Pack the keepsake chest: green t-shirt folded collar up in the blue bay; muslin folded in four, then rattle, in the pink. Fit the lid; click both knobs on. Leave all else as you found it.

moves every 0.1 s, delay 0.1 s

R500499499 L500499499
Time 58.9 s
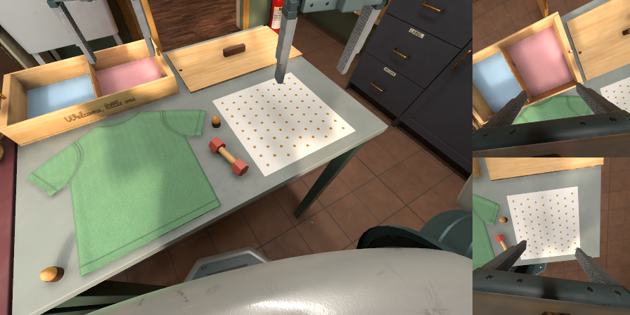C557 R536567343500600500597500523128e618513327 L428573369500600500597500523128e376517302 E487557

R500497499 L500497499
R500492499e499494501 L500493499e501495502
R499485499e499486501 L500485499e501487501
R499477498e498479501 L499477498e501480501
R499471498e498475501 L499470498e502475501
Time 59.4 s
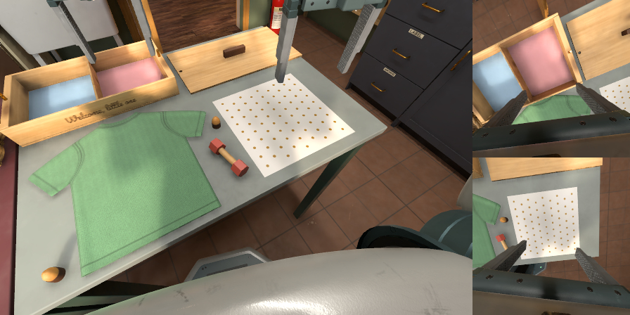C557 R536567343500600500597500523128e618512327 L428573369500600500597500523128e377516302 E487557

R500468498e498474501 L499468498e502474501
R500469499e498474501 L500469499e502474502
R500471499e499474502 L500472499e502475502
R499472499e499473502 L500472499e501474502
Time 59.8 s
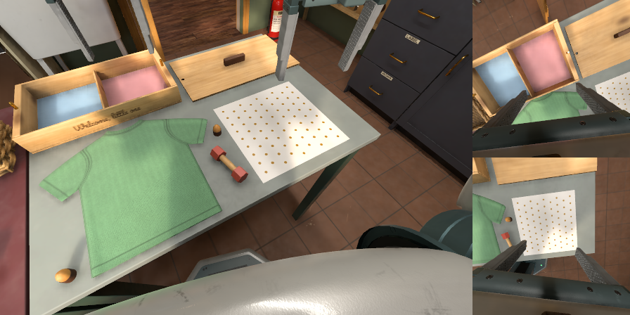C557 R536565343500600500597500523128e618511327 L428571369500600500597500523128e377515302 E487557

R499471499e499472502 L500471499e501472502
R499471499e499471501 L500470499e501472501
R500471499e499472501 L500471499e501473501
R500471499e499473501 L500471499e501473501
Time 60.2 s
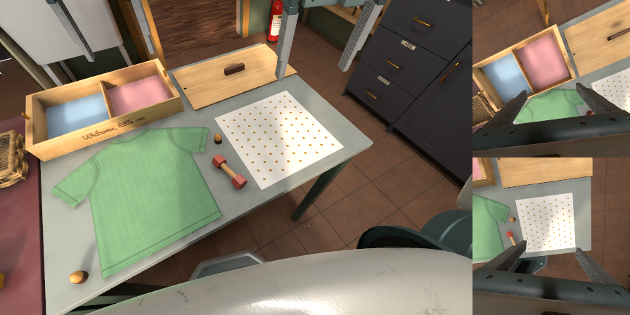C557 R536565343500600500597500523128e618511327 L428572369500600500597500523128e377515302 E487557

R500471499e499473502 L500471499e501473501
R500470499e499472502 L499470499e501472501
R500470498e499472502 L499470498e501472502
R499473498e499472502 L499473498e501473502
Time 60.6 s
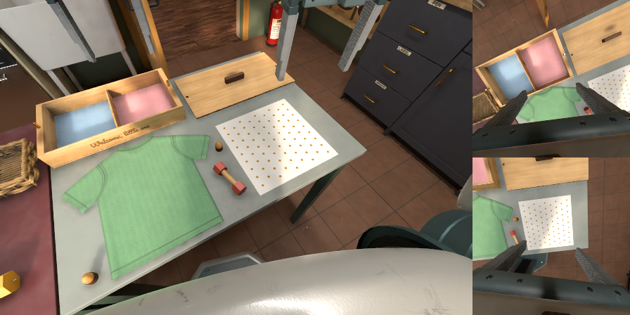C557 R536565343500600500597500523128e618511327 L428572369500600500597500523128e377515302 E487557

R499479498e499477502 L500479498e500478502
R499487499e499485502 L500487499
hold
hold
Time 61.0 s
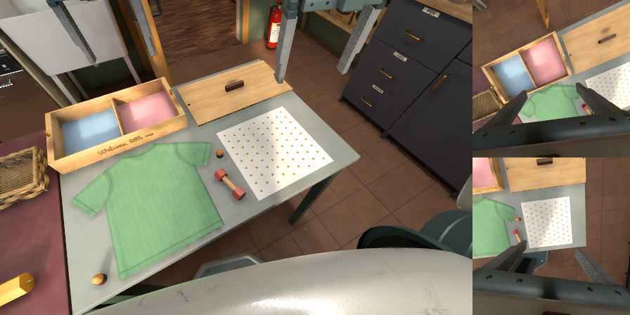C557 R536567343500600500597500523128e618513327 L428574369500600500597500523128e376517302 E487557

R500498499
hold
hold
B498500502
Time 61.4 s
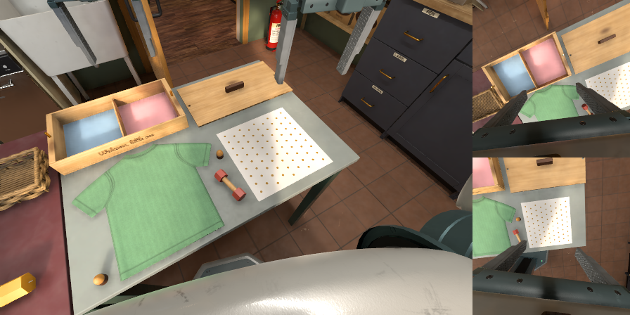C557 R536567343500600500597500523128e618513327 L428574369500600500597500523128e376517302 E487557

B488502512
B473505527
L498497494 B459507540
B450508549
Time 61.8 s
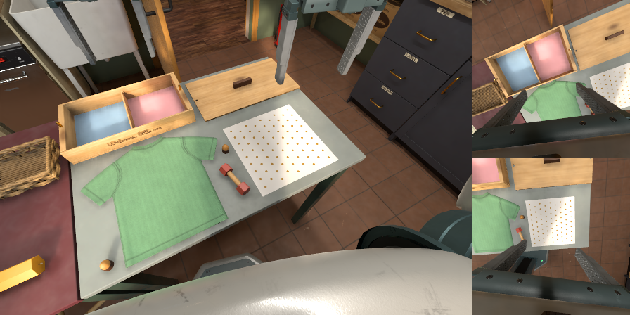C557 R536567342500600499597501523128e618512325 L428574368500600499597501523128e376517300 E487557

B446509553
B448508551
B456507543
B469505532
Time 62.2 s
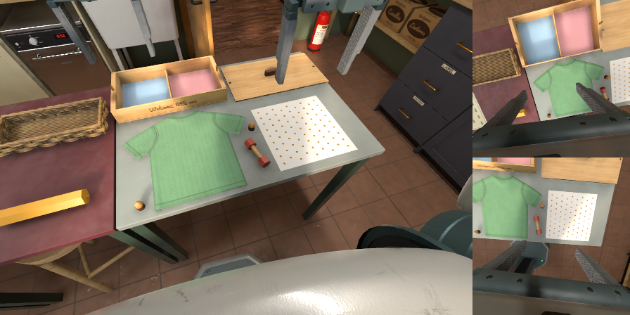C557 R536567343500600500597500523128e619513329 L428573369500600500597500523128e377518304 E487557

B484502517
hold
hold
hold
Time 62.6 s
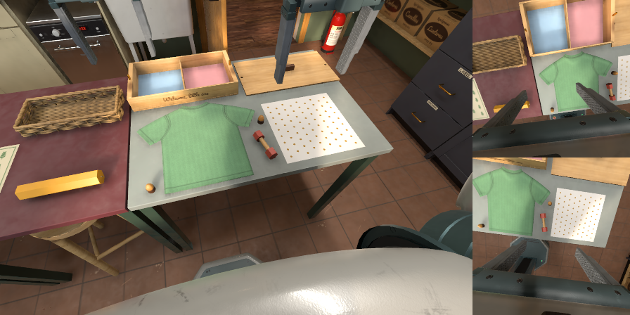C557 R536568344500600500597500523128e618513327 L428574370500600500597500523128e377518302 E487557

hold
hold
hold
hold
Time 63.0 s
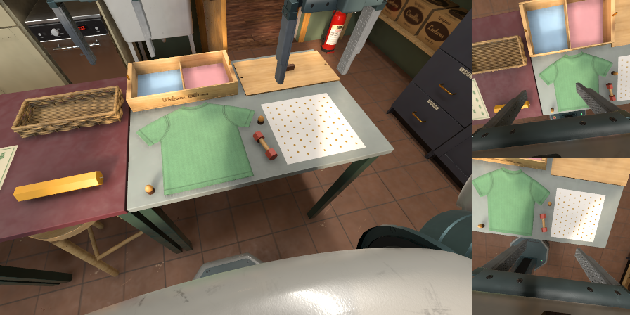C557 R536567343500600500597500523128e618513327 L428573369500600500597500523128e376517302 E487557

hold
hold
hold
hold
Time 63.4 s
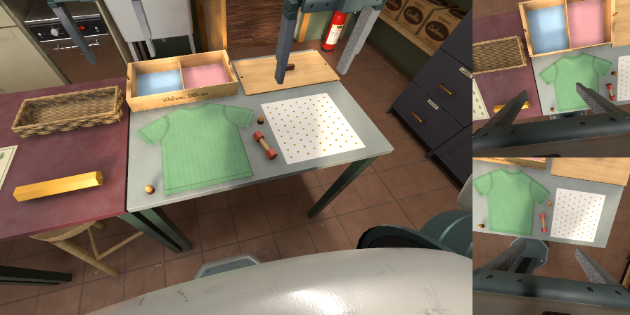C557 R536567343500600500597500523128e618513327 L428574369500600500597500523128e376517302 E487557

E503499
E519493
E540486
E554481
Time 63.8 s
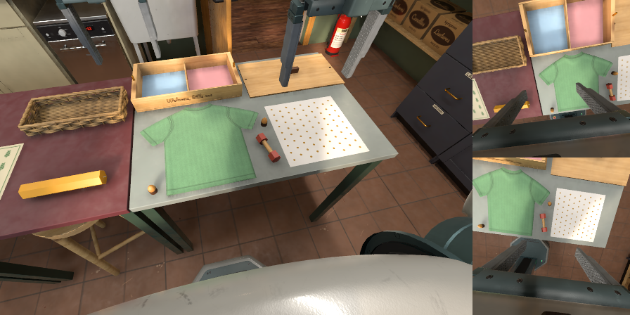C555 R543568340500600500599500517128e624513318 L438574373500600500599500517128e382518310 E491555

E547483
hold
hold
hold
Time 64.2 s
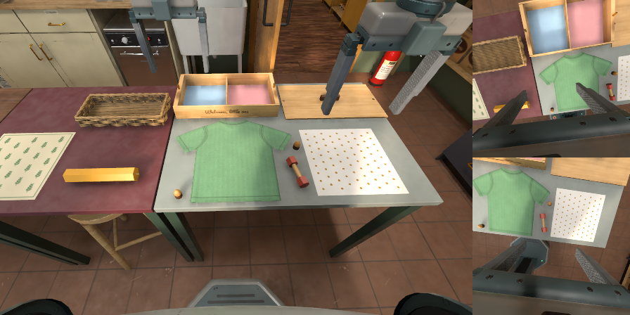C552 R560569330500600500600500501128e637514296 L461575380500600500600500501128e396519327 E500552

hold
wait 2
R498500499500501500496 L499500499500500500496
R491504498500504500500 L498504499500503500500
R482509498500508500492 L497508498500505500490
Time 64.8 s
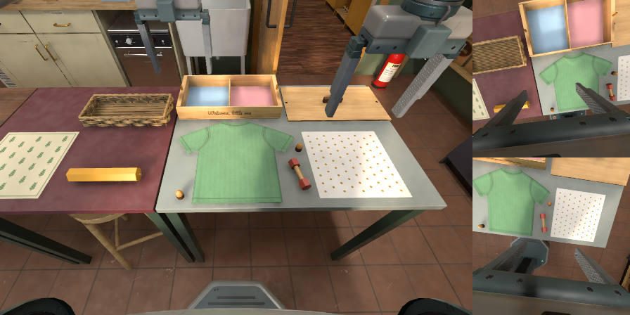C552 R560569330500600500600500499124e637514296 L462576380500600500600500500124e396519327 E500552

R470515497500513500500 L495514498500509500500
R461519496500518500493 L493519498500512500493
R455522495500521500500e469492529 L492522498500514500500
R453524495500522500492e465491530 L492523497500514500492
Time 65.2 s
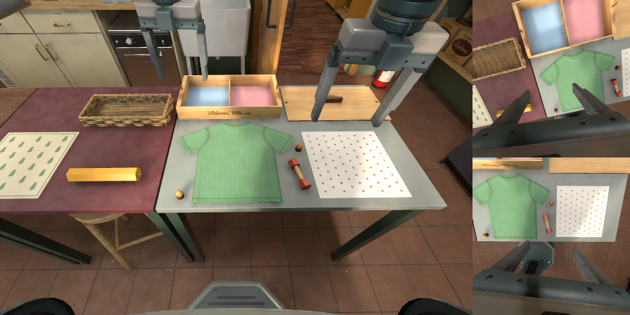C552 R549575329500600500598500481110e630513303 L460581380500600500599500488109e394523327 E500552

R453524495500522500500e463492530 L492523497500515500500
R453524495500522500493e461494530 L492523497500515500493
R453524495501522501500e459497530 L492522497500515500500
R452525495501522501493e457497529 L492523497500514499492
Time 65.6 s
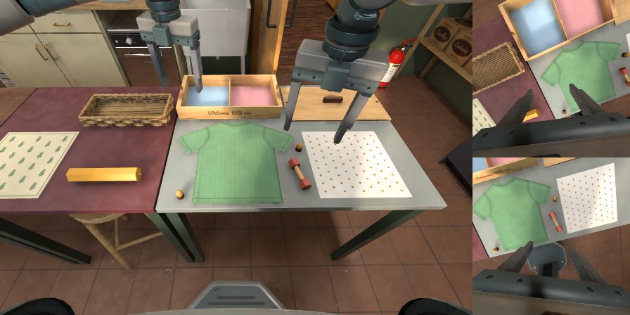C552 R534583328501600500590499457095e617510313 L458589379499600499596500471094e391528327 E500552

R453525495501522501500e455498528 L492523497501514499500
R453525494500522501492e453499527 L493523497501515500493
R453524495500522501500 L493523497500515500500
R453524495500522501493 L493522498500515500492
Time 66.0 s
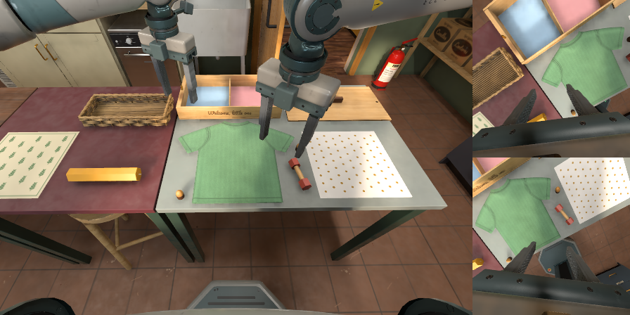C552 R519592326501600500577499436080e602509321 L456597379500600500590500456079e388532326 E500552

R453524495500522501500 L493523497500514500500
R453525495500523500493 L493523497500514500493
R453525494500523500500e448505519 L493523497500515500500
R453524495501522501493 L493523497500515500492
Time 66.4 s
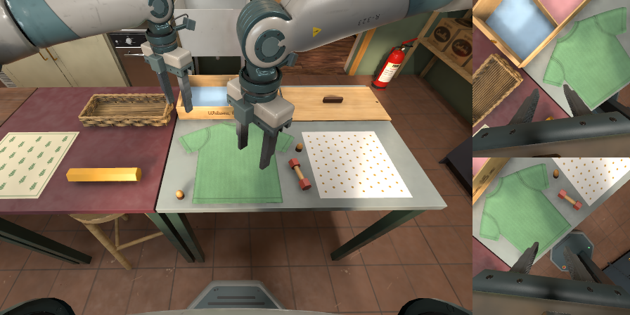C552 R504600325501600499558499419066e585510329 L453605378500600500581500442064e386537326 E500552

R453524495501522501500 L493523497500515500500
R454525495501522501492 L493523497501514500493
R454525495500522501500 L494523497500514500500e496513499
R454524496500522501493 L494523498500515500492e497510499
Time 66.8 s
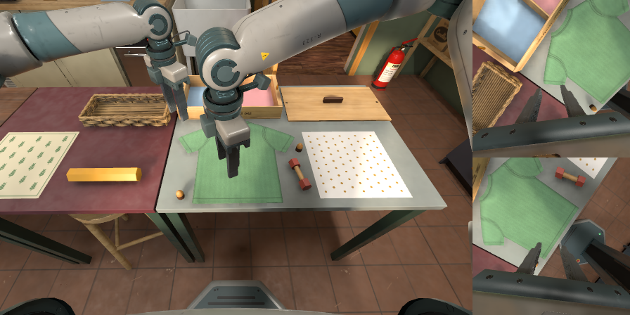C552 R488608324501600500536500407051e567512333 L451613377500600500570500429049e384542325 E500552

R454524495500522501500 L494524498500515500500e497511499
R455526495501522500495 L494527497501514500497e495515498
R458530495501520500500 L495529498501512500500
R463536496501518501500 L496533498500510500500
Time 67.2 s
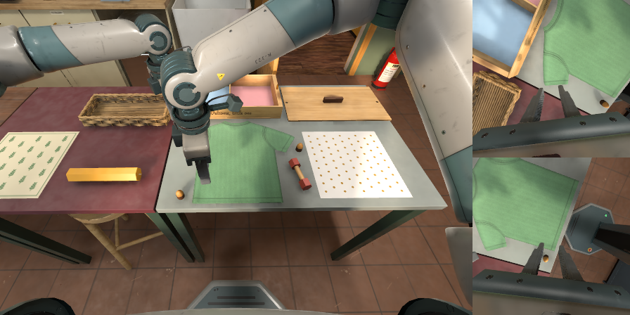C552 R473617323501600500512499401039e550517335 L449621377500600500558500419038e382546324 E500552

R475541497501512501500e468525504 L498533498
R487541498501507501500 L500531499
R495536499 L501525499
R499529498 L501518499
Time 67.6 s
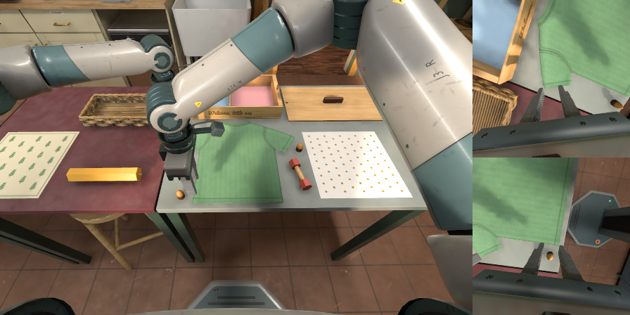C552 R467630322501600500501500400039e541525336 L448632377500600499554499416038e383552325 E500552

R500518498 L501511499
hold
L501501499
hold
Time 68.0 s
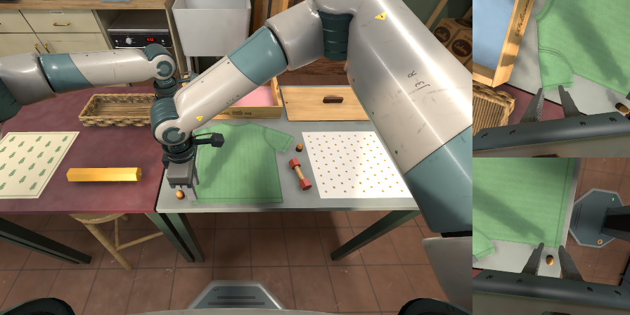C552 R467635322500600500501500400039e540528336 L448635377500600500554500416038e383553325 E500552

hold
hold
hold
R502498499 L501498498
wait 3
L501498499
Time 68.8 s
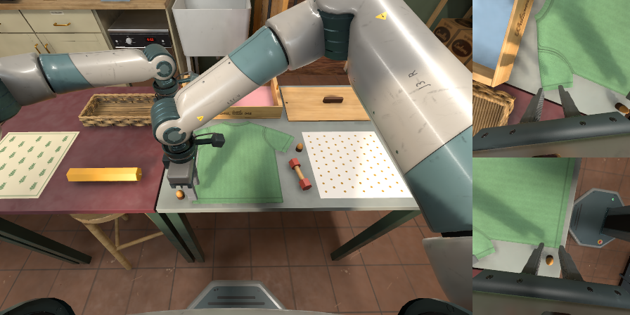C552 R467635322500600500501500400039e541528336 L448635377500600500554500416038e383553325 E500552

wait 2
R501504498 L502504498
R502510498 L503509497
R502514498 L503514497
R501515499 L502514498
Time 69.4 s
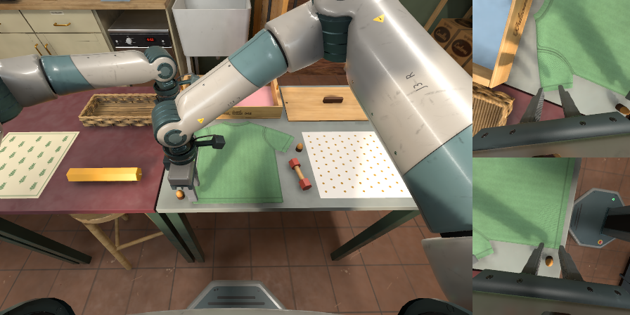C552 R467637322500600500501500400039e540529337 L449637376500600500554499416038e383555325 E500552

R501513499 L501513498
R501511499 L500510499
R501508499 L500508499
R501505499 L501506499
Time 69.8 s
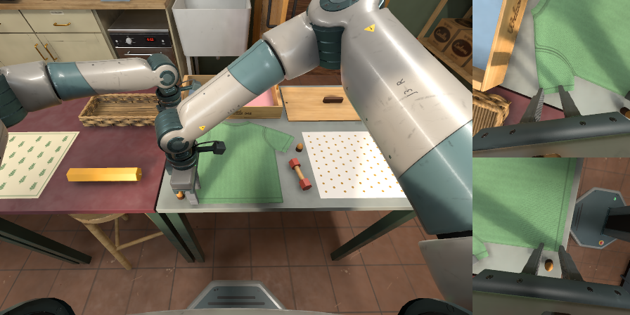C552 R467642322500600500501500400039e539532337 L449641376500600500554500416038e383557325 E500552

R501503499
hold
hold
R501502499500500500490 L501501499500500500492
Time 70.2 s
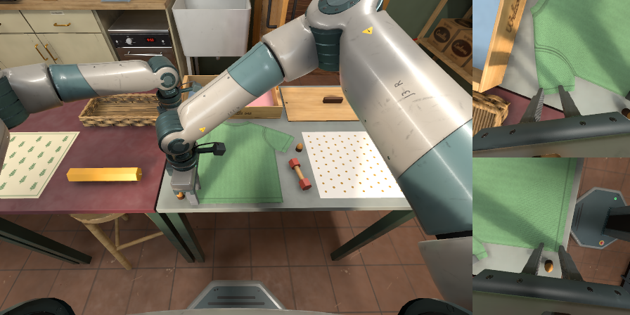C552 R467642322500600500501500400039e539533338 L449642376500600500554500416038e383558325 E500552

R501502499500500500490
R501502499500500500495
R501502500500500500504 L500501499500500500503
hold
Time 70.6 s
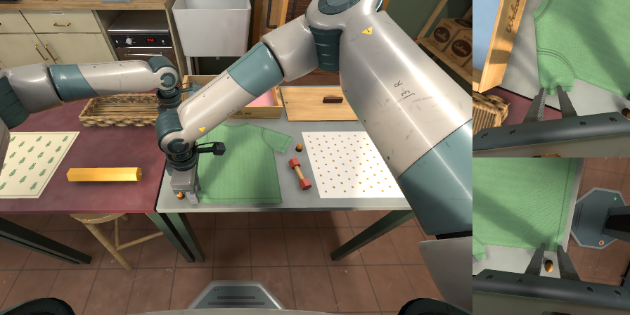C552 R467642322500600500501500400033e539533338 L449642376500600500554499416033e383558325 E500552

R501502499500500500493 L501501499501500500493
hold
hold
hold
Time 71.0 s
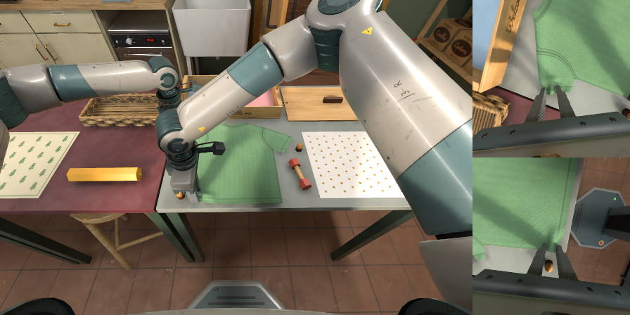C552 R467642322501600500501500400026e539533338 L449642376500600500554500416026e383558325 E500552

R501502499500500501496 L500501499500500500496
hold
R501502499500500500493 L500501499500500500494
hold
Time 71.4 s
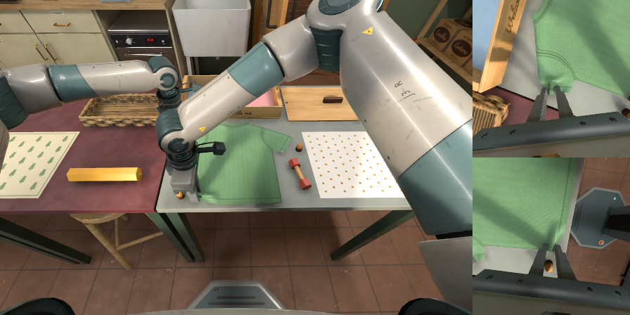C552 R467642322500600500501500400015e539533338 L449642376501600500554500416016e383558325 E500552

R501502499500500500496 L500501500500500501495
hold
R502502499500500501496 L500501500500500501497
hold
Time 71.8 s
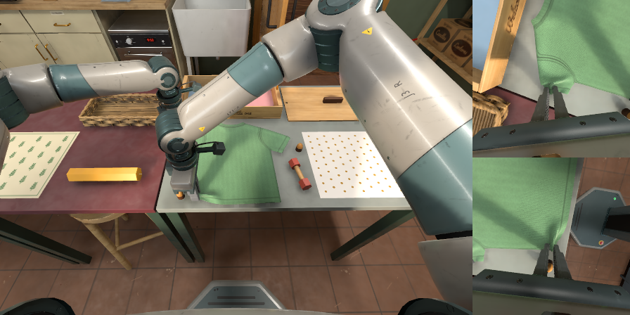C552 R467642322500600500501500400007e539533338 L449642376500600500554500416007e383558325 E500552

hold
hold
R501502499500500500495 L500501499500500500495
hold
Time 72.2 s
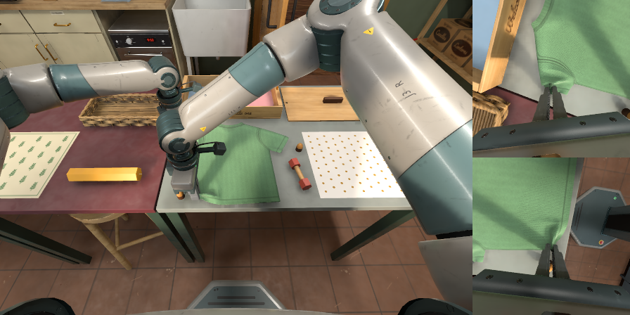C552 R467642322500600500501500400003e540533338 L449642376500600500554500416003e383558325 E500552

hold
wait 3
R501498499500500501500 L500494499500501501500
R501493499500500503500 L501487500500502503500e506490504
R502489499500500505500 L503478500500504505500e509484506
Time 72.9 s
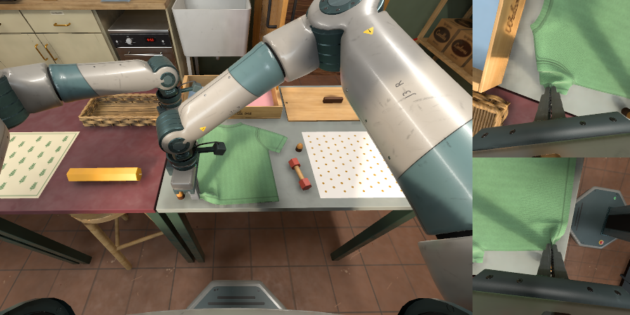C552 R467641322499600500501500400003e541533337 L449641376499600500553500415003e384557325 E500552

R503485499500500506500e518491501 L506472500500505506500e514480509
R505484499500500507500 L509469499500506507500
R505484499500500507500 L512469500500507508500
R506486499500500507500 L515471500500507508500
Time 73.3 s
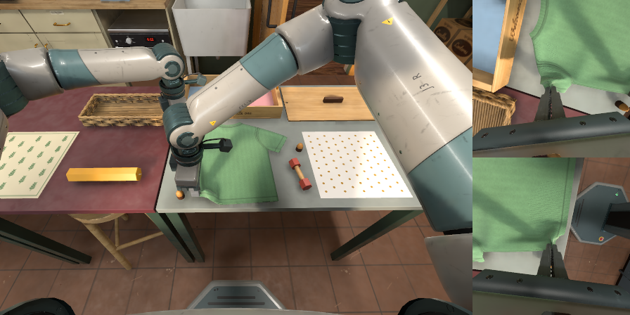C552 R468637322492600500501500400003e547529338 L451632376492600500547504412003e388550328 E500552

R507486499500500507500 L518473500499507508500
R509486499500500507500 L520474500499506508500
R510487499500500507500 L523476500499506507500
R511489500500500508500 L526478500499507507500
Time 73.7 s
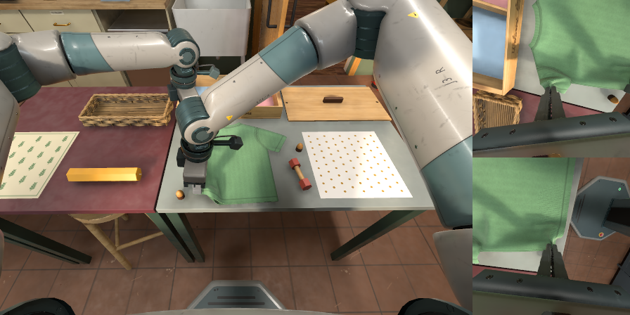C552 R470632322484599500501500400003e555527338 L457624376484599500540506409003e397544332 E500552

R511490500500500508500 L528481500499507507500
R513492500500500507500 L529484500499507508500
R513493499500500507500 L531487500499507508500
R514495499500500507500 L532490500499507508500e546492511
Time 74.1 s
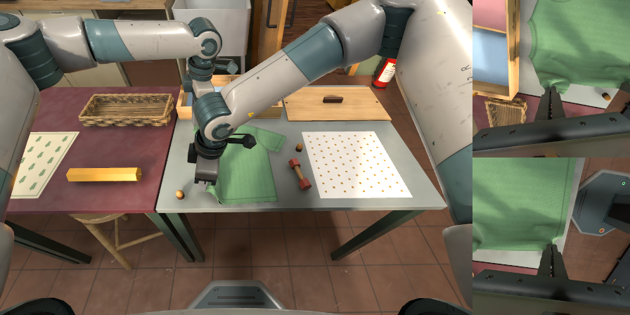C552 R474630322476597500501500400003e565528338 L466618377476597500532508406003e409541336 E500552

R513496499500500508500 L532493500498506508500e546494509
R514497499499500508500 L532496500498506507500e549497509
R514499500500500507500 L532499500498506507500
R513500499500500507500 L532503500499507507500
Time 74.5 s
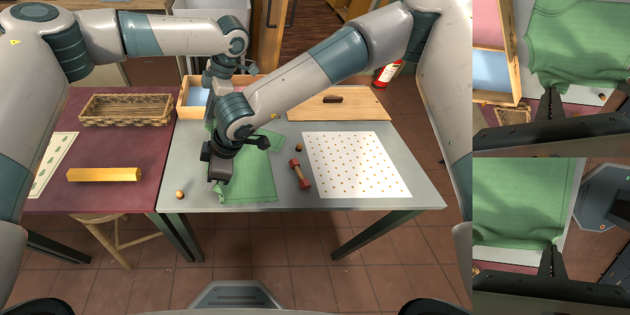C552 R478629322467595500501500400003e576530337 L476617377468595499525508404003e424539339 E500552

R512502499500500507500 L531505500499507507500
R511503499500500507500 L529509500498507507500
R511504499500500507500e529513495 L528511500498506507500
R511505499500500507500e527514494 L526514500498506507500
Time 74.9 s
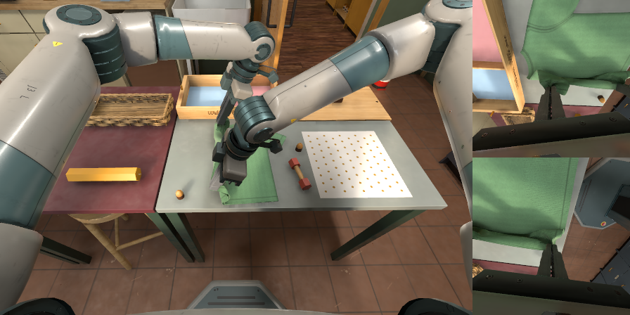C552 R482630323460592500501500400003e585534335 L486619378460592499517507402003e438541340 E500552

R510507499500500508500e528517493 L524517500498506507500
R508508499500500508500 L521519500498507507500
R507509499500500507500 L519521500498507507500
R506509499500500507500 L516522500497506507500
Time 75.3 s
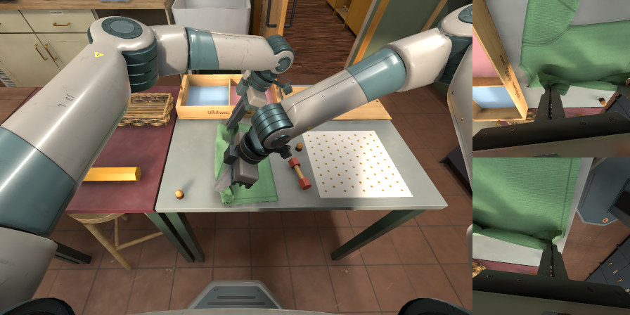C552 R485631323452588500501500400003e594539333 L493625378453588500510505401003e451546339 E500552

R504510499500500507500 L512524500497506507500
R503510499500500507500 L508523500497506507500
R502510499500500506500 L506522499498505506500
R500508499500500505500 L503518500498504505500e526516494
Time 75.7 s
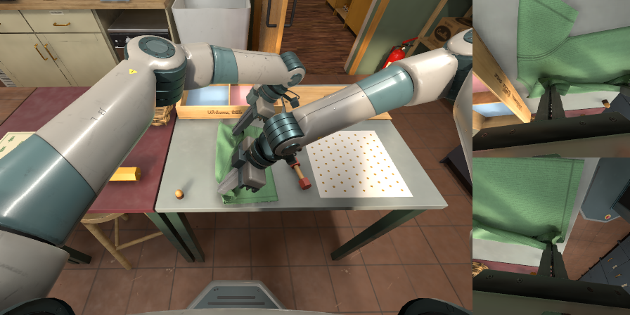C552 R486635323446584500501500400003e600546331 L497633378446584499504502400003e462553337 E500552

R500506499500500504500 L501514500499503504500
R499504499 L499508500
L499504499500502501500
hold
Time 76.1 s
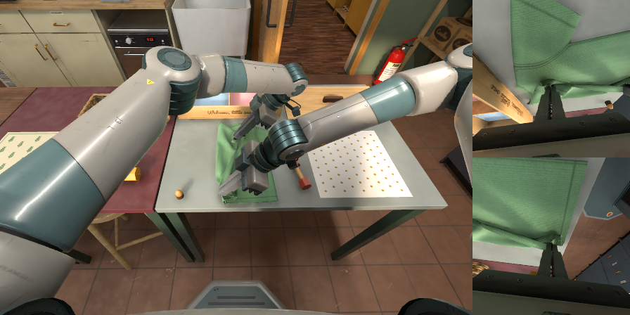C552 R486637323443582500501500400003e603549330 L497637378443582500501501400003e466556336 E500552

hold
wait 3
R498499499 L498499499
R497500498
hold
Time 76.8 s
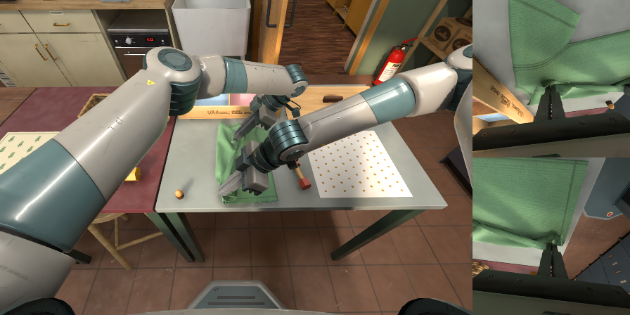C552 R486637323443582500501500400003e603550330 L497637378443582500500500400003e466556336 E500552

L498499499
hold
hold
hold
R497498499500500503500 L495496499500500500500
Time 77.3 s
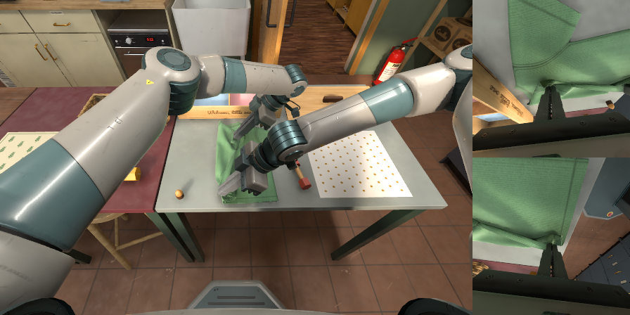C552 R486637323443582500501500400003e602550330 L497637378443582500500500400003e466556336 E500552

R495495499500500505500 L491492499
R493493499500500509500 L486487499500500501500
R491491499500500511500 L483484499500500502500
R490490499500500513500 L480481499
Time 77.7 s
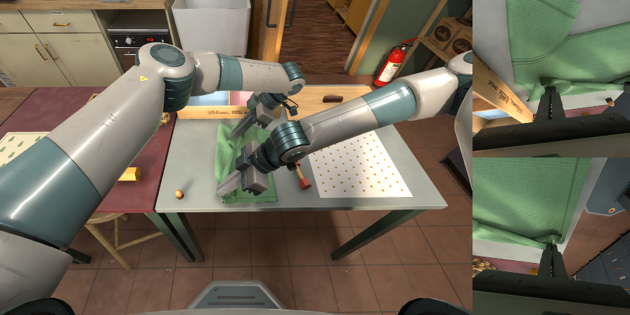C552 R484635323437577500500500400003e606553329 L493634378442581500500500400003e462553337 E500552

R489489499500500514500e517517490 L480481499500500502500
R489490498500500515500e515517490 L479481498500500503500e489482503
R488491498500500515500e513520490 L478481498e491477502
R488493498500500515500e513525489 L477482498500500503500e489479501
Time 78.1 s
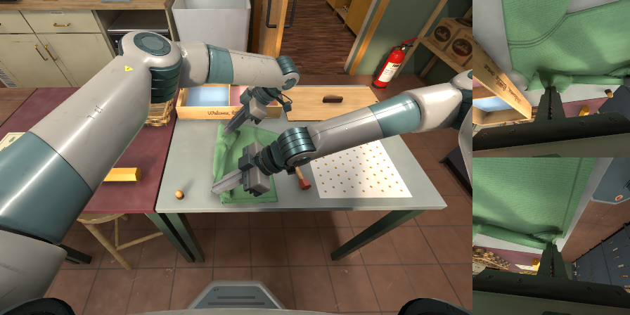C552 R481633323425566499501500400003e611560325 L487629378440580500500501400003e457548338 E500552

R488494498500500514500 L475484498500500503500e486484502
R488495498500500514500 L473487498499500504500
R488497498500500514500 L473489499499500504500
R489497499501500514500 L474491498500500504500e489490501
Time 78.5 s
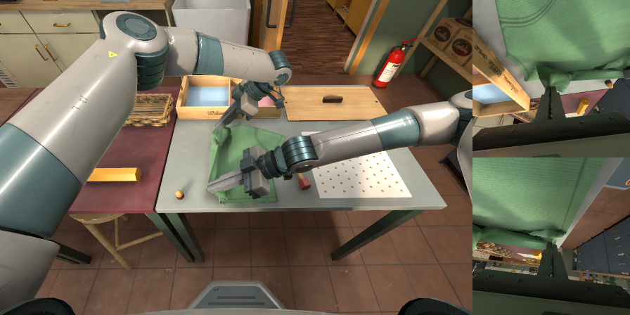C552 R477631322416554499501499400003e614569322 L479624378437577500500500400003e451543339 E500552

R490498499501500513500 L476492499500500504500e494487500
R492498498500500510500 L480493498500500503500e498487500
R494498498500500508500 L485494498
R496499499 L490496498500500501500
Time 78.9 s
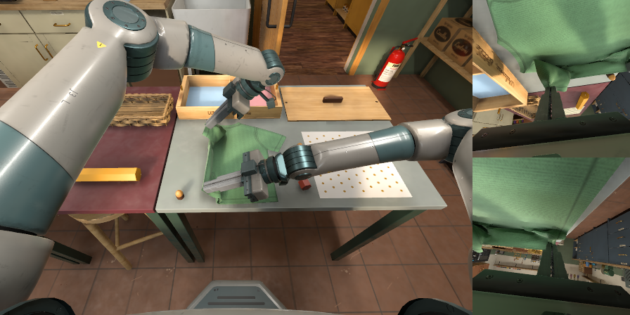C552 R475631322410543499501500400003e616576319 L472622378434575500500500400003e449538339 E500552

hold
hold
hold
L499499499
hold
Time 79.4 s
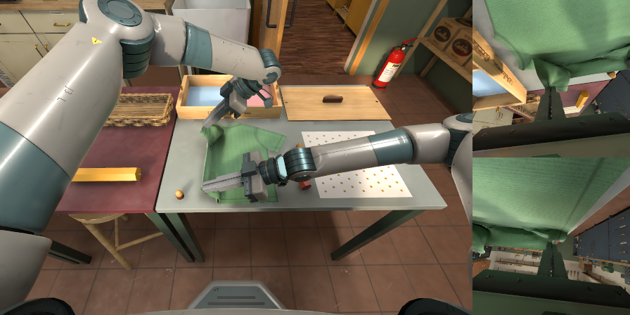C552 R474631323409541499501500400003e616577318 L471622378433574500500500400003e448537339 E500552

R500499498 L501500499
R502499498500500501500 L505500499
R505499499500500502500 L510501500
R509499499500500503500 L515501500
R511500500500500504500 L518502500500500500500
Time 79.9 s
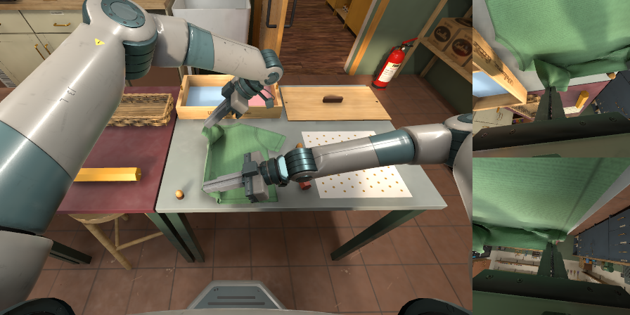C552 R476631322408540499501500400003e618577318 L473622378433574500501500400003e451538339 E500552

R512500500500500504500 L520503499
R512500499500500504500 L521505499
R512500499500500504500 L520507499
R512501499500500503500 L519509499
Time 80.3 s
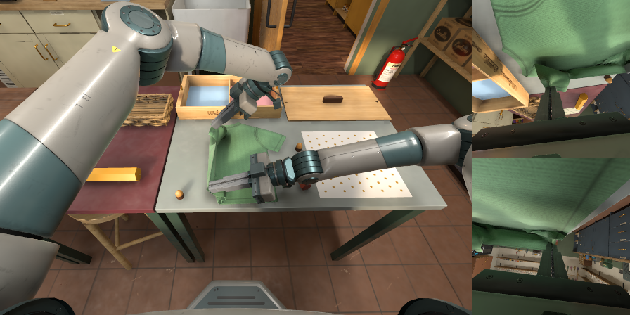C552 R480631323406535499501500400003e621575316 L480623378433574499501500400003e458542338 E500552

R512503499500500503500 L518511499
R512503499 L517512499500500499500
R511503499500500502500 L515512499
R509502499 L513510499501500498500
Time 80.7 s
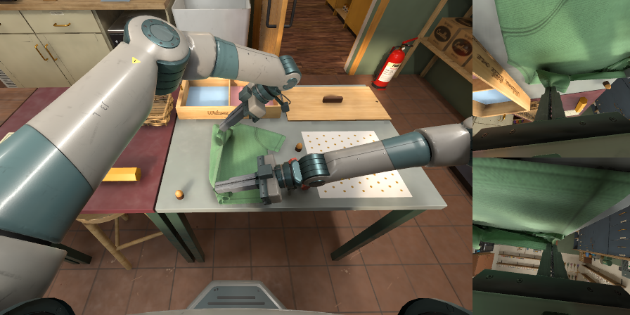C552 R484632323405532499501500400003e623572315 L486627378433575499501500400003e464546337 E500552

R507502498 L510508499
L507505499
hold
R500500499
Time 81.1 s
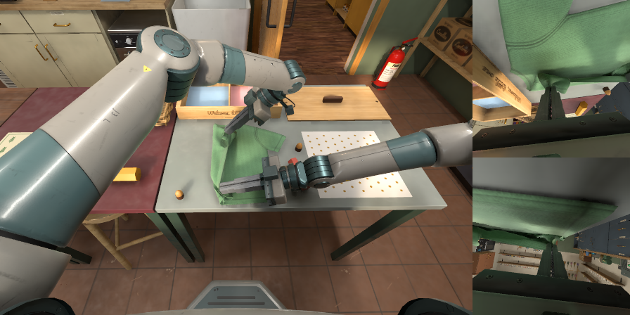C552 R486633323405531499501500400003e624571314 L490630378434575499501500400003e466548336 E500552

hold
hold
hold
R501500499501500500512 L501500499500500500512
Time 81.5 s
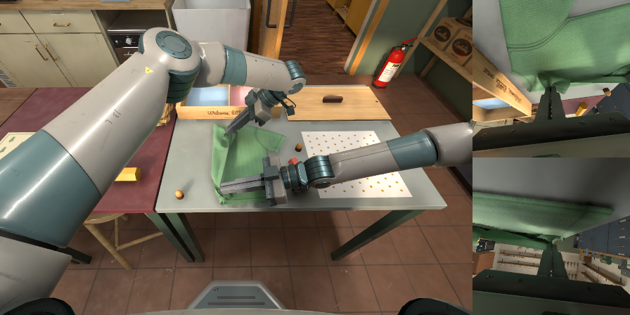C552 R487633323405531499501500400003e624571314 L490630378435576500501500400003e466548336 E500552

R503500499501500500525 L503501499500500500525
R508500499 L508502499500500498500e510503497
R513500499500500500504 L512503499500500496504
R520499499500500498500 L519502499500500493500
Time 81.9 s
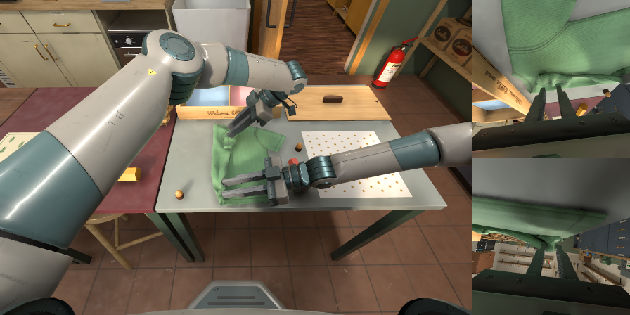C552 R489633323405531499501500400032e626569313 L492631378436577499501500400032e468549336 E500552

R526497499500500496500 L524500499500500490500
R533492499500500492500 L531496499500500486500
R537489499500500488500 L536492499500500483500
R540485499500500484500 L540485499500500481500
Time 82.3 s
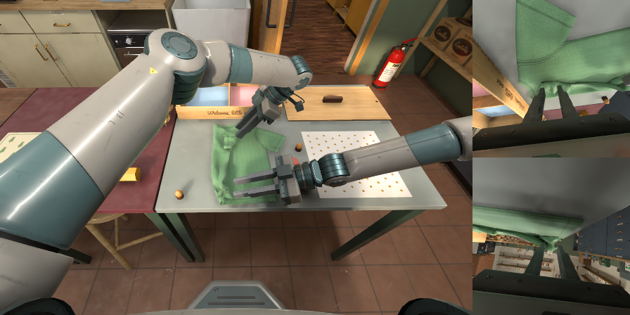C552 R499631323407538500501500400032e630557312 L501631378446584499501500400032e468548335 E500552

R541484499500499481500 L541481499500501480500e497486501
R534486499500499483500e493426499 L534482499500501483500
R525489499500500487500e493446498 L525485499500502487500
R518493499499500490500e497466496 L518487499500502490500
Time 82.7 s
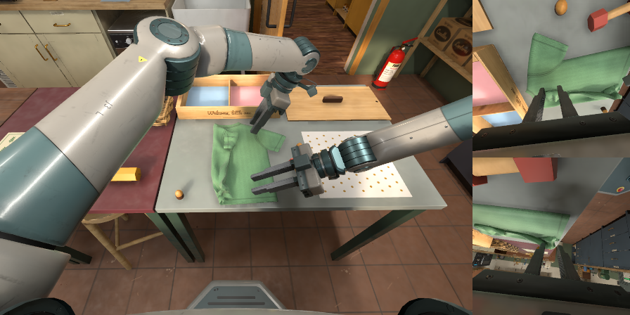C552 R511627323415553500501500400032e630535310 L513625379463593500500500400032e467543336 E500552

R515494499499500492500e499477495 L516489499499503492500
R510496500500500494500e500485496 L514489499499503493500
Re500491498 L514489499499503493500
L510491499
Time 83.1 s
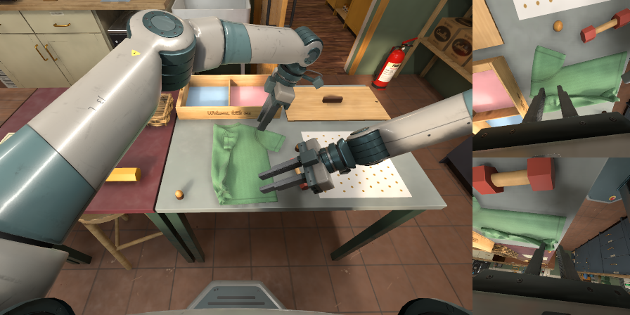C552 R515626323419559499501500400032e630529308 L519622379471596500497499400032e465541336 E500552

L505494499500501497500
hold
hold
hold
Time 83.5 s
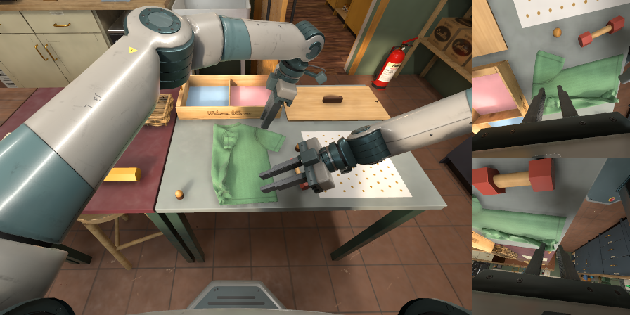C552 R515626323420560499501500400032e630529308 L520621379474596500496499400032e465540336 E500552

hold
R498498501501501499500
R494497505502502500500
R490495511504504500500
R486494516505506500500
R485492521507508499500
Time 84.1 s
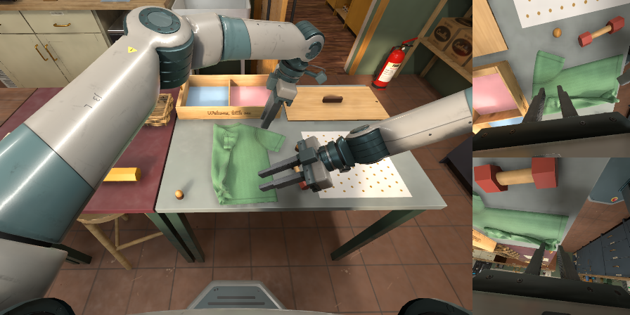C552 R513625325420560503498502400032e630530309 L520621379474596500496499400032e465540336 E500552

R485492523507510498500e502521502
R487492524507511497500e506525500
R491494522506511494500e505529500 L499499498
R496496517504509492500e505529499
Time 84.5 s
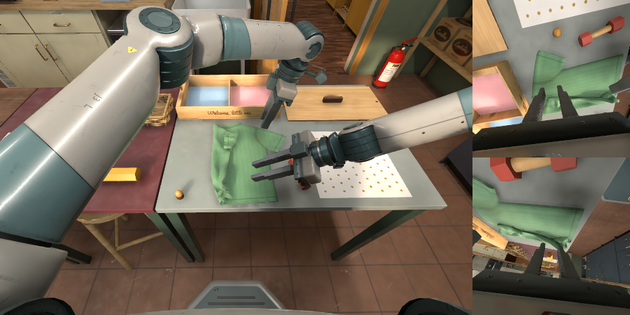C552 R508623333422561516487510401032e631537309 L520621379474596500496499400032e465540336 E500552

R501498509502507489500e505531498
R506501500500505487500e508532496
R511502490498502485500e507532495
R515503481496499484500e506529495
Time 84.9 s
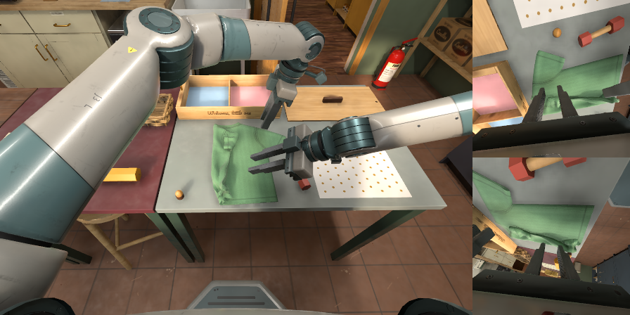C552 R509623337432570523481514403032e633547308 L520621379474596500496499400032e465541336 E500552

R519502474494495484500e507527493 L499499499
R520502468493492485500e506524493
R520500465492490486500e507522493
R520499465492489488500e505520493
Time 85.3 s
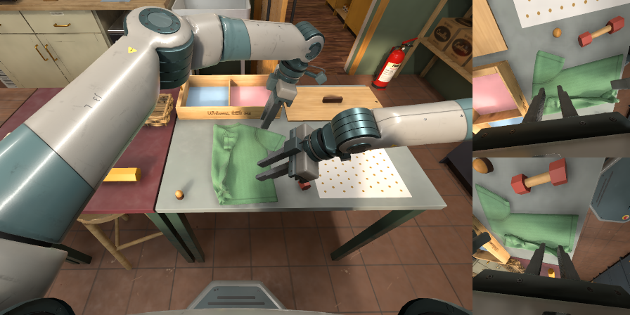C552 R515623329444582516488511401032e635555306 L520621379474596500496499400032e465541336 E500552

R518497467493489490500e503517494
R515497471494490492500e503514495
R511497477495492494500e502509497
R507498485e503505497
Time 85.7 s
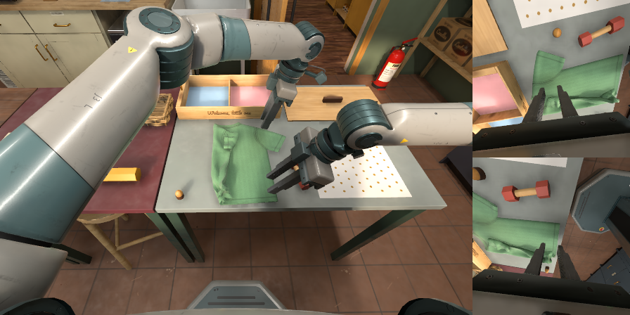C552 R521623319452588503501504400032e637560304 L520621379474596500496499400032e465541336 E500552

R504498492498497498500e502502498
R501499496
hold
hold
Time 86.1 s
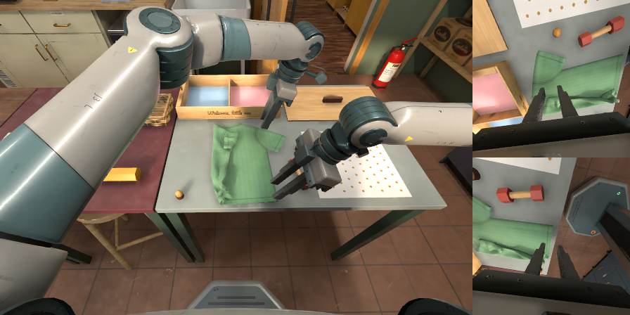C552 R523622316454589500504502400032e637560304 L520621379474596500496499400032e465541336 E500552

hold
R499499500501497499500 L500499498500497499500
R499499500502492497500 L502500498501494498500
R499500501503487495500 L504501498501491497500
R498500501504483494500 L505502498502488496500
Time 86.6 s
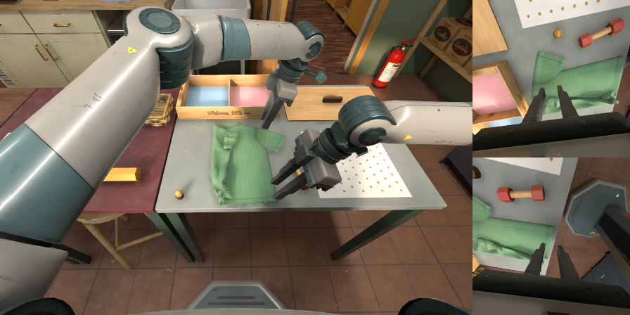C552 R523623316456590498509503400032e635560306 L521621379475597499500499400032e465541336 E500552

R498501501505481493500 L506502498502486496500
R498501501505479492500 L506502498502485496500
R499501502505479492500 L507502498502485496500
R499500502505479492500 L507502498502485496500
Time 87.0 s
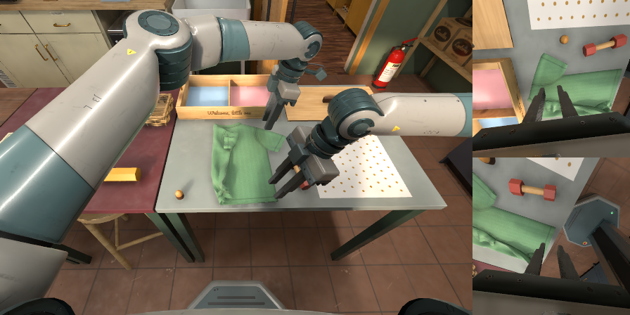C552 R523623317464593494531506405032e630558311 L523622378479598498515501401032e464542336 E500552

R498500502505479492500 L507502498502484496500
R498500501505479492503e481489518 L507502498502484496500
R498501502505479492500 L506501498502485496500
R499501502505479492500 L506501498502485496503
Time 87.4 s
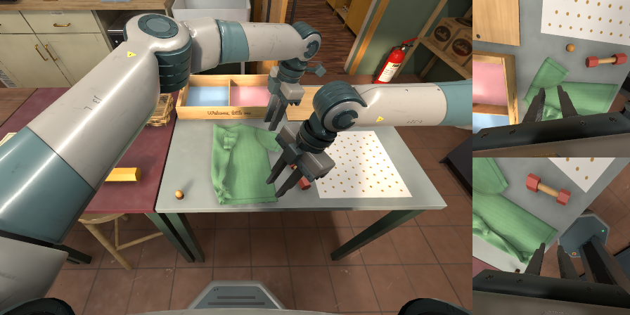C552 R522623318474596492553508415035e623555317 L526623378484599497532502405032e464543337 E500552

R499501502506479492500 L506501498502485496500
R499500502506479493500 L507502498502485496500e500502500
R499501501505479493500 L507502498502485496500e500501500
R498501501505479493500 L507502498502485496500
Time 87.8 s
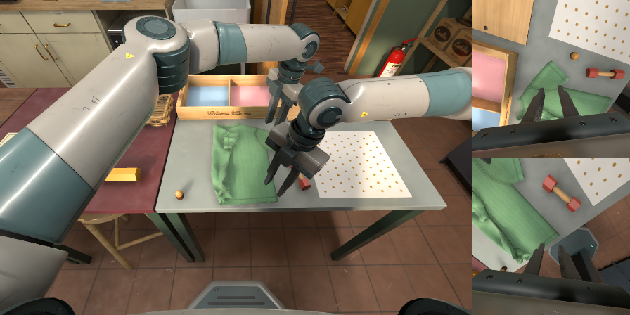C552 R522624319483598493572507431035e617552322 L528624378489599497548502412035e463543337 E500552

R498501502505479492500 L507501498502484495500
R498502502505478492500 L506502498502484495500
R498503502505478493500 L506503498502485496500
R499504501505478493500 L506503498502485496500
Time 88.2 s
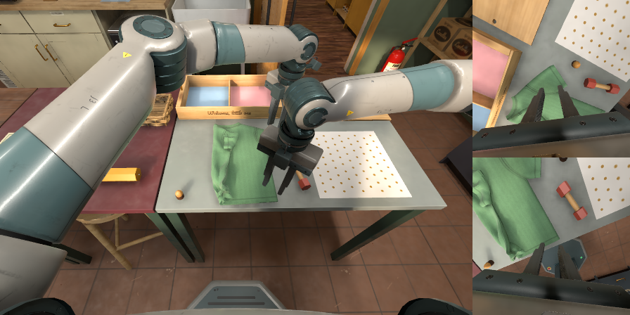C552 R522625320493600496587504451035e610550326 L531625377494600497563502422035e461544337 E500552

R499506501504478495500 L507504497502485496500
R499510501503478496500e488501507 L506506497502485496500
R499514501502478497500e492504505 L505509497502484497500
R499518501501478498500e495508502 L504512499501484497500e501507500
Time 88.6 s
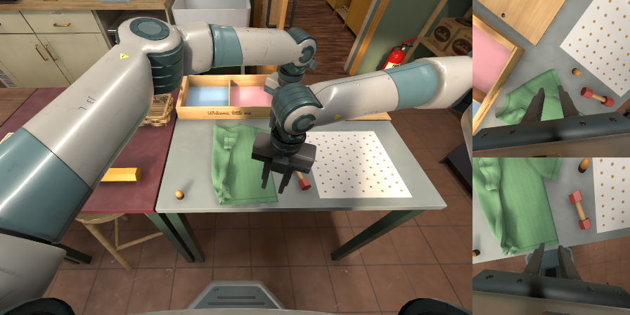C552 R522628320499600499597500474035e605550329 L533627377498600499575500434035e460545338 E500552

R499519501501479500500e498511501 L503516499501485498500
R499518500500481500500 L502519499501487499500
R499515500500484500500 L500520498500489500500
R499510500500488500500 L499515499500492500500e504508499
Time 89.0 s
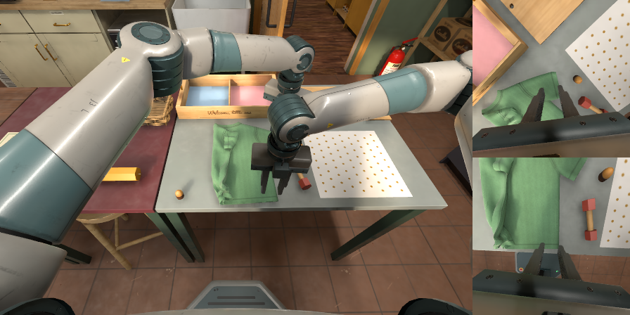C552 R522632321500600500600500497035e605552329 L534631377500600500585500447035e460547338 E500552

R499506499500492500500 L499510499500495499500e503506500
hold
hold
hold
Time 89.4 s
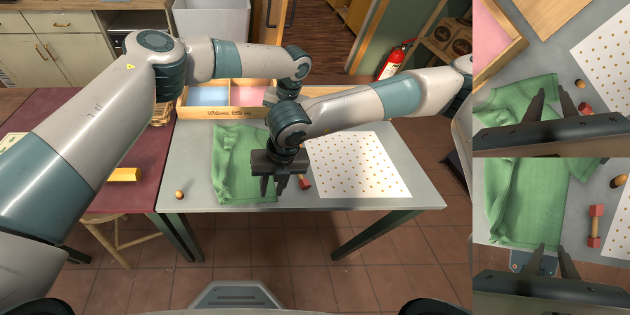C552 R522636321500600500600500506035e605554329 L534636377501600499588499452035e460549338 E500552

hold
R500505498 L498503498
R499510497 L498508497
R499513497 L498512497
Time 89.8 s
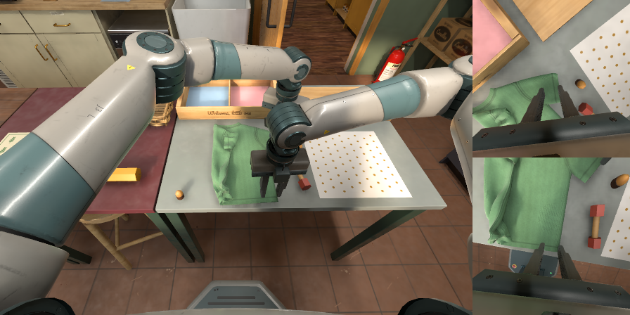C552 R522638321500600500600500506035e605555329 L534638377501600500588499452035e460550338 E500552

R499512498 L499512498
R500510499 L499510499
R500508499 L499507498
R499505499 L499505498
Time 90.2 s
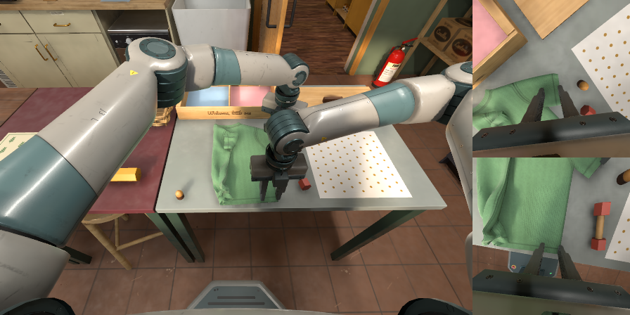C552 R522641320500600500600500506035e604558329 L534641376501600500588499452035e460553338 E500552

R499503499 L499503499
hold
hold
hold
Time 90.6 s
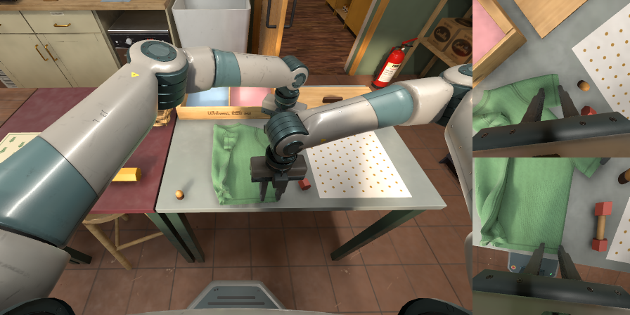C552 R522642321500600500600500506035e604558329 L534642377501600500588499452035e460553338 E500552

R498502499500500500494 L498501500500500500494
R497502499500500500490 L497501500500500500490
R496502499 L496501500
R496502499500500499496 L496501501500500500495
R496502499 L495501501
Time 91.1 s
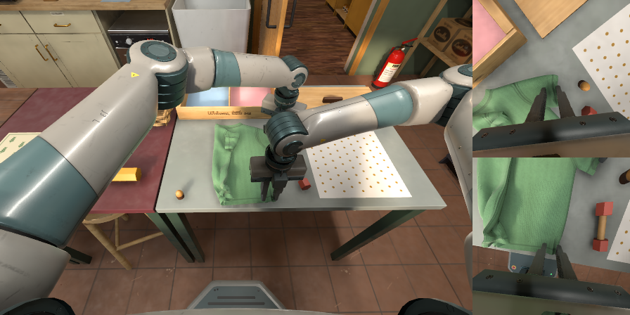C552 R521642321499600500600501506021e604559330 L534642377501600500588499452020e460553338 E500552

R496502499500500499495 L495501501500499500495
R496502499 L494501501
R496502499500500500495 L495501501500500500496
R495502499 L495501502
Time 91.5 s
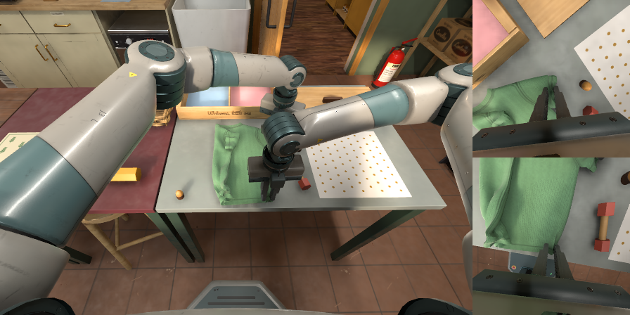C552 R520642321500600500600500506011e602559330 L533642377501600500588499453012e459553338 E500552

R495502499500500500497 L495501502500500501497
R495502499 L495501502
R496502499500500500495 L495501501500500500495
R495502498 L495501501
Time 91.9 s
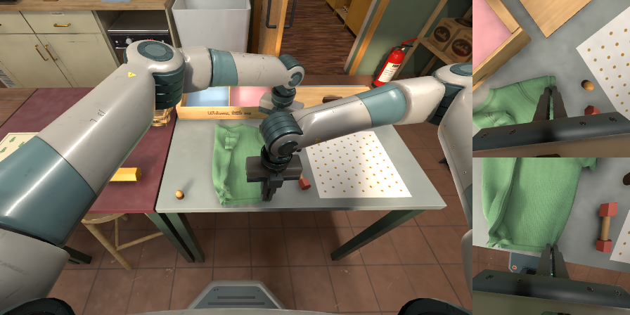C552 R519642321500600500600500506003e601559331 L532642378501600499588499453003e459553338 E500552

R495502498 L495501501
hold
L496501500
hold
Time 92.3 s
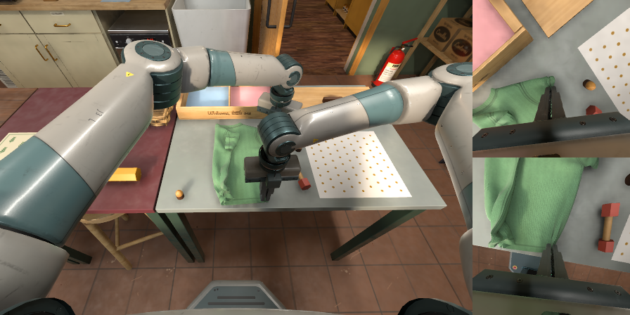C552 R518642320500600500600500506003e600559331 L531642378501600499588499453003e458553338 E500552

hold
hold
R499499499500500498500 L498495499500498499500
R499497499500500496500 L498489499500496497500
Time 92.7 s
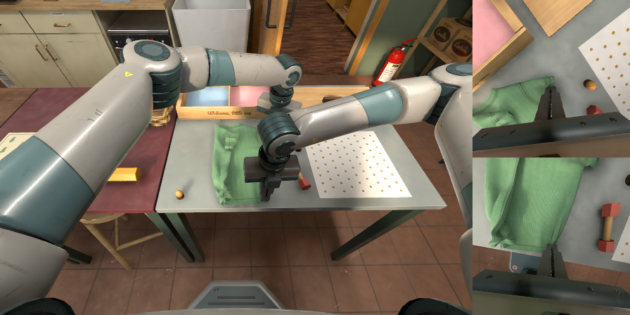C552 R518642320500600500600500506003e600559331 L530642378501600499588499453003e457553339 E500552

R498494499500500493500 L497482499500494494500
R498492499500500491500 L495476498500493492500
R497491498501500490500 L493473498500492490500e469486503
R496491498501500490500 L490473498499491490500
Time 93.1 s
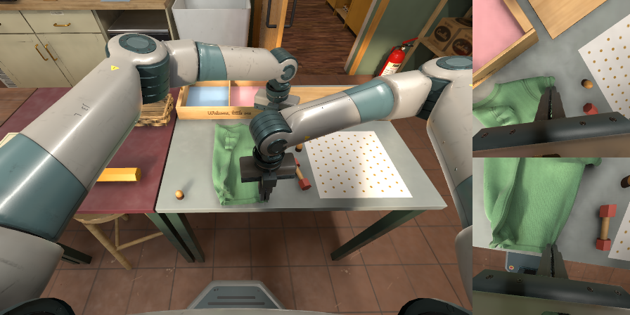C552 R518640320509600500599492506003e594556334 L529635378509600500591492459003e450549339 E500552

R496491499501500490500 L487474498498491490500
R495492499500500490500 L485475497498491490500
R494493499500500490500 L482477498498491489500
R494493499500501489500 L480478497498491489500
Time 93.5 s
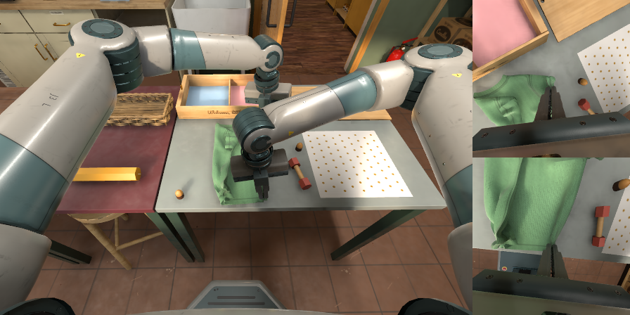C552 R517637320519598500598481506003e584553337 L525627378520598500593481469003e437545340 E500552

R493493498500500489500 L478481497497491489500
R493494499500500490500 L477482497497491490500
R493494498500500490500 L475485498497491490500e458500495
R493495499500500490500 L474487498497491490500e456502493
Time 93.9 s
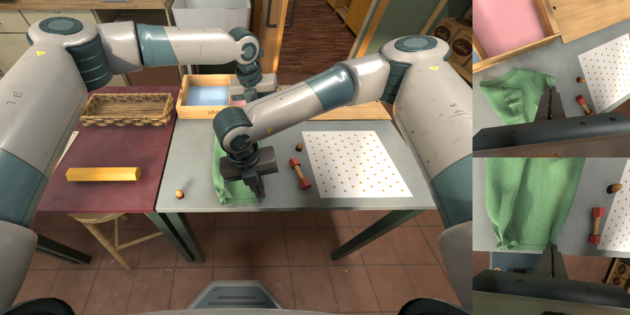C552 R515635320530595500595470506003e574551339 L518621377531595500593470479003e422544339 E500552

R492496499500500489500 L473489498497491490500
R492496499500500489500 L472492497496492490500
R491497498500500490500e465494502 L472495497496492490500
R492497499501500490500e464490501 L472497498496492490500
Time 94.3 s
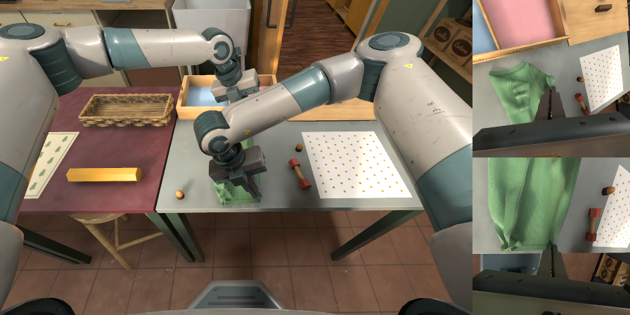C552 R512635320541591500591459506003e563550340 L509619377541591500591459490003e407547336 E500552

R493498499501500490500e464489500 L473499498496492490500
R493499499501500490500e464488499 L474502498496492490500
R493500498500500490500e464489498 L475505498495492490500
R493500499500500490500e464490497 L476507498495492489500
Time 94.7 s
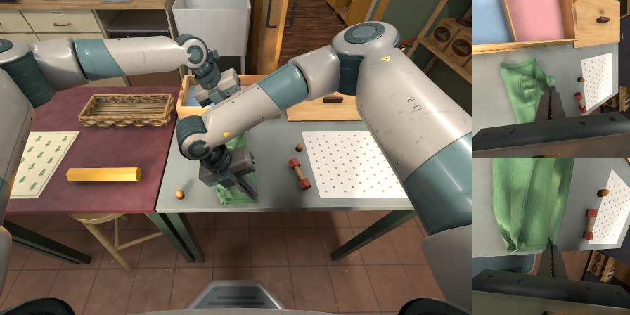C552 R510634320552586500586449506003e551546340 L501620377551586501586449500003e395551331 E500552

R494501499500500490500e465491496 L478509497495492489500
R495501499500500490500e465494495 L480511497495493489500
R496501499500500490500e469497495 L483513498494493490500
R497502498500500490500 L485515498494493490500
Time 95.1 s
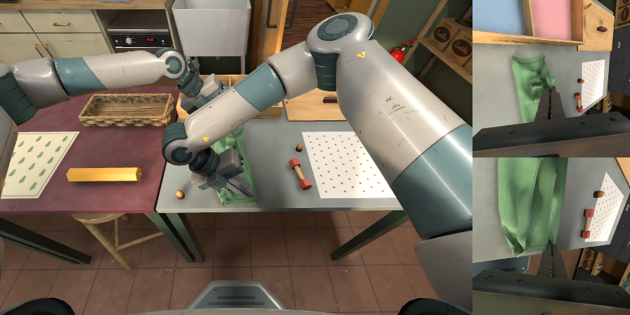C552 R508635320561579500579439506003e540543339 L494623376561579500579439510003e385559326 E500552

R497503498500500490500 L488517498494493490500
R498503499501500490500 L490518498494493490500
R498503499501500491500 L493517498495493490500
R499503499501500492500 L495517498495494491500
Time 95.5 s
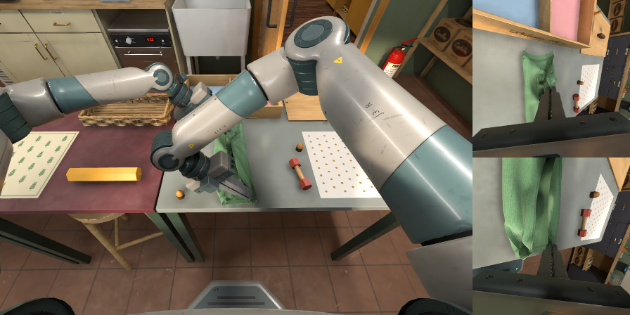C552 R507636319569572500572431506003e532545337 L490629376570572500570432520003e379567321 E500552

R500502499500500493500 L498514498496495493500
R501502498500499495500 L500510499497496495500
L501506499498498497500
R501500499500500498500
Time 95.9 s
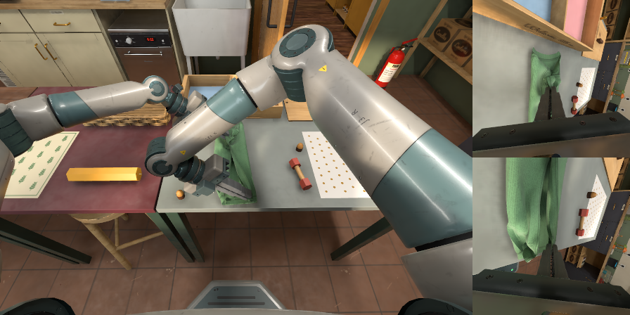C552 R507637319574567501567426506003e528548336 L489633376574567501564428526003e377573318 E500552

R501499499500500499500
hold
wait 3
R502499499 L503499499
hold
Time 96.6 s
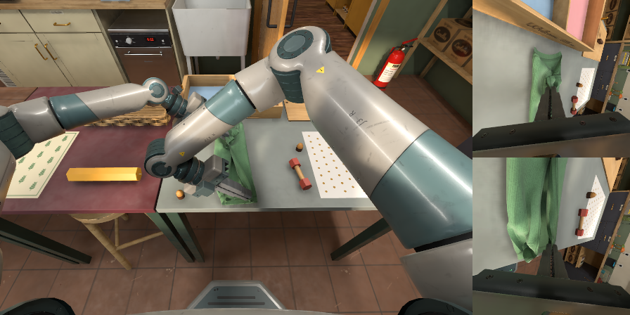C552 R507637319574567501567426506003e527548336 L489633376575566500564428526003e378574318 E500552

hold
hold
hold
R497500499500500501500 L498498498
R493500499500500502510 L495498498500500500510
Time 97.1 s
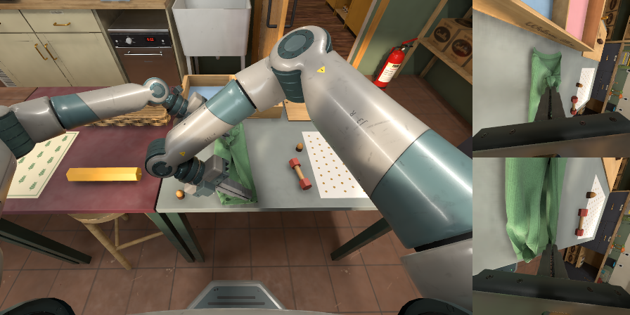C552 R507637319574567501567426506003e527548336 L490633376575566500564428526003e378574318 E500552

R490499499 L492498498
R489498499500500503500 L490497498
R488498499500500504500 L487498499500500501500e494497496
R487498499500500505503 L484498499500500502503e493494496
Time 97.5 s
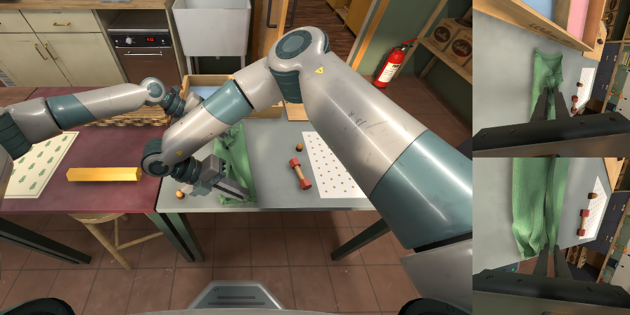C552 R504637319573569500569428506013e526548336 L487633375575566500564428526013e375573317 E500552

R486497499500500506500 L481498499500500504500
R484494499500500507504 L478496499500500505504
R484488499500500509500 L476491498501501508500
R486481499500500512505 L476486497503503511505
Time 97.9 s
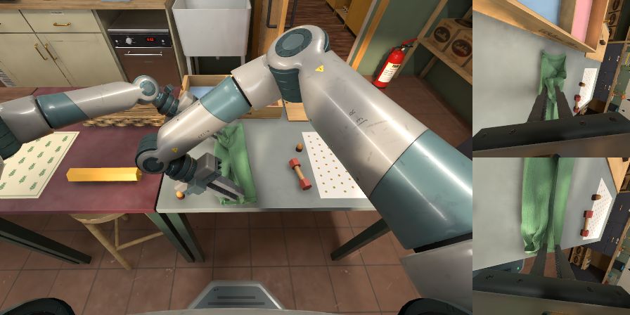C552 R499636319568574500573432506020e526546336 L480633375572569500567430526020e372570315 E500552

R492473499500500516500 L476479496504505514500
R500469499500500519505 L477474496505506516505
R511469499500500521500 L480471495505507517500
R519472499500500522500 L483471494505507517500
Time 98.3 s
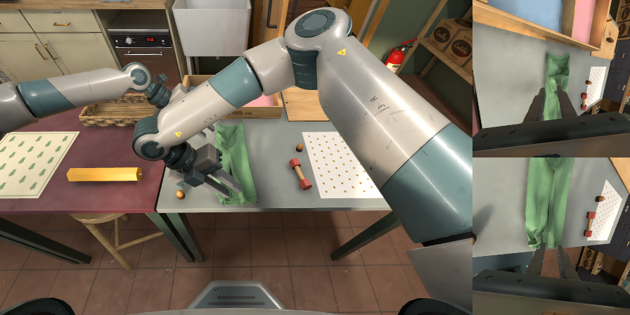C552 R496628319554584501584446506030e539538338 L473626374561579500578440520030e371560316 E500552

R523478499500501521500 L487475493504507514500e506468507
R523484499500501519500 L490480494503506512500
R516490499500500513500 L494487495
L497493497501503504500
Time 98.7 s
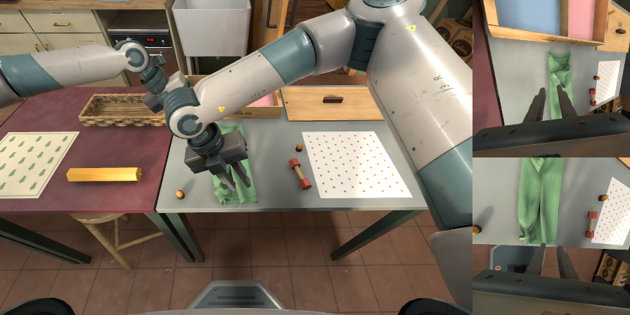C552 R502621319533594501594467506030e561533339 L468619373548588500587452511030e371550317 E500552

hold
hold
R501499499
hold
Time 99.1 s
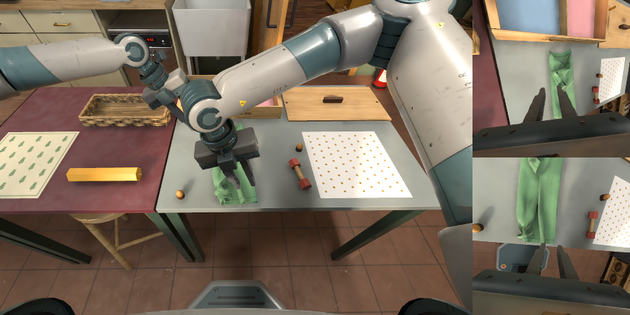C552 R504620319529596501595471506030e563533339 L467618372546589500588454509030e372550317 E500552

hold
hold
R502500499
hold
hold
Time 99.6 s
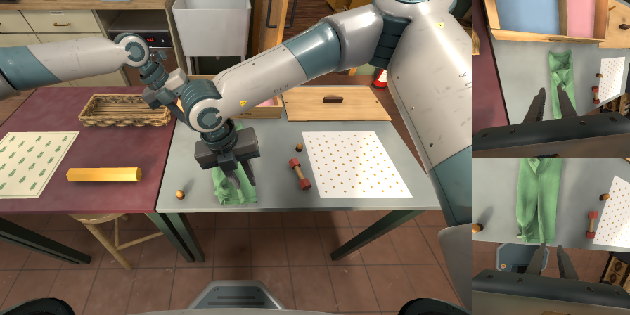C552 R504620319529596501595471506030e563533339 L467618372546589500588454509030e372550317 E500552

R498499500500504501500 L498497499500500502500
R495499500501509502497 L495496498501501503503
R491499500502514503500 L491494497501502504500
R489500500503518503500 L488493497501503505500
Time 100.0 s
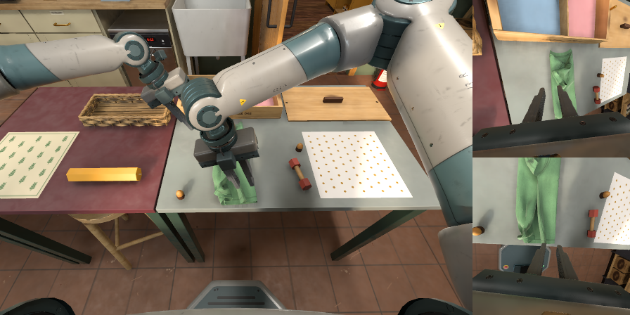C552 R503620320528596499596472499027e563533339 L466617372544590500589456508033e371548317 E500552

R487500500503521504500e497500500 L486492496501503506500
R486500501503522504500 L485492496501503507500
R486500501504522504500 L485492496501504507500
R486500501504522504497 L485491497501504507504
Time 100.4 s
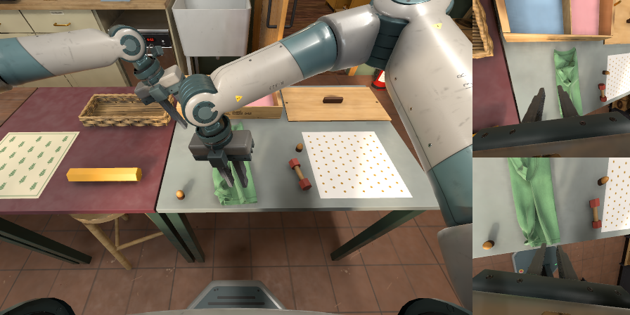C552 R498621320524597496594476475027e562533339 L461615371538593500592462505033e371545316 E500552

R486500501504522505500 L484492497500504507500
R486499501503522505500 L484492497500503507500
R486499501503522505500 L484492496501503507500
R486500500503522504497 L485492496501504507503
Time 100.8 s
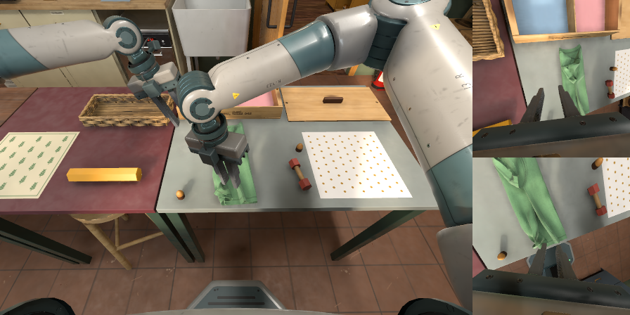C552 R493621321518598495586482451024e562534339 L455613371531595499595469501037e370543316 E500552

R486500500504522504500 L485492496501504507500
R486500500504522504500 L485491496501504507500
R486499501504522505500 L485491497501503506500
R486499501503522505500 L485492496501503506503
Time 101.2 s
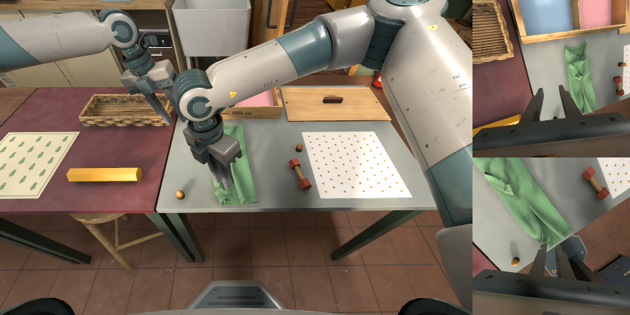C552 R488621321512599495571488431021e561534339 L450610370524597499597476496040e370540315 E500552

R486500501503522505500e499499500 L485492497501503507500
R486500501503522504496 L484492497501504507500
R486501501504522504500 L485491497501504507500
R486502500504522504500 L484492496500504507503
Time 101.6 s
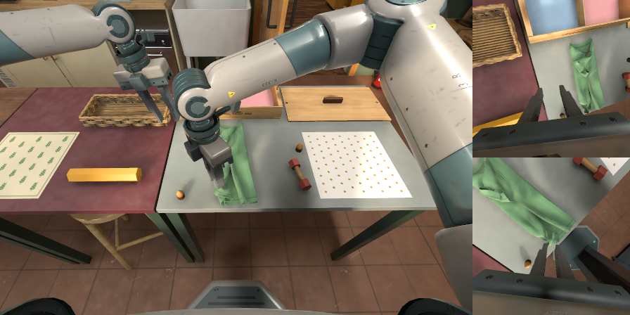C552 R483622322506600496552494415017e560533339 L445608369517599499598483492043e369537314 E500552

R486505500503522504500 L485492496500503507500e501491499
R487508500503522504500 L484492496501503507500e501491499
R488513500503522503500 L485492496501504507500e500491498
R488518500502522503500 L485491496501504507503e500491498
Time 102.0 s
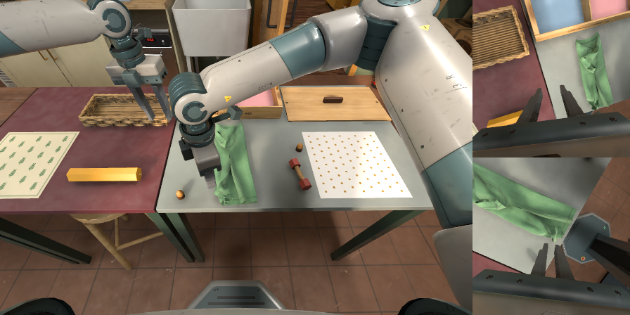C552 R479624322502600499530498405017e558534339 L439606368509600499599491488046e369534313 E500552

R489524499502521502500 L486491497501503506500
R491528499501520501500 L487493497500503506500
R494527499501516501500 L489494497500502505500
R497522499500512500500 L492495498500502504500
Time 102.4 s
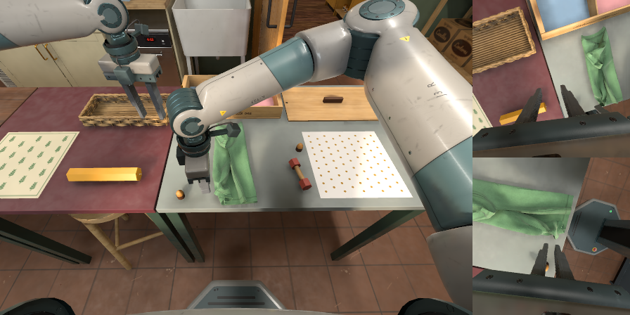C552 R475632322501600500507500400017e554540340 L435603367503600499599497485049e369532312 E500552

R502514499500507500500
R508507499500504500500
R514503499
R519501499e517497500
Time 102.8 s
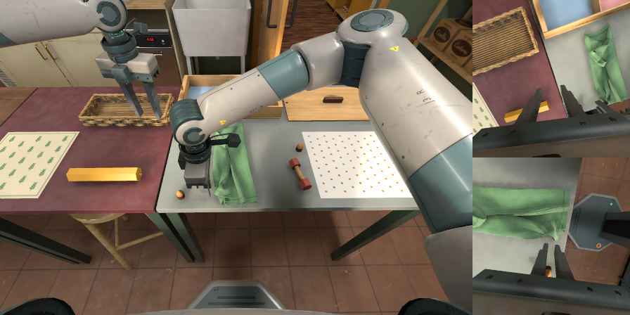C552 R477636322501600500501500400017e555542340 L433603367501600499599499484049e369531312 E500552

R522501500
R524500499
R524500499
R525500499
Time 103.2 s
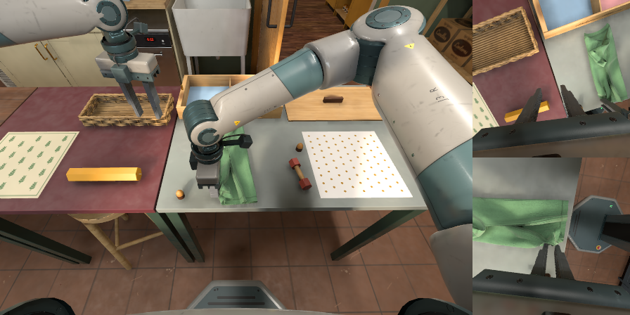C552 R484636322500600500501500400017e562541340 L433603367501600499599499484049e369531312 E500552

R525501500500500500497
R524501499500500500508
R524501499
R524500499
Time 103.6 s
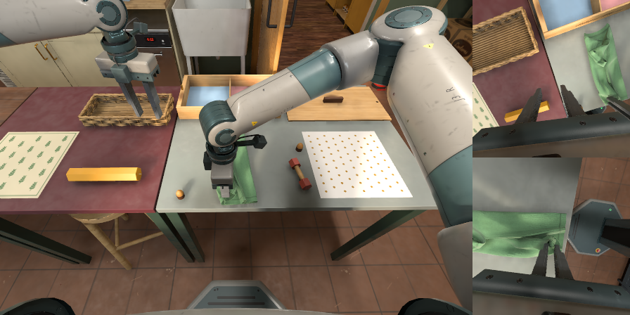C552 R492637322500600500501500400015e570541339 L433603367501600499599499484049e368531312 E500552

R524499499
R523496499500500500505
R519491499
R514485499500500500505
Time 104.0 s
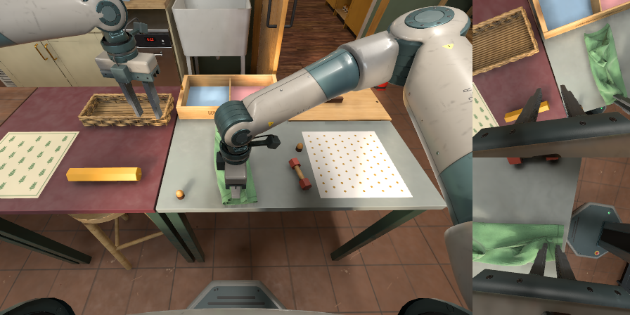C552 R499636322500600500501500400020e577540338 L433603367501600499599499484049e368531312 E500552

R509480498
R506478498500500500503e505483496
R504478498
R503480498
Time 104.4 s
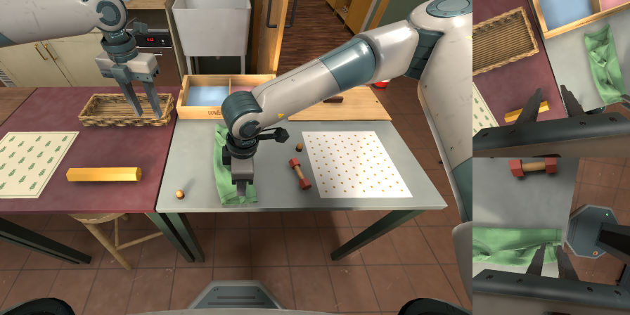C552 R501629322500600500501500400028e580535337 L433603367501600499599499484049e368531312 E500552

R503483498
R502487499
R502492499
R501495499
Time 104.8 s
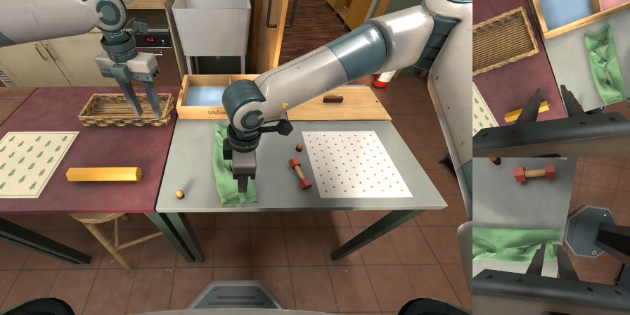C552 R501625322500600500501500400028e581532336 L433603367501600499599499484049e368531312 E500552

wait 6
R500500499
hold
hold
hold
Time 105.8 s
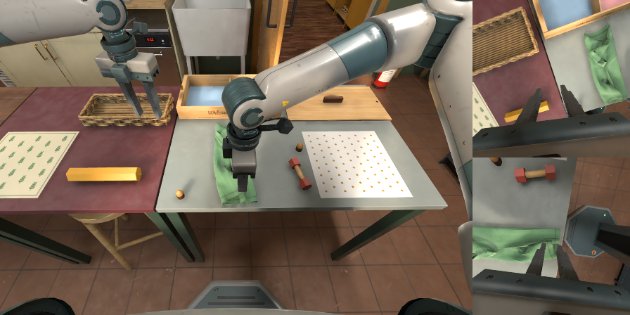C552 R501625322500600500501500400028e581531336 L433603367501600499599499484049e368531312 E500552

hold
R500499498 L500499498
R499499497 L499499497 B501499500
R498499495 L498499495 B503497500
R497499495 L497499494 B504496500
R496499494 L497499494 B505496500
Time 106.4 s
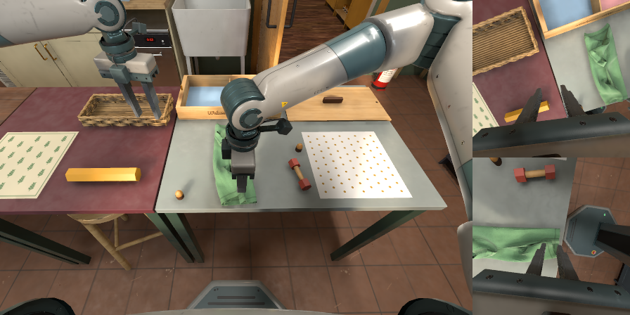C552 R501624321500600500501500400028e580531337 L433603366501600499599499484049e368531312 E500552

R495499492 L495498492 B506495500
R493499490 L493498490 B507494500
R493500489 L493499489 B508494500
R492500487 L492499488 B508493500
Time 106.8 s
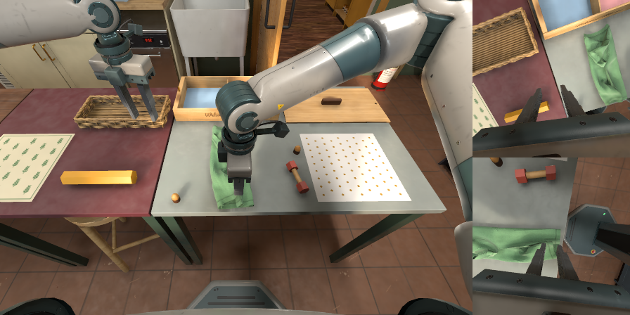C552 R498624319500600500501500400028e577531337 L430602364501600500599499484049e365531309 E500552

R491499486 L491499487 B509492500
R490499485 L490499485 B510492501
R489499485 L489498484 B511491501
R488500484 L488499484 B511490500
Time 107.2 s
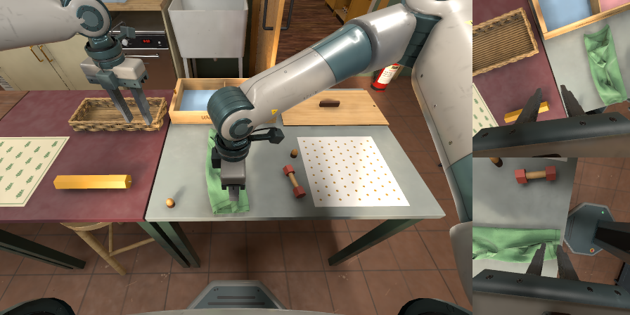C552 R495624314500600500501500400028e572532338 L427603360501600500599499484049e361532306 E500552

R488499483 L488499483 B512490500
R488499483 L488499482e488498486 B512490500
R486499482 L487499482e487499485 B512490500
R486499482 L487499482 B512489500
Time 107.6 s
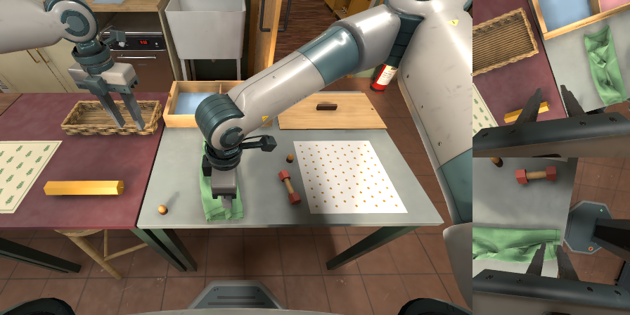C552 R491625309500600500501500400028e566532339 L423603354501600500599499484049e357532300 E500552

R486499481 L486499481 B513489500
R487500482 L487499481 B513489500
R487500482 L487499482 B512490500
R487500482 L487499482 B512490501
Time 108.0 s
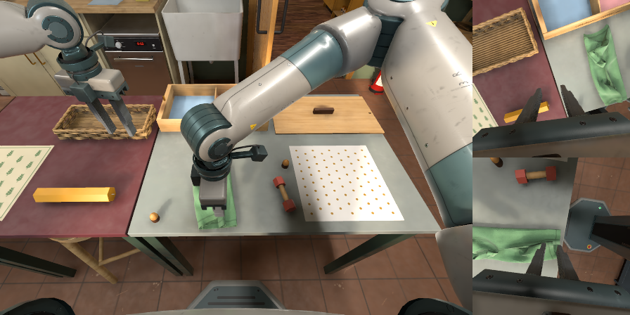C552 R486625303500600500501500400028e558532339 L418603349501600500599499484049e352533295 E500552

R487499481e477499499 L487498482 B512490501
R487499482 L487498482 B512490500
R488499484 L489499483 B511490500
R489499484 L489499484 B510491500
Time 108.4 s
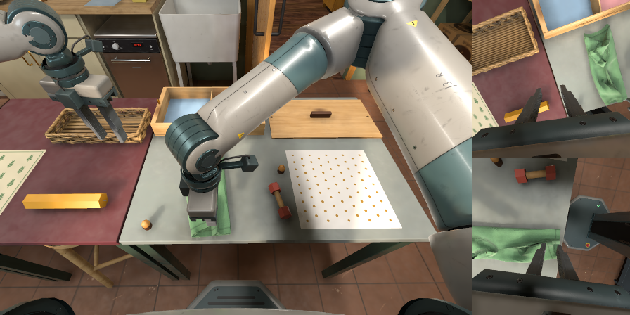C552 R482625298500600500501500400028e551532339 L414603343501600500599499484049e348534289 E500552

R490499485 L490499485 B510491500
R490499485 L490498486 B509492500
R491499487 L491499487 B508493500
R492499488 L492499488 B508494500
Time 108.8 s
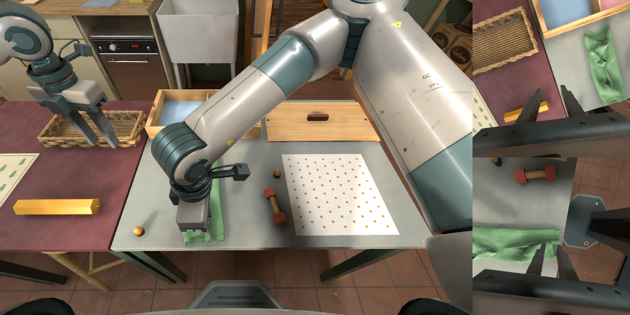C552 R478625293500600500501500400028e545532338 L410603339501600500599499484049e345535284 E500552

R493499489 L492499489 B507494500
R494500491 L494499491 B506495500
R495500492 L495499492 B505496500
R496499494 L497498493 B503497500
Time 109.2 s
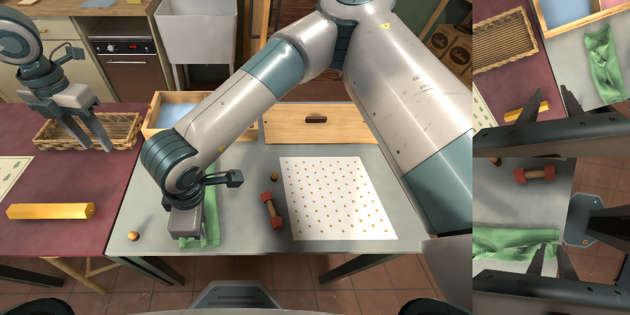C552 R476625291500600500501500400028e541533338 L408603336501600500599499484049e343536281 E500552

R497499495 L498499495 B502498500
L499498496
hold
L500499498
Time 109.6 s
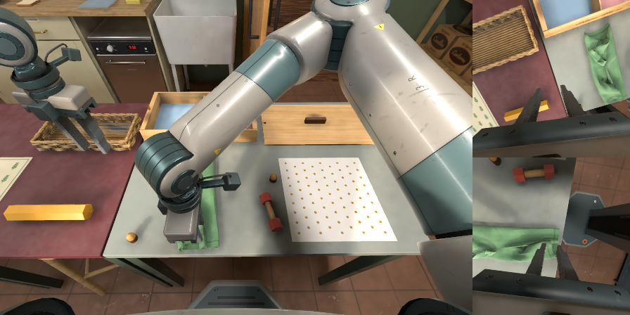C552 R475625290500600500501500400028e540533338 L407603335501600499599499484049e343537280 E500552

hold
hold
hold
R500502500500499500505
R499506501500498500510
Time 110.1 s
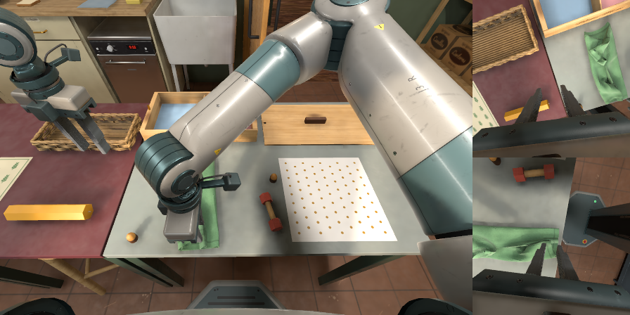C552 R475625290500600500501500400032e540533338 L407603335501600499599499484049e343537280 E500552

R498510501500496500500
R498513502500495500506
R497515503500495500500
R497516503501495501503
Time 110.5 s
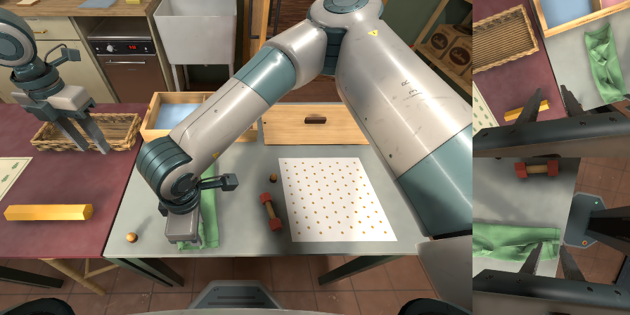C552 R474629291500600500506500400044e539536338 L407603335501600499599499484049e343537280 E500552

R497517502501495501500
R498517502
R498517501500497500500
R499517500
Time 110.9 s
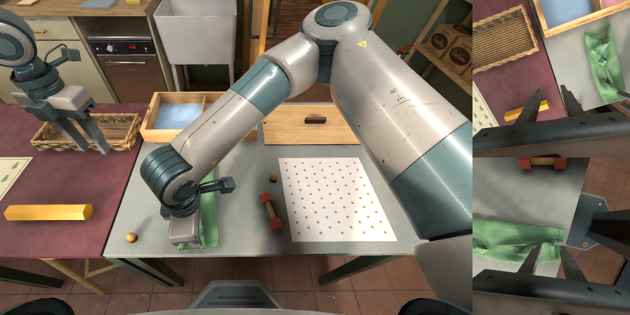C552 R473635292500600500510500401047e538540338 L407603335501600499599499484049e343537280 E500552

R500516500
R501515500
R501512499
R501509499
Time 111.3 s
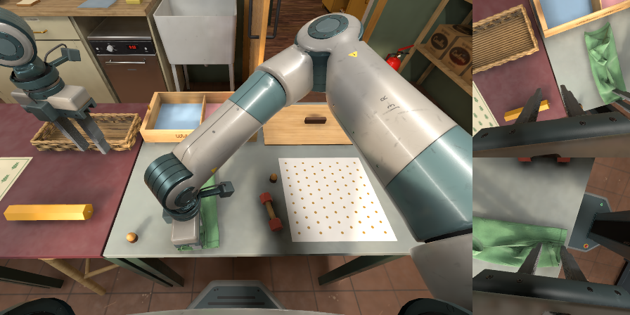C552 R473640292500600500511500401047e537544338 L407603335501600499599499484049e343537280 E500552

R501505499
hold
hold
R501502500500500500493
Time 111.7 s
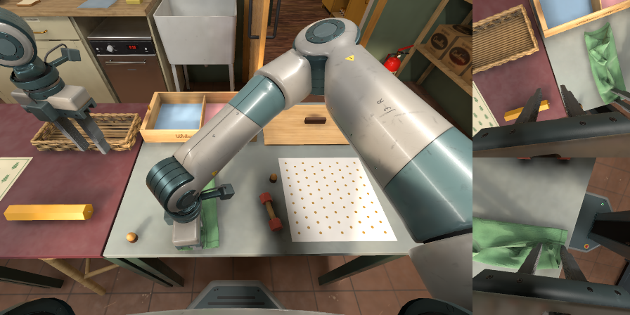C552 R473641292500600500511500401047e537545339 L407603335501600499599499484049e343537280 E500552

R500502501500500500490
R500502502
R500502502500500500493
R500502503
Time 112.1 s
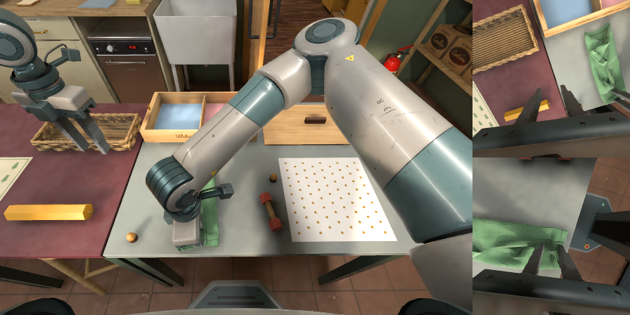C552 R472641293500600501511501401031e537545339 L407603335501600499599499484049e343537280 E500552

R501502503499500501496
R501502504
R501502503499500501494
R500502504500500500500
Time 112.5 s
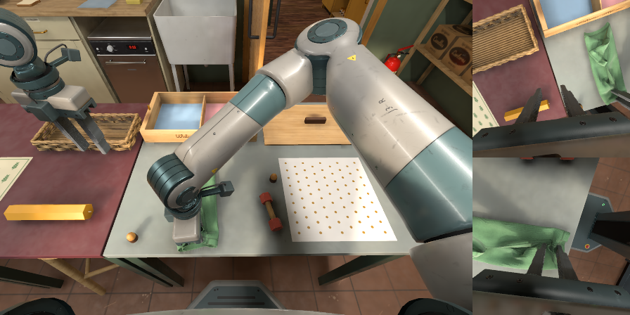C552 R472641294500600500511500401021e538545339 L407603335501600499599499484049e343537280 E500552

R500502503500500500496
R500502504
R501502503500500500494
R501502504
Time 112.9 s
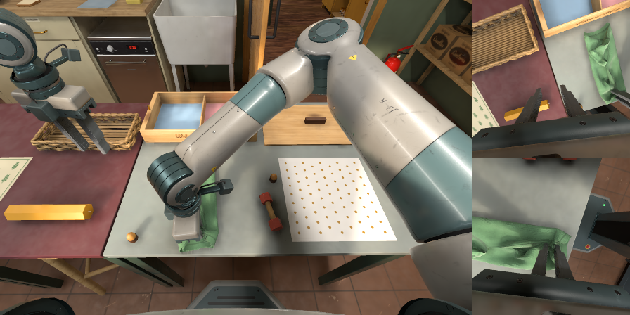C552 R472641295500600500511500401012e538545339 L407603335501600499599499484049e343537280 E500552

R501502504500500500496
R501502504
R500502503
R500502504500500501495
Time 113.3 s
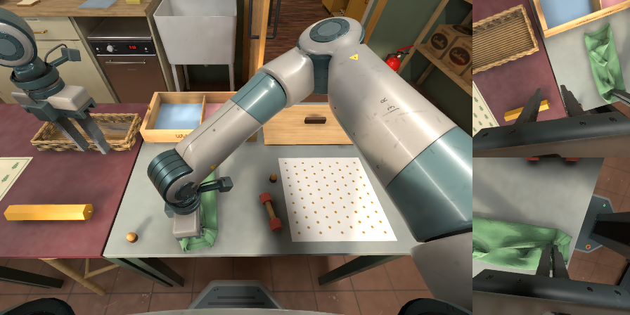C552 R472641296501600500511500401006e539545339 L407603335501600499599499484049e343537280 E500552

R500502504
hold
hold
hold
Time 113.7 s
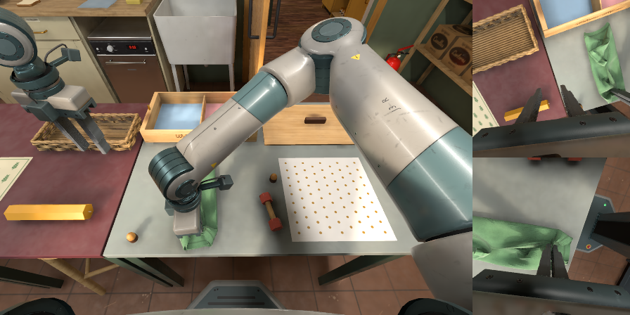C552 R472641297500600500512500401004e540545339 L407603335501600499599499484049e343537280 E500552

hold
R501501497497501500510
R501499495494501500522e506502501
R501498492491500499500
R502498491490500499514
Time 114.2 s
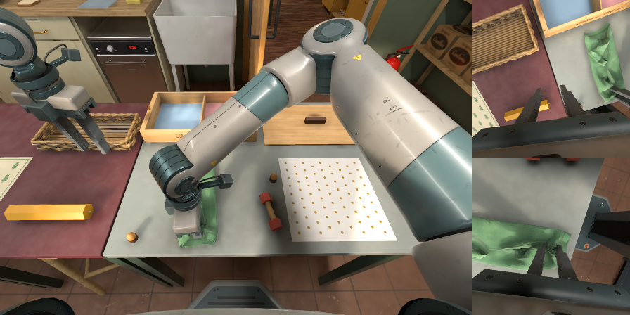C552 R472641296500600495511495401026e541545339 L407603335501600499599499484049e343537280 E500552

R502498489491500499500
R502499488494500500508
R502500489498500500500
R502501490502500501500
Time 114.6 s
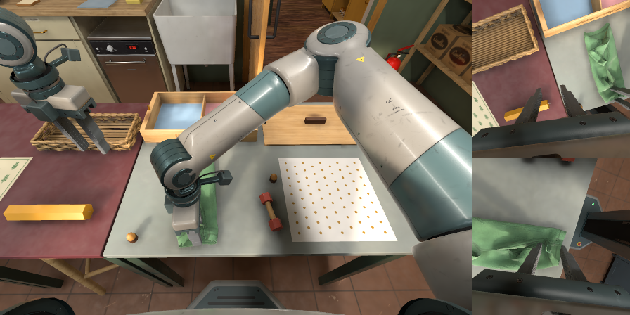C552 R472640293501599488511488401048e542546339 L407603335501600499599499484049e343537280 E500552

R502501493503500501500
hold
hold
R501500498
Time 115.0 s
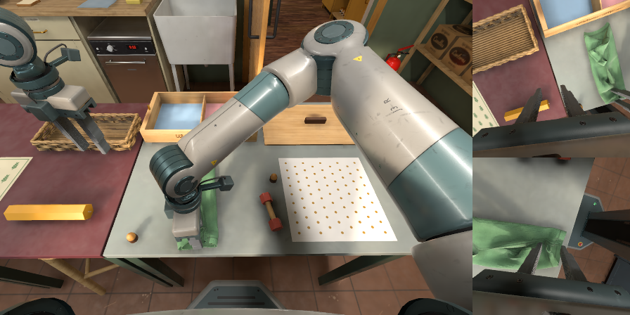C552 R473640292500600491511491401048e541546339 L407603335501600499599499484049e343537280 E500552

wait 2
R501502499505500500497
R501503499510500501497
R501504499513500501497
R501503499512500501500
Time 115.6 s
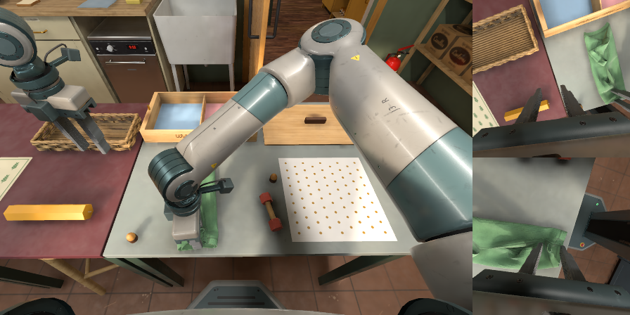C552 R472641292500600498511498401045e537544338 L407603335501600499599499484049e342537279 E500552

R501503499510500501500
R501503499508500501500
R501502499
hold
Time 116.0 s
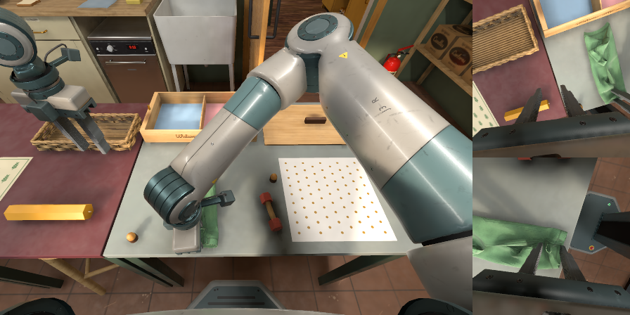C552 R472641292499600509511509401045e532543337 L407603335501600499599499484049e343537280 E500552

hold
hold
R501503501501500500494
R501503502502500500490
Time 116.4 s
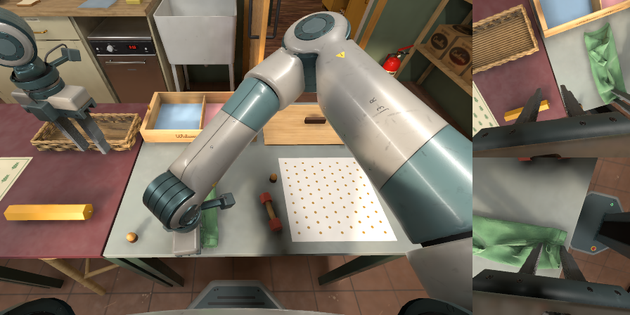C552 R472641292499600510511510401040e532543337 L407603335501600499599499484049e343537280 E500552

R501503503
R500502504503501501493
R500502505503501501500
R500502505503500501496
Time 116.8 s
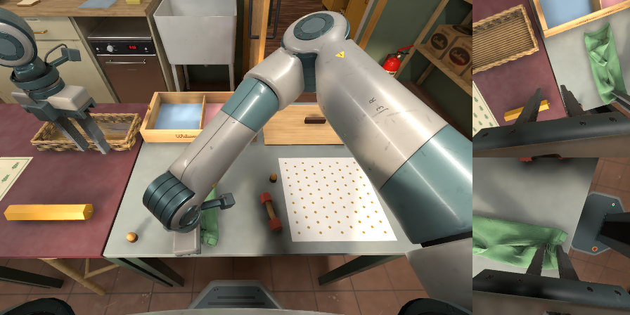C552 R472641293499599512511512401028e532542337 L407603335501600499599499484049e343537280 E500552

R501502505504500500500
R501502504504500500494
R501502504504500500500
R501502504504500501495
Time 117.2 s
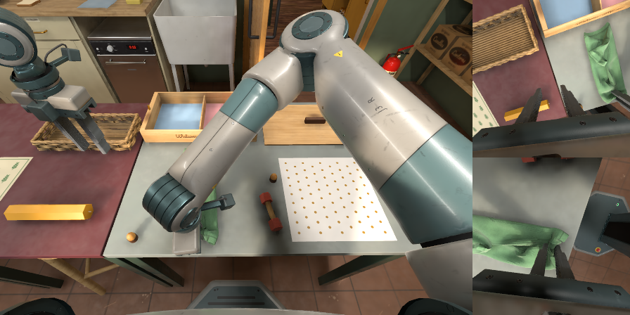C552 R472641294499599515511515402019e531542337 L407603335501600499599499484049e343537280 E500552

R501502504e496498498
R501502504502500500495
R500502504501500500500
R500502504500500500495
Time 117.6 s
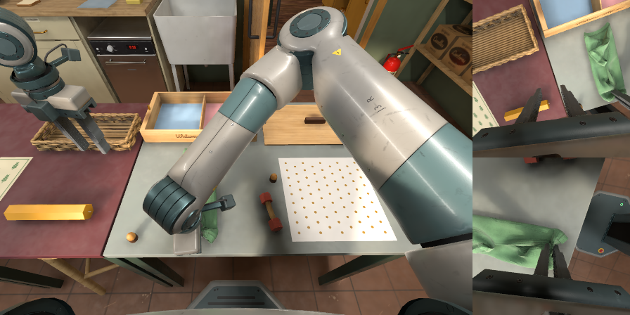C552 R472641295498598517511517402010e530541337 L407603335501600499599499484049e343537280 E500552

R501502504500500500495
R501502504
hold
hold
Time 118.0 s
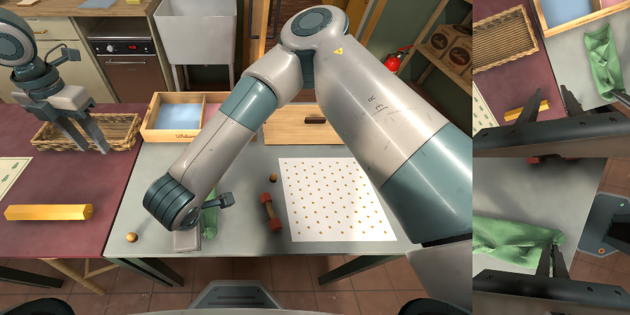C552 R472641297498599517511517402007e530540337 L407603335501600499599499484049e343537280 E500552

hold
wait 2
R501496501499500500500
R501489501497500500500
R500482502495500500500
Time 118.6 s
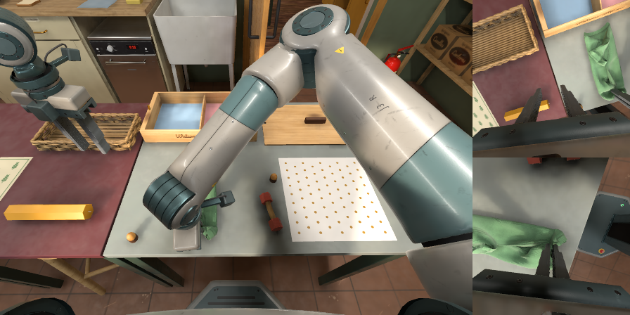C552 R472640297499599516511516402007e532540337 L407603335501600499599499484049e343537280 E500552

R500477504493500500500
R500475506492500500500
R500474508492500499500
R499474511492500499500
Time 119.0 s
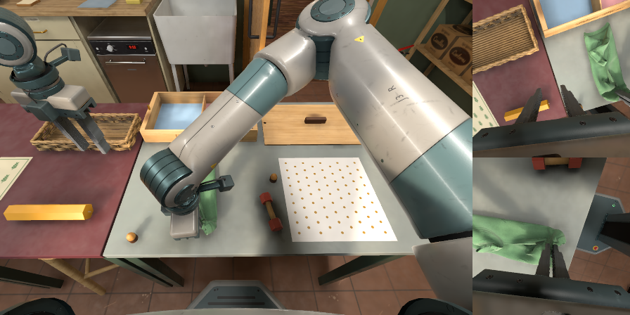C552 R472633299499600508511508401007e538536338 L407603335501600499599499484049e343537280 E500552

R499474514492500499500
R499475517491500499500
R499475519491500500500
R499476521491500500500
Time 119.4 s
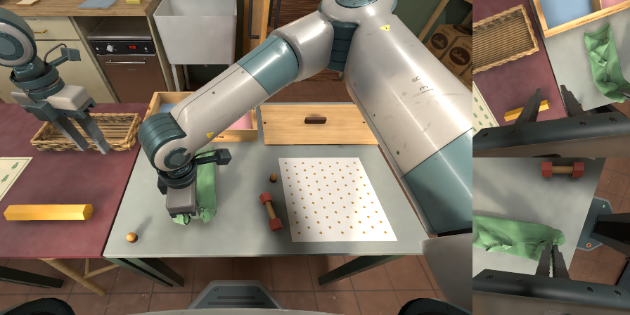C552 R471625304500600498511498401007e545533338 L407603335501600499599499484049e343537280 E500552

R498477522492500499500
R498479524492500499500
R498481525492500499500e510500501
R498483527492500499500e508502501
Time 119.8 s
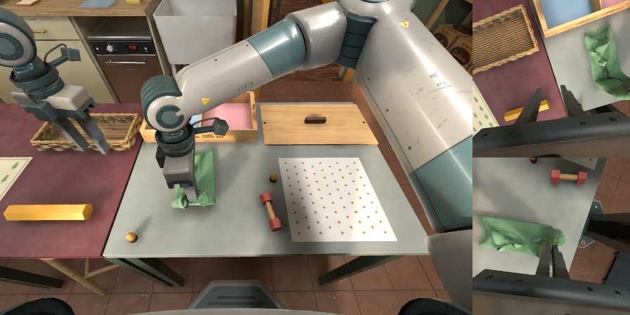C552 R470618312501599489511489401006e550532339 L407603335501600499599499484049e343537279 E500552

R498484528492500499500e505504501
R498487529491500499500e502507501
R498488529491500499500e500508501
R497491529492500500500e497512502
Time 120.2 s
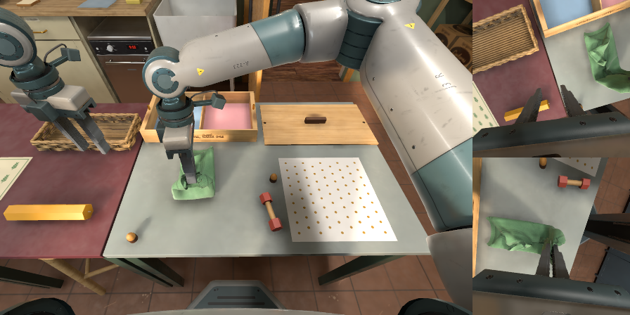C552 R469613322503598479511479403006e551533339 L407603335501600499599499484049e343537279 E500552

R497492529492500500500e494513502
R498496529492500499500e493513501
R498498529492500499500
R498500528492500499500
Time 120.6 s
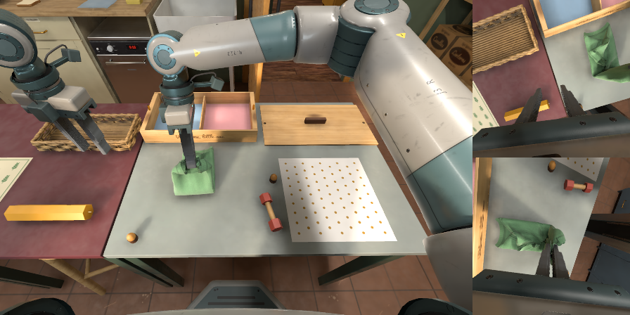C552 R468612331503595470511470405006e550538339 L407603335501600499599499484049e342537279 E500552

R497502526492500499500
R498505525492500499500
R498507523492500499500
R499510521492500499500
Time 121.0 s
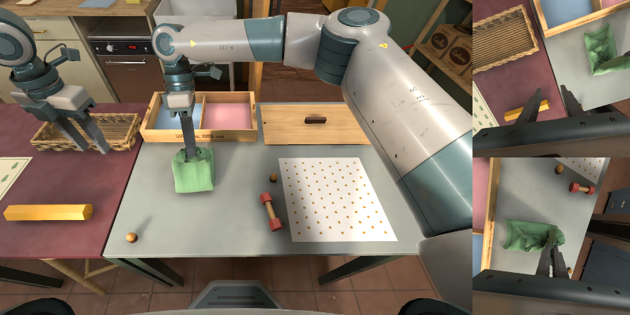C552 R467613340504592461510460409006e545543339 L407603335501600499599499484049e343537279 E500552

R499511520492500499500
R499513517492500499500
R499515515493500499500
R500517513493500499500
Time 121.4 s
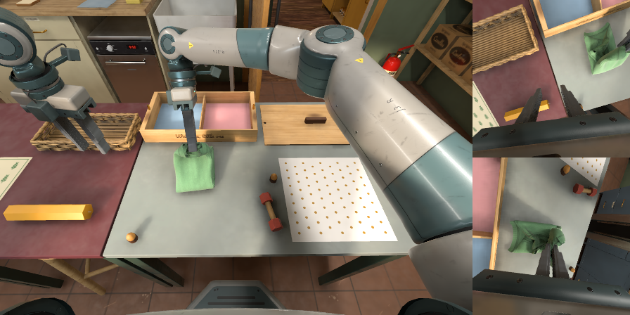C552 R466617347505588452510452413006e538549338 L407603335501600499599499484049e343537279 E500552

R500519510493500499500
R500519507493500500500
R500518504493500500500
R501515502494500500500
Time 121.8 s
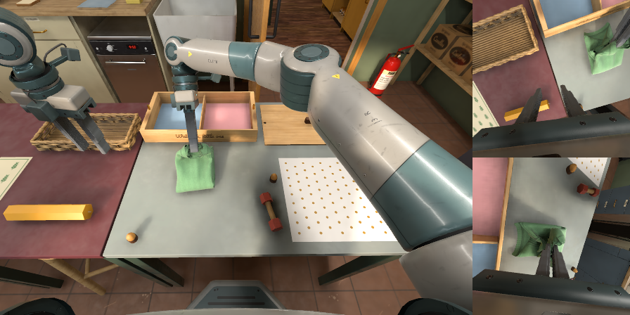C552 R466624350506583445509445417006e530556337 L407603335501600499599499484049e343537279 E500552

R501511500496500499500
R501507499
hold
hold
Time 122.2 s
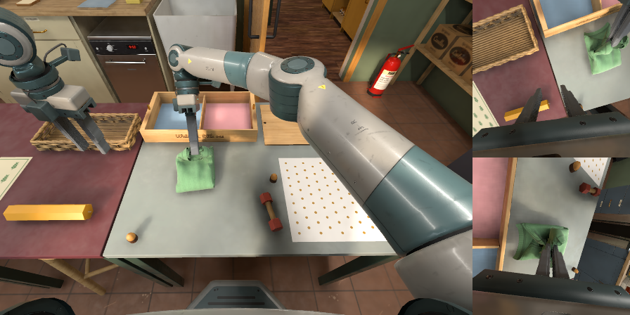C552 R466627350506581442509441419006e527559335 L407603335501600499599499484049e343537279 E500552

hold
hold
R501500503
R500502507501500500500
R500505510502500501500
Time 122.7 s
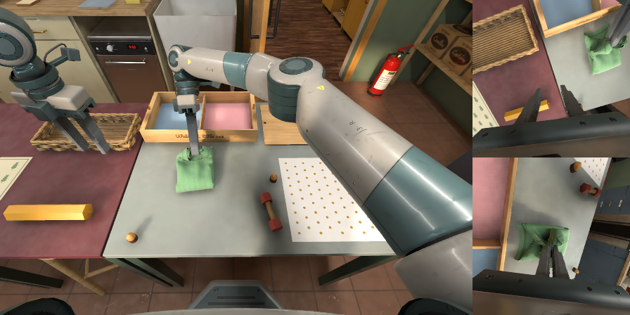C552 R466627351507581442509442419006e525559335 L407603335501600499599499484049e343537279 E500552

R500507511503500501511
R501507509504500501500
R501505508504500500500
R500504508505500500500
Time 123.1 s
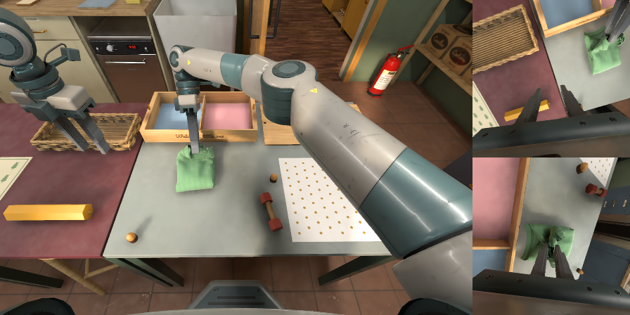C552 R465630355506583445509445417017e523560334 L407603335501600499599499484049e343537279 E500552

R500503511507500501500
R500503514509500501500
R500503516510500501500
R500504516510500501500
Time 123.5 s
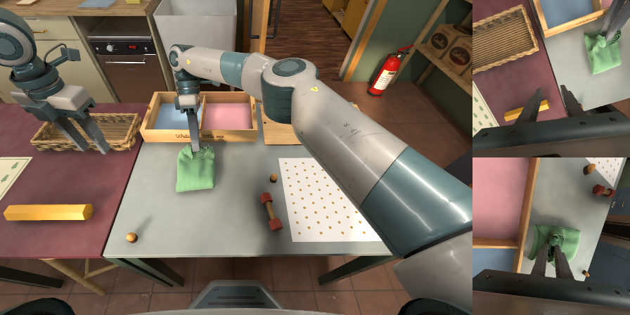C552 R465631360505588452510452413017e524559334 L407603335501600499599499484049e343537279 E500552

R499504515511500502500
R499503514513500502500
R500499513514500502505
R501490510515500502500
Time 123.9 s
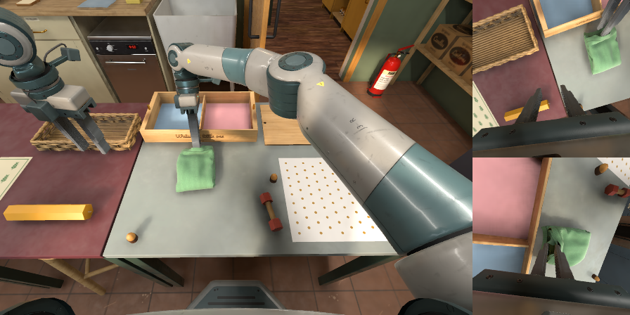C552 R464633365504593464510464407022e528556336 L407603335501600499599499484049e343537279 E500552

R501480506514500502508
R503471500514500502500
R506464495514500502500
R512460488515500502500
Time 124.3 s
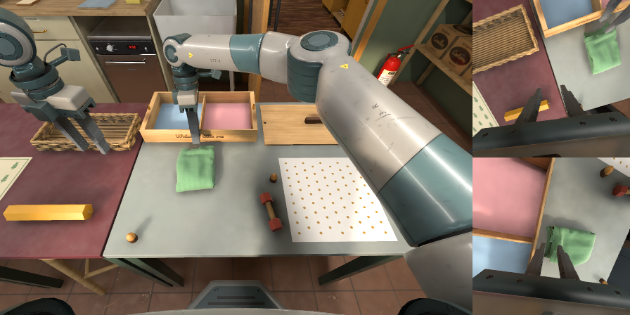C552 R465625366503598480511480403030e537546338 L407603335501600499599499484049e343537279 E500552

R521460481515500502500e545454502
R534462475514500502500
R545466471512500502500
R554472469
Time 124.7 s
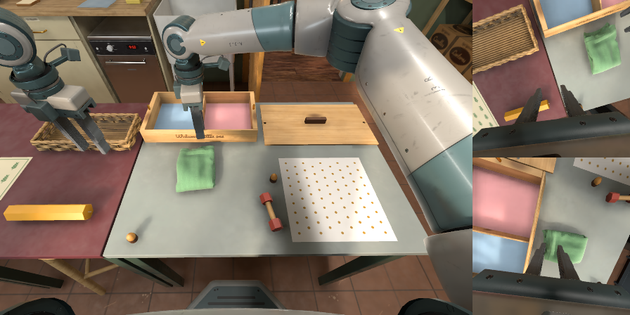C552 R474613360500600497511497401030e555531339 L407603335501600499599499484049e343537279 E500552

R559478468
R560484470
R556489473
R547493479
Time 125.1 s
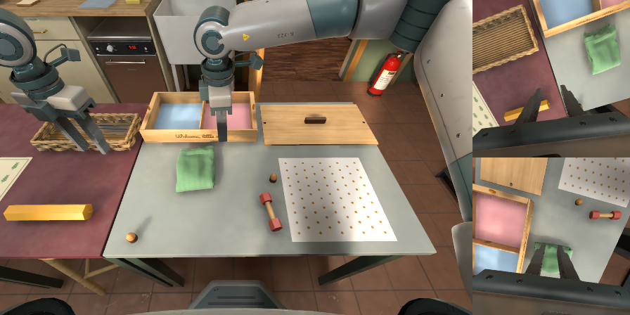C552 R492607350499600501511501401030e575524336 L407603335501600499599499484049e342537279 E500552

R535496485
R522498491
hold
hold
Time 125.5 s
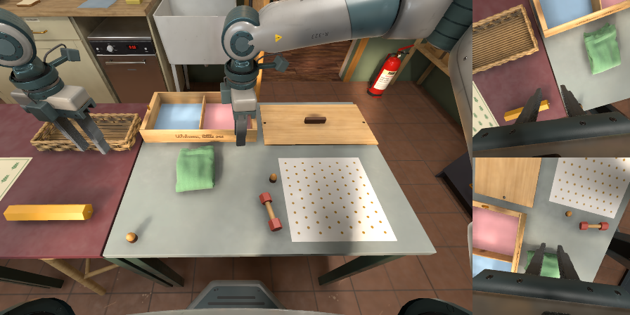C552 R500606347499600500511500401030e584524334 L407603335501600499599499484049e342537279 E500552

hold
hold
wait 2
R507499498501501500500e504497498 L507501498501504501500
R514499497 L514503498501509501500
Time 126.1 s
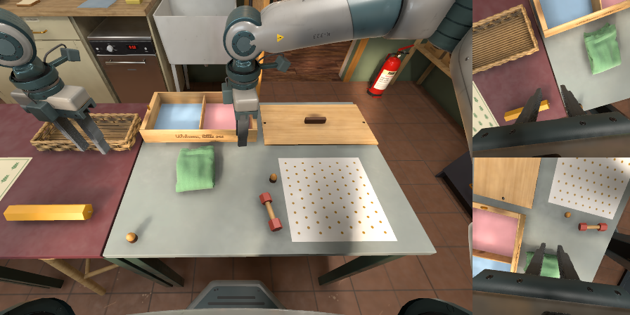C552 R501606347500600500511500401030e584523334 L407603335500600500599499483049e342537279 E500552

R523498496 L524506497502515502500
R530498495500501500500 L531508497503519503500
R534497494500502500500 L535509496503521503500
R535497494 L536510495503522503500
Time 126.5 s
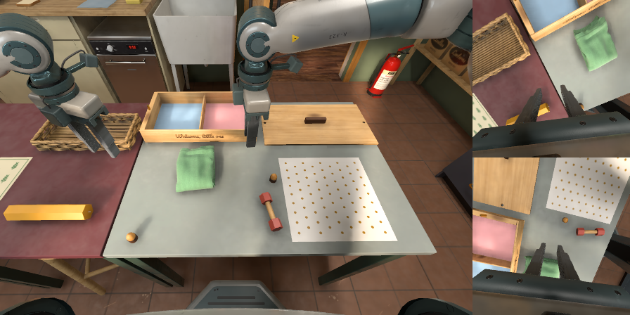C552 R509606346500600500510500400030e592522331 L415606334498600502593503465049e346536286 E500552

R535497493500502500500 L536510495503523503500
R535497493 L536511495504523503500e521497530
R536497493500502500500 L537510495504523503500
R536497493499502500503e532499484 L537511495504523503500
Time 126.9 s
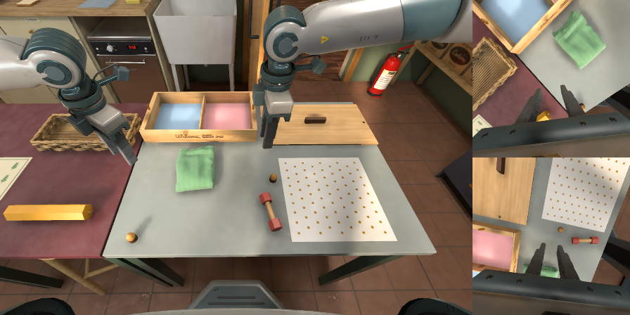C552 R520605344500600501508501400030e603523327 L427610333495600507581508442049e352535295 E500552

R536497493 L537511495503524502500
R536497493500502500500 L536511495503524502500
R536498493 L536510496503523503500
R536498493500502499500 L536510496503523503497
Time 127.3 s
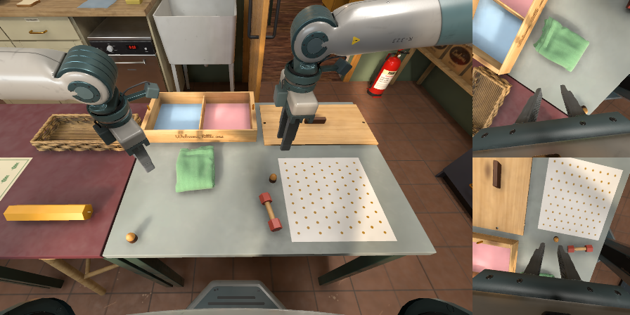C552 R532605342499600500506500400033e614523321 L438613332495599512563513423049e360536305 E500552

R536497493 L537511495503523503500
R535497493500502500500 L536511495504523503500
R535497494500502500500 L536511495504523502500e532502527
R535497493 L536511495503523502500
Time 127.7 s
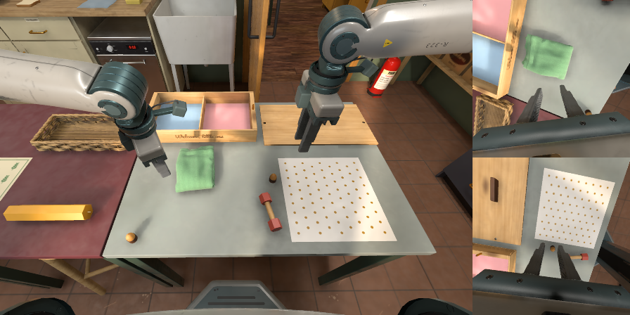C552 R543604340499600500504500400033e624524314 L450617331495598517540518410046e370537315 E500552

R535497493e526502477 L536515496503523503500
R535497493500502500503 L536520496504522503500
R533497494 L530529497503517502500
R530497494 L522536497503511501500
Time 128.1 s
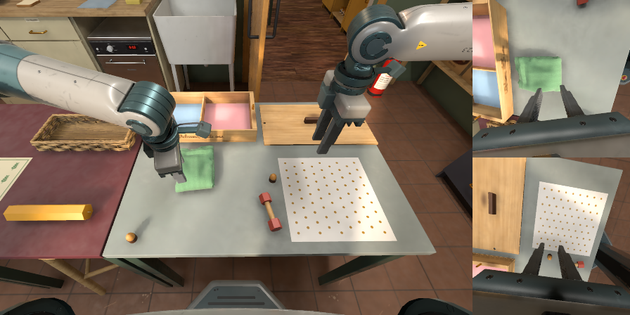C552 R554603338499600500502500400036e633525305 L461624330496598522517522404046e382539324 E500552

R524498495500501499500 L514535498
R518498496 L508530498
R511498497499501499500 L504523499
L501518499
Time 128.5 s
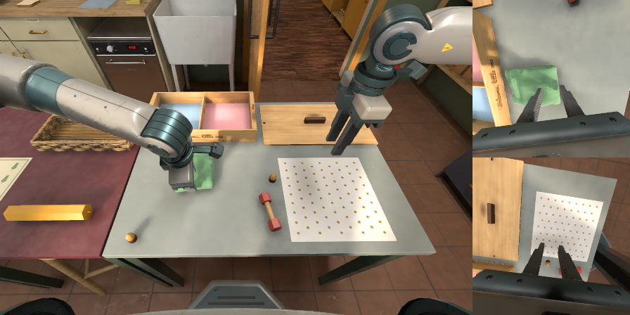C552 R561603337500600500501500400036e638527300 L465634330497597523512524404046e386548327 E500552

L500515499
L499513499
L500511499
L500509499
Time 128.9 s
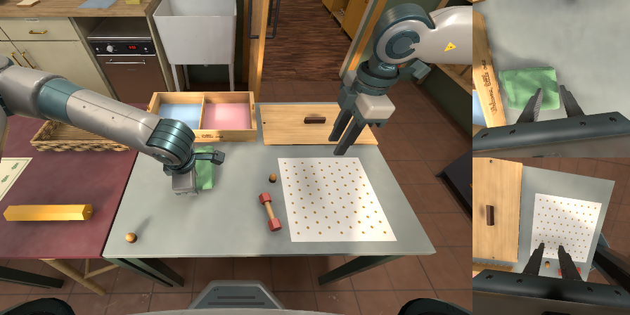C552 R562603337500600500501500400036e638527300 L465639330497597523513524404046e386552327 E500552

L500506499
L499505499
L499503499
hold
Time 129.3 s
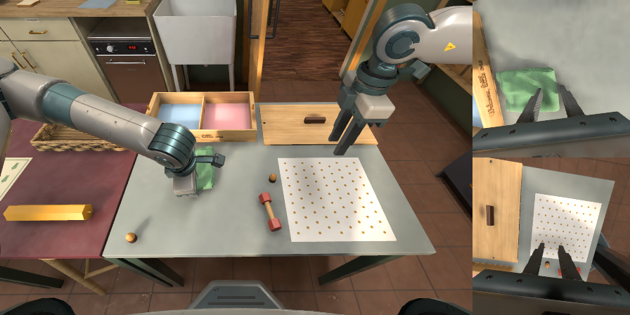C552 R562603337500600500501500400036e638527300 L465641330497597524512524404046e387553328 E500552

hold
hold
hold
R498499500
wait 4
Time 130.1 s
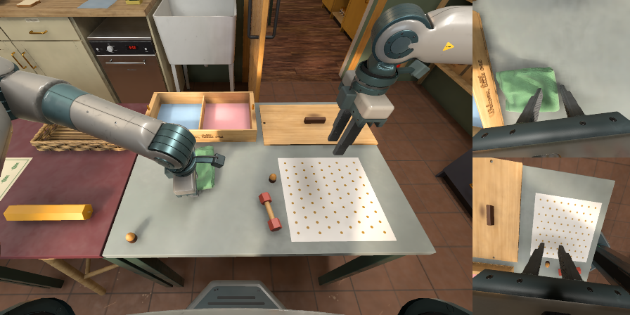C552 R562603337500600500501500400036e638527301 L465641330497597524512524404046e387553328 E500552

L499501501501500500495
L499501502502500500490
L499501503504500501500
L499501502505500501490
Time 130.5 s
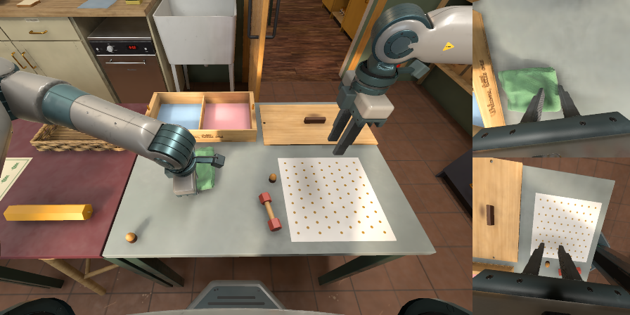C552 R562603337500600500501500400036e638527301 L465641330497596526512526404036e387553328 E500552

L499501503505500501490e505502502
L499502502505500501497
L499501503506500501500
L499502503506500500494
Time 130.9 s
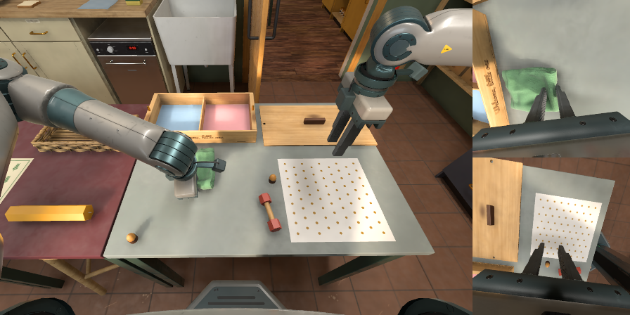C552 R562604337500600500501500400036e638527301 L465642332496595532512532406025e389555329 E500552

L498502503506500500500
R499499499 L498502503506500501494
L499502503506500501500
L499503504506500501492
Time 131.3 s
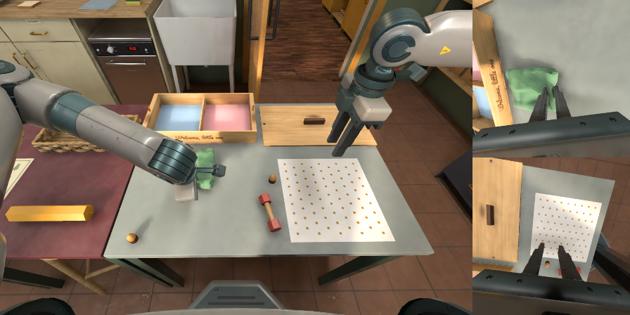C552 R562604337500600500501500400036e638527301 L465642333495592539511539409016e390557329 E500552

L499503503504500500492
L499503503502500500495
L498503502501500500495
L498503501500500500495
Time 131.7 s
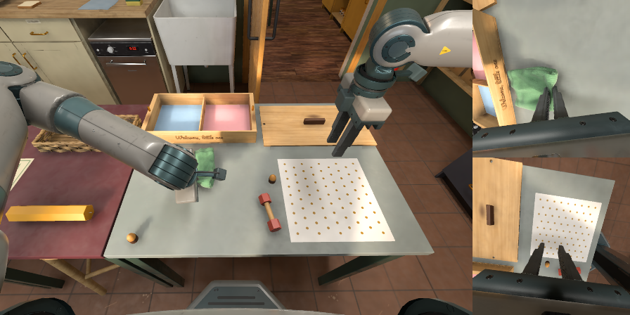C552 R561604337500600500501500400036e637527301 L465642334495590542511543410010e390558330 E500552

L498503500500500500495
L499503500499499500495
hold
hold
hold
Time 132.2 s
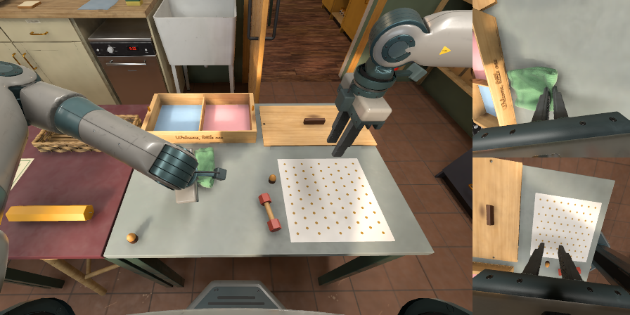C552 R561604337500600500501500400036e637527301 L465642334495591542512542410009e391558330 E500552

L498503500500500500500
L498502500
L498498501498500500500
L498492502497500500500
L499484504495500499500
L499476505493500499500
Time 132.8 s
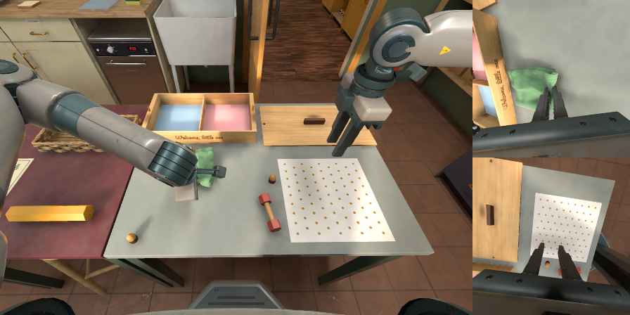C552 R561604337500600500501500400036e637527301 L464640334495592540511540409009e389555329 E500552

L499471505492501499500
L499469505492501499500
L498470505492501499500
L496470507492501499500
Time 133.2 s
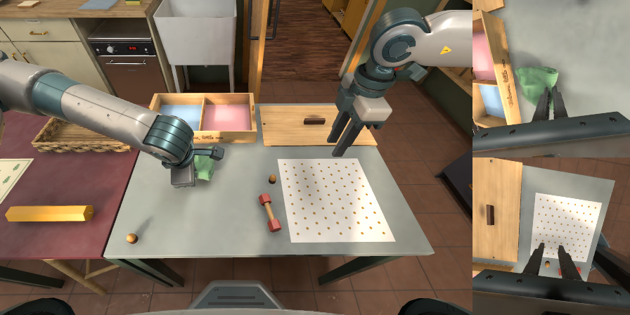C552 R561604337500600500501500400036e638527301 L464631336496595531510532406009e386546327 E500552

L495471508492501499500
L493471510492501499500
L492473511492502499500e486478489
L490473512492502499500
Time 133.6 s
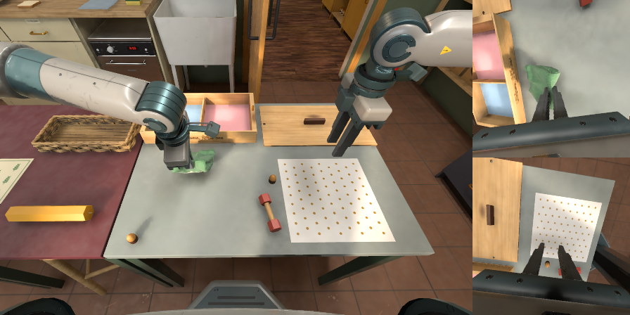C552 R561604337500600500501500400036e638527301 L462622339497597523509523403009e381539324 E500552

L490474512492502499500
L490474512493502499500
L489474512493502499500
L488475512493502499500
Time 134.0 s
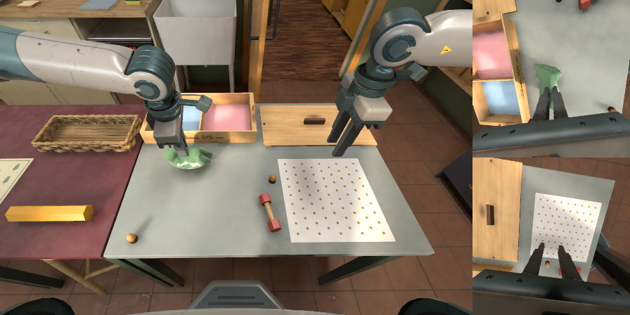C552 R562604337500600500501500400036e638527301 L459613343499599514507515401009e377533320 E500552

L487475512493502500500
L486475512493502500500
L484476512494502500500
L483477512494503500500
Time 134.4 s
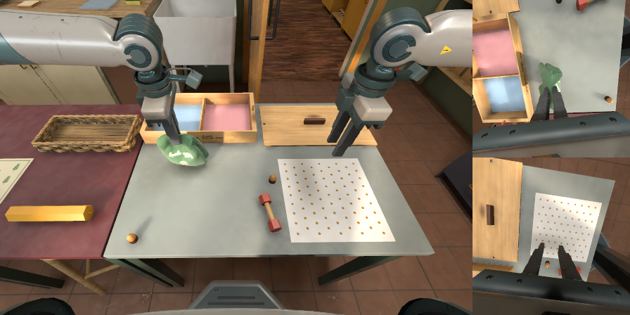C552 R562604337500600500501500400036e638527301 L455605348500600507505507400009e374530317 E500552

L483479511495503500500
L484482510495503500500
L487485508496502500500
L490488506
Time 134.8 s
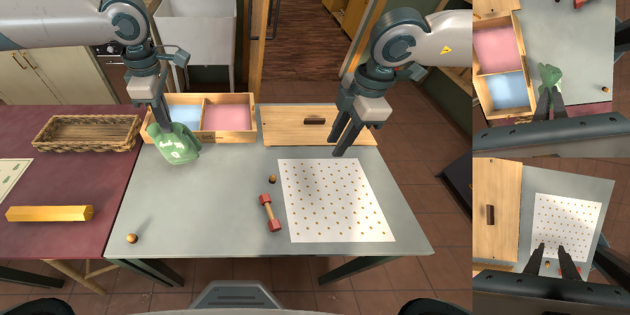C552 R562604337500600500501500400036e638527301 L450600351500600501501501400009e372529315 E500552

L494492504498501500500
L497495501
hold
hold
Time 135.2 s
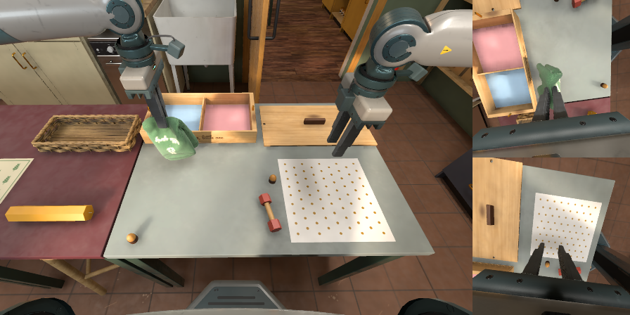C552 R562604337500600500501500400036e638527301 L448598353500600500501500400009e372528315 E500552

hold
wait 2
L499500499
hold
L498500499
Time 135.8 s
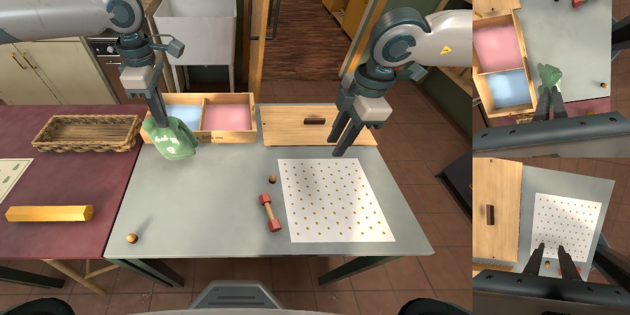C552 R562604337500600500501500400036e638527301 L448598353500600500501500400009e372528315 E500552

hold
hold
hold
hold
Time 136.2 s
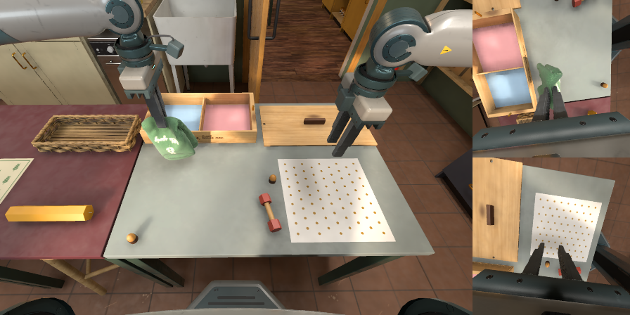C552 R562604337500600500501500400036e638527301 L448598353500600500501500400009e372528315 E500552

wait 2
L500497501500496500500e502496501
L499495504500491500500
L498492507500486500500
L497491510500481500500
L497489511500478500500
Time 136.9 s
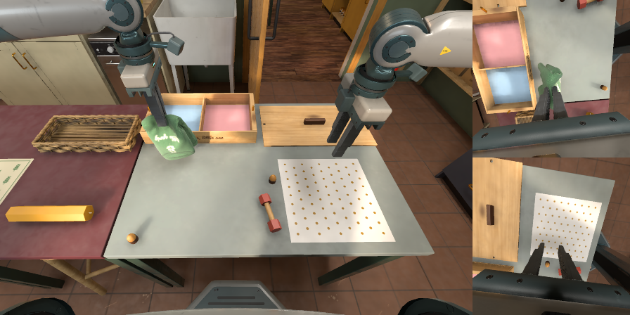C552 R562604337500600500501500400036e638527301 L447597355500600500511500401009e372527315 E500552

L497489512500477500500
L497488512500476500500
L497488513500476500500
L496488513500476500500e506492502
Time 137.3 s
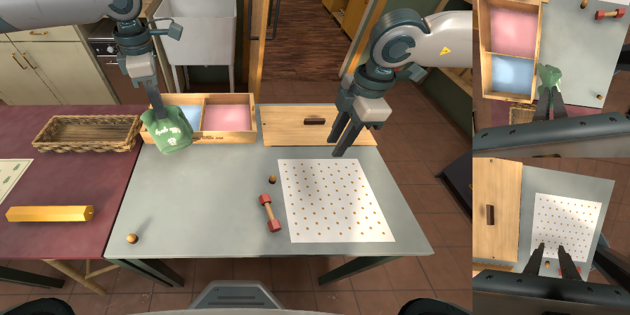C552 R562604337500600500501500400036e638527301 L446593359500600500536500407009e373525315 E500552

L496489513500476500500e507491502
L496489513500476500500
L497489514500476500500
L497489515501476500500
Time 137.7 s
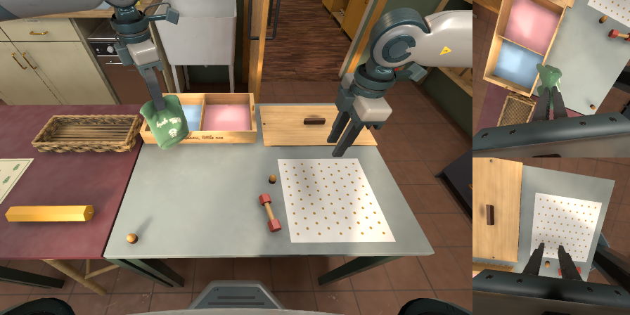C552 R562604337500600500501500400036e638527301 L445590363500600500559500420009e375522315 E500552

L497491515501476500500
L496492516501476499500
L496492517501476499500
L496493518502476499500
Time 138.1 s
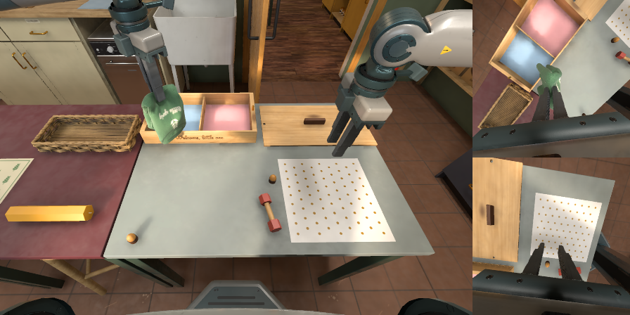C552 R562604337500600500501500400036e638527301 L444587369500600500579500438008e377521316 E500552

L497494519502476499500e508495504
L497495520503476499500
L498495522503476498500
L498496523503477498500
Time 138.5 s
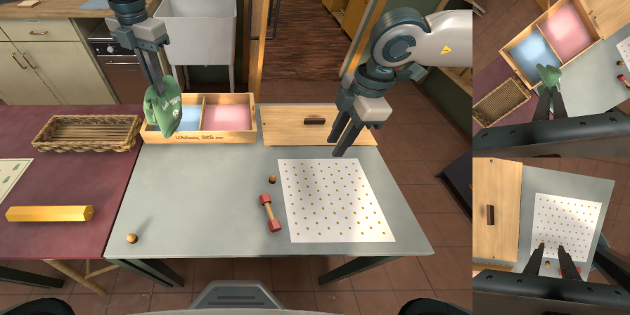C552 R562604337500600500501500400036e638527301 L443585375501600502592500461008e379519317 E500552

L497498524503477498500
L497499524503476498500
L497498524503476499500
L497498524503476499500e513499508
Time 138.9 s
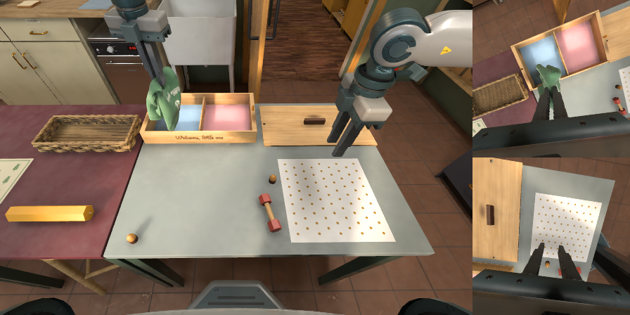C552 R562604337500600500501500400036e638527301 L442585383502600506599499487008e381519319 E500552

L498498524503477498500e513497507
L497498524503476498500
L498497524503476498500
L497498524504476498500
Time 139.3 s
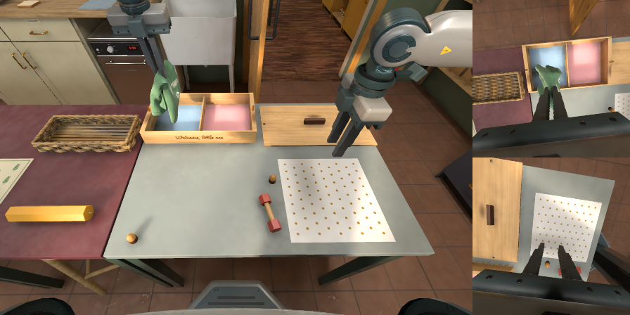C552 R562604337500600500501500400036e638527300 L442585392502600509599497513008e385518321 E500552

L497498524504477498500
L498499524504477498500
L498499524504477497500
L498500524504476496500
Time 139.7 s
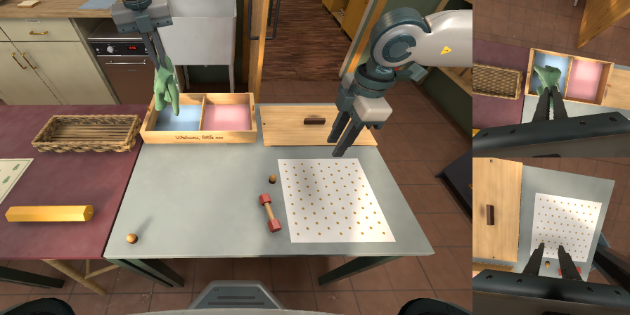C552 R562604337500600500501500400036e638527300 L441584400501599513592494538008e389519323 E500552

L498500524504476496500
L498500524504477496500e514503508
L498500524505477495500e513502508
L498501524505477495500
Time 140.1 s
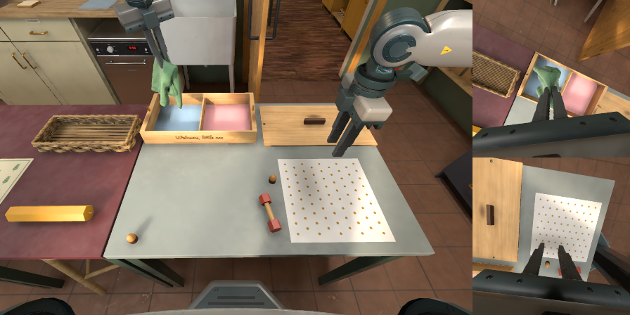C552 R562604337500600500501500400036e638527300 L440585408502599517579489560008e393520325 E500552

L499501524505477494500
L499502524505477494500
L499501524506477494500
L499502524506478494500
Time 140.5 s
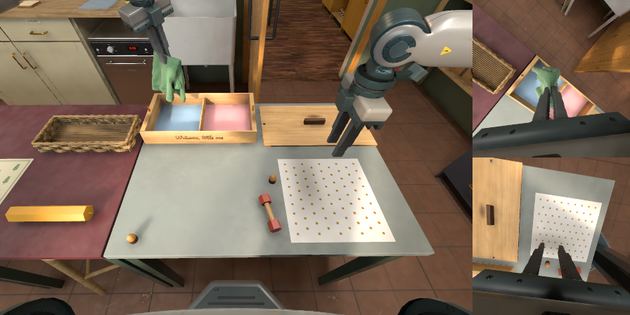C552 R562604337500600500501500400036e638527300 L440586416503597522560481577008e396521327 E500552

L499501523506478494500
L499502523506477494500
L499501524506477494500e516505508
L498501524505477494500e518505508
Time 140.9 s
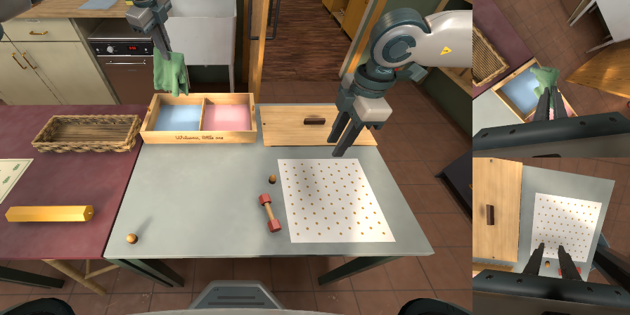C552 R562604337500600500501500400036e638527300 L440587424503596529538472588008e399523329 E500552

L499501524505478494500e520506509
L499502522505479494500e519507509
L499502520505481495500
L499501516505484496500
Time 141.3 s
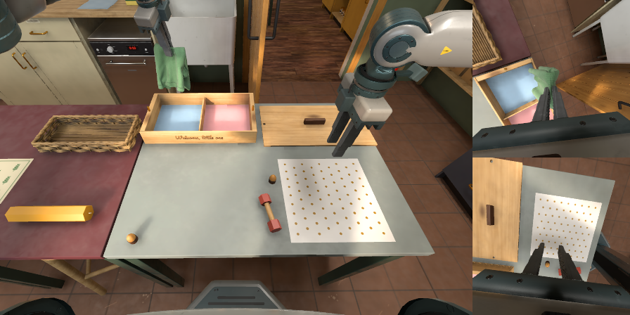C552 R562604337500600500501500400036e638527300 L440587432501594534514466593008e404524331 E500552

L499500512504487497500
L499499507
L499499503
hold
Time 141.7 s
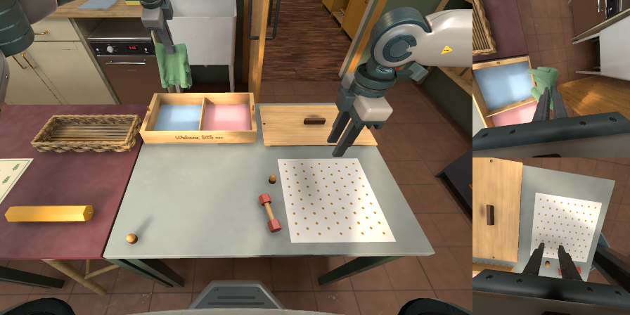C552 R561604337500600500501500400036e638527300 L440588436499593537500463593008e406525332 E500552

hold
hold
hold
L499499498500499499500
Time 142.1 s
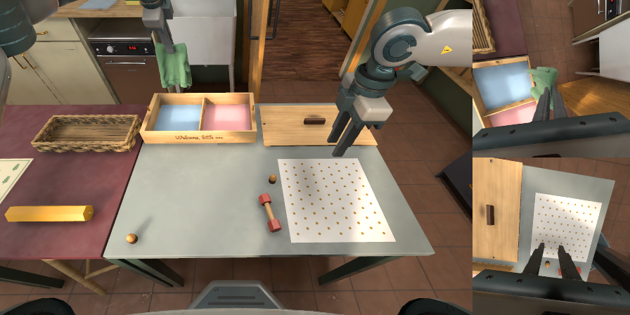C552 R561604337500600500501500400036e638527300 L440588437499593538500462593008e406525332 E500552

hold
L499498498
hold
hold
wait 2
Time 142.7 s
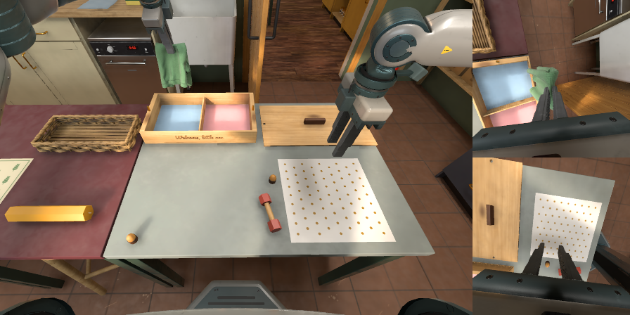C552 R561604337500600500501500400036e638527300 L439588437500593537499463593008e406525332 E500552

hold
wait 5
L499501501503500500500
L500503504507500500500
L500506508512499500500
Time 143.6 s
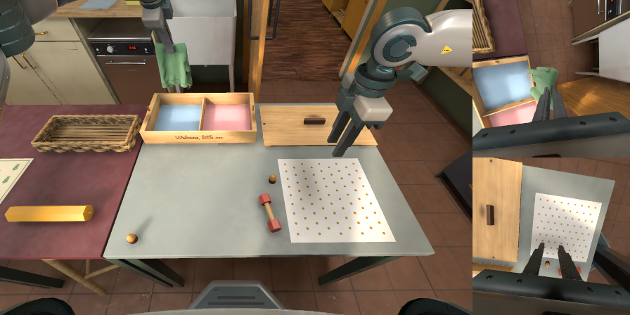C552 R561604337500600500501500400036e638527300 L439588437500592540500460592008e405525332 E500552

L501508511515499500500
L501510512517500500500
L502511512518500499500
L502515510518500499500e485507496
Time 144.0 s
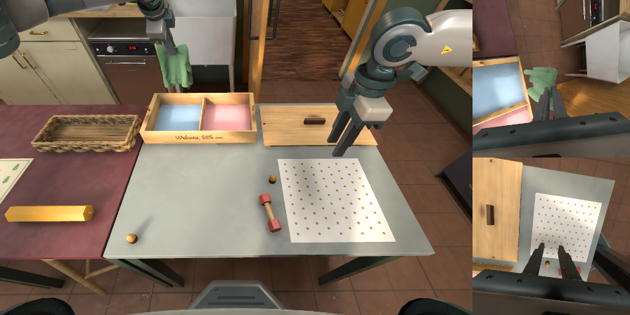C552 R561604337500600500501500400036e638527300 L440591442499583555500445583008e399526330 E500552

L502519507517500499500
L502522502513501499500
L502525496509501499500
L501525491506500500500
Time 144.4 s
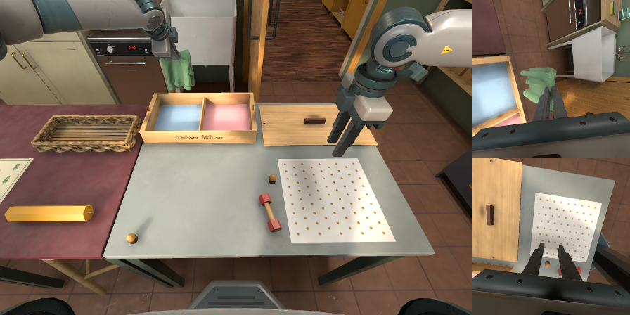C552 R562604337500600500501500400036e638527300 L440598443499574567499433574008e394529329 E500552

L501525487504500500500
L500523483503500500500e485523497
L500520479e481527495
L499517476502500500500e479530494
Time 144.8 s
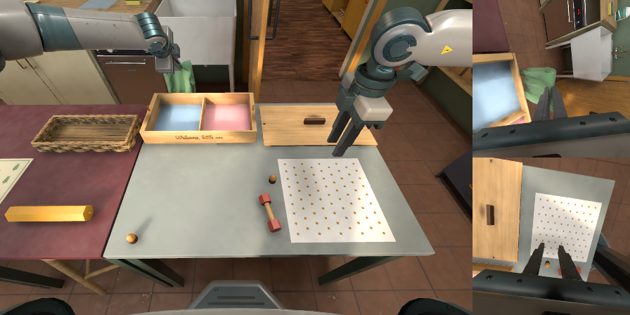C552 R561604337500600500501500400036e638527300 L441607439499572570500430572008e389535327 E500552

L499513474e479526492
L499511473e478526490
L500510472e482527492
L500510472e481528490
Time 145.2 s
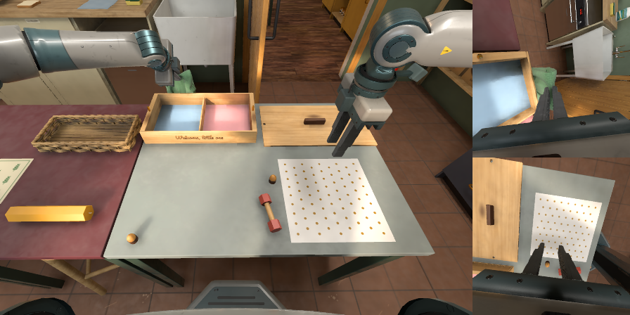C552 R562604337500600500501500400036e638527300 L441611430499571571500429571008e382543324 E500552

L500510472e482529490
Re499502502 L500511471e484529490
L499510471e483529488
L499510471e487529490
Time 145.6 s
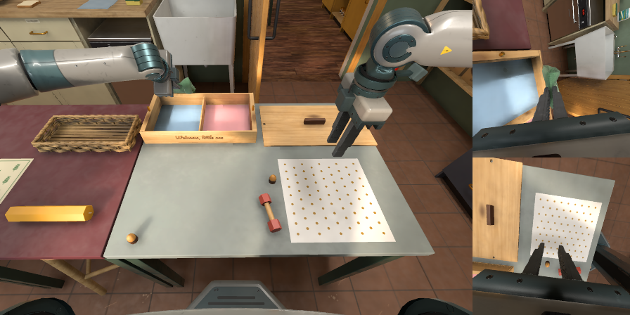C552 R562604337500600500501500400036e638528300 L441615421499571571500429571008e376552321 E500552

L499510471e487528489
L500509473e490529490
L500508476e490529489
L500506480e493525491
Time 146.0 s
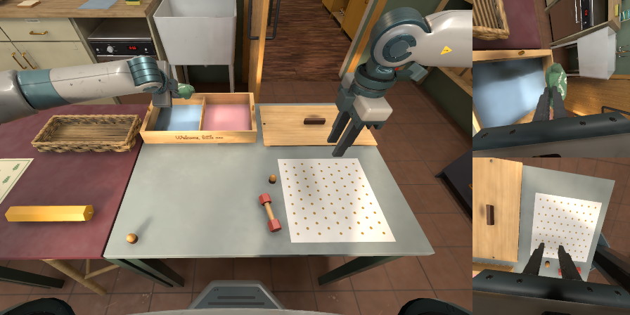C552 R562604337500600500501500400036e638528301 L441618413499571571500429571008e372561317 E500552

L500505484e495519493
Le497511496
hold
hold
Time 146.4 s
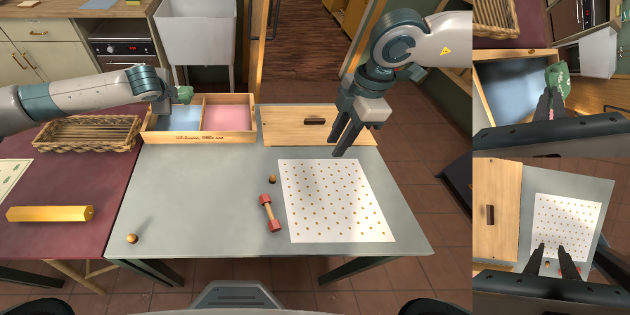C552 R562604337500600500501500400036e638528301 L441620409499571571500429571008e370565315 E500552

L500499498
hold
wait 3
L500500495499500500500e500505499
L500501491498500500500e499507498
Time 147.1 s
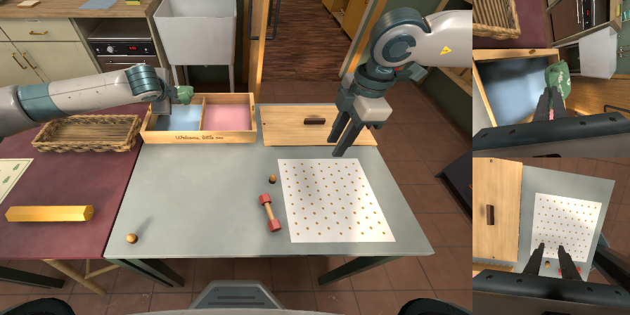C552 R562604337500600500501500400036e638528301 L441620408499571570500430571008e370565315 E500552

L499503486496500500500e499511497
L499503482495500500500e499510497
L499504479493500500500
L499505478492500500500
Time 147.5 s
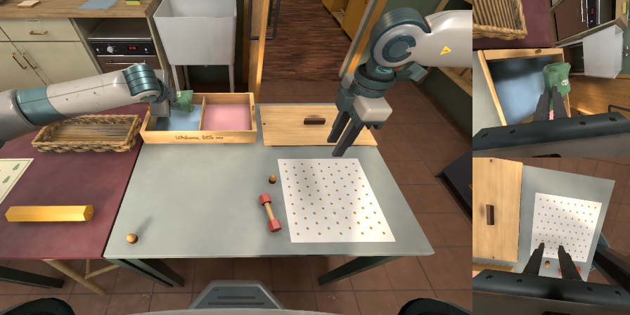C552 R562604337500600500501500400036e638528301 L441621403499575566500434575008e369568314 E500552

L499505478492500500500
L499506478492500499500
L499506478491499499500
L500507478491500500500
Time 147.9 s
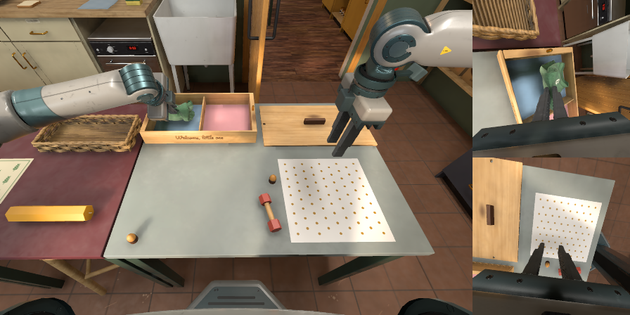C552 R562604337500600500501500400036e638528301 L440623397500581559500441581008e368568313 E500552

L500510480490500500500
L500513483489500500500e504497504
L500516488489500500500
L500516492490500500500
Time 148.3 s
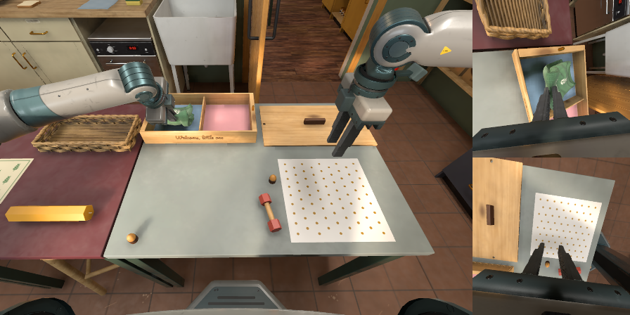C552 R562604337500600500501500400036e638528301 L440627391500587549500451587008e368567313 E500552

L500514496492500500500
L499511497494499500500
hold
L500503498498500500500
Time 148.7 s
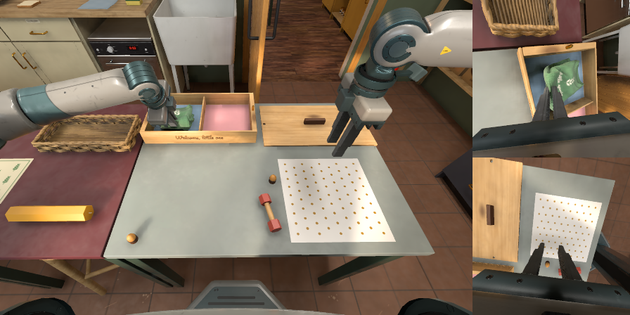C552 R562604337500600500501500400036e638528301 L440632390499590543499457590008e370568314 E500552

L500500499
hold
hold
L500499499
hold
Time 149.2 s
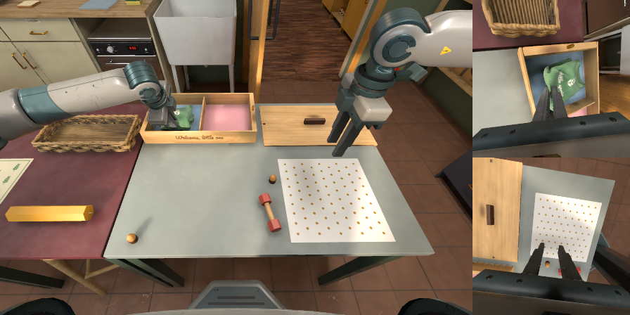C552 R562604337500600500501500400036e638528301 L440632390500591542500458591008e370568314 E500552

hold
hold
L501500499
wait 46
L499503499497500500500
L499507499494500500500
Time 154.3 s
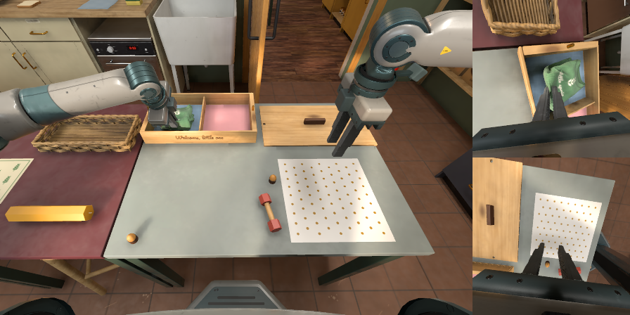C552 R562604337500600500501500400036e638528301 L441632390500591542500458591008e370568315 E500552

L500510499492499500500
L500510498491500500512
L500507497492500500500
L500504496492500500504
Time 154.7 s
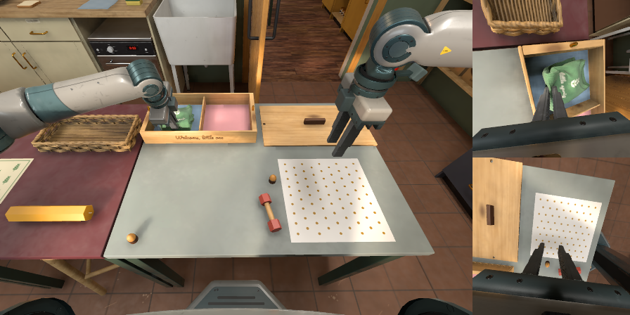C552 R562604337500600500501500400036e638528301 L440636390499594534500466594020e373569316 E500552

L500499495492500500500
L500495494490500500500
L500490493491500500500
L500486493492500500500
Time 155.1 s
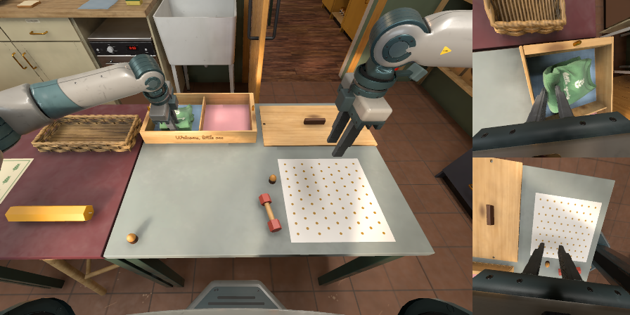C552 R562604337500600500501500400036e638528301 L440636389500597525500475597022e375567318 E500552

L500482493494500500500e504488505
L500479493495500500500e503487504
L499475491496500500500e501485503
L498470489497501500503
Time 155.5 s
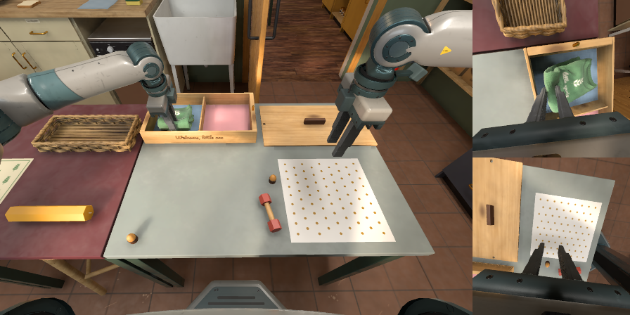C552 R562604337500600500501500400036e638528301 L440630387500598518500482598022e376563320 E500552

L495464486496506501500
L492460483495511501505
L487459480493516502500
L483460476492519502500
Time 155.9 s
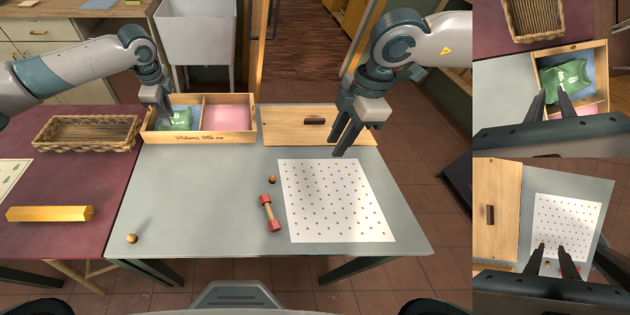C552 R562604337500600500501500400036e638528301 L439619383500599514507486599030e373557318 E500552

L482465475492520502500
L484472476493519502500
L489481483495513501500
hold
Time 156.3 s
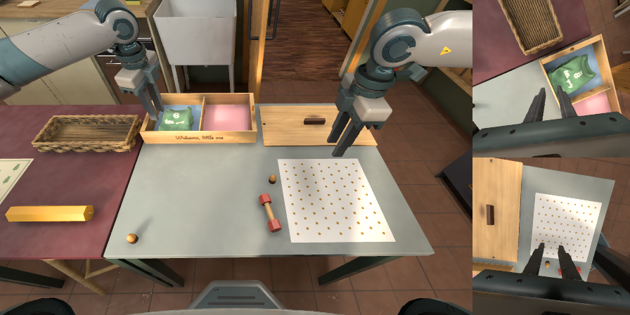C552 R562604337500600500501500400036e638528301 L434608375500600506528494596030e369552316 E500552

hold
hold
hold
hold
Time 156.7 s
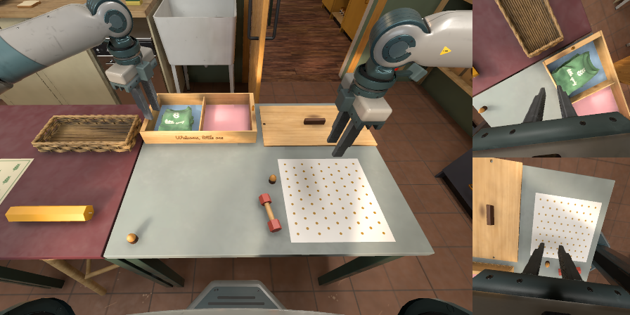C552 R562604337500600500501500400036e638528301 L433607374500600504532496595030e369552316 E500552

B499495500
B497486500
B495476500
B493467500
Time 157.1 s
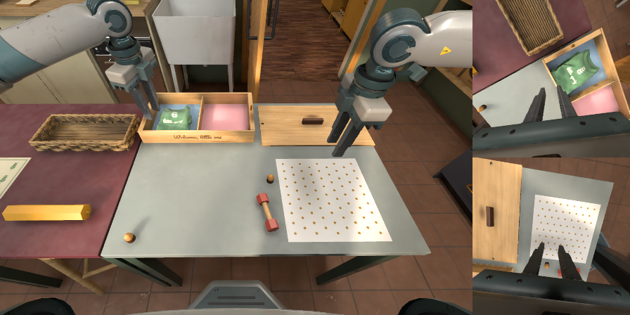C552 R562604337500600499501499400036e639528300 L433607374500600504532496595030e371552315 E500552

B491459499
B489451499
B488445500
B487440500
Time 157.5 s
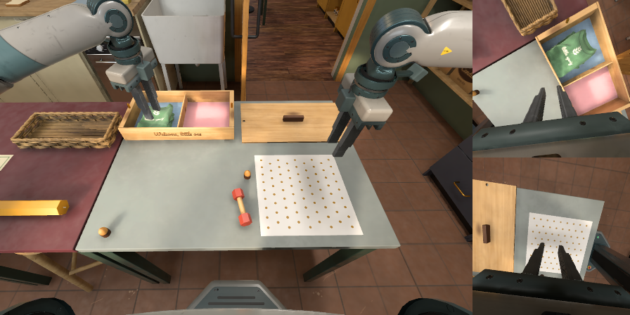C552 R562604337500600500501500400036e638528300 L433607374500600504532496595030e370552316 E500552

B486437499
B485435499
B485435500
B486435500
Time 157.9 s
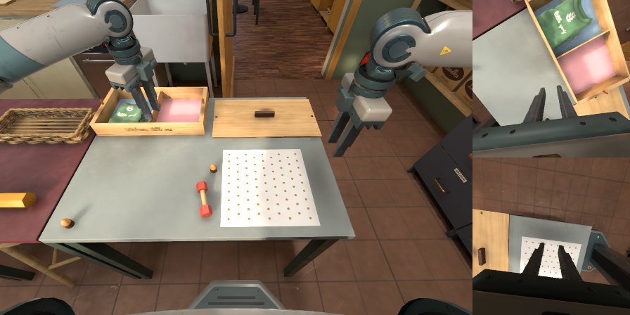C552 R561604337500600500501500400036e638528301 L433607374500600504532496595030e369552316 E500552

B487438499
B487442499
B488447500
B490454500
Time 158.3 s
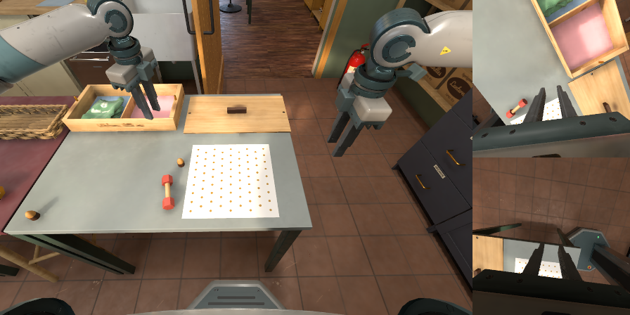C552 R561604337500600500501500400036e637528301 L433607374500600504532497595030e369552316 E500552

B492462499
B493470499
B495479500
B498489500
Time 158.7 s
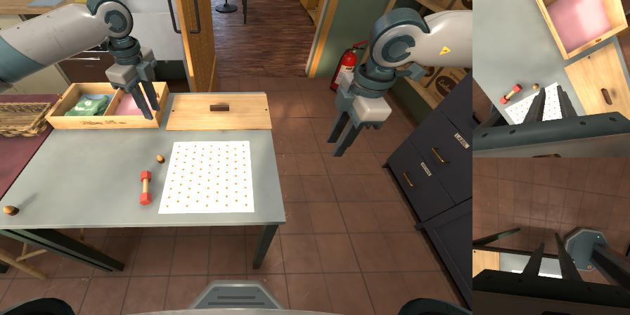C552 R561604337500600500501500400036e637528301 L432607374500600504532497595030e368552316 E500552

hold
hold
hold
hold
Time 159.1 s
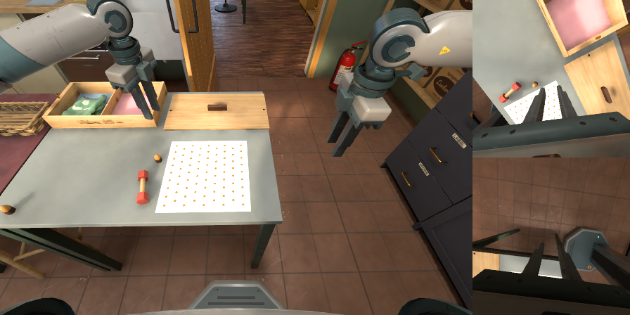C552 R562604337500600499501499400036e638528301 L433607374500600504532496595030e370552316 E500552

hold
hold
hold
hold
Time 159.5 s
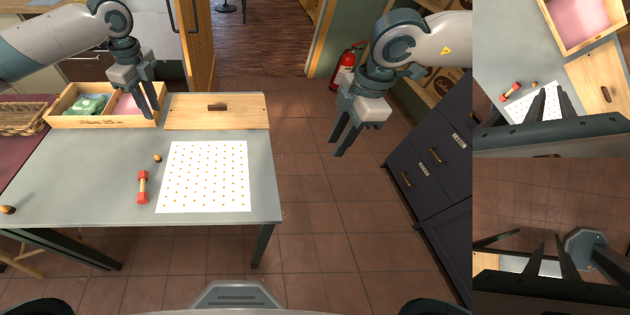C552 R562604337500600500501500400036e638528301 L433607374500600504532496595030e369552316 E500552

R490501497500496500500 L500501499500503500500
R479503494500492500500 L502502499500506500500
R464505491500487500500 L503505499500510500500
R453507489500483500500 L504507500500513500500
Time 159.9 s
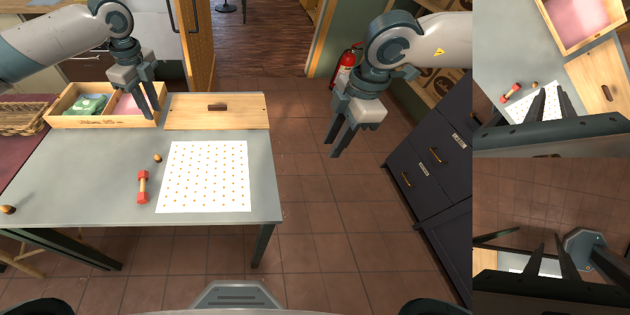C552 R556605336500600499508499400036e634527305 L433607374500600504537497593030e369552316 E500552

R446508488500480500500e459496538 L504508500500515500500
R443508487500479500500 L504508500500516500500
R443508486500478500500 L505508500499516500500
R443509486500478501497 L505508500499516501500
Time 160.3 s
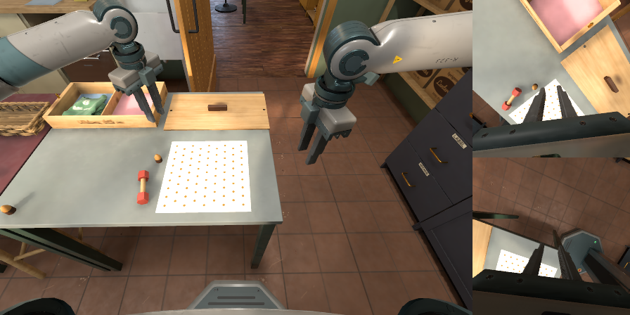C552 R539608332501600499530499405036e620526317 L435611374501600503553497585030e371554317 E500552

R443509486500478501500e447503534 L505508500499516501500
R442509487500479501500e445502532 L505508500500515501500
R443508487500479501500e443503529 L505508499500516500500
R443508487500479501500e443506527 L505508499500516500500
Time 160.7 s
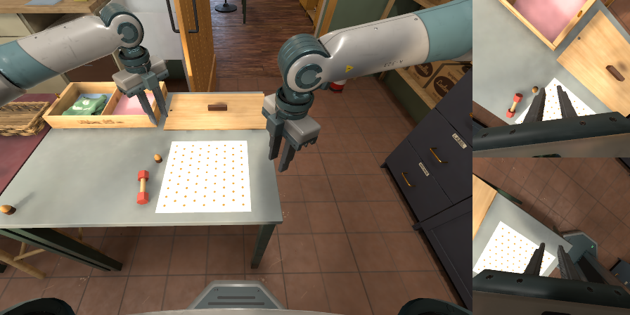C552 R520611328501600499552499415033e602526328 L436613374500600502567498574030e372555317 E500552

R443508486500478501500e442507524 L505508499500516500500
R443509486500478501500e440507521 L506508500500516500500
R443509486500478501500 L506508500499516500500
R443509487500479501500 L506508500499516500500
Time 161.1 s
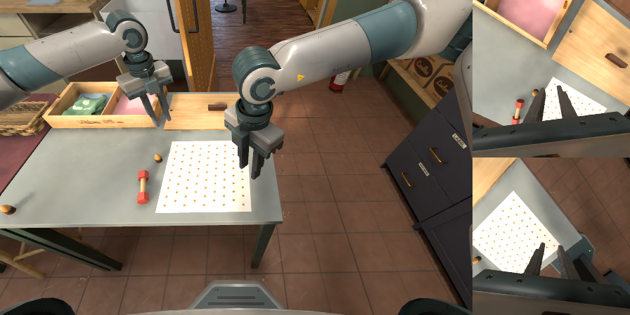C552 R501614324501600499572499430033e583528335 L438616375501600502579498561030e373556318 E500552

R443509487500479501500 L505508500500516501500
R444509486501479501500 L505509500500516501500
R444508487501478501500 L505509500500516501500
R444508487501478501500 L505509500500515500500
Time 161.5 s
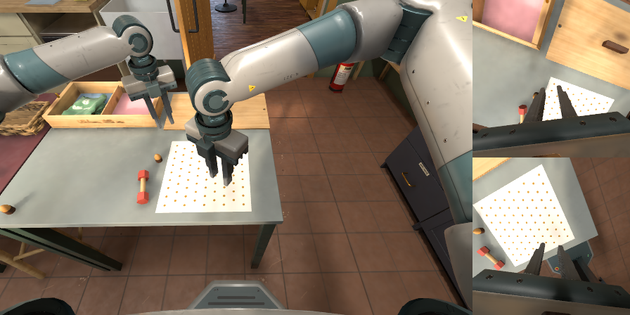C552 R483617320501600500586499450033e563531338 L440619375500600501589499546030e375558319 E500552

R443508487500478501500e442510501 L506509500500516500500
R443509486500479501500 L506511500500516500500
R444509486500479501500 L506512500500516500500
R445511487500479501497 L505515499499516500500
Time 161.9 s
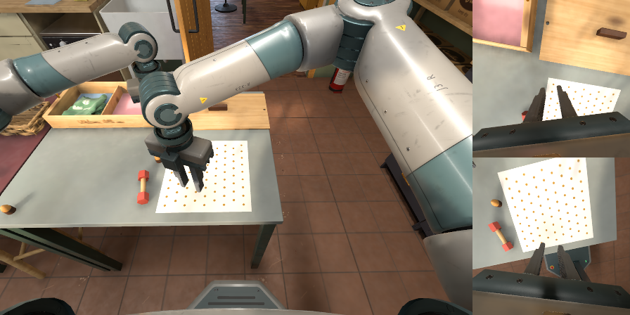C552 R464620316501600500596499472033e544535338 L441623375501600501596499529030e376560320 E500552

R448517488500480501500 L505519499499516501500
R453525490501481501500 L504523499500515501500e506509503
R464533493501485501500 L503526500500514500500
R474538496501488501500 L501528499500513500500
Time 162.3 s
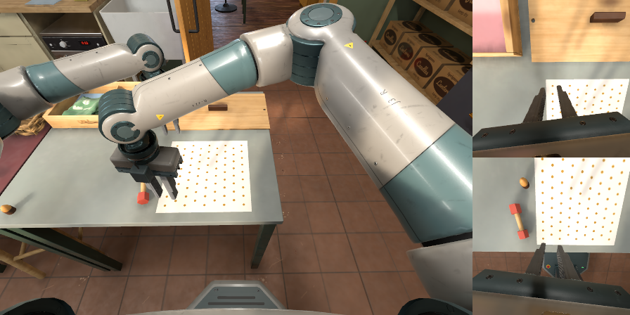C552 R448628313501600500600499493030e528541336 L442631375500600500599500512030e378563321 E500552

R484535498501492501500 L501525499500510500500
R490528499500495501500 L501520499501508500500
R495517499500497500500 L501512499
hold
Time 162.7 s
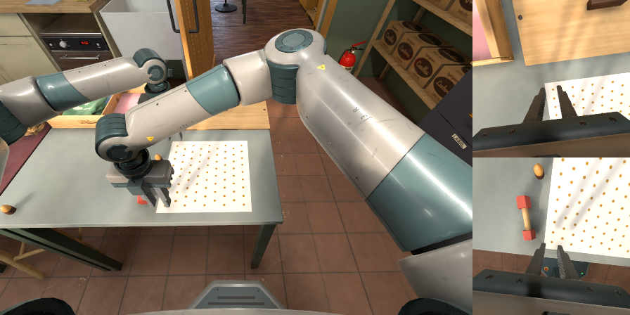C552 R444638313500600499600500501030e523549334 L442638375500600500600500502030e378566320 E500552

hold
hold
R501500499
hold
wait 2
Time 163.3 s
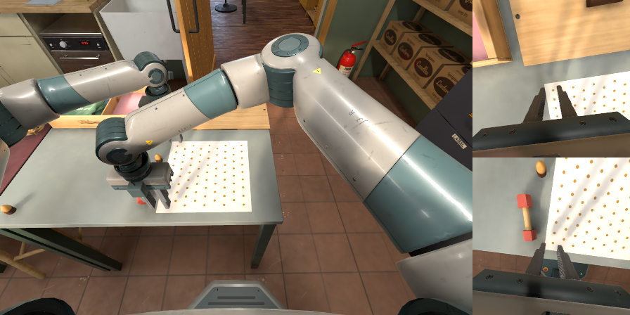C552 R444639313501600500600499501030e522549334 L442639375500600500600500501030e378567320 E500552

R502499499 L502498500
R503499499
hold
R502499499
hold
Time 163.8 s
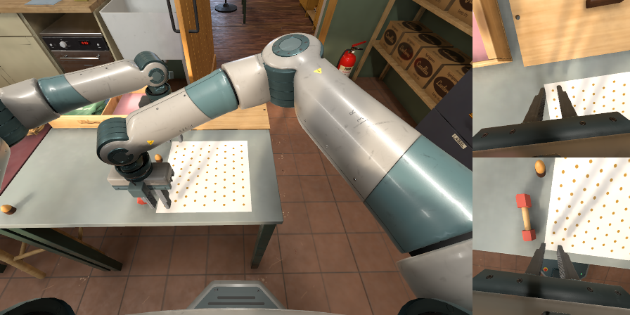C552 R444639313501600500600499501030e523549334 L443639376500600500600500501030e378567320 E500552

hold
R501503499 L501504499
R501508499 L501508499
R501511499 L501511499
R501510499 L501510499
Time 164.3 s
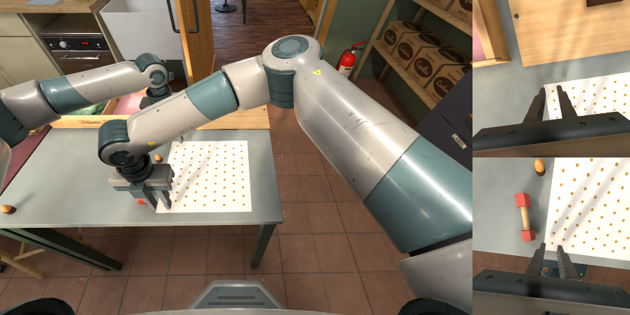C552 R444641313501600500600499501030e522551334 L443641376500600500600500501030e378568320 E500552

R500508499 L501509499
R500506499 L501507499
R500505499 L501505499
R501503499 L501503499
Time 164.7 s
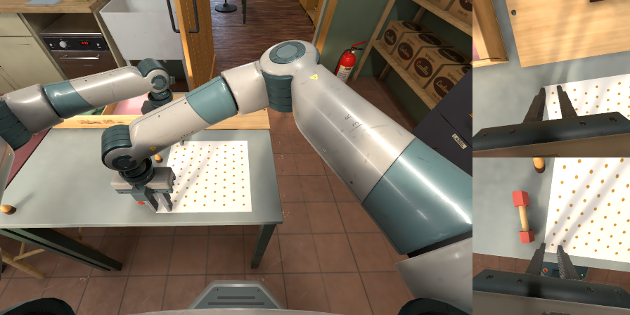C552 R444644313501600500600499501030e522552334 L443644376500600500600500501030e379570320 E500552

R501502499
hold
hold
R502501499500500500494 L502500499500500500494
R504501499500500500490 L503500499500500500490
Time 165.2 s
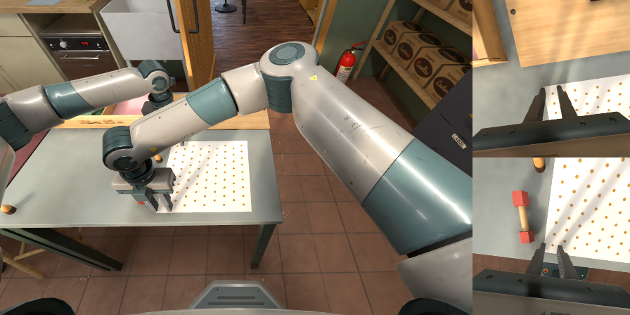C552 R444644313500600500600500501030e522552334 L443644376500600500600500501030e379570320 E500552

R505501499500500500490 L504500499
R505501499500500500495 L504500499500500500496
R505501499 L505500499
R506501499500500500490 L505500499500500500495
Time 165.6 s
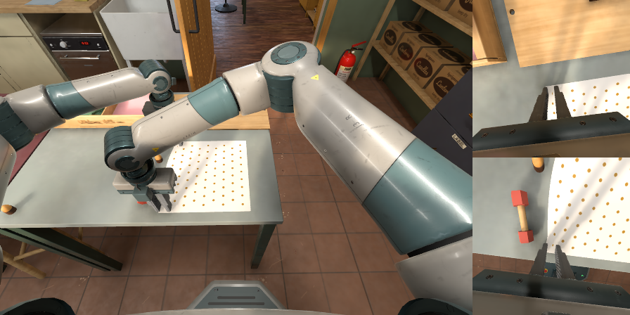C552 R445644313500600500600500501020e523552335 L444644376500600500600500501016e379570321 E500552

R506501499500500500490 L505500499
R506501499 L504500499500500500497
R505501499500500500497 L504500499
R505501499500500500495 L504500499500500500495
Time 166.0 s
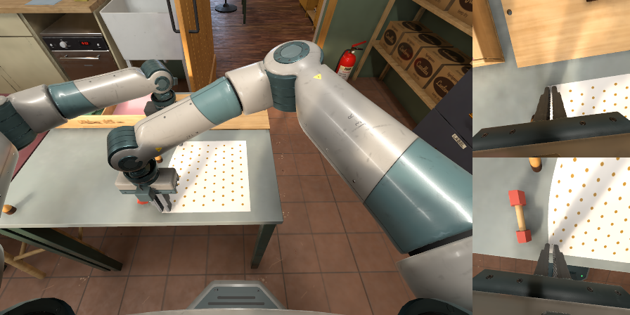C552 R446644313500600500600500501005e524552335 L445644376500600500600500501006e380570321 E500552

R505501499 L504500499
R505501500 L504500499
R505501500
hold
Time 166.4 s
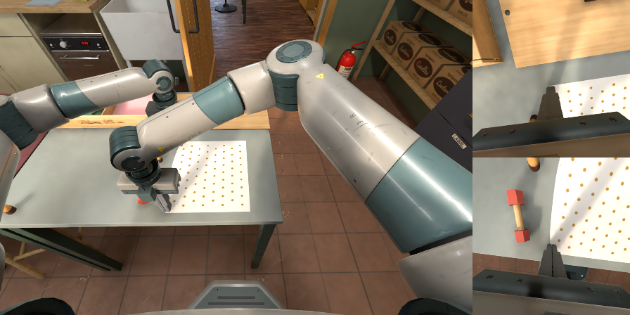C552 R447644313500600500600500501000e525552335 L446644376500600500600500501000e381570322 E500552

hold
hold
R502497499500500501500 L502496499500500501500
R502492499500500502500 L502491499500500503500
R503485499500500504500 L503485500500500505500
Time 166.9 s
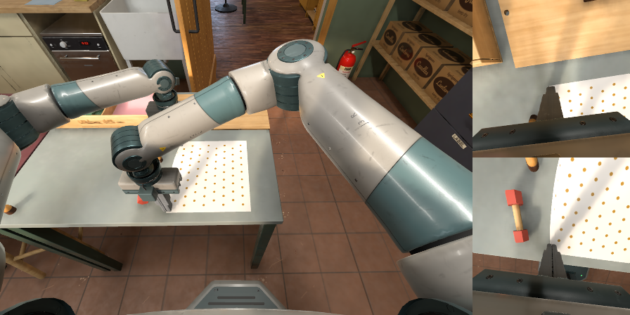C552 R447644313499600500600501501000e527552336 L446644376500600500600500501000e381570322 E500552

R504481499500500506500 L504480499500500506500
R506479499500500507500 L506479499500500507500e515484512
R508479499500500507500 L508479499500500508500
R511480499500500507500 L510479499500500508500
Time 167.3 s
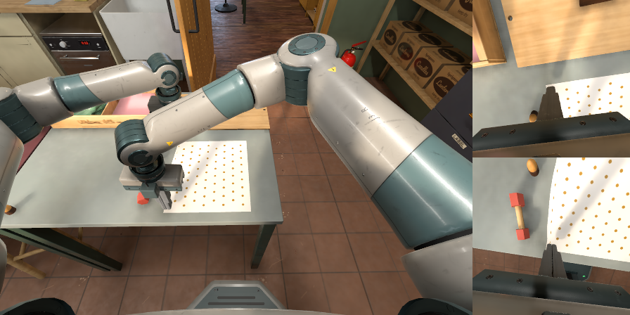C552 R449638313493600500600507501000e533549337 L447638376493600500600507501000e385565325 E500552

R513480499500500507500 L513480499500500508500
R515481499500500508500 L514481499500500508500
R516482499500500508500 L516481499500500507500
R518483499500500507500 L518483499500500507500
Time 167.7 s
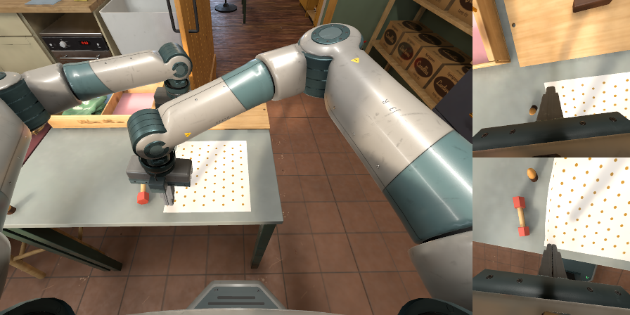C552 R452632313484599500599516501000e543546339 L451632376484599500599516501000e392561329 E500552

R518485499500500507500e533494503 L518484499500500507500
R514489499 L514489499
L508493499500500503500
hold
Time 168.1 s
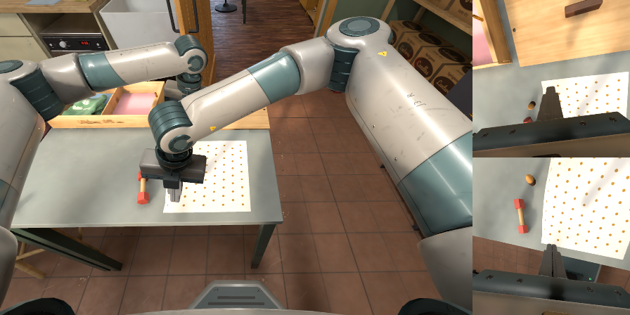C552 R457627313478597500597522501000e550544340 L456628376478598500598522501000e398558332 E500552

hold
L501499499
hold
hold
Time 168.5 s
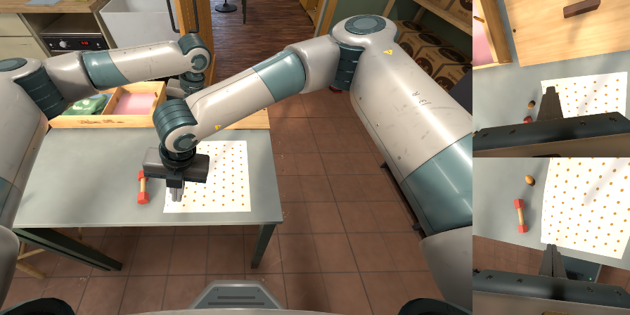C552 R458627313477597500597523501000e551544340 L456627376477597500597523501000e399558332 E500552

hold
hold
hold
hold
hold
L501499499
hold
hold
hold
hold
hold
L501499499
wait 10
L501499499
R497503499500500497518 L497503499500500497518
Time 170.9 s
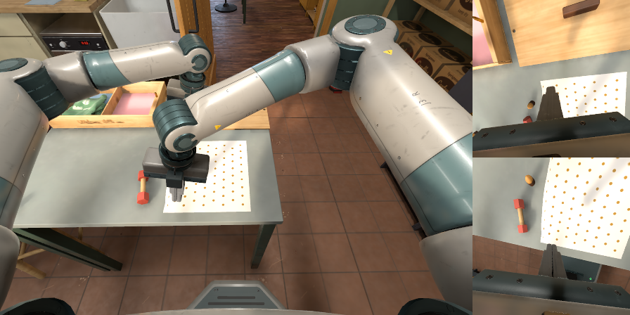C552 R458627313477597500597523501000e551544340 L456627376477597500597523501000e399558332 E500552

R490511499500500491500 L491510498500500491500
R484518499500500486533 L484517498500500486532
R480522499500500483500 L480522498500500482500
R482525499500500484500 L482525498501500484500
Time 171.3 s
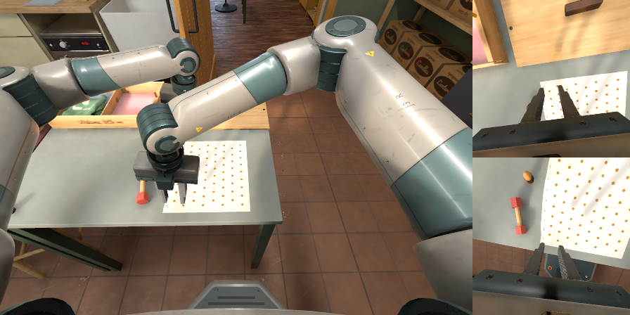C552 R453632313490599499599510501036e538545338 L452632375490599500599510501036e389562328 E500552

R488528498501500489500 L488529498501499489500
R495527498501500494500 L495527498500500494500
R500521499 L500521499500500497500
R501514500501500499503 L500514500500500499503
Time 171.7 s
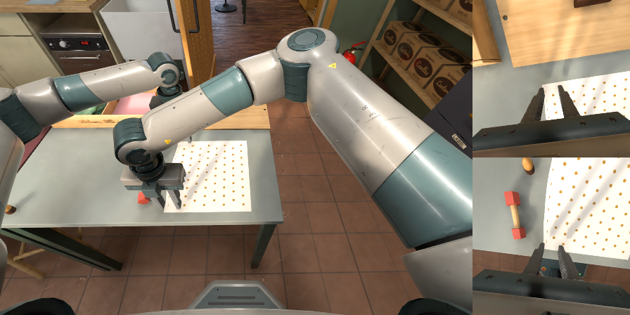C552 R451641313500600500600500501036e528549336 L450641375500600500600500501036e383569323 E500552

R501509500500500500500 L500509500
R500507499 L500507499
R501505499
R501503499 L501502499
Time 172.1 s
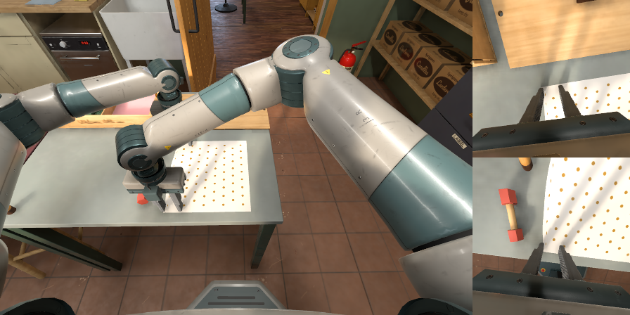C552 R450644313500600500600500501039e528551336 L449644375500600500600500501039e383570323 E500552

R501502499500500500497 L501501499500500500497
R500501499500500500506 L500501499500500500506
R498501499 L498501499
R497501499500500500511 L496501499500500500507
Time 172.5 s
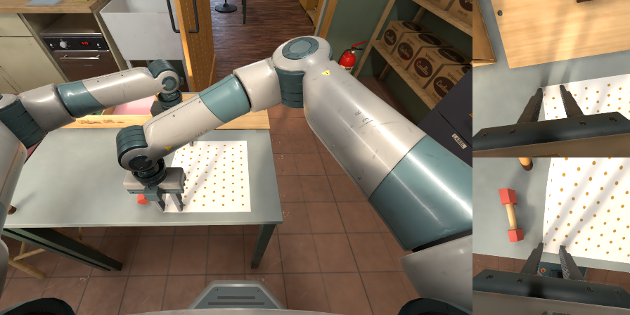C552 R450644313500600500600500501044e527551336 L449644376500600500600500501045e383571323 E500552

R496501499 L495501499
R495501499500500500507 L494501499500500500508
R495502499 L494501499
R496502499 L495501499
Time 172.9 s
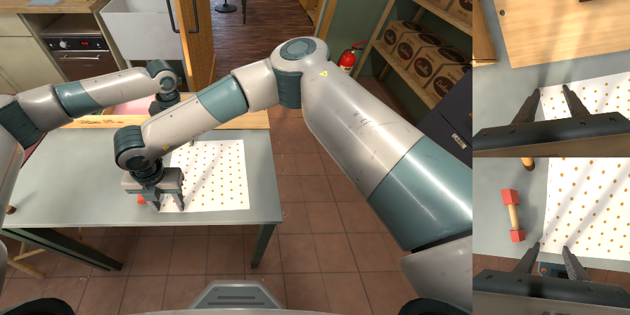C552 R448644313500600500600500501059e526551336 L447644376500600500600500501059e382570322 E500552

hold
hold
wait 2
R501502499500500500492 L501501499500500500492
R502502499500500500490 L502501499500500500490
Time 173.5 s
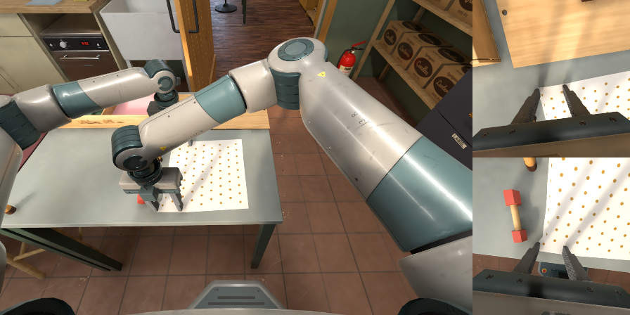C552 R448644313500600500600500501059e525551336 L447644376500600500600500501059e381570322 E500552

R504502499 L504501499500500500493e503499502
R505502499500500500492 L505501499500500500492e504498503
R506502499 L506501499
R506502499500500500497 L506501499500500500497
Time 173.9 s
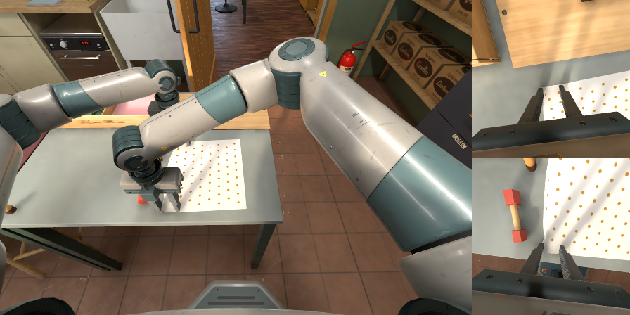C552 R449644313500600500600500501041e526551336 L448644376500600500600500501041e382570323 E500552

R506502499 L506501499
R506502499500500500494 L505501499500500500493
R506502499 L505501499
R506502499500500500495 L505501498500500500497
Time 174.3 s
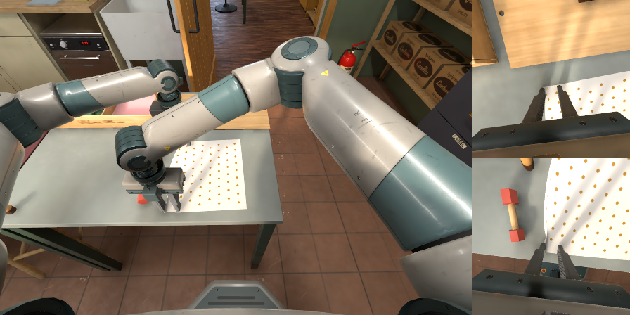C552 R450644313500600500600500501032e528551336 L449644376500600500600500501031e383570323 E500552

R506502500 L505501498
R505502500500500500496 L505501498500500500493
R506502500 L505501499
L505501499500500500503
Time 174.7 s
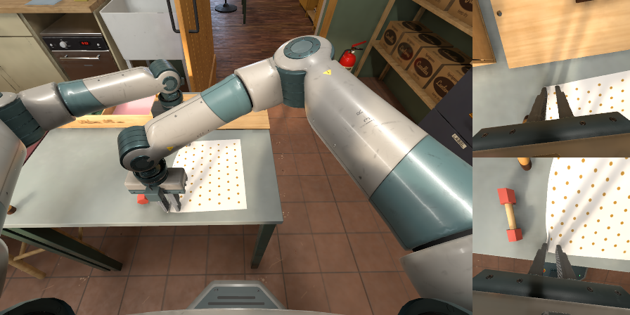C552 R451644313500600500600500501023e529551337 L450644376500600500600500501021e384570323 E500552

R505502499
hold
hold
hold
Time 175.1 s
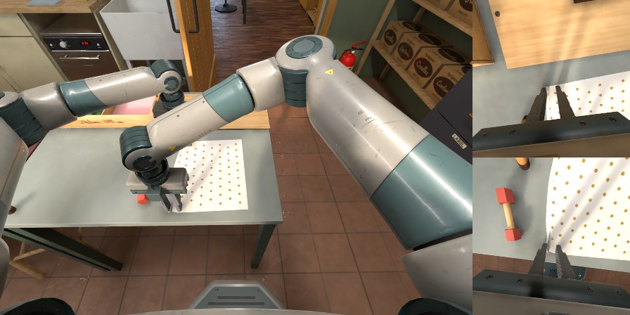C552 R452644313500600500600500501023e529551337 L451644376500600500600500501024e384570324 E500552

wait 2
R503502500500500500494 L503501499500500500490
R504502500500500500490 L504501499
R505502500 L505501499500500500497
R505502499500500500496 L505501499500500500493
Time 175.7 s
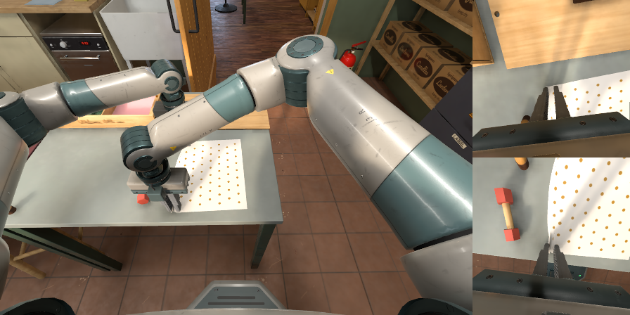C552 R452644313500600500600500501013e530551337 L451644376500600500600500501012e384570324 E500552

R505502499 L505501499500500500497
R505502499500500500495 L505501499500500500495
R506502499 L506501498
R506502499 L506502498
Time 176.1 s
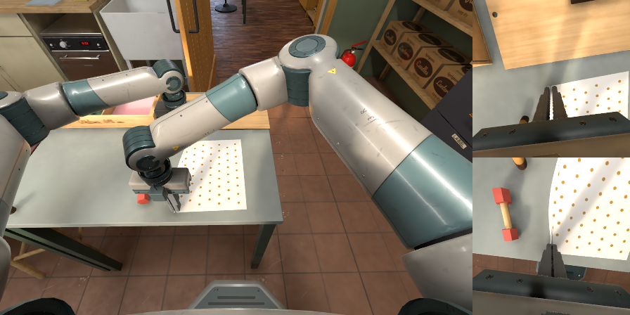C552 R454644313500600500600500501002e531551337 L453644376500600500600500501000e385570324 E500552

hold
hold
hold
hold
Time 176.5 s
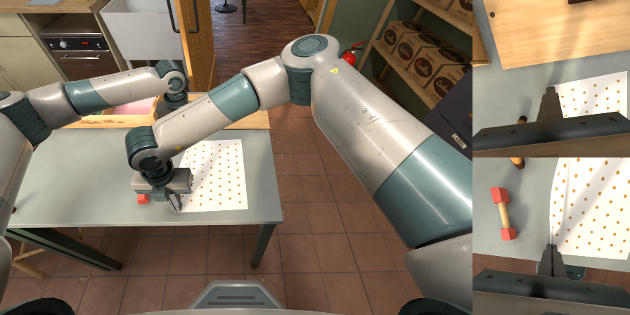C552 R454644313500600500600500501002e532551337 L454644376500600500600500501000e386570325 E500552

R502498500 L501501499
R502494500 L501501499500500500513
R502488500
R502483500
R502480500
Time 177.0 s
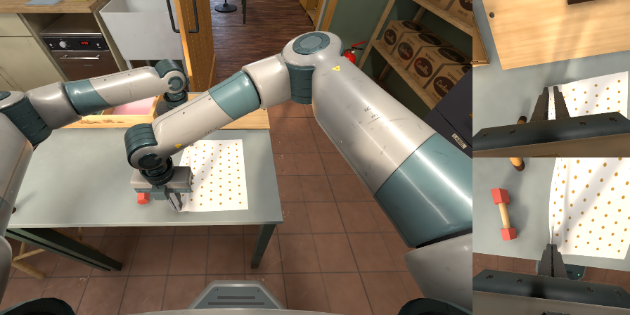C552 R455641313500600500600500501002e532549337 L454644376500600500600500501013e386570325 E500552

R502479500 L501501499500500500504
R503478500
R503479500
R503481500
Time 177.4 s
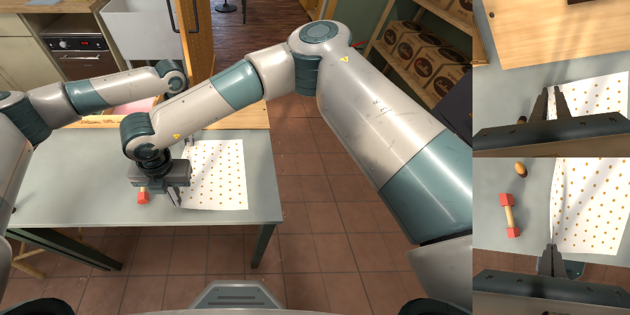C552 R455634313500600500600500501002e533544338 L454644376500600500600500501017e386570325 E500552

R503484501
R503487501
R503490501
hold
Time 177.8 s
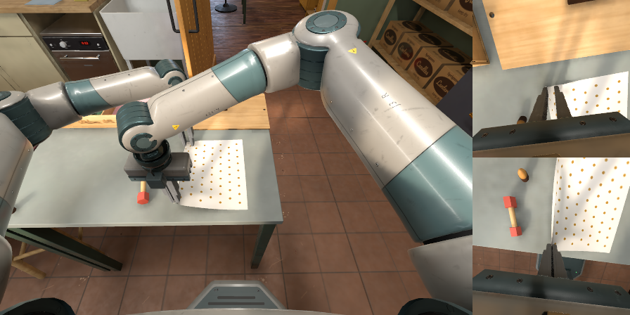C552 R456630314500600500600500501002e535542338 L454644376500600500600500501017e386570325 E500552

hold
hold
hold
hold
hold
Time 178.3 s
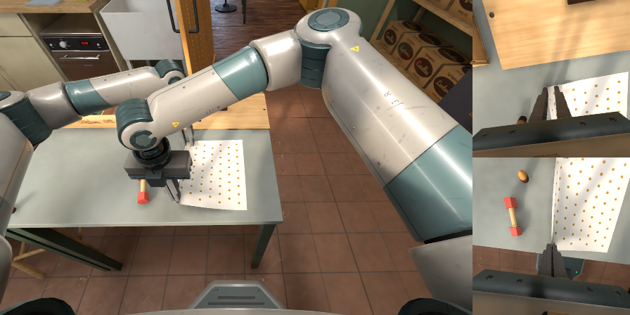C552 R456629314500600500600500501002e535541338 L454644376500600500600500501017e386570325 E500552

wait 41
L500498498
L500494498500500500506
L500488497
L501483496500500500508
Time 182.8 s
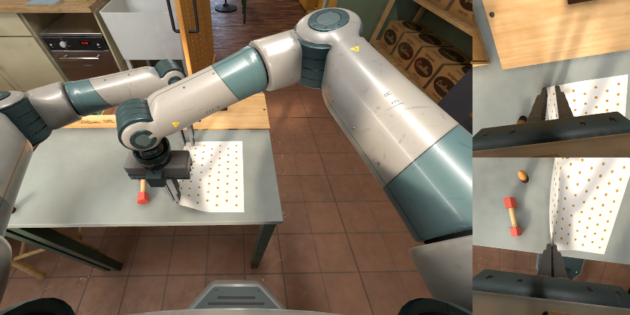C552 R456629314500600500600500501002e535541337 L454643375500600500600500501023e385570324 E500552

L500482493
L499483490500500500506
L498485487
L498488485
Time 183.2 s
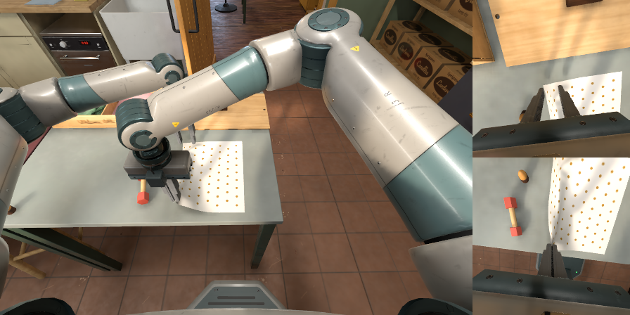C552 R456629314500600500600500501002e535541337 L453638373500600500600500501037e383567324 E500552

L498493484
L499498484500500500503
L499501486
L500501488
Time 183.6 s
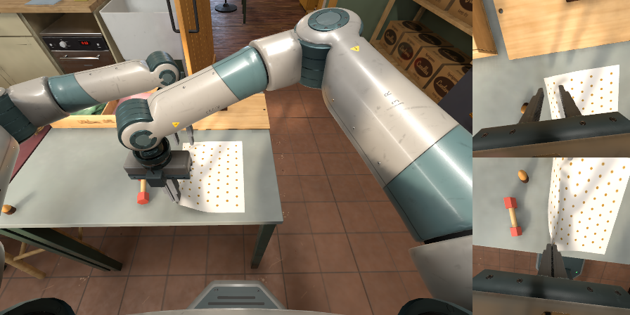C552 R456629314500600500600500501002e535541338 L452636369500600500600500501040e381567322 E500552

hold
hold
hold
hold
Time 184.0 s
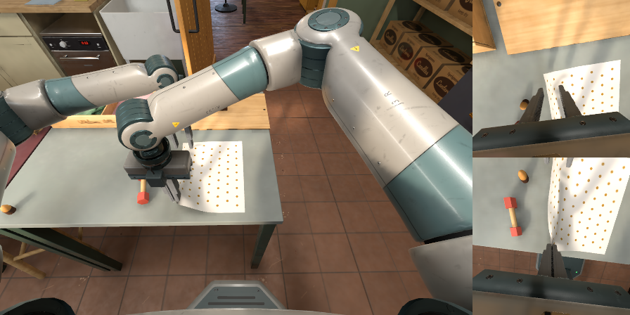C552 R456629314500600500600500501002e535541338 L452637366501600500600499501040e380567321 E500552

hold
hold
hold
L500499499
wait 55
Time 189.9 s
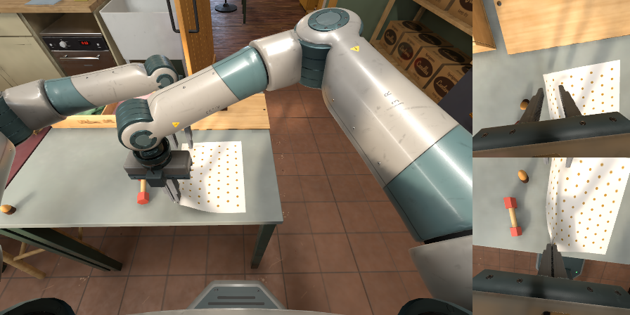C552 R456629314500600500600500501002e535541338 L452637366501600500600499501040e380567321 E500552

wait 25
R498508497 L508493502500503501503
R495517495 L516488504500506501500
R493524494 L522483506500509500500
R493526495 L524482506500510500500e521490514
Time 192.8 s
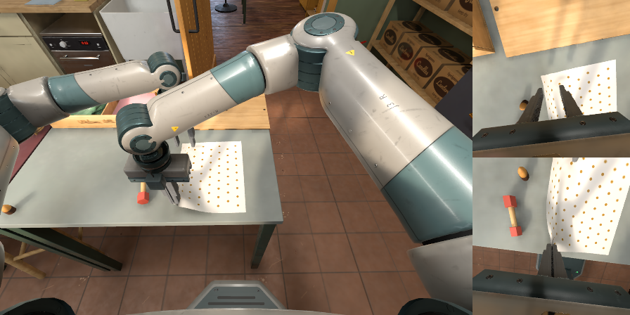C552 R455634313500600500600500501002e533544337 L456634368500600500600500496043e383566324 E500552

R493527495 L524481507500510500500e522489514
R494526495500499500514 L523481507500510500500e521488513
R493518497 L517486504500507500503
R491509498500500500518
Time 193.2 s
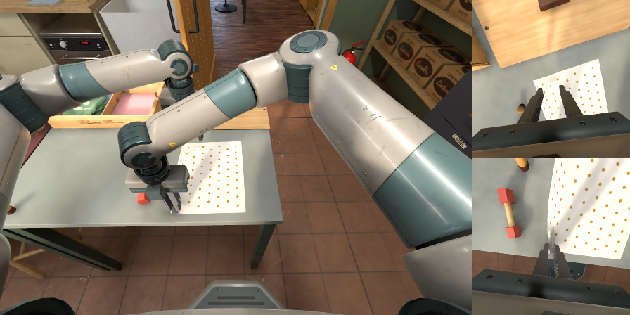C552 R452642312500600500600500501016e529550336 L463629370500600500599500485045e389562328 E500552

R489503499
R488499499501500500508
R489494499
R491489499500500500504
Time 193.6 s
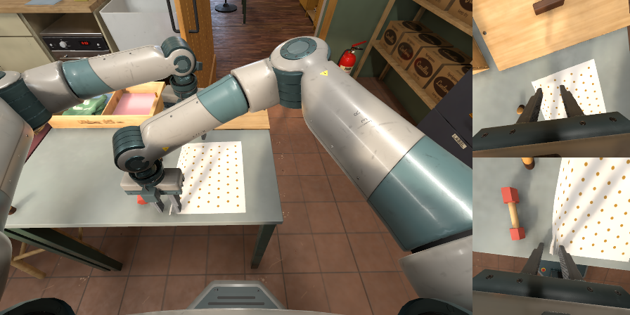C552 R449643312501600500600499501040e526551335 L463628370500600500599500484046e390562328 E500552

R495480499
R500473499500500501503 L503499499500501500500
R508471499500496501500e509479502 L508499500500503500500
R517474498500492500504e517479504 L514499502500507500500
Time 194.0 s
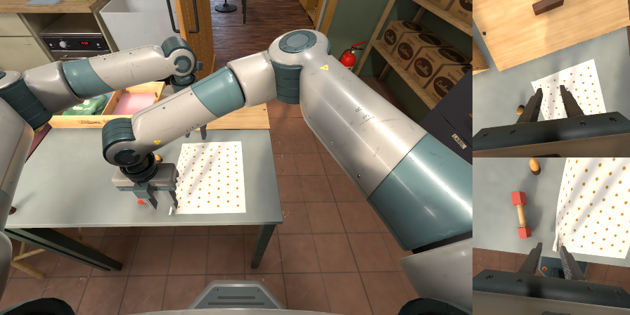C552 R448636312500600500600500502047e526546335 L464628370500600500599500483046e391562328 E500552

R529476498500486500500e526482506 L523499504500511500500
R539479497500482500500 L530499505501515500503
R549486498500479500500 L535499505501517500500
R554493497500478500500 L537499505501518500500
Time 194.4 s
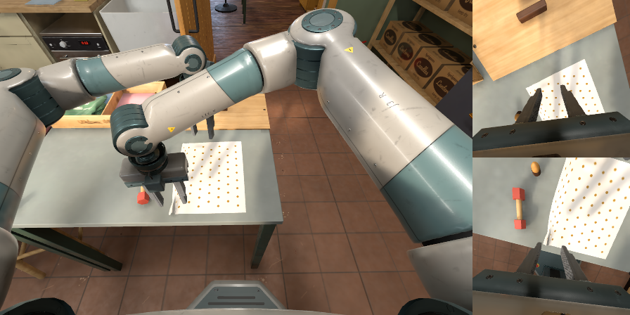C552 R459629311500600500598500520051e536540338 L472628372500600500595500469049e398562332 E500552

R557498497500477500500 L538499506500518500500
R558499497500477499503 L537499506500518500503
R558500497500478499500 L537499506500518500500
R559501497500478499500 L537499506501518500500
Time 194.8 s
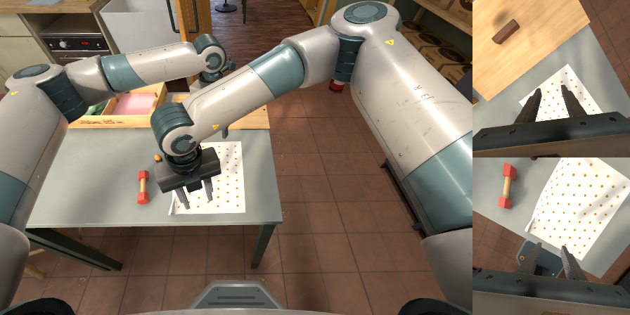C552 R477629311500600500590500544054e553539340 L484628374500600499587499450052e408562335 E500552

R559501497499478499500e556496498 L538499506501518500500
R558502497499478499500 L537501505501518500500
R552505497500480499500 L533508505500515500500
R544511497500484500500 L528515504500511500500
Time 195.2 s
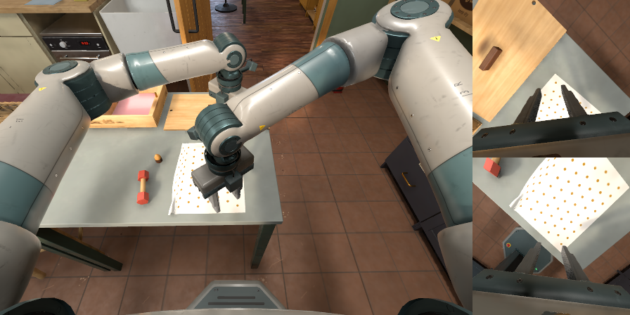C552 R495630310500600500576500565054e571538339 L495629376500600500575500434052e420562338 E500552

R531515498500490500500 L520519503e522508502
R519518499 L513518502
R509513499500498499500 L506512501
R504507499
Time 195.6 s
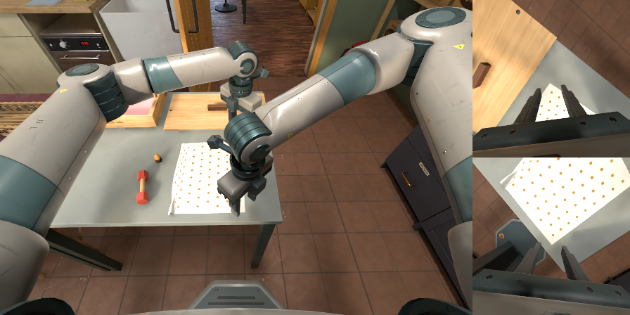C552 R503635310499600500570500571054e579542338 L501635378500600499572500430052e425564338 E500552

hold
hold
R500500499
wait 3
R498499499 L499499499
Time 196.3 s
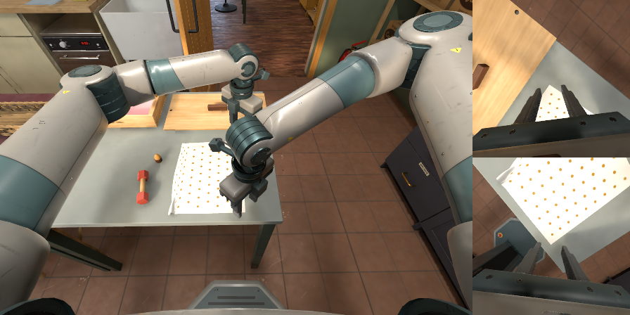C552 R504635310500600500570500571054e579542338 L501635378500600500572500430052e426565338 E500552

hold
hold
L499499499
hold
hold
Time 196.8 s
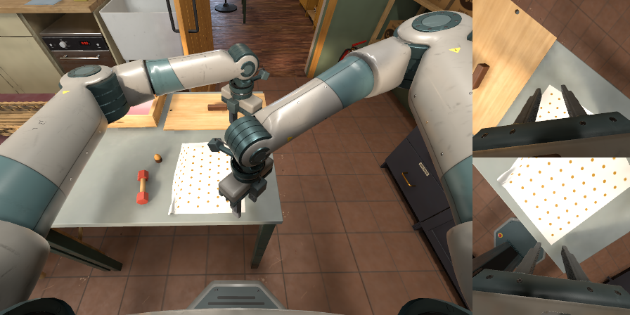C552 R503635310500600500570500571054e578542338 L501635378500600500572500430052e425565338 E500552

R496506502500500500503 L496505498500500500504
R493512505 L493511497
R494516504 L493516497
R496516502 L495517498
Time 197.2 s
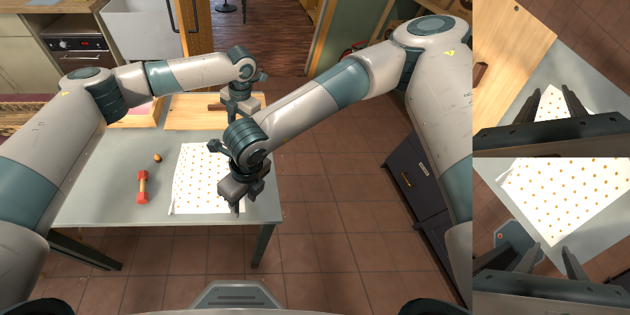C552 R502638311500600500570500571057e577545338 L499638377500600500572500430056e424566338 E500552

R499514500 L498515498
R500512499 L500512498
R500509499 L500509499
R500507499 L500506499
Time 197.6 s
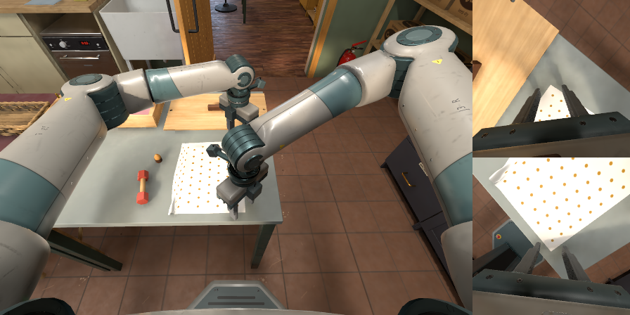C552 R501643311500600500570500571057e576548339 L499643377500600499572500430056e424569338 E500552

L499504499
R499503499 L500503499
hold
hold
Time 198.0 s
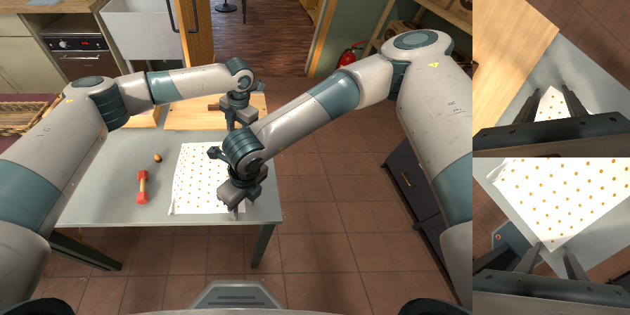C552 R501644312500600500570500571056e576549339 L499644377500600499572500430056e424570338 E500552

R500501499500500500495 L500501499501500500495
hold
hold
hold
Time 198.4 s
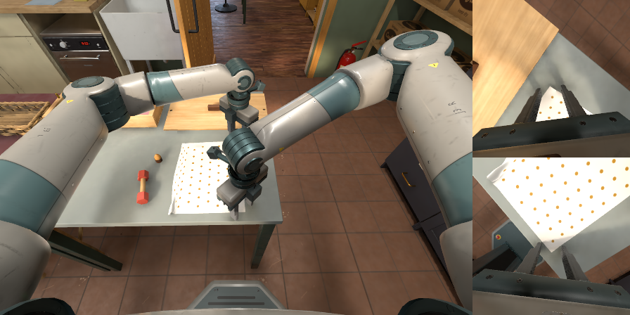C552 R501644312500600500570500572051e577549339 L499644377500600500572500430051e424570338 E500552

R500501500500500500495 L499501499500500500493
hold
hold
hold
R500501500500500500495 L499501500500500500496
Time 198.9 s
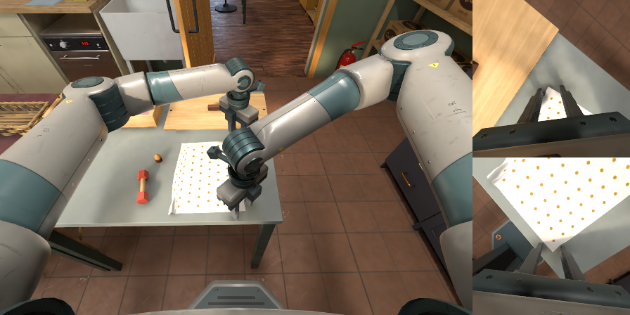C552 R501644312500600500570500572046e577549339 L499644377500600500572499430044e424570338 E500552

hold
R500501499
hold
R500501499500500500496 L499501499501500501495
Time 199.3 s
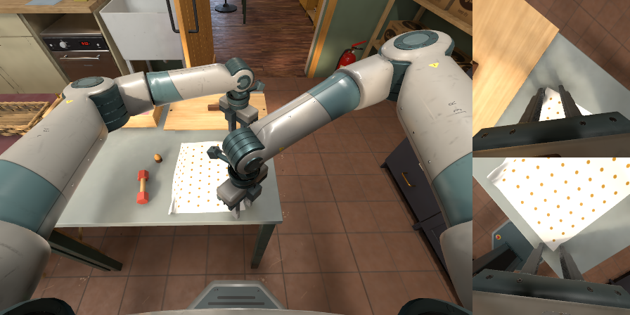C552 R501644312500600500570500572041e577549339 L499644377501600499571499430040e424570338 E500552

hold
hold
hold
R500501499500500500495 L500501499500500500495
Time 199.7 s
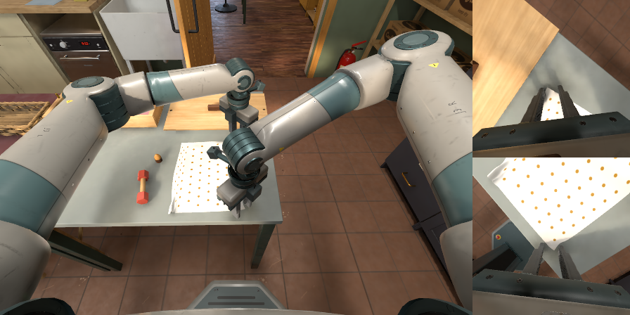C552 R501644312500600500570500572037e577549339 L499644377500600500572500430035e424570338 E500552

hold
hold
hold
R500501499500500500495 L499501499501500500495
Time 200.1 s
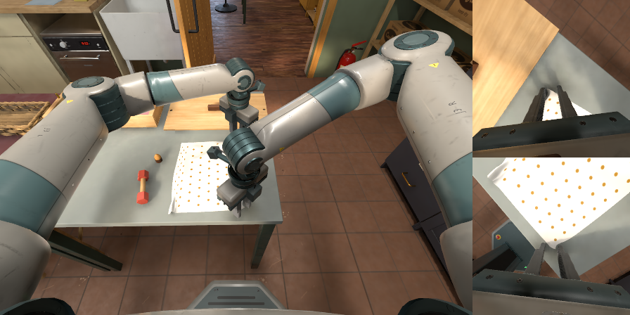C552 R501644312500600500570500572032e577549339 L499644377500600500572500430030e424570338 E500552

hold
hold
hold
hold
R500501499500500500495 L499501500500500500495
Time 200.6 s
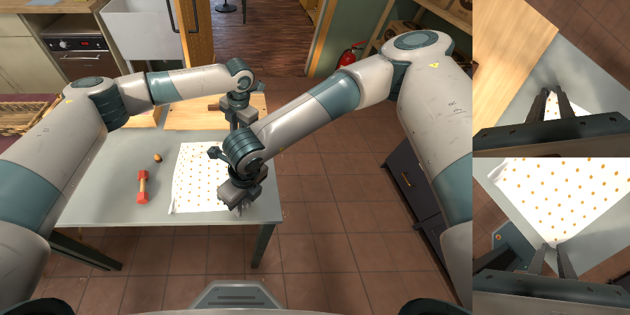C552 R501644312500600500570500572027e577549339 L499644377500600500571500430025e424570338 E500552

hold
hold
hold
R500501499500500500495 L500501499500500500495
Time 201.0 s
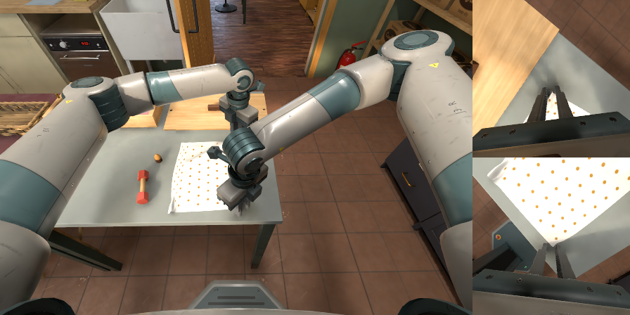C552 R501644312500600500570500572022e577549339 L499644377500600500571500430021e424570338 E500552

hold
R500501499500500500495 L500501499500500500496
hold
R500501499500500500496 L499501499500500500496
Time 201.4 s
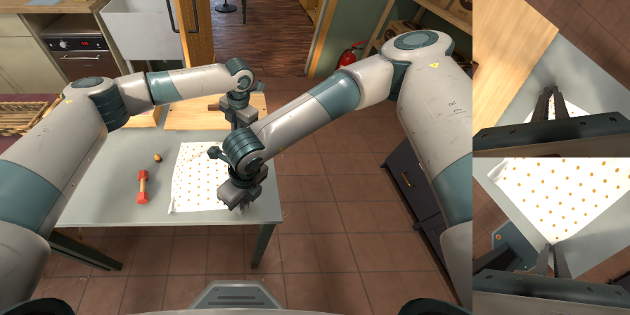C552 R501644312500600500570500572013e577549339 L499644377501600500571499430012e424570338 E500552

hold
R500501499500500500493 L499501499501500501495
hold
hold
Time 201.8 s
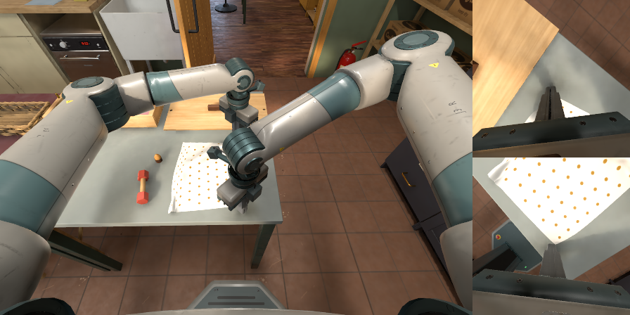C552 R501644312500600500570500572000e577549339 L499644377500600500571500430002e424570338 E500552

L500501499500500500500
hold
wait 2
R499498499e498496500
R499494499500500500520
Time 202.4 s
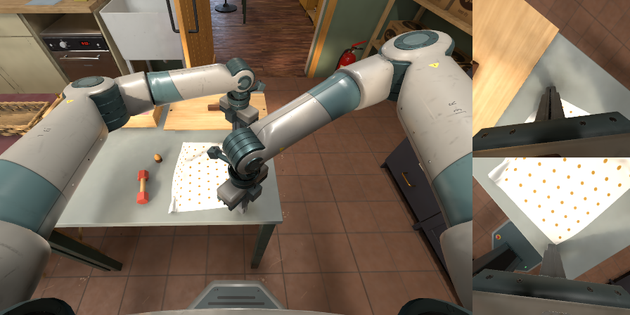C552 R501644312500600500570500572000e577549339 L499644377500600500571500430002e424570338 E500552

R499488500
R498484501500500500532
R496482504
R493483506500500500521
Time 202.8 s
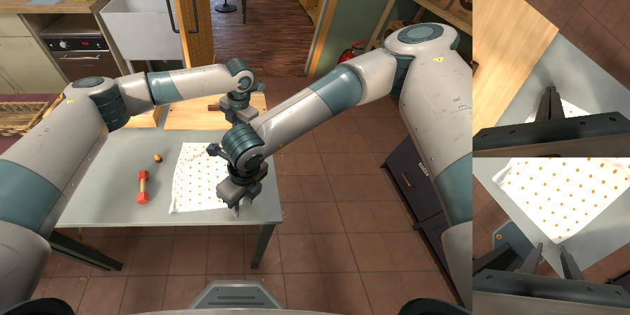C552 R501640312500600500570500572045e576546339 L499644377500600500571500430002e424570338 E500552

R491487508
R489490510500500500504
R490494509
R491497508
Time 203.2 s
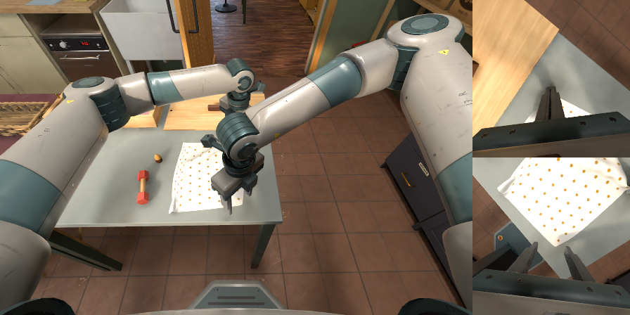C552 R498637315500600500570500572070e575543339 L499644377500600500571500430002e424570338 E500552

hold
hold
hold
hold
R504504504500499500496
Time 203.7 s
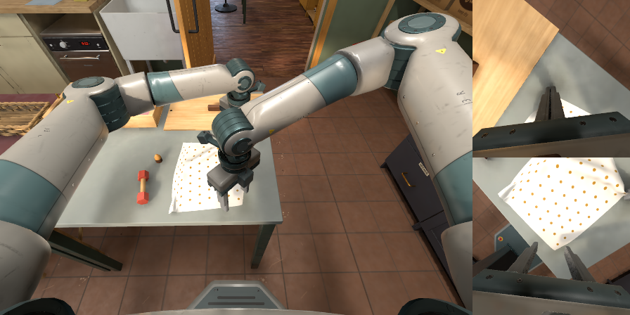C552 R496636317500600500570500572070e574543339 L499644377500600500571500430002e424570338 E500552

R508509508500498500500
R508513508
R505515504
R502514501
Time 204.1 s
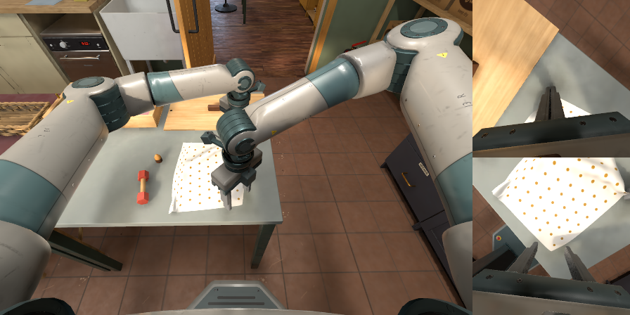C552 R498640319500600500569500573068e576546339 L499644377500600500571500430002e424570338 E500552

R501512499
R500509499
R500506499
R500504499
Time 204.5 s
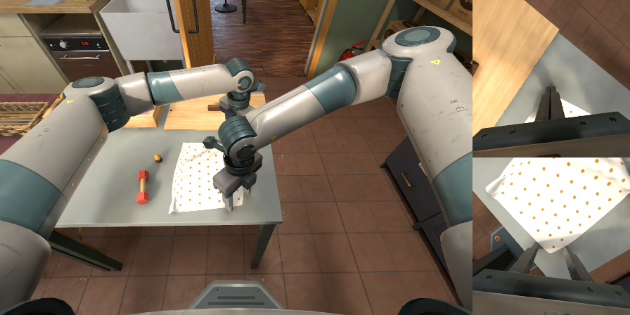C552 R499644319500600500569500573066e576548339 L499644377500600500571500430002e424570338 E500552

R500503500
hold
hold
R500500499
R500498499500500500510
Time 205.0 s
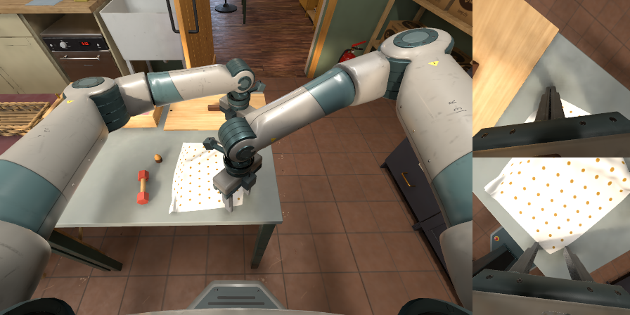C552 R499644319500600500569500573066e576549339 L499644377500600500571500430002e424570338 E500552

R500497499
hold
hold
hold
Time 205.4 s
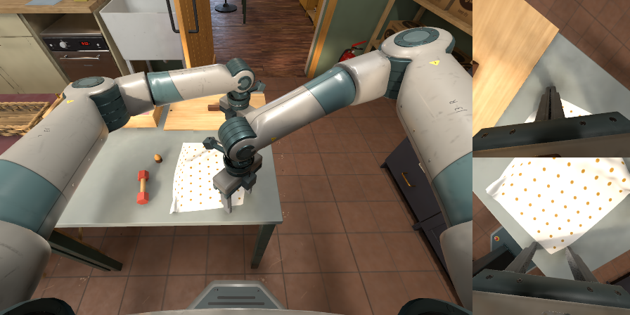C552 R499643319500600500569500573076e576548339 L499644377500600500571500430002e424570338 E500552

R500501500
R500502500
R500503499
R500503499
hold
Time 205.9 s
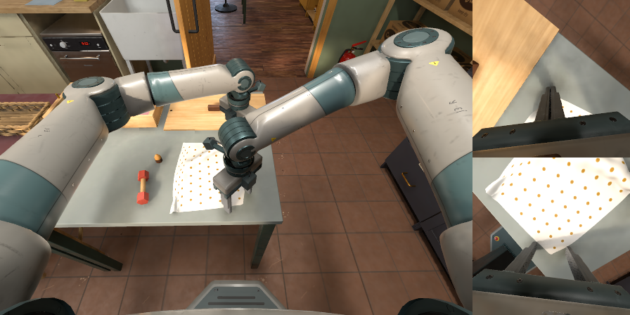C552 R499644319500600500569500573076e576549339 L499644377500600500571500430002e424570338 E500552

hold
R500502499500500500490
R500502499500500500490
hold
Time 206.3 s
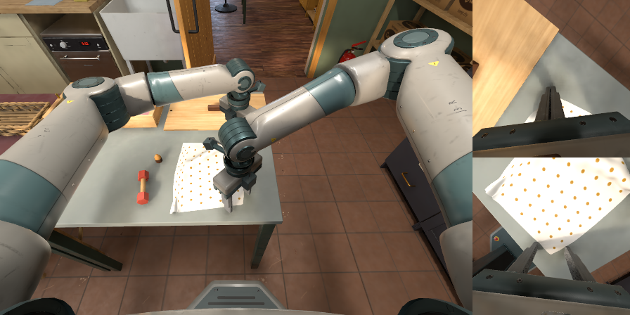C552 R499644319500600500569500573066e576549339 L499644377500600500571500430002e424570338 E500552

hold
R500502500500500499492
R498502500
R498502501500500500495
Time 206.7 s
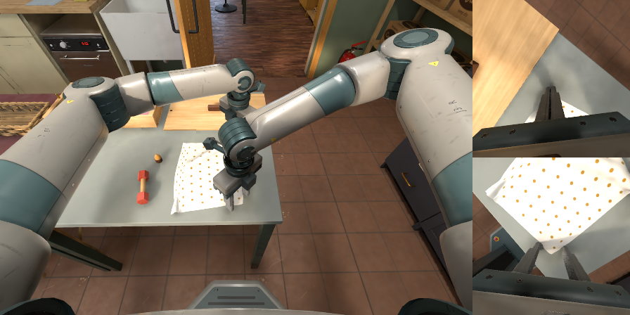C552 R498644319500600500568500573058e576549339 L499644377500600500571500430002e424570338 E500552

R497502502500500500500
R497502503500500500493
R497502503
R497502502500500500495
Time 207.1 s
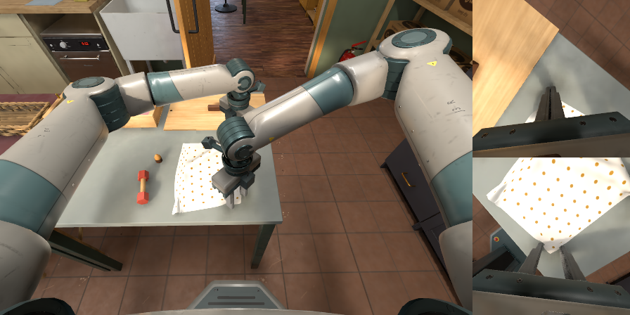C552 R497644320500600500568500573046e575549339 L499644377500600500571500430002e424570338 E500552

R497502502
R497502502500500500493
R497502502
R497502502500500499495
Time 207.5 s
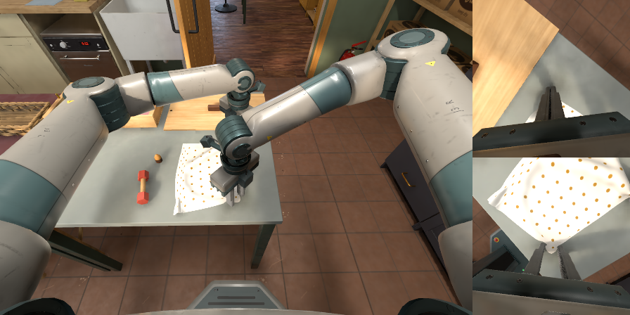C552 R497644321500600500568500573034e574549339 L499644377500600500571500430002e424570338 E500552

R497502502
R497502502500500500493
R497502502
R497502502500500500494
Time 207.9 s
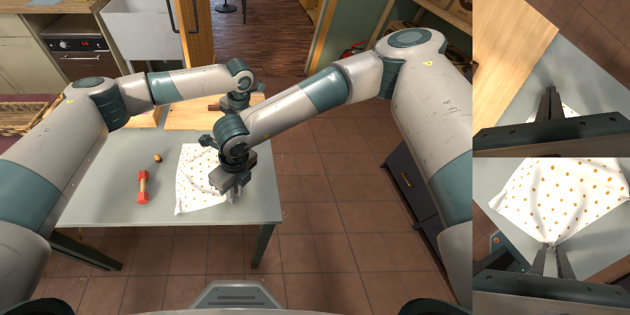C552 R496644322500600500568500573023e574549339 L499644377500600500571500430002e424570338 E500552

hold
R497502501500500500494
R497502502
R497502502499500500497
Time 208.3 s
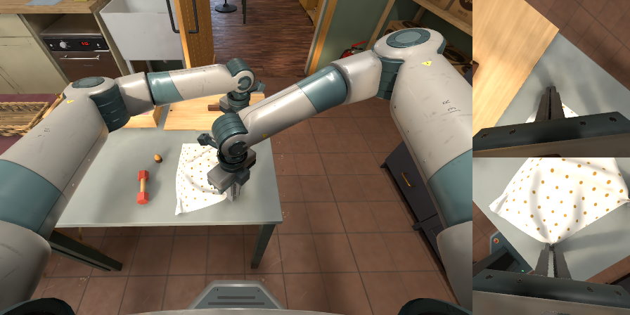C552 R495644323500600500568500573011e573549339 L499644377500600500571500430002e424570338 E500552

R497502502
R498502501500500500495
R498502501
R498502501
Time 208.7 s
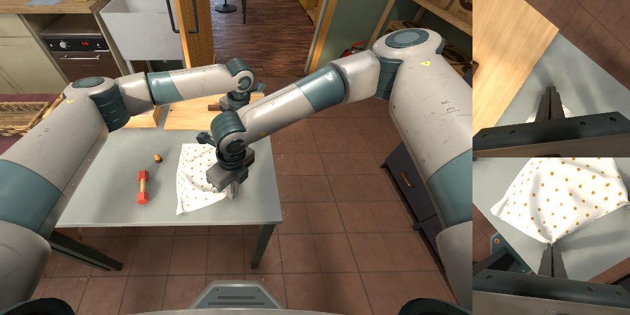C552 R494644323500600500569500573002e572549340 L499644377500600500571500430002e424570338 E500552

hold
hold
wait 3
R503500498 L501499498
R505498496 L503497497
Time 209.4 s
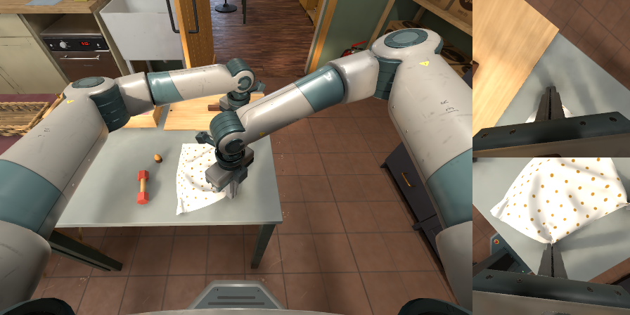C552 R494644324500600500569500573002e572549340 L499644377500600500571500430002e424570338 E500552

R509496495500501499500e506495499 L506495496
R512493493e509492499 L508492495
R514491493500502500500e513492497 L510491494
R516491492 L511491494500499500500
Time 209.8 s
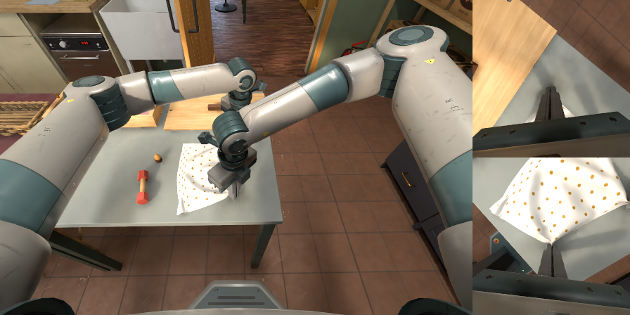C552 R496643322500600500569500572002e575547339 L501643376500600500571500430002e425569337 E500552

R517495493500502500500 L512495494
R517495494499502500500 L513495496500498500500
R517497495 L513497497500498500500
R518499494500502500500 L514498497500498500500
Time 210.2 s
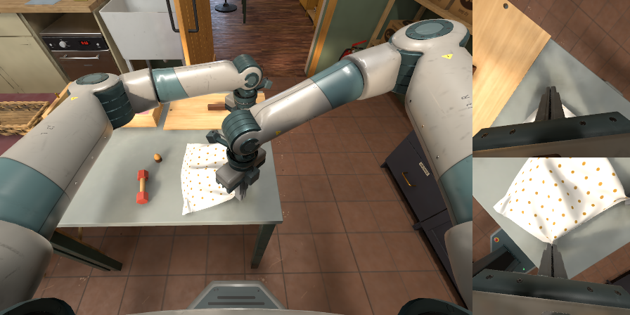C552 R502640320500600500571500571002e581545338 L505640375500600500572500431002e428568338 E500552

R518500494500503500500 L514499496500498500500
R518500494 L514499496501498500500
R518499494500503499500 L514499496501497500500e514497501
R518499495 L514499496e513499500
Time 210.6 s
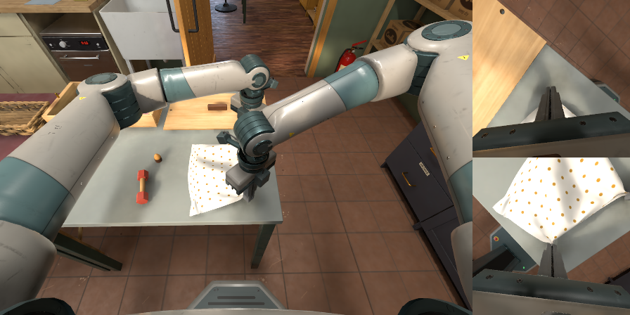C552 R508640319500600500573500569002e586545336 L509640374500600500574500433002e432568338 E500552

R518499495500502499500 L514499497500497500500e514499500
R518500495500502500500 L513500497
R517500495500503500500 L513499497500498499500
R515499495 L512499497500498499500
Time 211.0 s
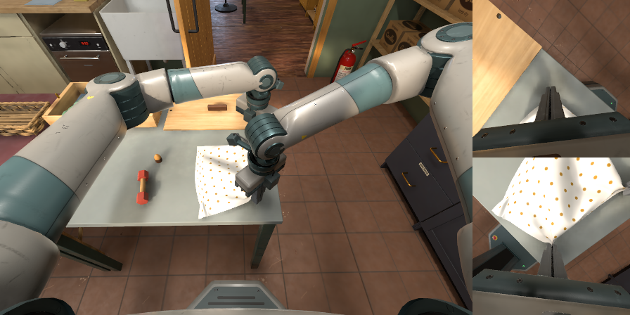C552 R514641318500600500574500567002e592545334 L514641373500600500576500435002e437568339 E500552

R512499496 L509499497
R509499496500501500500 L507499498500498500500
L504499498
hold
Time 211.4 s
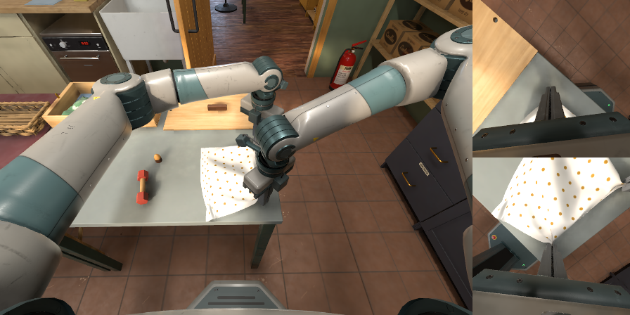C552 R518641317500600500575500566002e596545333 L517641372500600500577500437002e439569339 E500552

hold
hold
hold
R498499502 L500499502501501500500
R496500505 L500500505501502500500
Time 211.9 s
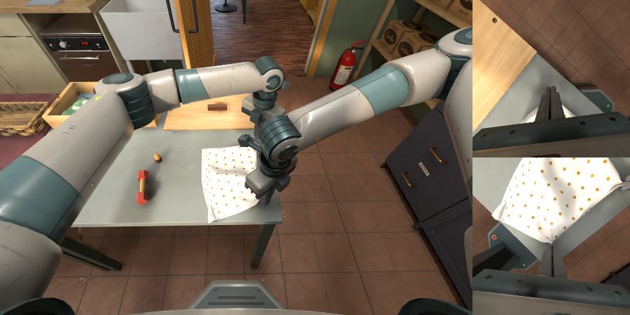C552 R518641317500600500576500565002e596545333 L517641372500600500577500437002e439569339 E500552

R493500508 L501500509500503500500
R491500511 L501500512500504500500
R490500512 L501500514500505500500
R490500513 L501500514501505500500
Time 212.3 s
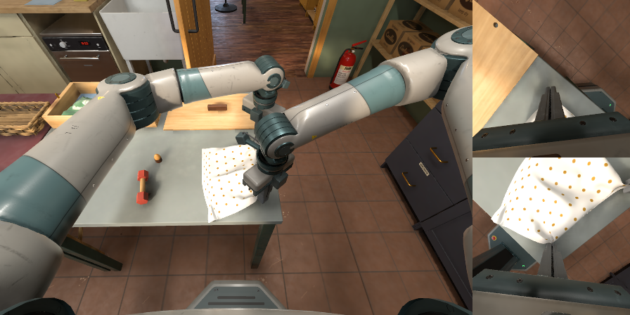C552 R516641320500600500576500566002e594545334 L518641375500600500575500434002e442568339 E500552

R491502512 L502501512501504500500
R493504510e493502502 L501503510501503500500
R495505507e493501502 L500505508
R497506504500500500513e497503501 L499505505500501500513
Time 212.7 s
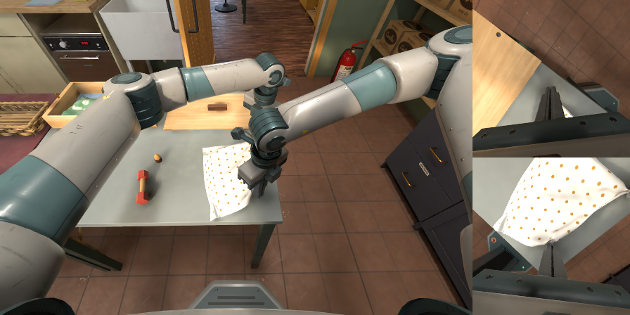C552 R513641324500600500576500565002e592545334 L518641380500600500572500431002e444568338 E500552

hold
L500502500
hold
R500499499500500500520 L500499499500500500520
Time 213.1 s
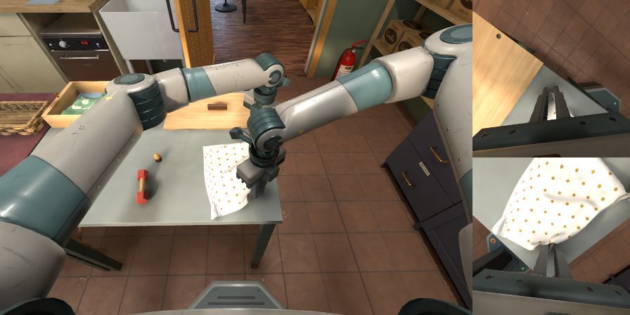C552 R513642324500600500576500566015e591545335 L518642381500600500572500430015e445569338 E500552

R500499498 L500499500
R501499497500500500515 L501498501500500500515
R502496497 L501495501
R502492497 L501491500
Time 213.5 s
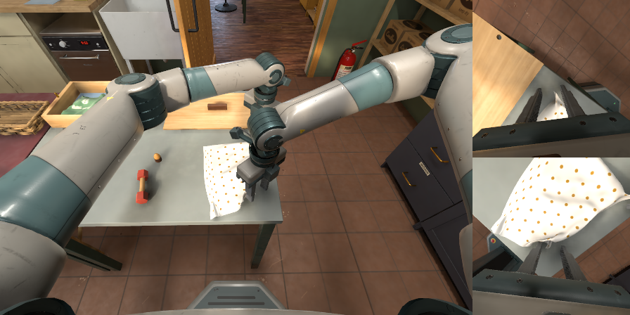C552 R513642324500600500576500565050e592545334 L519642381500600499572500430050e446568338 E500552

R500484498 L500483499e502489501
R498477499500500500495 L499476498501500500495
R497472501 L498471498
R496471501500501499496 L496471496500500500497
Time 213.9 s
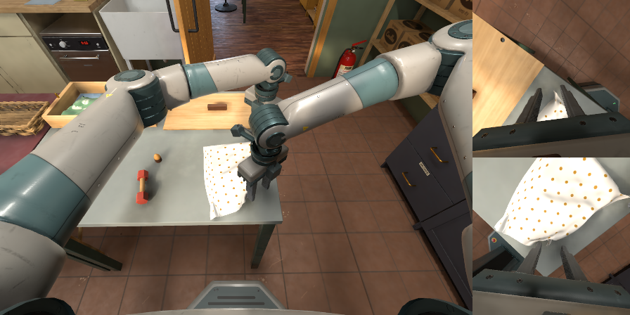C552 R513638324500600500576500565045e593542334 L519638381500600500572500430045e445565339 E500552

R493476499500504499500 L492476493500497499500
R489483495500507500495 L486482491500493500494
R483487491500511500500 L477486487500487500500
R478489489500514500500 L470489485500483500500
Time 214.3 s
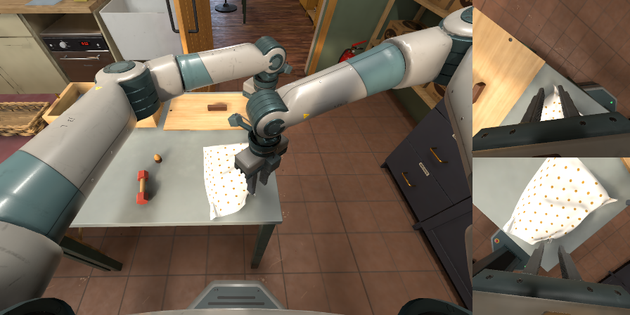C552 R511631323500600500579500562037e590538334 L516631379500600500575500434036e439562339 E500552

R473492488500517500500 L463492486499481500500
R469496488500518500500 L460497489499480500500e461500498
R466500489500518500500 L458501492499480500500
R464503490500518500500 L457503494500480500500
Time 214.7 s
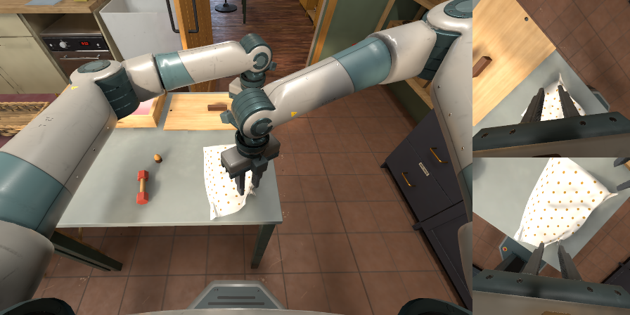C552 R503629320500600500589500546037e580537337 L505629376500600500587500451036e426562339 E500552

R464505491500518500500e459505507 L456505495500479500500
R463505491500518500500 L456505495500479500500
R463505491500518500500 L456505495499479500500
R464505491500518500500 L456504496499480500500
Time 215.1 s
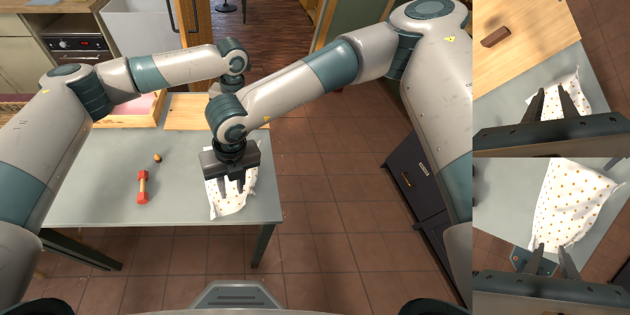C552 R491630317501600500596500527037e567538339 L491630374500600501596500472036e413564336 E500552

R466505491501517500500 L459504496499481500500
R469505492501516501500 L463504496500483500500
R475504493501513501500 L470504496500486500500
R481502495500510501500 L477503497500489500500e481500493
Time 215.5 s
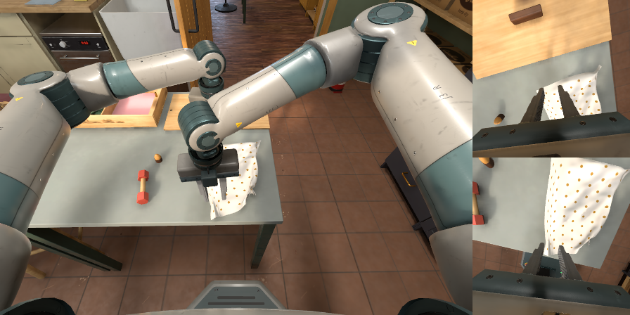C552 R480632315501600500600499508037e556541340 L478632373500600500600500493036e402566333 E500552

R489501496 L486501498
R495500498
L498499498500499501500
hold
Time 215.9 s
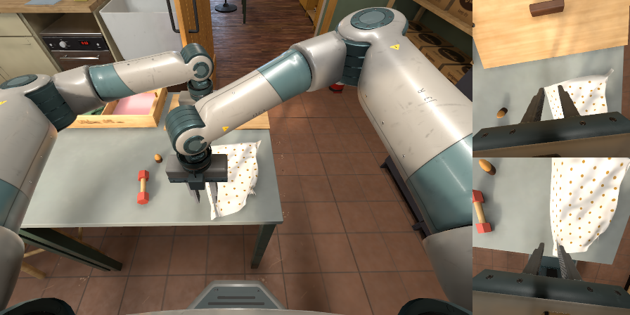C552 R476633314500600500600500501037e553542340 L473633373501600500600499501036e399566331 E500552

hold
L501499499
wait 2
R502499499 L502499500
hold
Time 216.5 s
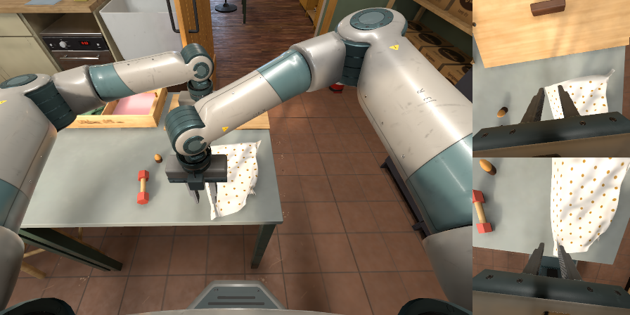C552 R476633314500600500600500501037e553542340 L473633373500600500600500501036e399565332 E500552

hold
hold
hold
R508503494500499500500 L501504494500496500500
R515507489500497500500 L502509490500492500497
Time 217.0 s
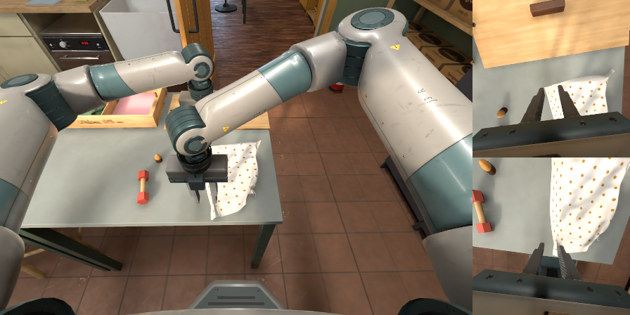C552 R477633314500600500600500502037e554542340 L473633373500600500600500501036e399566332 E500552

R521511485500495500500 L502514487500490500500
R522513485500495500500 L502516488500491500500
R518517488500496500500 L501518491500494500500
R513521492 L500519494500496500500
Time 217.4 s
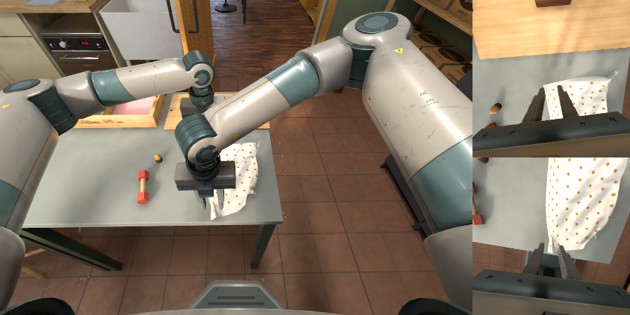C552 R483637310500600500600500506037e558545340 L474638370500600500599500511033e398569331 E500552

R507519495 L500517497
R504515497500499500500 L501513498
R501510499 L501509499
R501507499 L501506499
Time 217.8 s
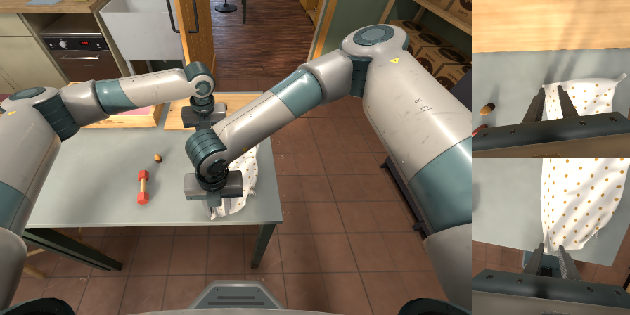C552 R485643308500600500600500508037e558549340 L474643369500600500599500513033e398572330 E500552

hold
R500502499500500500505 L500501499500500500507
R499502499 L499501499
R498502499500500500507 L497501499500500500506
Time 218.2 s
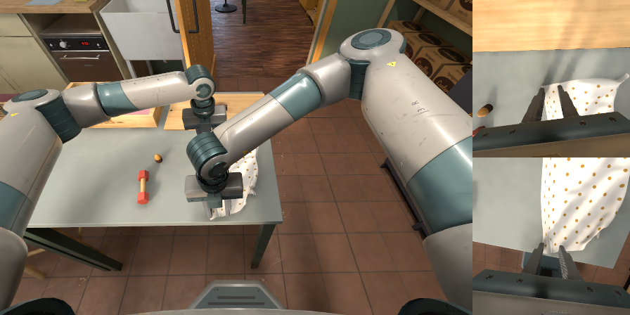C552 R485644309500600500600500508041e558550341 L474644369500600500599500513040e398573330 E500552

R496502499 L496501499
R495502499500500500506 L495501499500500500507
R495502499 L494501499
R495502499500500500507 L494501499500500500507
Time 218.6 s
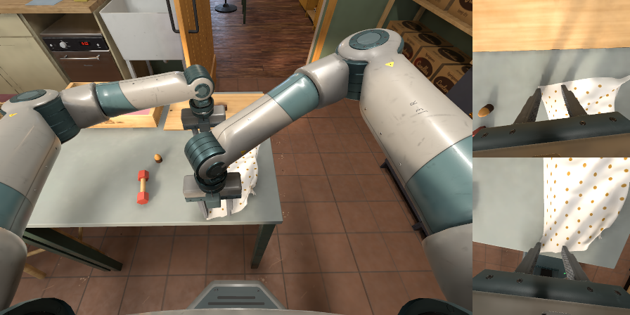C552 R484644309500600500600500508054e557550341 L473644369500600500599500514052e397573330 E500552

R495502499 L494501499
R495502499500500500507 L495501499500500500507
R495502499 L495501499
R495502499500500500506e495499500 L495501499500500500506
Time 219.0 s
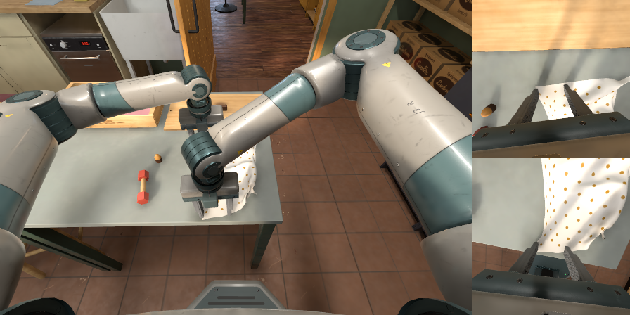C552 R482644309500600500600500508067e555550341 L471644369500600500599500514066e396573329 E500552

R494502499 L494501499
R495502499500500500507 L494501499500501500507
R495502499 L494501499
R495502499500500500507 L494501499500500500507
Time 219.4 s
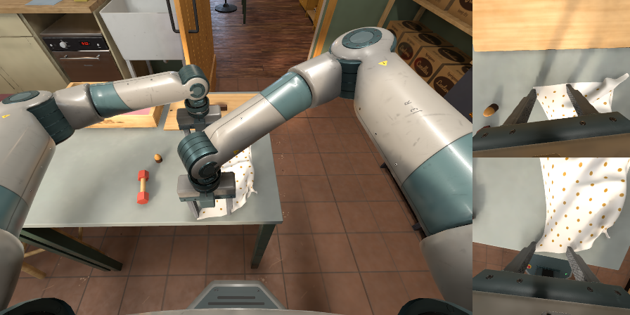C552 R480644309500600500600500508080e554549341 L469644369500600500599500513078e394573329 E500552

R495502498 L494501499
R495502498 L495501500
L496501500
hold
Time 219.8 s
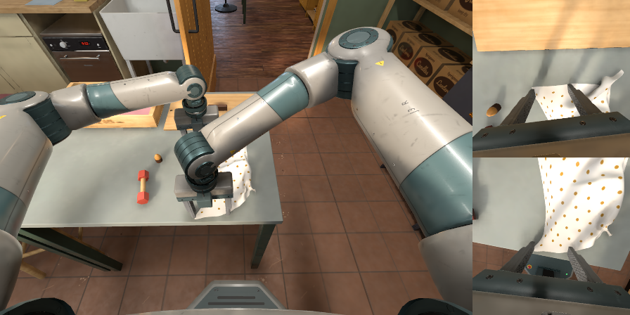C552 R479644309500600500600500508086e552549341 L468644369500600500599500514085e393573328 E500552

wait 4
R500502499
L500502499
R500503499 L500503499500500501500
R500504499499500501500 L500504499
R500505499499500501506 L499504499500500501505
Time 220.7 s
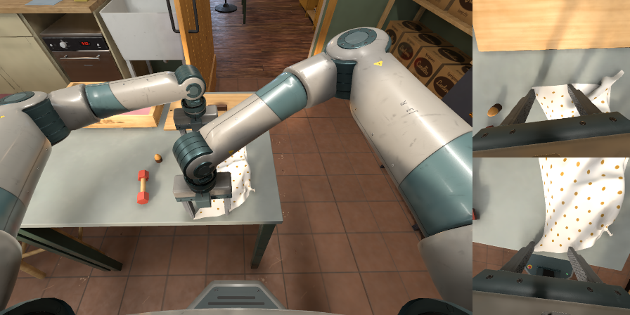C552 R478644309500600500600500508086e552549341 L467644369500600500599500514085e393573328 E500552

R499505499
R498505499500500500505 L497504499500500501507
R497505499 L497504499
R497504499500500502506 L496504499500500501505
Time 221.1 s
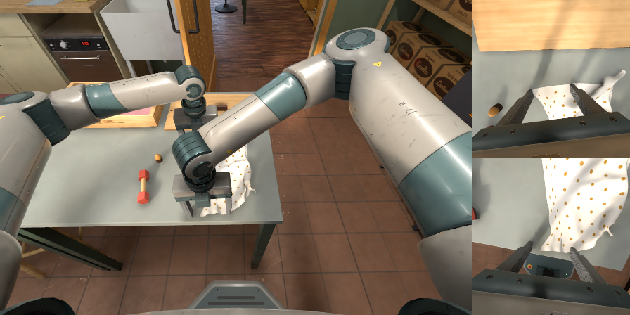C552 R478644309501600500600499508097e551549341 L467644369500600500599500514096e393573328 E500552

R496504499 L495504498
R494505499500500501505 L495504498500500501505
R494504498 L494504498
R494504498500500501504 L494504498499500501506
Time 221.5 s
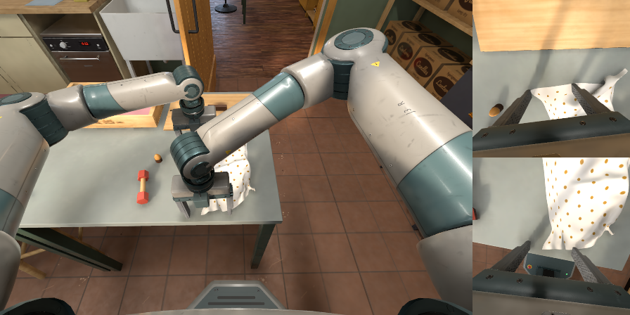C552 R477644309501600500600499508107e550549341 L466644369500600501599500514105e391573328 E500552

R493504498 L494504498
R494504498 L495504498
hold
hold
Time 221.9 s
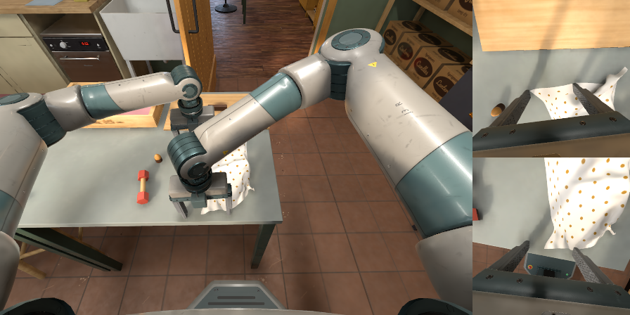C552 R476644309501600501600499508112e549550341 L465644369500600500599500514111e390573327 E500552

R497505499499500501500
hold
hold
L498504499
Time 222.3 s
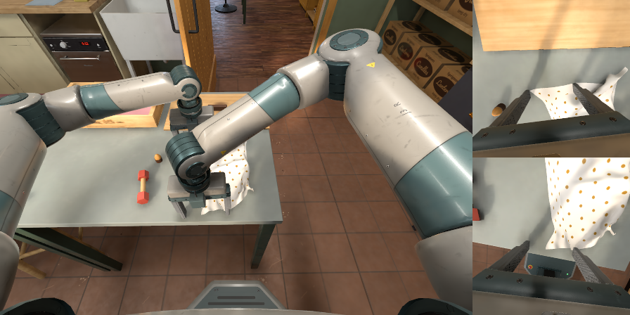C552 R475644309501600500600499508113e549550341 L464644369500600500599500514111e390573327 E500552

R499503499
R499495499 L498502499
R500486499500500501494 L498499499
R507474500 L498494498
R516466502500501500489 L499490498
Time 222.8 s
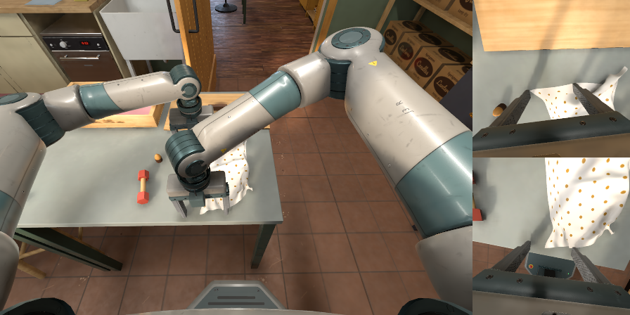C552 R476641309500600500600500508107e550547340 L464644368500600500599500514111e391572327 E500552

R529467504500502500500 L501485498
R539473506500502500489 L502484498501500500496
R545478507500502500500 L502484498e500490502
R547480508500503500489 L501485497500500500492
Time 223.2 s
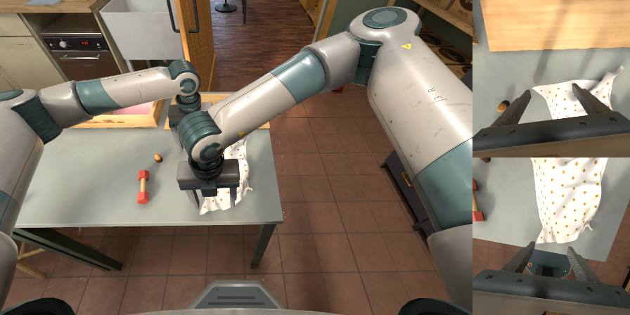C552 R486631311500600500600500506085e562540340 L464639368500600500599500514107e390570327 E500552

R548481508e553483492 L501486495
R549482508500503499489e555483490 L502487492500500500491
R549482508e554483487 L502487491
R549482508500503499495 L502488490500500500490
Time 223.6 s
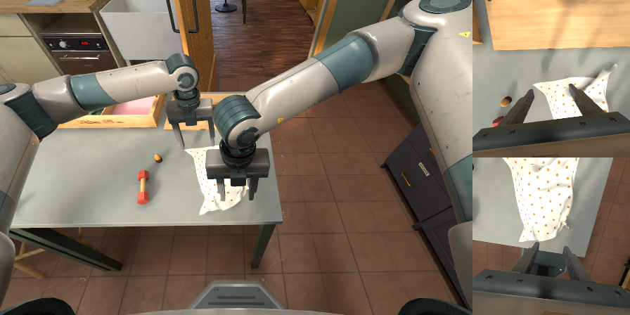C552 R502625314500600500600500503063e580534337 L464635366500600500599500514091e389567327 E500552

R549485508 L502489489
R549488509500501500496 L503489488500499500491
R550492509 L503489488
R551493509e556497474 L503489489500499500492
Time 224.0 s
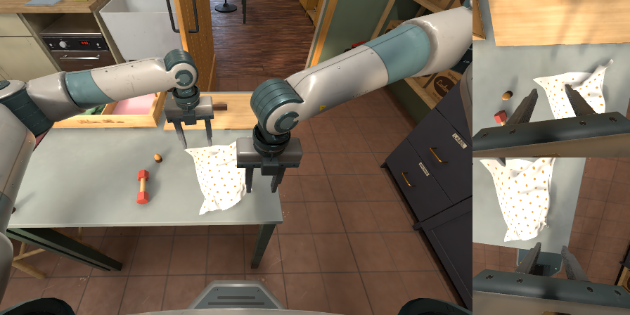C552 R518621317500600500600500502054e599532330 L465631363500600500599500514072e388566327 E500552

R548494508 L502490490
R544495508500501499496 L502491490499500500496
R536496506 L501492492
R527497505 L501494494
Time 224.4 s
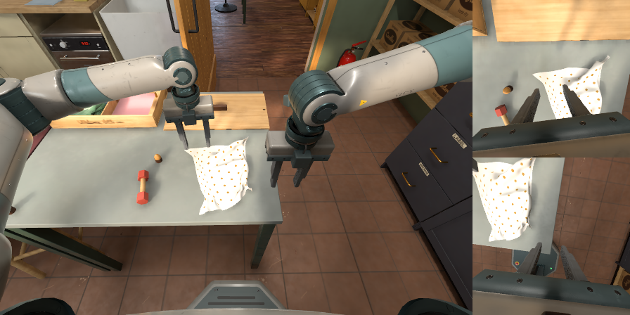C552 R532620320500600500600500501050e614531322 L466629360500600500599500515060e387565327 E500552

R516498503 L501496496500499500500
hold
hold
hold
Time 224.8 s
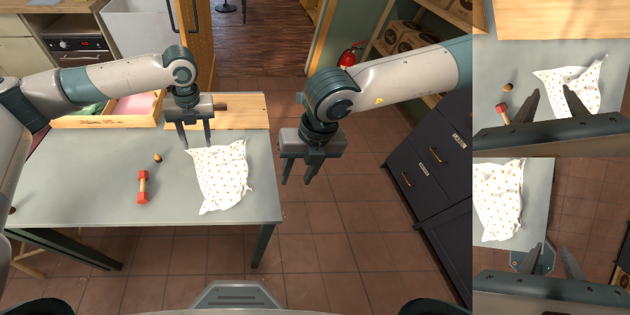C552 R536619321500600500600500501050e618532319 L466628359500600500599500515060e388564327 E500552

R500499499500500500500
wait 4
R499499499 L499499498
L498499498
hold
hold
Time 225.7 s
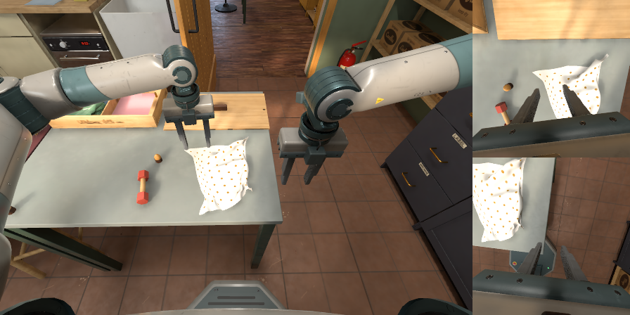C552 R536619321500600500600500501050e618532319 L466628359500600500599500515060e387564327 E500552

hold
hold
L507506495500495500490
L513513492500491500485
L516520490500489501500
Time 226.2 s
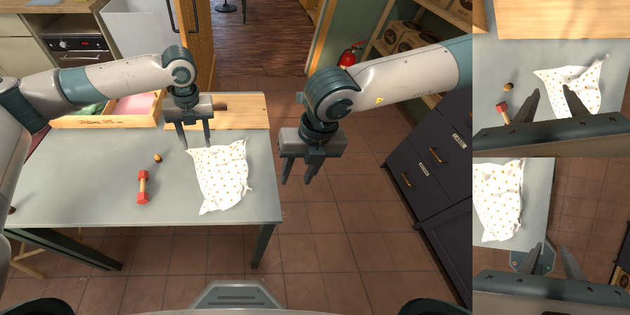C552 R536619321500600500600500501050e618532320 L466629358500600500598500518045e388566327 E500552

L514524492500490501500
L509527494
L504529496500496500500
L501524498
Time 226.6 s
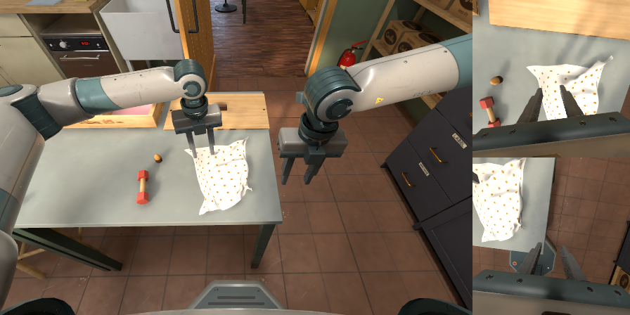C552 R536619321500600500600500501050e618531319 L471637356499600499596501528045e391571328 E500552

L500519498
L500512499
L500509499
L500507499
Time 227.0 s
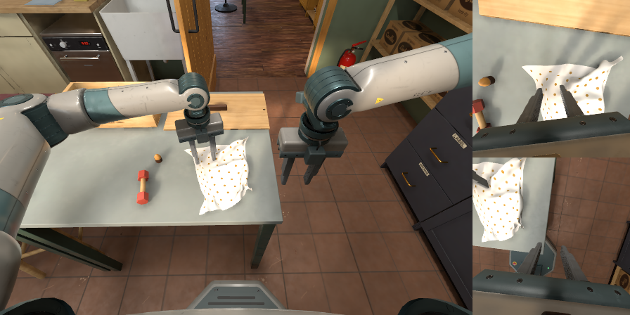C552 R536619321500600500600500501050e618531319 L471643356499600499596501529045e392574327 E500552

L499505499500500500509e500500500
L497504499
L495504498500500500510
L494504498
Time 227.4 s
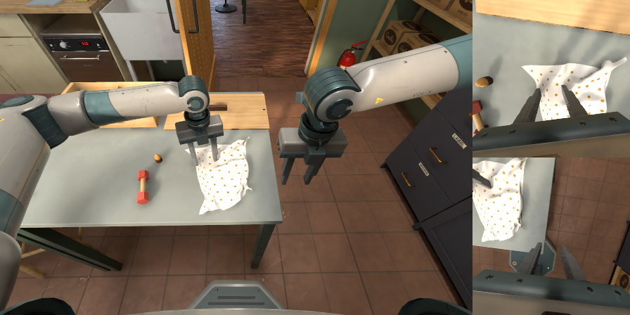C552 R536619321500600500600500501050e618532320 L471644356500600500596500529063e391574327 E500552

L493504497500500501509
L491504496
L491504496500500501509
L491504496
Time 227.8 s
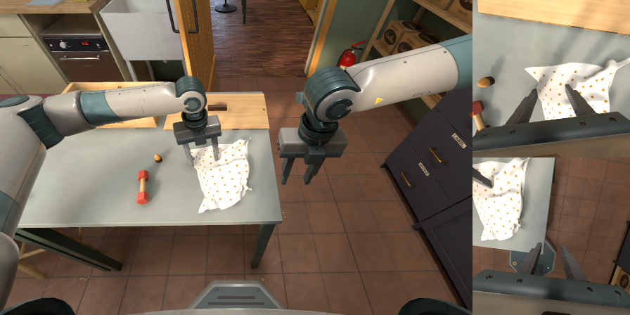C552 R536619321500600500600500501050e618532320 L469644356500600500596500529081e389574326 E500552

L492504496499500501509
L491504496
L491504496499500501509
L491504496
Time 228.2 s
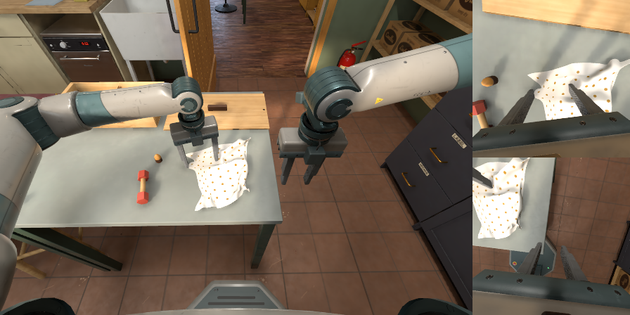C552 R536619321500600500600500501050e618532320 L467644355500600500596500529099e387574325 E500552

L491504496500500501509
L491504496
L491504496499500502509
L490504496
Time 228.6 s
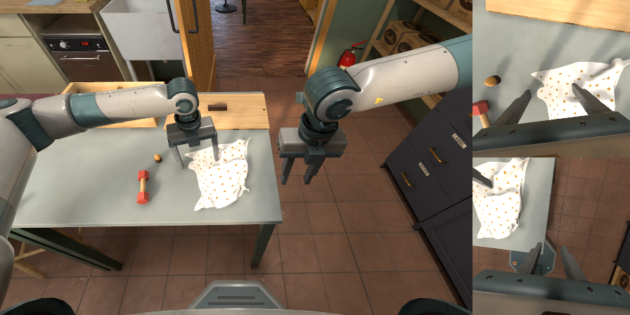C552 R536619321500600500600500501050e618532320 L465644354500600500596499529117e385574324 E500552

L490504496499500502509
L490504496
L491503496
L492500497
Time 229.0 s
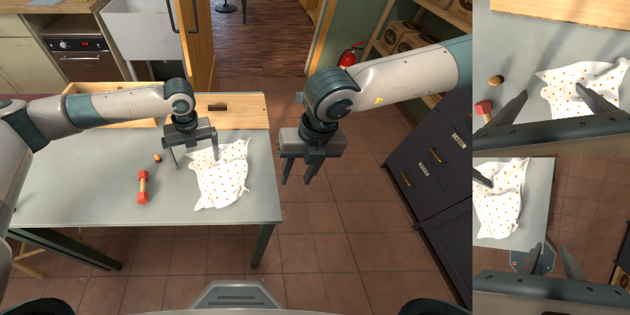C552 R536619321500600500600500501050e618532320 L463644354501600500596499529125e383574323 E500552

L494496497
L496489498
L498480499
L500473499
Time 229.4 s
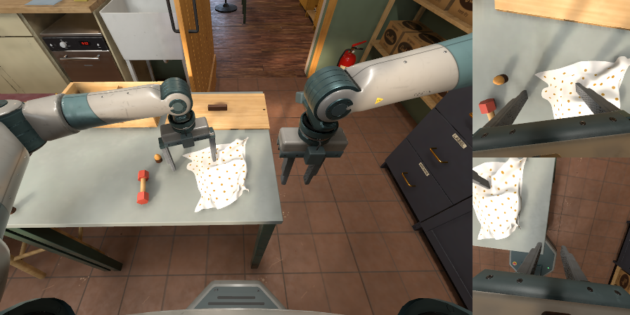C552 R536619321500600500600500501050e618531319 L461643353500600500596501529126e383572322 E500552

L500472498
L500479499
L500488499
hold
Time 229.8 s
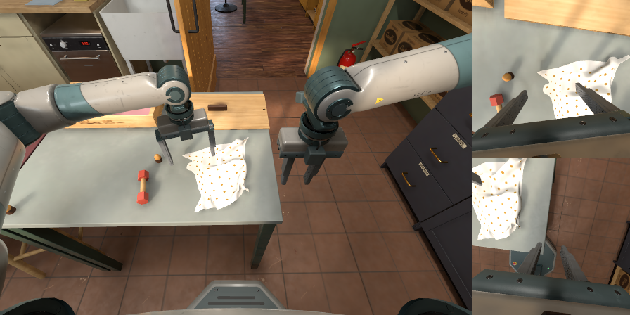C552 R536619321500600500600500501050e618532320 L461635353499600500596501529126e382568323 E500552

hold
hold
R495501500500497500500 L505496502500504500493
R490502501500493500497 L511493505500509500480
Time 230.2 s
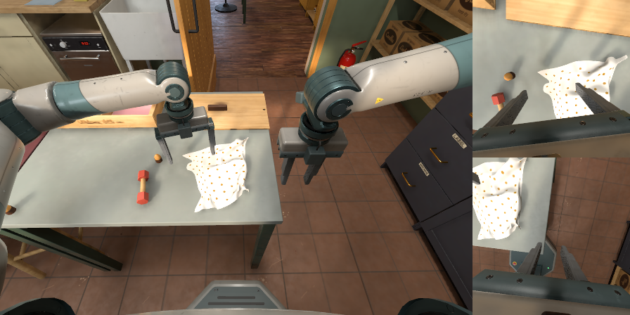C552 R536619321500600500600500502050e618532320 L461634353499600499596501528119e383568324 E500552

R484504503500489500500 L519489509500514499500
R479505504500485500500 L526487512500519499488
R476506505500483500500e475502516 L529486514501521499500e528489516
R475506505500482500497 L531487515501522499489
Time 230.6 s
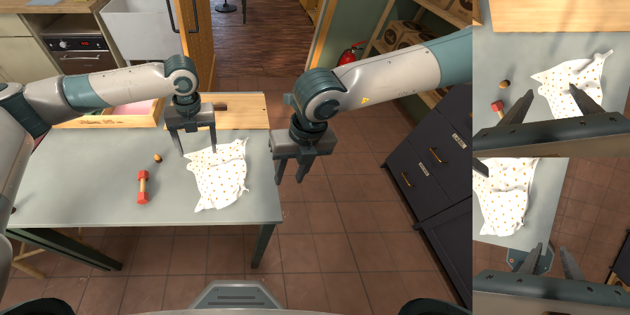C552 R530621323500600500599500516047e612533324 L469631357500600499600500510094e389566328 E500552

R475506505500482500500 L532489516501523500500
R475506505500482500500 L532492516500523500490
R474506505501482501500 L533496517500523500500
R474507505501483501496 L533498519500522499489
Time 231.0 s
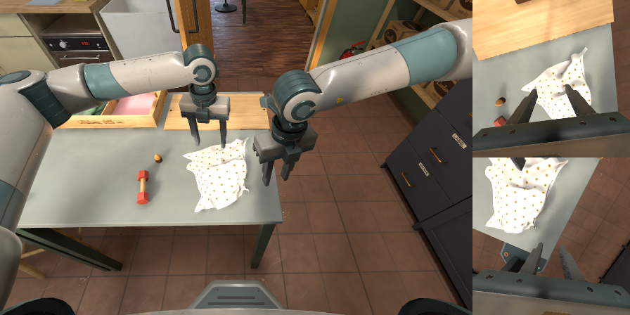C552 R522623325501600500593500536044e603534329 L479628363500600499599500484073e400563333 E500552

R474507505500483501500 L534500519501522499500
R475506504500482500500 L534501520501523500490
R475506505500482500500 L534502520501523500500
R475506505501482500497e474504510 L534502520501523500490
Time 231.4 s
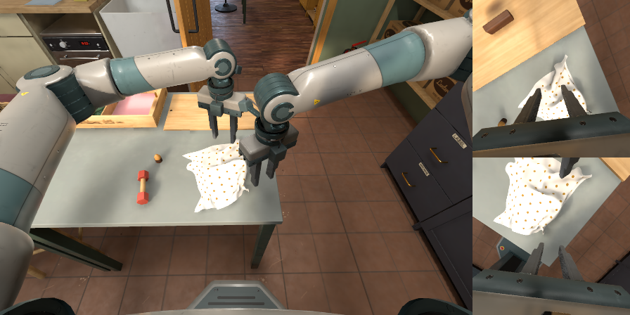C552 R513625326500600500584500554040e595536333 L490629369500600499591500459052e412563336 E500552

R474509505500482500500e473506510 L534502519501522500500
R475512504500483500500 L533503519501522500494
R481519503500487500500 L529509516501519499500
R487526502501491501500 L523517513501516499500
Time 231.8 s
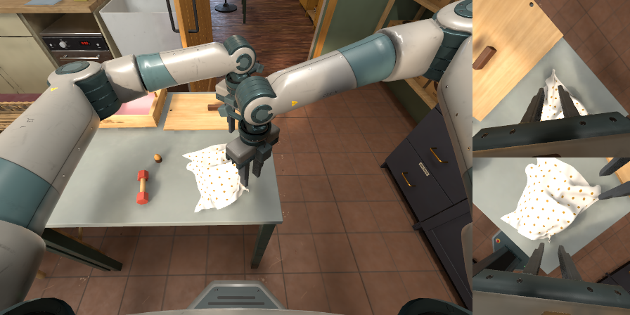C552 R506629328501600499573500569037e586538336 L501630376500600499579500438036e425563339 E500552

R493526501 L515522508501510500500
R497522500 L508522504e511510499
R499513500 L503515501501502500500
R500507499500500500500
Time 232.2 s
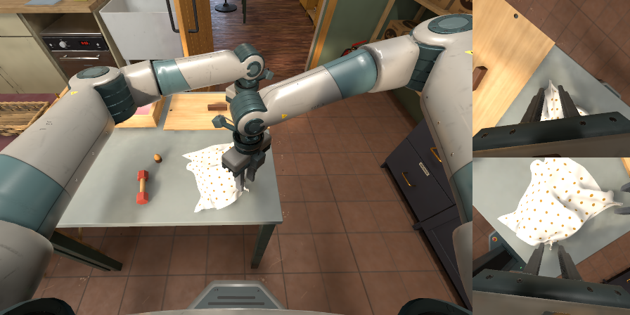C552 R504637328500600500570500572037e584544337 L505637378500600500573500431036e429566339 E500552

hold
L499500499
hold
hold
R500503499500500500495 L500503499500500500497
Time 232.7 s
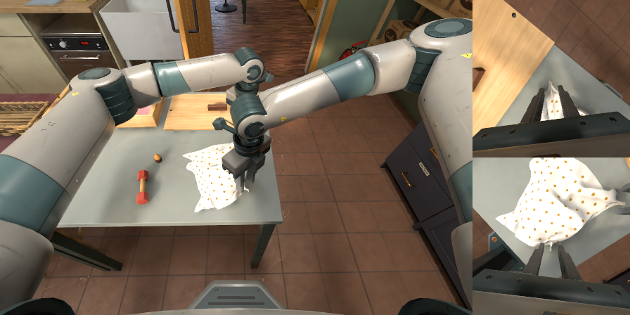C552 R504638329500600500570500572037e584544337 L505637378500600500573500431036e429566339 E500552

R500507499500500500491 L500507499500500500495
R500510499 L500510499
R499511499500500500496 L500511500500500500497
R499512499 L500512500
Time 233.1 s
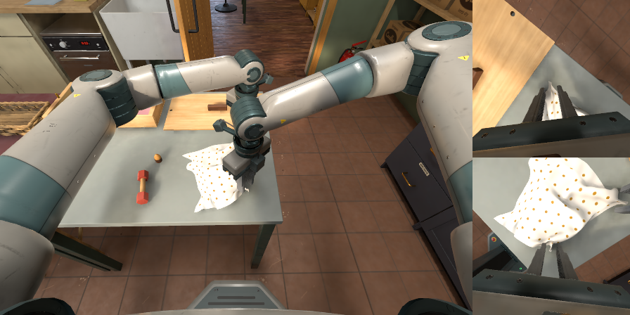C552 R504640329500600500570500572024e584546337 L505640378500600500573500431028e429568338 E500552

R499511499 L499511500
R500508499 L499508499
hold
hold
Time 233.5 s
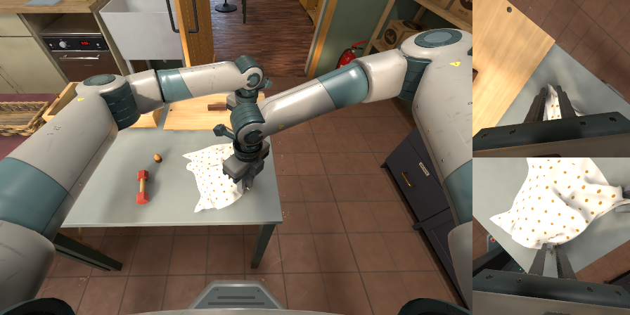C552 R504643329500600500570500572024e584549337 L505643378500600500573500431028e430570338 E500552

hold
hold
R500500499500500500490 L500499499500500500490
R500500499500500500490
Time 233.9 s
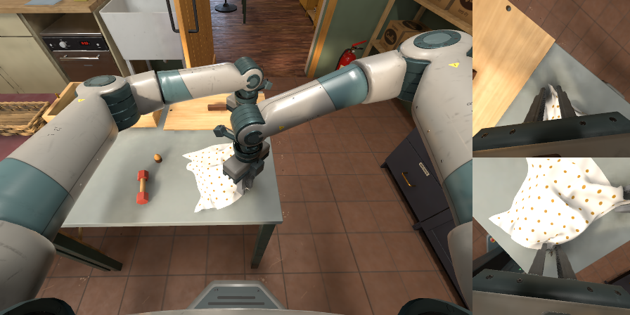C552 R504644329500600500570500572014e584549337 L505644378500600500573500431018e430570338 E500552

R500500499500500500504
hold
R500500499500500500491 L500499499500500500491
hold
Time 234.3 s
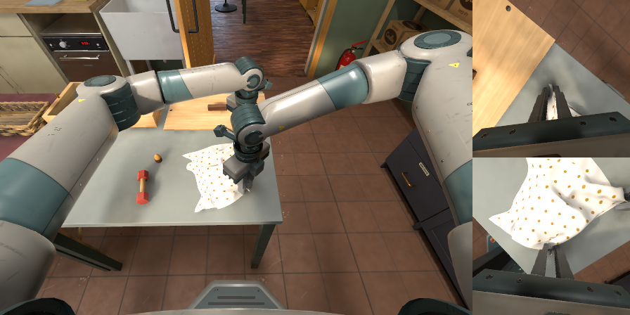C552 R504644329500600500570500572009e584549337 L505644378500600500573500431008e430570338 E500552

hold
hold
R500500499500500499495 L499499499500500500495
hold
hold
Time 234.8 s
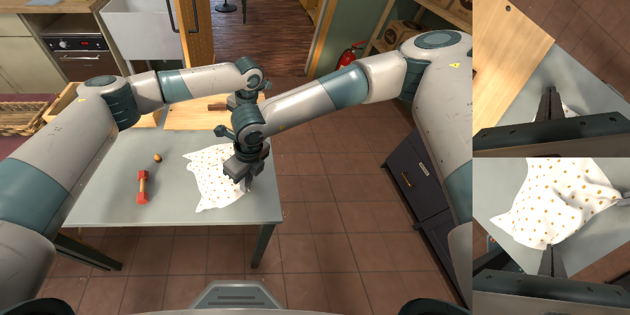C552 R504644329500600500570500572002e583549337 L505644378500600500573500431002e430570338 E500552

hold
hold
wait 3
R499493497500503500500 L499491500501497500500
R498484496500507500500 L498483500501493500500
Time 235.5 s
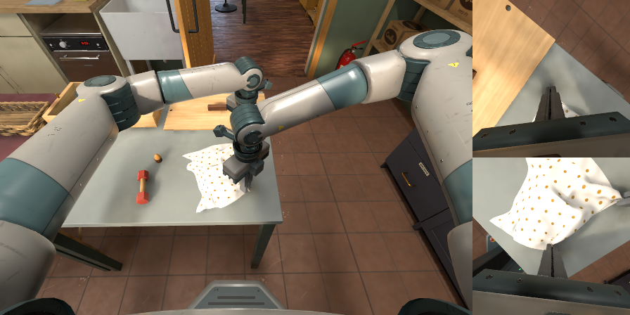C552 R504643328500600500570500571002e583548337 L504643378500600500573500432002e430570338 E500552

R497473494501512500500e499481499 L496472500500489500500
R496464492500515500500e500476499 L495464500500486500500e495481502
R496459490500516500500e500474498 L495459500500485500500
R496457491500516500500e501474498 L495456500500485500500
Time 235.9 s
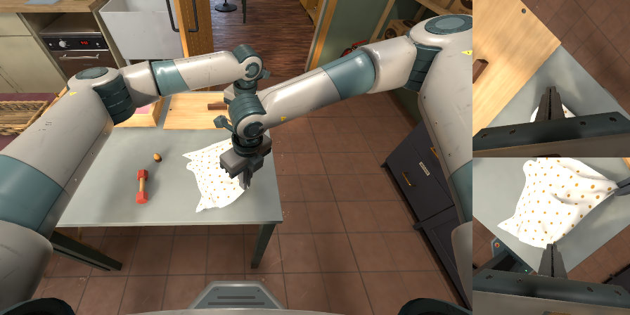C552 R503633327500600500580500560002e583541337 L503633378500600500582500443002e428564339 E500552

R496458492500514500500e500473497 L495457499500487500500
R495457493500512500500e498471496 L494457499500488500500
R495457494499510500500 L494457499500490500500
R495457494499509500500 L494456499500491500500
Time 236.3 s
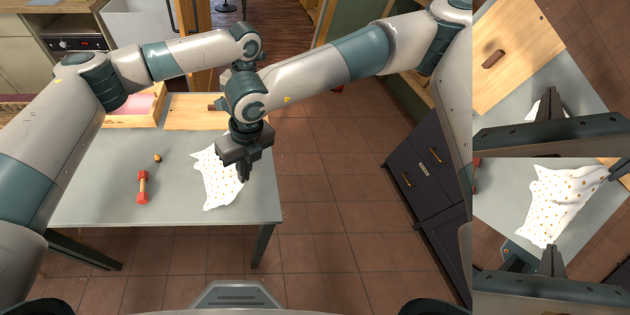C552 R502620325500600501588500548002e583532335 L501619378500600500589500455002e426557339 E500552

R495457495499509500500 L494456498500491500500
R495456496500509500500 L495456498500491500500
R495456496500508500500 L495456498500492500500
R494457495500508500500e497472493 L495456498500492500500e500474499
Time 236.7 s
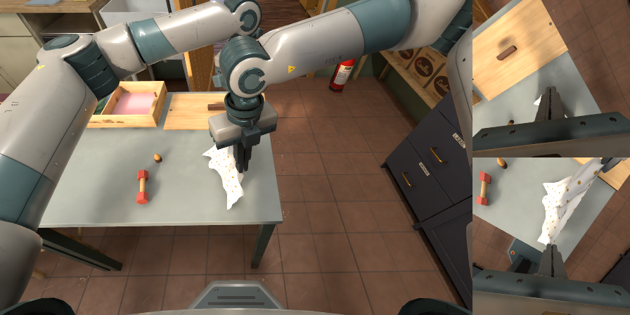C552 R500605324500600500592500539002e583522333 L500605378500600500593500464002e425549339 E500552

R495457495499508500500e497471492 L494456498500492500500
R495457495499508500500 L494457499500492500500
R495457495500508500500 L494457499500492500500e501472498
R495457495500508500500 L495456499500492500500e501464496
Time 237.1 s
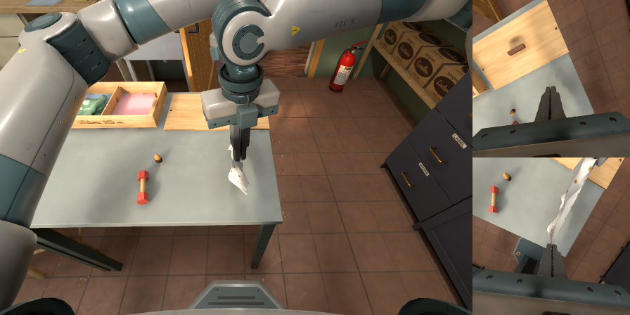C552 R499592323500600500595500530002e582513331 L498592378500600500596500472002e424541339 E500552

R495456496500509500500 L495456498500492500500e500465495
R495457496499508500500 L495456498500492500500e502467495
R495459495499508500500 L494459498500492500500e502466494
R495463496500507500500 L495462499501492500500e502466493
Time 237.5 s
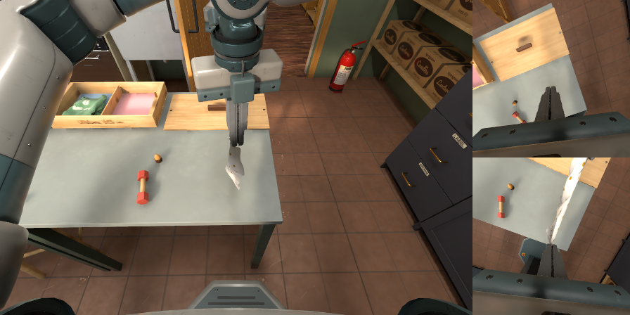C552 R497578322500600500598500521002e581504327 L497578377500600499598500481002e424529337 E500552

R496470496500506500500 L496469499501494500500e502473494
R497476497500504500500 L497476499501495500500e501481495
R499485497 L498485499
hold
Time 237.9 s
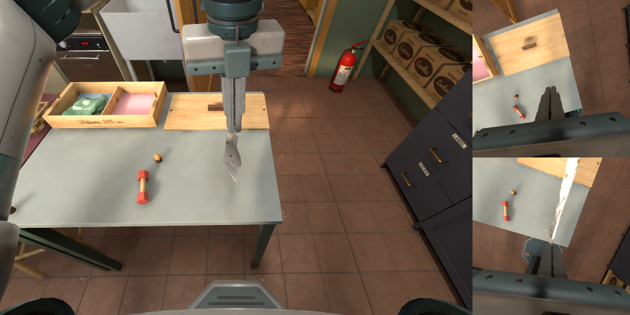C552 R496570321500600500599500516002e581499325 L496570377500600500599500487002e424521335 E500552

L499497500
L499499500500500500500
hold
hold
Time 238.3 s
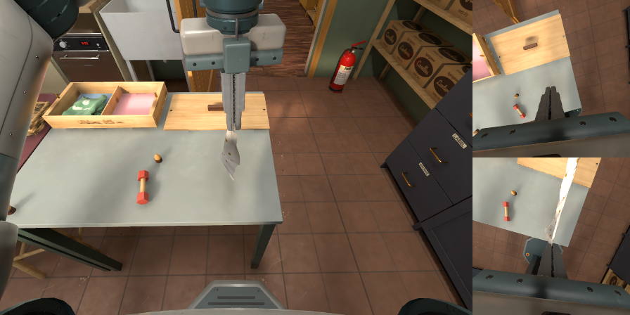C552 R496569321500600500599500516002e581499324 L495569377500600500599500487002e424521335 E500552

hold
hold
hold
hold
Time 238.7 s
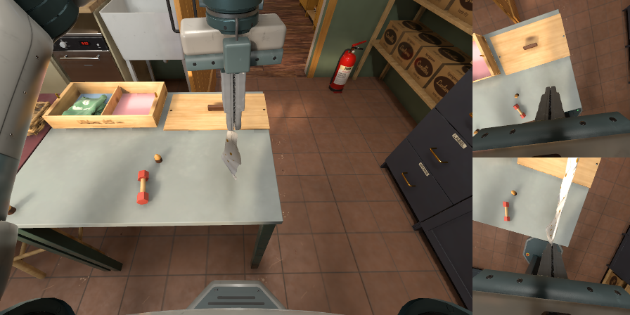C552 R496569321500600500599500516002e581499324 L495569377500600500599500487002e424521335 E500552

hold
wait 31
R491503498 L492502500
R481507498 L482506500
R468512498 L468511499
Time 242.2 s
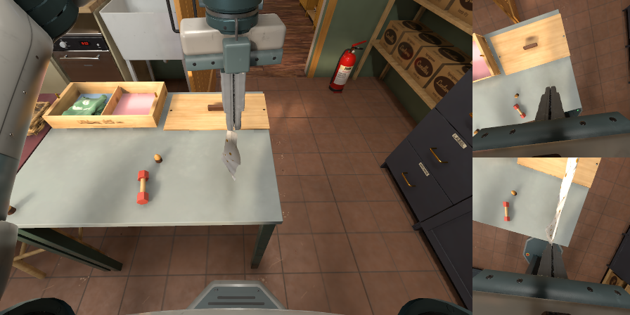C552 R495570321500600500599500516002e578499325 L494570377500600500599500487002e421521335 E500552

R458515498 L458516499
R452518498e452507510 L452518499
R450519498 L450519499
R452521498 L451521499
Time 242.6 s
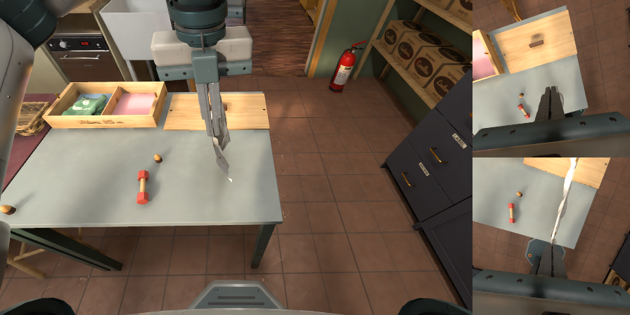C552 R482575321500600500599500516002e564501328 L482574377501600500599500487002e409526333 E500552

R455524498 L455524499500501501500e463515491
R469533498500498500500 L469533499500503501500
R485540498500495500500 L486540500500505500500
R504545498500493501500 L504545500500507500500
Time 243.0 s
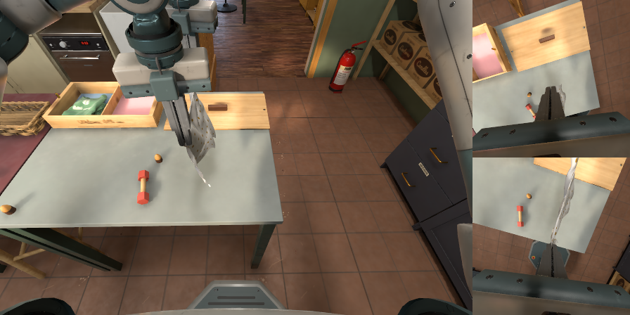C552 R470583321501600500599499517002e552506331 L469583377500600500599500486002e399531331 E500552

R518546498500492501500e513528512 L518546501500508500500
R527545498500491501500e521527511 L527544500501509500500
R531544497500490500500e524526510 L531543500501509500500
R532543497500490500500e526527509 L531542500501510500500
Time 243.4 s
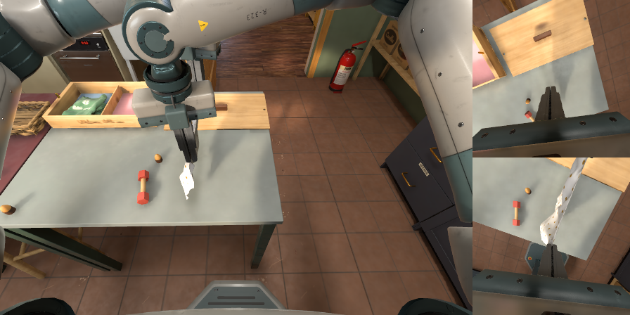C552 R474598321500600500597500525002e557514334 L473598377500600499597500477002e402540333 E500552

R533542497500489500500 L533541501501511500500
R534541497500488500500 L533540501501512500500
R536541497499487500500 L535540501501513500500
R536541497499486500500 L535539501501513500500
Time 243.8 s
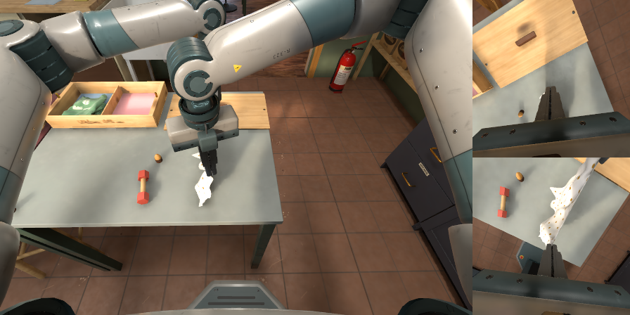C552 R484611321500600500593500537002e566523336 L484612378500600499594500465002e411547337 E500552

R537540497499486500500 L536539501501513500500e533522507
R537540497500486500500e531527501 L536538501501513500500e534521506
R538539497500485500500 L537537501501514499500e535521505
R538538497500485500500 L538536501501514499500
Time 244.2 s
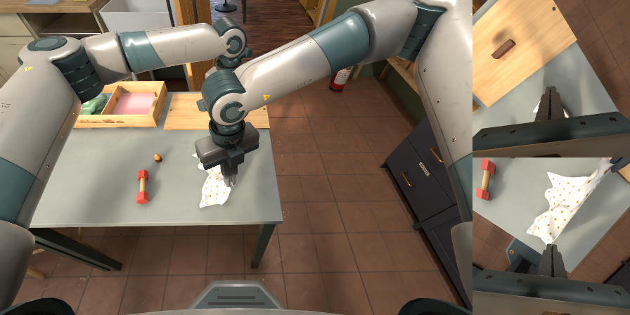C552 R496624321500600500586500551002e576531337 L495624378500600499587500451002e422554339 E500552

R539537497500484499500 L538536501501514499500
R537534497500485499500 L536533502501514500500
R534531497500486500500 L533529502501513500500
R528525497499488500500 L527523501501511500500
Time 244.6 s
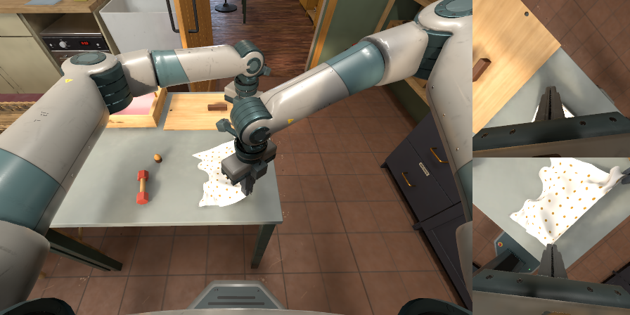C552 R508636321500600501577500564002e586539336 L507636379500600499579499438002e434561339 E500552

R522519497499491500500 L520518500501508500500
R514512497 L512510501
L505505500
L501501500501501499500
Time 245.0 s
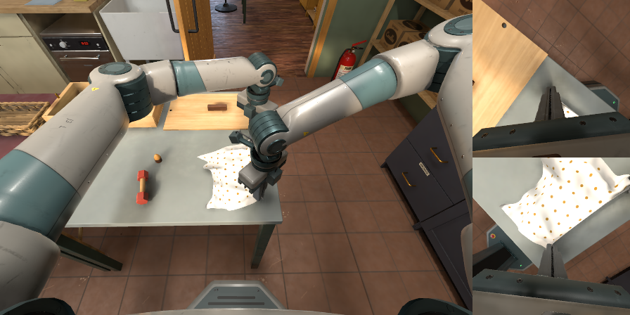C552 R514642321500600500571500571002e591542334 L514642379500600499573500432002e440564339 E500552

hold
R500500497500499500500
hold
hold
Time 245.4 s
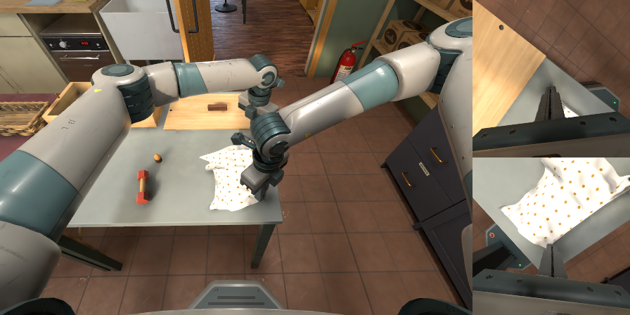C552 R515642321500600500570500571002e592543334 L514643379500600499573499431002e440564339 E500552

hold
R499500498
hold
L498498500501500500510
L498499499501500500509
L498500499501500500517
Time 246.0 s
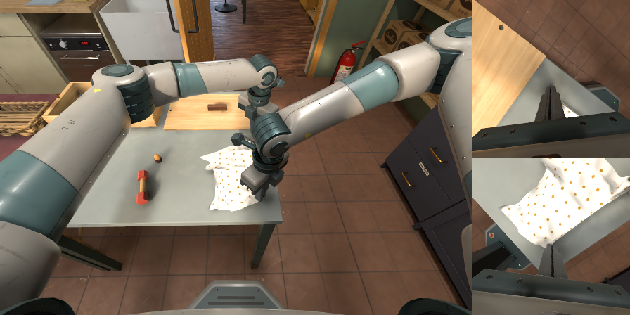C552 R515643321500600500570500571002e592543334 L514643379500600500573500431012e440564339 E500552

L499501497
L499497497500500500500
R500499499500499502500 L498487498500501500500
R500499499500499504500 L495475496500503500505
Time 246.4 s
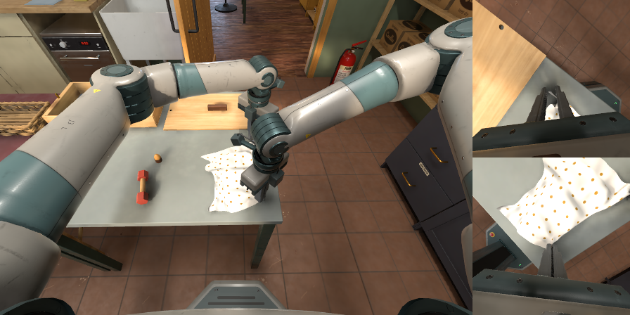C552 R515643320500600500570500571002e592543334 L514643379500600500572500431022e439564339 E500552

R500498499501498506500 L488465491500506500500e484479502
R500498500501498508500 L479464483500510500506e471476501
R500498500501497509500 L467471475500513500500e461482500
R500498500500497510500 L459482468500515500506e452490497
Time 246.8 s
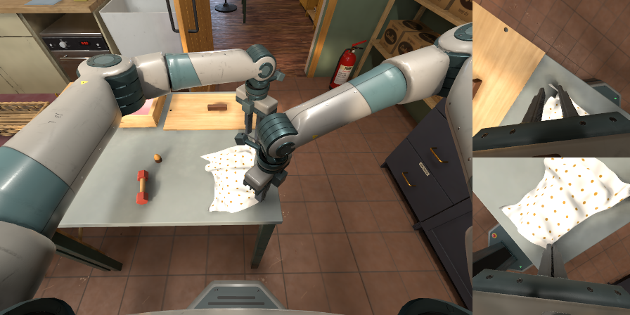C552 R515642321493600500568505573002e598544332 L510633376500600501567500426033e430557340 E500552

R500499500500497510500 L455489464499516500500e448494494
R500498500500497510500 L453491462499517500506
R500498500501497510500 L453492462499517500500
R501498500501498509500 L454493460499518501507
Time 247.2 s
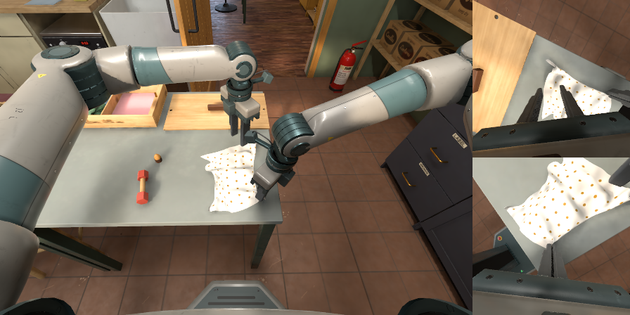C552 R515642321482598500565512575002e608547328 L496629365500600501553500415045e413555337 E500552

R501499500501498509500 L458495457499518501500
R501499500500498508500 L465498452499519501509
R500499499500498506500 L474502447499521500500
R500499499500499504500e511502494 L483506443499522500508
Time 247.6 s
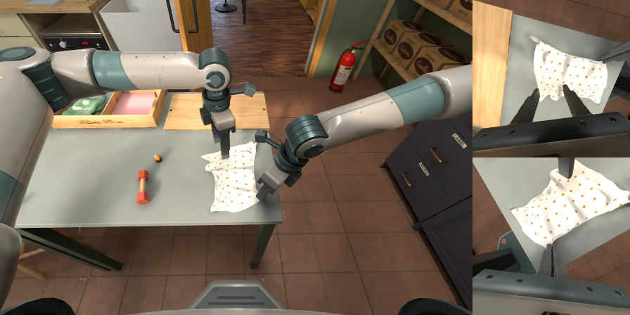C552 R516642321472596500561518577002e615549324 L483627351500600501534501406061e399554333 E500552

R499499499500499503500e504499497 L490508441499522500500
L494511443499520500505
L497516450499518501500
L498520461499514501500
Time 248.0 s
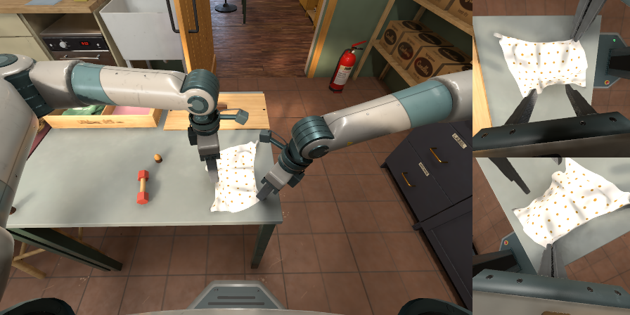C552 R516642321469595499560520577002e616549323 L480630333500600501511501401074e395557331 E500552

L499523476
L500520488
L500514495
Le499502499
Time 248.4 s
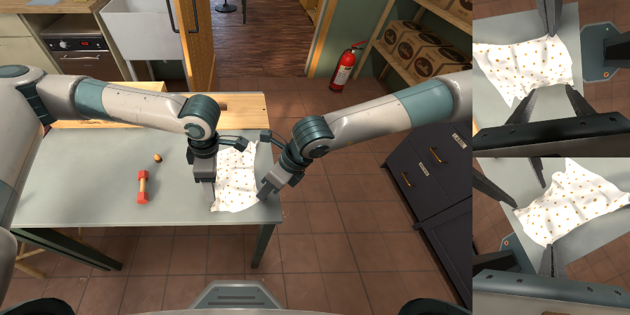C552 R516642321469595499560520577002e616549323 L479638326500600500501500400074e396562331 E500552

hold
hold
hold
L500503498
L501507498
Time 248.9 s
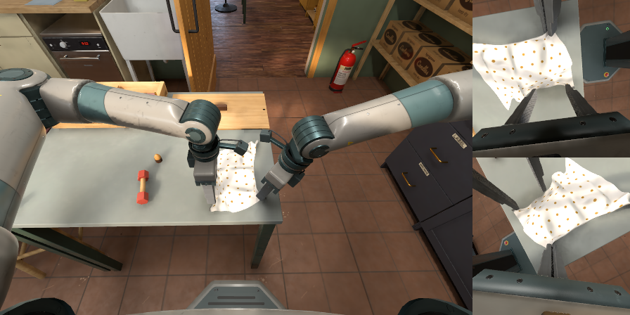C552 R515642321469595499560520577002e616549323 L479639326500600500501500400074e396562331 E500552

L502510497
L502511497500500499503
L502512497
L501511498
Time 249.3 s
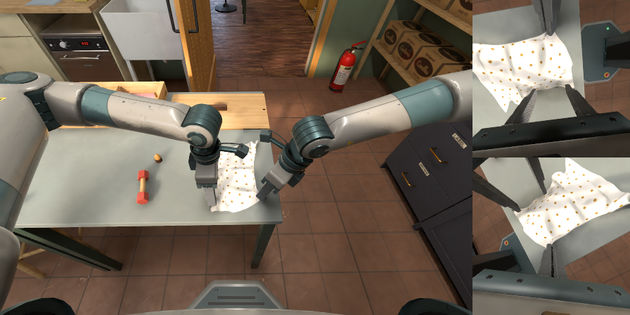C552 R515642321469595499560520577002e616549323 L480642325500600500501500400077e396565331 E500552

L501508498
L501504499500500500497
hold
hold
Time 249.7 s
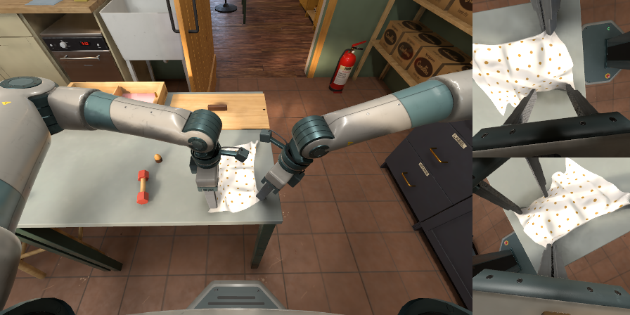C552 R516642322469595499560520577002e616549323 L480644325500600500501500400074e396566331 E500552

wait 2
L497503499
L494503499500500500503
L489503499
L485503498500500500497
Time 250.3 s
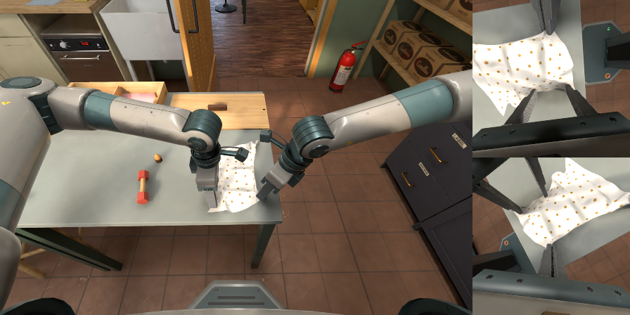C552 R515642322469595499560520577002e616549323 L480644325501600500501500400077e395566330 E500552

L482503498
L480503498500500501500
L480503499
L480503499
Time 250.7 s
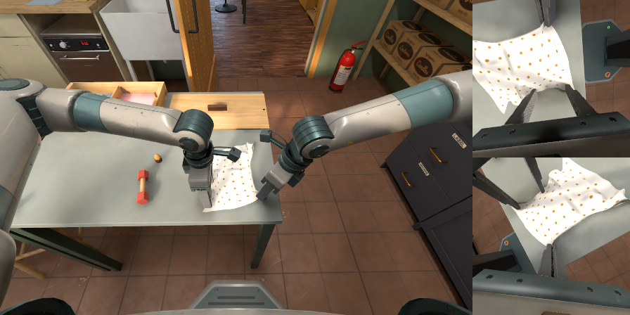C552 R515642322469595499560520577002e616549323 L475644325501600500501500400074e390566328 E500552

L481503499e483497492
L481503498
L481503498500500501503
L483503498500500501503
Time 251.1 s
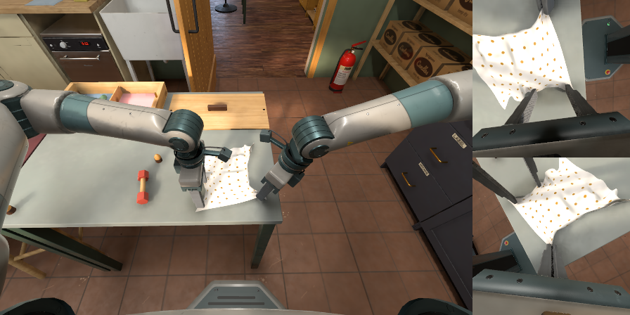C552 R515642322469595499560520577002e616549323 L469644325501600500501500400075e384564325 E500552

L485503499
L488503499500500501497
hold
hold
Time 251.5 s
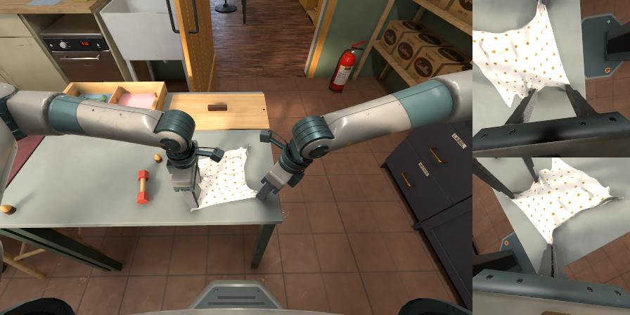C552 R515642322469595499560520577002e616549323 L466644325501600500501500400074e381564324 E500552

L496503499
hold
hold
L497503499500500501503
hold
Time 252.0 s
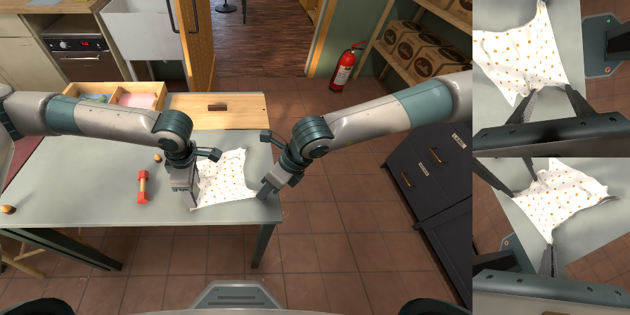C552 R515642322469595499560520577002e616549323 L465644325501600500501500400074e381564323 E500552

hold
hold
R497500498501498499500 L494503499
R492500497502495498500 L490503499500500501504
R485500495503491497500 L484503500
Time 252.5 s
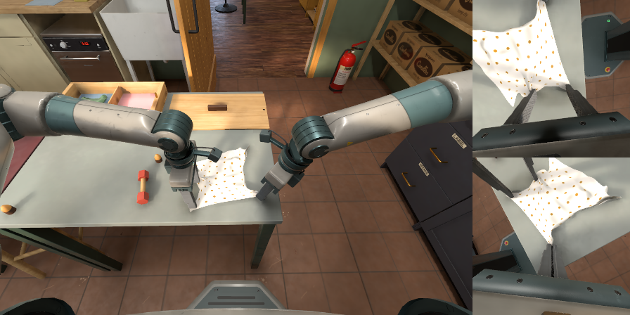C552 R515642321469595500559520578002e615549324 L465644325501600500501500400080e380564323 E500552

R480500493503488497500 L479503500500500501503
R477500492504487497500 L476503501
R477500492504486497500 L476503501
R478500492504487497500 L477503501
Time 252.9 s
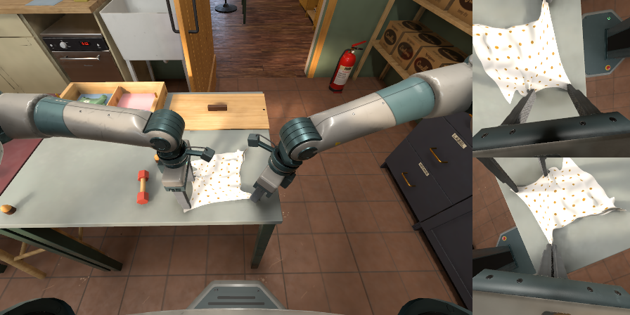C552 R509642320472596499549515586002e605549329 L459644325501600500501500400083e374563319 E500552

R480500493503488497500 L479503500500500501503
R483500494503490498500 L481503500
R487500495502492498500 L485503500
hold
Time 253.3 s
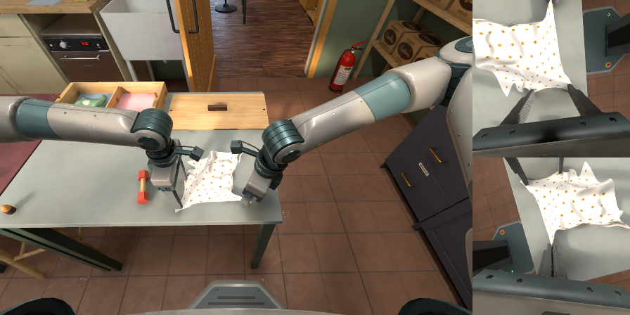C552 R503643318475597500538510592002e596548333 L453644326501600500501500400085e370563315 E500552

hold
hold
R500500499
L497503499
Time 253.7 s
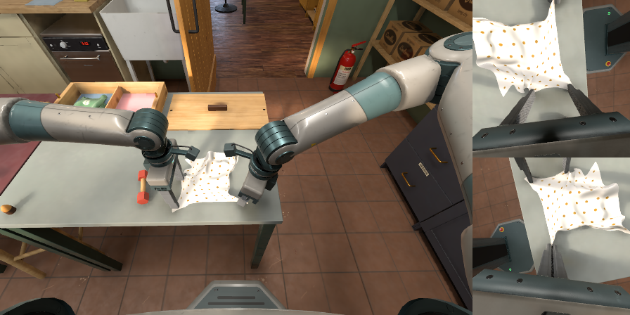C552 R501643317476597500536509593002e595548334 L452644326501600500501500400085e369562315 E500552

hold
R500500499500500500509
hold
R501499499
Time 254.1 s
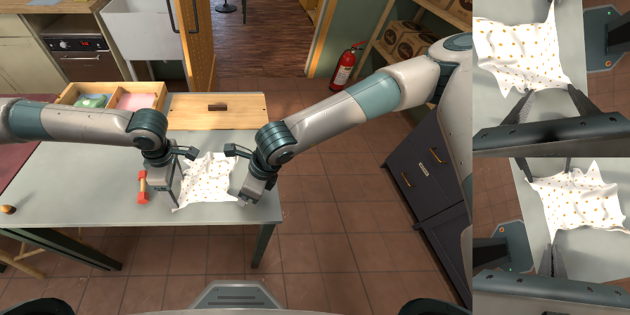C552 R501643317476597499536509593002e595548334 L452644326501600500501500400086e369562315 E500552

hold
R501499499501499500500
R503499499
R506500498501498500500
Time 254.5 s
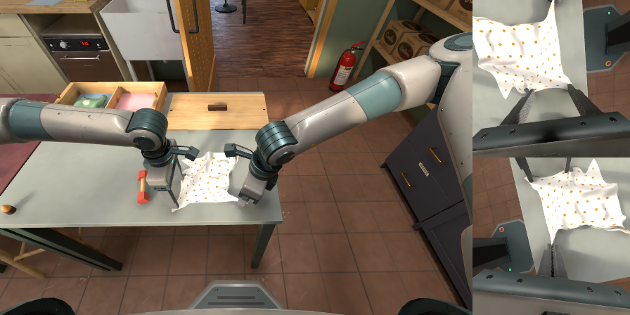C552 R501643317476597500535509593002e595548334 L452644326501600500501500400086e369562315 E500552

R509500497
R510500496500497500500
R511500496501497500500
R511500496501497499500
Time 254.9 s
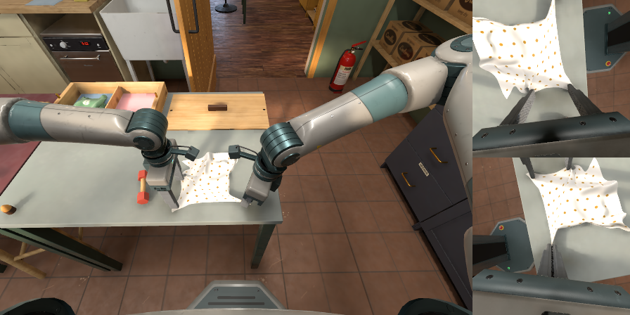C552 R504643316475597500532509594002e598548333 L452644326501600500501500400085e369562315 E500552

R511500496501497499500
R510500496
R509500497500498499500
R507500498
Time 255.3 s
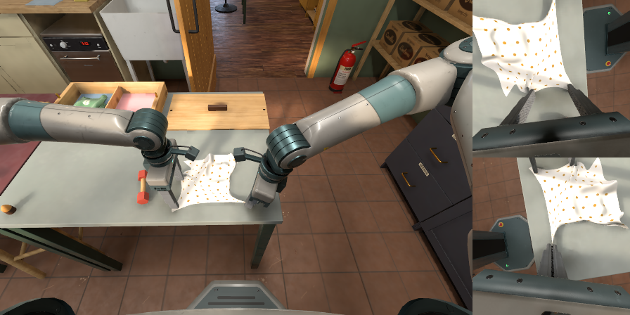C552 R507643315476597500530507595002e601548332 L452644326501600500501500400085e369562315 E500552

hold
hold
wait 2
R502499499500500500500
hold
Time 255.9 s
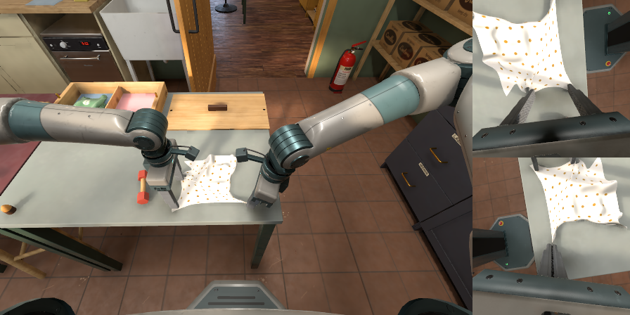C552 R508643315476597500529507595002e602547331 L452644326501600500501500400085e369562315 E500552

R501500499500500500510 L498502499
R499500499500500499507 L499501499
R497500499500500499508 L499498499
L499494499
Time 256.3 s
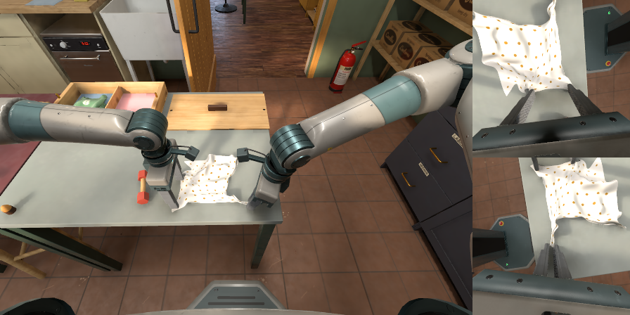C552 R508643315476597500529508595008e601547331 L452644326500600500501500400086e369562315 E500552

R499496499500501499504e496493502 L499489499
R501487499499503499500 L500483499500499500500
R504478499499507498508 L500478500500498500500
R507470498498512497500 L500472503500496500500
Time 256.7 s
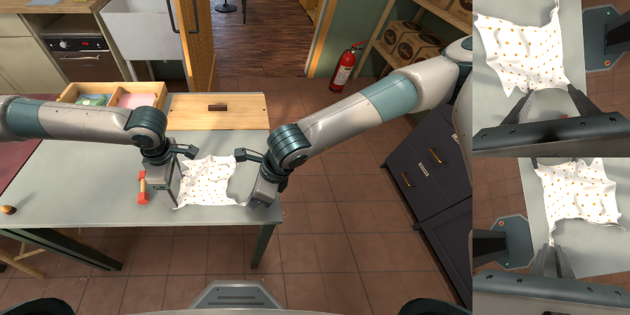C552 R508642315477597499531508595029e601545331 L452641326500600500501500400086e369560314 E500552

R511468497497516495509 L498468508500493500497
R514472496497519494500 L497470517500489500500
R515479495497520494510 L496476525500487500500
R516485495497521494500e502485496 L495481530500485500500
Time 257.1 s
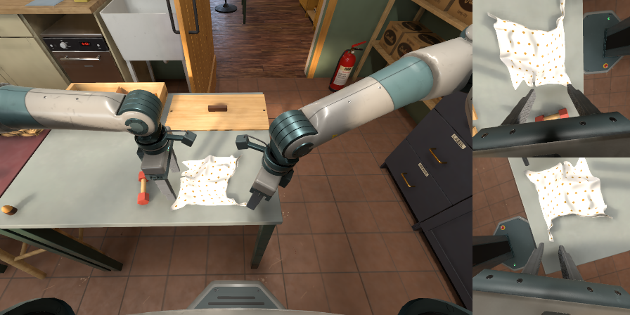C552 R511633315482598501547508588048e602538330 L451632329500600500510500401083e368555314 E500552

R516489494497521494508e502487497 L495484532500485500500e502489503
R516491494497520495500e502489496 L495486531500485500500e503489504
R514492494497518495504 L496488528500487500497
R512494495498514496500 L497490522501489500500
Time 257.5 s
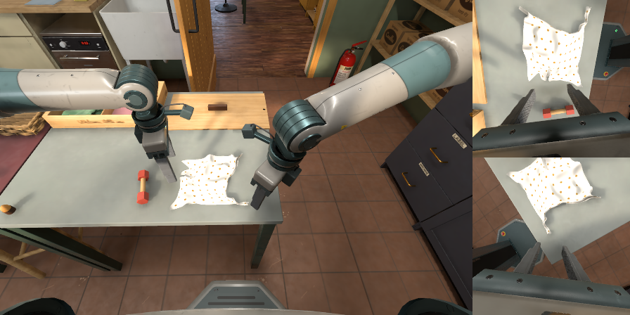C552 R516628313488599501567508574060e602532329 L449626340500600499527499404082e368550315 E500552

R509496496498510497500 L498493516501492500500
R505498497499506498500 L498495509
hold
R501499499
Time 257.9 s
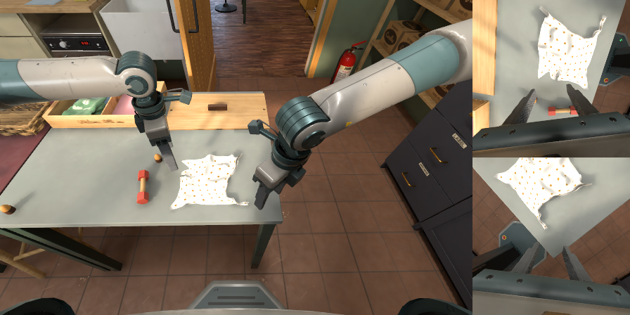C552 R519627312491600500575507566060e602531329 L448624345501600500535500406080e369550315 E500552

hold
hold
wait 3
R499500499500502500500 L504500502500504500500
R497500499500503500503 L507500504500508500500
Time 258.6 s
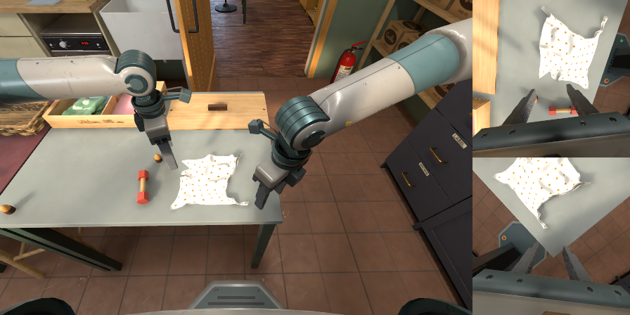C552 R519626312492600500575506565060e602531329 L448624345501600500535500406080e369550315 E500552

R494501500500505500500 L512500507500514501500
R491502500500507499500 L515500510500518501500
R490502500499508499500 L517500512500521500500
R489502500499508499504 L517500513500522500500
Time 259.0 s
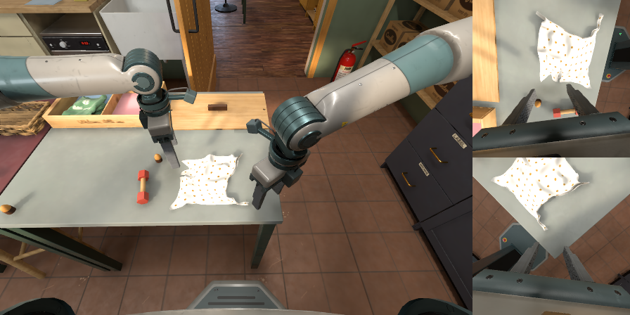C552 R517627312492600500579506561063e599532330 L452624348500600500520500402080e373550319 E500552

R489502500500508499500 L517500512500523500500
R489502500500508499500 L517500512501523500500
R489502500500509499500 L518500512501523500500
R489502500500509499504 L518500512501523500500
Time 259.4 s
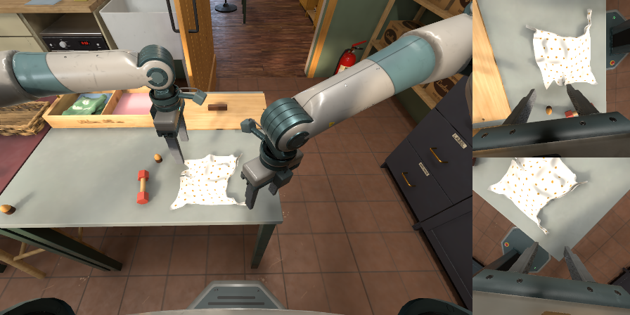C552 R513628313494600500585505553067e594533333 L457625352500600500494500400080e379550323 E500552

R490502501500509499500 L518500513500523500500e519499512
R490502500500508499500 L517500513500523500500e518498511
R490502500500508500500 L517500512500523500500
R489502500500508500504 L517500511501523500500
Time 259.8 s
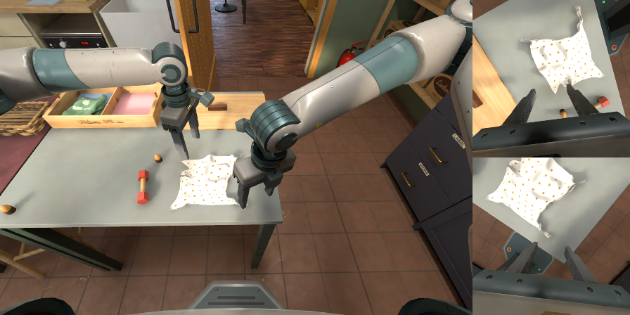C552 R510629313495600501589504544071e589534334 L463625357500600499468499405080e385550326 E500552

R489502500500508499500 L518501510501523500500
R489502500500508499500 L518502509501523499500
R489502500500508499500 L518502507500523499500
R489502500500508499504 L517503507500522500500
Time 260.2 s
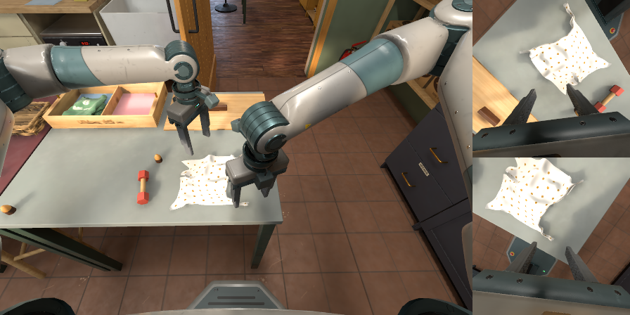C552 R506630313496600501593504536075e584535336 L468626360500600500445500417080e390551329 E500552

R490501500500509499500e486500503 L518503505500522500500
R490501500500509499500e486500503 L518503504501523500500
R490501500500508499500e487501503 L519504503501523500500
R489502500499508499504e487503503 L518504502501523500500
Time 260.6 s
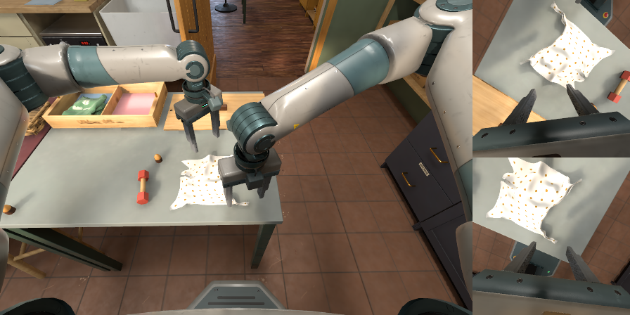C552 R502630314497600501596502527079e579534337 L474627362500600500425500433080e396552332 E500552

R489502500499508500500 L518505501500523500500
R489502501500508500500 L518505500500523500500
R489502500500508499500 L519506500500523500500e517503506
R489502500500508499504 L519506499500523500500e518503506
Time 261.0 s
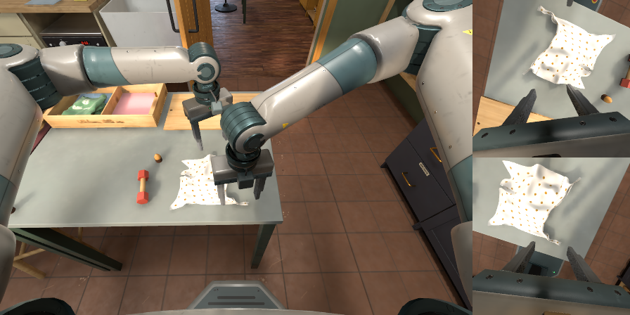C552 R499631314498600500598502518083e575535338 L480629363500600500411500455080e402553334 E500552

R489502500500509499500 L518506499500522500500e518502506
R490502500500508499500 L518506499500522499500
R490502500500508499500 L517506499501521499500
R491501500500507500503 L516504500501520500500
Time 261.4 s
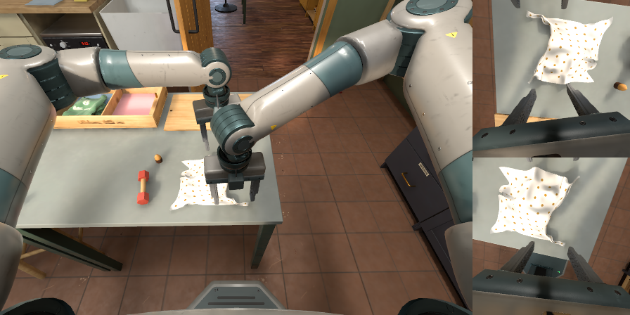C552 R495632314500600500600500509087e571536339 L486631363500600499402500479080e407554336 E500552

R492501500500506500500 L513504499501516500500
R494501499500504500500 L510503499500512500500
R497500499500503500500 L507501499500507500500
L503500499500504500500
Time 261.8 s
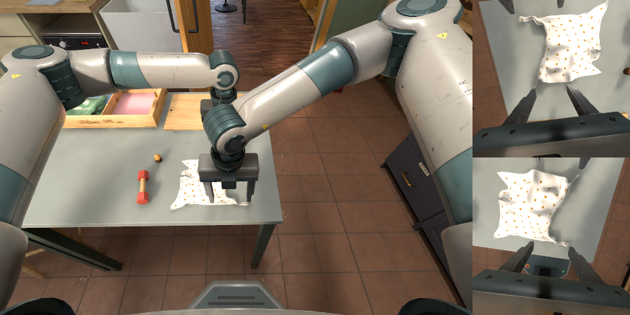C552 R493633315500600500600500502090e568537339 L490633363500600500400500497080e410554336 E500552

hold
hold
hold
R500503499 L500502498
R500507499500499500497 L500506497500499500497
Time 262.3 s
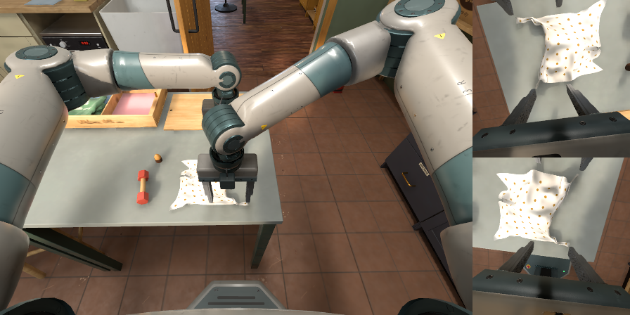C552 R493633315500600500600500501090e568537339 L490633363500600500400500499080e410555336 E500552

R500511499 L499511496500498500500
R500515500500498500500 L499515496
R500517500 L499517496500498500500
R500518499 L500518497
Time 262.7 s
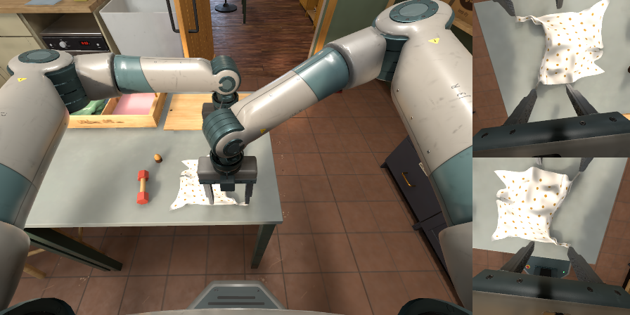C552 R492637315500600500600500502087e568540339 L490637362500600500400500497077e410557336 E500552

R500517499 L500517498
R500515499 L500515498
R500513499 L500512498
R500510499 L500510499
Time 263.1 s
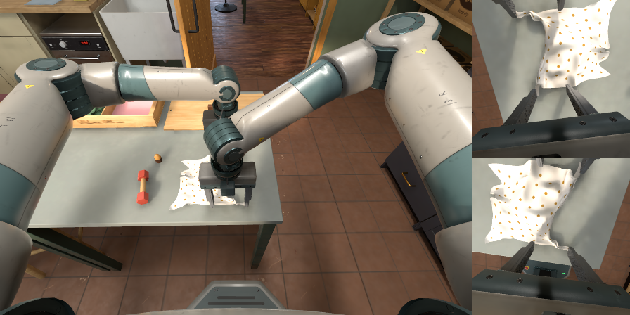C552 R492642315500600500600500503087e567545340 L490642362500600500400500497077e410561336 E500552

hold
hold
hold
R501503499500500500503 L501502502500500500503
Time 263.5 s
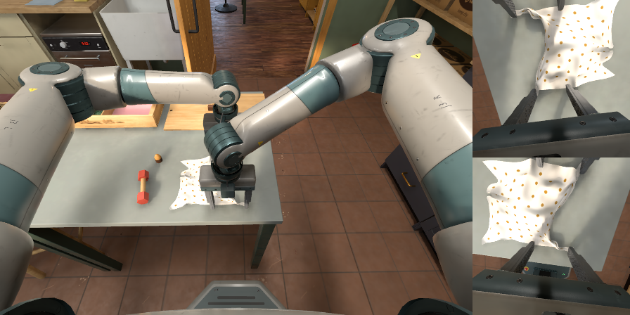C552 R492644315500600500600500503087e567546340 L490644362500600500400500497077e410562336 E500552

R502503498500500500505 L502502504500500500509
R503503497 L504502507
R505503496500500500504 L505502509501500500505
R506503496 L506502511
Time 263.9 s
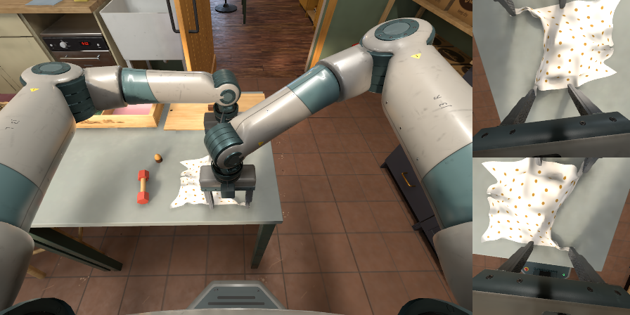C552 R493644315500600501600500503095e567545340 L491644363500600499400500496091e412562337 E500552

R506503496499500500504 L506502512501501500506
R506503496 L507502512
R506503496499501500503 L507502512500501500505
R506503495 L507502512e513498503
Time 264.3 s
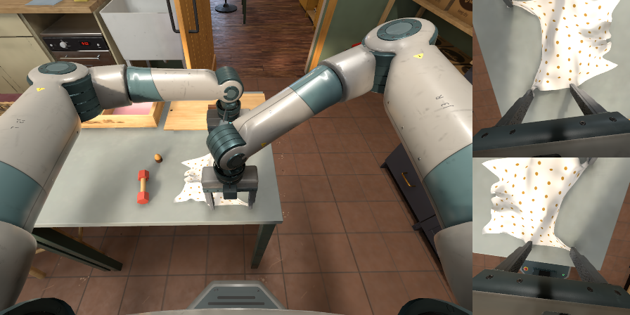C552 R494644314500600501600500503101e568545340 L492644367500600500400500497101e415562337 E500552

R506503495499501500503 L506502512501500500504e513499503
R505503495 L506502512501500500500
R505503496 L505502511501501500503
R504503496 L504502509
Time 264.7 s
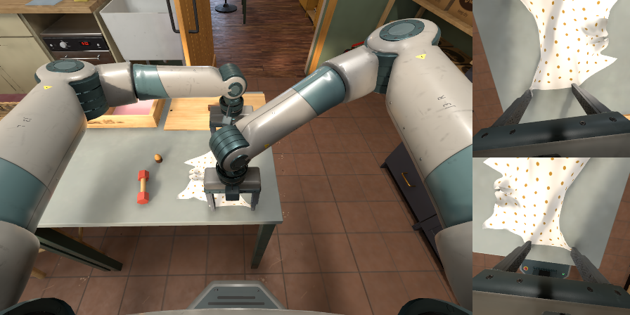C552 R495644313500600500600500502104e569546340 L494644371500600500400500497108e418562338 E500552

R504503496 L504502507
hold
R503503497500500500503
R502503497500500500503
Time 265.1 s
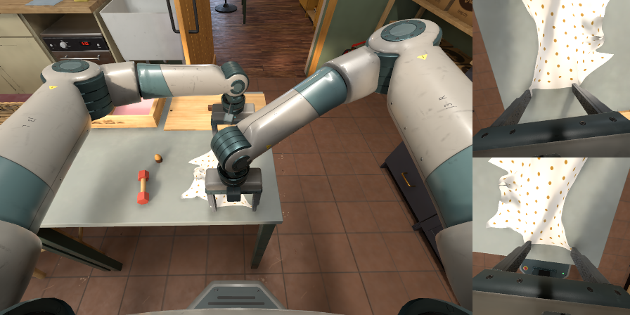C552 R496644313500600500600500502104e570546340 L495644373500600499400500498108e419562338 E500552

hold
R501503498
R501503498499500500497
hold
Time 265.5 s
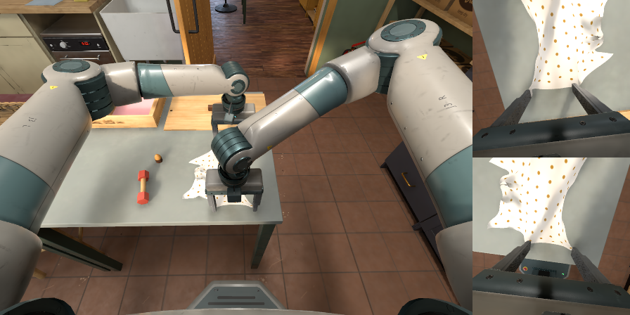C552 R496644313500600501600500502104e570546340 L495644373500600500400500498108e419562338 E500552

hold
R501503498499500500504 L500502501500500500503
R501503497499500500508 L501502503500500500506
R502503496 L502502505
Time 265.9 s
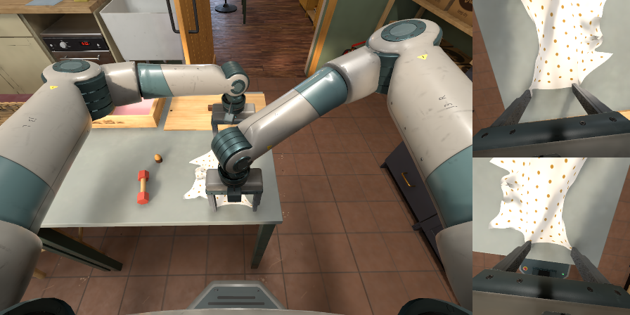C552 R496644313500600501600500502111e570546340 L496644373500600500400500498114e420562338 E500552

R502503495499500500504 L502502506501500500504
R503503495 L502502507
R503503495499501500504 L502502508501500500504
R503503495 L502502508
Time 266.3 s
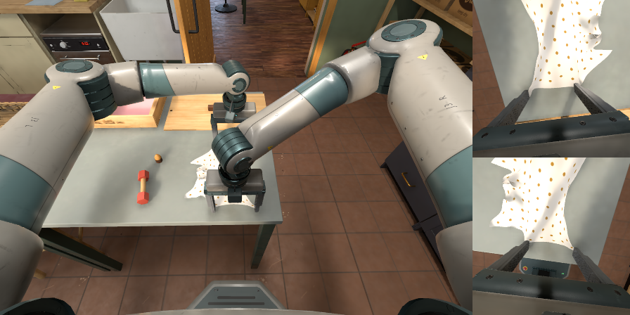C552 R497644312500600501600500502118e570546340 L496644375500600500400500498121e421562339 E500552

R503503495499501500503e501499500 L502502507501501500503
R502503495 L502501507
R502503495 L502501507501501499500
R502503495 L502501506
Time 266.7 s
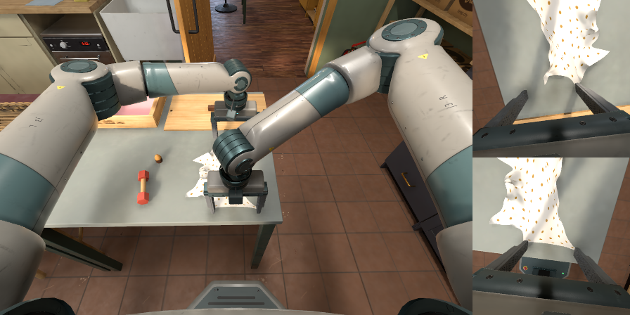C552 R497644312500600501600500501120e570545340 L497645377499600500400499498124e423562339 E500552

L502501504
hold
hold
hold
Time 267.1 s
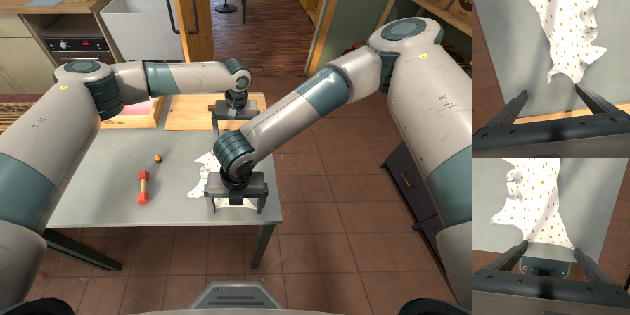C552 R497645311500600501600500501120e570545340 L497645379499600500400499498125e424562339 E500552

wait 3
L500498498
L499493496500501499497
L498485496
L497477496500500499477
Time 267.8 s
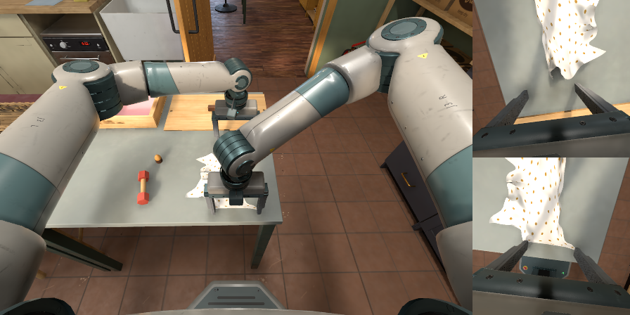C552 R497644311500600501600500501120e570545339 L497643378500600500400500499122e423561338 E500552

L493475494
L488477491500500500481
L484481489
L483484489500500500490
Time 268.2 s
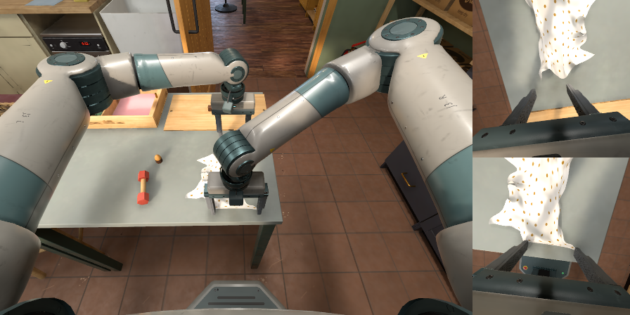C552 R497645311500600501600500501121e570545340 L493636376500600500400500499080e418557338 E500552

L486487490
L489490492
L493493495
L496496497
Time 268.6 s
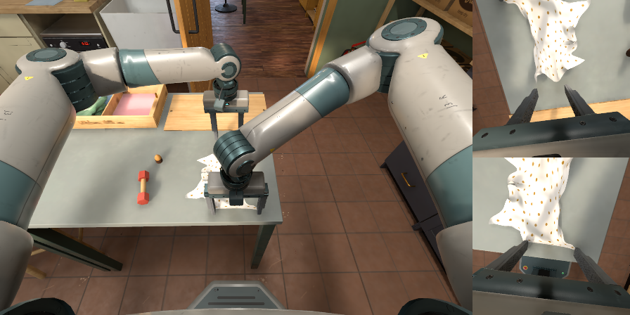C552 R497645311500600501600500501121e570545340 L490633373501600500400501499070e413556337 E500552

hold
hold
hold
L504501495500507500509
L507503491500513500517e507501502
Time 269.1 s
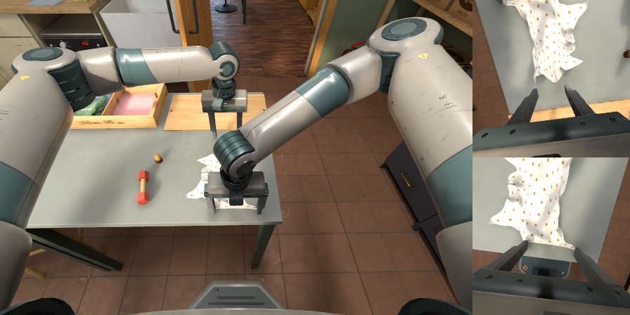C552 R497645311500600501600500501121e570545340 L489632373500600500400500500075e412555337 E500552

L510505488500518500500e508502502
L511505487500520500508e508501502
L511505487500520500500
L511505487500519500500
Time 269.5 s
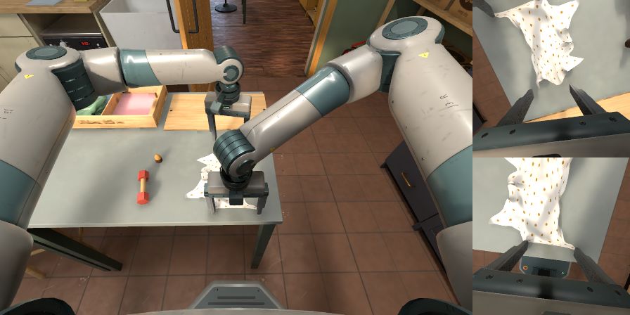C552 R497644311500600501600500501121e570545340 L493633369500600500402500521095e414555338 E500552

L508504490500514500500
hold
hold
hold
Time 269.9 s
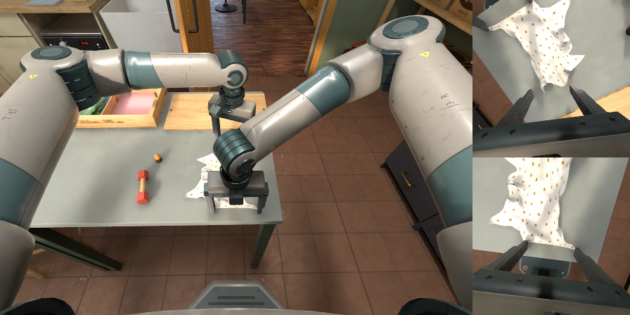C552 R497644311500600501600500501121e570544340 L494634367500600500406500533095e415555338 E500552

hold
L498501500500502500480
L497502501500503500485
L497503501
L499503500501501500460
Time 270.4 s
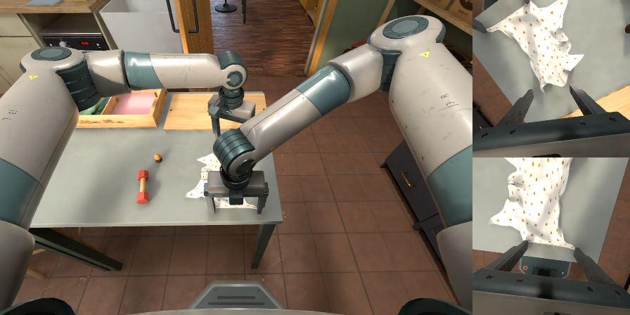C552 R497644311500600501600500501121e570544340 L494635367500600500406500535095e415556338 E500552

L498507500501501500500
L497511501500502500460
L497514501500503500469
L498515501
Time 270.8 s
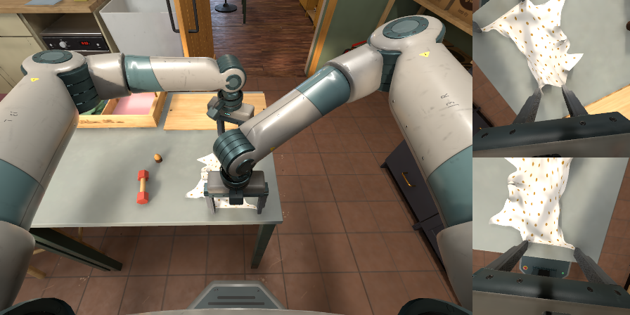C552 R497644311500600501600500501121e570544340 L493638368500600500407500537051e415558338 E500552

L499515500
L499514500
L500511499
L500509499
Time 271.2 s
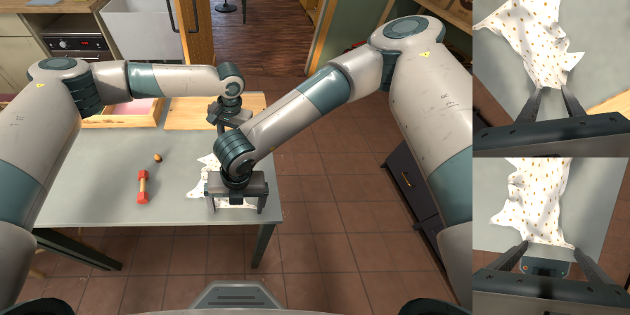C552 R497644311500600501600500501121e570544340 L493643368500600500408500538051e415561337 E500552

hold
hold
hold
L501503500500499500507
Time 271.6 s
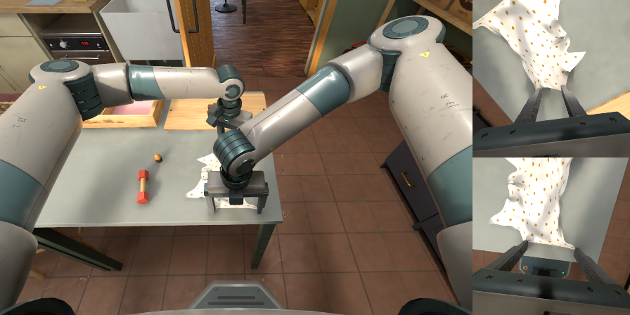C552 R497644311500600501600500501121e570545340 L493644368500600500408500538051e415561337 E500552

L502503501500497500520
L503503503500495500500
L503503504500494500513
L504503505500493500500
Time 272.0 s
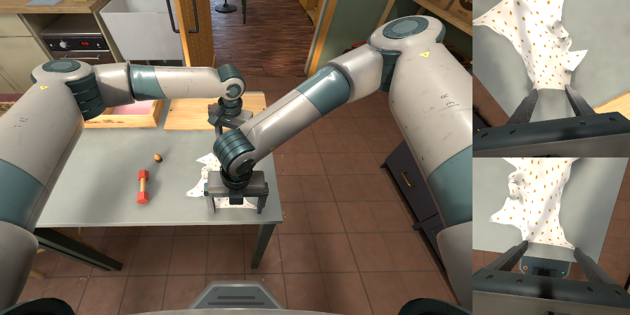C552 R497644311500600501600500501121e570545340 L494644369500600500406500534084e416561338 E500552

L504503505500492500510
L504503506500492500500
L503503506501492500507
L503503507501491500500
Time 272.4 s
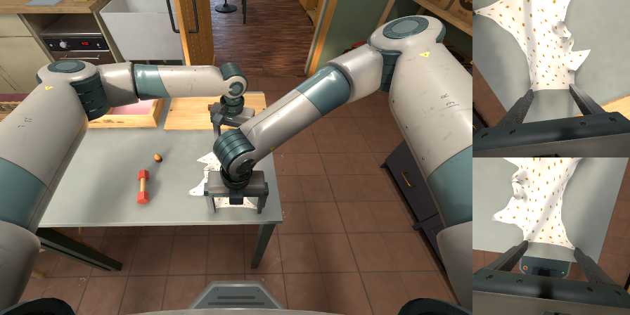C552 R497644311500600501600500501120e570545340 L495644371500600499403500526100e418562338 E500552

L502503507501491500505
L502503507500491500500
L502503507500491500504
L502503507501491500500
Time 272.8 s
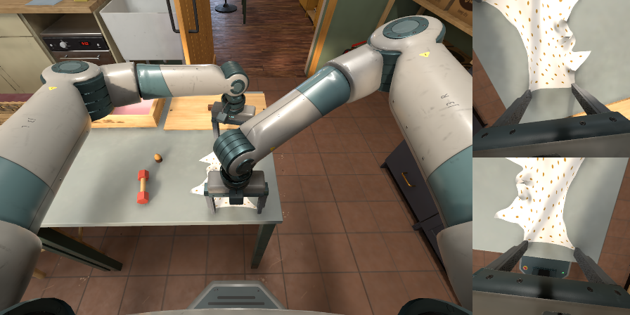C552 R497644311500600501600500501120e570545340 L495644373500600499401500516108e419562338 E500552

L502503506501491500504
L502503506501491500500
L501503506501492500500
L501503506501493500500e503500500
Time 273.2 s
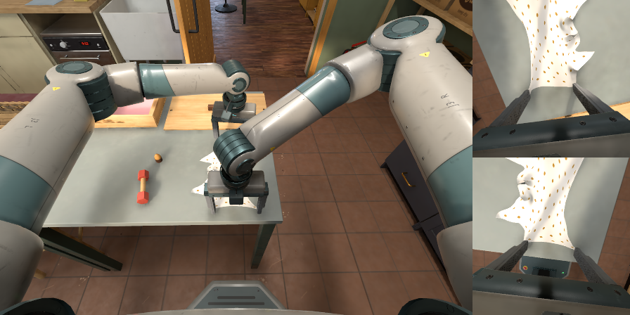C552 R497644311500600501600500501120e570545340 L496644375500600499400500507112e421563339 E500552

L501503505501495500500
hold
L500503502501498500503
L500503501501499500503
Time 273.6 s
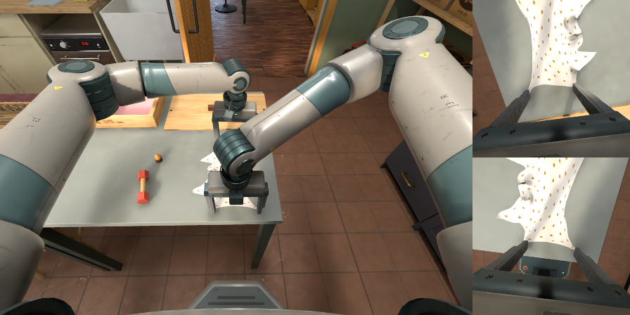C552 R497644311500600501600500501120e570545340 L496644376500600499400500503115e421562339 E500552

L499503501501499500497
hold
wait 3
L500498500
L500492499
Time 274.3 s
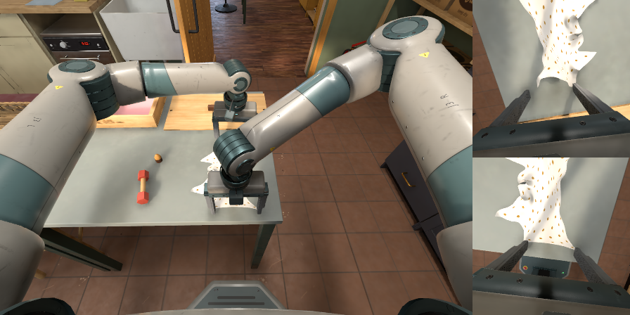C552 R497644311500600501600500501120e570545340 L496644376499600500400499502112e422562339 E500552

L499485497500503499500
L498479493500506499494
L496479488500511500500
L495482483500516500496
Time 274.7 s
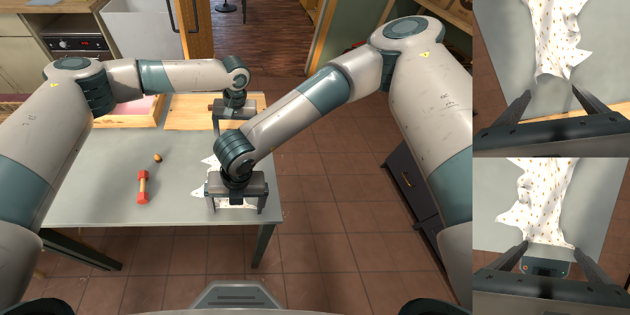C552 R497644311500600500600500501121e570545340 L496640374500600500400500506106e419559338 E500552

L495485482500518500500
L495487482500518500500
L496490485500515500500
L496492488500512500500
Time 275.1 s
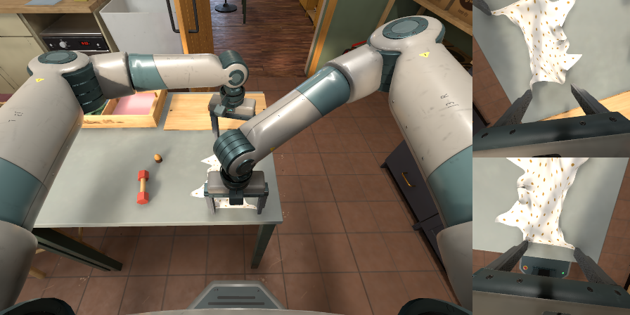C552 R497644311500600501600500501121e570545340 L494635369500600500403500525102e415557338 E500552

L498495492
L499497496500504500497
L500499498500501500497
hold
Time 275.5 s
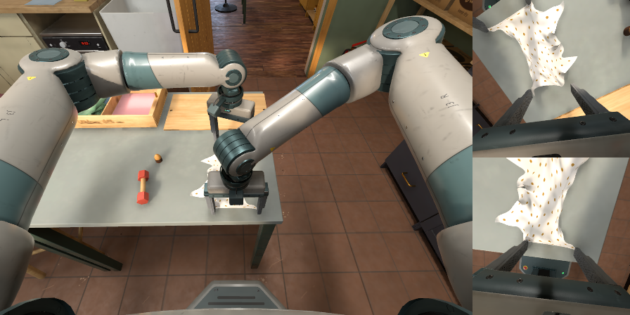C552 R497644311500600501600500501121e570545340 L494634367500600500406500533099e414556338 E500552

hold
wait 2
L500501497500502500481
L501503496500505500491
L501504496e501500500
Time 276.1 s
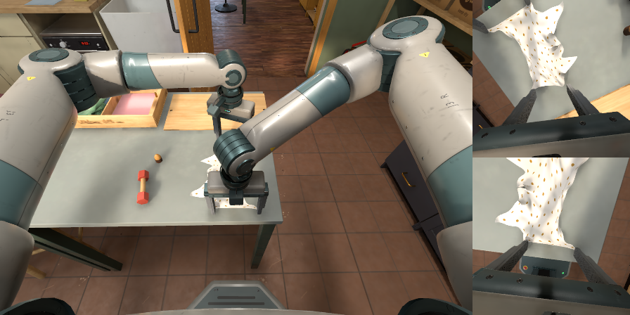C552 R497644311500600501600500501121e570545340 L494634366500600500406500535090e414556337 E500552

L501503497500504500482
L501505496500506500500
L502508494500509500487
R501504498 L502511492500511500500
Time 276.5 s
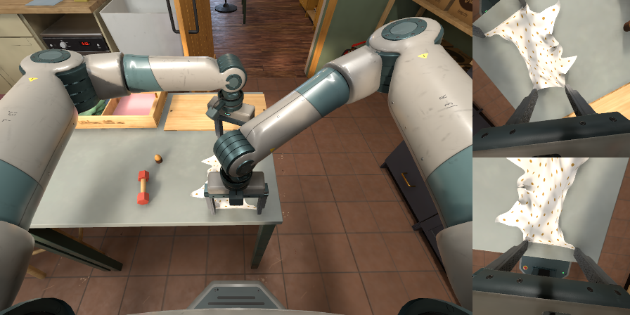C552 R497644311500600501600500501121e570545340 L494637365500600500409500541060e414557338 E500552

L502513493500510500500
L501514495500507500500
L501515497
L501514498
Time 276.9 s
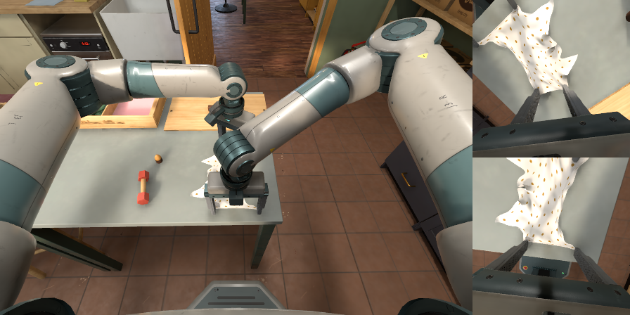C552 R497644311500600501600500501120e570545340 L494641364500600500413500549060e415560337 E500552

L501513499
L500511499
L500508499
L500505499
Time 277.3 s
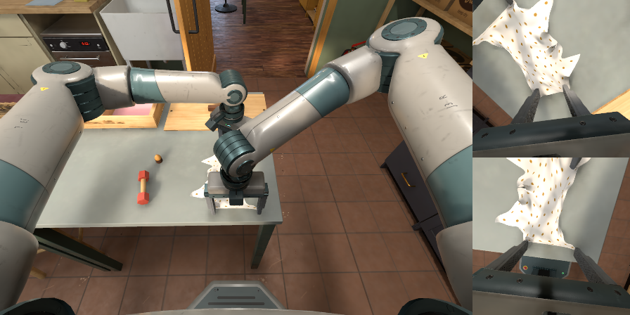C552 R497645311500600501600500501120e570545340 L494645364500600500413500550060e415562337 E500552

hold
hold
L500505500500499500500
L500505501500497500503
L501505501500495500500
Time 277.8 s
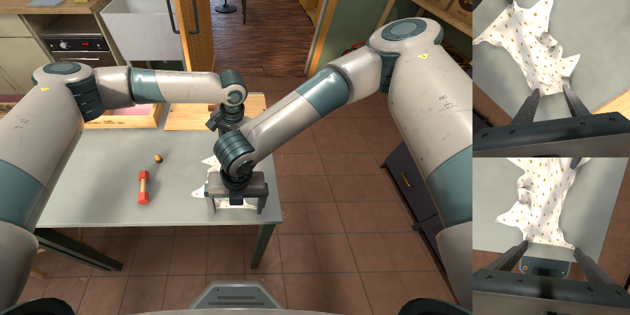C552 R497645311500600501600500501120e570545340 L495645364500600500413500549062e415562338 E500552

L501505502500493500500
L501505503500492500500
L501505503500491500504
L501505503500491500500
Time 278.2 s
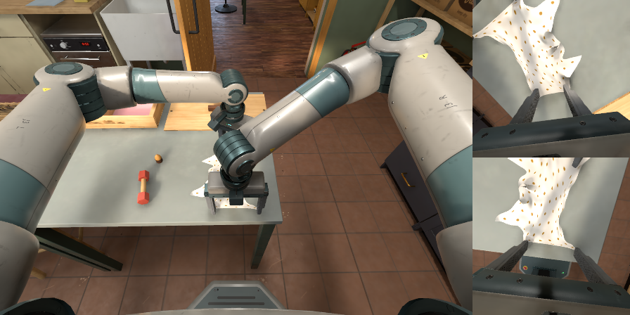C552 R497645311500600501600500501120e570545340 L495645365500600500409500542067e416563338 E500552

L500505503500491500500
L500505503500491500500
L500505503500491500504
L500505503500491500500
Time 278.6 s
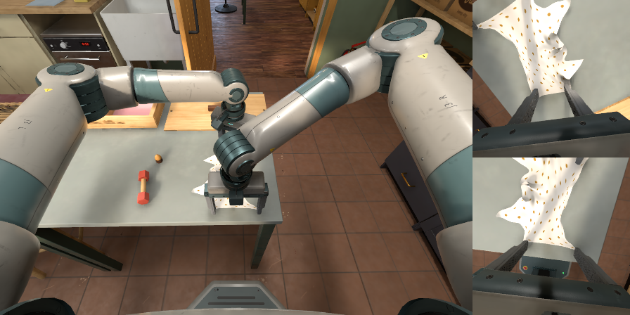C552 R497645311500600501600500501120e570545340 L495645366500600500406500533070e417563338 E500552

L500505503500491500500
L500505504500491500500
L500505504500491500505
L500505504500491500500
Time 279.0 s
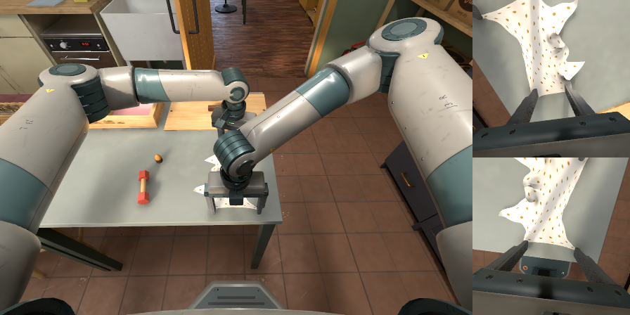C552 R497645311500600501600500501120e570545340 L496645367500600500403500524075e417563338 E500552

L500505504500491500503
L500505505500491500500
L500505505501491500505e504502501
L500505506501491500500e504502501
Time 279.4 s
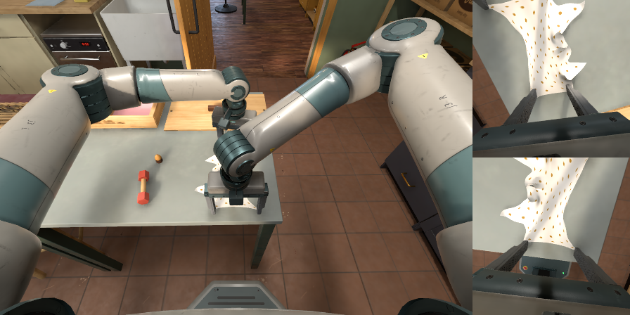C552 R497644311500600501600500501120e570545340 L496645368500600500401500514081e418563338 E500552

L500505507501491500505e504501501
L500505508500492500500
L499505508500493500503
L499505508500494500500
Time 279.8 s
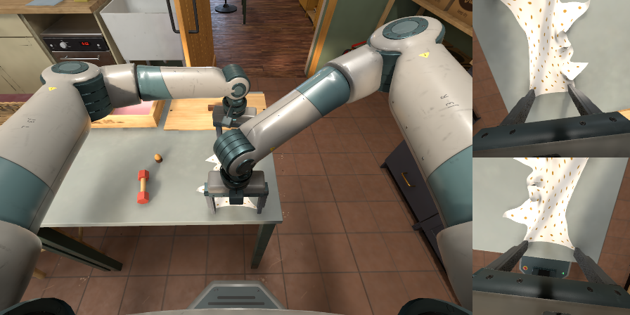C552 R497644311500600501600500501120e570545340 L496644370500600499400500506088e419562339 E500552

L499505507501495500503
L499505506501496500500
L499505505501496500500
L499505504
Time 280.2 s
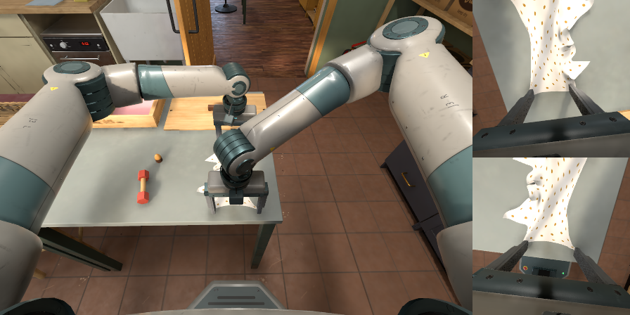C552 R497644311500600501600500501120e570545340 L496644372500600500400500501091e419562339 E500552

R501504497499500500503
hold
hold
hold
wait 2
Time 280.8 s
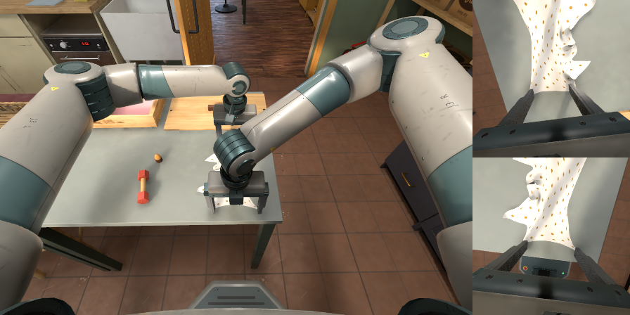C552 R497644311500600501600500501122e570545340 L496644372500600500400500500091e420562339 E500552

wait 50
L499505503
L499505504501499500504
R501505498 L499505505
L499505505500499500503
L499505505
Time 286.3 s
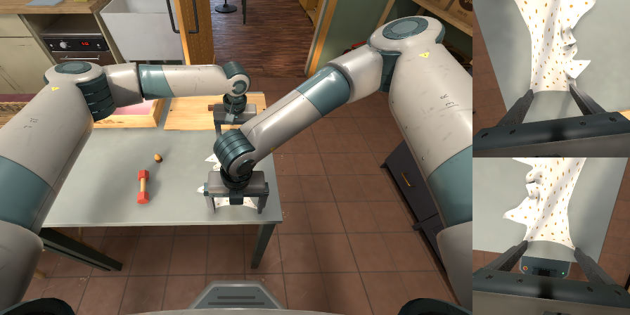C552 R497644311500600501600500501122e570545340 L496644373500600500400500500097e420563339 E500552

L500505506
L500505506501498500500
R501506497 L499505506501498500503
L499505505
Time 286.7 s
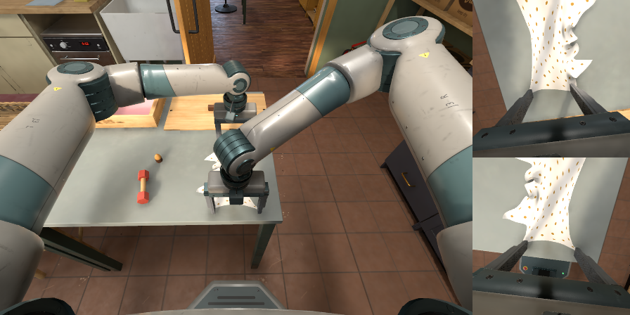C552 R497644312500600501600500501122e570545340 L497644374500600499400500499099e421563339 E500552

L499505504
hold
L499505503
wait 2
L499499499501500500497
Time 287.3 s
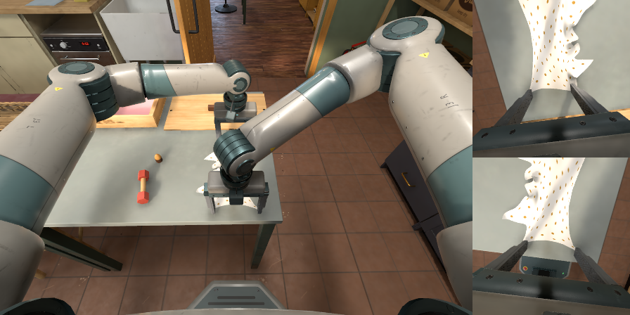C552 R497644312500600501600500501122e570545340 L497644375500600499400500498099e421563339 E500552

L499491496
L499480494501501500500
R501506497499500500497 L500469490499501500497
L500471480496500500500
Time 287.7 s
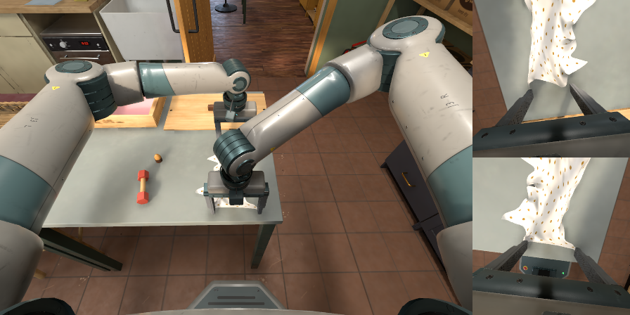C552 R497644311500600501600500501121e570545340 L496641373500600500400500499093e420560338 E500552

R501506498 L501481468493500500500
L501489460490500500500e497496500
R501505498 L502493457489500500495e496501499
L502494456488500500500e497503499
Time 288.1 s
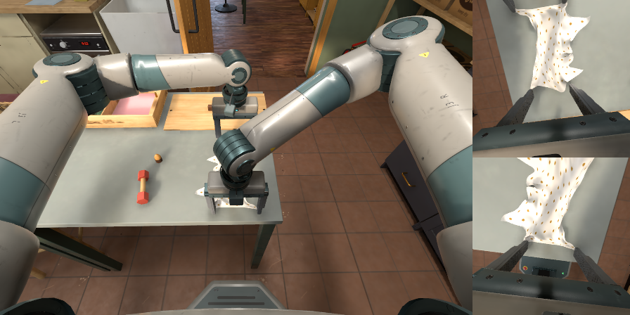C552 R497644311500600501600500501120e570545340 L497634364500600492400500499088e418558338 E500552

R501505498499500500503 L502495455488500500497e497504499
L502495458489500500500e498507499
L501496461490500500500e497505499
L501496468491500500500e498507499
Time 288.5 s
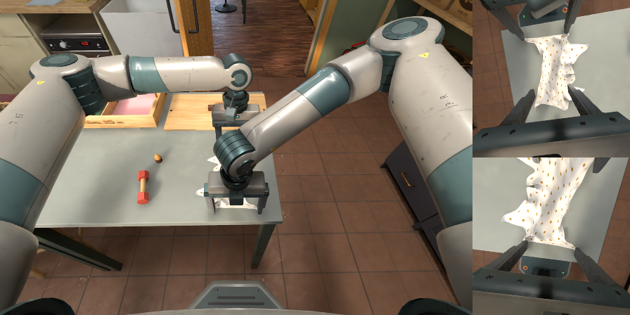C552 R497644311500600501600500501122e570545340 L497633350501598480400500499085e416559338 E500552

L501497475493500500500e501504500
L501498484e501504500
hold
hold
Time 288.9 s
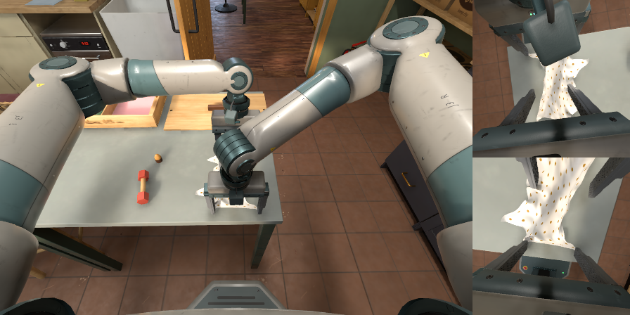C552 R497644311500600501600500501122e570545340 L498632342501596473400500499085e416560338 E500552

L500499499499500500500
hold
hold
L500501498500500500465
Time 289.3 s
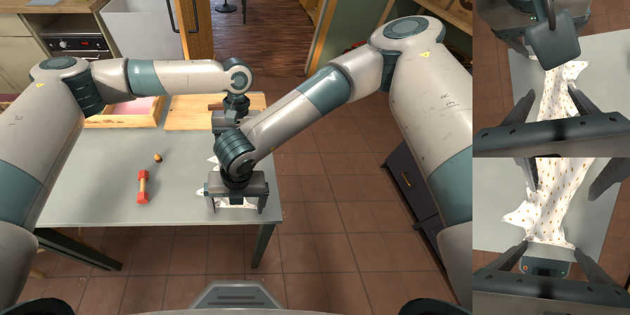C552 R497644311500600501600500501122e570545340 L498632342501596472400500499085e416560338 E500552

L500502498500500500460
L500503497500500500471
L500504496
L501507493
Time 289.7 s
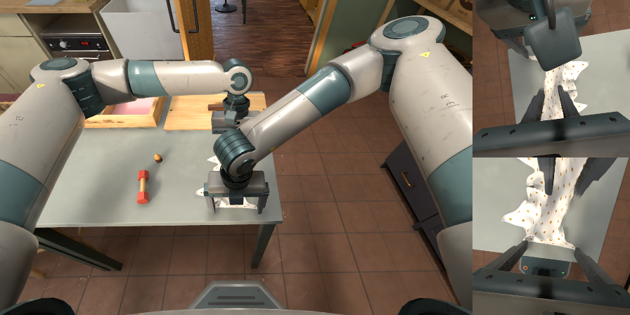C552 R497644311500600501600500501122e570545340 L498633342501596472400500499035e416561338 E500552

L501510491500500500493
L501513489
L500514489
L500515491
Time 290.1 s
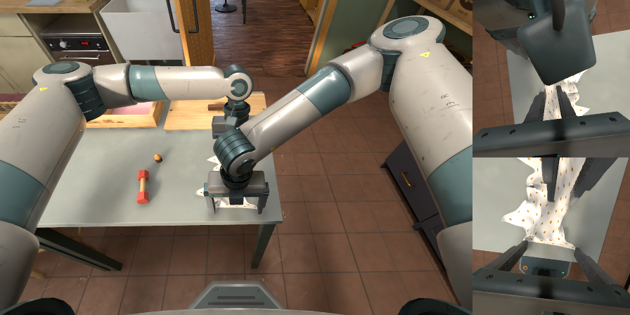C552 R497644311500600501600500501122e570545340 L498636339501596472400500499028e415563337 E500552

L500516494
L500516497
L501515499
L501512499
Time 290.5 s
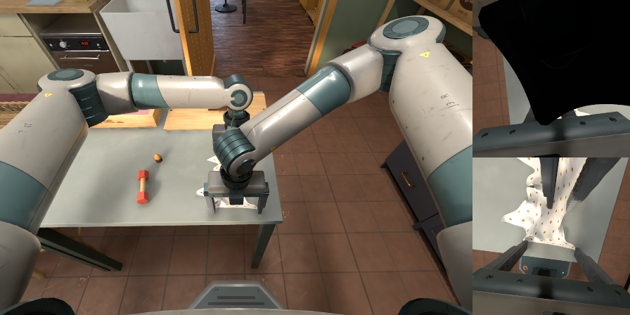C552 R497644311500600501600500501122e570545340 L498641337500596472400500499028e416567337 E500552

L500509499
L500505500
hold
hold
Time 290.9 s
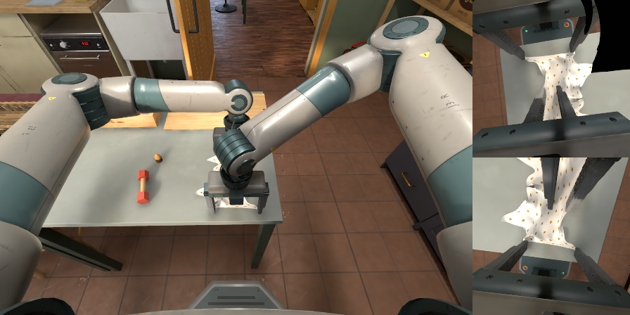C552 R497644311500600501600500501122e570545340 L498643338501596472400500499028e416568337 E500552

hold
L500505500500500500504
L499505501501500500511
L499505502
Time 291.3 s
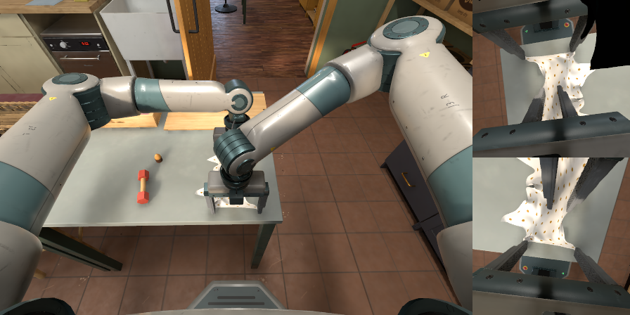C552 R497644311500600501600500501122e570545340 L498643338501596472400500499039e416568337 E500552

L498505503500500500508
L498505505500500500500
L498505505500500500508
L498505505
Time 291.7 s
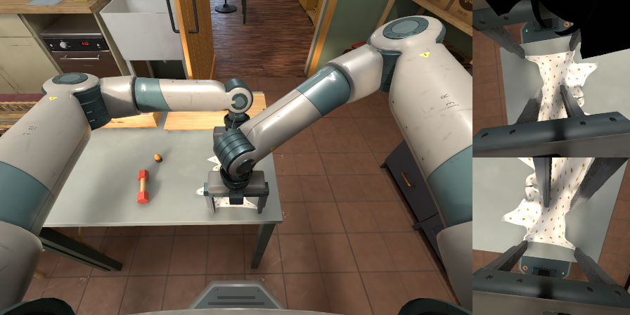C552 R497644311500600501600500501122e570545340 L498643339500596472400500499054e416568337 E500552

L498505505500500500508
L498505505
L498505504501500500508
L498505504
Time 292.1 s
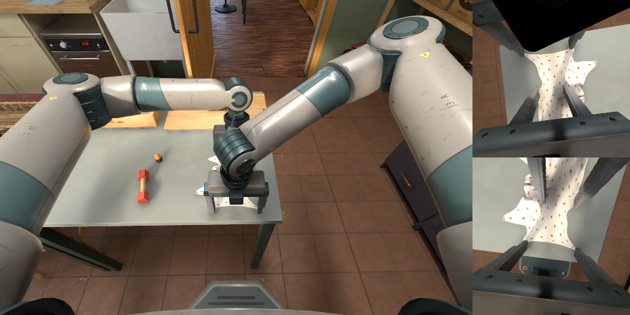C552 R497644311500600501600500501122e570545340 L498643340500596472400500499070e416568337 E500552

L498505503501500500508
L498505504
L498505504500500500508
L498505504
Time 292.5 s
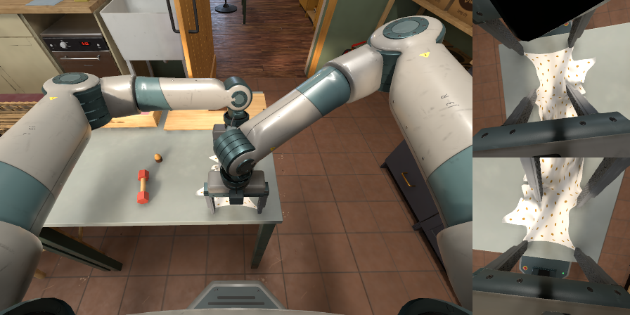C552 R497644311500600501600500501122e570545340 L497643341500596472400500499084e416567337 E500552

L498505504501500500507
hold
L499505504501500500503
hold
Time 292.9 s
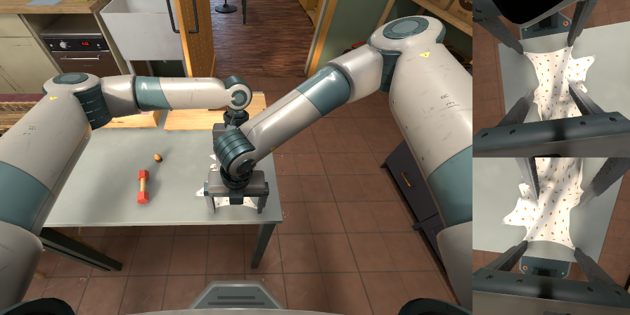C552 R497644311500600501600500501122e570545340 L497643342500596472400500499093e416567337 E500552

hold
L498505503
hold
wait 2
L499505502501499500503
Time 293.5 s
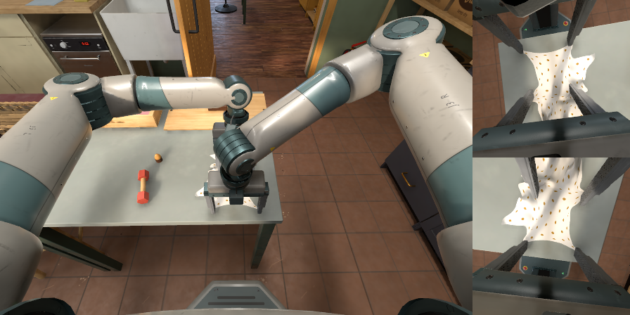C552 R497644312500600501600500501122e570545340 L497643342500596472400500499093e416568338 E500552

L499505503501498500508
L499506503501497500500
L499506504501497500505
L499506504501496500500
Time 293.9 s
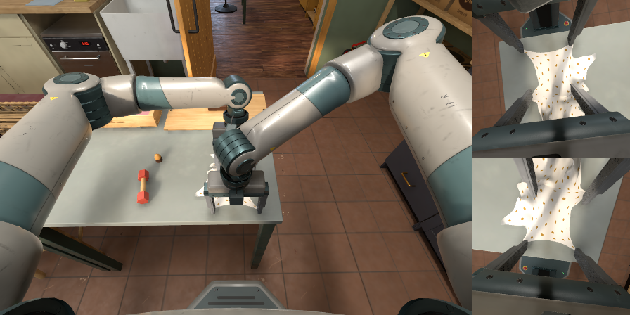C552 R497644311500600501600500501122e570545340 L497643343501596472400500497104e416568337 E500552

L499506505501496500505
L499506505501496500500
L498506505501496500505
L498506506501496500500
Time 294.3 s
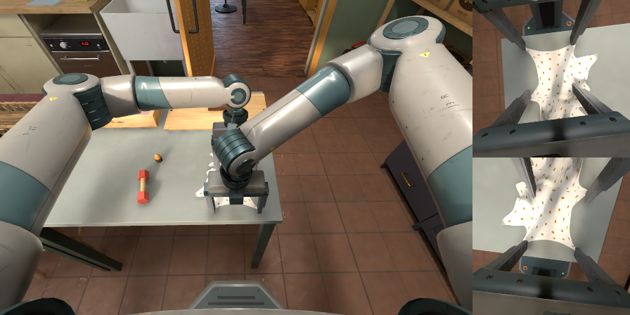C552 R497644312500600501600500501122e570545340 L498643344502596472400500493112e416568337 E500552

L498506505501496500504e497501499
L498506505501496500500e500500500
L499506504501497500500
L499506504501498499500
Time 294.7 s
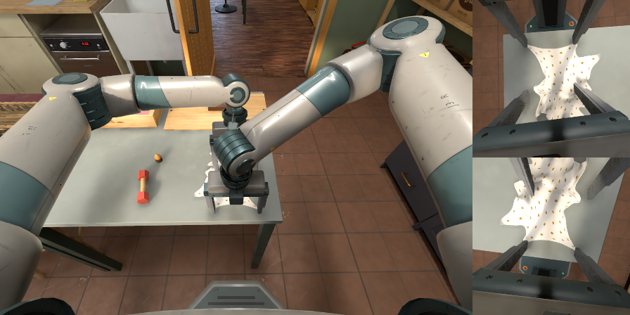C552 R497644311500600501600500501122e570545340 L498643345502596472401499489116e416567337 E500552

L499506503501498499500
L499506503
hold
hold
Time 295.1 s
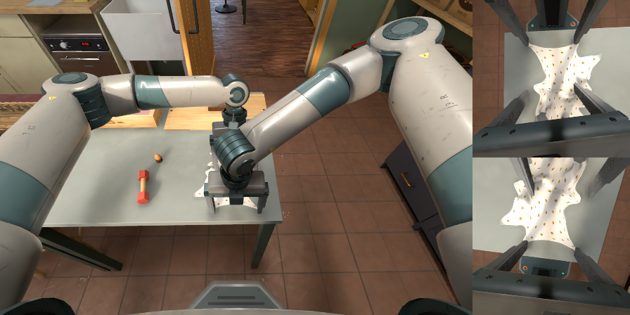C552 R497644312500600501600500501122e570545340 L498643345503596472401499487116e416567338 E500552

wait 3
R501496498 L499501502
R500487498499501500491 L499495501
R494476500499504500490 L499486499
R487469502500509500495 L498477496501500499490
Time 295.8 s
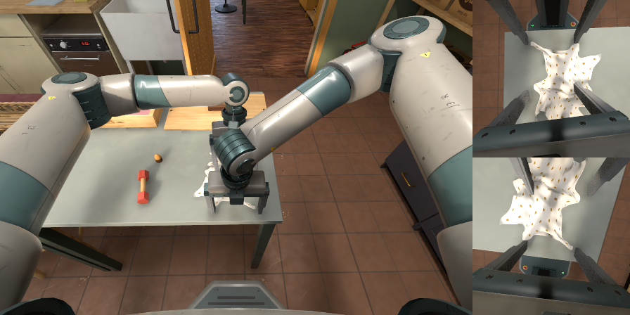C552 R497642311500600500600500501113e570543339 L497643345503596472401499486117e415566337 E500552

R479474503500515500500 L492474495499502499500
R474483505500519500492 L484478496497503500489
R471491507500522500500 L477484499495504500500
R469494508500523500491 L473489500494505500489
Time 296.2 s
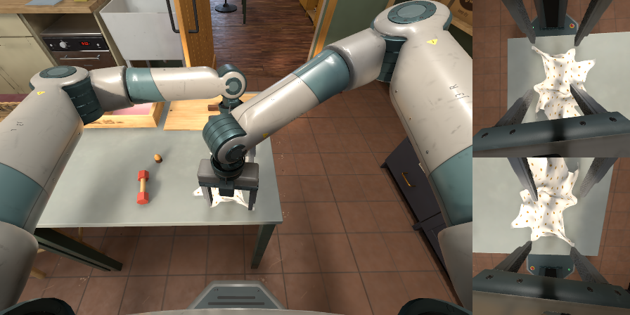C552 R491634312500600500599500484101e565539340 L494636344503596471401500488097e411563336 E500552

R469495508500523500500 L471491499494505499500
R469495507500523500494e474500500 L471491498494505499492e483498495
R471495507500522500500e476499500 L472492498494505500500e485496496
R474496506500520500496 L475492499495505500496
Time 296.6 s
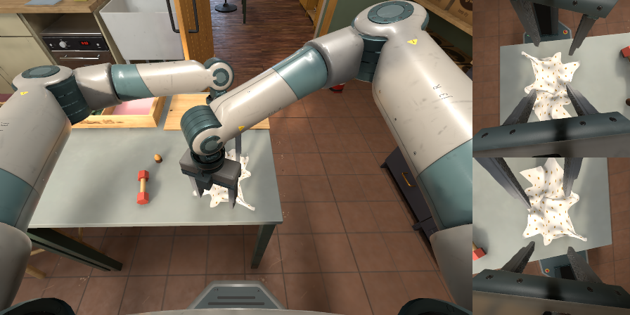C552 R481633315501600500591499459086e556539340 L485632344503593464400500494078e405562334 E500552

R479497505501516501500 L479494499496504500500
R484497504501512501500 L484495499497503500500
R490498502
R495499500500504500500 L496498499
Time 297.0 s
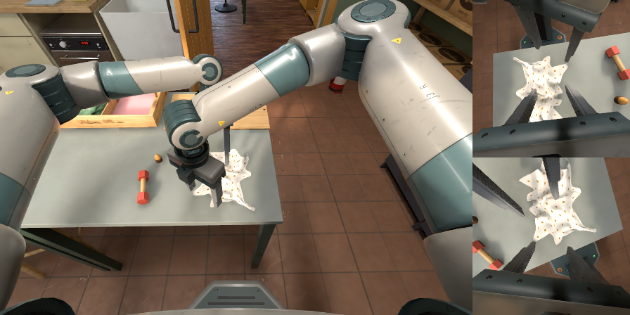C552 R474632317500600500583500444082e551539339 L478631344501592460400500498074e402561333 E500552

hold
hold
hold
R501499499
hold
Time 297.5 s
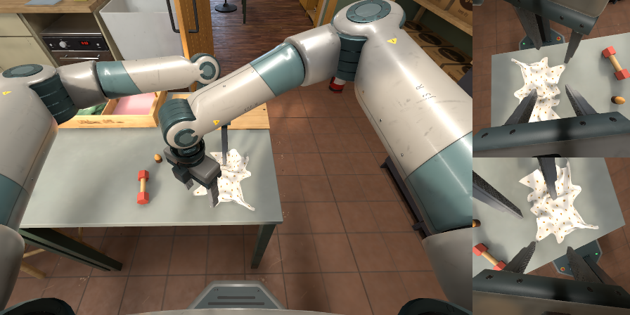C552 R473632317501600500581499442082e550539339 L478631344501591460400500499074e402561333 E500552

hold
R502499499 L502499499
hold
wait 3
R501501501500499500495 L501502498500499500490
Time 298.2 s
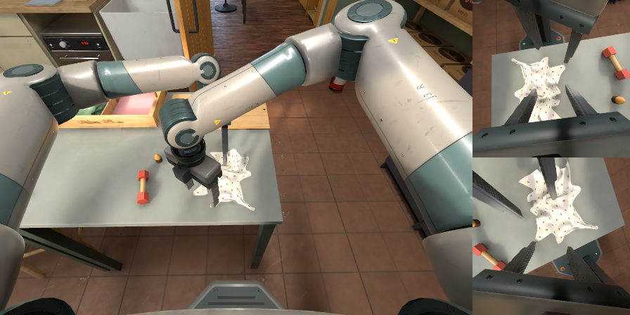C552 R473632317501600500581499442082e551539339 L478630344501591460400500499074e402561333 E500552

R501504502500498501484 L502504497500498500473
R501507504500496501500 L502507495500497500500
R501509504500495500492 L502509494500496500460
R502511505500495500500 L502511493500496500460
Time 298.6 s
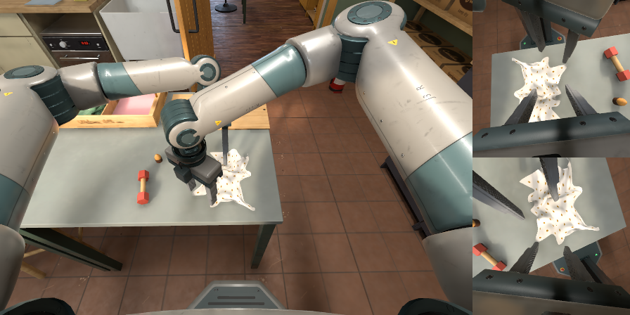C552 R474633318500600500583500444058e551540340 L478632343502591460400500497074e401563333 E500552

R501512505500495500500 L502512493500496500465
R501512504 L502513495500497500500
R501512502501498500500 L502513497
R501513500 L501513498
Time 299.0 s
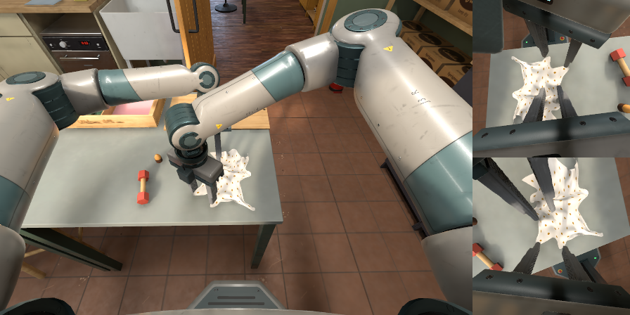C552 R474637320500600499585500448058e551543340 L479636342503591459400500492030e401566332 E500552

R501513499 L501513498
R501513499 L501513498
R501513499 L501513499
R501512499 L501512499
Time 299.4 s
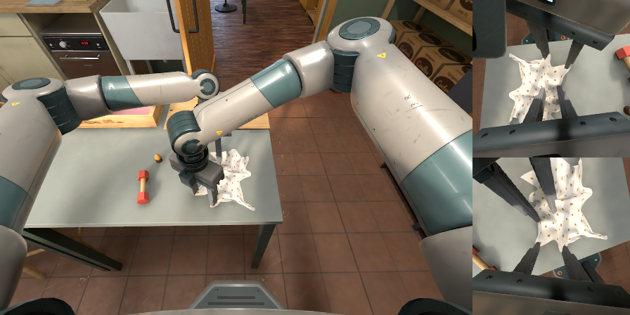C552 R474642320500600500586500449058e551546340 L479641341504591459400500492030e401568332 E500552

R500511499 L501511499e502504500
R500508499 L501509499
R501509499500500500497 L501509499
hold
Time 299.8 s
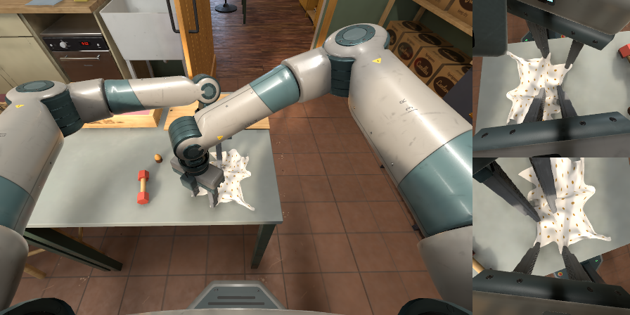C552 R474644321500600501586500449057e550548341 L479643342503591460400500492030e401569333 E500552

L500510499
hold
hold
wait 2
R500509499499499500503 L500510499500500500503
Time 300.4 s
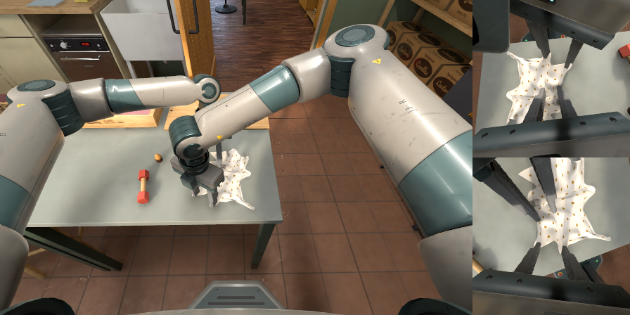C552 R474644321500600501586500449055e550548341 L479643343503591459400500492030e401569333 E500552

R500509498499497500506 L499510499500500500508
R500509498499496500500 L498510499
R500509497500495500504 L496510499501500500505
R499509496500494500500 L495510499
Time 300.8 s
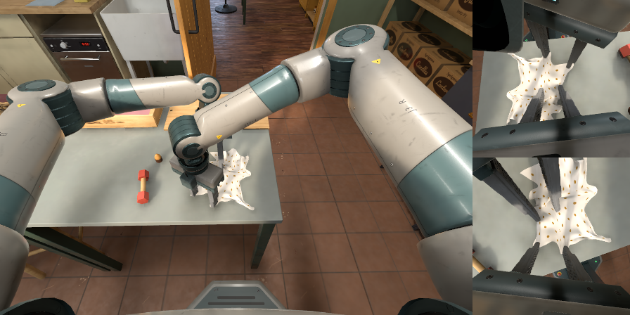C552 R473644321500600500587500451064e550548341 L479643343503591459400500492042e401569333 E500552

R499509496500493500504 L494510499500500500506
R498509496499493500500 L493510499500501500500
R498509496499493500504 L492510499500501500506
R498509495499493500500 L492510499
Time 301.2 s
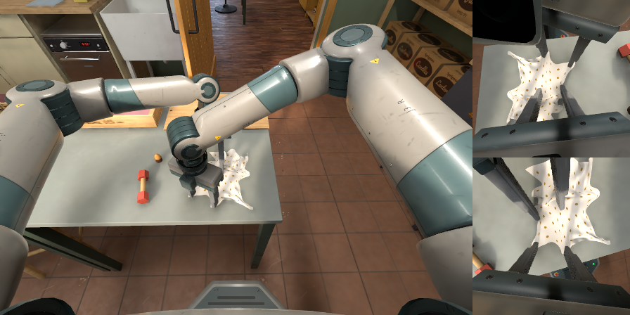C552 R473644320500600500590500456068e549548341 L478643343503591459400500492048e401569333 E500552

R498509495499491500506 L490510499500501500510
R497509494499489500500 L489510499
R496509493500488500508 L488510500500501500511
R498509494500492500500 L492510499
R498509494499493500503 L493510499501500500506
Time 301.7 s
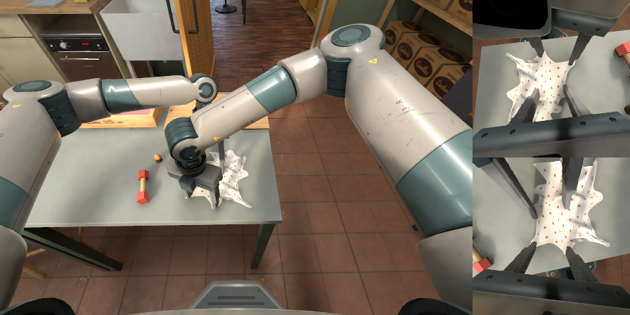C552 R472644319500600501594500466078e548548341 L476643343503591459400500493062e399569332 E500552

R498509495499493500500 L493510499
R498509495499493500504 L493510499501500500505
R498509494499493500500 L493510499500501500500
R498509494499493500504 L493510499500501500506
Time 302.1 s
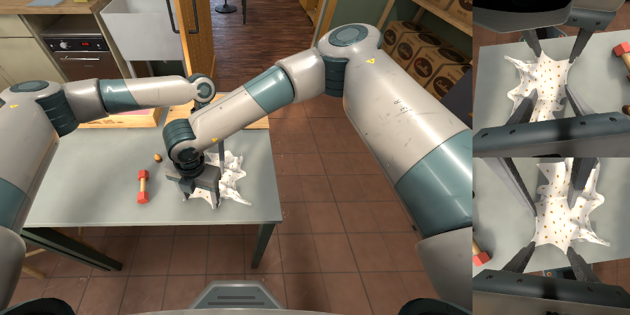C552 R471644319500600501596500473084e547548341 L475643343503591459400500493072e398569332 E500552

R498509494499493500500 L493510500
R498509494499493500504e496504500 L493510500501500500505
R498509494499493500500e495503499 L493510500501500500500
R498509494499493500504 L493510500501501500506
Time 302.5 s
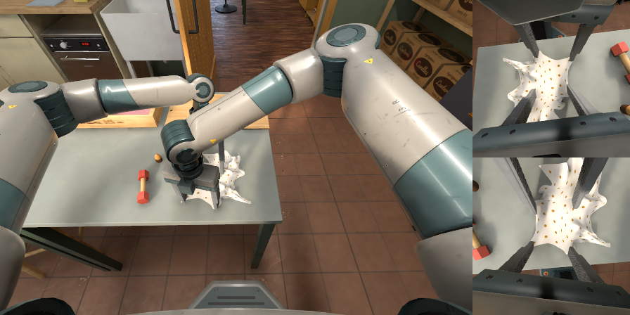C552 R470645318500600501598500480091e546548341 L474643343503591459400500494081e398569332 E500552

R498509494499493500500 L493510500
R499509494499493500503 L493510500500501500505
R499509494499494500500 L492510500
R499509494499494500500 L493510500501500500503
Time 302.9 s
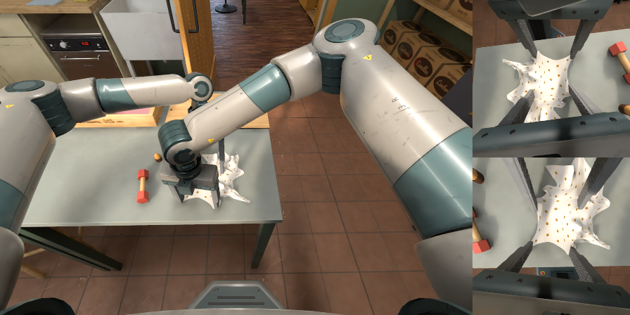C552 R469643317500600501599500487096e544546340 L473642343502591459400500495090e397568332 E500552

R499509495499495500500 L493510500
R499509495499496500500
L494510501
R500509496499498500503
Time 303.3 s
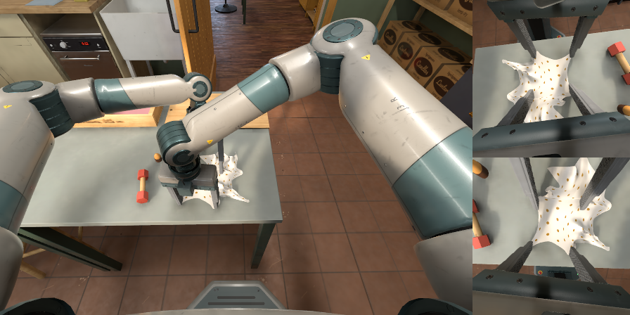C552 R469643317500600501600500492096e544546340 L472642343502591459400500495091e396568331 E500552

R500509496499499500503
hold
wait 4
R501500496 L497500500
R501490496 L498491500e498492500
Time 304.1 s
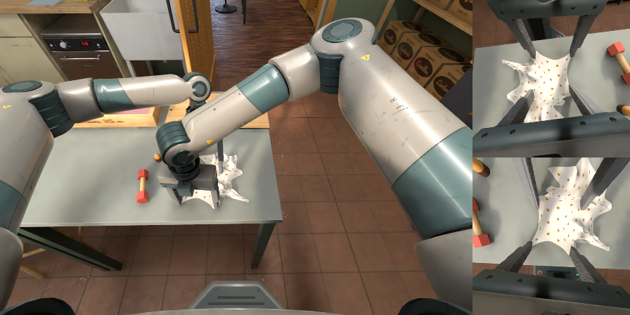C552 R469643316500600501600500492099e544546340 L472642343502591459400500494092e396568331 E500552

R501481497 L499481500e498485501
R503474498499500500497 L502473500501500500497e500483502
R512476498500503500500 L499472505502499500500
R523483500500507500500 L496478511502496500496
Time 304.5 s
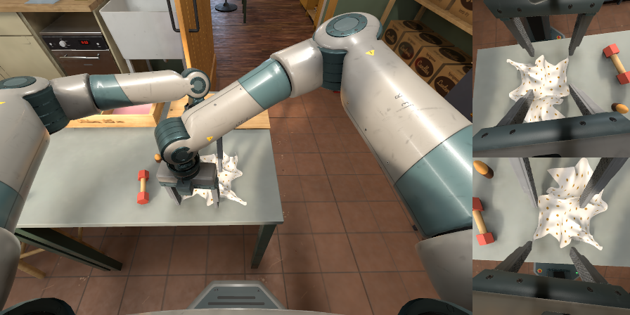C552 R470638315500600500600500492096e546541339 L472637342502591460400500494090e396564330 E500552

R538487502500511500500 L492483516503491501500
R549488503500515500496 L490488516504486502500
R556487502500517500500 L491492512504482503500
R558487502500519500497 L492494508504480503496
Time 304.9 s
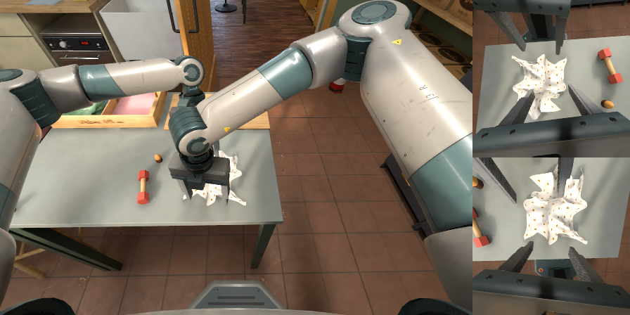C552 R482634316500600500598500480092e560538339 L469632347505593463401499484089e392561329 E500552

R553488506499520500500 L493496505504479503500
R545490510498521501500e554492491 L493498503504479503500
R533493515497522502500e546497491 L494499502504480502500e485496492
R522496520497523503497 L494500502503480502497e485495492
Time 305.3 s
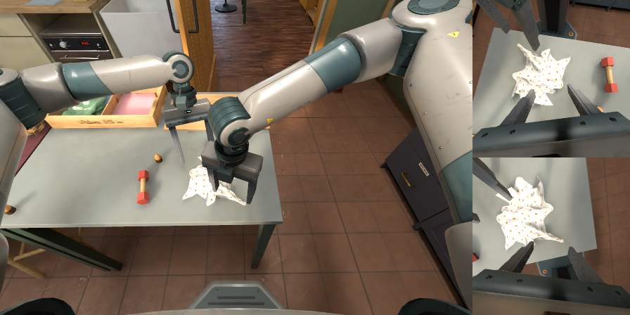C552 R498630318499600499591501458089e578535337 L466631350510595469408497461085e386560326 E500552

R513499523497523503500 L495499502503480502500
R507501525497523504500 L494500501503479503500
R504502525497523504500 L494500500503479503500
R503501526497524504500 L494500501503479503497
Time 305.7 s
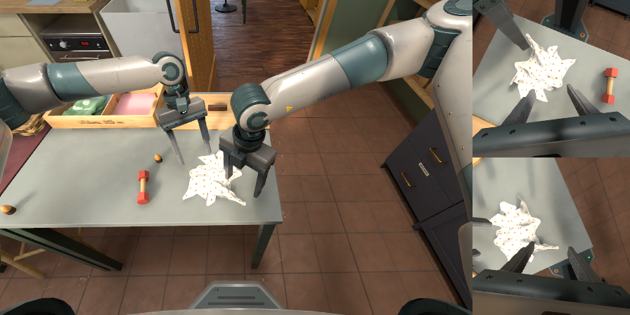C552 R502630326495600496577502436086e587537335 L464631350514596475419497441082e381558324 E500552

R502501526497524504500 L495500500503480503500
R503501527498523504496 L495500501503480503500
R503501526498523505500 L495500501504480503500
R503501526497523505500 L494500501504479502496
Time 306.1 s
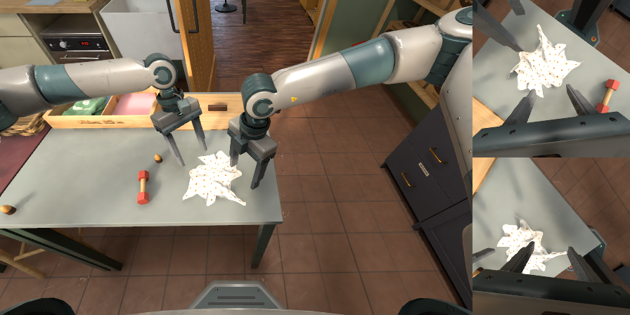C552 R503630335489599495557502418082e592540334 L462631351516597482435496424079e378558321 E500552

R502501526497523505500 L495499501504479502500
R502501526497523504500 L494499501503480502500
R502501525498522504500e509505497 L495499500503481503500e495495497
R502501522498520504497 L495500500502483503500
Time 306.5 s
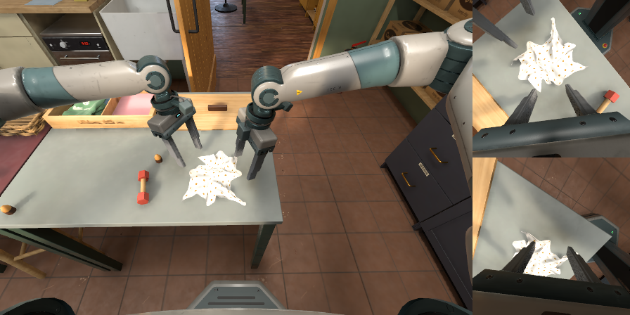C552 R503631344483598495534501406082e596543333 L461631352516598490455499411075e374557319 E500552

R502501518498516503500 L496500500502485502500
R502500514499512503500 L497500500502489501500
R501500508499508502500 L499499500501493501500
R501500504500504501500
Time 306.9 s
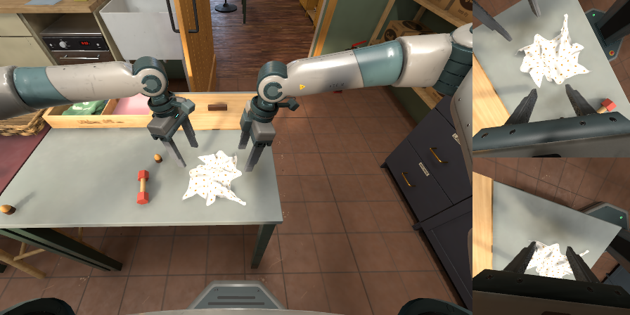C552 R504631350478598496517500401079e598543332 L459631352515599495470500405075e373556318 E500552

L500499499
hold
R500499499
hold
hold
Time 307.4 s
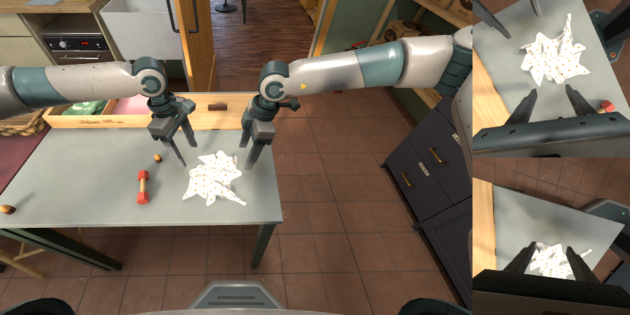C552 R504631350478597497515500401079e599543332 L459631352515599495471500404075e373556318 E500552

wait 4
R500500499
hold
hold
R498500499500500498496 L503500498499501497496
R497501499501500496489 L505500498498502494491
R494502499501500494500 L507500498496504489500
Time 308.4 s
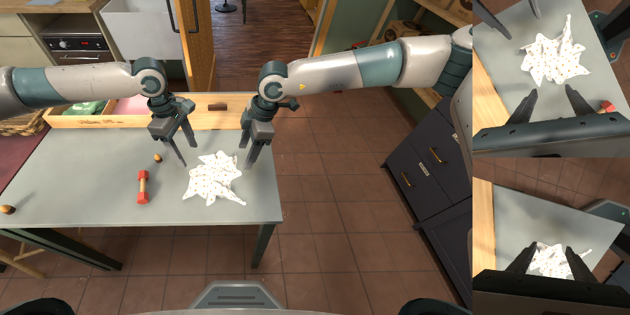C552 R503631350480598497515500401068e597543333 L460631352517598494470500405066e372556318 E500552

R493503499502500492493 L508501497495505486496
R492504499502499491500 L510501497494506484500
R491504499502499490492 L511501497494506483496
R491505499502499490500 L512501497494506483500
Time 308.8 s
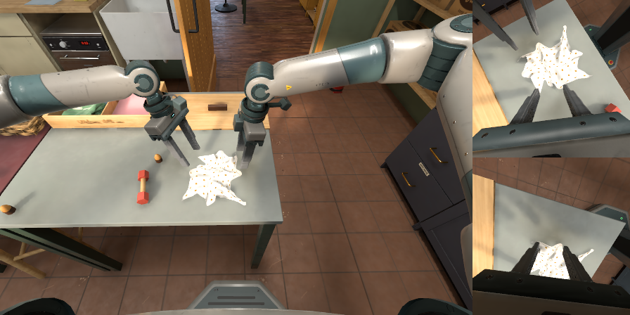C552 R501633350489599498515500401053e588541335 L463632351533594486464499407058e369561315 E500552

R492505500502500490497 L512501497494506483496
R493508499501500492500 L511504496494506483500
R495511499501500494500 L510507497494505485500
R498514499 L507514498496503490500e502517498
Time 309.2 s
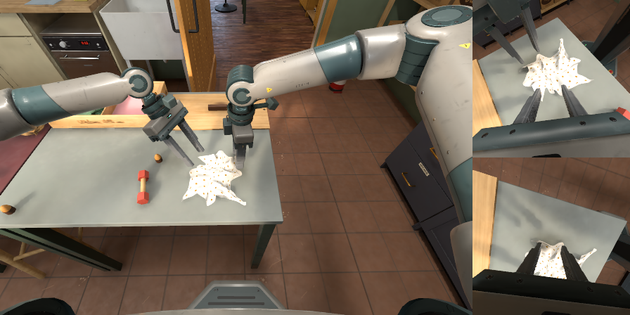C552 R498635350499600500515500401050e579541338 L466633350548585477458500409054e368568312 E500552

R500516499 L505520498498502494500
R501516499 L503523498
R501516499 L502522498
R500515499 L501518499
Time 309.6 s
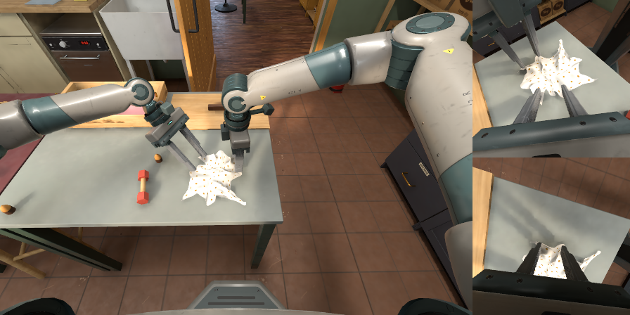C552 R498641350500600500515500401050e577544338 L467640350552582475456500410054e369573312 E500552

R500514499 L501514499
R500511499 L500508500
R501509499
Re496503501
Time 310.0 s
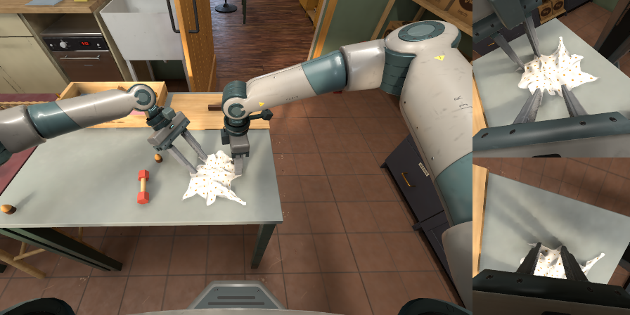C552 R498644351500600500515501401050e576546339 L467642351552581475456500410054e369574312 E500552

hold
R501508499
hold
hold
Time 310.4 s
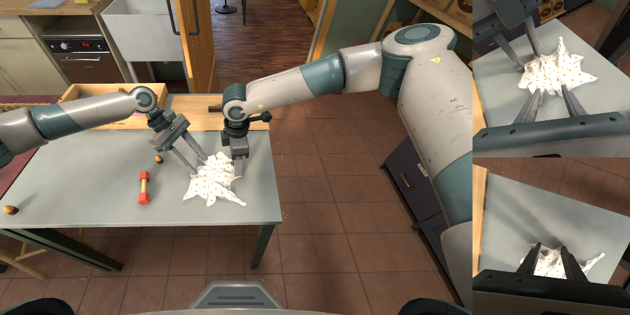C552 R498646351500600500515500401050e576547340 L467644351553581474456500410054e369576313 E500552

L500507500501499501500
R502508499500500500503
R502508499500500500503 L499507500501498501500
L499507500500498501503
L499507500500497501500
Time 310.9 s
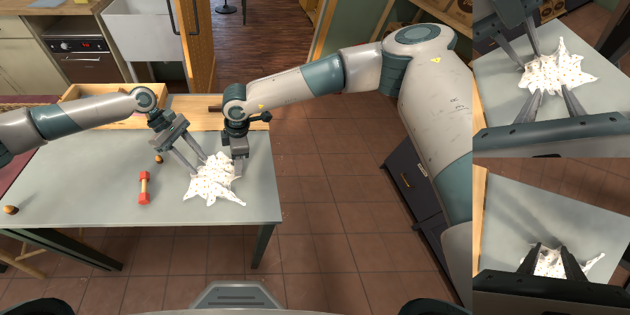C552 R498646351500600500515500401050e576547340 L467644351553581475457500410054e369576312 E500552

R502508499500501500500
R503508499 L499507499501498502500
L498507499501498502500
hold
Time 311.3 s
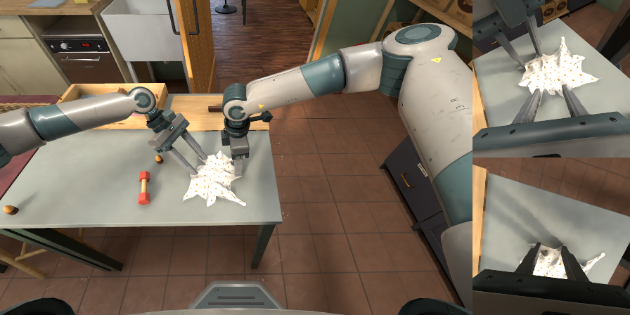C552 R498646351500600500515500401053e576547340 L467644351553581476459500409057e368575312 E500552

R503508499500501499500 L498507499500498501500
R503508499500501499503 L498507499500498501500
L498507499500497501500
hold
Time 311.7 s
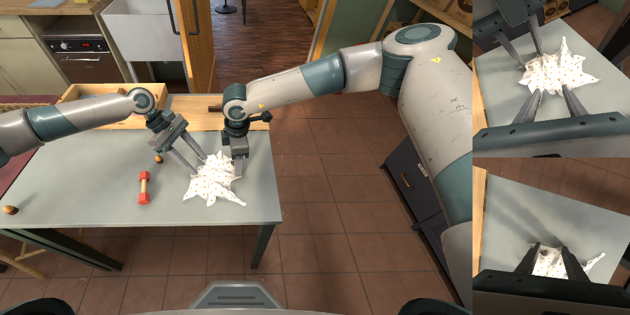C552 R498646351500600500514500401055e576547340 L467644351554581477461500408057e368576311 E500552

R504508499500501500500 L498507498501498502503
L498507498501498502500
L498507498
R504508499500501499503 L498507498500498501500
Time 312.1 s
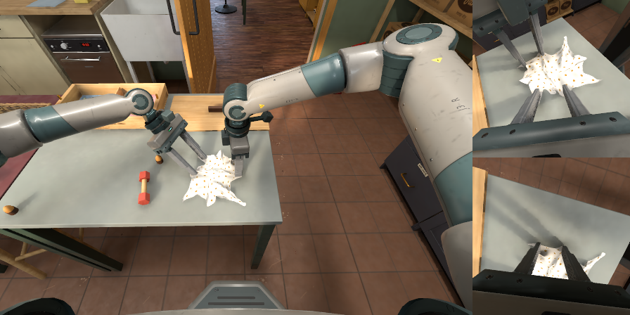C552 R498646351499600500513500401056e577547340 L467644351554581479464500407059e367575310 E500552

hold
L498507498500498501500
L497507498
R504508498
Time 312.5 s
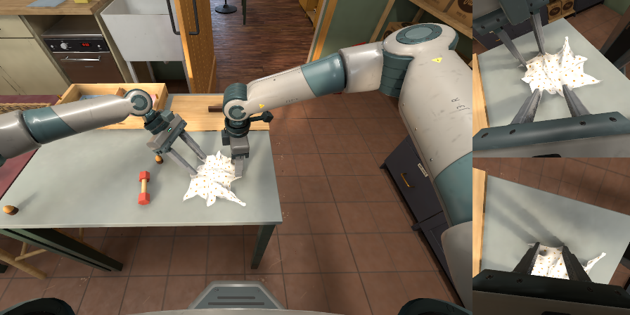C552 R498646352500600500513500401058e576547340 L466644351555581480466500406059e366575310 E500552

R504508498500501500500 L497507498500498502503
R505508499500501500503 L498507498500498502503
L498507498
R504508498500501499500 L498507498501499502500
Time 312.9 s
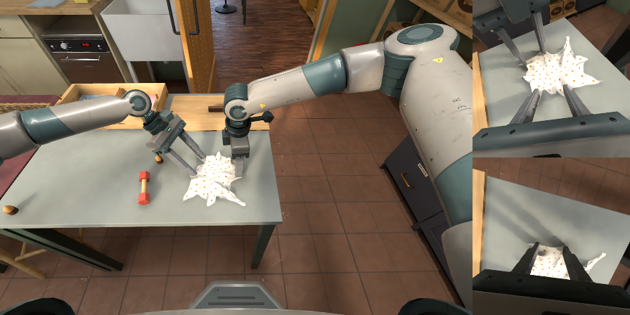C552 R498646352499600500512500401061e577547339 L466644351555581481467500406062e366575309 E500552

L498507498501498502500
R505508498
L498507498
L498507498500499501500
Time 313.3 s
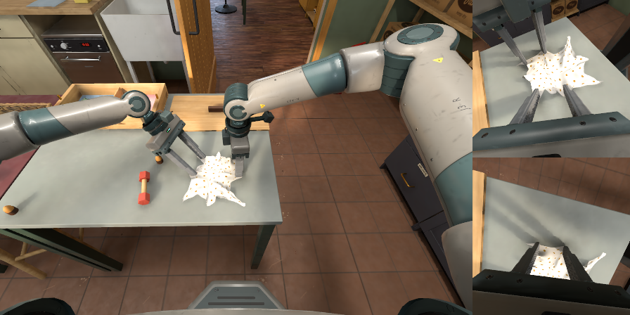C552 R499646352499600500511500401061e577547339 L466644351555581482469500405062e365575309 E500552

R505508499500501499503 L498507498500499501503
L497507498500498501500
hold
hold
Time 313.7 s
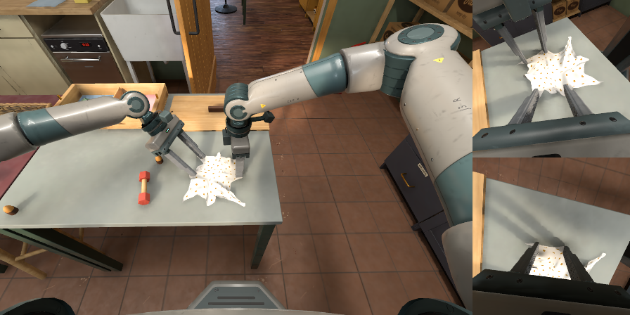C552 R499646352500600500511500401064e577547339 L466644351556581483471500404065e365575308 E500552

L498507498500499502500
hold
R505508498500500499503 L498507498500498502500
hold
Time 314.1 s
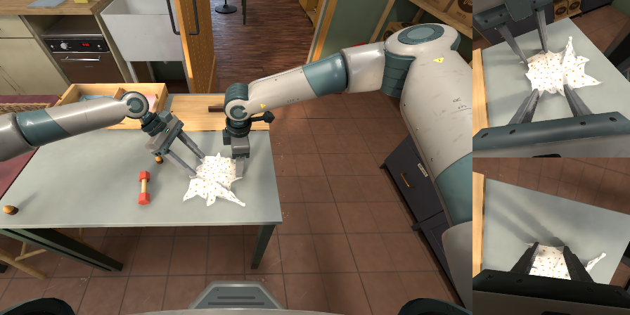C552 R499646352500600500510500401064e577547339 L465644352556581484472500404065e364575308 E500552

R505508499500501499500 L497507498500498502503
hold
R505508499
L498507499500499502500
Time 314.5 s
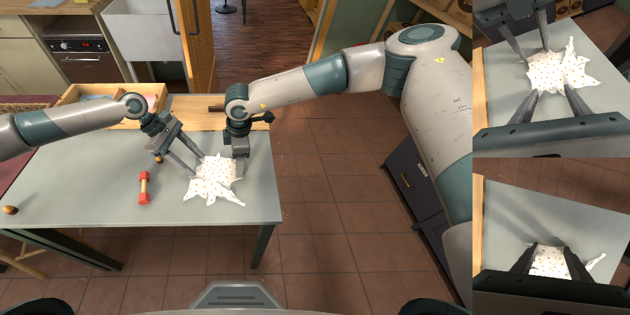C552 R499646352500600500510500400066e577547339 L465644352556581485474500404068e364575307 E500552

L498507499500498501500
R505508499500501499503 L497507499
hold
L497507499500499502500
R505508498 L497507499500499502503
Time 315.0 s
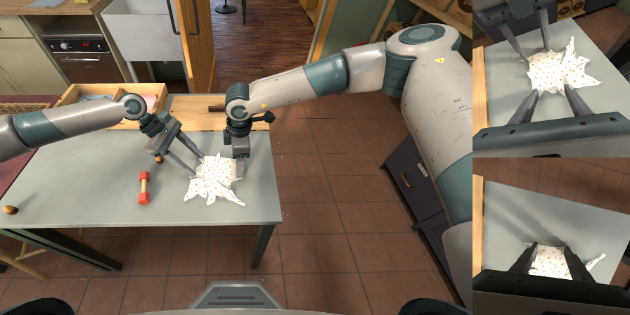C552 R499646352500600500509500400068e578547339 L465644352557581486475500403068e363575307 E500552

L497507499501498502500
hold
R505508499
R505508499500500499503 L498507498500499502500
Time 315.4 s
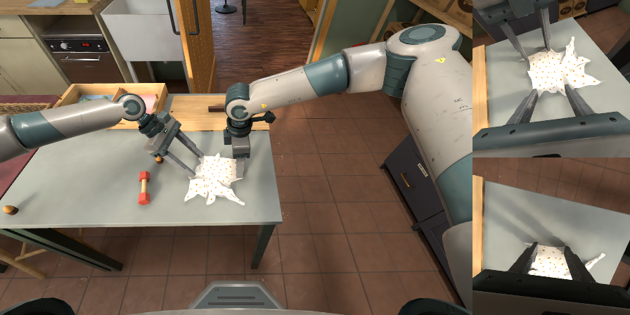C552 R499646352500600500509500400068e578547339 L464644352557581487477500403071e363575306 E500552

hold
R505508499500501499500 L498507498500499502500
hold
R506508499 L497507498500499502503
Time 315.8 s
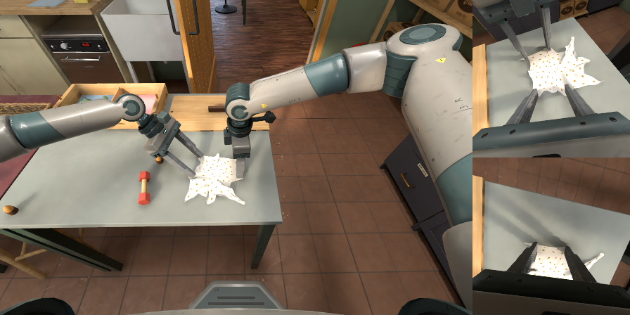C552 R500646352500600500508500400071e578547339 L464644352557581487478500402071e362575306 E500552

hold
R506508499500500499503 L497507498500498502500
hold
R505508499500500499504
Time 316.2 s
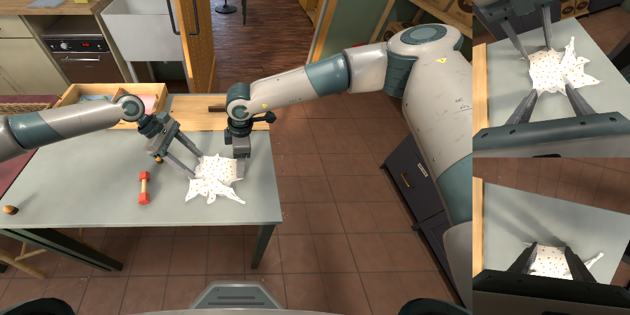C552 R500646352500600500508500400073e578547339 L464644352557581488480500402073e362575305 E500552

L498507498500499502500
R505508498500501499500 L497507498500499502503
L497507499500499502503
R505508499500501499503 L498507499500499501500
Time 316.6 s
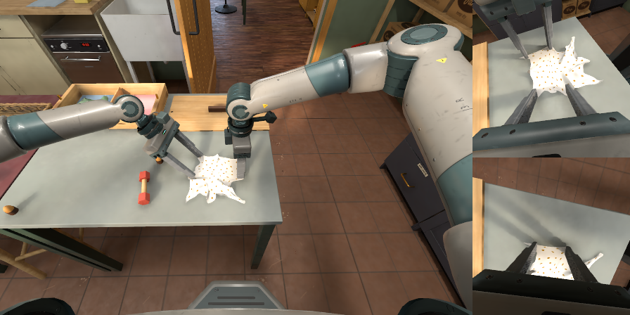C552 R500646352500600500507500400074e579547339 L464644352557581489481500402076e362575305 E500552

hold
R505508499 L497507499500499502500
L497507499500498502500
hold
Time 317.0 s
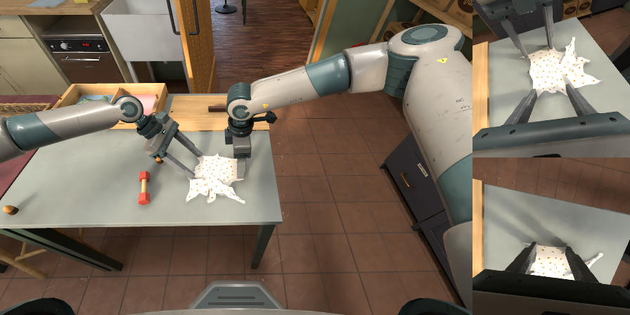C552 R500646352500600500507500400076e579547339 L464644352558581489482500402076e361575305 E500552

L497507498
R505508499500500499503 L497507498500499502503
hold
R505508498 L497507498500499502500
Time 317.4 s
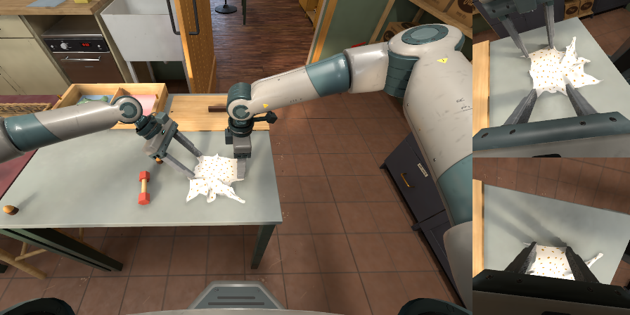C552 R500646352500600500507500400078e579547339 L463644352558581490484500401079e361575304 E500552

hold
R506508498 L498507499500499502500
hold
hold
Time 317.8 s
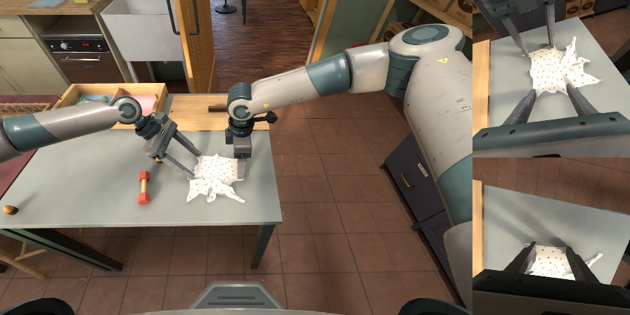C552 R501646352500600500507500400078e579547339 L463644352558581491485500401079e360575304 E500552

hold
hold
hold
L498507498
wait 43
R505508499500501499503
L498507499500499502503
L497507499500499502503
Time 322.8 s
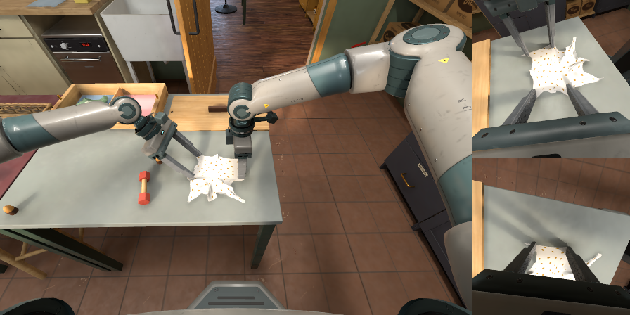C552 R501646352500600500506500400080e579547339 L463644352558581491485500401079e360575304 E500552

hold
L497507498500499502500
R505508498500500499503
L497507498500499502500
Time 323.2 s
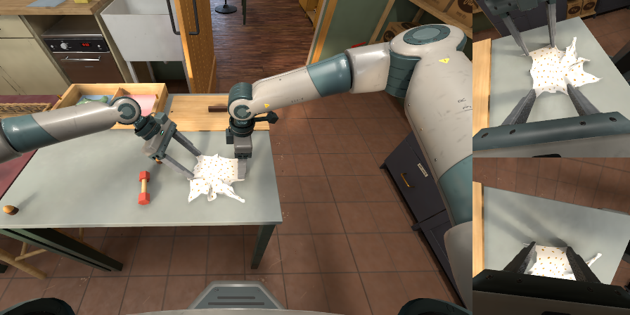C552 R501646352500600500506500400082e579547339 L463644352558581492486500401082e360575303 E500552

R505508498500500499503 L497507498500499502503
L497507498500498502500
R505508498 L497507498
R506508499500501499500
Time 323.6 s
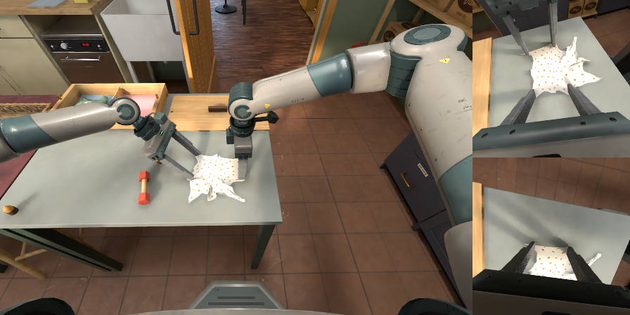C552 R501646352499600500506500400084e580547339 L462644352558581493488500401085e359575303 E500552

R506508499500501499503 L497507498500499502500
hold
L497507499500499502503
hold
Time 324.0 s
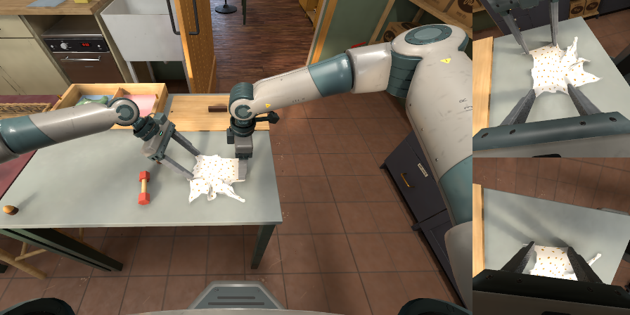C552 R502646352499600500505500400086e580547339 L462644352558581494489500401085e359575302 E500552

R505508498500500499503 L497507499500499502500
hold
R505508498 L497507499500499502500
R506508498 L496507498500498502500
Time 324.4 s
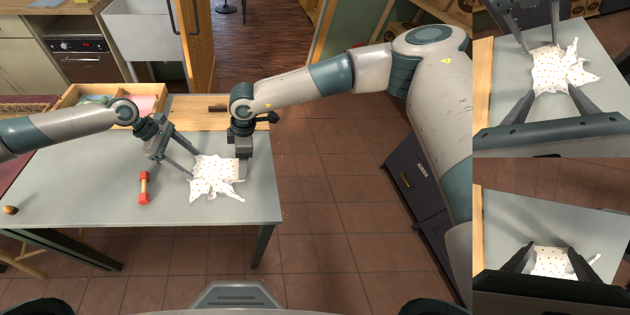C552 R502646352499600500505500400087e580547339 L462644352558581494490500401087e359575302 E500552

R506508498500501499503
L497507498500499502503
L497507498500499502500
R505508498
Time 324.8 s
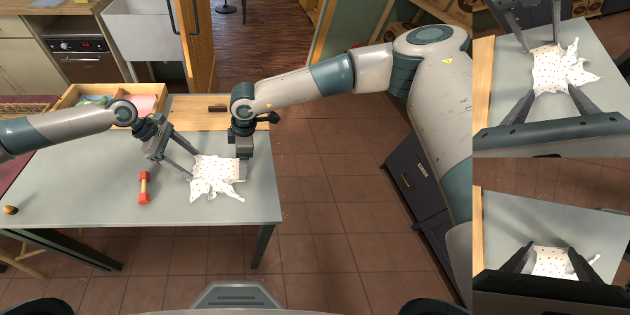C552 R502646352499600500504500400089e581547339 L461644352558581495492500400090e358574301 E500552

R505508498500500499503 L497507499
L497507499500499502500
R505508498 L497507499500499502503
hold
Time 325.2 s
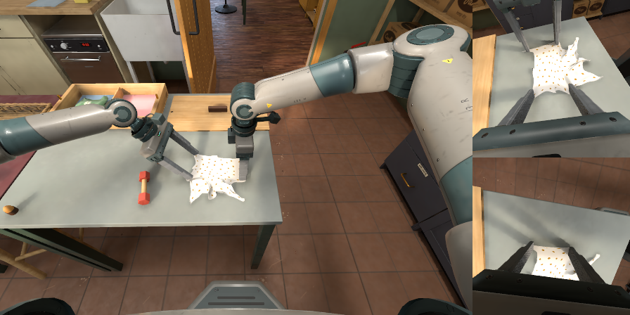C552 R502646352499600500504500400091e581547339 L461644352559581496493500400093e358574301 E500552

R506508498500500499503 L497507498500499502500
hold
L497507498500499502500
L497507498
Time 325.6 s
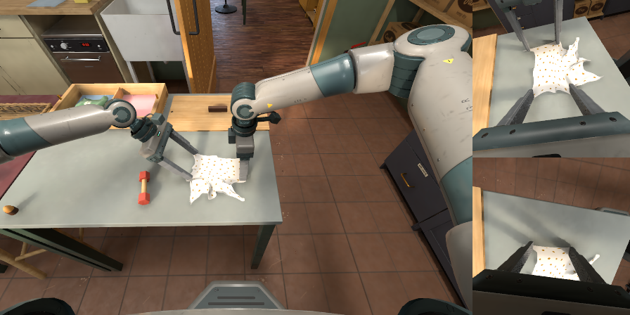C552 R503646352499600500504500400093e581547339 L461644352559581496494500400093e358574301 E500552

R506508499500500499503 L497507498500499502503e500498501
hold
R506508498500501499500 L496507498500499502503
hold
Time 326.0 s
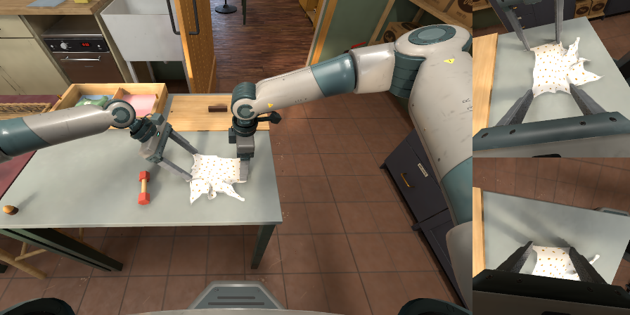C552 R503645352499600500504500400095e582547339 L460644352559581497495500400097e357573301 E500552

R506508499500501499503 L497507499500499502500
L497507499
hold
L496507499500499502500
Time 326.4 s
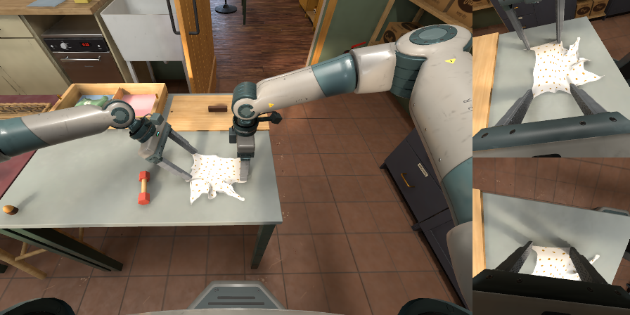C552 R503645352499600500502500400097e582547339 L460644352559581498496500400097e357573300 E500552

R506508499500500498503 L496507499500499502503
hold
L497507498500499502500
R506508498 L497507498
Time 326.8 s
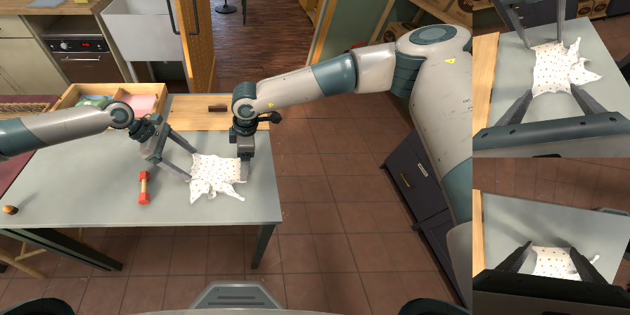C552 R503645353499600500502500400099e582547339 L460644353559581498497500400100e357573300 E500552

R506508498500500499503 L496507498
L496507498500499502500
R506508498 L496507498500499502503
hold
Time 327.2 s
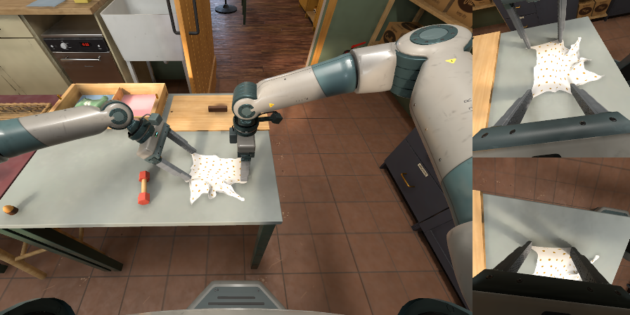C552 R503645352499600500502500400101e582547338 L459644352559581499498500400101e356573299 E500552

R506508499500500499503 L497507498500499503503
hold
hold
R506508498 L497507498
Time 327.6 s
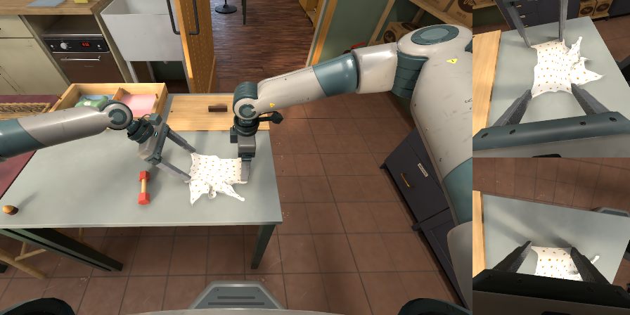C552 R504645353499600500502500400103e582547338 L459644353559581499499500400104e356573299 E500552

R506508498500500499503 L497507498500500502500
hold
L497507499500499502503
R506508499
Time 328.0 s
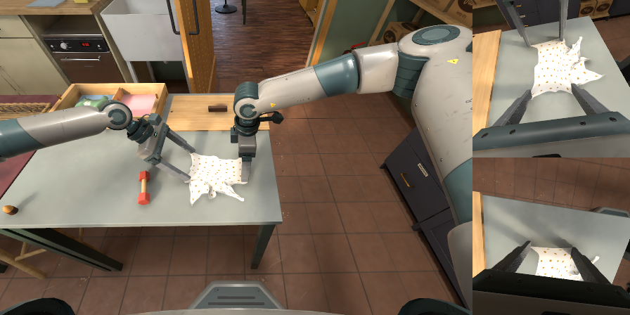C552 R504645352499600500502500400105e583547338 L459644353559581500499500400106e356573299 E500552

R506508499500500498503
L497507498500499502500
L497507498500499502503
R506508499500501499500
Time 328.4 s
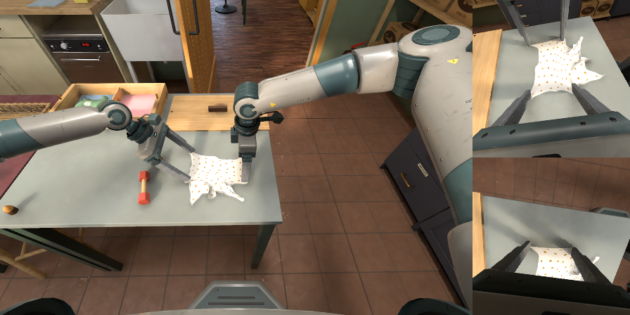C552 R504645353499600500502500400107e583547338 L458644353559581500501500400109e355573299 E500552

L497507498
hold
hold
hold
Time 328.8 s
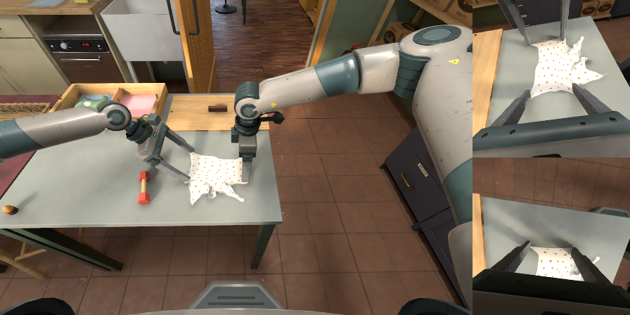C552 R504645353499600500501500400107e583547338 L458644353559581501501500400109e355573298 E500552

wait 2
R506508499
R506508499500500498503
hold
R506508498
R506508498
R507508498
hold
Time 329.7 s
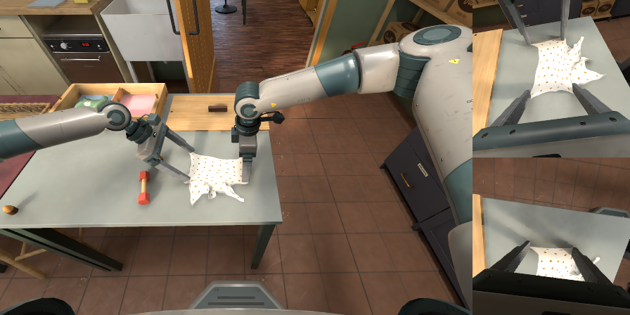C552 R505645353499600500501500400109e583547338 L458644353559581501501500400109e355573298 E500552

R507508498500499499500 L498507499500500502503
hold
hold
R506508499 L498507498
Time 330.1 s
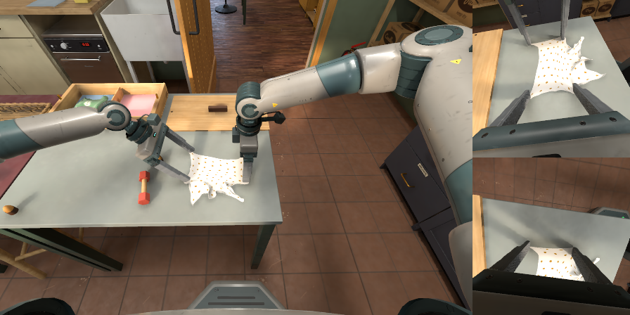C552 R505645353499600500501500400109e584547338 L458644353559581501501500400112e355573298 E500552

R506508499
R507508499
hold
hold
hold
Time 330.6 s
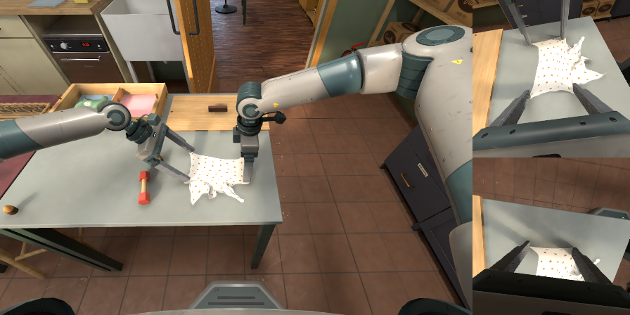C552 R506645353499600500501500400109e584547338 L458644353559581501501500400112e355573298 E500552

R507508499
hold
hold
R507508498500500498503 L498507498500500502503
L498507498500500502503
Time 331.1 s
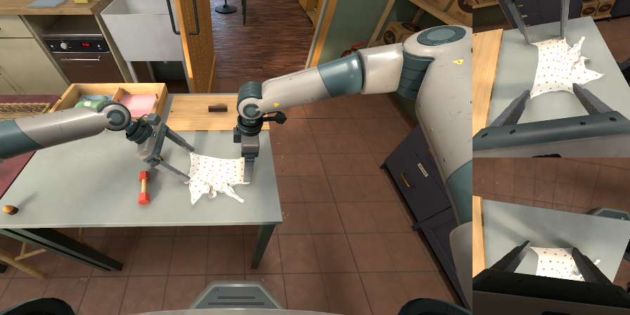C552 R506645353499600500501500400111e585547338 L458644353559581501501500400114e355573298 E500552

R507508498
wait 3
R507508498
hold
hold
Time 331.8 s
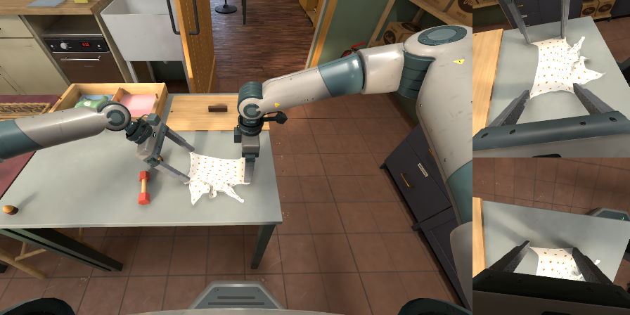C552 R507645353499600500501500400111e585547338 L458644353559581501501500400114e355573298 E500552

R507508499
hold
R507508499
R507508498 L498507498500500502503
R507508498 L498507498500500502503
R507508498
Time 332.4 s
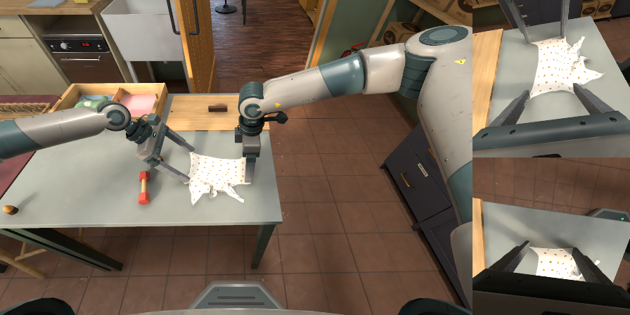C552 R507645353499600500501500400111e586547338 L458644353559581501501500400116e355573298 E500552

R507508499
R507508499
R507508499
R507508498500500499503
R507508498
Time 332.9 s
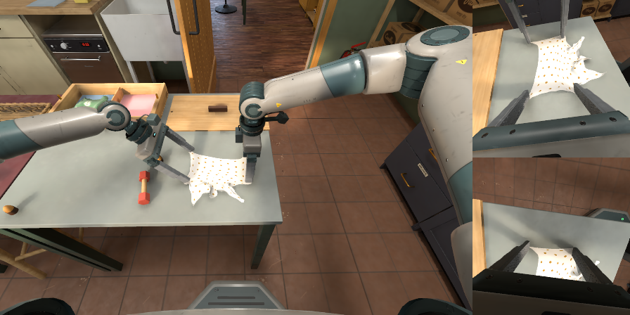C552 R508645353499600500501500400112e586547337 L458644353559581501501500400116e355573298 E500552

hold
R506508498
R506508498
hold
R507508498
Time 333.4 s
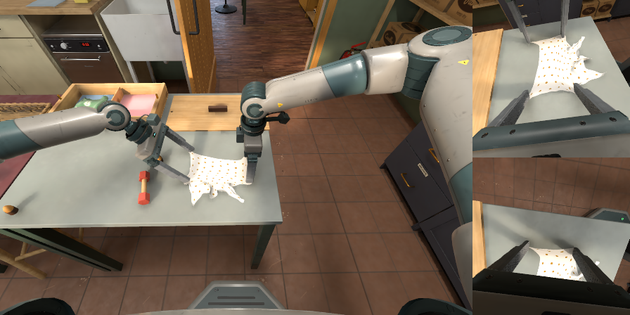C552 R508645353499600500500500400114e587547337 L458644353559581501501500400116e355573298 E500552

L498507499500500502503
L498507499500500502503
hold
R506508499
R507508499
hold
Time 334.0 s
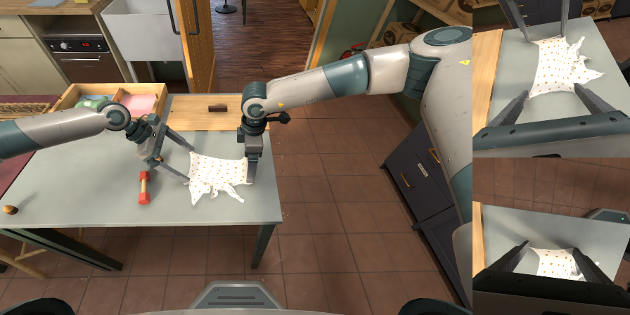C552 R509645353499600500501500400114e587547337 L458644353559581501501500400119e355573298 E500552

hold
R507508498
hold
hold
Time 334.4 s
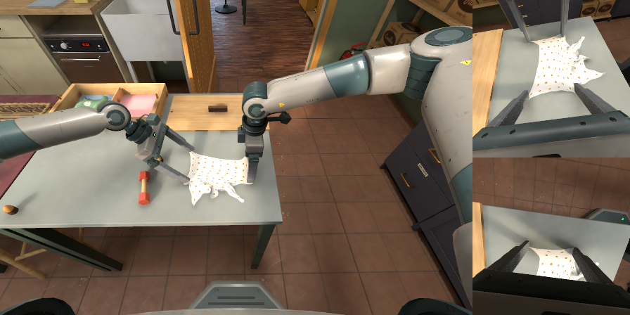C552 R509645353498600500501500400114e588547337 L458644353559581501501500400119e355573298 E500552

hold
R507508499 L499507498500500502503
L499507498500500502503
hold
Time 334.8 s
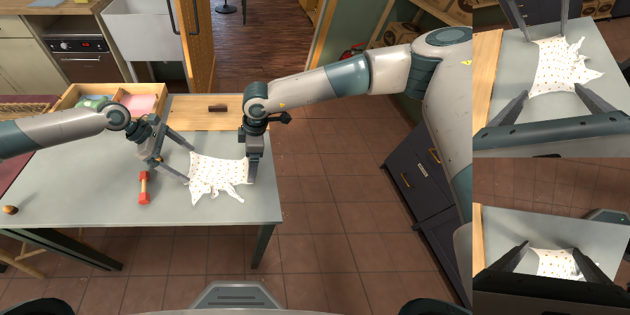C552 R509645353498600500501500400114e588547337 L458644353559581501501500400121e355573298 E500552

R507508499
hold
R507508499
R507508499500499498503
hold
R507508498
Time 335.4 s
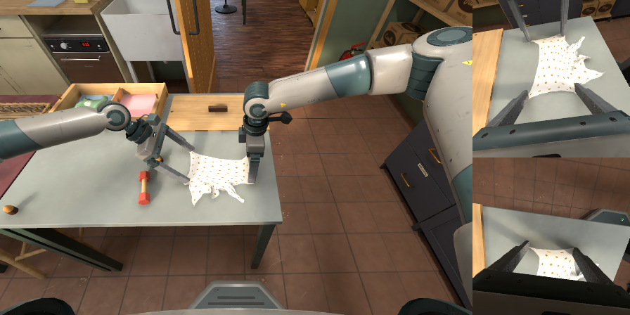C552 R510645353499600500501500400116e588547337 L458644353559581501501500400121e355573298 E500552

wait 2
R507508499
L499507498500500502503
R508508499 L499507498500500502503
hold
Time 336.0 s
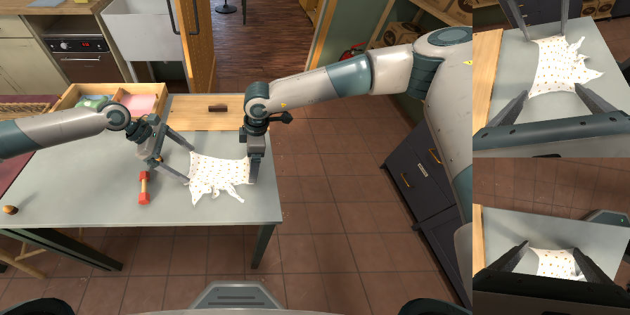C552 R510645353499600500501500400116e589547337 L458644353559581501501500400123e355573298 E500552

hold
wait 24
R503503498 L500503499
R501497498 L500497499
R500487499e495489501 L501488499500500502497
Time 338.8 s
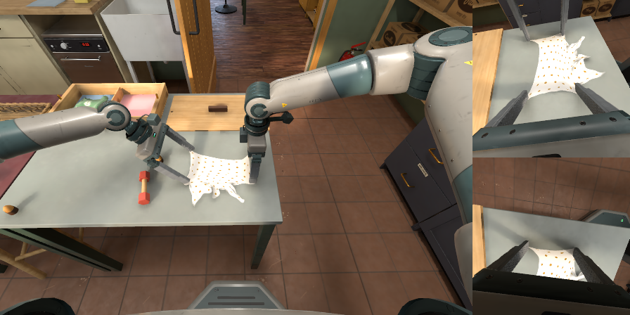C552 R511645353499600500501500400117e589547337 L458644352559581501501500400124e355573298 E500552

R499478498500501499490e497483500 L501478497500500502490
R500477492500503500494 L500477491500498504495
R501483483500506500494 L499483483500496508490
R502488474500509500500 L498489473499494513500
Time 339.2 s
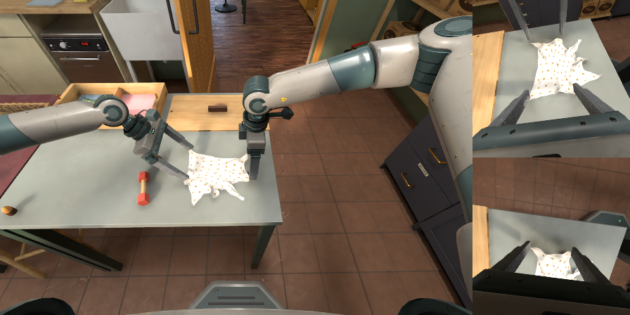C552 R510640351500600500500500400108e589542335 L458639350556583501502500400113e354569297 E500552

R502490467500513500490 L497491466498492517487
R502490463500515500500 L497491461497490519500
R503490461500515500492 L496491459497490520490
R503490462500515500500 L496492461497490519500e515484520
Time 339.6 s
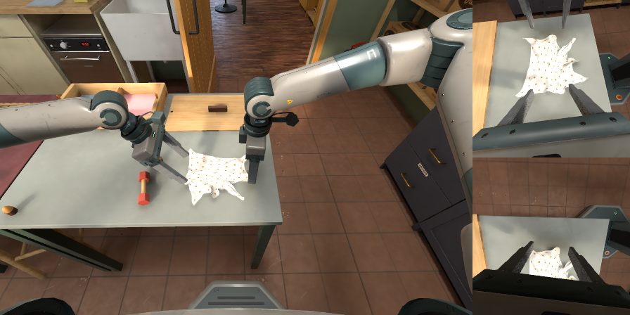C552 R511637341500600500485500401083e590539335 L457636340540592504512499401081e355564300 E500552

R503491465500514500496 L496492464498491518495
R502493472500511500500 L497494470498493515500
R501494478499508500500e497495500 L498495477498494512500
R501496486499505500500 L499497486
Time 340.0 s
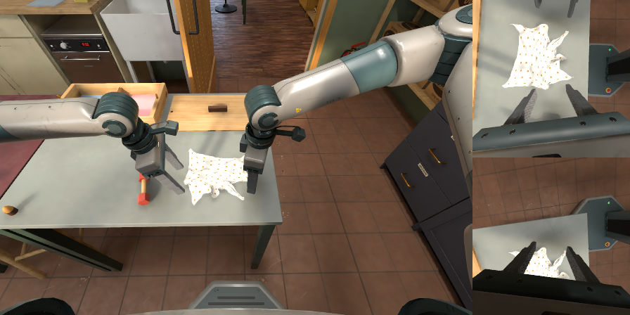C552 R511634330500600501471501404079e591537335 L455633329522598505522500402076e360560306 E500552

hold
hold
hold
hold
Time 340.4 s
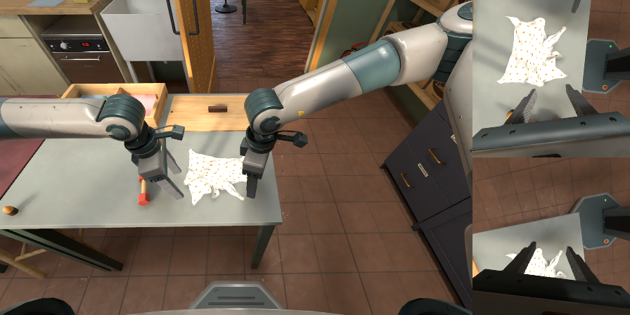C552 R511634328500600500468500405079e591537334 L455633327517598504524500403076e361559307 E500552

R497501500500499500496 L504501500501498498500
R494503501500498500489 L508502502502495495496
R489505503500497500500 L513504504504492491500
R486507504500496500493 L517505506505490488496
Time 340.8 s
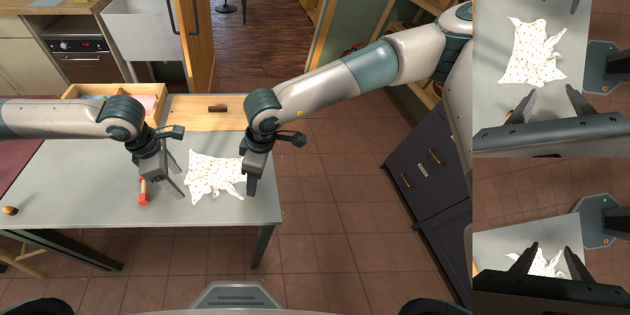C552 R510634328500600500469500405068e589538335 L456634327520598506527500404072e360561306 E500552

R483508506500495500500 L519507507505489486500
R484508506501495500500 L519508507505489486500
R487511504501496500500 L514511505504491490500
R492515502 L509514503
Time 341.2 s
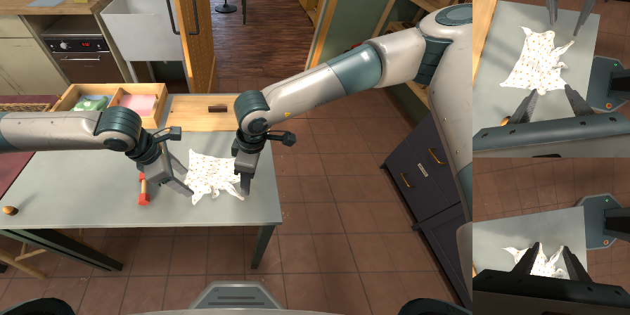C552 R505637330501600500474500403061e583540337 L462636330533594514539500408070e358567302 E500552

R496518500 L505517501501497497500
R499519500 L503519500
R501519500 L502518499
R501517499 L501516499
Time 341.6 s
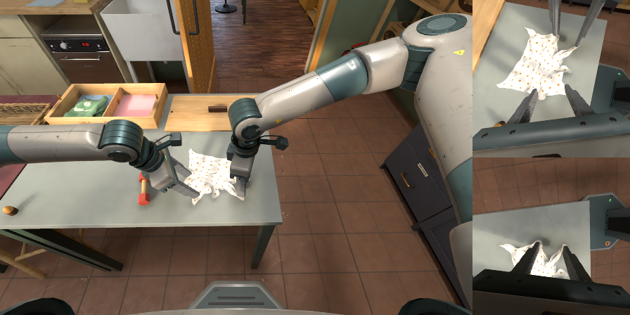C552 R503643331501600500475500403061e581545338 L464642330535592516542500409070e358571301 E500552

R501514499 L500513499
R501510499 L500510499
R501508499500500500497
L500508499
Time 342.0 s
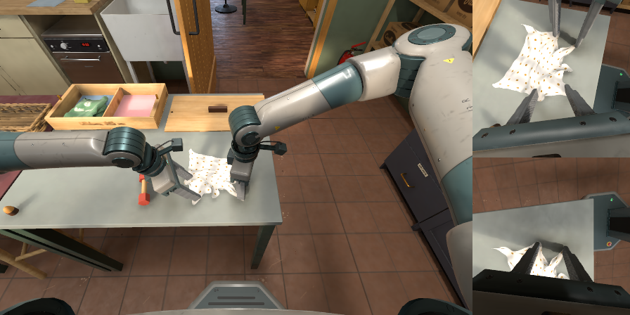C552 R503646331500600500475500403061e581547338 L464645331536592517542500409070e357573301 E500552

R501508499500500500500
hold
hold
hold
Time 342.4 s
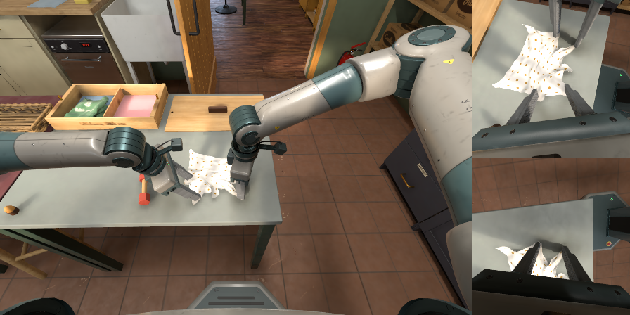C552 R503646332500600500475500403058e581547339 L464645331536592517542500409070e357573301 E500552

hold
R501508499500500500503 L500508499500501501500
hold
R502508499500499500500
L499508498499501501500
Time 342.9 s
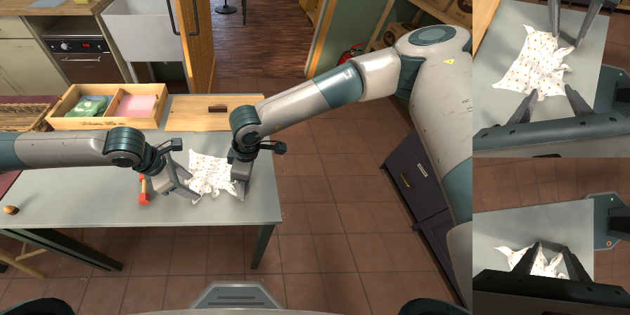C552 R503646332500600500476500403061e582547339 L464645331536592517541500409070e357573301 E500552

L499508498499502501500
L499508498500502501503
R503508498500499499503 L499508498500502501500
hold
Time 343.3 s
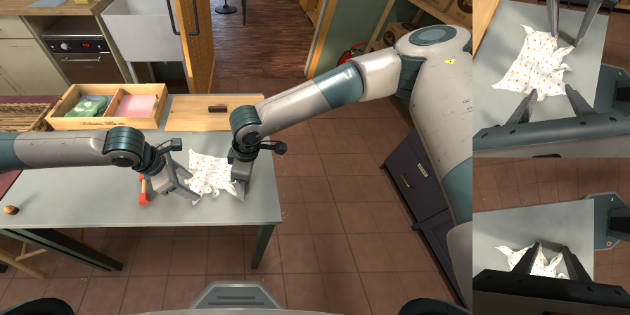C552 R503646332500600500476500403063e582547339 L464645331537591516540500408073e357573301 E500552

L498508498499502501500
R503508498500499500500
L498508498
L498508498499501502503
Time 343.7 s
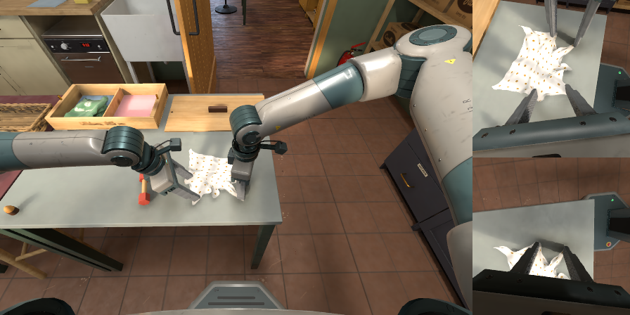C552 R503646332499600500477500403064e582547339 L463645331538591516538500408073e357573301 E500552

R503508498500499499503 L498508498499502502503
hold
L498508498
R504508498500499499500 L498508498500501501500
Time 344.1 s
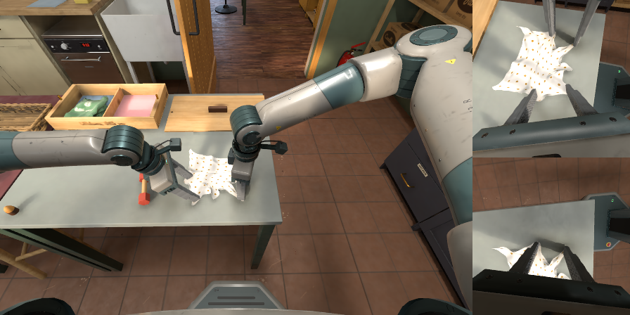C552 R503646332499600500477500403066e582547339 L463645331537592515537500407076e357572301 E500552

L498508498500502501500
L497508498
R504508497500499499503
Re498502500 L497508498499501502503
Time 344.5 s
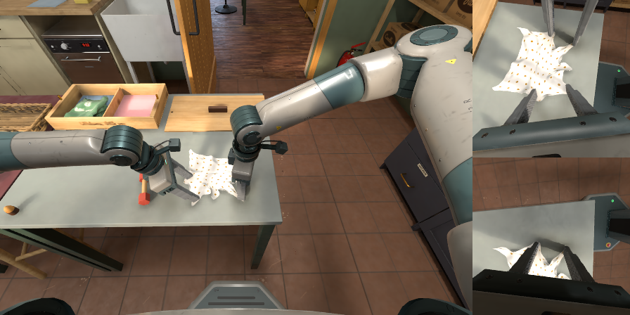C552 R503646332499600500478500402066e582547338 L463645331538591515536500407076e356572300 E500552

R504508497500499499500 L497508498499501502503e502499503
R504508498500499499500 L497508498499502502500
hold
R504508498500499499500
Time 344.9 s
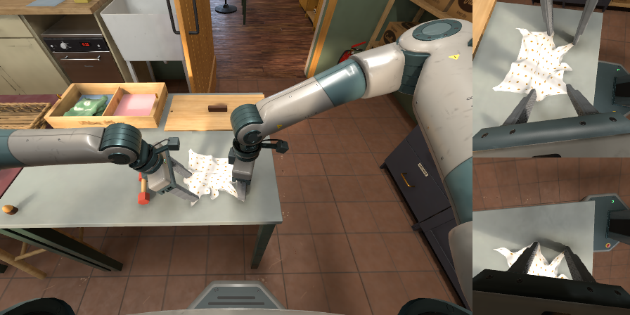C552 R504645331499600500479500402069e582545338 L463644331538591514534500406079e356570300 E500552

L498508498499501502500
R505508498500499499503
L497508497500501502500
R504508498500499499500 L497508497500501502503
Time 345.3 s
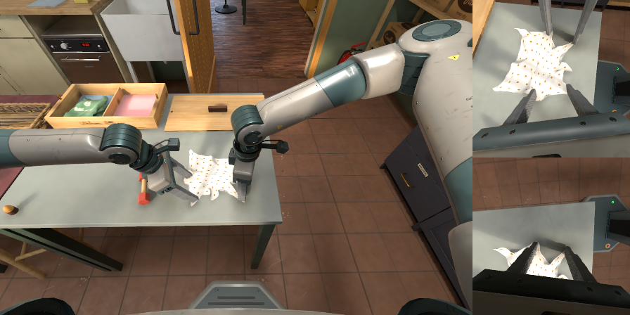C552 R504646331499600500480500402072e582545338 L463644331538591514533500406079e356570300 E500552

R504508498 L497508497499502501503
hold
R505508498500499499500
R505508498500499499503 L498508498499501502500
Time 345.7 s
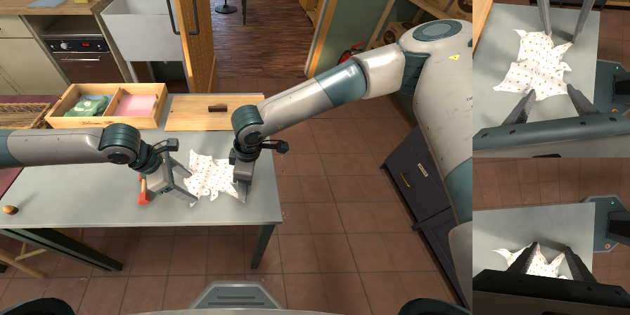C552 R504646331499600500480500402072e582545338 L462644331539591513532500405082e356570300 E500552

hold
L497508498499501502500
R504508498
L497508498500501502503
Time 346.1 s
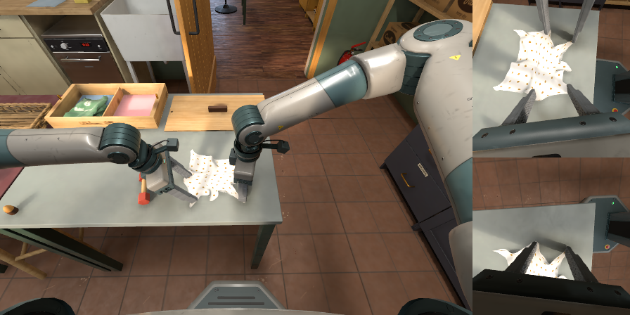C552 R504646331499600500481500402075e582545338 L462644330539591512531500405082e356570300 E500552

R505508498500499499500
R505508497500499499503 L497508497499501502500
hold
L498508497500501502500
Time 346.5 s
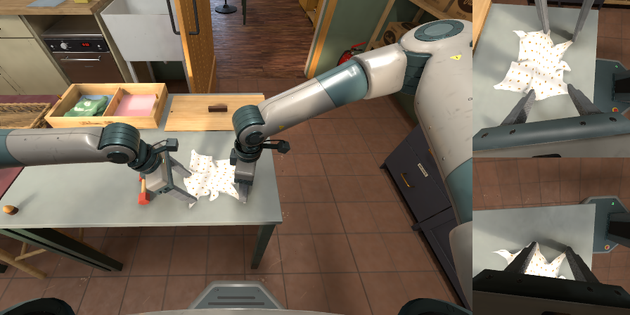C552 R505645331499600500482500402078e583545338 L462644330539591512530500405084e355570300 E500552

hold
L497508498499502501500
R504508498500499499500
R505508498500499499503 L497508498500501502503
L497508498500501502500
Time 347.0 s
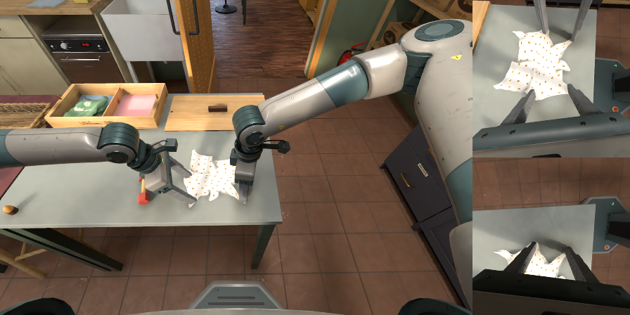C552 R505645331499600500482500402078e583545338 L462644330539591511528500404084e355570299 E500552

hold
R504508497 L497508497499501502500
hold
R505508497500499499500 L497508497499501502500
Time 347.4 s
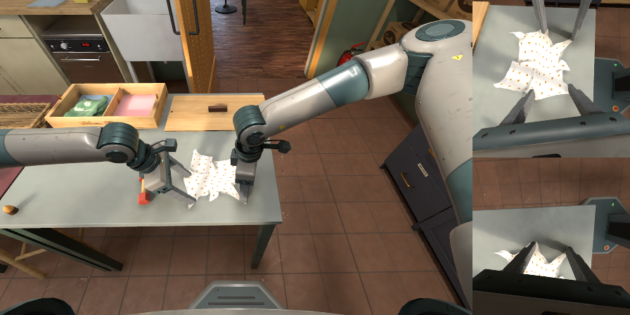C552 R505645331499600500483500402080e583545338 L461644330539591511527500404087e355569299 E500552

R505508497500499499503
L497508498500501502503
L497508498
L497508497499501502500
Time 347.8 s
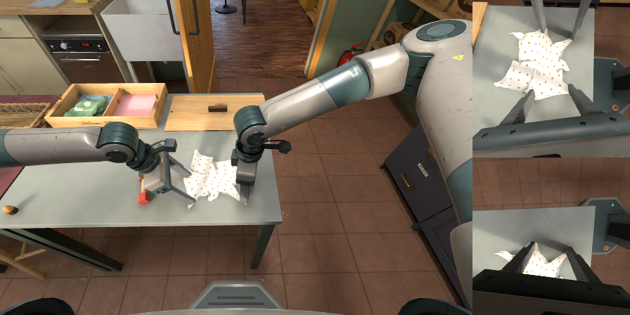C552 R505645331499600500483500401083e584545338 L461644330539591511526500403089e355569299 E500552

R504508498
L496508498
R504508498500499499503 L496508498500501502500
R505508498
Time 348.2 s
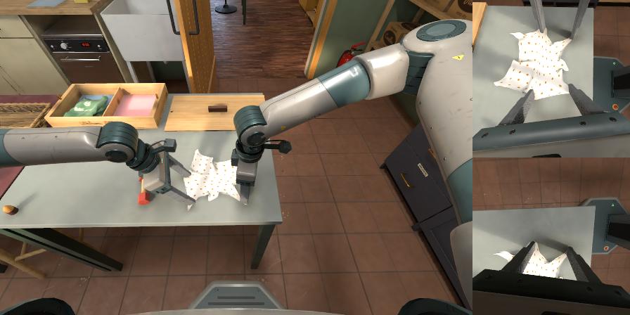C552 R505645331499600500483500401083e584545338 L461644330539591510525500403090e355569299 E500552

L497508498499501502503
L497508498
R504508498 L497508498500501502500
L497508498
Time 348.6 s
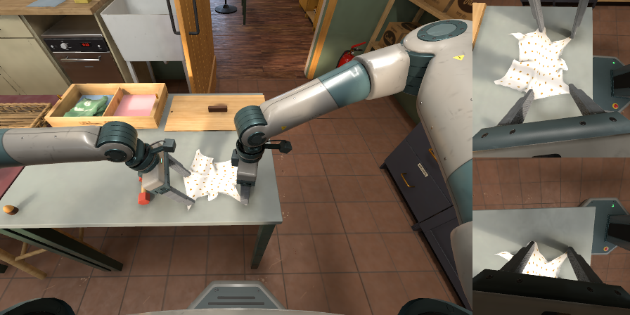C552 R505646331499600500484500401086e584545338 L461644330540591510524500403092e354569299 E500552

R505508498500499499503
L496508498499501502500
L496508498499501502503
R504508498
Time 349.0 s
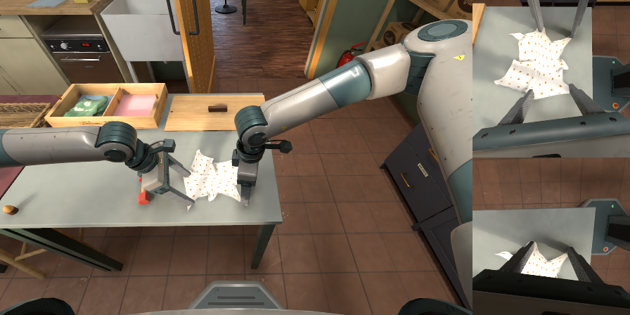C552 R506646330499600500485500401089e584545338 L461644330540591509523500403092e354569298 E500552

hold
R505508498 L497508498500501502500
hold
hold
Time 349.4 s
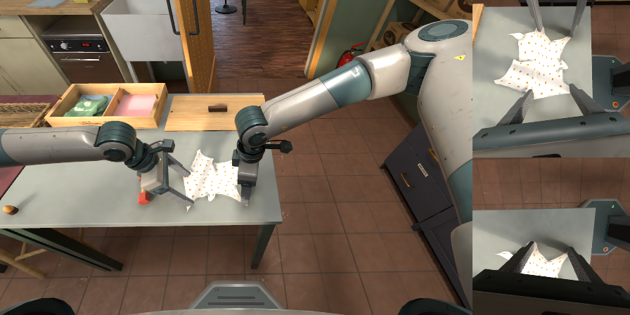C552 R506646330499600500485500401089e584545338 L460644330540591509522500402094e354569298 E500552

L497508498
hold
R504508498
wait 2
R504508498500499499503
L497508498499501502503
L497508498499501502503
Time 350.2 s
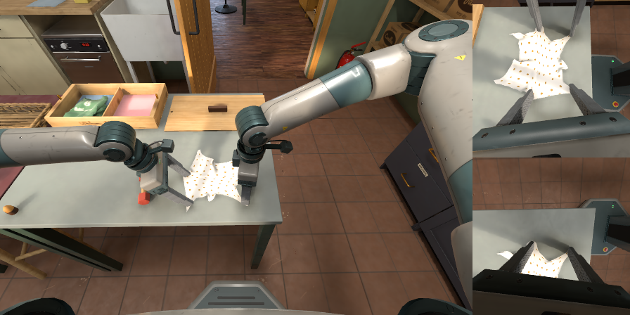C552 R506646330499600500486500401091e584545338 L460644330540591509521500402094e354569298 E500552

R504508498 L497508498500501502503
R504508498500499499500
L497508498500501502500
hold
R504508498500499499503
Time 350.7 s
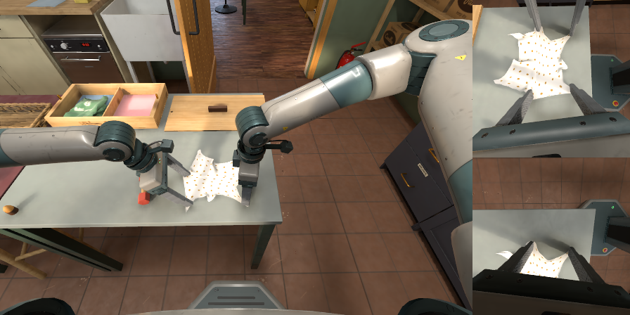C552 R506646330499600500487500401091e584545338 L460644329540591508520500402096e354568298 E500552

R504508498500499499503 L497508498500501502500
hold
R504508499500499499500 L497508498500501502500
hold
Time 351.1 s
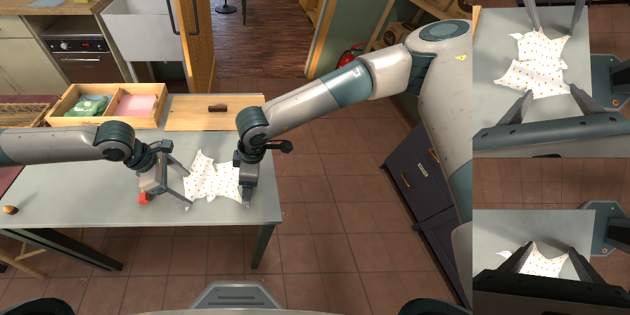C552 R506646330499600500488500401094e584545338 L460644329540591508519500402096e353568298 E500552

R504508499500499499500 L497508498499501502500
L497508498499502502503
R504508499500499499500
hold
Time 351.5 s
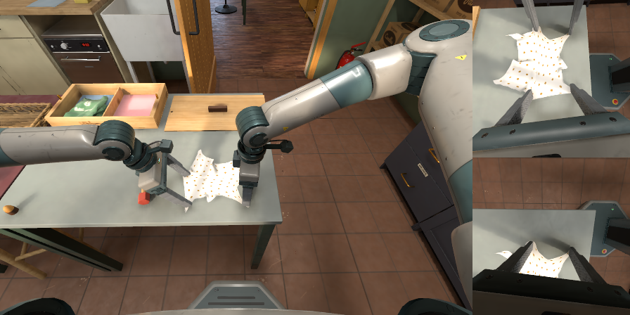C552 R506646330499600500488500401094e585545338 L460644329540591507517500402098e353568298 E500552

R504508499500498499500 L497508499500501502500
R504508499500498499503
hold
R504508498 L497508499500501502500
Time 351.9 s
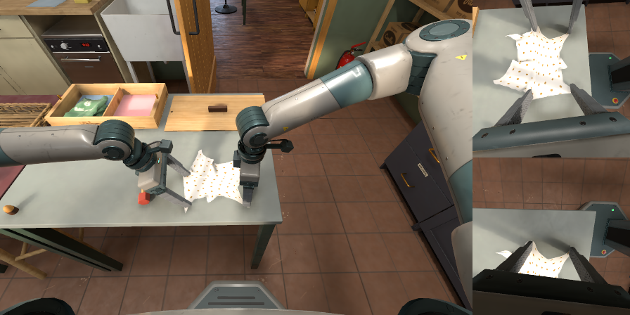C552 R507646330499600500490500401097e585545338 L459644329540591507517500401098e353568298 E500552

R504508498500499499500
L497508499500501502503
R504508499500499499500
L498508498500501502500
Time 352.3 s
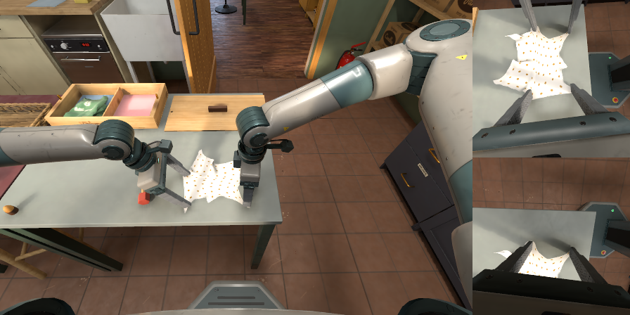C552 R507646330499600500491500400097e585545338 L459644329540591506516500401100e353568298 E500552

R504508499500499499500
R504508499500499499503 L497508498500501502500
hold
R504508498500499499500 L497508499500501502500
hold
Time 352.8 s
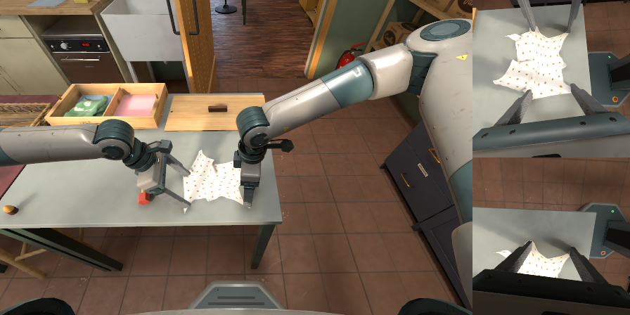C552 R507646330499600500492500400099e585545338 L459644329540591506515500401101e353568298 E500552

R504508498500499499500 L497508499500502502503
hold
R504508499500498499500
L498508498500501502500
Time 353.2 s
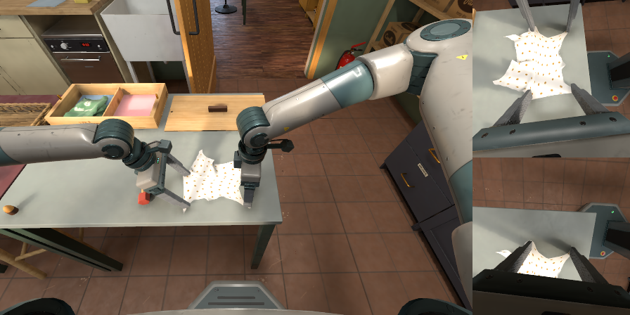C552 R507646330499600500492500400100e585545338 L459644329540591505513500401102e353568298 E500552

R504508498500499499503
R504508498500499499503 L498508499500501502500
L497508499500501502503
R504508498500499499500
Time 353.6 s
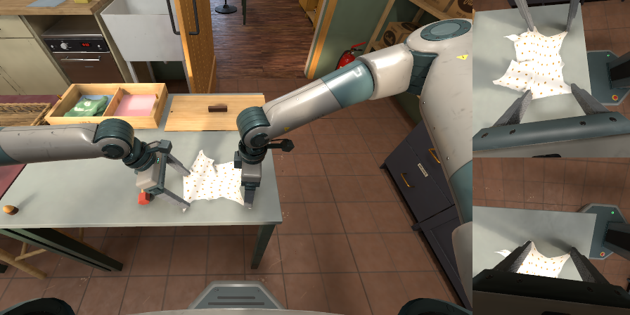C552 R507646330499600500493500400102e585545338 L459644329540591505512500401104e353568298 E500552

L497508498500501502500
R504508499500499499500
L498508498500502502500
R504508498500499499500
L498508498
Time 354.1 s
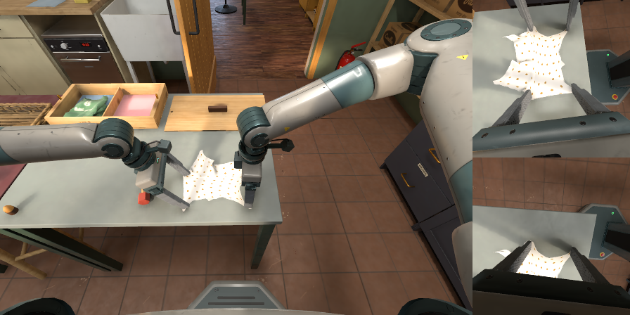C552 R507646330499600500494500400102e585545338 L459644329540591505511500401104e353567298 E500552

R504508498500498499500
R504508498500498499503 L498508498500501502503
hold
L498508498500502501500
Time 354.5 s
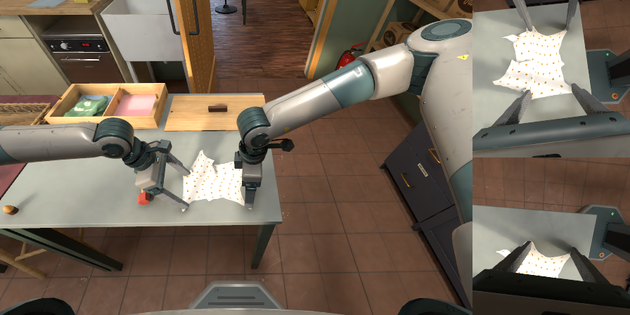C552 R507646329500600500495500400105e585545338 L459644329540592504510500401106e353567298 E500552

hold
R504508499500499499500 L498508498
L498508498500502502500
R504508499500498499503
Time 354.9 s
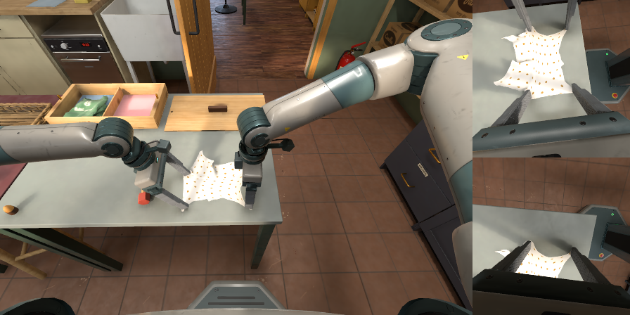C552 R507646329500600500496500400105e585545338 L458644329541591504509500400107e353567297 E500552

L498508498
L498508498500501502503
hold
L498508498500502501500
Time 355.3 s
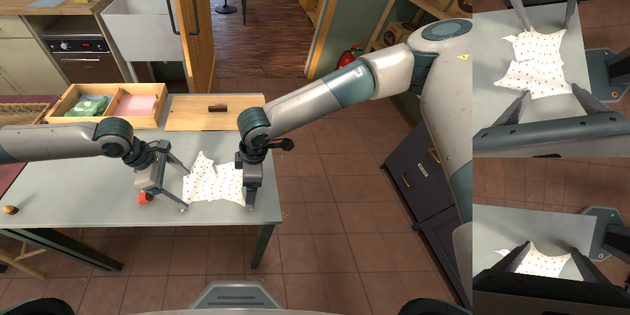C552 R508646329500600500497500400107e585545338 L458644329540592503508500400108e353567298 E500552

R504508498
R504508498500498499503
R504508498500498499503 L498508498
L498508498500501502503
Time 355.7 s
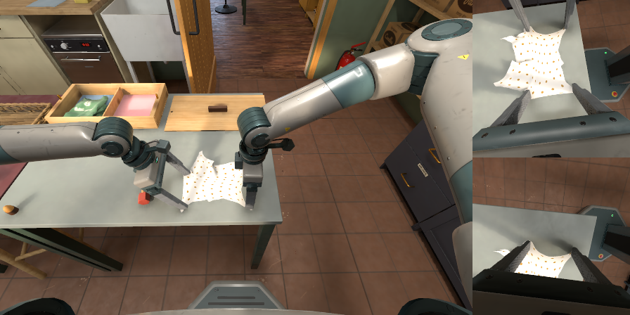C552 R508646329500600500498500400110e585545338 L458644329541591503507500400109e353567297 E500552

L498508498500502502503
L498508497
hold
hold
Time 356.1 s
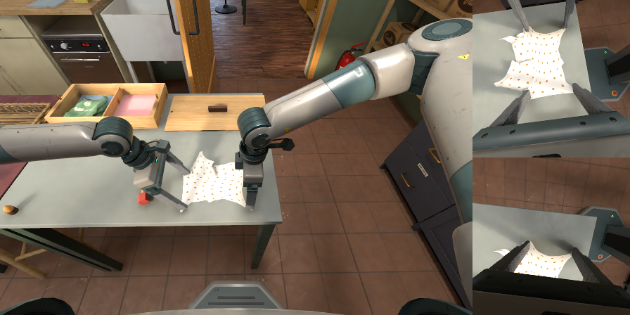C552 R508646329500600500498500400110e585544338 L458644329540591503506500400111e353567297 E500552

R504508499500498499500
R504508499500498499503 L498508497500502502500
R504508498500498499503
L498508498500502502503
L498508498
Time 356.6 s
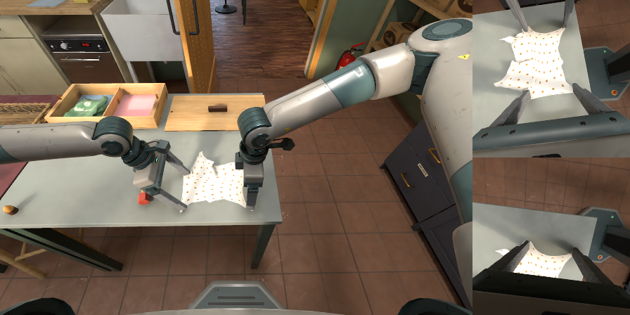C552 R508646329500600500499500400112e585544338 L458644329540592502505500400112e353567297 E500552

L498508498
L498508498500501501500
R504508498500498500500
L497508498500502501500
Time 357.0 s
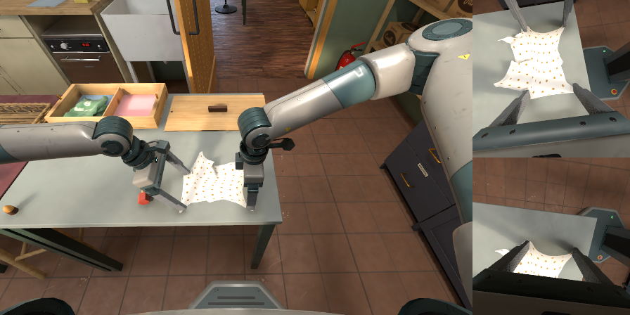C552 R508646329500600500500500400112e586544337 L458644329540591502504500400112e353567297 E500552

hold
R504508498500499499500
L498508498
hold
hold
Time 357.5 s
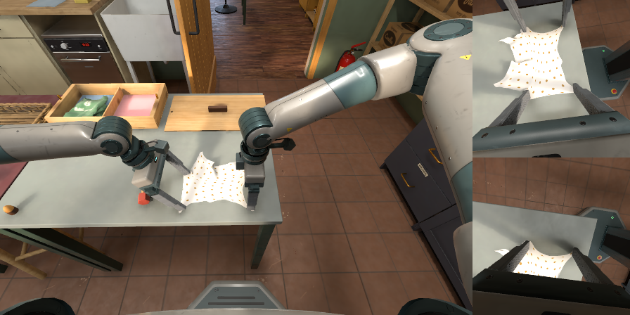C552 R508646329499600500501500400113e586545337 L458644328541591501503500400113e353567297 E500552

hold
R504508498500499499503 L498508498500501502503
R504508498500499499503
L498508498
R504508499500499499500
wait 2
R505508499500499499500 L497508498500501502500
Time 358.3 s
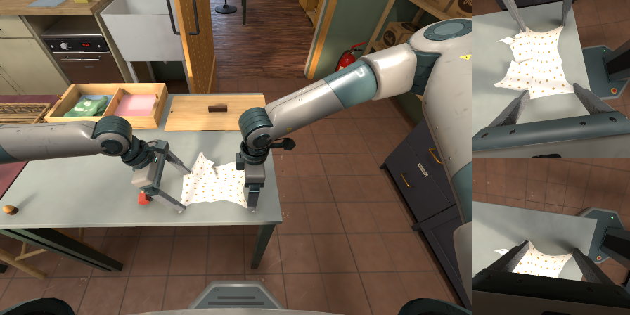C552 R508646329499600500501500400115e586544337 L457644329540591501502500400114e353567297 E500552

hold
L497508498500501502503
R505508499500499499500 L497508498500501502503
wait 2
R505508499500499499503
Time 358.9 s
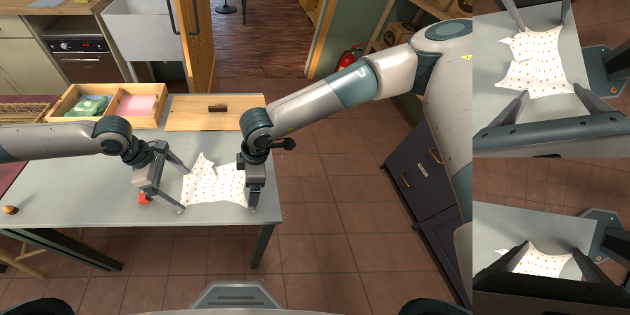C552 R508646329499600500502500400115e587544337 L457644328540591501502500400116e353567297 E500552

R505508499500499499503 L497508498500501502500
hold
R505508499500499499497
hold
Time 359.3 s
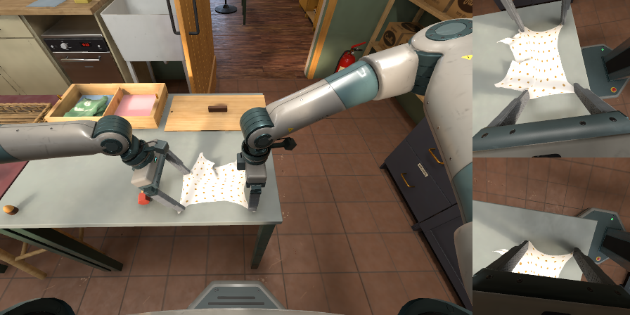C552 R509646329499600500503500400116e587544337 L457644328540592501501500400117e353567297 E500552

R505508499500500499503
L497508498500501501500
R505508498500500499500
L497508498500501502503
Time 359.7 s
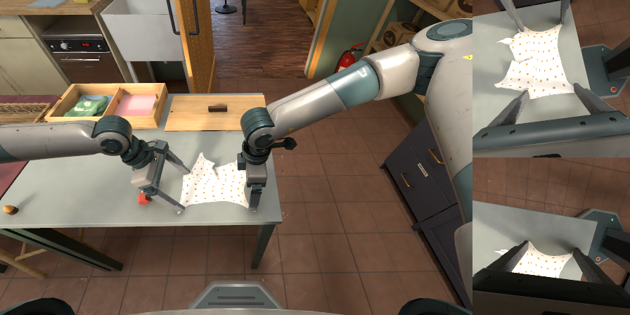C552 R509646329499600500503500400117e587544337 L457644328541591500501500400117e353567297 E500552

R505508498500499499500 L497508498500501502500
hold
hold
R505508498500499498503
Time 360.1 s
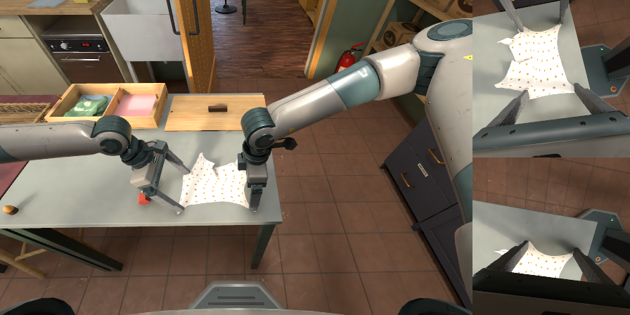C552 R509645329499600500504500400117e587544337 L457644328541591500500500400118e353567297 E500552

L497508498500501502500
hold
R505508499
L497508499500501502503
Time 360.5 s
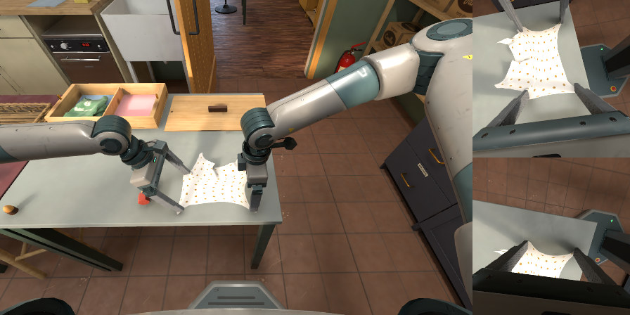C552 R509646329499600500505500400120e587544337 L457644328541591500499500400118e353567297 E500552

hold
R506508499
R506508499500499499500 L497508498
hold
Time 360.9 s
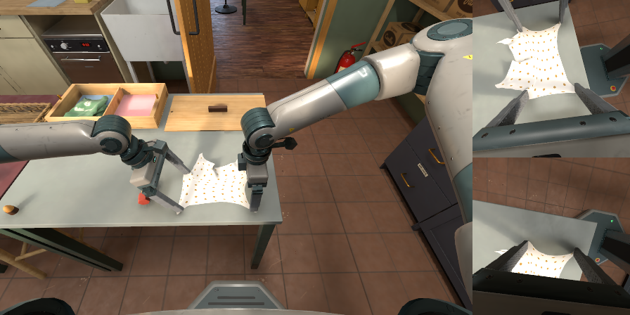C552 R509646329499600500505500400120e587544337 L457644328541591500499500400120e353567297 E500552

hold
L497508498500501502500
R506508499
L497508498500501502503
L497508498500501502503
hold
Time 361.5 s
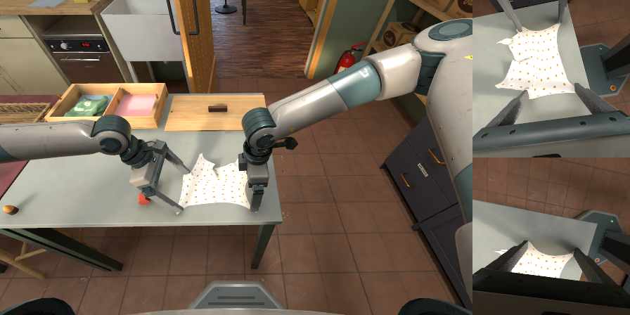C552 R510646329499600500506500400120e588544337 L457644328541591499498500400122e352567297 E500552

R506508499 L497508498
R506508499500499499503
hold
hold
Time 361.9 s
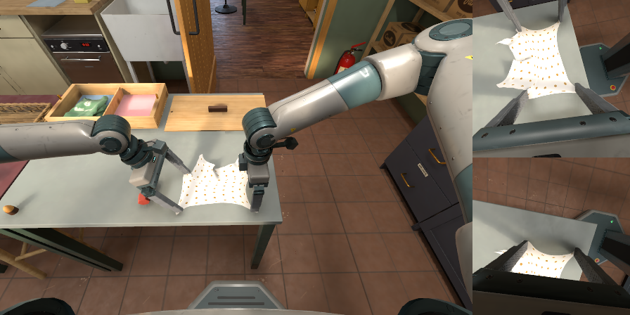C552 R510646329499600500506500400122e588544337 L456644328541591499498500400122e352566297 E500552

R506508499 L497508498500501502500
hold
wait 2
R506508498500499498500 L496508498
L496508498500501502500
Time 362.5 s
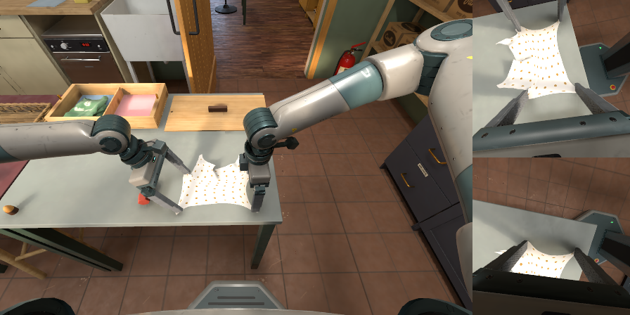C552 R510646329499600500507500400123e588544337 L456644328541591499497500400123e352566297 E500552

hold
hold
R506508499
R506508499500500499503 L497508498500501502503
R506508499500500499503
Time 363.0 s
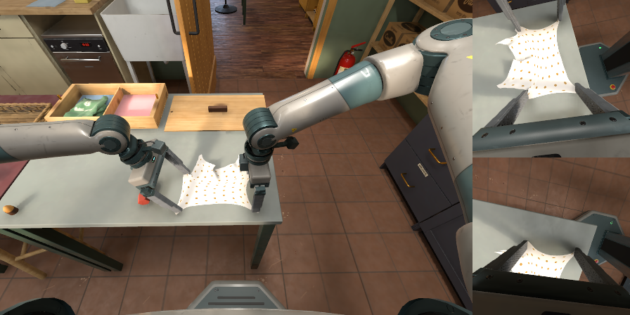C552 R511646329499600500508500400124e589544337 L456644328541591499497500400124e352566296 E500552

R506508498 L497508499
hold
R506508498500499498500 L496508499
hold
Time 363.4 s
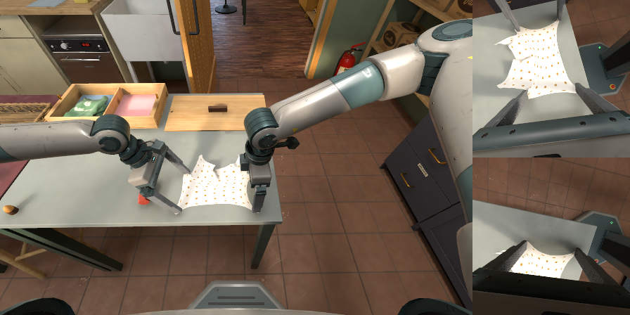C552 R511646329499600500508500400125e589544337 L456644328541591498496500400124e352566296 E500552

L496508498500501502500
hold
hold
hold
R503503499 L499503499
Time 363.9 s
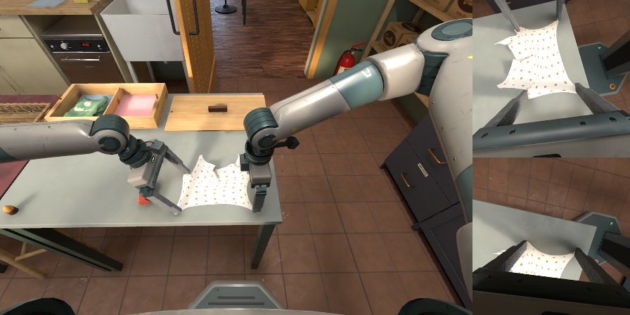C552 R511646329499600500508500400125e589544337 L456644328541591498496500400125e352566296 E500552

R501497498 L500497498
R501486498 L500486499
R500476498500499500500 L501476500500501502497
R499475497500496500500e499479498 L503474504501504502500
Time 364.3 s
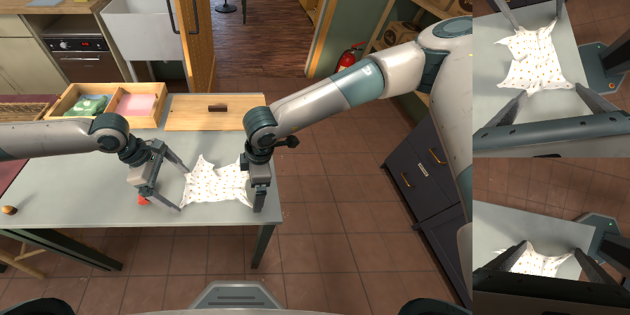C552 R511642328500600500509500400126e589542335 L456641327540592498495500400126e352564295 E500552

R498482494500492500500e497485500 L504480510501508502492e509485515
R496489492500486500500 L506486519501514503500e517488523
R494491491500482500497 L506488528501518504494e523488529
R494492490500479500500 L507488531501521505500
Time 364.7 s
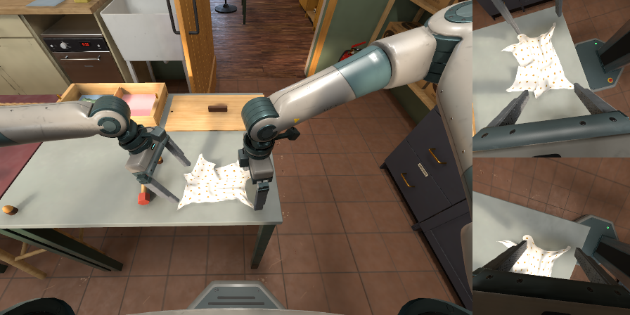C552 R510637326500600500521500402123e587537336 L457636333536593494482501402112e356561302 E500552

R493491489500478500500 L508487532502522505494
R493491488500478500500 L509487531502522505500
R493491489500478500500 L509488530502522504496
R493492489500478500500 L511490526502522504500
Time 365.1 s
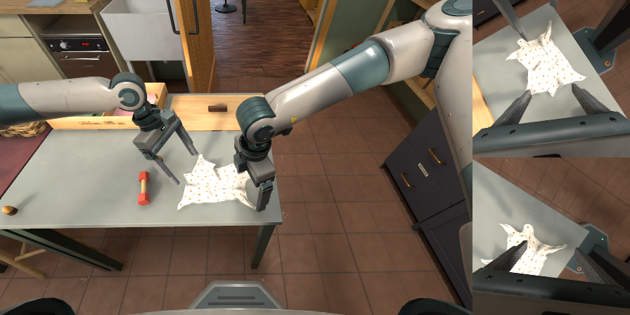C552 R507634323500600500545500411123e584535336 L459632343529595487459501409102e365557312 E500552

R492492489500477500497 L512493523502522503500
R490493489500477500500e486493502 L514495519502522502500
R489494490500478500500 L515497516501523502496
R487496491500478500500 L517498513501523502500
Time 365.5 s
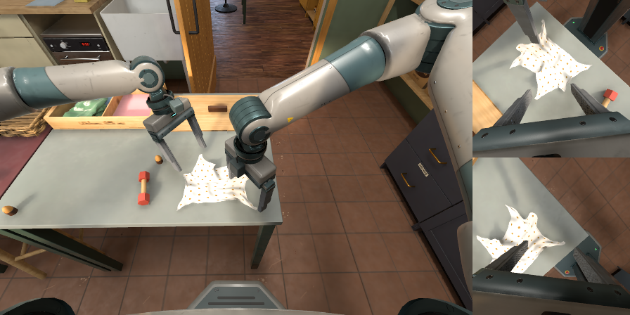C552 R504632319500600500566500425120e580533337 L463630350523596482437500422098e375556320 E500552

R486498492500478500497 L518499511501523501500e532498521
R485499493500478500500 L519501509501522501500
R483501494500478500500 L519502508501522500497
R481502494500477500500 L519503506501523500500
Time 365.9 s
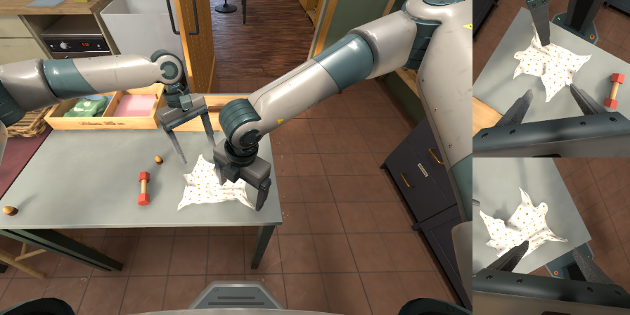C552 R499632317501600500583500444117e574533338 L469631354516596477419500441095e385557326 E500552

R480503494500477501497 L520502506500523500500
R480503495500478501500 L520502506500523500500
R480503495500478501500 L520502506500522500497
R479503495500478500500 L520502505501522500500
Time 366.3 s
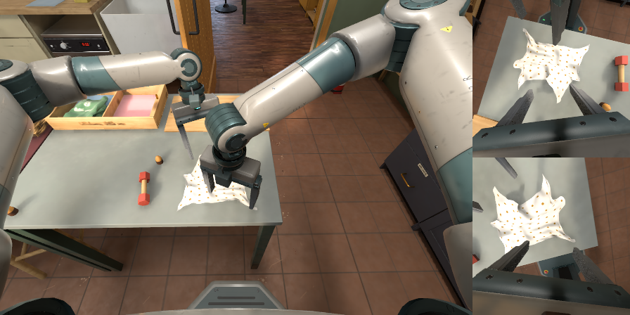C552 R492634316500600500594500467114e567534339 L475632356510596474407500464092e395558331 E500552

R479503495500478500497 L520502505501522500500e534501513
R480503495500479500500 L519502505501521500500e533499512
R482502496500481500500 L517502505501520500500
R486502496500484500500 L514501504501516500500
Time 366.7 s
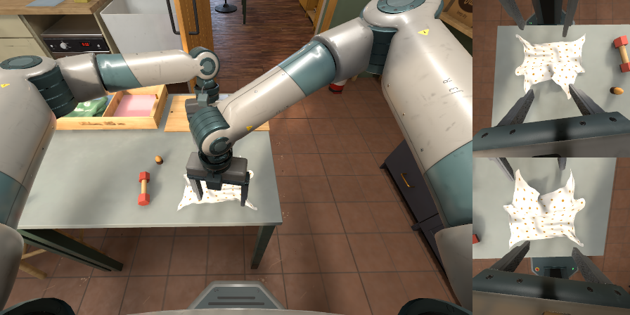C552 R486634315501600500600499490111e560535339 L481633358504596472401500488092e405557335 E500552

R489501497500488500500 L511501503500512500500
Re494500500 L507500501500507500500
R497500498
hold
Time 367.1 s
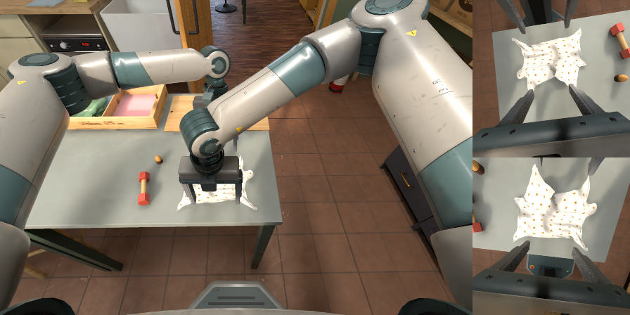C552 R483635314501600500600499500111e556535339 L484633359501596472400500498092e410557336 E500552

R500500499500499501500
hold
hold
R501499499500500500500
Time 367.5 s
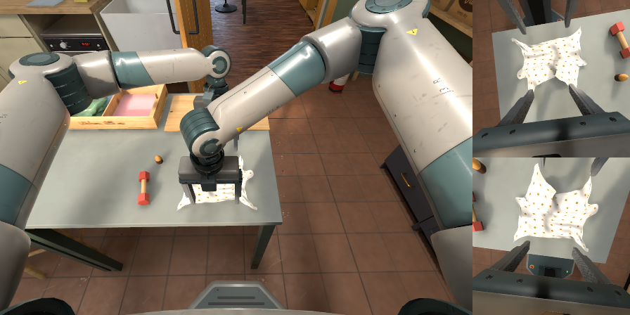C552 R483635314500600500600500501111e557535339 L484632359501596472400500499092e410557336 E500552

R500500500500500500497 L500500497500501500496
R500502502500499500500 L499501493
R500504506500498500500 L498502487499502500494
R500506509500497500500 L498502482499503501500
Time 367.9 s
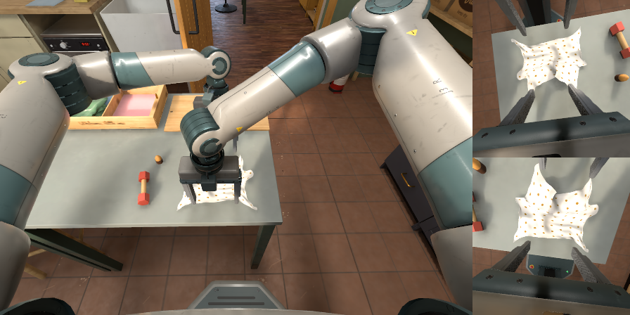C552 R483635315500600500600500502108e557536339 L484633357501596472400500500084e409558336 E500552

R499508511500497500496 L498503478498503501496
R499509511500497500500 L497503476498503500500
R500511509 L497507478498503500500
R500513506501498500500 L498512483
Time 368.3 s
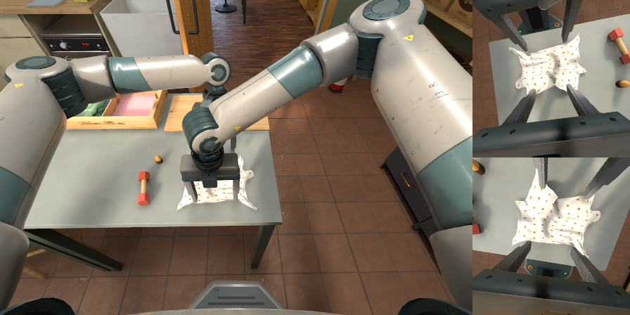C552 R482638319500600499600500506104e557538340 L483634351499595470400500503080e407559335 E500552

R500515502 L499517490e500509499
R500516500 L500521494
R500515500 L500522497
R500514499 L501521499
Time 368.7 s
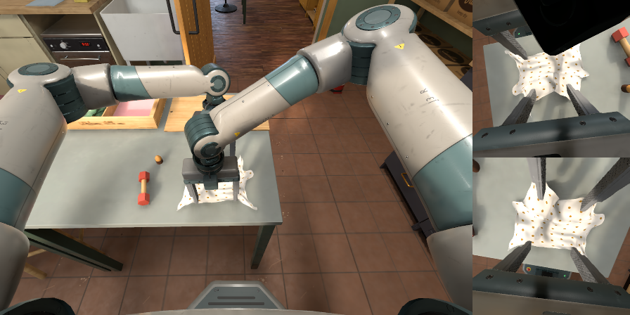C552 R482644319500600500600500507104e557542340 L482641348499595469400500504080e407563335 E500552

R500512499 L501518499
R501510499 L500514499
R502508499 L500509499500500500497
L500508499
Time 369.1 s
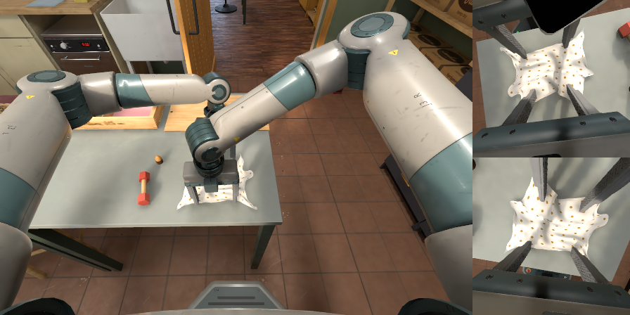C552 R482646320500600501600500507103e556544341 L482645349499595470400500504077e407565335 E500552

hold
hold
hold
hold
L500508500500500500503
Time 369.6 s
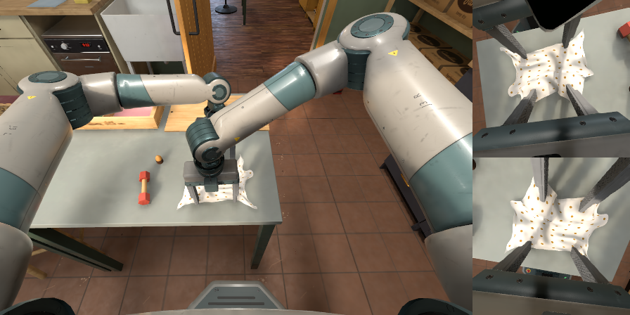C552 R482646321500600501600500507103e556544341 L482645349499595469400500504077e407566336 E500552

R501508498
hold
L499508501
hold
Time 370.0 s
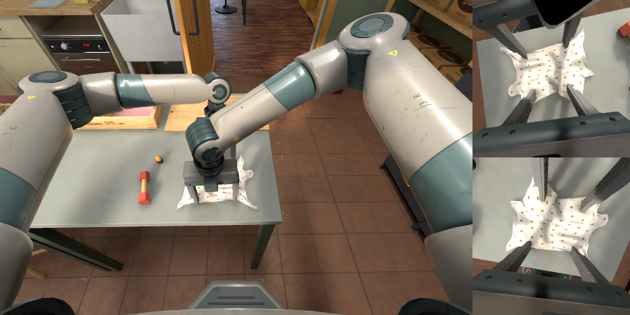C552 R482646321500600501600500507103e556544341 L483645349499595469400500504080e408566336 E500552

R501508497 L499508502
L499508502500500500503
R502508497499501500500
R502508496 L499508501
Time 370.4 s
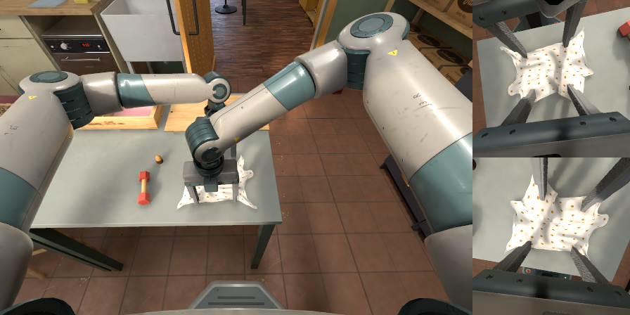C552 R482646321500600501600500507103e556544341 L483645350499595469400500504083e408566336 E500552

L499508501
L499508502
R501508496
L499508502
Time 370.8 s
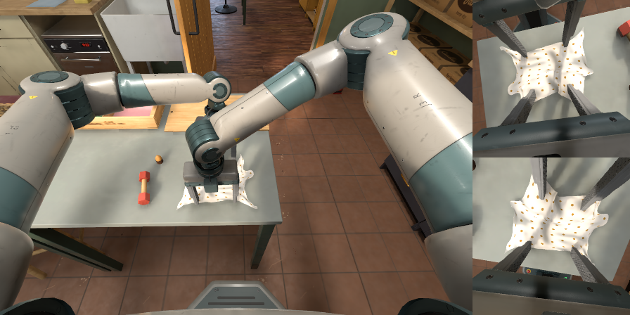C552 R482646320500600501600500506104e556544341 L483645350499595469400500504083e408566336 E500552

R501508495
L499508502500499500500
L499508502500499500503
hold
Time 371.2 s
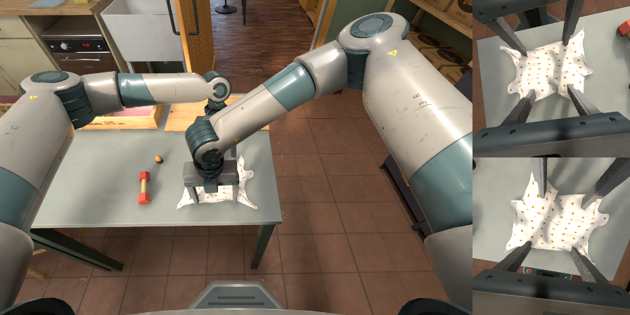C552 R482646320500600501600500506104e556544341 L483645351499595468400500504084e408566336 E500552

R502508496 L499508502
hold
R502508495 L499508502
hold
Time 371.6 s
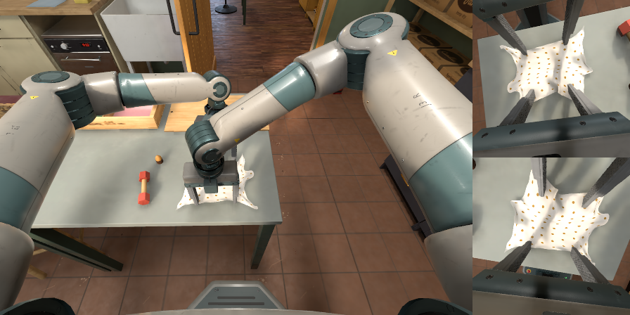C552 R482646320500600501600500506104e556544341 L483645351499595468400500503086e409566336 E500552

L499508502
R501508496 L499508502
L499508502501499500503
R501508496 L499508502501499500503
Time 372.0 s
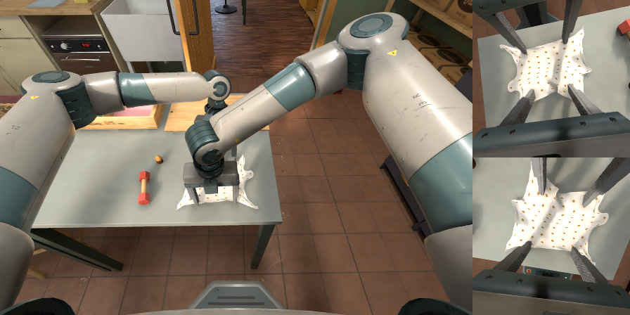C552 R482646320500600501600500506104e556544341 L483645352499595468400500503089e409566336 E500552

R501508495498501500503 L498508501501500500497
R501508495498501500503 L498508502501500500500
R502508496499501500497
L499508502501500500503
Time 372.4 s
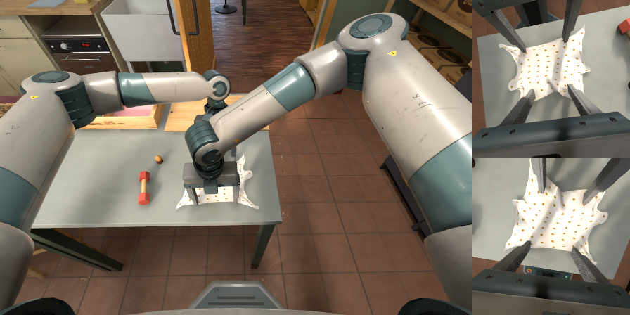C552 R482646319500600501600500505104e556544341 L482645352499595469400500503086e408566336 E500552

R501508496 L499508502500500500504
hold
L499508501
R502508496 L499508502
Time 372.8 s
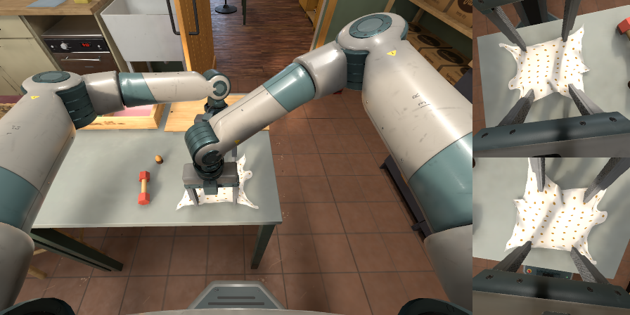C552 R482646319500600501600500505103e556544341 L482645353499595468400500503089e409566336 E500552

R502508496498500500503 L499508502501499500500
L499508502
R501508496 L499508502501499500503
hold
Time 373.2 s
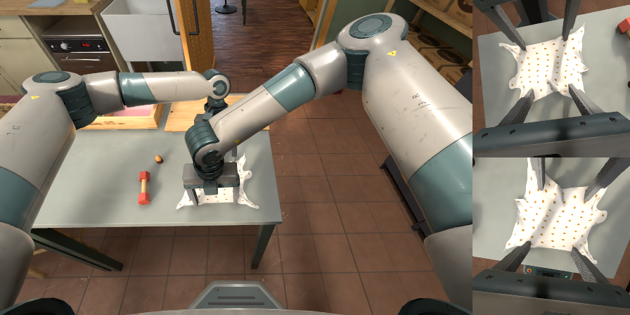C552 R482646319500600501600500505106e556544341 L482645353499595469400500502092e409566336 E500552

L499508502
R502508496
R502508495499501500500 L499508502
L499508502
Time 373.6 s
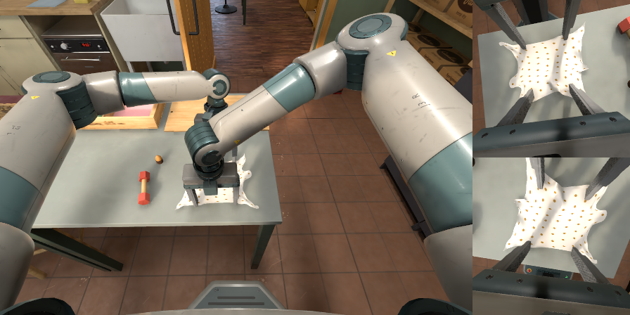C552 R482646318500600501600500505106e556544341 L482645354499595469400500502093e409566336 E500552

L499508502
L499508502
R501508496 L499508502
R501508495 L499508502
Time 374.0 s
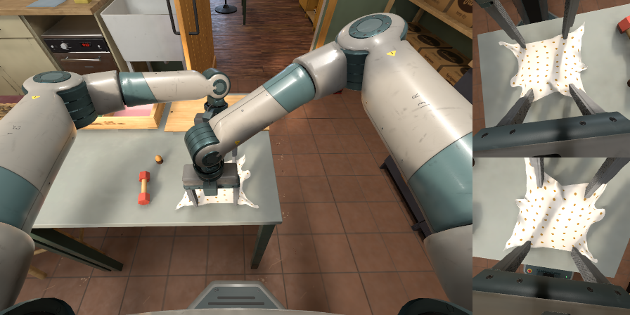C552 R482646318500600501600500504106e556544341 L482645354499595468400500502093e409566336 E500552

L499508502501500500503
L499508502
hold
R502508495 L499508502
hold
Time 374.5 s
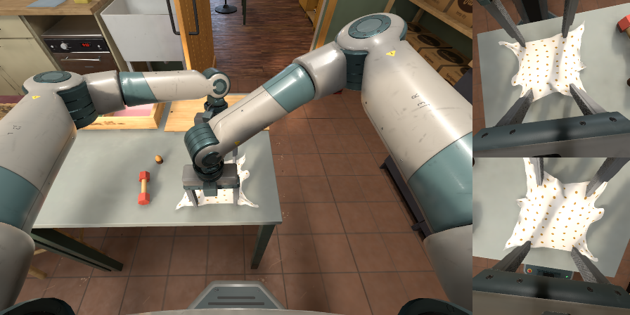C552 R482646318500600501600500504106e555544341 L482645355499595469400500502095e409566336 E500552

L499508502
L499508502
R501508495 L499508502
L499508502500499500503
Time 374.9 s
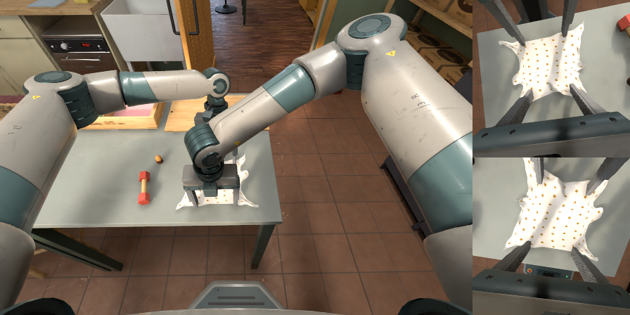C552 R482646318500600501600500504106e555544341 L482645355499595469400500502096e410566336 E500552

L499508502
L499508502
R502508495 L499508502501500500500
R502508495498501500503 L499508502
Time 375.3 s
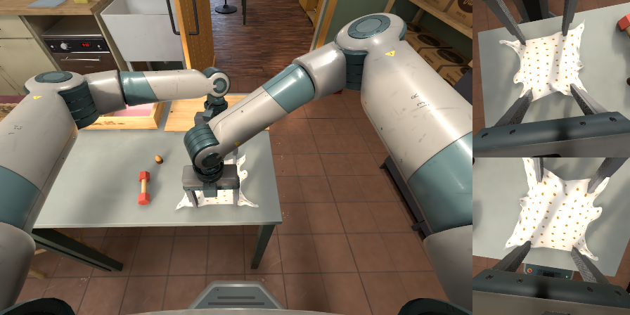C552 R482646317500600501600500504106e555544341 L482645356500595468400500501098e410566336 E500552

R502508495498501500503 L499508502
L499508502
R501508496499500500497 L499508502
L499508502501499500503
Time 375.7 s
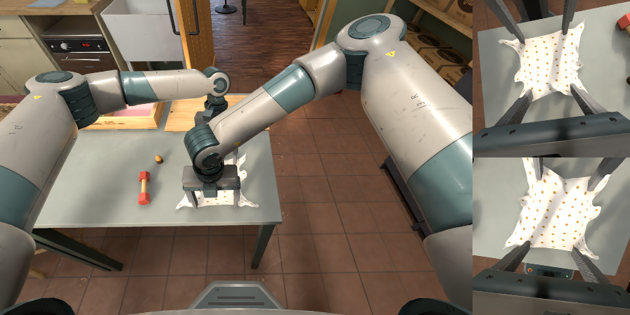C552 R482646317500600501600500504106e555544341 L482645356499595469400500502099e410566336 E500552

R501508496e498504500 L499508502501499500503
L498508502e500500500
Le500500500
R502508496498501500503 L498508502
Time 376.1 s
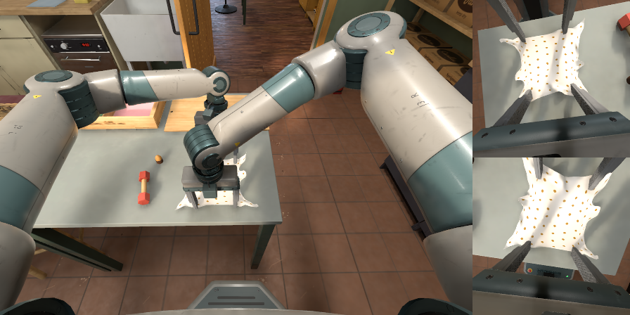C552 R482646317500600501600500504106e555543341 L482645357500595469400500501101e410565336 E500552

L498508502
R502508496 L498508503
hold
R501508495
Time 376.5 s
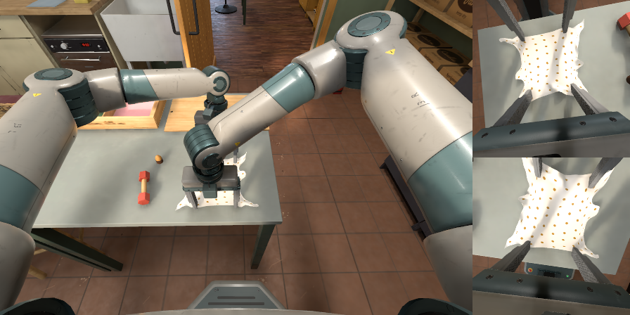C552 R482646316500600501600500503108e555543341 L482645357500595469400500501101e410565337 E500552

L499508502
hold
L499508502
hold
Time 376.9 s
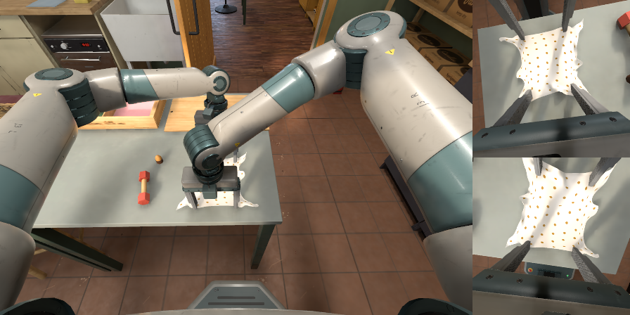C552 R482646316500600501600500503108e555543341 L482645358500595469400500501101e410565337 E500552

hold
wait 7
R502508496 L499508501500500500503
L499508502
hold
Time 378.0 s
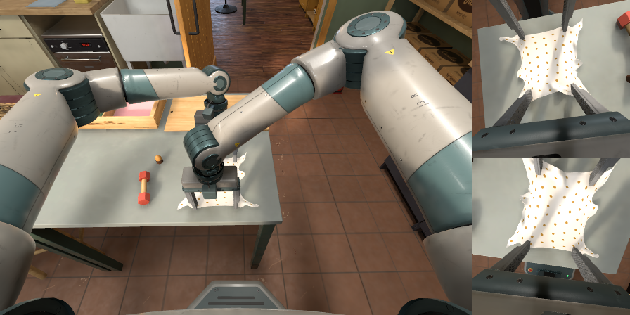C552 R482646316500600501600500503108e555543341 L482645358500595469400500501104e411565337 E500552

L499508502
R502508496
L499508502
L499508502
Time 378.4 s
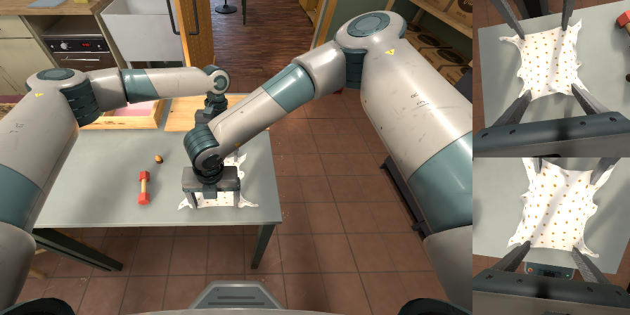C552 R482646316500600501600500503108e555543341 L482645358500595468400500501104e411565337 E500552

R501508495 L499508502
L499508502501499500503
L499508502501499500503
L499508502501500500497
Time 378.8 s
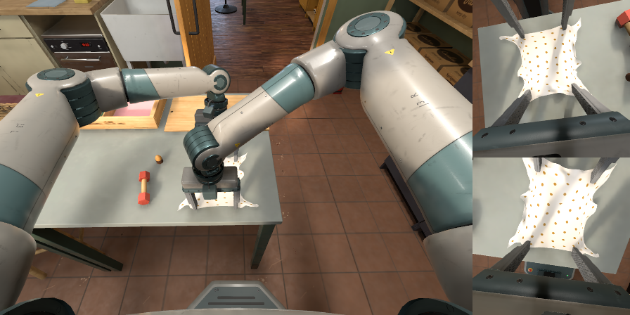C552 R482646315500600501600500503109e554543341 L482645359500595468400500500107e411565337 E500552

L499508502501500500500
R502508496 L499508502
L499508502501500500503
L499508502501500500504
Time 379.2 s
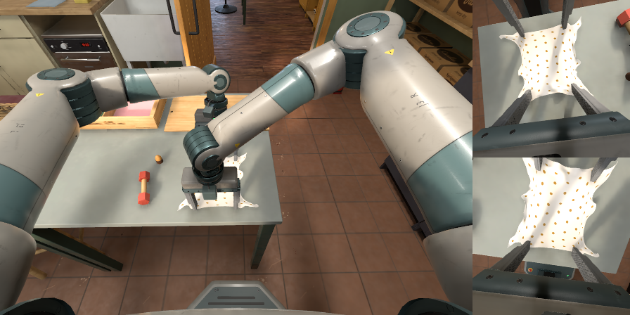C552 R482646315500600501600500503109e554543341 L482645359500595469400500500104e411565337 E500552

R502508496 L499508502
R502508495499501500503
L499508502
hold
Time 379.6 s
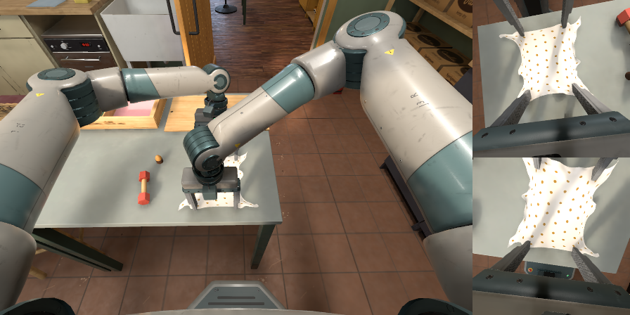C552 R482646315500600501600500503111e554543341 L482645360500595469400500500108e412565337 E500552

L499508502
L499508502
L499508502
R501508496 L499508502
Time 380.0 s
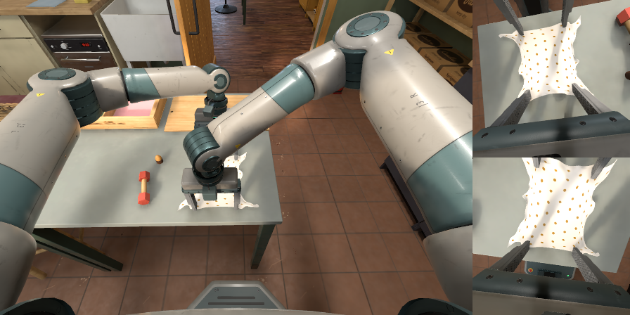C552 R482646315500600501600500502111e554543341 L482645360500595469400500500108e412565337 E500552

L499508502
R501508495 L499508502500499500503
L499508502
L499508502
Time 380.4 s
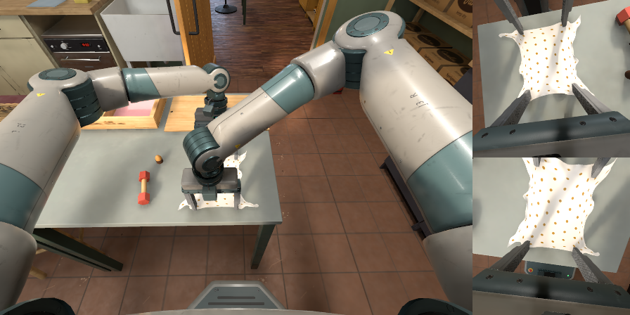C552 R482646315500600501600500502111e554543341 L482645361500595469400500500111e412565337 E500552

L499508502501500500500
L499508502
L499508502
R502508495 L499508503
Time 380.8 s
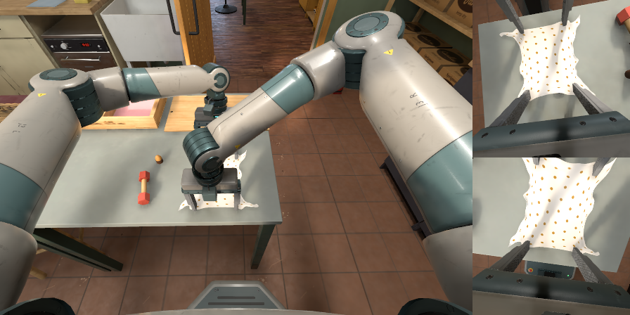C552 R482646315500600501600500502111e554543341 L482645361500595468400500500111e412565337 E500552

hold
hold
L500508502
L500508502501500500503
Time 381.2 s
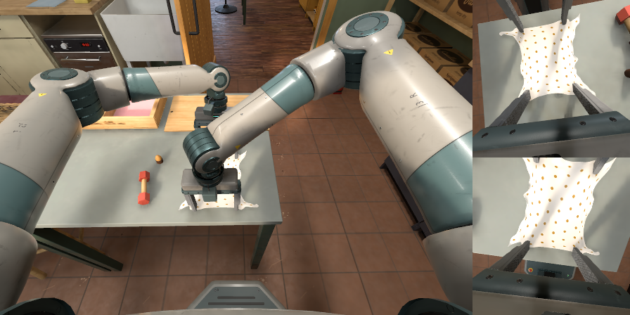C552 R482646314500600501600500502111e554543341 L482645362500595469400500500111e413565337 E500552

hold
L499508502
hold
R501508495 L499508502
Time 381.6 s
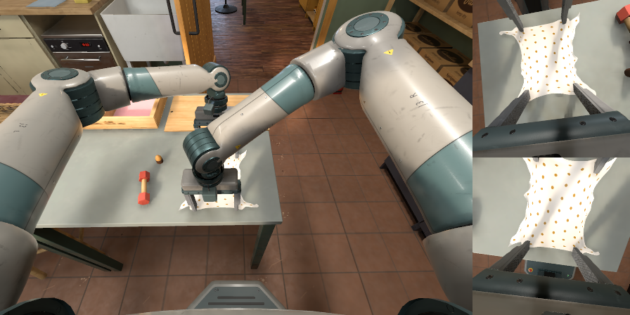C552 R482646314500600501600500502111e554543341 L482645362500595469400500500114e413565337 E500552

L499508502
R502508495498500500503 L499508502
L499508503
L499508503501499500503
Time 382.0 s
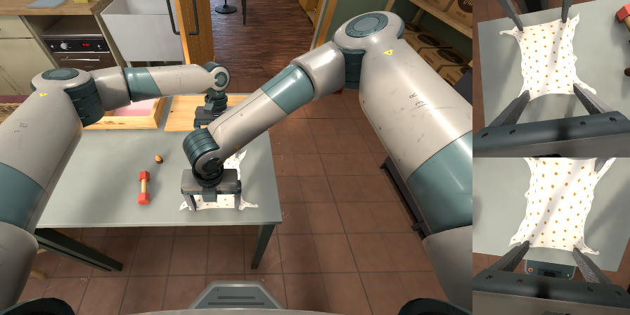C552 R482646314500600501600500502113e554544341 L482645363500595469400500500114e413565337 E500552

R502508496 L499508503501499500503
hold
L499508502500500500497
hold
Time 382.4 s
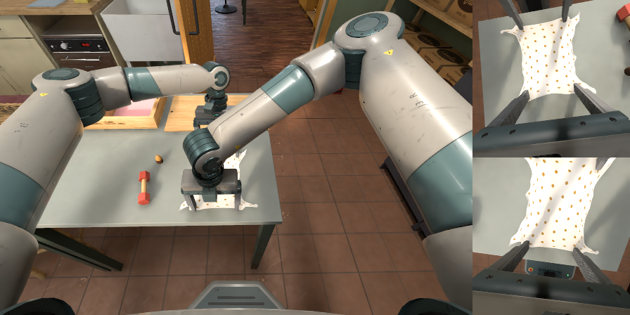C552 R482646314500600501600500502113e554544341 L482645363500595469400500499114e413565337 E500552

R502508495 L499508502501500500503
L499508502501500500504
L499508502
L499508502
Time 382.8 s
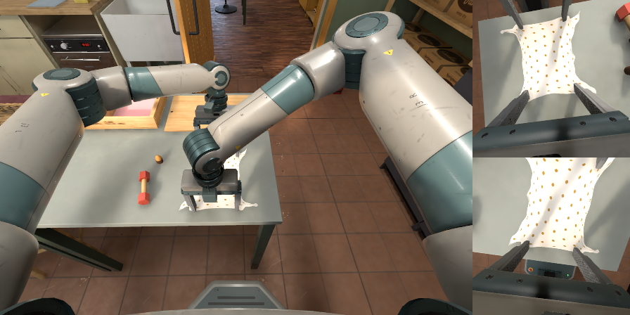C552 R482646314500600501600500502113e554544341 L482645364500595469400500500117e414565337 E500552

R501508495499501500500
L499508503
hold
L499508503501499500503
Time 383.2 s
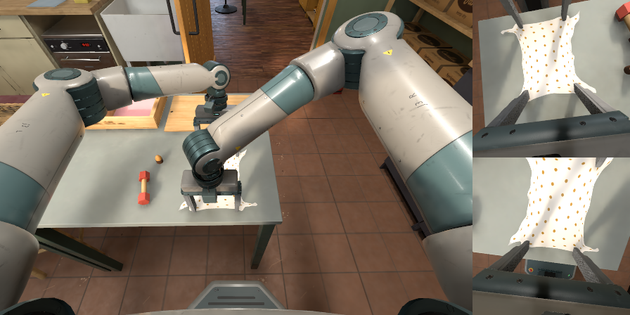C552 R482646314500600502600500501113e554544341 L482645364500595468400500500117e414565337 E500552

L499508503501499500503
hold
L499508502501500500497
R502508495 L499508502
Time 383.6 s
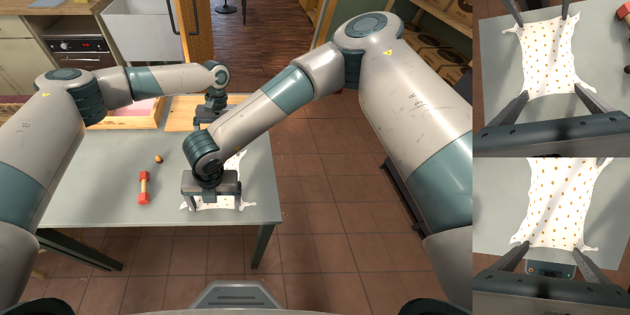C552 R482646314500600502600500501113e554544341 L482645365500595468400500499118e414565338 E500552

L499508502501500500503
L499508503
hold
R501508495498500500503
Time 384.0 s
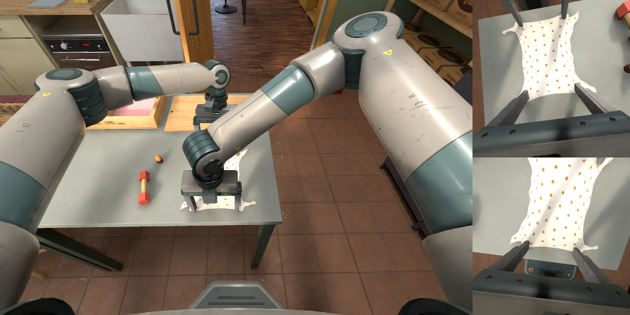C552 R482646313500600502600500501113e554544341 L482645365500595468400500499120e415565338 E500552

R501508495498500500503 L499508502
L499508503
hold
L499508503501499500503
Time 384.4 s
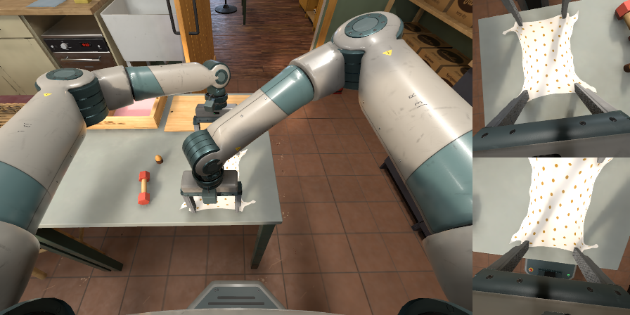C552 R482646313500600502600500502115e554544341 L482645366500595468400500499120e415565338 E500552

L499508503
R501508495 L499508503
hold
L499508503
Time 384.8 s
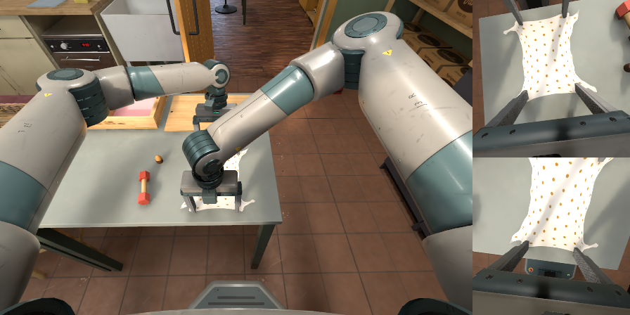C552 R482646313500600502600500502116e554544341 L482645366500595468400500499123e415565338 E500552

hold
hold
hold
R502503497 L499503500
R501497498 L499497499
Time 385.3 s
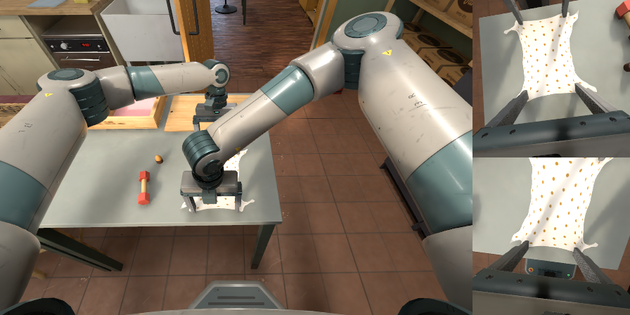C552 R482645313500600501600500502116e554544341 L482645366500595468400500499123e415565338 E500552

R501486498 L499486499
R502476499499501500500 L499475499
R506475500500504500500 L497473496500496500500e493485500
R511481501500509500503 L494481493500492500500e486489497
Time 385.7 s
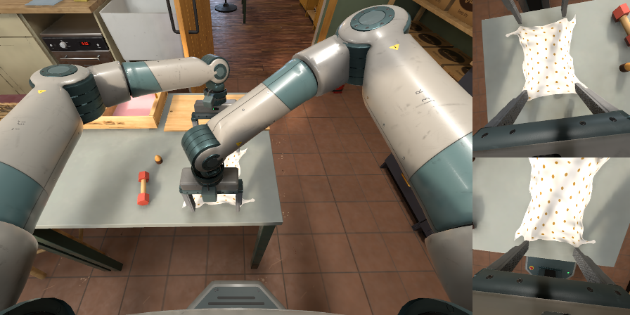C552 R483640312500600500600500500116e556539339 L482639365501595469400500498123e413562336 E500552

R518489503500515500500 L488488491499486499500e478494495
R523491506500519500500 L484491490498481499500
R527491508500522500500 L481491489497478499500
R529491508500523500503e531492496 L481490488497477499500
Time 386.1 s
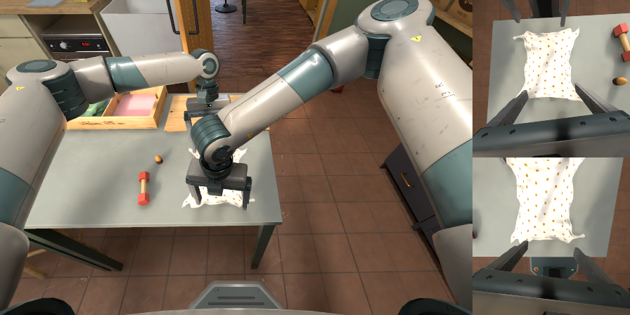C552 R489637314500600500598500481119e563537339 L477636362507595468402501479123e404560334 E500552

R529491508500523500500 L481490488497476499500
R527492508500523500500 L481490488497476499500
R524494510500523499500 L481491488498476499500
R521495511500523499500 L483492487498477499500
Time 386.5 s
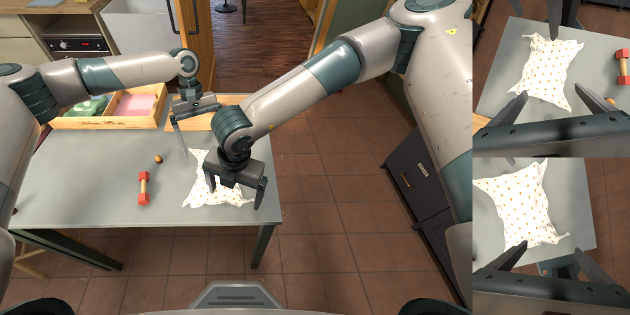C552 R498634317500600500590500456122e574534338 L471632359517594469411501454123e391560329 E500552

R517496512500524499500 L485494487498477498500e466498482
R515497513500524500503 L487495486497477498500
R512498514500524500500 L489496486497477497500
R510499516500523500500 L490498485497477497500
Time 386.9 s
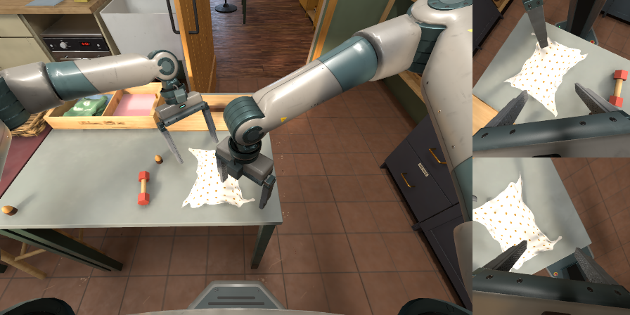C552 R503633321500600500575500434125e580534337 L466631355527592473427501432123e380559323 E500552

R508500517500523500500 L491499485498477497500
R507501517500523500500e509501498 L492500485498476497503
R506501517500524500500 L494501485498476497500
R505501518501524500500 L495501484498477496500
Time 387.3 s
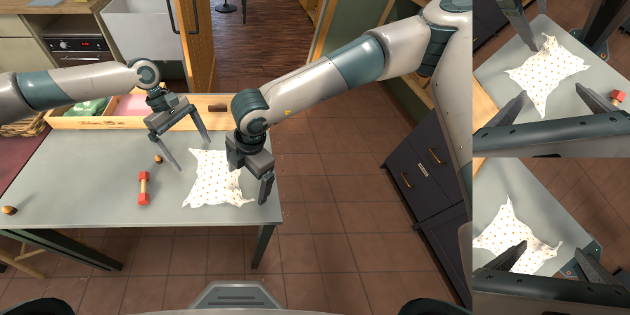C552 R505633327500600499555499416125e584534336 L463631350536591479447502415126e370560315 E500552

R504502518501523500500 L495502484498477496500
R504502519501523500500 L495502484498477496500
R504502518500523500500 L496503484498477496500
R504501518500523500500 L496502485498477496500e479502477
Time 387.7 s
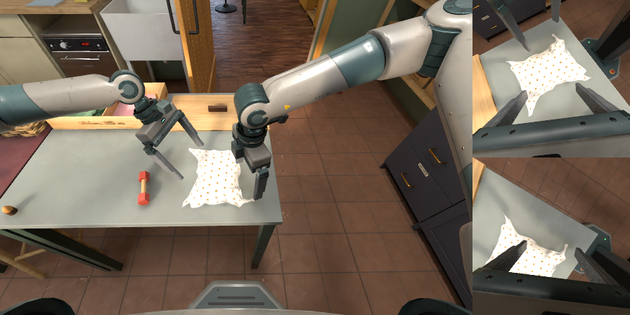C552 R506634334500600500531500405125e585535336 L462632346544589488472502404126e361561307 E500552

R504501517500522500500 L496502485498478497500e480500478
R503501516501520500500 L496502486498480497500e483500480
R503501513501517500500 L497502488499484497500
R502501510501513500500 L498501491499488498500
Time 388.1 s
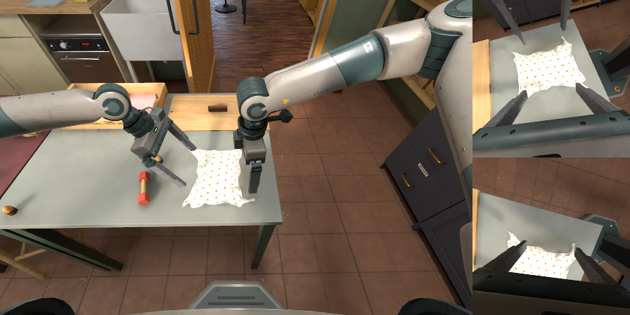C552 R507634339500600500508500400125e586536336 L460633342549587498495500400126e355562300 E500552

L500500494
hold
L501499498500499500500
hold
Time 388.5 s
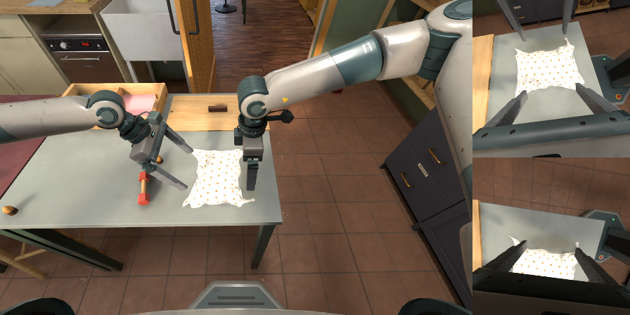C552 R507635341500600500501500400125e586537336 L460633340550587500501500400126e353562298 E500552

hold
hold
R498501500 L504501500
R494503501 L507503501500502500500
R490506502500499500500 L512506502500503500500
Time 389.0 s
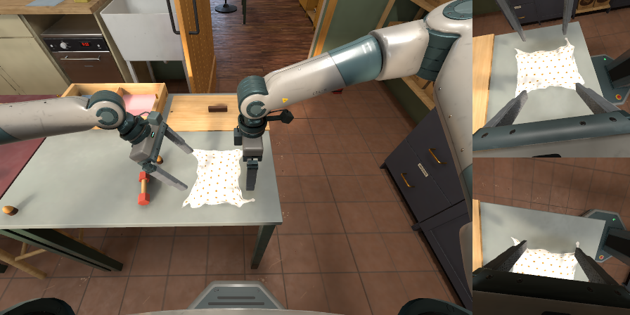C552 R507635341500600500502500400125e586537336 L460634341550587500500500400126e354562299 E500552

R487508503500498500497 L515509503500504500496
R487511503 L515511503500504500500
R488513503500498501500 L514513503
R492516502 L509516502500502500500
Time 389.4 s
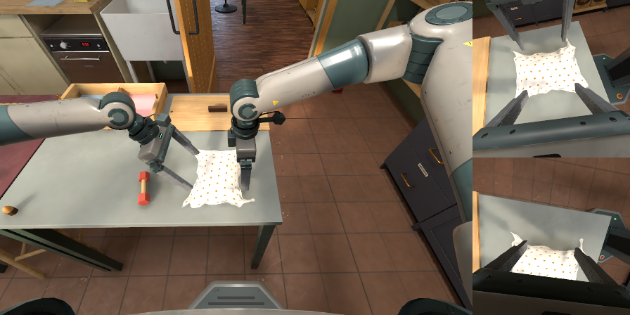C552 R502639342501600500503500400122e581540337 L465637342550586498496500400122e358565303 E500552

R496519501e494512502 L505518500
R499519499 L503518499e504508503
R500517499 L502517499
R501513499 L501513499
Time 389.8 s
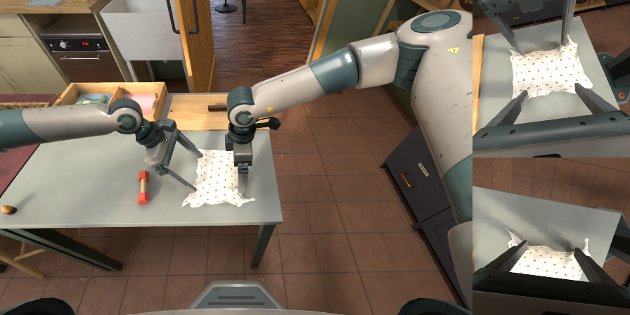C552 R501644342500600500504500400122e579543338 L466643342550586497495500400122e359567304 E500552

R501511499 L500511499
R502508499 L500508499
hold
L500508499500500501500
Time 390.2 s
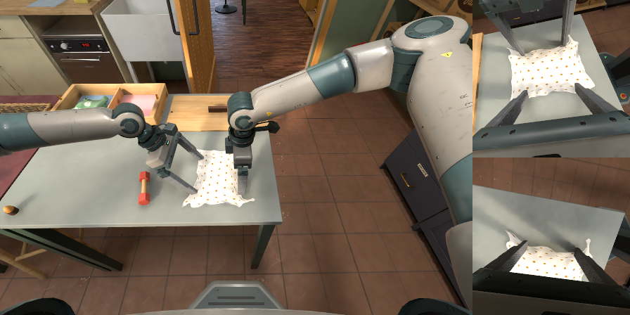C552 R501646343499600500504500400122e579544339 L466645343551586497495500400122e359568305 E500552

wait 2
R502508499
hold
R503508499 L499507499
hold
L498508499
R504508499
hold
L497508499
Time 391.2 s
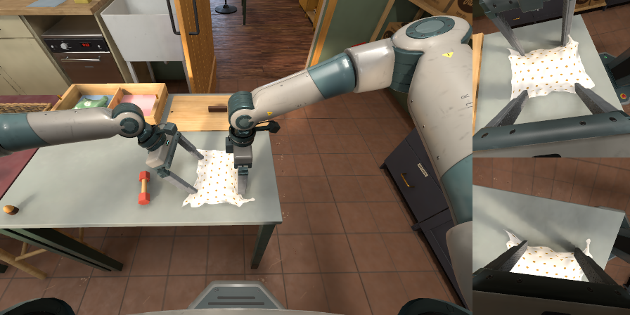C552 R501646344499600500504500400122e579544339 L466644343551586497495500400122e359568305 E500552

R505508499
hold
L497508499500499502500
R505508499
R506508499 L496508499
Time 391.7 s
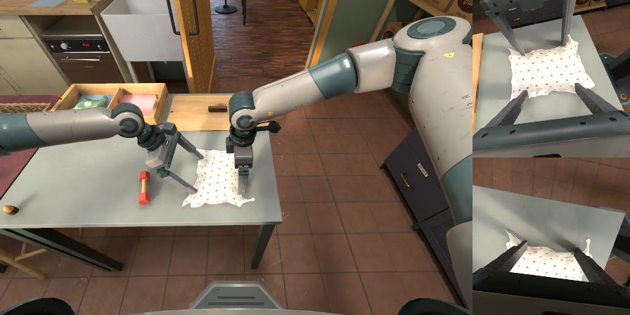C552 R501646344499600500504500400122e580544339 L466644343551586498496500400122e359568304 E500552

hold
R506508499500501498500
L496508499
R505508499
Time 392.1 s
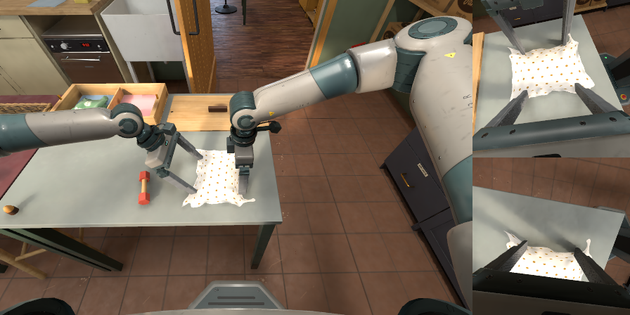C552 R502646344499600500504500400122e580544339 L465644343551586498496500400122e359568304 E500552

R505508499
hold
R506508499 L497508499
hold
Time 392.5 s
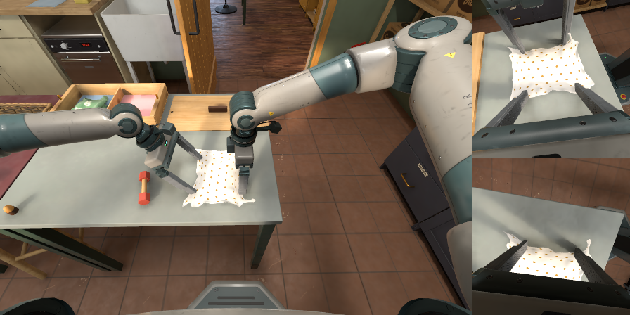C552 R502646344499600500503500400122e580544339 L465644343551586498496500400122e358568304 E500552

R506508499 L496508499
hold
hold
R506508499 L497508498500499502500
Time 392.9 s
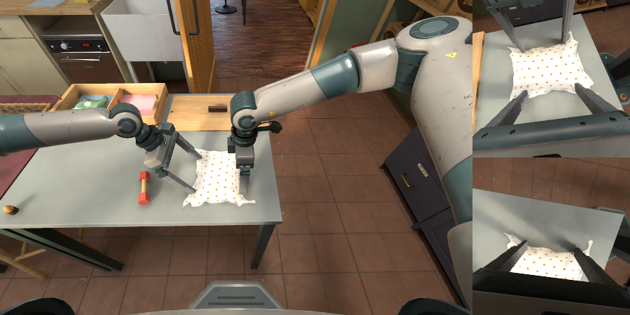C552 R502646344499600500503500400122e580544339 L465644343551586498496500400122e358568304 E500552

L496508498
hold
hold
R506508499 L497508499
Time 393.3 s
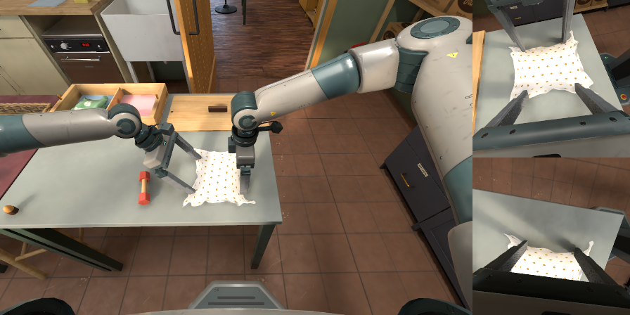C552 R503646343499600500503500400122e581544339 L464644343551586498497500400122e358568303 E500552

hold
L497508499
R506508499 L496508499
hold
hold
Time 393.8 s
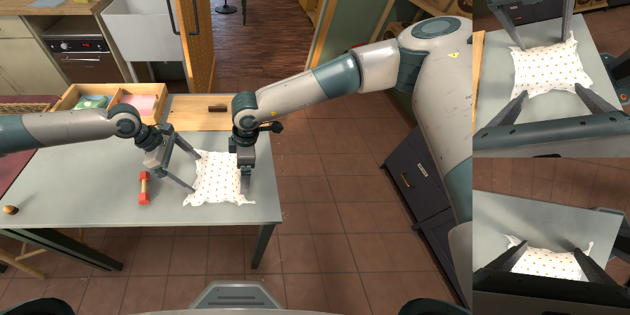C552 R503646344499600500503500400122e581544339 L464644343551586498497500400122e358568303 E500552

L497508498
R506508499 L497508498500500502503
R506508499500501499500 L496508498500500502503
hold
R506508499 L497508499500499502497
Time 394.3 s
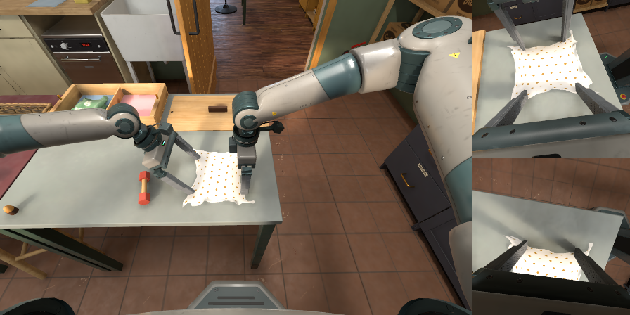C552 R503646344499600500503500400122e582544338 L463644343551586498497500400125e357568302 E500552

L497508499
R506508499 L497507499
hold
R506508499 L497507499
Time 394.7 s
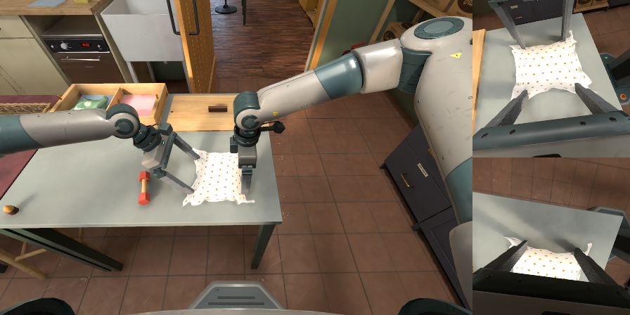C552 R504646344499600500502500400122e582544338 L463644343551586499498500400122e357568302 E500552

L497508499
R506508499 L496508499500500502503
R506508499500500498503
hold
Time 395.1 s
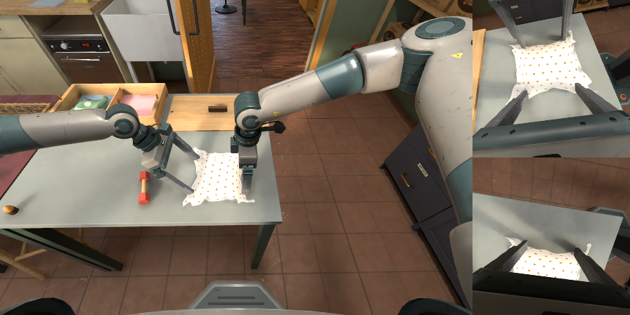C552 R504646344499600500502500400122e583544338 L463644343551586499498500400125e357568302 E500552

hold
R505508499 L496508499
hold
R506508499 L496507499
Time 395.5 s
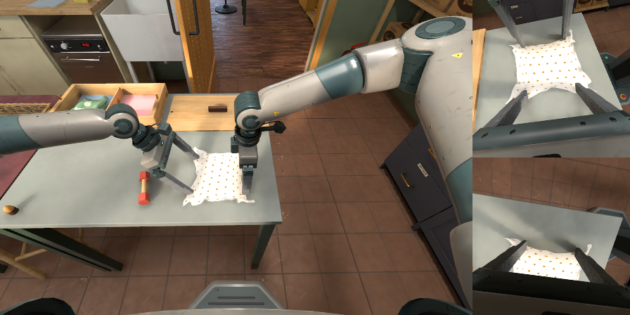C552 R504646344499600500502500400125e583544338 L462644343551586499498500400125e357568302 E500552

L496507498
R506508498500501499497 L496508498500499502500
R506508498
hold
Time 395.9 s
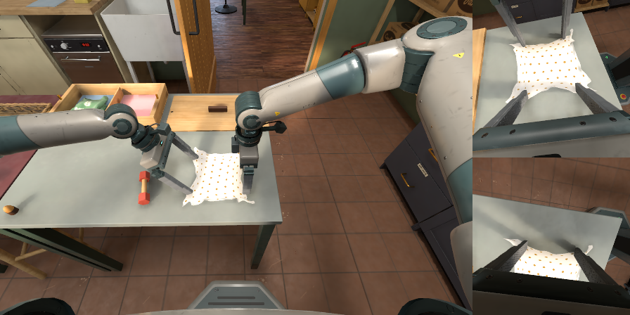C552 R505646344499600500502500400122e583544338 L462644343551586499499500400125e356568301 E500552

R505508499 L496508499
R505508499
R506508499500500498503
hold
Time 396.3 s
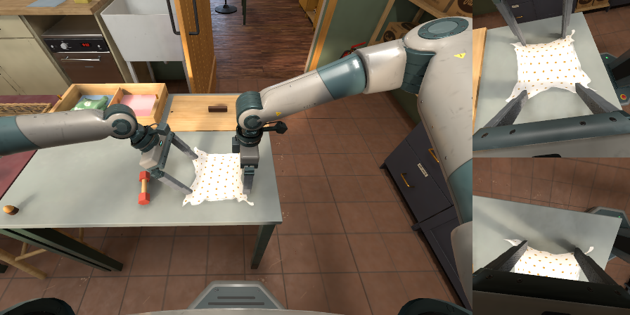C552 R505646344499600500502500400122e584544338 L461644343551586499499500400125e356568301 E500552

R506508499 L497507498
L496507498
R506508499
hold
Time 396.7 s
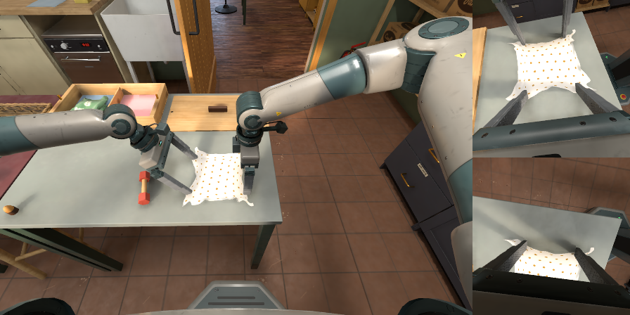C552 R506646344499600500502500400125e584544338 L461644343551586499499500400125e356568301 E500552

L497508499
R506508499
L496507499
R506508499
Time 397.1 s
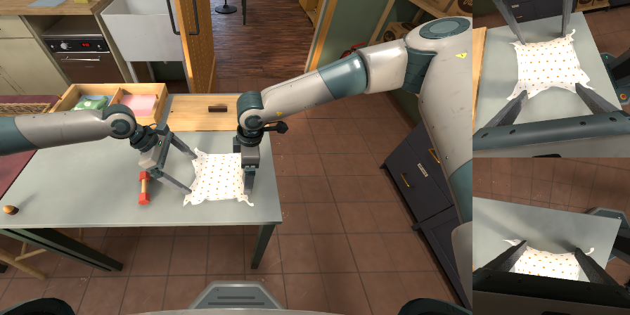C552 R506646344499600500502500400125e584544338 L461644343551586499499500400125e356568301 E500552

L496507499500499502500
R506508499
hold
R506508499 L497507498
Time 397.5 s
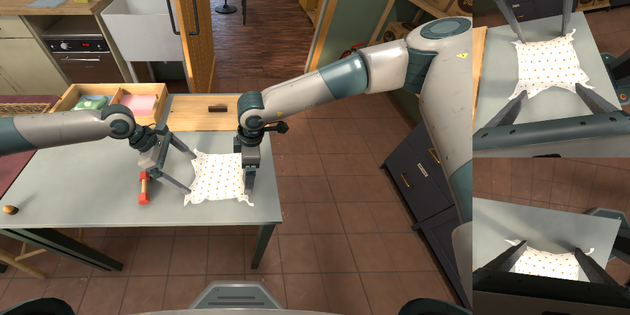C552 R506646344499600500502500400125e584544338 L460644343551586500500500400125e355568300 E500552

R506508499
hold
L497508499
hold
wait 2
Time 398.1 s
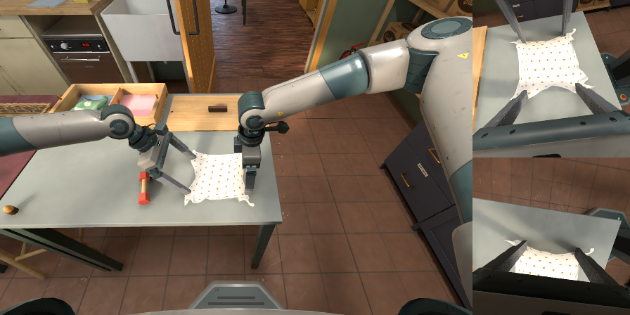C552 R507646344499600500502500400125e585544338 L460644343551586500500500400125e355568300 E500552

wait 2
R506508499
L496508498
hold
R506508499
L496508499
hold
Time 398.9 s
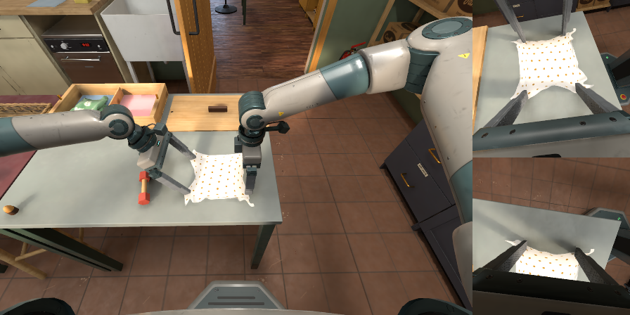C552 R507646344499600500502500400125e585544338 L460644343551586500500500400125e355568300 E500552

R506508499
L496507498
R506508499
L496507498
R506508499
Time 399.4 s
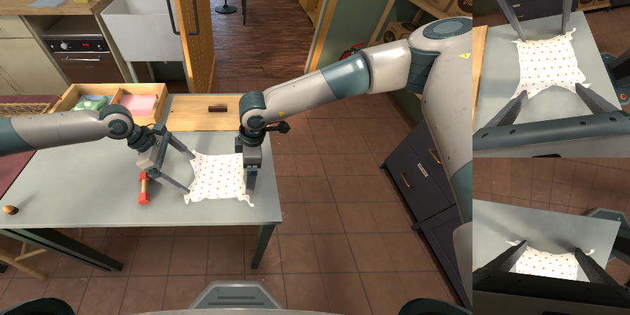C552 R507646344499600500502500400125e585544338 L459644343551586500500500400125e355568299 E500552

L496507499
R506508499
hold
R506508499
L496508499
R506508499
R506508499
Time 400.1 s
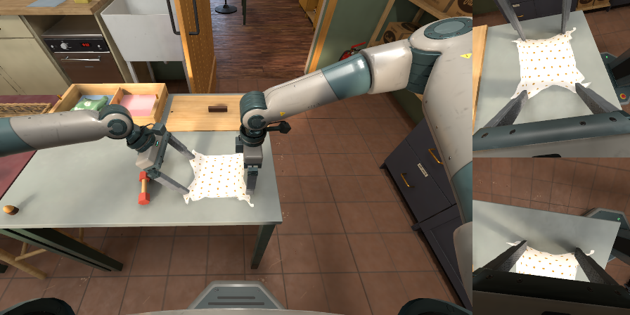C552 R508646344499600500502500400125e586544337 L459644343551586500500500400125e354568299 E500552

hold
R506508499 L496508498
hold
R506508499
L496508499
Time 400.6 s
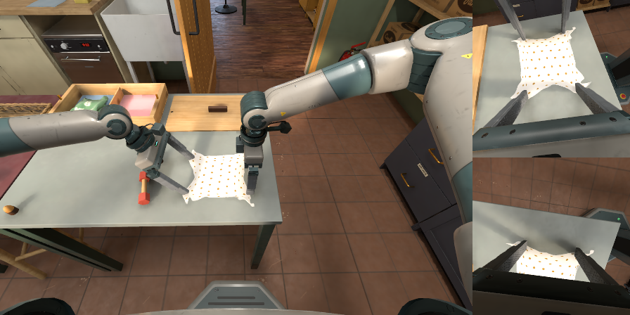C552 R508646344499600500502500400125e586544337 L458644343551586500500500400125e354568299 E500552

R506508498
L496507499
R506508499
L496507498
R506508499 L496507498
hold
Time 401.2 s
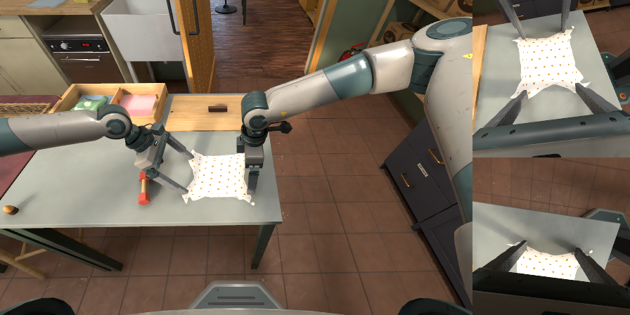C552 R508646344499600500502500400125e587544337 L458644343551586500500500400125e354568298 E500552

L496508499
R506508498
hold
R506508499
L496508499
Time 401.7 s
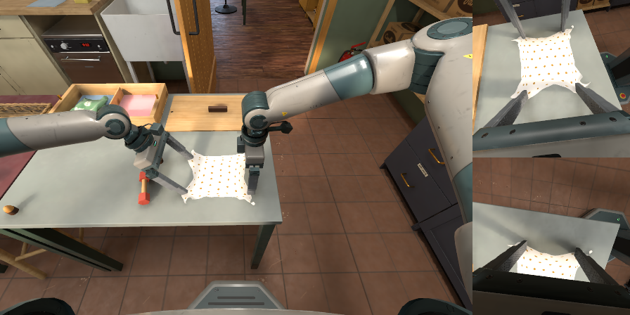C552 R509646344499600500502500400125e587544337 L458644343551586500500500400125e354568298 E500552

R506508499 L496508499500499502503
hold
L496508498
R506508499
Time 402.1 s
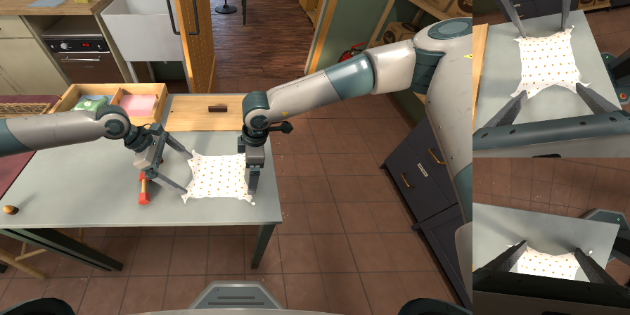C552 R509646344499600500502500400125e587544337 L457644343552586500501500400127e354568298 E500552

L496508498
hold
R506508498
L496508498
R506508498
hold
R506508499 L496508498
hold
R507508499 L495508499
hold
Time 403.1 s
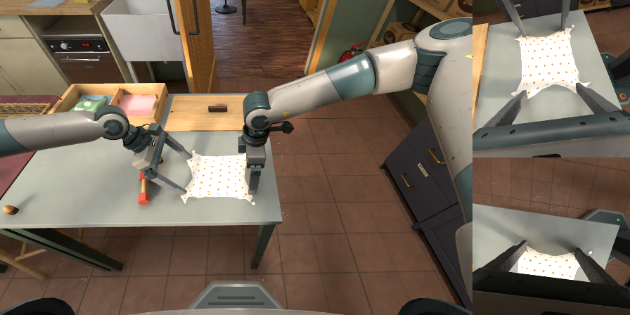C552 R509646344499600500502500400125e588544337 L457644343552586500501500400128e353568297 E500552

hold
L495508499
hold
R506508498
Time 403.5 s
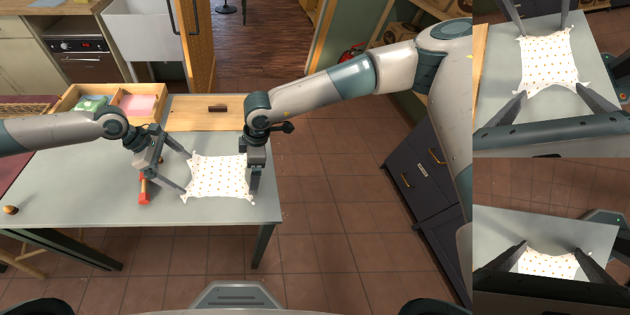C552 R510646344499600500502500400125e588544337 L456644343552586500501500400128e353568297 E500552

hold
R507508499 L495508499
hold
hold
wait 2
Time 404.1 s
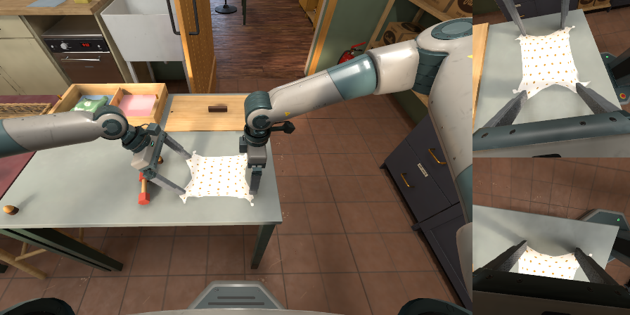C552 R510646344499600500502500400125e588544337 L456644343552586500501500400128e353568297 E500552

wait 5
R505507499 L497507499
R503503498 L498503499
R501497498 L500497499
R500486498 L500486499
R500476498500501499497 L501476498500500502493
R500475495500504500500 L501476495500497502496
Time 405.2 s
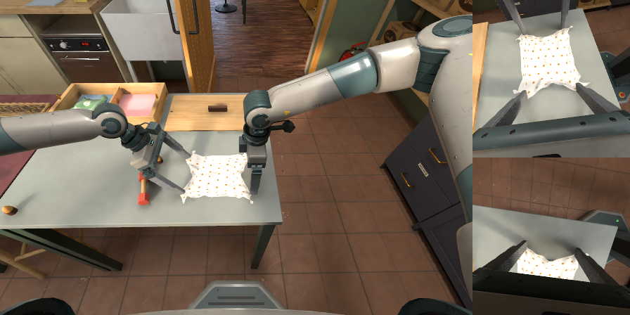C552 R510642342500600500501500400122e588541335 L456641342550586500501500400123e353566296 E500552

R501484492500507500493 L501484492499493504493e500486503
R501493487500512500500 L501493488497488506500e503491505
R501497485500516500493 L502497486496485508492e505491508
R501498483500518500500 L502498484495483509500
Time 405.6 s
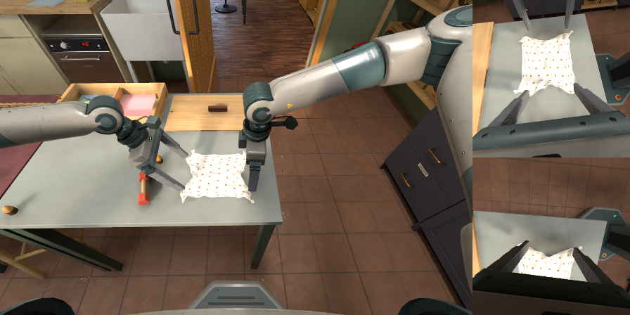C552 R510638340500600500490500401108e589539335 L456637339545589503512498401108e352562297 E500552

R501498482500519500492 L502498483495482510492
R501497481500519500500 L502498482495481510500
R500497481500519500492e499498500 L502499482495481510493
R500497481500519500500e499497500 L502499483495481510500
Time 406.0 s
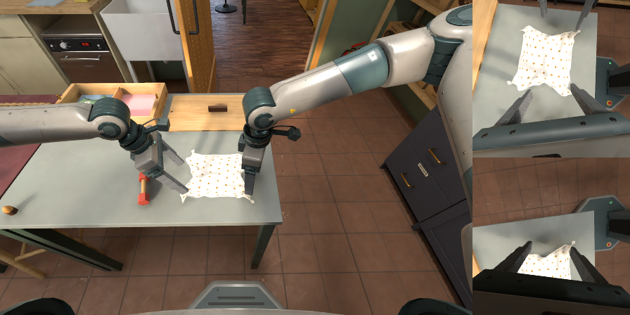C552 R510638334500600500469500405092e589538335 L456637334534594506532494406093e355560300 E500552

R500498481500519500493 L501499483495481510492
R501498481500519500500 L501498482495481510500
R501498481500519500492 L501498482494481510492
R501498481500519500500 L502498482494481510500
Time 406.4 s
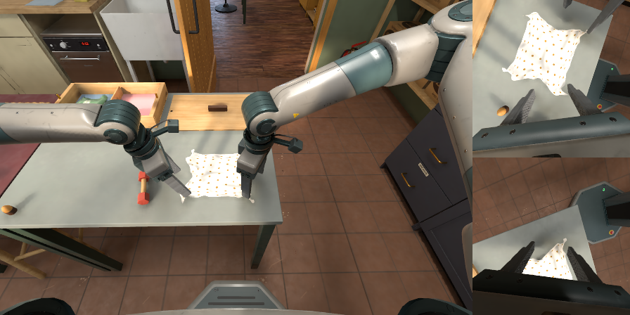C552 R510636328500600500449500414077e588537335 L457636329522597507553494415077e360559306 E500552

R500498481500519500492 L502498482495481510493
R500498481500519500500 L501499482495481510500
R500498481500519500494 L501499483495481510493
R500497482500518500500 L501499484495482509500
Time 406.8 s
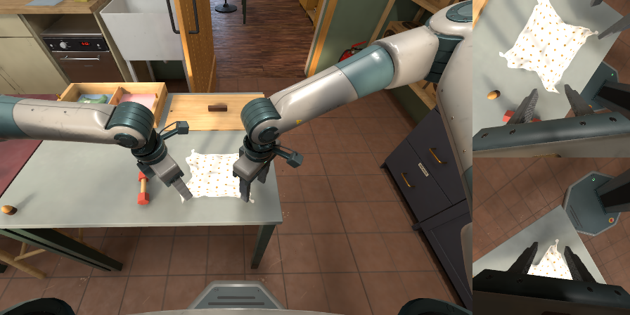C552 R510636322500600500432500427063e588538335 L457636323510599505570496429063e366559312 E500552

R501498484500517500497e498500501 L501498485495484508497
R501498486500514500500 L501498487496487507500
R501499489500510500500 L501498490497490506500
R500499493500506500500 L501499493
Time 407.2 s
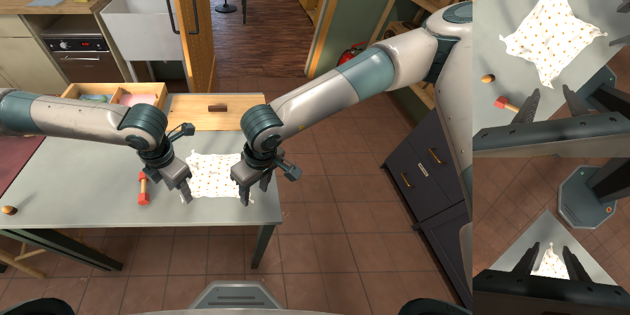C552 R510636318500600500420500440060e587538336 L457636319502600501581499441060e372559317 E500552

hold
hold
hold
hold
R500502500500499500492 L501502499500496500493
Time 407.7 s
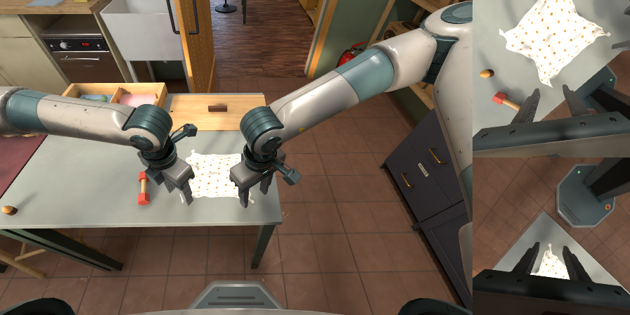C552 R510636317500600500419500442060e587538336 L457636318500600500582500443060e373559318 E500552

R499505502500498500478 L501505499500492500480
R497509504500496500500 L501508500500487500500
R496512505500495500493 L501511501500484500491
R496514505500495500500 L500513501500483500500e501509499
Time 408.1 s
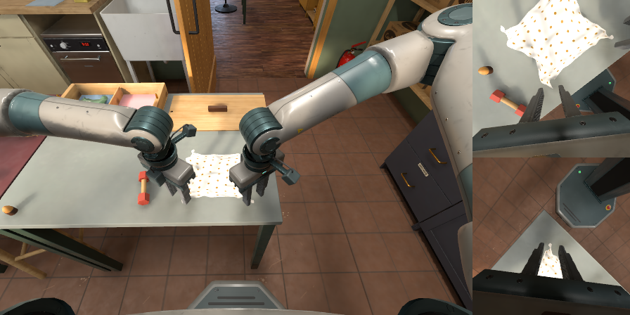C552 R509638318500600500420500439031e585540336 L457638318500600500587500451031e373561318 E500552

R497515504 L500515500500484500500
R498515502 L500515499500489500500
R500514500 L501515499
R500511500 L501512499
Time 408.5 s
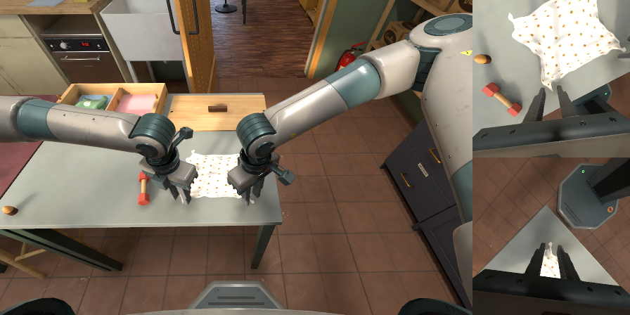C552 R508643319501600500423500437031e584544337 L457643319500600500594500466031e373564318 E500552

R500508500 L501509499
R500505499 L500505499
hold
hold
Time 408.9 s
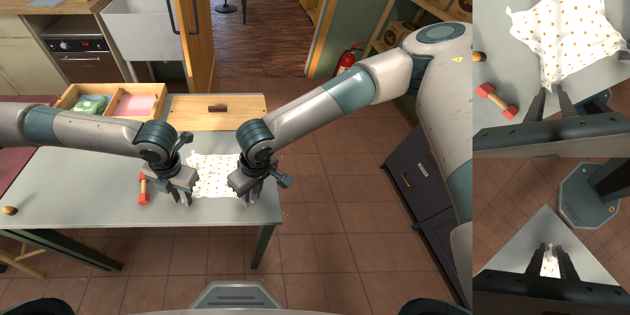C552 R508646320501600500423500437031e584546337 L457646319500600500594500467031e373566317 E500552

hold
R501500499500499500493 L501499499500500500493
hold
hold
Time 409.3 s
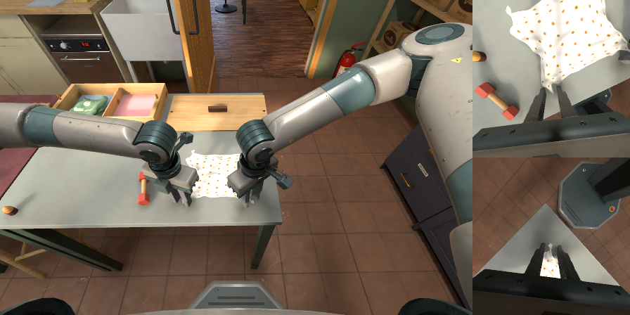C552 R508646320500600500423500436024e584546337 L457646319500600500594500467024e373566317 E500552

hold
hold
R501500499500500500493 L500499499501500500493
hold
hold
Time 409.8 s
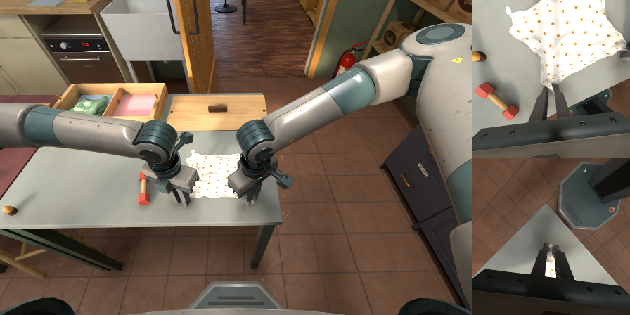C552 R508646320500600500423500436017e584546337 L457646319500600500594500467017e373566317 E500552

hold
hold
R500500499500500500493 L501500499500500500493
hold
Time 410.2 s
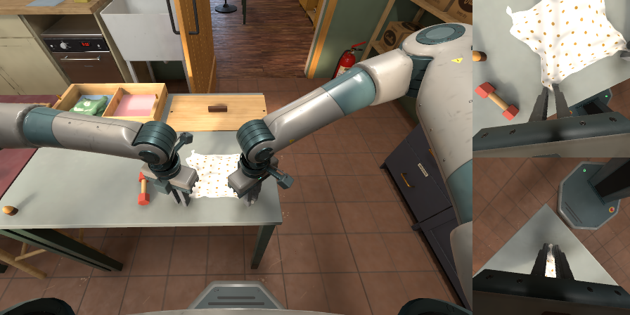C552 R508646320500600500423500436010e584546337 L457646319500600500594500467009e373566317 E500552

hold
L501499500
R500500500500500500495 L501499500500500500495
R500500500500500500495 L501499500500500500495
hold
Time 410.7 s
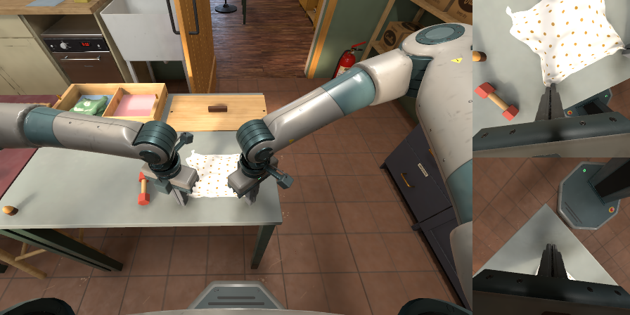C552 R508646320500600500423500436002e584546337 L457646319500600500594500467002e373566317 E500552

hold
R501500499
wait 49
R501497499500498501500 L500496499500503499500
R501494500500495502500 L500493499500506498500
R501489500501492504500 L500489500500510497500
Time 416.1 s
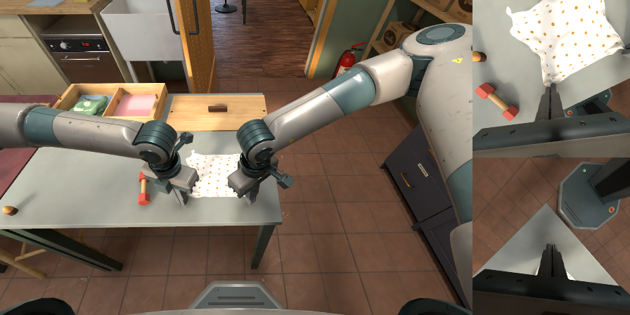C552 R508646320500600500424500435002e585546337 L457646319501600500594499465002e373566317 E500552

R501486501501489505500e513490495 L500486501501513496500
R501484502501488505500e516487495 L500485502501515495500
R501484504501487505500 L500484503501516494500
R500484505500487505500 L500484505501517494500
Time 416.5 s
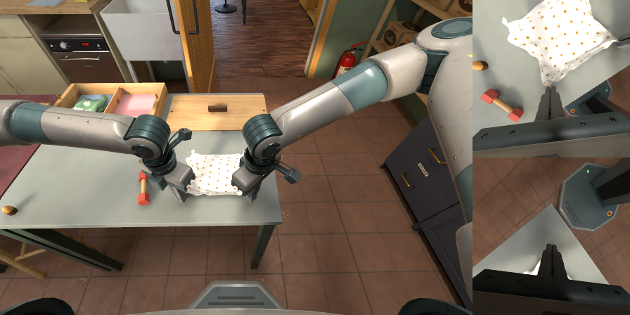C552 R508641320495600500432497427002e590542335 L457641319505600500588495452002e369562314 E500552

R501484506501487505500 L500484506501516495500
R500485507501487505500 L500485507502516496500
R501485508501486504500 L501485508502516497500
R501486509501486502500 L500486509502516498500
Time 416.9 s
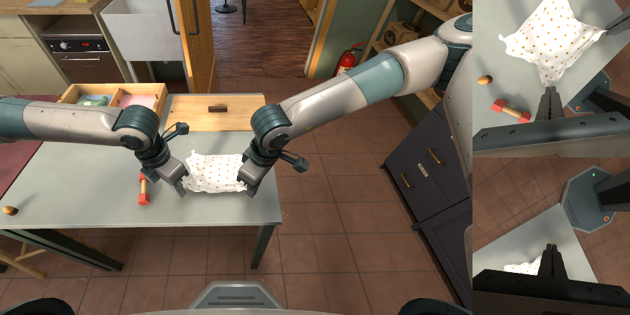C552 R508637323489599500444494417002e595540333 L457637322511599500577491437002e365559312 E500552

R500486511502487501500 L500486511502516499500
R500486512502487500500 L500487512502516500500
R500487512502487500500 L500487513502516500500
R500488513502487500500 L500488513502516500500
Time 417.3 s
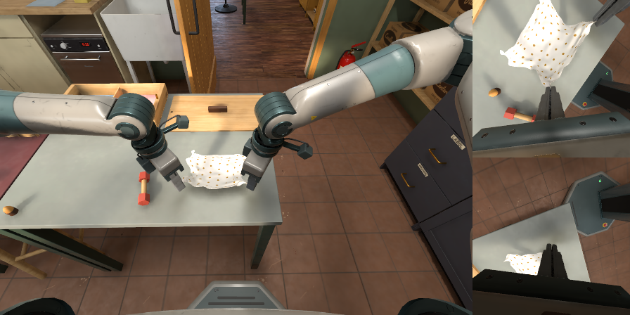C552 R508632326488599500457495410002e596536333 L456633326512599500564492424002e365556312 E500552

R501489514502487500500 L500488514502516500500e503489503
R500490515502486500500 L501489515502516500500
R500491516501486500500e499493499 L501490516503517500500
R500492516501487500500 L501491517503516500500
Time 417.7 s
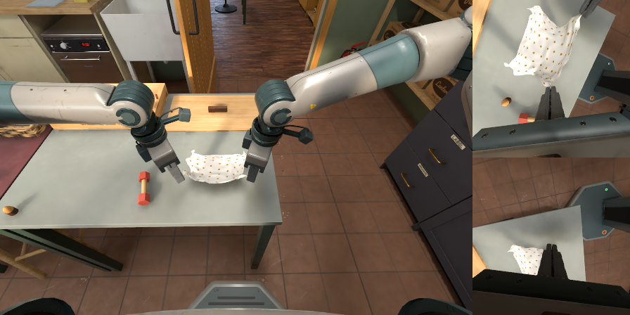C552 R508629331488599500472497404002e596534332 L456629331513599500549494413002e366553313 E500552

R500492516502487500500 L500493517503516500500
R500493517502487500500 L500493518502516500500
R500494518502487500500 L500494518502516501500
R500495518502487500500 L500495518502516501500
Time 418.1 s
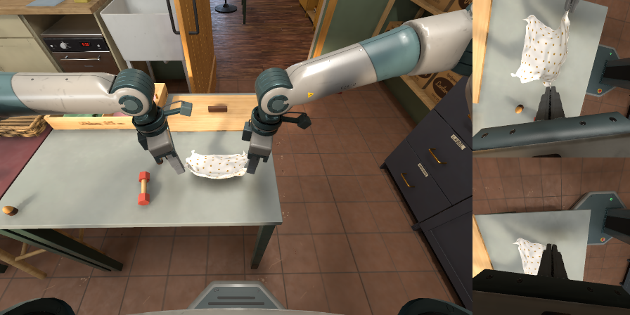C552 R508627337488599500486498401002e596532332 L456627336513599500533496406002e367552313 E500552

R500496518502487500500 L500496519503516500500
R500498518502486500500 L501497518503516500500
R500499518502486500500 L501498518503516500500
R499500518502487500500 L501500518502516500500
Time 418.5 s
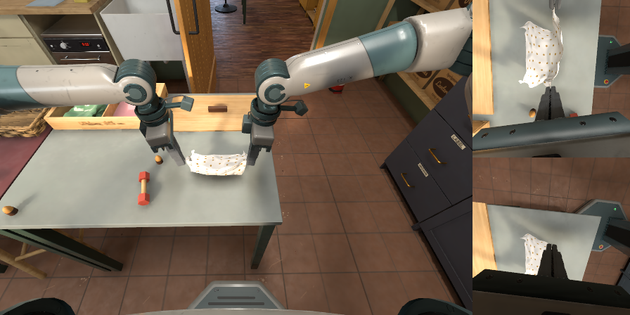C552 R508626343488599500502500400002e596533332 L456626343512599500515498401002e368551315 E500552

R500500518502487501500 L500501519502516500500
R500501518502487501500 L500502519502516500500
R500503518502487500500 L500502518503516500500
R500504517502487500500 L501503518503516500500
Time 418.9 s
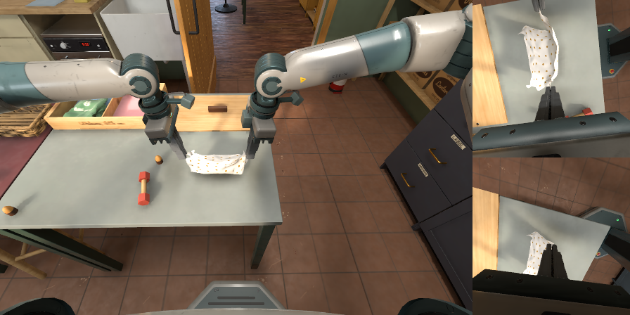C552 R508626349488599500516502401002e595535332 L456626349512599500497500400002e370552316 E500552

R499505517502487500500 L501504517503516500500
R499505516502486500500 L501506517503516500500e509500507
R500506516502486500500e493506503 L501507516502516500500e510501506
R500508515502487500500 L501507516502516500500
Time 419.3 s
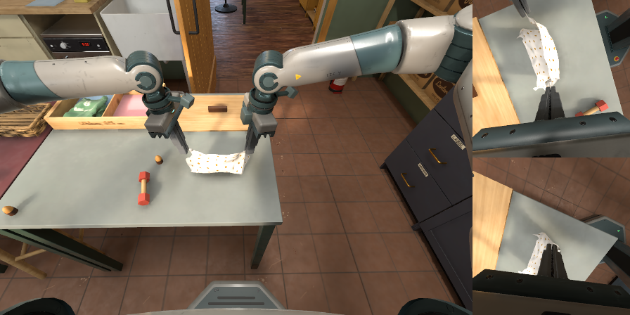C552 R507628355488599500531504405002e594537333 L456628355513599500478503402002e372552318 E500552

R500508514502487500500 L501507514503516500500
R499510513502487500500 L501509513503516500500
R499510512502487500500 L501510513503516500500
R499510512502487500500 L501511512502516501500
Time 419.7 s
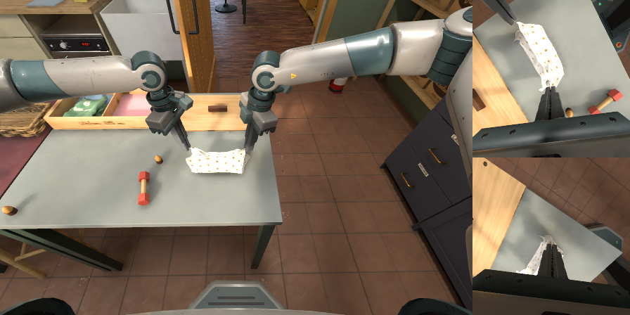C552 R507631360488599500545505411002e592539334 L457631360513599500461505408002e374553319 E500552

R500511511502487500500 L501511511502516501500
R500511509502487499500 L501511509502515501500
R500510507502488498500 L501510508502514502500
R500508505501491498500 L501508506502512503500
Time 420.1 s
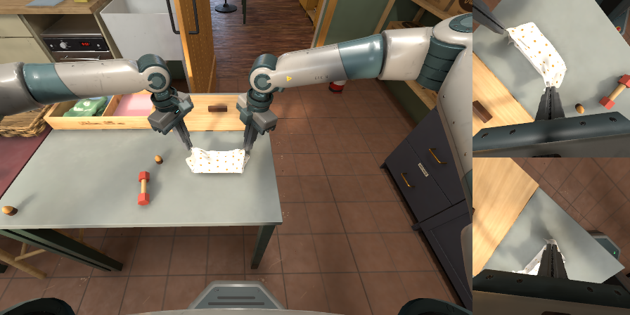C552 R507635364489599500558506419002e590542335 L457635363512599500445506417002e377556321 E500552

R500507504501493498500 L500506504502509503500
L500504502
hold
L501500499500501500500
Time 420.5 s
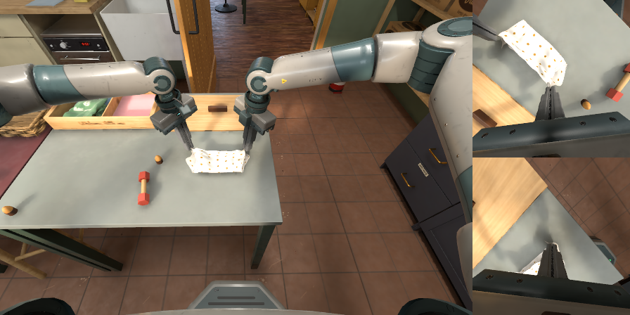C552 R506637365491600500564506423002e588543336 L457637365509600501437506422002e378556322 E500552

hold
hold
hold
R500501499500498499500 L500501499500503501500
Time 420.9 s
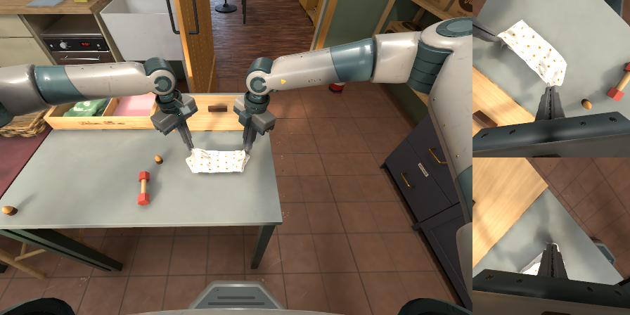C552 R506637365491600500564506424002e588543336 L457637365509600500437506423002e378556322 E500552

R500504500500495498500 L501504500500505502500
R499507501500492497500 L501507501500509503500
R499509502501490496500 L501509502501511503500
R499510502501489496500 L501510502501513504500
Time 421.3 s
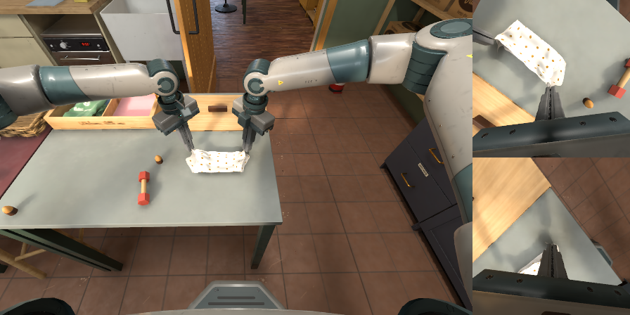C552 R506639366494600499570504428002e586544336 L457639366507600500431504428002e380557323 E500552

R499510502501489496500 L501510502501513504500
R499510502501489496500 L502509502501513504500
R499509502501490497500 L502508502501512504500
R499508501501492497500 L501507502501510503500
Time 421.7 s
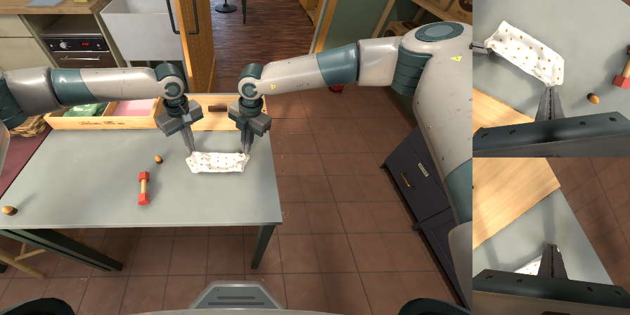C552 R506643367498600500578501438002e582546337 L457643367502600500421502439002e383558325 E500552

R499506501500494498510 L501505501500508502512
hold
R500501499500498499500 L501501499500502501500
hold
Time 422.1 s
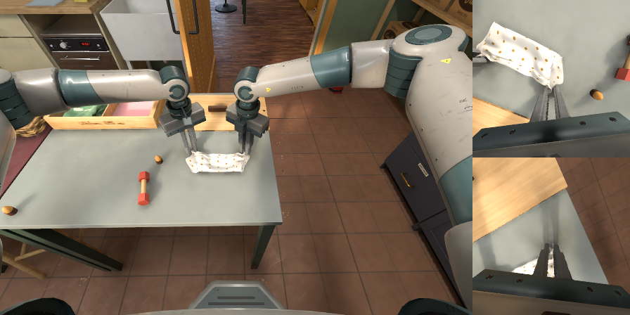C552 R505645367500600500581500442012e580547338 L457644367500600500417500445014e385559326 E500552

R501499499500499500508 L500499499500500500512
hold
R500498499 L500499499
R500492499 L501502499
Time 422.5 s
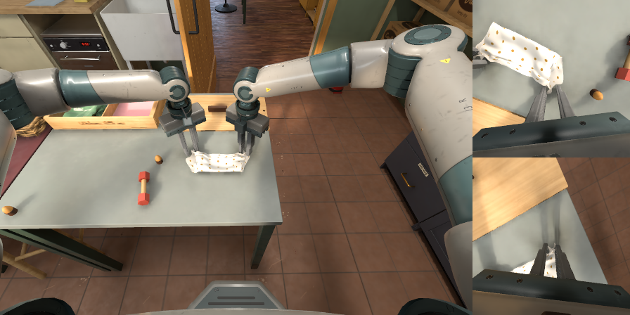C552 R505645367500600500582500442020e580547338 L457644367500600500417500445026e385559326 E500552

R500486499 L501504499e504501502
R501486499
L500501499501500501503
L500500499
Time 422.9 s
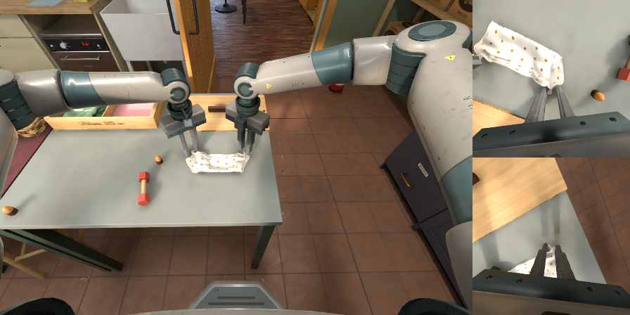C552 R505642367500600500582500442020e580545338 L457646367500600500417500445029e385559326 E500552

R500498499
L500500499500500500500
L500500499500500500497
hold
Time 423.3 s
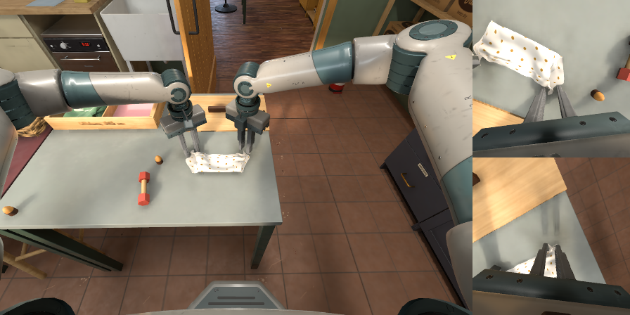C552 R505641367500600500582500442020e580545338 L457646367500600500417500445026e385559326 E500552

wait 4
L501500499500500500503
hold
L501500499500500500489
hold
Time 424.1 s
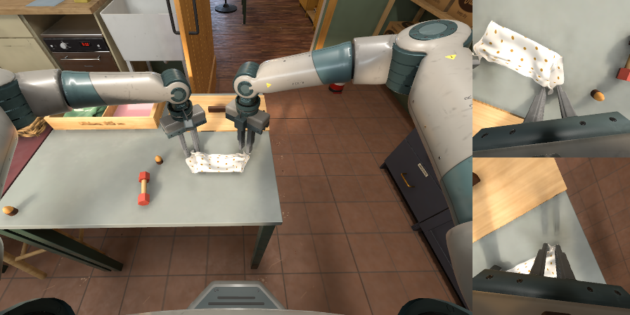C552 R505641367500600500582500442020e580545338 L457646367500600500417500445029e386559326 E500552

hold
hold
L500500499500500500491
hold
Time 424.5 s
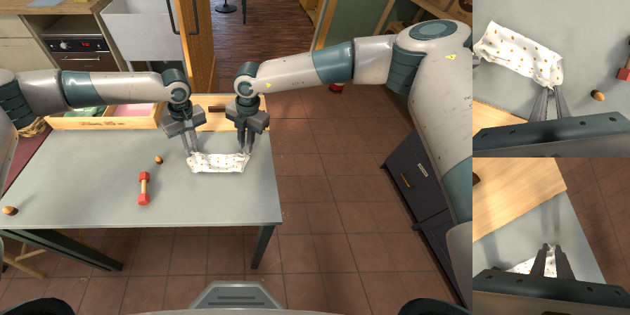C552 R505641367500600500582500442020e580545338 L457646367500600500417500445014e386559326 E500552

hold
hold
L501500500501500500495
hold
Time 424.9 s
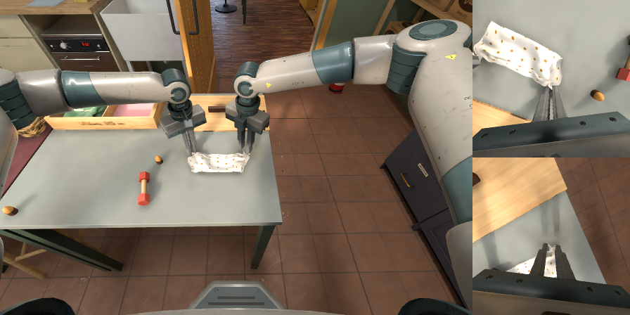C552 R505641367500600500582500442020e580545338 L457646367500600499417500445002e385559326 E500552

hold
L500500499
hold
hold
L500500499500500500500
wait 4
R503494492501501500507 L501499499498500499500
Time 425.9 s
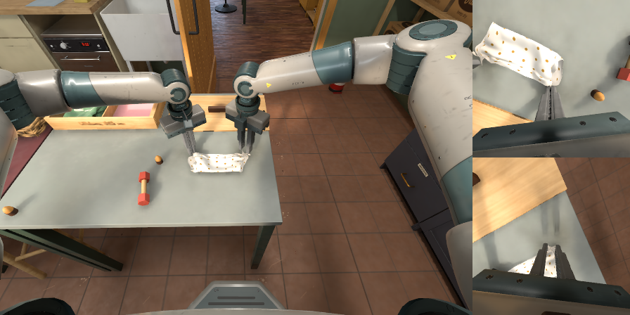C552 R505641367500600500582500442020e580545338 L457646367500600500417500445002e385559326 E500552

R504489483501501500518 L501499499495501498500
R505482471 L501498499491501496500
R503479463500501500505e510482496 L501497499489502495500
R493482459500502500500 L500496499487502494500
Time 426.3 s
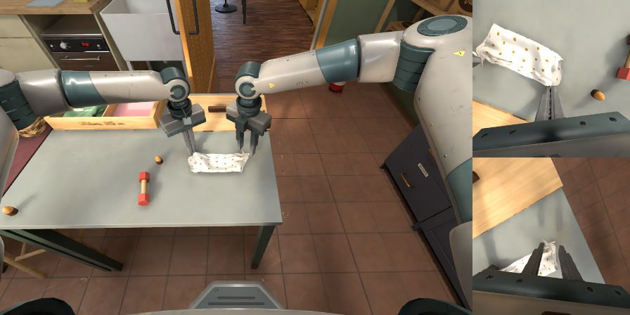C552 R506638361500600501581500442043e584541337 L457646367503600494416499445002e386560326 E500552

R480487459 L500496499487502494500
R469493461499502500500 L500496499487502494500
R462497464499501500503 L501496499487502494500
R458499470499501500500 L501497499487502494500
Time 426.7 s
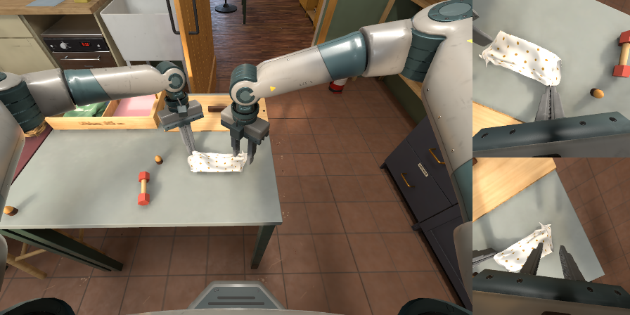C552 R500634349500600501580500440046e578538338 L457645367509597479415497448002e388562327 E500552

R454500476 L501497499486502494500
R451501485e451503505 L500496499486501494500
R449501493e449505504 L501496499486502495500e521510508
R448501498 L500496499487502495500e522508509
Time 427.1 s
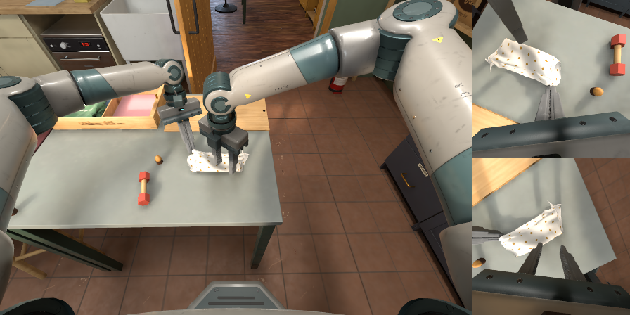C552 R485634342500600500580500440046e562538339 L457644367515592464414494450002e393565329 E500552

R448501501 L501496499487502495500
R452504503 L501497499487502495500
R458507505 L501497499488501495500
R469509507 L501497499491501496500
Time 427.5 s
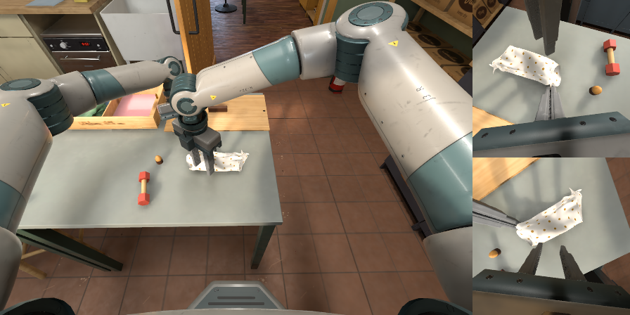C552 R468635342501600499580499439046e547541339 L457643367520584450412492453002e399568331 E500552

R480511508 L501497498493501497500
R490508506
R496505503
L501499499
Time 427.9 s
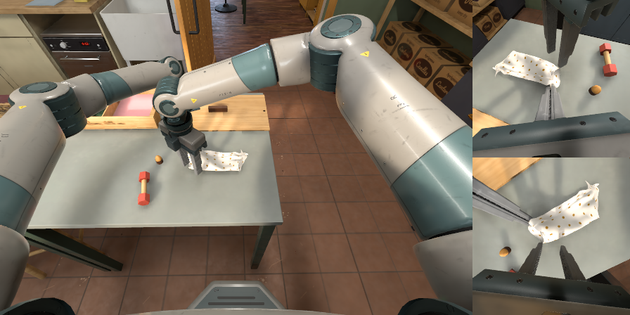C552 R462638345500600499580499440046e542544339 L458643367522579443412492454002e403570332 E500552

hold
L501499499
R501499499
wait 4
R499499502 L501499499499500500500
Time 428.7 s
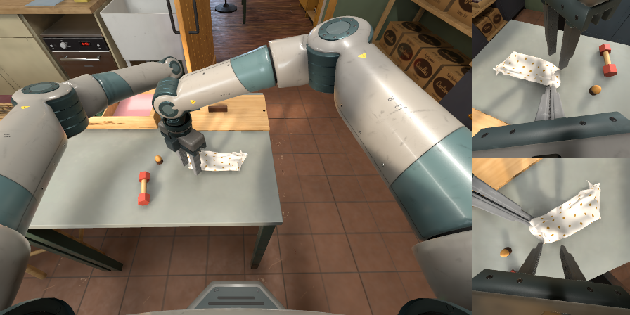C552 R461639345500600500580500440046e542545339 L458643367522579443411492454002e403570332 E500552

R497499505 L501499499498501500500
R494500509 L501499498497501500500
R492502511 L500498498496501500500
R493506510 L500498498496501500500
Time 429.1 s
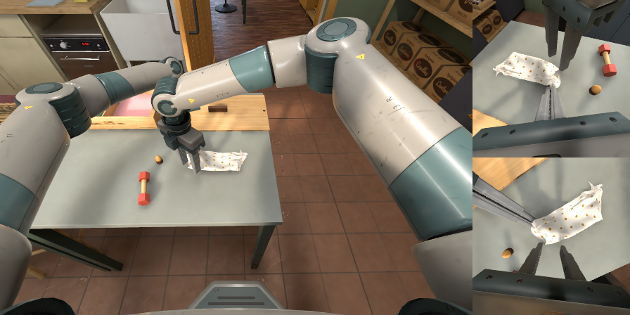C552 R460639347500600500580500440046e540546339 L458643367522578441411491455002e405571333 E500552

R495511506 L501498498495501500500
R498514503 L501499497496501500500
R500515501 L501499497496501501500
R501513500 L501499498497501501500
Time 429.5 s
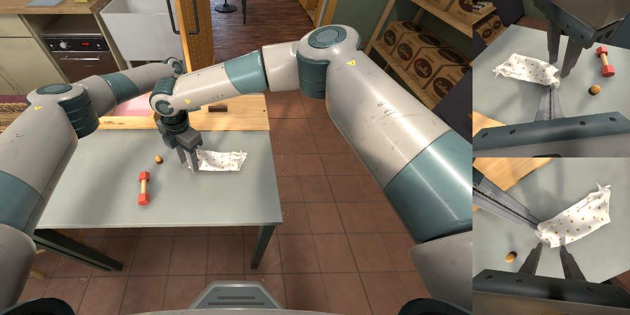C552 R458643349500600500580500440046e538549338 L458642367521575437411489456002e409572334 E500552

R501510499 L501499498
R501506499500500500497 L501499498498501500500
hold
hold
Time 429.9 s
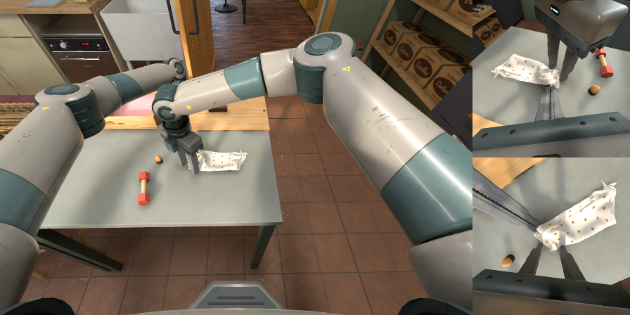C552 R458646350500600500580500440043e538551338 L458642367520573435410487458002e411573334 E500552

R501501499
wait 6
L501498498
hold
hold
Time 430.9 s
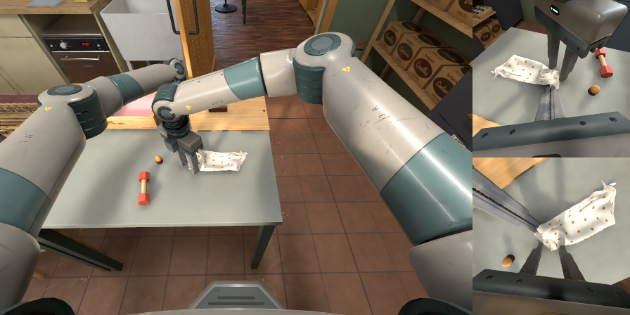C552 R458646350500600500580500440043e538550338 L458642367520573434410487458002e411573334 E500552

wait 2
R501501499500500500490
R501501499500500500490
hold
R501501499500500500503
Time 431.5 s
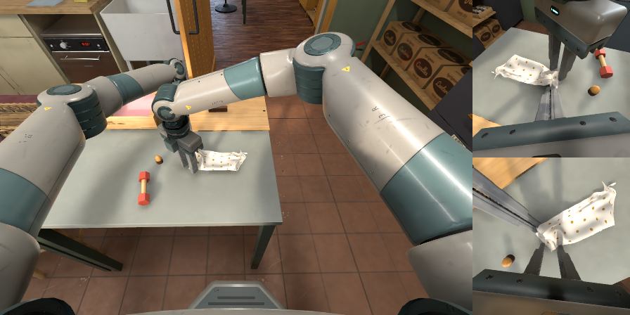C552 R458646350500600500580500440033e537550338 L458642366521573434410487458002e411573334 E500552

R501501499500500500492
R501501499500500500490
hold
hold
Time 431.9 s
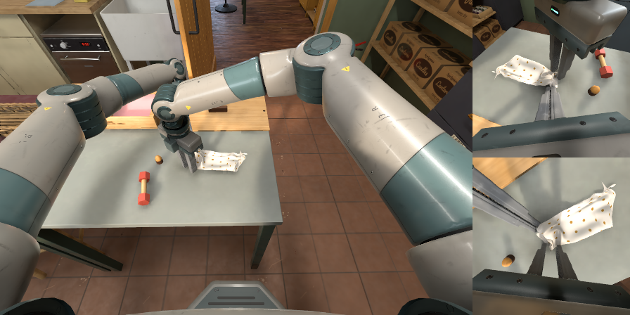C552 R458646350501600500580499440026e537550338 L458642366520573434410487458002e411573334 E500552

R501501499500500501490
R501501499500500501490
R501501499500500501490
R500501499500500500504
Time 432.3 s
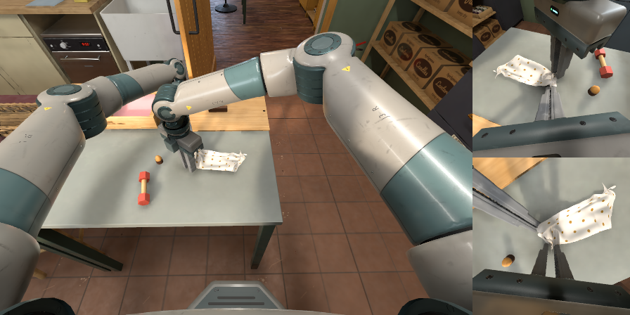C552 R458646350500600500580500440010e538550338 L458642367520573434410487458002e411573334 E500552

hold
hold
R501501498
R501501498500500501490
R501501498500500501490
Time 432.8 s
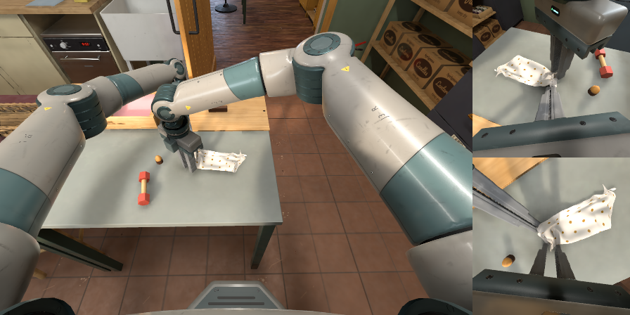C552 R458646350501600500580500440020e537550338 L458642366520573434410487458002e411573334 E500552

R501501498500500500490
hold
R500501499500500500495 L500499499
R500501499500500501495
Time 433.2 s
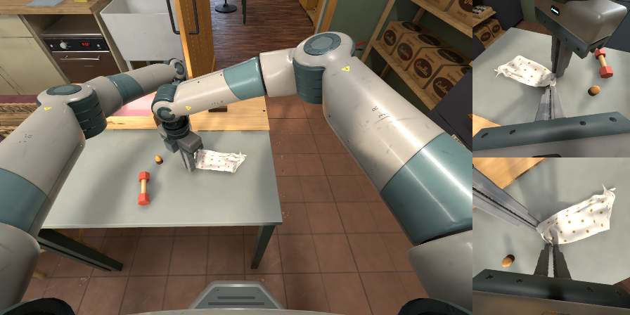C552 R458646350501600500580500440002e537550338 L458642366520573434410487458002e411573334 E500552

hold
hold
hold
hold
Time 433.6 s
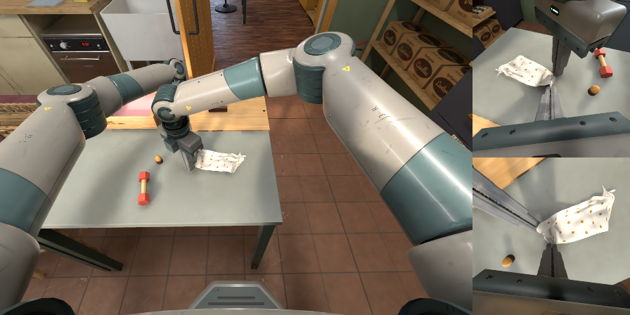C552 R458646350500600501580500440002e538550338 L457642367520573434410487458002e411573334 E500552

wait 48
R501498499500498500500 L501496499501502499500
R501495499500496500500 L501492499502503498500
R502490498502494500500 L503487498503505496500
R504486498504492500500 L504483498505506494500
R506484498507490500500 L507481498507507494500
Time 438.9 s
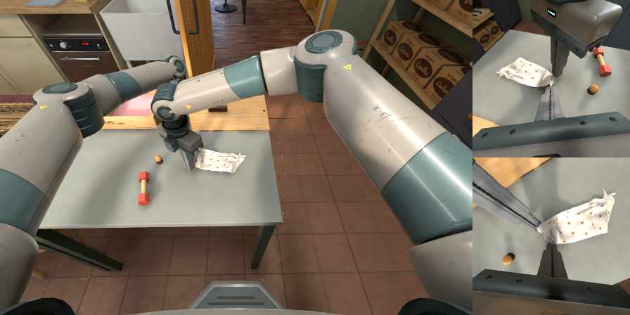C552 R458643349500600502583501444002e538548338 L458639366520574436408492462002e409571334 E500552

R507483498509489500500 L509481498508508494500e491485500
R509484498511489499500 L511482498509508494500e491486500
R510484498512490499500 L513483497509508495500
R512485498512490498500 L515483498510507495500
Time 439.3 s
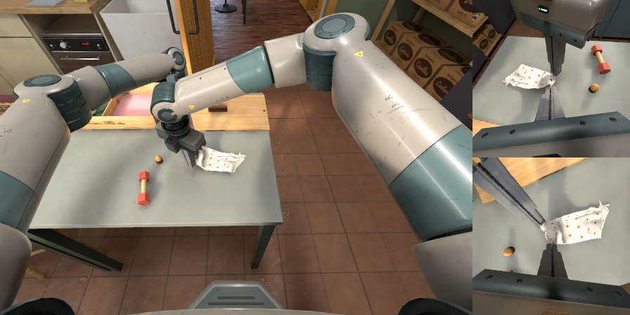C552 R461638349500599514589506455002e540541338 L461634366519579441405501470002e404566333 E500552

R514486498512490498500 L516485498510507496500
R515487498512489498500e505478498 L518486498510508496500
R516487498512490498500 L520487498509509497500
R518488497511490497500 L522488497509509497500
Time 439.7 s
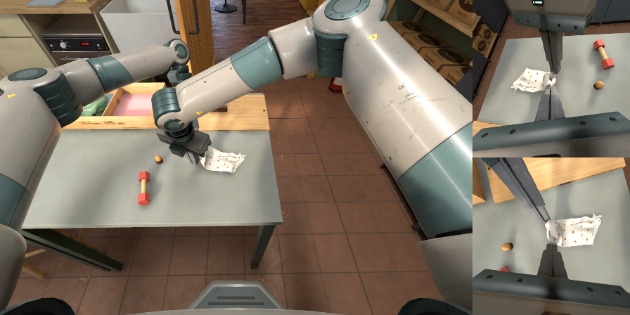C552 R465634349500596527594510467002e542534338 L466629366518584449403508479002e403562333 E500552

R518489497510490497500 L523490497508509497500
R519491496508490496500 L524491497507509498500
R520493497505490496500 L524493498505510498500
R520496497503490496500 L525495498504510499500
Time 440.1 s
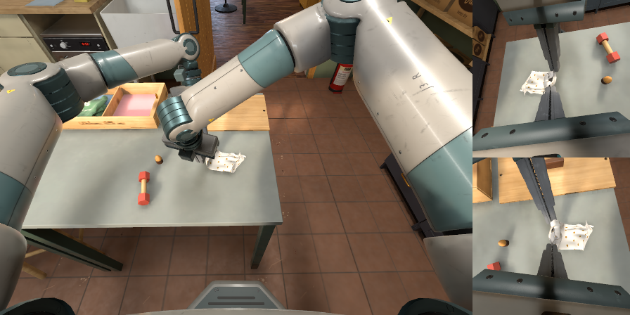C552 R471631348500593536597509479002e545529337 L474627365515587454401512490002e405561335 E500552

R521497497501490496500 L525497498503511499500e525496507
R521499497501490496500 L526498497502511499500
R521500497500490496500 L526499497502511499500
R521501496500490496500 L525502497502511499500
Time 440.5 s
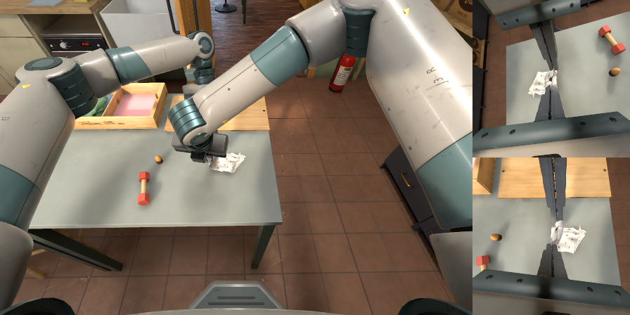C552 R477631348499593538599505490002e550526337 L482626365511588455401513503002e413559337 E500552

R520502497500490496500 L525503497501510498500
R519503496500490496500 L524505497501510498500
R519504497500491496500 L523507497501511498500
R518504497500491496500 L522508498501511498500
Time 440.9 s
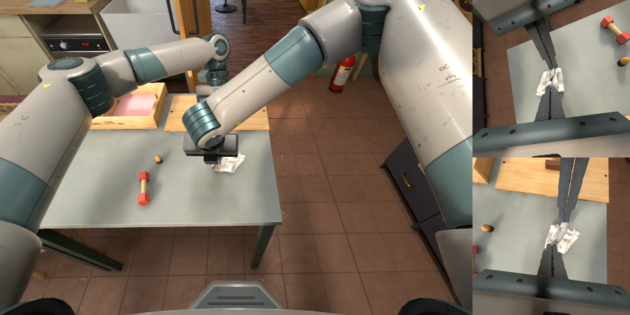C552 R483632347499593537600500501002e554525337 L489628365507589454402515515002e421561338 E500552

R517505497500490496500 L520509498501511498500
R515506497500490496500 L519511498501511498500
R514508497500490496500 L517512498501511498500
R511508498500491496500 L515512497501510498500e523506501
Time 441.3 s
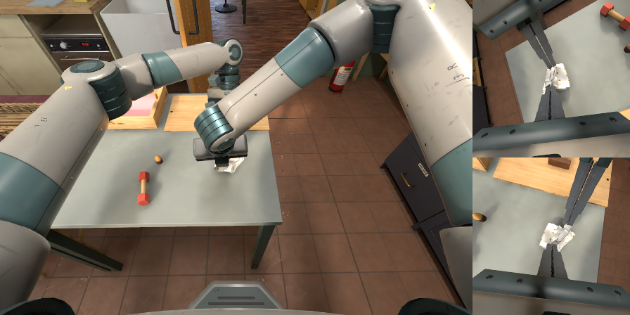C552 R488634346499593537599496512002e558525337 L495631364503589454405517527002e429563339 E500552

R510507498500492496500 L512512497501509497500e518505501
R508506498500493497500 L509510498501507497500
R505504498500495497500 L506508499501506498500
R503503499
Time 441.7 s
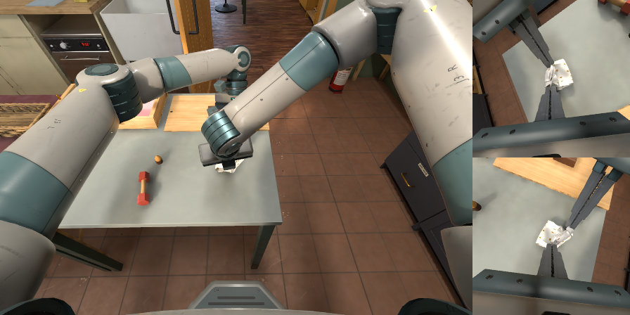C552 R491637346500593537598492521002e559526337 L499635364502589455409520535002e433564339 E500552

R501501499500498499500
L500500499
hold
hold
hold
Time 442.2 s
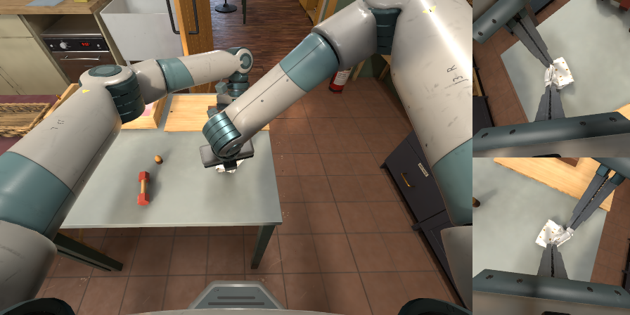C552 R491637346500593537597491522002e559526337 L499636364501589455409520537002e434565339 E500552

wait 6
R501503499500498499500 L501503499500502499500
R502507499500495498500 L502507499500504498500
R503510499500493497500 L503511499500506497500
R503511499500491497500 L503512500500506497500
R503511498500491497500e497504501 L504512499500506497500
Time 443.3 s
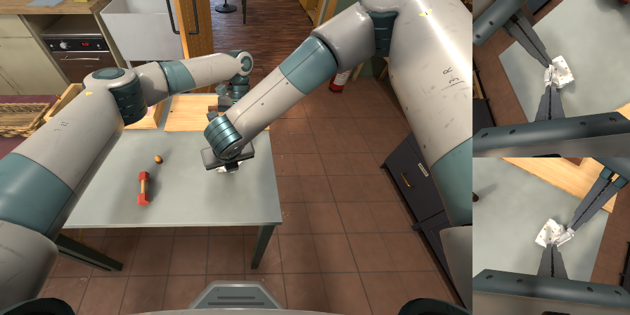C552 R492640346500593537595489529002e558527338 L500639364501589455412522541002e436567339 E500552

R503510498500492497510 L504511499500506498500
R502507498500494497500 L502508499
hold
R501501499 L500501499
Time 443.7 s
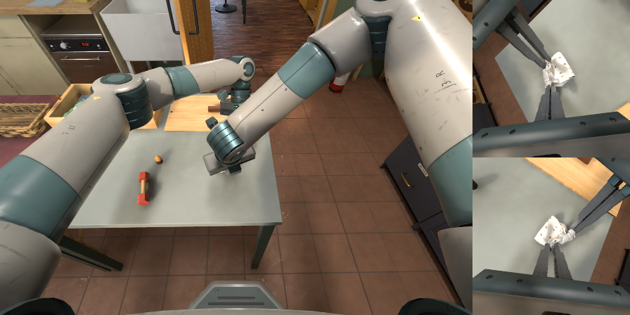C552 R493643346500593537592486536012e557528338 L501642364500589454414524546002e438569338 E500552

L500499499500501499500
hold
hold
hold
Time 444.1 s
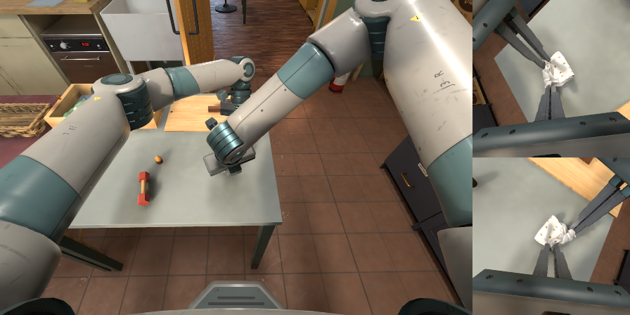C552 R493643346500593537592486536012e557528338 L501642364501589454415525546002e438569338 E500552

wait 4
R500499499501500500510
hold
hold
hold
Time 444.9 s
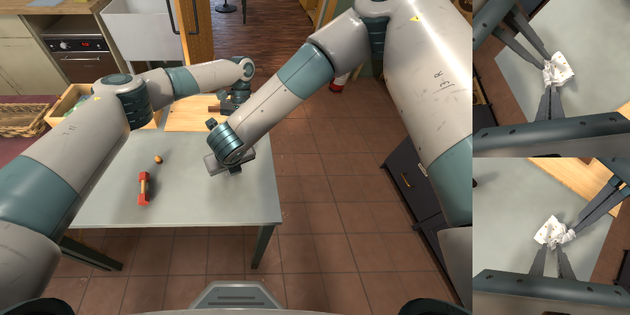C552 R493643346500593538592485536022e557528338 L501642364501589454415524546002e438569338 E500552

R500498499
R501493496
R502486493500500501500
R506478489498501502500
R511474485497502504503
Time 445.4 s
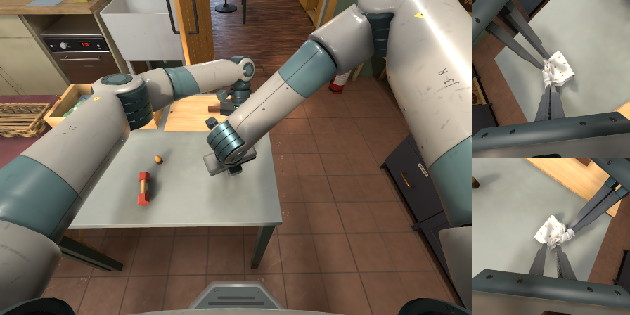C552 R494640344499593537592486536022e559525337 L501642364501589454415525546002e438569338 E500552

R517476483494505508500
R523482482491507512500
R528487483489508514500
R529489483488508515504
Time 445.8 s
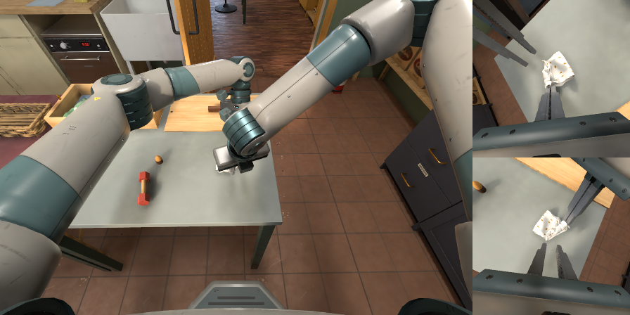C552 R500633339491595530595499530025e575522335 L501642364501589454415525546002e438569338 E500552

R527490483489508515500e570505483
R524491485490507514500
R520493487492506511500
R515495490494505508500
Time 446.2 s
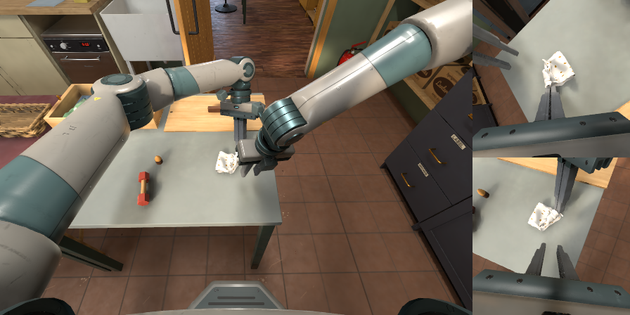C552 R508631335478595520596518521029e596524329 L501642364501589454415524546002e437569338 E500552

R509497493496503505500
hold
hold
hold
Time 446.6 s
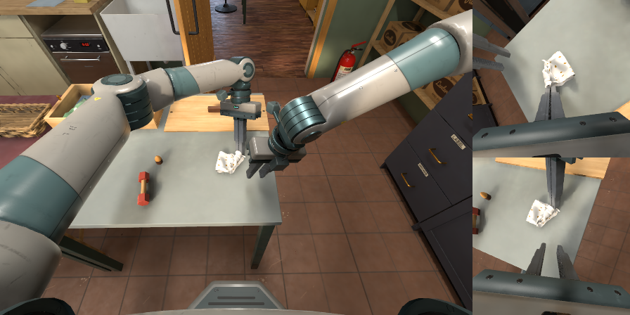C552 R511630333474595517596523518029e602525327 L501642364501589454415524546002e437569338 E500552

hold
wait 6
L499501498500500500510
L499502499500500500520
hold
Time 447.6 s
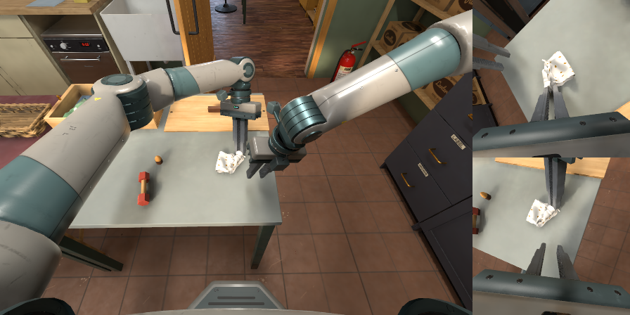C552 R511630333474595517596523518029e602525327 L501643364501589454415524546022e438569338 E500552

L500500499
L500493502501499500500
L500486505501498501506
L497478512501495502500
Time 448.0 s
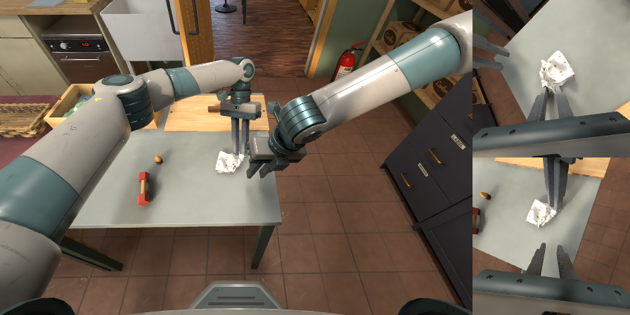C552 R511630333474595517596523518029e602525327 L501642365501589455414524546028e438569338 E500552

L495473516501492504513
L490475519501488506500
L486481520502484508513
L483486520502482509500
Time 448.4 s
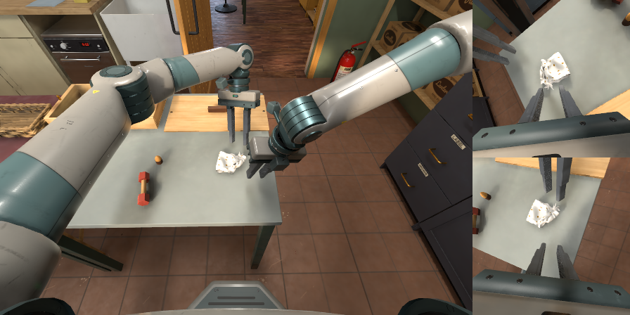C552 R511630333474595517596523518029e602525327 L498634371501590456408518535054e439564339 E500552

L482489520502481509511
L482491518502482508500e502488501
L484492516502484508505e504490500
L486492513502487507500
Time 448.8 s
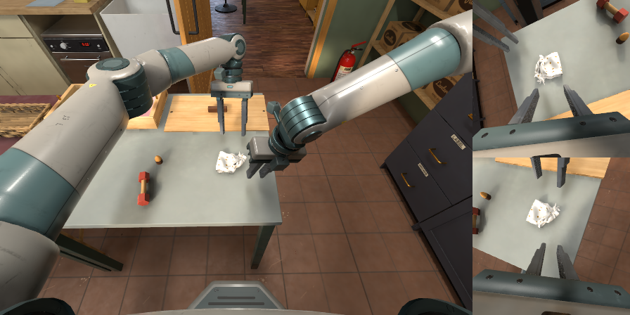C552 R511630333474595517596523518029e602525327 L493631378501591458402509516070e439560340 E500552

L490494509502490505500
L493496505
L496498502501497502500
hold
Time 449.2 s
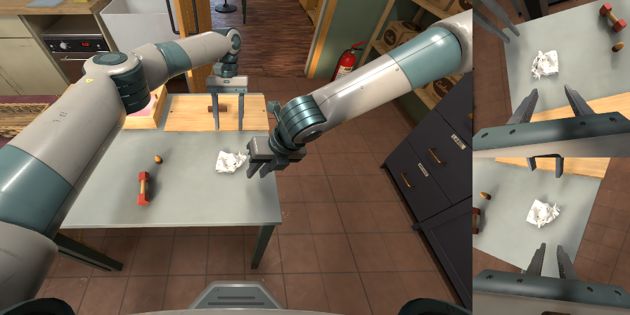C552 R511630333474595517596523518029e602525327 L490630380501591459400504507070e439559340 E500552

hold
hold
hold
R496500502501502498500 L500499494
R491500506503505496500 L500500489500499500497
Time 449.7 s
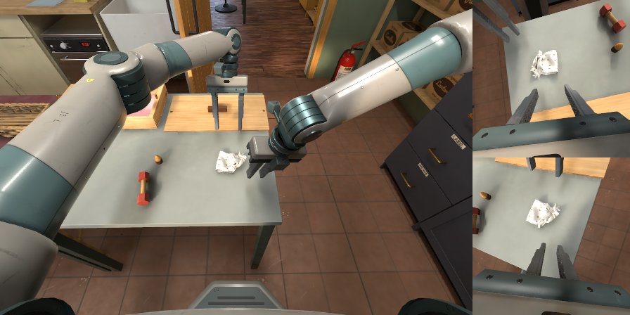C552 R511630333474595517596522518029e602525327 L490630380500591459400503507070e439559340 E500552

R484501511506509493500 L500501482500498500500
R480501514508512492500 L501502477500498501500
R477501516510514491500 L501502475500498501500
R476501517510514490500 L502502473500498501495
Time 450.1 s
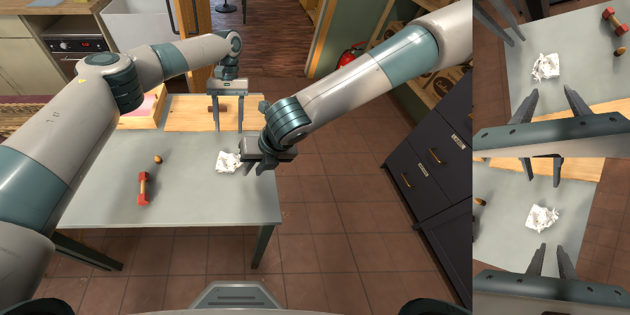C552 R506630337483595525598515509029e588524332 L491630375500591460400502505067e433559340 E500552

R476501518510514490500e432498514 L502502473500497501500
R475501518510514490500 L503502473
R473502518508510492500 L503502473499497501500e488500499
R471504518506506495500 L503503474499498501497e489502498
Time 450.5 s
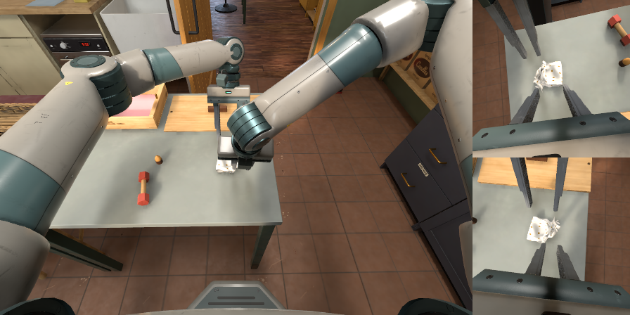C552 R499631343499593537600503495029e567524336 L492631367500592460400501503062e427560339 E500552

R472506518504501497500 L502505478499498501500e493504499
R475508517502498499500 L502509483e496506499
R482510512 L502511489e499507499
R490511507 L501511494500499500500e500509499
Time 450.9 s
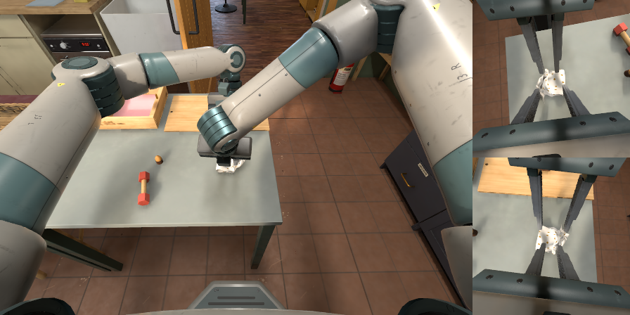C552 R490634349503592540600500493029e557526338 L493634360500591459400500501059e424561339 E500552

R496510502 L501509497e501507499
R499509500 L500507498e501507499
R500509499 L500508499
R500510499 L500510499
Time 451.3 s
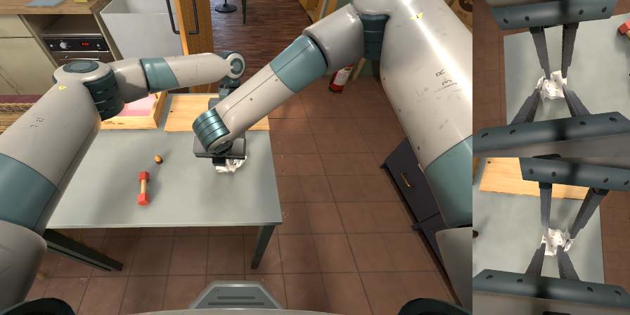C552 R488637350503592540600500494029e556529338 L493637360500591459400500500059e424563338 E500552

R500511499 L500511499
R500512499 L500512499
R500512499 L500512499
R500512499 L501512499
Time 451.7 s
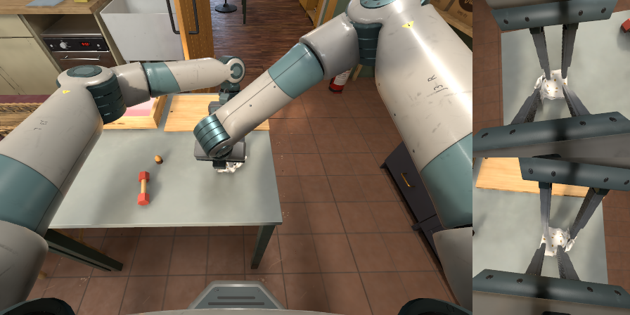C552 R488641350503592540600500494029e555532339 L493641360500591459400500500059e424566338 E500552

R500511499 L501511499
R501511499 L500510499
R501509498 L500508499
R501508498 L500507499
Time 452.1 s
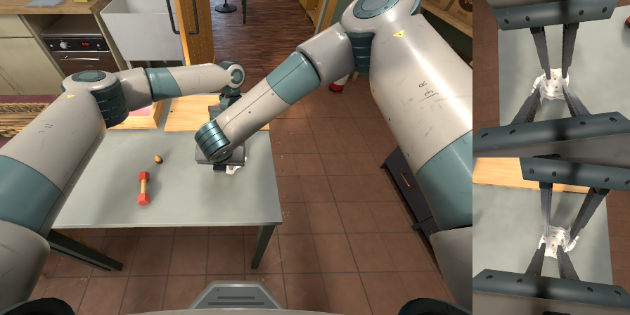C552 R488644350503591541600500494029e554535339 L493644360500591459400500500059e425567338 E500552

hold
hold
hold
R501508498499500500503
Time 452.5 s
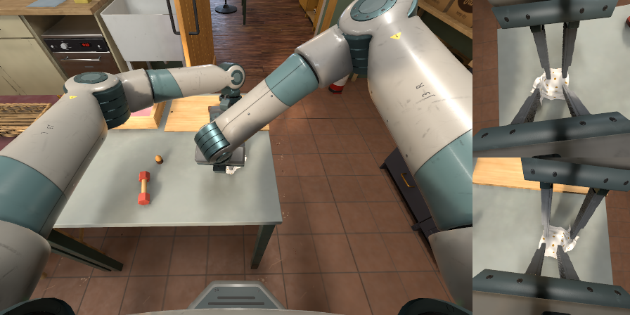C552 R488644351503591541600499494029e554535340 L493644361500591459400500500059e425568339 E500552

R501508498499500500504 L500507499500500500503
L500507499500500500503
R501508498 L500507500
hold
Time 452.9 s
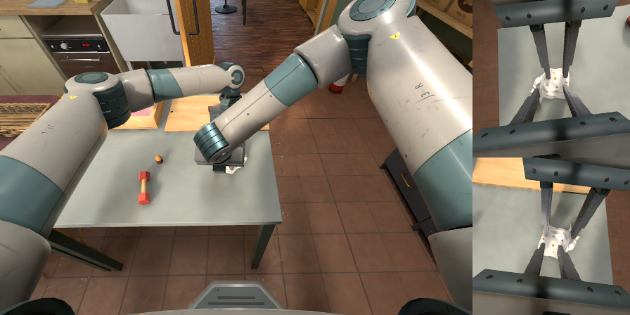C552 R488644351503591542600499494033e554535340 L493644361500591459400500500061e426568339 E500552

R501508497499499501504
hold
L500507500501500500503
L500507501
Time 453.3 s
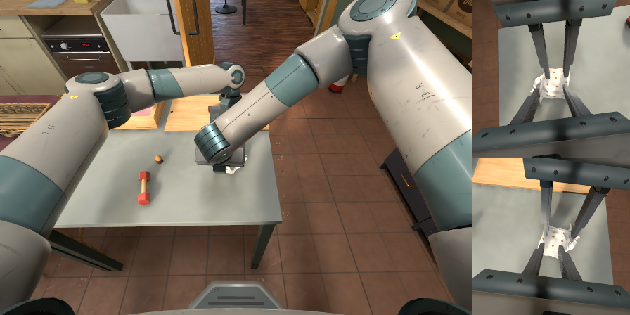C552 R488644351502591542600500494036e554535340 L493644361500591459400500500064e426568339 E500552

R501508497498500500503
L499507501
R502508497
hold
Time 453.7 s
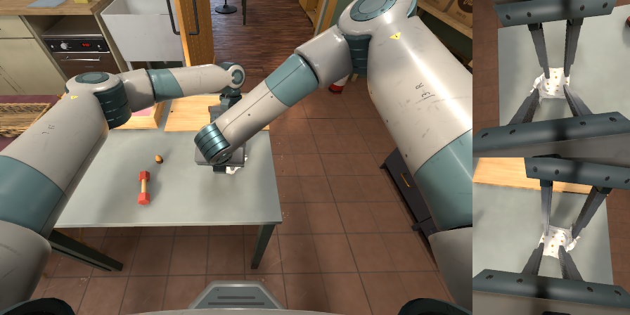C552 R488644351503591542600500494038e554535340 L493644361500591459400500500064e426568339 E500552

R501508496499500500503 L499507501500500500503
hold
R501508496 L499507501
L499507501501500500500
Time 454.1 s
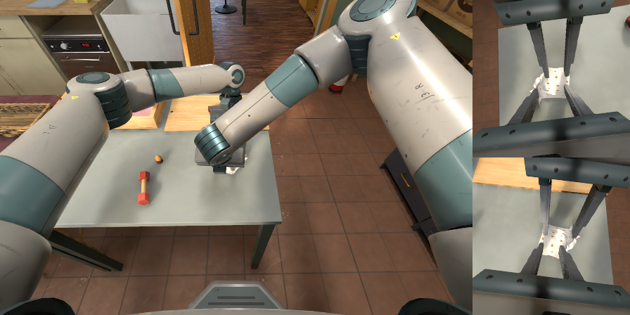C552 R488644351503591542600500494040e554535340 L493644361500591458400500500066e426568339 E500552

R501508496498499500504 L499507502
hold
R500508496 L499507502501500500503
hold
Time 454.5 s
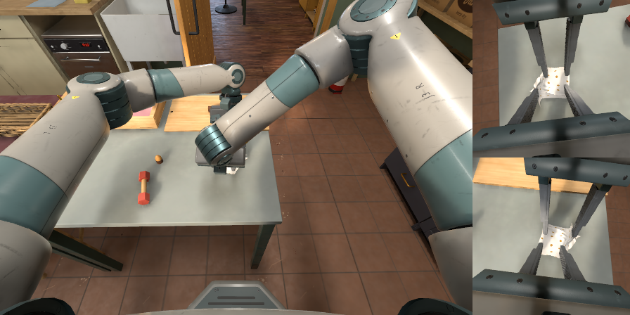C552 R488644350502591542600500495044e554536340 L493644362500591458400500500067e426568339 E500552

R501508495498500500503
hold
L499507502
R500508495
R500508495498499500503 L499507502501500500503
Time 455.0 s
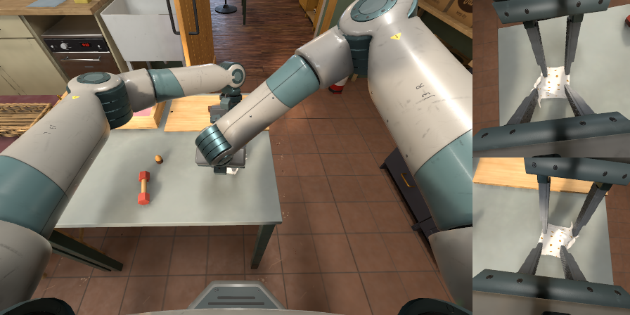C552 R488644350502591542600500494046e554536340 L493644362500591458400500500069e427568339 E500552

hold
hold
R501508495 L499507502
R501508495498500500503
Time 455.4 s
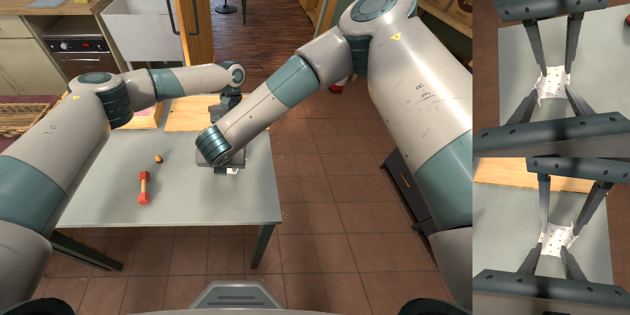C552 R488644350502590543600500495049e554536340 L493644362500591458400500501071e427568339 E500552

hold
L499507502501499500503
R500508495
R500508495497500500503
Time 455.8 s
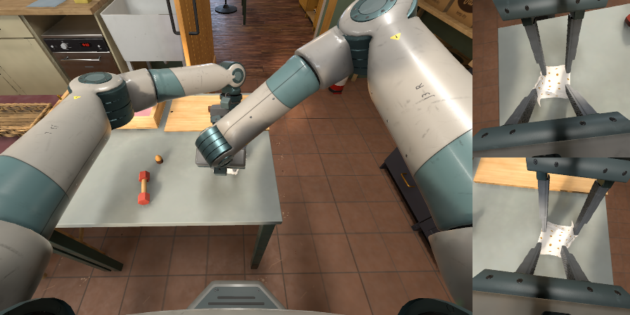C552 R488644350502590543600500495051e554536340 L493644362500591458400500500074e427568339 E500552

L498507502
hold
R501508495
R501508495498499499504 L499507502502500500503
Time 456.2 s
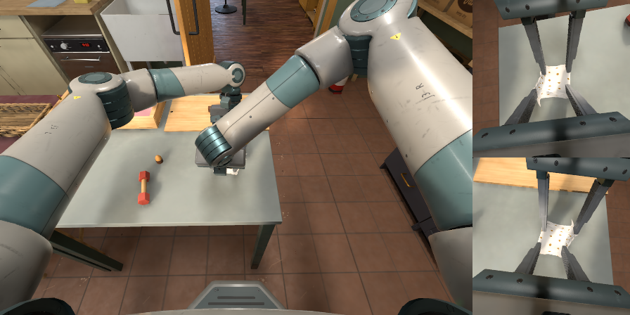C552 R488644349502591542600500495053e554536340 L493644362500591458400500500074e427568339 E500552

hold
R500508495 L499507502
R500508495498500500500 L499507502501500500500
hold
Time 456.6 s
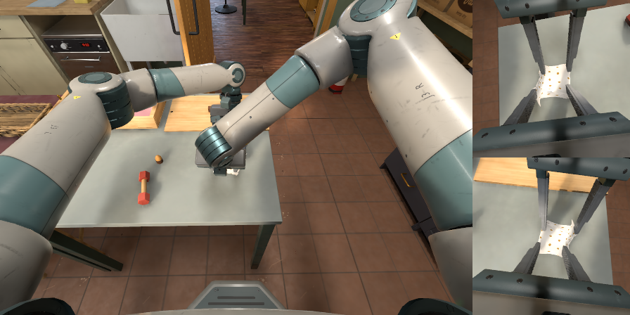C552 R488644349502591542600500495057e554536340 L493644363500591459400500500077e427568339 E500552

hold
hold
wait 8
R500508495498499500503 L498507502501500500503
L498507502501500500503
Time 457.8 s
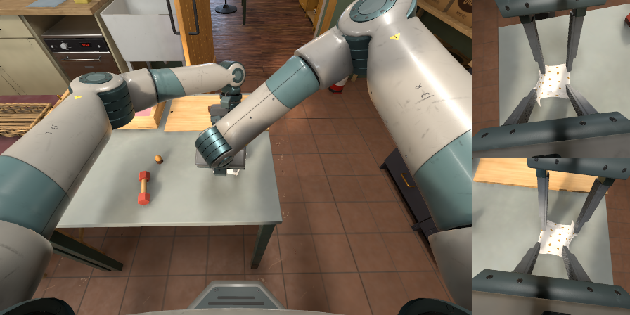C552 R488644349502590543600500495059e554536340 L493644363500591458400500500077e428568339 E500552

hold
R501508495 L499507503
L499507503502500500500
hold
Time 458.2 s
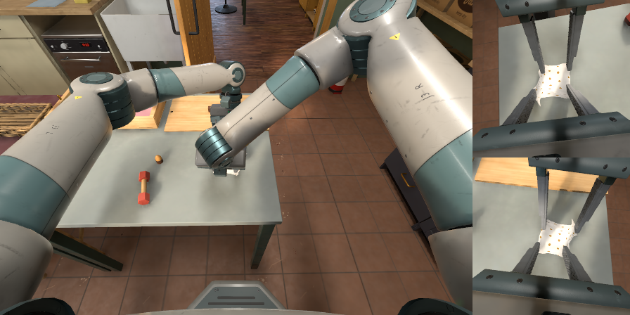C552 R488644349502590543600500496059e554536340 L493644363500591458400500500079e428568339 E500552

R501508495497500500503
hold
R501508494497500500505 L498507503
L498507503501500500503
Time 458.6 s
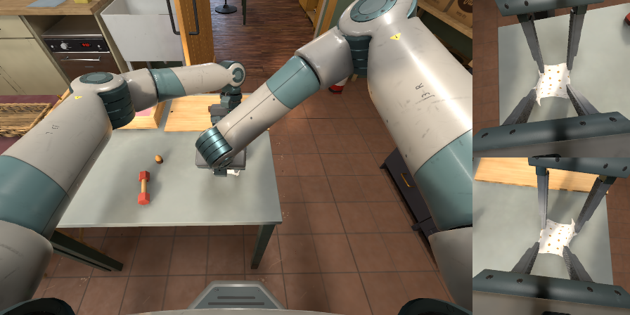C552 R488644349502591542600500496063e554536340 L493644363500591458400500500079e428568339 E500552

hold
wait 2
L499507502
R500508494498499500504
L498507503502500500503
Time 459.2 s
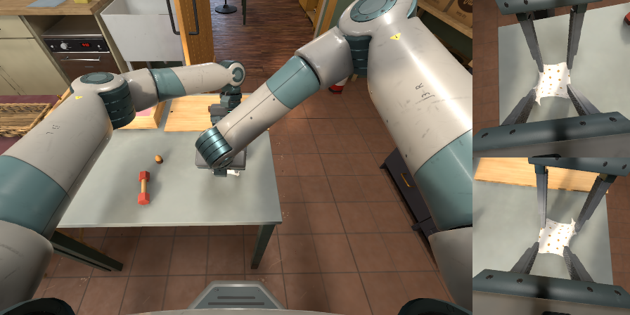C552 R488644348502591542600500496064e554536340 L493644364500591458400500500082e428568339 E500552

hold
R501508495
R501508494498500500503
hold
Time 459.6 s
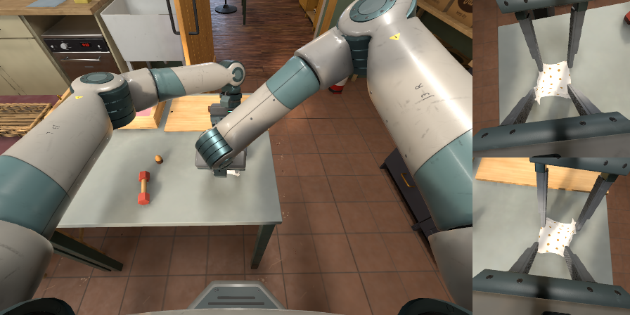C552 R488644348501590543600500496069e554536340 L493644364500591458400500500084e428568339 E500552

hold
L498507503501500500503
R501508494497500500503
hold
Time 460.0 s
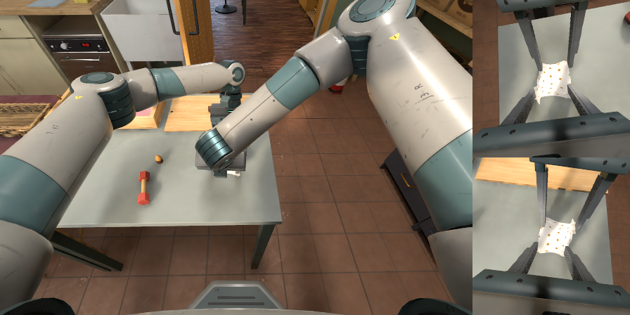C552 R488644348502590543600500496071e554536340 L493644364500591458400500500084e428568339 E500552

hold
hold
R500508494498499500503 L499507503502500500504
hold
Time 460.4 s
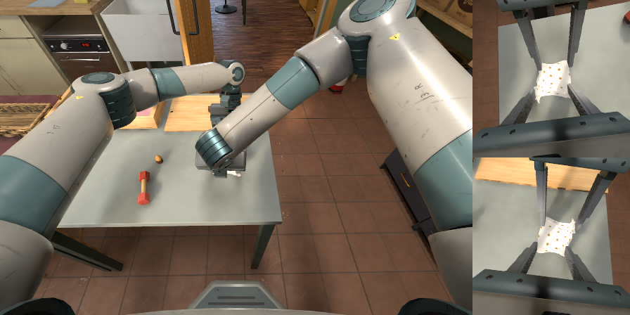C552 R488644348502590543600500496073e554536340 L493644364500591458400500500087e428568339 E500552

R500508494
R501508494497500500500
R501508494497500500503
L498507503
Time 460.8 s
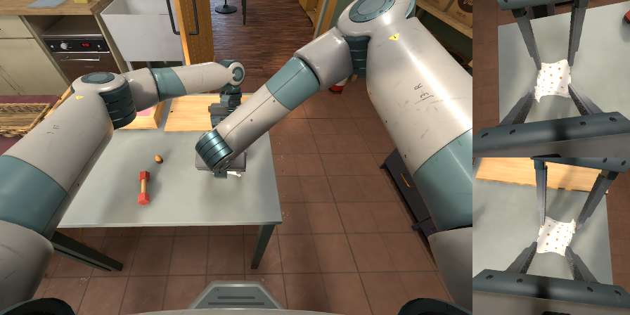C552 R488644347501590543600500496075e554536340 L493644364500591458400500500088e429568339 E500552

R500508494 L498507503501500500503
hold
R500508494497500500503
hold
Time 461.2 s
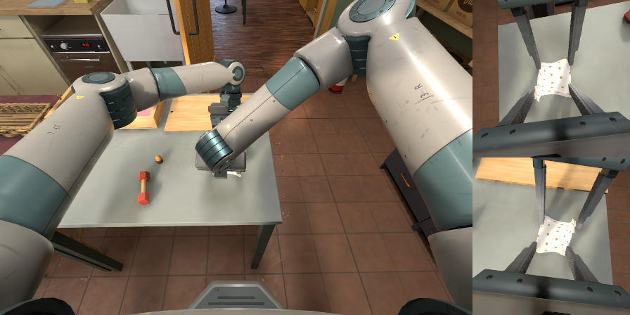C552 R488644347501590543600500496077e554536340 L493644365500591458400500500090e429568339 E500552

R500508494 L499507502
hold
R500508493497499500503 L499507503502500500503
hold
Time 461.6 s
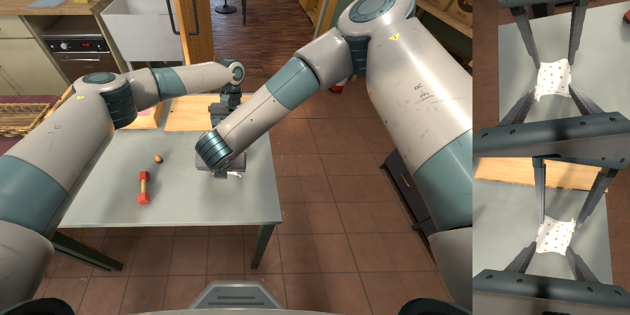C552 R488644347502590543600500496079e554536340 L493644365500591458400500500092e429568339 E500552

hold
L498506502
R500508494498500500503
L498506503
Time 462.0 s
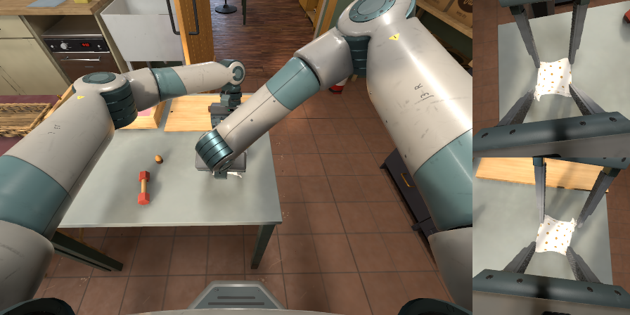C552 R488644347501591543600500497082e553536340 L493644365500591458400500500093e429568339 E500552

R501508494 L498506503501501500503
hold
hold
hold
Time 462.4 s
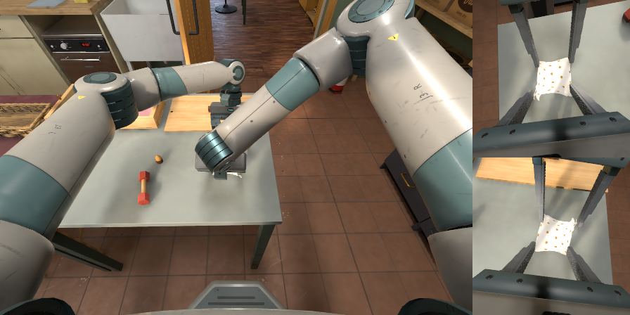C552 R488644346501590543600500496082e553536340 L493644365500591458400500501095e430568339 E500552

R500508494497499500503
hold
hold
hold
R501507496
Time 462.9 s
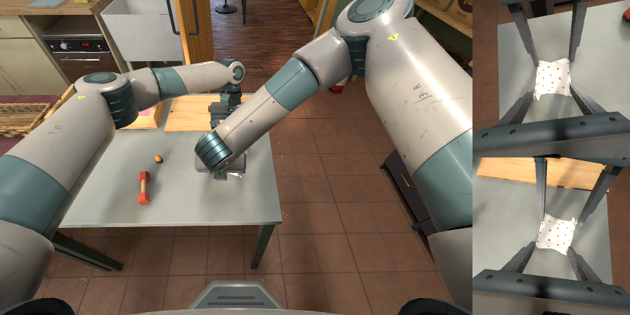C552 R488644346502590543600499498085e553536340 L493644366500591458400500501095e430568339 E500552

R501507496
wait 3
R501503496 L498502501e499498500
R501498496 L498498501e498495500
R501493496 L499492501
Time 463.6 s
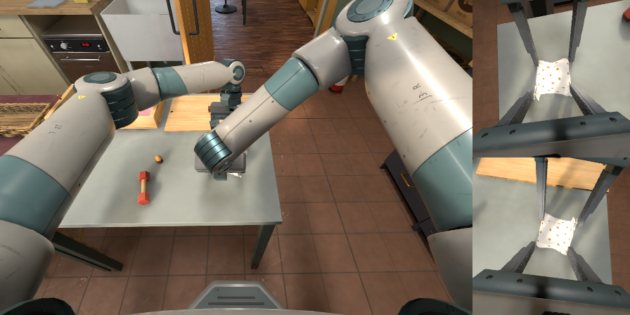C552 R488644345502591542600499498085e553535340 L493644366500591459400500501095e429567339 E500552

R501486497 L499485499
R500476498 L500475498501500500497
R500470498e506476496 L500470498
R500475499 L500475499
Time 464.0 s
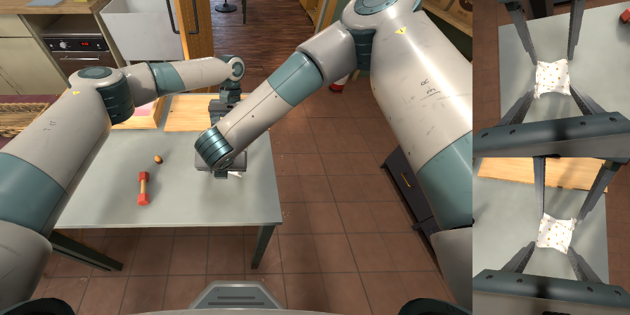C552 R488640344501591541600500497085e555530338 L492639365500591459400500501093e428563339 E500552

L500486499
hold
hold
L500499499500500500503
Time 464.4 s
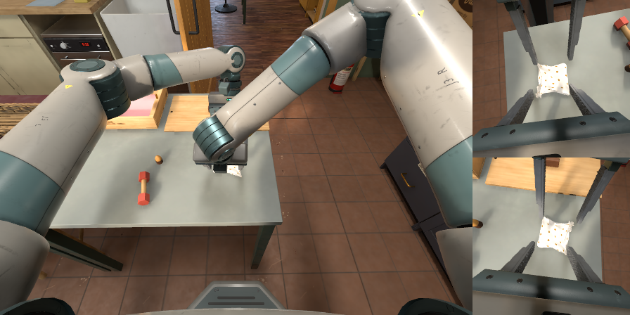C552 R488635344501591541600500497085e555527338 L492635365500591460400500501093e427562339 E500552

hold
hold
hold
hold
R501502505500500500484 L498502494500501500481
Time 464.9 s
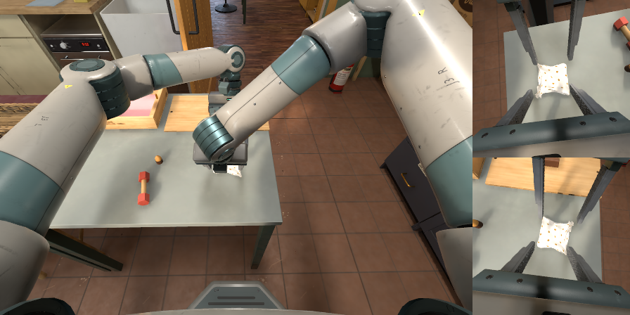C552 R488635344501591541600500497085e555527338 L492635365500591460400500501096e427562339 E500552

R502505511500500500473 L496505489500502500468
R503508515 L494508487500503500500
R504511514500499500500 L494511488500504500500
R503512510 L496512491
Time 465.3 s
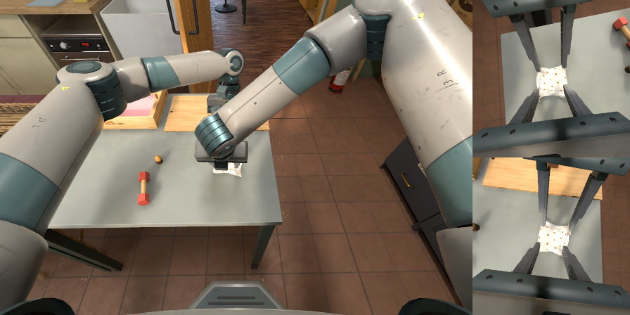C552 R489637348501591540600500498058e557529338 L491637362499591460400500504064e424563338 E500552

R502512506 L498512494
R501511502 L500512496500501500500
R500511500501500500497 L500512498
R500511499 L500511499
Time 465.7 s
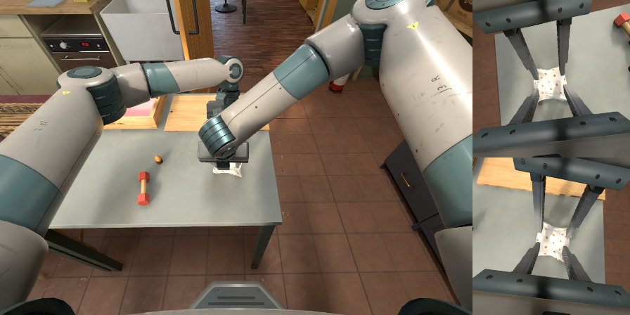C552 R489641350501591540600500498055e557532339 L490641361498591460400500506064e424566338 E500552

R500511499 L500510499e505505500
R500509499500500500500 L500509499e504503500
R500508499 L500508499
R500507499 L500507499500500500497
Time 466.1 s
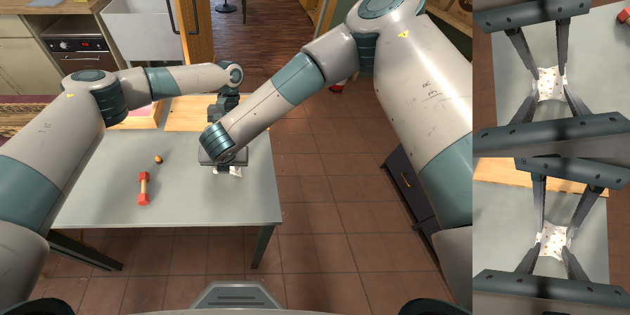C552 R489644350501591541600500498055e557535339 L490644361498591459400500506064e425567338 E500552

R501507499 L500506499
R501508499 L500507499500500500490
hold
L500506499500500500509
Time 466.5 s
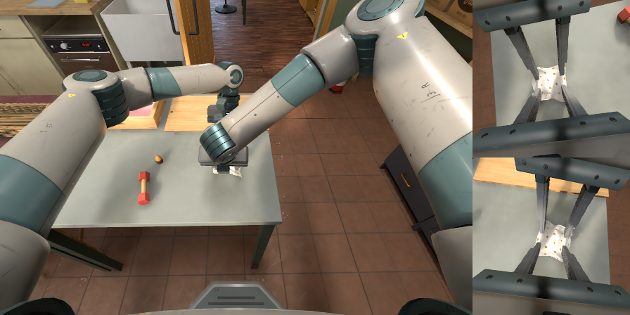C552 R489644351501591542600500498055e557535340 L490645362497591460400500506053e425567339 E500552

hold
hold
hold
hold
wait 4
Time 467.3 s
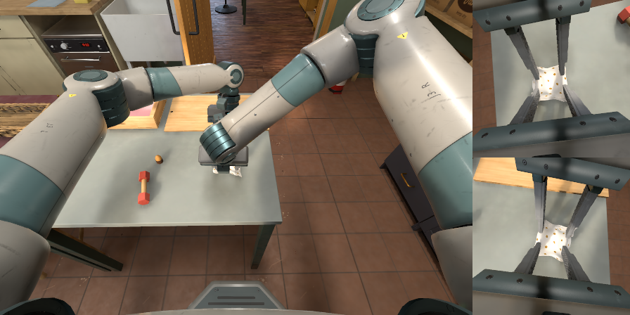C552 R489644351501591542600500498055e557535340 L490644362498591459400500506061e425567339 E500552

hold
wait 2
R501508499499500500503 L500506499500500500503
hold
hold
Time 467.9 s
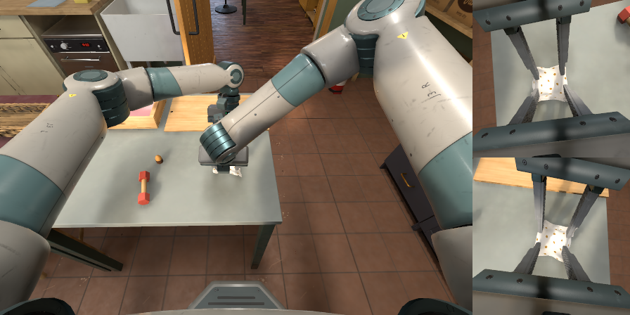C552 R489644351501591542600500498057e557535340 L490644362498591459400500506064e426567339 E500552

R501508498
hold
R501508498499500499503 L500506500500500500503
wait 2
R500508497
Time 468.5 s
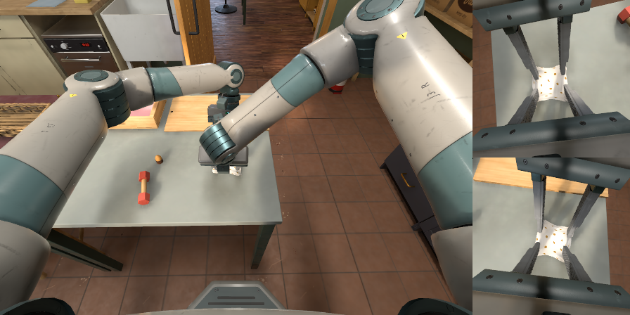C552 R489644351501591542600500498059e556535340 L490644362497591459400500506066e426567339 E500552

R500508497498499500503
L499506501
L499506501501500500504
hold
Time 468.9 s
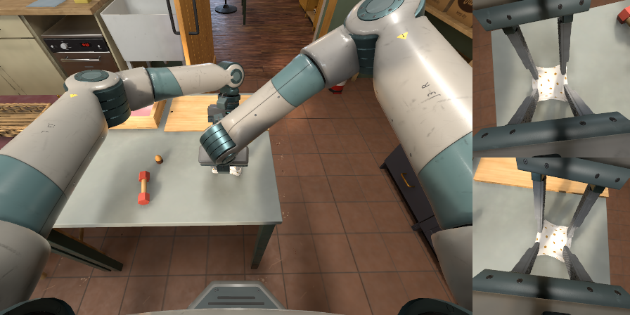C552 R489644351500591542600500498061e557535340 L490644362498591459400500506067e426567339 E500552

R501508497499500500503
R501508496 L499507501
R501508496499500499503 L499507501500499500500
hold
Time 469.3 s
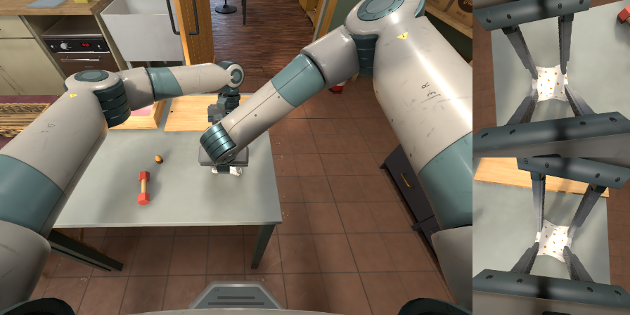C552 R489644351500591542600500498065e557535340 L490644362498591459400500506069e426567339 E500552

L499506501501499500504
R500508496
R500508496498499500503 L499506502
hold
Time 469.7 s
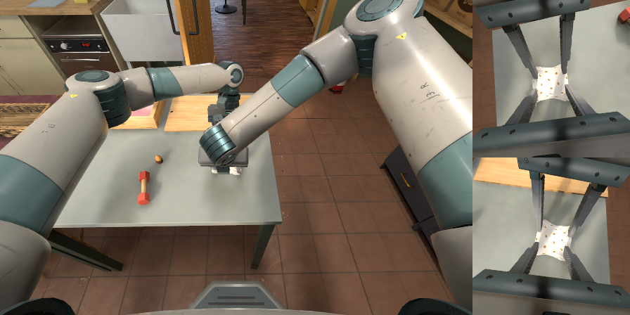C552 R489644351501591542600500498067e556536340 L491644362498591459400500505072e426567339 E500552

R500508496 L499506502501500500503
hold
R500508495498500499503
hold
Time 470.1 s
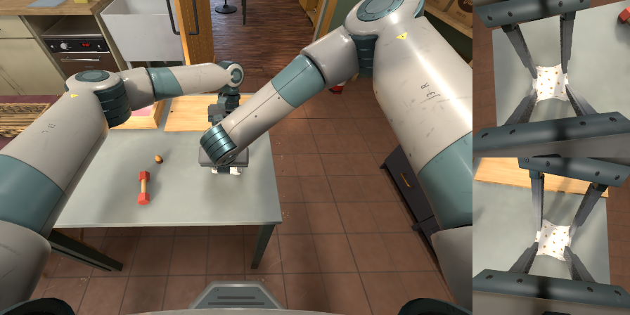C552 R489644350500591543600500499069e556536340 L491644363498591459400500505074e426567339 E500552

L498506502501500500503
hold
R500508495497499500503
hold
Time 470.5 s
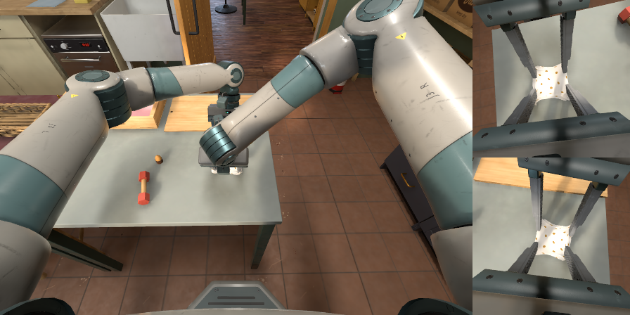C552 R489644350501590543600500498071e556536340 L490644363498591459400500505077e426567339 E500552

L499507502501500500503
R500508495
R500508495498499500503
hold
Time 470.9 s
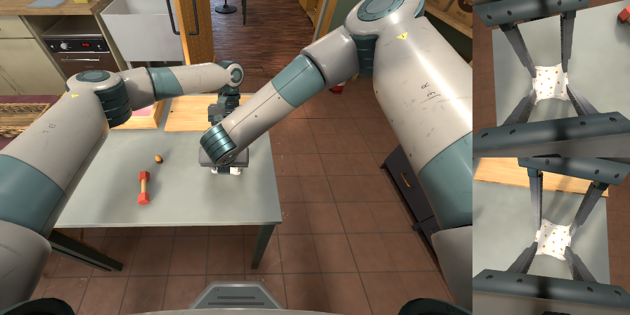C552 R489644350500591542600500498072e557536340 L491644363498591459400500505078e427567339 E500552

R500508495 L498506502501499500503
hold
R500508494498500500504 L498506502
hold
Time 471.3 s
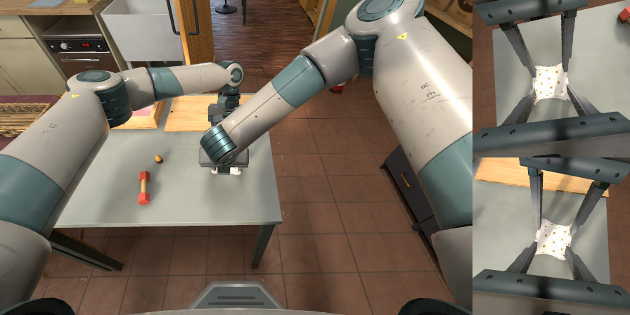C552 R489644350500591542600500499075e556536340 L491644363498591458400500504080e426567339 E500552

L498507502501500500503
hold
R500508494497500500503 L498507502
L498507503
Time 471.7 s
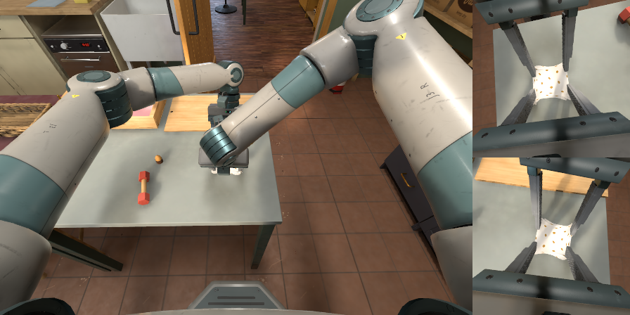C552 R489644350500590543600500499077e556536340 L491644363498591458400500504082e427567339 E500552

R500508494497500500503 L498507503502500500503
hold
hold
hold
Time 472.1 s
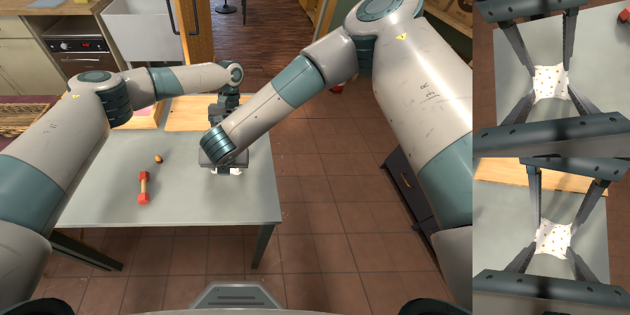C552 R489644350501591543600500498078e556536340 L491644363498591458400500504084e427567339 E500552

R500508494498499500503 L498507503501500500503
hold
R500508494 L498507503501500500503
hold
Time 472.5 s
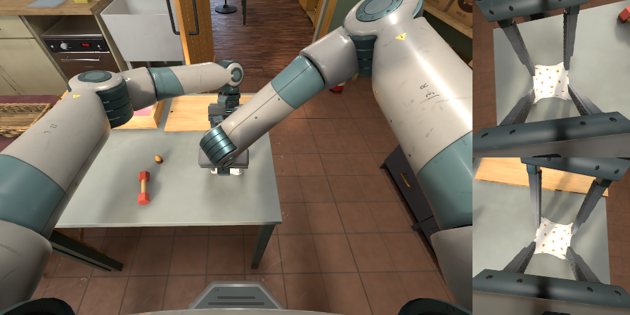C552 R489644350500590543600500499080e556536340 L491644364498591458400500504088e427567339 E500552

R500508494497500500504
hold
R500508494 L497507503502500500503
hold
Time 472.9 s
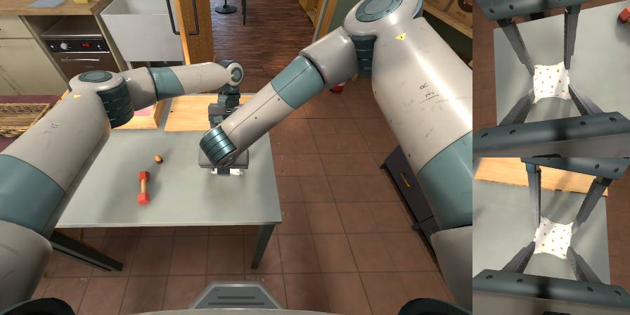C552 R489644349501590543600500498083e556536340 L491644364498591458400500504090e427567339 E500552

R500508494497499500503
hold
R500508494 L498506503501500500503
hold
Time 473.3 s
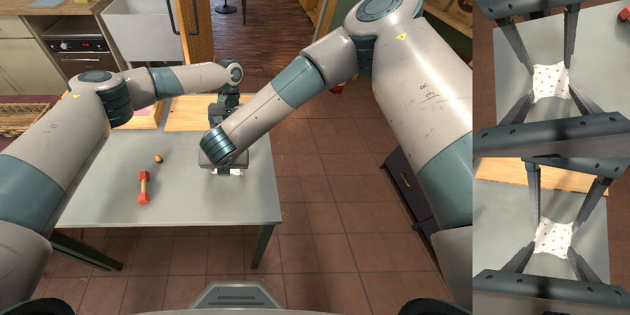C552 R489644349500591543600500499085e556536340 L491644364498591458400500504093e427567339 E500552

R500508494498500499503
hold
R500508494
R500508494497499500500
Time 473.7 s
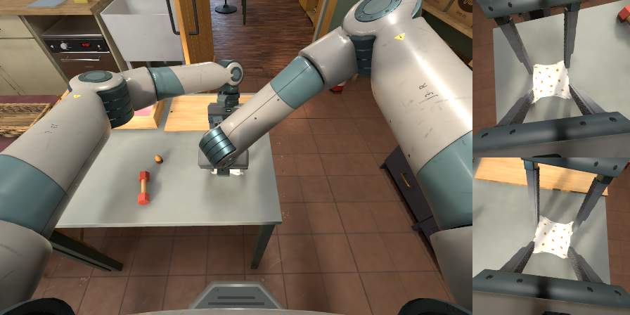C552 R489644349501590543600500498087e556536340 L491644364498591458400500504093e427567339 E500552

hold
hold
hold
R500504494e499499500 L499502502
R500499494 L499498502
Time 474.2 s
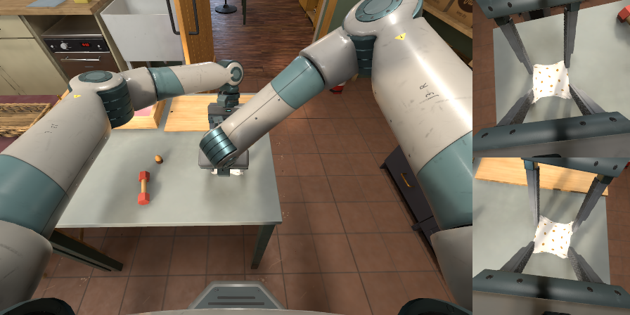C552 R489644349500590543600500499087e556535340 L491644364498591458400500504093e427567339 E500552

R500494494 L499492502
R500487496 L499487500
R500478498 L500483498
R502471497 L500483498
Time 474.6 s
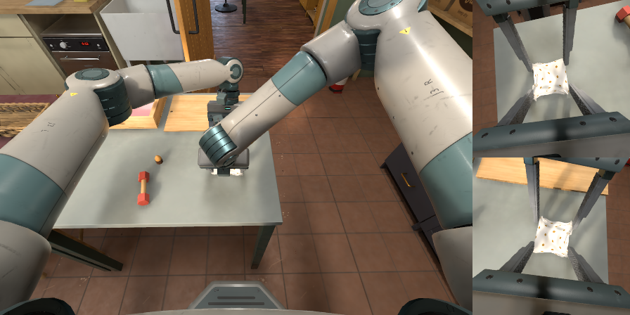C552 R490641347500591541600500499088e557532338 L490641364498591459400500504093e426565338 E500552

R511468492498500500500 L500483499
R521467486496499500500 L501482500501499500492
R533470480494499500500 L504482503502499500500
R541474475493499500500e545475489 L508483506503498500489
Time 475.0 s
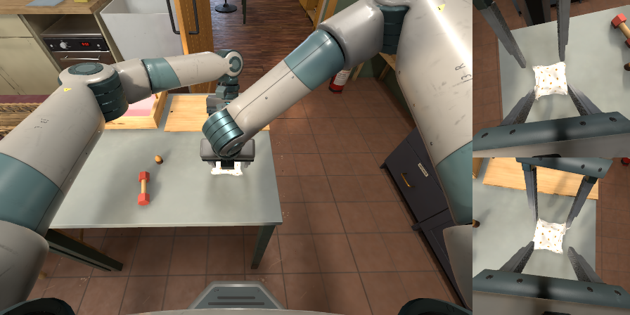C552 R495631343500593538600500500088e564523337 L491636364499592460400500503085e426563339 E500552

R545477472493499500500e548477487 L512487509505497500500
R547479471492499499500 L513491510506497500494
R549481473492499499500 L513495509507497500500
R551483476491500499500 L512497506508498500495e505492501
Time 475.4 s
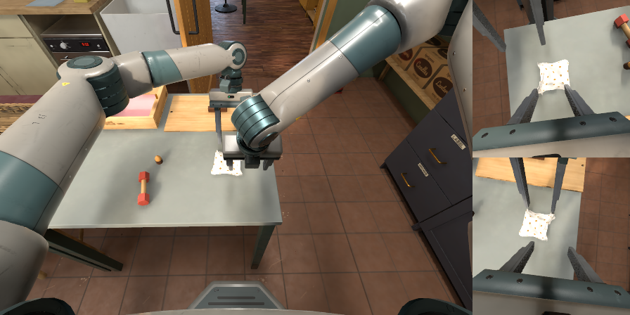C552 R510624335500595530600500501088e580516332 L494633368500594465400500500069e427560339 E500552

R553485481492500500500 L510499504508499500500
R554486486492500500500 L509499502509499500496
R555488490492500500500e564493467 L508500501509500500500
R556489492492500499500e563495464 L507500500509500499497
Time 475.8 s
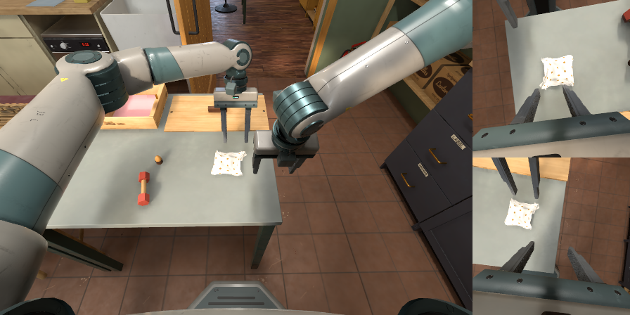C552 R527619330499598521600500501088e601513323 L498633369500597475400500499060e427557339 E500552

R556490494493500499500e562496461 L506500499509500500500
R556490494493500499500 L506500499509500500496
R556490494493500499500e560512458 L507500499508500500500
R556490494493500499500e560521457 L507501499508500499497
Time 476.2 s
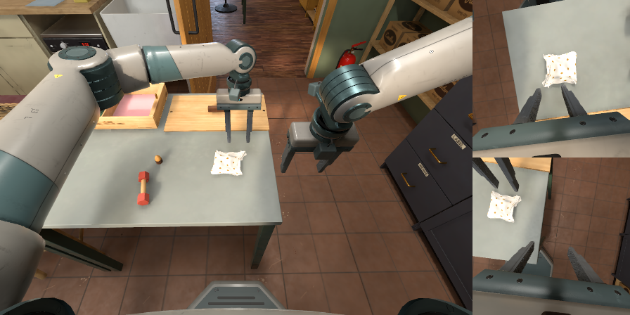C552 R546616329500599513600500502088e622512310 L500632369500599484400500499053e425556339 E500552

R556490495493501500500e556521454 L506501499508500500500
R556491495493501500500e549520454 L506500499509500500497
R552491495493500499500e543524458 L505500499508500500500
R548492494493500499500e535525463 L505500499508500499500
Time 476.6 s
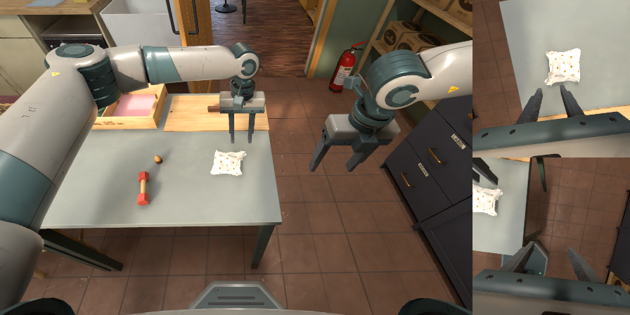C552 R564613327499600506600501501088e640519294 L502633369500600494400500499047e424554339 E500552

R539493496 L503500499506500500500
R530494497496500499500 L502500499505500500500
R518496498 L501500499
hold
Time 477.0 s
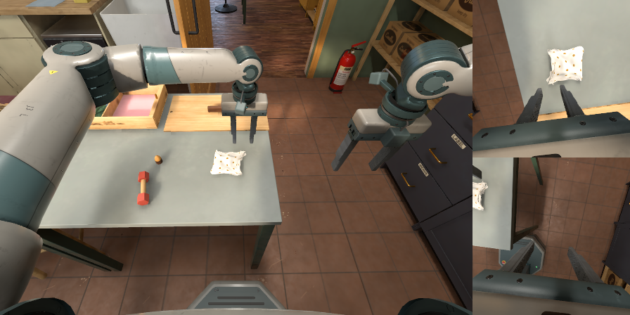C552 R575611327499600500600501501088e647525285 L503633369500600500400500499047e424554339 E500552

hold
R500499499
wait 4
R498499499
hold
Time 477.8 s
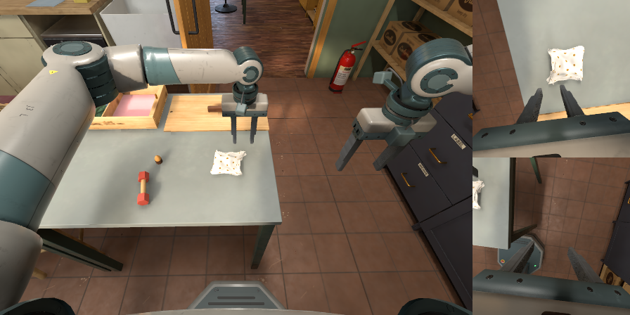C552 R576611327500600500600500501088e647525285 L503633369500600500400500499047e424554339 E500552

hold
hold
L498500498500503500500
L498502498500507500497
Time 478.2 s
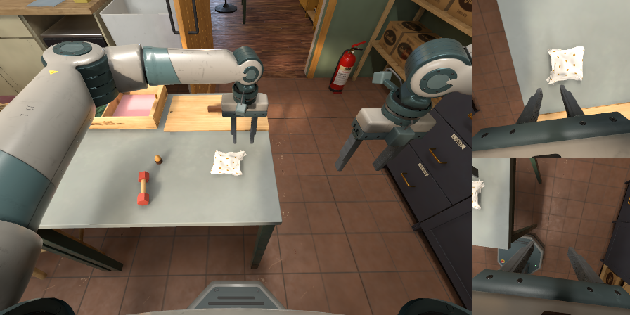C552 R576611327500600500600500501088e647525285 L503633369500600500400500500047e424554339 E500552

L498503497500512500500
L498504496500517500500
L498505496500519500500e498501499
L497505496500520500500
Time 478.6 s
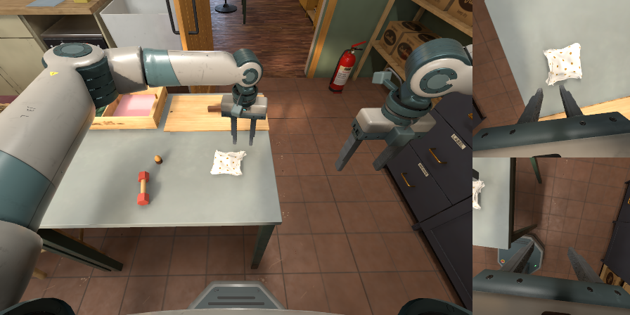C552 R576611327500600500600500501088e647525285 L503635369500600500401500516044e424555339 E500552

L497505496500520500500
L497506496500521500500
L498506496500521499497
L498505496500520499500
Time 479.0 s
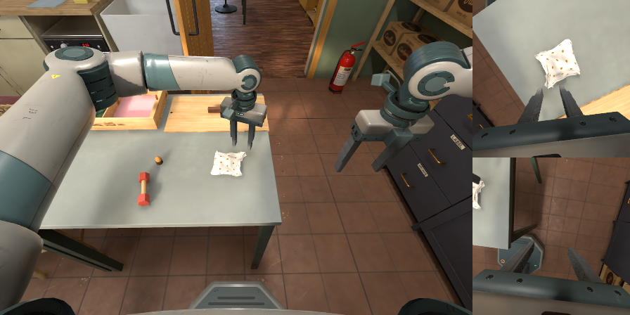C552 R576612327500600500600500501088e647525285 L502638368500600500408500539042e423556339 E500552

L498505496500520500500
L497505496500520500500
L497505496500519500500
L498505496500518500500
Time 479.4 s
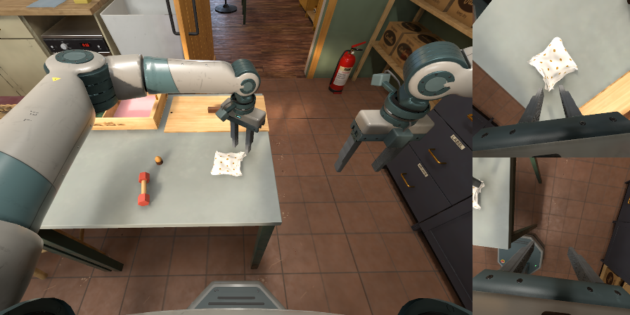C552 R576612327500600500600500501088e647525285 L501640367500600500419500558041e422558339 E500552

L498504497500515500500
L498503497500511500500
hold
hold
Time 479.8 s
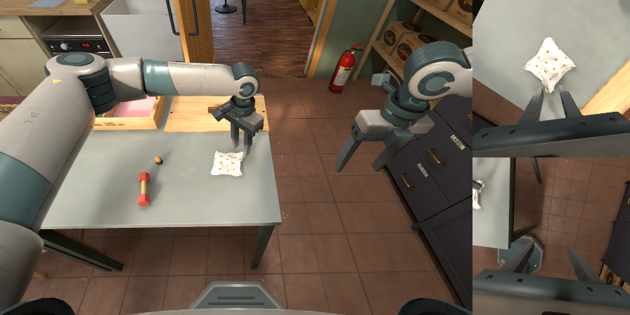C552 R576612327500600500600500501088e647525285 L501641366500600500428500569041e422559339 E500552

hold
hold
L500504499
L500508499
L500511499
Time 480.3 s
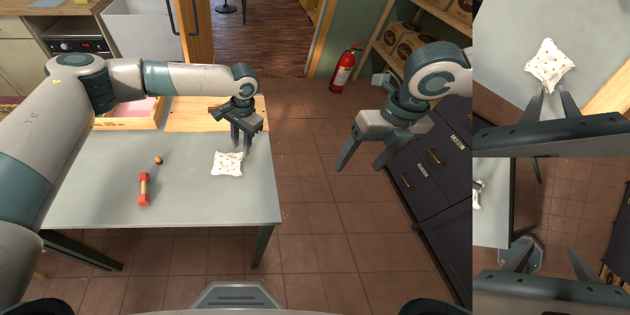C552 R576612327500600500600500501088e647525285 L501642366500600500428500570041e422559339 E500552

L499511499
L499510499
L499507499
L499504499
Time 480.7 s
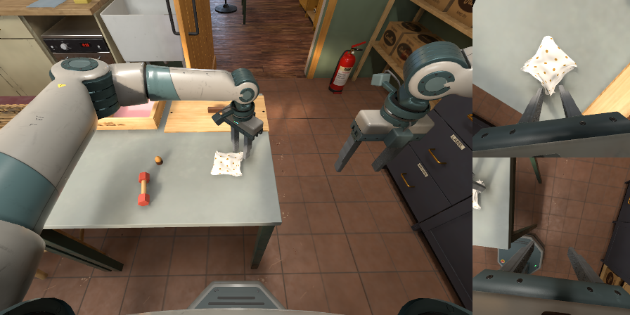C552 R576612327500600500600500501088e647525285 L501646366500600500428500570041e423562339 E500552

hold
hold
L499499499501501499494
hold
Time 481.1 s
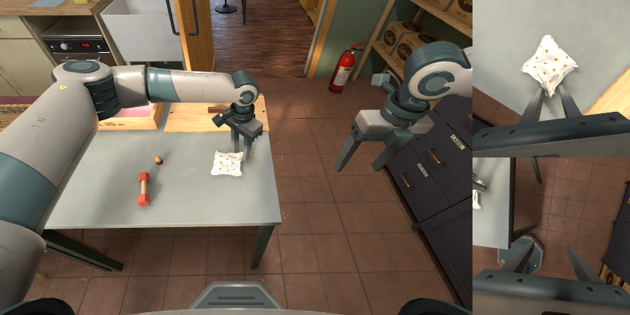C552 R576612327500600500600500501088e647525285 L501647366500600500428500570041e422562339 E500552

hold
L500499499500500500500
hold
L500499499500500500494
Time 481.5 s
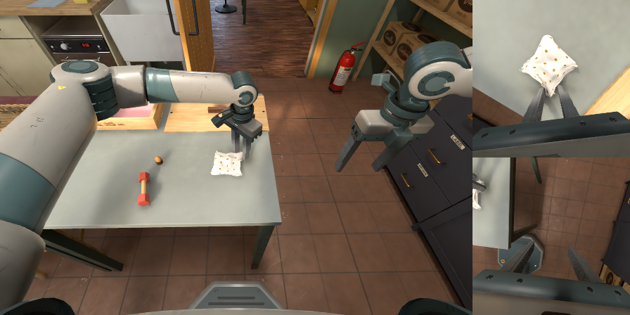C552 R576612327500600500600500501088e647525285 L501647366500600500429500570035e422562339 E500552

L499499499
L499499499500500500500
hold
hold
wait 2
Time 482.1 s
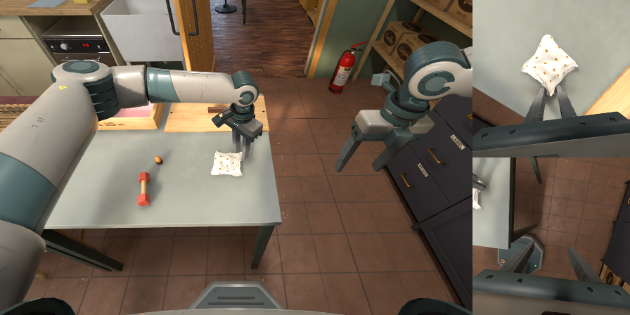C552 R576612327500600500600500501088e647525285 L501647366500600500429500570029e422562339 E500552

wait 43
L499499499500500500490
L499499499500500500490
hold
L499499499500500500504
L499499499500500500496
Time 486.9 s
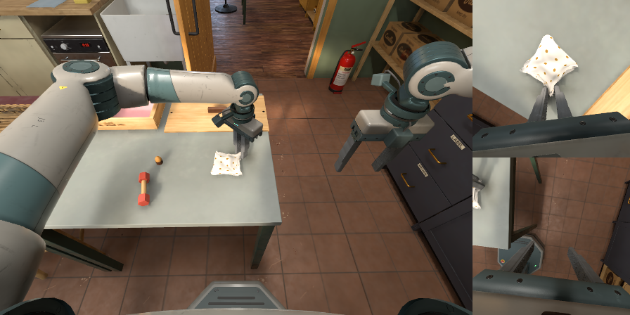C552 R576612327500600500600500501088e647525285 L501647366500600500429500570019e422562339 E500552

L499499499500500500490
hold
L499499499500500500504
L499499499500500500497
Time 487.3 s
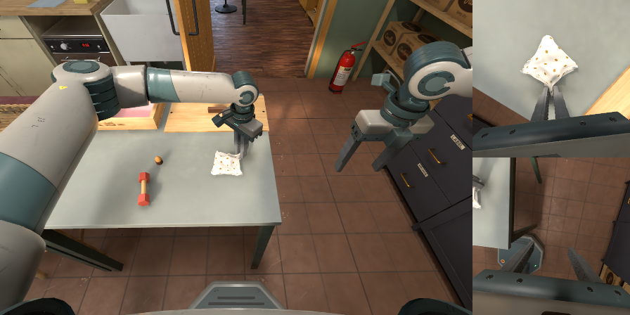C552 R576612327500600500600500501088e647525285 L501647366500600500429500570014e422562339 E500552

hold
hold
hold
L499499499500500500497
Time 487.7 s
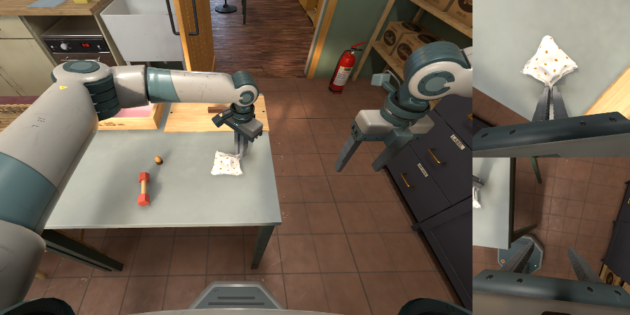C552 R576612327500600500600500501088e647525285 L501647366500600500429500570009e422562339 E500552

hold
L499499499501500500504
hold
L499499499500500499495
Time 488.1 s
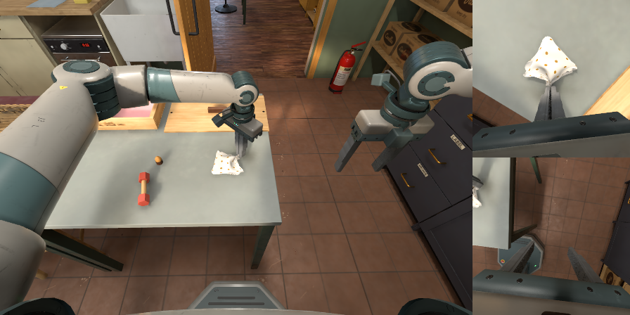C552 R576612327500600500600500501088e647525285 L501647366500600500429500570003e422562339 E500552

hold
hold
L500499499500500500500
hold
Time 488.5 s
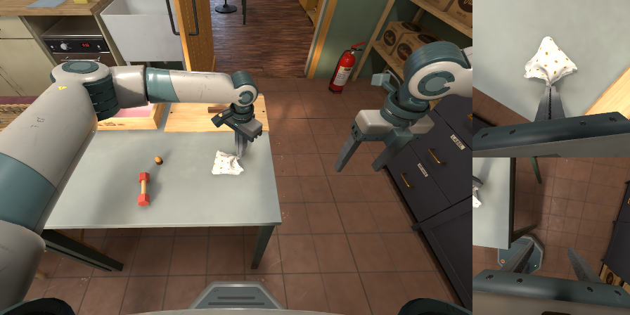C552 R576612327500600500600500501088e647525285 L501647366500600500429500570002e422562339 E500552

hold
hold
hold
hold
L498494499
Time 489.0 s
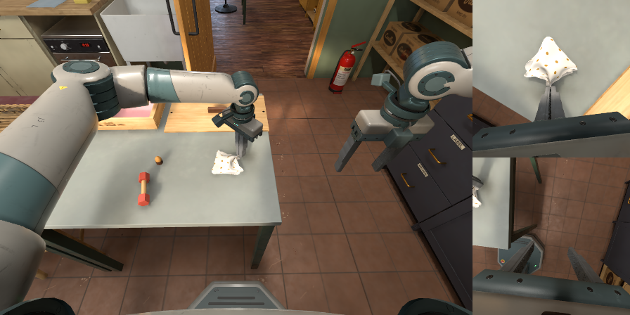C552 R576612327500600500600500501088e647525285 L501647366500600500429500570002e422562339 E500552

L498487498
L497478497
L497473496
L495469495
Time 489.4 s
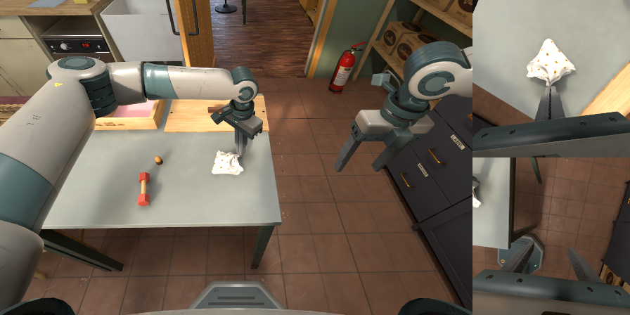C552 R576612327500600500600500501088e647525285 L501642365500600500429500570002e421559339 E500552

L495468495500499500500
L493468493500498500500e494481500
L491469491e492479500
L490468490500498500500
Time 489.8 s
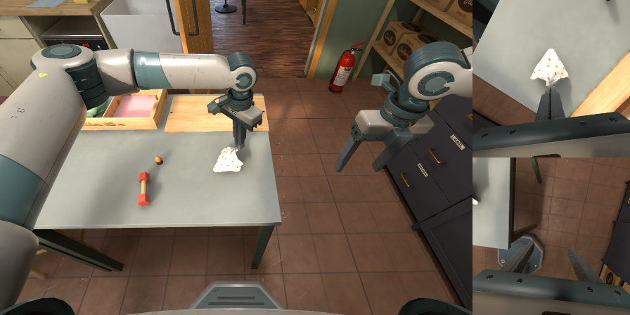C552 R576612327500600500600500501088e647525285 L499632364500600500428500569002e418553339 E500552

L490469489500497500500
R499498499 L490469489500496500500
L489469490499494500500
L490469492499493500500
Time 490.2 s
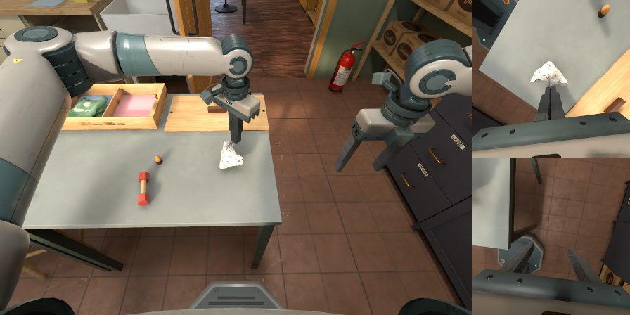C552 R576611327500600500600500501088e647525285 L496621361500600500425500566002e414546338 E500552

L490468493500491500500
L491467495500490500500
L491467496500489500500
L492467496500489500500
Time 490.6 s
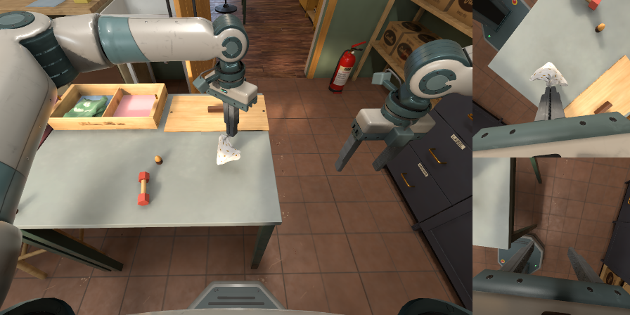C552 R576611327500600500600500501088e647525285 L493611359500600500418500557002e411540337 E500552

L492468497500488500500
L493470497500489500500e497480497
L493472497499490500500
L494477497499491500500
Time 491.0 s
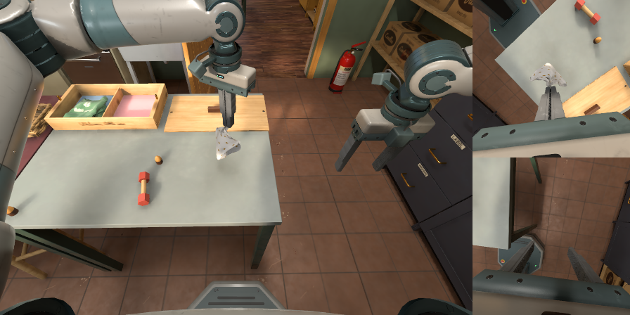C552 R576612327500600500600500501088e647525285 L491602358500600500412500547002e409535335 E500552

L495482498500493500500
L497489499
L498494499
hold
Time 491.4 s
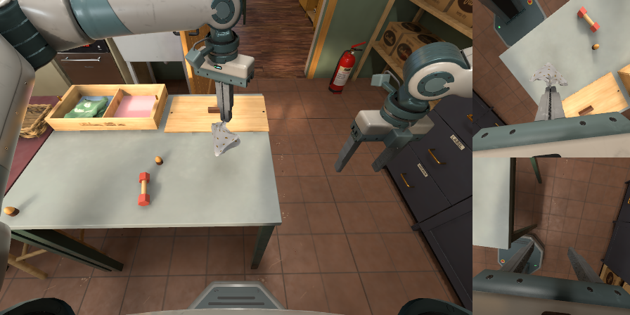C552 R576612327500600500600500501088e647525285 L490597358500600500409500542002e408532335 E500552

hold
hold
hold
hold
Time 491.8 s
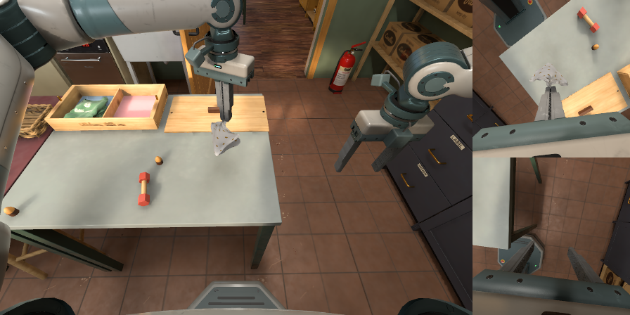C552 R576612327500600500600500501088e647525285 L490597358500600500409500542002e408532335 E500552

hold
B501501500
B506509500
B514520500
B522532499
L494501502 B528541500
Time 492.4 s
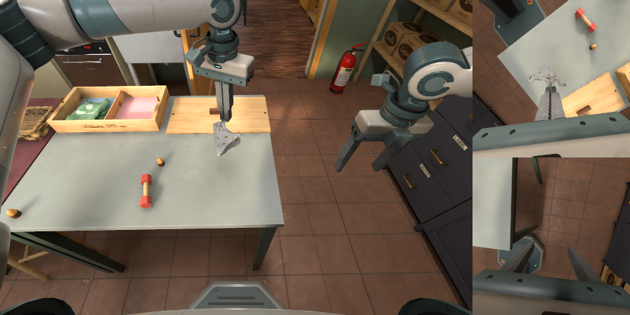C552 R575612327500600500600500501088e643525289 L489597359499600501409499542002e404532337 E500552

B531546500
B532546500
B530543499
B525536499
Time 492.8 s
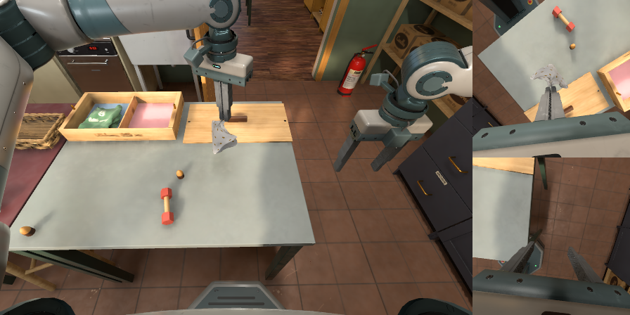C552 R576612327500600500600500501088e646525286 L490597358501600500409501541002e407532336 E500552

B518527500
B511516501
hold
hold
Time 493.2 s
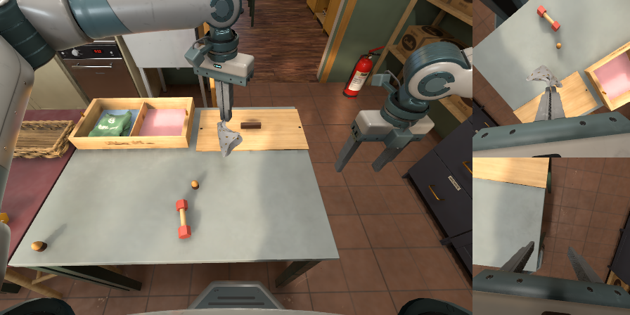C552 R576612326500600500600500501088e649525285 L491598358501600500409501541002e409532334 E500552

hold
hold
hold
hold
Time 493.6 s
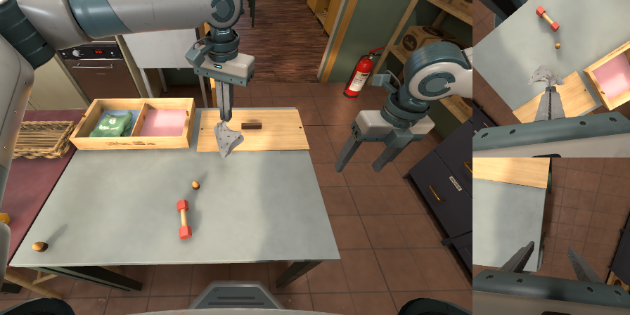C552 R576612327500600500600500501088e647525286 L490597358500600500409500542002e408532335 E500552

hold
hold
hold
hold
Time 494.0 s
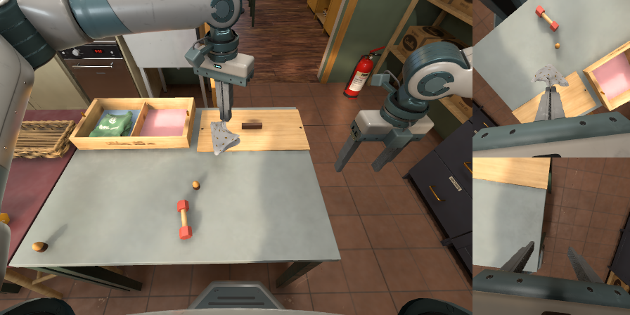C552 R576612327500600500600500501088e648525285 L490597358500600500409500541002e408532335 E500552

hold
hold
hold
hold
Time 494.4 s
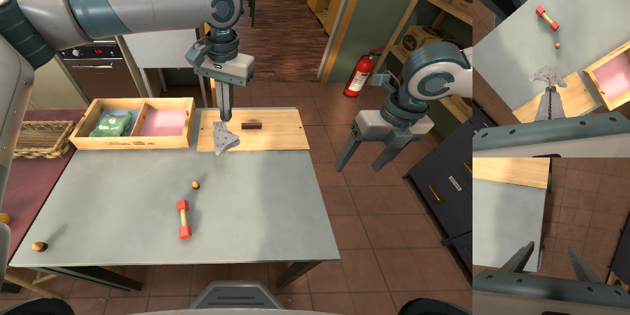C552 R576612327500600500600500501088e647525285 L490597358500600500409500542002e408532335 E500552

hold
R499499499
hold
hold
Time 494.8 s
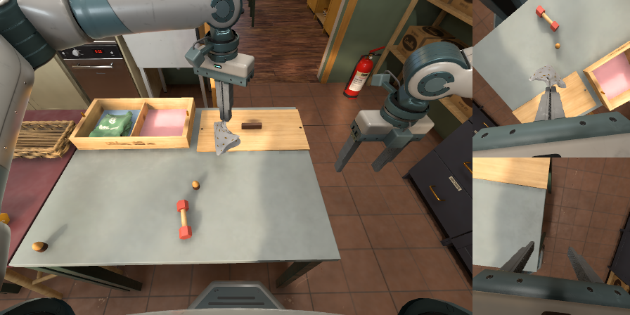C552 R576612327500600500600500501088e647525285 L490597358500600500409500541002e408532335 E500552

hold
hold
hold
hold
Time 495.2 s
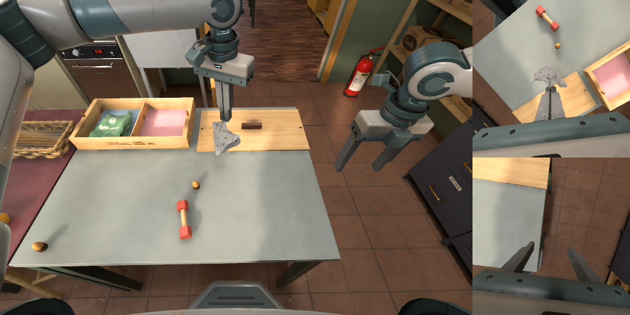C552 R576612327500600500600500501088e647525285 L490597358500600500409500542002e408532335 E500552

hold
hold
hold
hold
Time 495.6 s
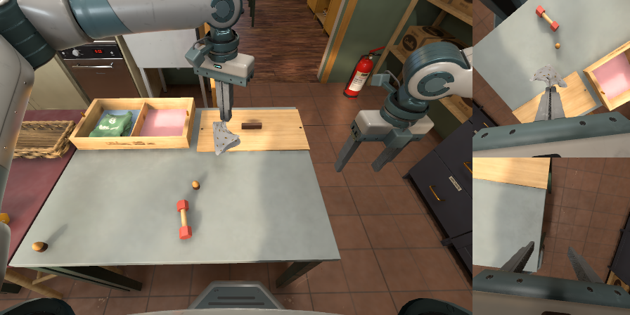C552 R576612327500600500600500501088e647525285 L490597358500600500409500542002e408532335 E500552

hold
hold
hold
hold
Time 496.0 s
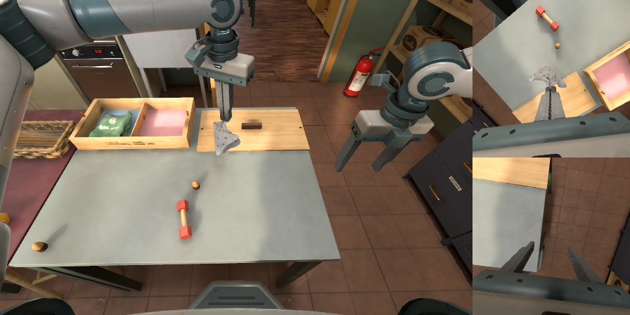C552 R576612327500600500600500501088e647525285 L490597358500600500409500542002e408532335 E500552

hold
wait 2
L493499502500496500500
L486498504500491500500
L477497508500486500500
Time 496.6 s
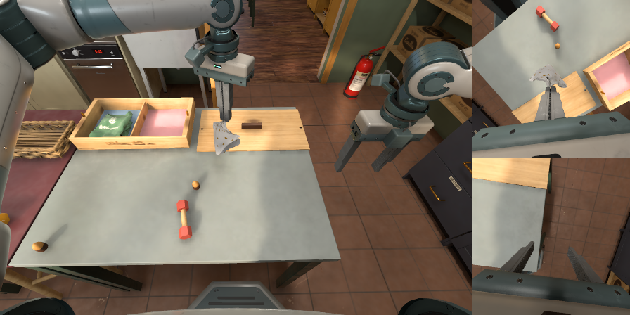C552 R576612327500600500600500501088e647525285 L489597358500600500408500540002e407532334 E500552

L470496510500482500500
L466496512500479500500
L464496513500478500500
L464496513500477500500
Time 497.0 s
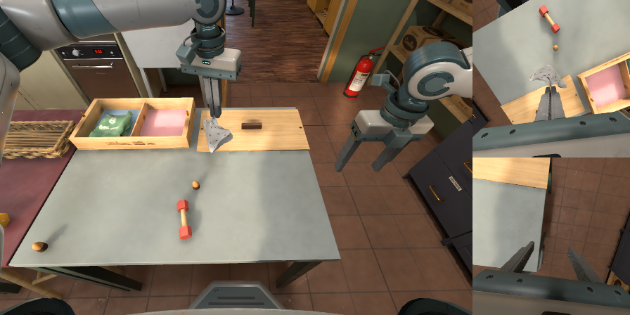C552 R576612327500600500600500501088e648525285 L480596362500600500402500521002e399532332 E500552

L464496513500477500500e477497490
L465496513500477500500
L465496513500477500500
L464496513500477501500
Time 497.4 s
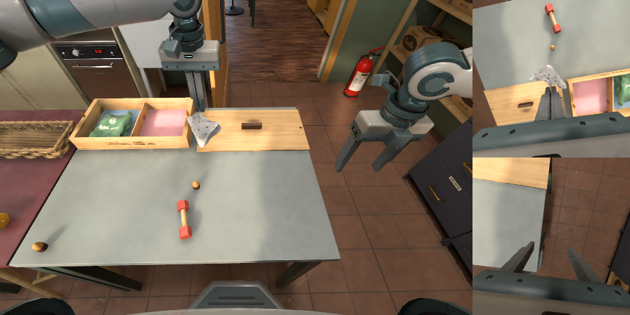C552 R576612327500600500600500501088e648525285 L469595367500600500400500495002e392531328 E500552

L464496513500477501500
L464496514501478500500
L464497515501478500500
L464498518501478500500e486500492
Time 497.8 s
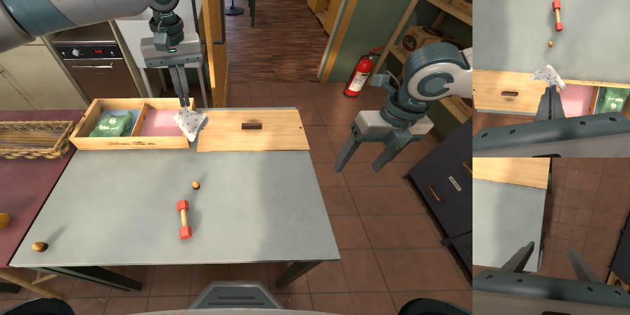C552 R576612327500600500600500501088e648525285 L458594371500600500405500470002e385532325 E500552

L464500521500477500500e489499493
L465503526500478500500
L466507531500479500500
L468510535501481501500
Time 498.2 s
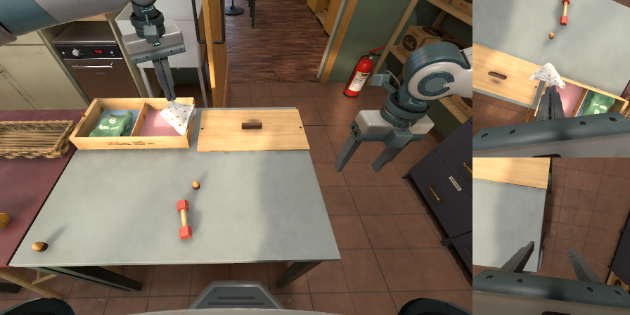C552 R576612327500600500600500501088e648525285 L447595379500600500415500447002e382532323 E500552

L470514537501483501500
L475521534501485501500
L479529528501488500500
L486535518
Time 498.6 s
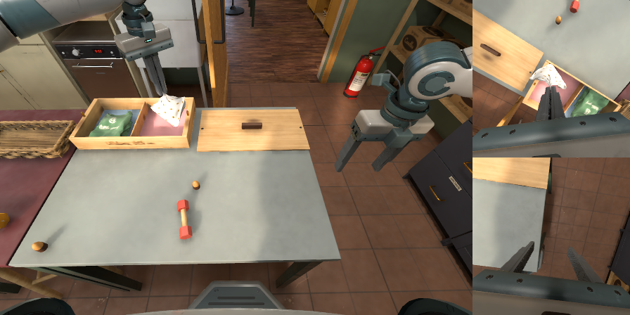C552 R576612327500600500600500501088e648525285 L437600391500600499427500432002e384536325 E500552

L491537510e503520505
L495532504e503516504
L497526502e503512503
L496521503
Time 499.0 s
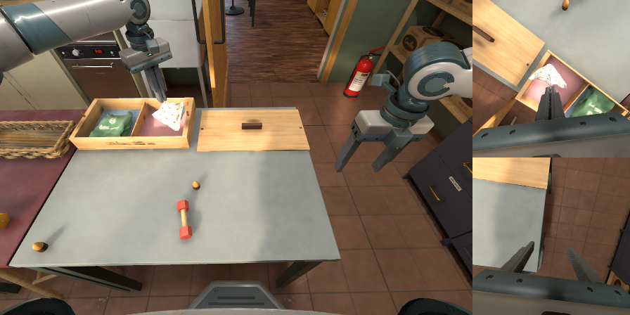C552 R576612327500600500600500501088e648525285 L434611394500600500430500429002e384541325 E500552

L494519504500499500500
L492518507
L490519509
L488518510
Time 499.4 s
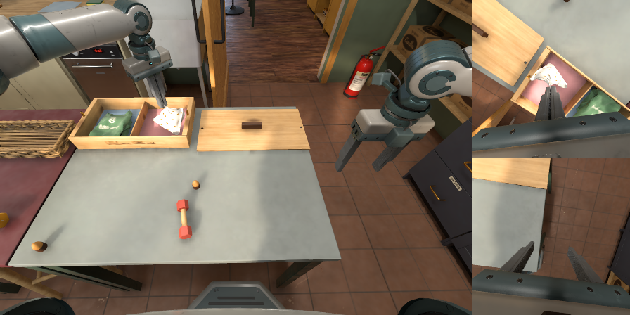C552 R576612327500600500600500501088e648525285 L432618396500600500430500428002e384544326 E500552

L487518511
L486518511
L487518511
L488518510
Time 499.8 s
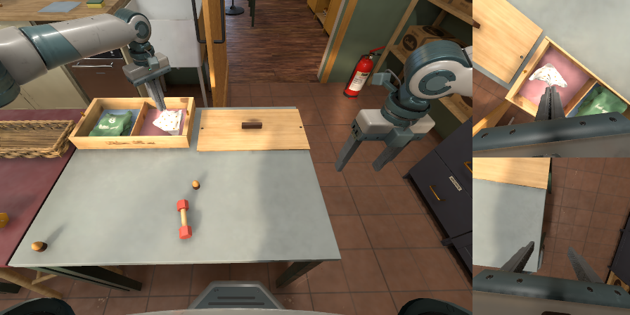C552 R576612327500600500600500501088e648525285 L428624400500600500430500428002e386548327 E500552

L489517509
L493512506
hold
hold
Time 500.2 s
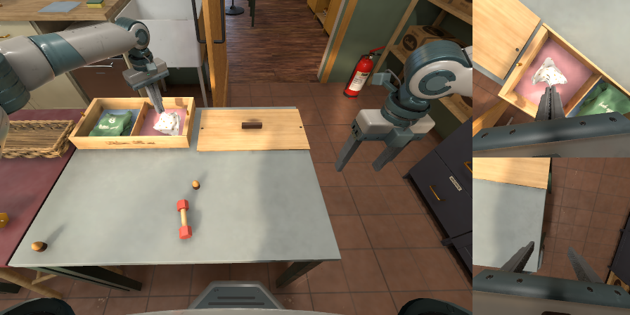C552 R576612327500600500600500501088e648525285 L425629403500600500430500428002e387551327 E500552

L499500499
hold
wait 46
L498502501
L496504502
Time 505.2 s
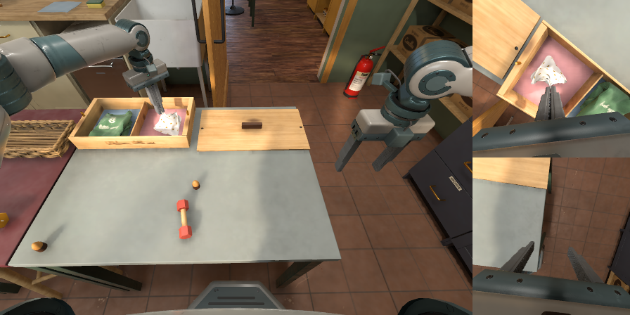C552 R576612327500600500600500501088e648525285 L425630403500600500430500428002e387551328 E500552

L495507503
L495508504
L494508504
L494508504
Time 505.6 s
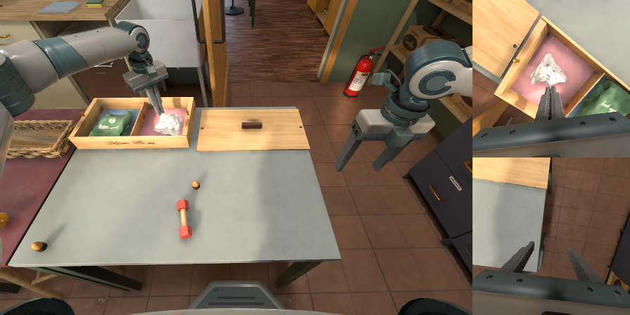C552 R576612327500600500600500501088e648525285 L424632405500600500430500428002e388553328 E500552

L494507504
L494508504
L494508505
L494508505e509504504
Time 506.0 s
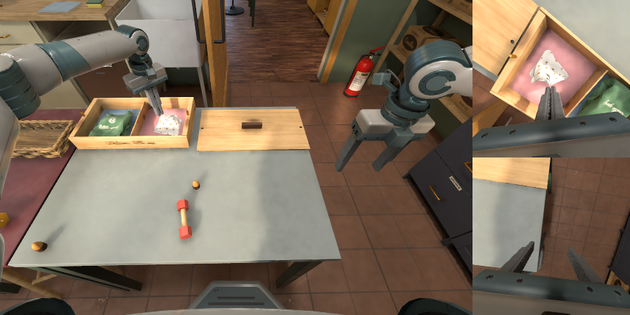C552 R576612327500600500600500501088e648525285 L422635407500600500430500428002e389555329 E500552

L494508505
L494507504
L494508504
L494508504
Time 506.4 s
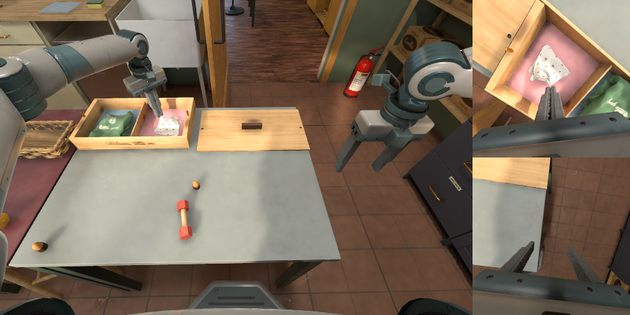C552 R576612326500600500600500501088e648525285 L420638408500600500430500428002e391557329 E500552

L494508504
L494508504
L494508504
L494508504
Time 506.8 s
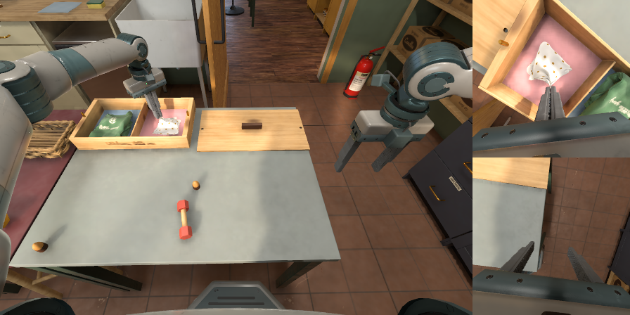C552 R576612326500600500600500501088e648525285 L418641410500600500430500428002e392559330 E500552

L495507504
L495507504
hold
L497503501
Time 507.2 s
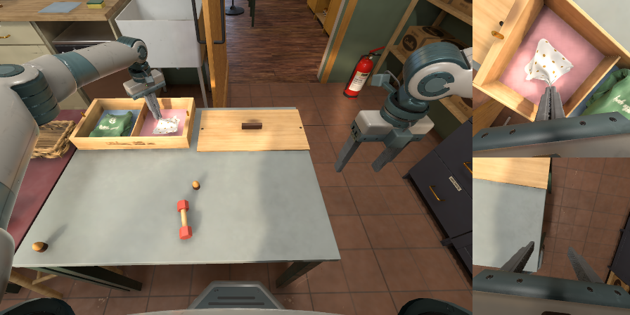C552 R576612326500600500600500501088e648525285 L417644412500600500430500428002e394560331 E500552

hold
hold
hold
hold
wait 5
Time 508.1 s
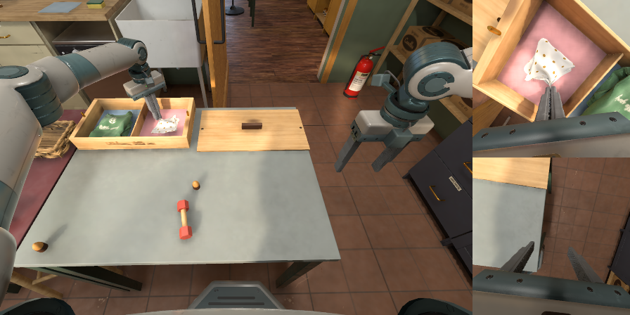C552 R576612326500600500600500501088e648525285 L416645412500600500430500428002e395561331 E500552

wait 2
L500499499500500500526
hold
L499493499
L499486500
L498474500
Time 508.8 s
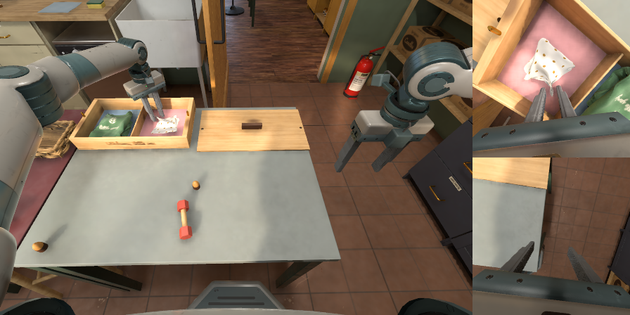C552 R576612326500600500600500501088e648525285 L416644412500600500430500428028e395560331 E500552

L499465499
L501458496e496477499
L505455493500500500507e495474499
L509456489
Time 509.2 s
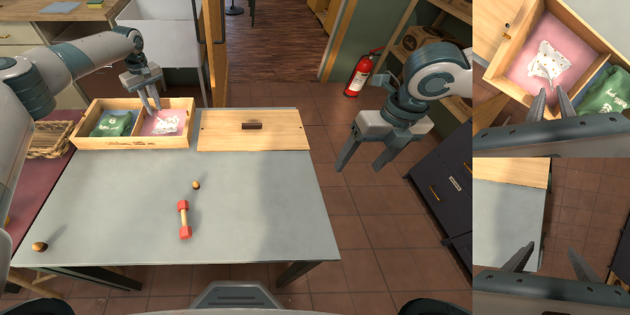C552 R576612326500600500600500501088e648525285 L416633412500600500430500428028e392553330 E500552

L512460486
L510472489
hold
L502494496
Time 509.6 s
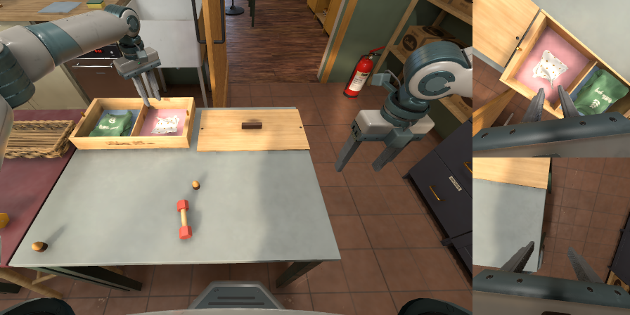C552 R576612327500600500600500501088e648525285 L419621409500600500430500428035e389547329 E500552

hold
hold
hold
hold
hold
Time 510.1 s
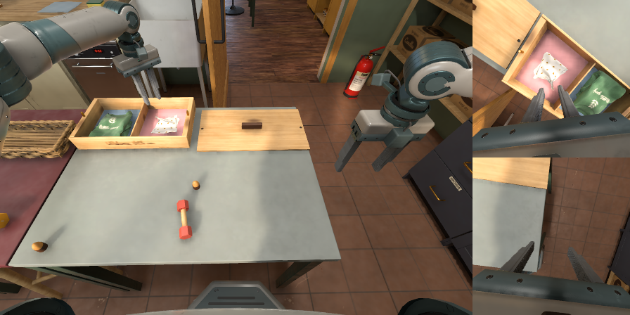C552 R576612327500600500600500501088e648525285 L420620409500600500430500428035e389547329 E500552

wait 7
L504499488500502499500
L509498476499504499503
L514497460498507499500
L518497448497509498500e471495482
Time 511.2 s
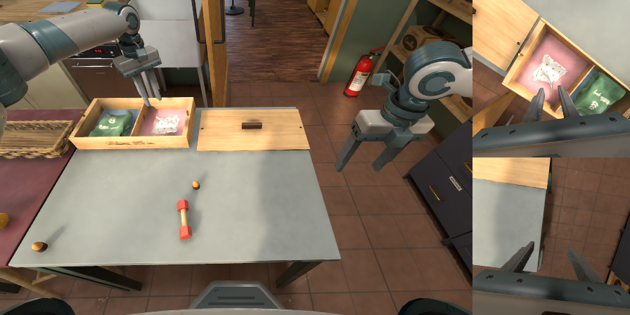C552 R576612326500600500600500501088e648525285 L422620404500600500429500430038e385546326 E500552

L520497441497510498500
L522497437497510497500
L523497436496510497500
L523497435496510497504
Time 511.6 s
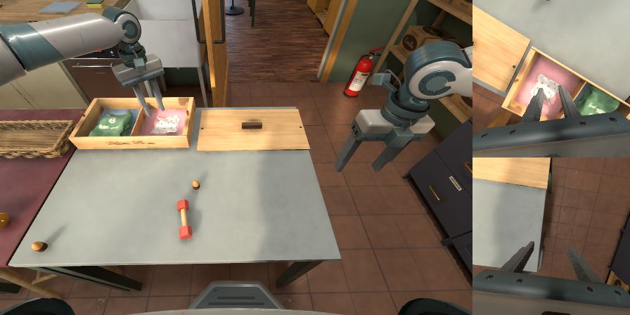C552 R576612327500600500600500501088e648525285 L428620386502600497421500438038e374545320 E500552

L523497435496511498500e483498487
L523497435496511498500
L523497436495511498500
L524497436495510497500
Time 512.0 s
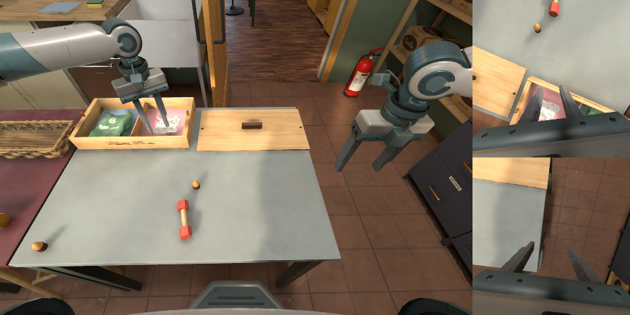C552 R576612327500600500600500501088e648525285 L436619366503600494414500448042e368545315 E500552

L523498436495510497500
L524499435496510497503e493501494
L524502436496510498500e498501498
L524505436496509498500e502501501
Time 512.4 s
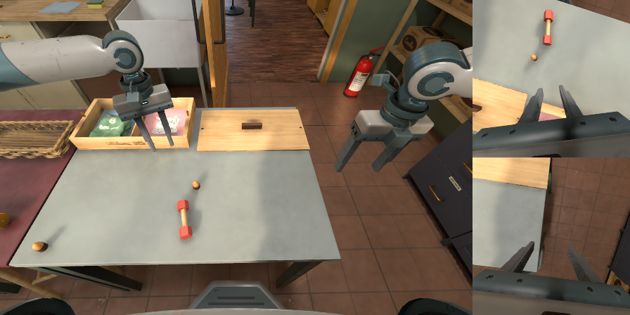C552 R576612327500600500600500501088e648525285 L444619346505599489409500458045e366545312 E500552

L525509437495509498500
L525511438495508498500
L525512438495508499500
L524514440496507499500
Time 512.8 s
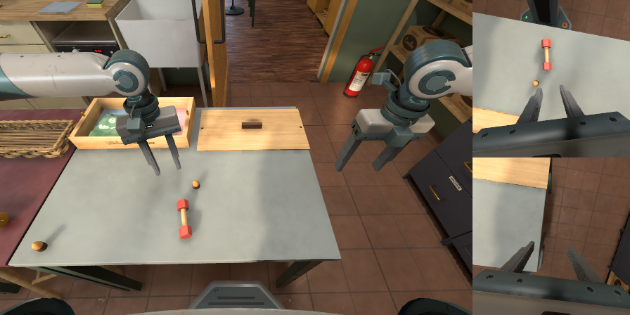C552 R576611327500600500600500501088e648525285 L452621326505599485405500467045e367546314 E500552

L522518445496506499500
L518522453497505499500
L512524466
L507523477
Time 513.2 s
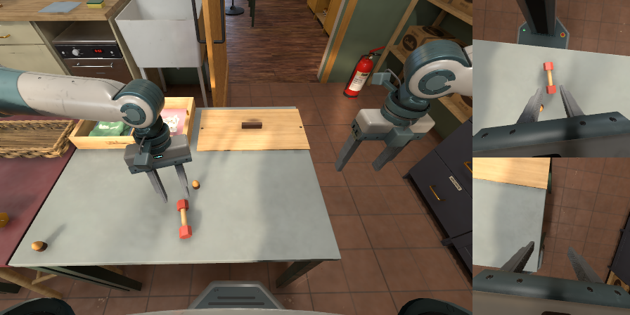C552 R576611327500600500600500501088e648525285 L459627309505598481403499474045e372552318 E500552

L503516487
hold
hold
hold
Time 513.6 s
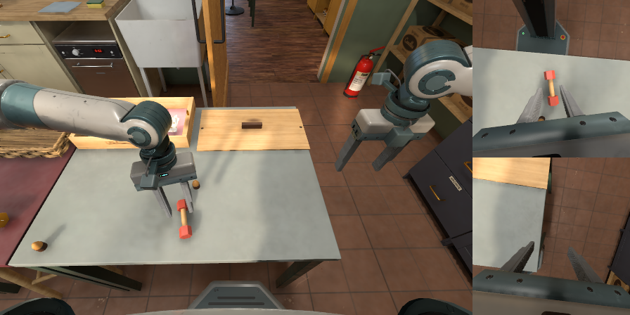C552 R576611327500600500600500501088e648525285 L460632305505598480403500475045e373555319 E500552

L500500499
hold
L499505499500501499495
L499514498
L498522497500502500494e502512500
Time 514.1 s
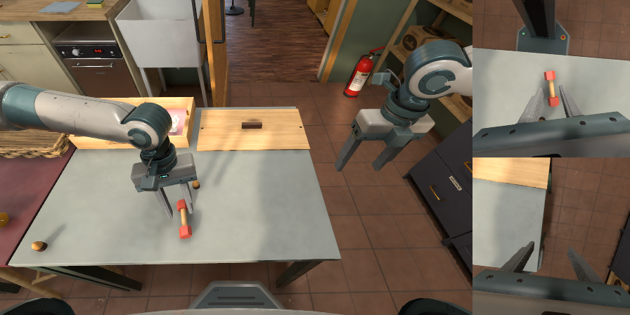C552 R576611327500600500600500501088e648525285 L460634305505598480403500475040e372556318 E500552

L499527496500501500494
L499525497500501500494
L499521498500500500496
L499514499
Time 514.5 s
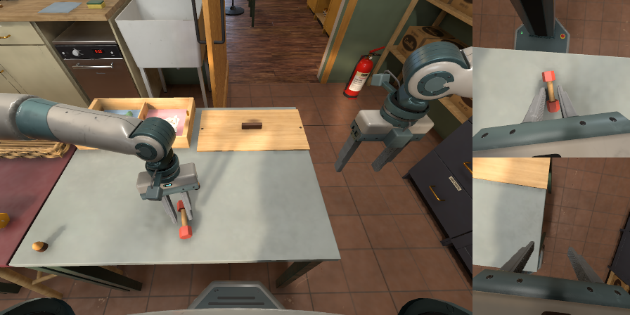C552 R576612327500600500600500501088e648525286 L460643304505598479403500476030e373562318 E500552

hold
hold
hold
L500500499500500500494
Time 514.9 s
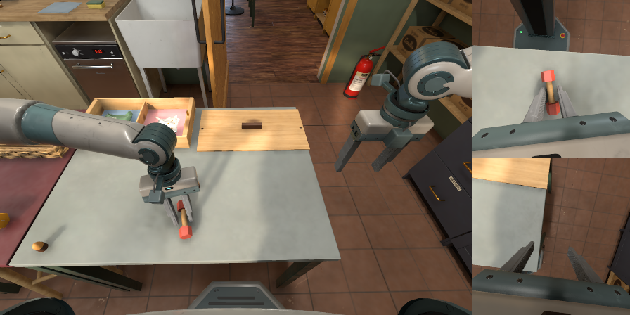C552 R576612327500600500600500501088e648525286 L460645304505598480403500476030e373563318 E500552

hold
L500499499500500500494
hold
L499499499501500500494
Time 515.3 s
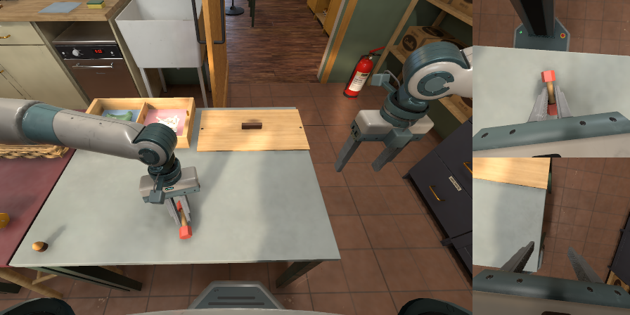C552 R576612327500600500600500501088e648525286 L460645304505598479403500476018e373563318 E500552

hold
L499499499500500500495
hold
hold
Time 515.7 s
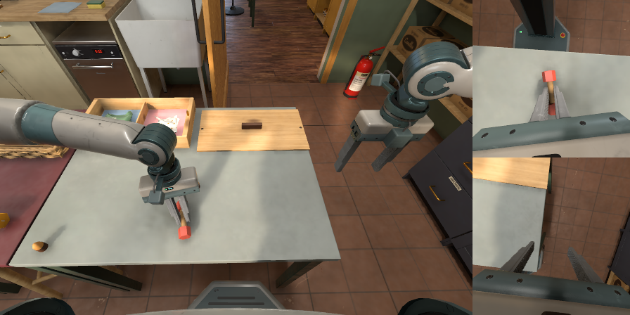C552 R576612327500600500600500501088e648525286 L460645304505598480403500476014e373563318 E500552

hold
L500489500
L499477502
L497462506
L495453511500499500500
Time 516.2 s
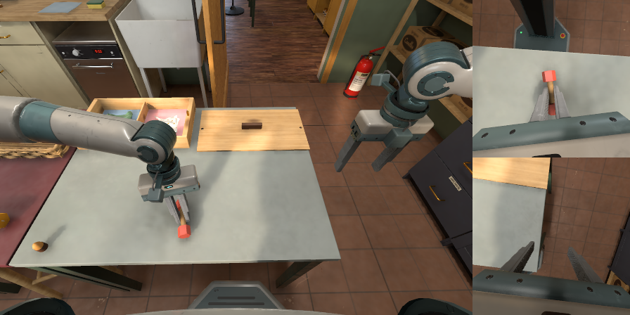C552 R576612327500600500600500501088e648525286 L460641305505598480403500476014e373559318 E500552

L490455524500497500500
L486463536500494500500
L482473547500493500500e486479489
L480480552500492500500
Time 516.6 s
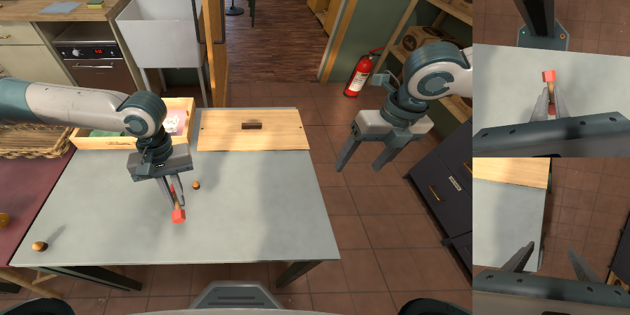C552 R576612327500600500600500501088e648525286 L457627313506598480404500472014e368551316 E500552

L479484555500491500500
L478486556501491500500
L478486556501491500500
L478486556501491500500
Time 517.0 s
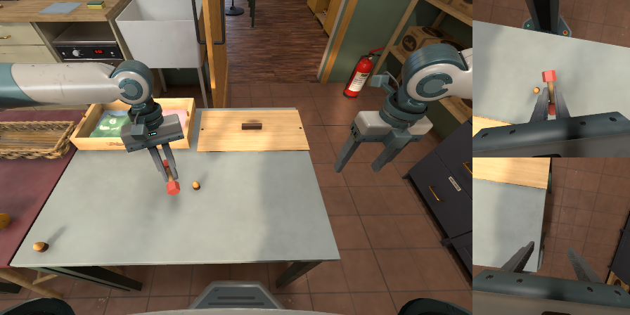C552 R576613327500600500600500501088e648526286 L450623331508598480407500463014e366548313 E500552

L478486556501491500500e503492502
L479488556501490500500
L479491556501490501500
L480493557501490501500
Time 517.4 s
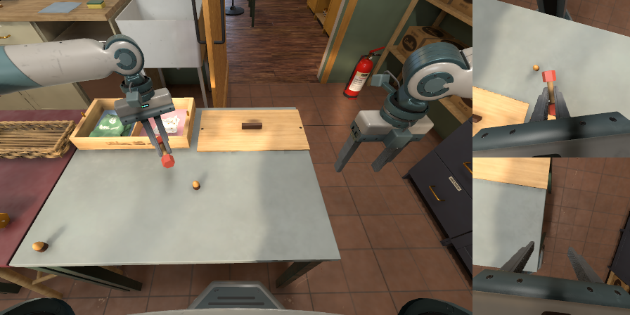C552 R576612327500600500600500501088e648525285 L443618350510598481412500453014e367545314 E500552

L481497558501490501500
L481499558501489500500e519502516
L481501558501489500500e522501517
L482502558501489500500e525500518
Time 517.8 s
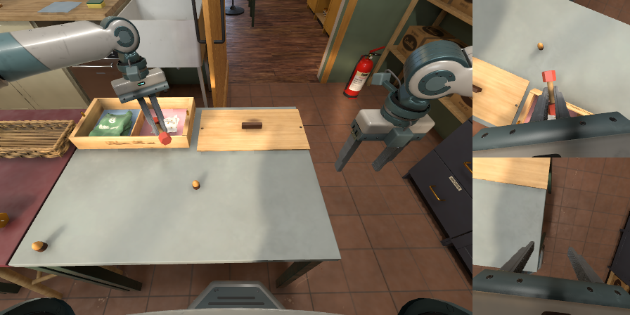C552 R576612327500600500600500501088e648525285 L437617369512598482418500443014e372546318 E500552

L482503559501489501500
L482503558502489501500
L484514552501490501500
L486527544501492501500
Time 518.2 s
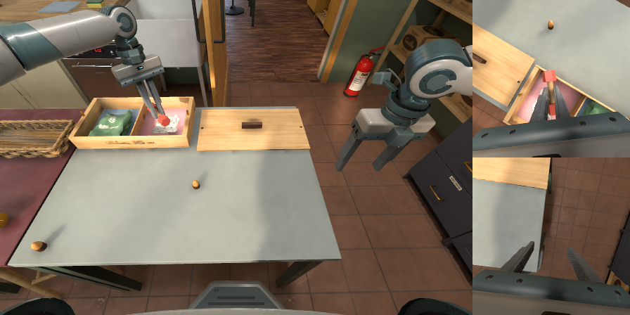C552 R576611327500600500600500501088e648525285 L431617388514598483425500434014e382547325 E500552

L490538532501494501500
L493544521
L496540512e517521506
L498533506
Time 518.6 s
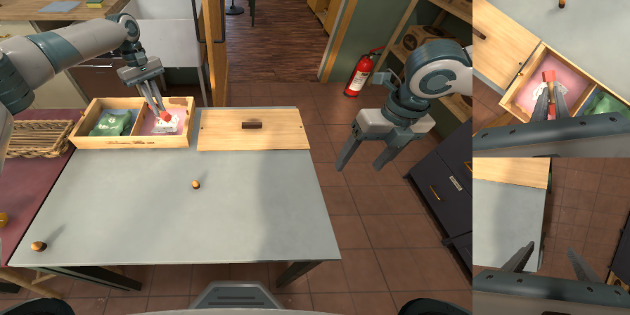C552 R576611326500600500600500501088e648525285 L427629398515598484430499429014e389554329 E500552

L499524503501499500500
L499519500
L499514499
L500510499
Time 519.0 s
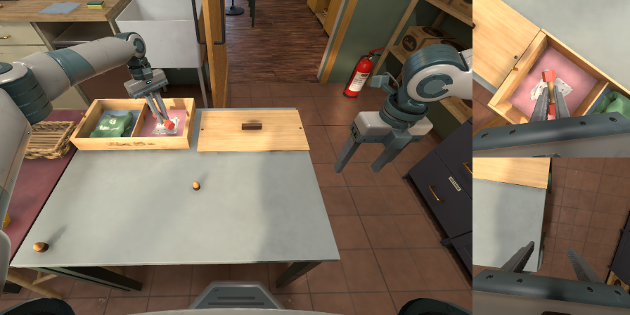C552 R576613326500600500600500501088e648526285 L427639400515598485430500428014e391559329 E500552

L500508499
L500507499
hold
hold
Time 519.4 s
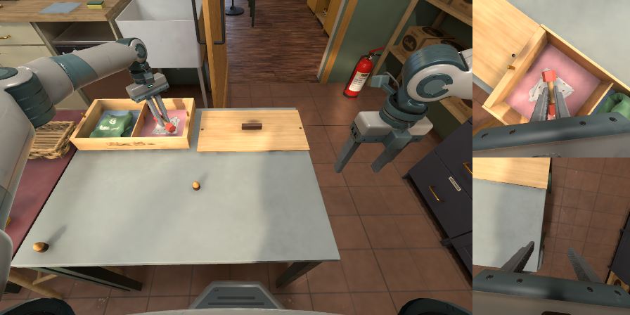C552 R576613326500600500600500501088e648526285 L427642400515598485430500428014e392561329 E500552

hold
hold
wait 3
L500500499500500500520
hold
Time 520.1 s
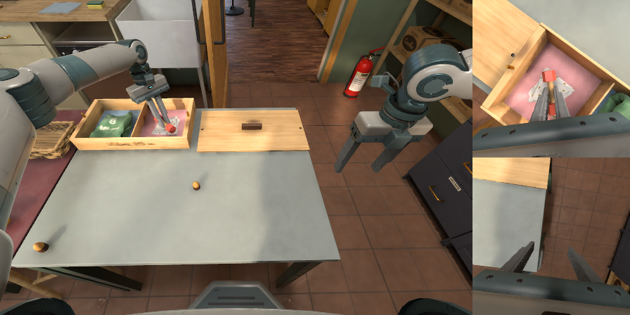C552 R576613327500600500600500501088e648526285 L427643400515598485430500428026e392561329 E500552

hold
hold
L499498499
L498489500
L497481501
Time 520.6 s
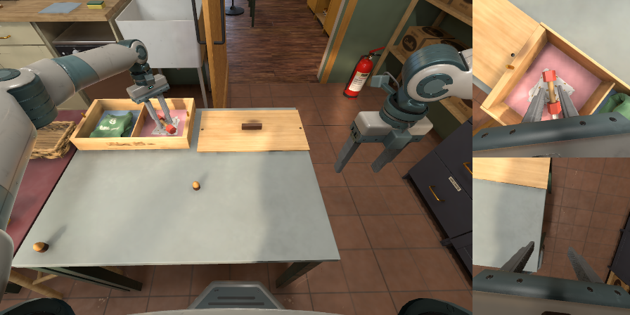C552 R576613326500600500600500501088e648526285 L427642400515598485430500428034e392561329 E500552

L497481501
hold
hold
hold
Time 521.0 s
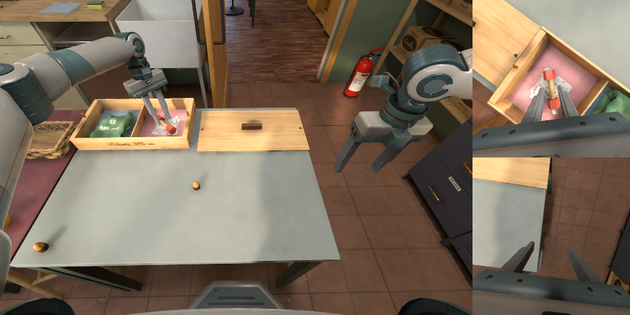C552 R576613327500600500600500501088e648526285 L426638401515598485430500428034e391559329 E500552

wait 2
L500488499501499500500
L500476499501498501503
L502460500502495502500e496475499
L507451500503492503503
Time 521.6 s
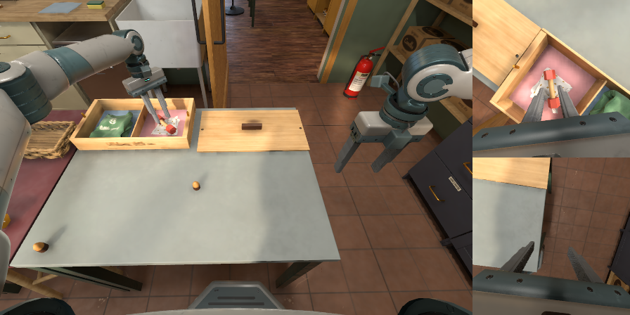C552 R576613326500600500600500501088e648526285 L426634401515598486431500427037e390555329 E500552

L519457499503487504500
L530469498502483505500
L539483497502479505500
L544491497502478505503
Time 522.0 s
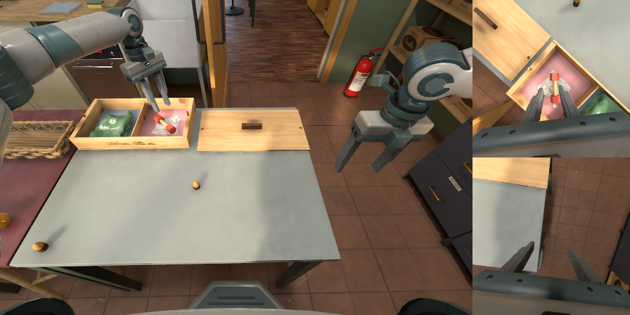C552 R576612327500600500600500501088e648525285 L433621401512599491443499418038e390547329 E500552

L545495497502477505500
L545497496502477505500
L545497496502477505500
L544498496502478505503e532490512
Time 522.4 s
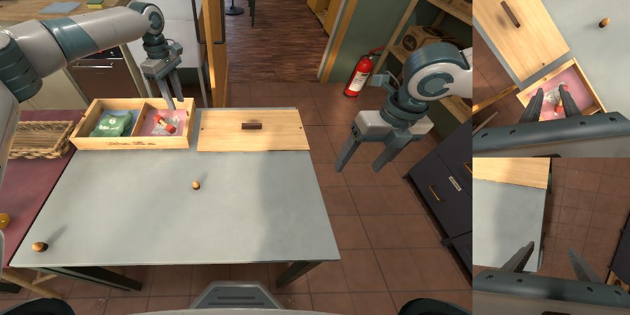C552 R576612327500600500600500501088e648525285 L447619400507600496466499406041e397545332 E500552

L543497496502479505500
L539497497502481504500
L532497497502484504500
L523499497501488503500
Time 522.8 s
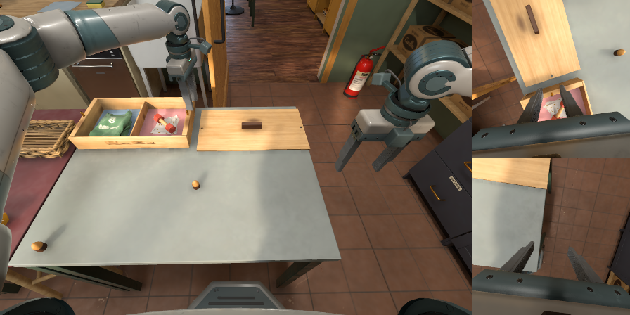C552 R576611327500600500600500501088e647525285 L461618400502600499489499401044e406541335 E500552

L514499498501492501500
hold
hold
L500499499500500500500
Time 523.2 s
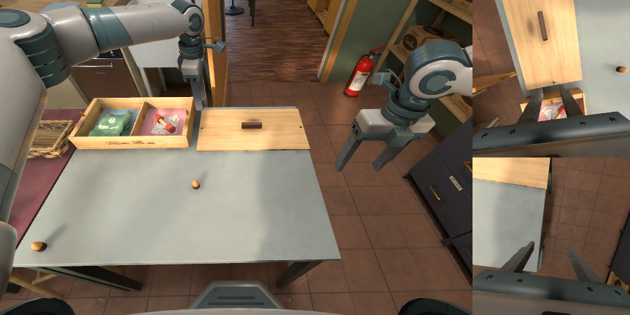C552 R576611327500600500600500501088e647525285 L466618399500600500498500400044e409541336 E500552

hold
hold
hold
L509501498
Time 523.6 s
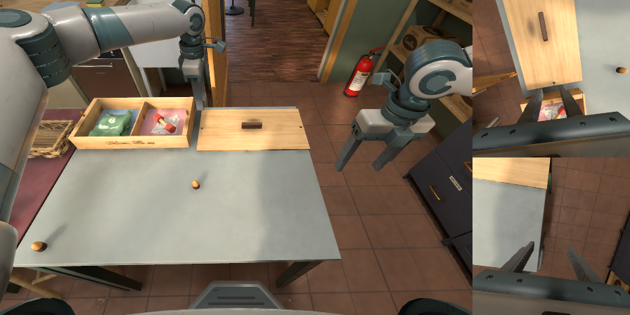C552 R576611327500600500600500501088e648525285 L466618399500600500498500400044e409541336 E500552

L520503498500499500500
L534505497
L545507497500499500500e540505509
L552509497500499500500
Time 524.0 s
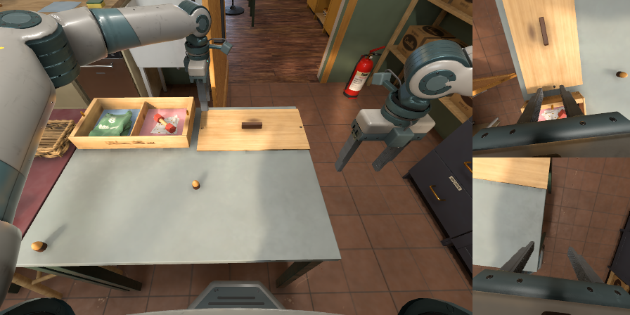C552 R576611327500600500600500501088e648525285 L473619399500600500498500400044e416542338 E500552

L554509496500498500500
L555509496
L555509496501498500497
L554512497e553510501
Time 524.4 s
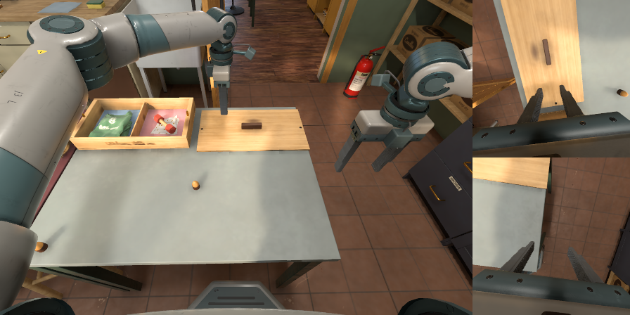C552 R576612326500600500600500501088e647525285 L491623398500600499500499400044e432545340 E500552

L551516497
L543523497501499499500
L533529497
L522529497
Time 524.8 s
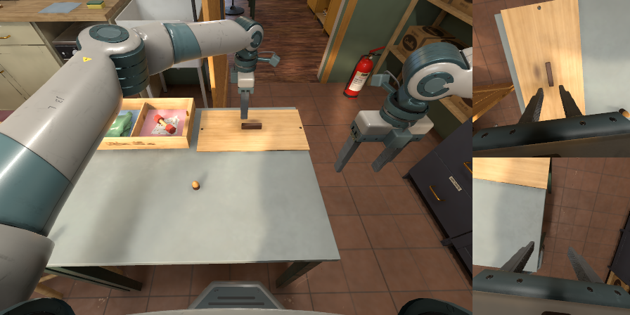C552 R576612327500600500600500501088e647525285 L507629398500600500502500400041e446550340 E500552

L514526498500500500495
L507524498500500500500
L503524499500500500491
L500522499
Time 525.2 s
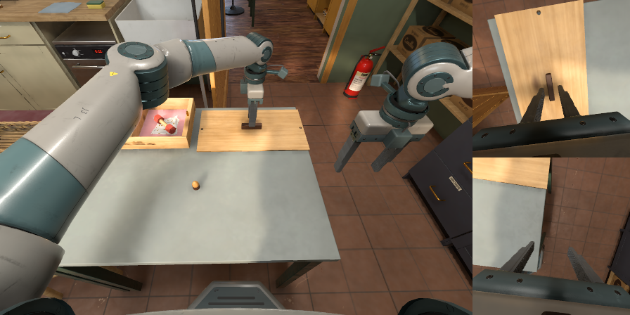C552 R575612326500600500600500501088e647525285 L512638398500600499502499400030e451556339 E500552

L500519499
L499512499
hold
hold
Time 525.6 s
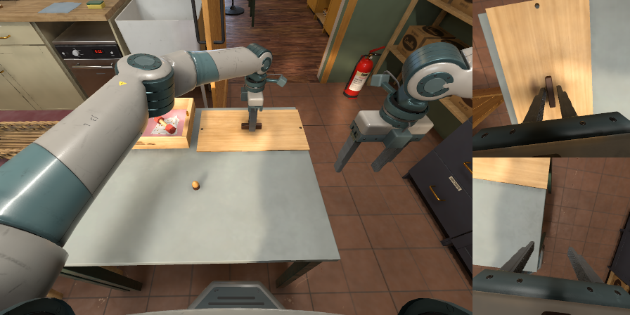C552 R576612326500600500600500501088e647525285 L512644398500600499502499400030e453560339 E500552

L499499498501500500490
hold
hold
hold
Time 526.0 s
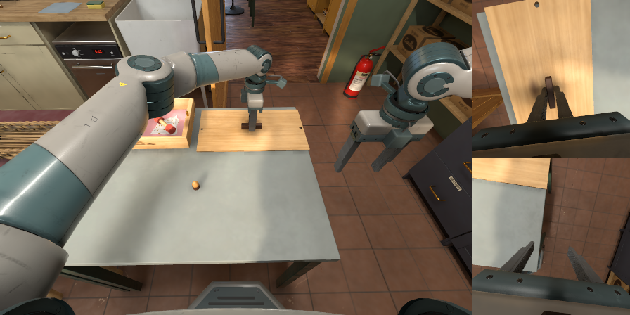C552 R576612326500600500600500501088e647525285 L512645398500600500502500400020e452560339 E500552

hold
L499499498500500500480
hold
hold
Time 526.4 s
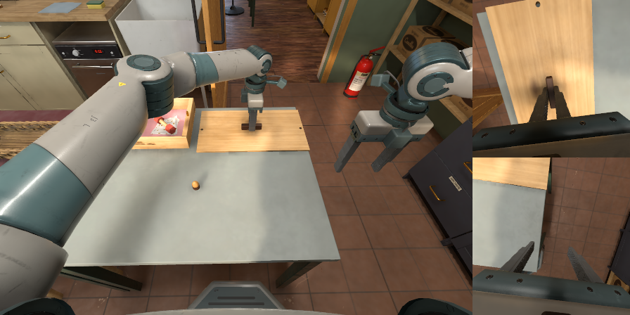C552 R576612327500600500600500501088e647525285 L512645398500600500502500400016e452560339 E500552

L499499499
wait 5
L498498499
hold
hold
L498495499
L498491499
L499483499
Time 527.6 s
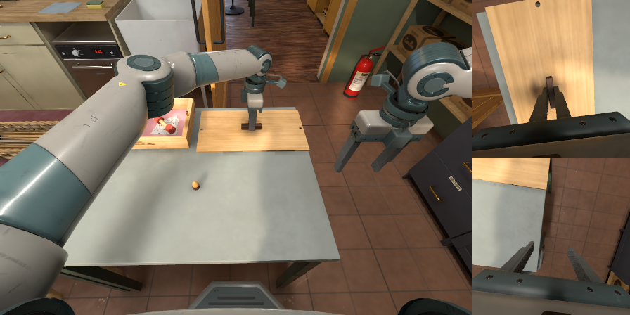C552 R576612326500600500600500501088e647525285 L512644397500600500502500400016e452560339 E500552

L500474499e501484501
Re499501501 L500463498e501478500
L500454498e500474501
L500447498e501471500
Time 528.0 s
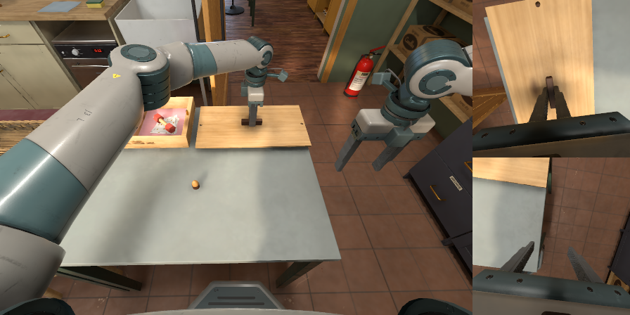C552 R576611326500600500600500501088e647524285 L512635397500600500502500400016e450552339 E500552

L498447498e501473500
L492450499e496474500
L483455499e486477500
L470468500e474484501
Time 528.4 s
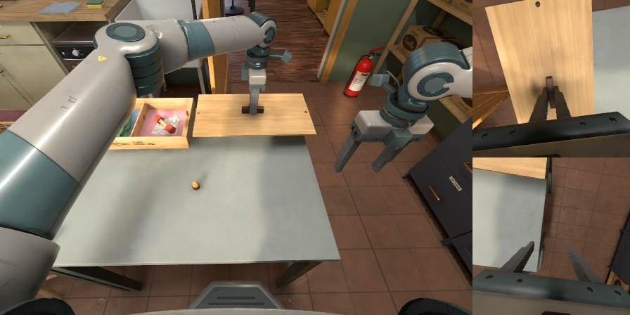C552 R575612326500600500600500501088e647525285 L511620398500600500502500400016e448543339 E500552

L459481499e463490501
L451490500e459493501
L448495500e456497499
L448496500e458498498
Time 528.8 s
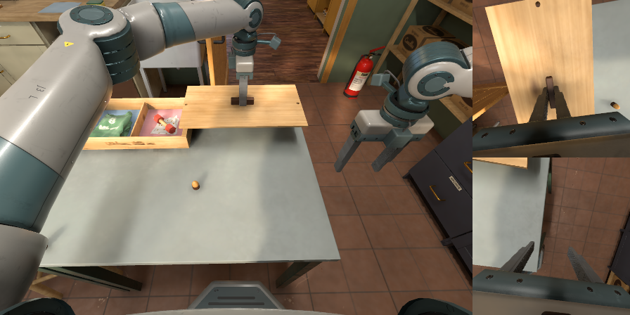C552 R576612326500600500600500501088e647525285 L499614398500600500502500400016e434540340 E500552

L448497500e458499496
L448497500e460498495
L448497500e461500494
L448496500e461500492
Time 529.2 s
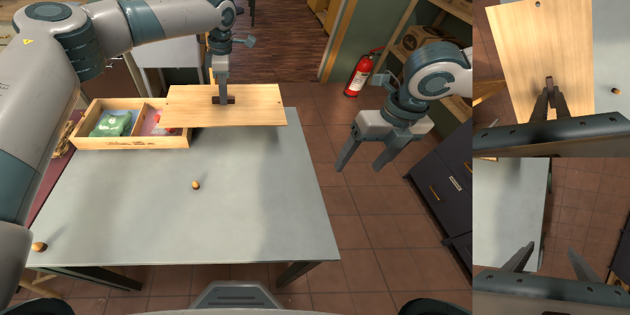C552 R576612326500600500600500501088e647525285 L482614398500600500502500400016e419539338 E500552

L448497500e464499492
L448497500
L448497500
L448497499
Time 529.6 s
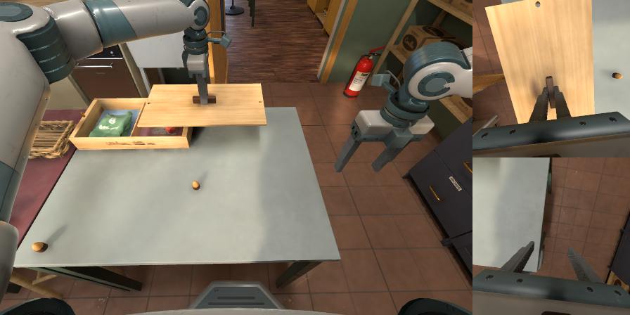C552 R576612326500600500600500501088e648525285 L465614399500600500502500400016e407539335 E500552

L448497500
L448497500e470502489
L448497500e471500488
L448497500e472499487
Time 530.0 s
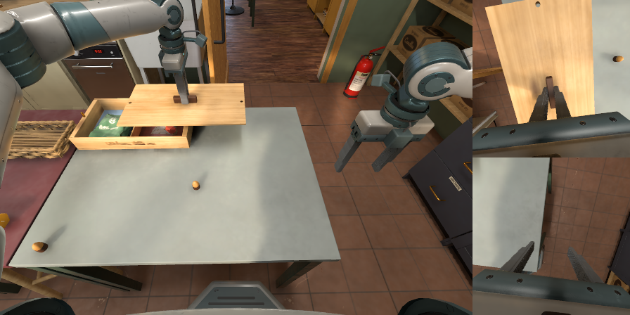C552 R576612326500600500600500501088e648525285 L449614399500600500502500400016e395539331 E500552

L448497500e474501488
L448498500e475504488
L448499500e477504488
L448501500e478504488
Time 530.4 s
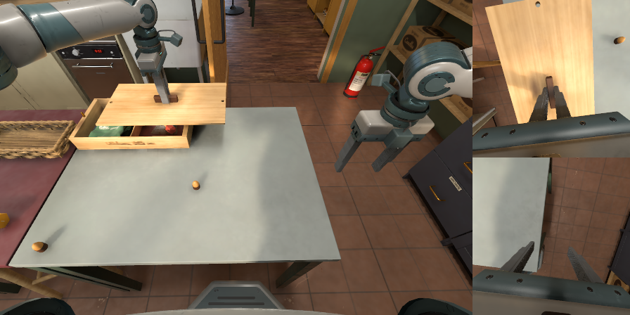C552 R576612326500600500600500501088e648525285 L432614400500600500501500400016e386540326 E500552

L448502500e480504489
L449501500e481504489
L450502500e483507490
L454505500e486506491
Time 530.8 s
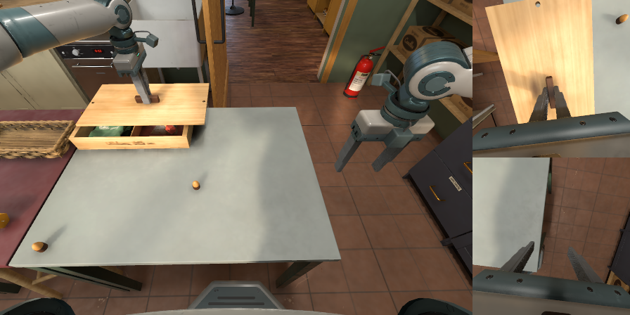C552 R576612326500600500600500501088e648525285 L415615400500600500502500400016e379541322 E500552

L460508500
L473511499
L486513499
L495510499
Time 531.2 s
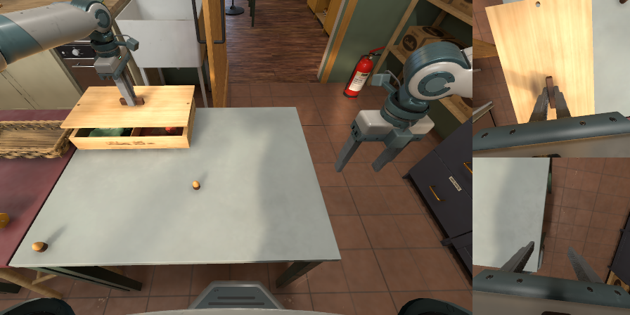C552 R576612326500600500600500501088e648525285 L404618400500600500502500400016e375543320 E500552

hold
hold
hold
hold
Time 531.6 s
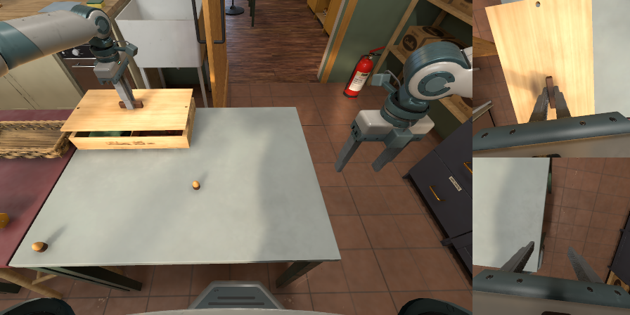C552 R576612326500600500600500501088e648525285 L403621400500600500502500400016e375544320 E500552

hold
hold
L501497498
hold
L501497498
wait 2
L500500498
L500503498
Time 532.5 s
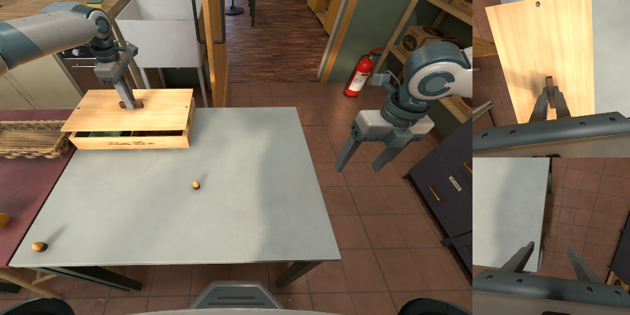C552 R576612326500600500600500501088e648525285 L403621400500600500502500400016e375544320 E500552

L500505498
L500505499
L500503499
L500502499
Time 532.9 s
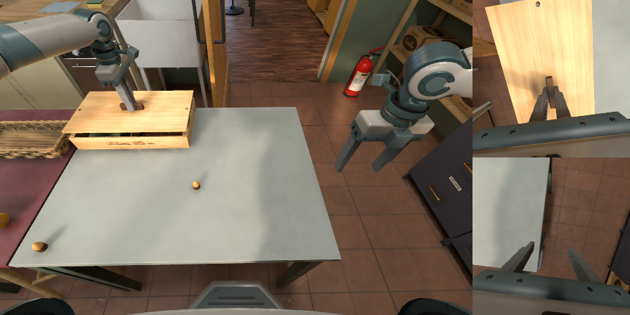C552 R576612326500600500600500501088e648525285 L403623400500600500502500400016e375545320 E500552

L500502499
L500502499
L500502499
L500502498
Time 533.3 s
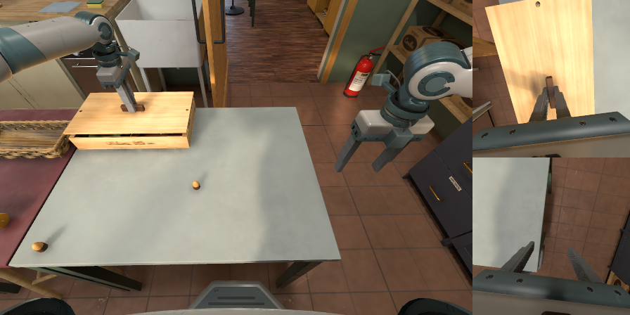C552 R576612326500600500600500501088e648525285 L403624400500600500502500400016e375546320 E500552

hold
hold
L500498499
hold
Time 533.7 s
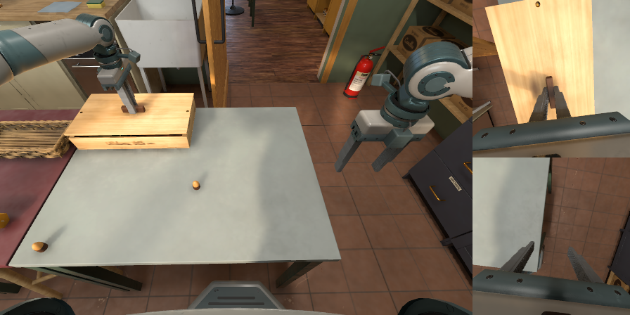C552 R576612326500600500600500501088e648525285 L403625400500600500502500400016e375546320 E500552

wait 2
L500500498
L500503498
L500505498
L500505499
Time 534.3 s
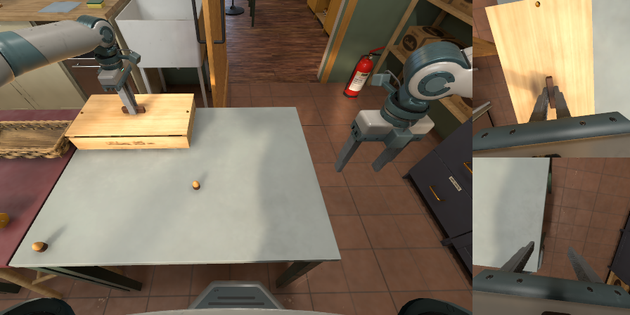C552 R576612326500600500600500501088e648525285 L403627400500600500502500400016e375547320 E500552

L500504499
L500503499
L500502499
L501501499
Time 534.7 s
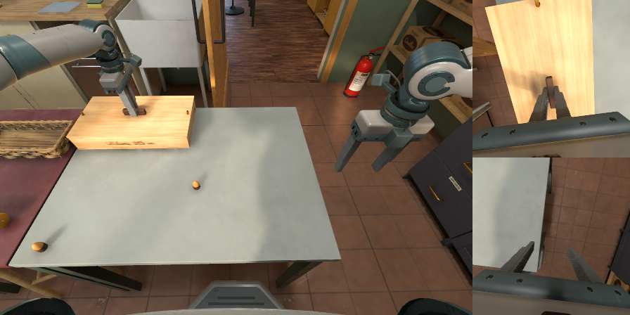C552 R576612326500600500600500501088e648525285 L403629400500600500502500400016e375548320 E500552

hold
hold
L501499499
L500499499500500500522
hold
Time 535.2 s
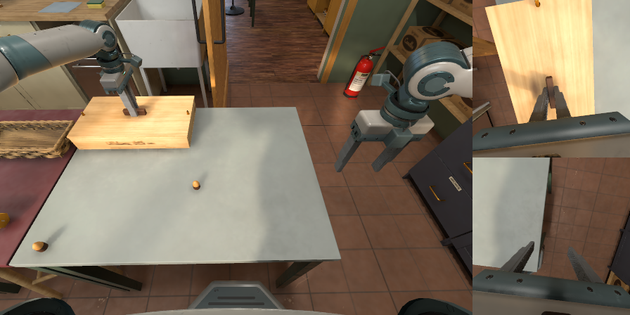C552 R576612327500600500600500501088e648525285 L403629400500600500502500400025e375548320 E500552

hold
hold
L500498498
hold
hold
L500499499
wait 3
L500488499
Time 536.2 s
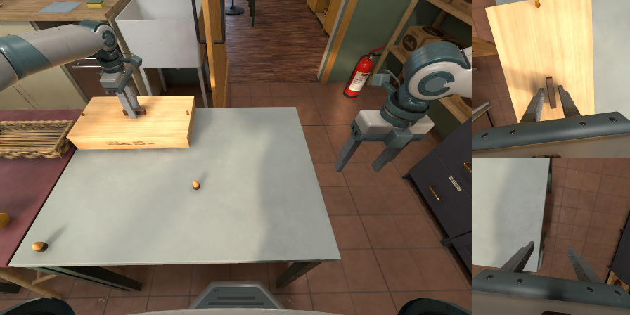C552 R576612327500600500600500501088e648525285 L403629400500600500502500400038e375548320 E500552

L501476497500500500503e501488500
L507464491e497480496
L516461482e494479494
L527471471500501500500e490484491
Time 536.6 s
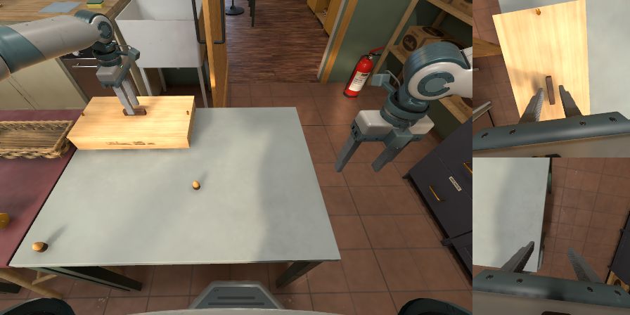C552 R576612327500600500600500501088e648525285 L405620398500600500502500400041e374543319 E500552

L536484462e489488490
L542494456
L544499454499500499503
L545501453
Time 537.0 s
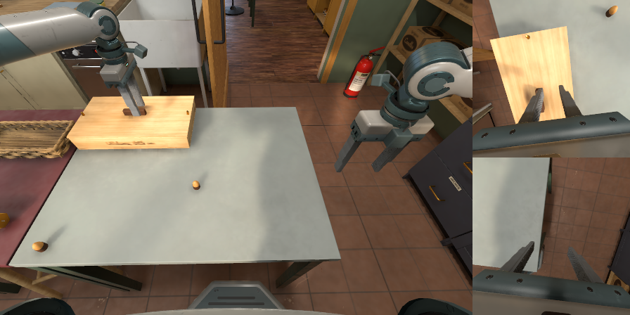C552 R576612327500600500600500501088e648525285 L418616386499600501501501400041e370540315 E500552

L545501453
L546501452e502495501
L546501452
L546502452
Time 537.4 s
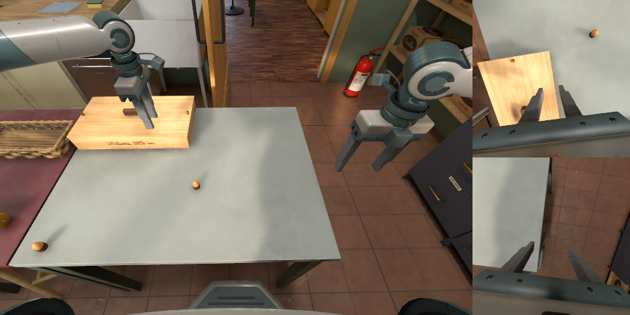C552 R576612327500600500600500501088e648525285 L432616371500600501501501400044e369538315 E500552

L545503451
L543506451
L541509450
L540511449
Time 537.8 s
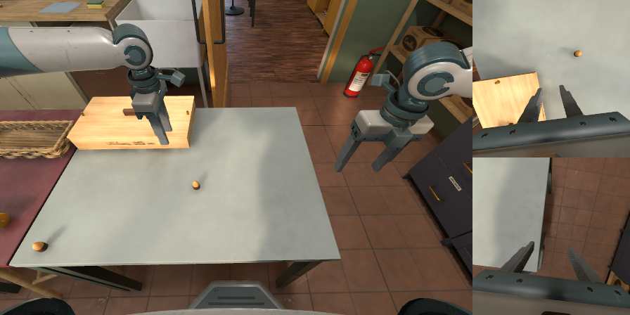C552 R576612327500600500600500501088e648525286 L447618356500600501501501400044e372538317 E500552

L540512449e518504514
L540512449e522502516
L538514451
L530522459
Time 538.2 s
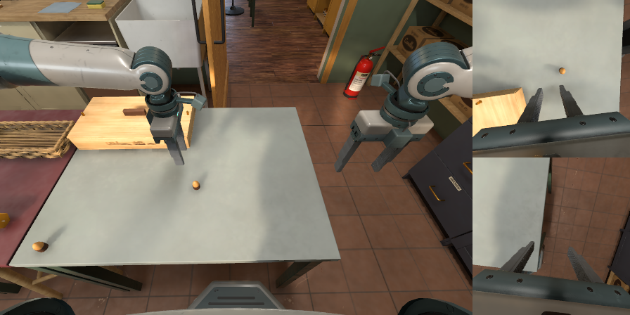C552 R576612327500600500600500501088e648525286 L460623340500600500501500400044e378539322 E500552

L522530470
L512532482
L505529491
L501519496500500500500
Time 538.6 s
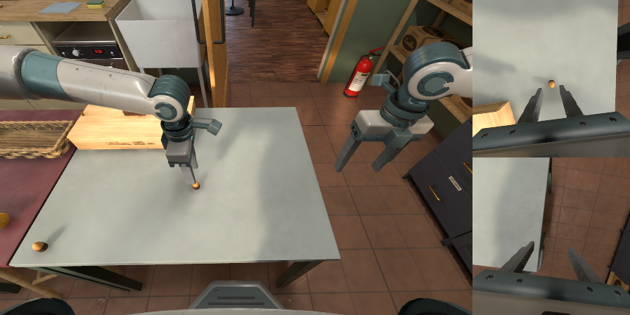C552 R576612327500600500600500501088e647525285 L465632332500600500501500400044e383545325 E500552

hold
hold
hold
hold
hold
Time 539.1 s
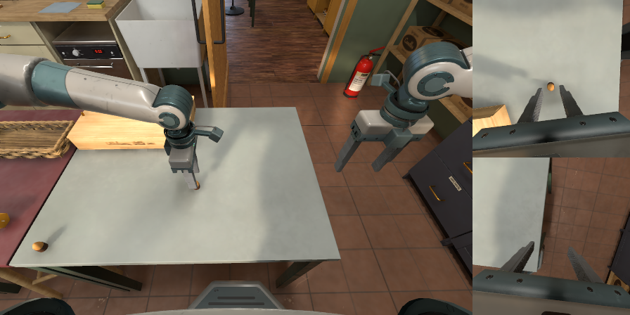C552 R576612327500600500600500501088e648525285 L465635332500600500501500400044e383547326 E500552

hold
L499500500
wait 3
L498509499500500500496
L497518499500500500490
L497525499
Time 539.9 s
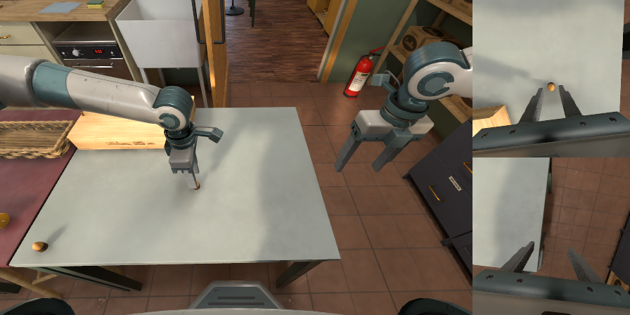C552 R576612327500600500600500501088e648525286 L465637332500600500501500400034e383549326 E500552

L497526499500500500496
L499521499
L499515499
L500508498
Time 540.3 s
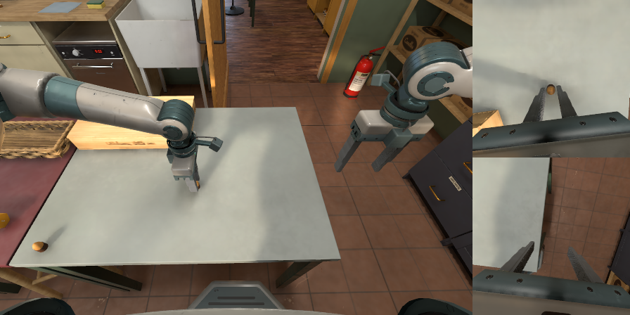C552 R576612327500600500600500501088e648525285 L465645332500600500501500400030e384554326 E500552

hold
hold
L499500499500500500470
hold
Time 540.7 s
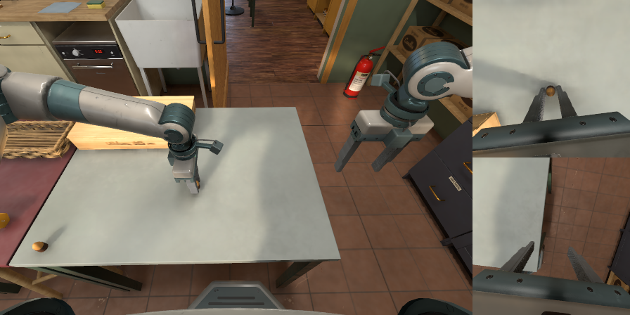C552 R576612327500600500600500501088e648525286 L465646332500600500501500400022e384555326 E500552

hold
hold
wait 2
L500489499e498491500
L500477499e498483500
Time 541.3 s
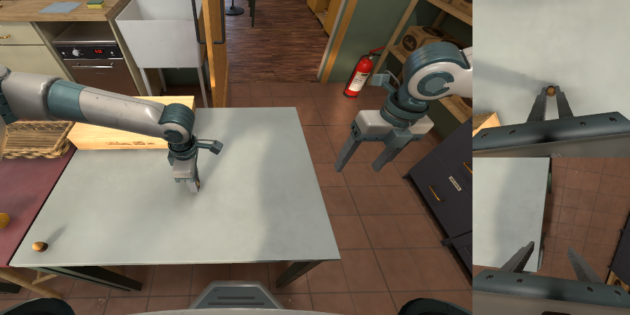C552 R576612327500600500600500501088e648525286 L465646332500600500501500400021e384554326 E500552

L500461500
L499452502
L497449512
L494453523500500500500
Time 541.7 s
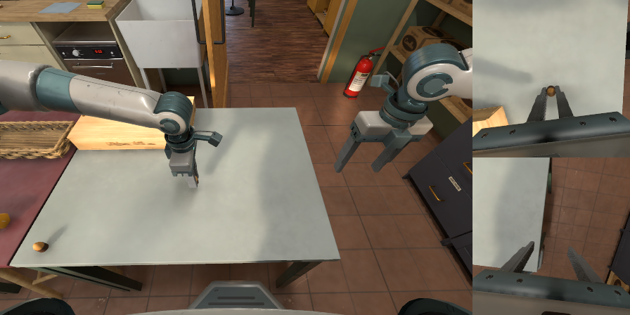C552 R576613327500600500600500501088e648525286 L465634333500600500501500400021e382545325 E500552

L492460536
L490467544e498480497
L490471550
L489473551
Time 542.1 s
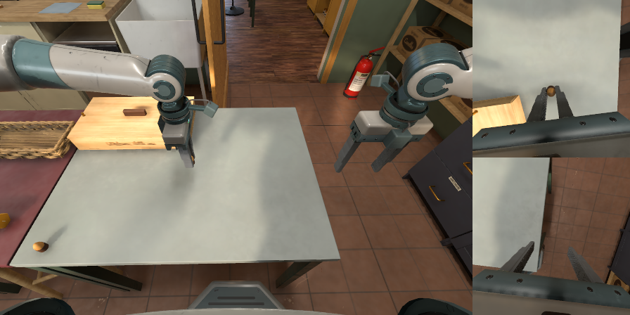C552 R576613327500600500600500501088e648525286 L462622345500600499501499400021e381539324 E500552

L489476553
L489480554
L488486555
L488491556e516499508
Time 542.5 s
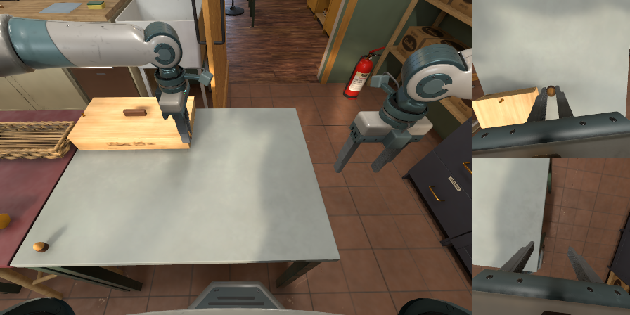C552 R576613327500600500600500501088e648525286 L459615362500600499501499400021e384537325 E500552

L488494557e519501510
L488495557e523501512
L489495558
L488496557
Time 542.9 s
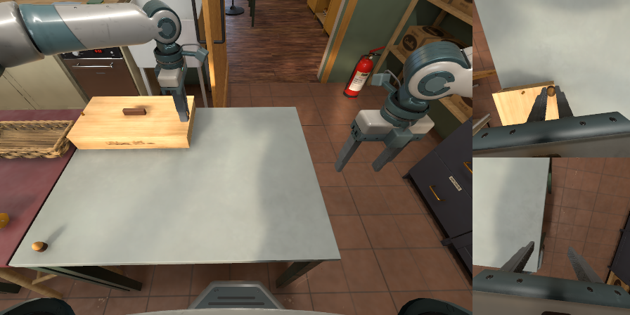C552 R576612327500600500600500501088e648525285 L455612381500600499501499400021e390536328 E500552

L489497553
L490499547
L493506533
L496512519
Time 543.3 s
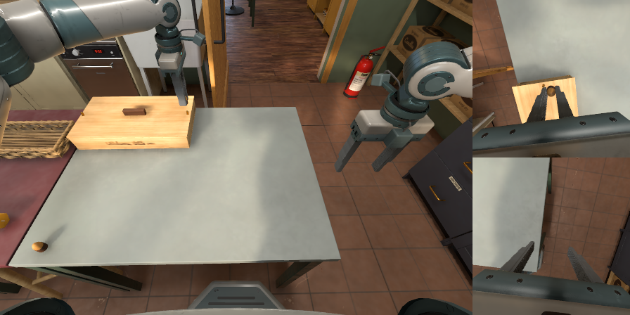C552 R576612327500600500600500501088e648525285 L452611398500600499501499400021e399539332 E500552

L498512507
hold
L499502500
hold
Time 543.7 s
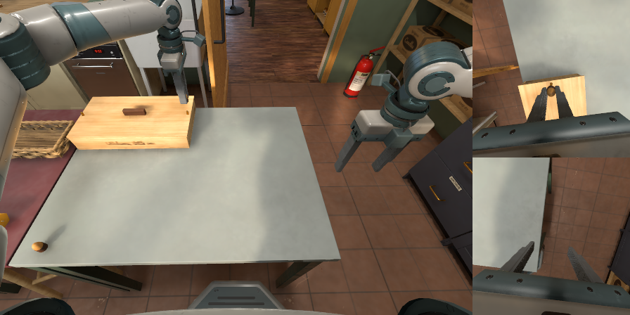C552 R576612326500600500600500501088e648525285 L451615401500600500501500400021e400541333 E500552

L499500499
hold
L499505499
L498514499e502508501
L498521499e502511501
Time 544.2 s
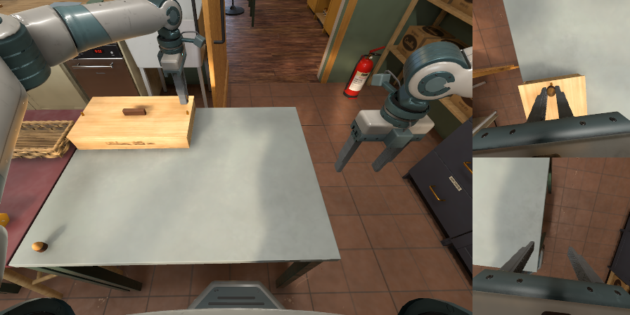C552 R576612327500600500600500501088e648525285 L451616401500600500501500400021e400542333 E500552

L498522499e502511501
L498519499
L499514499
L499510499
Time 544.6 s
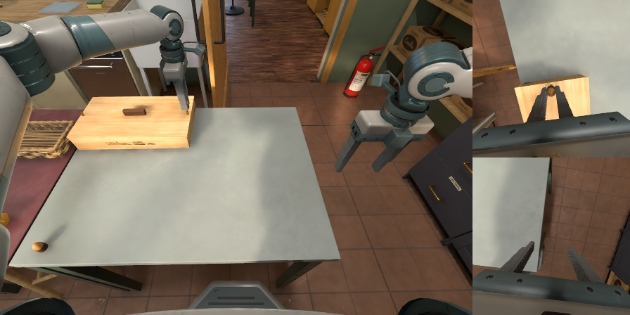C552 R576612327500600500600500501088e648525285 L451623401500600500501500400021e400545333 E500552

L499508499
L499506499
L499506499
L499505499
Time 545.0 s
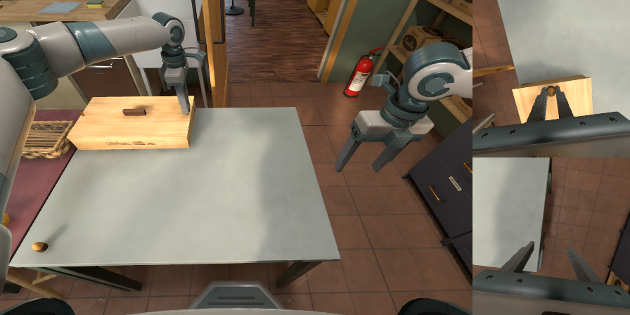C552 R576612326500600500600500501088e648525285 L451626401500600500501500400021e400546334 E500552

L499505499
L499505499
L500505499
L500504499
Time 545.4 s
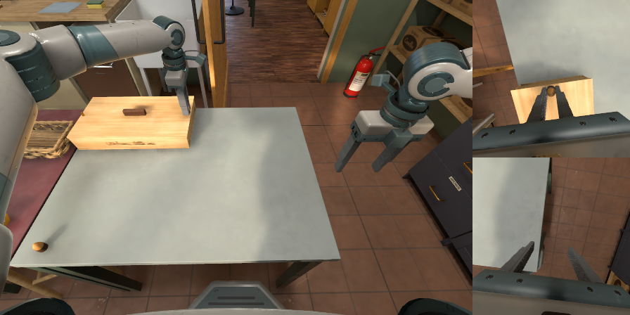C552 R576612327500600500600500501088e648525285 L451628401500600500501500400021e400547334 E500552

hold
L499501499
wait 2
L499502499
L499504499
L499506499
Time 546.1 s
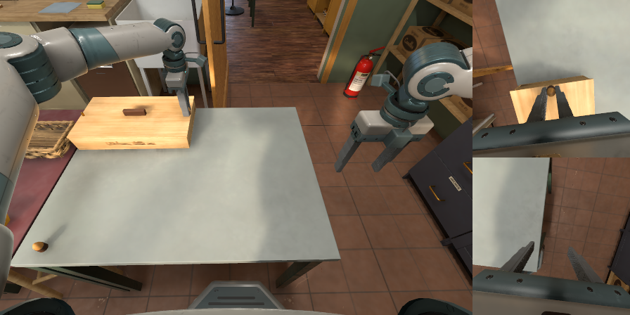C552 R576612327500600500600500501088e648525285 L451629402500600500501500400021e400548334 E500552

L499508499
L499510499
L499511499
hold
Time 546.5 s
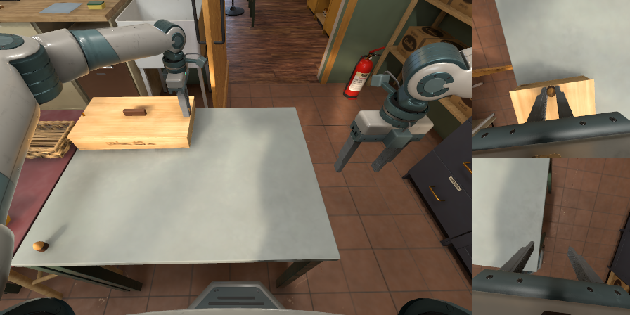C552 R576612327500600500600500501088e647525286 L451629402500600500501500400022e400549334 E500552

L499509499
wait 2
L499505499
L499501499
L499498499
L499496499
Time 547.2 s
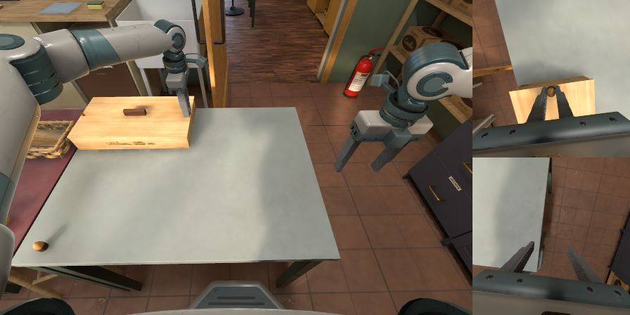C552 R576612327500600500600500501088e647525286 L451629402500600500501500400022e400549334 E500552

hold
hold
hold
L499497499
L499498499500500500520
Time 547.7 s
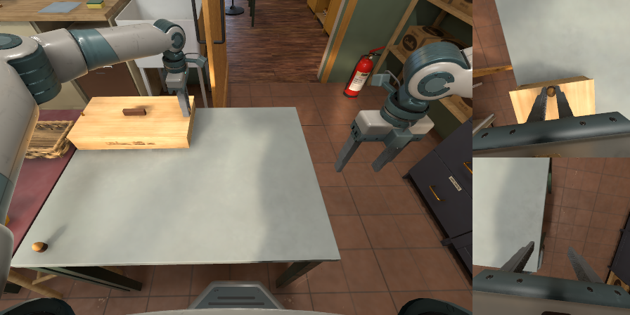C552 R576612326500600500600500501088e648525285 L451629401500600500501500400022e400548333 E500552

hold
hold
hold
hold
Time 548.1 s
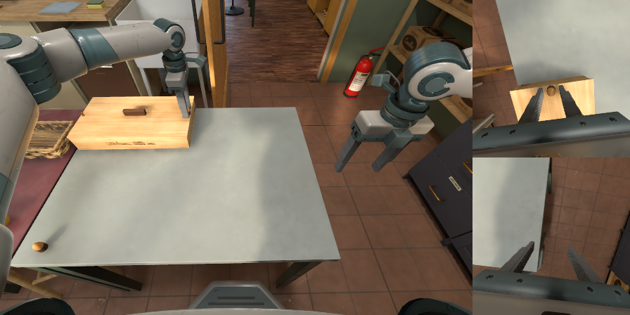C552 R576612327500600500600500501088e648525285 L451629401500600500501500400042e400548334 E500552

hold
hold
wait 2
L499488499
L499475498500500500503e502485500
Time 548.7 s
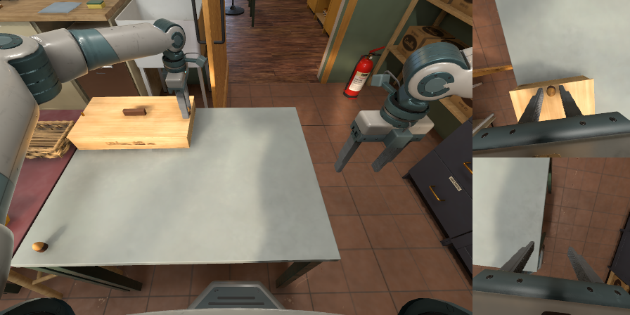C552 R576612327500600500600500501088e648525285 L451629401500600500501500400042e400548334 E500552

L495460494
L489453486
L478463473
L468479460
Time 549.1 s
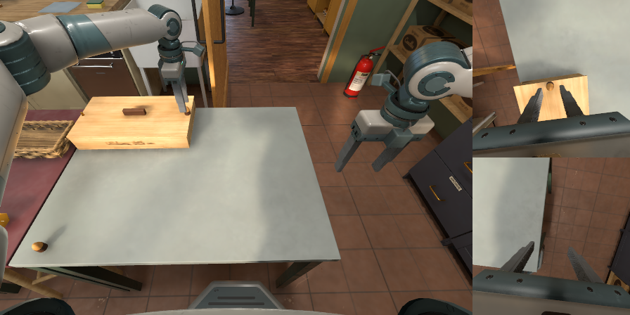C552 R576612326500600500600500501088e647525285 L449617399500600500501500400045e395540331 E500552

L459494452e446492471
L456500448
L455502446
L456502445
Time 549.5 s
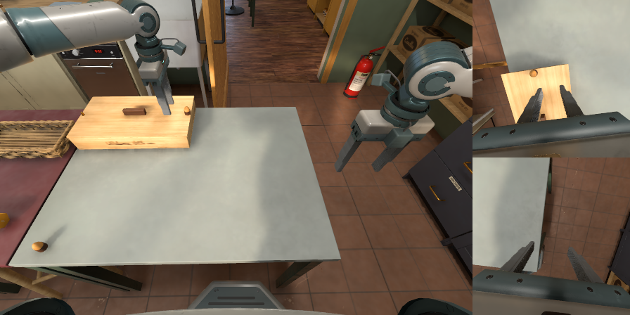C552 R576612327500600500600500501088e648525285 L437614385500600501501501400045e377538320 E500552

L456503445
L456503445
L456503445e454502454
L456502445
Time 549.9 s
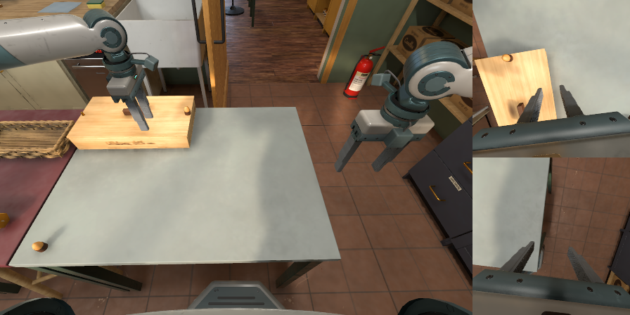C552 R576612327500600500600500501088e648525285 L423615367500600501501501400045e360539306 E500552

L457503445
L458505444
L460507443
L462508442
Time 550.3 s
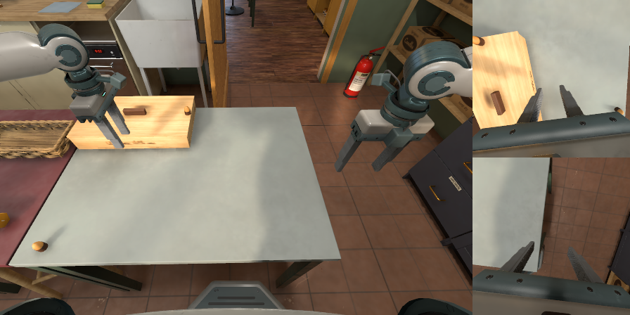C552 R576612327500600500600500501088e648525285 L409616350500600501501501400045e346541288 E500552

L463508442
L464508442
L463508442
L463508442
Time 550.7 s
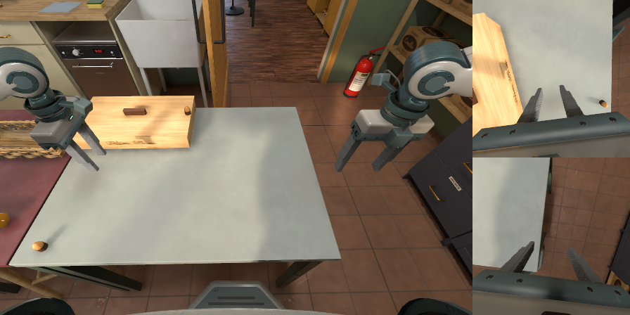C552 R576612327500600500600500501088e648525286 L397619332500600501501501400045e336546268 E500552

L463508442
L464508442
L464508442
L464508442
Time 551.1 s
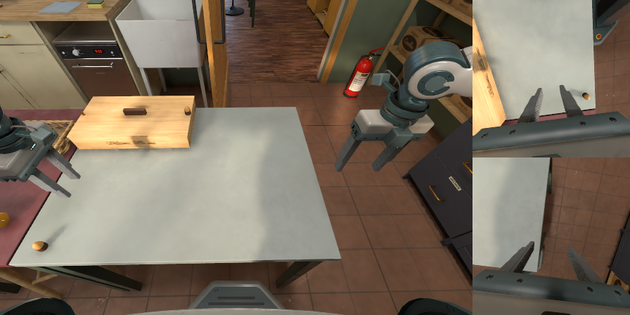C552 R576612327500600500600500501088e648525286 L385622313500600500501500400045e331551243 E500552

L464508442e500516420
L465509443e505518422
L470516450
L477523460
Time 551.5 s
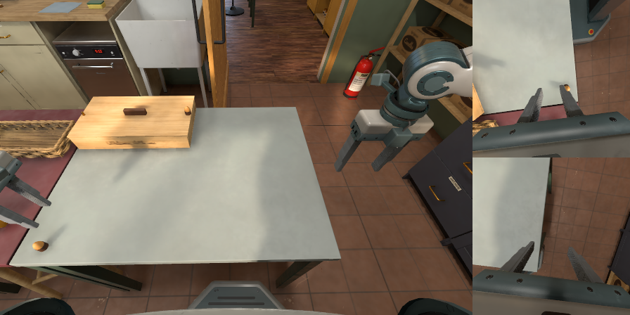C552 R576612327500600500600500501088e648525286 L373625295500600500501500400045e332556218 E500552

L486527473
L493526485
L498519492
hold
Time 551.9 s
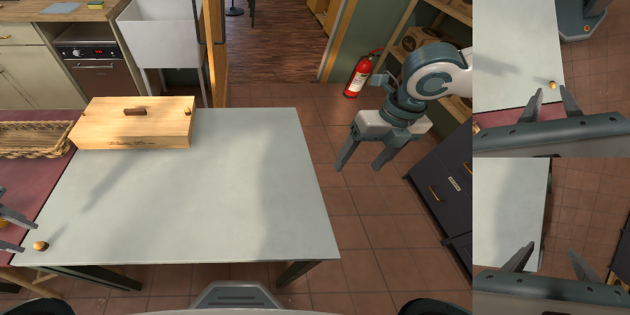C552 R576612327500600500600500501088e648525287 L368634287500600500501500400045e333557210 E500552

hold
hold
hold
hold
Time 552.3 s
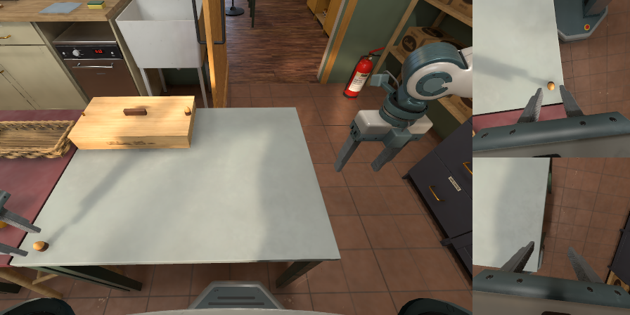C552 R576612327500600500600500501088e648525286 L368636286500600500501500400045e334557209 E500552

hold
hold
L502499499
hold
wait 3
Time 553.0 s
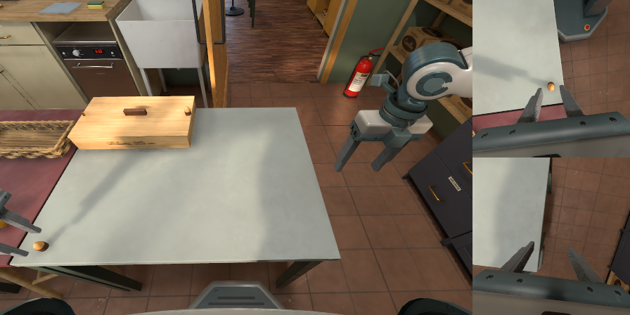C552 R576612327500600500600500501088e648525286 L368636286500600500501500400045e333557209 E500552

L500508499500500500495
L500518499500500500490
L499525499e499502505
L500525499501500500495
L500520499
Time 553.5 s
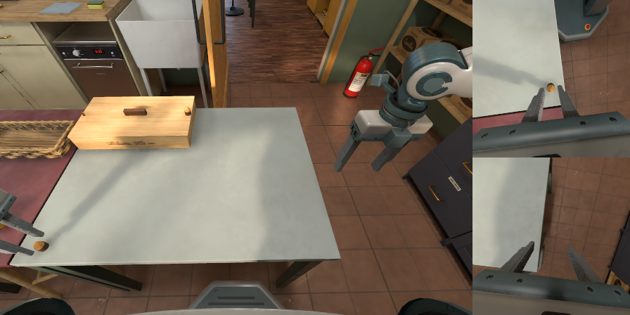C552 R576612327500600500600500501088e648525286 L368641286500600499501499400030e333558211 E500552

L501514499
hold
L501503500
hold
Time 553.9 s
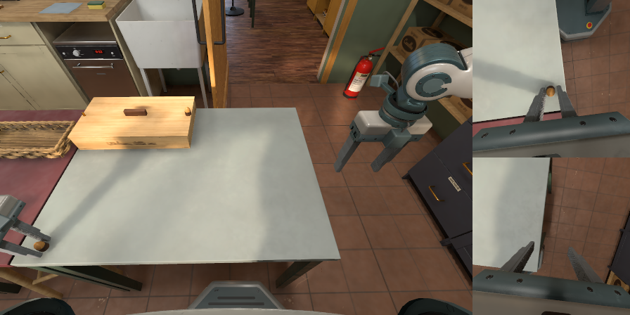C552 R576613327500600500600500501088e648525286 L368646286500600500501500400030e333558211 E500552

L500500499500500500470
hold
hold
hold
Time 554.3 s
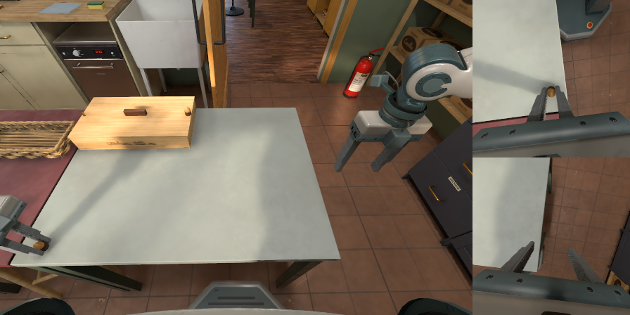C552 R576613327500600500600500501088e648525286 L368647286500600500501500400022e333558211 E500552

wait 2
L500488499
L500477500
L500462502
L500453506e500501502
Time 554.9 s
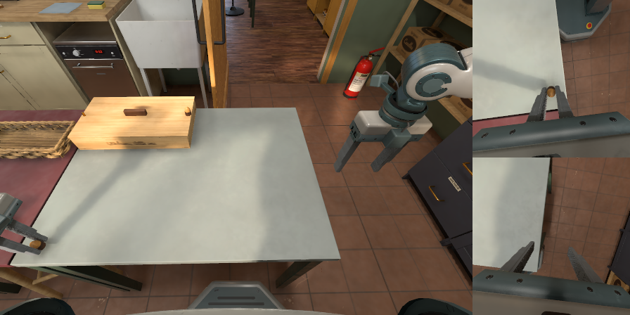C552 R576613327500600500600500501088e648525286 L368641286500600500501500400022e333558210 E500552

L498456520e496499517
L496464535e493496536
L495474548e492491552
L494481554e493489557
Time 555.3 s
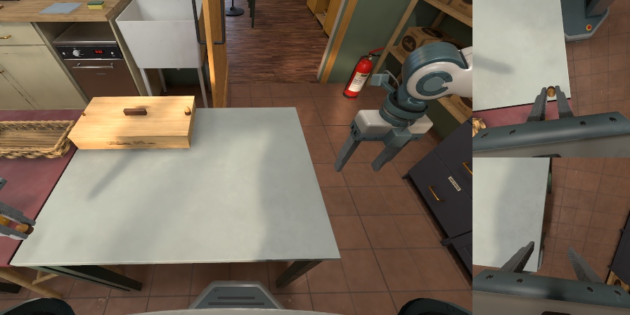C552 R576612327500600500600500501088e648525287 L367628296500600500501500400022e332556219 E500552

L493484557
L493485557
L494485557
L494485557
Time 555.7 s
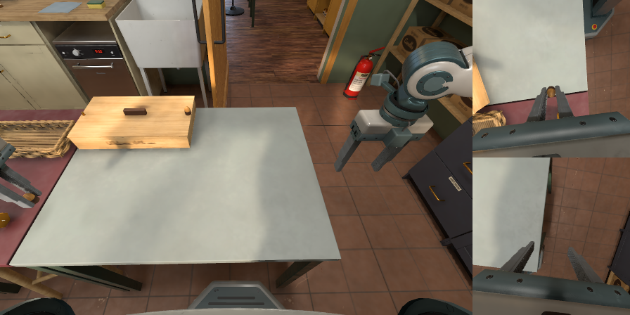C552 R576612327500600500600500501088e648525286 L364623314500600499501499400022e331552236 E500552

L494485557
L494485557
L493485557e510486552
L494485557
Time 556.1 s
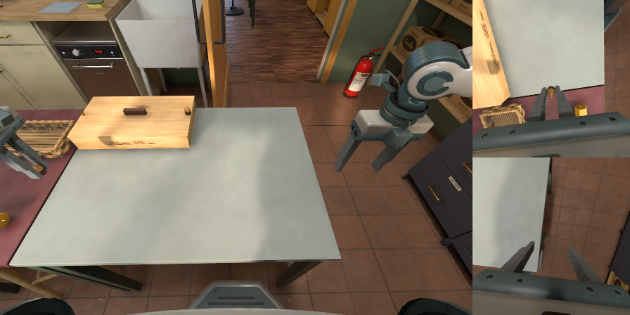C552 R576612327500600500600500501088e648525286 L362619333501600499501499400022e332548253 E500552

L493485558
L494486558
L494489558
L494491558e521490551
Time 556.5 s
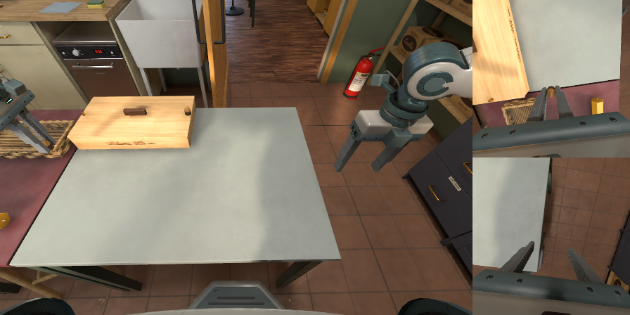C552 R576612327500600500600500501088e648525286 L360615352501600499501499400022e337544270 E500552

L494493558e524491552
L494494558e528490555
L493494559
L493494559
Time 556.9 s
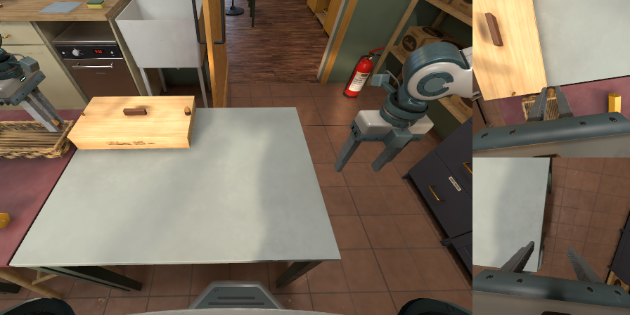C552 R576612327500600500600500501088e648525286 L358613371501600499501499400022e345541287 E500552

L493494558
L494495557
L494496554
L495498549
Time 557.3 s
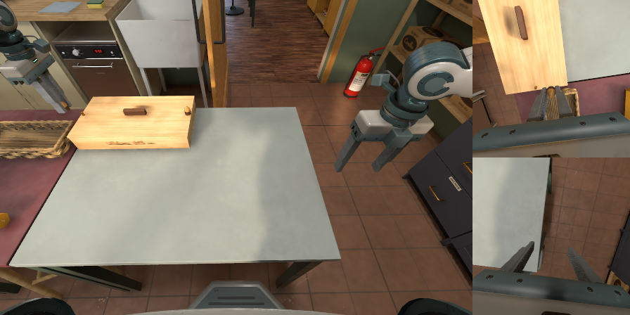C552 R576612327500600500600500501088e648525285 L355611390501600499501499400022e359541305 E500552

L496504535
L498511520
L499511508
hold
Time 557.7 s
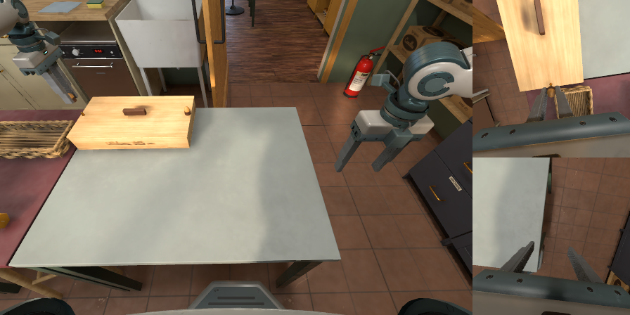C552 R576612326500600500600500501088e648525285 L354614399500600500501500400022e369544315 E500552

hold
hold
hold
L499509498
L498519497
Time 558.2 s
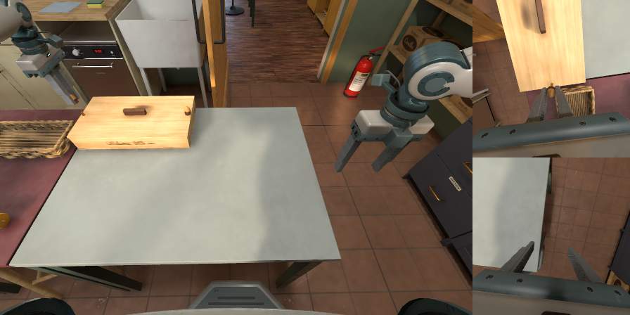C552 R576612327500600500600500501088e648525285 L354615400500600500501500400022e369545315 E500552

L498524497
L499523498
Re499500502 L500517499e505508505
L501512499
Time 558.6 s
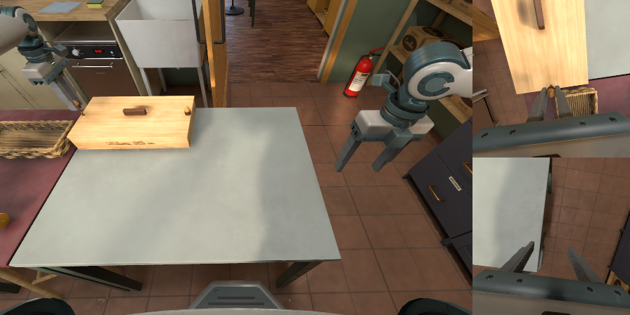C552 R576612327500600500600500501088e648525285 L353622400500600500501500400022e369549316 E500552

L501508498
L501506498
L500506498
L500505498
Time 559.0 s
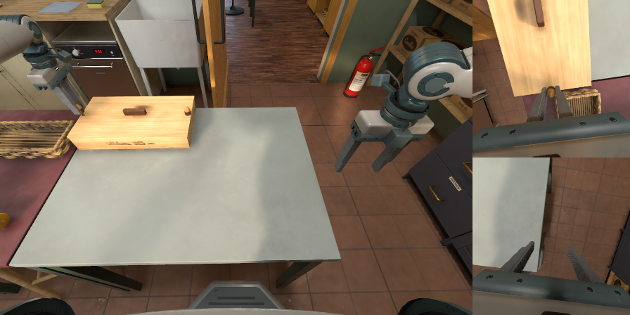C552 R576612327500600500600500501088e648525285 L353626400500600500501500400022e369550316 E500552

L501505499
L500505499
L500506499
L500505499
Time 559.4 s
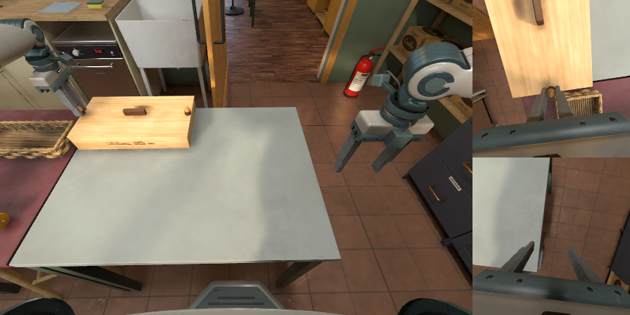C552 R576612327500600500600500501088e648525285 L353628400500600500501500400022e370551316 E500552

L500504499
hold
hold
L500503499
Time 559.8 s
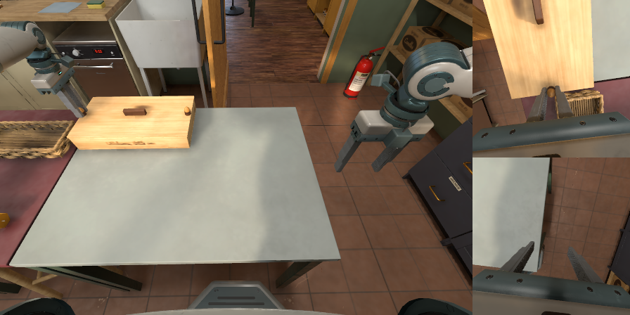C552 R576612327500600500600500501088e648525286 L353629400500600500501500400022e370552316 E500552

L500504499
L500506499
L500508499
L500510499
L500511499
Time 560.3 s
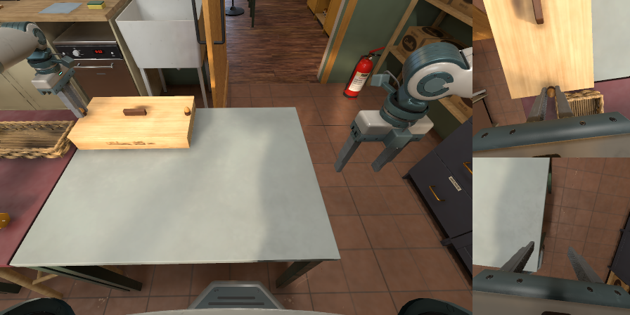C552 R576612327500600500600500501088e647525286 L353629400500600500501500400022e370552317 E500552

L500512499
L500511499
hold
hold
L500506499
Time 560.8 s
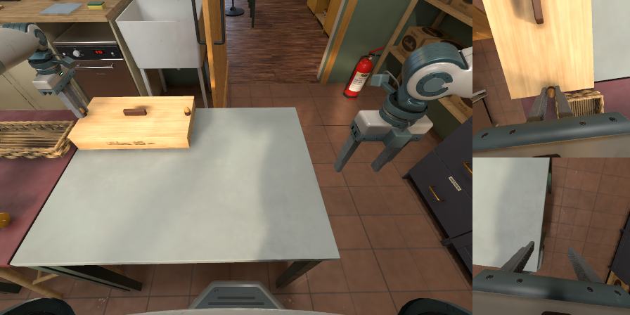C552 R576612327500600500600500501088e647525287 L353629400500600500501500400022e370552318 E500552

L500501499
L500498499
L500496499
hold
hold
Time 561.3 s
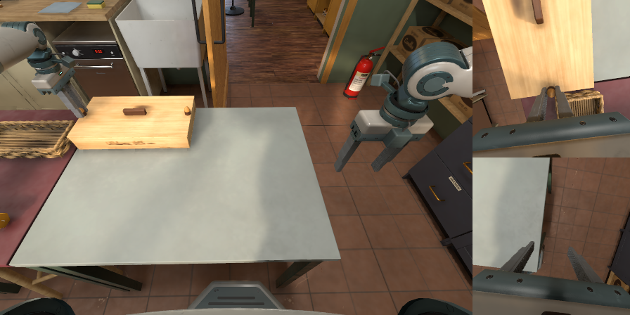C552 R576612327500600500600500501088e648525285 L353629400500600500501500400022e370552316 E500552

hold
L500497498
L500499498500500500523
hold
L501499498
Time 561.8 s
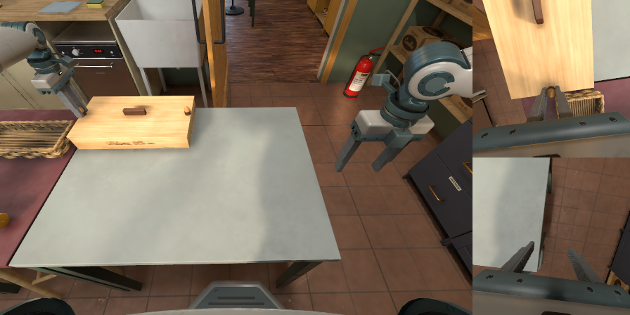C552 R576612327500600500600500501088e648525285 L353629400500600500501500400042e370552316 E500552

hold
L501498499500500500504
L501488498
L501475498500500500507
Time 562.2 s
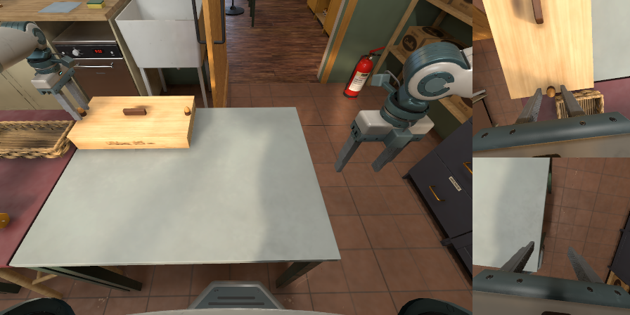C552 R576612327500600500600500501088e648525285 L353629400500600500501500400049e370551316 E500552

L502459495
L503450491500500500507e493474492
L508455480e480473481
L514468467e468479467
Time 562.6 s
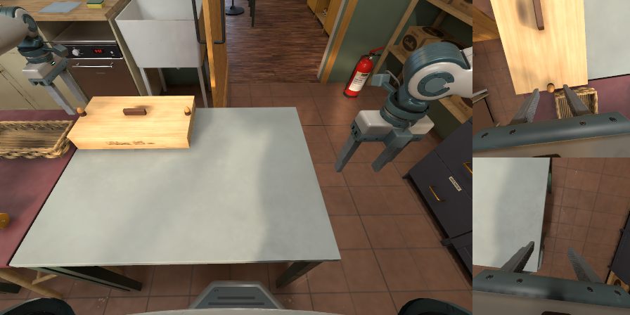C552 R576612327500600500600500501088e648525285 L354616398500600500501500400063e366544312 E500552

L520479455500500500507e461485459
L523485447e460489453
L526486443499500499508
L527487440
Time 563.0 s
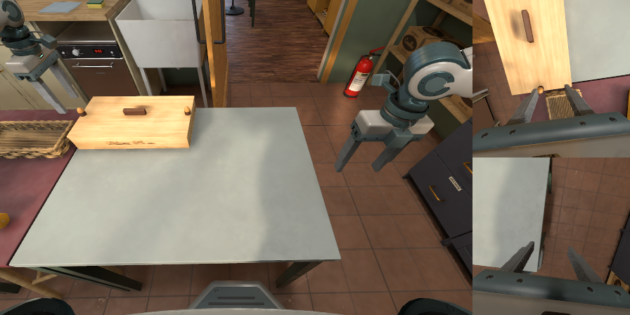C552 R576612327500600500600500501088e648525285 L360609385499600501501501400078e352539297 E500552

L528487440499500499507
L528487440
L528487440499500499507
L527487439e481499462
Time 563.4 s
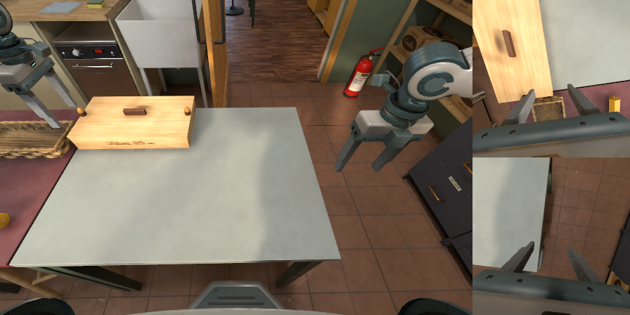C552 R576612327500600500600500501088e648525286 L369605366499600501501501400092e343539282 E500552

L526488441499500499505
L525488445
L522490453499500499503
L518492462
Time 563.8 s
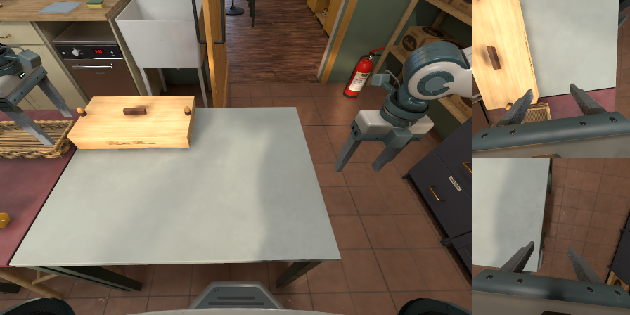C552 R576612327500600500600500501088e648525286 L377601348499600501501501400100e338539271 E500552

L512494473
L507497484
hold
hold
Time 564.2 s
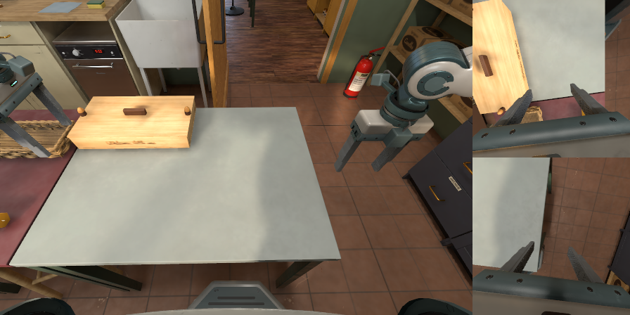C552 R576612327500600500600500501088e648525286 L381600340500600501501501400100e337540267 E500552

hold
hold
hold
hold
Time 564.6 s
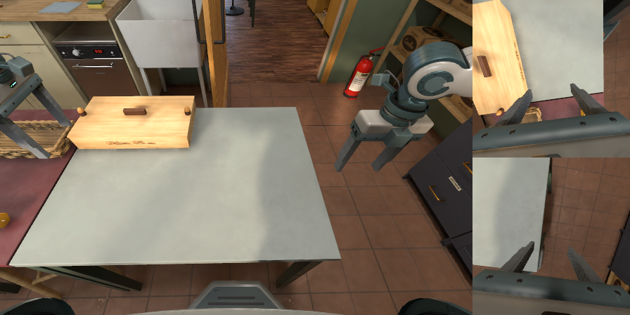C552 R576612327500600500600500501088e648525286 L381600340500600500501500400100e337540267 E500552

hold
hold
hold
hold
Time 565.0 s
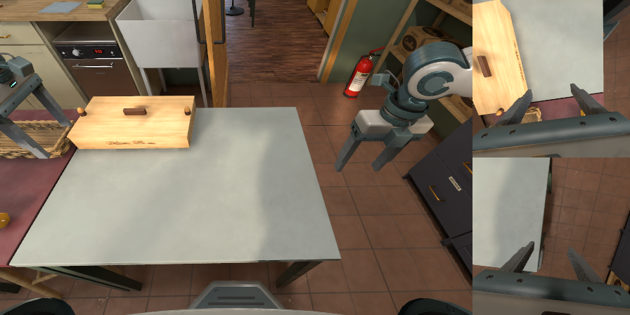C552 R576612327500600500600500501088e648525286 L381600340500600500501500400100e337540267 E500552

done
